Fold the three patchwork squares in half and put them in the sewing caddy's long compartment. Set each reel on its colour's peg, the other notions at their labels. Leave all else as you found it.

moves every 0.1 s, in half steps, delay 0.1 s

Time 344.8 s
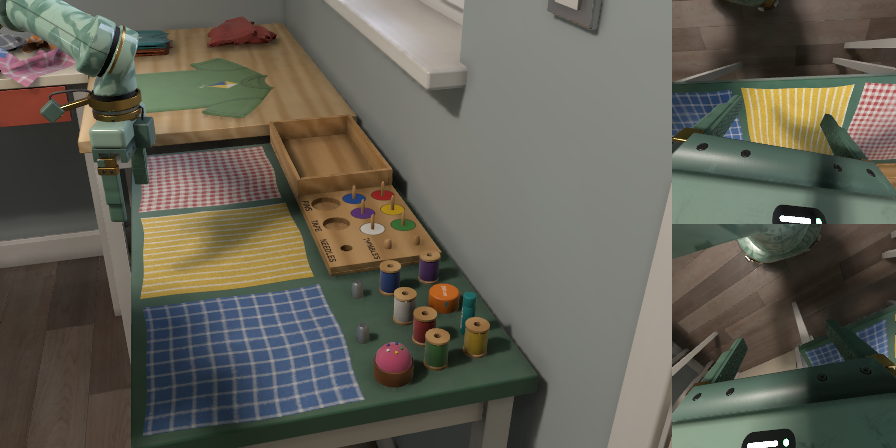C529 R408602390500600500502500600110e436566326 L429615486500600500503500600110e371552528

hold
B501501501
B503503505
L500500500 B507506510
B510509515
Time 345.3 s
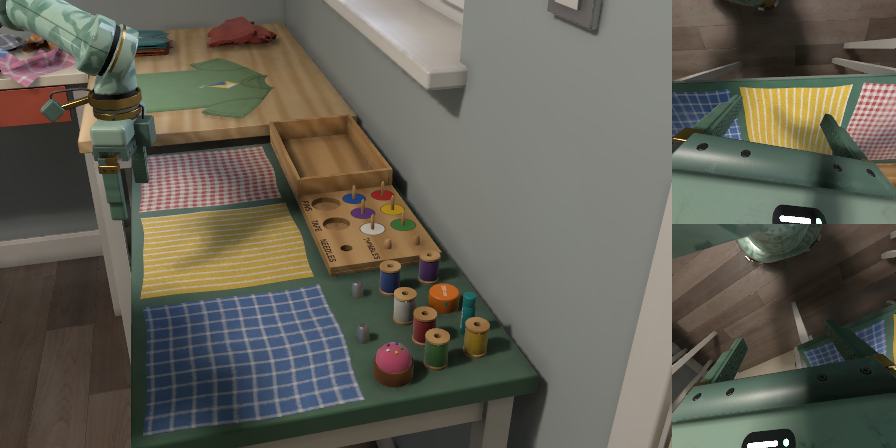C529 R410602392500600500500500600110e438566328 L429615488500600500502500600110e371552530

B514512520
R498498501 B516515524
L498498501 B518517527
B520518529
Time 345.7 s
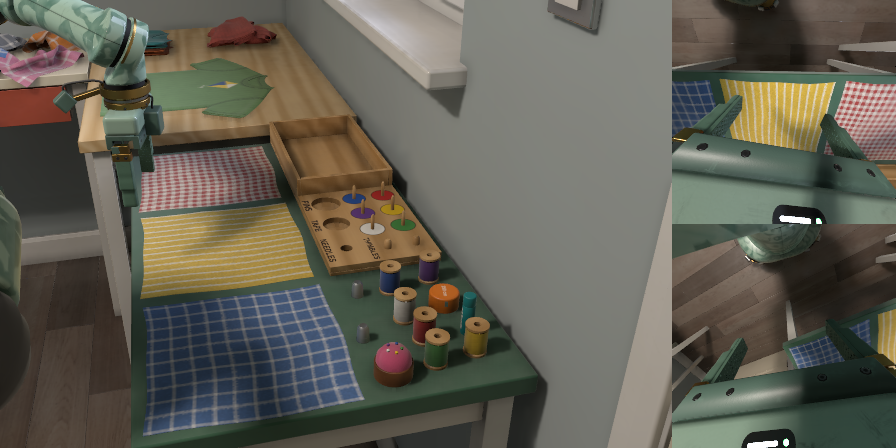C529 R418602406500600500493500600110e449566342 L429615503500600500494500600110e368552538

B521519531
B521520532
B521520532
B521519531
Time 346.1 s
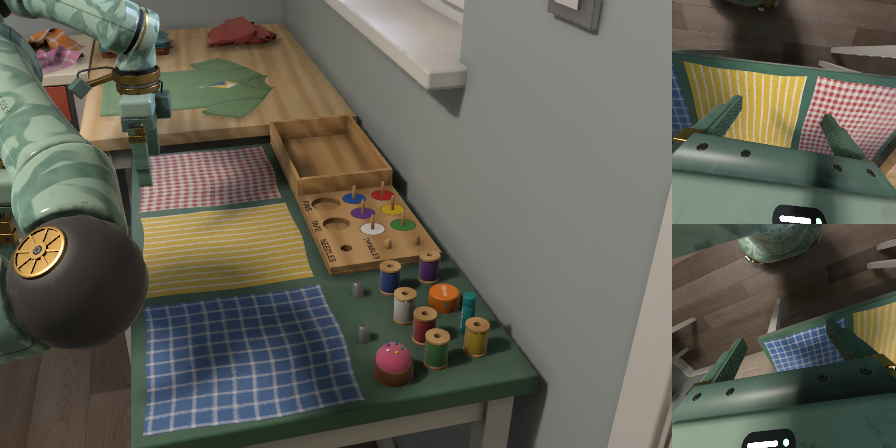C529 R425602421500600500485500599110e463566362 L429615518500600500486500599110e364552550

B519517529
B517516526
B515514523
B513511518
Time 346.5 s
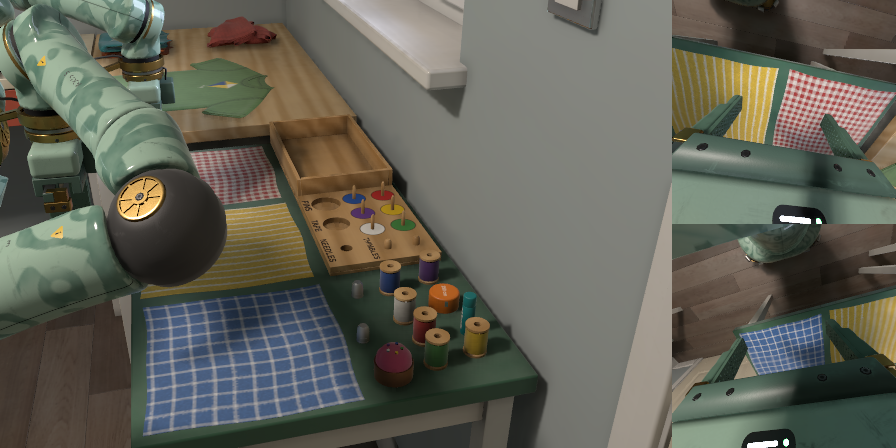C529 R430602435500600500477500597110e473566379 L427615533500600500478500598110e360552560

B510508514
B506505509
hold
hold
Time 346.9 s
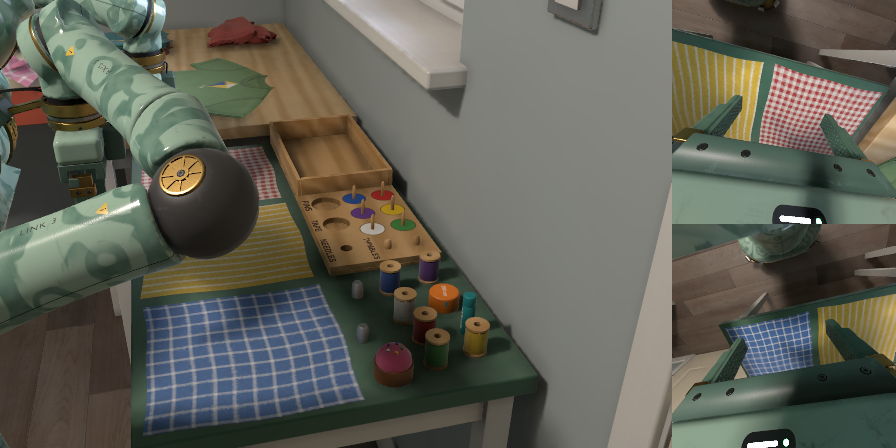C529 R432602441500600500474500597110e476566386 L426615538500600500476500597110e359552563

hold
hold
hold
hold
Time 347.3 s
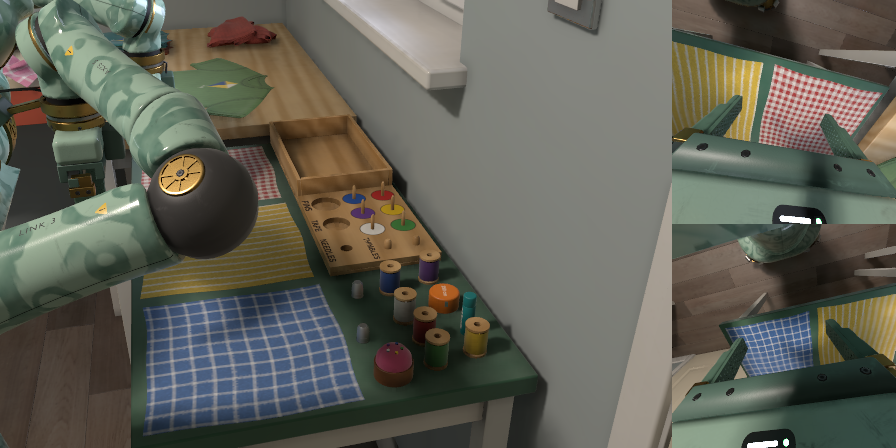C529 R432602440500600500474500597110e476566386 L426615538500600500476500597110e359552563

R497500499501500502500
R495500503500500504500e501500497
R493500504502502508500e499498494
R489500505501504511500e500496491
R485500505503504514500e502502490
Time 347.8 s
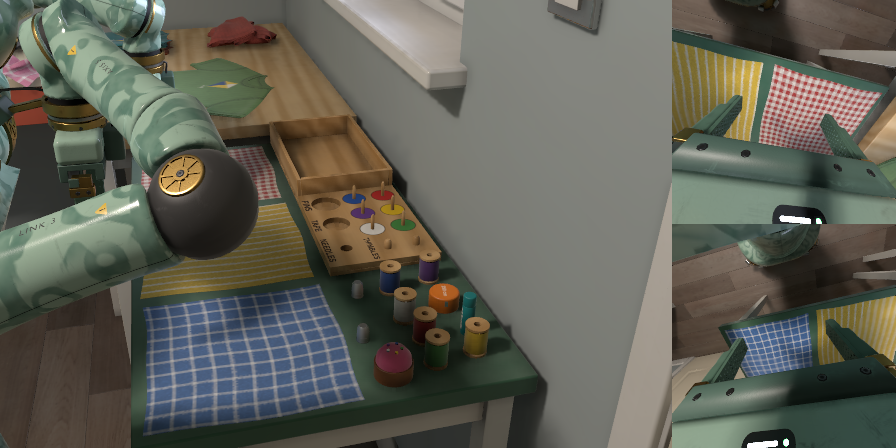C529 R431602441496600501475498597110e476566385 L426615538500600500476500597110e359552563

R482500509504506521500e501502488
R477498512504508525500e503502483
R473494513505510529500e503504483
R469490518508514534500e502506481
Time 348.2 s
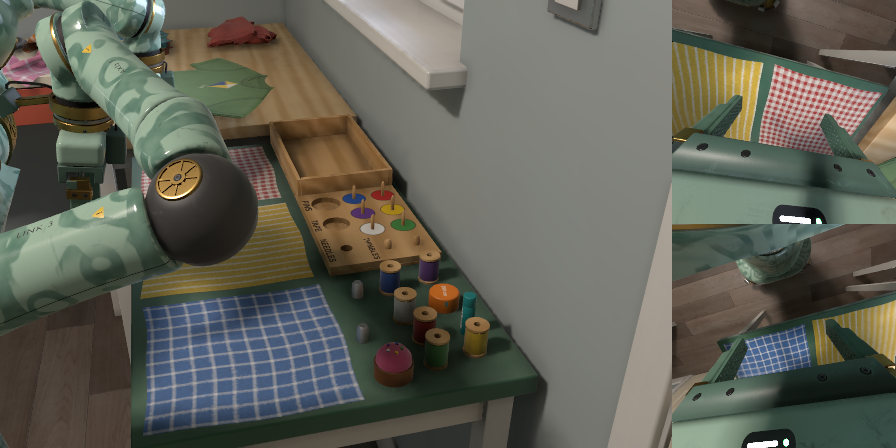C529 R427603443481598503481493598110e476566382 L426615538500600500476500597110e359552563

R467484523508518538500e502504477
R467476528508522543500e501502475
R465468533509526549500e502506472
R469458540510532555500e501506470
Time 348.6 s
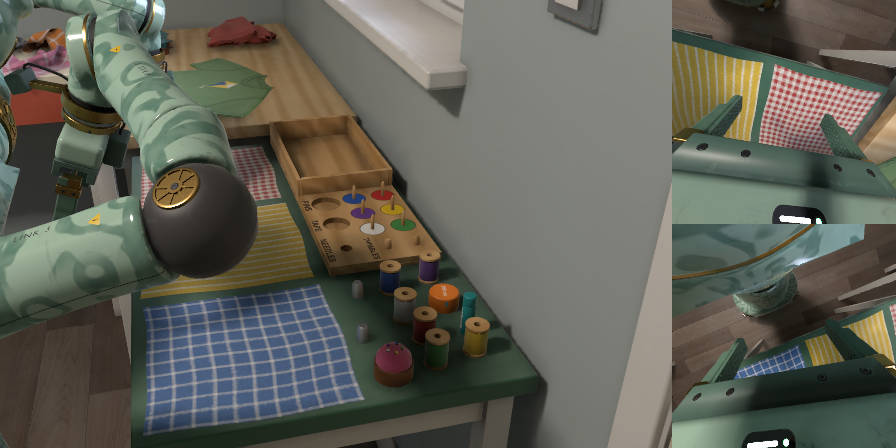C529 R421599448455588513498485599110e477567377 L426615538500600500476500597110e359552563

R475444548510538560500e501508470
R485432555507544564500e501508470
R492422555503548570500e500508469
R498414550501548573500e499508467
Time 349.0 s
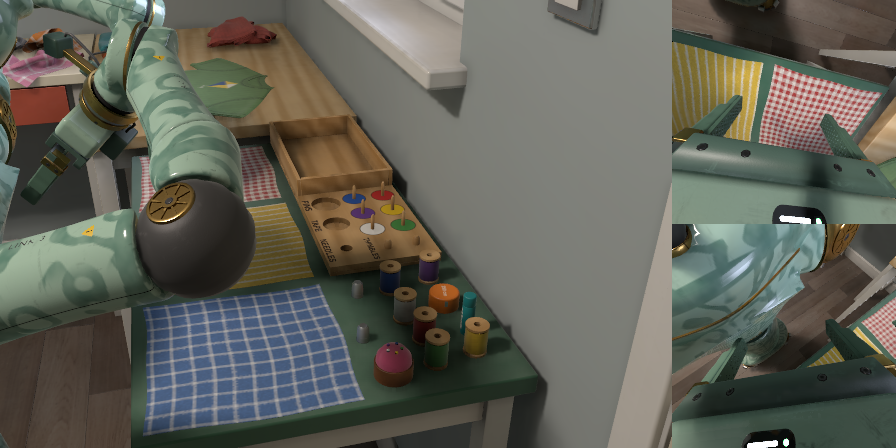C529 R416587459429562534533486593110e477568371 L426615538500600500476500597110e359552563

R501412542495546576500e498508470
R504412536489542577500e498506470
R512416532484540580500e498508474
R524422530478540582500e496506475
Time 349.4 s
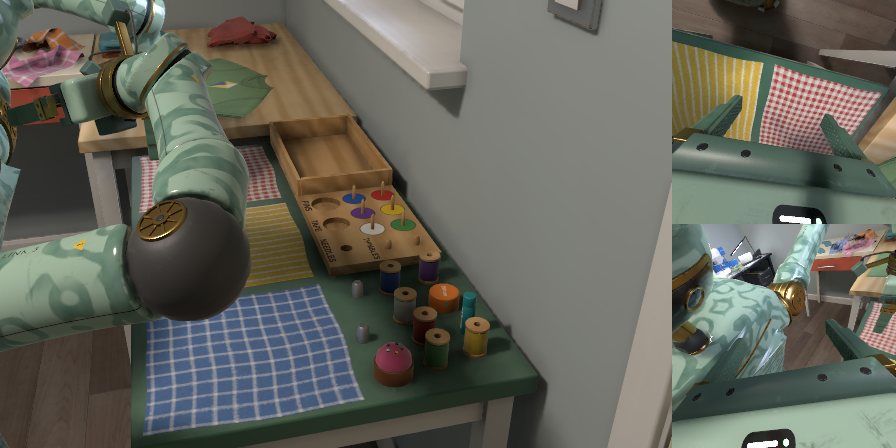C529 R418567469422518560562523575110e476569365 L426615538500600500476500597110e359552563

R540434531472540583500e496506475
R557448534468542585500e496504473
R571466536464544585500e497510477
R586486533460544585500e496508475
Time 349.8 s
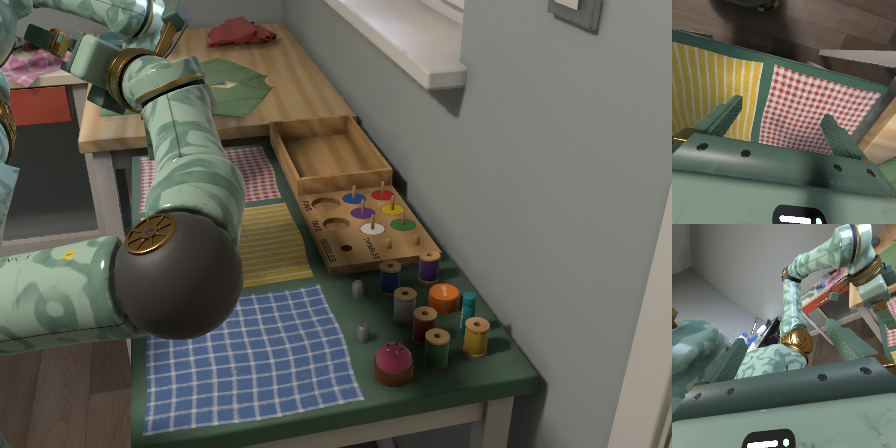C529 R430556476441492581552573545110e475569360 L426615538500600500476500597110e359552563

R593506530456546587500e496506473
R599530524453548586500
R602552516449550586500
R601574506446552585500e495504480
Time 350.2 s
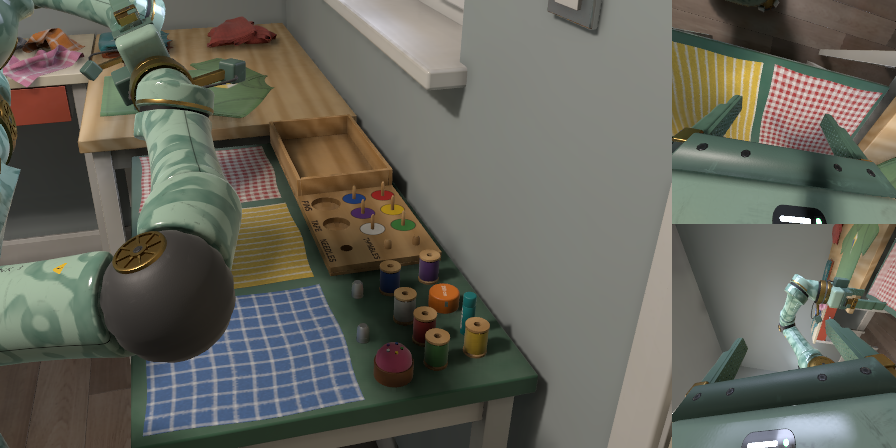C529 R447560480473494596512599510110e474570355 L426615538500600500476500597110e359552563

R591592490443552584500e496506482
R576608473442550580500e496506482
R559616457439548575500e496504482
R547618441439548566500e496504487
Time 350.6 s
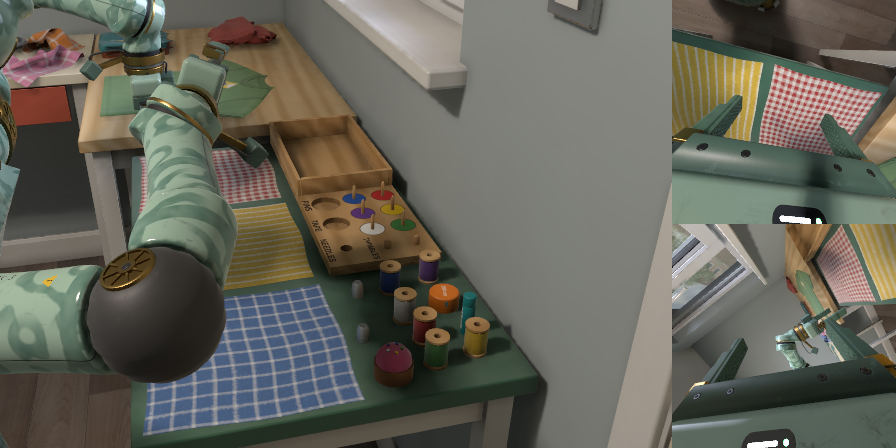C529 R465581477504527596452585478110e473572352 L426615538500600500476500597110e359552563

R541614426438546555500e493496481
R541600412441542543500e490494480
R540586402442538531500e490496480
R535570400444532523500e491496482
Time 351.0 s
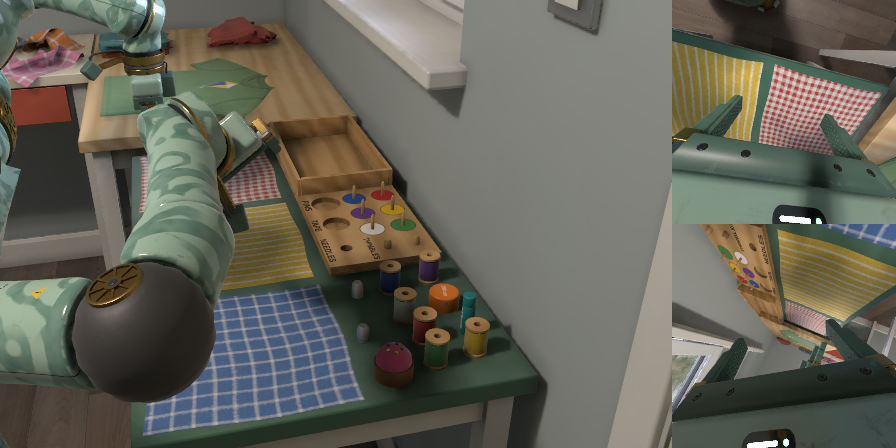C529 R474603460514567573417548471110e471572347 L426615538500600500476500597110e359552563

R530558398447526520500e490492485
R522546400450520516500e491492487
R515536403455516513500e490494485
R506526410460514513500e490494485
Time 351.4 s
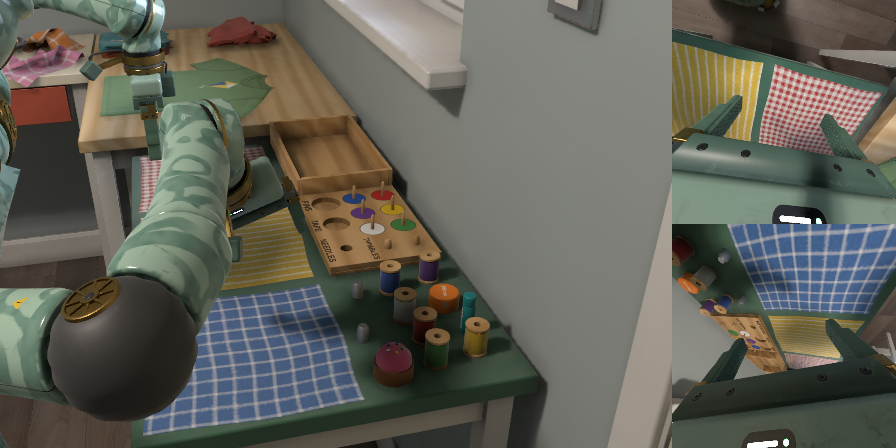C529 R479615439513590542407526473110e469571343 L426615538500600500476500597110e359552563

R503518416463510512500e491494487
R501512426466508512500e495494494
R501508435471506510500e495496494
R500504442475504508500e495496494
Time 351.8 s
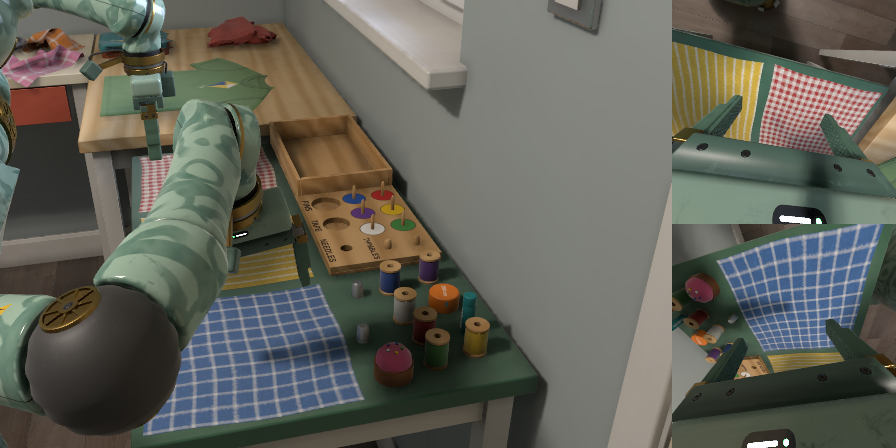C529 R480618422506598518404510476110e467571340 L426615538500600500476500597110e359553563

R498500452479502506500e496498491
R498500461483500506500e497500495
R497500468487500504500e496500493
R499498476490500503500e497500495
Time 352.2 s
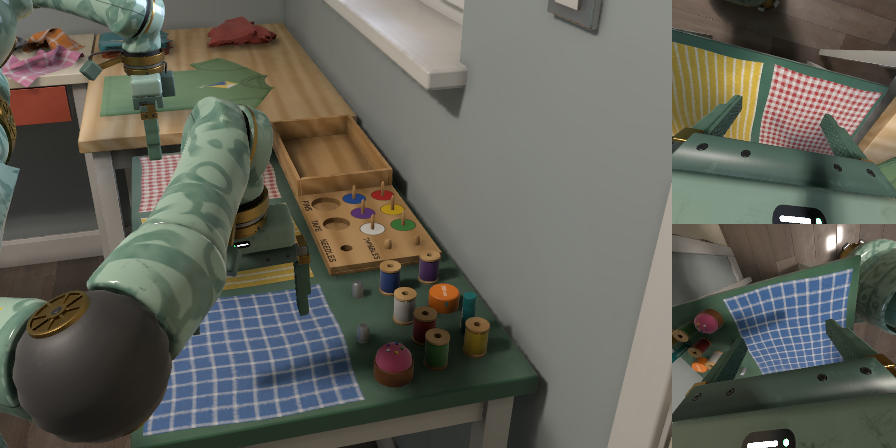C529 R480619413501600504403502476110e466571339 L426615538500600500476500597110e359553563

R499496485493500504500
R498500492496500502500
R499500498
hold
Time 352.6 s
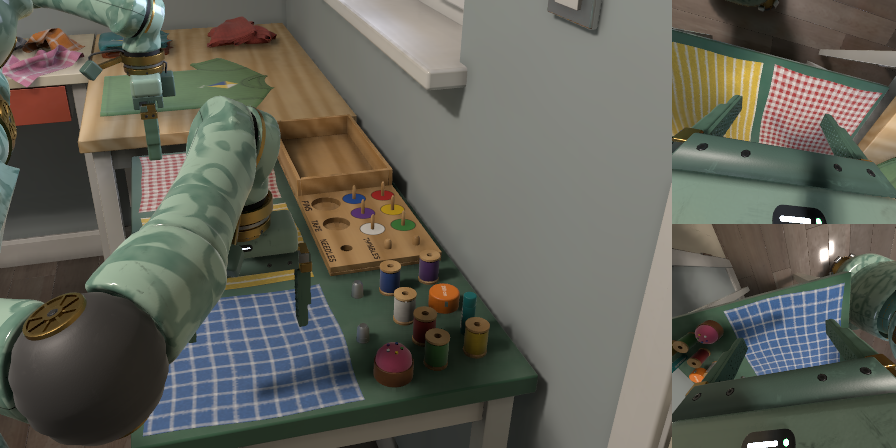C529 R479619410500600500403500476110e466571338 L426615538500600500476500597110e359552563

hold
hold
hold
L500498496497500499500
L502498490493500495500
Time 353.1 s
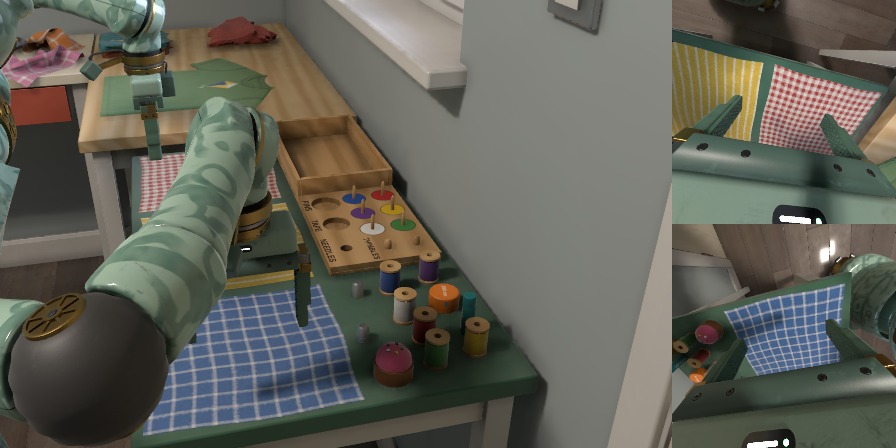C529 R479619410500600500403500476110e466571339 L426615538500600499476501597110e359553563

L506498481487502491500
L509498473480502487500
L513496464475504486500
L515492454469506482500
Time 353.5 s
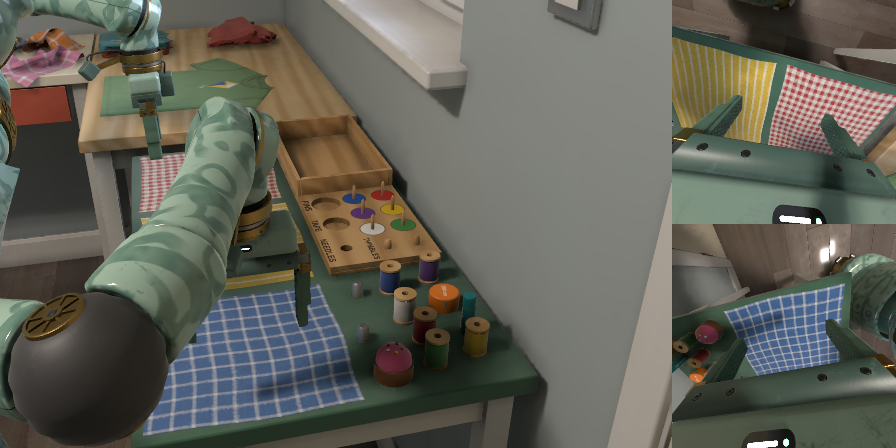C529 R479619410500600500403500476110e466571339 L428615533508599487478515596110e356560566

L520486445462508478500
L523478435459512476500
L527468424455516473500e509594527
L525456416454520469500e521606523
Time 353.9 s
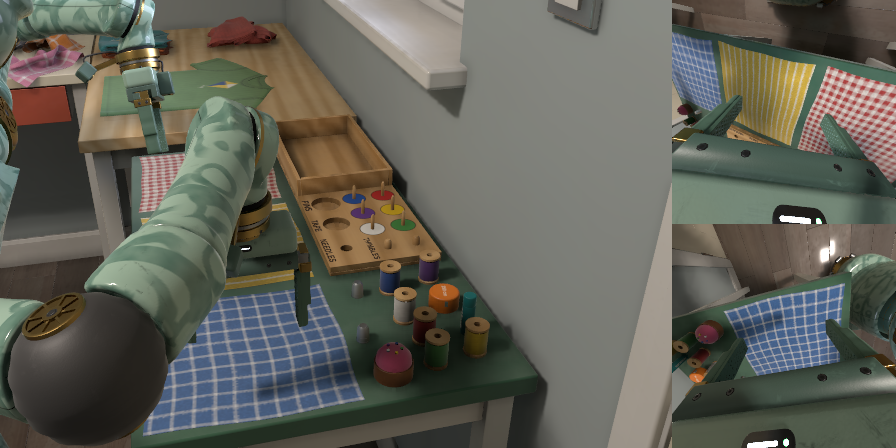C529 R479619410500600500403500476110e466571339 L433611519521588458491545589110e356576571

L523446411451524469500e538612519
L521438407449528469500e554608514
L519436408450532471500e576604505
L519444412456536475500e598598496
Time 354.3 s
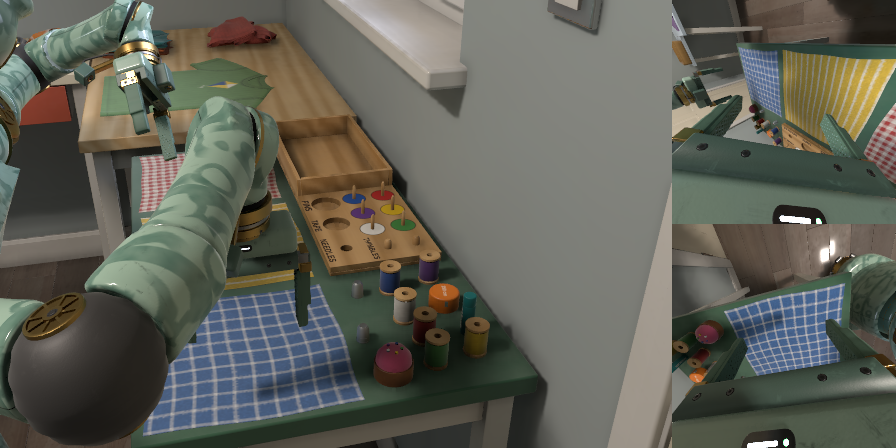C529 R479619410500600500403500476110e466571339 L437599501526562426520571567110e367598574

L527468420465538484500e614586486
L537500426479540495500e626566475
L546530430496540500500e626542466
L548548429508540498500e624520458
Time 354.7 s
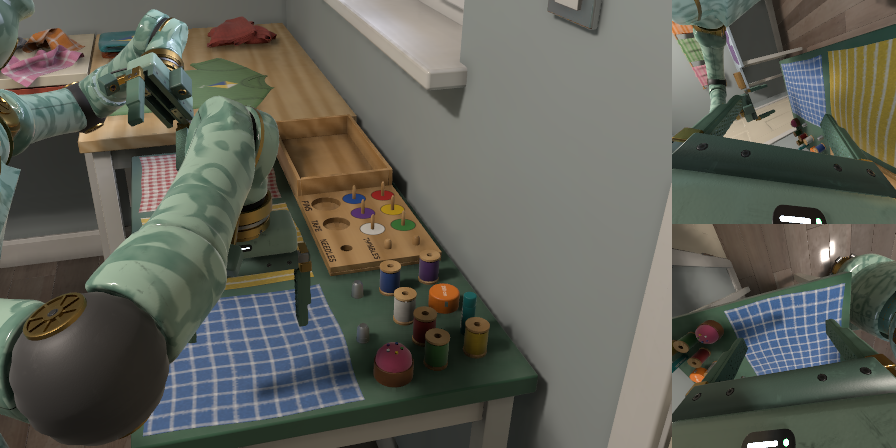C529 R479619410500600500403500476110e466571339 L444598485505548413541579546110e392612569

L546552426521540492500e623496455
L540550422530542485500e624472448
L535544422538544477500e618450441
L531536429539544471500e606432439
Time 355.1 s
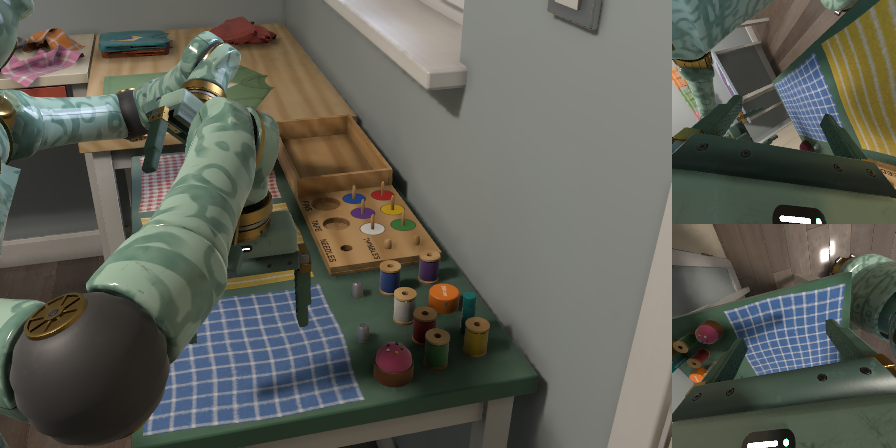C529 R480619410500600500403500476110e466571339 L452607469485565425562565544110e418607557

L529534441543542470500e592420434
L529534454547540470500e578416432
L530532465547536470500e563412433
L531528478547532472500e547412437
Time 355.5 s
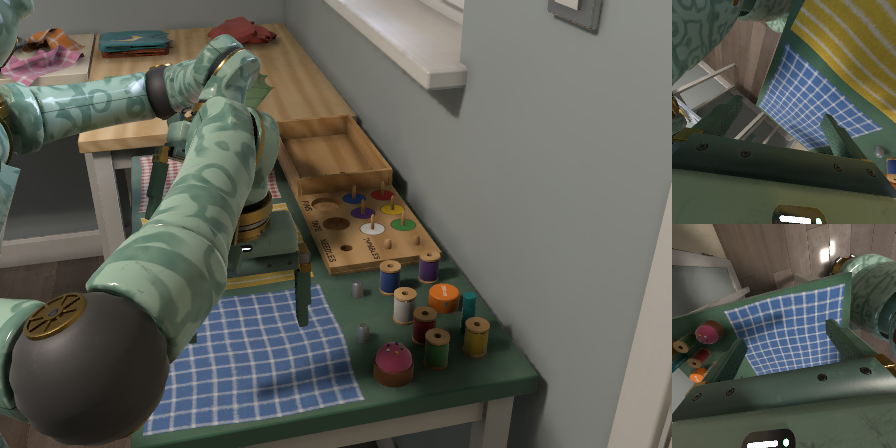C529 R479619410500600500403500476110e466571339 L459615458484590459587533537110e435590543

L531522491543526474500e534420438
L529516499542522477500e525430443
L527510505537518480500e517440449
L525506505531516482500e510446457
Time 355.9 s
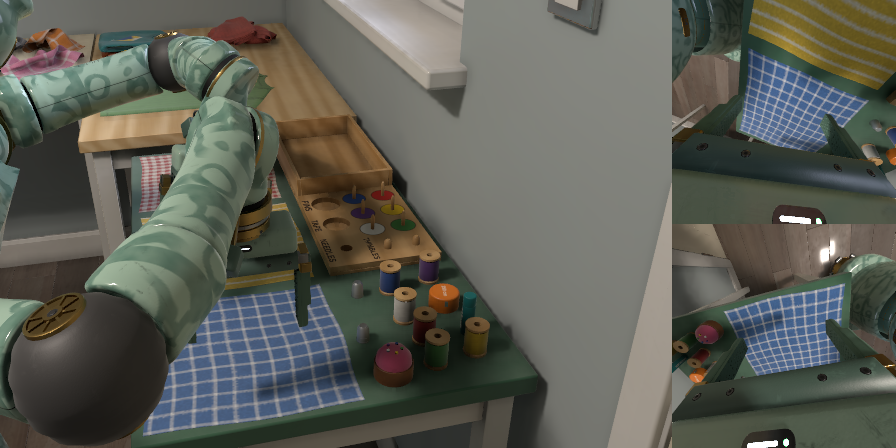C529 R479619410500600500403500476110e466571339 L465618457493599485595511529110e441575531

L521502507524512486500e505458466
L514500506518508491500e504472476
L509500504511504495500
hold
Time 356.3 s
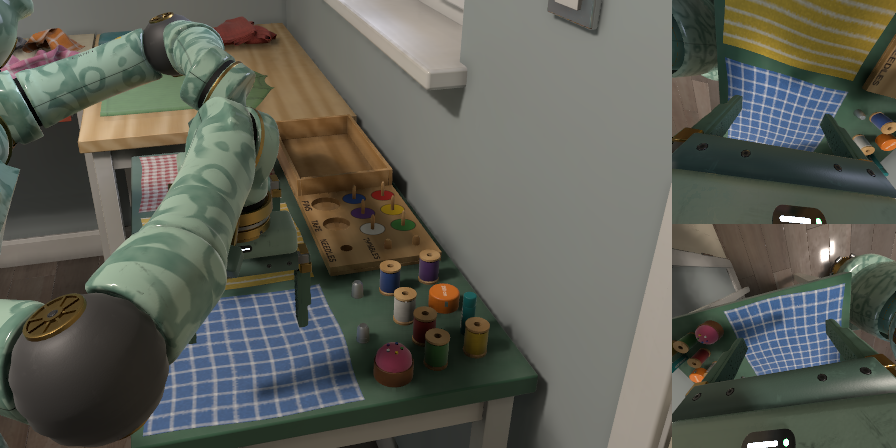C529 R480619410500600500403500476110e466571339 L468619458500600500597501524110e442569526

hold
L498498501
hold
L498498501
hold
L497496499
hold
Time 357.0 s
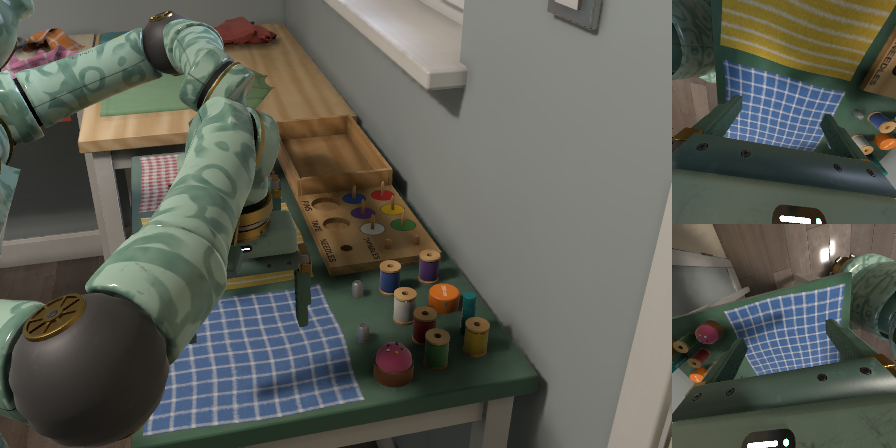C529 R479619410500600500403500476110e466571339 L468619459500600500597500524110e441569526

hold
L498500501
R499500498500500500491 L498502501500500500491
R499506498 L498506501
R499514498500500500491 L500512500502500499491
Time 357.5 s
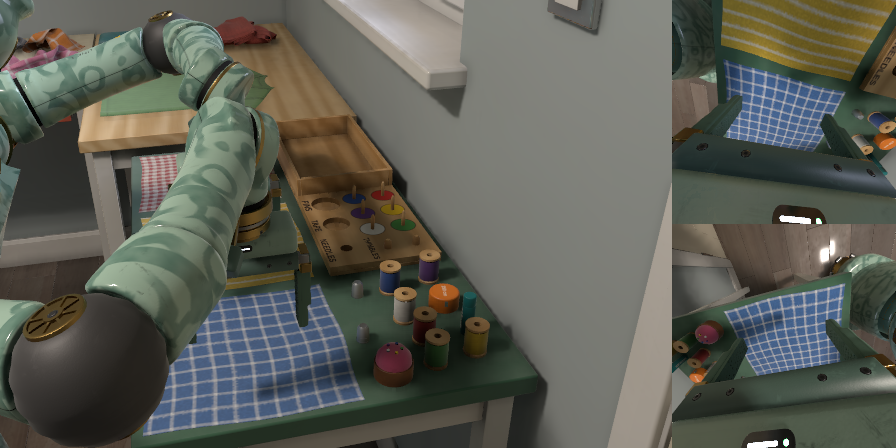C529 R480619410500600500403500476101e466571338 L468619459500600500597500524101e442569526

R499524498 L500522500
R499534498500500500490 L500530500500500500490
R499540498 L498538501
R499544498500500500491 L498542501500500500491
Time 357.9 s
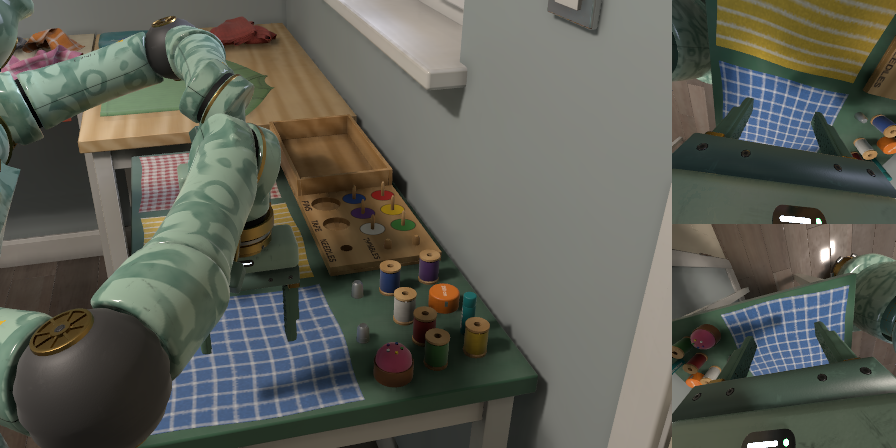C529 R480625409500600500403500476082e467575338 L469624459500600500597500524082e442573526

R501546497 L498544501
R501548497500500500491 L500544500500500500491
R501548497 L500544500
R500544496499500498490 L501540502499500498490
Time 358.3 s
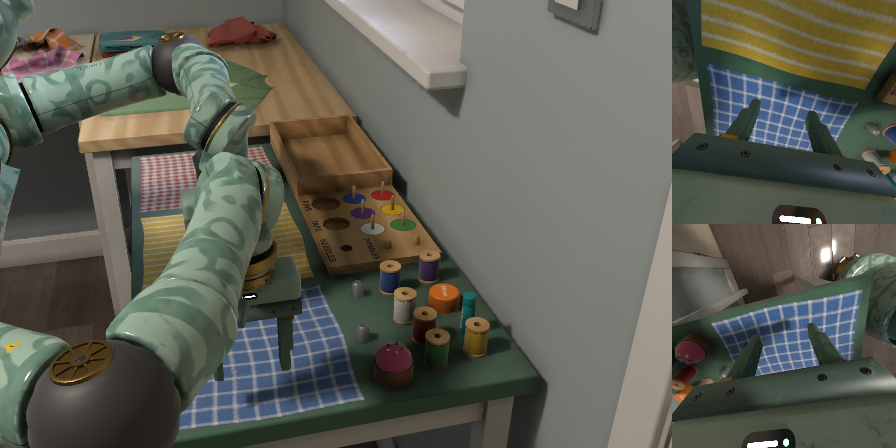C529 R480635409499600500403499476064e468581337 L469633459500600500597500524064e444579526

R500538496 L498536501
R499530498500500500491 L498528501500500500491
R500520500 L498518501
R500512500 L500510500
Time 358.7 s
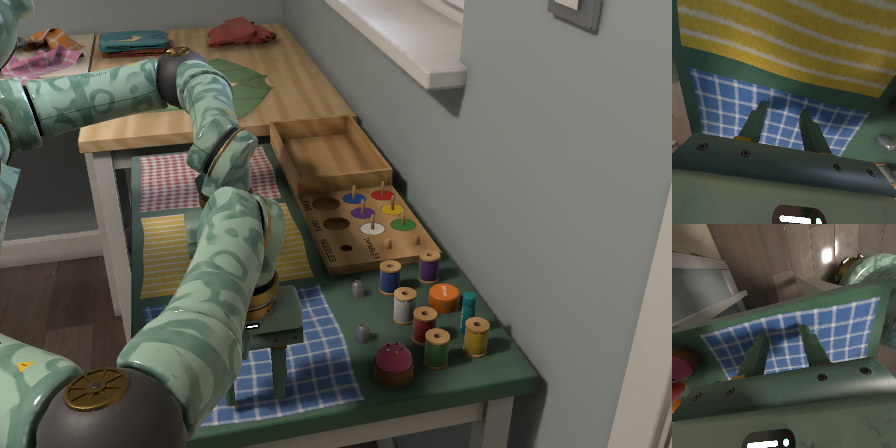C529 R480643408500600500403500476045e468585337 L469641459500600500597500524045e444584527

hold
hold
R497498499
hold
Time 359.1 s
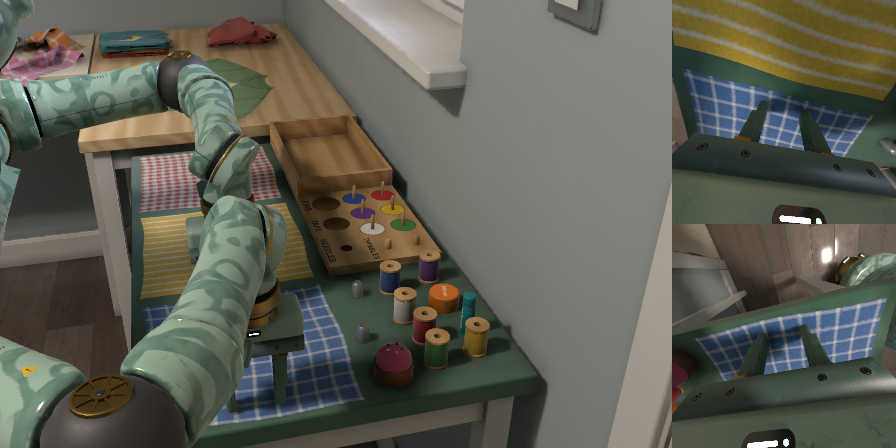C529 R480644408500600500403500476045e468586337 L469642459500600500597500524045e444584527

L497500499
R497500499 L497502499
R497502499 L500506500
R496504500 L500506500
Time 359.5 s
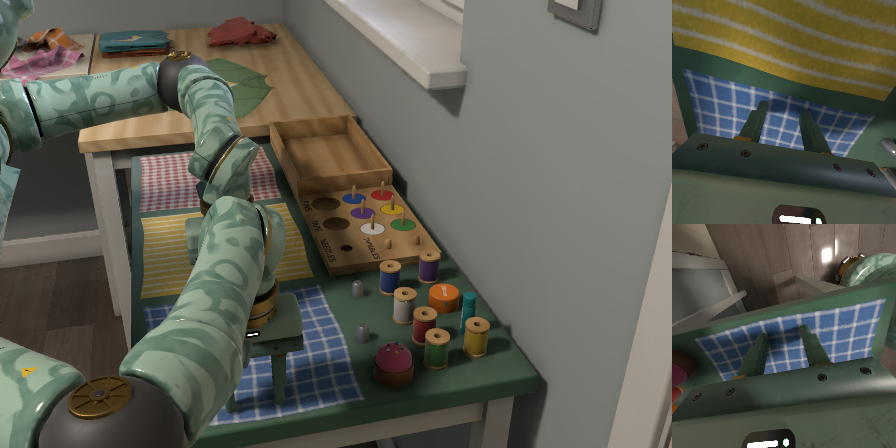C529 R480644408500600500403500476045e468586337 L469642459500600500597500524045e444585527

R497504499 L500506500
hold
hold
R498504501500500500495 L500504500498500501495
R498502501500500500490 L500504500498500501490
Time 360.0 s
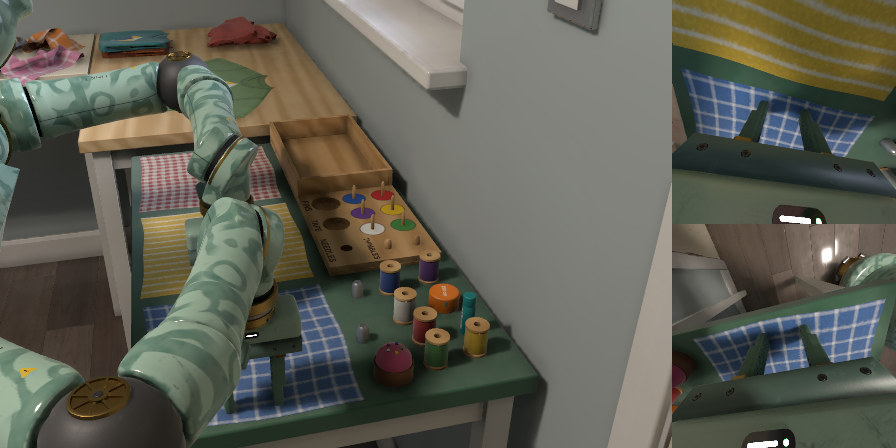C529 R479644408500600500403500476040e468586337 L469642459501600500597499524040e444585527

hold
R500502500500500500497
L497504499
L497504499501500502497
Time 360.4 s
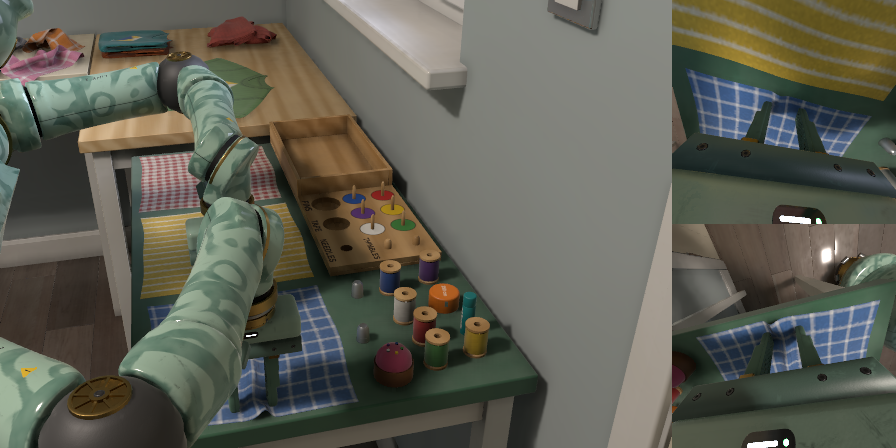C529 R479644408499600500403499476032e468586337 L469642459501600500597499524035e444585527

L497504499501500502509
hold
hold
R499502498502500499496 L498504501498500501494
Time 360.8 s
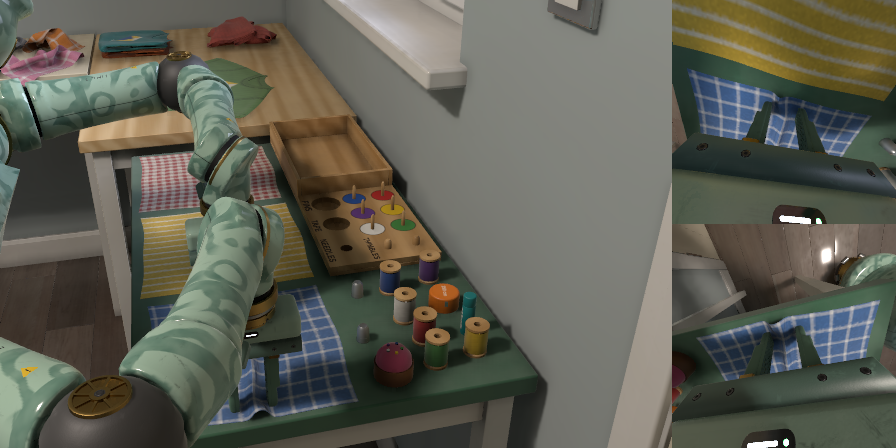C529 R479644408500600500403499476032e468586337 L469642459500600500597500524034e444585527

hold
hold
hold
R500504500500500500494 L498504501501500502494
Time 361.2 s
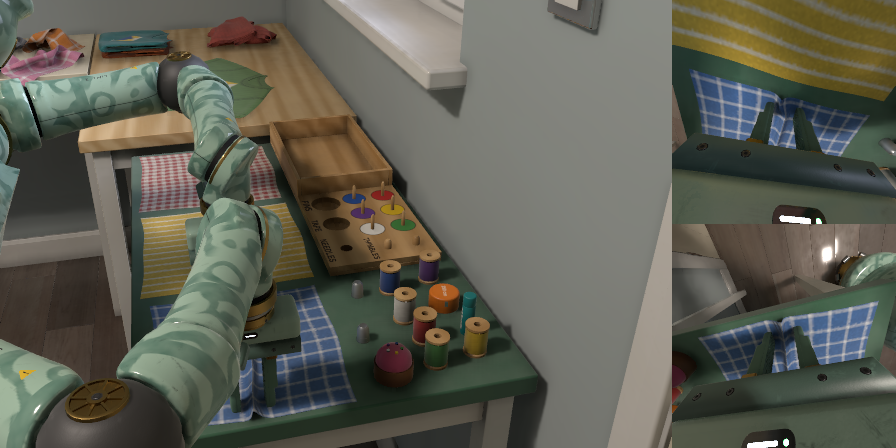C529 R479644408500600500403500476028e468586336 L469642459500600500597500524028e444585527

hold
hold
hold
R500502500499500498494 L497504499500500500494
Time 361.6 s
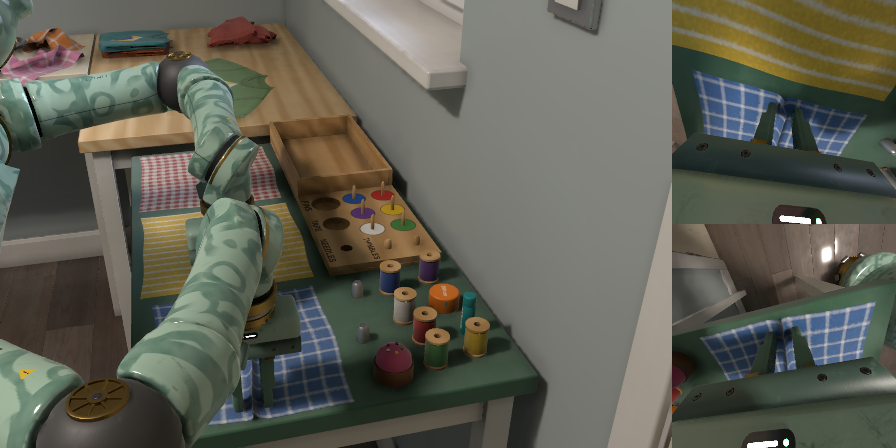C529 R479644408500600500403500476022e468586336 L469642459500600500597500524022e444585527

hold
hold
hold
R500502500500500500494 L498504501499500503494
hold
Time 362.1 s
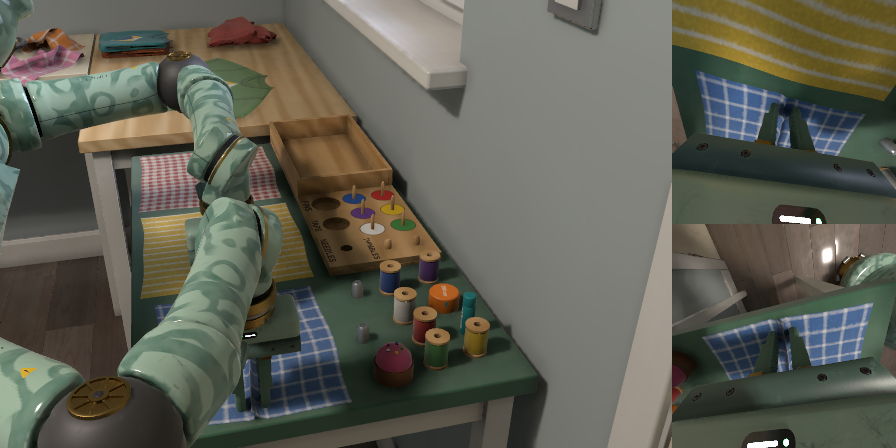C529 R479644408500600500403500476011e468586337 L469642459500600500597500524011e444585527

hold
L498504501500500500500
R500502500500500500497 L498504501500500500497
R500502500500500500504
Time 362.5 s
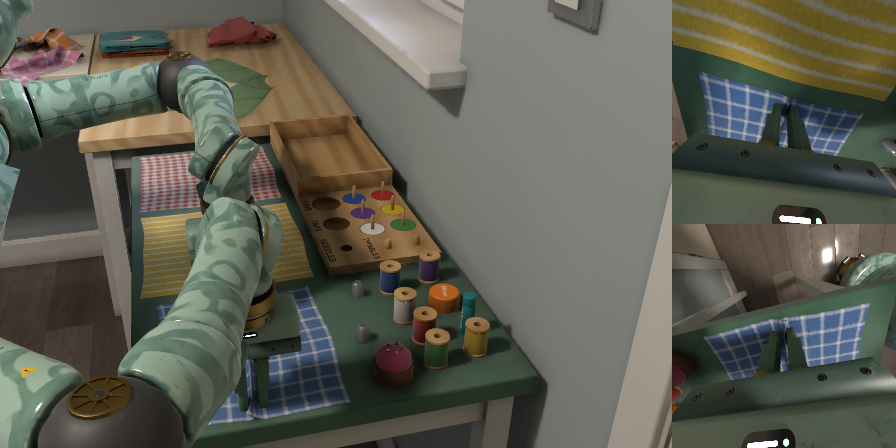C529 R479644408500600500403500476006e468586337 L469642459500600500597500524006e444585527

R498502501500500500490
R498502501500500500503
L500504500500500500495
R500502500501500502495
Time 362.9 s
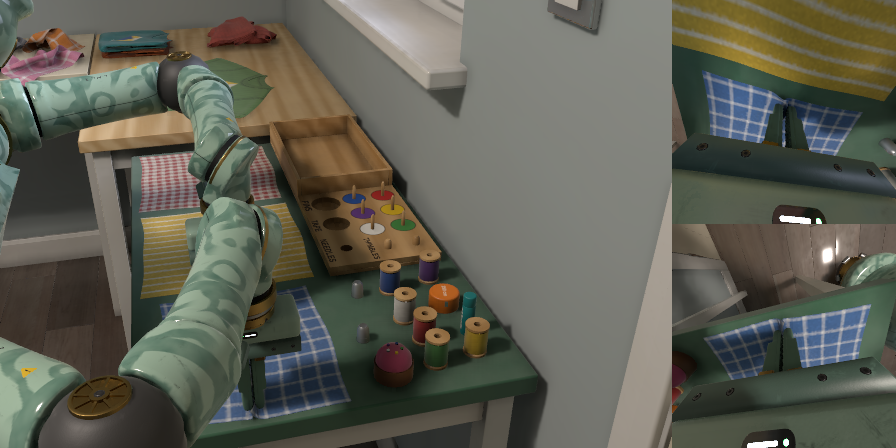C529 R479644408500600500403500476006e468586337 L469642459500600500597500524002e444585527

hold
R499502498
L498504501
hold
hold
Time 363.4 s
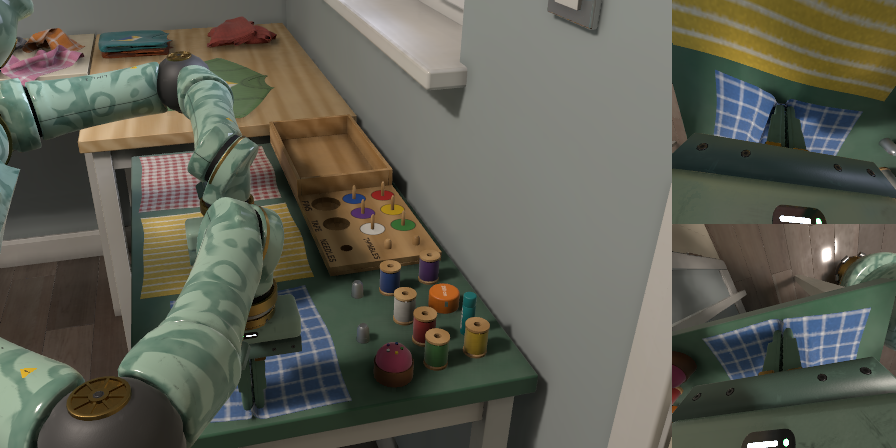C529 R479644408500600500403500476002e468586336 L469642459501600500597500524002e444585527

hold
R499498498 L500498500
R499492498 L500492500
R500480500 L500480500
R498468501 L498468501
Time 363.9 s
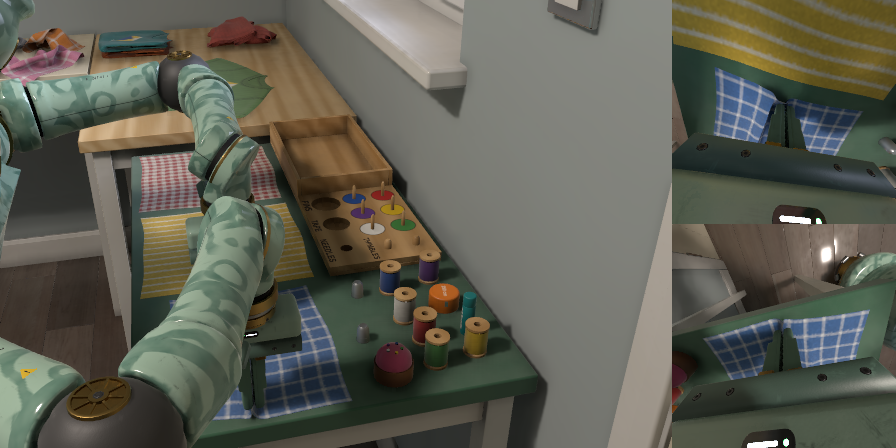C529 R479641408500600500403500476002e468585336 L469639459500600500597500524002e444584527

R497458499 L498460501
R497454499 L498454501
R500448500 L500448500
R498444501 L500444500
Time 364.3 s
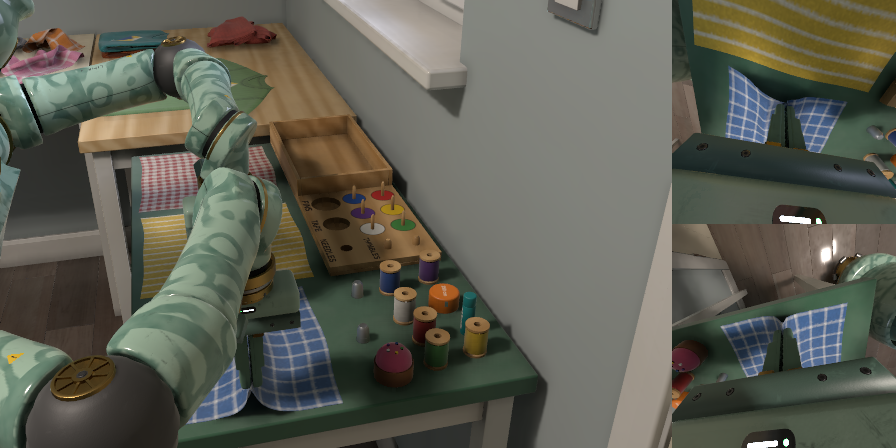C529 R479633408500600500403500476002e467580336 L469631459500600500597500524002e443577527

R497440499 L500440500
R497440499500498500500 L500438500
R499440498 L498440501
R500442500 L499444503501500502500
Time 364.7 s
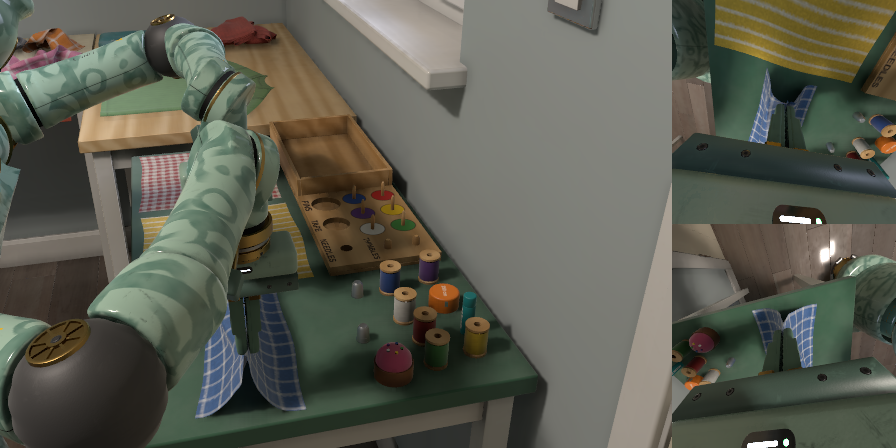C529 R479621408500600500403500476002e466573337 L469619459500600500597500524002e441568526

R498444501 L501446502
R497450499 L500450500
R499458498 L500456500
R498464501 L498464501
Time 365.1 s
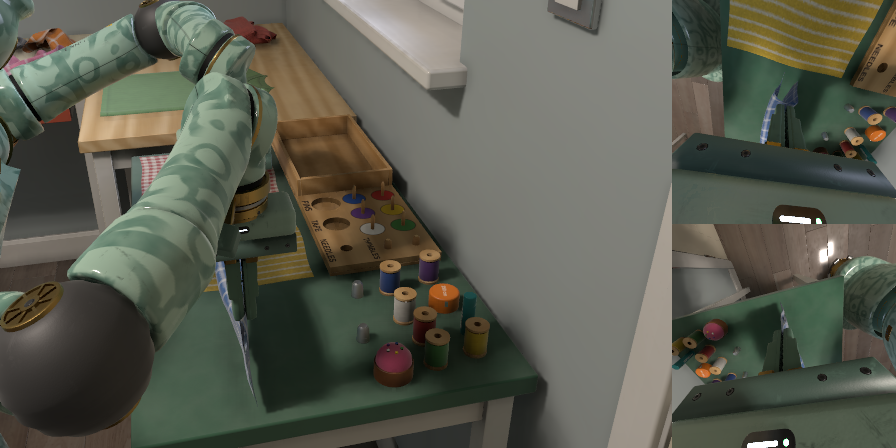C529 R479610408500600500403500476002e464566338 L469608459500600500597500524002e439561525

R498474501 L498474501
R497484499 L498484501
R499492498 L500492500
hold
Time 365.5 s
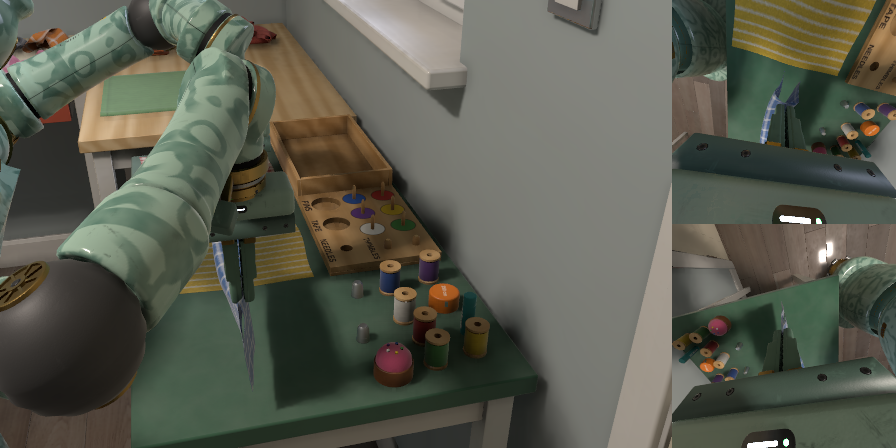C529 R479607408500600500403500476002e463564338 L469605459500600500597500524002e438559524

hold
hold
hold
hold
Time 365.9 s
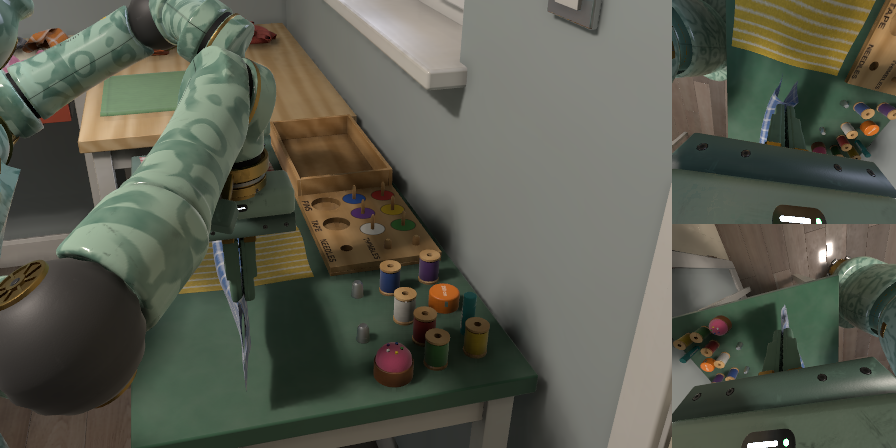C529 R479607408500600500403500476002e463564338 L469605459500600500597500524002e438559524

hold
hold
hold
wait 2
B500502500
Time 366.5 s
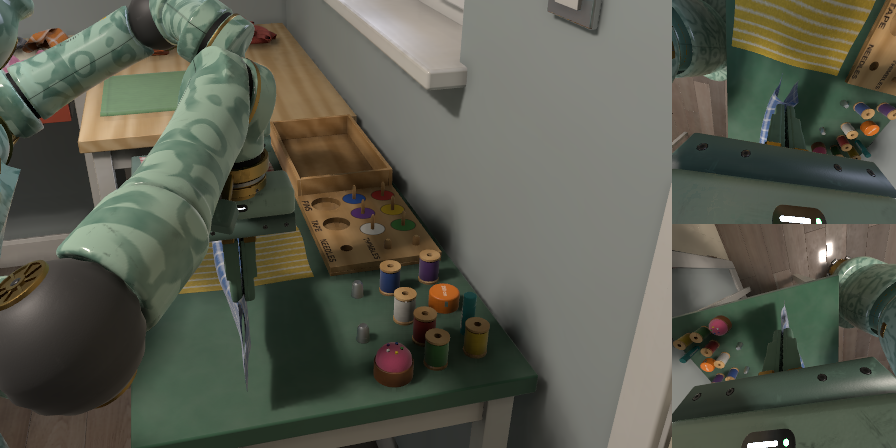C529 R479607408500600500403500476002e463564338 L469605459500600500597500524002e438559524

B500510500
B500522500
B500535500
B500545500
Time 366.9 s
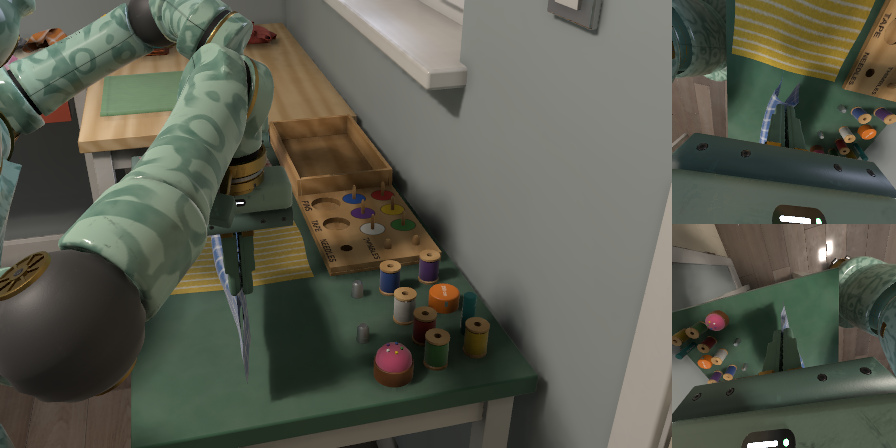C529 R477607418500600500403500476002e462564346 L466605469500600500597500524002e436559532

B500554500
B500561500
B500566500
B500568500
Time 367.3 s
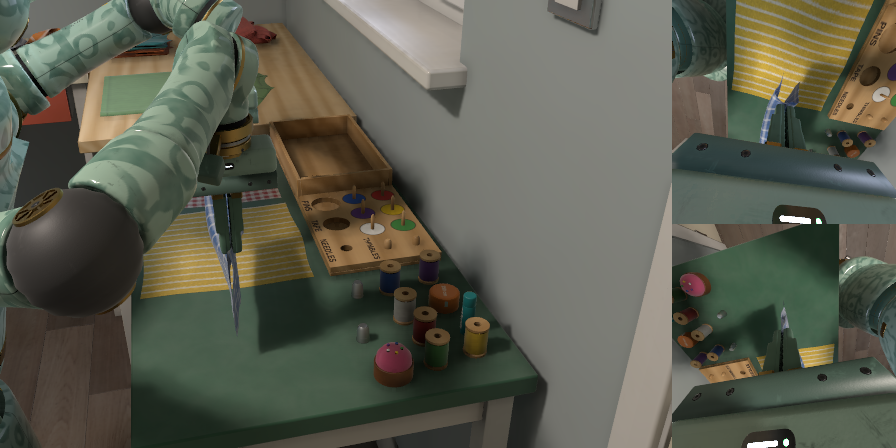C529 R471607440500600500403500476002e456564370 L461605491500600500597500524002e430559556

B500568500
R497498499 B500565500
B500560500
B500552500
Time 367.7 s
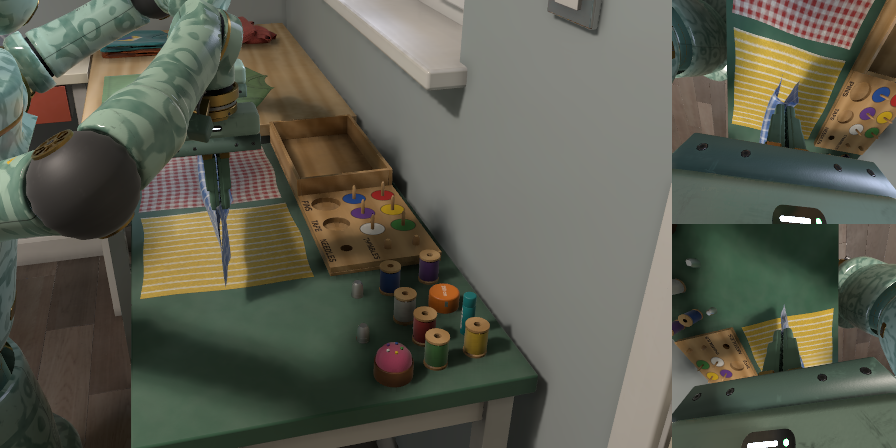C529 R464606469500600500403500476002e449564396 L454605520500600499597500524002e423559582

B500543500
B500533500
B500521500
hold
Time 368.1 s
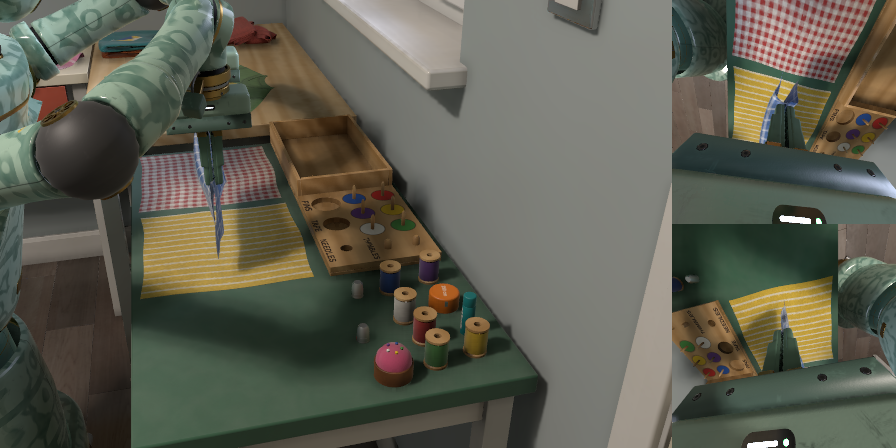C529 R461606481500600500403500476002e445564410 L451605532500600499597500524002e420559596

hold
hold
hold
hold
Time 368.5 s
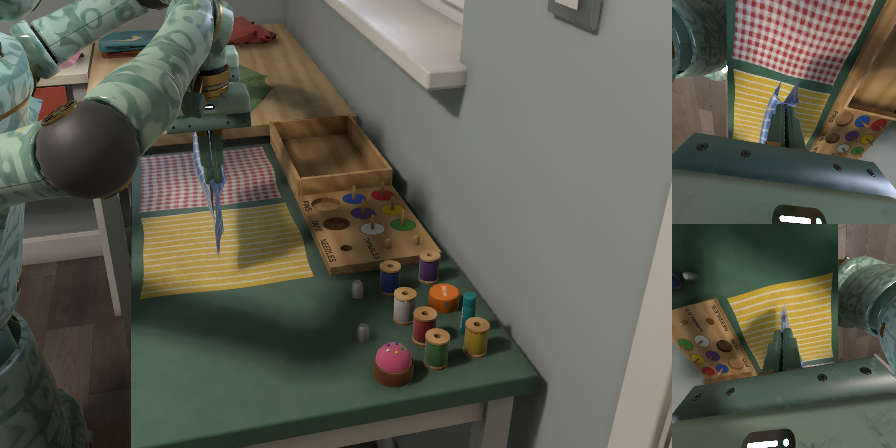C529 R461607480500600500403500476002e445564410 L451605531500600500597500524002e420559596

hold
hold
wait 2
R501498506499500498500 L501498506
R503498514501500497500 L501498515501500497500
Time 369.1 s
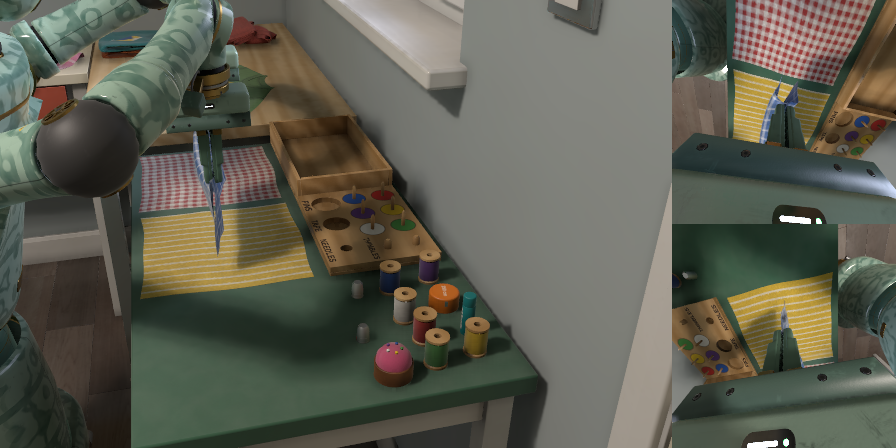C529 R461606481500600500403500476002e445564411 L451605532500600500597500524002e420559596

R505496529502500495500 L504496530503500492500
R507496541502500490500 L507496541504500489500
R511494553503500487500 L512494555503500487500
R513494563504500485500 L512494565505500487500
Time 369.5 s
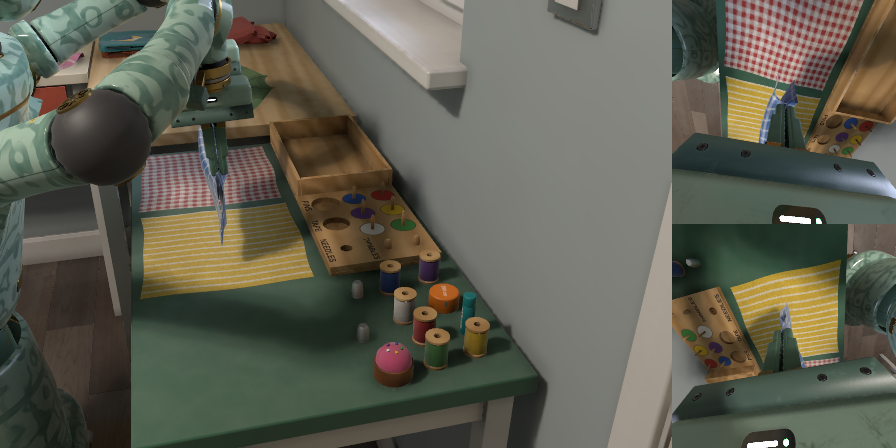C529 R463606489506600501403506476002e448562417 L453604540506600501597493524002e417560603

R518492572505500482500 L514494573505500484500
R519492580505500479500 L518494581506500481500
R522490585507500479500 L520492586505500479500
R526490588507500479500 L522492589507500479500
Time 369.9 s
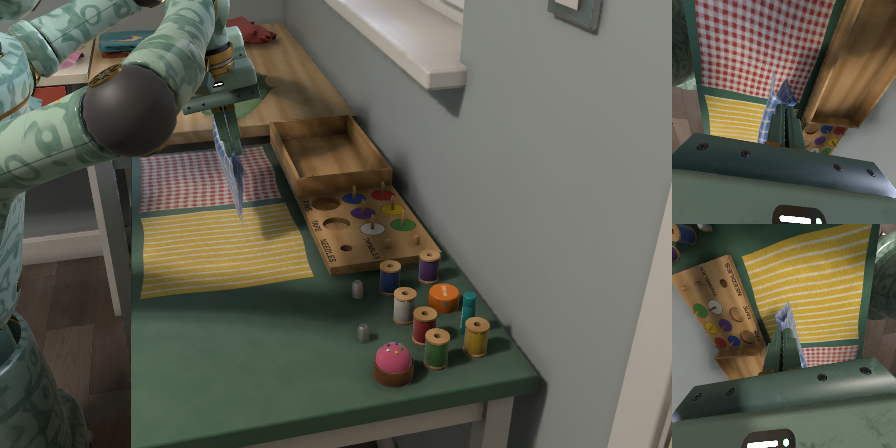C529 R468604507521598505405521476002e453560430 L457603558521598504595479523002e410562615

R529490590506500477500 L526490592509498478500
R531490590506500477500 L528490593509498478500
R533490589506500477500 L529492590507500479500
R533490584506500477500 L530492588506500477500
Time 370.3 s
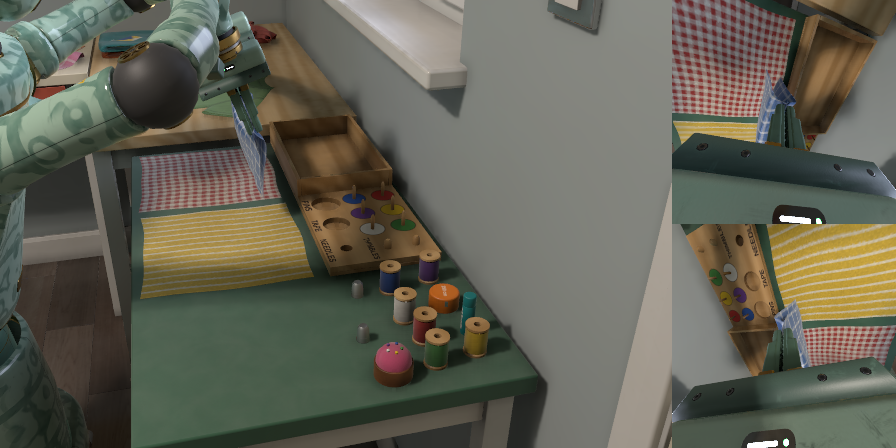C529 R474603523534594508409534477002e455559446 L462601574534594508591465522002e402568626

R536490578506502477500 L532492582507498479500
R538490573506502477500 L535490574507498479500
R542492562505500479500 L537490566507500479500
R542492553505500479500 L538492559506500481500
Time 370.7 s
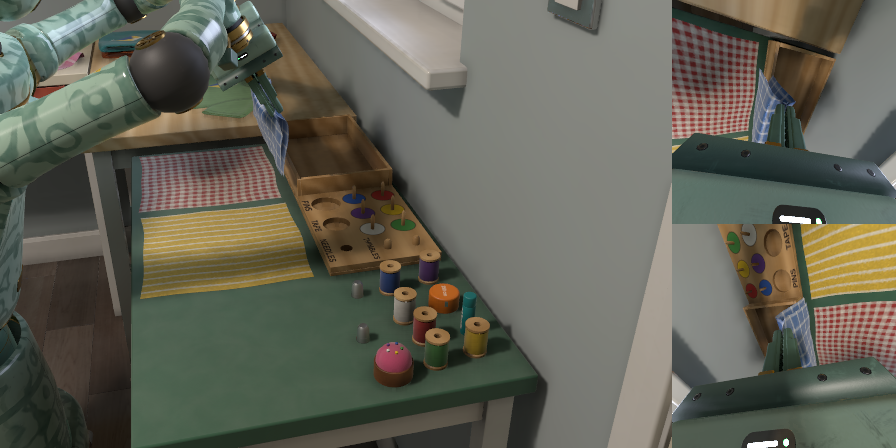C529 R482601539547588512415548479002e455561460 L470600590547587512585451521002e396575632

R543492541505500482500 L540494545505500484500
R546494529503500483500 L541496533506498486500
R549498518502500486500 L545500522505498487500
R555502511503502487500 L550504515505500487500
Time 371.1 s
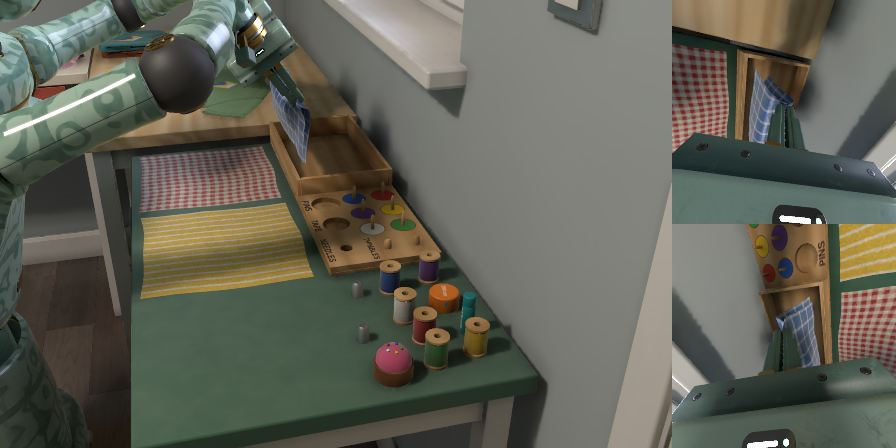C529 R492601547557581514421558480002e456564466 L480599598557581514579442519002e396579633

R561510510503502487500 L556510514503500487500
R565514510503502487500 L562514516504498489500
R568518511503502487500 L564520517504498489500
R568520511503500487500 L566522516505500488500
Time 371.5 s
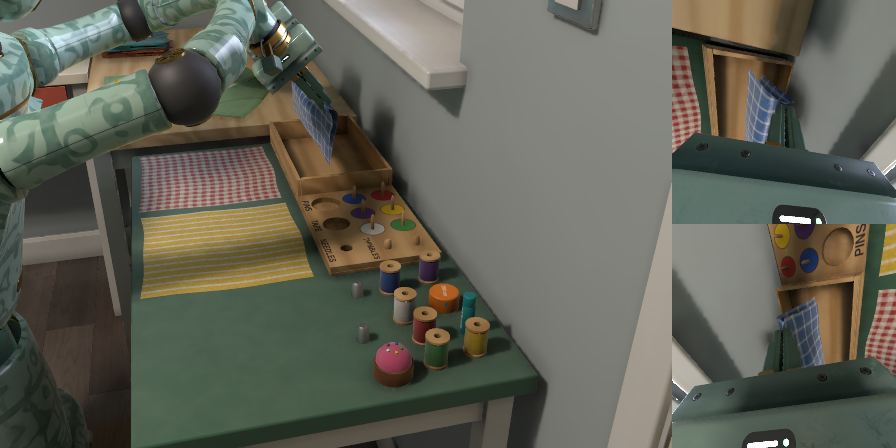C529 R503604550562577516425564482002e457570470 L491602600562577515575436518002e401584631

R565522510501500488500 L562522516504500489500
R563522509501502488500 L559522515504500489500
R555520506502502490500 L551520513502498490500
R547516504501502493500 L544518512503498492500
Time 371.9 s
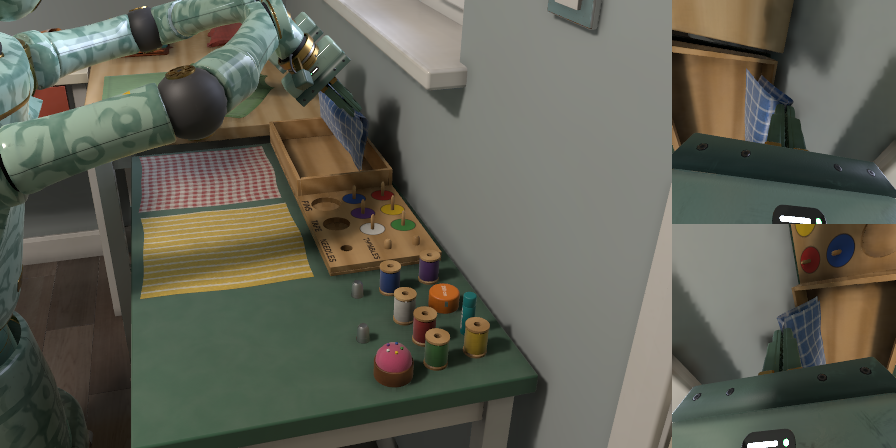C529 R515608553567573517430569482002e457576474 L503607603567573516571431517002e406589627

R536512500501502493500 L530512507
R524506499 L519508506
R513504496 L510502502501500497500
hold
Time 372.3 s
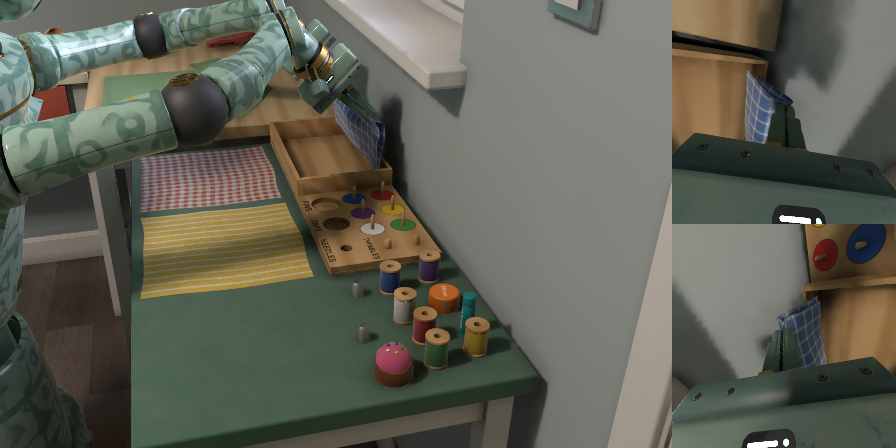C529 R520610554569571517431571483002e457578477 L508609604568571517569430516002e408591625

hold
L498498501500498500500
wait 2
R501500493 L498500501
R499504494 L497504499
R499510494 L496510497
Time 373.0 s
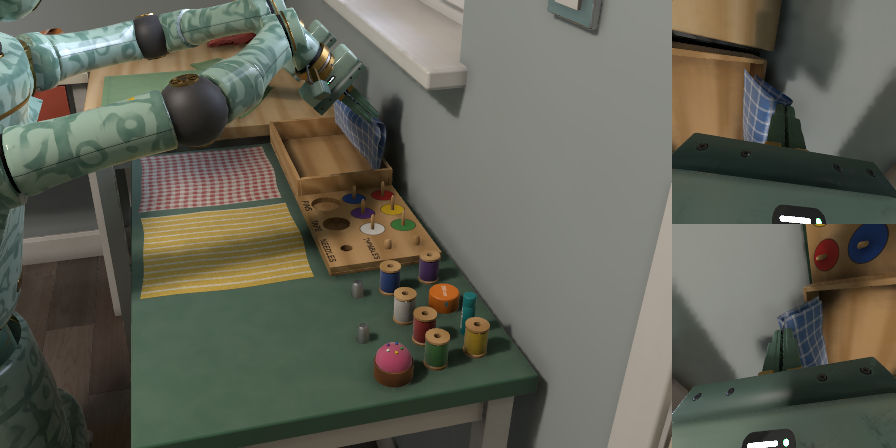C529 R520611554569571517431571483002e457579476 L508609605569571517569429516002e408591625

R499514494 L496514497
R499516494 L496516497
R497516495 L494516496
R492514493 L488516495
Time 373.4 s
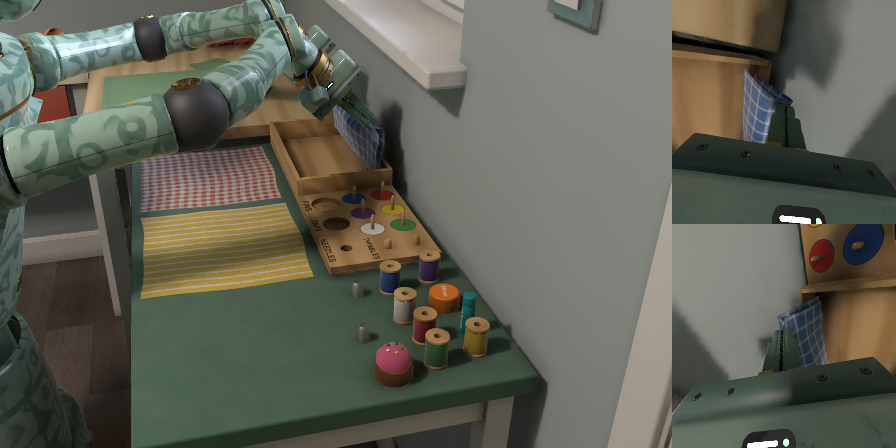C529 R520614554569571517431571483002e457580476 L508613604569571517569429516002e407593626

R487514491498500501500 L484514495
R481514489499500503500 L479512493499500503500
R477514489 L475512490
R474514488497502504500 L472514489498500505500
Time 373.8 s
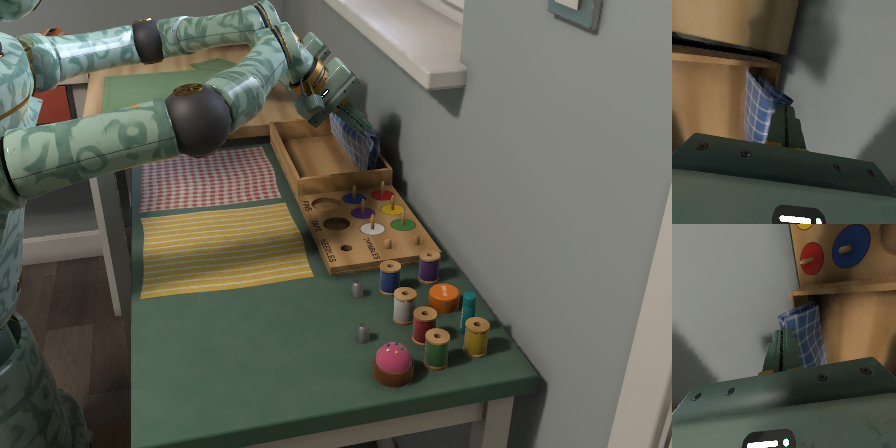C529 R516617553568571518431570483002e458581473 L504616603568571517569430517002e405594628

R471516487496502506500 L471516492498498505500
R472516489496500506500 L473518491499498507500
R475518490497500508500 L473518491497500508500
R477518489498502510500 L474518493498500510500
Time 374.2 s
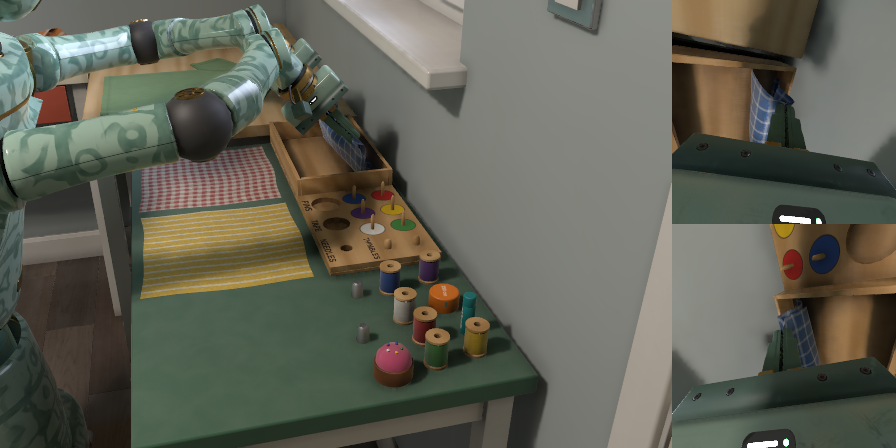C529 R511621552565574516428567482002e459582471 L499619602565574517572433517002e402595630

R478520491496502511500 L474520493496500511500
R477520489495500512500 L475520490495500513500
R477522489495500513500 L476520492496500515500
R478520491495500513500 L476520492496498515500
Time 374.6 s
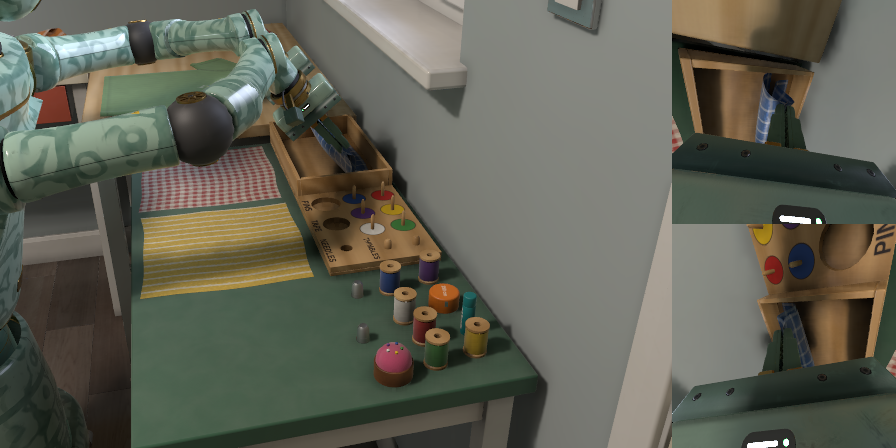C529 R506625550559579515423561480002e459583471 L494624601559579514577439518002e401595630

R480522492496502515500 L479520493496498515500
R480522492496502515500 L479522493495500513500
R480522492495500513500 L479522493495500513500
R479522490495500513500 L479522493496500515500
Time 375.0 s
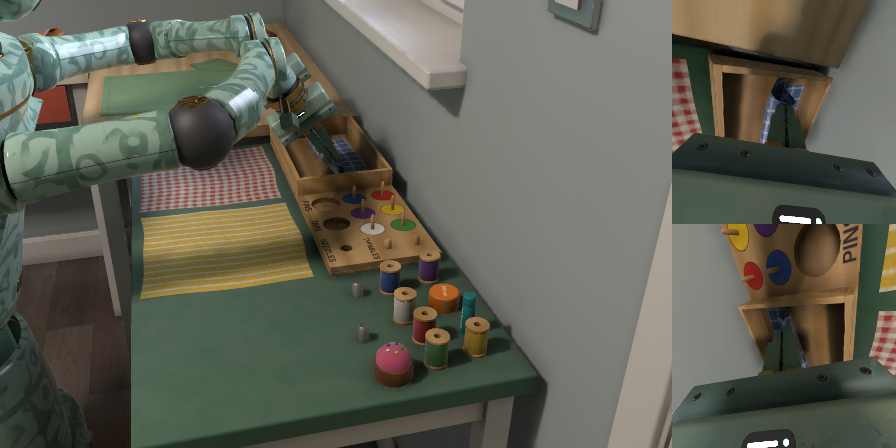C529 R502630549551585513417552480002e459585471 L490628600551585513583447520002e401595631

R478524491495500516500 L479522493497498517500
R480524492495500516500 L479524493495498518500
R481524494495500516500 L479524493495500518500
R483520493496502515500 L481520494496500515500
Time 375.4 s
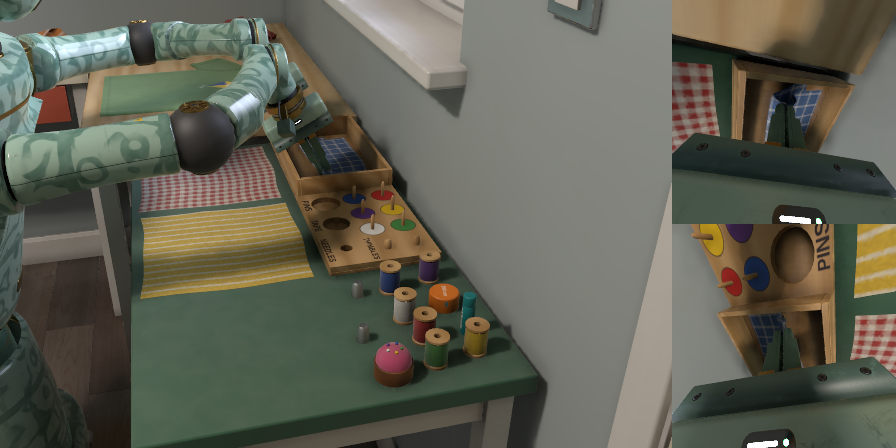C529 R498635548542590511412543478002e459586471 L486633599541590511588457522002e402596630

R487516491497502513500 L485516492497500513500
R490512494497500508500 L488512495498500510500
R493508495496500506500 L491508496
L496504497499500503500
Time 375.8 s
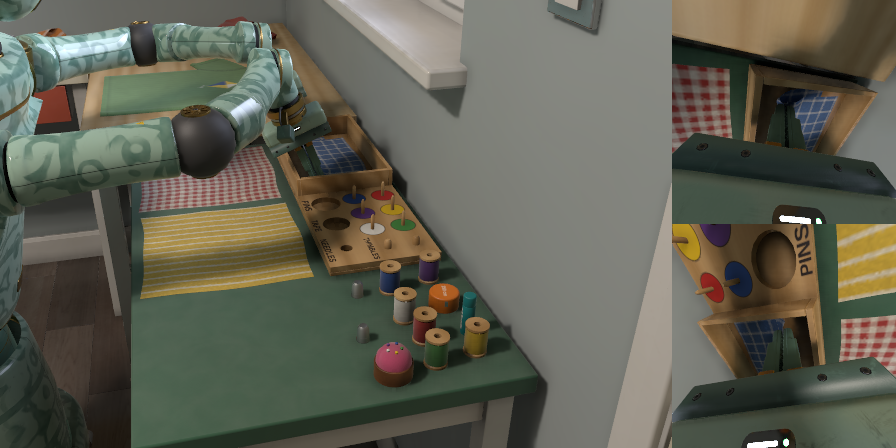C529 R495638548534593509409535477002e459588472 L483637598534594509591465522002e402596630

hold
hold
hold
R501500497500500500510 L498498496498498501510
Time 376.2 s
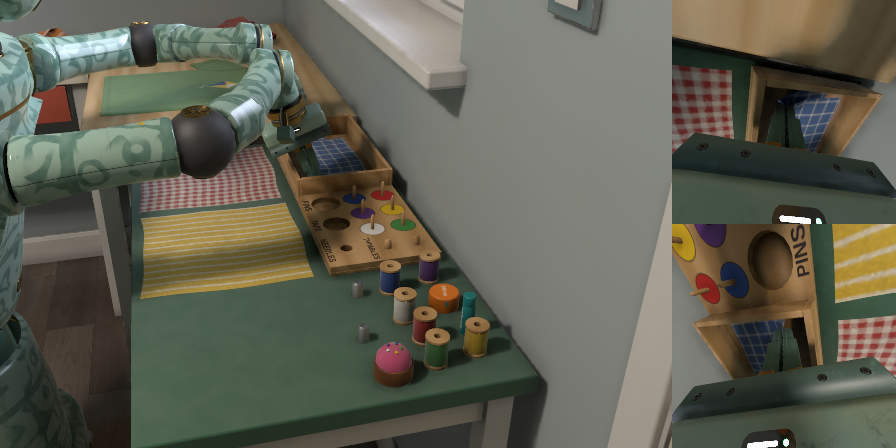C529 R495638547533594508409534477002e459588472 L483637598534594508591465522002e402596630

R501500497500500500507 L498498496498498501507
L498498496
hold
hold
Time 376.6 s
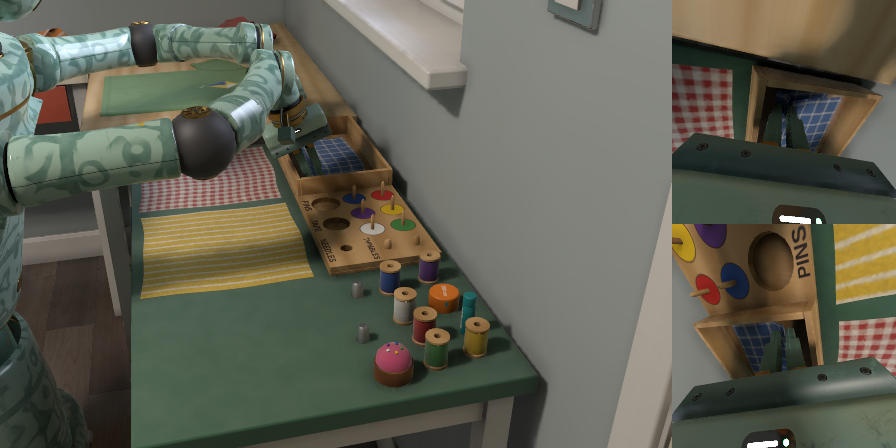C529 R495639547533594508409534477007e459588472 L483637598533594508591466523007e402596630

hold
R497498499500500500509 L499498498500500500508
hold
hold
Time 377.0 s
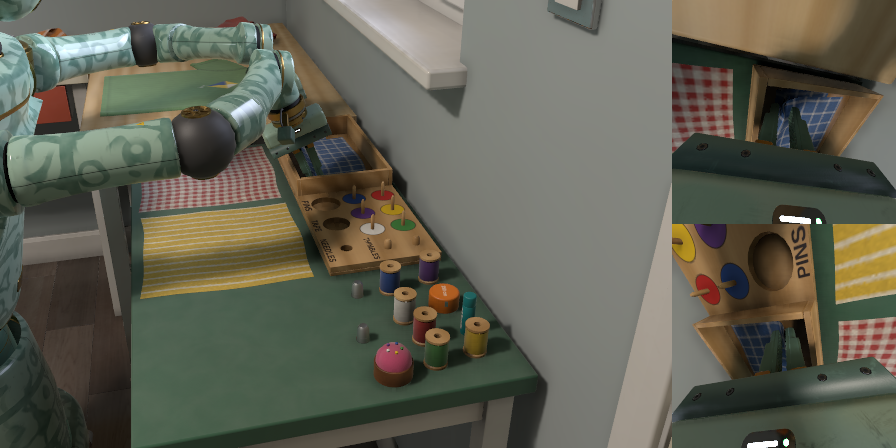C529 R495638547533594508409534477016e459588472 L483637598533594508591466523015e403596630

hold
R500498500
R500496500
R497492499 L497492499500500500503
R495486498 L497486499
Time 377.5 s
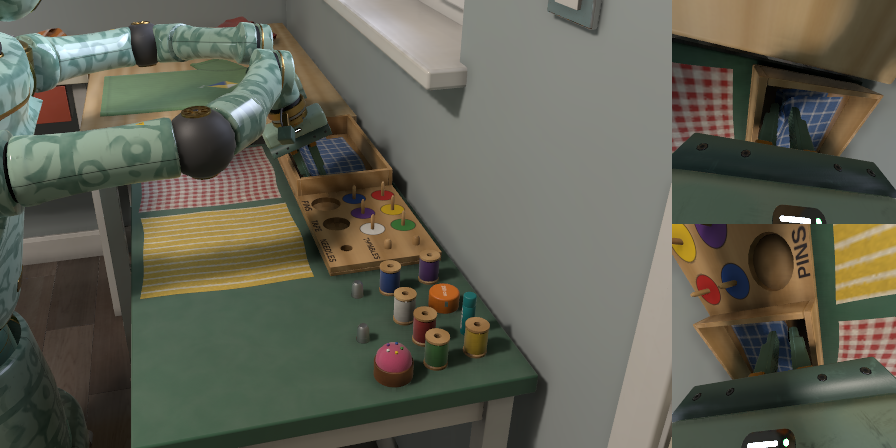C529 R495638547533594508409534477016e459588472 L483637598533594508591466523015e403596630

R492476497500500500503 L495476498
R490468498 L490466498
R487462497500500500504e498470496 L487462497
R487460495 L487460495
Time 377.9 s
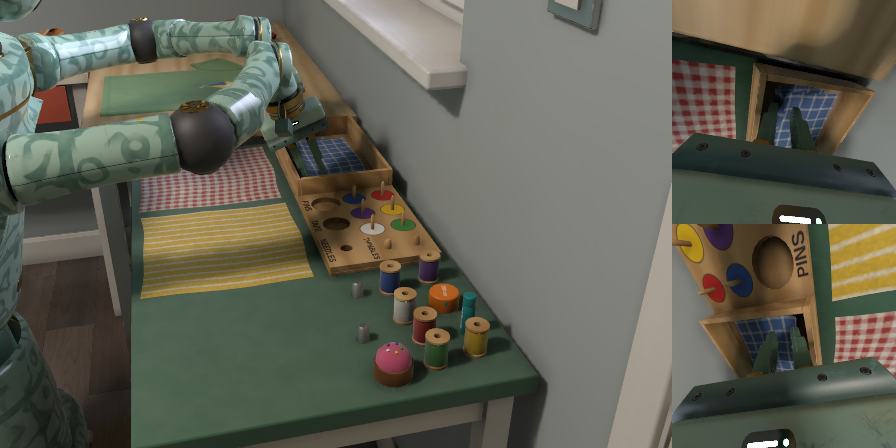C529 R493633547533594508409534477020e459584471 L481632598533594508591466523018e402593630

R486462494500500500506 L486462494501500502508
R483464493499500503500 L483464493
R478464491500500504506 L479464490500500504506
R476462487499500507500 L478462487498500505500
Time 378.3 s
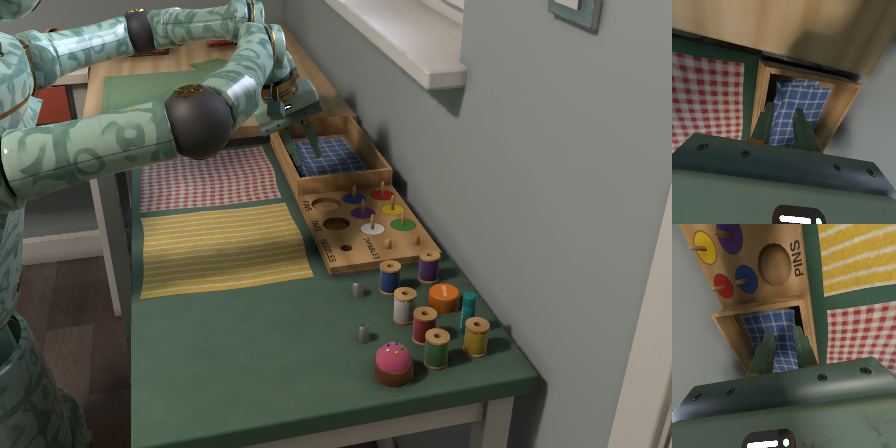C529 R491626546532594508408533477032e459578470 L478624596533594508591466523033e401588631

R474462484497500508506 L477464485497500508506
R476466483497500508500 L477466485498500510500
R479472486497500508507 L479472486497500508507
R484480490 L485478487498500505500
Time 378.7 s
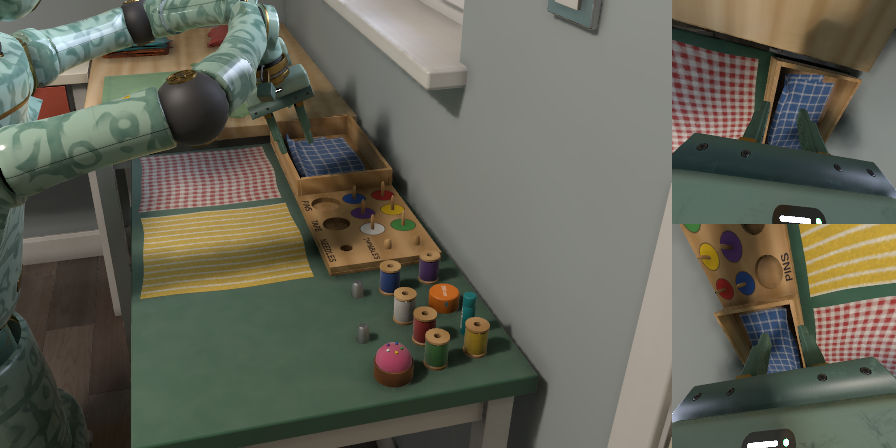C529 R486619543527596507407528477045e458573467 L474617594527596507593472523046e401583630

R490488494499500503500 L490488494
hold
R497498499
hold
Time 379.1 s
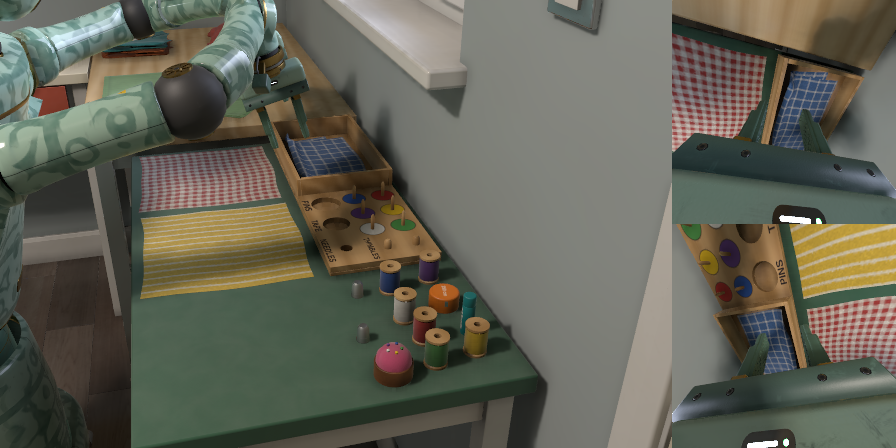C529 R484617542525597506406526477045e458572467 L472615592526596506594474524045e401581630

hold
L506502504499502503490
L517508507499500507480
L529516514497500513500
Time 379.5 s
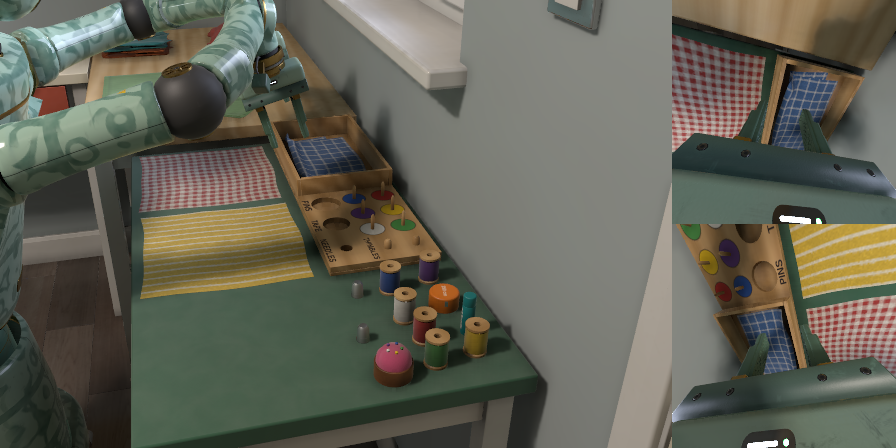C529 R484617542525597506406526477045e458572467 L474616593523597506594476523025e403582629

L538520519495500513490
L544526521496500515500
L544528521496500515493
L538530517498500514500
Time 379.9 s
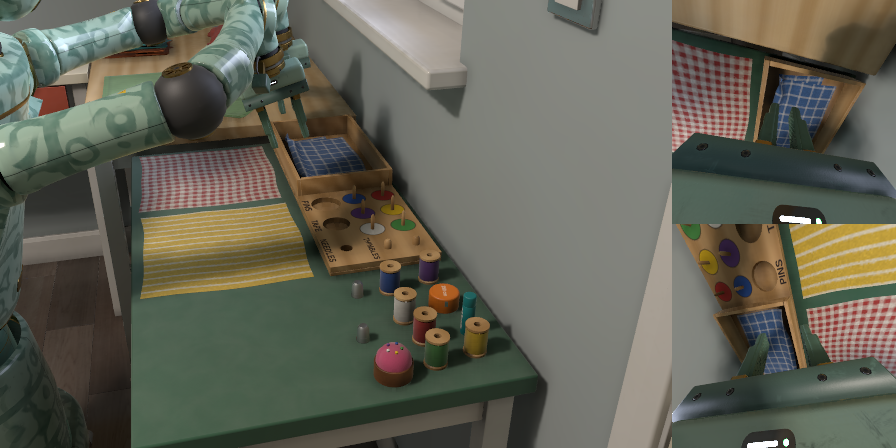C529 R484617542525597506406526477045e458572467 L483621597512599503596488524007e411584622

L527528513498500510500
L515528508499500507500
L507528505498500505500
L504532504498500505500
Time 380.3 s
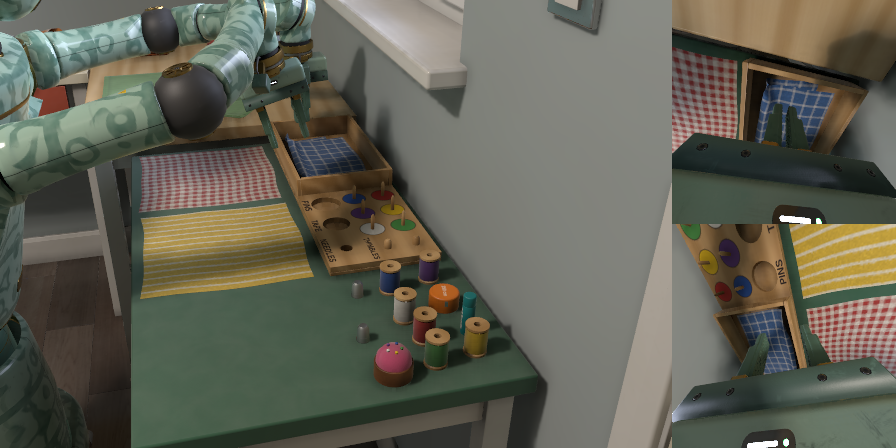C529 R484617542525597506406526477045e458572467 L487627599505600501597495524007e415586617

L504534503500500504500
L503536501500500504500
L501534502
L501532502499500503500
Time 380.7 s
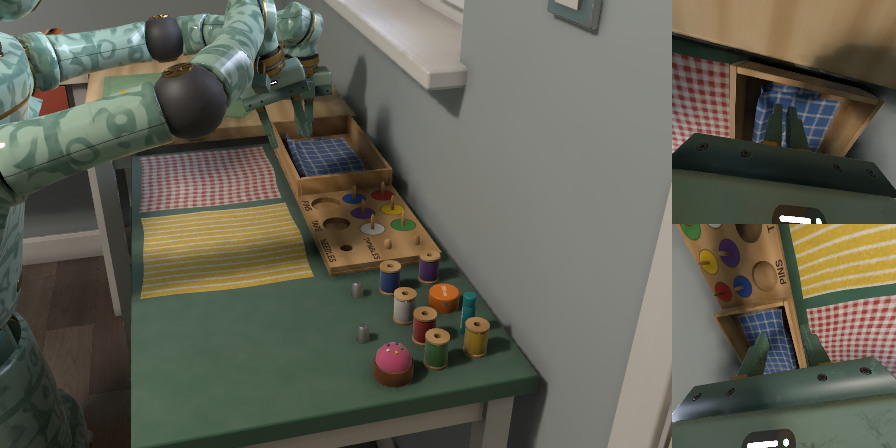C529 R484617542525597506406526477045e458572467 L488635600502600501597498524007e417590615

L501526502499500503500
L500518500
L499510498
L497504499
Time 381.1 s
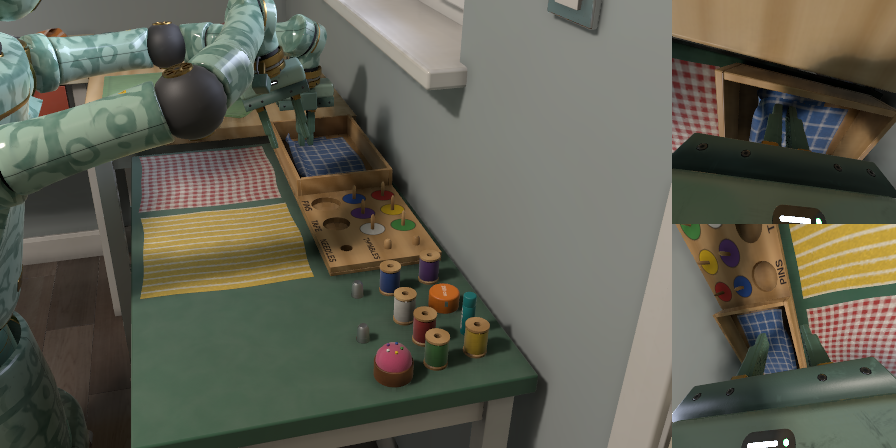C529 R484617542525596506406526477045e458572467 L488639600501600500597499524007e417593614

L497504499500500500497
R500500500
L498504501501500502508
hold
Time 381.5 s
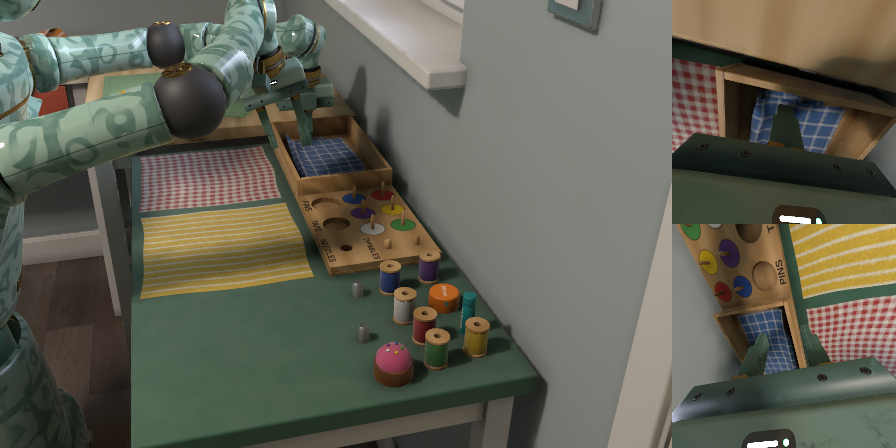C529 R484617542525597506406526477045e458572467 L488639600500600500597500524005e417593614

hold
L500502500
hold
L497502499
L493502499
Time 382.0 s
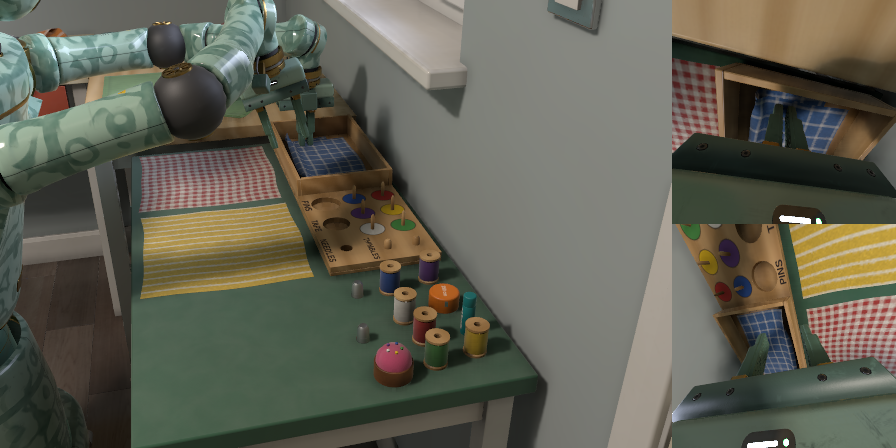C529 R484617542525597506406526477045e458572467 L488639600500600500597500524006e418593614

L490502498
L486500498
L484500499
L484500499
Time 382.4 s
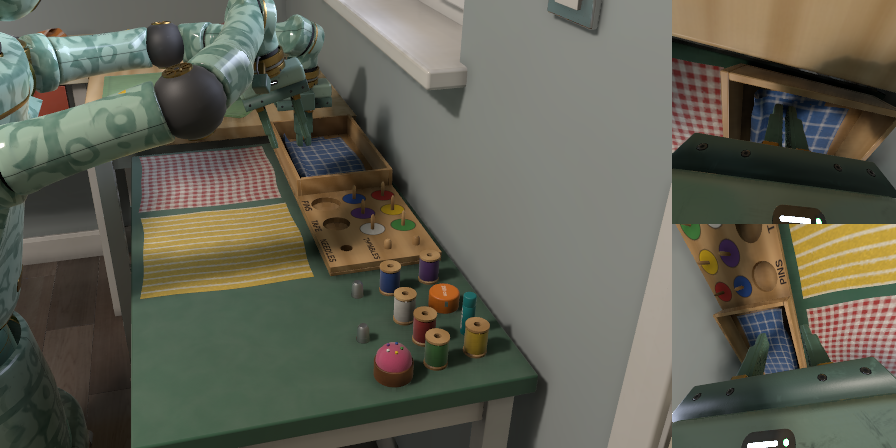C529 R484617542525597506406526477045e458572467 L486639600500600501597500524006e416593616

L486500498
L486500498
L488500499
L493500499
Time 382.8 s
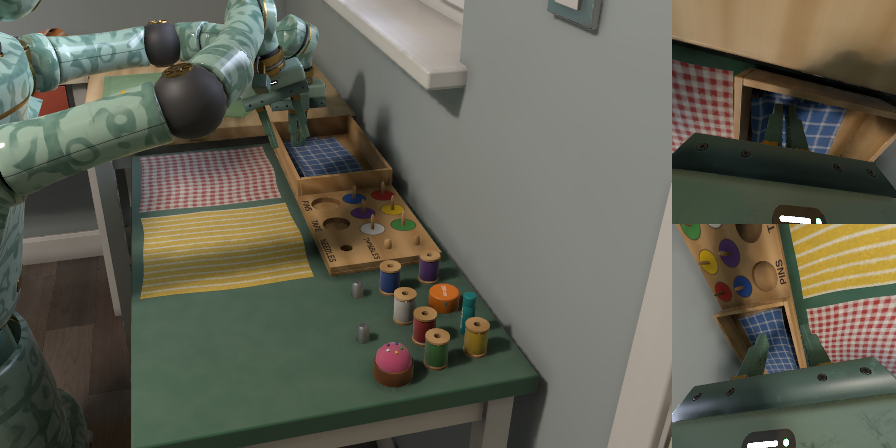C529 R484617542525597506406526477045e458572467 L484639600500600501597500524006e414593618

hold
L497500499
hold
hold
L500492500
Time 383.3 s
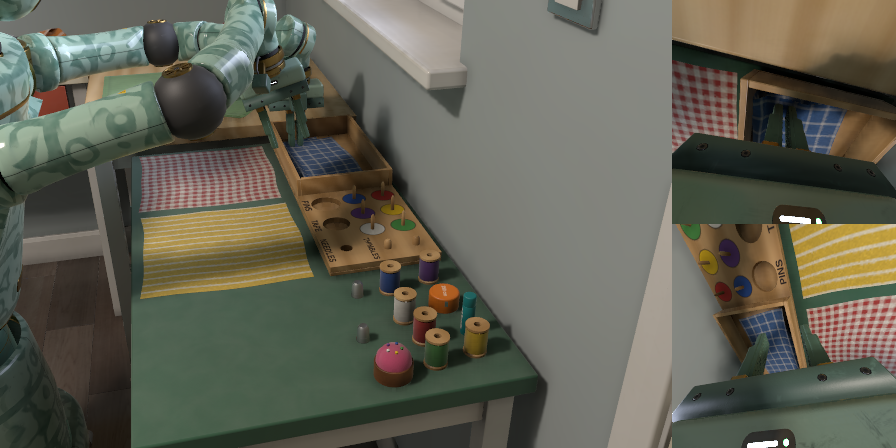C529 R484617542525597506406526477045e458572467 L483639599500600501597500524006e414593619

L499482498
L499466498
L500456496
L501452497
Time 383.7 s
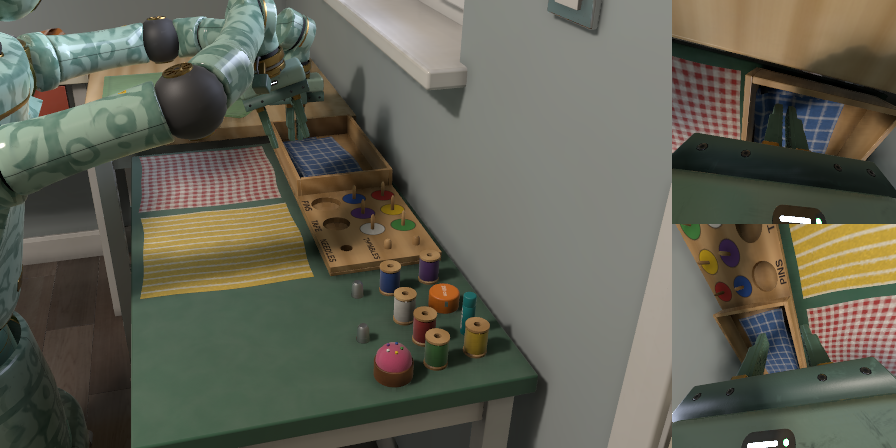C529 R484617542525597506406526477045e458572467 L483632599500600500597500524006e414589618

L500456496500500500510
L496460491499500498500
L492462484500500496509
L486462476502500495500
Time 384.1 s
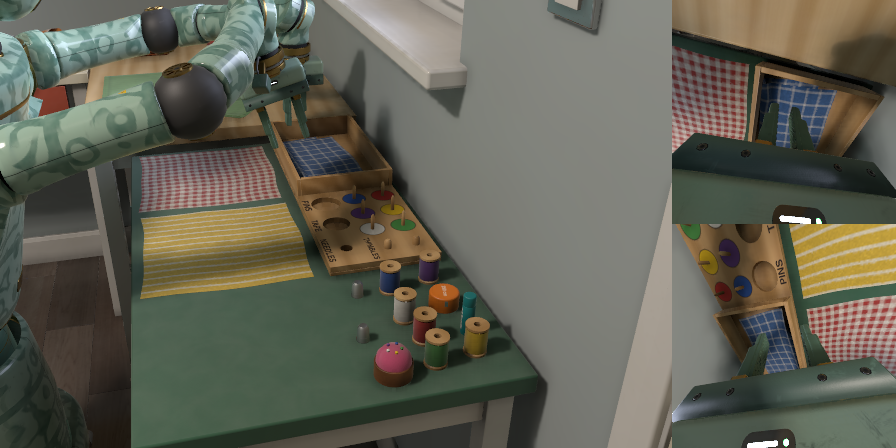C529 R484617542525597506406526477045e458572467 L483625597501600500597499524025e414585618

L480462470501500493510
L479466466501500493500
L480470468501498493510
L482478473502500495500
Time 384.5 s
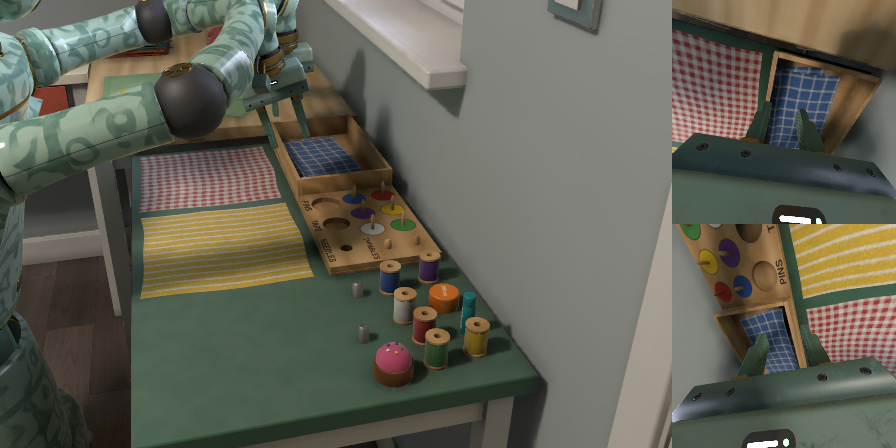C529 R484617542525597506406526477045e458572467 L479618591507600502597493524045e412581620

L486484480500500496500
hold
L496496497500500500500
hold
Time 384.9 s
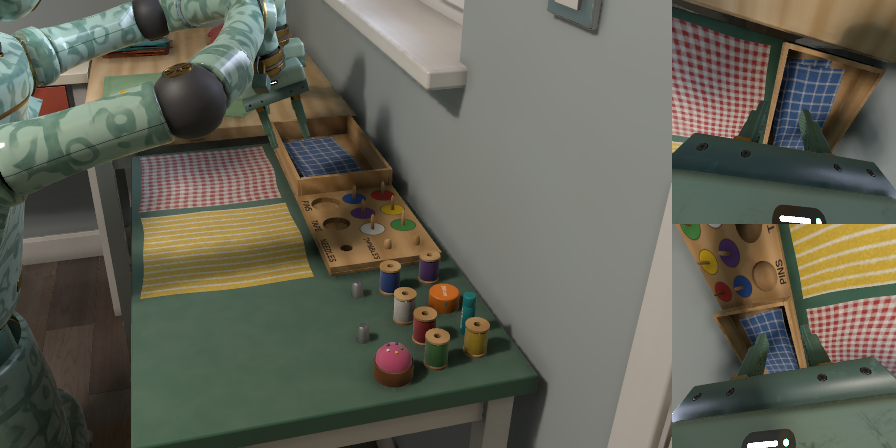C529 R484617542525597506406526477045e458572467 L477617589508600502597491524045e411580621

L499498498
hold
hold
R490500498499500503500 L489500501
R479504499499500503497 L476502501500500500497
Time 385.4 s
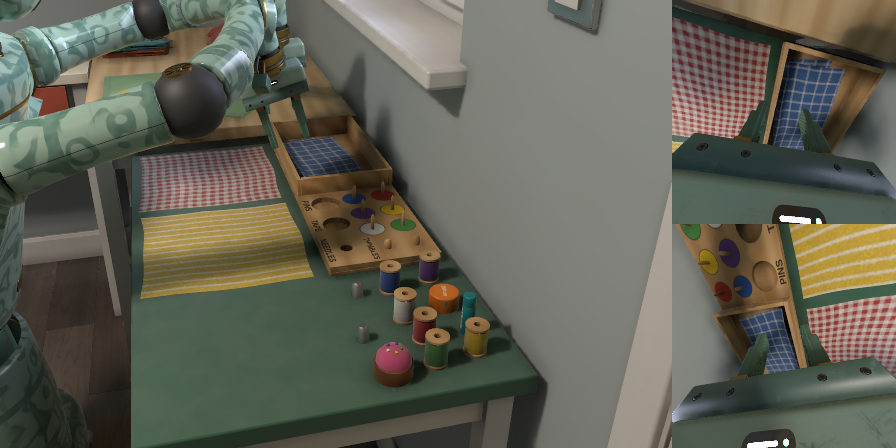C529 R484617542525597506406526477045e458572467 L477617588508600502597491524045e410580621

R465508497498500505500 L459506503
R451512495498500510500 L445510503499500503500
R439516494497500513500 L432512503498500505500
R432518494495500513500 L423514503498500505500
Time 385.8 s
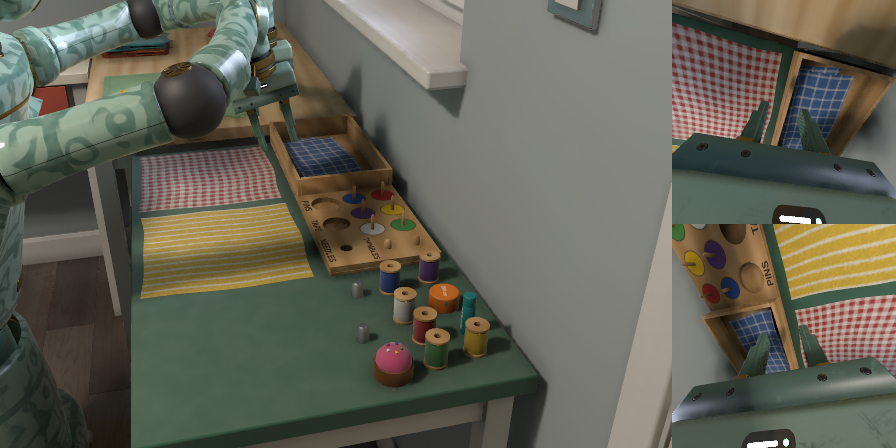C529 R476619541520598505405521477042e458572466 L468619589507600502597492524042e404580628

R426520494495500513500 L417518503498500505500
R426522494496500515497 L415520504498500505497
R430526494496500515500 L421522503498500505500
R437526495495500513500 L429522502498500505500
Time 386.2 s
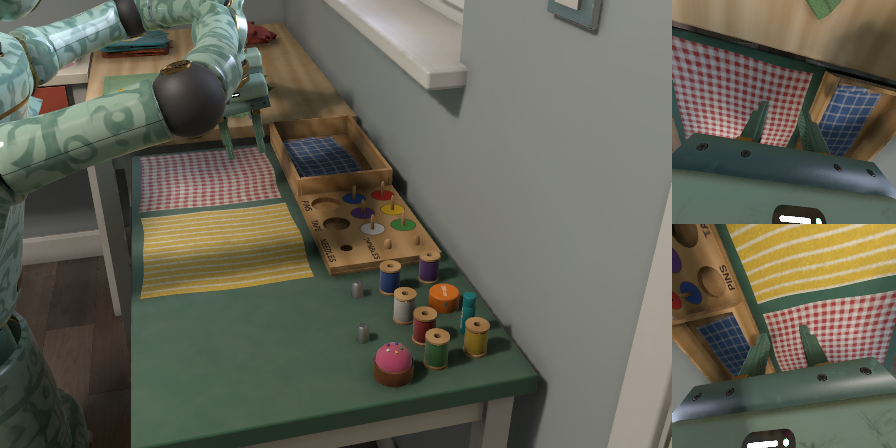C529 R460625540510600502403510476039e458571466 L449623590504600501597496524039e393582636

R449526496496500511500 L443522502500500504500
R462524496497500508500 L456522502500500504500
R474526497499500507500 L470524499
R482528500 L479528499499500503500
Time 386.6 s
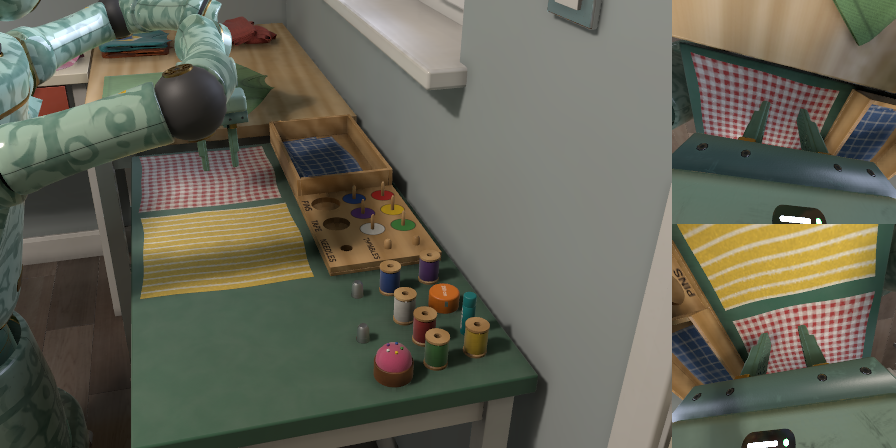C529 R451630539503600500403503476039e458574467 L440629590502600500597498524039e387584639

R487532500 L487530500
R487534500499500503500 L487534500
R488536499 L488536499499500503500
R491534500 L488536499
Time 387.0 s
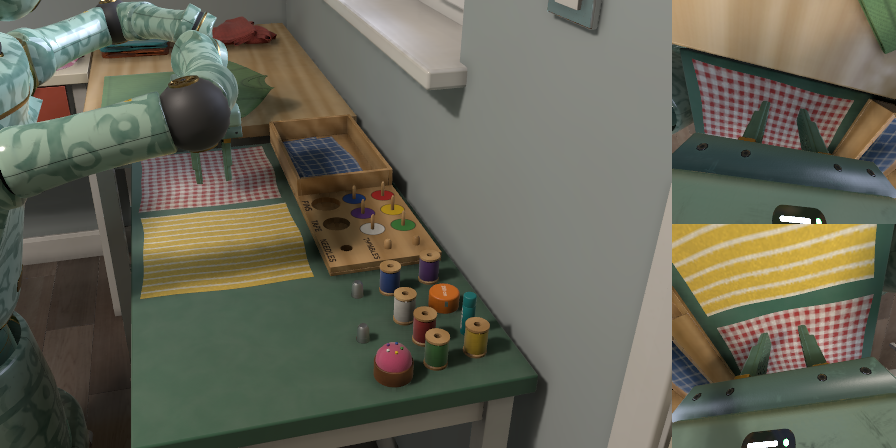C529 R449637539501600500403501476039e459578468 L438636590501600500597499524039e385588640

R491532500501500502500 L491532500
R491528500 L493526499
R495520498 L495518498
R497512499 L496512500
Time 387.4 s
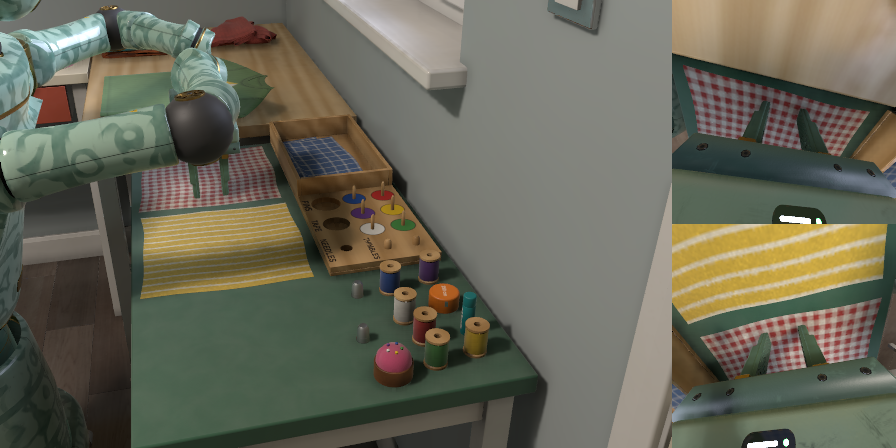C529 R448643539501600500403501476039e460582468 L436641590500600500597500524039e384591640

L498506501
L498504501500500500497
R500500500498500501500 L498504501501500502496
hold
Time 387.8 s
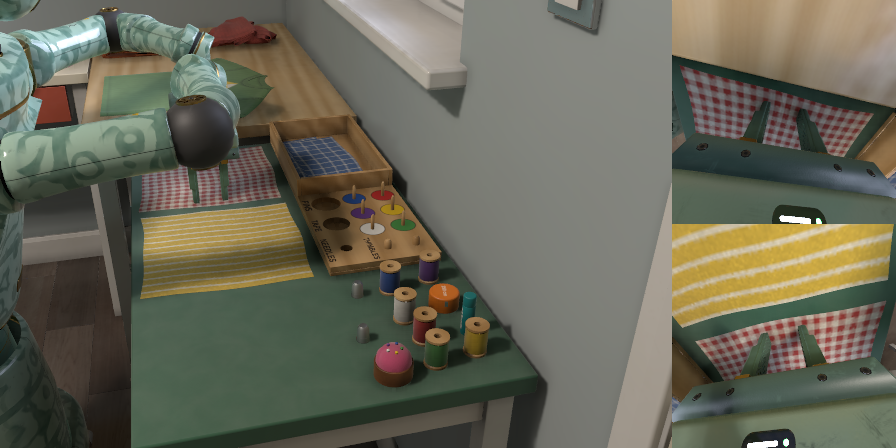C529 R447644539501600500403501476039e460583468 L436642590500600500597500524035e384591640

R498500501500500500497
L497504499500500500503
hold
R500500500
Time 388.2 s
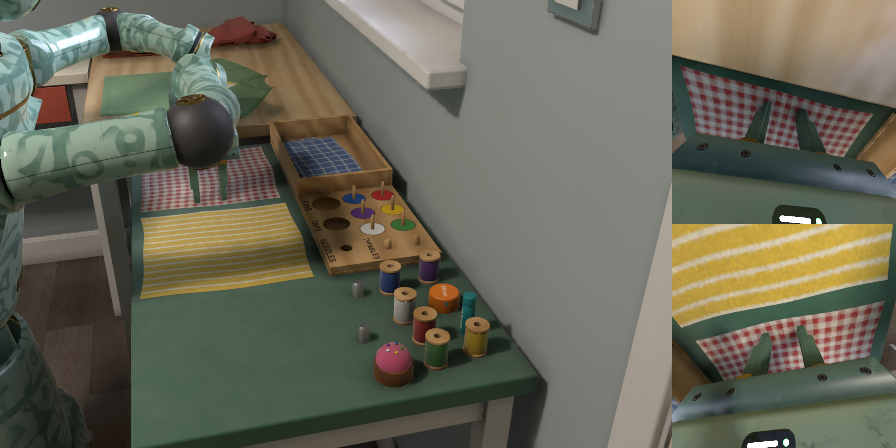C529 R447644539500600500403500476036e460583468 L436642590500600500597499524038e384591640

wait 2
L498502501
R500502500500500500497 L498502501498500501495
hold
L498502501500500500500
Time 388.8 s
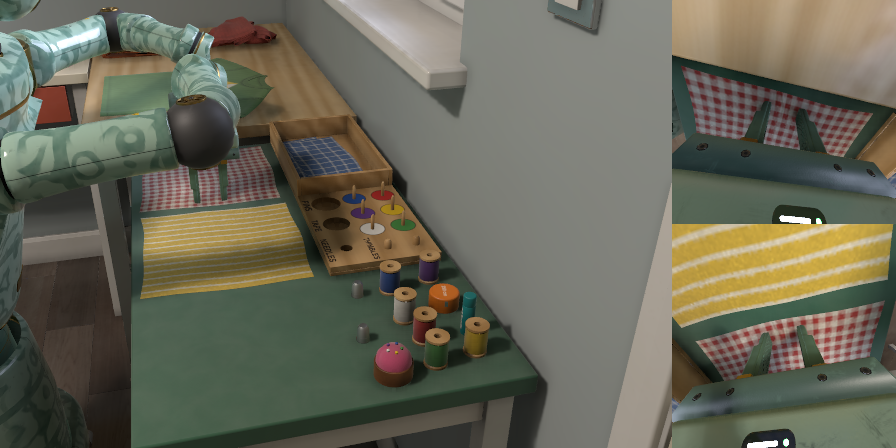C529 R447644539500600500403500476033e460583468 L436642590500600500597500524033e384591641

hold
hold
R500502500500500500496 L500502500501500502496
hold
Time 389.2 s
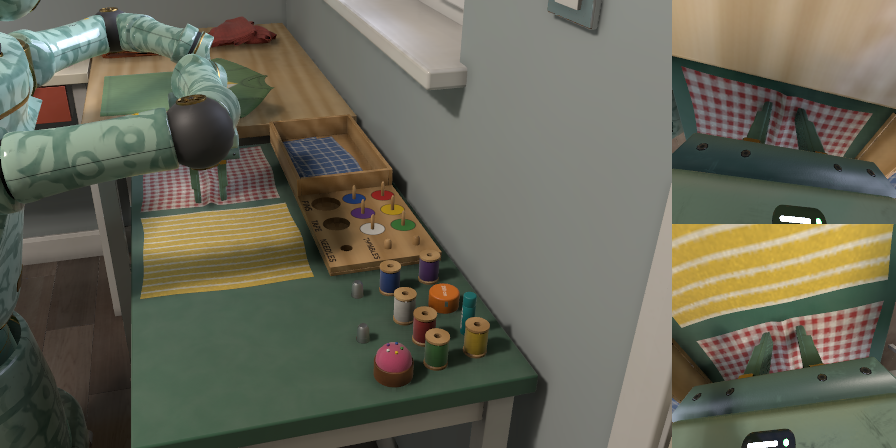C529 R447644539500600500403500476030e460583468 L436642590500600500597500524029e384591640

L499502498500500500500
hold
R498502501500500500495 L498502501500500500496
hold
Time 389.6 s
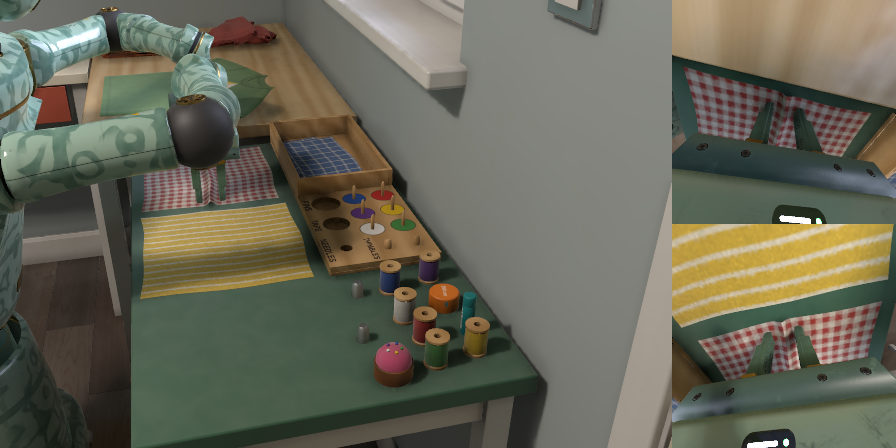C529 R447644539500600500403500476025e460583468 L436642590500600500597500524025e384591640

hold
hold
R499502498500500500496 L500502500500500500495
hold
hold
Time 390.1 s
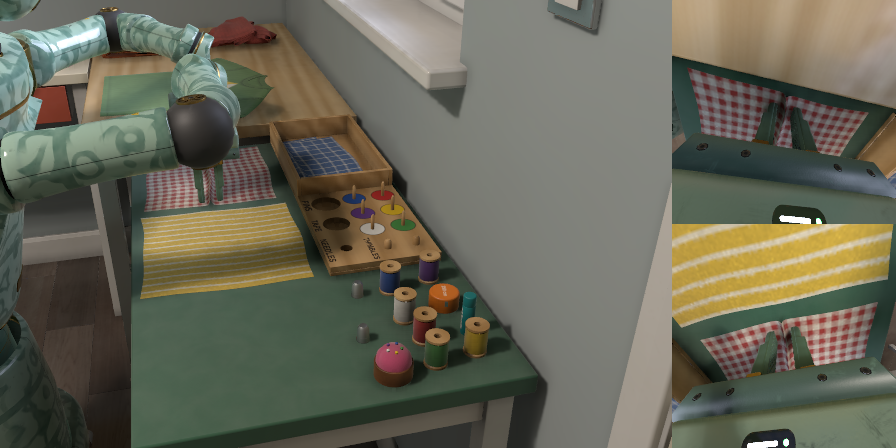C529 R447644539500600500403500476021e460583468 L436642590500600500597500524020e384591640

hold
R500502500500500500496 L498502501500500500496
hold
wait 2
R500502500500500500495 L499502498500500500495
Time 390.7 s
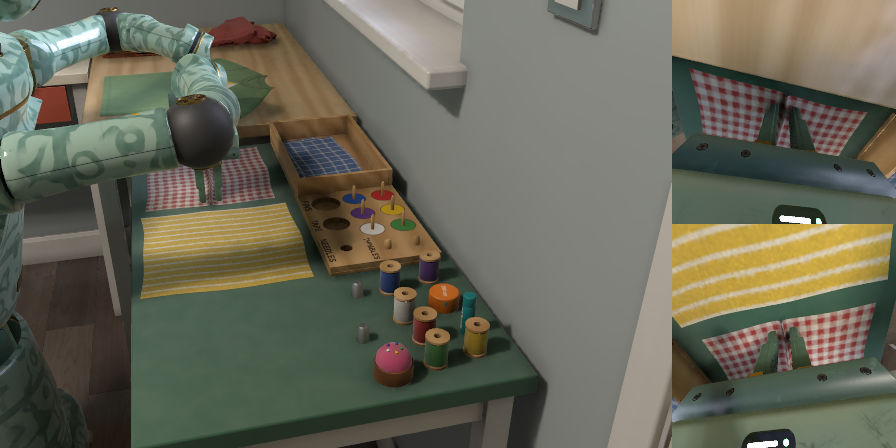C529 R447644539500600500403500476017e460583468 L436642590501600500597499524017e384591641

hold
hold
hold
R500502500500500500497 L500502500498500501497
hold
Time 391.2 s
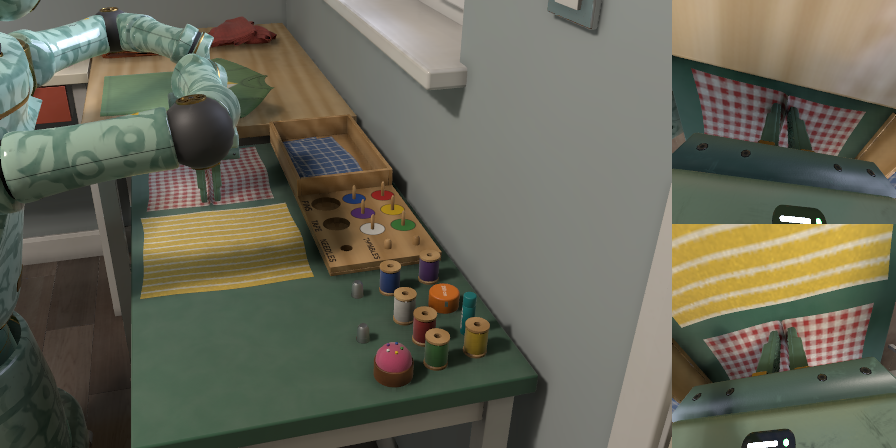C529 R447644539500600500403500476008e460583468 L436642590501600500597499524008e384591641

hold
hold
R499502498500500500497 L498502501500500500497
hold
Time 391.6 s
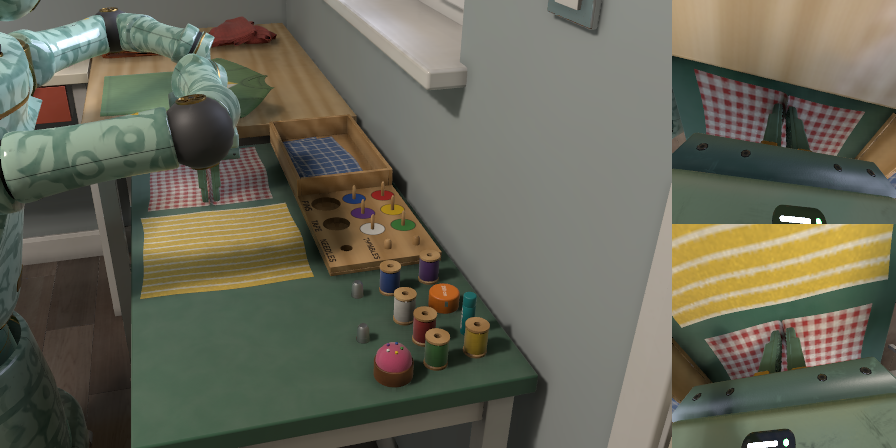C529 R447644539500600500403500476002e460583468 L436642590500600500597500524002e384591641

R500502500500500500505 L497502499501500502505
hold
R500502500500500500495 L500502500500500500495
L500502500
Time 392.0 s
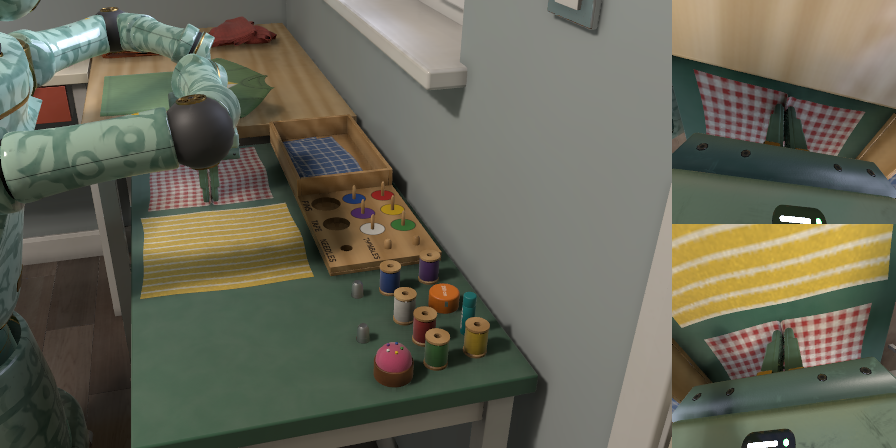C529 R447644539500600500403500476002e460583468 L436642590500600500597500524002e384591640

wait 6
R499496498 L500496500
R499488498 L500490500
R500476500 L500478500
R498466501 L500466500
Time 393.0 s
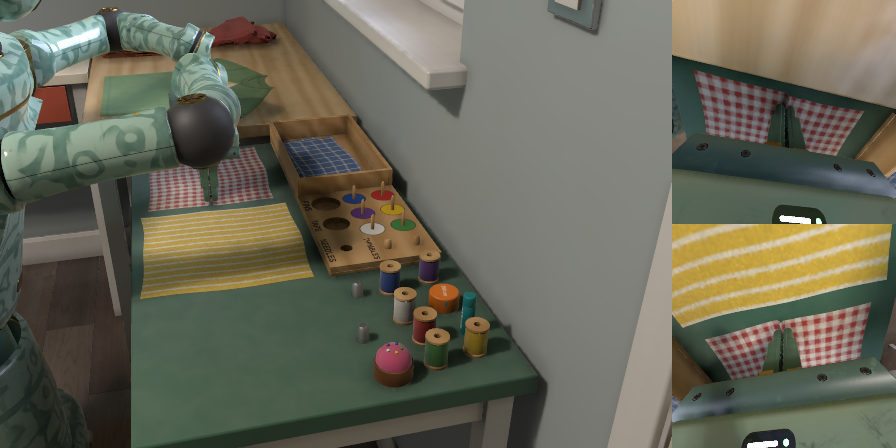C529 R448642539500600500403500477002e460581468 L436640590500600500597500524002e384590641

R498456501 L500456500502500499500
R499450498501498497500 L500450500
R499444498 L499446498
R500442500 L499444498
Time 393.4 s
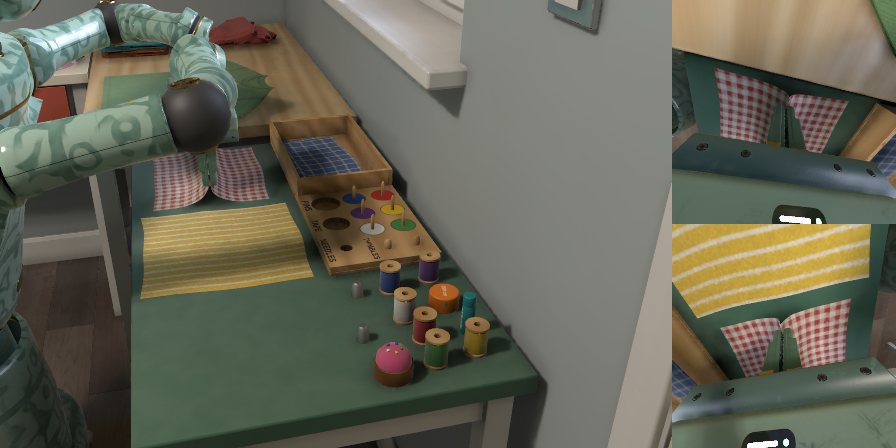C529 R448634539501600500403501476002e459574467 L436632590501600500597499524002e384585640

R501442502 L500442500499500498500
R500442500 L500442500501500497500
R500444500501500497500 L500446500
R502448499 L500450500
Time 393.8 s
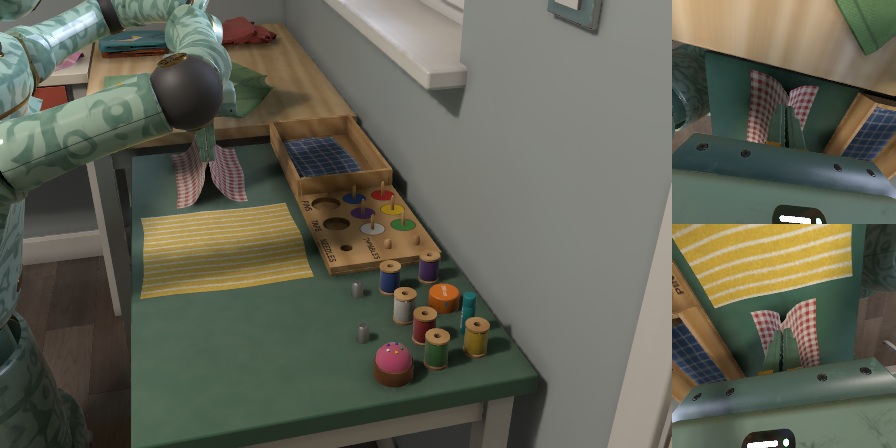C529 R448621540502600500403502476002e456566467 L436620590502600501597498524002e384578639

R502458499501500497500 L500458500499500498500
R503464501 L500464500501500497500
R505470502500500496500 L504470500502500495500
R512474501501500493500 L510474502503500492500
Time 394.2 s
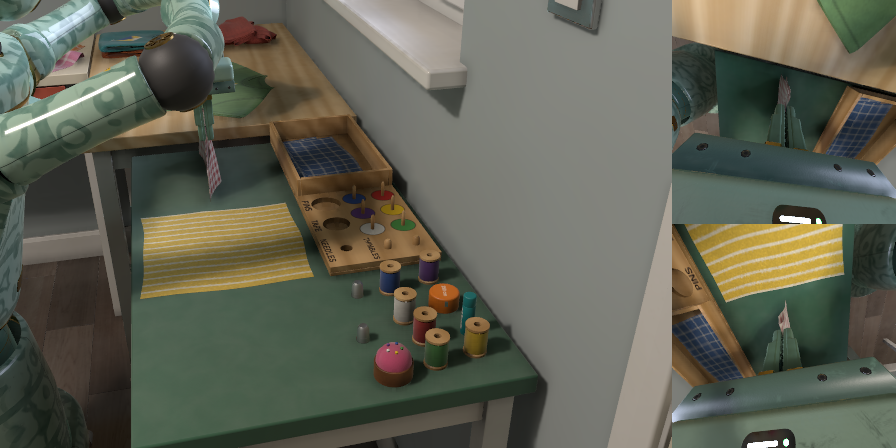C529 R449613540503600501403503476002e454561467 L437611591503600501597496524002e384574638

R519476502504500489500 L519476502502500490500
R528476502505500487500 L526478503503500487500
R535478503505500482500 L536478505505500484500
R540478505504500480500 L541478506505500479500
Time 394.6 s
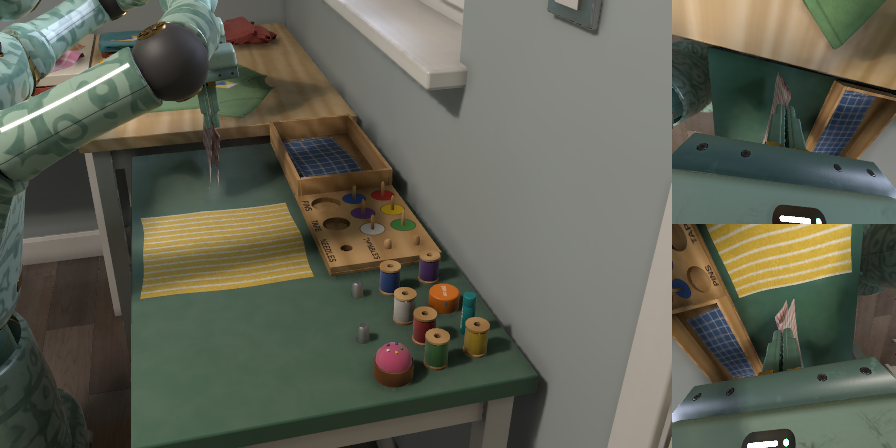C529 R454608540511599503404512476002e453559466 L441607591511599503596489524002e386573638

R547478505505500478500 L547478505505500478500
R553480507506500477500 L553480507506500477500
R557480507506502477500 L557482507506500477500
R557482507505500475500 L557482507507500474500
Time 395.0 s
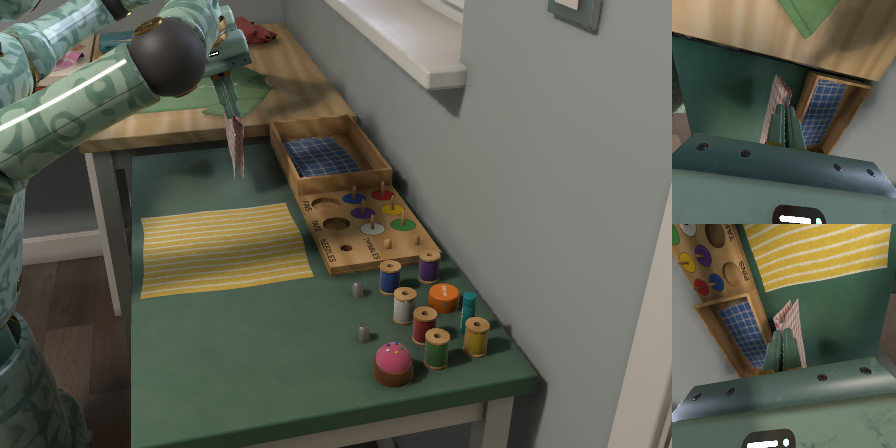C529 R465604542528596507407529477002e453558466 L453602593528596507593471523002e389574636

R557482507505500475500 L558482509507500474500
R557484507507500474500e507518496 L558484509505500475500
R558486509506500477500 L558486509505500478500
R556488510505500479500 L556488510505500479500
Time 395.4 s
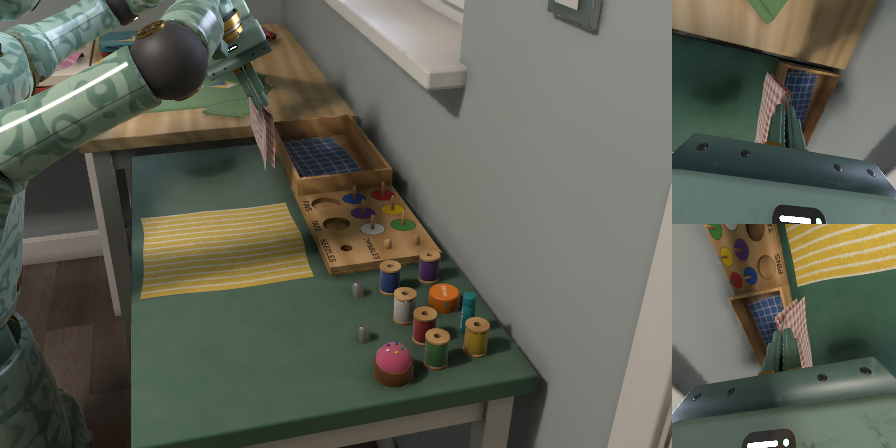C529 R476601543542590510413543478002e454561466 L464599594542590510588457522002e392576635

R554492509505500482500 L555492511506500481500
R551494508505500484500 L550496511505500482500
R549498509504500485500 L550498511504500485500
R550500511504500485500 L548502512505500487500
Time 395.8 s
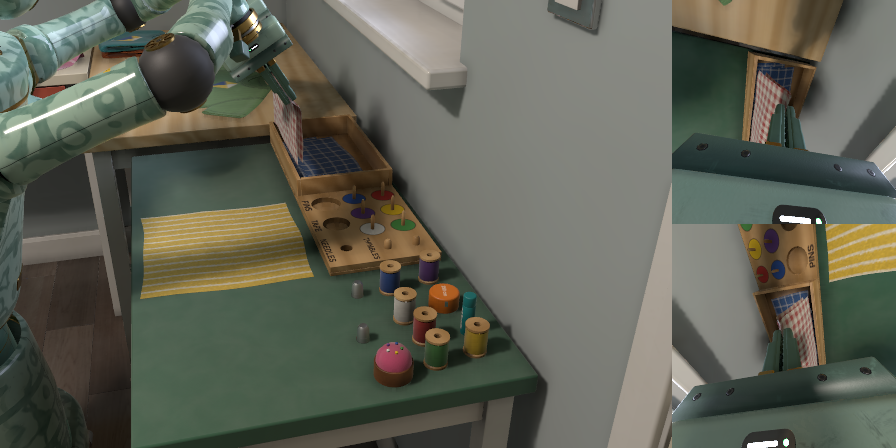C529 R489599546553583513419555480002e456564467 L477598596553584513581445520002e396580633

R553506512503502487500 L552508514503500487500
R557512512504502489500 L556512514503500487500
R558514514504500489500 L559516515503500487500
R560516513503500487500 L558518514505500487500
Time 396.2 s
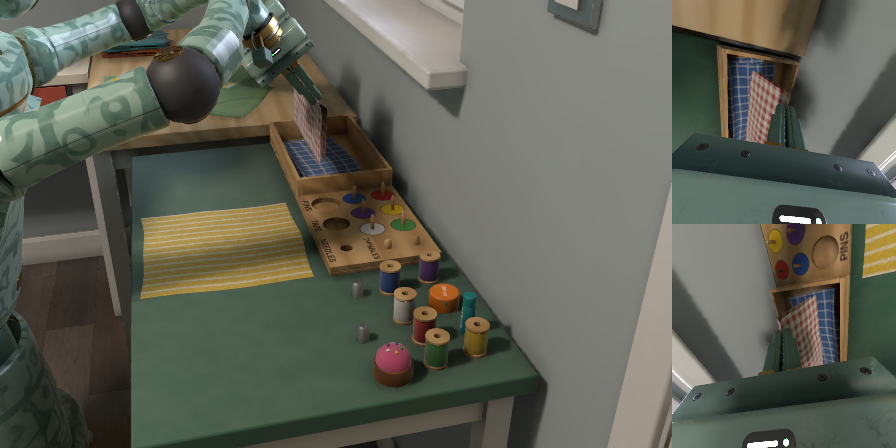C529 R499601548559579514423561481002e457569469 L487600599559579514577439519002e401584630

R558518514503500487500 L556518514504498489500
R557520512503500487500 L555520515504498489500
R555520511504500489500 L552522514504500489500
R548518512503500492500 L546520513502500490500
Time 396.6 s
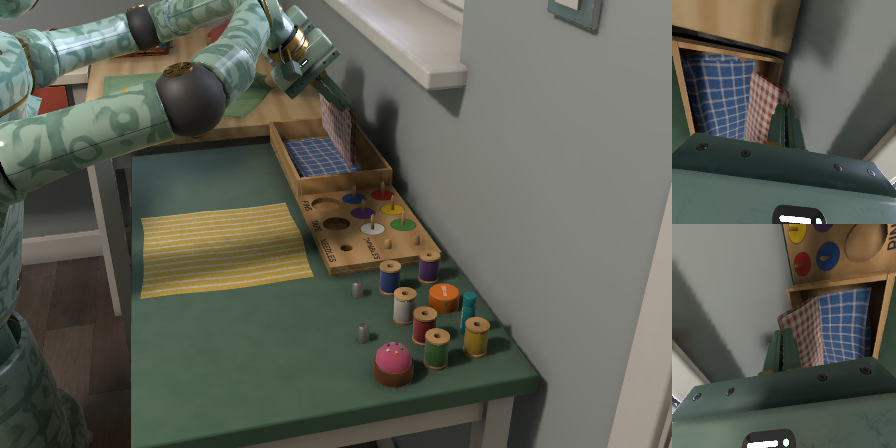C529 R511605551565574516428567482002e457575473 L499604601565575516572433518002e405589627

R542514508503500492500 L541516511501500493500
R534514505 L534512510502500495500
R524510504502500495500 L523510506503500496500
R515504504 L512506505503498496500
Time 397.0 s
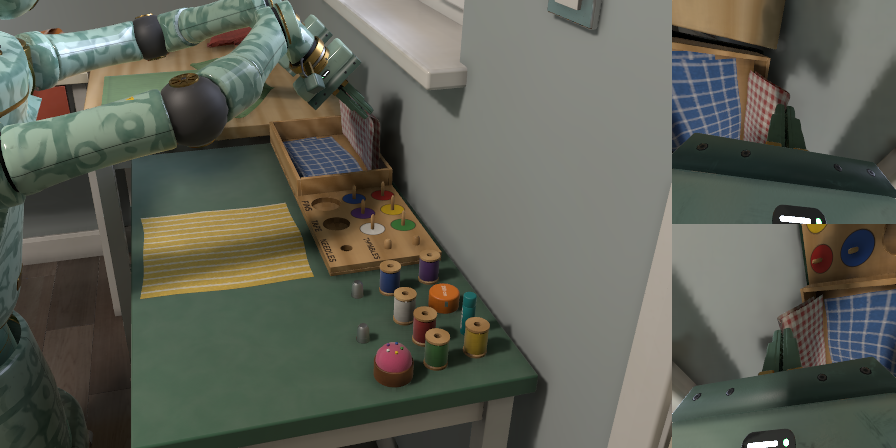C529 R520609553568571517431570483002e457579476 L508608603568572516570430517002e408592624

R507502501 L504502504
hold
L498498501500500500500
hold
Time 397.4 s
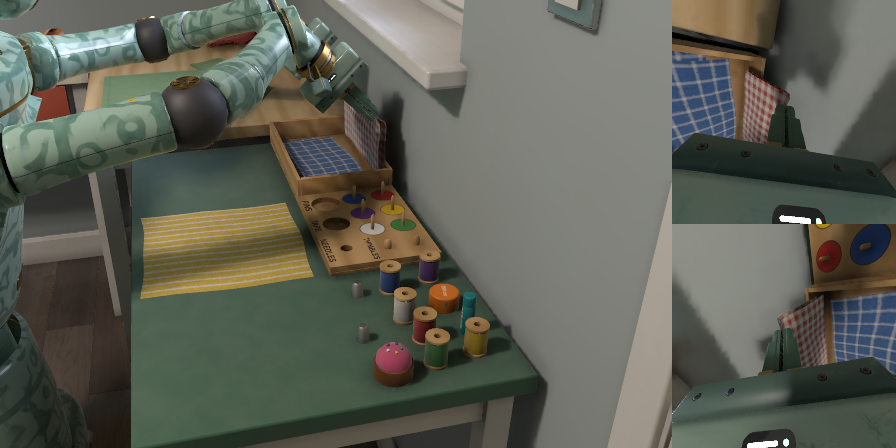C529 R521610553569571517432571483002e457579477 L509608604569571517569429517002e409592624

hold
hold
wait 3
R496500497 L498502501
R496506497 L497508499
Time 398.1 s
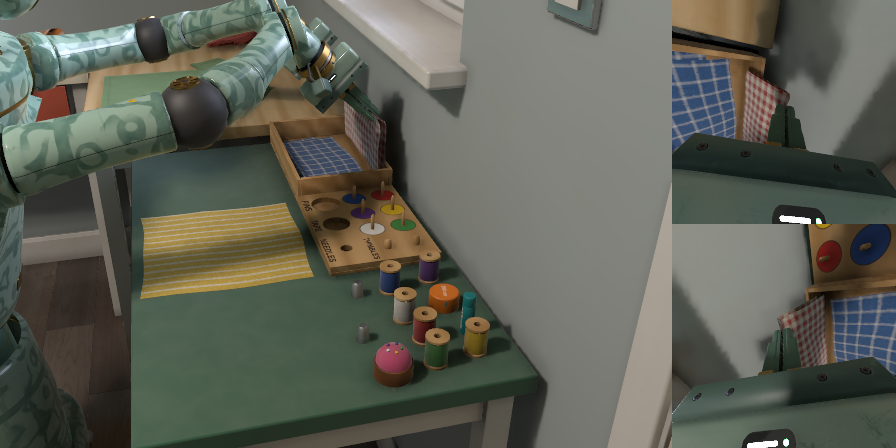C529 R521610553569571517432571483002e457579476 L509608604569571517569429517002e409592624

R496512497 L496514500
R496518497 L494518501
R496518497 L494518501
R496518497 L493518499
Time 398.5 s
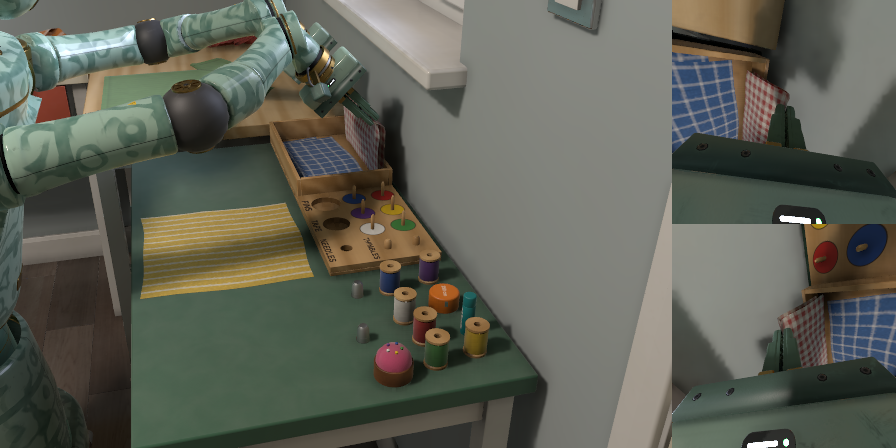C529 R520613553569571517431571483002e457581476 L508611604568571517569429517002e408594625

R491516496 L490516498
R484514495 L486514498
R479512493499500503500 L479512495499500503500
R474514493 L472512494
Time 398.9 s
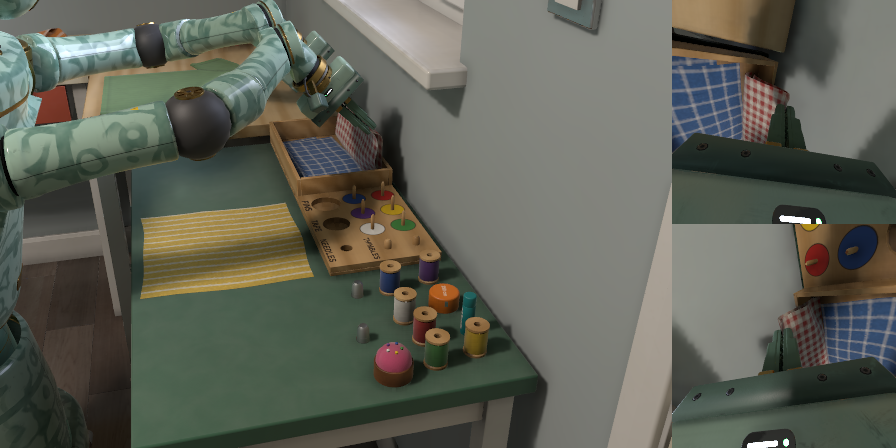C529 R518616553569571517431571483002e458583474 L506615603568571517569429517002e406596626

R471514492498500505500 L470514495500500504500
R473514491 L472514494498500505500
R474514493498502505500e504496489 L474516493498500505500
R477518494497502508500 L473518495499500507500
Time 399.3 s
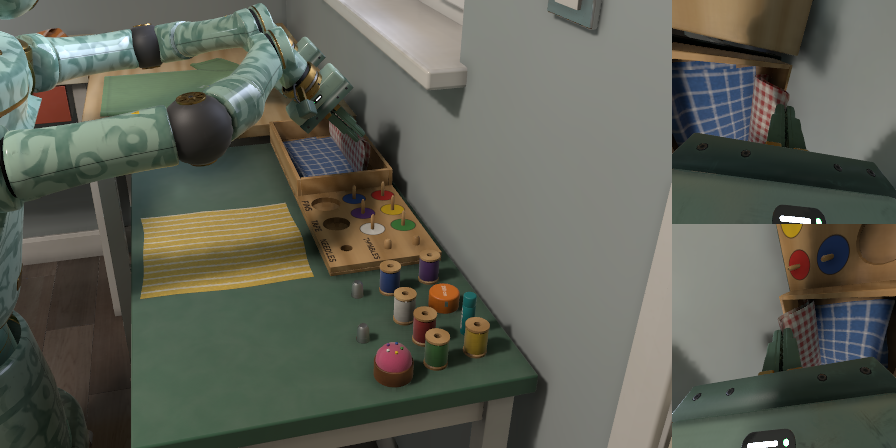C529 R513620551567573517429569482002e459583471 L501618602566573516571432518002e404597628

R477518494496500511500 L473520495498500510500e493496508
R476518492496500511500 L475516495497500513500
R474518493497500513500 L475516495495500513500
R477520494495500513500 L475520495496500515500
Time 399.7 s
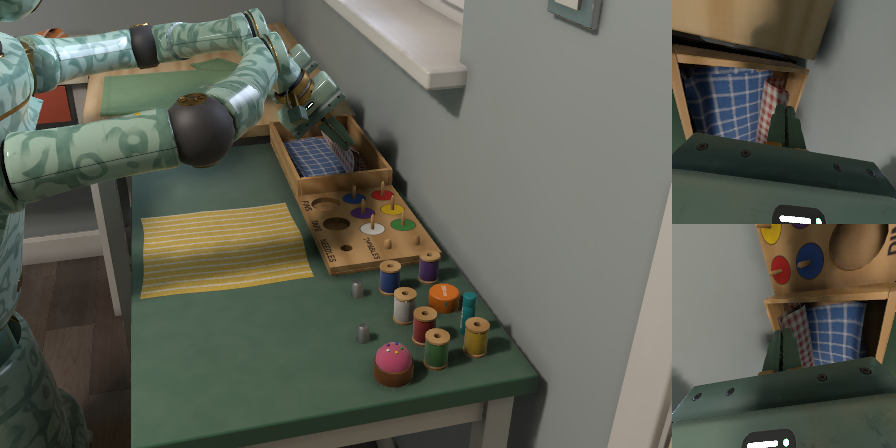C529 R508624550560578515424562481002e459584471 L496623601560579514576438519002e402597630

R477520494495500513500 L478520495498500514500
R479518493495500513500 L479518495497500513500
R479518495496500515500 L479518495495498513500
R479520495496500515500 L478520495496498515500
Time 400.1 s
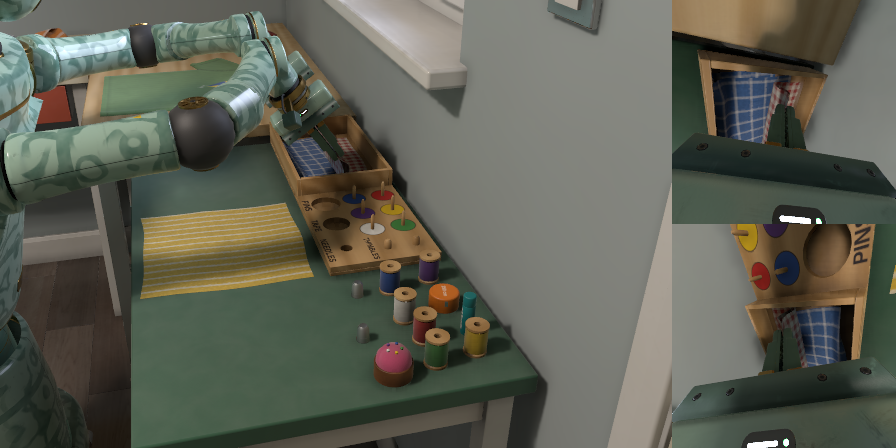C529 R504628549553584513419555480002e459585471 L492627600553584513581445520002e402597630

R479520495496500515500 L478520495496500515500
R479520495496500515500 L479520495496500515500
R479520495496500515500 L479520495497500517500
R481520494496500515500 L479520495497500517500
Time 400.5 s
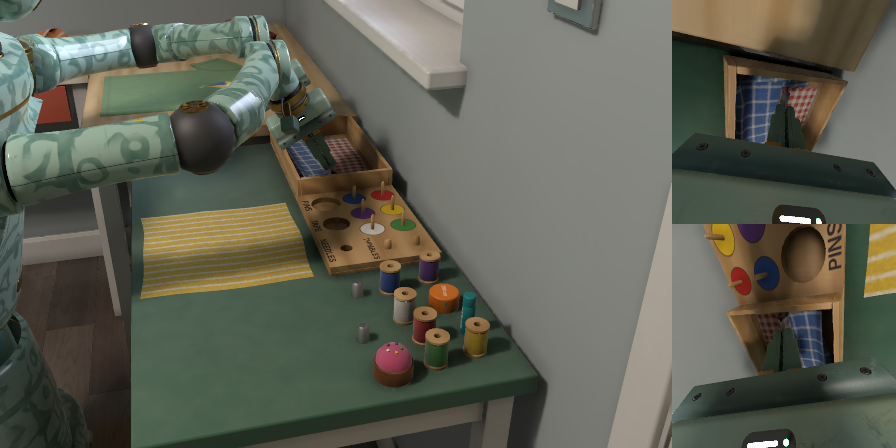C529 R499633548542590511413544478002e459586471 L487632599542590511587456522002e403597629

R484518495495500513500 L482516495495500513500
R485514496496500511500 L485514496496500511500
R489510496497500508500 L488510499498500510500
R492506497498500505500 L492506497
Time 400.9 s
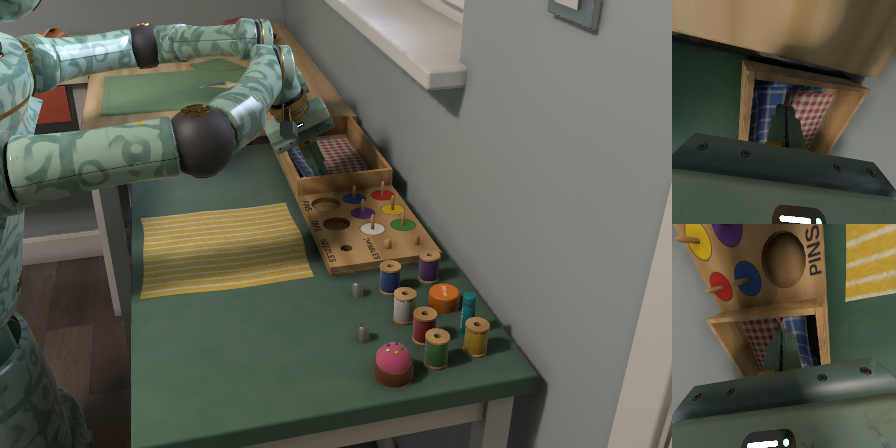C529 R497636547536593509410537477002e459588472 L484635598535593508590464522002e403597629

R496502497499500503500
R497500499
hold
hold
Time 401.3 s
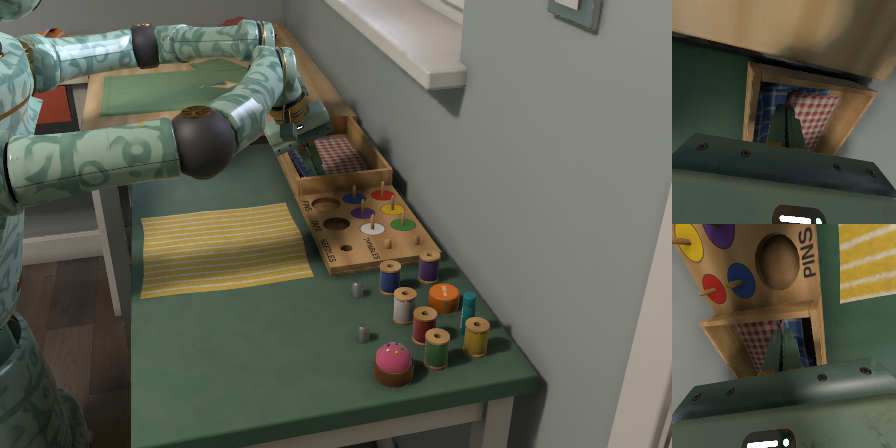C529 R496637547534594508409535477002e459588472 L484636598534594508591465522002e403597629

R499498498500500500510 L498498501501500502510
R499498498500500500507 L498498501501500502507
L500498500500500500500
R498498501
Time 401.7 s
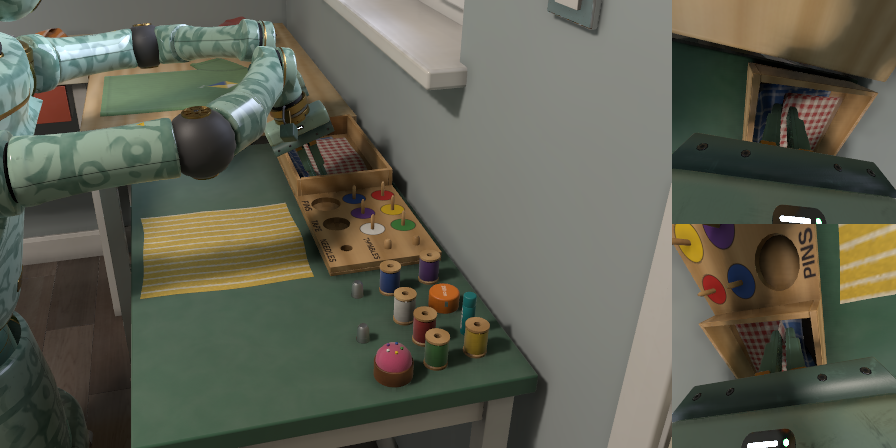C529 R496637547534594508409535477007e459588472 L484636598533594509591466522007e404597629

R498498501500500500509 L499500498500500500509
hold
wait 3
L497496499
R497494499 L497494499
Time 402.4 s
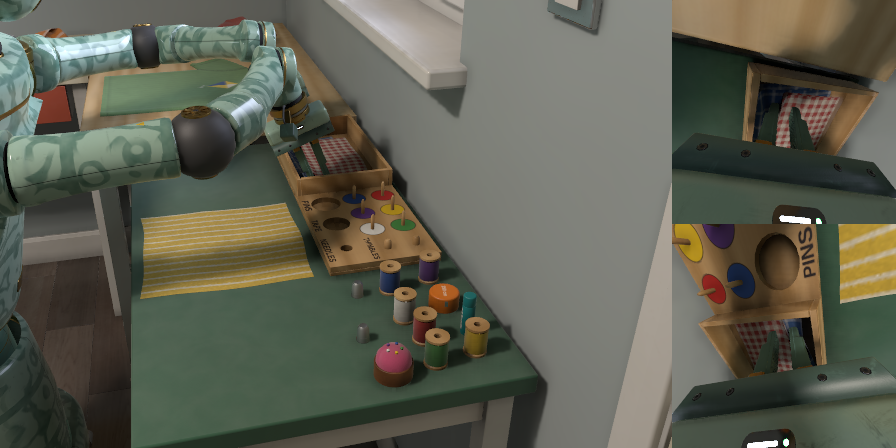C529 R496637547534594508409535477016e459588472 L484636598533594509591466522016e404597629

R497488499 L497488499
R495480498500500500503 L495480498500500500503
R490472498 L492470497
R487462497 L487464497
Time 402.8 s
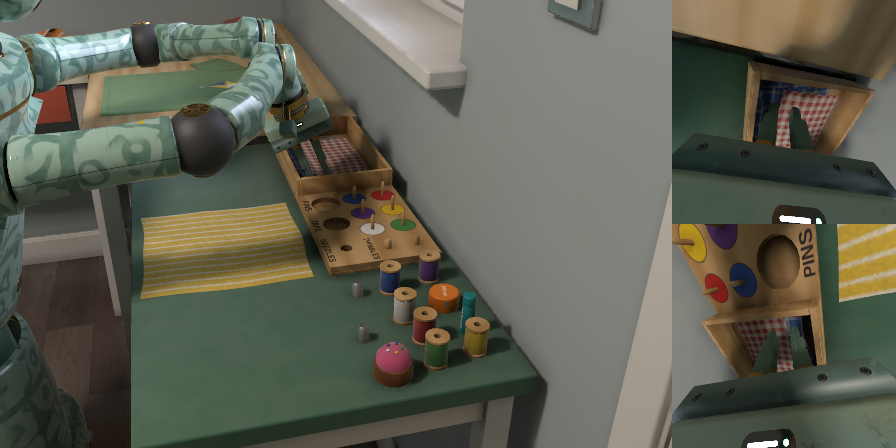C529 R495634547534594508409535477019e459586472 L483632598533594509591466522019e404595629

R487458495 L487460497
R486462494500500500505 L485462496500500500505
R482466491499500503500 L485464492498500501500
R480466487498500505505 L481466489498500505505
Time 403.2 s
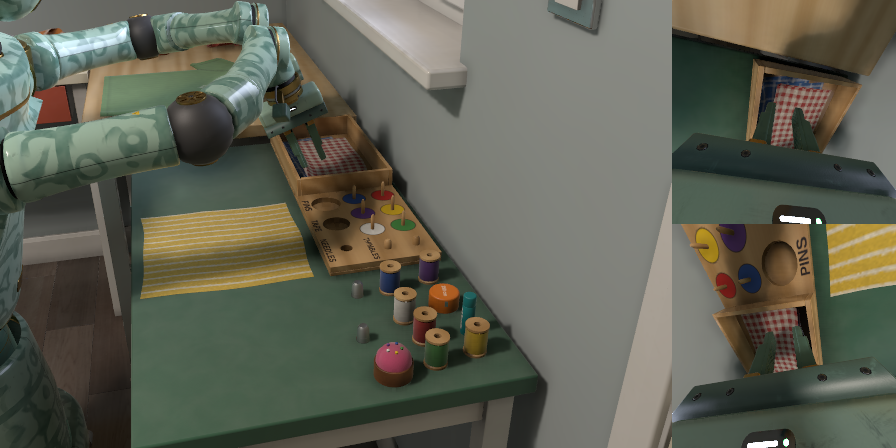C529 R493627546534594508409535477024e459581470 L481626597533594508591466522024e403591630

R476466483497500508500 L478466482497500508500
R474468479498500510504 L476468478498500510504
R475470477496500511500 L475470477496500511500
R478474478496500511505 L478474478497500513505
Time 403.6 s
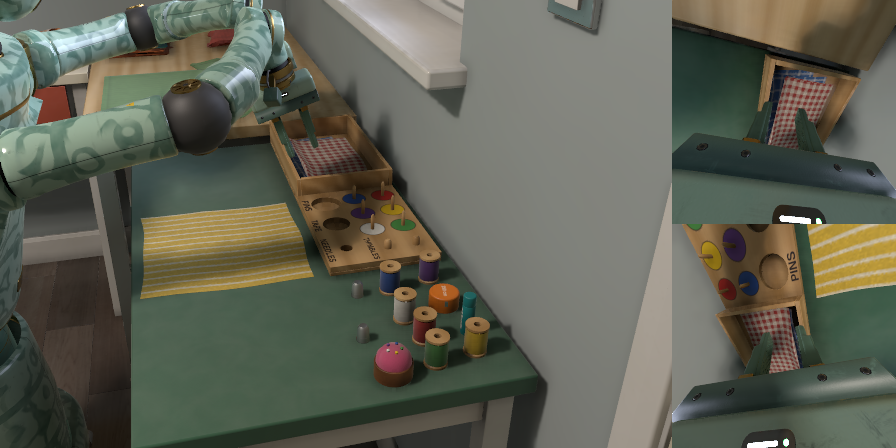C529 R488620543528596507407529477033e459576467 L476619593528596507593471523033e403585629

R480480483498500510500 L482480482498500510500
R487486487499500507500 L487486487499500507500
L492492493
R496496497
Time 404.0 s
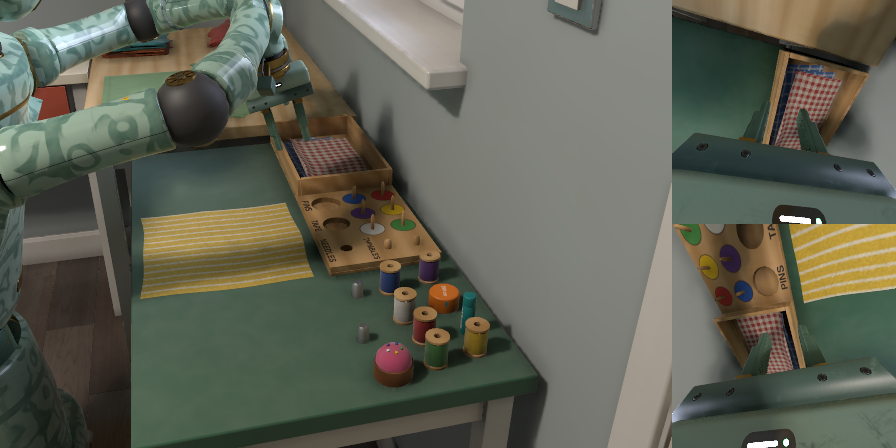C529 R485617539522597506406523477038e459574465 L473615590522597506595478523038e404582628

hold
hold
R496500493 L496500493
R494502483499500503500 L494500483498500501500
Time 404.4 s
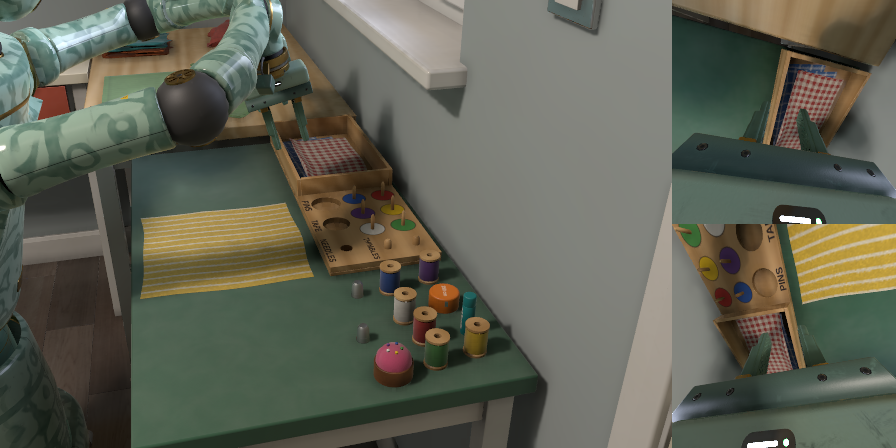C529 R485617539522597505406523477038e459574465 L473616590522597506595478523038e404582627

R490502467 L489502465499500503500
R487504451498500505500 L485504452500500504500
R482506437498500505500 L482506437498500505500
R480508428499500507500 L480508428496500506500
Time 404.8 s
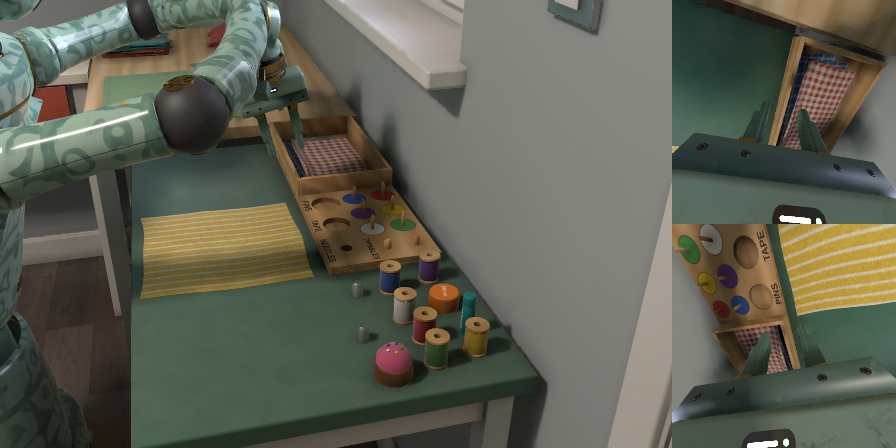C529 R482618530519598505405520476038e460574456 L470617581519598505595480524038e407580625

R475510419497500508500 L477508418497500508500
R473512410497500508500 L474510412498500510500
R471512405497500508500 L472512407497500508500
R472514402496500511500 L471514405497500508500
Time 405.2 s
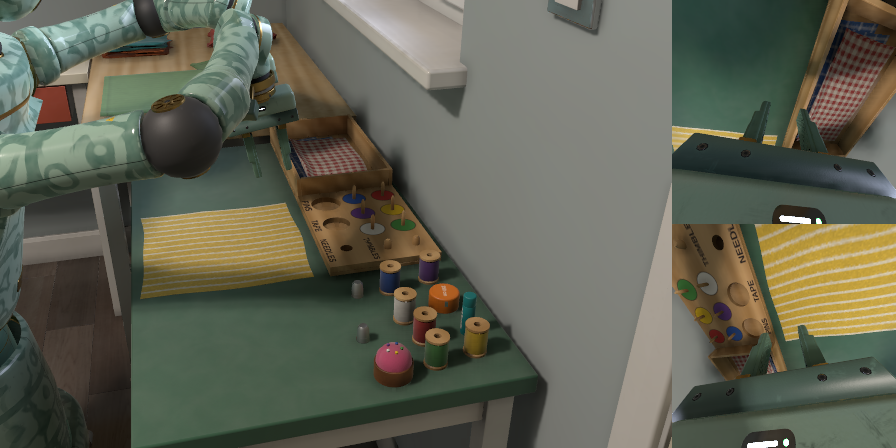C529 R476621509513599504404514476038e459575438 L464620560513599503596487524038e414577617

R472514404496500511500 L471512405496502509500
R472516407496500511500 L472514407496502511500
R472518411497500508500 L472516413497500508500
R474518417497500508500 L475516419497500508500
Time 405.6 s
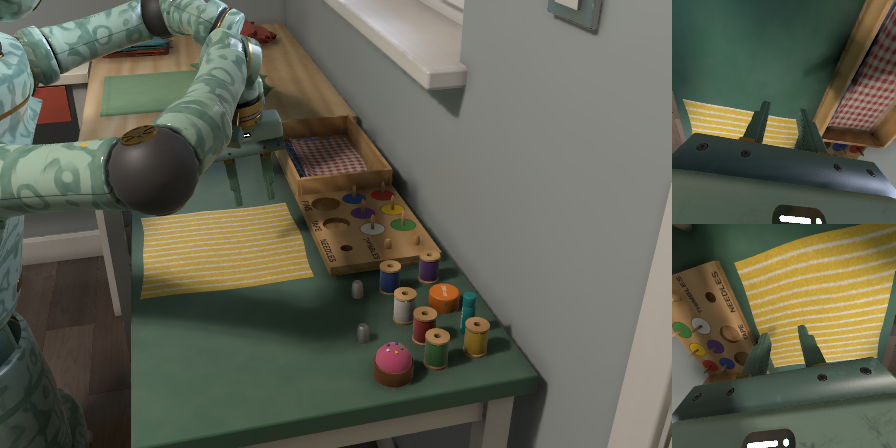C529 R471624493508600502403508476038e455577420 L459623544507600502597493524038e421575606

R477518427497500508500 L477516427496500506500
R480518436497500508500 L480516436498500505500
R483518453 L483518453498500505500
R485518465497500504500 L486518467
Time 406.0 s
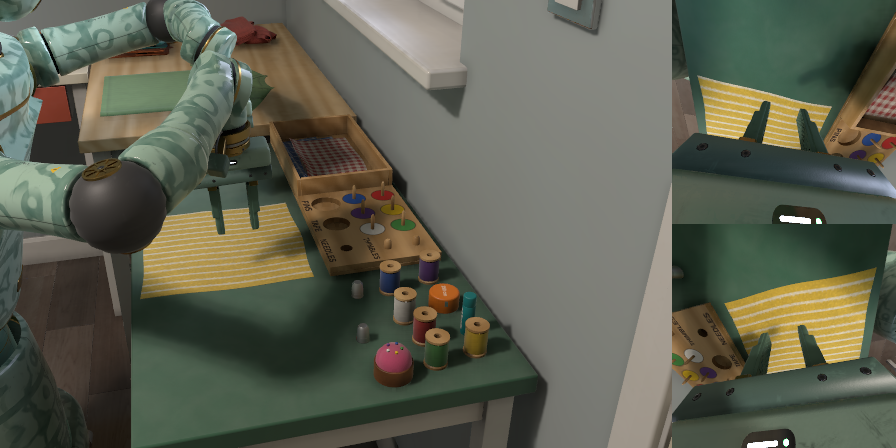C529 R467628480503600501403503476038e449580408 L455626531503600501597497524038e425575597

R489520479 L489520479
R491524487 L491522487498500501500
R494530492499500503500 L492528488
R494534492 L493534490499500503500
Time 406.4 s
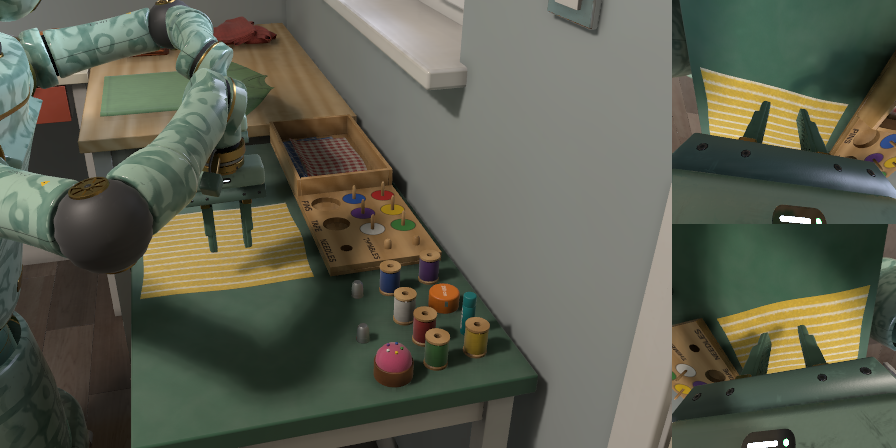C529 R465634476501600500403501476038e447583405 L453633527501600500597499524038e427579594

R494536492 L494536492
R495534494 L494534492
R496532496 L495532494
R496528496 L496528496
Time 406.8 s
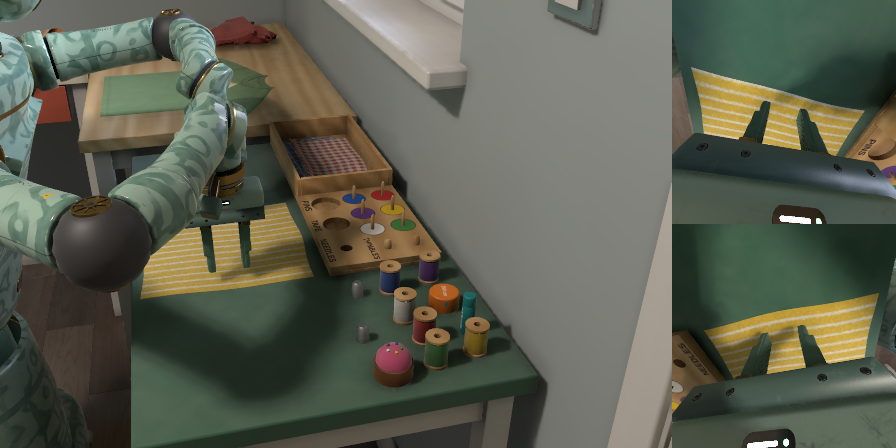C529 R464641475501600500403501476038e446588404 L453639526500600500597500524038e428583593

R496522497 L496520497
R497514499 L496512497
L499506498
hold
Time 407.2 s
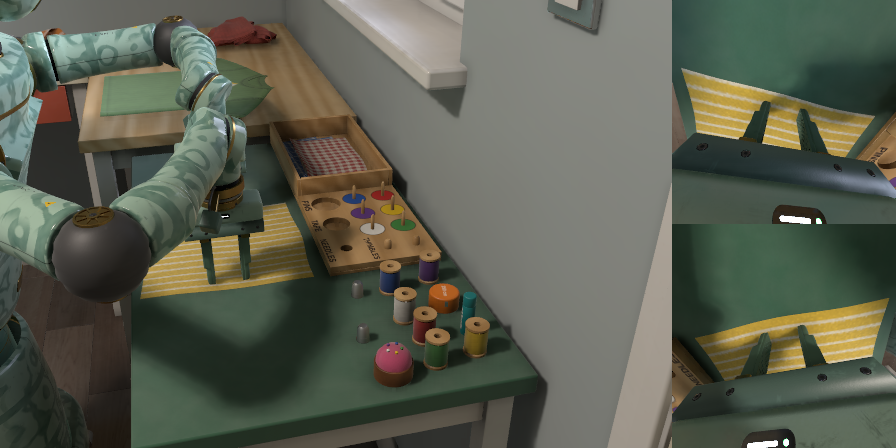C529 R464644474501600500403501476038e446590404 L452642525501600500597499524038e428585593

hold
hold
R499502498500500500495 L500502500498500501495
hold
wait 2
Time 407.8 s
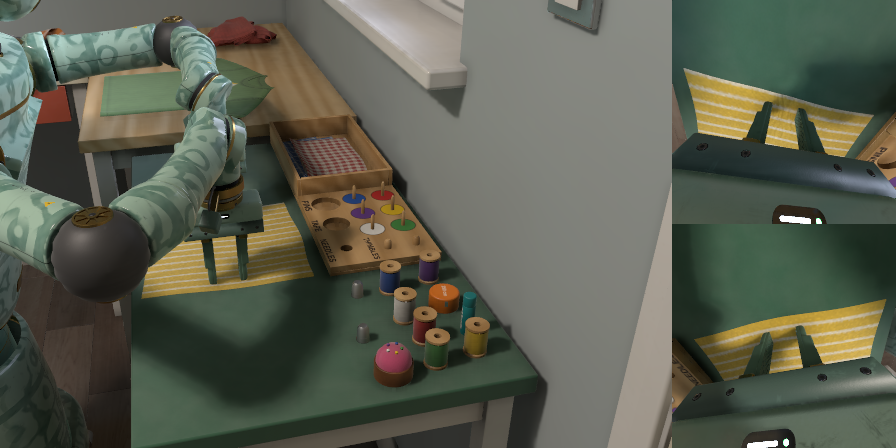C529 R463644474500600500403500476033e446590403 L452642525501600500597499524033e428586593

R502502499500500500496 L497502499501500502496
hold
hold
hold
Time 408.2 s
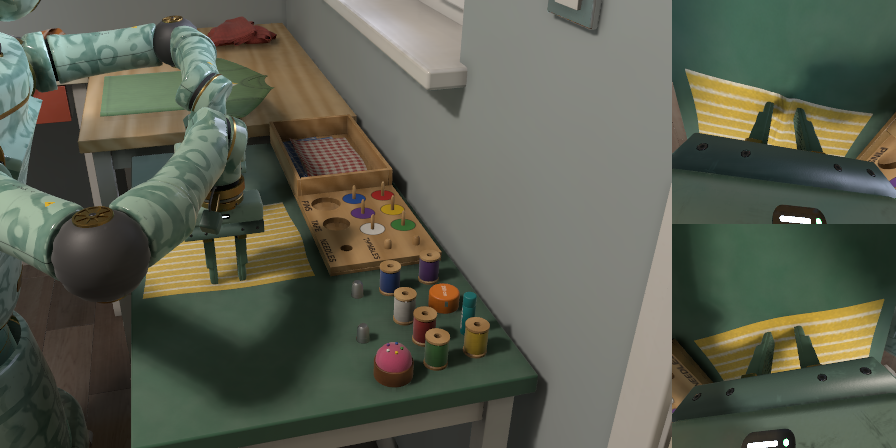C529 R463644474500600500403500476029e446590404 L452642525500600500597500524030e428585593

R500502500499500498495 L500502500498500501495
hold
hold
hold
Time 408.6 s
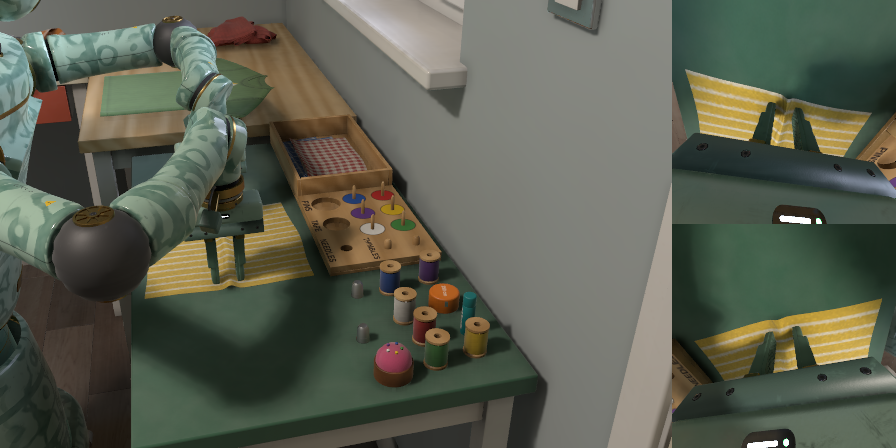C529 R463644474500600500403500476025e446589404 L452642525500600500597500524025e428586593

R500502500500500500496 L497504499500500500496
hold
hold
hold
R502502499502500499496 L498502501501500502496
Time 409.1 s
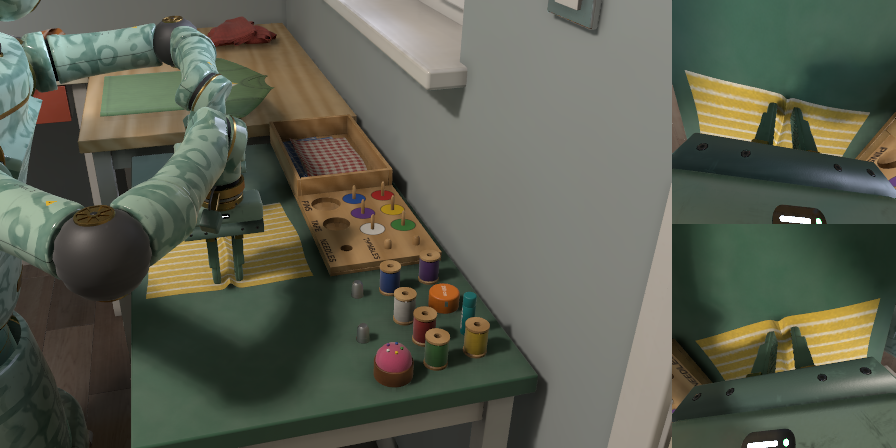C529 R463644474500600499403500476021e446589404 L452642525501600500597499524021e428586593

hold
hold
hold
R500502500499500498495 L500502500498500501495
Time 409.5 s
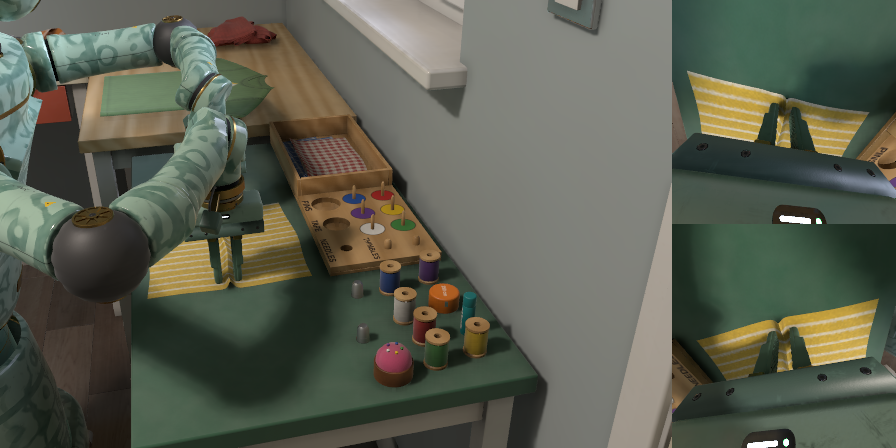C529 R463644474500600500403500476017e446590404 L452642525500600500597499524017e428585593

hold
hold
hold
R500502500500500500497 L498502501500500500497
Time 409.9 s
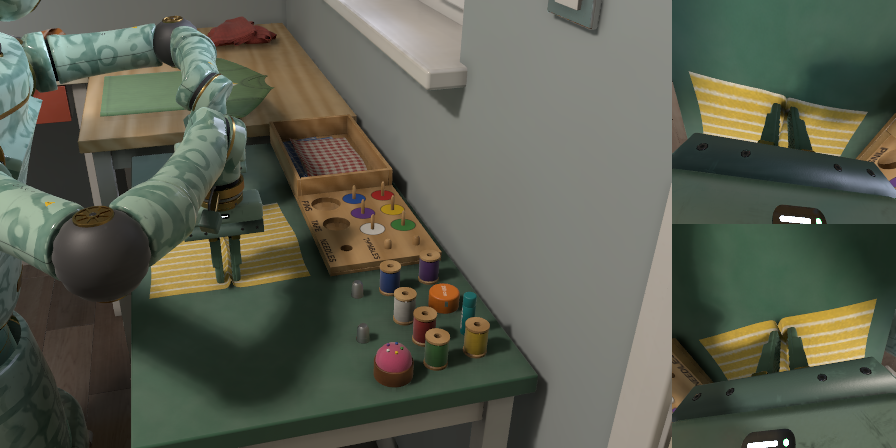C529 R464644474501600500403500476012e446589404 L452642525500600500597500524012e428586593

R500502500500500500505
R500502500500500500490
hold
R499502498500500500505 L497502499501500502497
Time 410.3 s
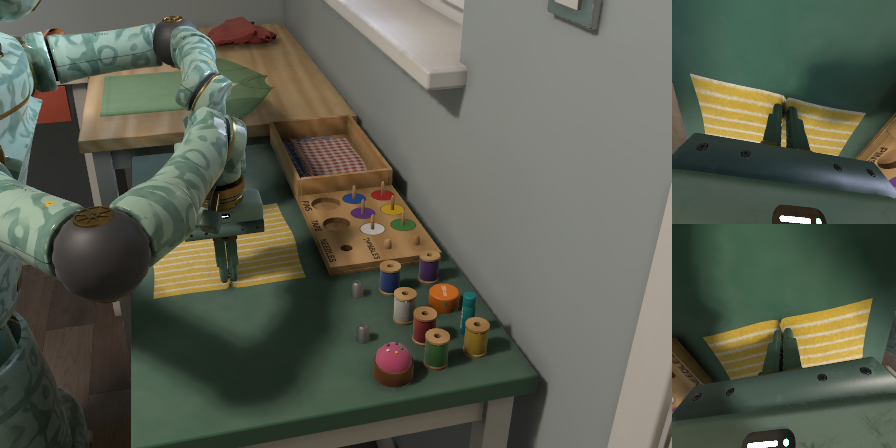C529 R464644474501600500403501476002e446590404 L452642525501600500597499524008e428586593

hold
L500502500500500500505
hold
R500502500500500500495 L500502500500500500495
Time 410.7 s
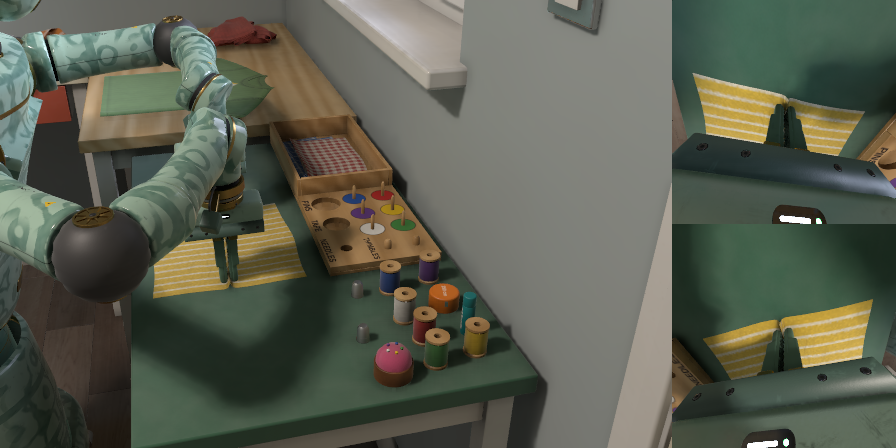C529 R464644474501600500403501476003e446590404 L452642525500600500597500524004e428586593

hold
hold
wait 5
R499496498 L500498500
R500488500 L500490500e499502503
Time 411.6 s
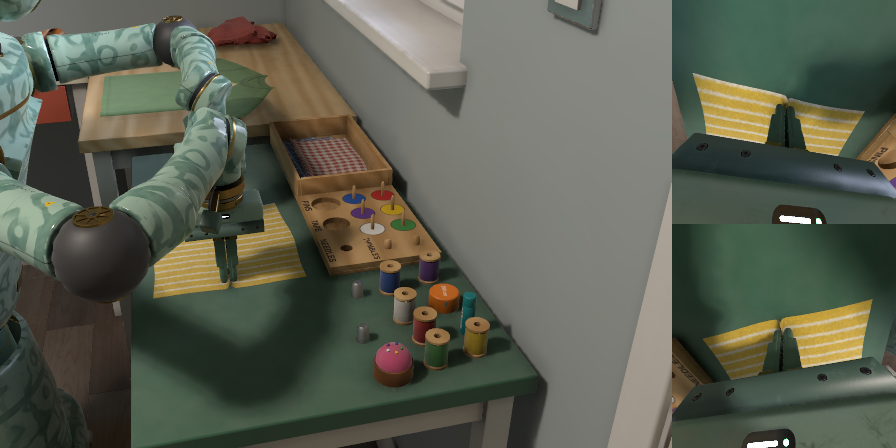C529 R464644474500600500403500476002e446589403 L452642525500600500597500524002e428585593

R498476501 L498478501
R499466503 L499466503
R498456501 L499456503
R499450503 L499450503
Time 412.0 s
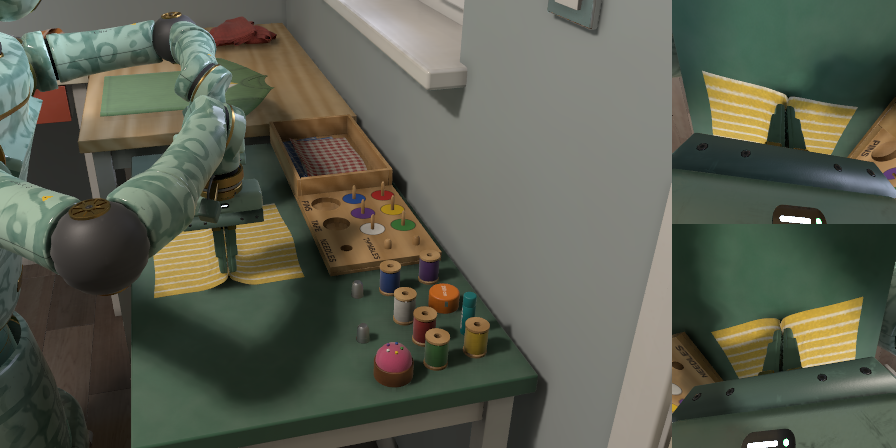C529 R464638475501600500403501476002e446586404 L452636525500600500597500524002e428582593

R499444503 L499446503
R499442503499500498500 L499442503501500497500
R499442503 L500442504
R498442505501500497500 L500442504
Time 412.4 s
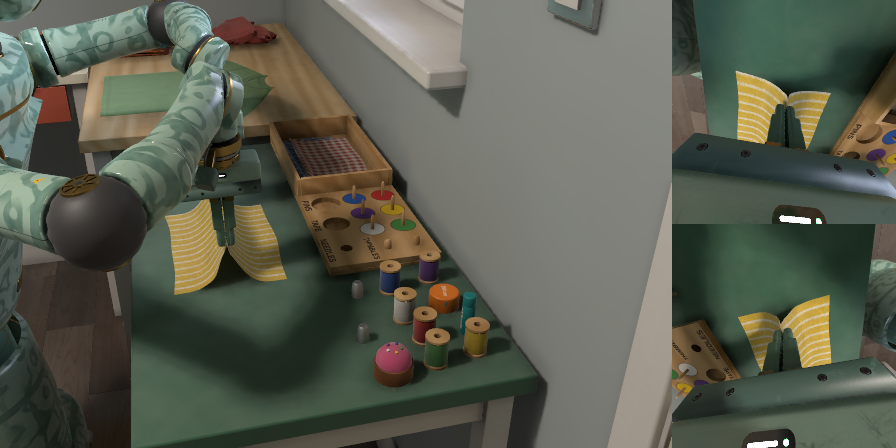C529 R464626475502600500403502476002e446579405 L452624526502600500597498524002e426573593

R500446504 L500446504
R500450504 L500450504501500497500
R500456504 L500458504
R501464506501500497500 L499464507501500497500
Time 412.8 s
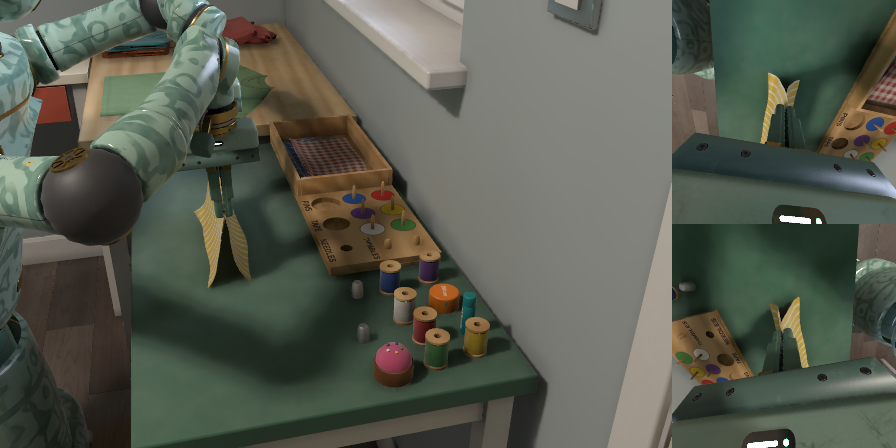C529 R464615476502600501403502476002e446573406 L452614527503600500597497524002e424566593

R502472513500500496500 L499470512501500497500
R501476520502500495500 L501476520502500495500
R503476532501500493500 L501478533503500492500
R504478545503500492500 L502478544503500492500
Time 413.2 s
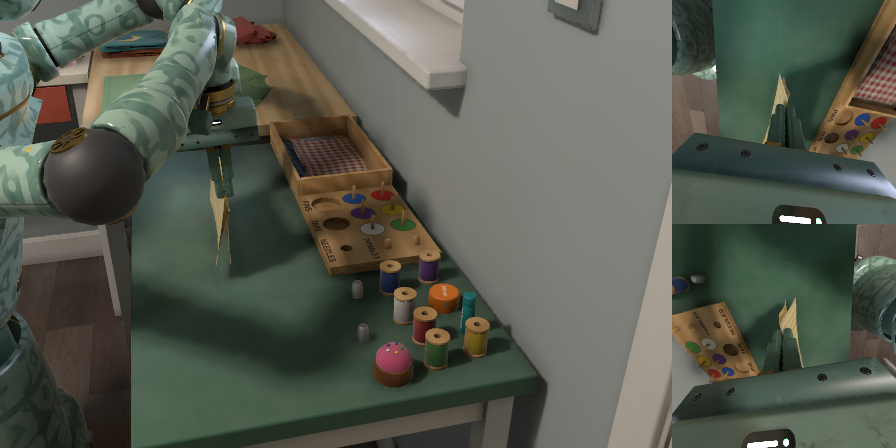C529 R465610480506600501403506476002e447569410 L453609531506600501597494524002e421563597

R503478556504500489500 L505478555503500492500
R505478564504500489500 L507480564504500489500
R509478572505500487500 L509480572505500487500
R508480579504500485500 L510480578505500484500e465508560
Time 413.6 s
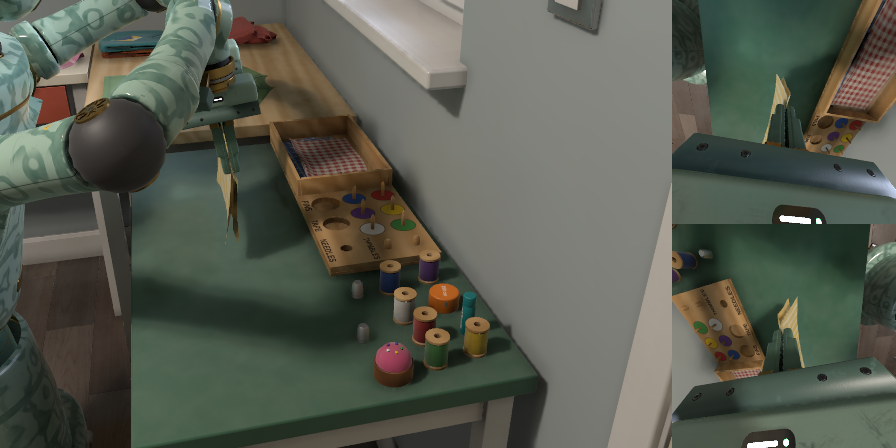C529 R467605495515599504404516476002e451565420 L455604546515599504596484524002e416562606

R510480582505500484500 L512480583505500484500e463514561
R513482585505500484500 L514482587505500484500
R515484584505500484500 L516484586505500484500
R517484583505500482500 L517484583505500484500
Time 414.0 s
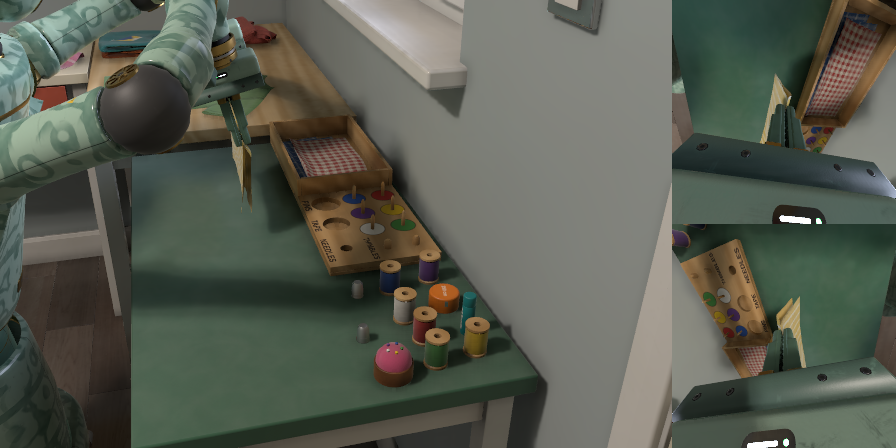C529 R470602511524597506406525477002e455561436 L457601561525597506594474523002e408565619

R518484581505500482500 L519486582505498484500
R520486577505500482500 L521488579505498484500
R523488569505500484500 L524490571505500484500
R526492561505500484500 L524490562505500484500
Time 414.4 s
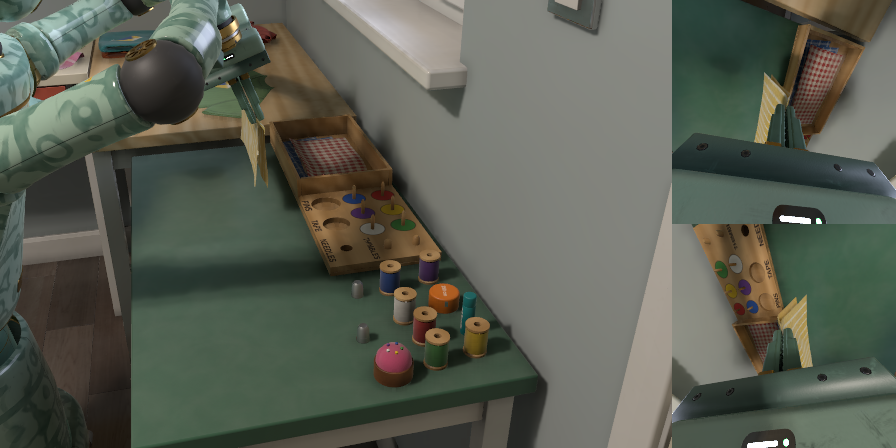C529 R474600527536593508410537478002e456560450 L462598577536593509590463522002e401570627

R528494551505500484500 L526492552504500485500
R529496541504500485500 L530494543504500485500
R537496533505500487500 L535498534505500487500
R540500527505500487500 L539500530505498487500
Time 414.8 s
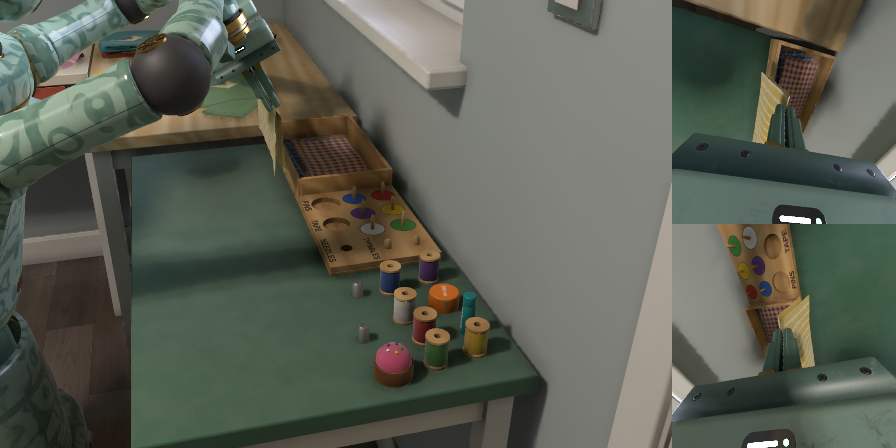C529 R482599537546588511414547479002e456561458 L469598588546588511586453521002e398575631

R548506525504500485500 L546504529505500487500
R554508527504500485500 L552508528504500485500
R561512528504500485500 L557512530504500485500
R565512528504500485500 L562514530504500485500
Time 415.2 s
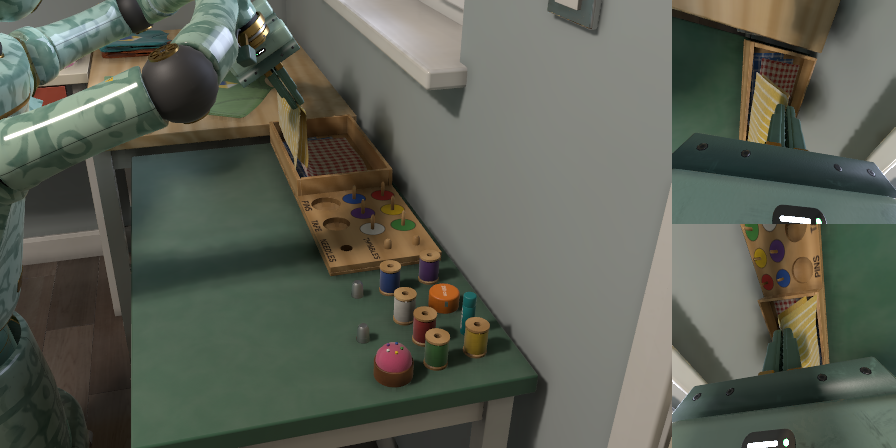C529 R491601542553584513419555480002e457566464 L479599593553584513582446520002e400580631

R567516527505500484500 L563516529504500485500
R566516525505500484500 L565516528505500484500
R565516523504500485500 L563516527505500484500
R563516524502500486500 L560516526504500485500
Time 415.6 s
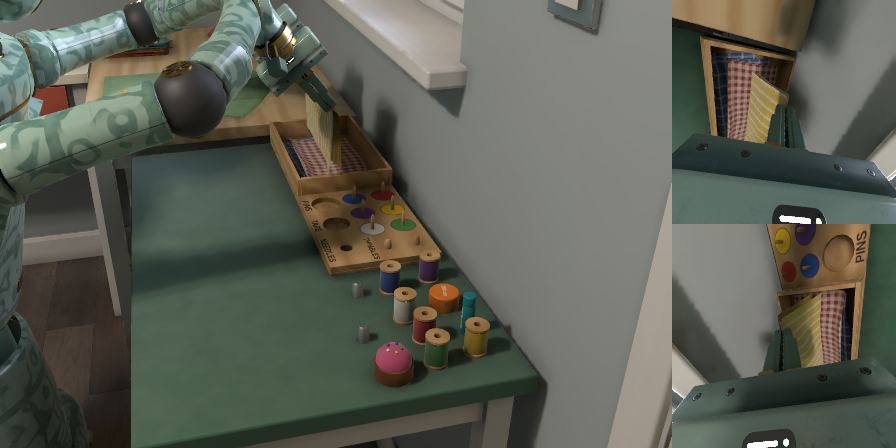C529 R506605549562577515425563481002e458573469 L494603599562577515575436518002e404587629

R560516522503500487500 L556516523503500487500
R555516517503500487500 L553516521504498489500
R546512513504500489500 L544512516504500489500
R538510510503500492500 L536510513503500492500
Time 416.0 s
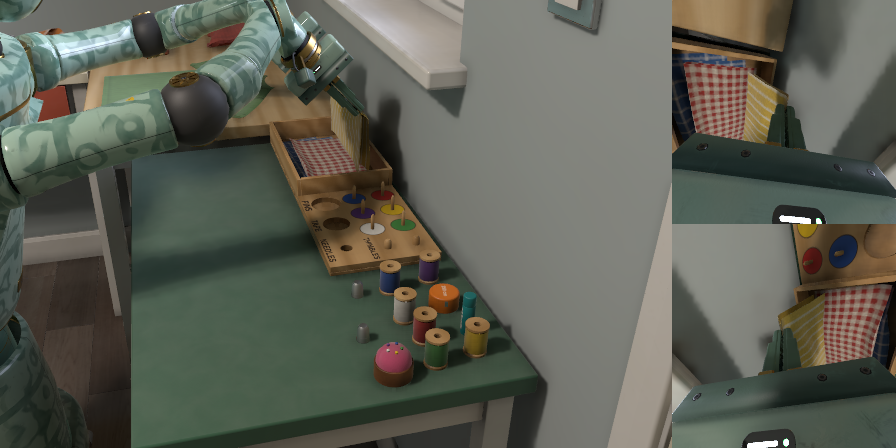C529 R516607553566573516429568482002e457578475 L504606603566573517571432517002e407591626

R529506508501500493500 L525506510501500493500
R520504504 L516504505
L506500504
hold
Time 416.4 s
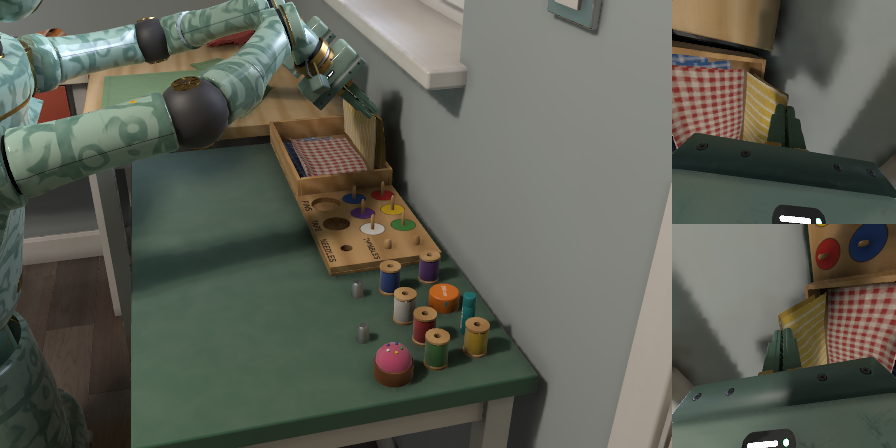C529 R520609554568571517431571483002e457580478 L508607605568571517569430517002e409593625

hold
hold
hold
hold
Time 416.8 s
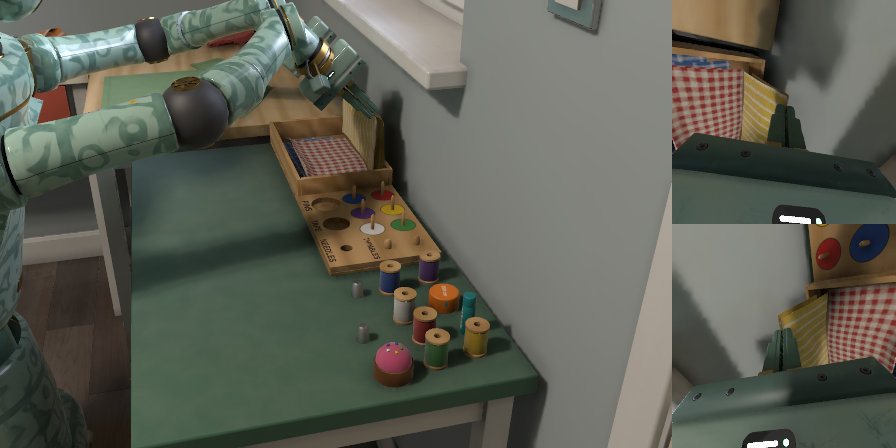C529 R520609554568571517431571483002e457580477 L508607605568571517569430517002e409593625

hold
hold
hold
hold
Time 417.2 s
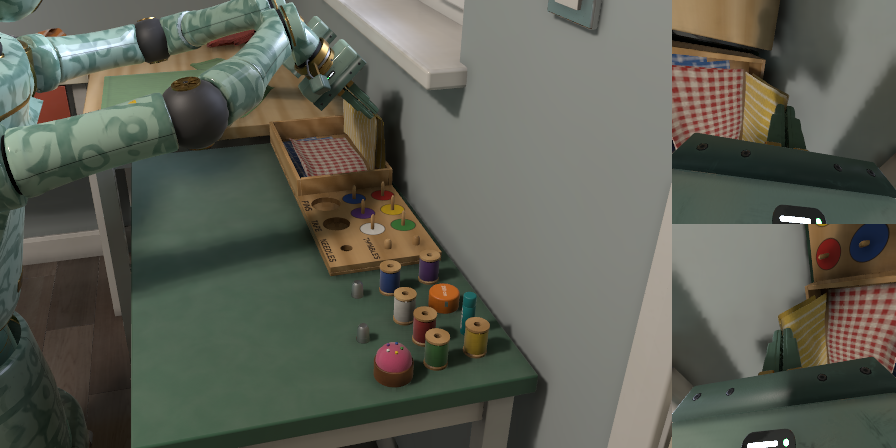C529 R520609554568571517431571483002e457580477 L508607605569571517569430517002e409593625

hold
R499502498 L498502501
R499506498 L497506499
R498512496 L497512499
R496516497 L496516500
R495518498 L494518501
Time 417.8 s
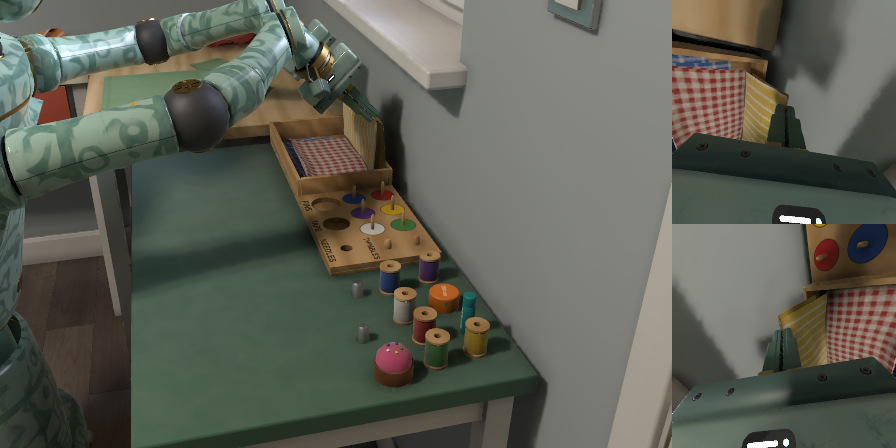C529 R520612554568571517431571483002e457581477 L508610604568571517569430517002e408594625

R494516496 L493518499
R491514496 L489514496
R486514494 L485514496
R480514492499500503500 L478514495501500502500
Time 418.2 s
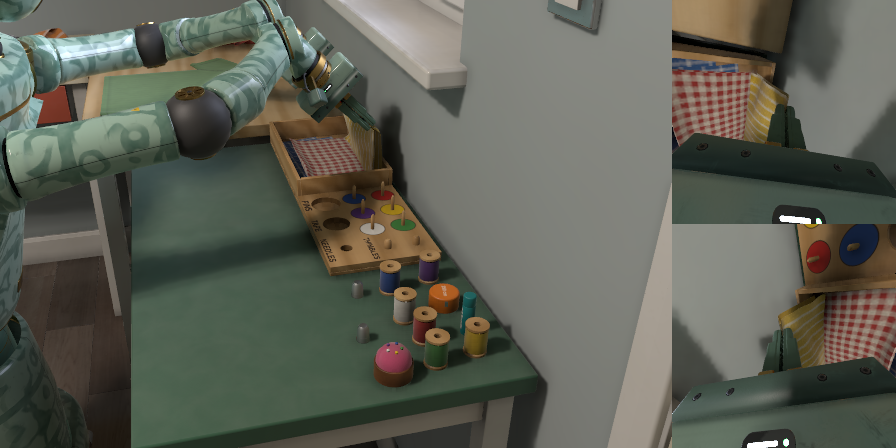C529 R518615554569571517431571483002e458583475 L506613604569571517569429517002e407596626

R476514492 L475514495500500504500
R474512493499502503500 L473512495
R474514493498502505500 L472512494500500504500
R474514493499500507500 L473514495498498505500
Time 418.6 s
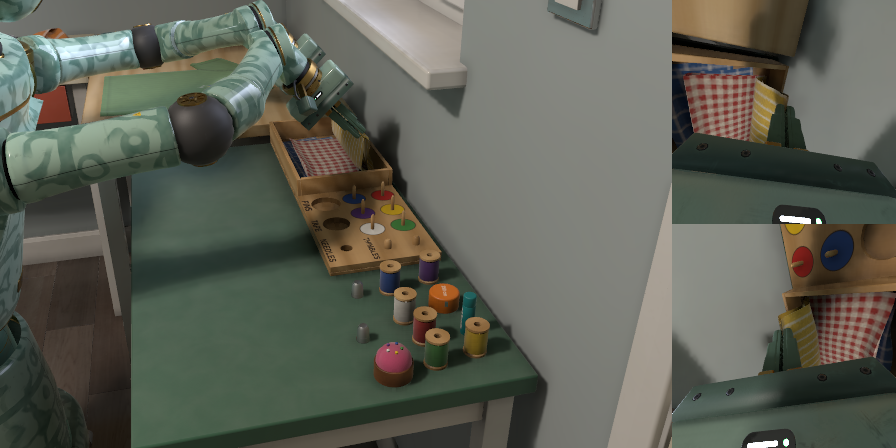C529 R513619552566573516429568483002e459584473 L500617603566573516571432517002e404597628

R476516492497500508500 L475516495497498508500
R476518492496500509500 L477518494498500510500
R476520492496500511500 L475520495497500513500
R476520492497500513500 L475520495497500513500
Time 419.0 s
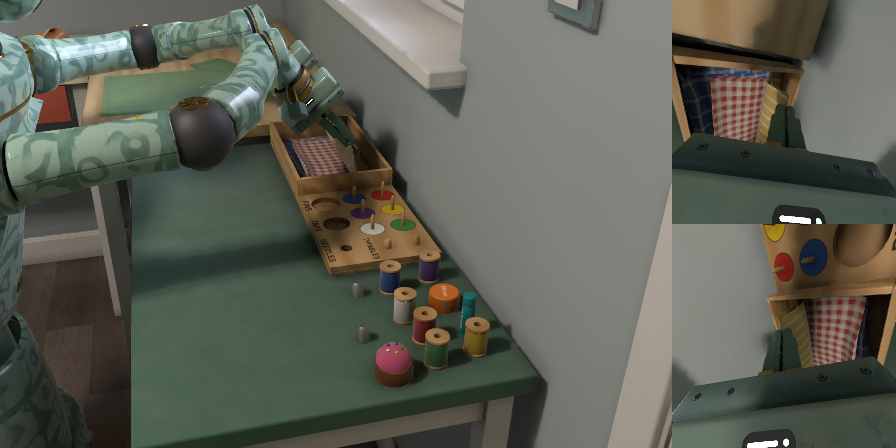C529 R508623551561578515425563481002e459585471 L496621601561578515576437519002e403597630

R477518494495500513500 L475520495498500514500
R477518494495500513500 L475520495496500515500
R477518494495500513500 L477518494496500515500
R479518493496502515500 L479518495495500513500
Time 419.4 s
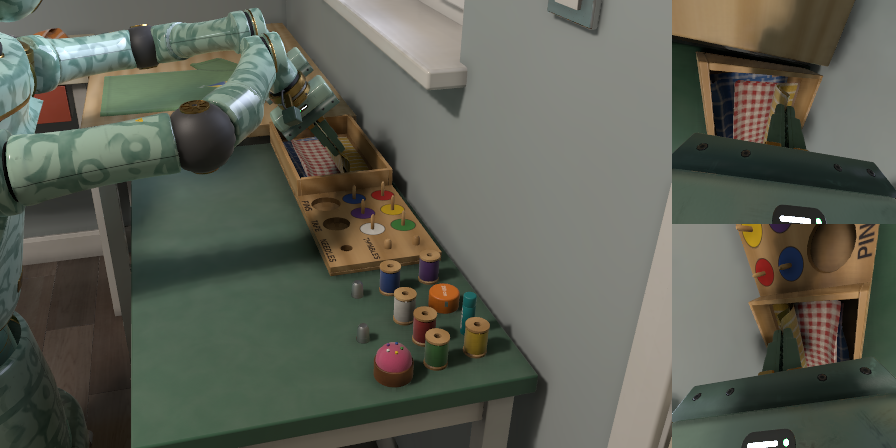C529 R504626550554583514420556480002e459586471 L492625601554583513581445520002e402597630

R479518495496500515500 L479518495496500515500
R479518495496500515500 L478520495496498515500
R479520495496500515500 L477518494496498515500
R479520495496500515500 L479518495496500515500
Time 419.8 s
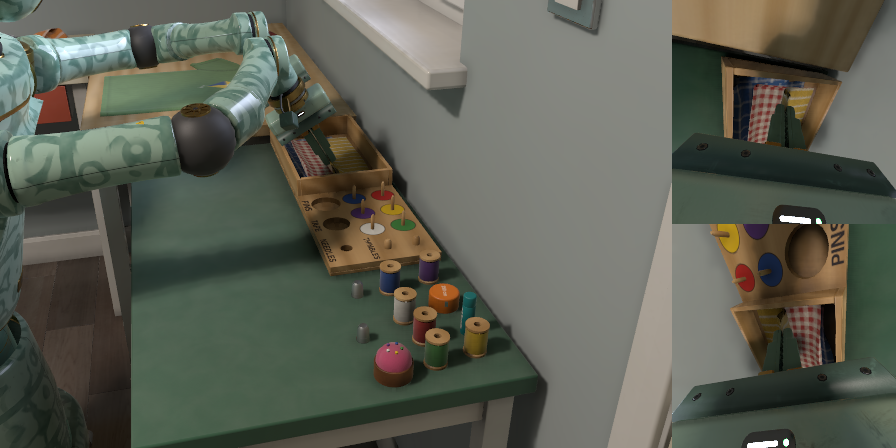C529 R500631549545589511414546479002e459587472 L488629599545589511586454522002e402597630

R481518494496500515500 L480518496496500515500
R484516495495500513500 L482516495496500515500
R487512495495500512500 L485512496497500513500
R489510496497500508500 L490510498498500510500
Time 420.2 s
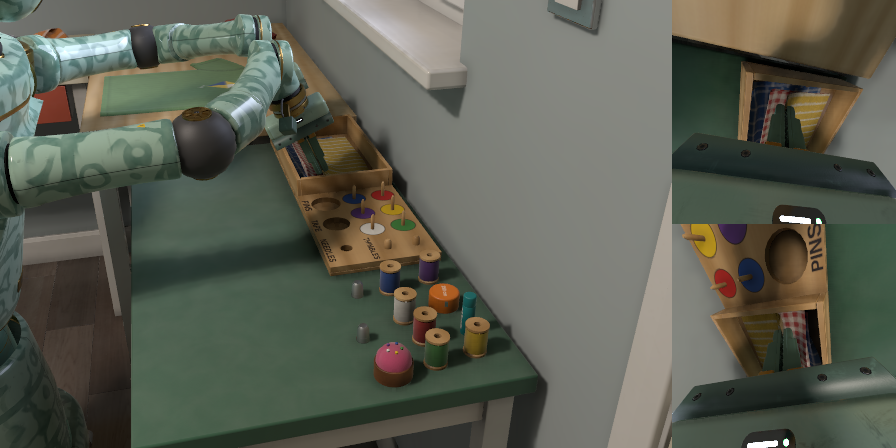C529 R497634548536593509410537478002e459588473 L484633599536593509590463522002e403597629

R492506497498500505500 L493506499
hold
R497498499 L497500499501500502500
hold
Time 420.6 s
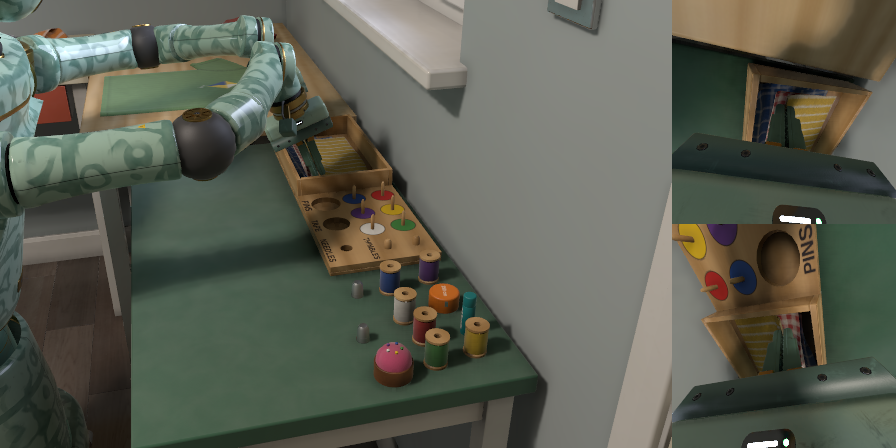C529 R496635548534594508409535477002e459589473 L484634598533594508591466522002e403597629

hold
hold
R499498498500500500510 L497496499500500500510
R499498498500500500507 L498498501500500500507
L498498501
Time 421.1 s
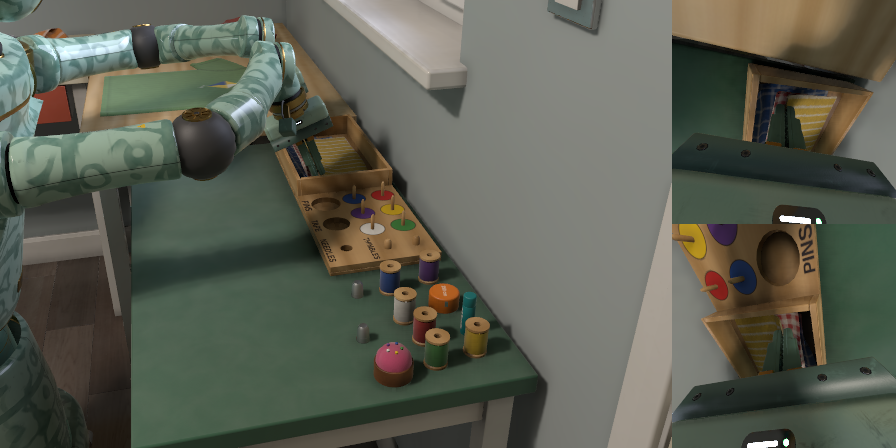C529 R496635548534594508409535477012e459589473 L483634599533594508591466522002e403597629

hold
hold
L499498498
R498498501500500500509 L499498498500500500508
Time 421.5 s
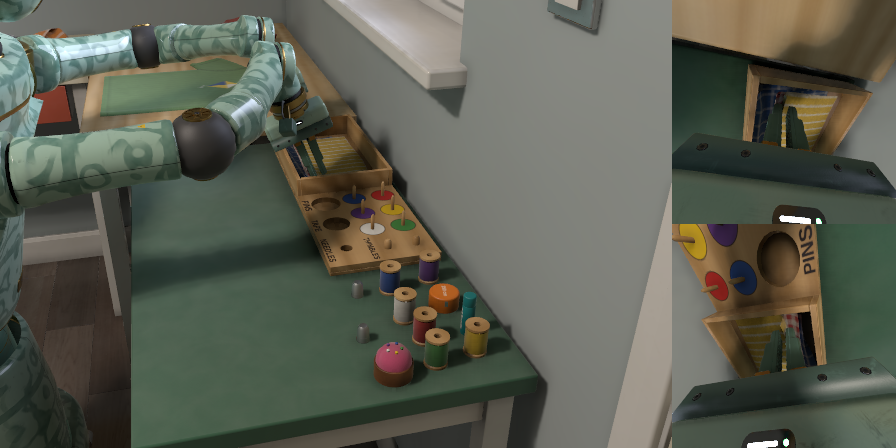C529 R496635548534594508409535477007e459589473 L483634599533594508591466522007e403597629

hold
hold
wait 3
R499496498 L497496499
R496490497 L497488499499500498503
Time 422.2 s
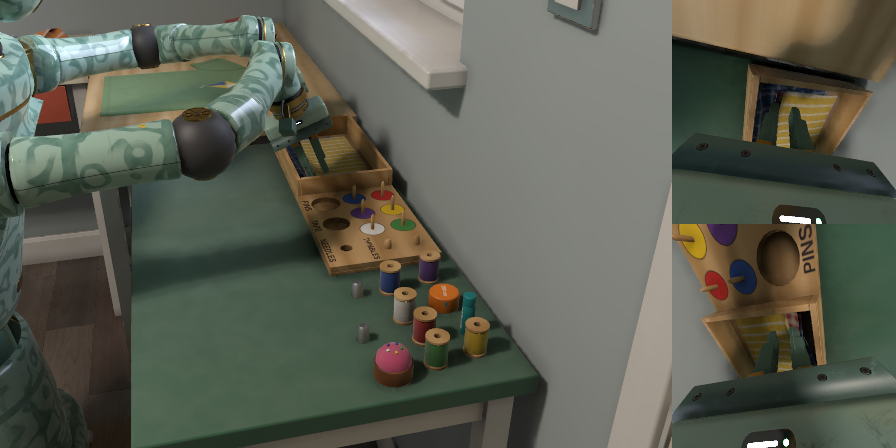C529 R496635548534594508409535477016e459589473 L483634598533594508591466522015e404597629

R495482498500500500503 L495480498
R490472498 L490472498500500500500
R487464497 L487466497
R485462496 L487462497
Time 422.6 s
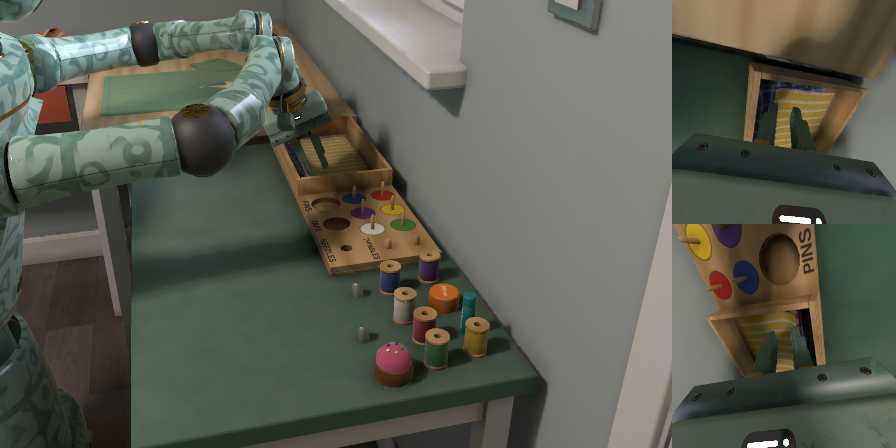C529 R495631548534594508409535477019e459586472 L482630598533594508591466522018e403594629

R485462496500500500507 L487462495500500500508
R481464494501500502500 L484464495
R480464492501500502506 L480466492501500502506
R477464489499500503500 L477464489499500503500
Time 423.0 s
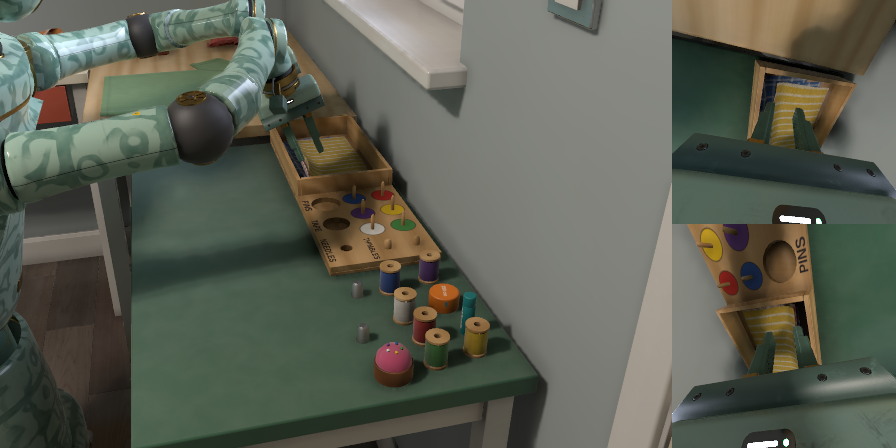C529 R491623546533594509409534477032e459581471 L479621597533594508591466522032e402590630

R473464487499500503506 L473464487499500503506
R471466486499500503500 L473466487499500503500
R473470487499500503507 L475470486499500503507
R479478490497500504500 L481476489499500503500
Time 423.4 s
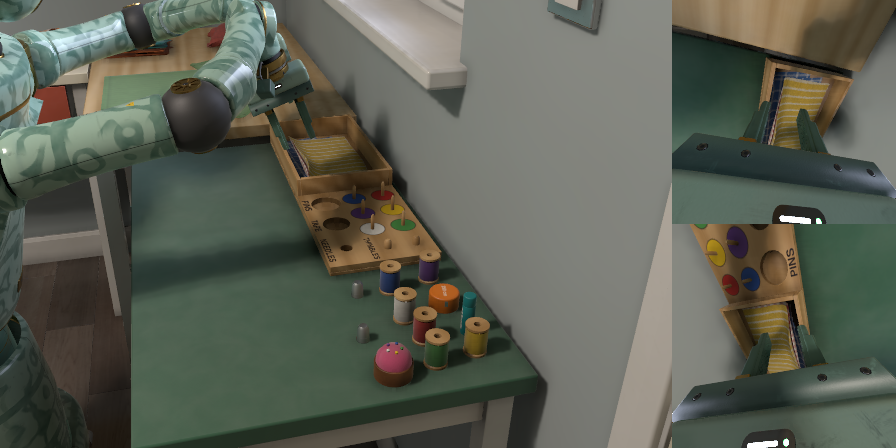C529 R486617544532594508408533477045e459576468 L474616595532595508592467523046e401585631

R487484493 L487484493499500503500
L492492497
R496496497501500502500
hold
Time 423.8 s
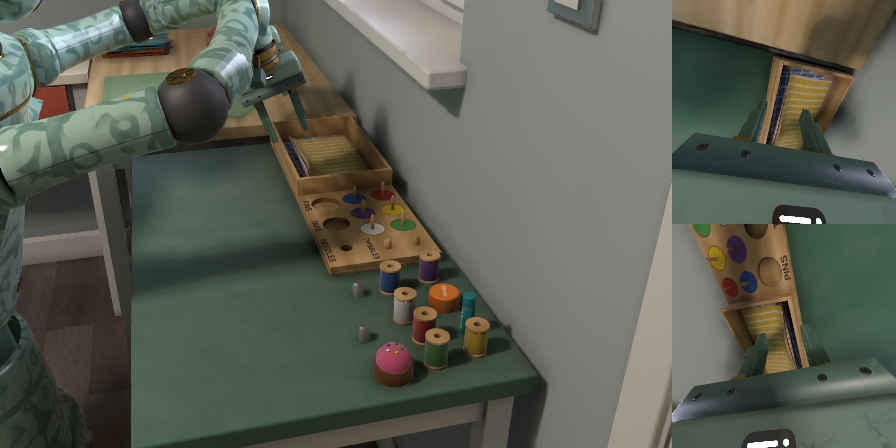C529 R484614543531595507408531477045e458574468 L472613594530595507592469523045e400583631

hold
L499498498
B502494500
B505485500
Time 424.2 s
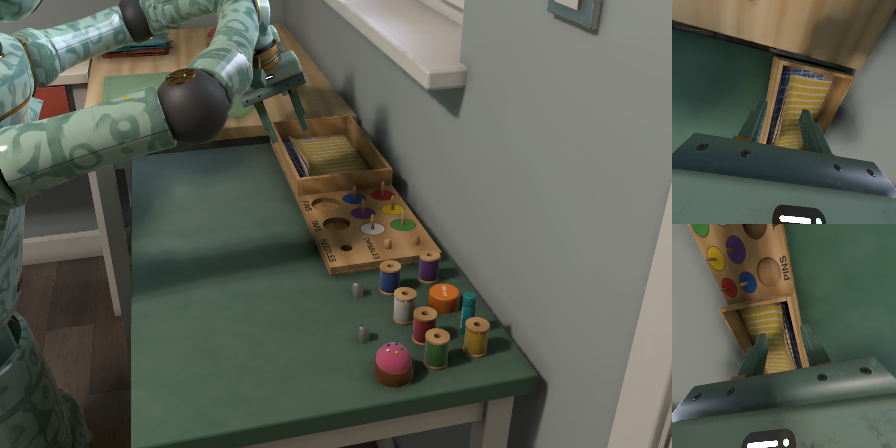C529 R484614543530595507408531477045e459574467 L472613594530595507592469523045e401583630

R501500497 B508475500
B511468500
B512464500
B512465500
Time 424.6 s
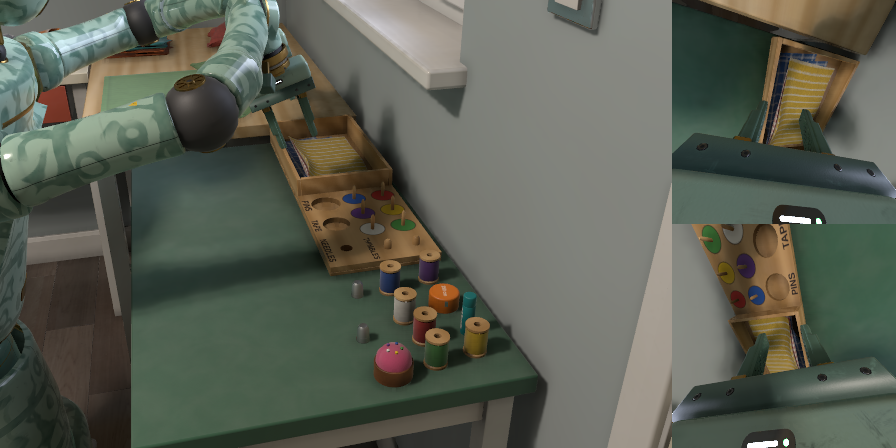C529 R490614533530595507408531477045e466574456 L478613584530595507592469523045e408583620

B510469500
B508478500
B504488500
hold
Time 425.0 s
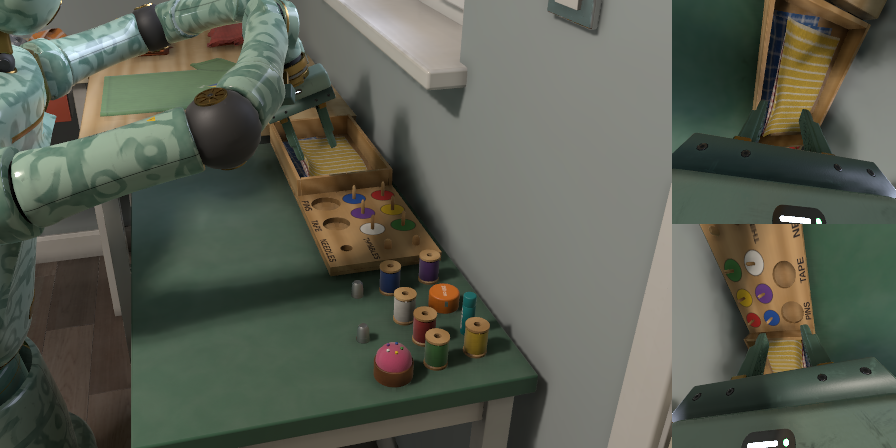C529 R497614523530595508408531477045e471574447 L485613573530595508592469523045e413583611

hold
hold
hold
hold
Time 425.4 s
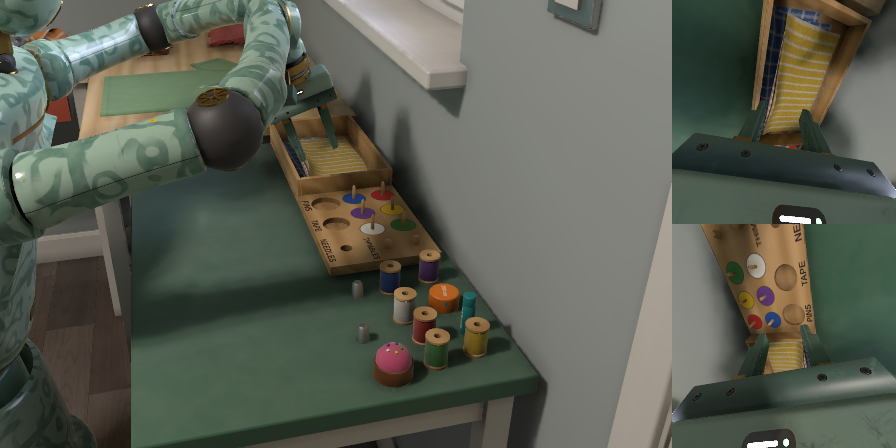C529 R497614523530595507408531477045e471574447 L485613573530595507592469523045e413583611

hold
R500498496499498498500 L496498500
R501498488499496498500 L489498501
R504498480496494497500 L481498503
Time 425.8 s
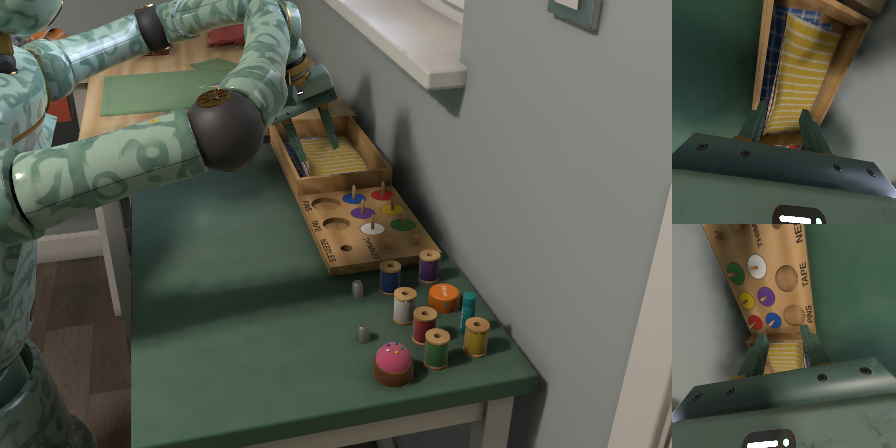C529 R497614522531595507408531476045e472574446 L484613574530595507592469523045e413583611

R506498472496490497500 L476496505
R510498462494486496500 L470496506499500503500
R513498454493482495500 L463496507
R514500446492480493500 L458496510
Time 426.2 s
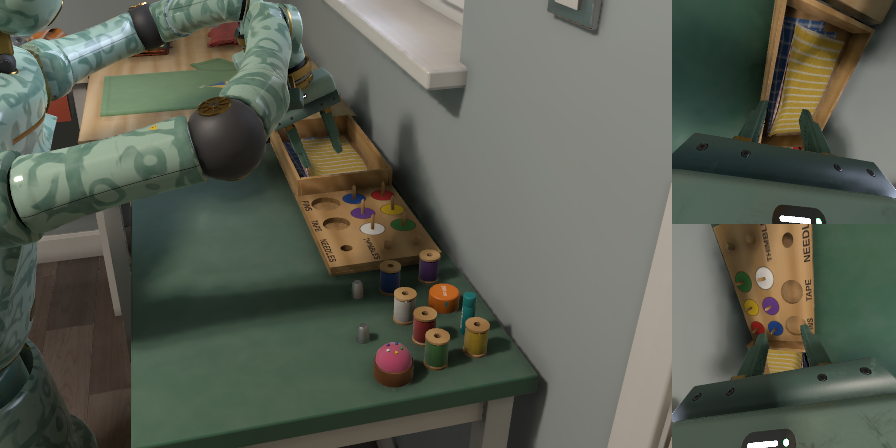C529 R499614515532594507412533466045e473575440 L478613575529595507593470523045e408583614

R515500441491478491500 L454494512501500502500
R517498436489476492500 L452494511499500503500
R519496430488474490500 L451496509499500503500
R519498426488472490500 L449496510499500503500
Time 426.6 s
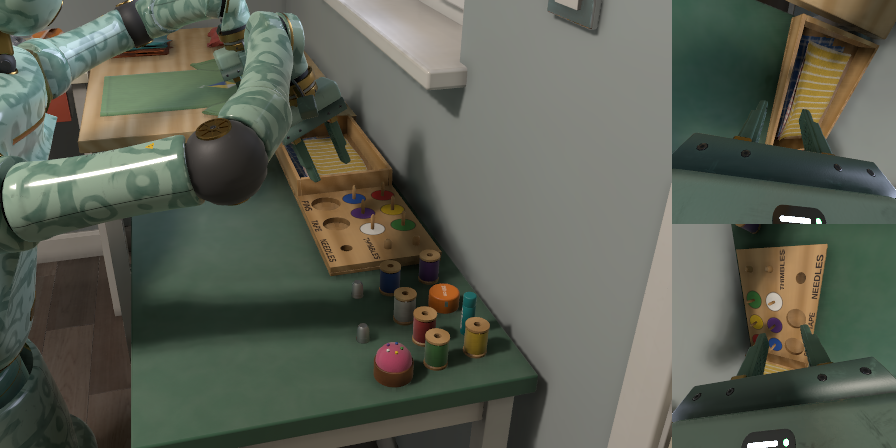C529 R503614502537593506421535449045e474577427 L468612577528596507593471523045e401582618

R520498423488472490500 L450494512
R522498422486472489500 L452494511500500504500
R523498420486470489500 L453496510
R523498420486468489500 L458498510
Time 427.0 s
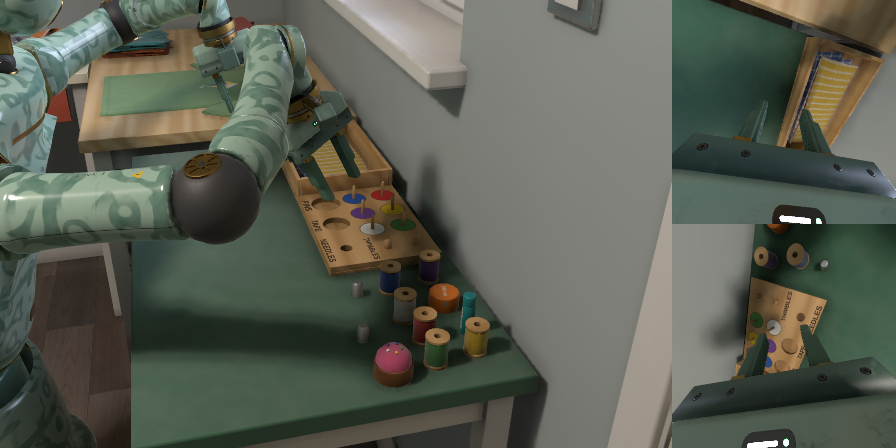C529 R507614485542591506437534430045e472582412 L459611580527596506593473523045e393582621

R523498420488468488500 L460496509499500503500
R522498422488470488500 L466496508
R522498422486470489500 L472496507
R521496425486470489500 L479498504
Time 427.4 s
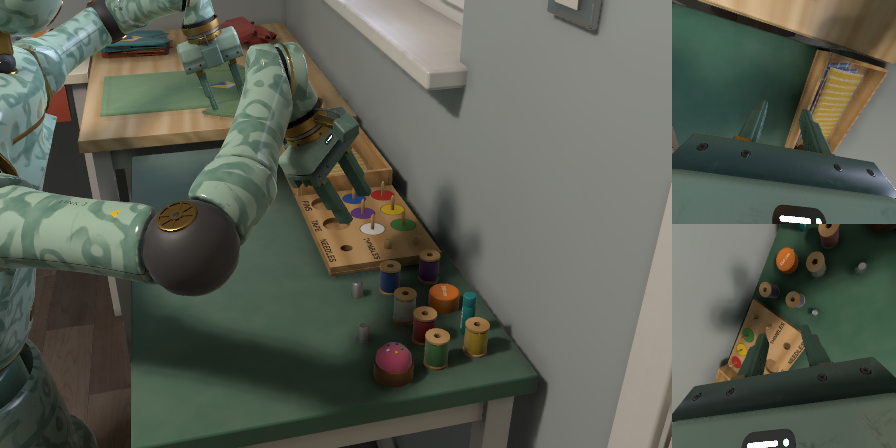C529 R512614469547588508457531415045e468587398 L452611581526596506594474523045e386582623

R521496429488470488500 L486498503
R519498435488472490500
R518498437488474490500
R515498445488476490500
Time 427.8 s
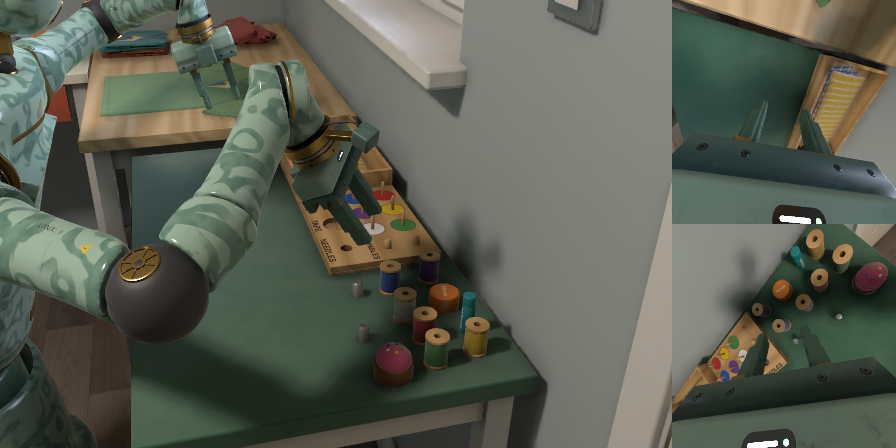C529 R516614455551586511478525406045e461592387 L450611582526596506594474523045e385582624

R514498451488478490500
R514500455491480491500
R515502459492480493497
R518506460492480493500
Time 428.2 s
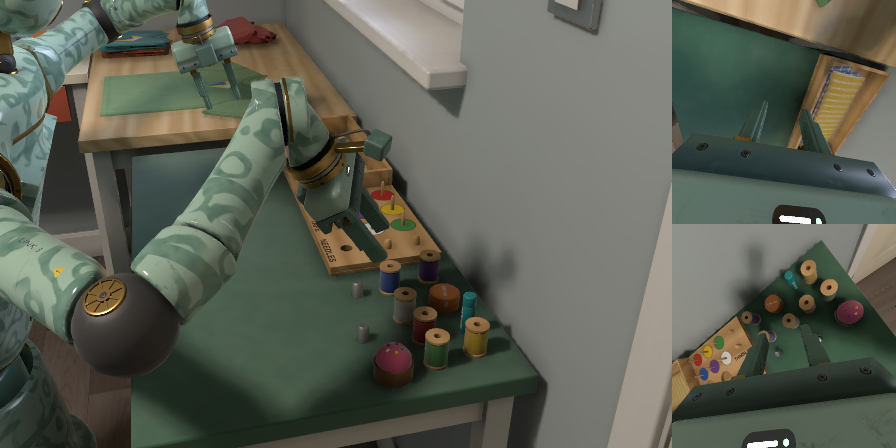C529 R519614445554583514496519402042e456595380 L450611582525597506594474523045e385582624

R521508461489478492500
R521512461489478492500
R522516462491478491500
R523518462491478491500
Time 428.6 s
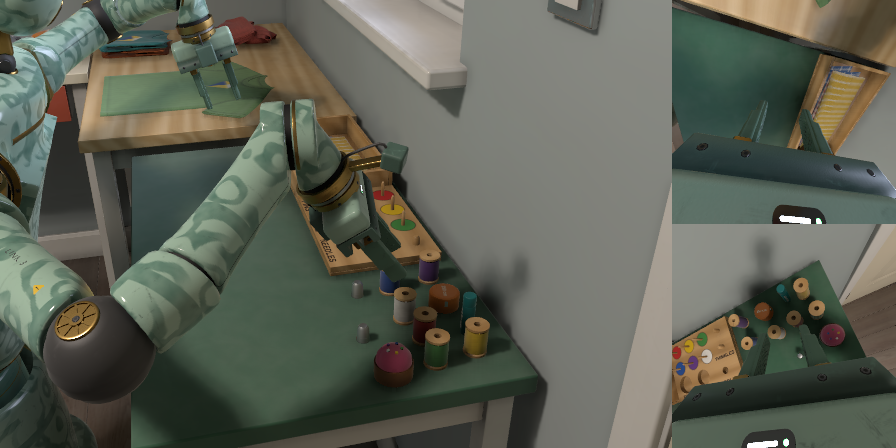C529 R524617437556581517513512402042e451597375 L450611582525597506594474523045e385582624

R524518463491478491497
R523518466492480493500
R521520470492482493500
R520518472492484493500
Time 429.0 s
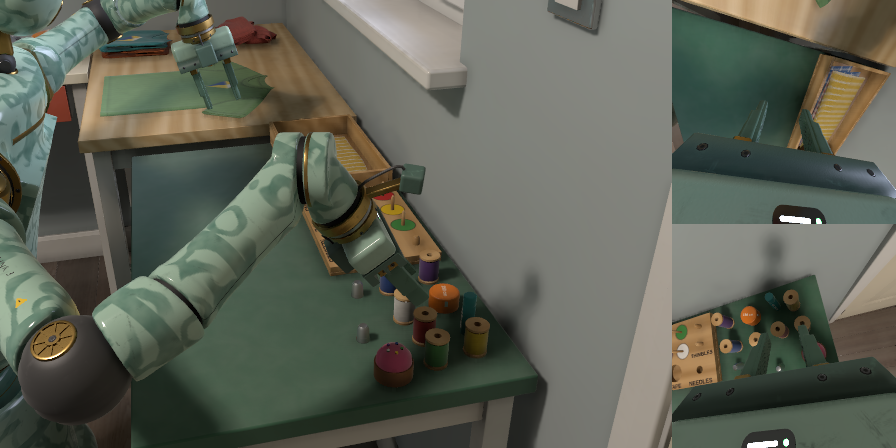C529 R528621431556580520526506404039e447600372 L450611582525597506594474523045e385582624

R519516475492484493500
R514514479494488496500
R513512485496490496497
R508508489496492497500
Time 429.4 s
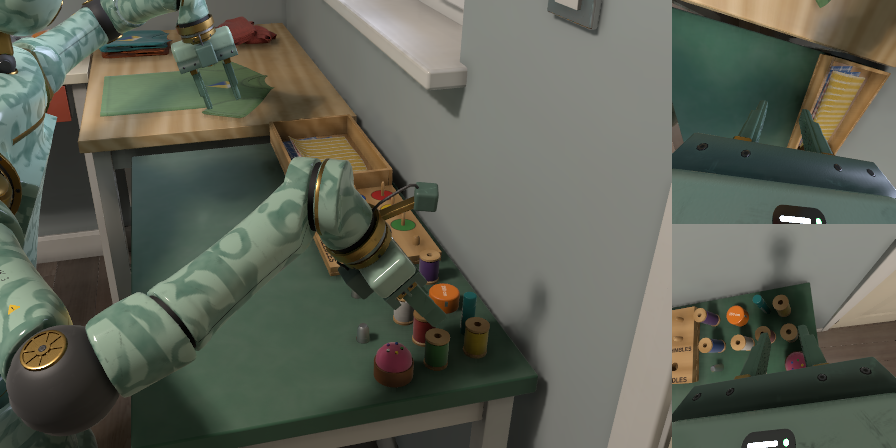C529 R532625427557579522535501406036e446601370 L450611582525597506594474523045e385582624

R505504493
R503502496499498498500
hold
hold
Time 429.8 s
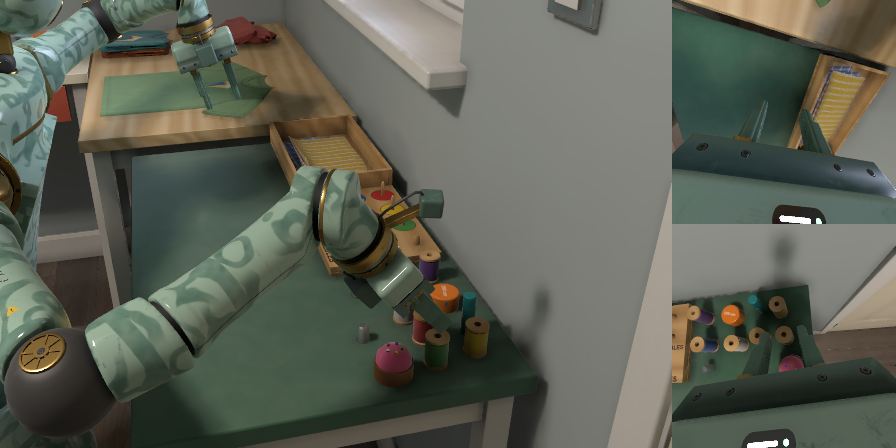C529 R533626426557579523537500407036e445601370 L450611582525597506594474523045e385582624

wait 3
R500502500
R500506500
R501514502
R502518504
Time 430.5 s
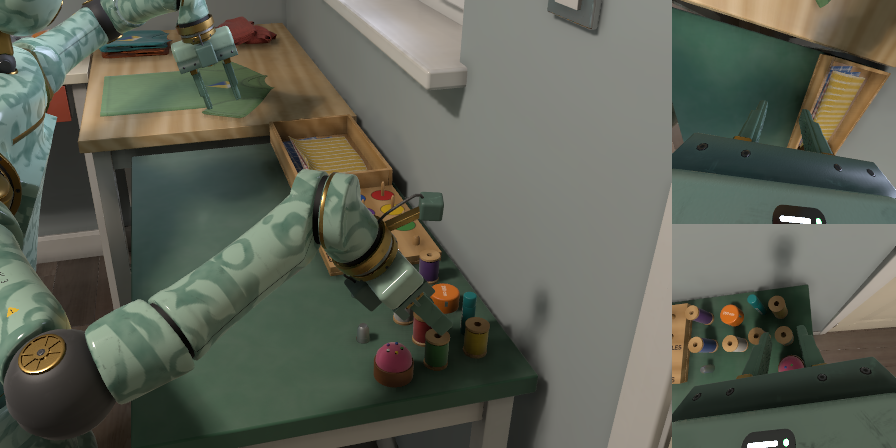C529 R533627426557579523537500407036e445602370 L450611582525597506594474523045e385582624

R502522504
R503526505
R503528505
R504528504
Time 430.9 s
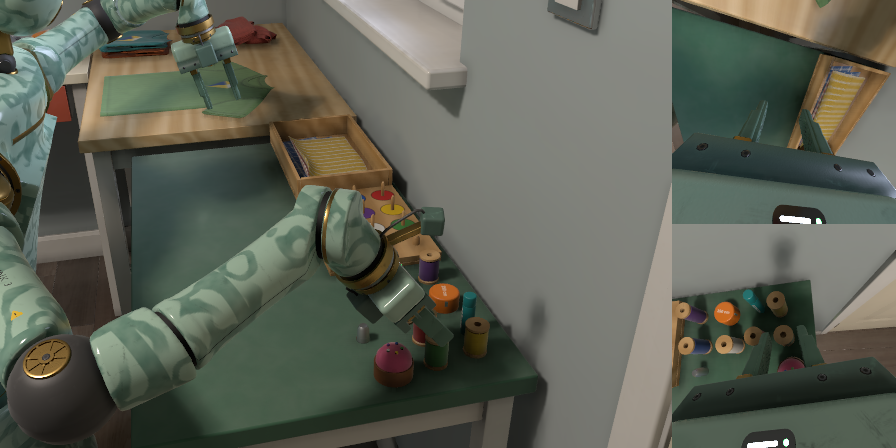C529 R534633427557579523537500407036e446604371 L450611582525597506594474523045e385582624

R504526503
R502522504
R501516502
R501510502
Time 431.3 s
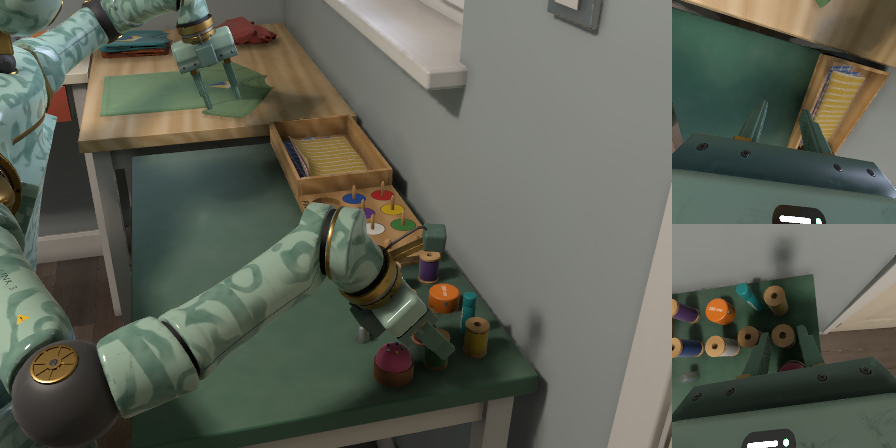C529 R534638428557579523537500407036e446605371 L450611582525597506594474523045e385582624

hold
hold
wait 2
R499498498500500500497
hold
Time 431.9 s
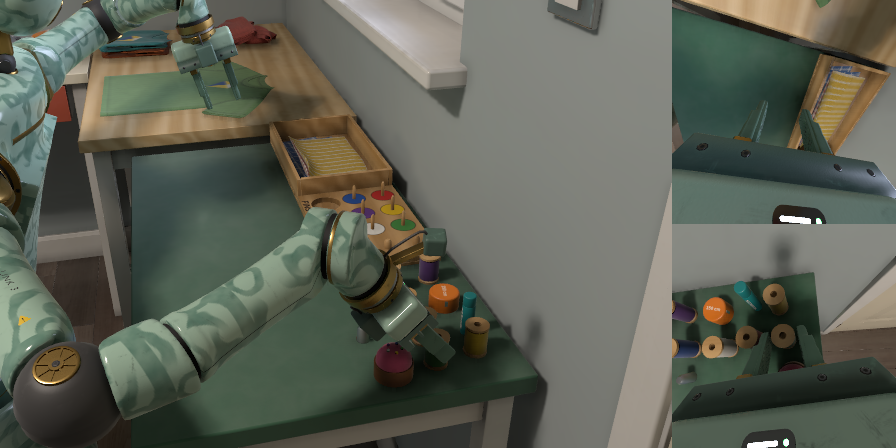C529 R535638428557579523537500407035e446606371 L450611582525597506594474523045e385582624

hold
R498498501500500500497
hold
R498500501500500500497
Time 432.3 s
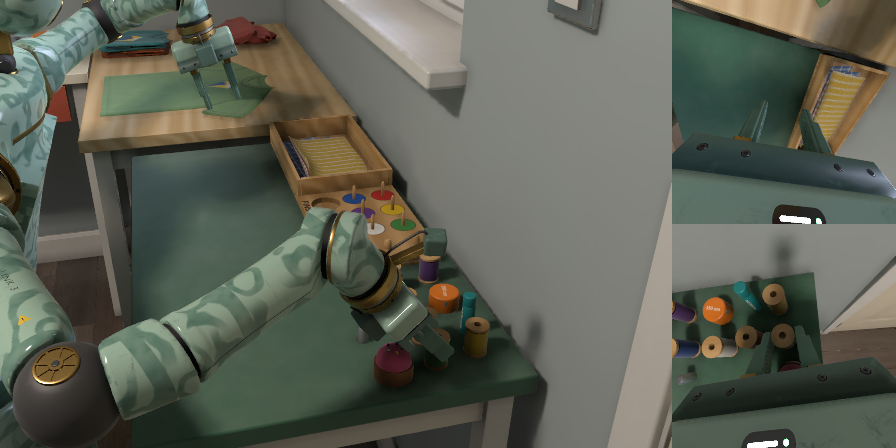C529 R535638428557579523537500407030e446606371 L450611582525597506594474523045e385582624

hold
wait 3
R499492498
R499484498
R500472500
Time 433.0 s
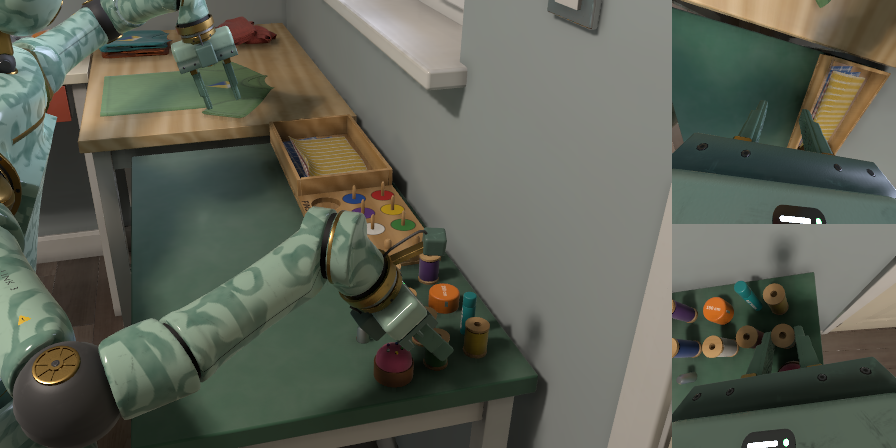C529 R534637428557579523537500407029e446605371 L450611582525597506594474523045e385582624

R498464501
R498460501
R497458499
R500464500
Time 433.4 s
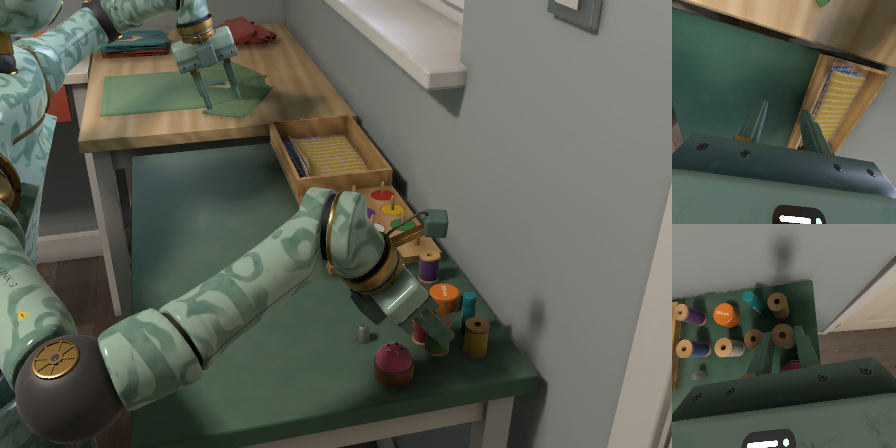C529 R534630428557579523537500407029e447603372 L450611582525597506594474523045e385582624

R499470503
R496480511
R494486523500502500500
R488490544
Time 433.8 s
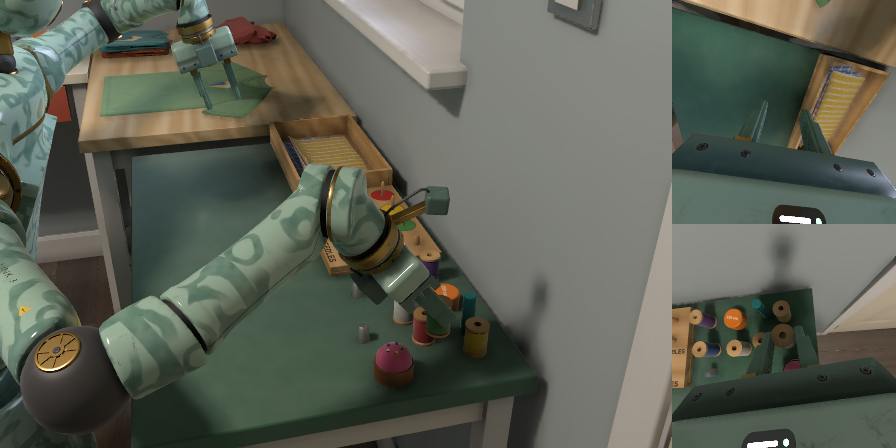C529 R534625430557579523537500407029e449602373 L450611582525597506594474523045e385582624

R486490561500504500500
R481490579500504500500
R479492589501504502500
R479494593501504502500
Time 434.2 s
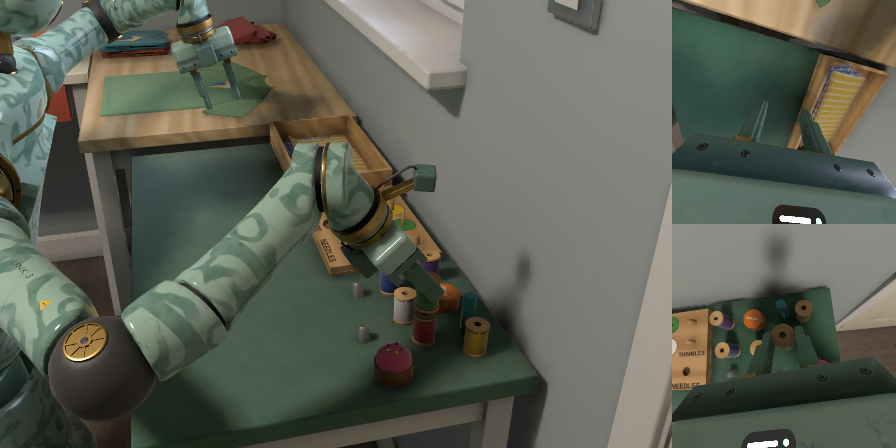C529 R531623443558579521535500406029e455603380 L450611582525597506594474523045e385582624

R479496593500504500500
R483496587500504500500
R484496580502504499500
R487498573502504499500
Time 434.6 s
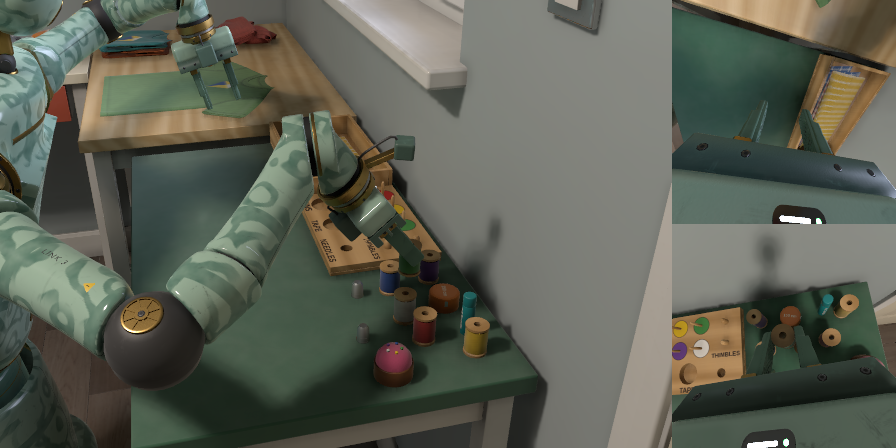C529 R528622461558579519532500405029e464603392 L450611582525597506594474523045e385582624

R490500570500504500500
R494502570
R499500570500504500500
R501500573
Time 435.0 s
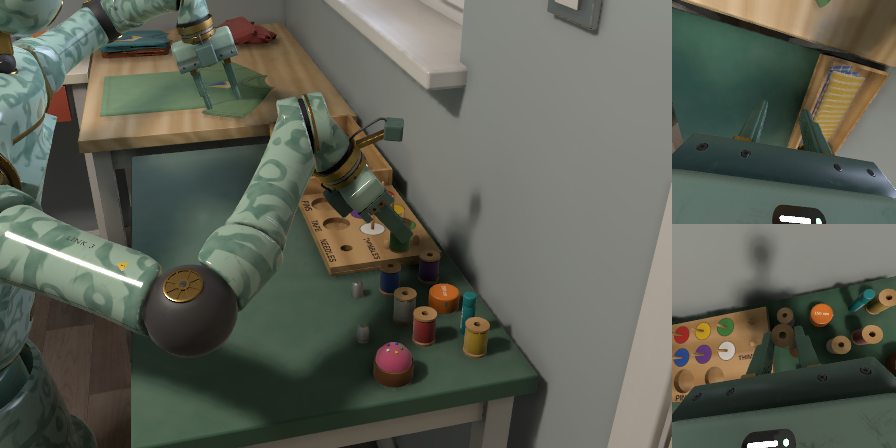C529 R527623478559579517528500404029e469603404 L450611582525597506594474523045e385582624

R503502572500504500500
R503502570
R504502567502502499500
R506502562502502499500
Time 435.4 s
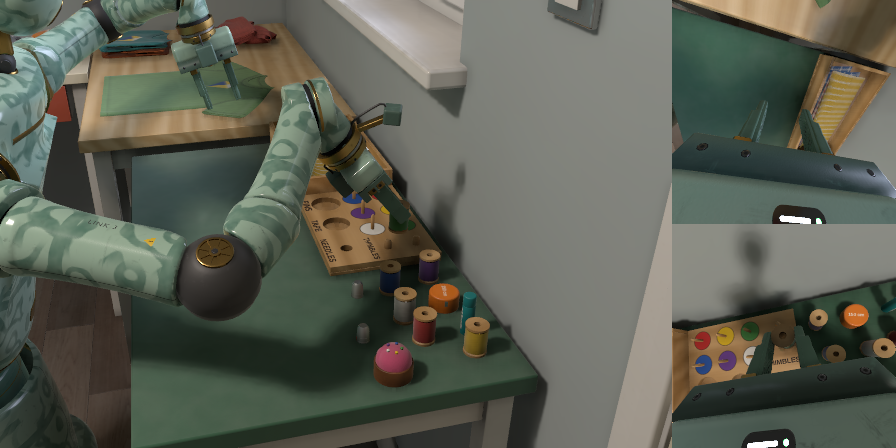C529 R528623491559579516527499404029e473602418 L450611582525597506594474523045e385582624

R506502557500504500500
R506500548
R504500540
R503500528502500499500
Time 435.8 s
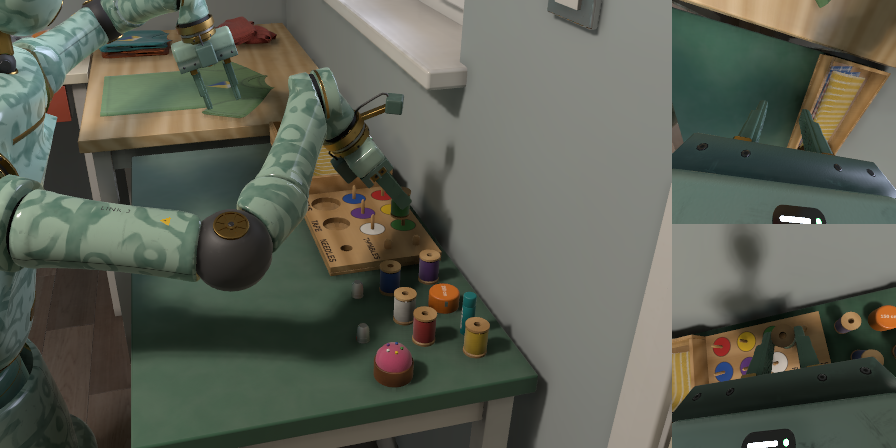C529 R529624502560579515524499403029e474601429 L450611582525597506594474523045e385582624

R502500517
R500498509
R499498503
hold
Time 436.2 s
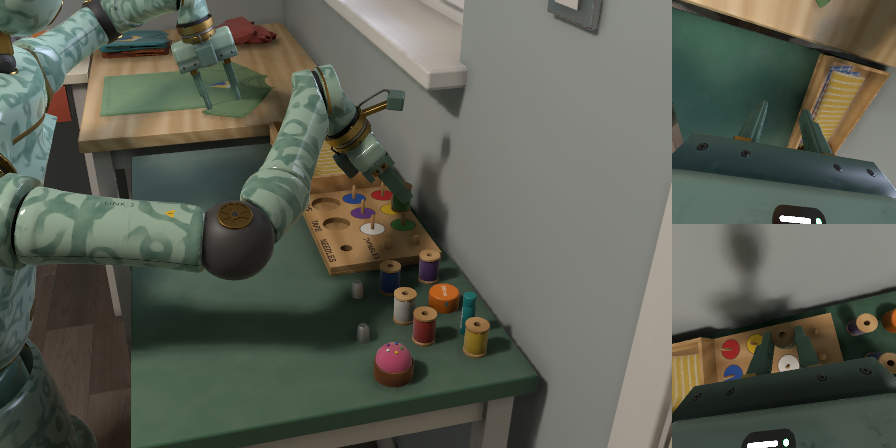C529 R530624506560579515524500403029e474601431 L450611582525597506594474523045e385582624

hold
R501500502
R503500505500502500500
R503502510
R504502512499500498500
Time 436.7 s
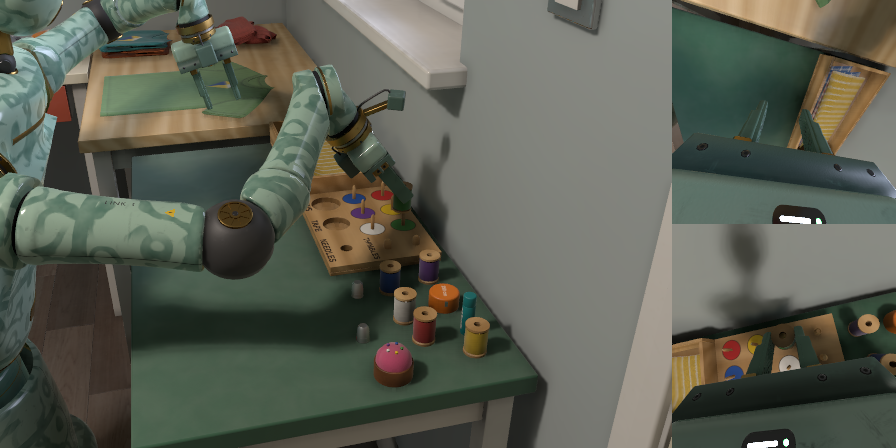C529 R531625507560579515524500403029e474601433 L450611582525597506594474523045e385582624

R504502512
R502502508
R502504504
R500508500
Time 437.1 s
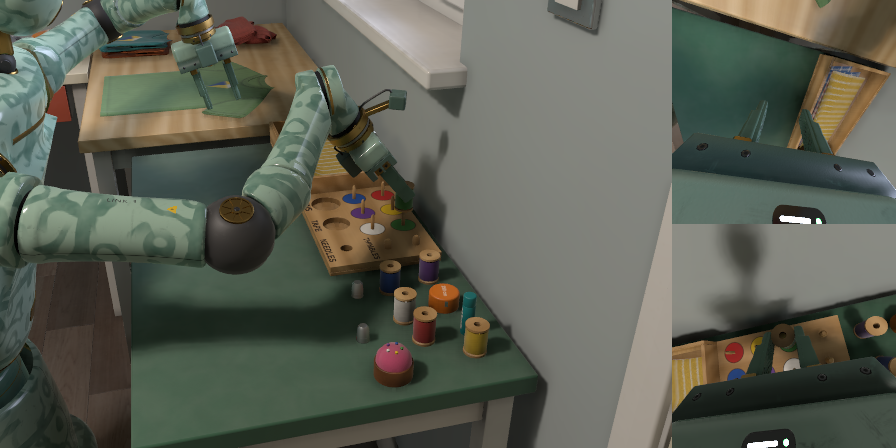C529 R531625508560578514524499403029e474602434 L450611582525597506594474523045e385582624

R497510499
R497510499
R500508500
R500504500
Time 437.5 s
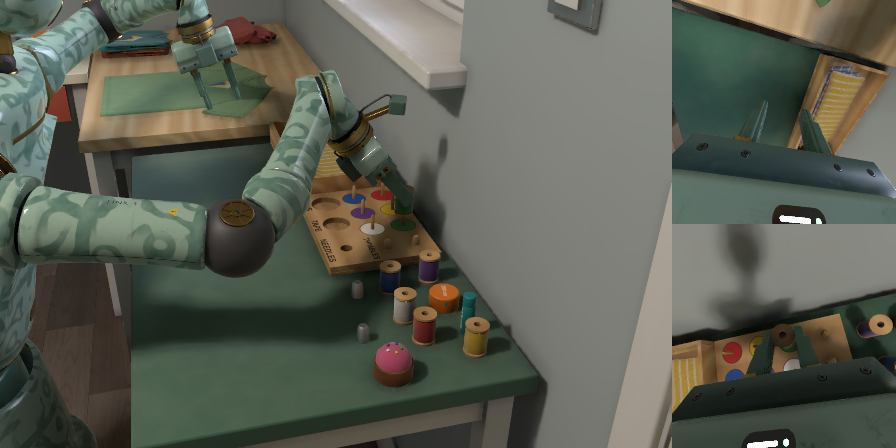C529 R531628508560578515524500403029e474603434 L450611582525597506594474523045e385582624

hold
R497500499
hold
hold
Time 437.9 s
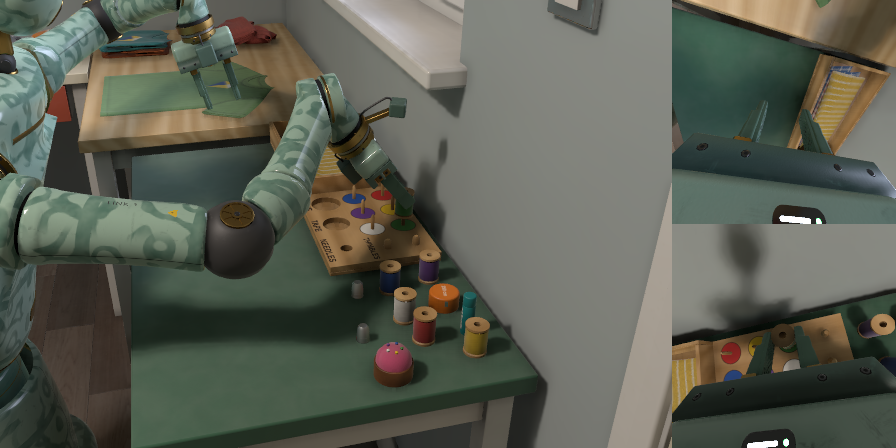C529 R531628509560578515524499403029e474603434 L450611582525597506594474523045e385582624

R499500498
R499502498
R499508498
R497510499
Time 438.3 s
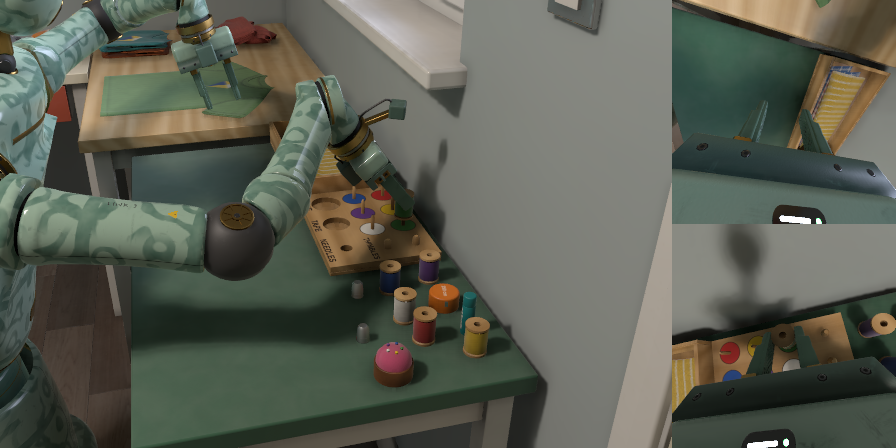C529 R531629508560578515524500403029e474604434 L450611582525597506594474523045e385582624

R497512499
R500512500
R500510500
R497506499
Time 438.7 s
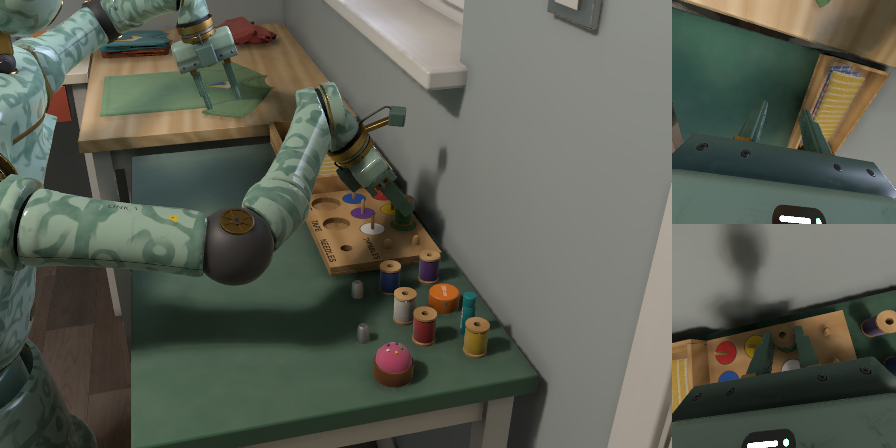C529 R531632508560578515524500403029e474605434 L450611582525597506594474523045e385582624

R497502499
L497498499
hold
hold
hold
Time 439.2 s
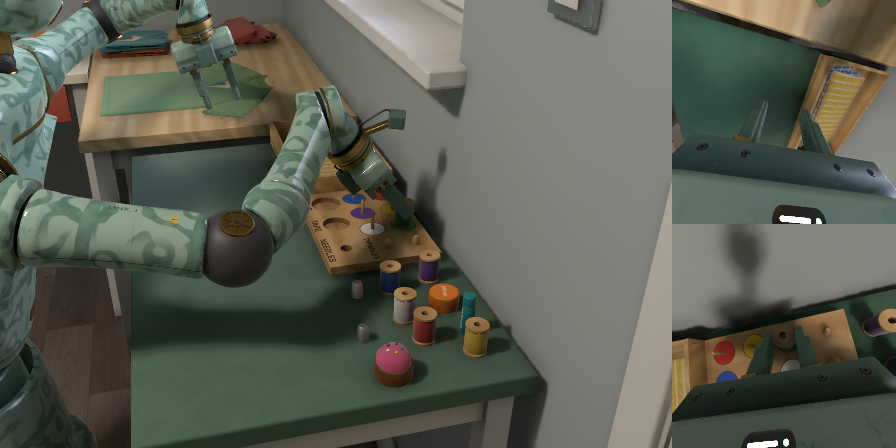C529 R531633508560578515524500403029e474605433 L450611582525597506594474523045e385582624

hold
hold
R500496500
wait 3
R497498499498500501508
hold
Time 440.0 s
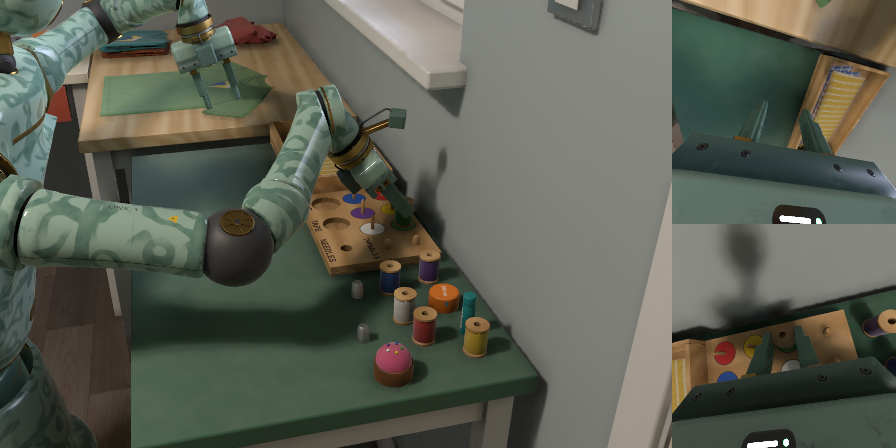C529 R531632508560579514524499403034e474605434 L450611582525597506594474523045e385582624

hold
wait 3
R495494498
R492488497
R487478495
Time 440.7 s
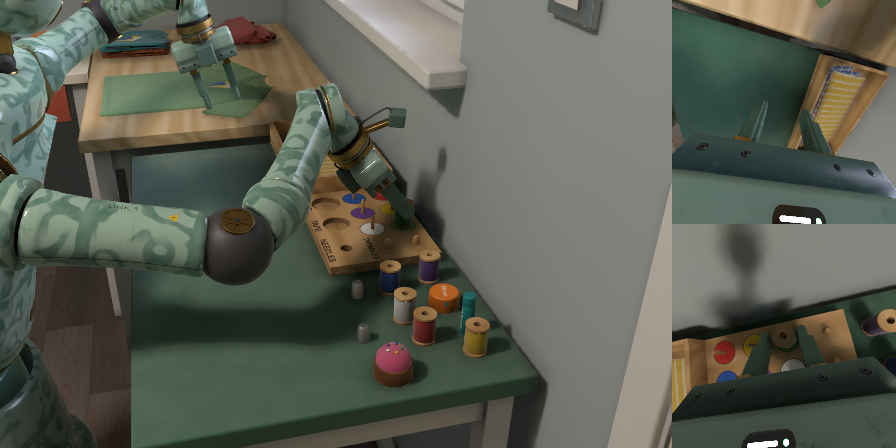C529 R530631508560579514524499403037e474605434 L450611582525597506594474523045e385582624

R482474495
R478470495
R477470494
R479474495
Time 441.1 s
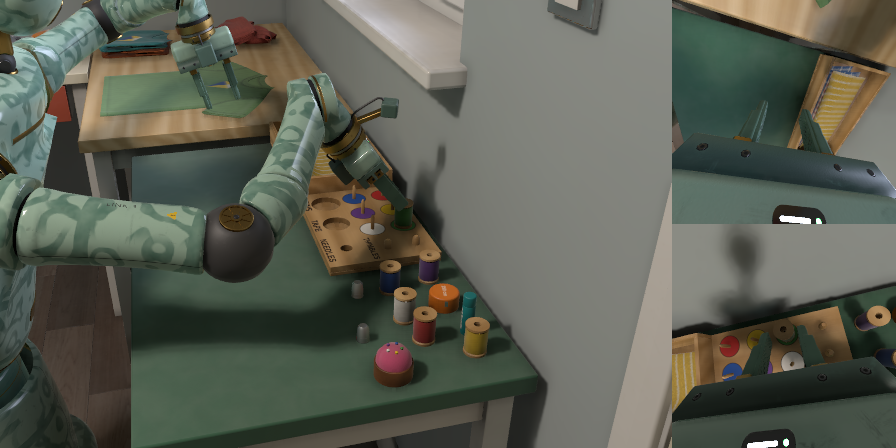C529 R527626507560579514524499403037e474602432 L450611582525597506594474523045e385582624

R483480493
R488486486
R494490474
R502494454500498500500
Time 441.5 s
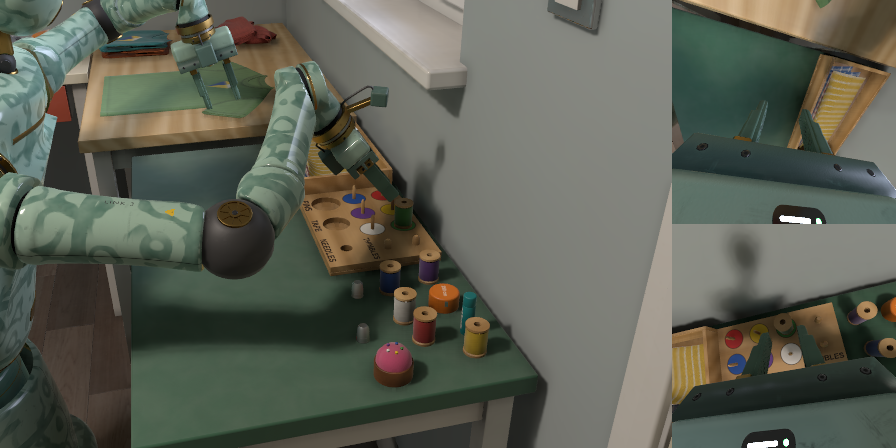C529 R524623505560579514524499403037e475601429 L450611582525597506594474523045e385582624

R507494434
R512494416502496499500
R515496403502494499500
R516496394500494500500
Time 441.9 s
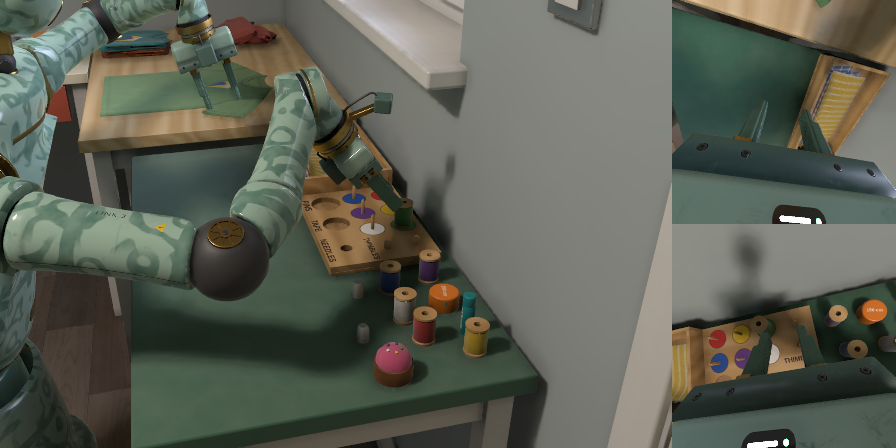C529 R526622491560578516526500404037e472602413 L450611582525597506594474523045e385582624

R518496388498496501500
R520496387500496500500
R522496386500494500500
R521496394500494500500
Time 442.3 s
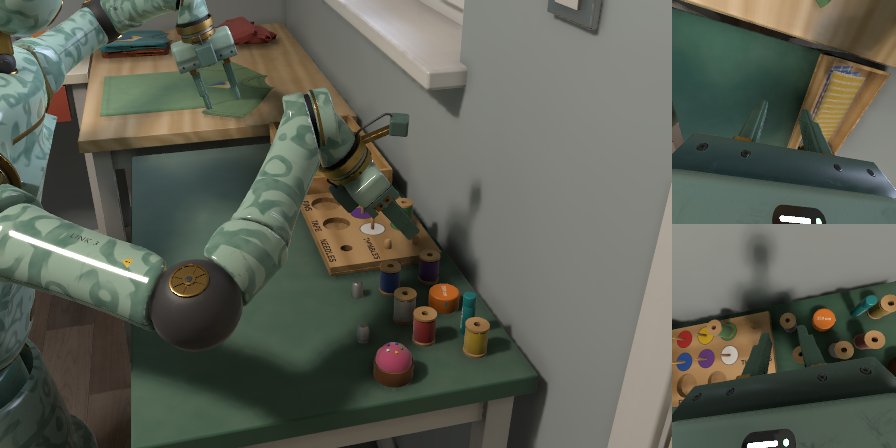C529 R530622468559579518530500405037e465603395 L450611582525597506594474523045e385582624

R520496401500496500500
R517496418500496500500
R514498430500496500497
R514500444
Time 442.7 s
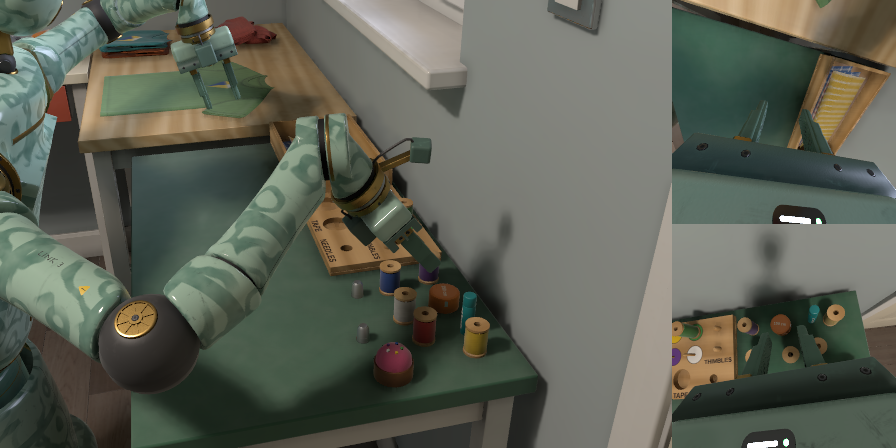C529 R534621449558579521534500406036e458603383 L450611582525597506594474523045e385582624

R514506453500498500500
R515510459
R517514462499498498500
R519518466499498498500
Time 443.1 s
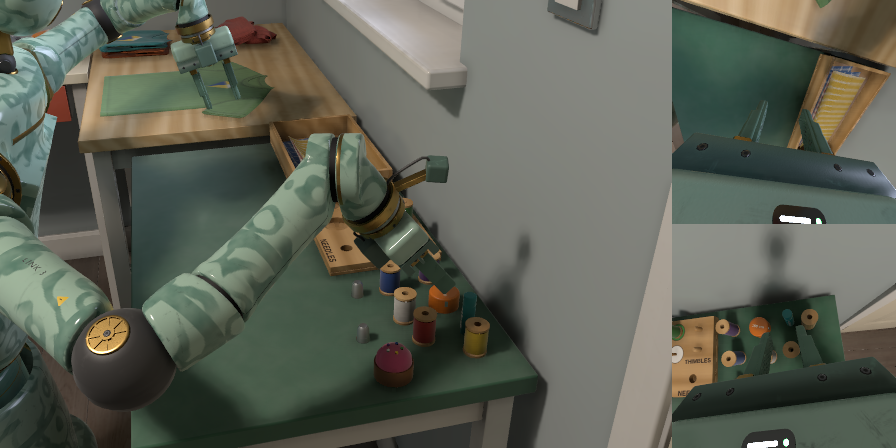C529 R537624438557579522536500407034e455604380 L450611582525597506594474523045e385582624

R518520469500498500500
R515520472500498500500
R513516478
R510512484
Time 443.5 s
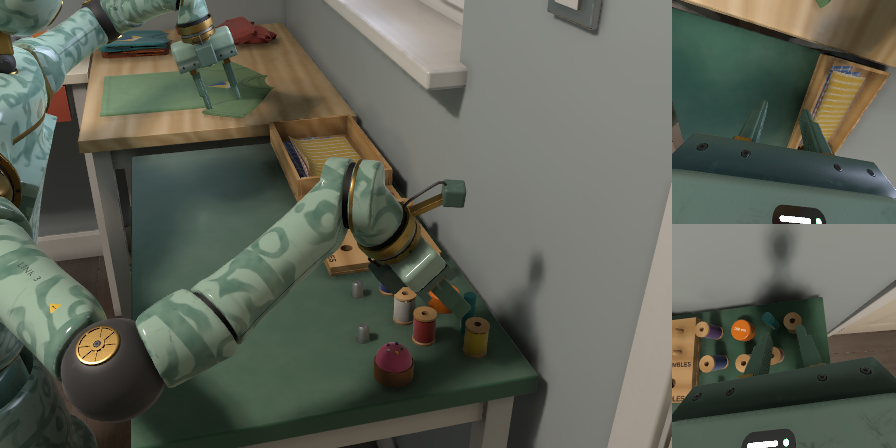C529 R540628433557579523537500407034e453605378 L450611582525597506594474523045e385582624

R506508490
hold
hold
hold
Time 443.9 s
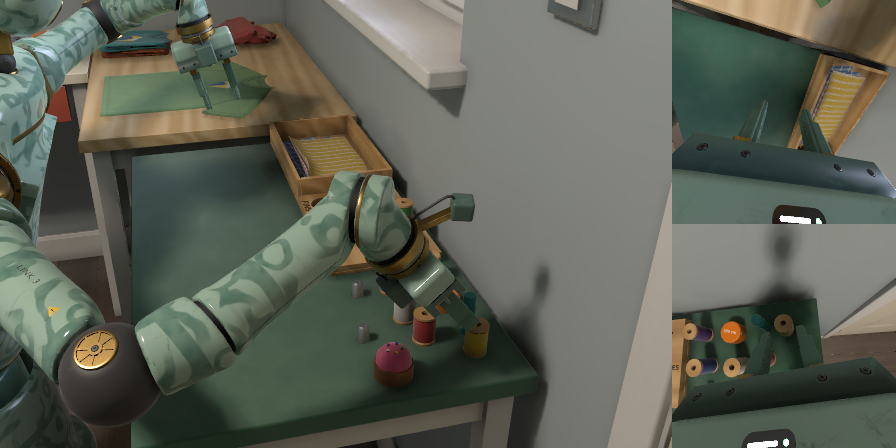C529 R542629431557579523537500407034e453606378 L450611582525597506594474523045e385582624

R500502500
R503504501
R505510502
R508512503
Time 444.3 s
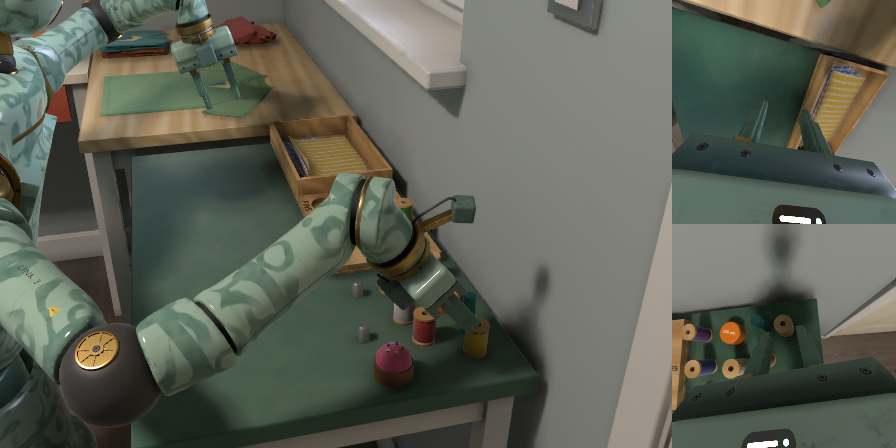C529 R543630431557579523537500407034e453606379 L450611582525597506594474523045e385582624

R510516502
R513518503
R513520503
R513520503
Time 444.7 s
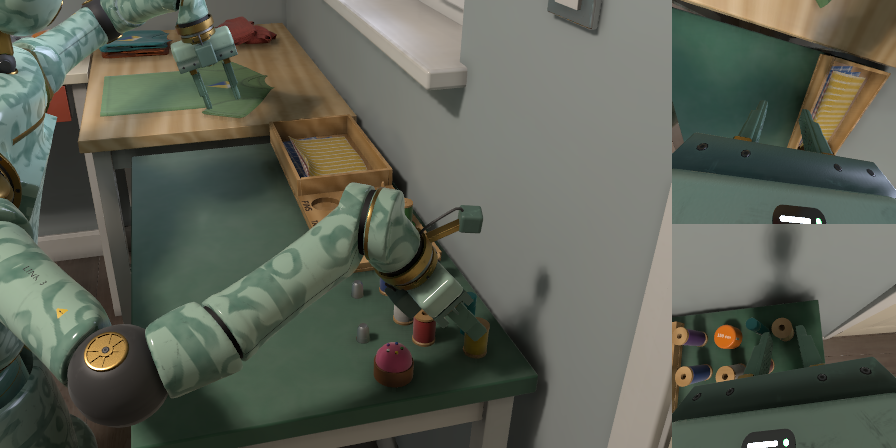C529 R545634432557579523537500407034e455608381 L450611582525597506594474523045e385582624

R513518503
R510516502
R507510501
R505506502
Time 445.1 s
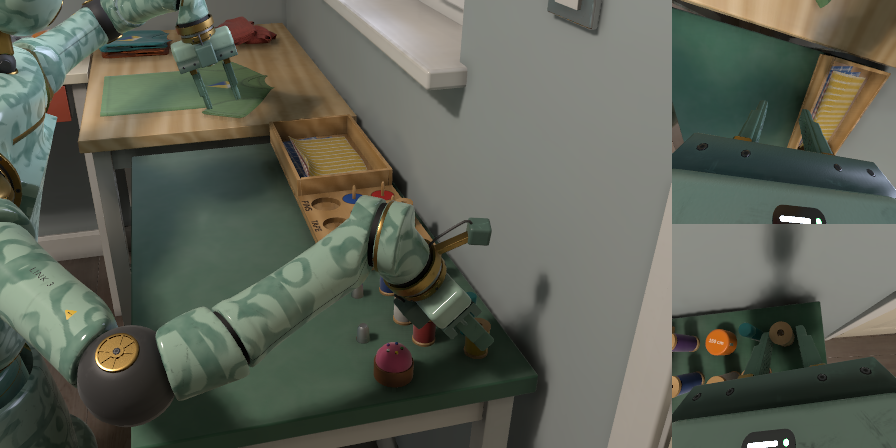C529 R548638432557579523537500407034e456610382 L450611582525597506594474523045e385582624

hold
hold
hold
R499498498500500500497
hold
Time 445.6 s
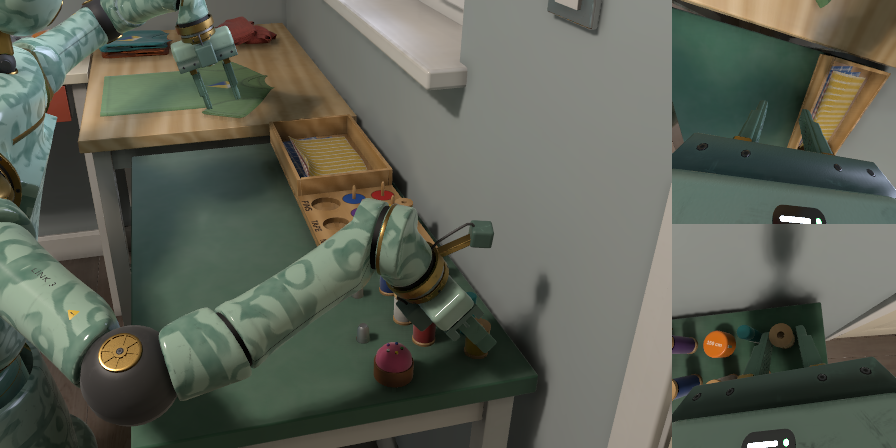C529 R548638433557579523537500407034e456610383 L450611582525597506594474523045e385582624

R498498501500500500497
R498498501
R498498501500500500497
hold
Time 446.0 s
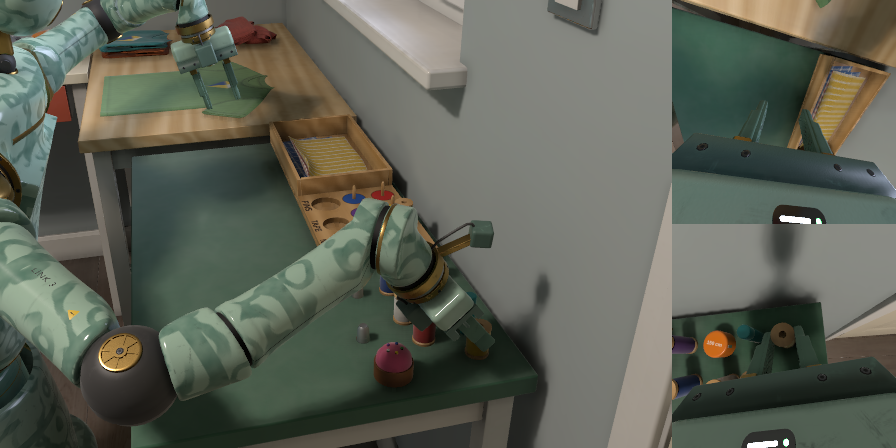C529 R548638433557579523537500407028e456610383 L450611582525597506594474523045e385582624

hold
R499498498
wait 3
R498492501
R497484499
R496472500
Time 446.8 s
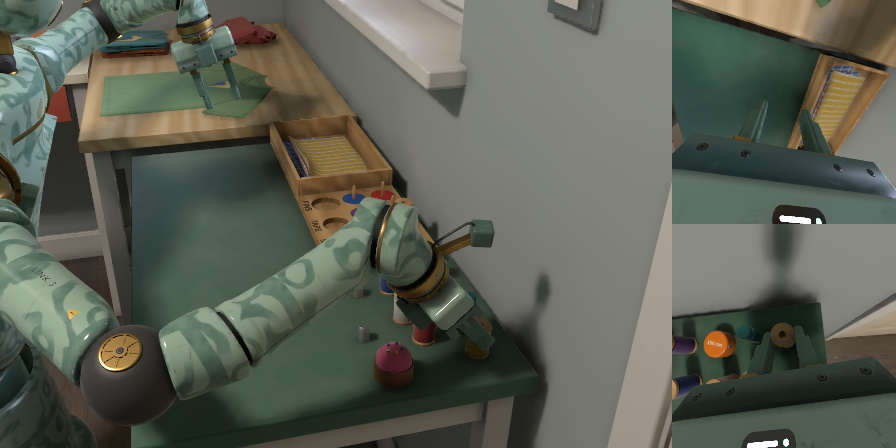C529 R548637433557579523537500407028e456609383 L450611582525597506594474523045e385582624

R495464498
R492460497
R492460497
R492464497
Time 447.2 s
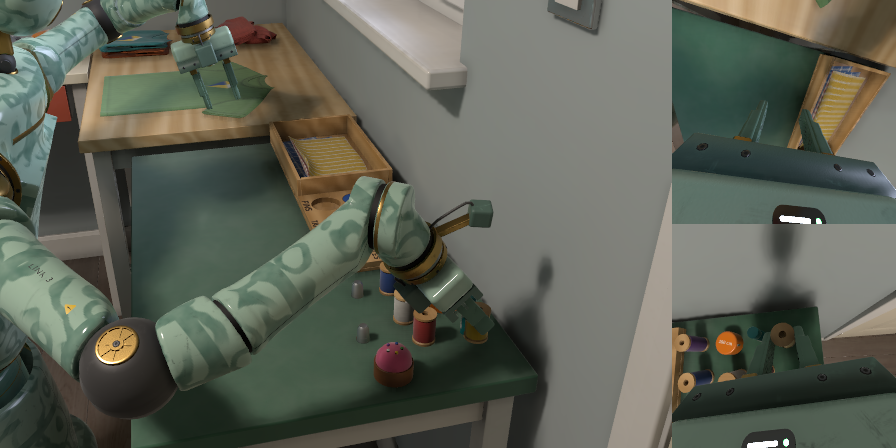C529 R547630432557579523537500407028e456606382 L450611582525597506594474523045e385582624

R490468498
R484474504
R476480510
R466486521500502500500
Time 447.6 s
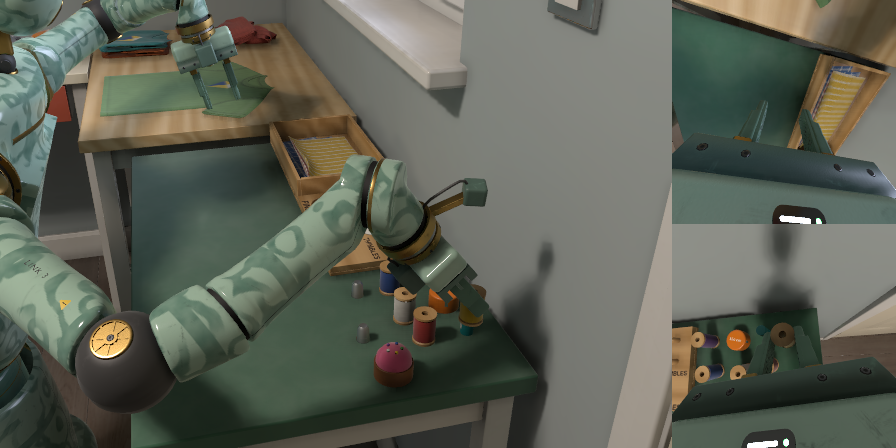C529 R544624433557579523537500407028e456604381 L450611582525597506594474523045e385582624

R461486530500504500500
R463488538500504500500
R469492545
R474496555501504502500
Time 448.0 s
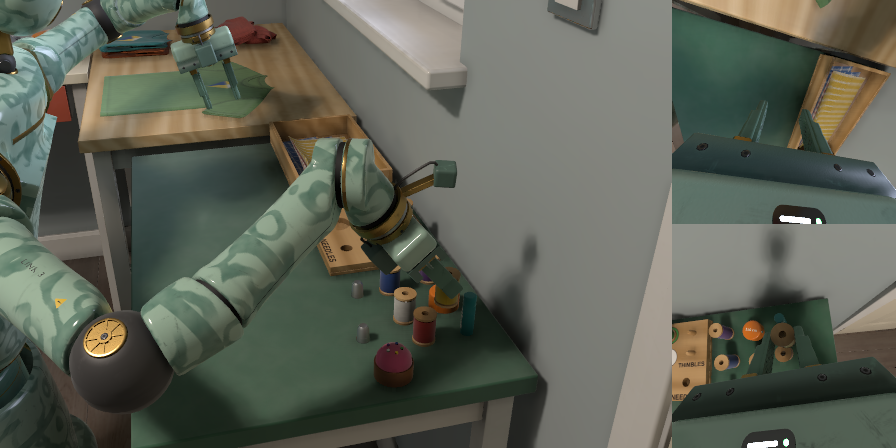C529 R537622440558579521534500406028e456604381 L450611582525597506594474523045e385582624

R479496566501504502500
R479496580500504500500
R477496589500504500500
R476498599500504500500
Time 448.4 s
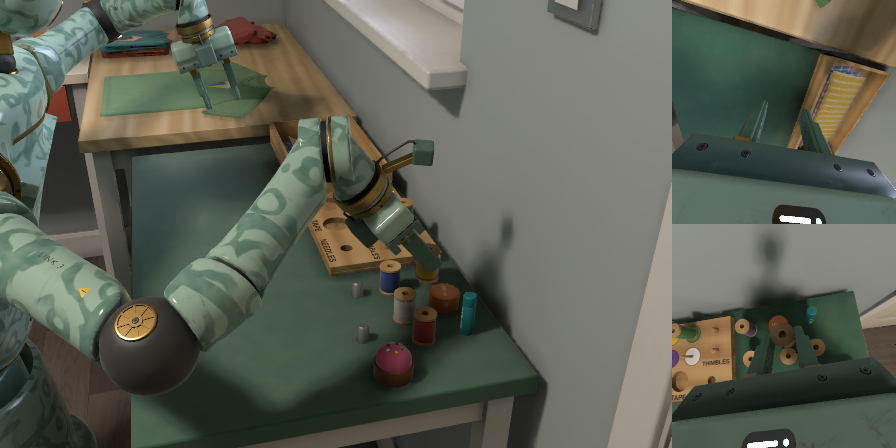C529 R532622459559579519531500405028e462604389 L450611582525597506594474523045e385582624

R475496606500506500500
R473498612500506500500
R471496613500504500500
R472498610500504500500
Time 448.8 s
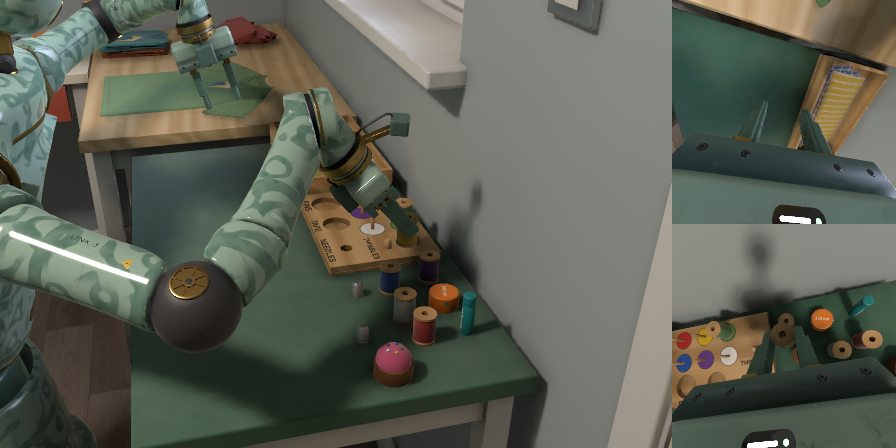C529 R527621479560579517527499404028e470603406 L450611582525597506594474523045e385582624

R475498606500504500500
R477498598500504500500
R479498589
R483498573500502500500
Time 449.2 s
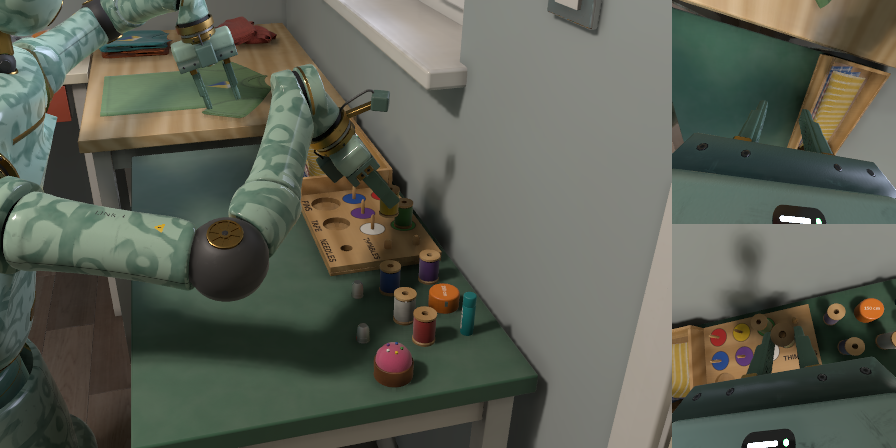C529 R523621500560579514525499403028e474601424 L450611582525597506594474523045e385582624

R487498560
R493498548
R500502540
R505504538
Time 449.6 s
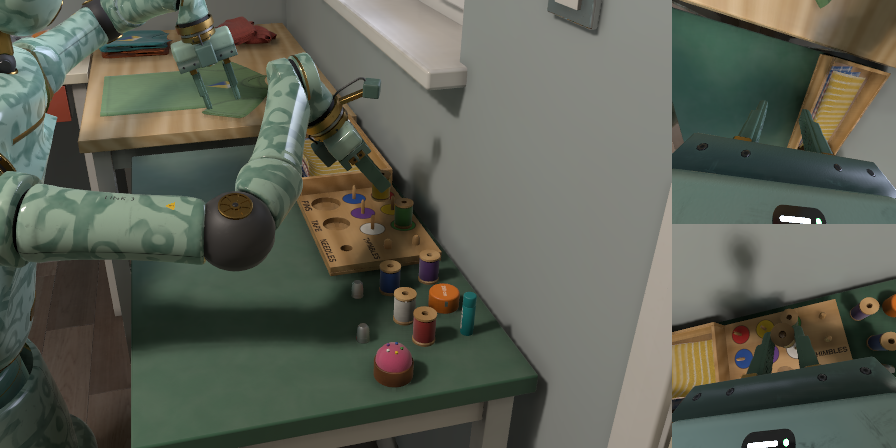C529 R522621511560579514524499403028e475599435 L450611582525597506594474523045e385582624

R512506537
R514508533
R515508530
R513508527
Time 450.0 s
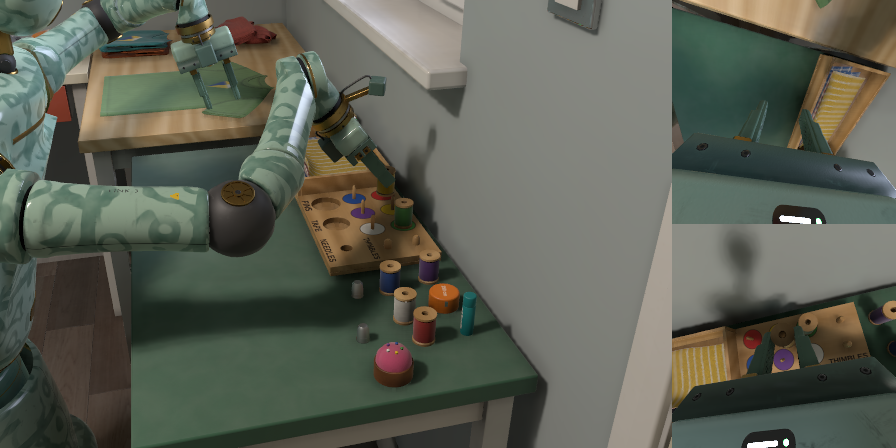C529 R525623518560579514524499403028e474600442 L450611582525597506594474523045e385582624

R513506522
R512504514
R507502510
R503500505
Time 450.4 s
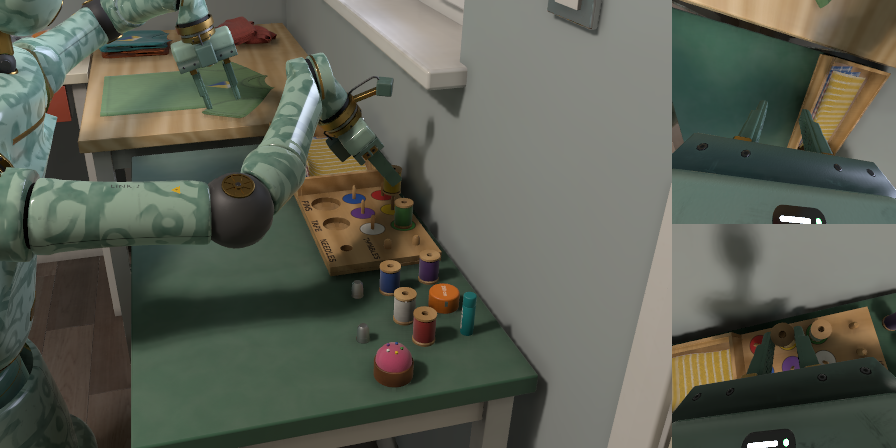C529 R527625522560579514524499403028e473600447 L450611582525597506594474523045e385582624

hold
hold
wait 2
R499502498
R499506498
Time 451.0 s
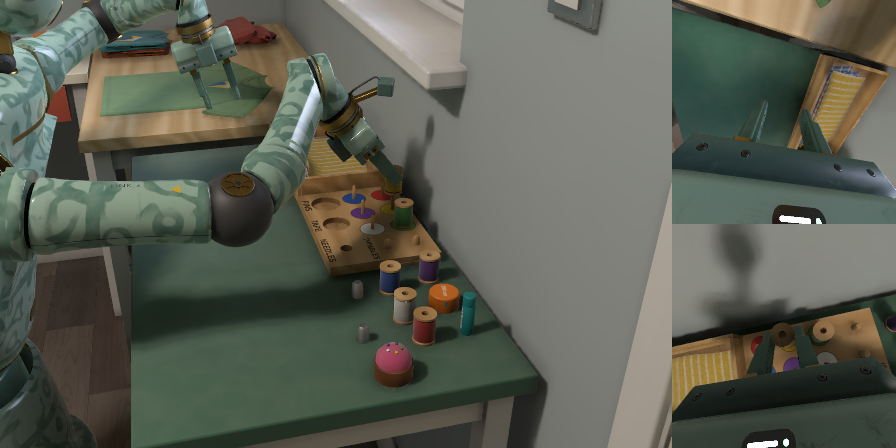C529 R528625522560579514524499403028e473600447 L450611582525597506594474523045e385582624

R498508501
R498510501
R498510501
R499512498
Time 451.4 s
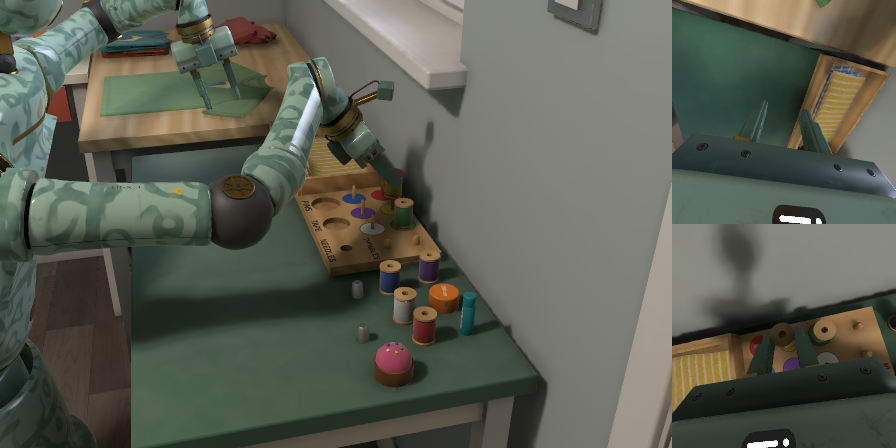C529 R527627522560579514524499403028e473601447 L450611582525597506594474523045e385582624

R499512498
R499512498
R500512500
R498512501
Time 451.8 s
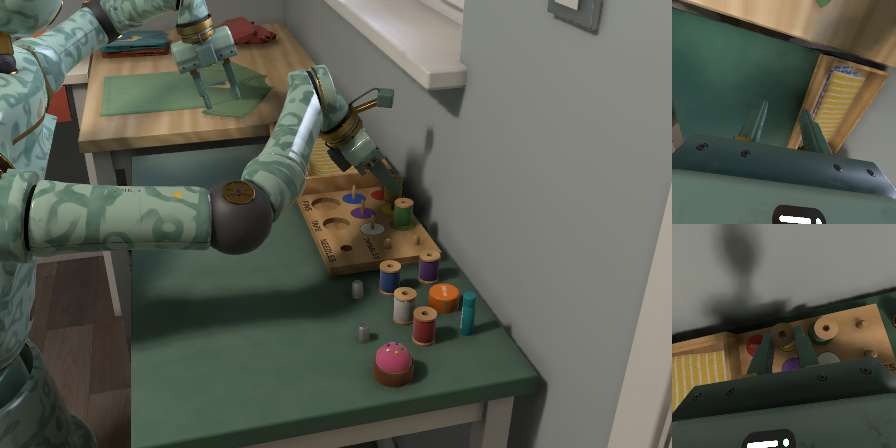C529 R528630522560578514524499403028e473603446 L450611582525597506594474523045e385582624

R497512499
R497510499
R499508498
R500504500
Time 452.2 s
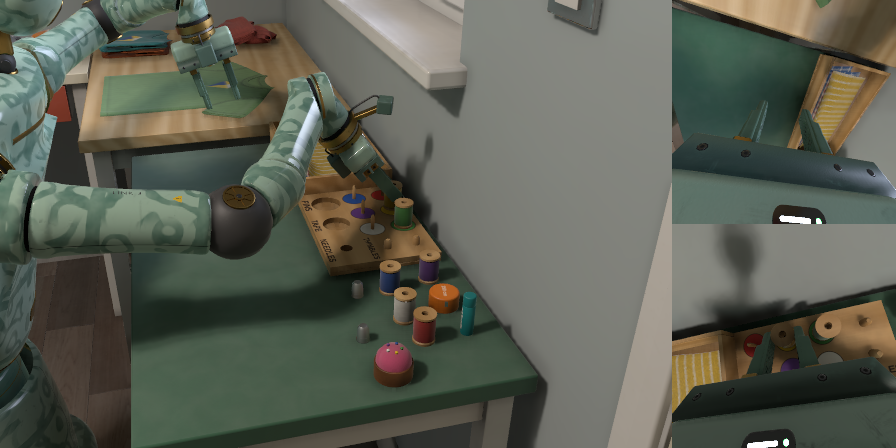C529 R527633522560579514524499403028e473604446 L450611582525597506594474523045e385582624

hold
hold
hold
R499498498499500498509
hold
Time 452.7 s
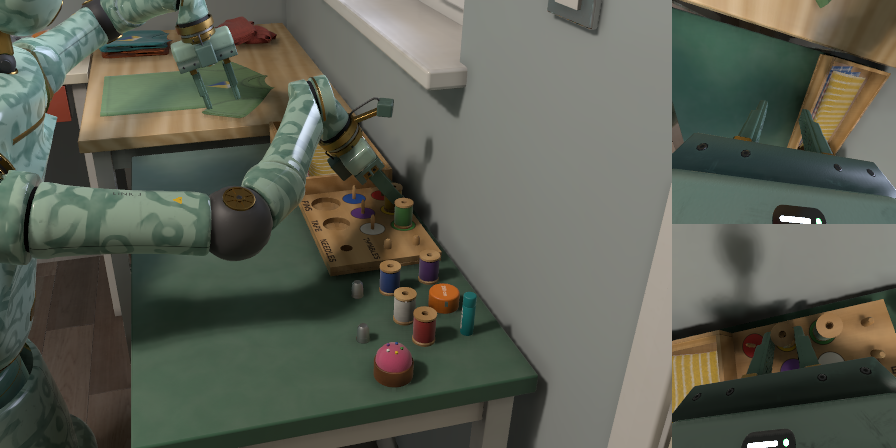C529 R527633522560579514524499403028e473604446 L450611582525597506594474523045e385582624

hold
hold
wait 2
R496492500
R490486498
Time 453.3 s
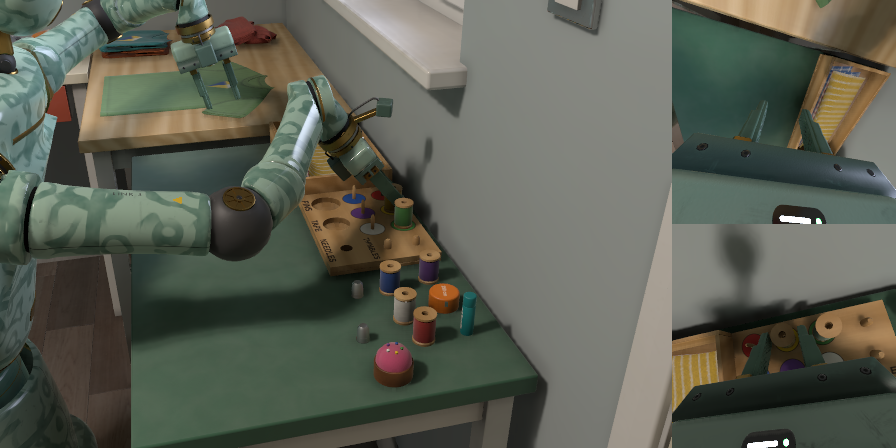C529 R527633522561578514524498403037e473604446 L450611582525597506594474523045e385582624

R485476496
R481470494
R477466494
R477468494
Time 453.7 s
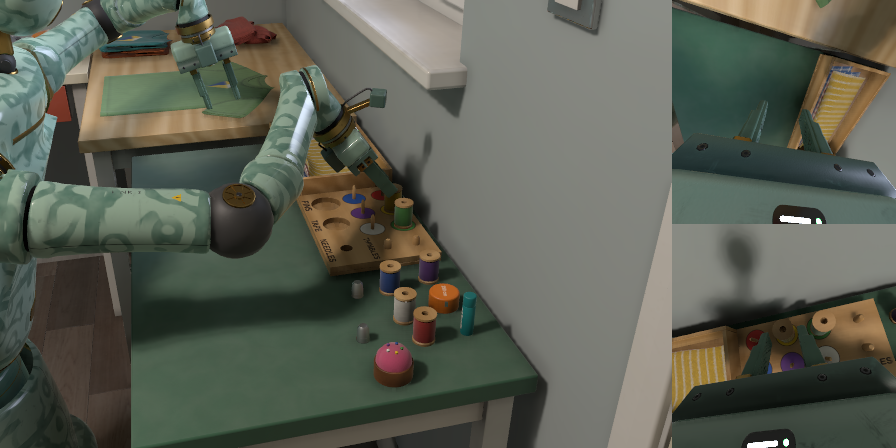C529 R523626521561578514524498403037e473602445 L450611582525597506594474523045e385582624

R478472495
R481478494
R486486485501500502500
R490492471
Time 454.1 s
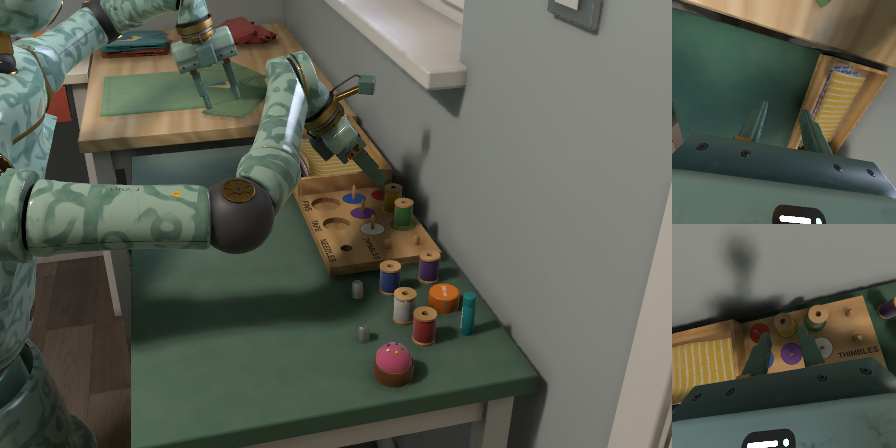C529 R520623519561578514524499403037e474600443 L450611582525597506594474523045e385582624

R498494452500498500500
R503496434500496500500
R508496413500496500500
R513496400500494500500
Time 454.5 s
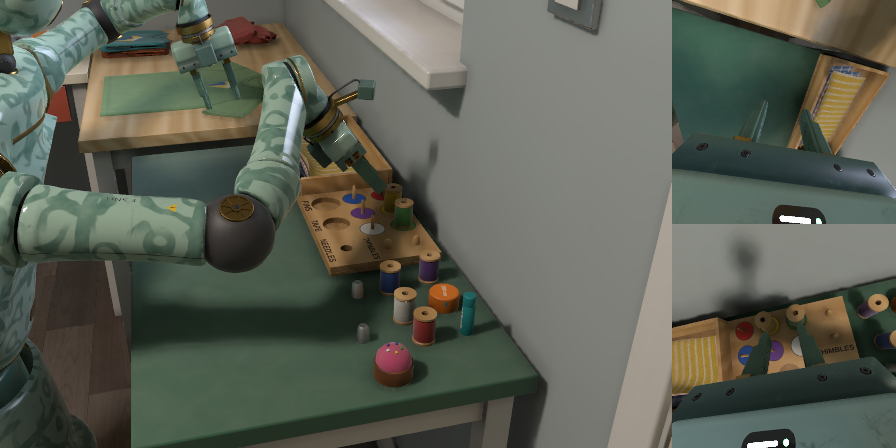C529 R520622506560578516526499404037e474601429 L450611582525597506594474523045e385582624

R515496392500494500500
R518496384501494502500
R519496381501492502500
R518496384500492500500
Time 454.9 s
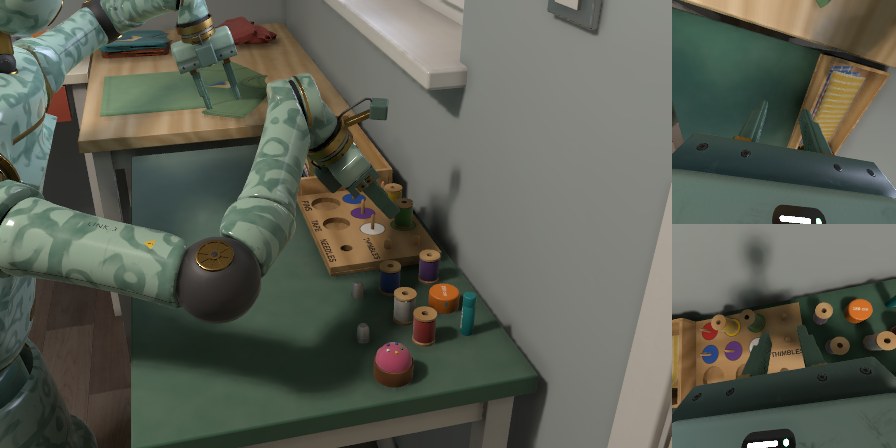C529 R524622483559579520531500405037e470604407 L450611582525597506594474523045e385582624

R517496391500494500500
R516496398500494500500
R514498411500494500500
R510498426500494500500
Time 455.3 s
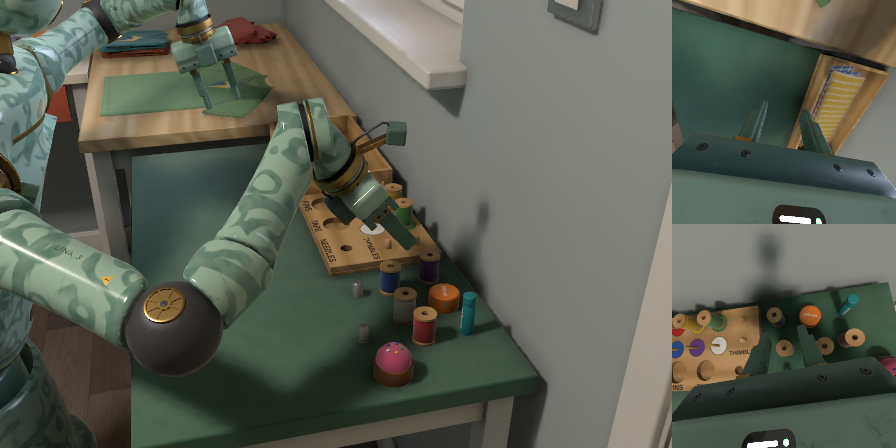C529 R527621462558579523536501407037e462604390 L450611582525597506594474523045e385582624

R507500438498496501500
R505504446498496501500
R503510452499496498500
R504514453499496498500
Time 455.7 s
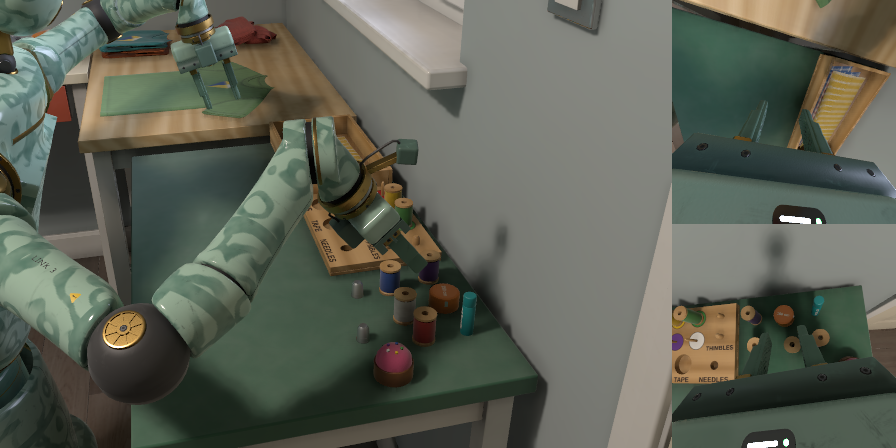C529 R528623449557579524540500408037e457604382 L450611582525597506594474523045e385582624

R503518456500494500500
R502518459
R503518465500496500500
R501516470
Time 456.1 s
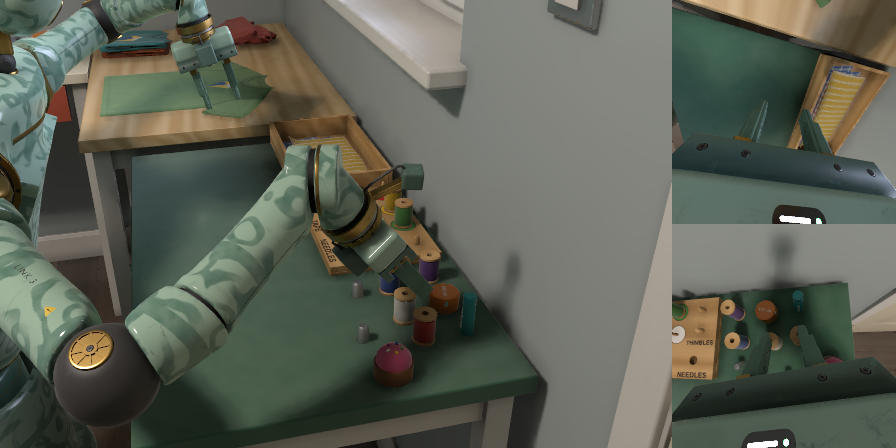C529 R529627442556579526542500409037e451605376 L450611582525597506594474523045e385582624

R501512479500498500500
R500508487500498500500
R499504494
hold
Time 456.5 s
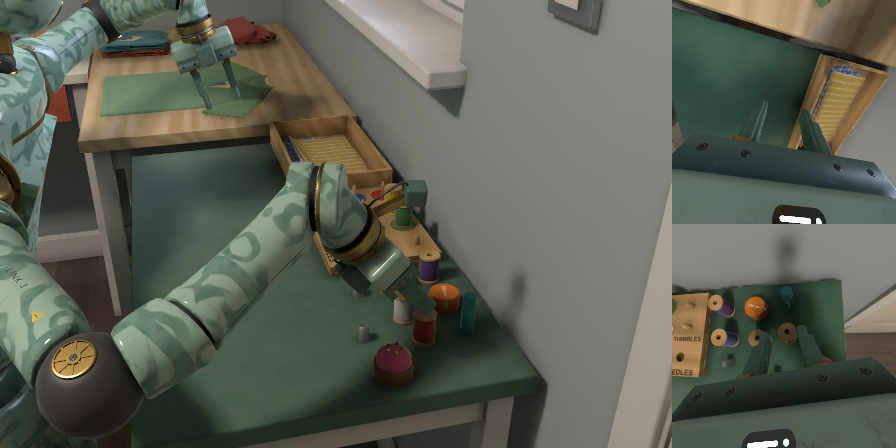C529 R529629439555579527544500410037e449606375 L450611582525597506594474523045e385582624

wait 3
R500500500
R500504500
R503510501
R503514501
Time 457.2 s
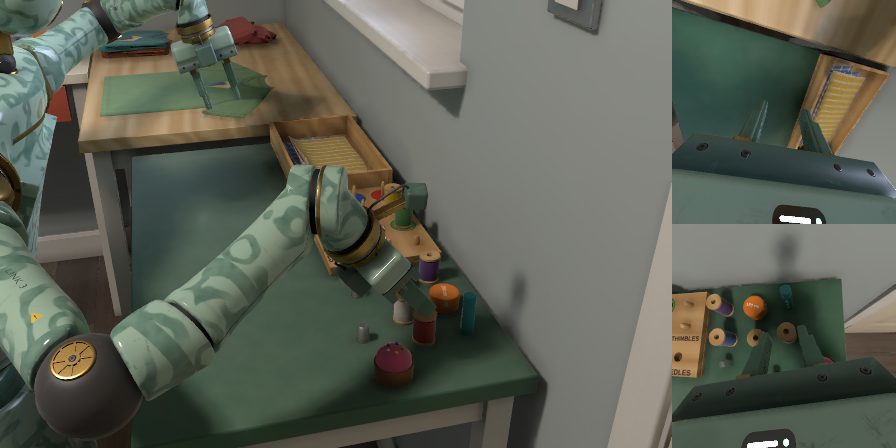C529 R530630439555579527544500410037e449606375 L450611582525597506594474523045e385582624

R505516502
R505516502
R505518502
R504518500
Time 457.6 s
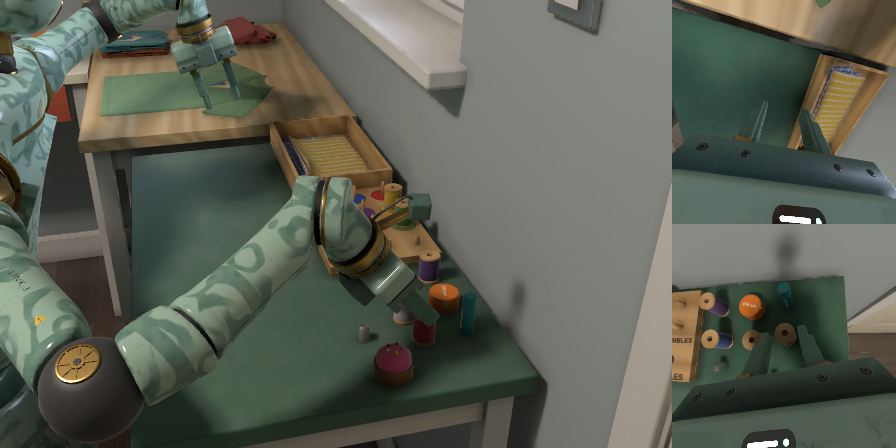C529 R531634439555579527544500410037e449608375 L450611582525597506594474523045e385582624

R504516500
R504514500
R503510501
R501506502
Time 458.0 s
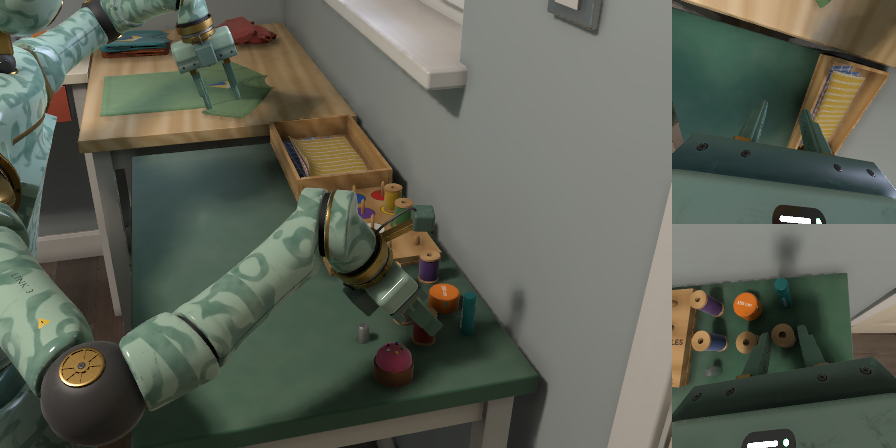C529 R532637439555579527544500410037e450609376 L450611582525597506594474523045e385582624

R500502500
hold
hold
hold
R498498501499500498497
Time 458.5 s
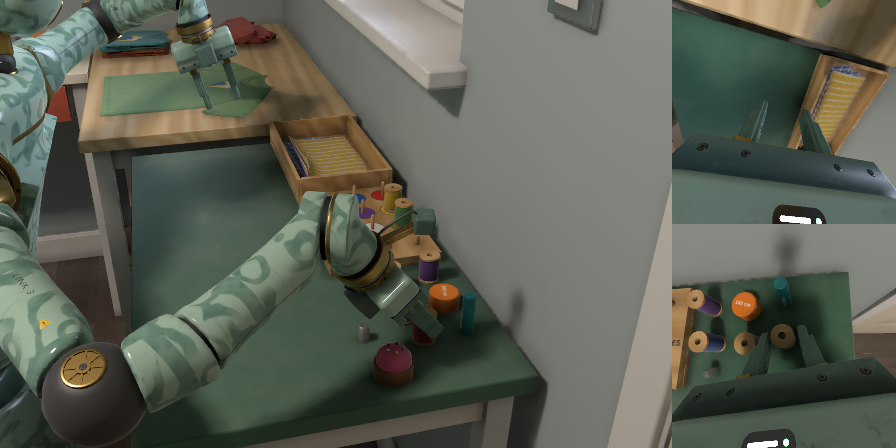C529 R532638439555579527544500410037e450609376 L450611582525597506594474523045e385582624

hold
R499498498500500500500
R499498498
hold
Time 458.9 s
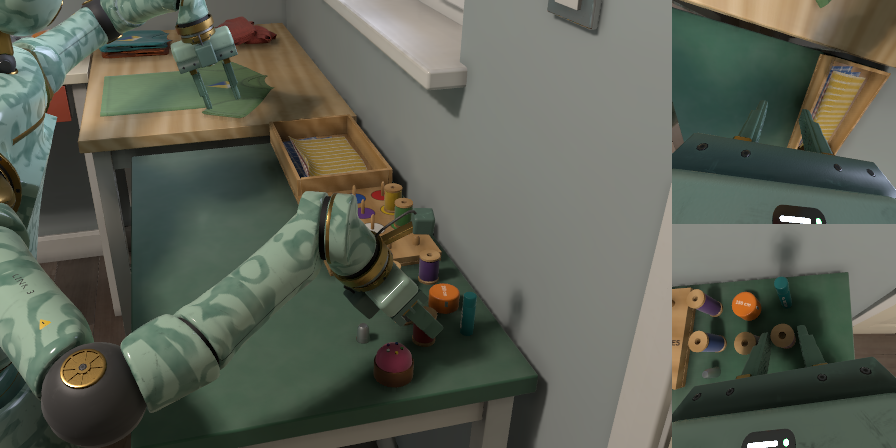C529 R532638439555579527544500410036e449609376 L450611582525597506594474523045e385582624

hold
R498500501500500500497
hold
R500498500500500500497
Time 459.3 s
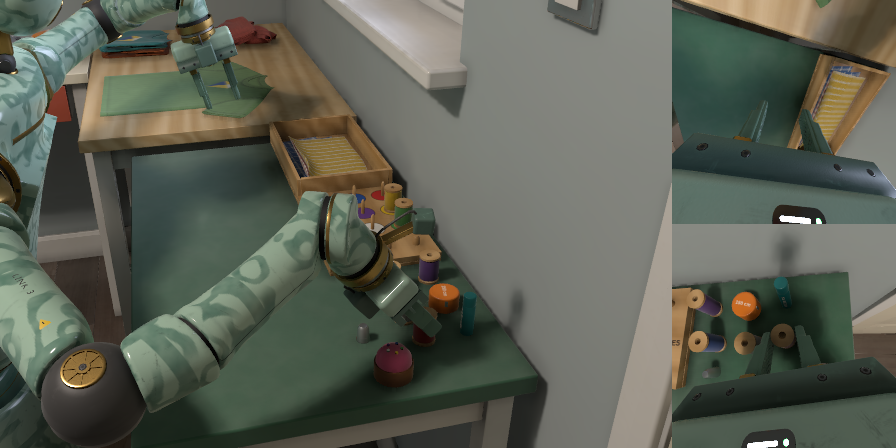C529 R532638439555579527544500410031e450609376 L450611582525597506594474523045e385582624

hold
R500498500500500500497
hold
hold
R497498499
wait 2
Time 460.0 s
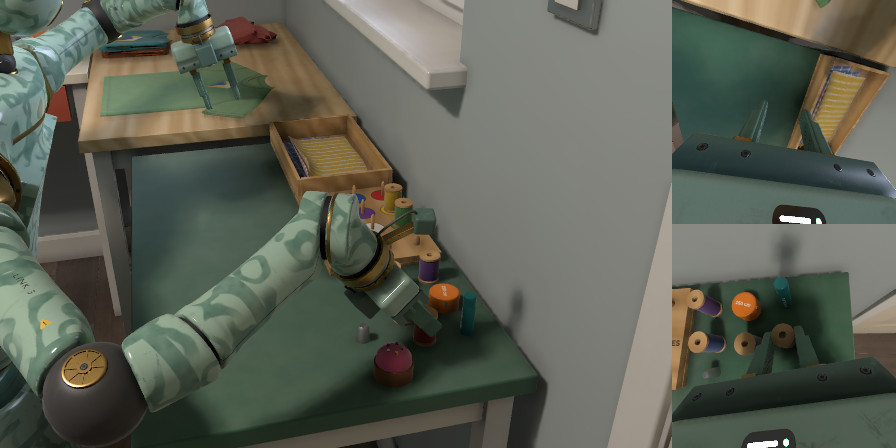C529 R532638439555579527544500410029e450609376 L450611582525597506594474523045e385582624

hold
R500492500
R498484501
R496472502
R496464502
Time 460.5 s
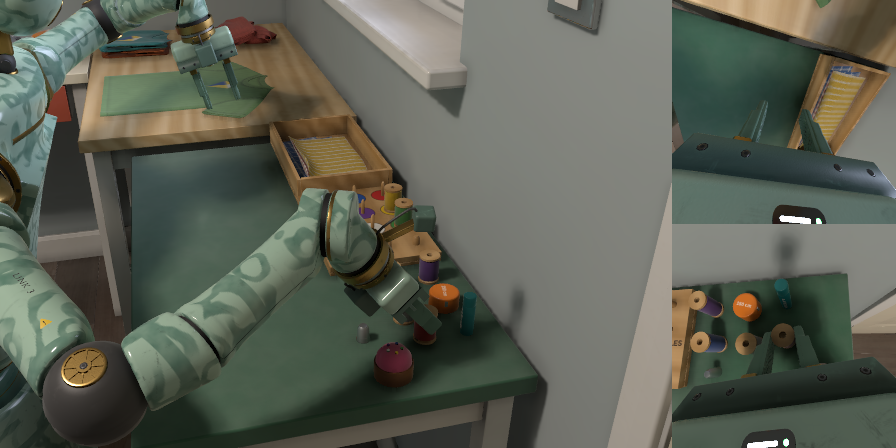C529 R532636439555579527544500410029e450608376 L450611582525597506594474523045e385582624

R499460503
R497460504
R497464504
R496470506
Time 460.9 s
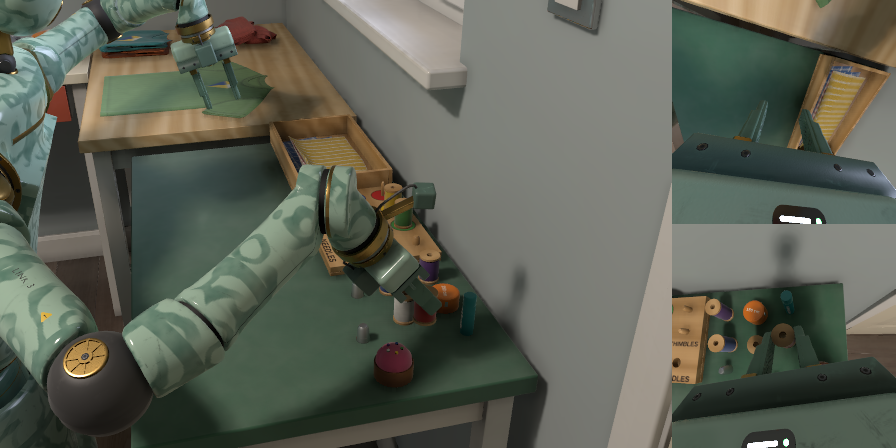C529 R532628440555579527544500410029e452606377 L450611582525597506594474523045e385582624

R495478518
R493484530500502500500
R489488550500504500500
R486488565500506500500
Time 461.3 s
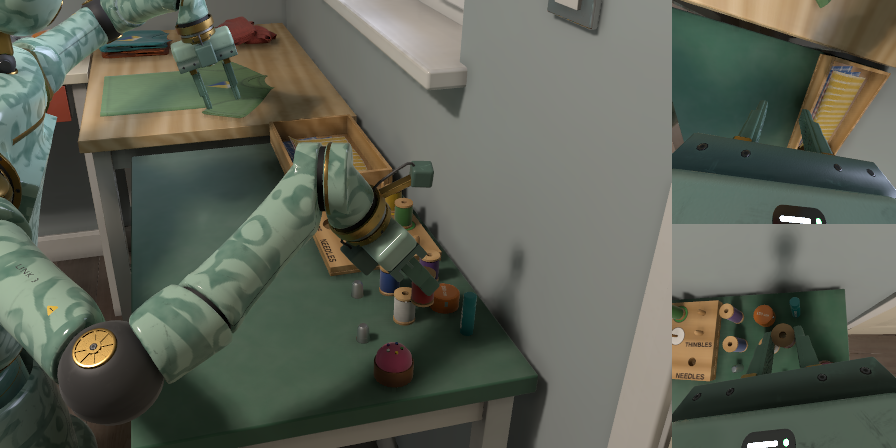C529 R531624444555579526543500410029e455605380 L450611582525597506594474523045e385582624

R482490580500506500500
R481492588500506500500
R482492589
R483492587502504499500
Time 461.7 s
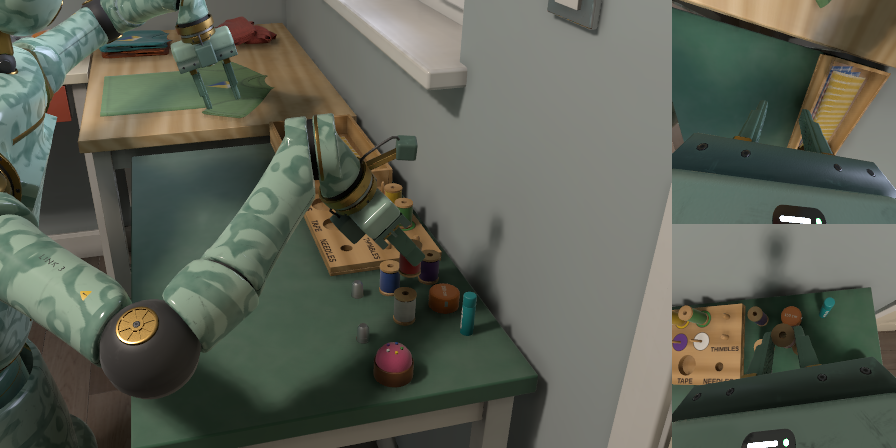C529 R528622461557579524539500408029e463605391 L450611582525597506594474523045e385582624

R484494584502506499500
R481496583
R481496588500504500500
R480498590500504500500
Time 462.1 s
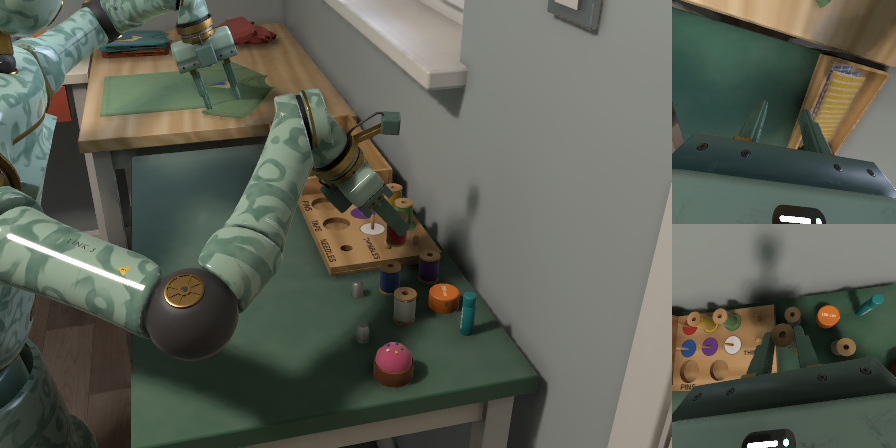C529 R524621479558578522536500407029e470604405 L450611582525597506594474523045e385582624

R480496595500504500500
R480496595500504500500
R482496594
R482498589500502500500
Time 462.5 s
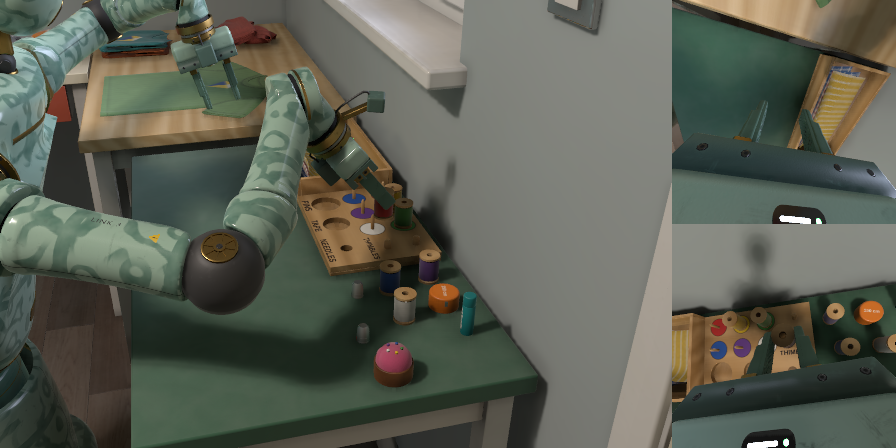C529 R521621499559579520533500406029e474602423 L450611582525597506594474523045e385582624

R483498582500502500500
R486496576500502500500
R490496565
R494498555501502497500
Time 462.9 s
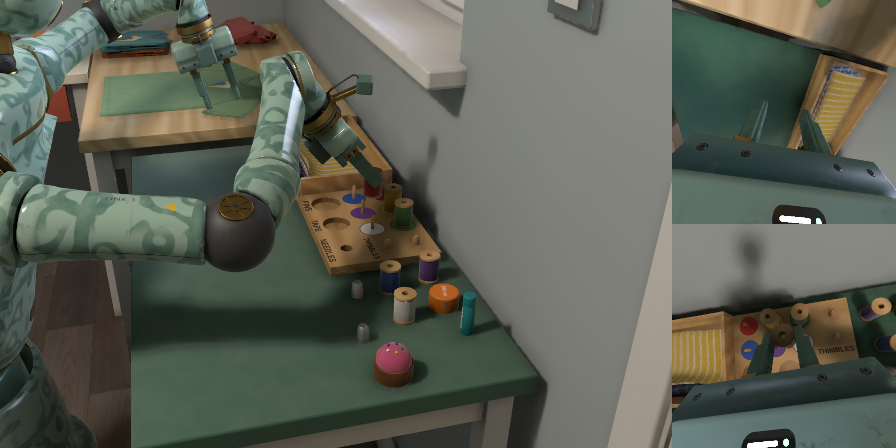C529 R518620516559579519531499405029e474599438 L450611582525597506594474523045e385582624

R498500546
R503502541
R508504538
R512506537
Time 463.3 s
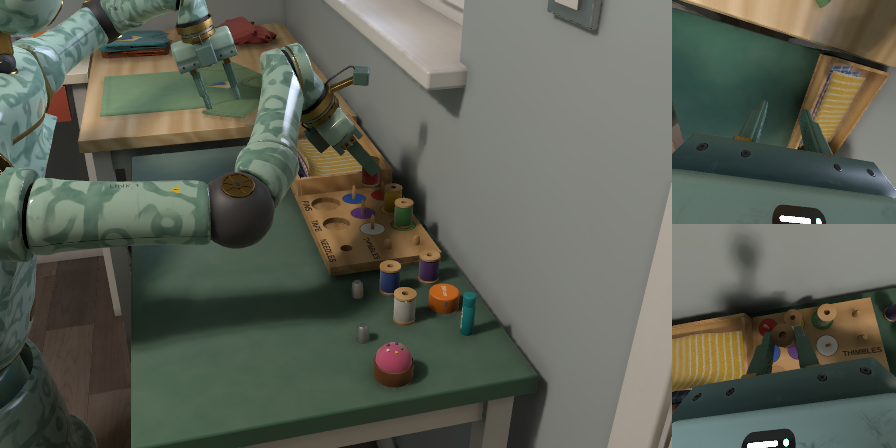C529 R518621525560578518530499405029e473598447 L450611582525597506594474523045e385582624

R514506533
R515508530
R513508527
R512506523
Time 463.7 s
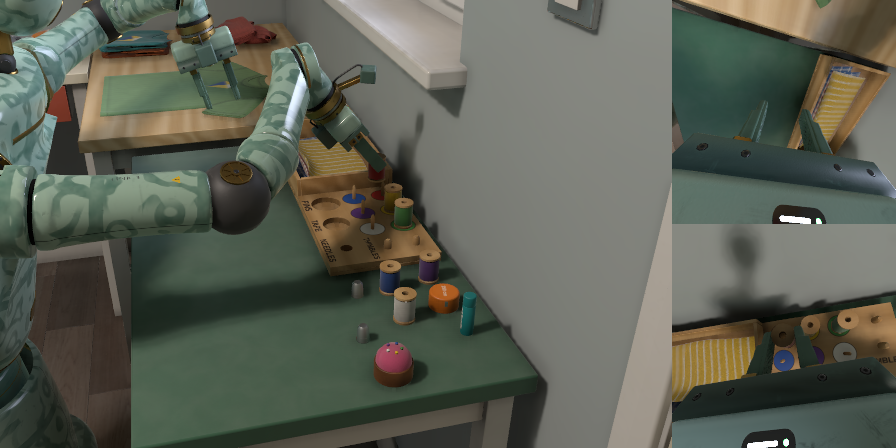C529 R522623532560578518531499405029e471598455 L450611582525597506594474523045e385582624

R511504517
R507502510
R503500505
hold
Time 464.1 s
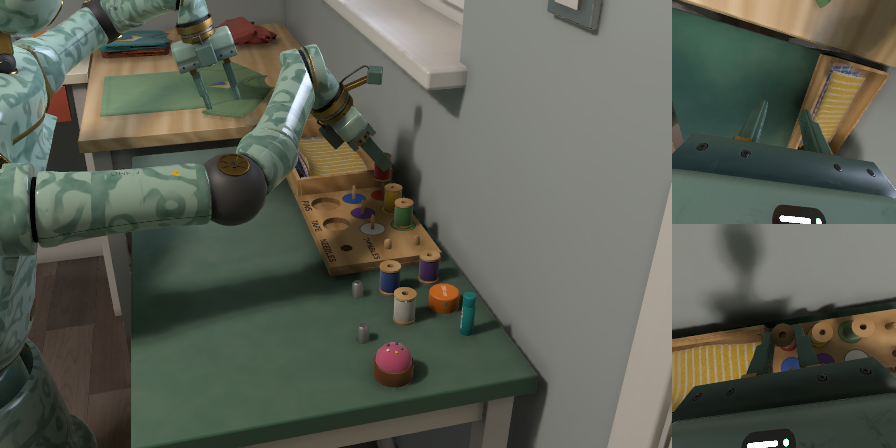C529 R524624535560578518531499405029e470598458 L450611582525597506594474523045e385582624

hold
hold
hold
R499502498
R499506498
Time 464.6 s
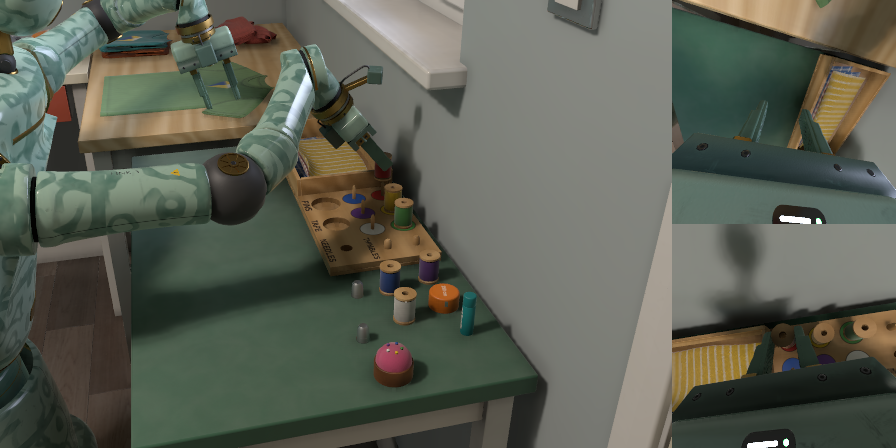C529 R524624535560578518531499405029e470598458 L450611582525597506594474523045e385582624

R501508497499500503500
R501510497
R499510498
R497512499
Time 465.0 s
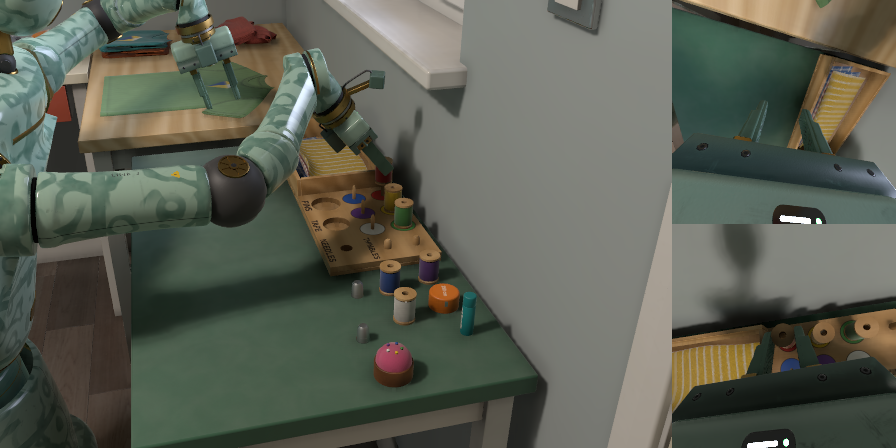C529 R524627535559579518531499405029e470599458 L450611582525597506594474523045e385582624

R498512501
R500514500
R499512498
R499512498
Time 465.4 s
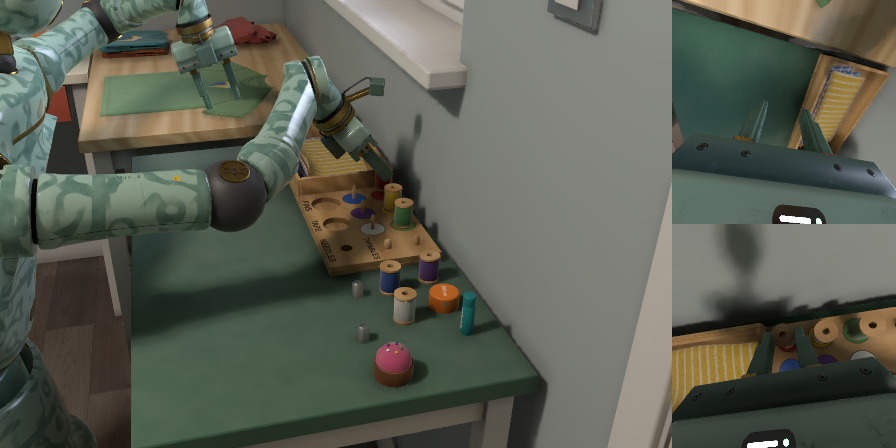C529 R524630535559579518531499405029e470601457 L450611582525597506594474523045e385582624

R497512499
R498510501
R500506500
R499504498
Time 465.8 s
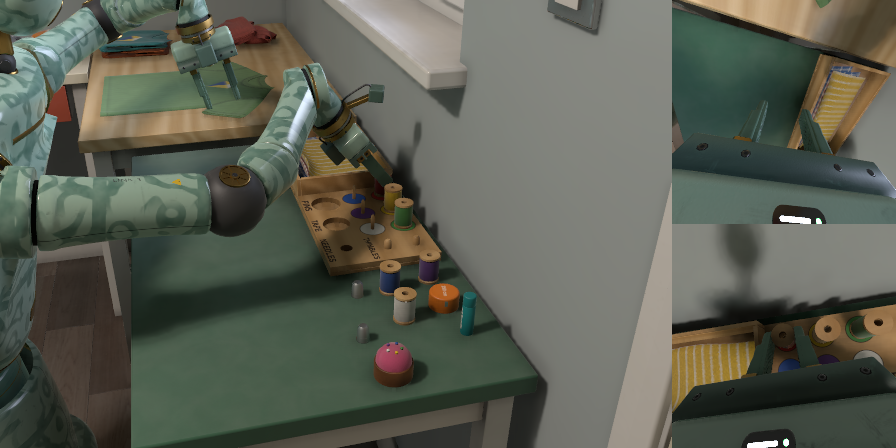C529 R524632535559579518531499405029e470602457 L450611582525597506594474523045e385582624

hold
hold
hold
R500498500500500500506
hold
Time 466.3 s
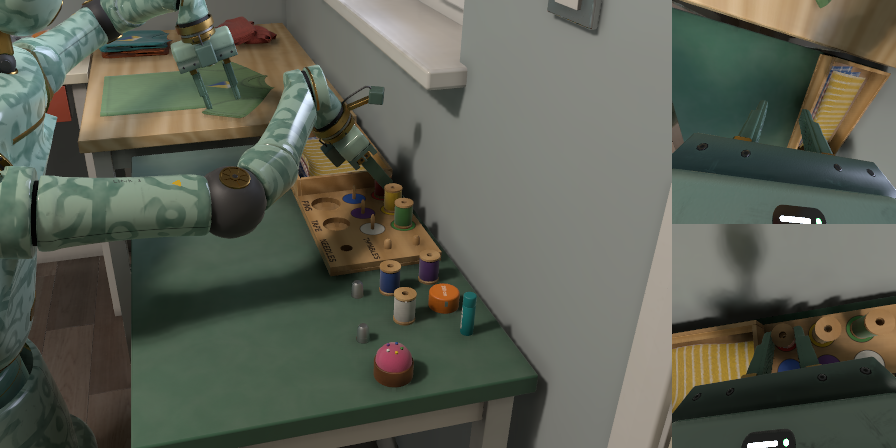C529 R524632535559579518531499405035e470602457 L450611582525597506594474523045e385582624

hold
hold
R497498499
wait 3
R496492500
R492486497
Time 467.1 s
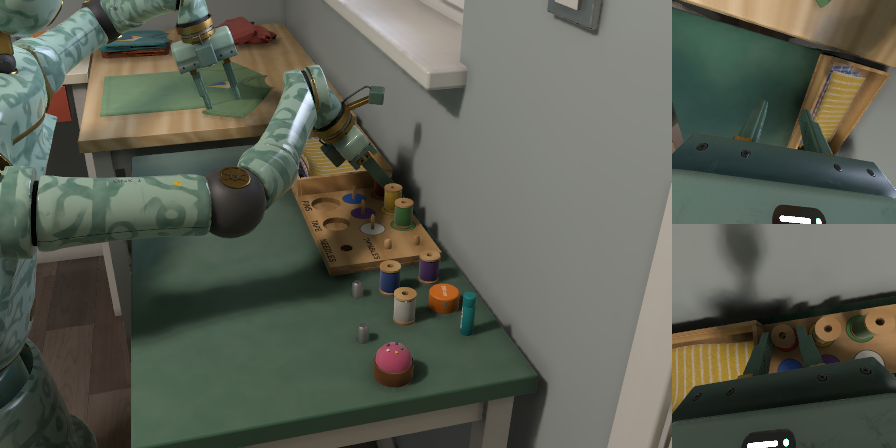C529 R524632535559579518531499405035e470602457 L450611582525597506594474523045e385582624

R487476495
R482470495
R478466495
R477466494
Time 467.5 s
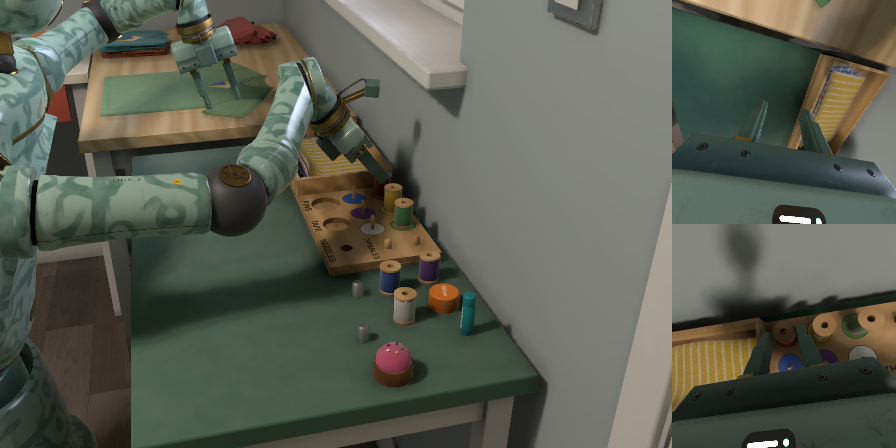C529 R521627534559579518531499405035e471600456 L450611582525597506594474523045e385582624

R477472494
R479478493
R483486484
R487492473500500500503
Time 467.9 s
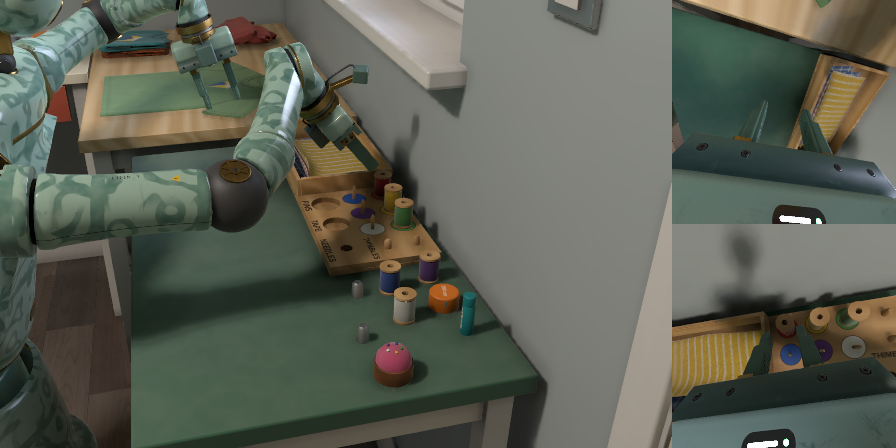C529 R517622533559579518531499405035e471599454 L450611582525597506594474523045e385582624

R492496453500502500500
R497496435
R502496419500502500500
R504496409501502502500
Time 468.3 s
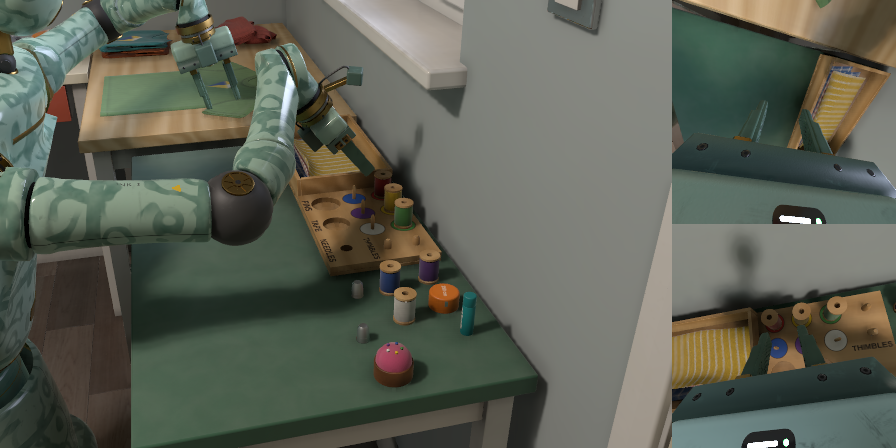C529 R516621523559578518530499405038e474600441 L450611582525597506594474523045e385582624

R506498401
R507498396500504500503
R509498397
R509498402
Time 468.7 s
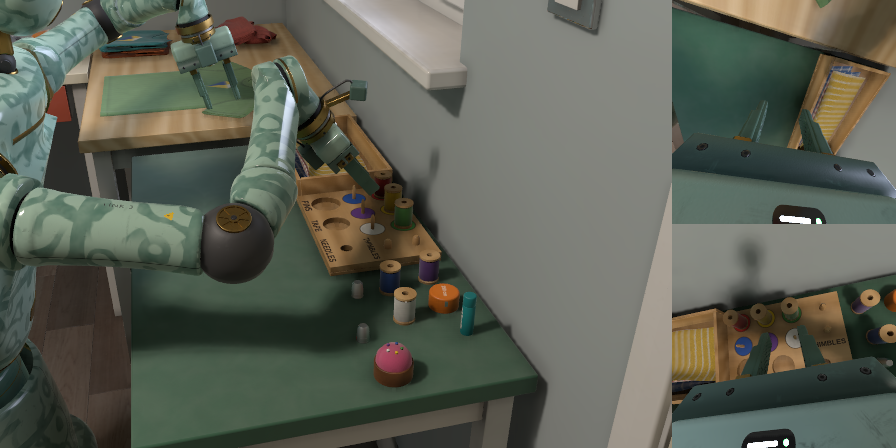C529 R517621502560578518528500404041e474602422 L450611582525597506594474523045e385582624

R510498412
R508500422
R507504434
R506508439
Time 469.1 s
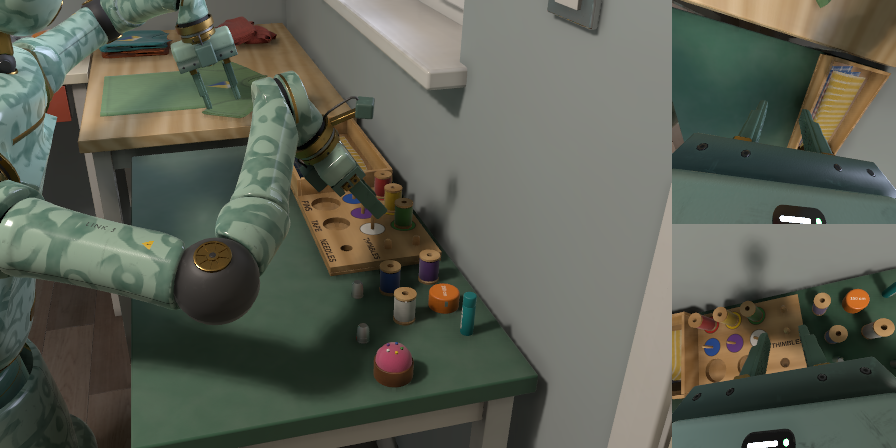C529 R519621485560578517528500404041e470603407 L450611582525597506594474523045e385582624

R505514444
R506520445
R507524452
R505522457500502500500
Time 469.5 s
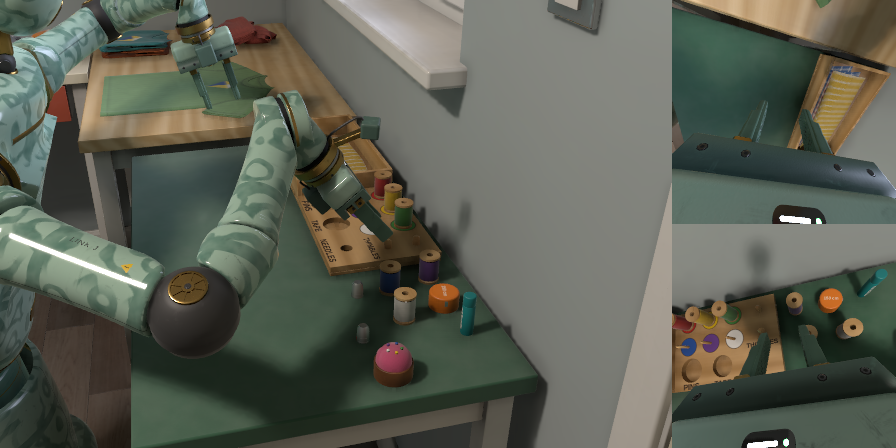C529 R520626472559579517528500404041e466606397 L450611582525597506594474523045e385582624

R505518469
R503512479
hold
R498500496
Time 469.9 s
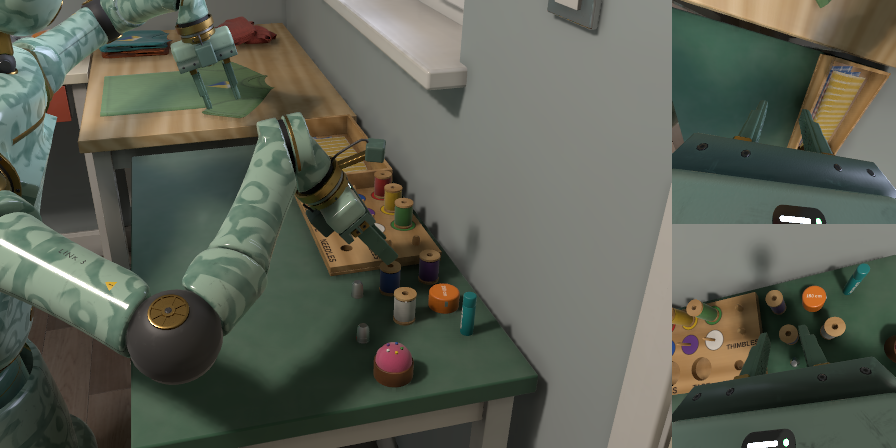C529 R521629467559579517527500404041e464607393 L450611582525597506594474523045e385582624

hold
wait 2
R500502500
R502506499
R503514501
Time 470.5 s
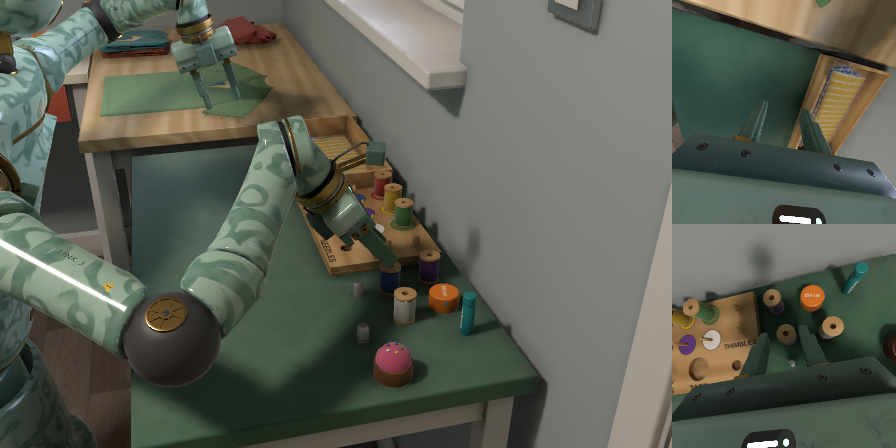C529 R521630467559579517527500404041e464608393 L450611582525597506594474523045e385582624

R503518501
R503520501
R504522500
R504522500
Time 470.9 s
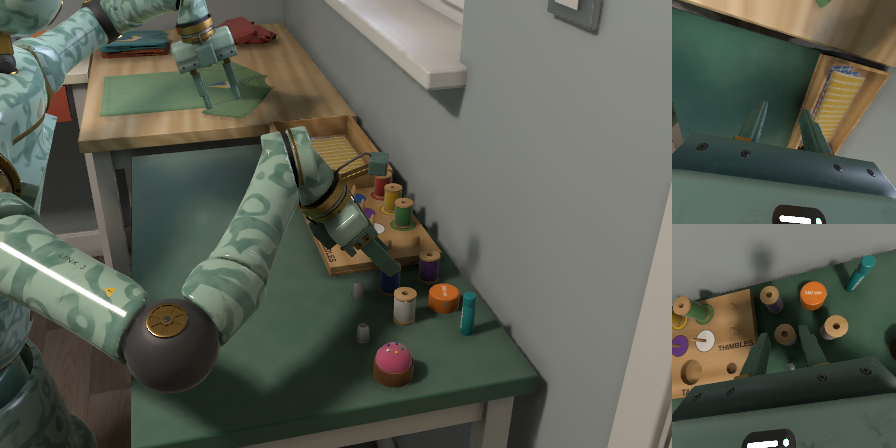C529 R522633467559579517527500404041e463610393 L450611582525597506594474523045e385582624

R504520500
R504514500
R503508501
hold
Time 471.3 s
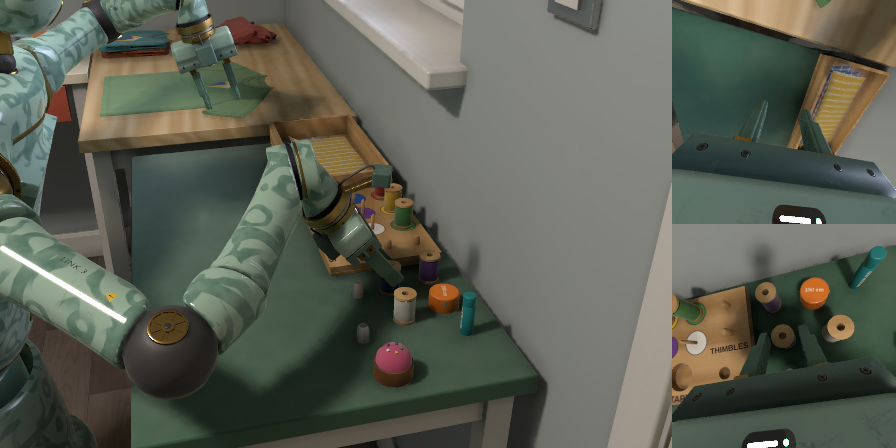C529 R523637468559579517527500404041e463612394 L450611582525597506594474523045e385582624

hold
hold
R497498499500500500497
hold
R499500498500500500497
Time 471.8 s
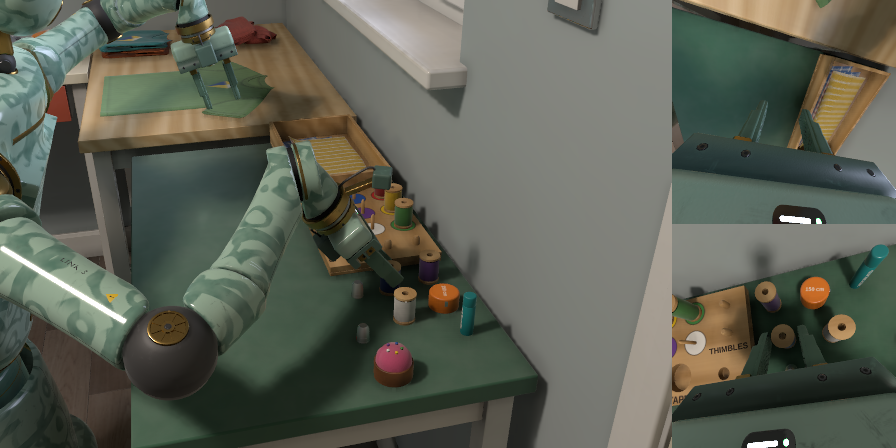C529 R523637468559579517527500404038e463612393 L450611582525597506594474523045e385582624

hold
R500498500500500500497
hold
R498498501500500500497
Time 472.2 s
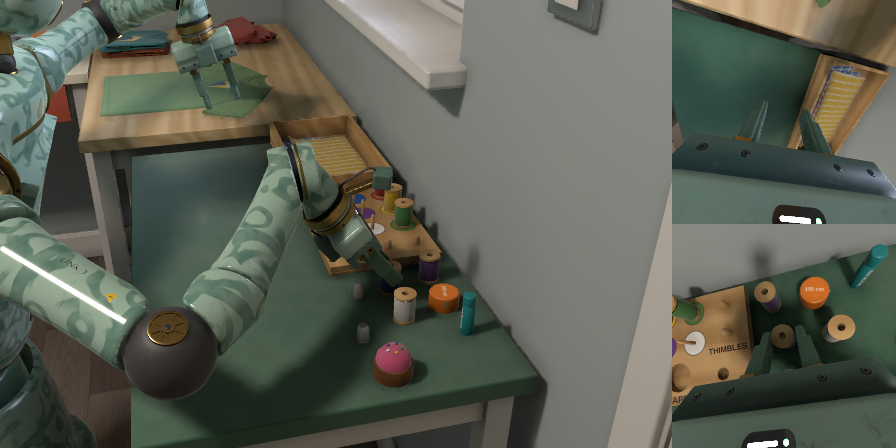C529 R523637468559579517527500404032e463612394 L450611582525597506594474523045e385582624

hold
R497500499500500500497
hold
hold
hold
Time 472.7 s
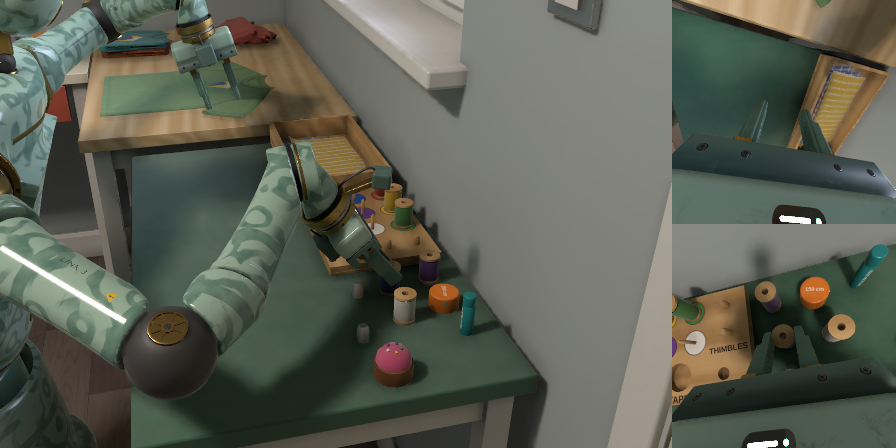C529 R523637467559579517527500404028e463612393 L450611582525597506594474523045e385582624

R498492501
R498484501
R499472503
R498464505
R497460508
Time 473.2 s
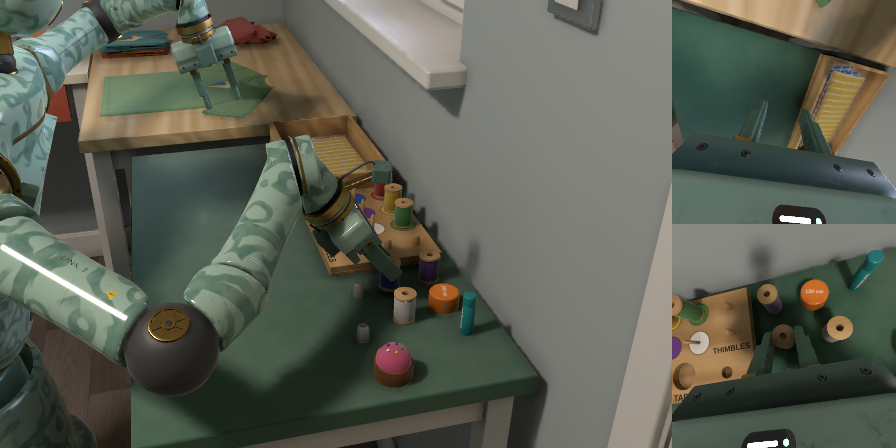C529 R523633468559579517527500404028e464609394 L450611582525597506594474523045e385582624

R497460508
R496466509
R496472511
R493480521
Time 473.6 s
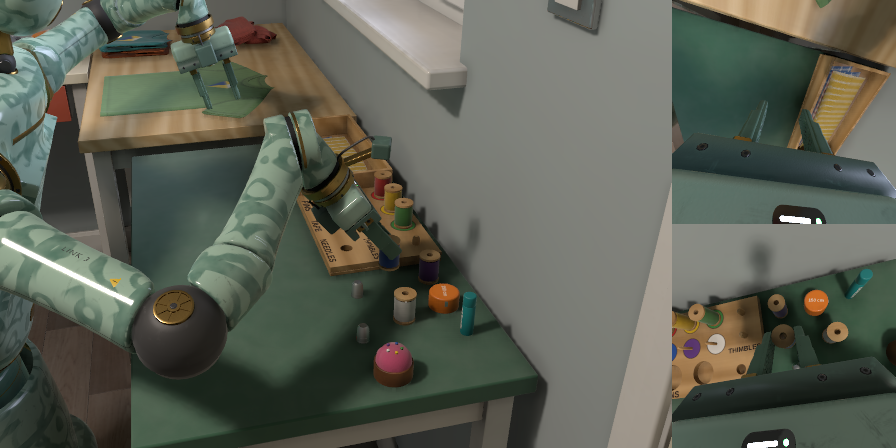C529 R522626470559579517527500404028e466606397 L450611582525597506594474523045e385582624

R492486533
R488490553500498500500
R486490567
R482492580499496498500
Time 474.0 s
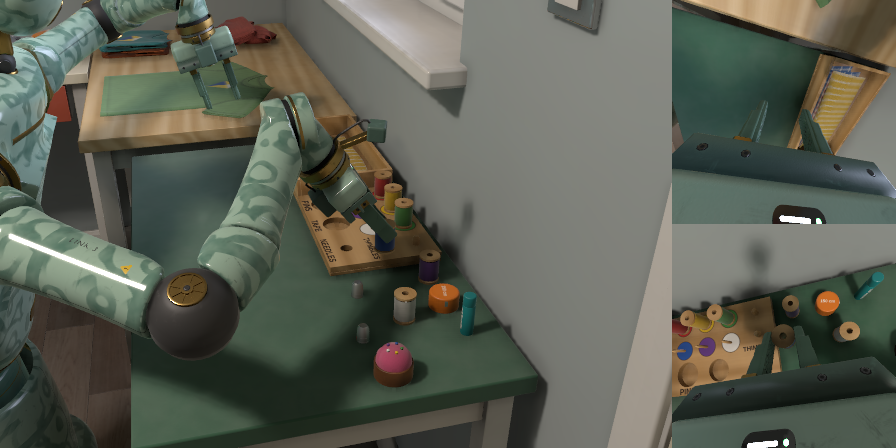C529 R521624478559579517528500404028e469604405 L450611582525597506594474523045e385582624

R482492589
R481494592500496500500
R481494592
R481496583500498500500
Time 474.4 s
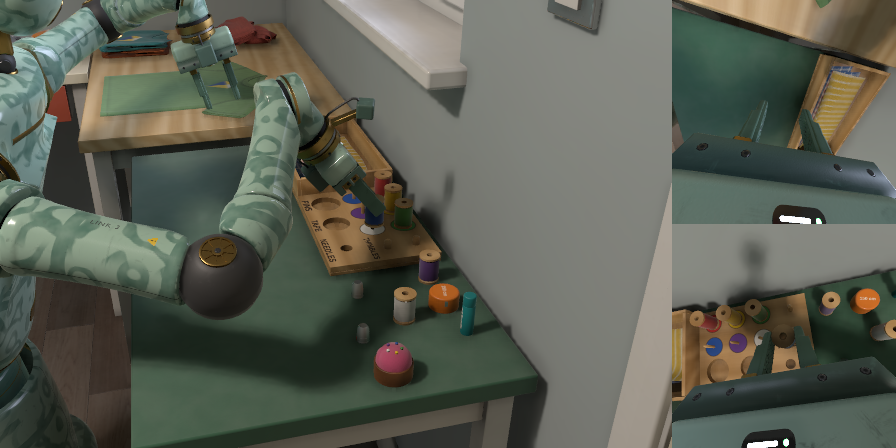C529 R517622499559579518530499405028e474602421 L450611582525597506594474523045e385582624

R484496575
R486498567
R488500562
R489502559
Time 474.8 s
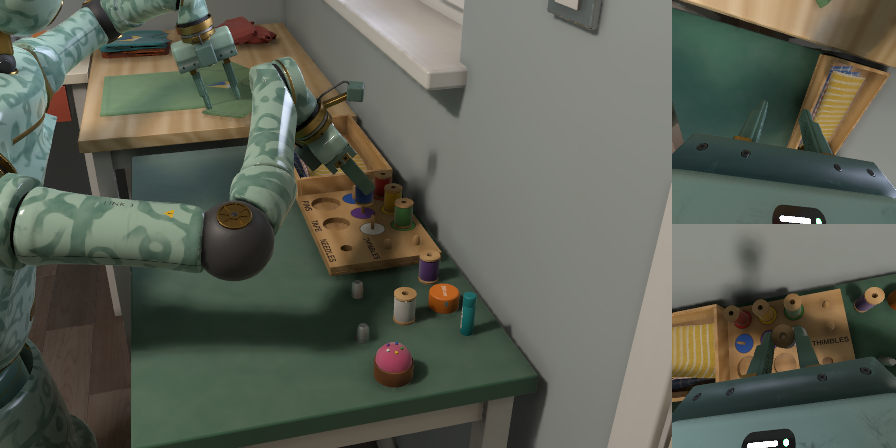C529 R515622512559579518530499405028e474601435 L450611582525597506594474523045e385582624

R489502559
R490502556
R490504552
R490504547
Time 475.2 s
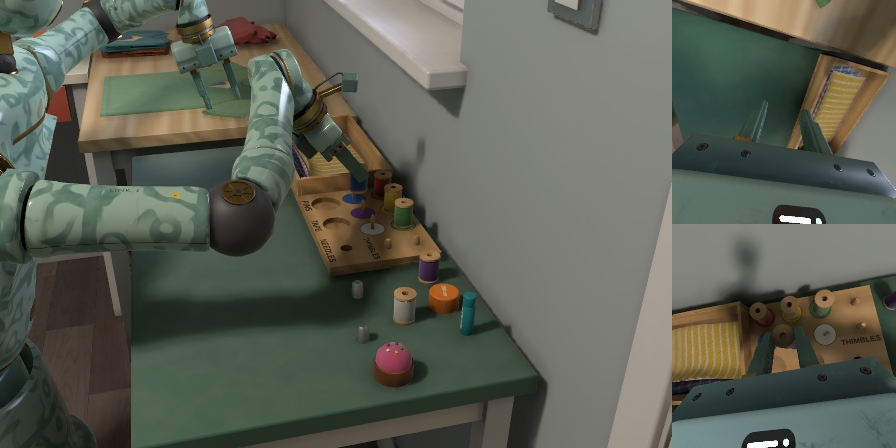C529 R513623524559579518530499405028e473600446 L450611582525597506594474523045e385582624

R493504539
R494502528
R495500518
R497498508
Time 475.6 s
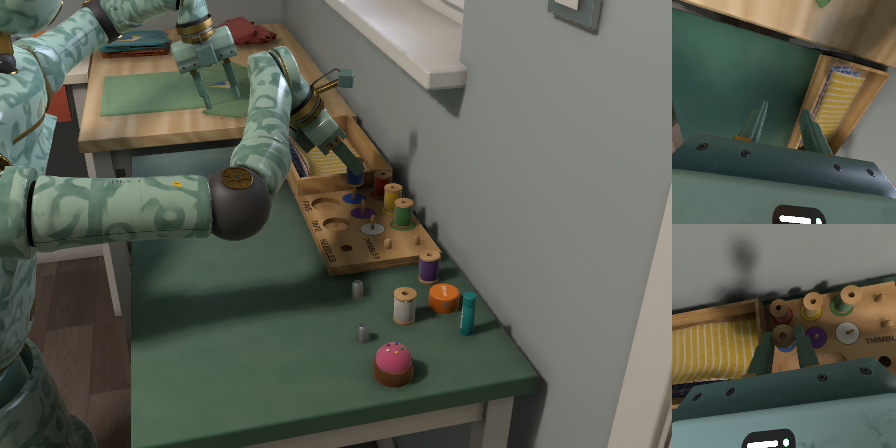C529 R512624532559579518530499405028e472599452 L450611582525597506594474523045e385582624

hold
hold
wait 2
R500502500
R500504500
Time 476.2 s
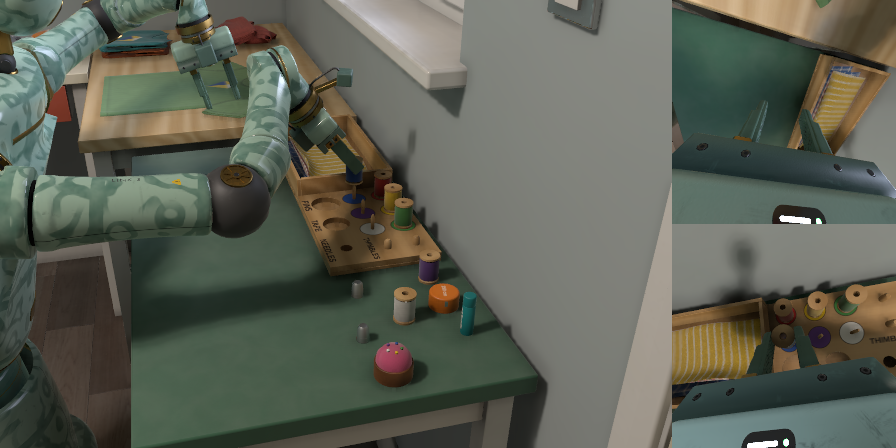C529 R512624532559578518530499405028e472600452 L450611582525597506594474523045e385582624

R499508498
R499508498
R499510498
R498512501
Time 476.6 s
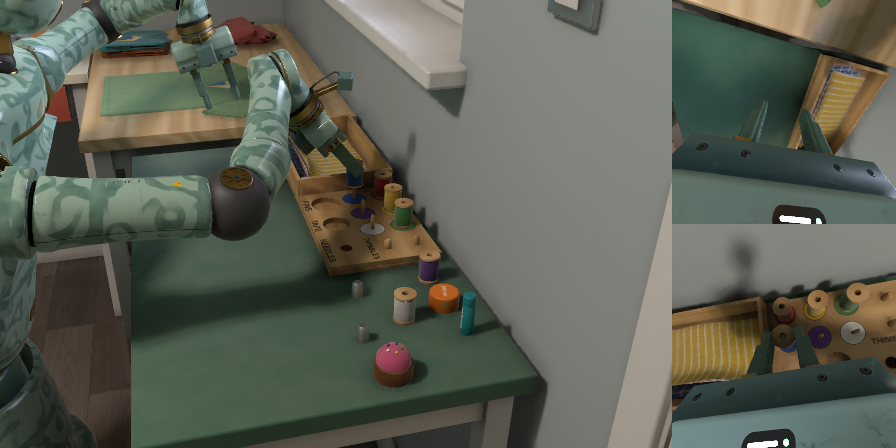C529 R512626532559578518531499405028e472601452 L450611582525597506594474523045e385582624

R498512501
R499512498
R499512498
R499514498
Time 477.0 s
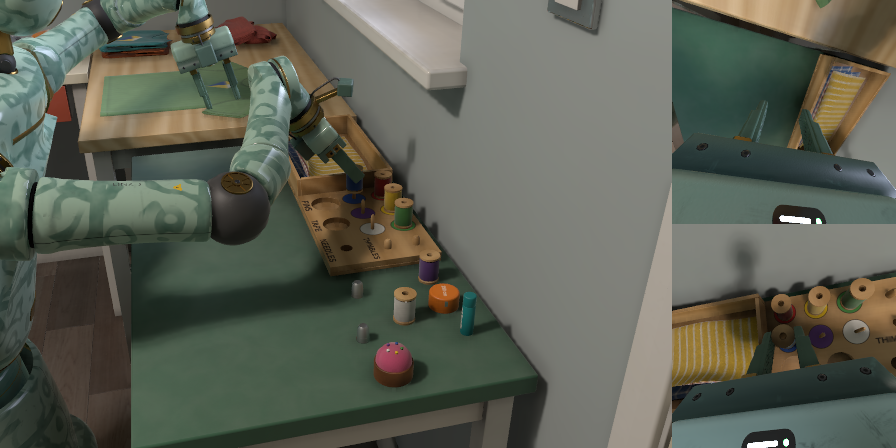C529 R512629532559578518531499405028e471602452 L450611582525597506594474523045e385582624

R498512501
R500510500
R500506500
R499504498
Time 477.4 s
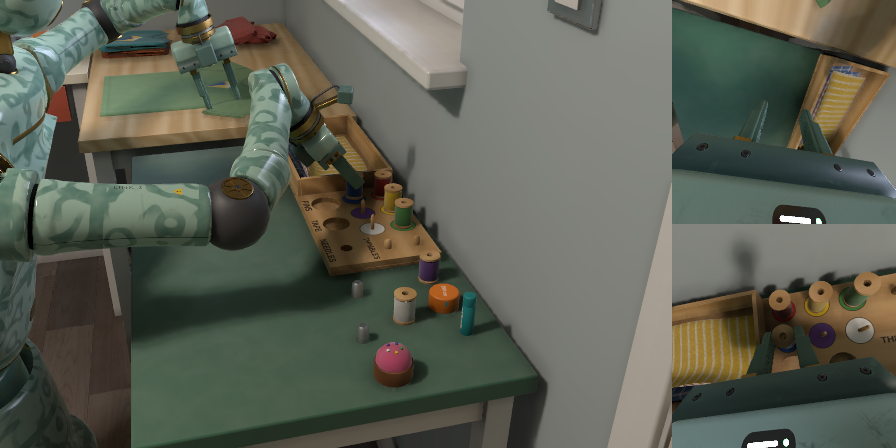C529 R512631532559578518531499405028e471604452 L450611582525597506594474523045e385582624

hold
hold
hold
R500498500500500500507
hold
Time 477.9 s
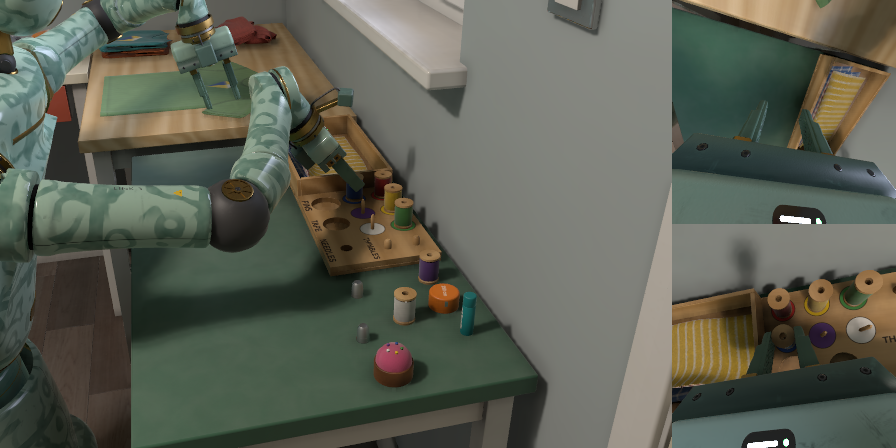C529 R512632532559578518531499405028e471604451 L450611582525597506594474523045e385582624

R497498499
R497498499
hold
hold
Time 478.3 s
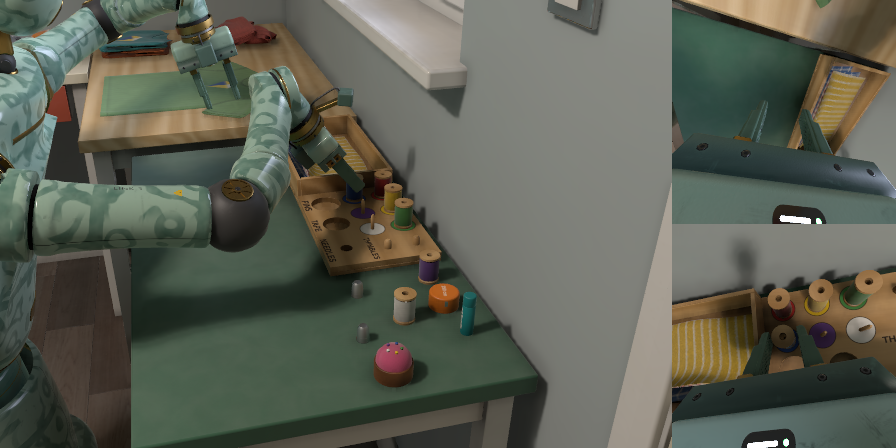C529 R512632532559579518531499405035e471604451 L450611582525597506594474523045e385582624

R496492500
R492484497
R487474497
R485468496
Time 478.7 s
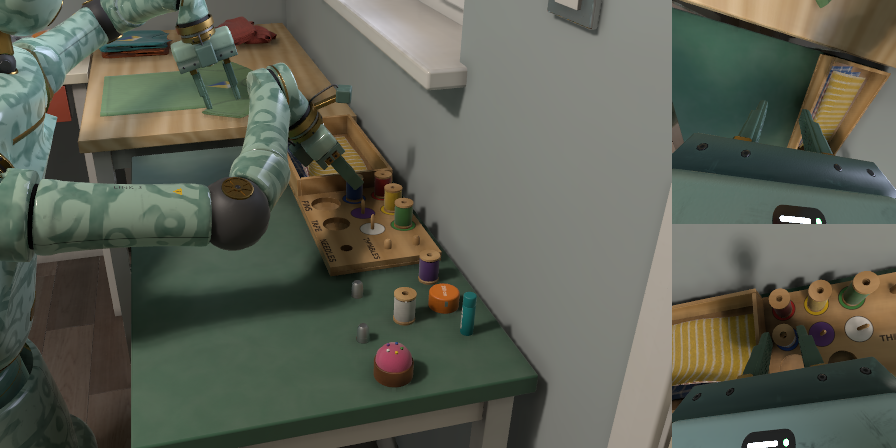C529 R510628532559578518531499405035e472603451 L450611582525597506594474523045e385582624

R482464495
R484466495
R487472495
R491480496
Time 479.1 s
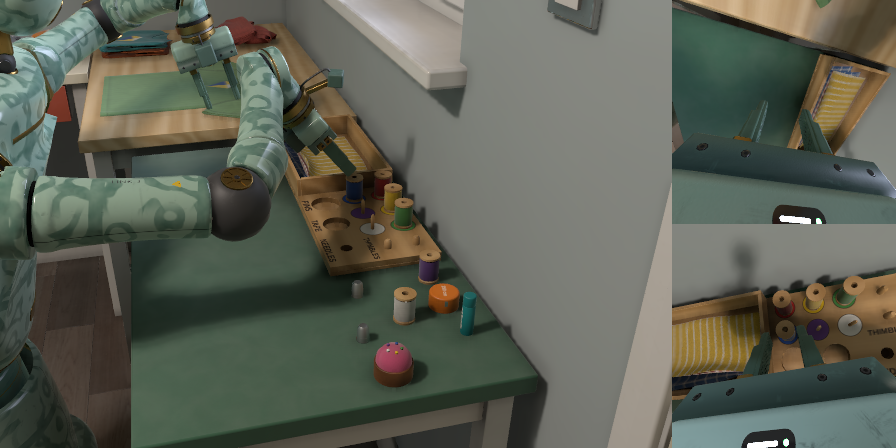C529 R508623531559578518531499405035e472599451 L450611582525597506594474523045e385582624

R498488487
R506494477
R513498458501502502500
R521500443501504502503
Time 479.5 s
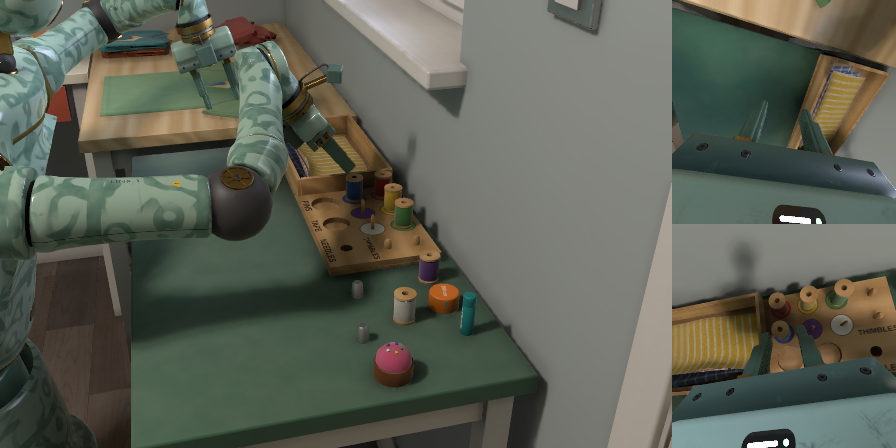C529 R509621526559579518530499405035e473599447 L450611582525597506594474523045e385582624

R528500426500504500500
R530500416500504500500
R532498408500506500500
R536498406500506500500
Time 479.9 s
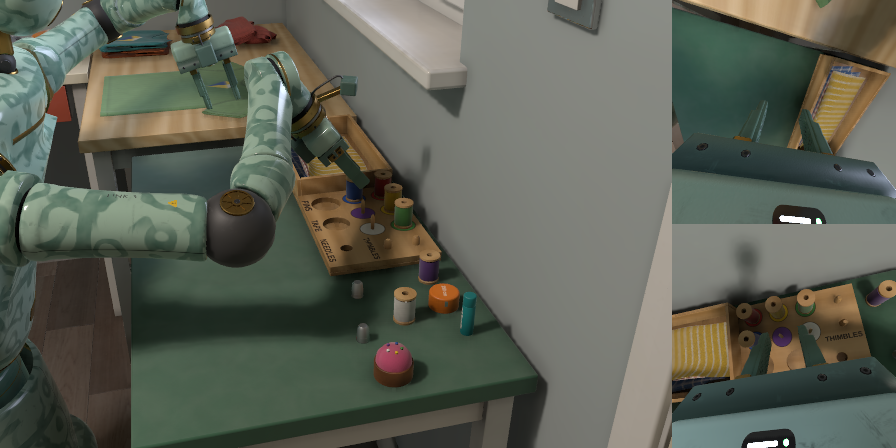C529 R515622510559579517527500404038e475600432 L450611582525597506594474523045e385582624

R537500408500504500500
R534500412500504500500
R532500421
R530500434
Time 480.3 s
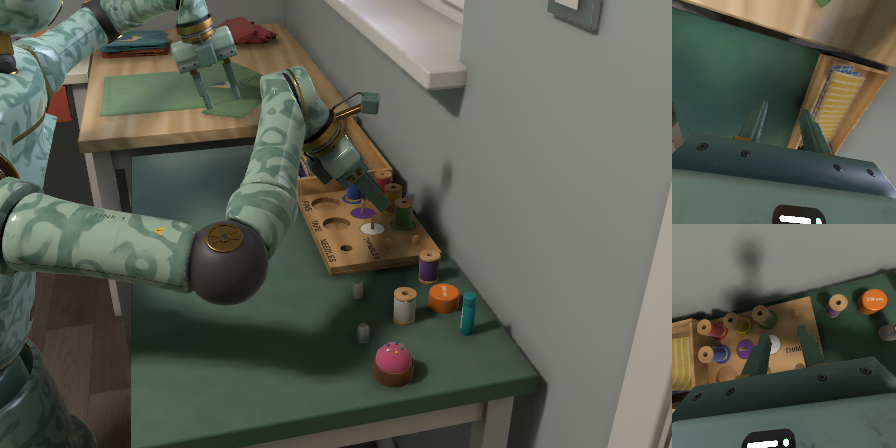C529 R522622492560579515524500403038e473602416 L450611582525597506594474523045e385582624

R529504446
R530508452
R531514458
R531518460
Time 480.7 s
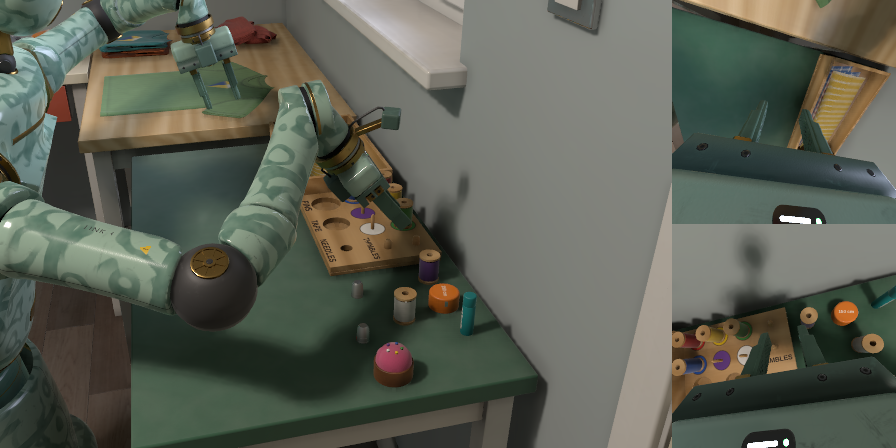C529 R528624481559579515524500403038e471604409 L450611582525597506594474523045e385582624

R529522463
R527520469
R520516477
R513510485
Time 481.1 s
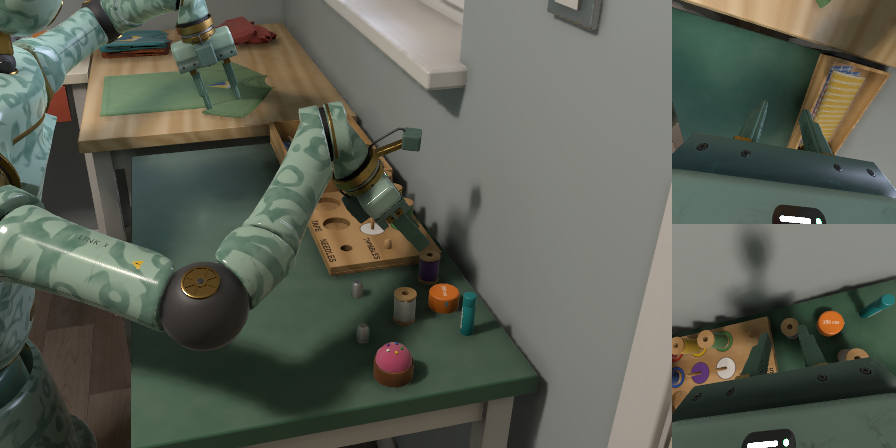C529 R534629474559579515524500403038e469607405 L450611582525597506594474523045e385582624

hold
R501500497
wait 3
R501502502
R501506502
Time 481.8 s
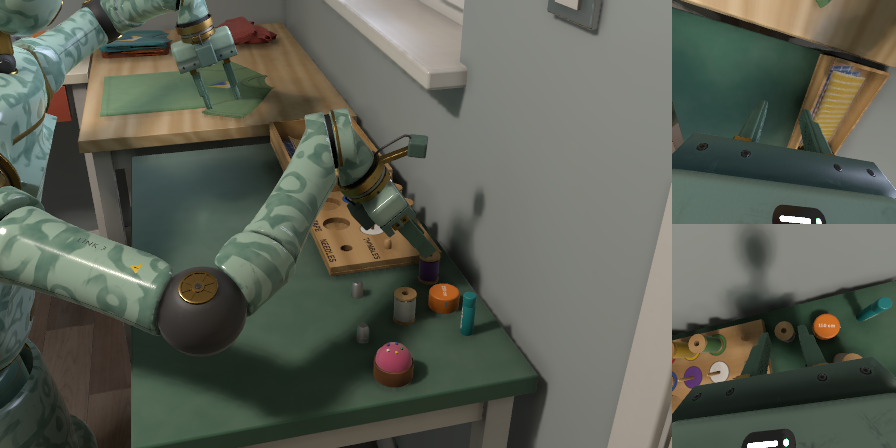C529 R535629474559579515524500403038e469607405 L450611582525597506594474523045e385582624

R504512503
R505514502
R505518502
R507520501
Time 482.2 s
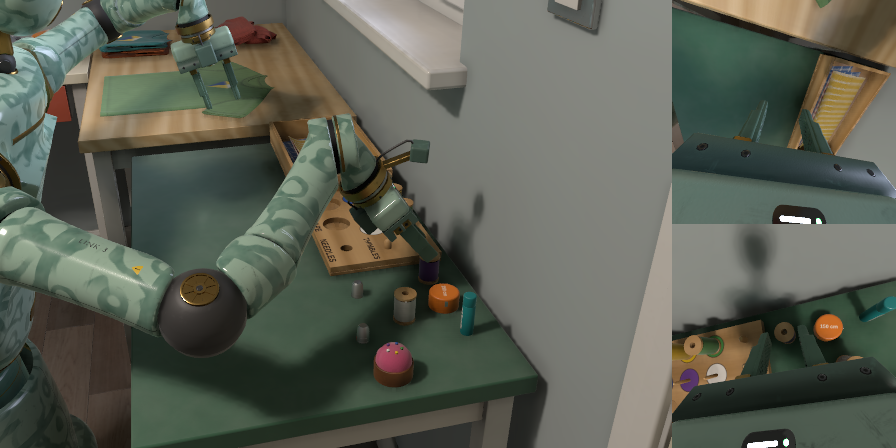C529 R536632474559579515524500403038e469609405 L450611582525597506594474523045e385582624

R508520503
R508518503
R505514502
R502508499
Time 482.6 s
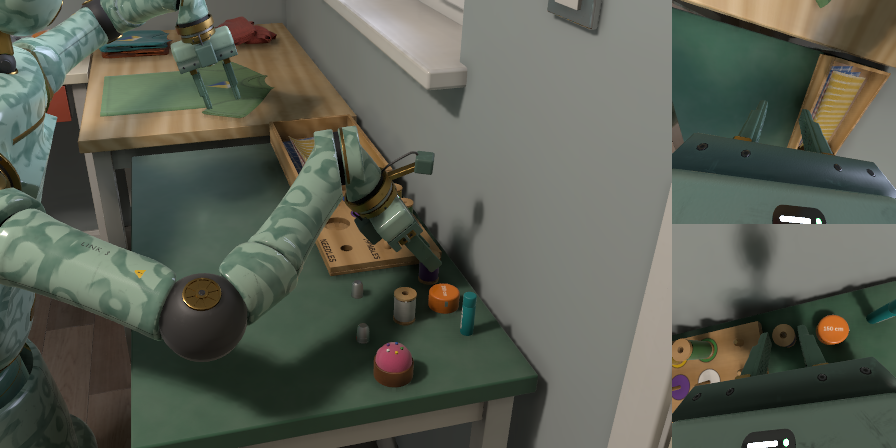C529 R538636475559579515524500403038e469611406 L450611582525597506594474523045e385582624

R500502500
hold
hold
hold
R499498498499500498497
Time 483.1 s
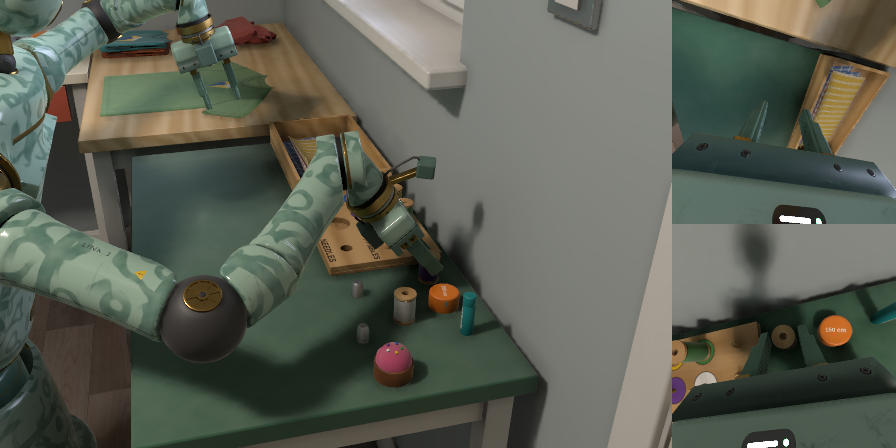C529 R538637475559579515524500403038e469611406 L450611582525597506594474523045e385582624

hold
hold
R498498501500500500497
hold
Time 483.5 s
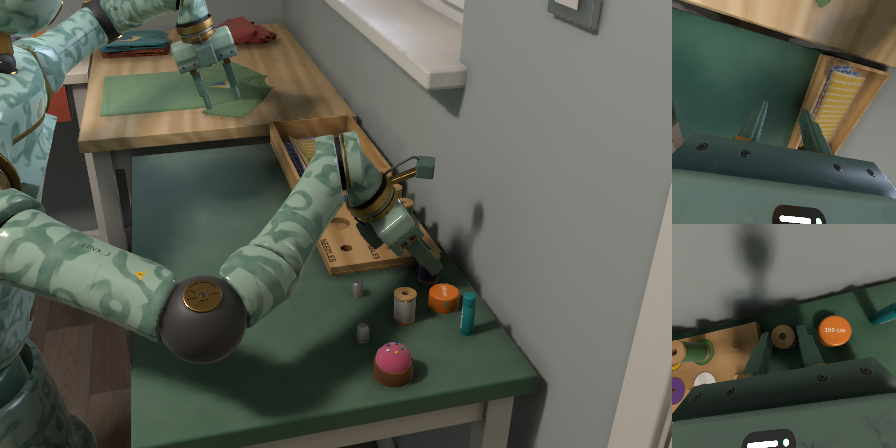C529 R538637475560579515524500403032e469611406 L450611582525597506594474523045e385582624

R498498501500500500497
hold
R499498498500500500497
hold
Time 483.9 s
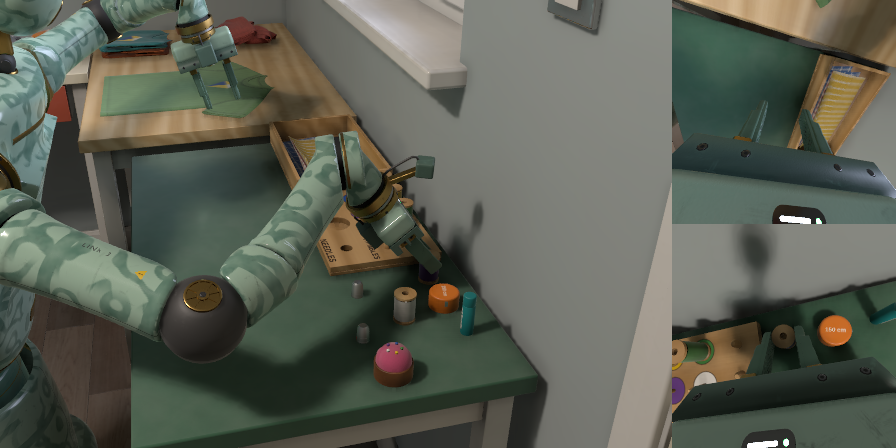C529 R538637475560579515524500403027e469611406 L450611582525597506594474523045e385582624

R499498498500502500497
hold
hold
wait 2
R498492501
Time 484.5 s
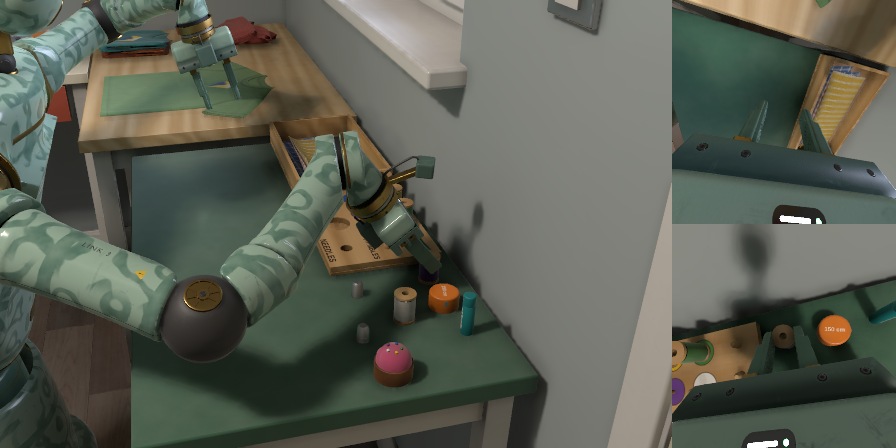C529 R538637475560579514523500403027e469611407 L450611582525597506594474523045e385582624

R498486501
R496476502
R494468501
R492462502
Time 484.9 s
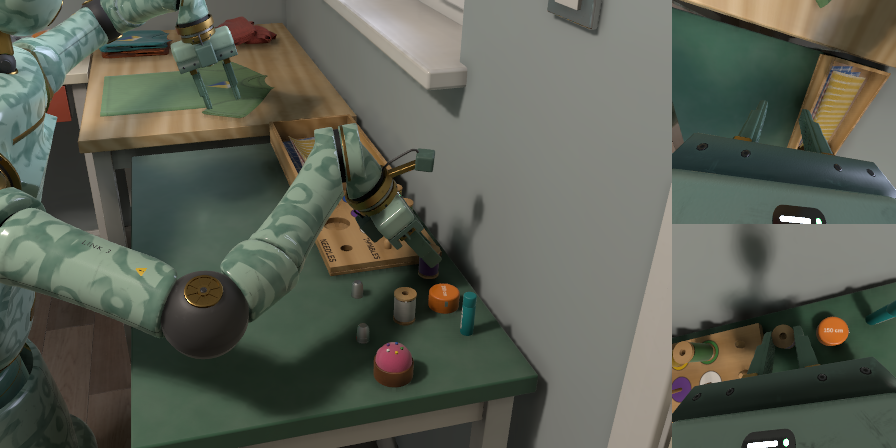C529 R537633475560579514523500403027e469609407 L450611582525597506594474523045e385582624

R492462502
R493466504
R491472504
R486476512
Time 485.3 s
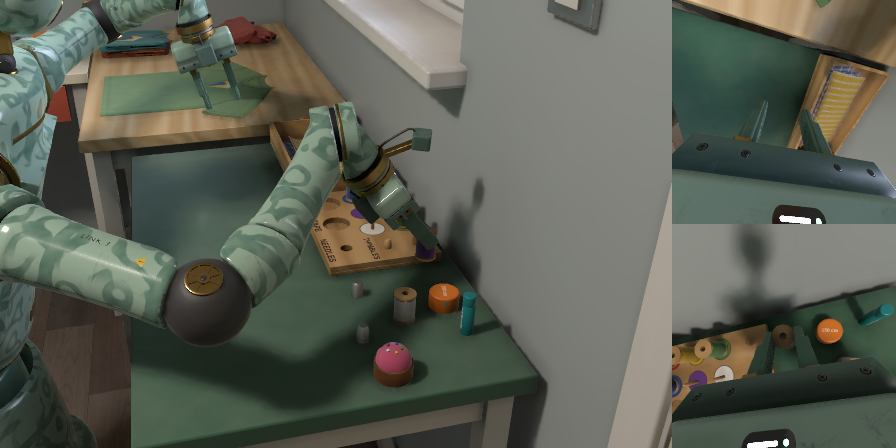C529 R536626476560579514523499403027e470606407 L450611582525597506594474523045e385582624

R478482522
R470486535
R462488546
R458490554
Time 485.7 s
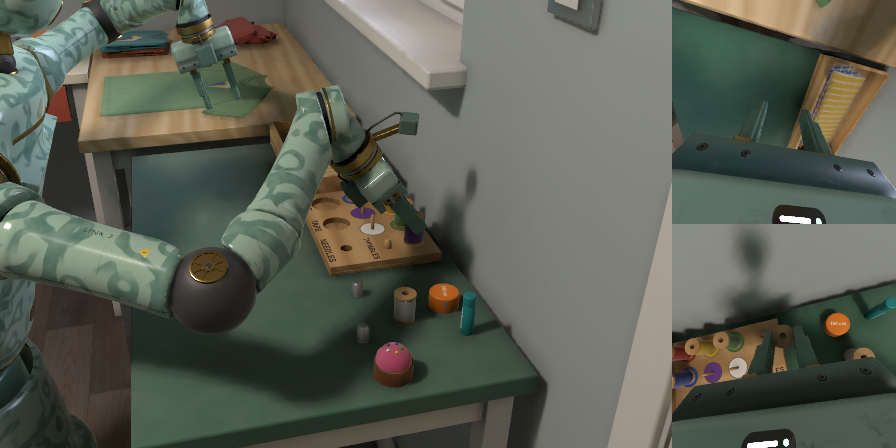C529 R529623484560579514523499403027e472604411 L450611582525597506594474523045e385582624

R458492559
R461492560500498500500
R466494557
R474498555
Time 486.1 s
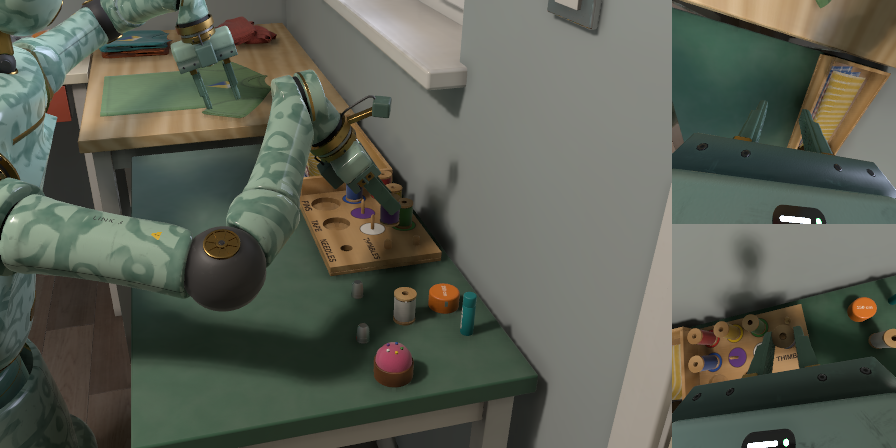C529 R522622496560579514524499403027e474602420 L450611582525597506594474523045e385582624

R479500553
R482502554
R480504555
R481504556
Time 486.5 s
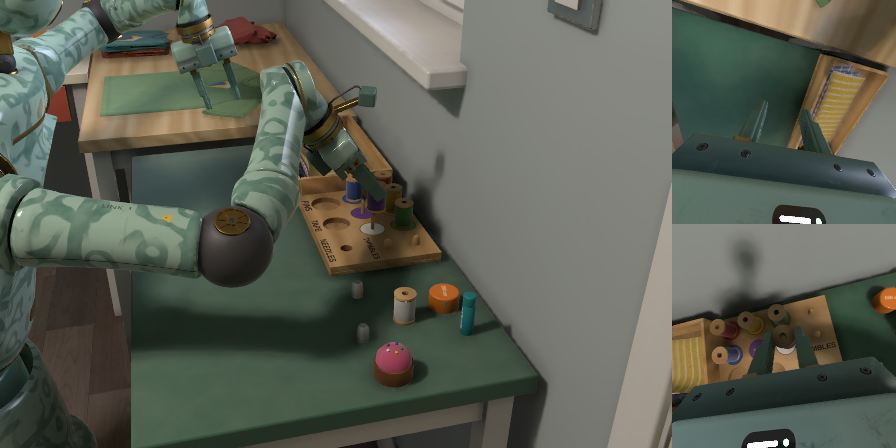C529 R519623506560579514524499403027e474601430 L450611582525597506594474523045e385582624

R482504554
R485504546
R487504538
R489502528
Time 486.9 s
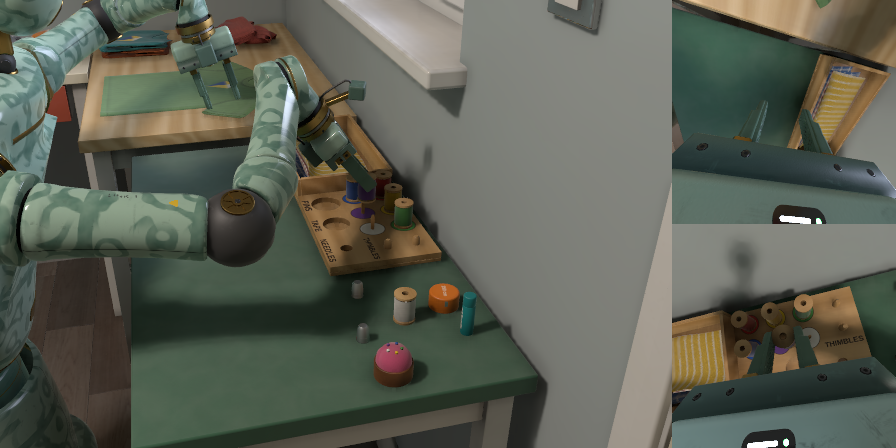C529 R516624516560578514524499403027e474601439 L450611582525597506594474523045e385582624

R492502520
hold
hold
hold
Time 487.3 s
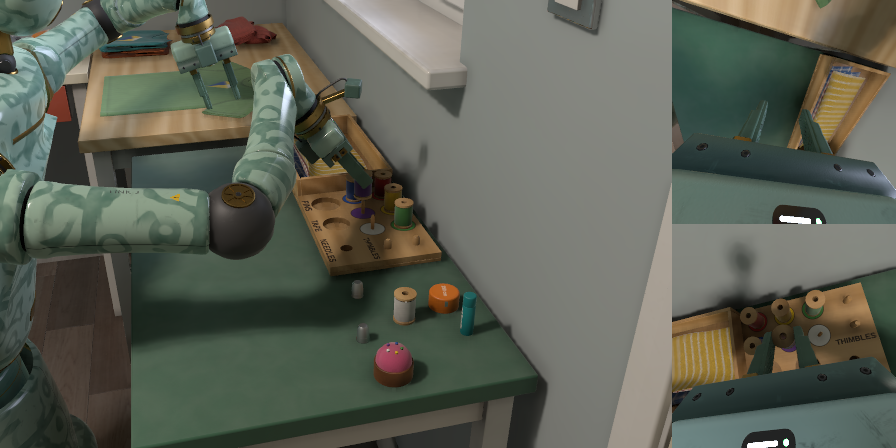C529 R515624519560578514524499403027e474601441 L450611582525597506594474523045e385582624

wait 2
R500500500
R500502500
R500506500
R499508498
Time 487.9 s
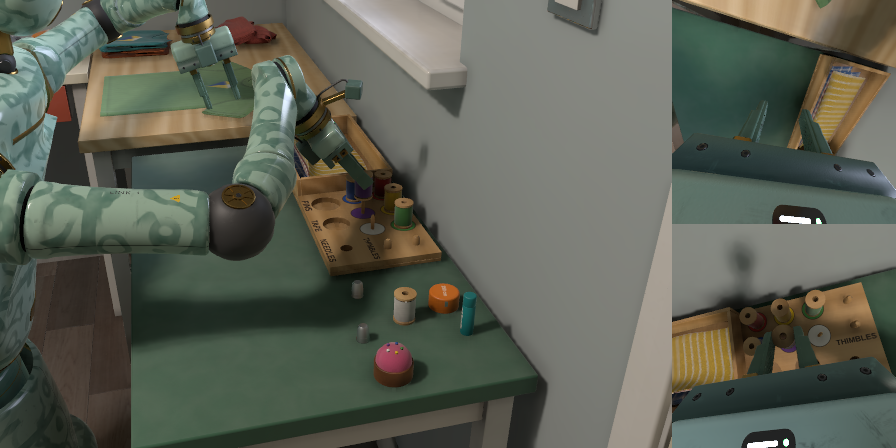C529 R515625519560578514524499403027e474601441 L450611582525597506594474523045e385582624

R499510498
R497510499
R498512501
R500512500
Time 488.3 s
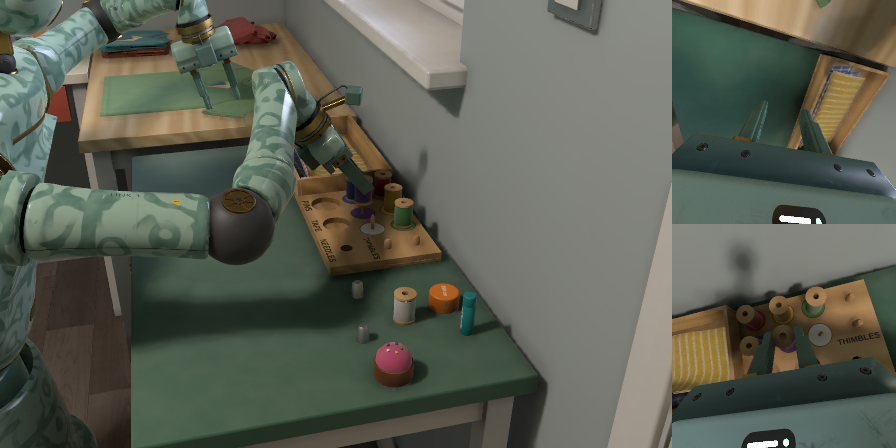C529 R515628519560578514524499403027e474603441 L450611582525597506594474523045e385582624

R500514500
R499514498
R497512499
R497508499
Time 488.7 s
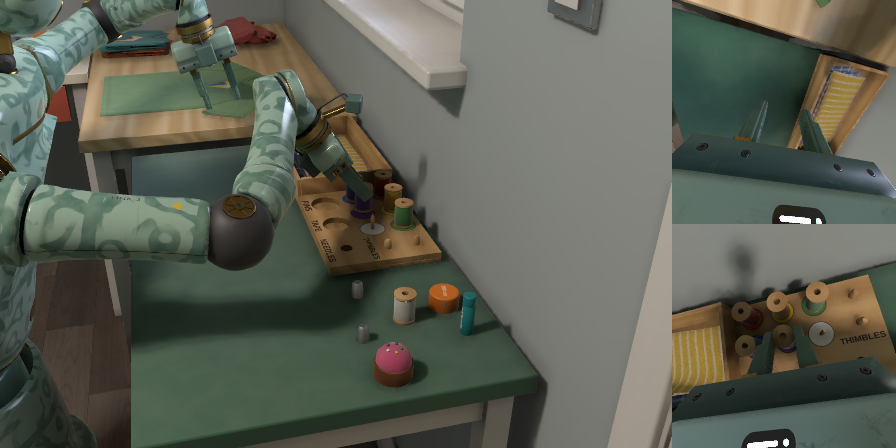C529 R515631519560578514524499403027e473604440 L450611582525597506594474523045e385582624

R500506500
R500504500
hold
R497500499
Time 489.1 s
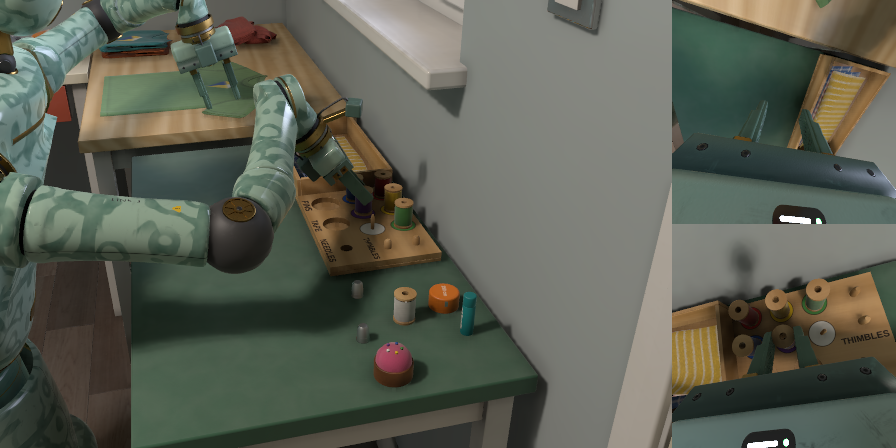C529 R515632519560578515524499403027e473605440 L450611582525597506594474523045e385582624

hold
hold
R500498500500500500510
hold
hold
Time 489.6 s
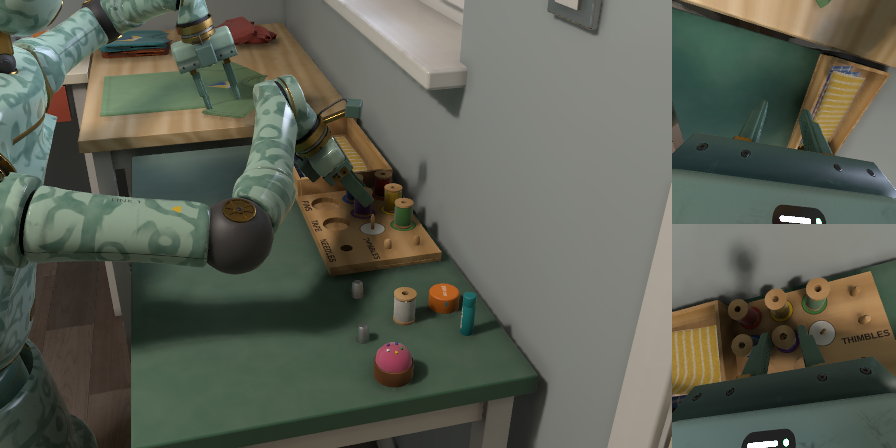C529 R515632519560578514524499403037e473605440 L450611582525597506594474523045e385582624

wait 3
R495492498
R492486497
R489476496
R487468497
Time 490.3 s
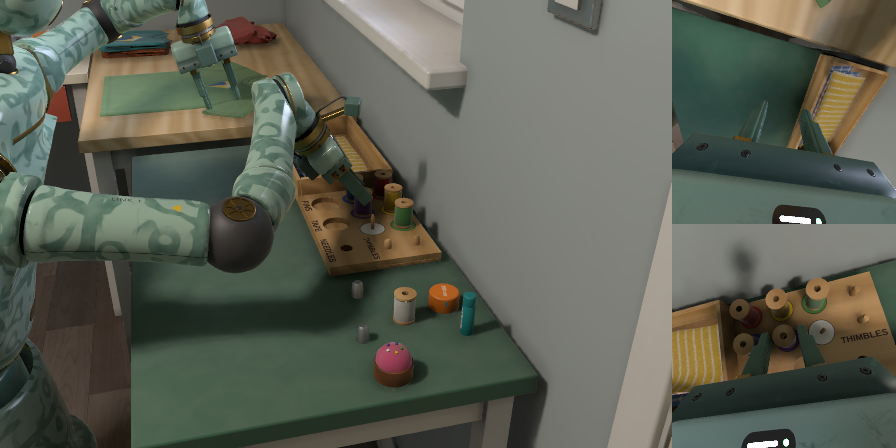C529 R515630518560578514524499403037e474604440 L450611582525597506594474523045e385582624

R485464496
R482466495
R485474496
R488480495
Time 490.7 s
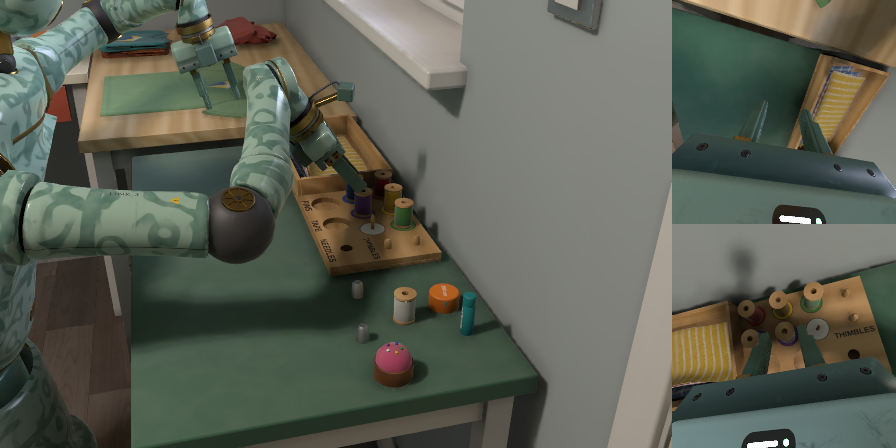C529 R512624518561578515524499403037e474600440 L450611582525597506594474523045e385582624

R493490486
R499494471
R505498448
R511500428500500500503e501514435
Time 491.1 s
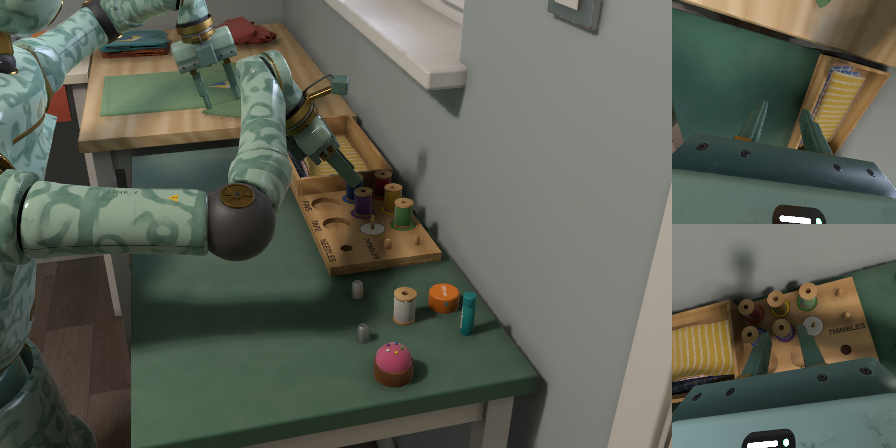C529 R511622514560578515524499403037e475599434 L450611582525597506594474523045e385582624

R517500409e498518419
R523500397
R524500390
R524500386
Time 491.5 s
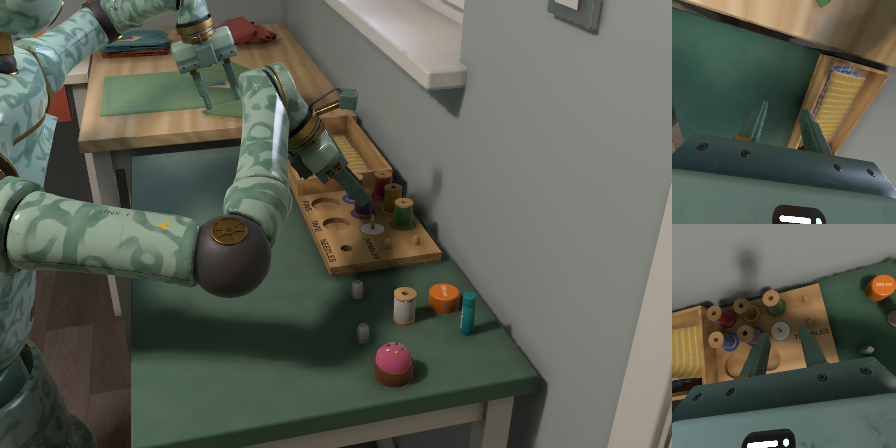C529 R515622494560578515524500403040e473603415 L450611582525597506594474523045e385582624

R523500388
R523502397
R520502410
R518500424
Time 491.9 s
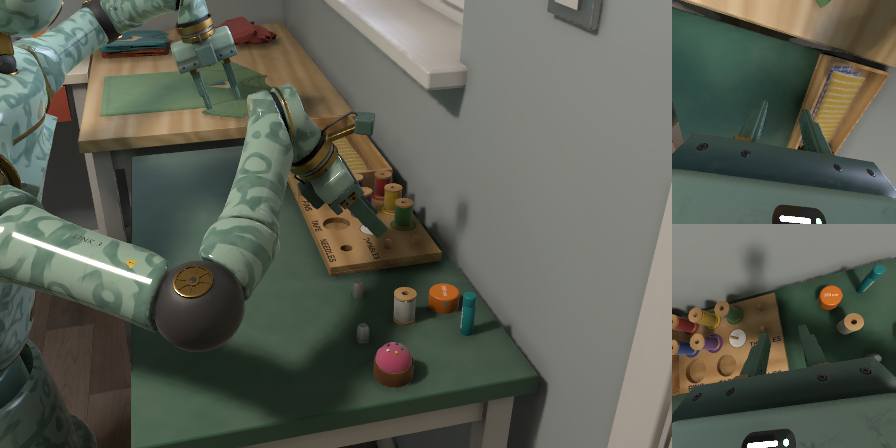C529 R519623472560579515524500403040e466604397 L450611582526597506594474523045e385582624

R515504437
R514508446
R512514452
R514516455
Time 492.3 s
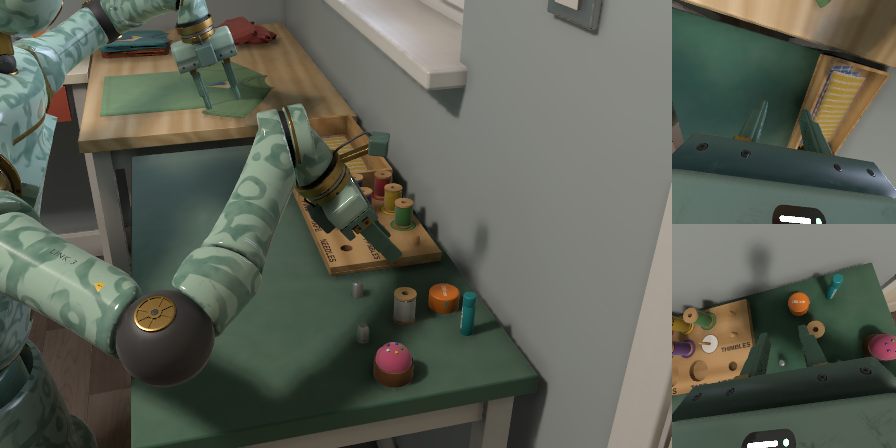C529 R522624459560579515524500403040e461605388 L450611582525597506594474523045e385582624

R511520459
R510518466
R505514475
R505510484
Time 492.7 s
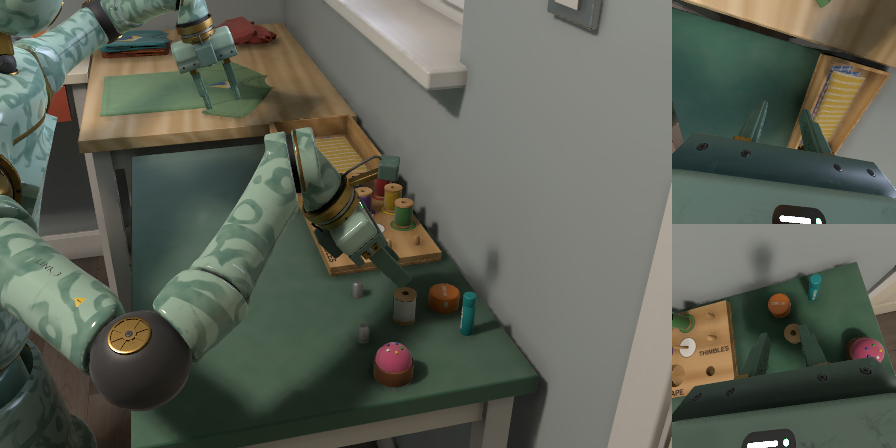C529 R525629451559579515524500403040e457607383 L450611582525597506594474523045e385582624

R501504493
hold
hold
hold
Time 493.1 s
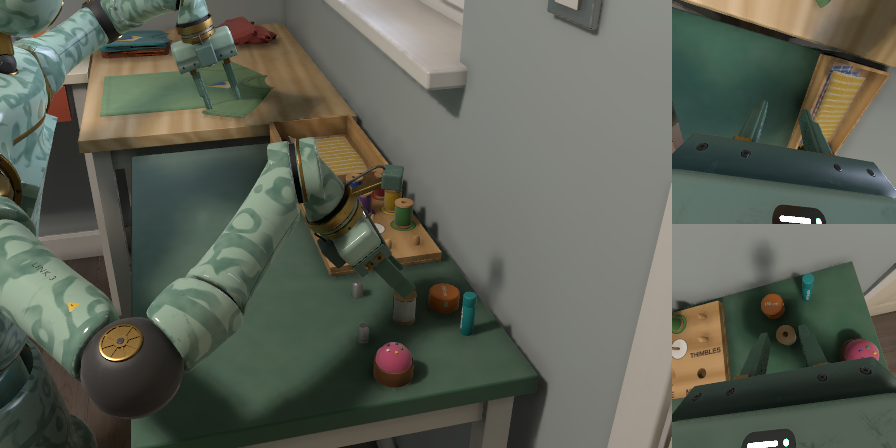C529 R525629450559579515524500403040e456607382 L450611582525597506594474523045e385582624

hold
R500502500
R502506499
R502512499
R503516501
R503520501
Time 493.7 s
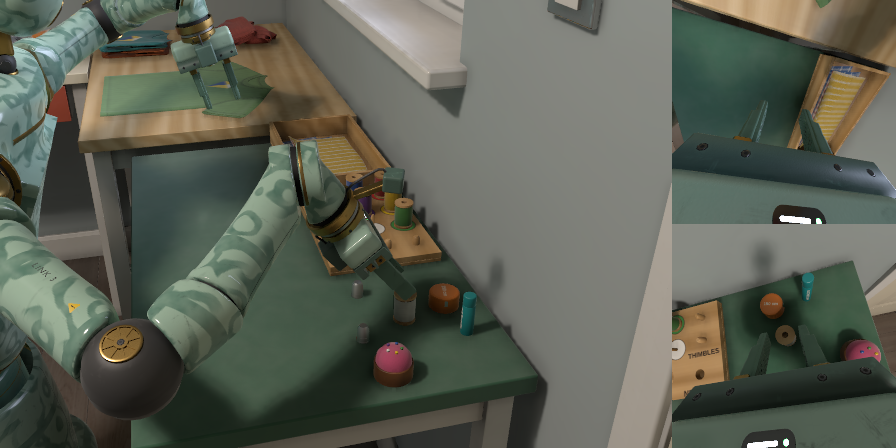C529 R526631450559579515524500403040e456608383 L450611582525597506594474523045e385582624

R503520501
R503518501
R503518501
R501514502
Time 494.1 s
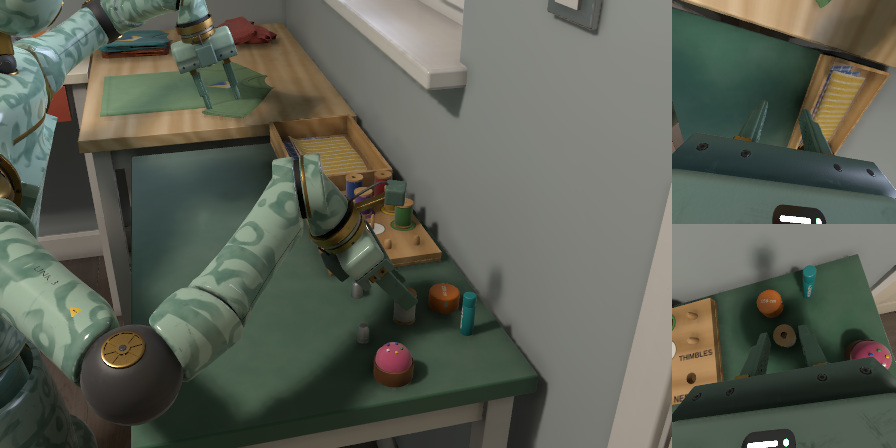C529 R526635450559579515524500403040e456610383 L450611582525597506594474523045e385582624

R500508500
hold
hold
hold
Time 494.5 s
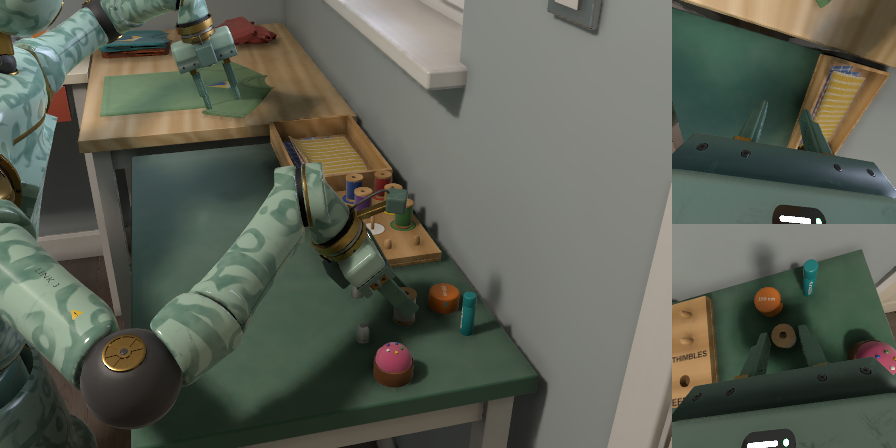C529 R527637450559579515524500403040e456611383 L450611582525597506594474523045e385582624

R500498500500500500497
hold
R498498501500500500497
hold
R498498501502500499497
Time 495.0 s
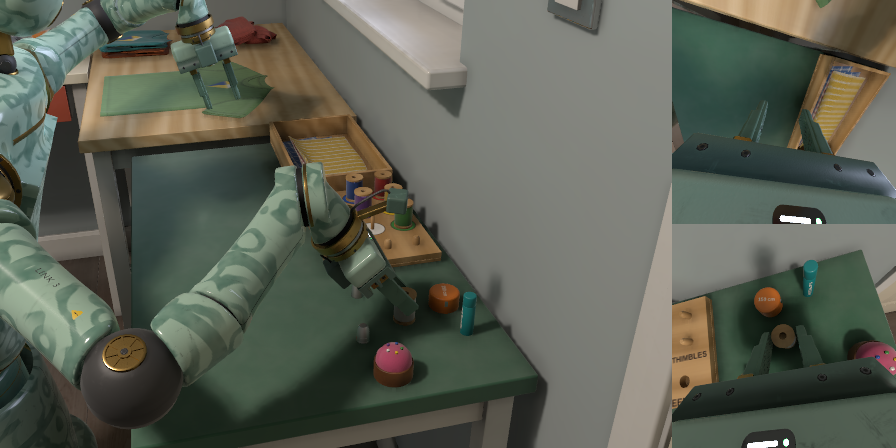C529 R527637451559579515524500403034e456611383 L450611582525597506594474523045e385582624

hold
R499500498500500500497
hold
R499500498500500500497
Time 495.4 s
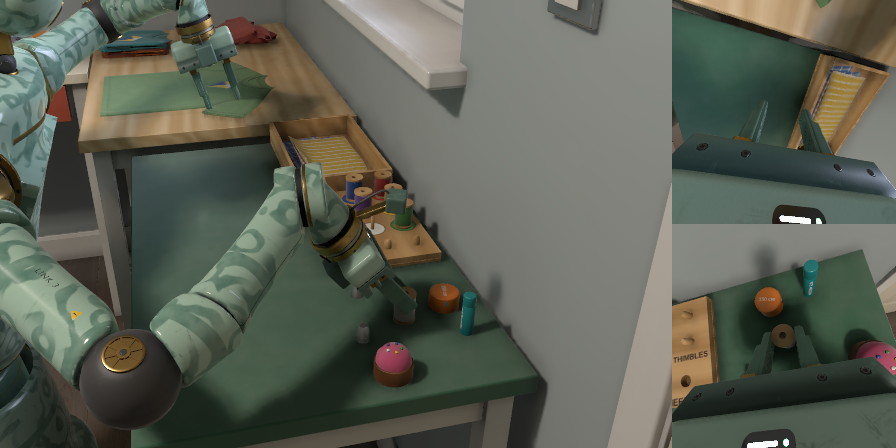C529 R527637451559579515524500403030e456611383 L450611582525597506594474523045e385582624

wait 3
R498494501
R498488501
R499476503
R499468503
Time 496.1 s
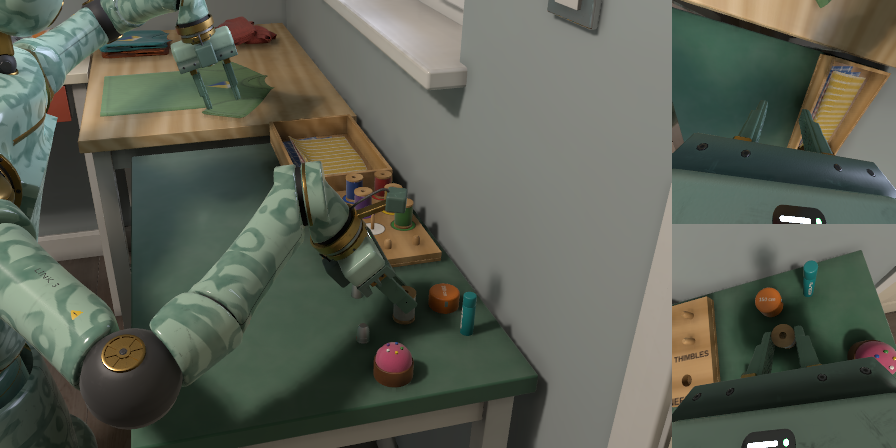C529 R527636451559579515524500403029e456610383 L450611582525597506594474523045e385582624

R498464505
R498466505
R497468508
R498472510
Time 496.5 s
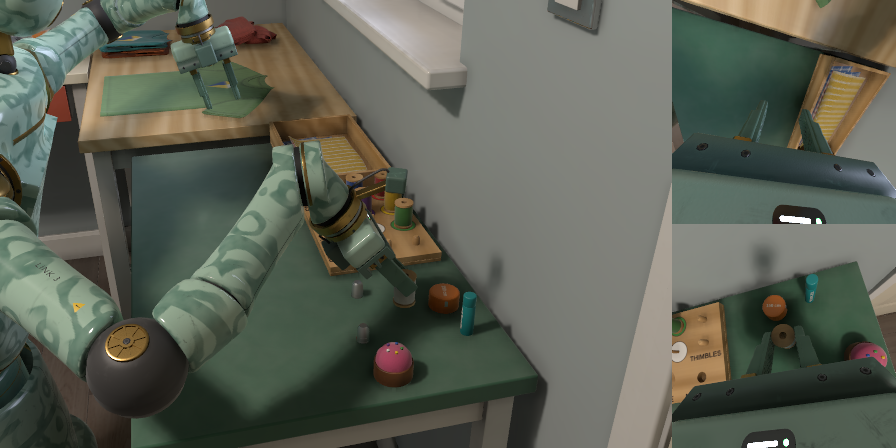C529 R526628452560579515524500403029e458607384 L450611582525597506594474523045e385582624

R495478521
R493482535
R489484555
R488486571
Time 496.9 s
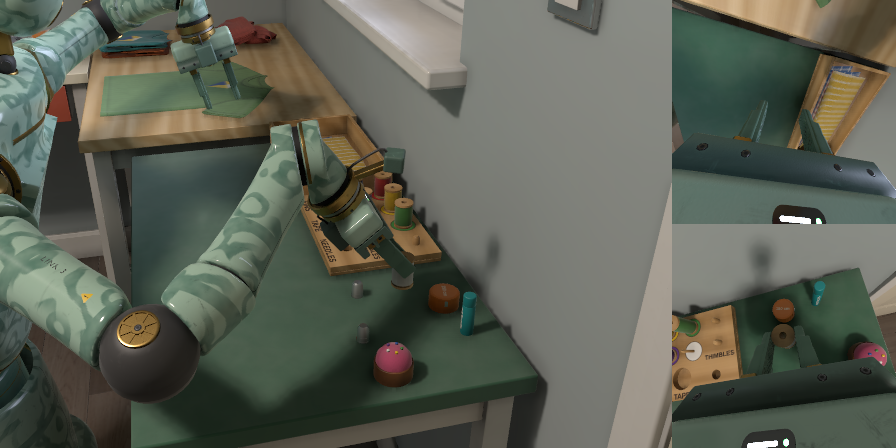C529 R526625457560579515524500403029e462606390 L450611582525597506594474523045e385582624

R487488582
R485488588499500498500
R485492583
R486494576
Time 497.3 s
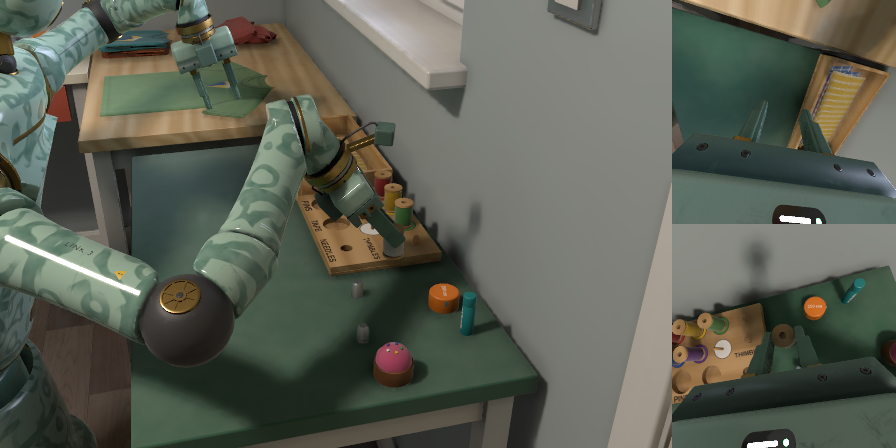C529 R523622474560578515524499403029e469604403 L450611582525597506594474523045e385582624

R488496566500500500500
R488498562
R487502560
R488502557
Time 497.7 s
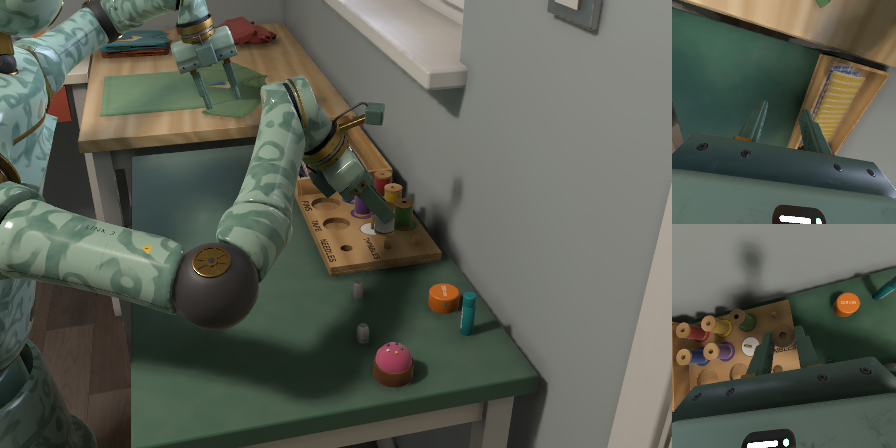C529 R521622488560578514524499403029e473603415 L450611582525597506594474523045e385582624

R489502555
R490504552
R490504547500500500500
R491502540
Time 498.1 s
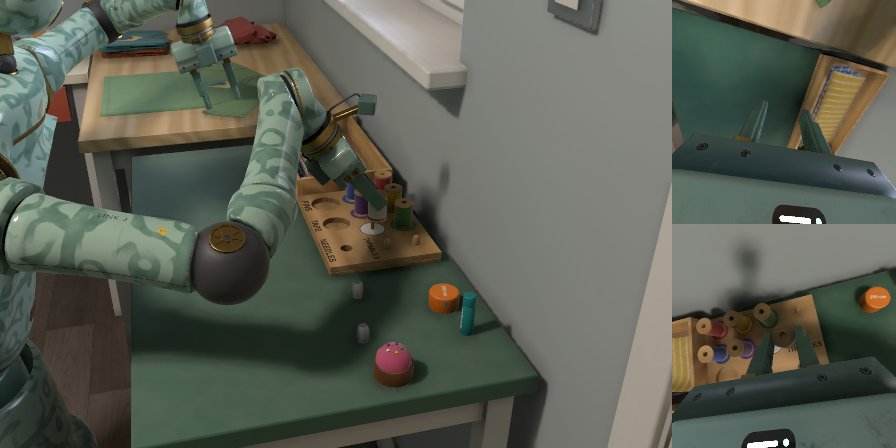C529 R519623500561578514524499403029e474603425 L450611582525597506594474523045e385582624

R494500528
R495500518
hold
hold
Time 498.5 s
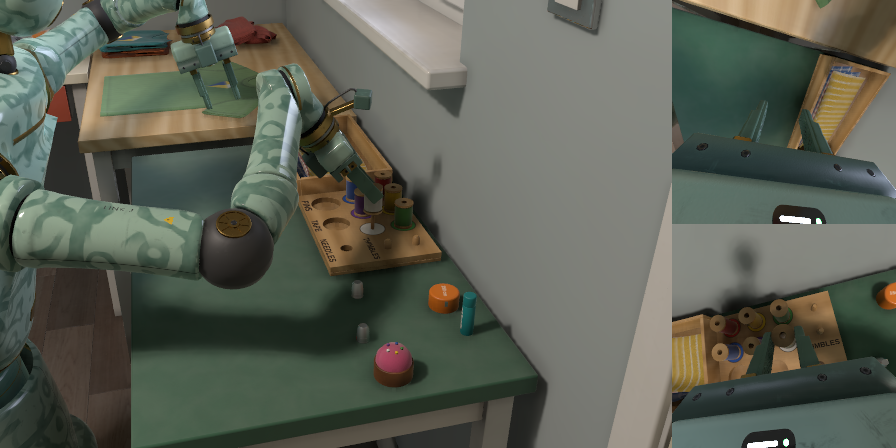C529 R518624505560578514524499403029e474603429 L450611582525597506594474523045e385582624

hold
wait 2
R500502500
R500504500
R500508500501500502500
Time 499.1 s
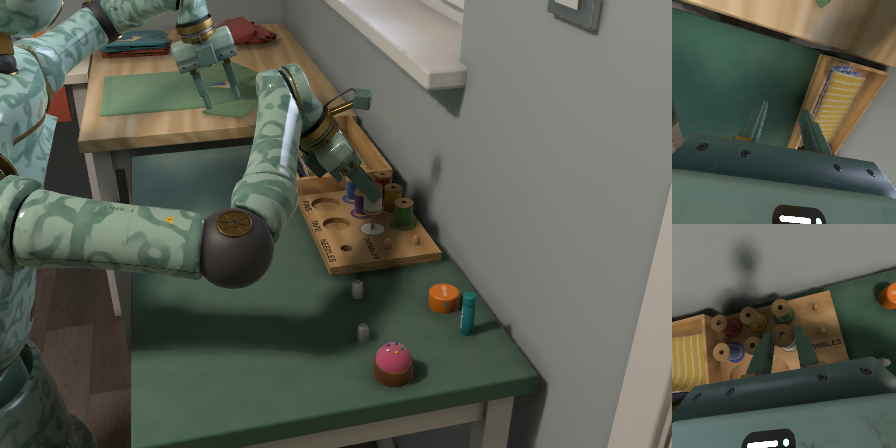C529 R518624505560578514524499403029e474603429 L450611582525597506594474523045e385582624

R500510500
R499510498
R497512499
R497512499
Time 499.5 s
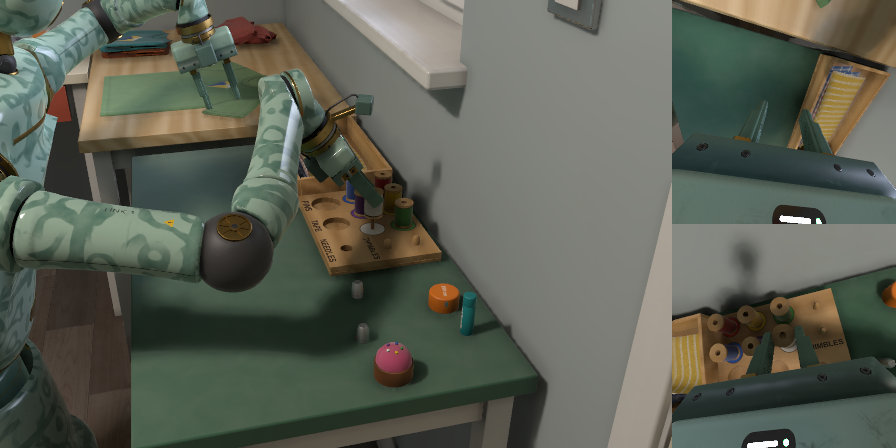C529 R519626505560579514524499403029e474604428 L450611582525597506594474523045e385582624

R500514500
R500514500
R500512500
R497510499
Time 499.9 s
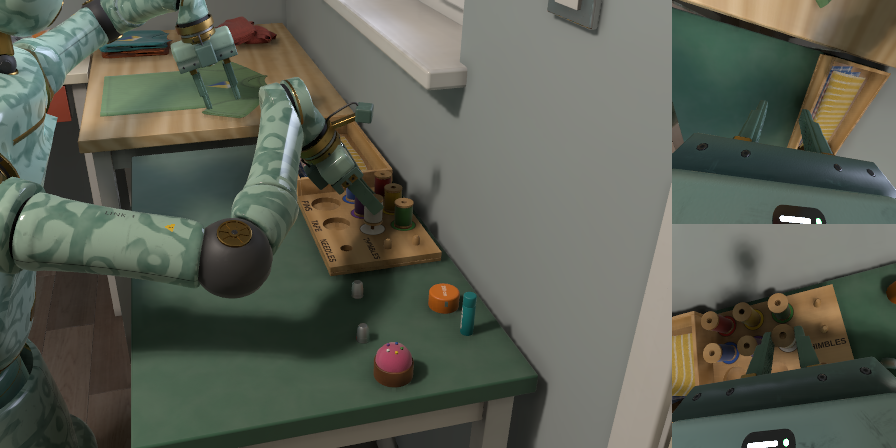C529 R519630505560579514524500403029e474606428 L450611582525597506594474523045e385582624

R497510499
R499508498
R500504500
hold
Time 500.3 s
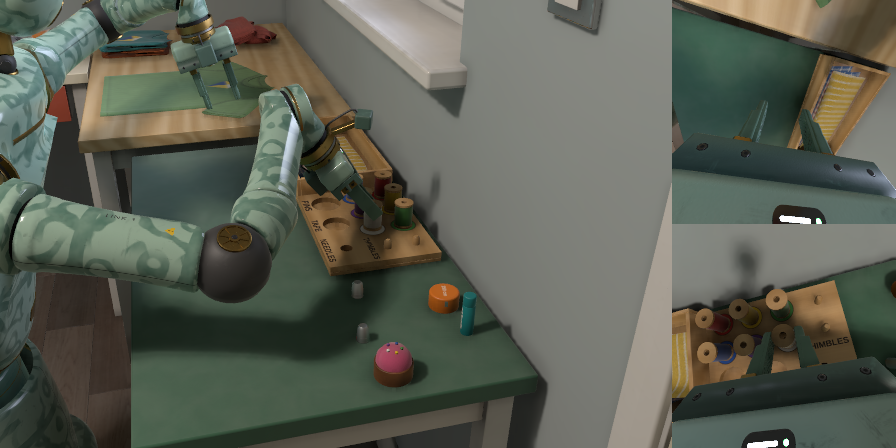C529 R519632505560579514524500403029e474607428 L450611582525597506594474523045e385582624

hold
hold
R497498499500500500508
hold
hold
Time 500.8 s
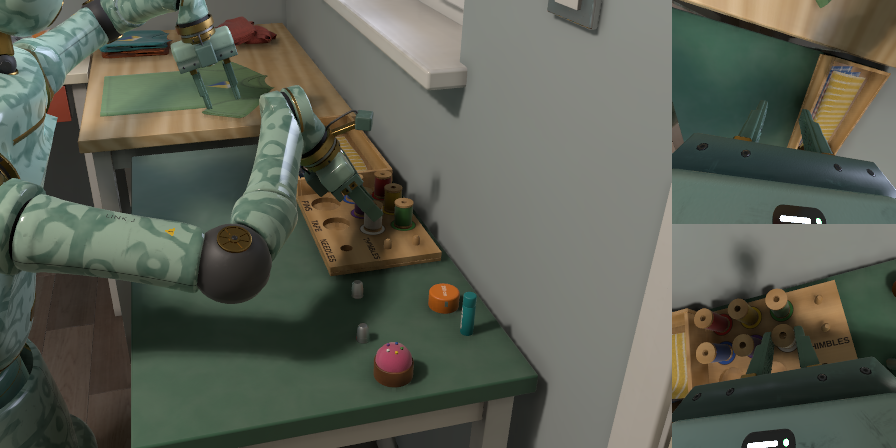C529 R518632505560579514524500403037e473607428 L450611582525597506594474523045e385582624

hold
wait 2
R497494499
R495488498
R489478496
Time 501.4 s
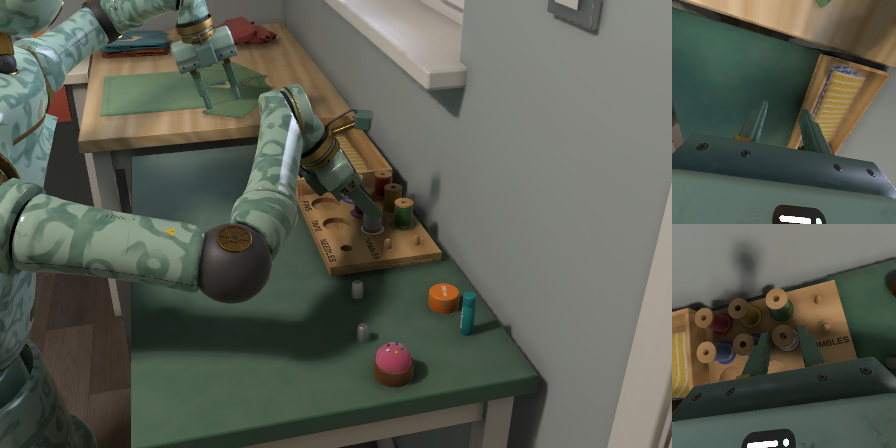C529 R518631505560579514524499403037e474607428 L450611582525597506594474523045e385582624

R487472495
R485468496
R483468497
R482476495
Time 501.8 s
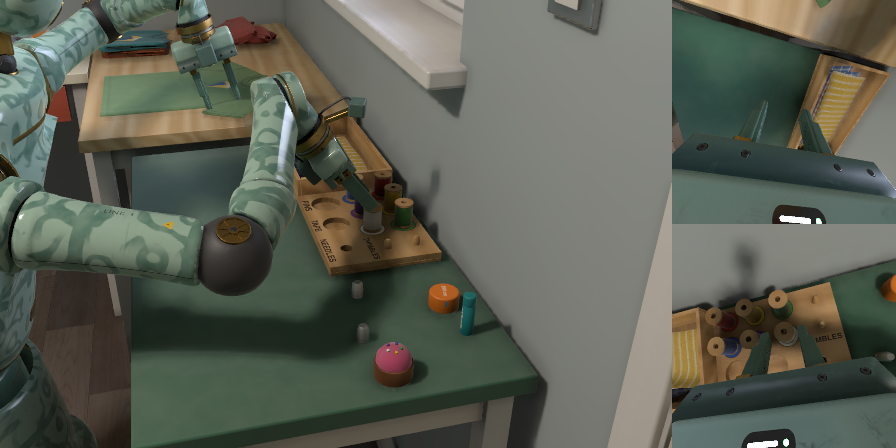C529 R515624504560579515524500403037e474603427 L450611582525597506594474523045e385582624

R482482495
R485490487
R488496479500500500497
R492500466e496510469
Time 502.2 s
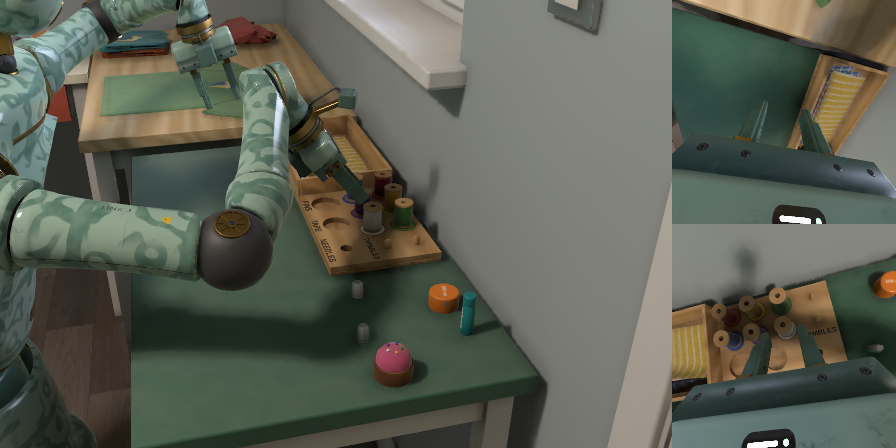C529 R512623501560579515524500403034e474602425 L450611582525597506594474523045e385582624

R496502455
R497502444
R497502436500500500497
R499504436
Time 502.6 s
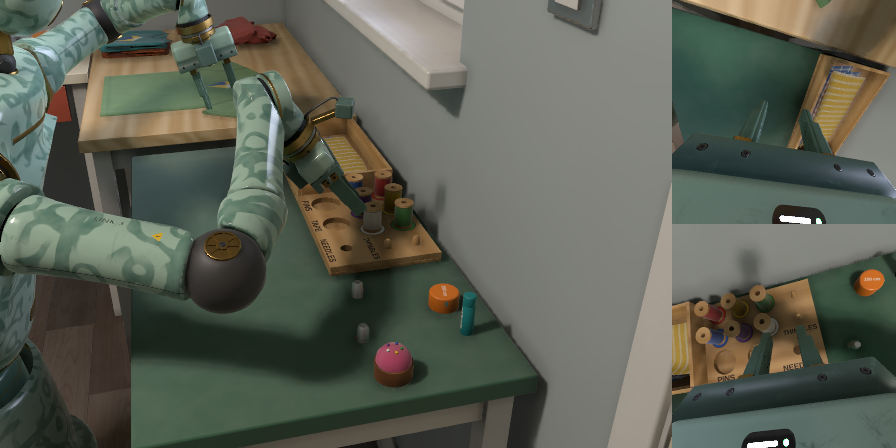C529 R512623491560579515524500403031e472604414 L450611582525597506594474523045e385582624

R500504437
R500504442
R500506446
R498508452
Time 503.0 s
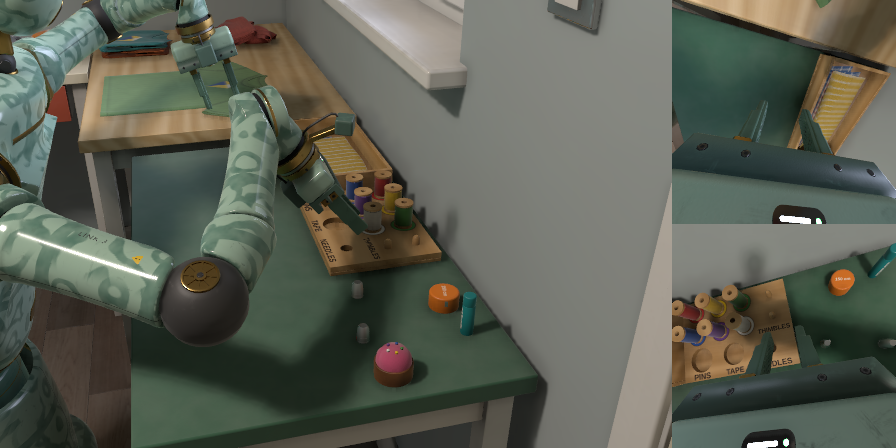C529 R512625479560579515524500403031e469605403 L450611582525597506594474523045e385582624

R498514456
R497518459
R500524460
R499526462
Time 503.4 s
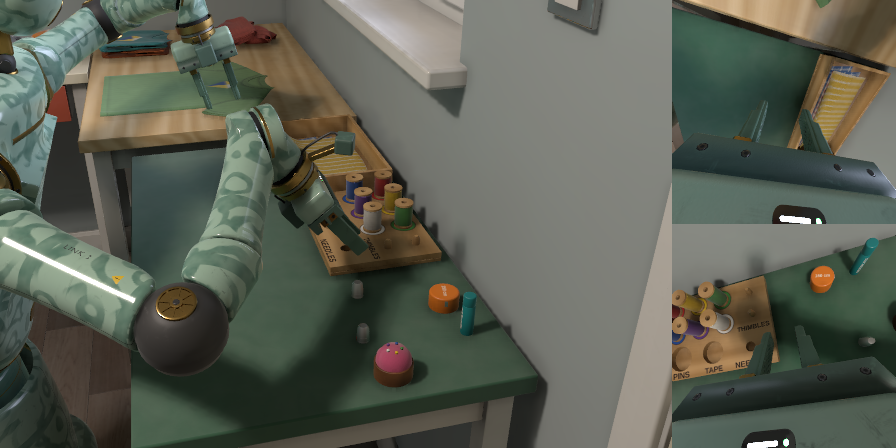C529 R511629470560579515524500403031e464607394 L450611582525597506594474523045e385582624

R499524467
R497518477
R499512485
hold
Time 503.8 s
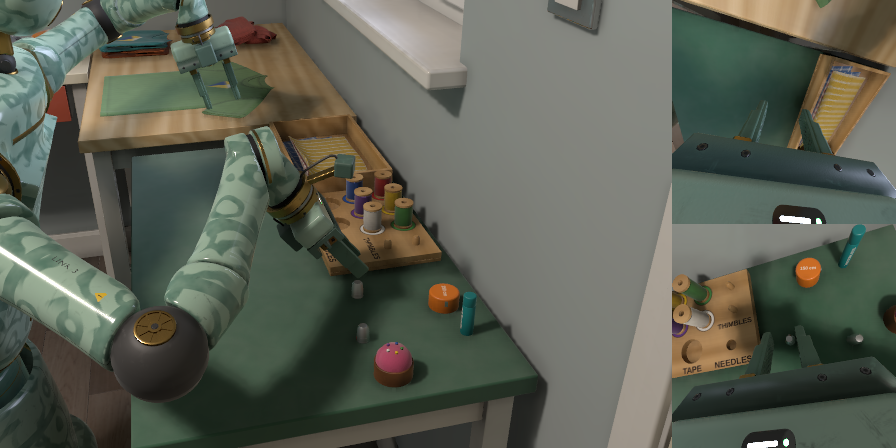C529 R511633465559579515524500403031e461609389 L450611582525597506594474523045e385582624

hold
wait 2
R497500499
hold
hold
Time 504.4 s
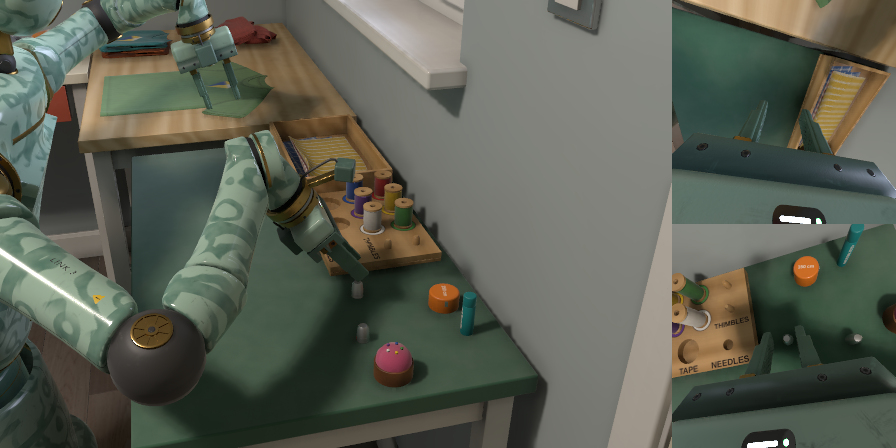C529 R511633465559579515524500403031e460609389 L450611582525597506594474523045e385582624

R500498500
hold
R500502500
R500506500500500500497
R500512500
R500514500
R502518499
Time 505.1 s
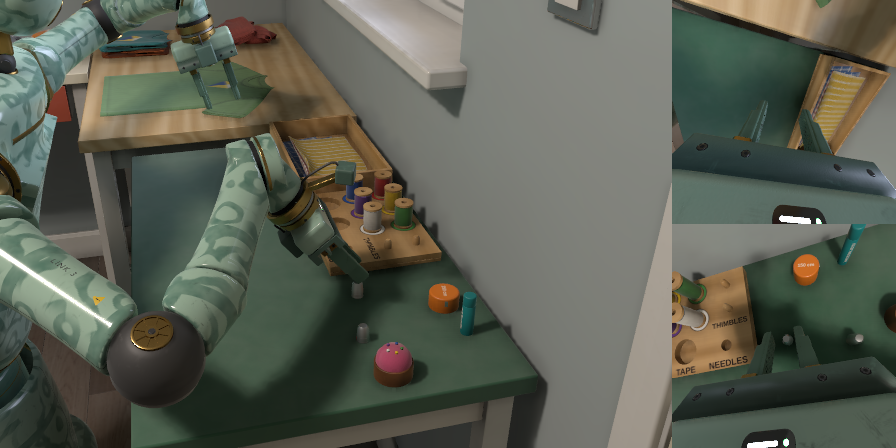C529 R511636465559579515524500403028e460611389 L450611582525597506594474523045e385582624

R502520499
R502520499
R503518501
R501514502
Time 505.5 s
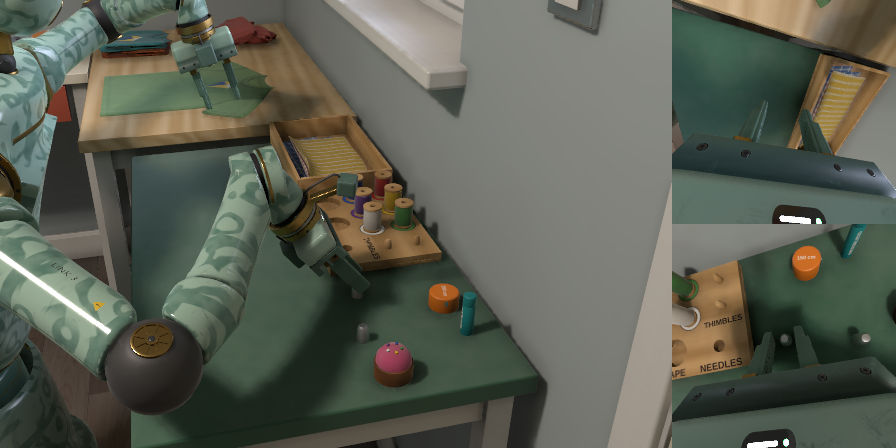C529 R512639465559579515524500403028e459613389 L450611582525597506594474523045e385582624

R500508500
hold
hold
R498500501
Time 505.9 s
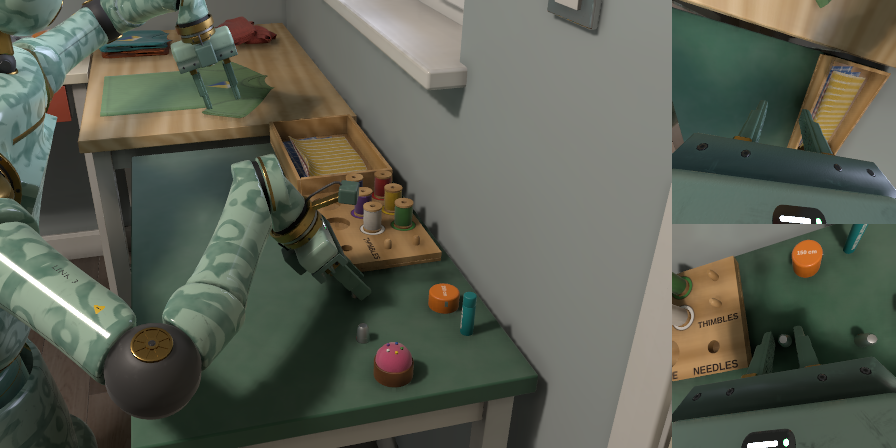C529 R512641465559579515524500403028e459613389 L450611582525597506594474523045e385582624

hold
R498500501499500498497
hold
R499498498500500500497
hold
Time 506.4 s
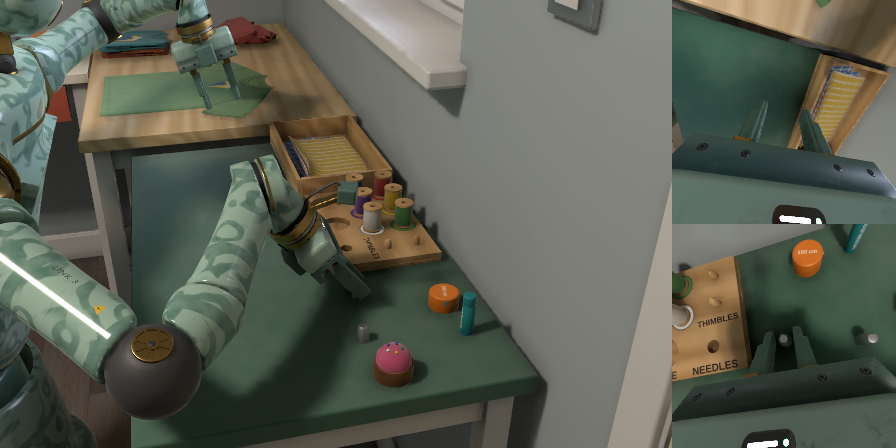C529 R512641465560579514524500403022e459614389 L450611582525597506594474523045e385582624

R500498500502500499497
hold
R497498499500500500497
R499498498
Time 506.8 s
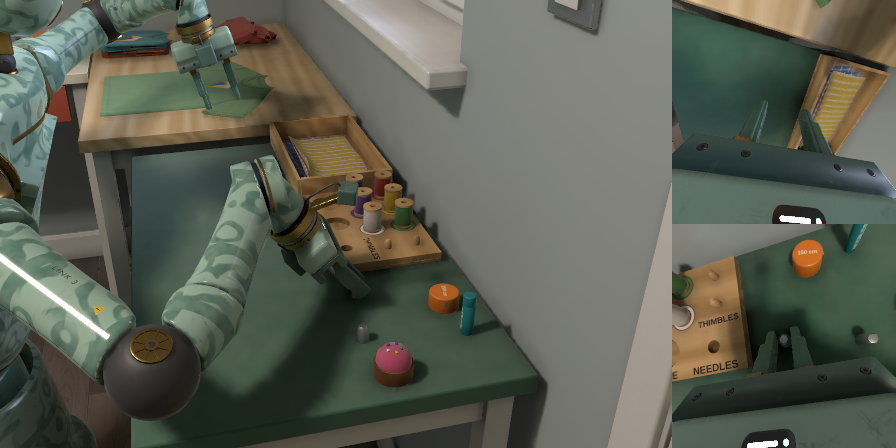C529 R512641465560579515524500403017e459614389 L450611582525597506594474523045e385582624

R500498500500500500497
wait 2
R497498499500500500496
R497498499500500500508
hold
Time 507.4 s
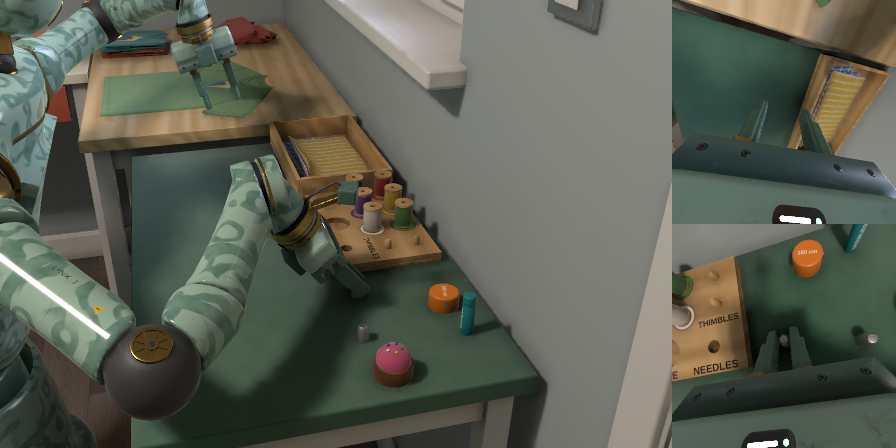C529 R512641465560579515524500403017e459614389 L450611582525597506594474523045e385582624

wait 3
R500494500
R501488502
R503480501
R504474503
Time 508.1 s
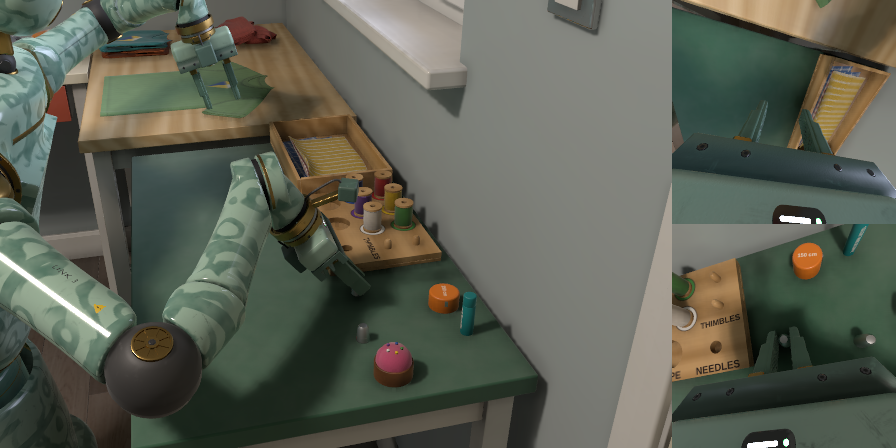C529 R513639465560579515524500403017e459613389 L450611582525597506594474523045e385582624

R504470504
R504470504
R506474504
R510478506
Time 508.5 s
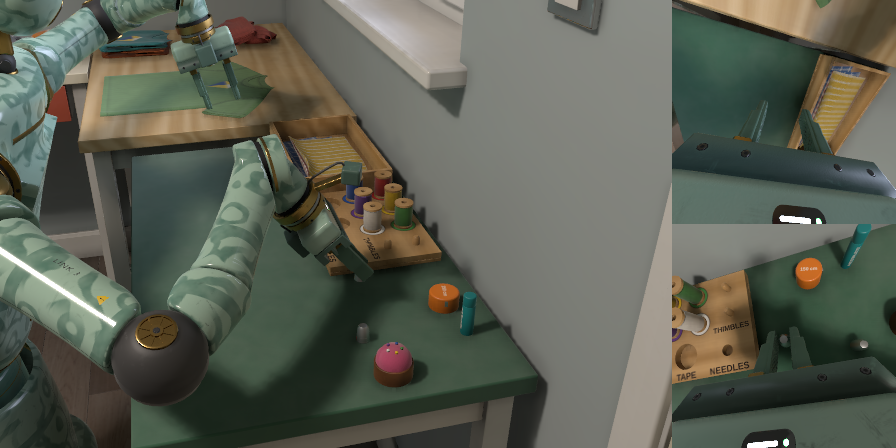C529 R514634466560579515524500403017e461610390 L450611582525597506594474523045e385582624

R516482514
R522486522500498500500
R532490533500496500500
R542490544501494497500
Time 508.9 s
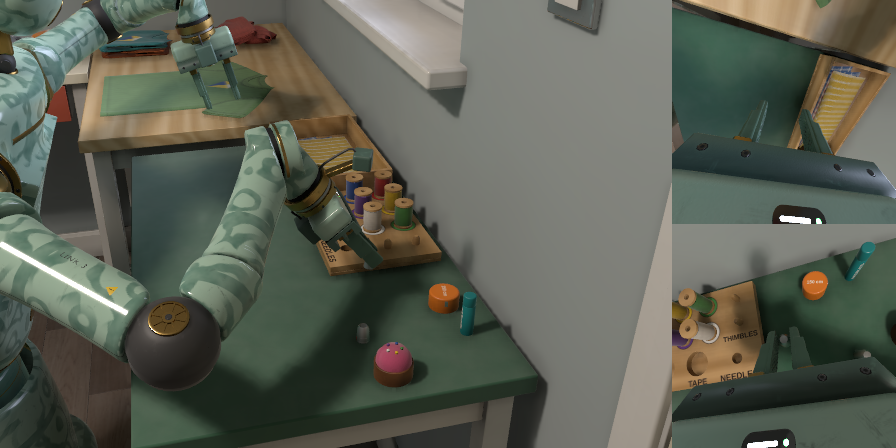C529 R519631470559579516525500403017e465609396 L450611582525597506594474523045e385582624

R545492551501494497500
R546492553502494499500
R542494548500494500500
R535496543
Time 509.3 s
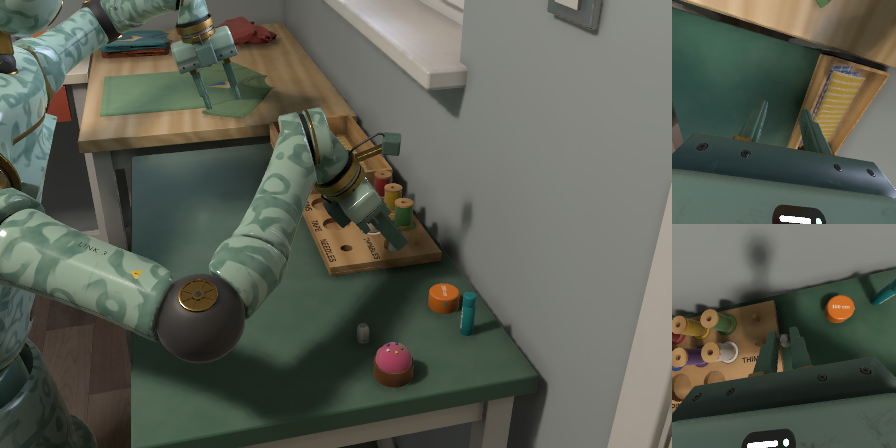C529 R529630481558579518529500404017e469609407 L450611582525597506594474523045e385582624

R525498537501498497500
R519498533
R515502530
R514504529
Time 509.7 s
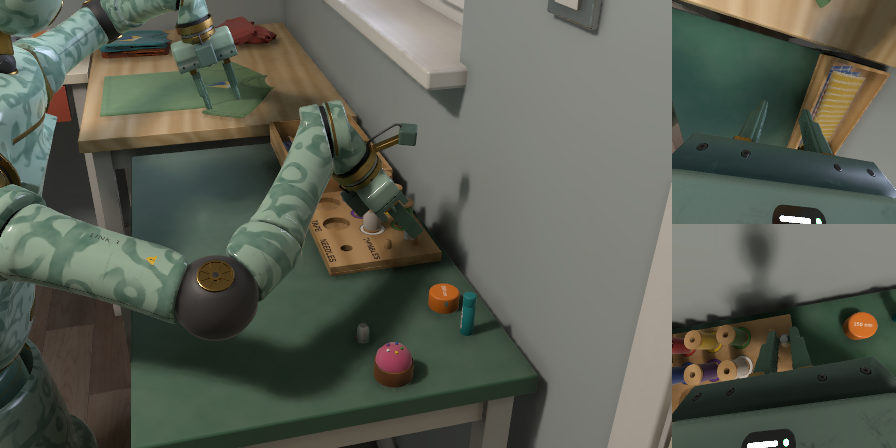C529 R533630488559579519530500405017e471609415 L450611582525597506594474523045e385582624

R511506526
R509504522
R506504517
R504502512
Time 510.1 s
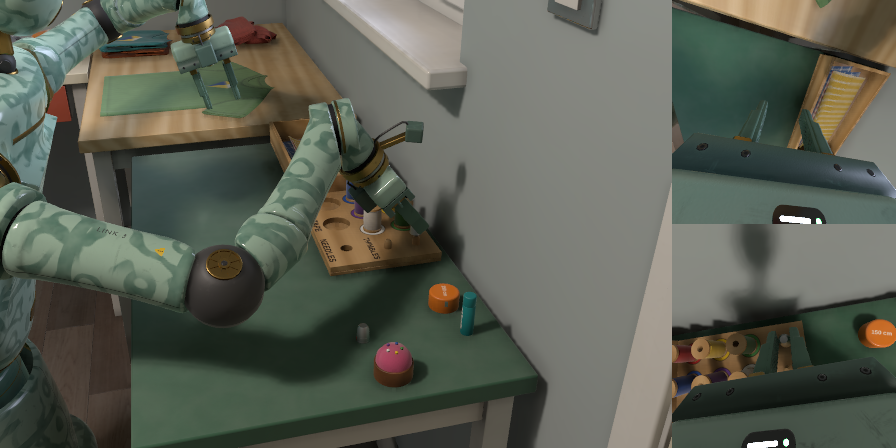C529 R536631493559579519530500405017e472609420 L450611582525597506594474523045e385582624

hold
hold
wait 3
R500502500
R498504501
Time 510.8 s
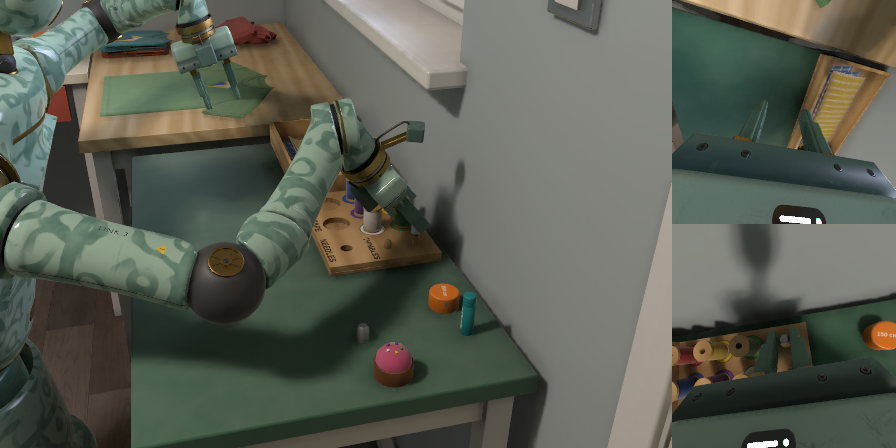C529 R536632494559579519530500405017e472609421 L450611582525597506594474523045e385582624

R497506499
R497508499
R499508498
R498508501
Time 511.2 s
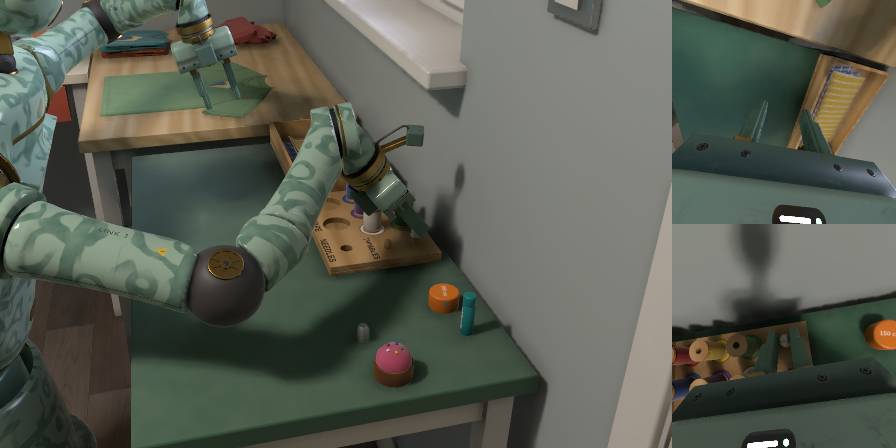C529 R536634494559579519530500405017e472610421 L450611582525597506594474523045e385582624

R498508501
R500508500
R499506498
R499506498
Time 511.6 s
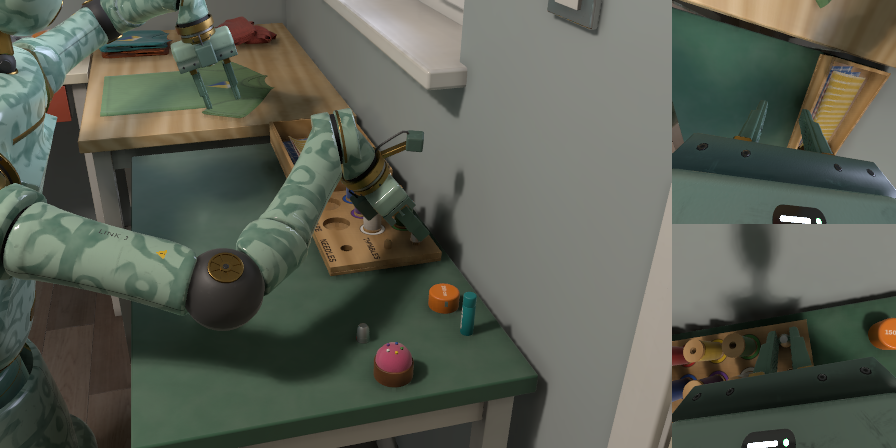C529 R536636494559579519530500405017e472611420 L450611582525597506594474523045e385582624

hold
R500502500
hold
hold
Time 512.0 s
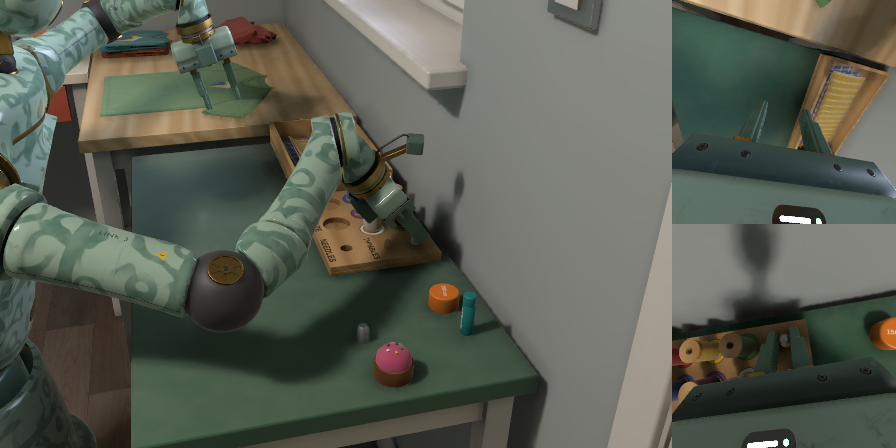C529 R536636494559579519530500405017e472612420 L450611582525597506594474523045e385582624

hold
R497498499500500500510
hold
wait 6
R497494499
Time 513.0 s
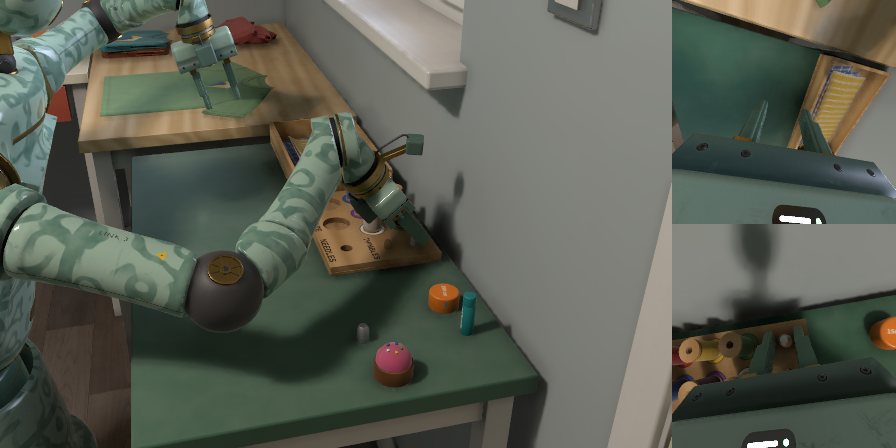C529 R536636494559579519530500405027e472612420 L450611582525597506594474523045e385582624

R497488499
R496480500
R493474499
R492470497
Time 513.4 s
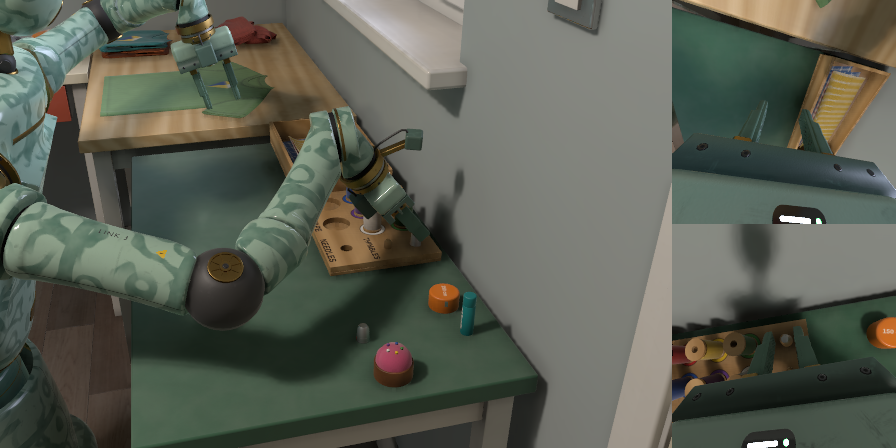C529 R535633494559579519530500405027e472610420 L450611582525597506594474523045e385582624

R489470496
R489476496
R489482496
R486490489
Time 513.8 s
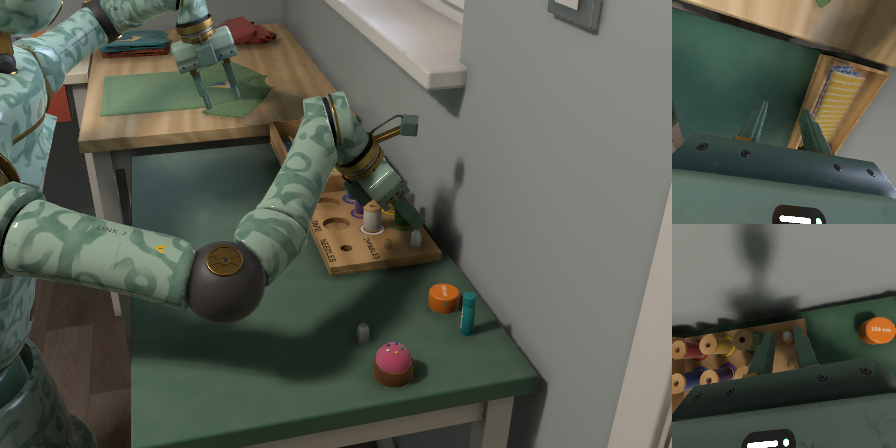C529 R533628493559578519530500405027e472608419 L450611582525597506594474523045e385582624

R481494476
R479498457500502500500
R475498441500504500500
R471498427500504500500
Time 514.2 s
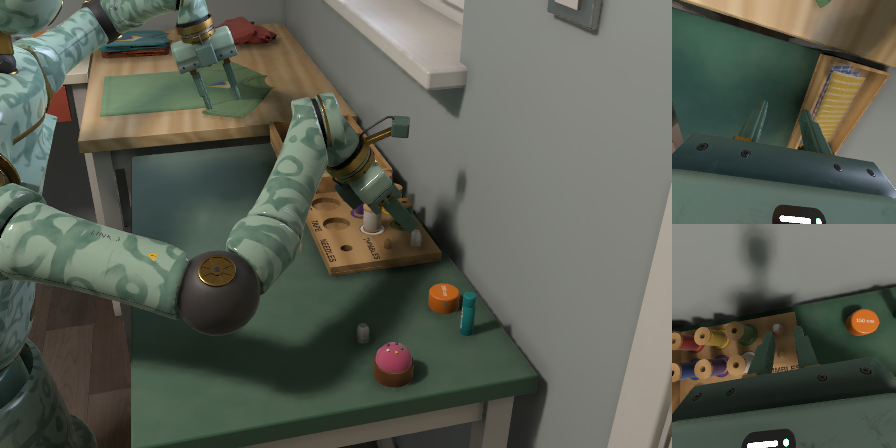C529 R529628485560578518529500404027e471608411 L450611582525597506594474523045e385582624

R471498419500504500500
R469498410499504503500
R468500409499504503500
R470500412500504500500
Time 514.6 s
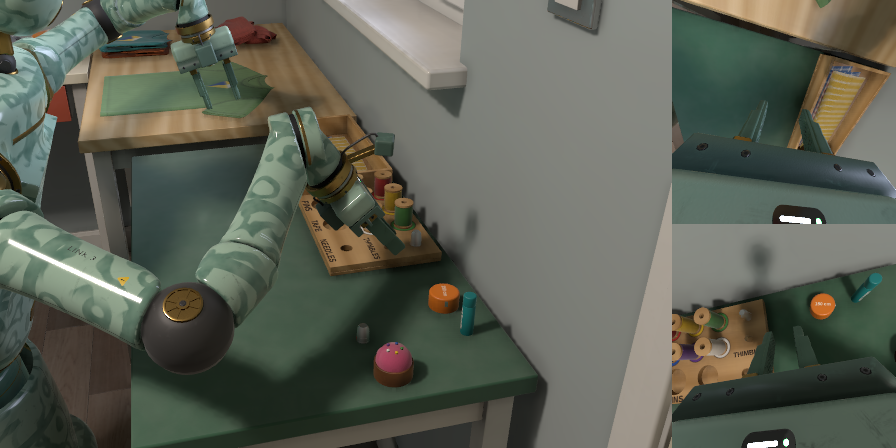C529 R523628467560579516526500404027e464608394 L450611582525597506594474523045e385582624

R472498418500504500500
R475498427498504501500
R479498439
R484504450
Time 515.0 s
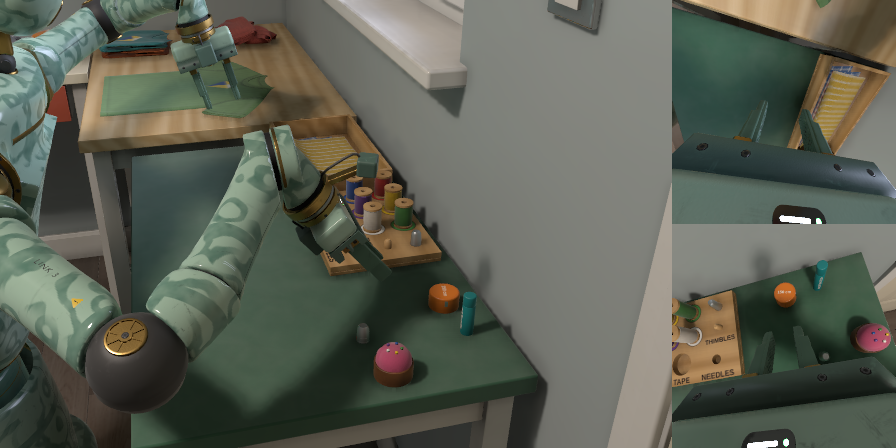C529 R517628452560579515524500403027e455606381 L450611582525597506594474523045e385582624

R488508457
R488512463
R488516466
R489518470
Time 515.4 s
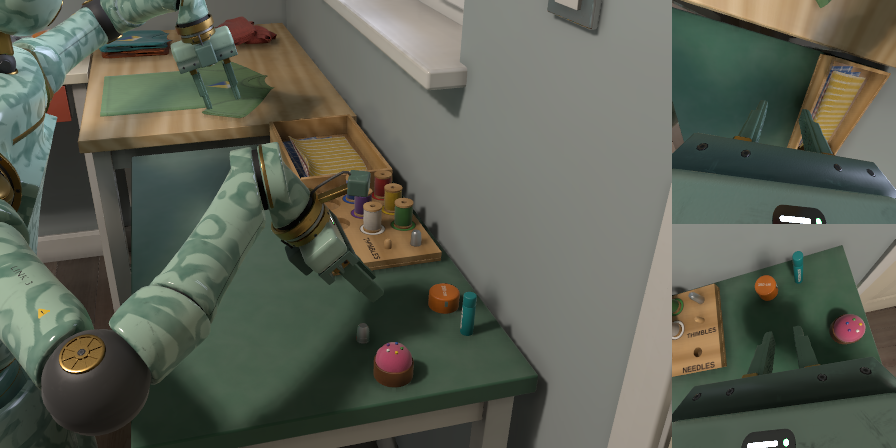C529 R515631443560579515524500403027e449605374 L450611582525597506594474523045e385582624

R491518473
R492516479
R496510487
R498506492
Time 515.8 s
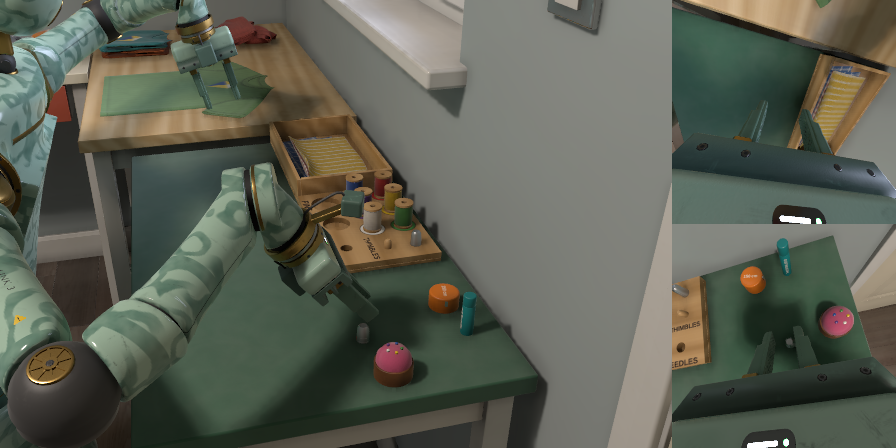C529 R513634440560579515524500403027e445605370 L450611582525597506594474523045e385582624

R499500498
hold
R498498501
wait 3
R500502500
R500506500
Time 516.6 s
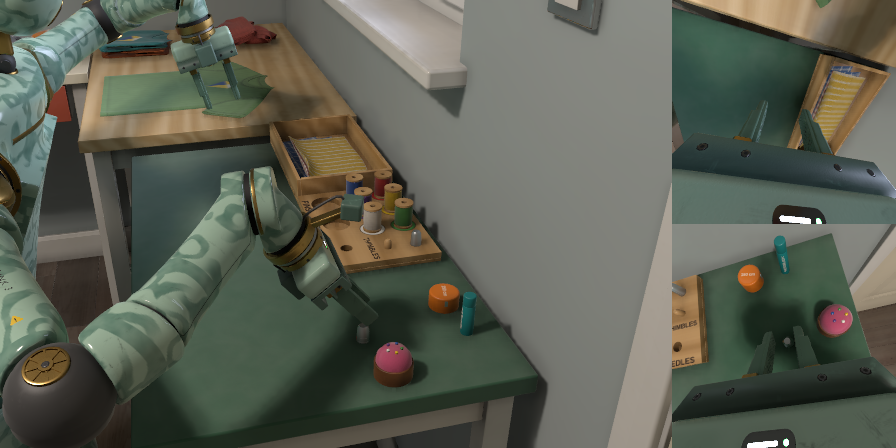C529 R513634440560579515524500403027e444605370 L450611582525597506594474523045e385582624

R499512498
R497516499
R498518501
R500518500
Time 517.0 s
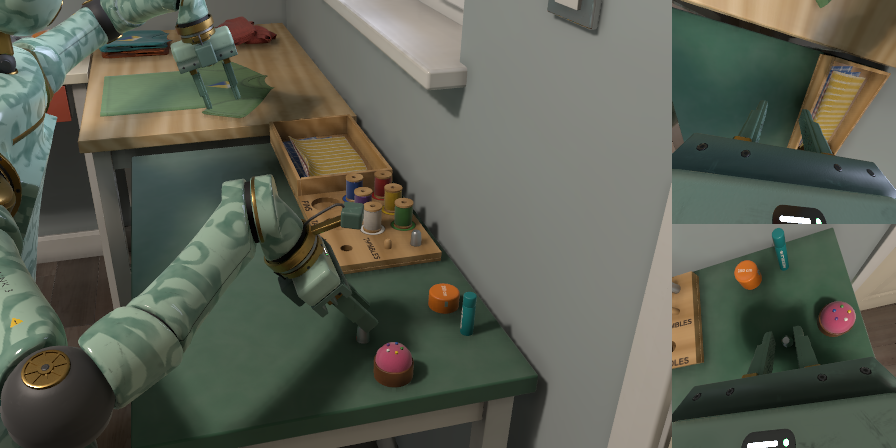C529 R513637440560579515524500403027e444606370 L450611582525597506594474523045e385582624

R500518500
R499518498
R499514498
R500508500
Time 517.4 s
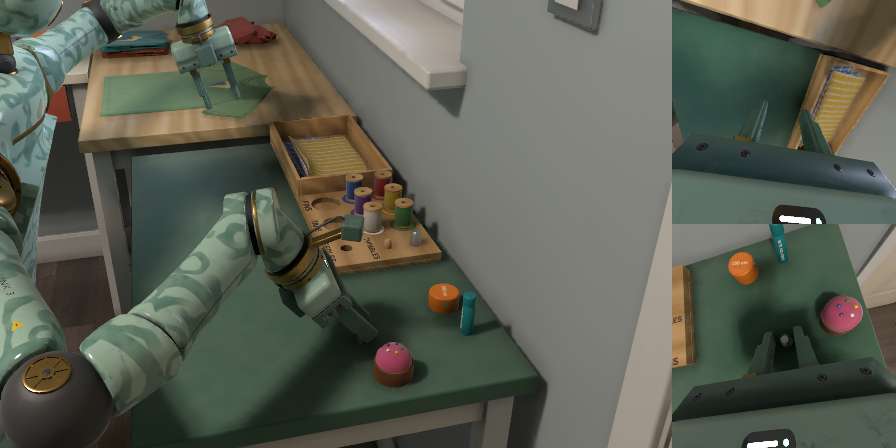C529 R513641439560579515524500403027e443607370 L450611582525597506594474523045e385582624

hold
hold
hold
R499500498500500500497
R499500498500500500496
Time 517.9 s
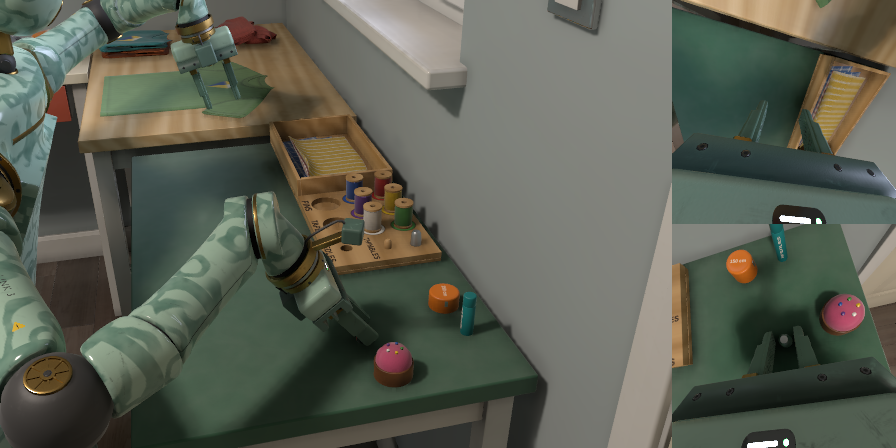C529 R513642440560579515524500403026e443607370 L450611582525597506594474523045e385582624

R499498498500500500497
hold
R498498501500500500497
hold
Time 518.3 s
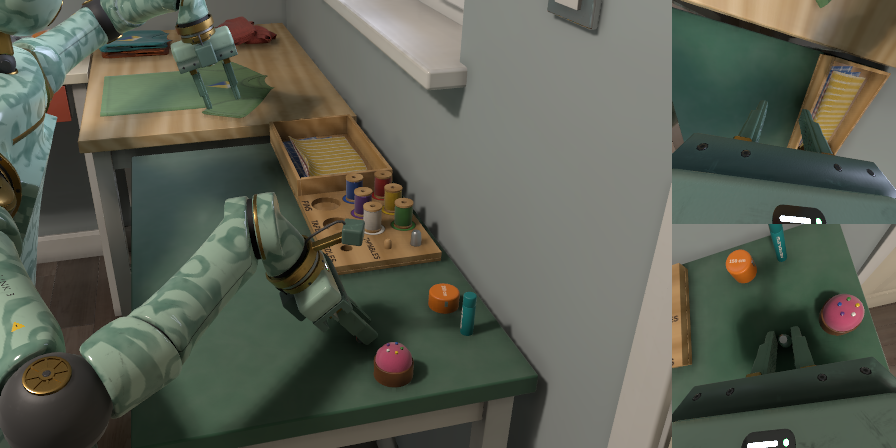C529 R514642439560579515524500403018e443607370 L450611582525597506594474523045e385582624

R498498501500500500497
hold
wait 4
R500496500
R500490500
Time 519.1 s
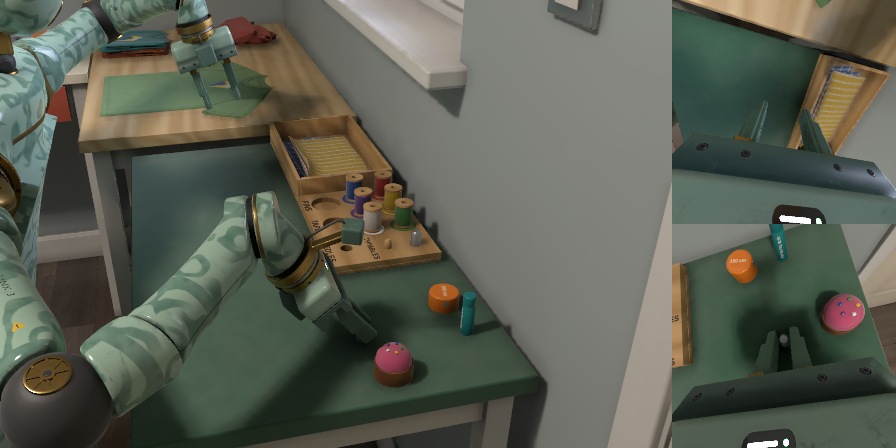C529 R513641440559579515524500403017e443607370 L450611582525597506594474523045e385582624

R501482502
R502476504
R503474505
R502474508
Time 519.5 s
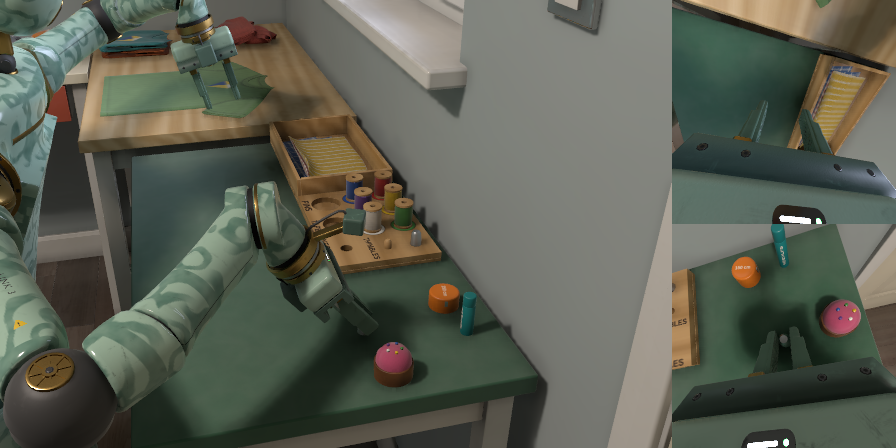C529 R514637440559579515524500403017e445606371 L450611582525597506594474523045e385582624

R502476508
R504478509
R506484517
R509488531
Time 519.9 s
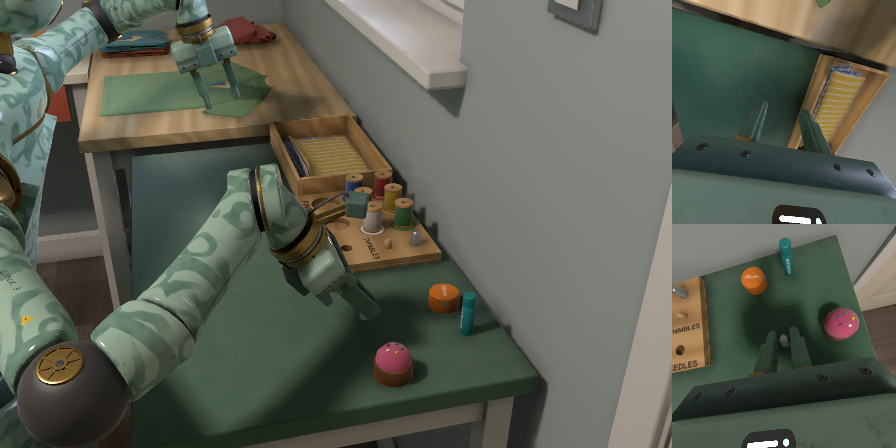C529 R515633443560579515524500403017e448606373 L450611582525597506594474523045e385582624

R511490548
R513490563500498500500
R513490576500496500500
R514492582
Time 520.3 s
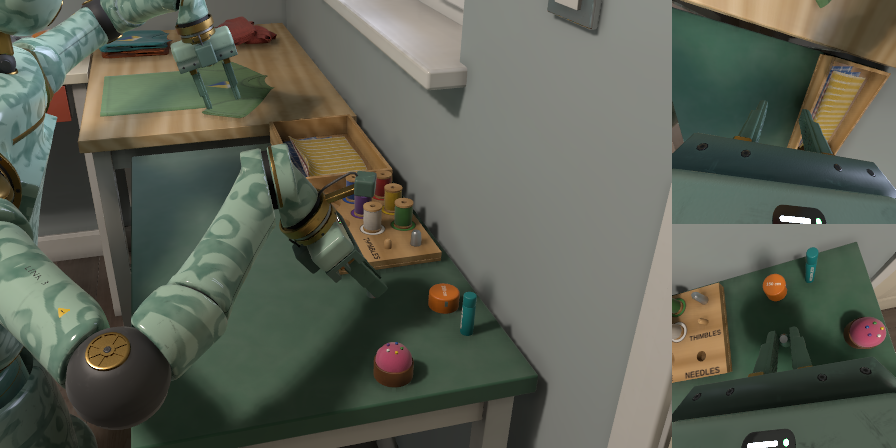C529 R518631457559579516526500403017e456608383 L450611582525597506594474523045e385582624

R516492586502498499500
R515494584502498499500
R514494573
R510496564500498500500
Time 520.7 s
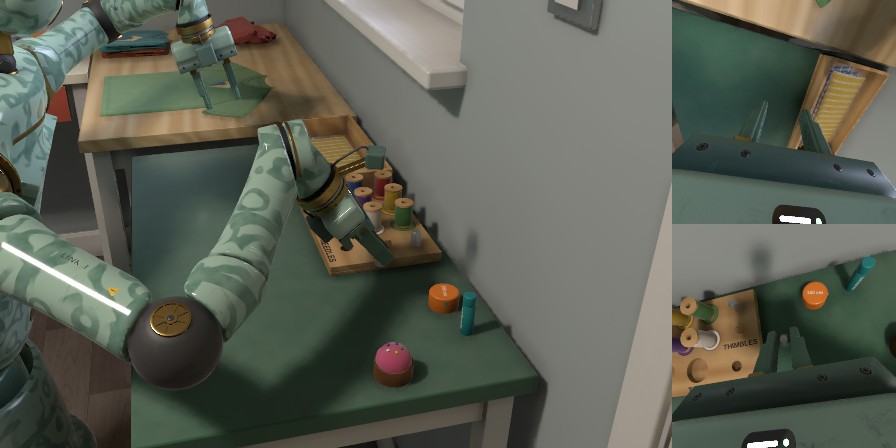C529 R522630472559579517527500404017e466610398 L450611582525597506594474523045e385582624

R507498555
R506500548
R506500544
R505502542
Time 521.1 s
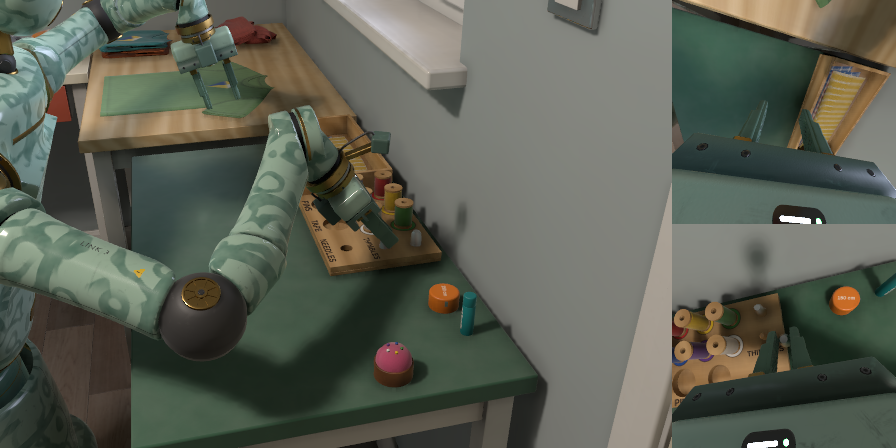C529 R523630483559579517527500404017e469610408 L450611582525597506594474523045e385582624

R504504540
R503504534
R503502523
R501500515
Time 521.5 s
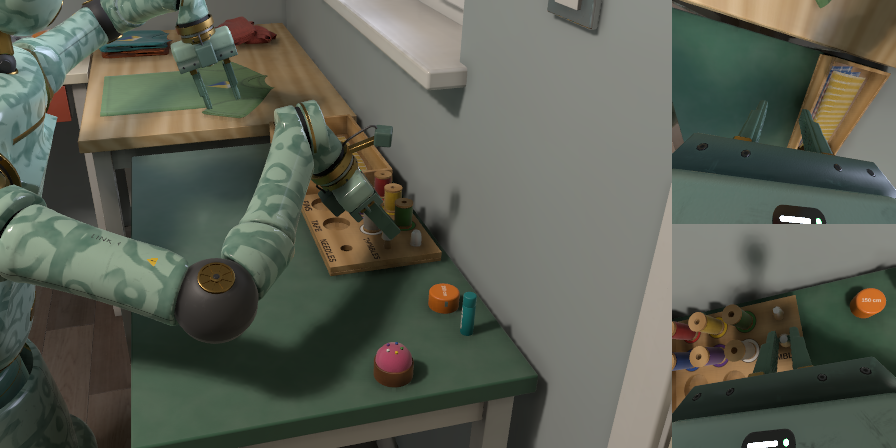C529 R525632490559579517527500404017e471610415 L450611582525597506594474523045e385582624

hold
hold
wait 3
R498500501
R498504501
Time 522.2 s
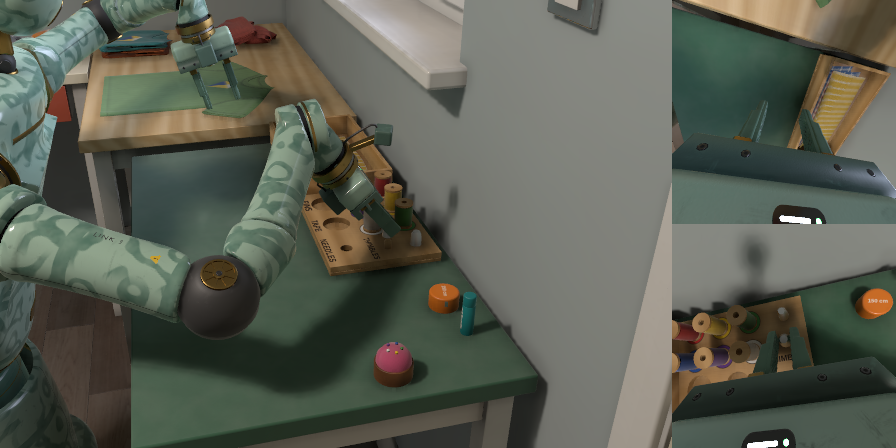C529 R525632491559579517527500404017e471610415 L450611582525597506594474523045e385582624

R499506498
R499508498499500498500
R499508498
R498508501
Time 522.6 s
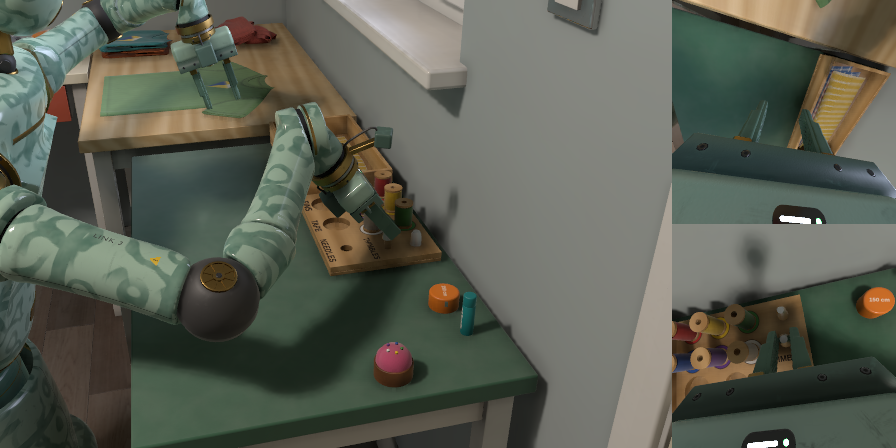C529 R525633491560578517527500404017e471611415 L450611582525597506594474523045e385582624

R499508498
R499510498
R499508498
R498506501
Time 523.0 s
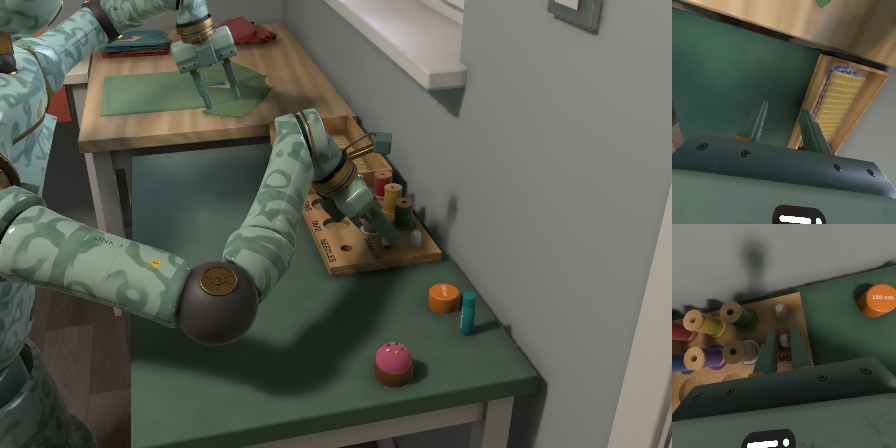C529 R525636491560579516527499404017e471612415 L450611582525597506594474523045e385582624

R498504501
hold
hold
hold
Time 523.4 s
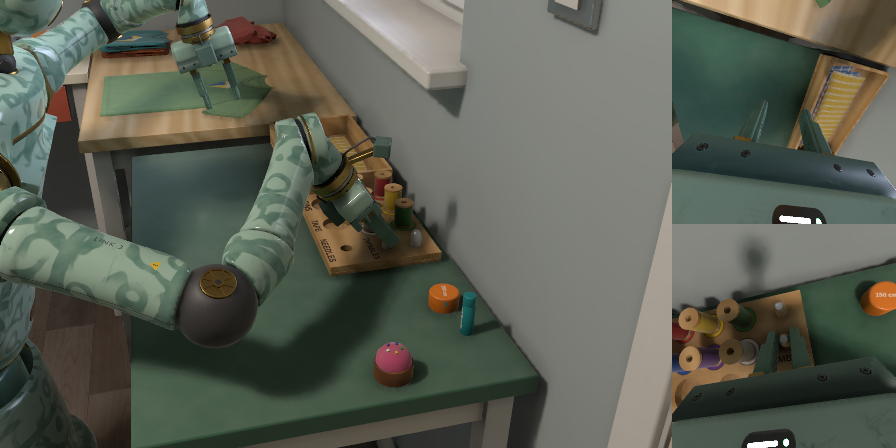C529 R525636491560579517527500404017e470613415 L450611582525597506594474523045e385582624

R499500498500500500510
hold
hold
R498498501
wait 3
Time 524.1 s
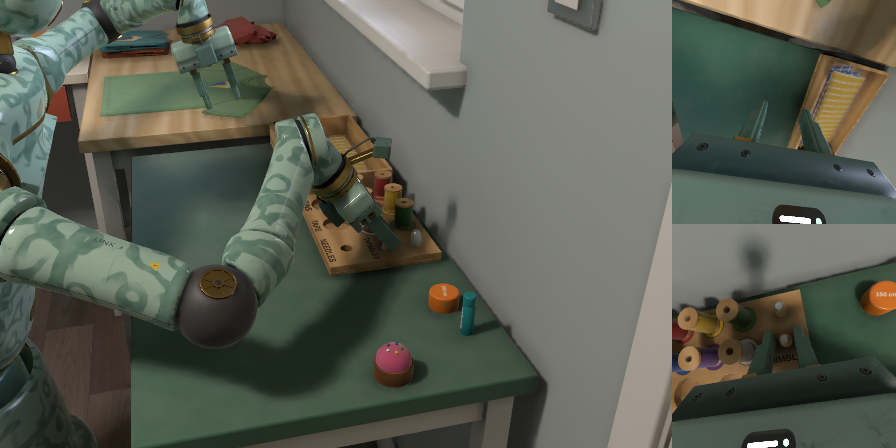C529 R525637491560579516527500404027e470613415 L450611582525597506594474523045e385582624

R497494499
R497488499
R495480498
R492474497
R492470497
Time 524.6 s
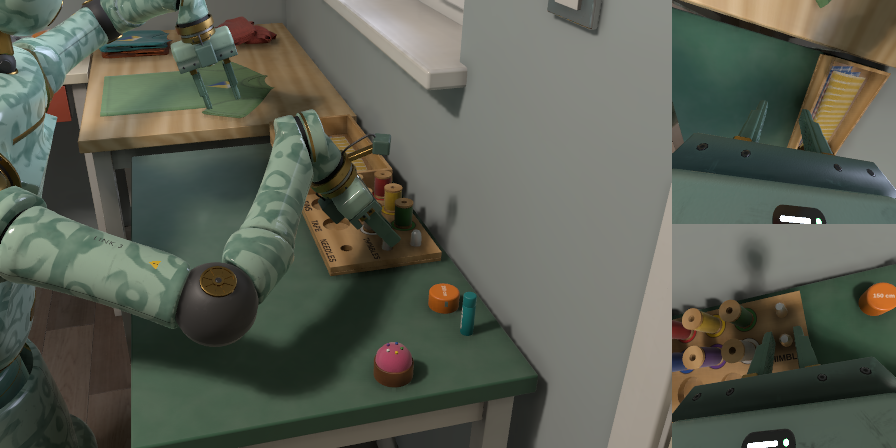C529 R524634491560579517527500404027e471611415 L450611582525597506594474523045e385582624

R490470498
R490472498
R489478496500500500504
R489484487501500502500
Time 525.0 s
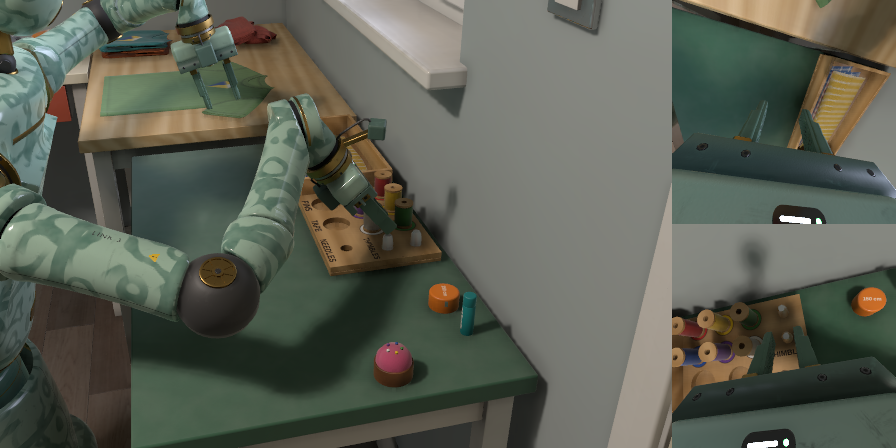C529 R522628490560578517527499404029e471608414 L450611582525597506594474523045e385582624

R491488478499500503505
R496488460498502505500
R497490445497502508505
R498492429498502510500
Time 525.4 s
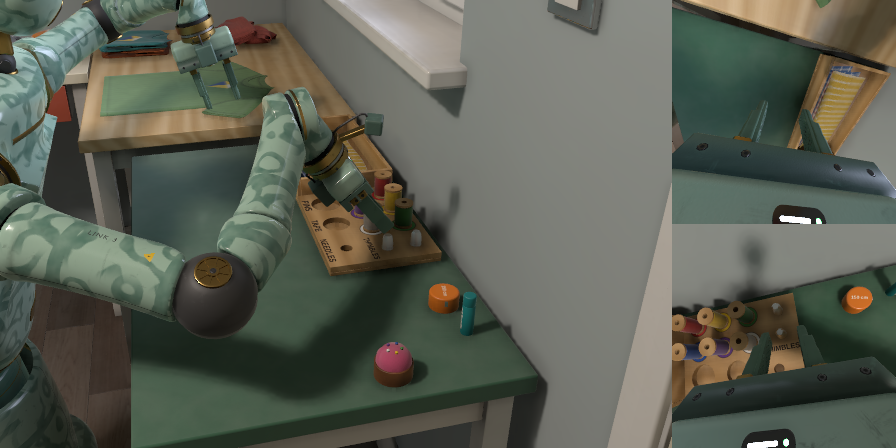C529 R521626484558580516526500404041e470606408 L450611582525597506594474523045e385582624

R499494418497502513505
R501494408497502513500
R503492403497502513504
R502494401497502513500
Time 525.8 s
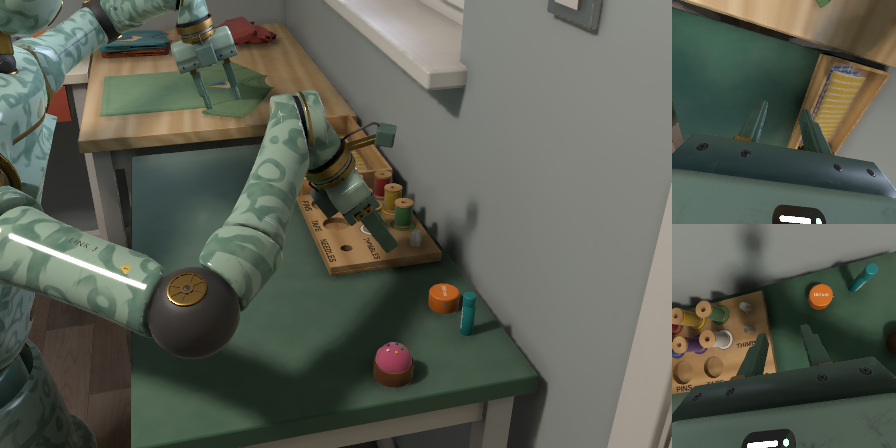C529 R521625467551585514525500403050e465604395 L450611582525597506594474523045e385582624

R503496403495502513505
R503496407496502511500
R503496411497502508505
R501496421498500505500
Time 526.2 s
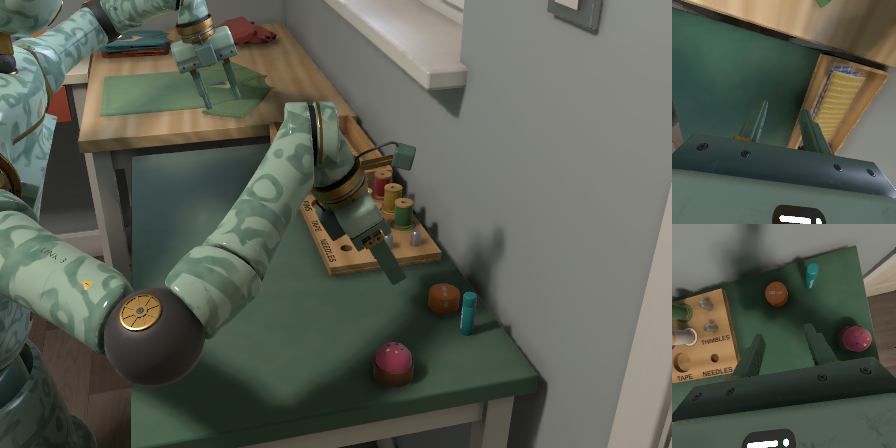C529 R522624445543589511524500403060e458602384 L450611582525597506594474523045e385582624

R500498433498500505500
R498502443
R497506450
R495512453
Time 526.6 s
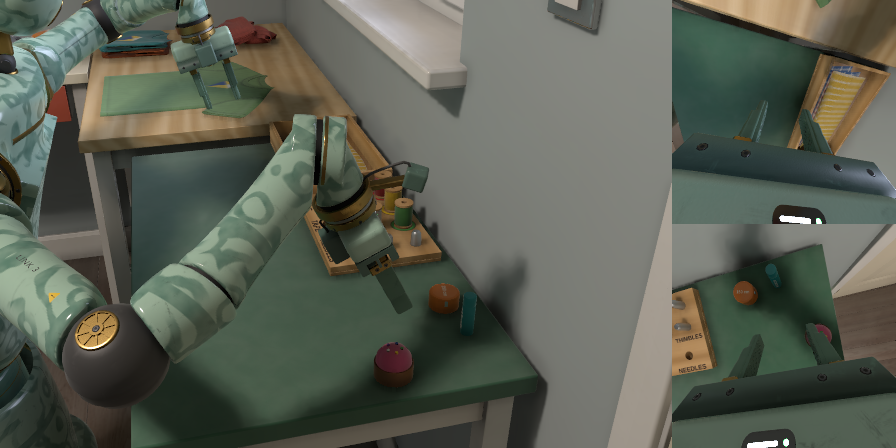C529 R522624433541591511524500403060e453601377 L450611582525597506594474523045e385582624

R496518455
R496520460
R496520464
R496516475
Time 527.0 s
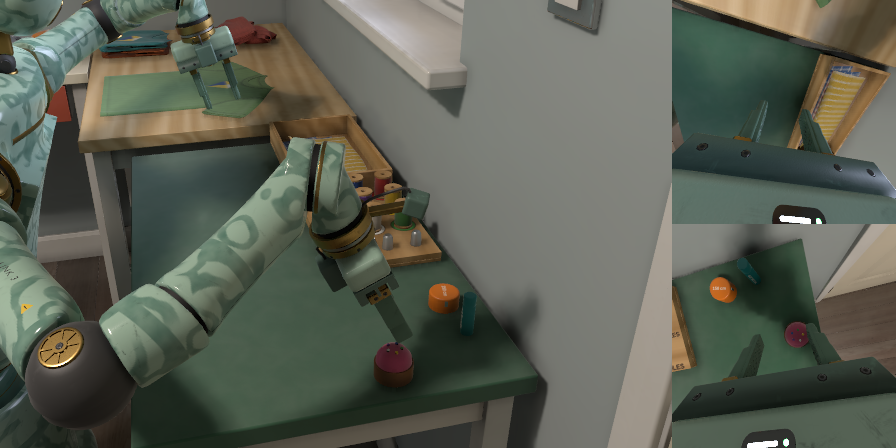C529 R521628425541591511524501403060e447601371 L450611582525597506594474523045e385582624

R498510483
R498504492
hold
hold
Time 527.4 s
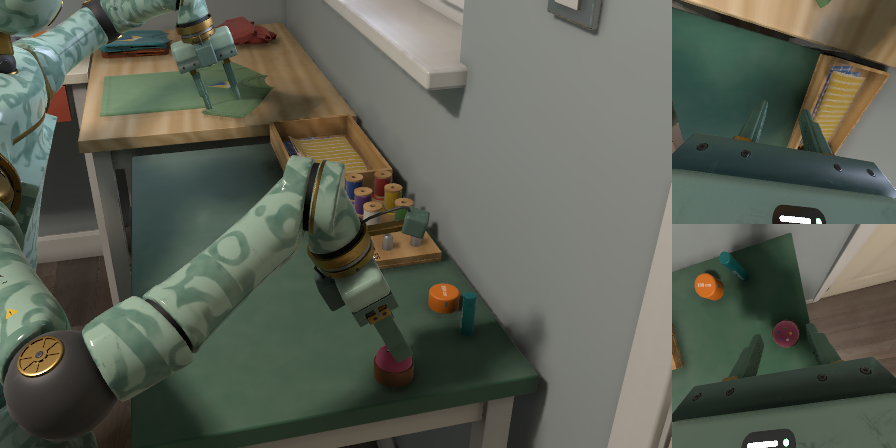C529 R520630422541591511524501403060e445602370 L450611582525597506594474523045e385582624

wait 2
R500502500
R500508500
R500516500
R500520500499500498500
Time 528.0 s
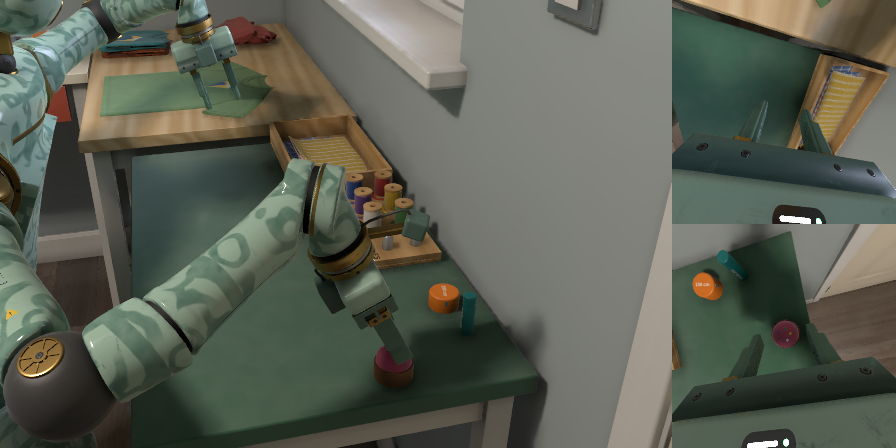C529 R521632422541591511524501403060e445602370 L450611582525597506594474523045e385582624

R503524501
R503526501
R503526501
R500522500
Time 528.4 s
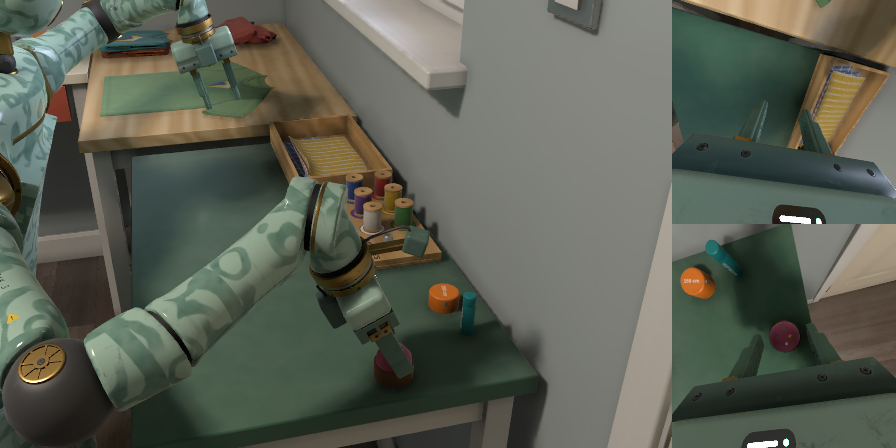C529 R521638422541591510524500403060e445604370 L450611582525597506594474523045e385582624

R500516500
R500510500
hold
R498502501
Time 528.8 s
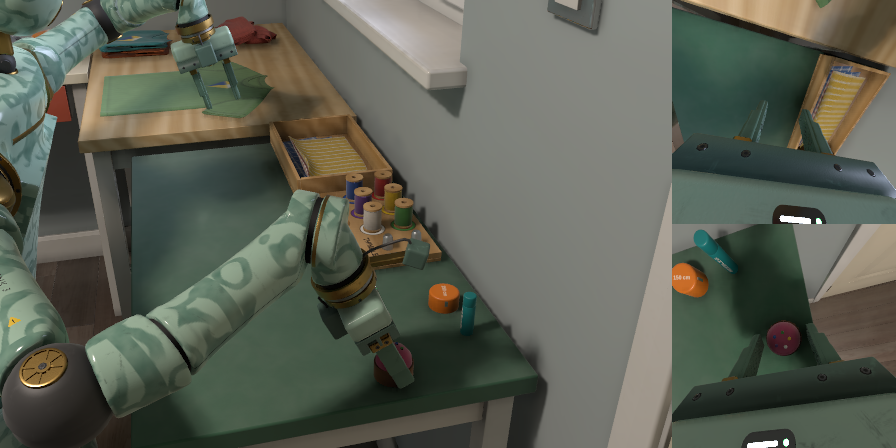C529 R521641422541590510524500403060e444605370 L450611582525597506594474523045e385582624

hold
hold
R500498500500500500497
hold
R499498498500500500497
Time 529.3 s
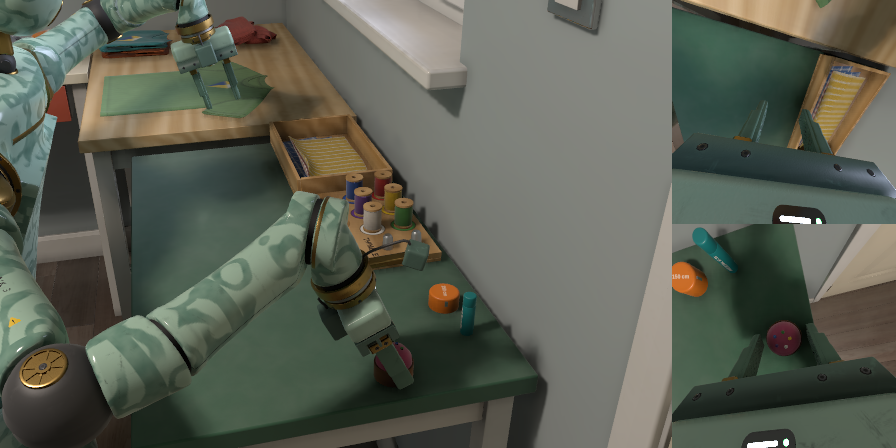C529 R521641422541591510524500403057e444605370 L450611582525597506594474523045e385582624

hold
R497498499500500500497
R498498501
R500498500500500500497
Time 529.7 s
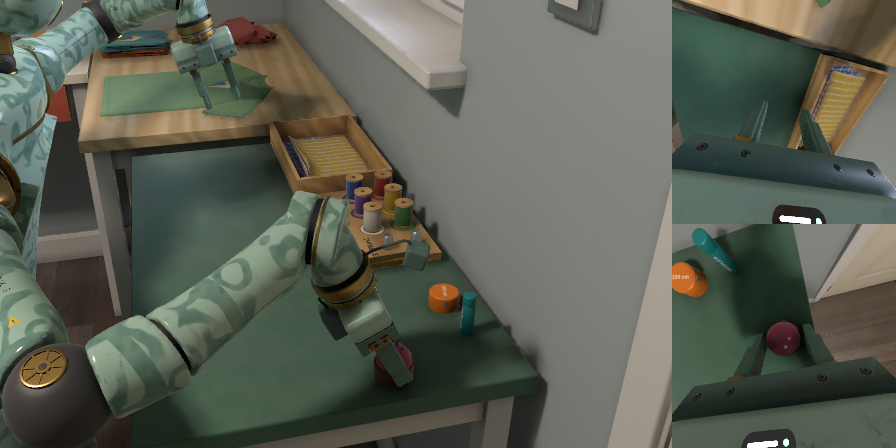C529 R521641422541591510524500403051e444605370 L450611582525597506594474523045e385582624

hold
R500498500500500500497
hold
R498500501500500500497
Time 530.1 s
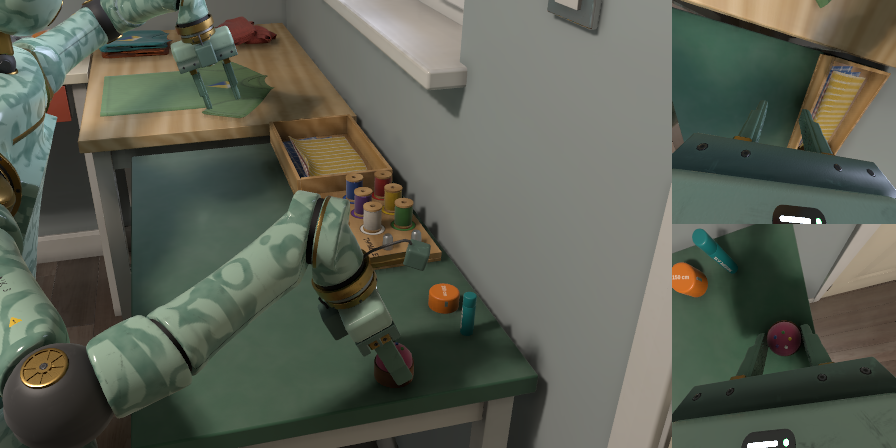C529 R522641422541591510524500403047e444605370 L450611582525597506594474523045e385582624

hold
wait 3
R498496501
R498490501
R496482502500498500500
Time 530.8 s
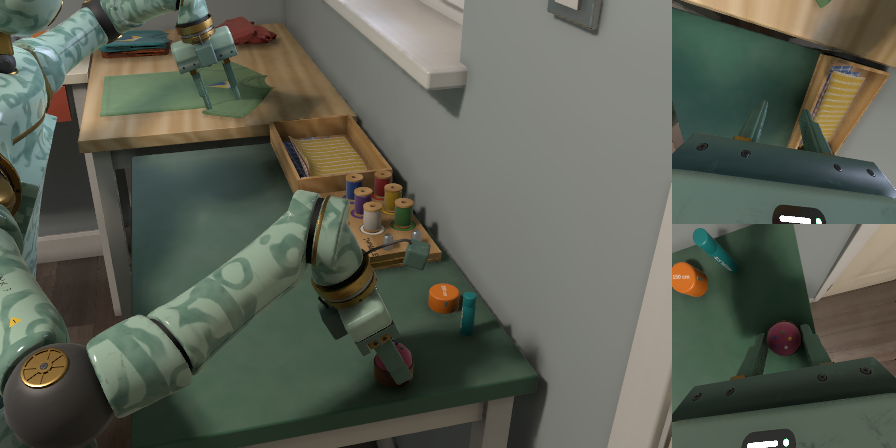C529 R521640422541591510524500403046e445605370 L450611582525597506594474523045e385582624

R496478504
R496474506500496500500
R496474506500494500500
R495476507500494500500
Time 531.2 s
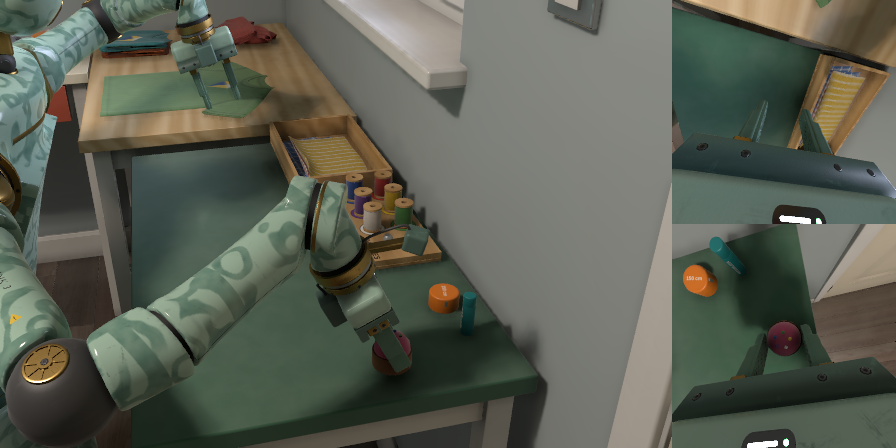C529 R521635423541591511527500404046e445604371 L450611582525597506594474523045e385582624

R494480510500494500500
R492484520500494500500
R490488529500492500500
R486488543500488500500
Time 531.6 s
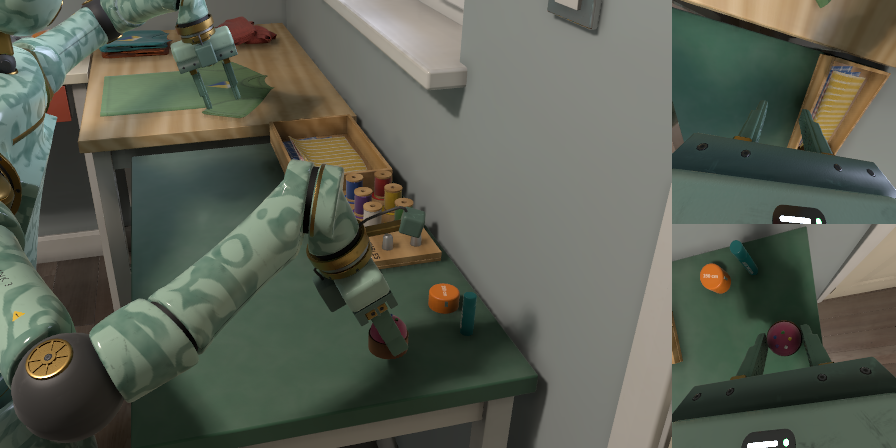C529 R519632428540591514532500405046e447603372 L450611582525597506594474523045e385582624

R482490558500484500500
R477490572500480500500
R474490582500478500500
R472490592500478500500
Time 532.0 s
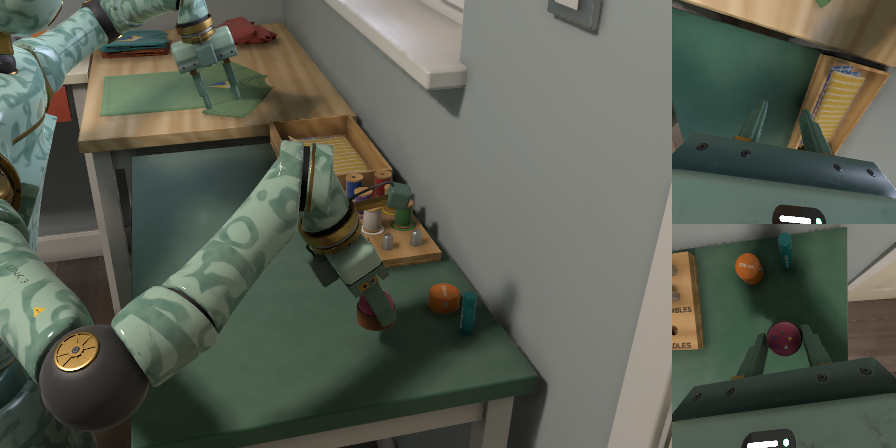C529 R515630441538591518544500410046e452604377 L450611582525597506594474523045e385582624

R468492598500476500500
R468492603502476499500
R470492602502476499500
R471492599500476500500
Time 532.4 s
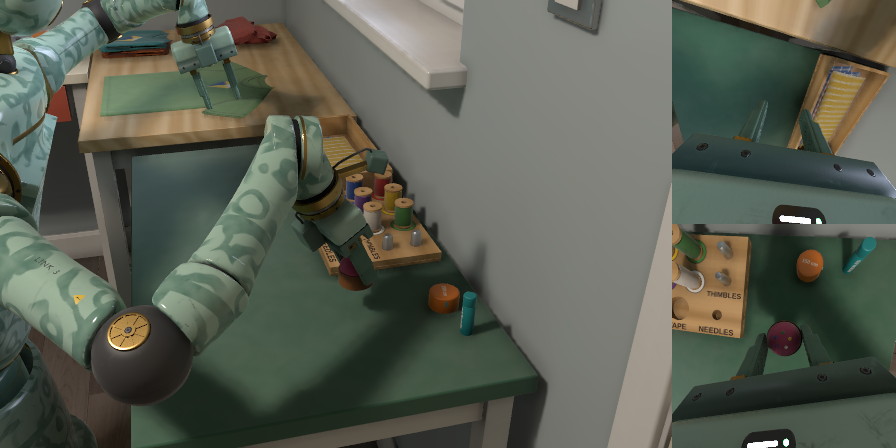C529 R509629462535591525558500419046e461606388 L450611582525597506594474523045e385582624

R472494597500476500500
R473496589501478502500
R475496584503480501500
R478498578502482499500
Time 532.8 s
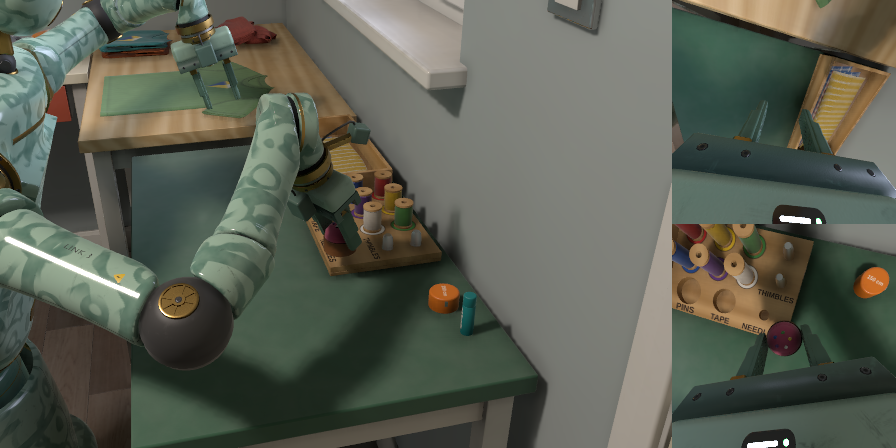C529 R504628483529591530572500430046e468606401 L450611582525597506594474523045e385582624

R481500574500482500500
R485504577500482500500
R486504580500482500500e514514569
R489506581502482499500
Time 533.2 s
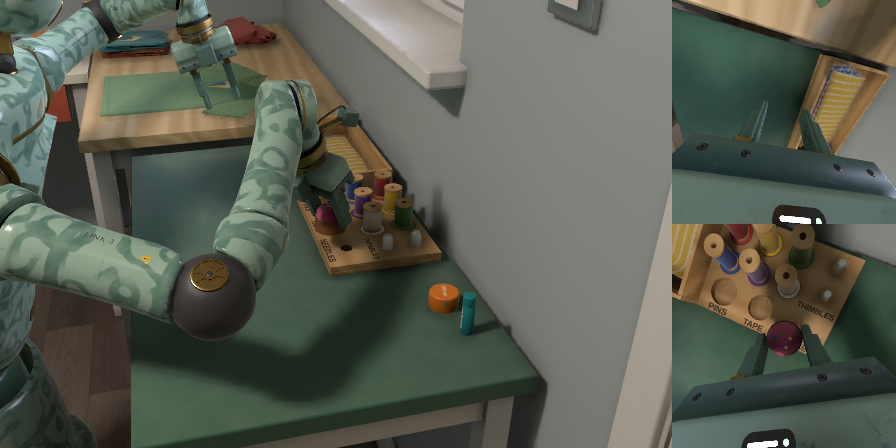C529 R501629498525591533579500439046e472607414 L450611582525597506594474523045e385582624

R491508580502482499500
R492510578501482497500
R493510575499484498500
R494508570500486500500
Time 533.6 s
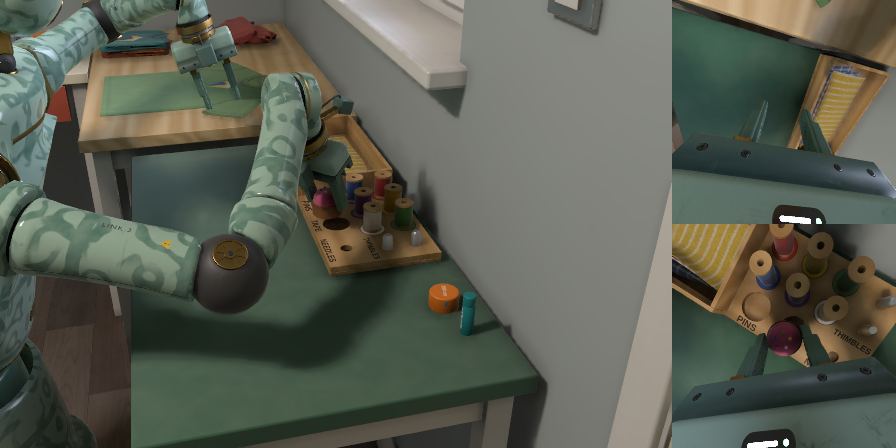C529 R500631514521591536586500450046e473609429 L450611582525597506594474523045e385582624

R495508563500486500500
R497508553502488499500
R499506543502490499500
R500504531502494499500
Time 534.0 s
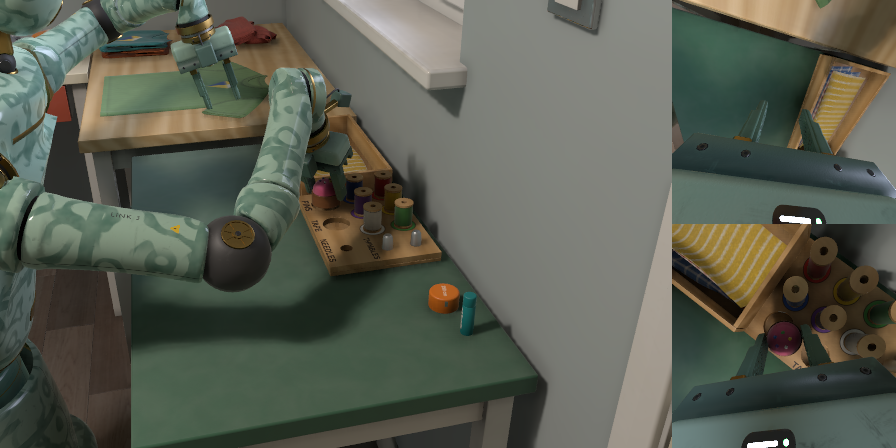C529 R499633526518591538590500457046e472610440 L450611582525597506594474523045e385582624

R499502521499496498500
hold
hold
R499498498502500499500
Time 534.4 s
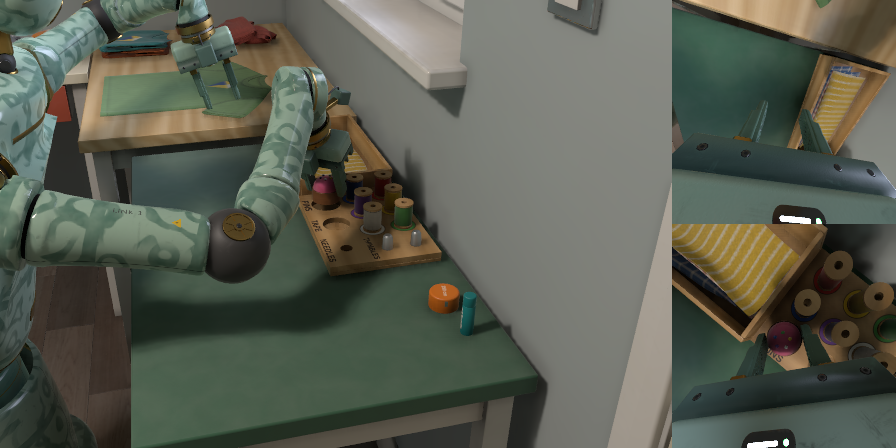C529 R499634528517591537591499459046e472610442 L450611582525597506594474523045e385582624

hold
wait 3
R497500499
R497502499
R497504499
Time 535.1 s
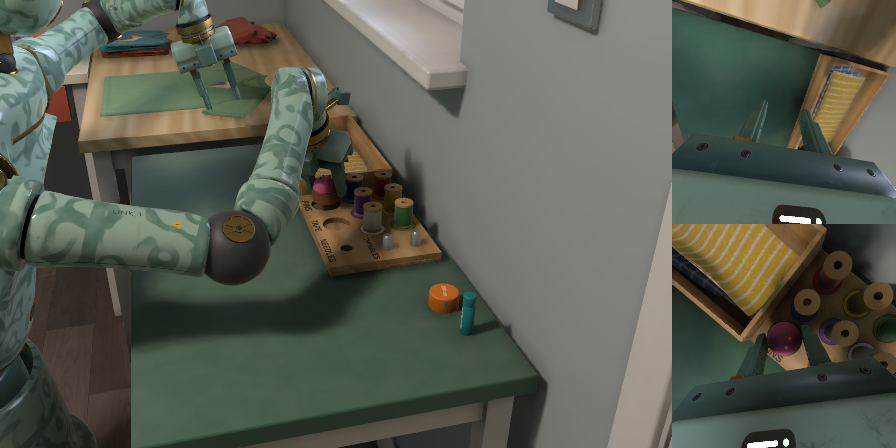C529 R499634528518591538591499459046e472610442 L450611582525597506594474523045e385582624

R500506500
R500508500
R497506499
R497504499
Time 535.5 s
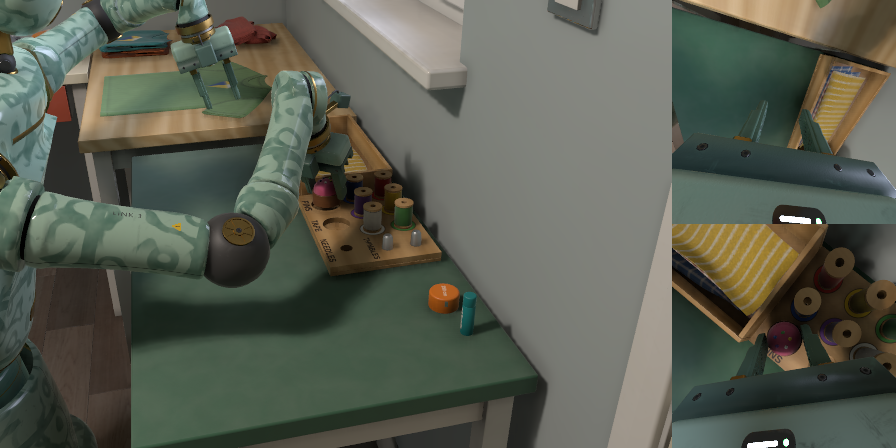C529 R499636528518591538591500459046e472611442 L450611582525597506594474523045e385582624

hold
R500500500
hold
hold
R499500498
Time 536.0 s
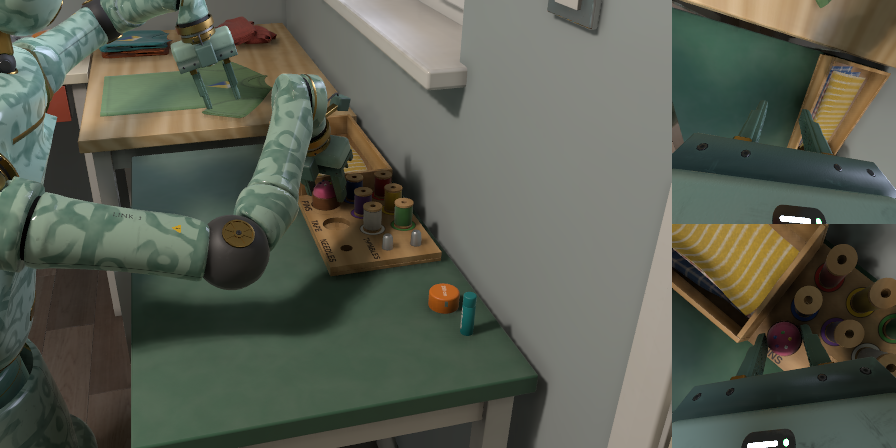C529 R499636528518591538591500459046e472612442 L450611582525597506594474523045e385582624

R499504498
R499506498
R498504501
hold
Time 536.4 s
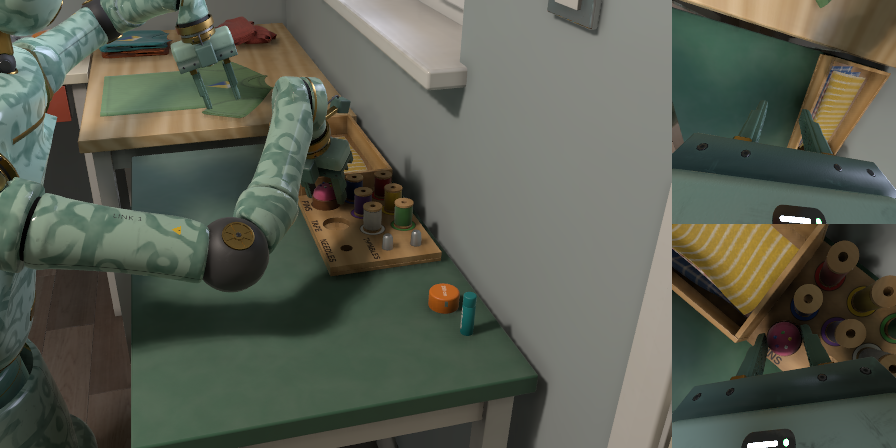C529 R499637528518591538591499459046e471612441 L450611582525597506594474523045e385582624

hold
R499498498
hold
R499498498500500500508
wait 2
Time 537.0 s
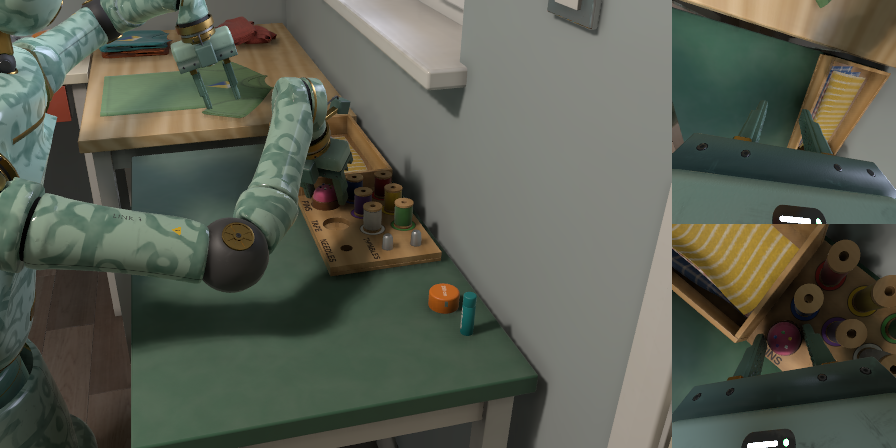C529 R499637528517591538591500459054e471612441 L450611582525597506594474523045e385582624

hold
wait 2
R497492499
R497482499
R496470497
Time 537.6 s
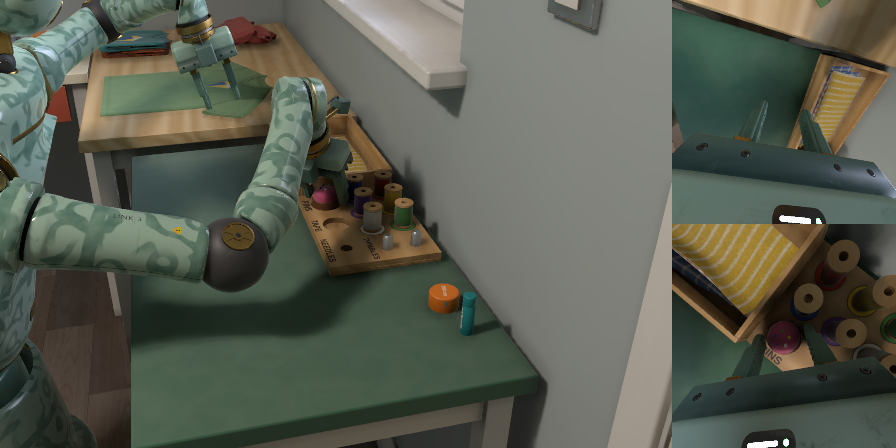C529 R499636528517591538591500459054e472612441 L450611582525597506594474523045e385582624

R496460496
R495456494
R494456492
R496464491
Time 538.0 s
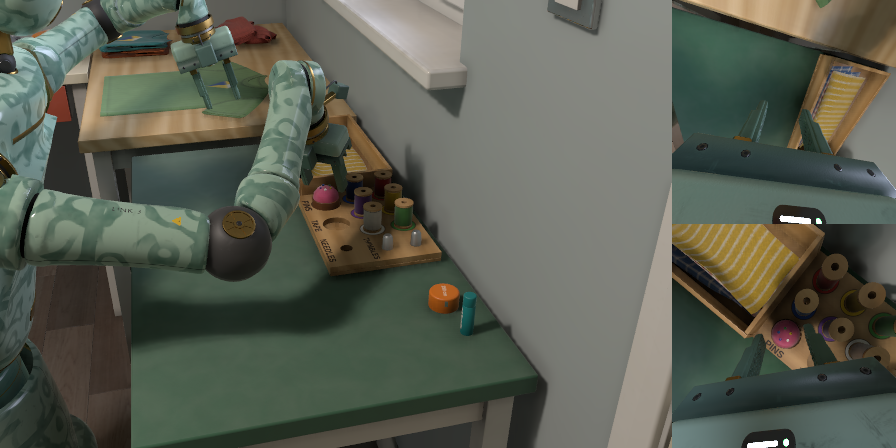C529 R498628527518591538591499459054e473606441 L450611582525597506594474523045e385582624

R497474490
R504486485500502500500
R509492478502506499500
R518496464504510498500
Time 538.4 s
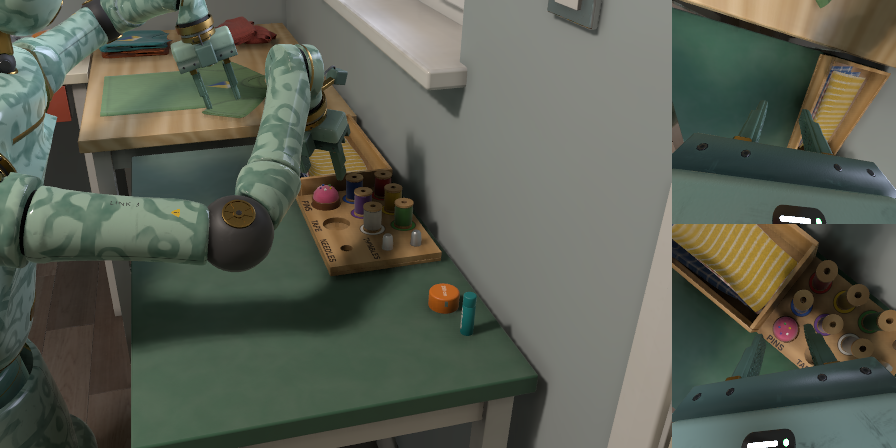C529 R499624525518591538591499458054e474604438 L450611582525597506594474523045e385582624

R525498452505514497500
R535496440505518497500
R540496431504520496500
R542496423506524495500
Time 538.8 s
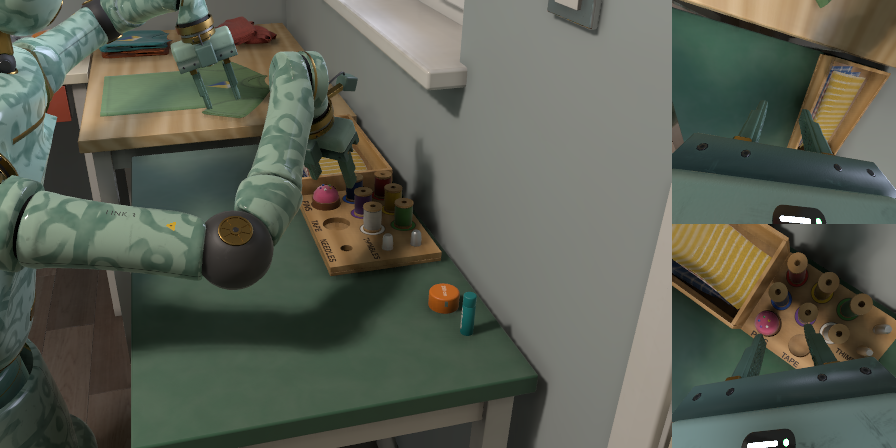C529 R506624512525589539585499447054e474606428 L450611582525597506594474523045e385582624

R547498419506526495500
R551496414506526495500e489516436
R551498414506526495500
R549496415508526494500
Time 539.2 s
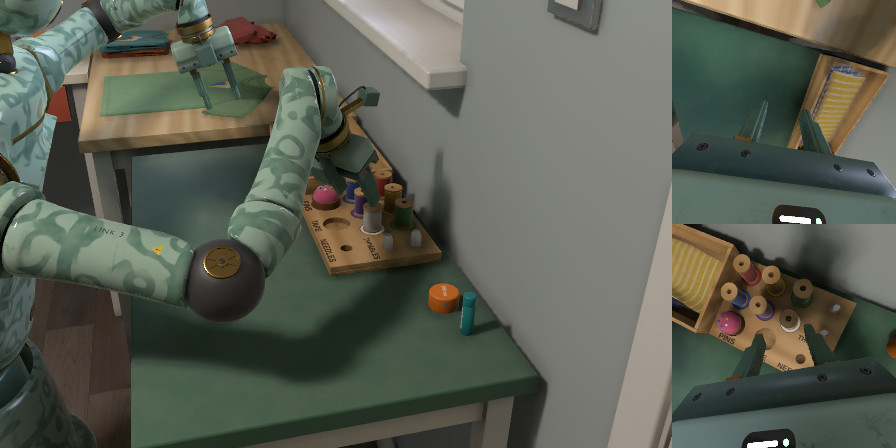C529 R515623497535586538575499434054e471609414 L450611582525597506594474523045e385582624

R548496416506526495500
R546496421506524495500
R543498429504520494500
R539498438504516494500
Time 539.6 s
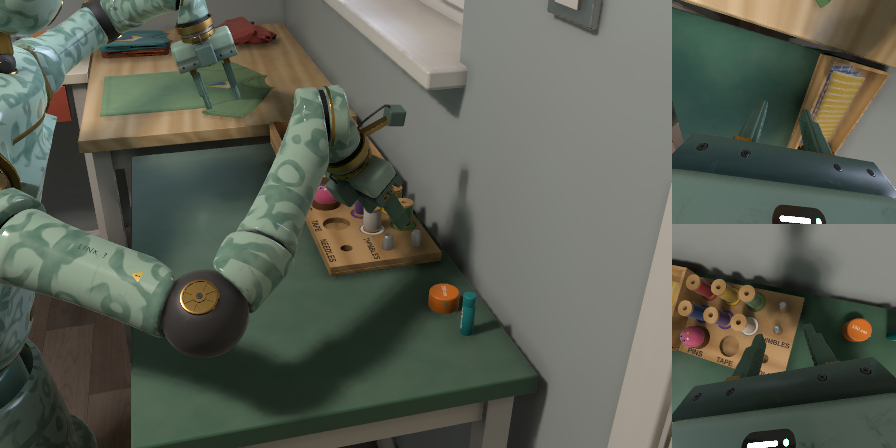C529 R526623479545582534561500421054e468610403 L450611582525597506594474523045e385582624

R533498446503514496500
R529500454503512496500
R525504461503508496500
R524512463501506497500
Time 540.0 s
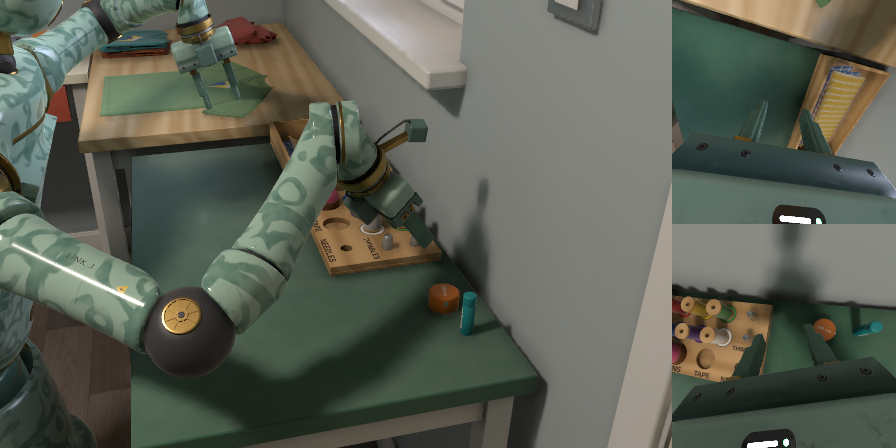C529 R531623470550580532554500416054e465611398 L450611582525597506594474523045e385582624

R525518465501506497500
R524520468501508497500
R521522470501506497500
R518522473501504497500
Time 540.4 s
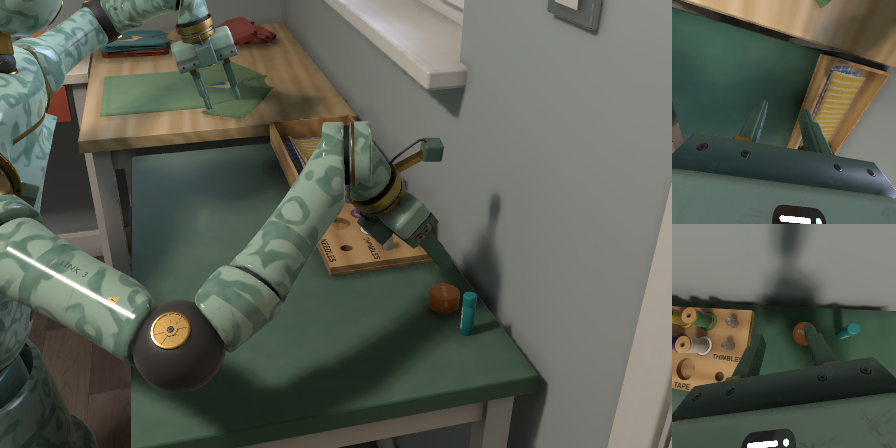C529 R537627463552579531550500414054e463613396 L450611582525597506594474523045e385582624

R515520477501504497500
R510514484
R506508490500502500500
R503504496
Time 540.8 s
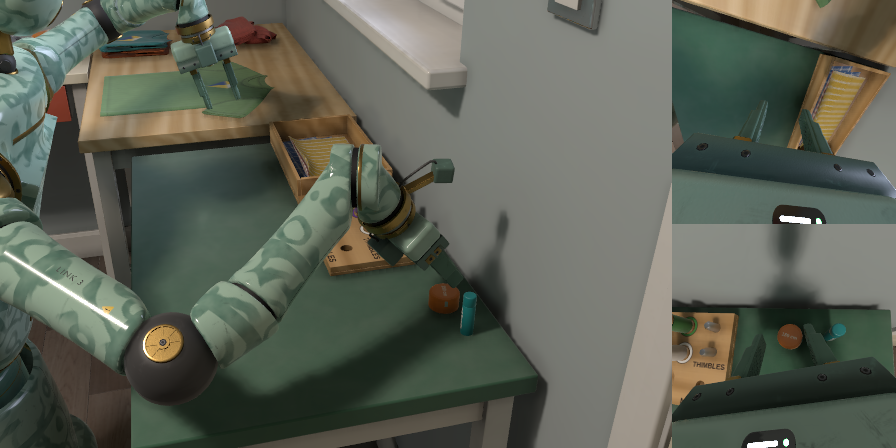C529 R540631459554579530549500413054e462615394 L450611582525597506594474523045e385582624

hold
hold
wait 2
R500502500
R500506500
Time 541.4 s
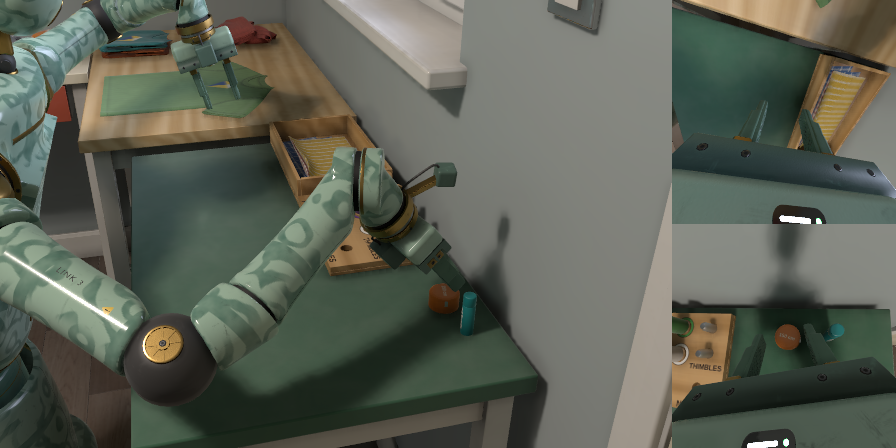C529 R540632458554579530548500412054e462615395 L450611582525597506594474523045e385582624

R500512500
R502514499
R503518501
R503520501
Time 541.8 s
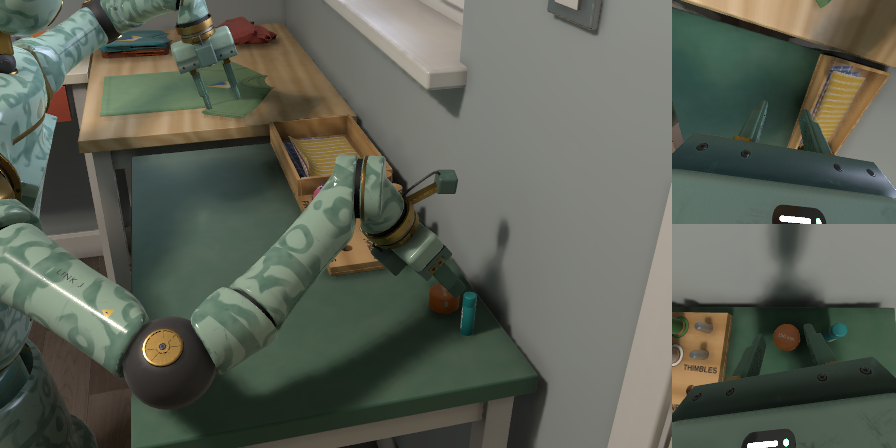C529 R541635458554579530548500412054e462616395 L450611582525597506594474523045e385582624

R503520501
R503518501
R503512501
R500508500
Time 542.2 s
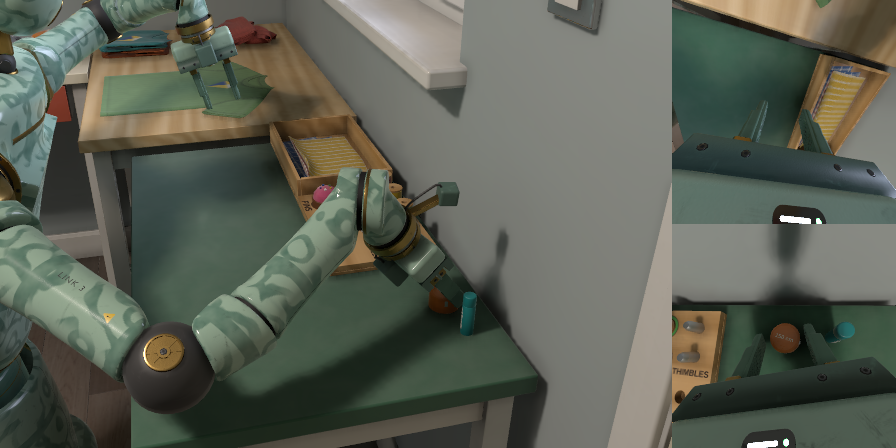C529 R541639459554579530548500412054e461618395 L450611582525597506594474523045e385582624

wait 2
R500498500
hold
R500498500500500500497
hold
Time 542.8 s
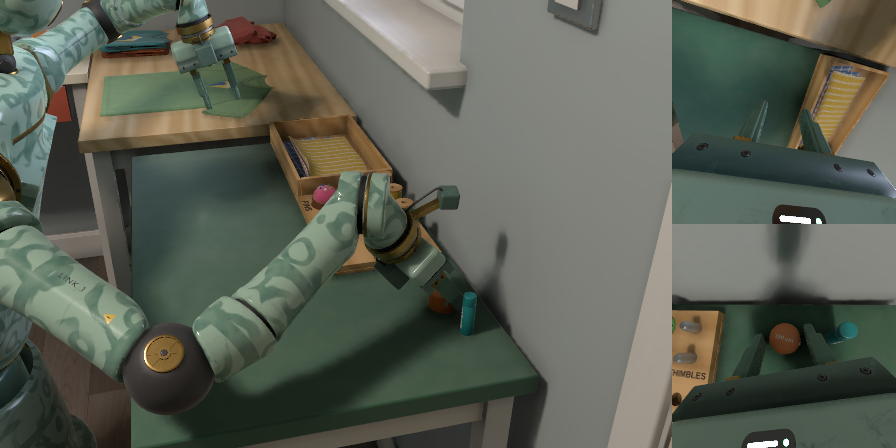C529 R541640459554579530548500412051e461618395 L450611582525597506594474523045e385582624

hold
R497498499500500500497
hold
R500500500500500500497
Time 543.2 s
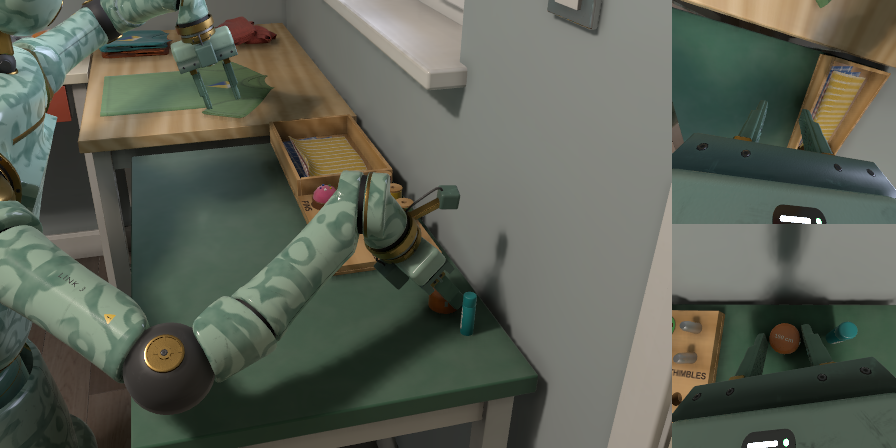C529 R541640459554579530548500412048e461618395 L450611582525597506594474523045e385582624

R500500500
R500498500500500500497
hold
R497498499499500498497
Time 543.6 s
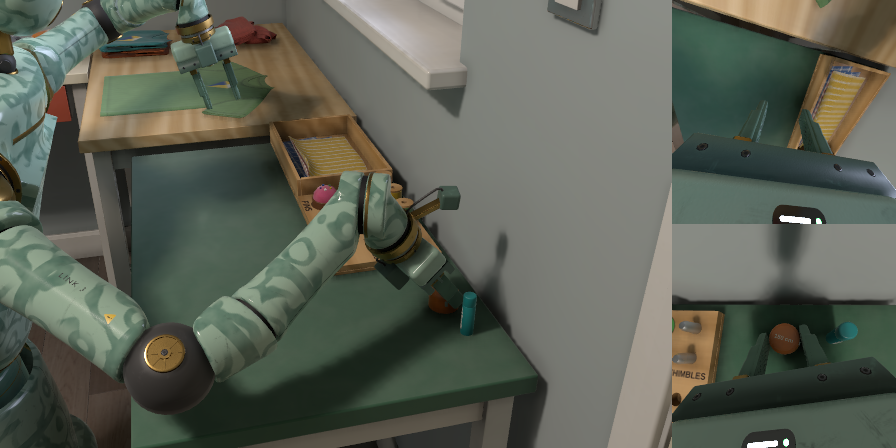C529 R542640459554579530548500412042e461618395 L450611582525597506594474523045e385582624

hold
R497500499500500500497
R500500500
hold
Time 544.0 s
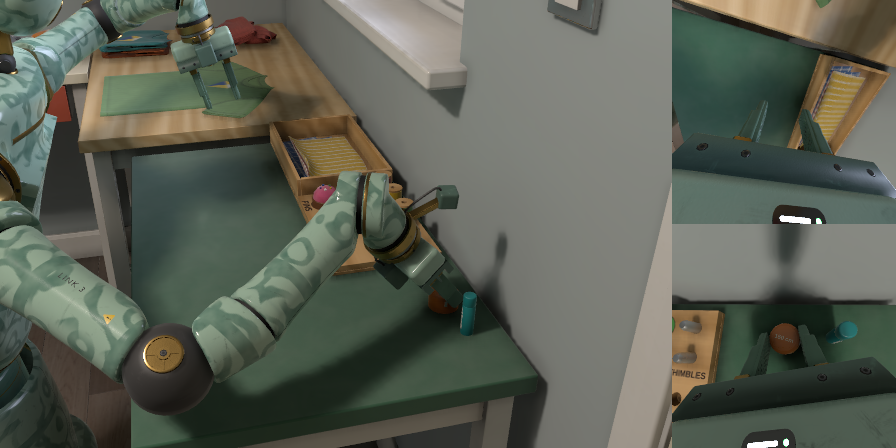C529 R541640459554579530548500412040e461618395 L450611582525597506594474523045e385582624

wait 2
R497494499
R497490499
R496482500
R493478499
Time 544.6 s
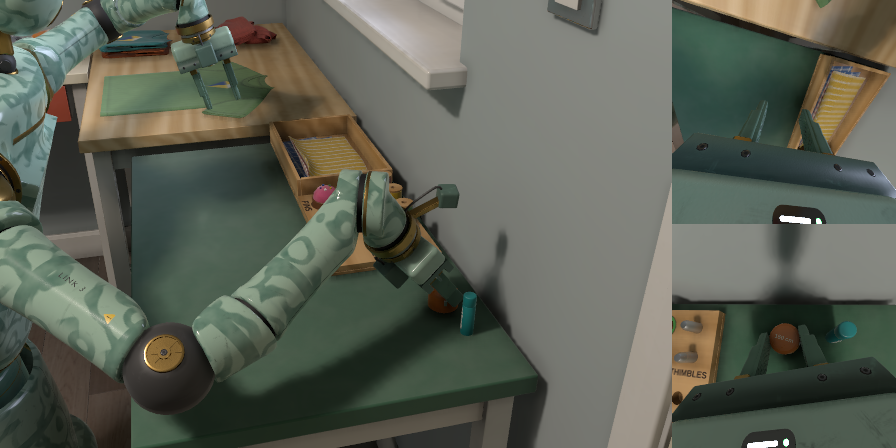C529 R541638459554579530548500412040e461618395 L450611582525597506594474523045e385582624

R489474501
R489474501
R487476500
R485480501
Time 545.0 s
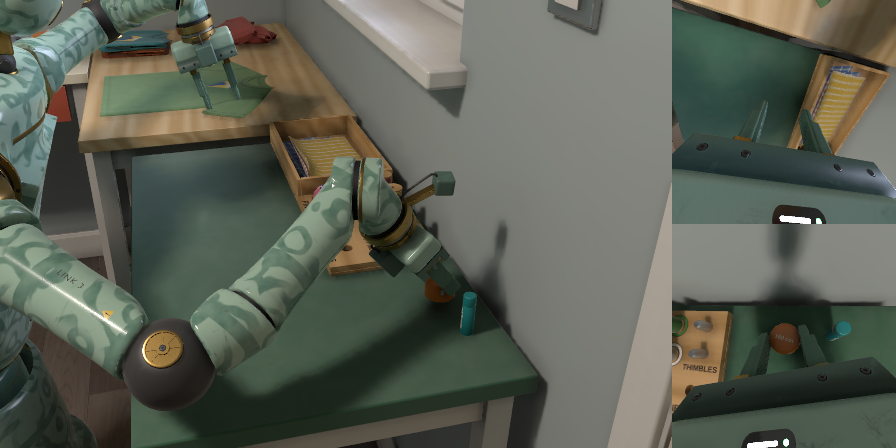C529 R539633459554579529548500412040e462616394 L450611582525597506594474523045e385582624

R478484504
R470488508500502500500
R455490513
R445490519500504500500
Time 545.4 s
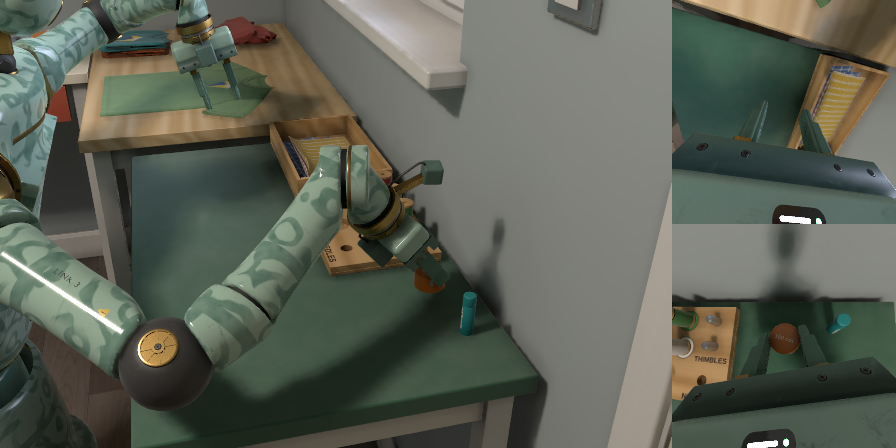C529 R534631460554579529547500412040e461615392 L450611582525597506594474523045e385582624

R437490527
R433492531501504502500
R435494535501504502500
R439494539501506502500
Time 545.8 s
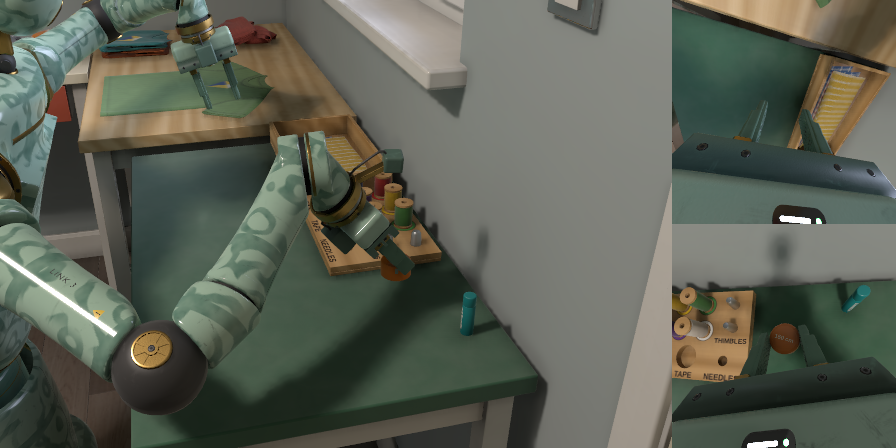C529 R521629466555579528545500411040e460614391 L450611582525597506594474523045e385582624

R451496545
R462498546498504501500
R474500551
R481500556500502500500e521506552
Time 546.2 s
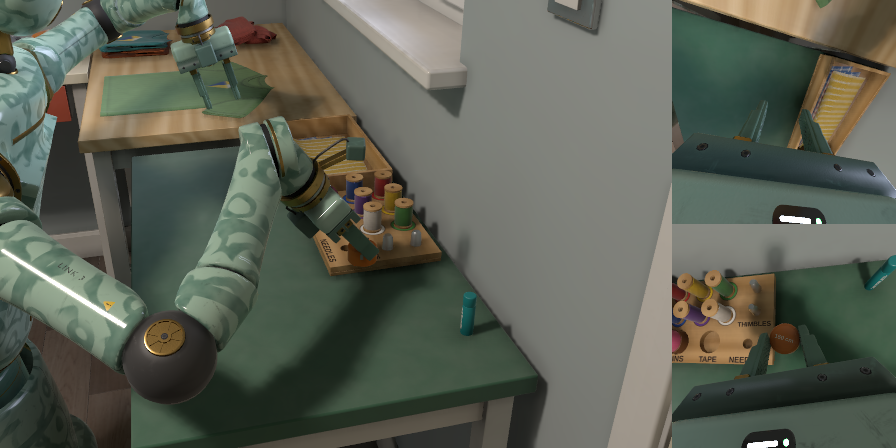C529 R512629476556579525542499409040e464613397 L450611582525597506594474523045e385582624

R485504563501504502500e523508560
R483506569e523506564
R483508573500502500500
R483508573500504500500
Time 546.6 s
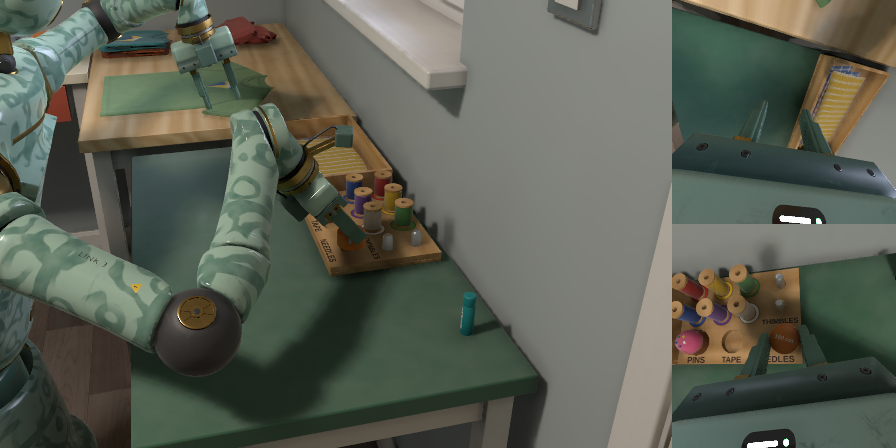C529 R509630488556579524540500408040e469615410 L450611582525597506594474523045e385582624

R482508572
R483508569500502500500
R486506561
R486506549500502500500
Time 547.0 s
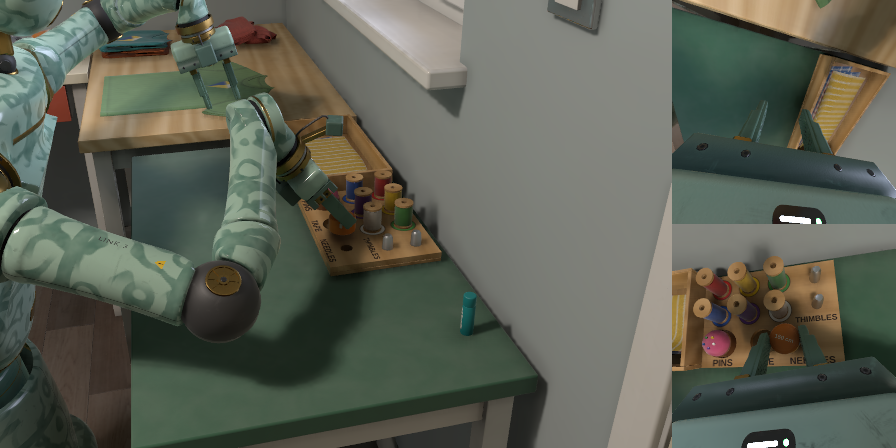C529 R506632504557579523538499407040e471614424 L450611582525597506594474523045e385582624

R491504536
R494502523
R496500511
hold
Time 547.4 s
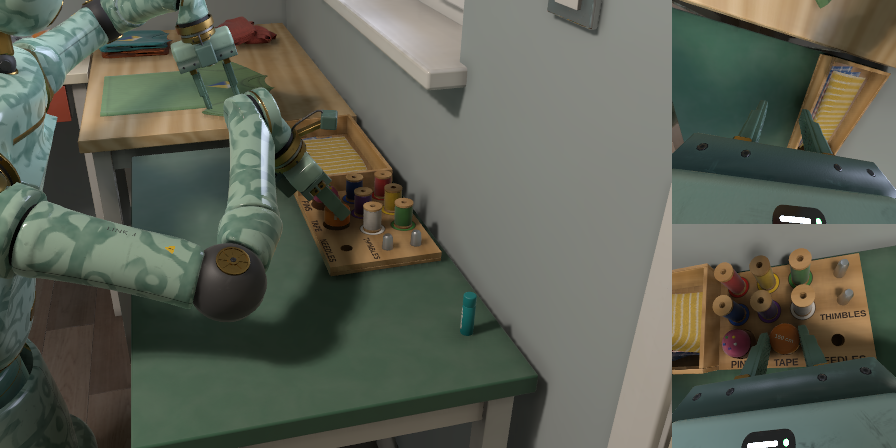C529 R505633510557579522537499407040e472614429 L450611582525597506594474523045e385582624

hold
hold
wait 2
R499500498501500497500
R499504498
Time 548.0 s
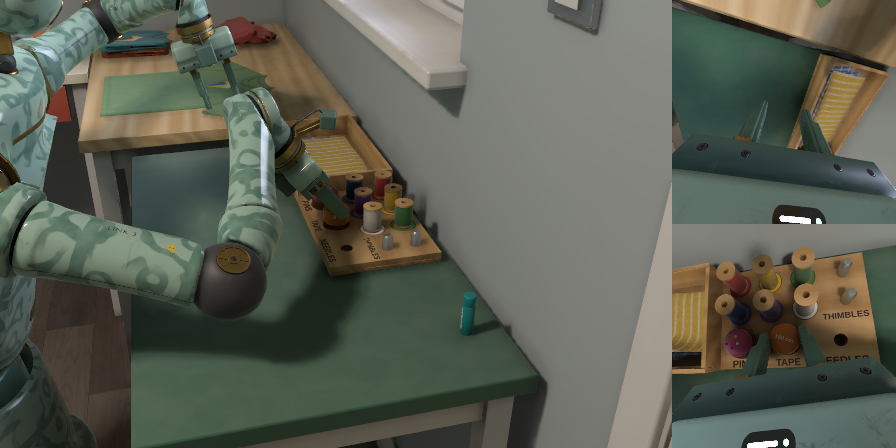C529 R504633510557579523537500407040e472614429 L450611582525597506594474523045e385582624

R499506498
R498506501
R498506501
R498506501
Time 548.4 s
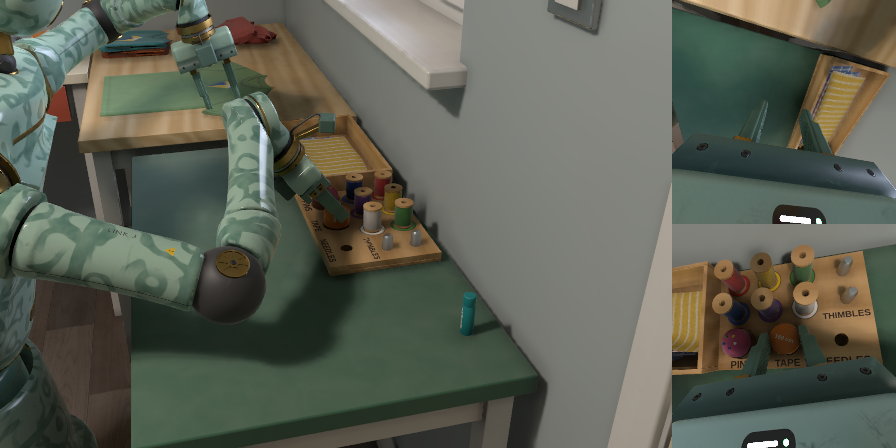C529 R504635510558578523537500407040e471616429 L450611582525597506594474523045e385582624

R499506498
hold
hold
hold
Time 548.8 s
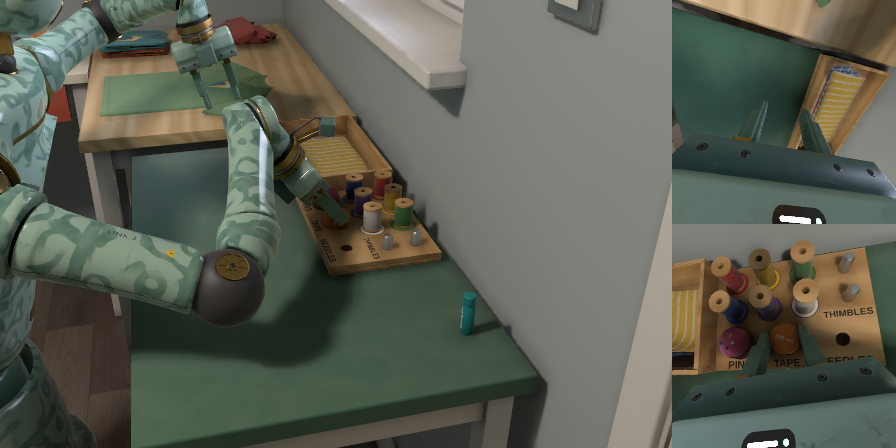C529 R504636510558578523537500407040e471616429 L450611582525597506594474523045e385582624

R500500500
R500504500
R497506499
R497504499
hold
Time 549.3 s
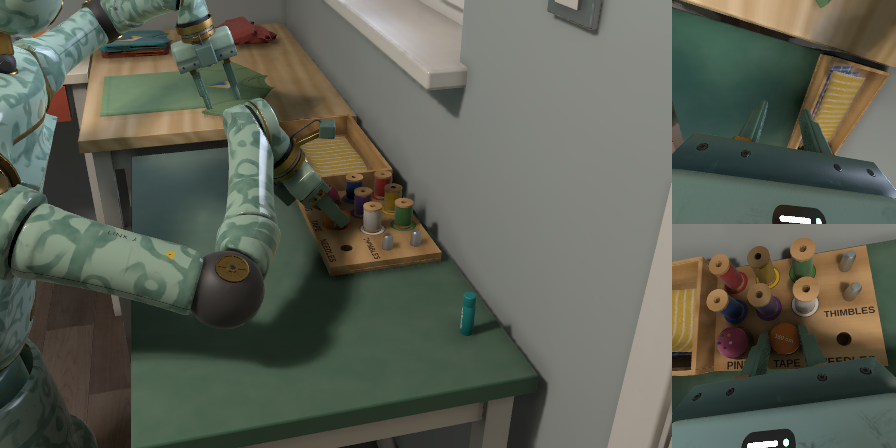C529 R504637510558578523537500407040e471617428 L450611582525597506594474523045e385582624

hold
hold
R500498500500500500509
hold
hold
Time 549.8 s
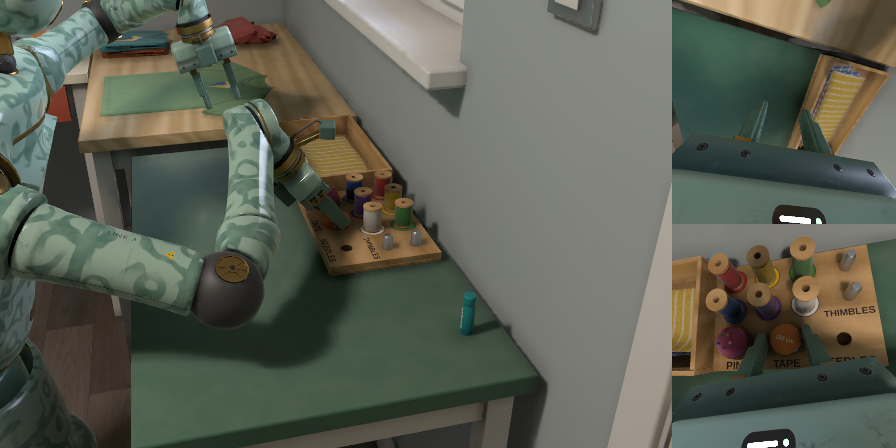C529 R505637510558578523537499407049e471617429 L450611582525597506594474523045e385582624

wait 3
R495494498
R492486497
R489478496
R487472497
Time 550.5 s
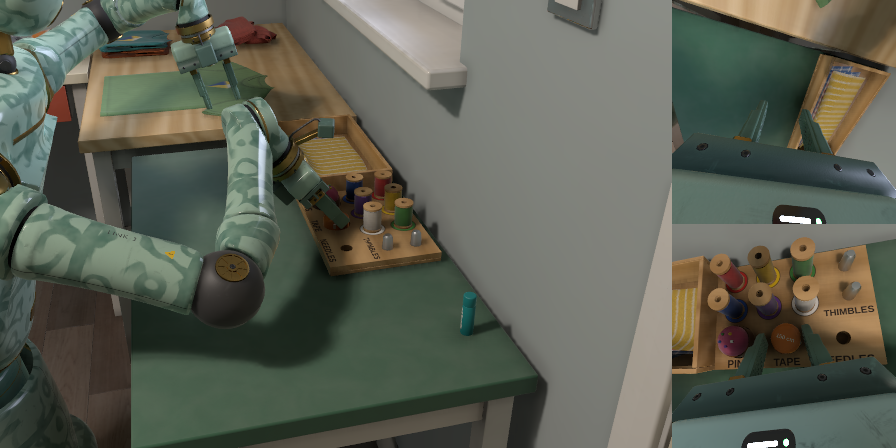C529 R504635510558578523537500407049e471615428 L450611582525597506594474523045e385582624

R483468497
R485468496
R487474495e502490504
R491480496500500500497e501494502
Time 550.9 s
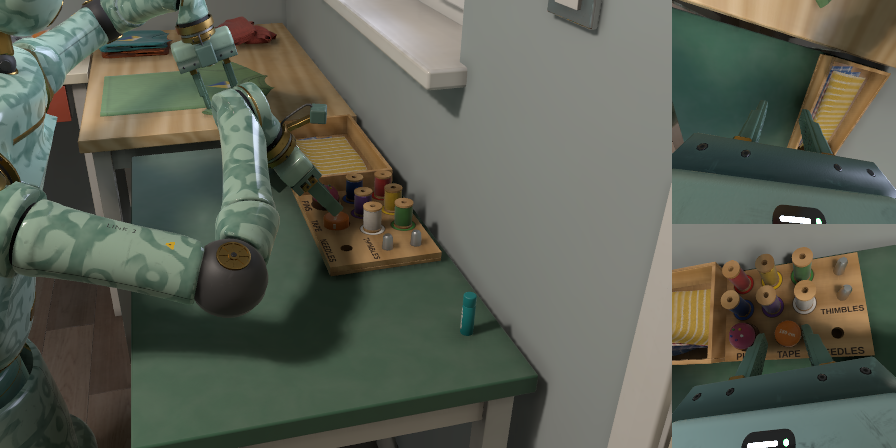C529 R501629509558578523537499407049e472612429 L450611582525597506594474523045e385582624

R497490490
R507494479500502500500
R515498463500504500500
R521496447500504500497
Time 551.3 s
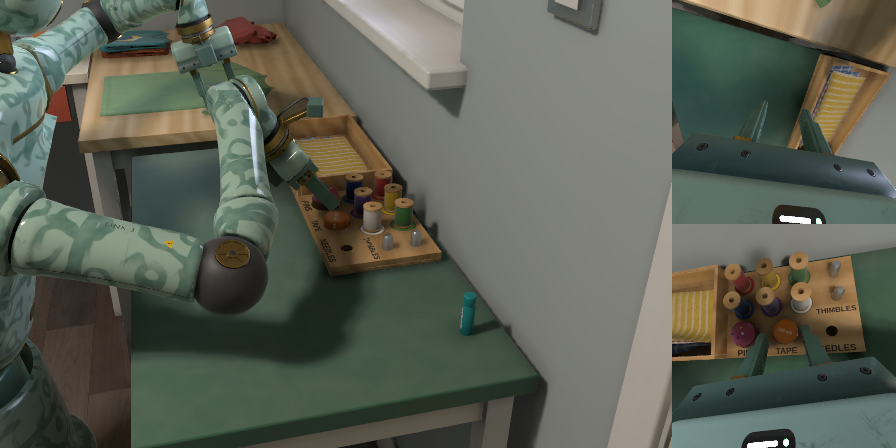C529 R501627506558578522536500407046e472611425 L450611582525597506594474523045e385582624

R526498431500504500500
R533498419500506500497
R538498410500508500500
R541496403500508500497
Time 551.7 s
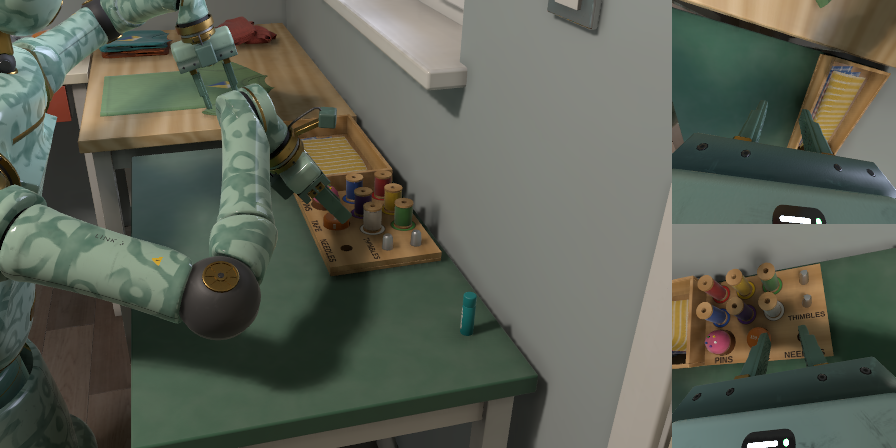C529 R508627489559578520532500405040e470612411 L450611582525597506594474523045e385582624

R541498399500508500500
R543498398500506500500
R544498400500506500500e467506434
R544498404500506500497
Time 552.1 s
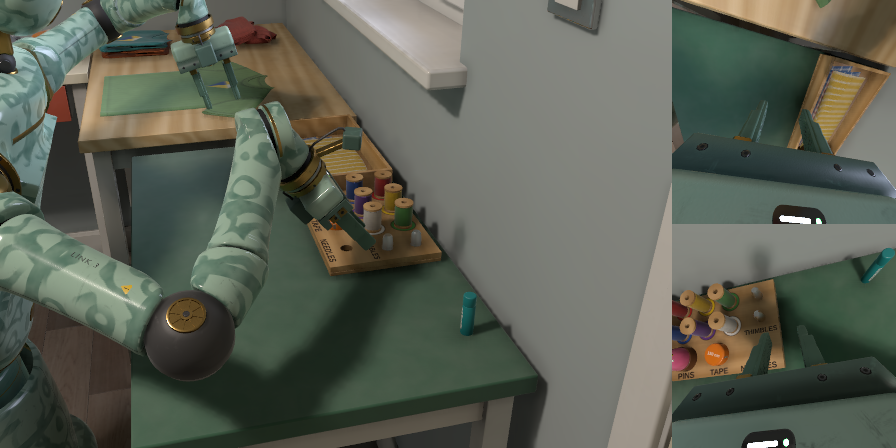C529 R516627471559579518529500404037e463612395 L450611582526597506594474523045e385582624

R541498412500506500500
R540496422499506498497
R534496438
R531500451
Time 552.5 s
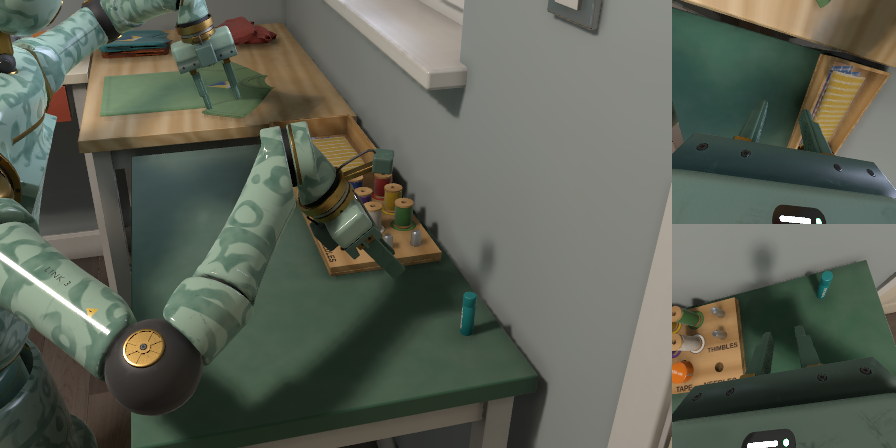C529 R525627452560579515525500403031e458612386 L450611582526597506594474523045e385582624

R529500463500502500500
R527502473
R530506479
R530510480
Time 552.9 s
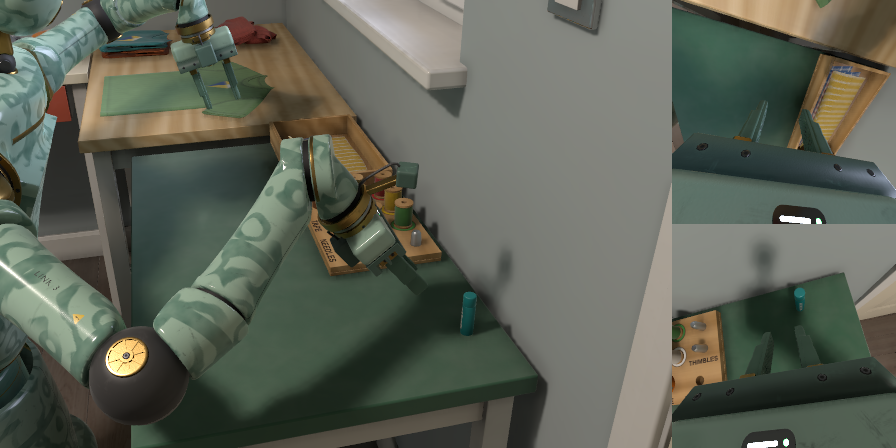C529 R531627446560579515524500403031e457612385 L450611582525597506594474523045e385582624

R530512483
R528512484
R525510488
R522510491
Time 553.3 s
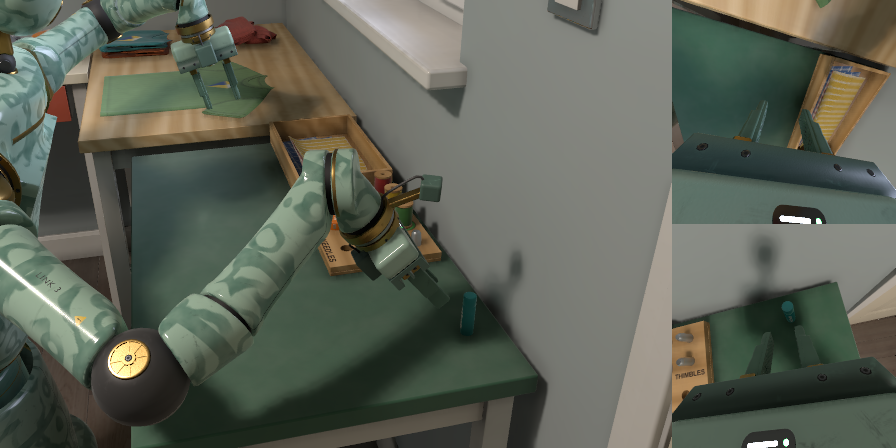C529 R537630443559579515524500403031e457613386 L450611582525597506594474523045e385582624

R517506494
R511504495
hold
hold
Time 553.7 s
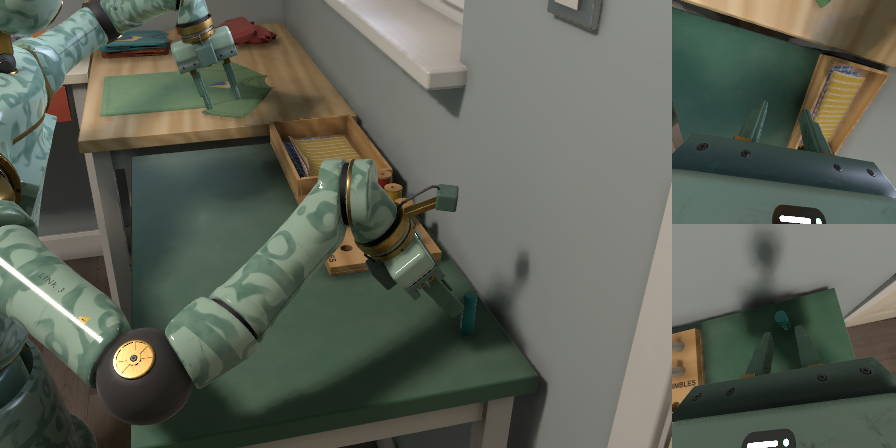C529 R540632441559579515524500403031e458614387 L450611582525597506594474523045e385582624

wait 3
R500500500
R503504501
R507508501
R510510502
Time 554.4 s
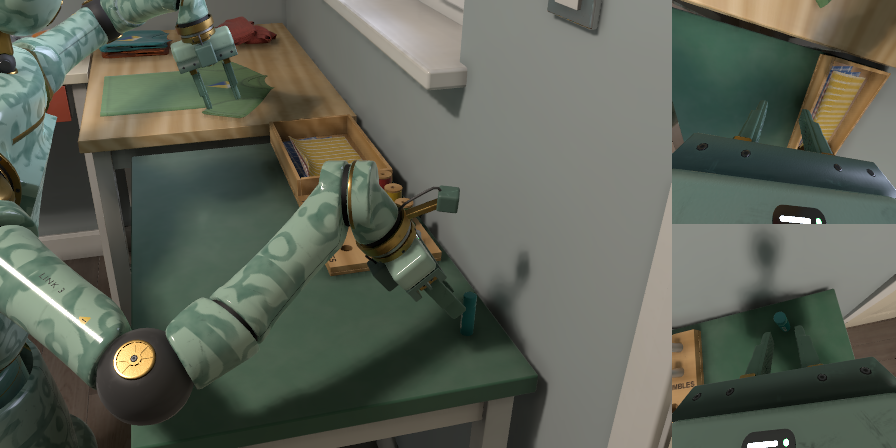C529 R541633441559579515524500403031e458614387 L450611582525597506594474523045e385582624

R513512503
R513514505
R513516505
R515516504
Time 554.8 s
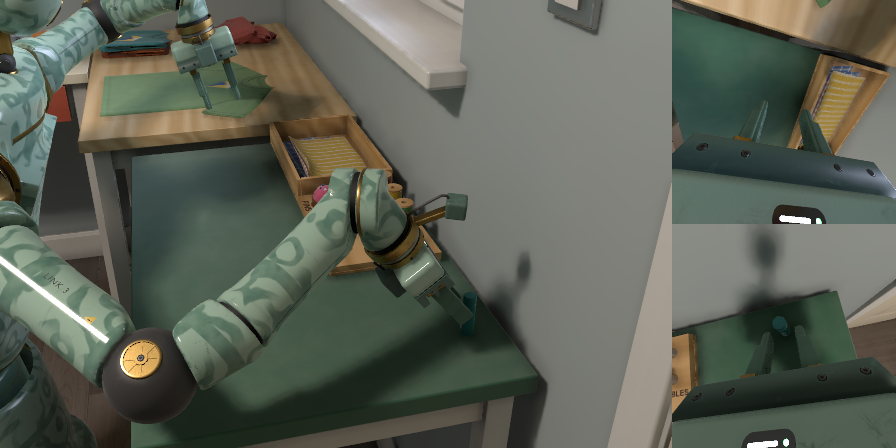C529 R544636442559579515524500403031e459616390 L450611582525597506594474523045e385582624

R513514503499500498500
R511512504
R508508503
R505506502
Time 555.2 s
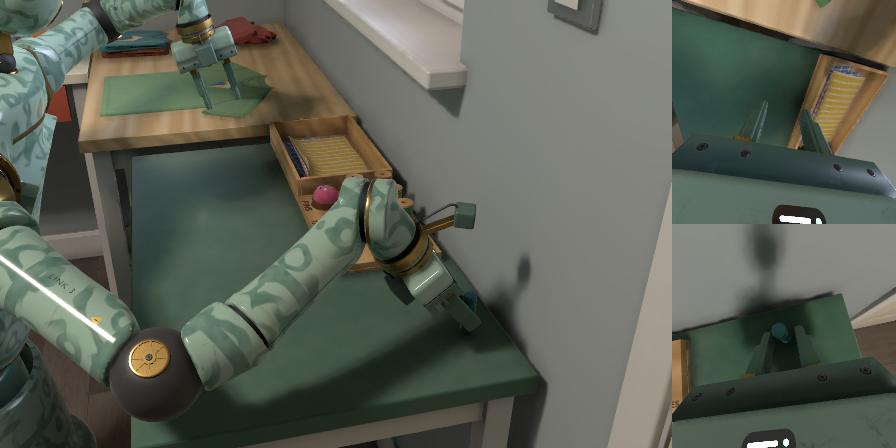C529 R547639443560579515524500403031e460617392 L450611582525597506594474523045e385582624

hold
hold
hold
R499498498500500500497
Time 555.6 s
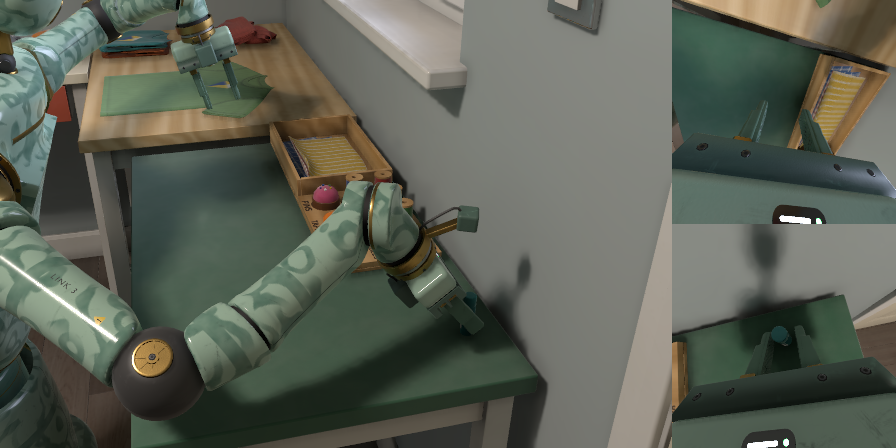C529 R547639443560579515524500403031e460617392 L450611582525597506594474523045e385582624

R499498498500500500496
R500498500500500500497
hold
R498498501500500500497
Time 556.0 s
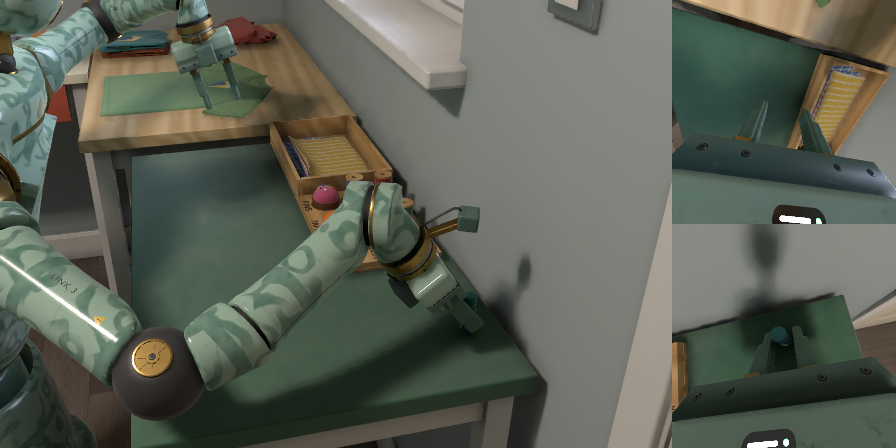C529 R547639443560579515524500403025e460617392 L450611582525597506594474523045e385582624

hold
R499498498500500500497
hold
R500498500500500500497
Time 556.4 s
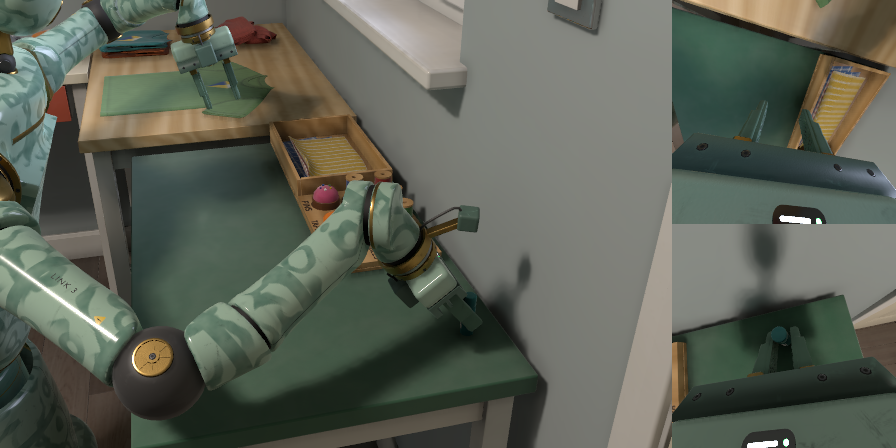C529 R547639443560579515524500403016e460617392 L450611582525597506594474523045e385582624

R498498501
R498498501500500500497
hold
hold
hold
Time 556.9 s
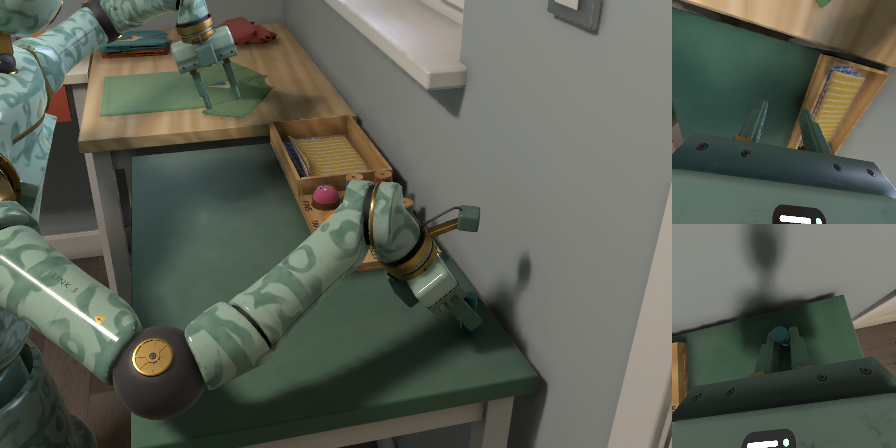C529 R547639443560579515524500403016e460617392 L450611582525597506594474523045e385582624

R497496499
R496492500
R492486502
R490480503
R488478504
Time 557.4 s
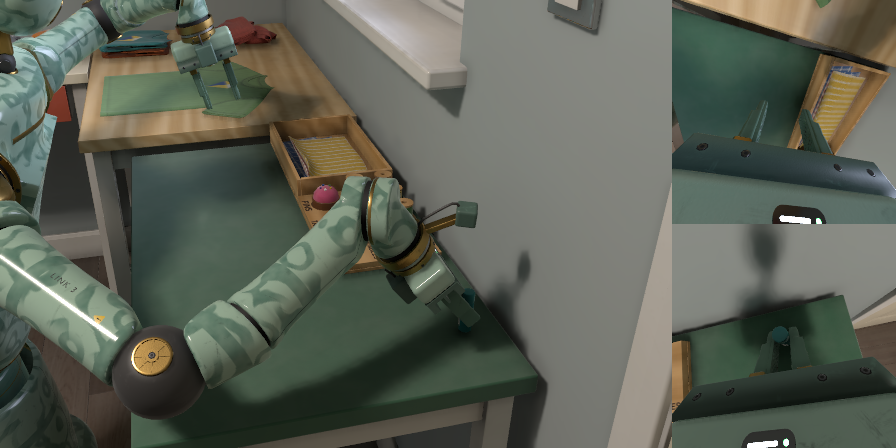C529 R546637443560579515524500403016e460616391 L450611582525597506594474523045e385582624

R487478504
R485480505
R481482507
R475484512
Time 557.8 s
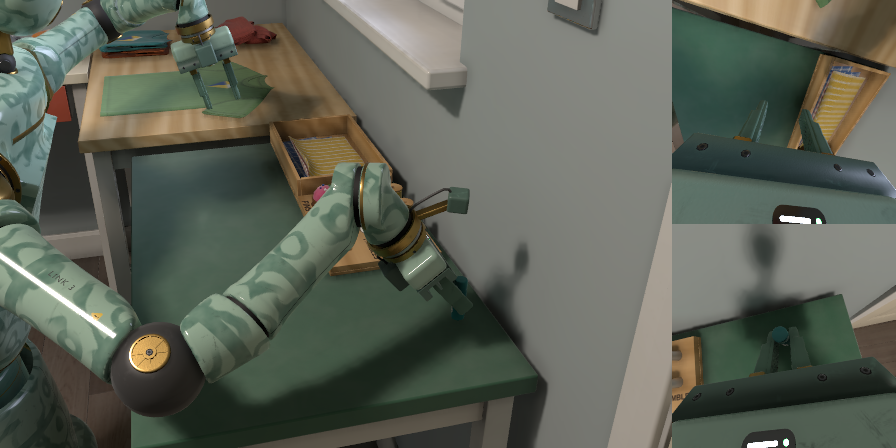C529 R542633445560579514524500403016e460615391 L450611582525597506594474523045e385582624

R468488520
R458490532500498500500
R448492544
R439492553500498500500
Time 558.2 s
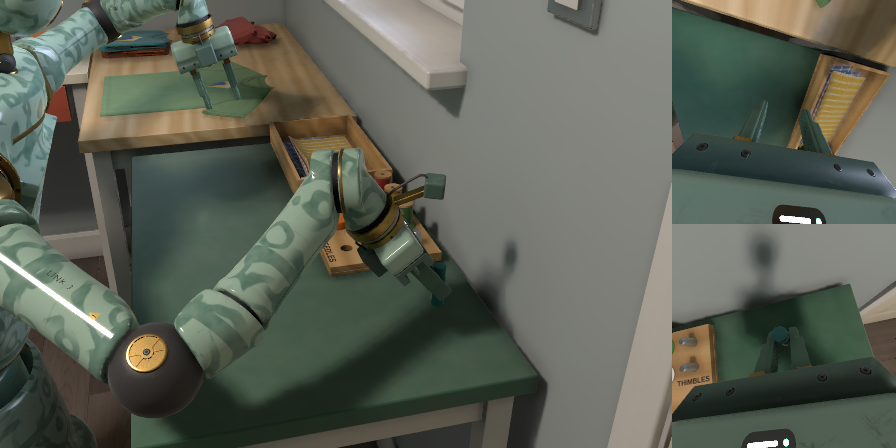C529 R535631451560579515525500403016e459614390 L450611582525597506594474523045e385582624

R435492559500496500500
R436492561
R441494561
R449496559500498500500
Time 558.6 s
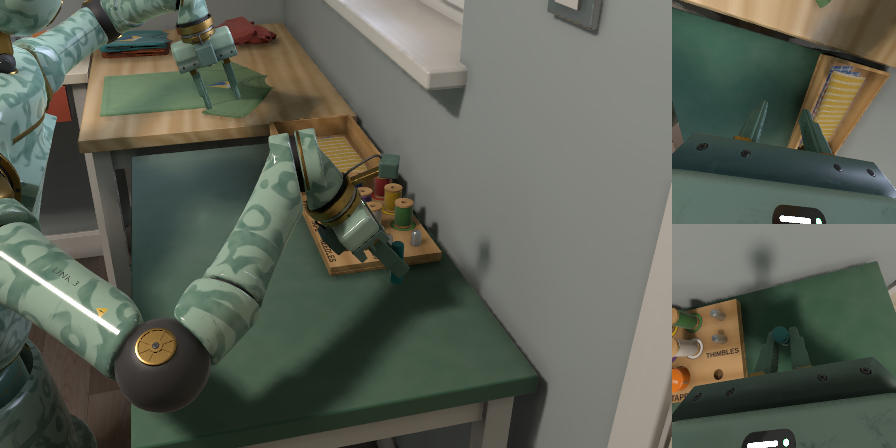C529 R522630463560578516526499403016e462614393 L450611582525597506594474523045e385582624

R457498557
R466500553
R473500549
R475504548
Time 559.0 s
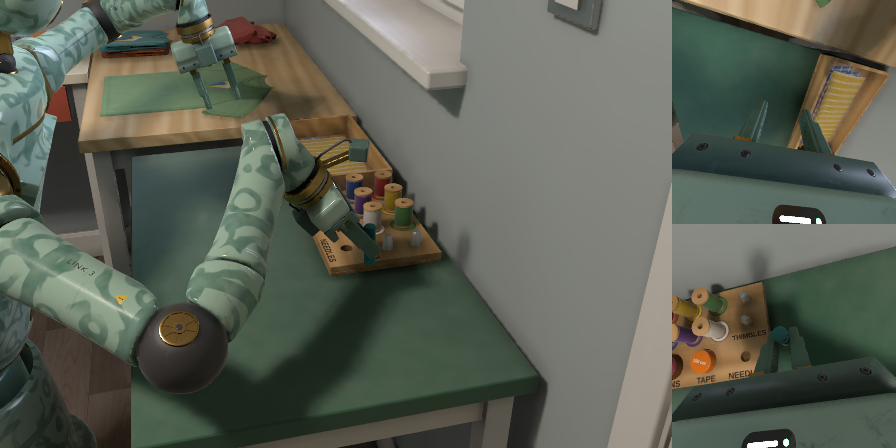C529 R515630474560578516527499404016e465614400 L450611582525597506594474523045e385582624

R476506550
R478508549
R478508546501500502500
R482506540e507510537
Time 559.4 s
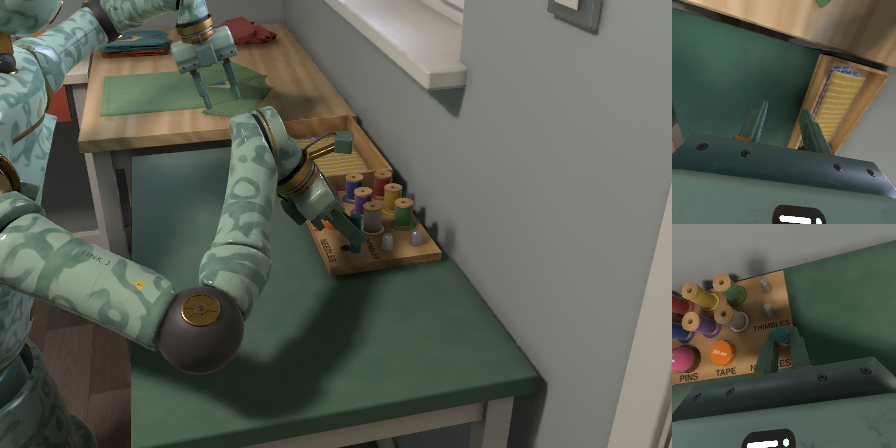C529 R511631485560578516527499404016e468615409 L450611582525597506594474523045e385582624

R484506535
R487506524
R492504515
R496500506
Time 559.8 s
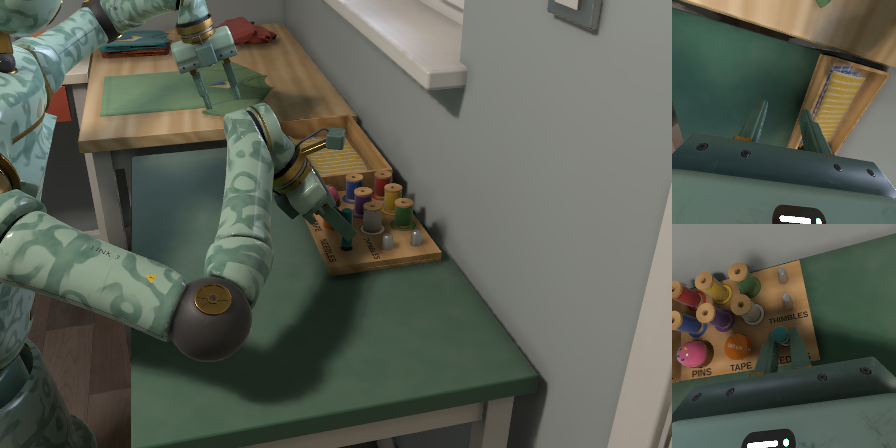C529 R508633490560578516527500404016e469616414 L450611582525597506594474523045e385582624

hold
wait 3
R500500500
R500502500499500498500
R500504500
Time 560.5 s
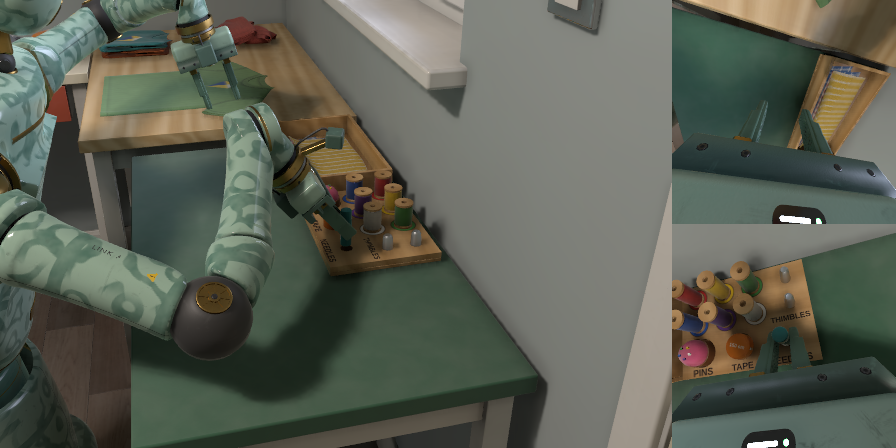C529 R508633490560578516527499404016e469616414 L450611582525597506594474523045e385582624

R500506500
R500506500
R498508501
R497506499
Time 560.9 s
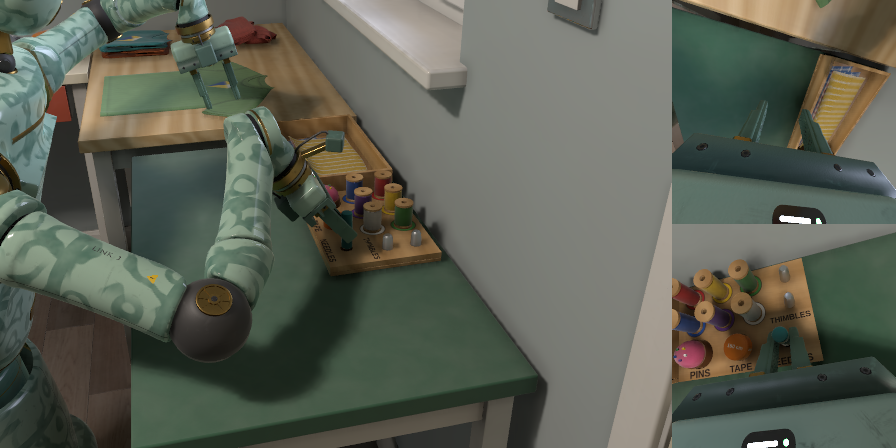C529 R509634491561578516527499404016e469617414 L450611582525597506594474523045e385582624

R499506498
hold
hold
hold
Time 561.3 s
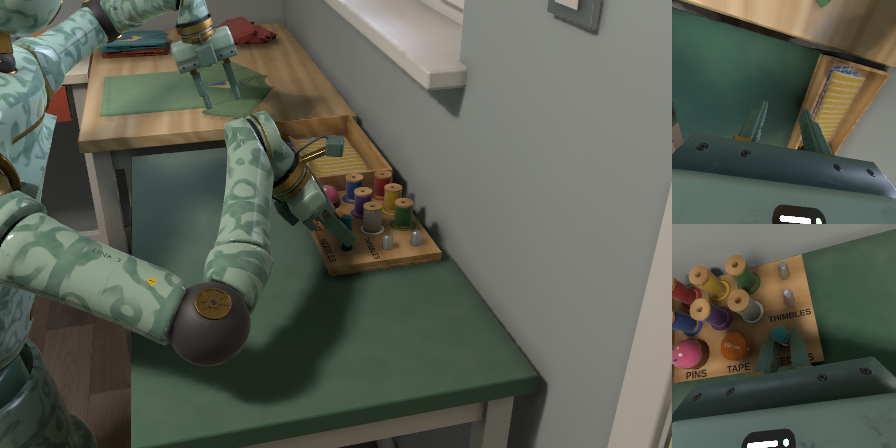C529 R508636490560578516527499404016e468618414 L450611582525597506594474523045e385582624

R498500501
R500502500
R500506500
R499504498
R497502499
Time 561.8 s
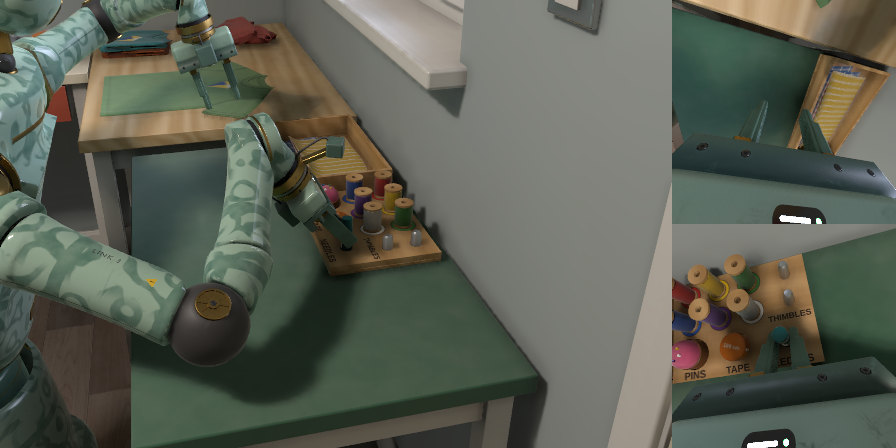C529 R509636490560578516527499404016e468619414 L450611582525597506594474523045e385582624

hold
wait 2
R500500500502500499496
R500500500502500499509
R499498498500500500514
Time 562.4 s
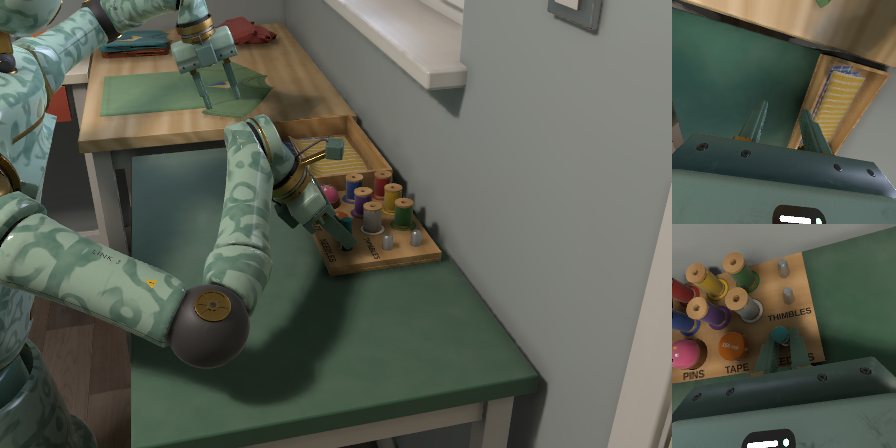C529 R508637491561578517527500404016e468619413 L450611582525597506594474523045e385582624

hold
hold
hold
R493490499
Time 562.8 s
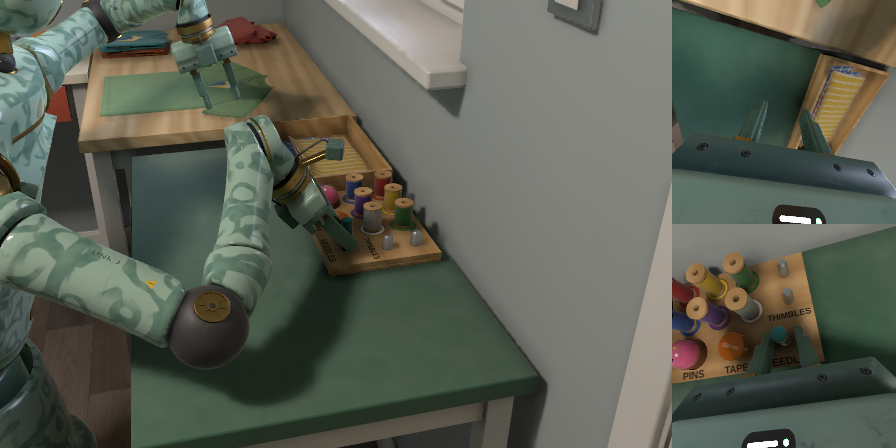C529 R508637490561578516527499404030e468619413 L450611582525597506594474523045e385582624

R480476496
R469462491
R461450488
R454444480498498501508
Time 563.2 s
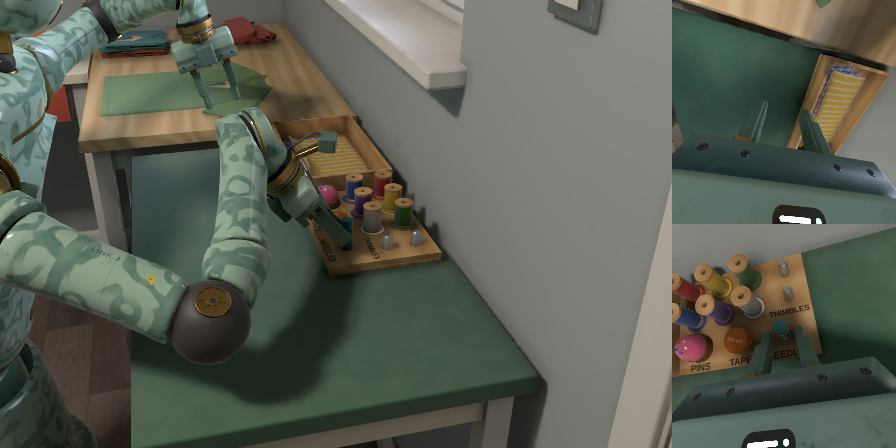C529 R504631489561578517527499404030e469614412 L450611582525597506594474523045e385582624

R451440469497496504500
R450438449497494508507
R452438430497490513500
R455440418496488515508
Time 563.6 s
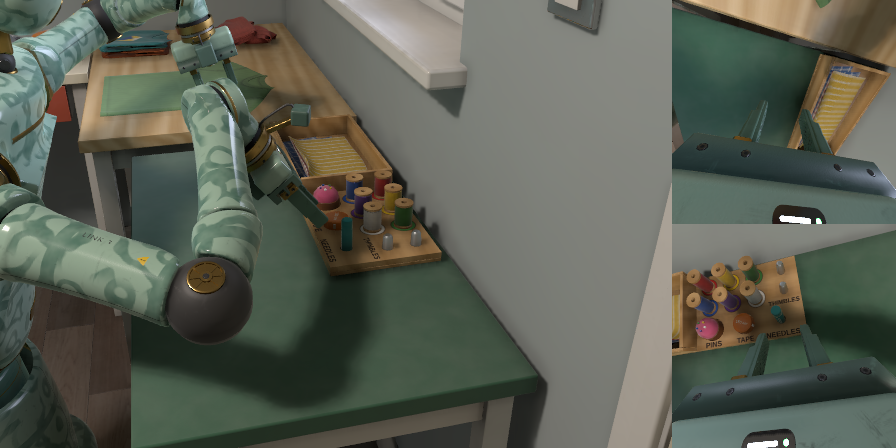C529 R494619481558580518530499405045e469602403 L450611582525597506594474523045e385582624

R458444416495486516500
R465454426495488513507
R475466445496490511500
R485480465
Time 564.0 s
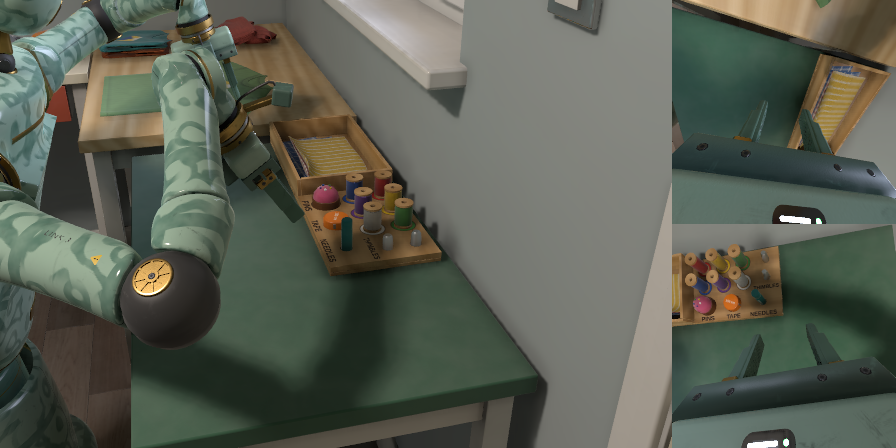C529 R487609466548585520538500408060e463593388 L450611582525597506594474523045e385582624

hold
hold
hold
R499498498
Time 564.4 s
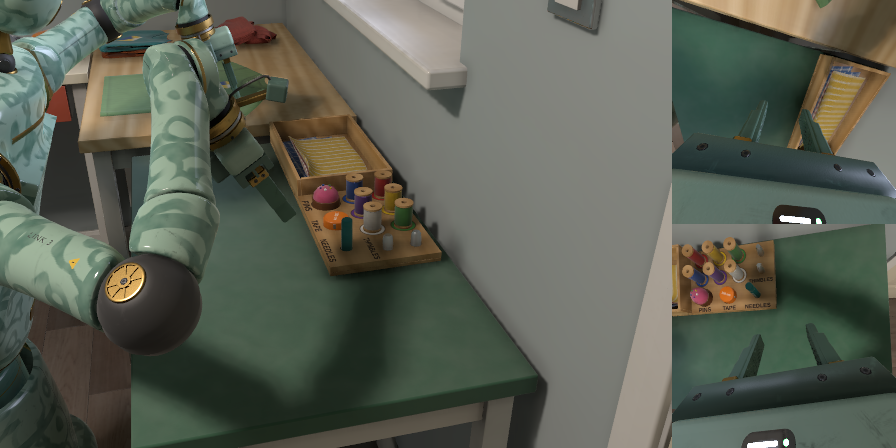C529 R486607463546586520540500408060e461592387 L450611582525597506594474523045e385582624

hold
hold
hold
hold
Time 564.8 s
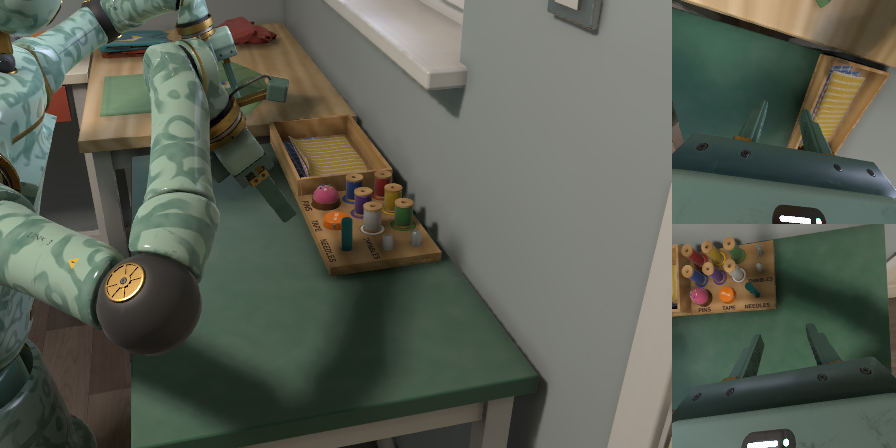C529 R486607463546586520540500408060e461592387 L450611582525597506594474523045e385582624

hold
hold
hold
hold
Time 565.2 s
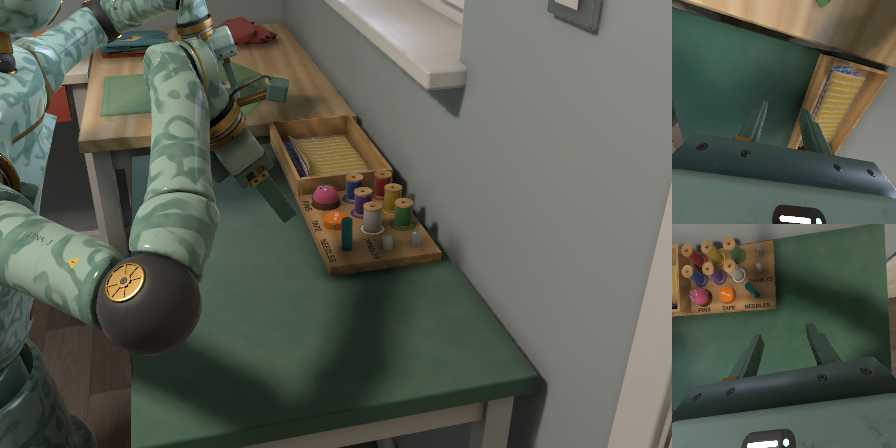C529 R486607463546586520540500408060e461592387 L450611582525597506594474523045e385582624

done
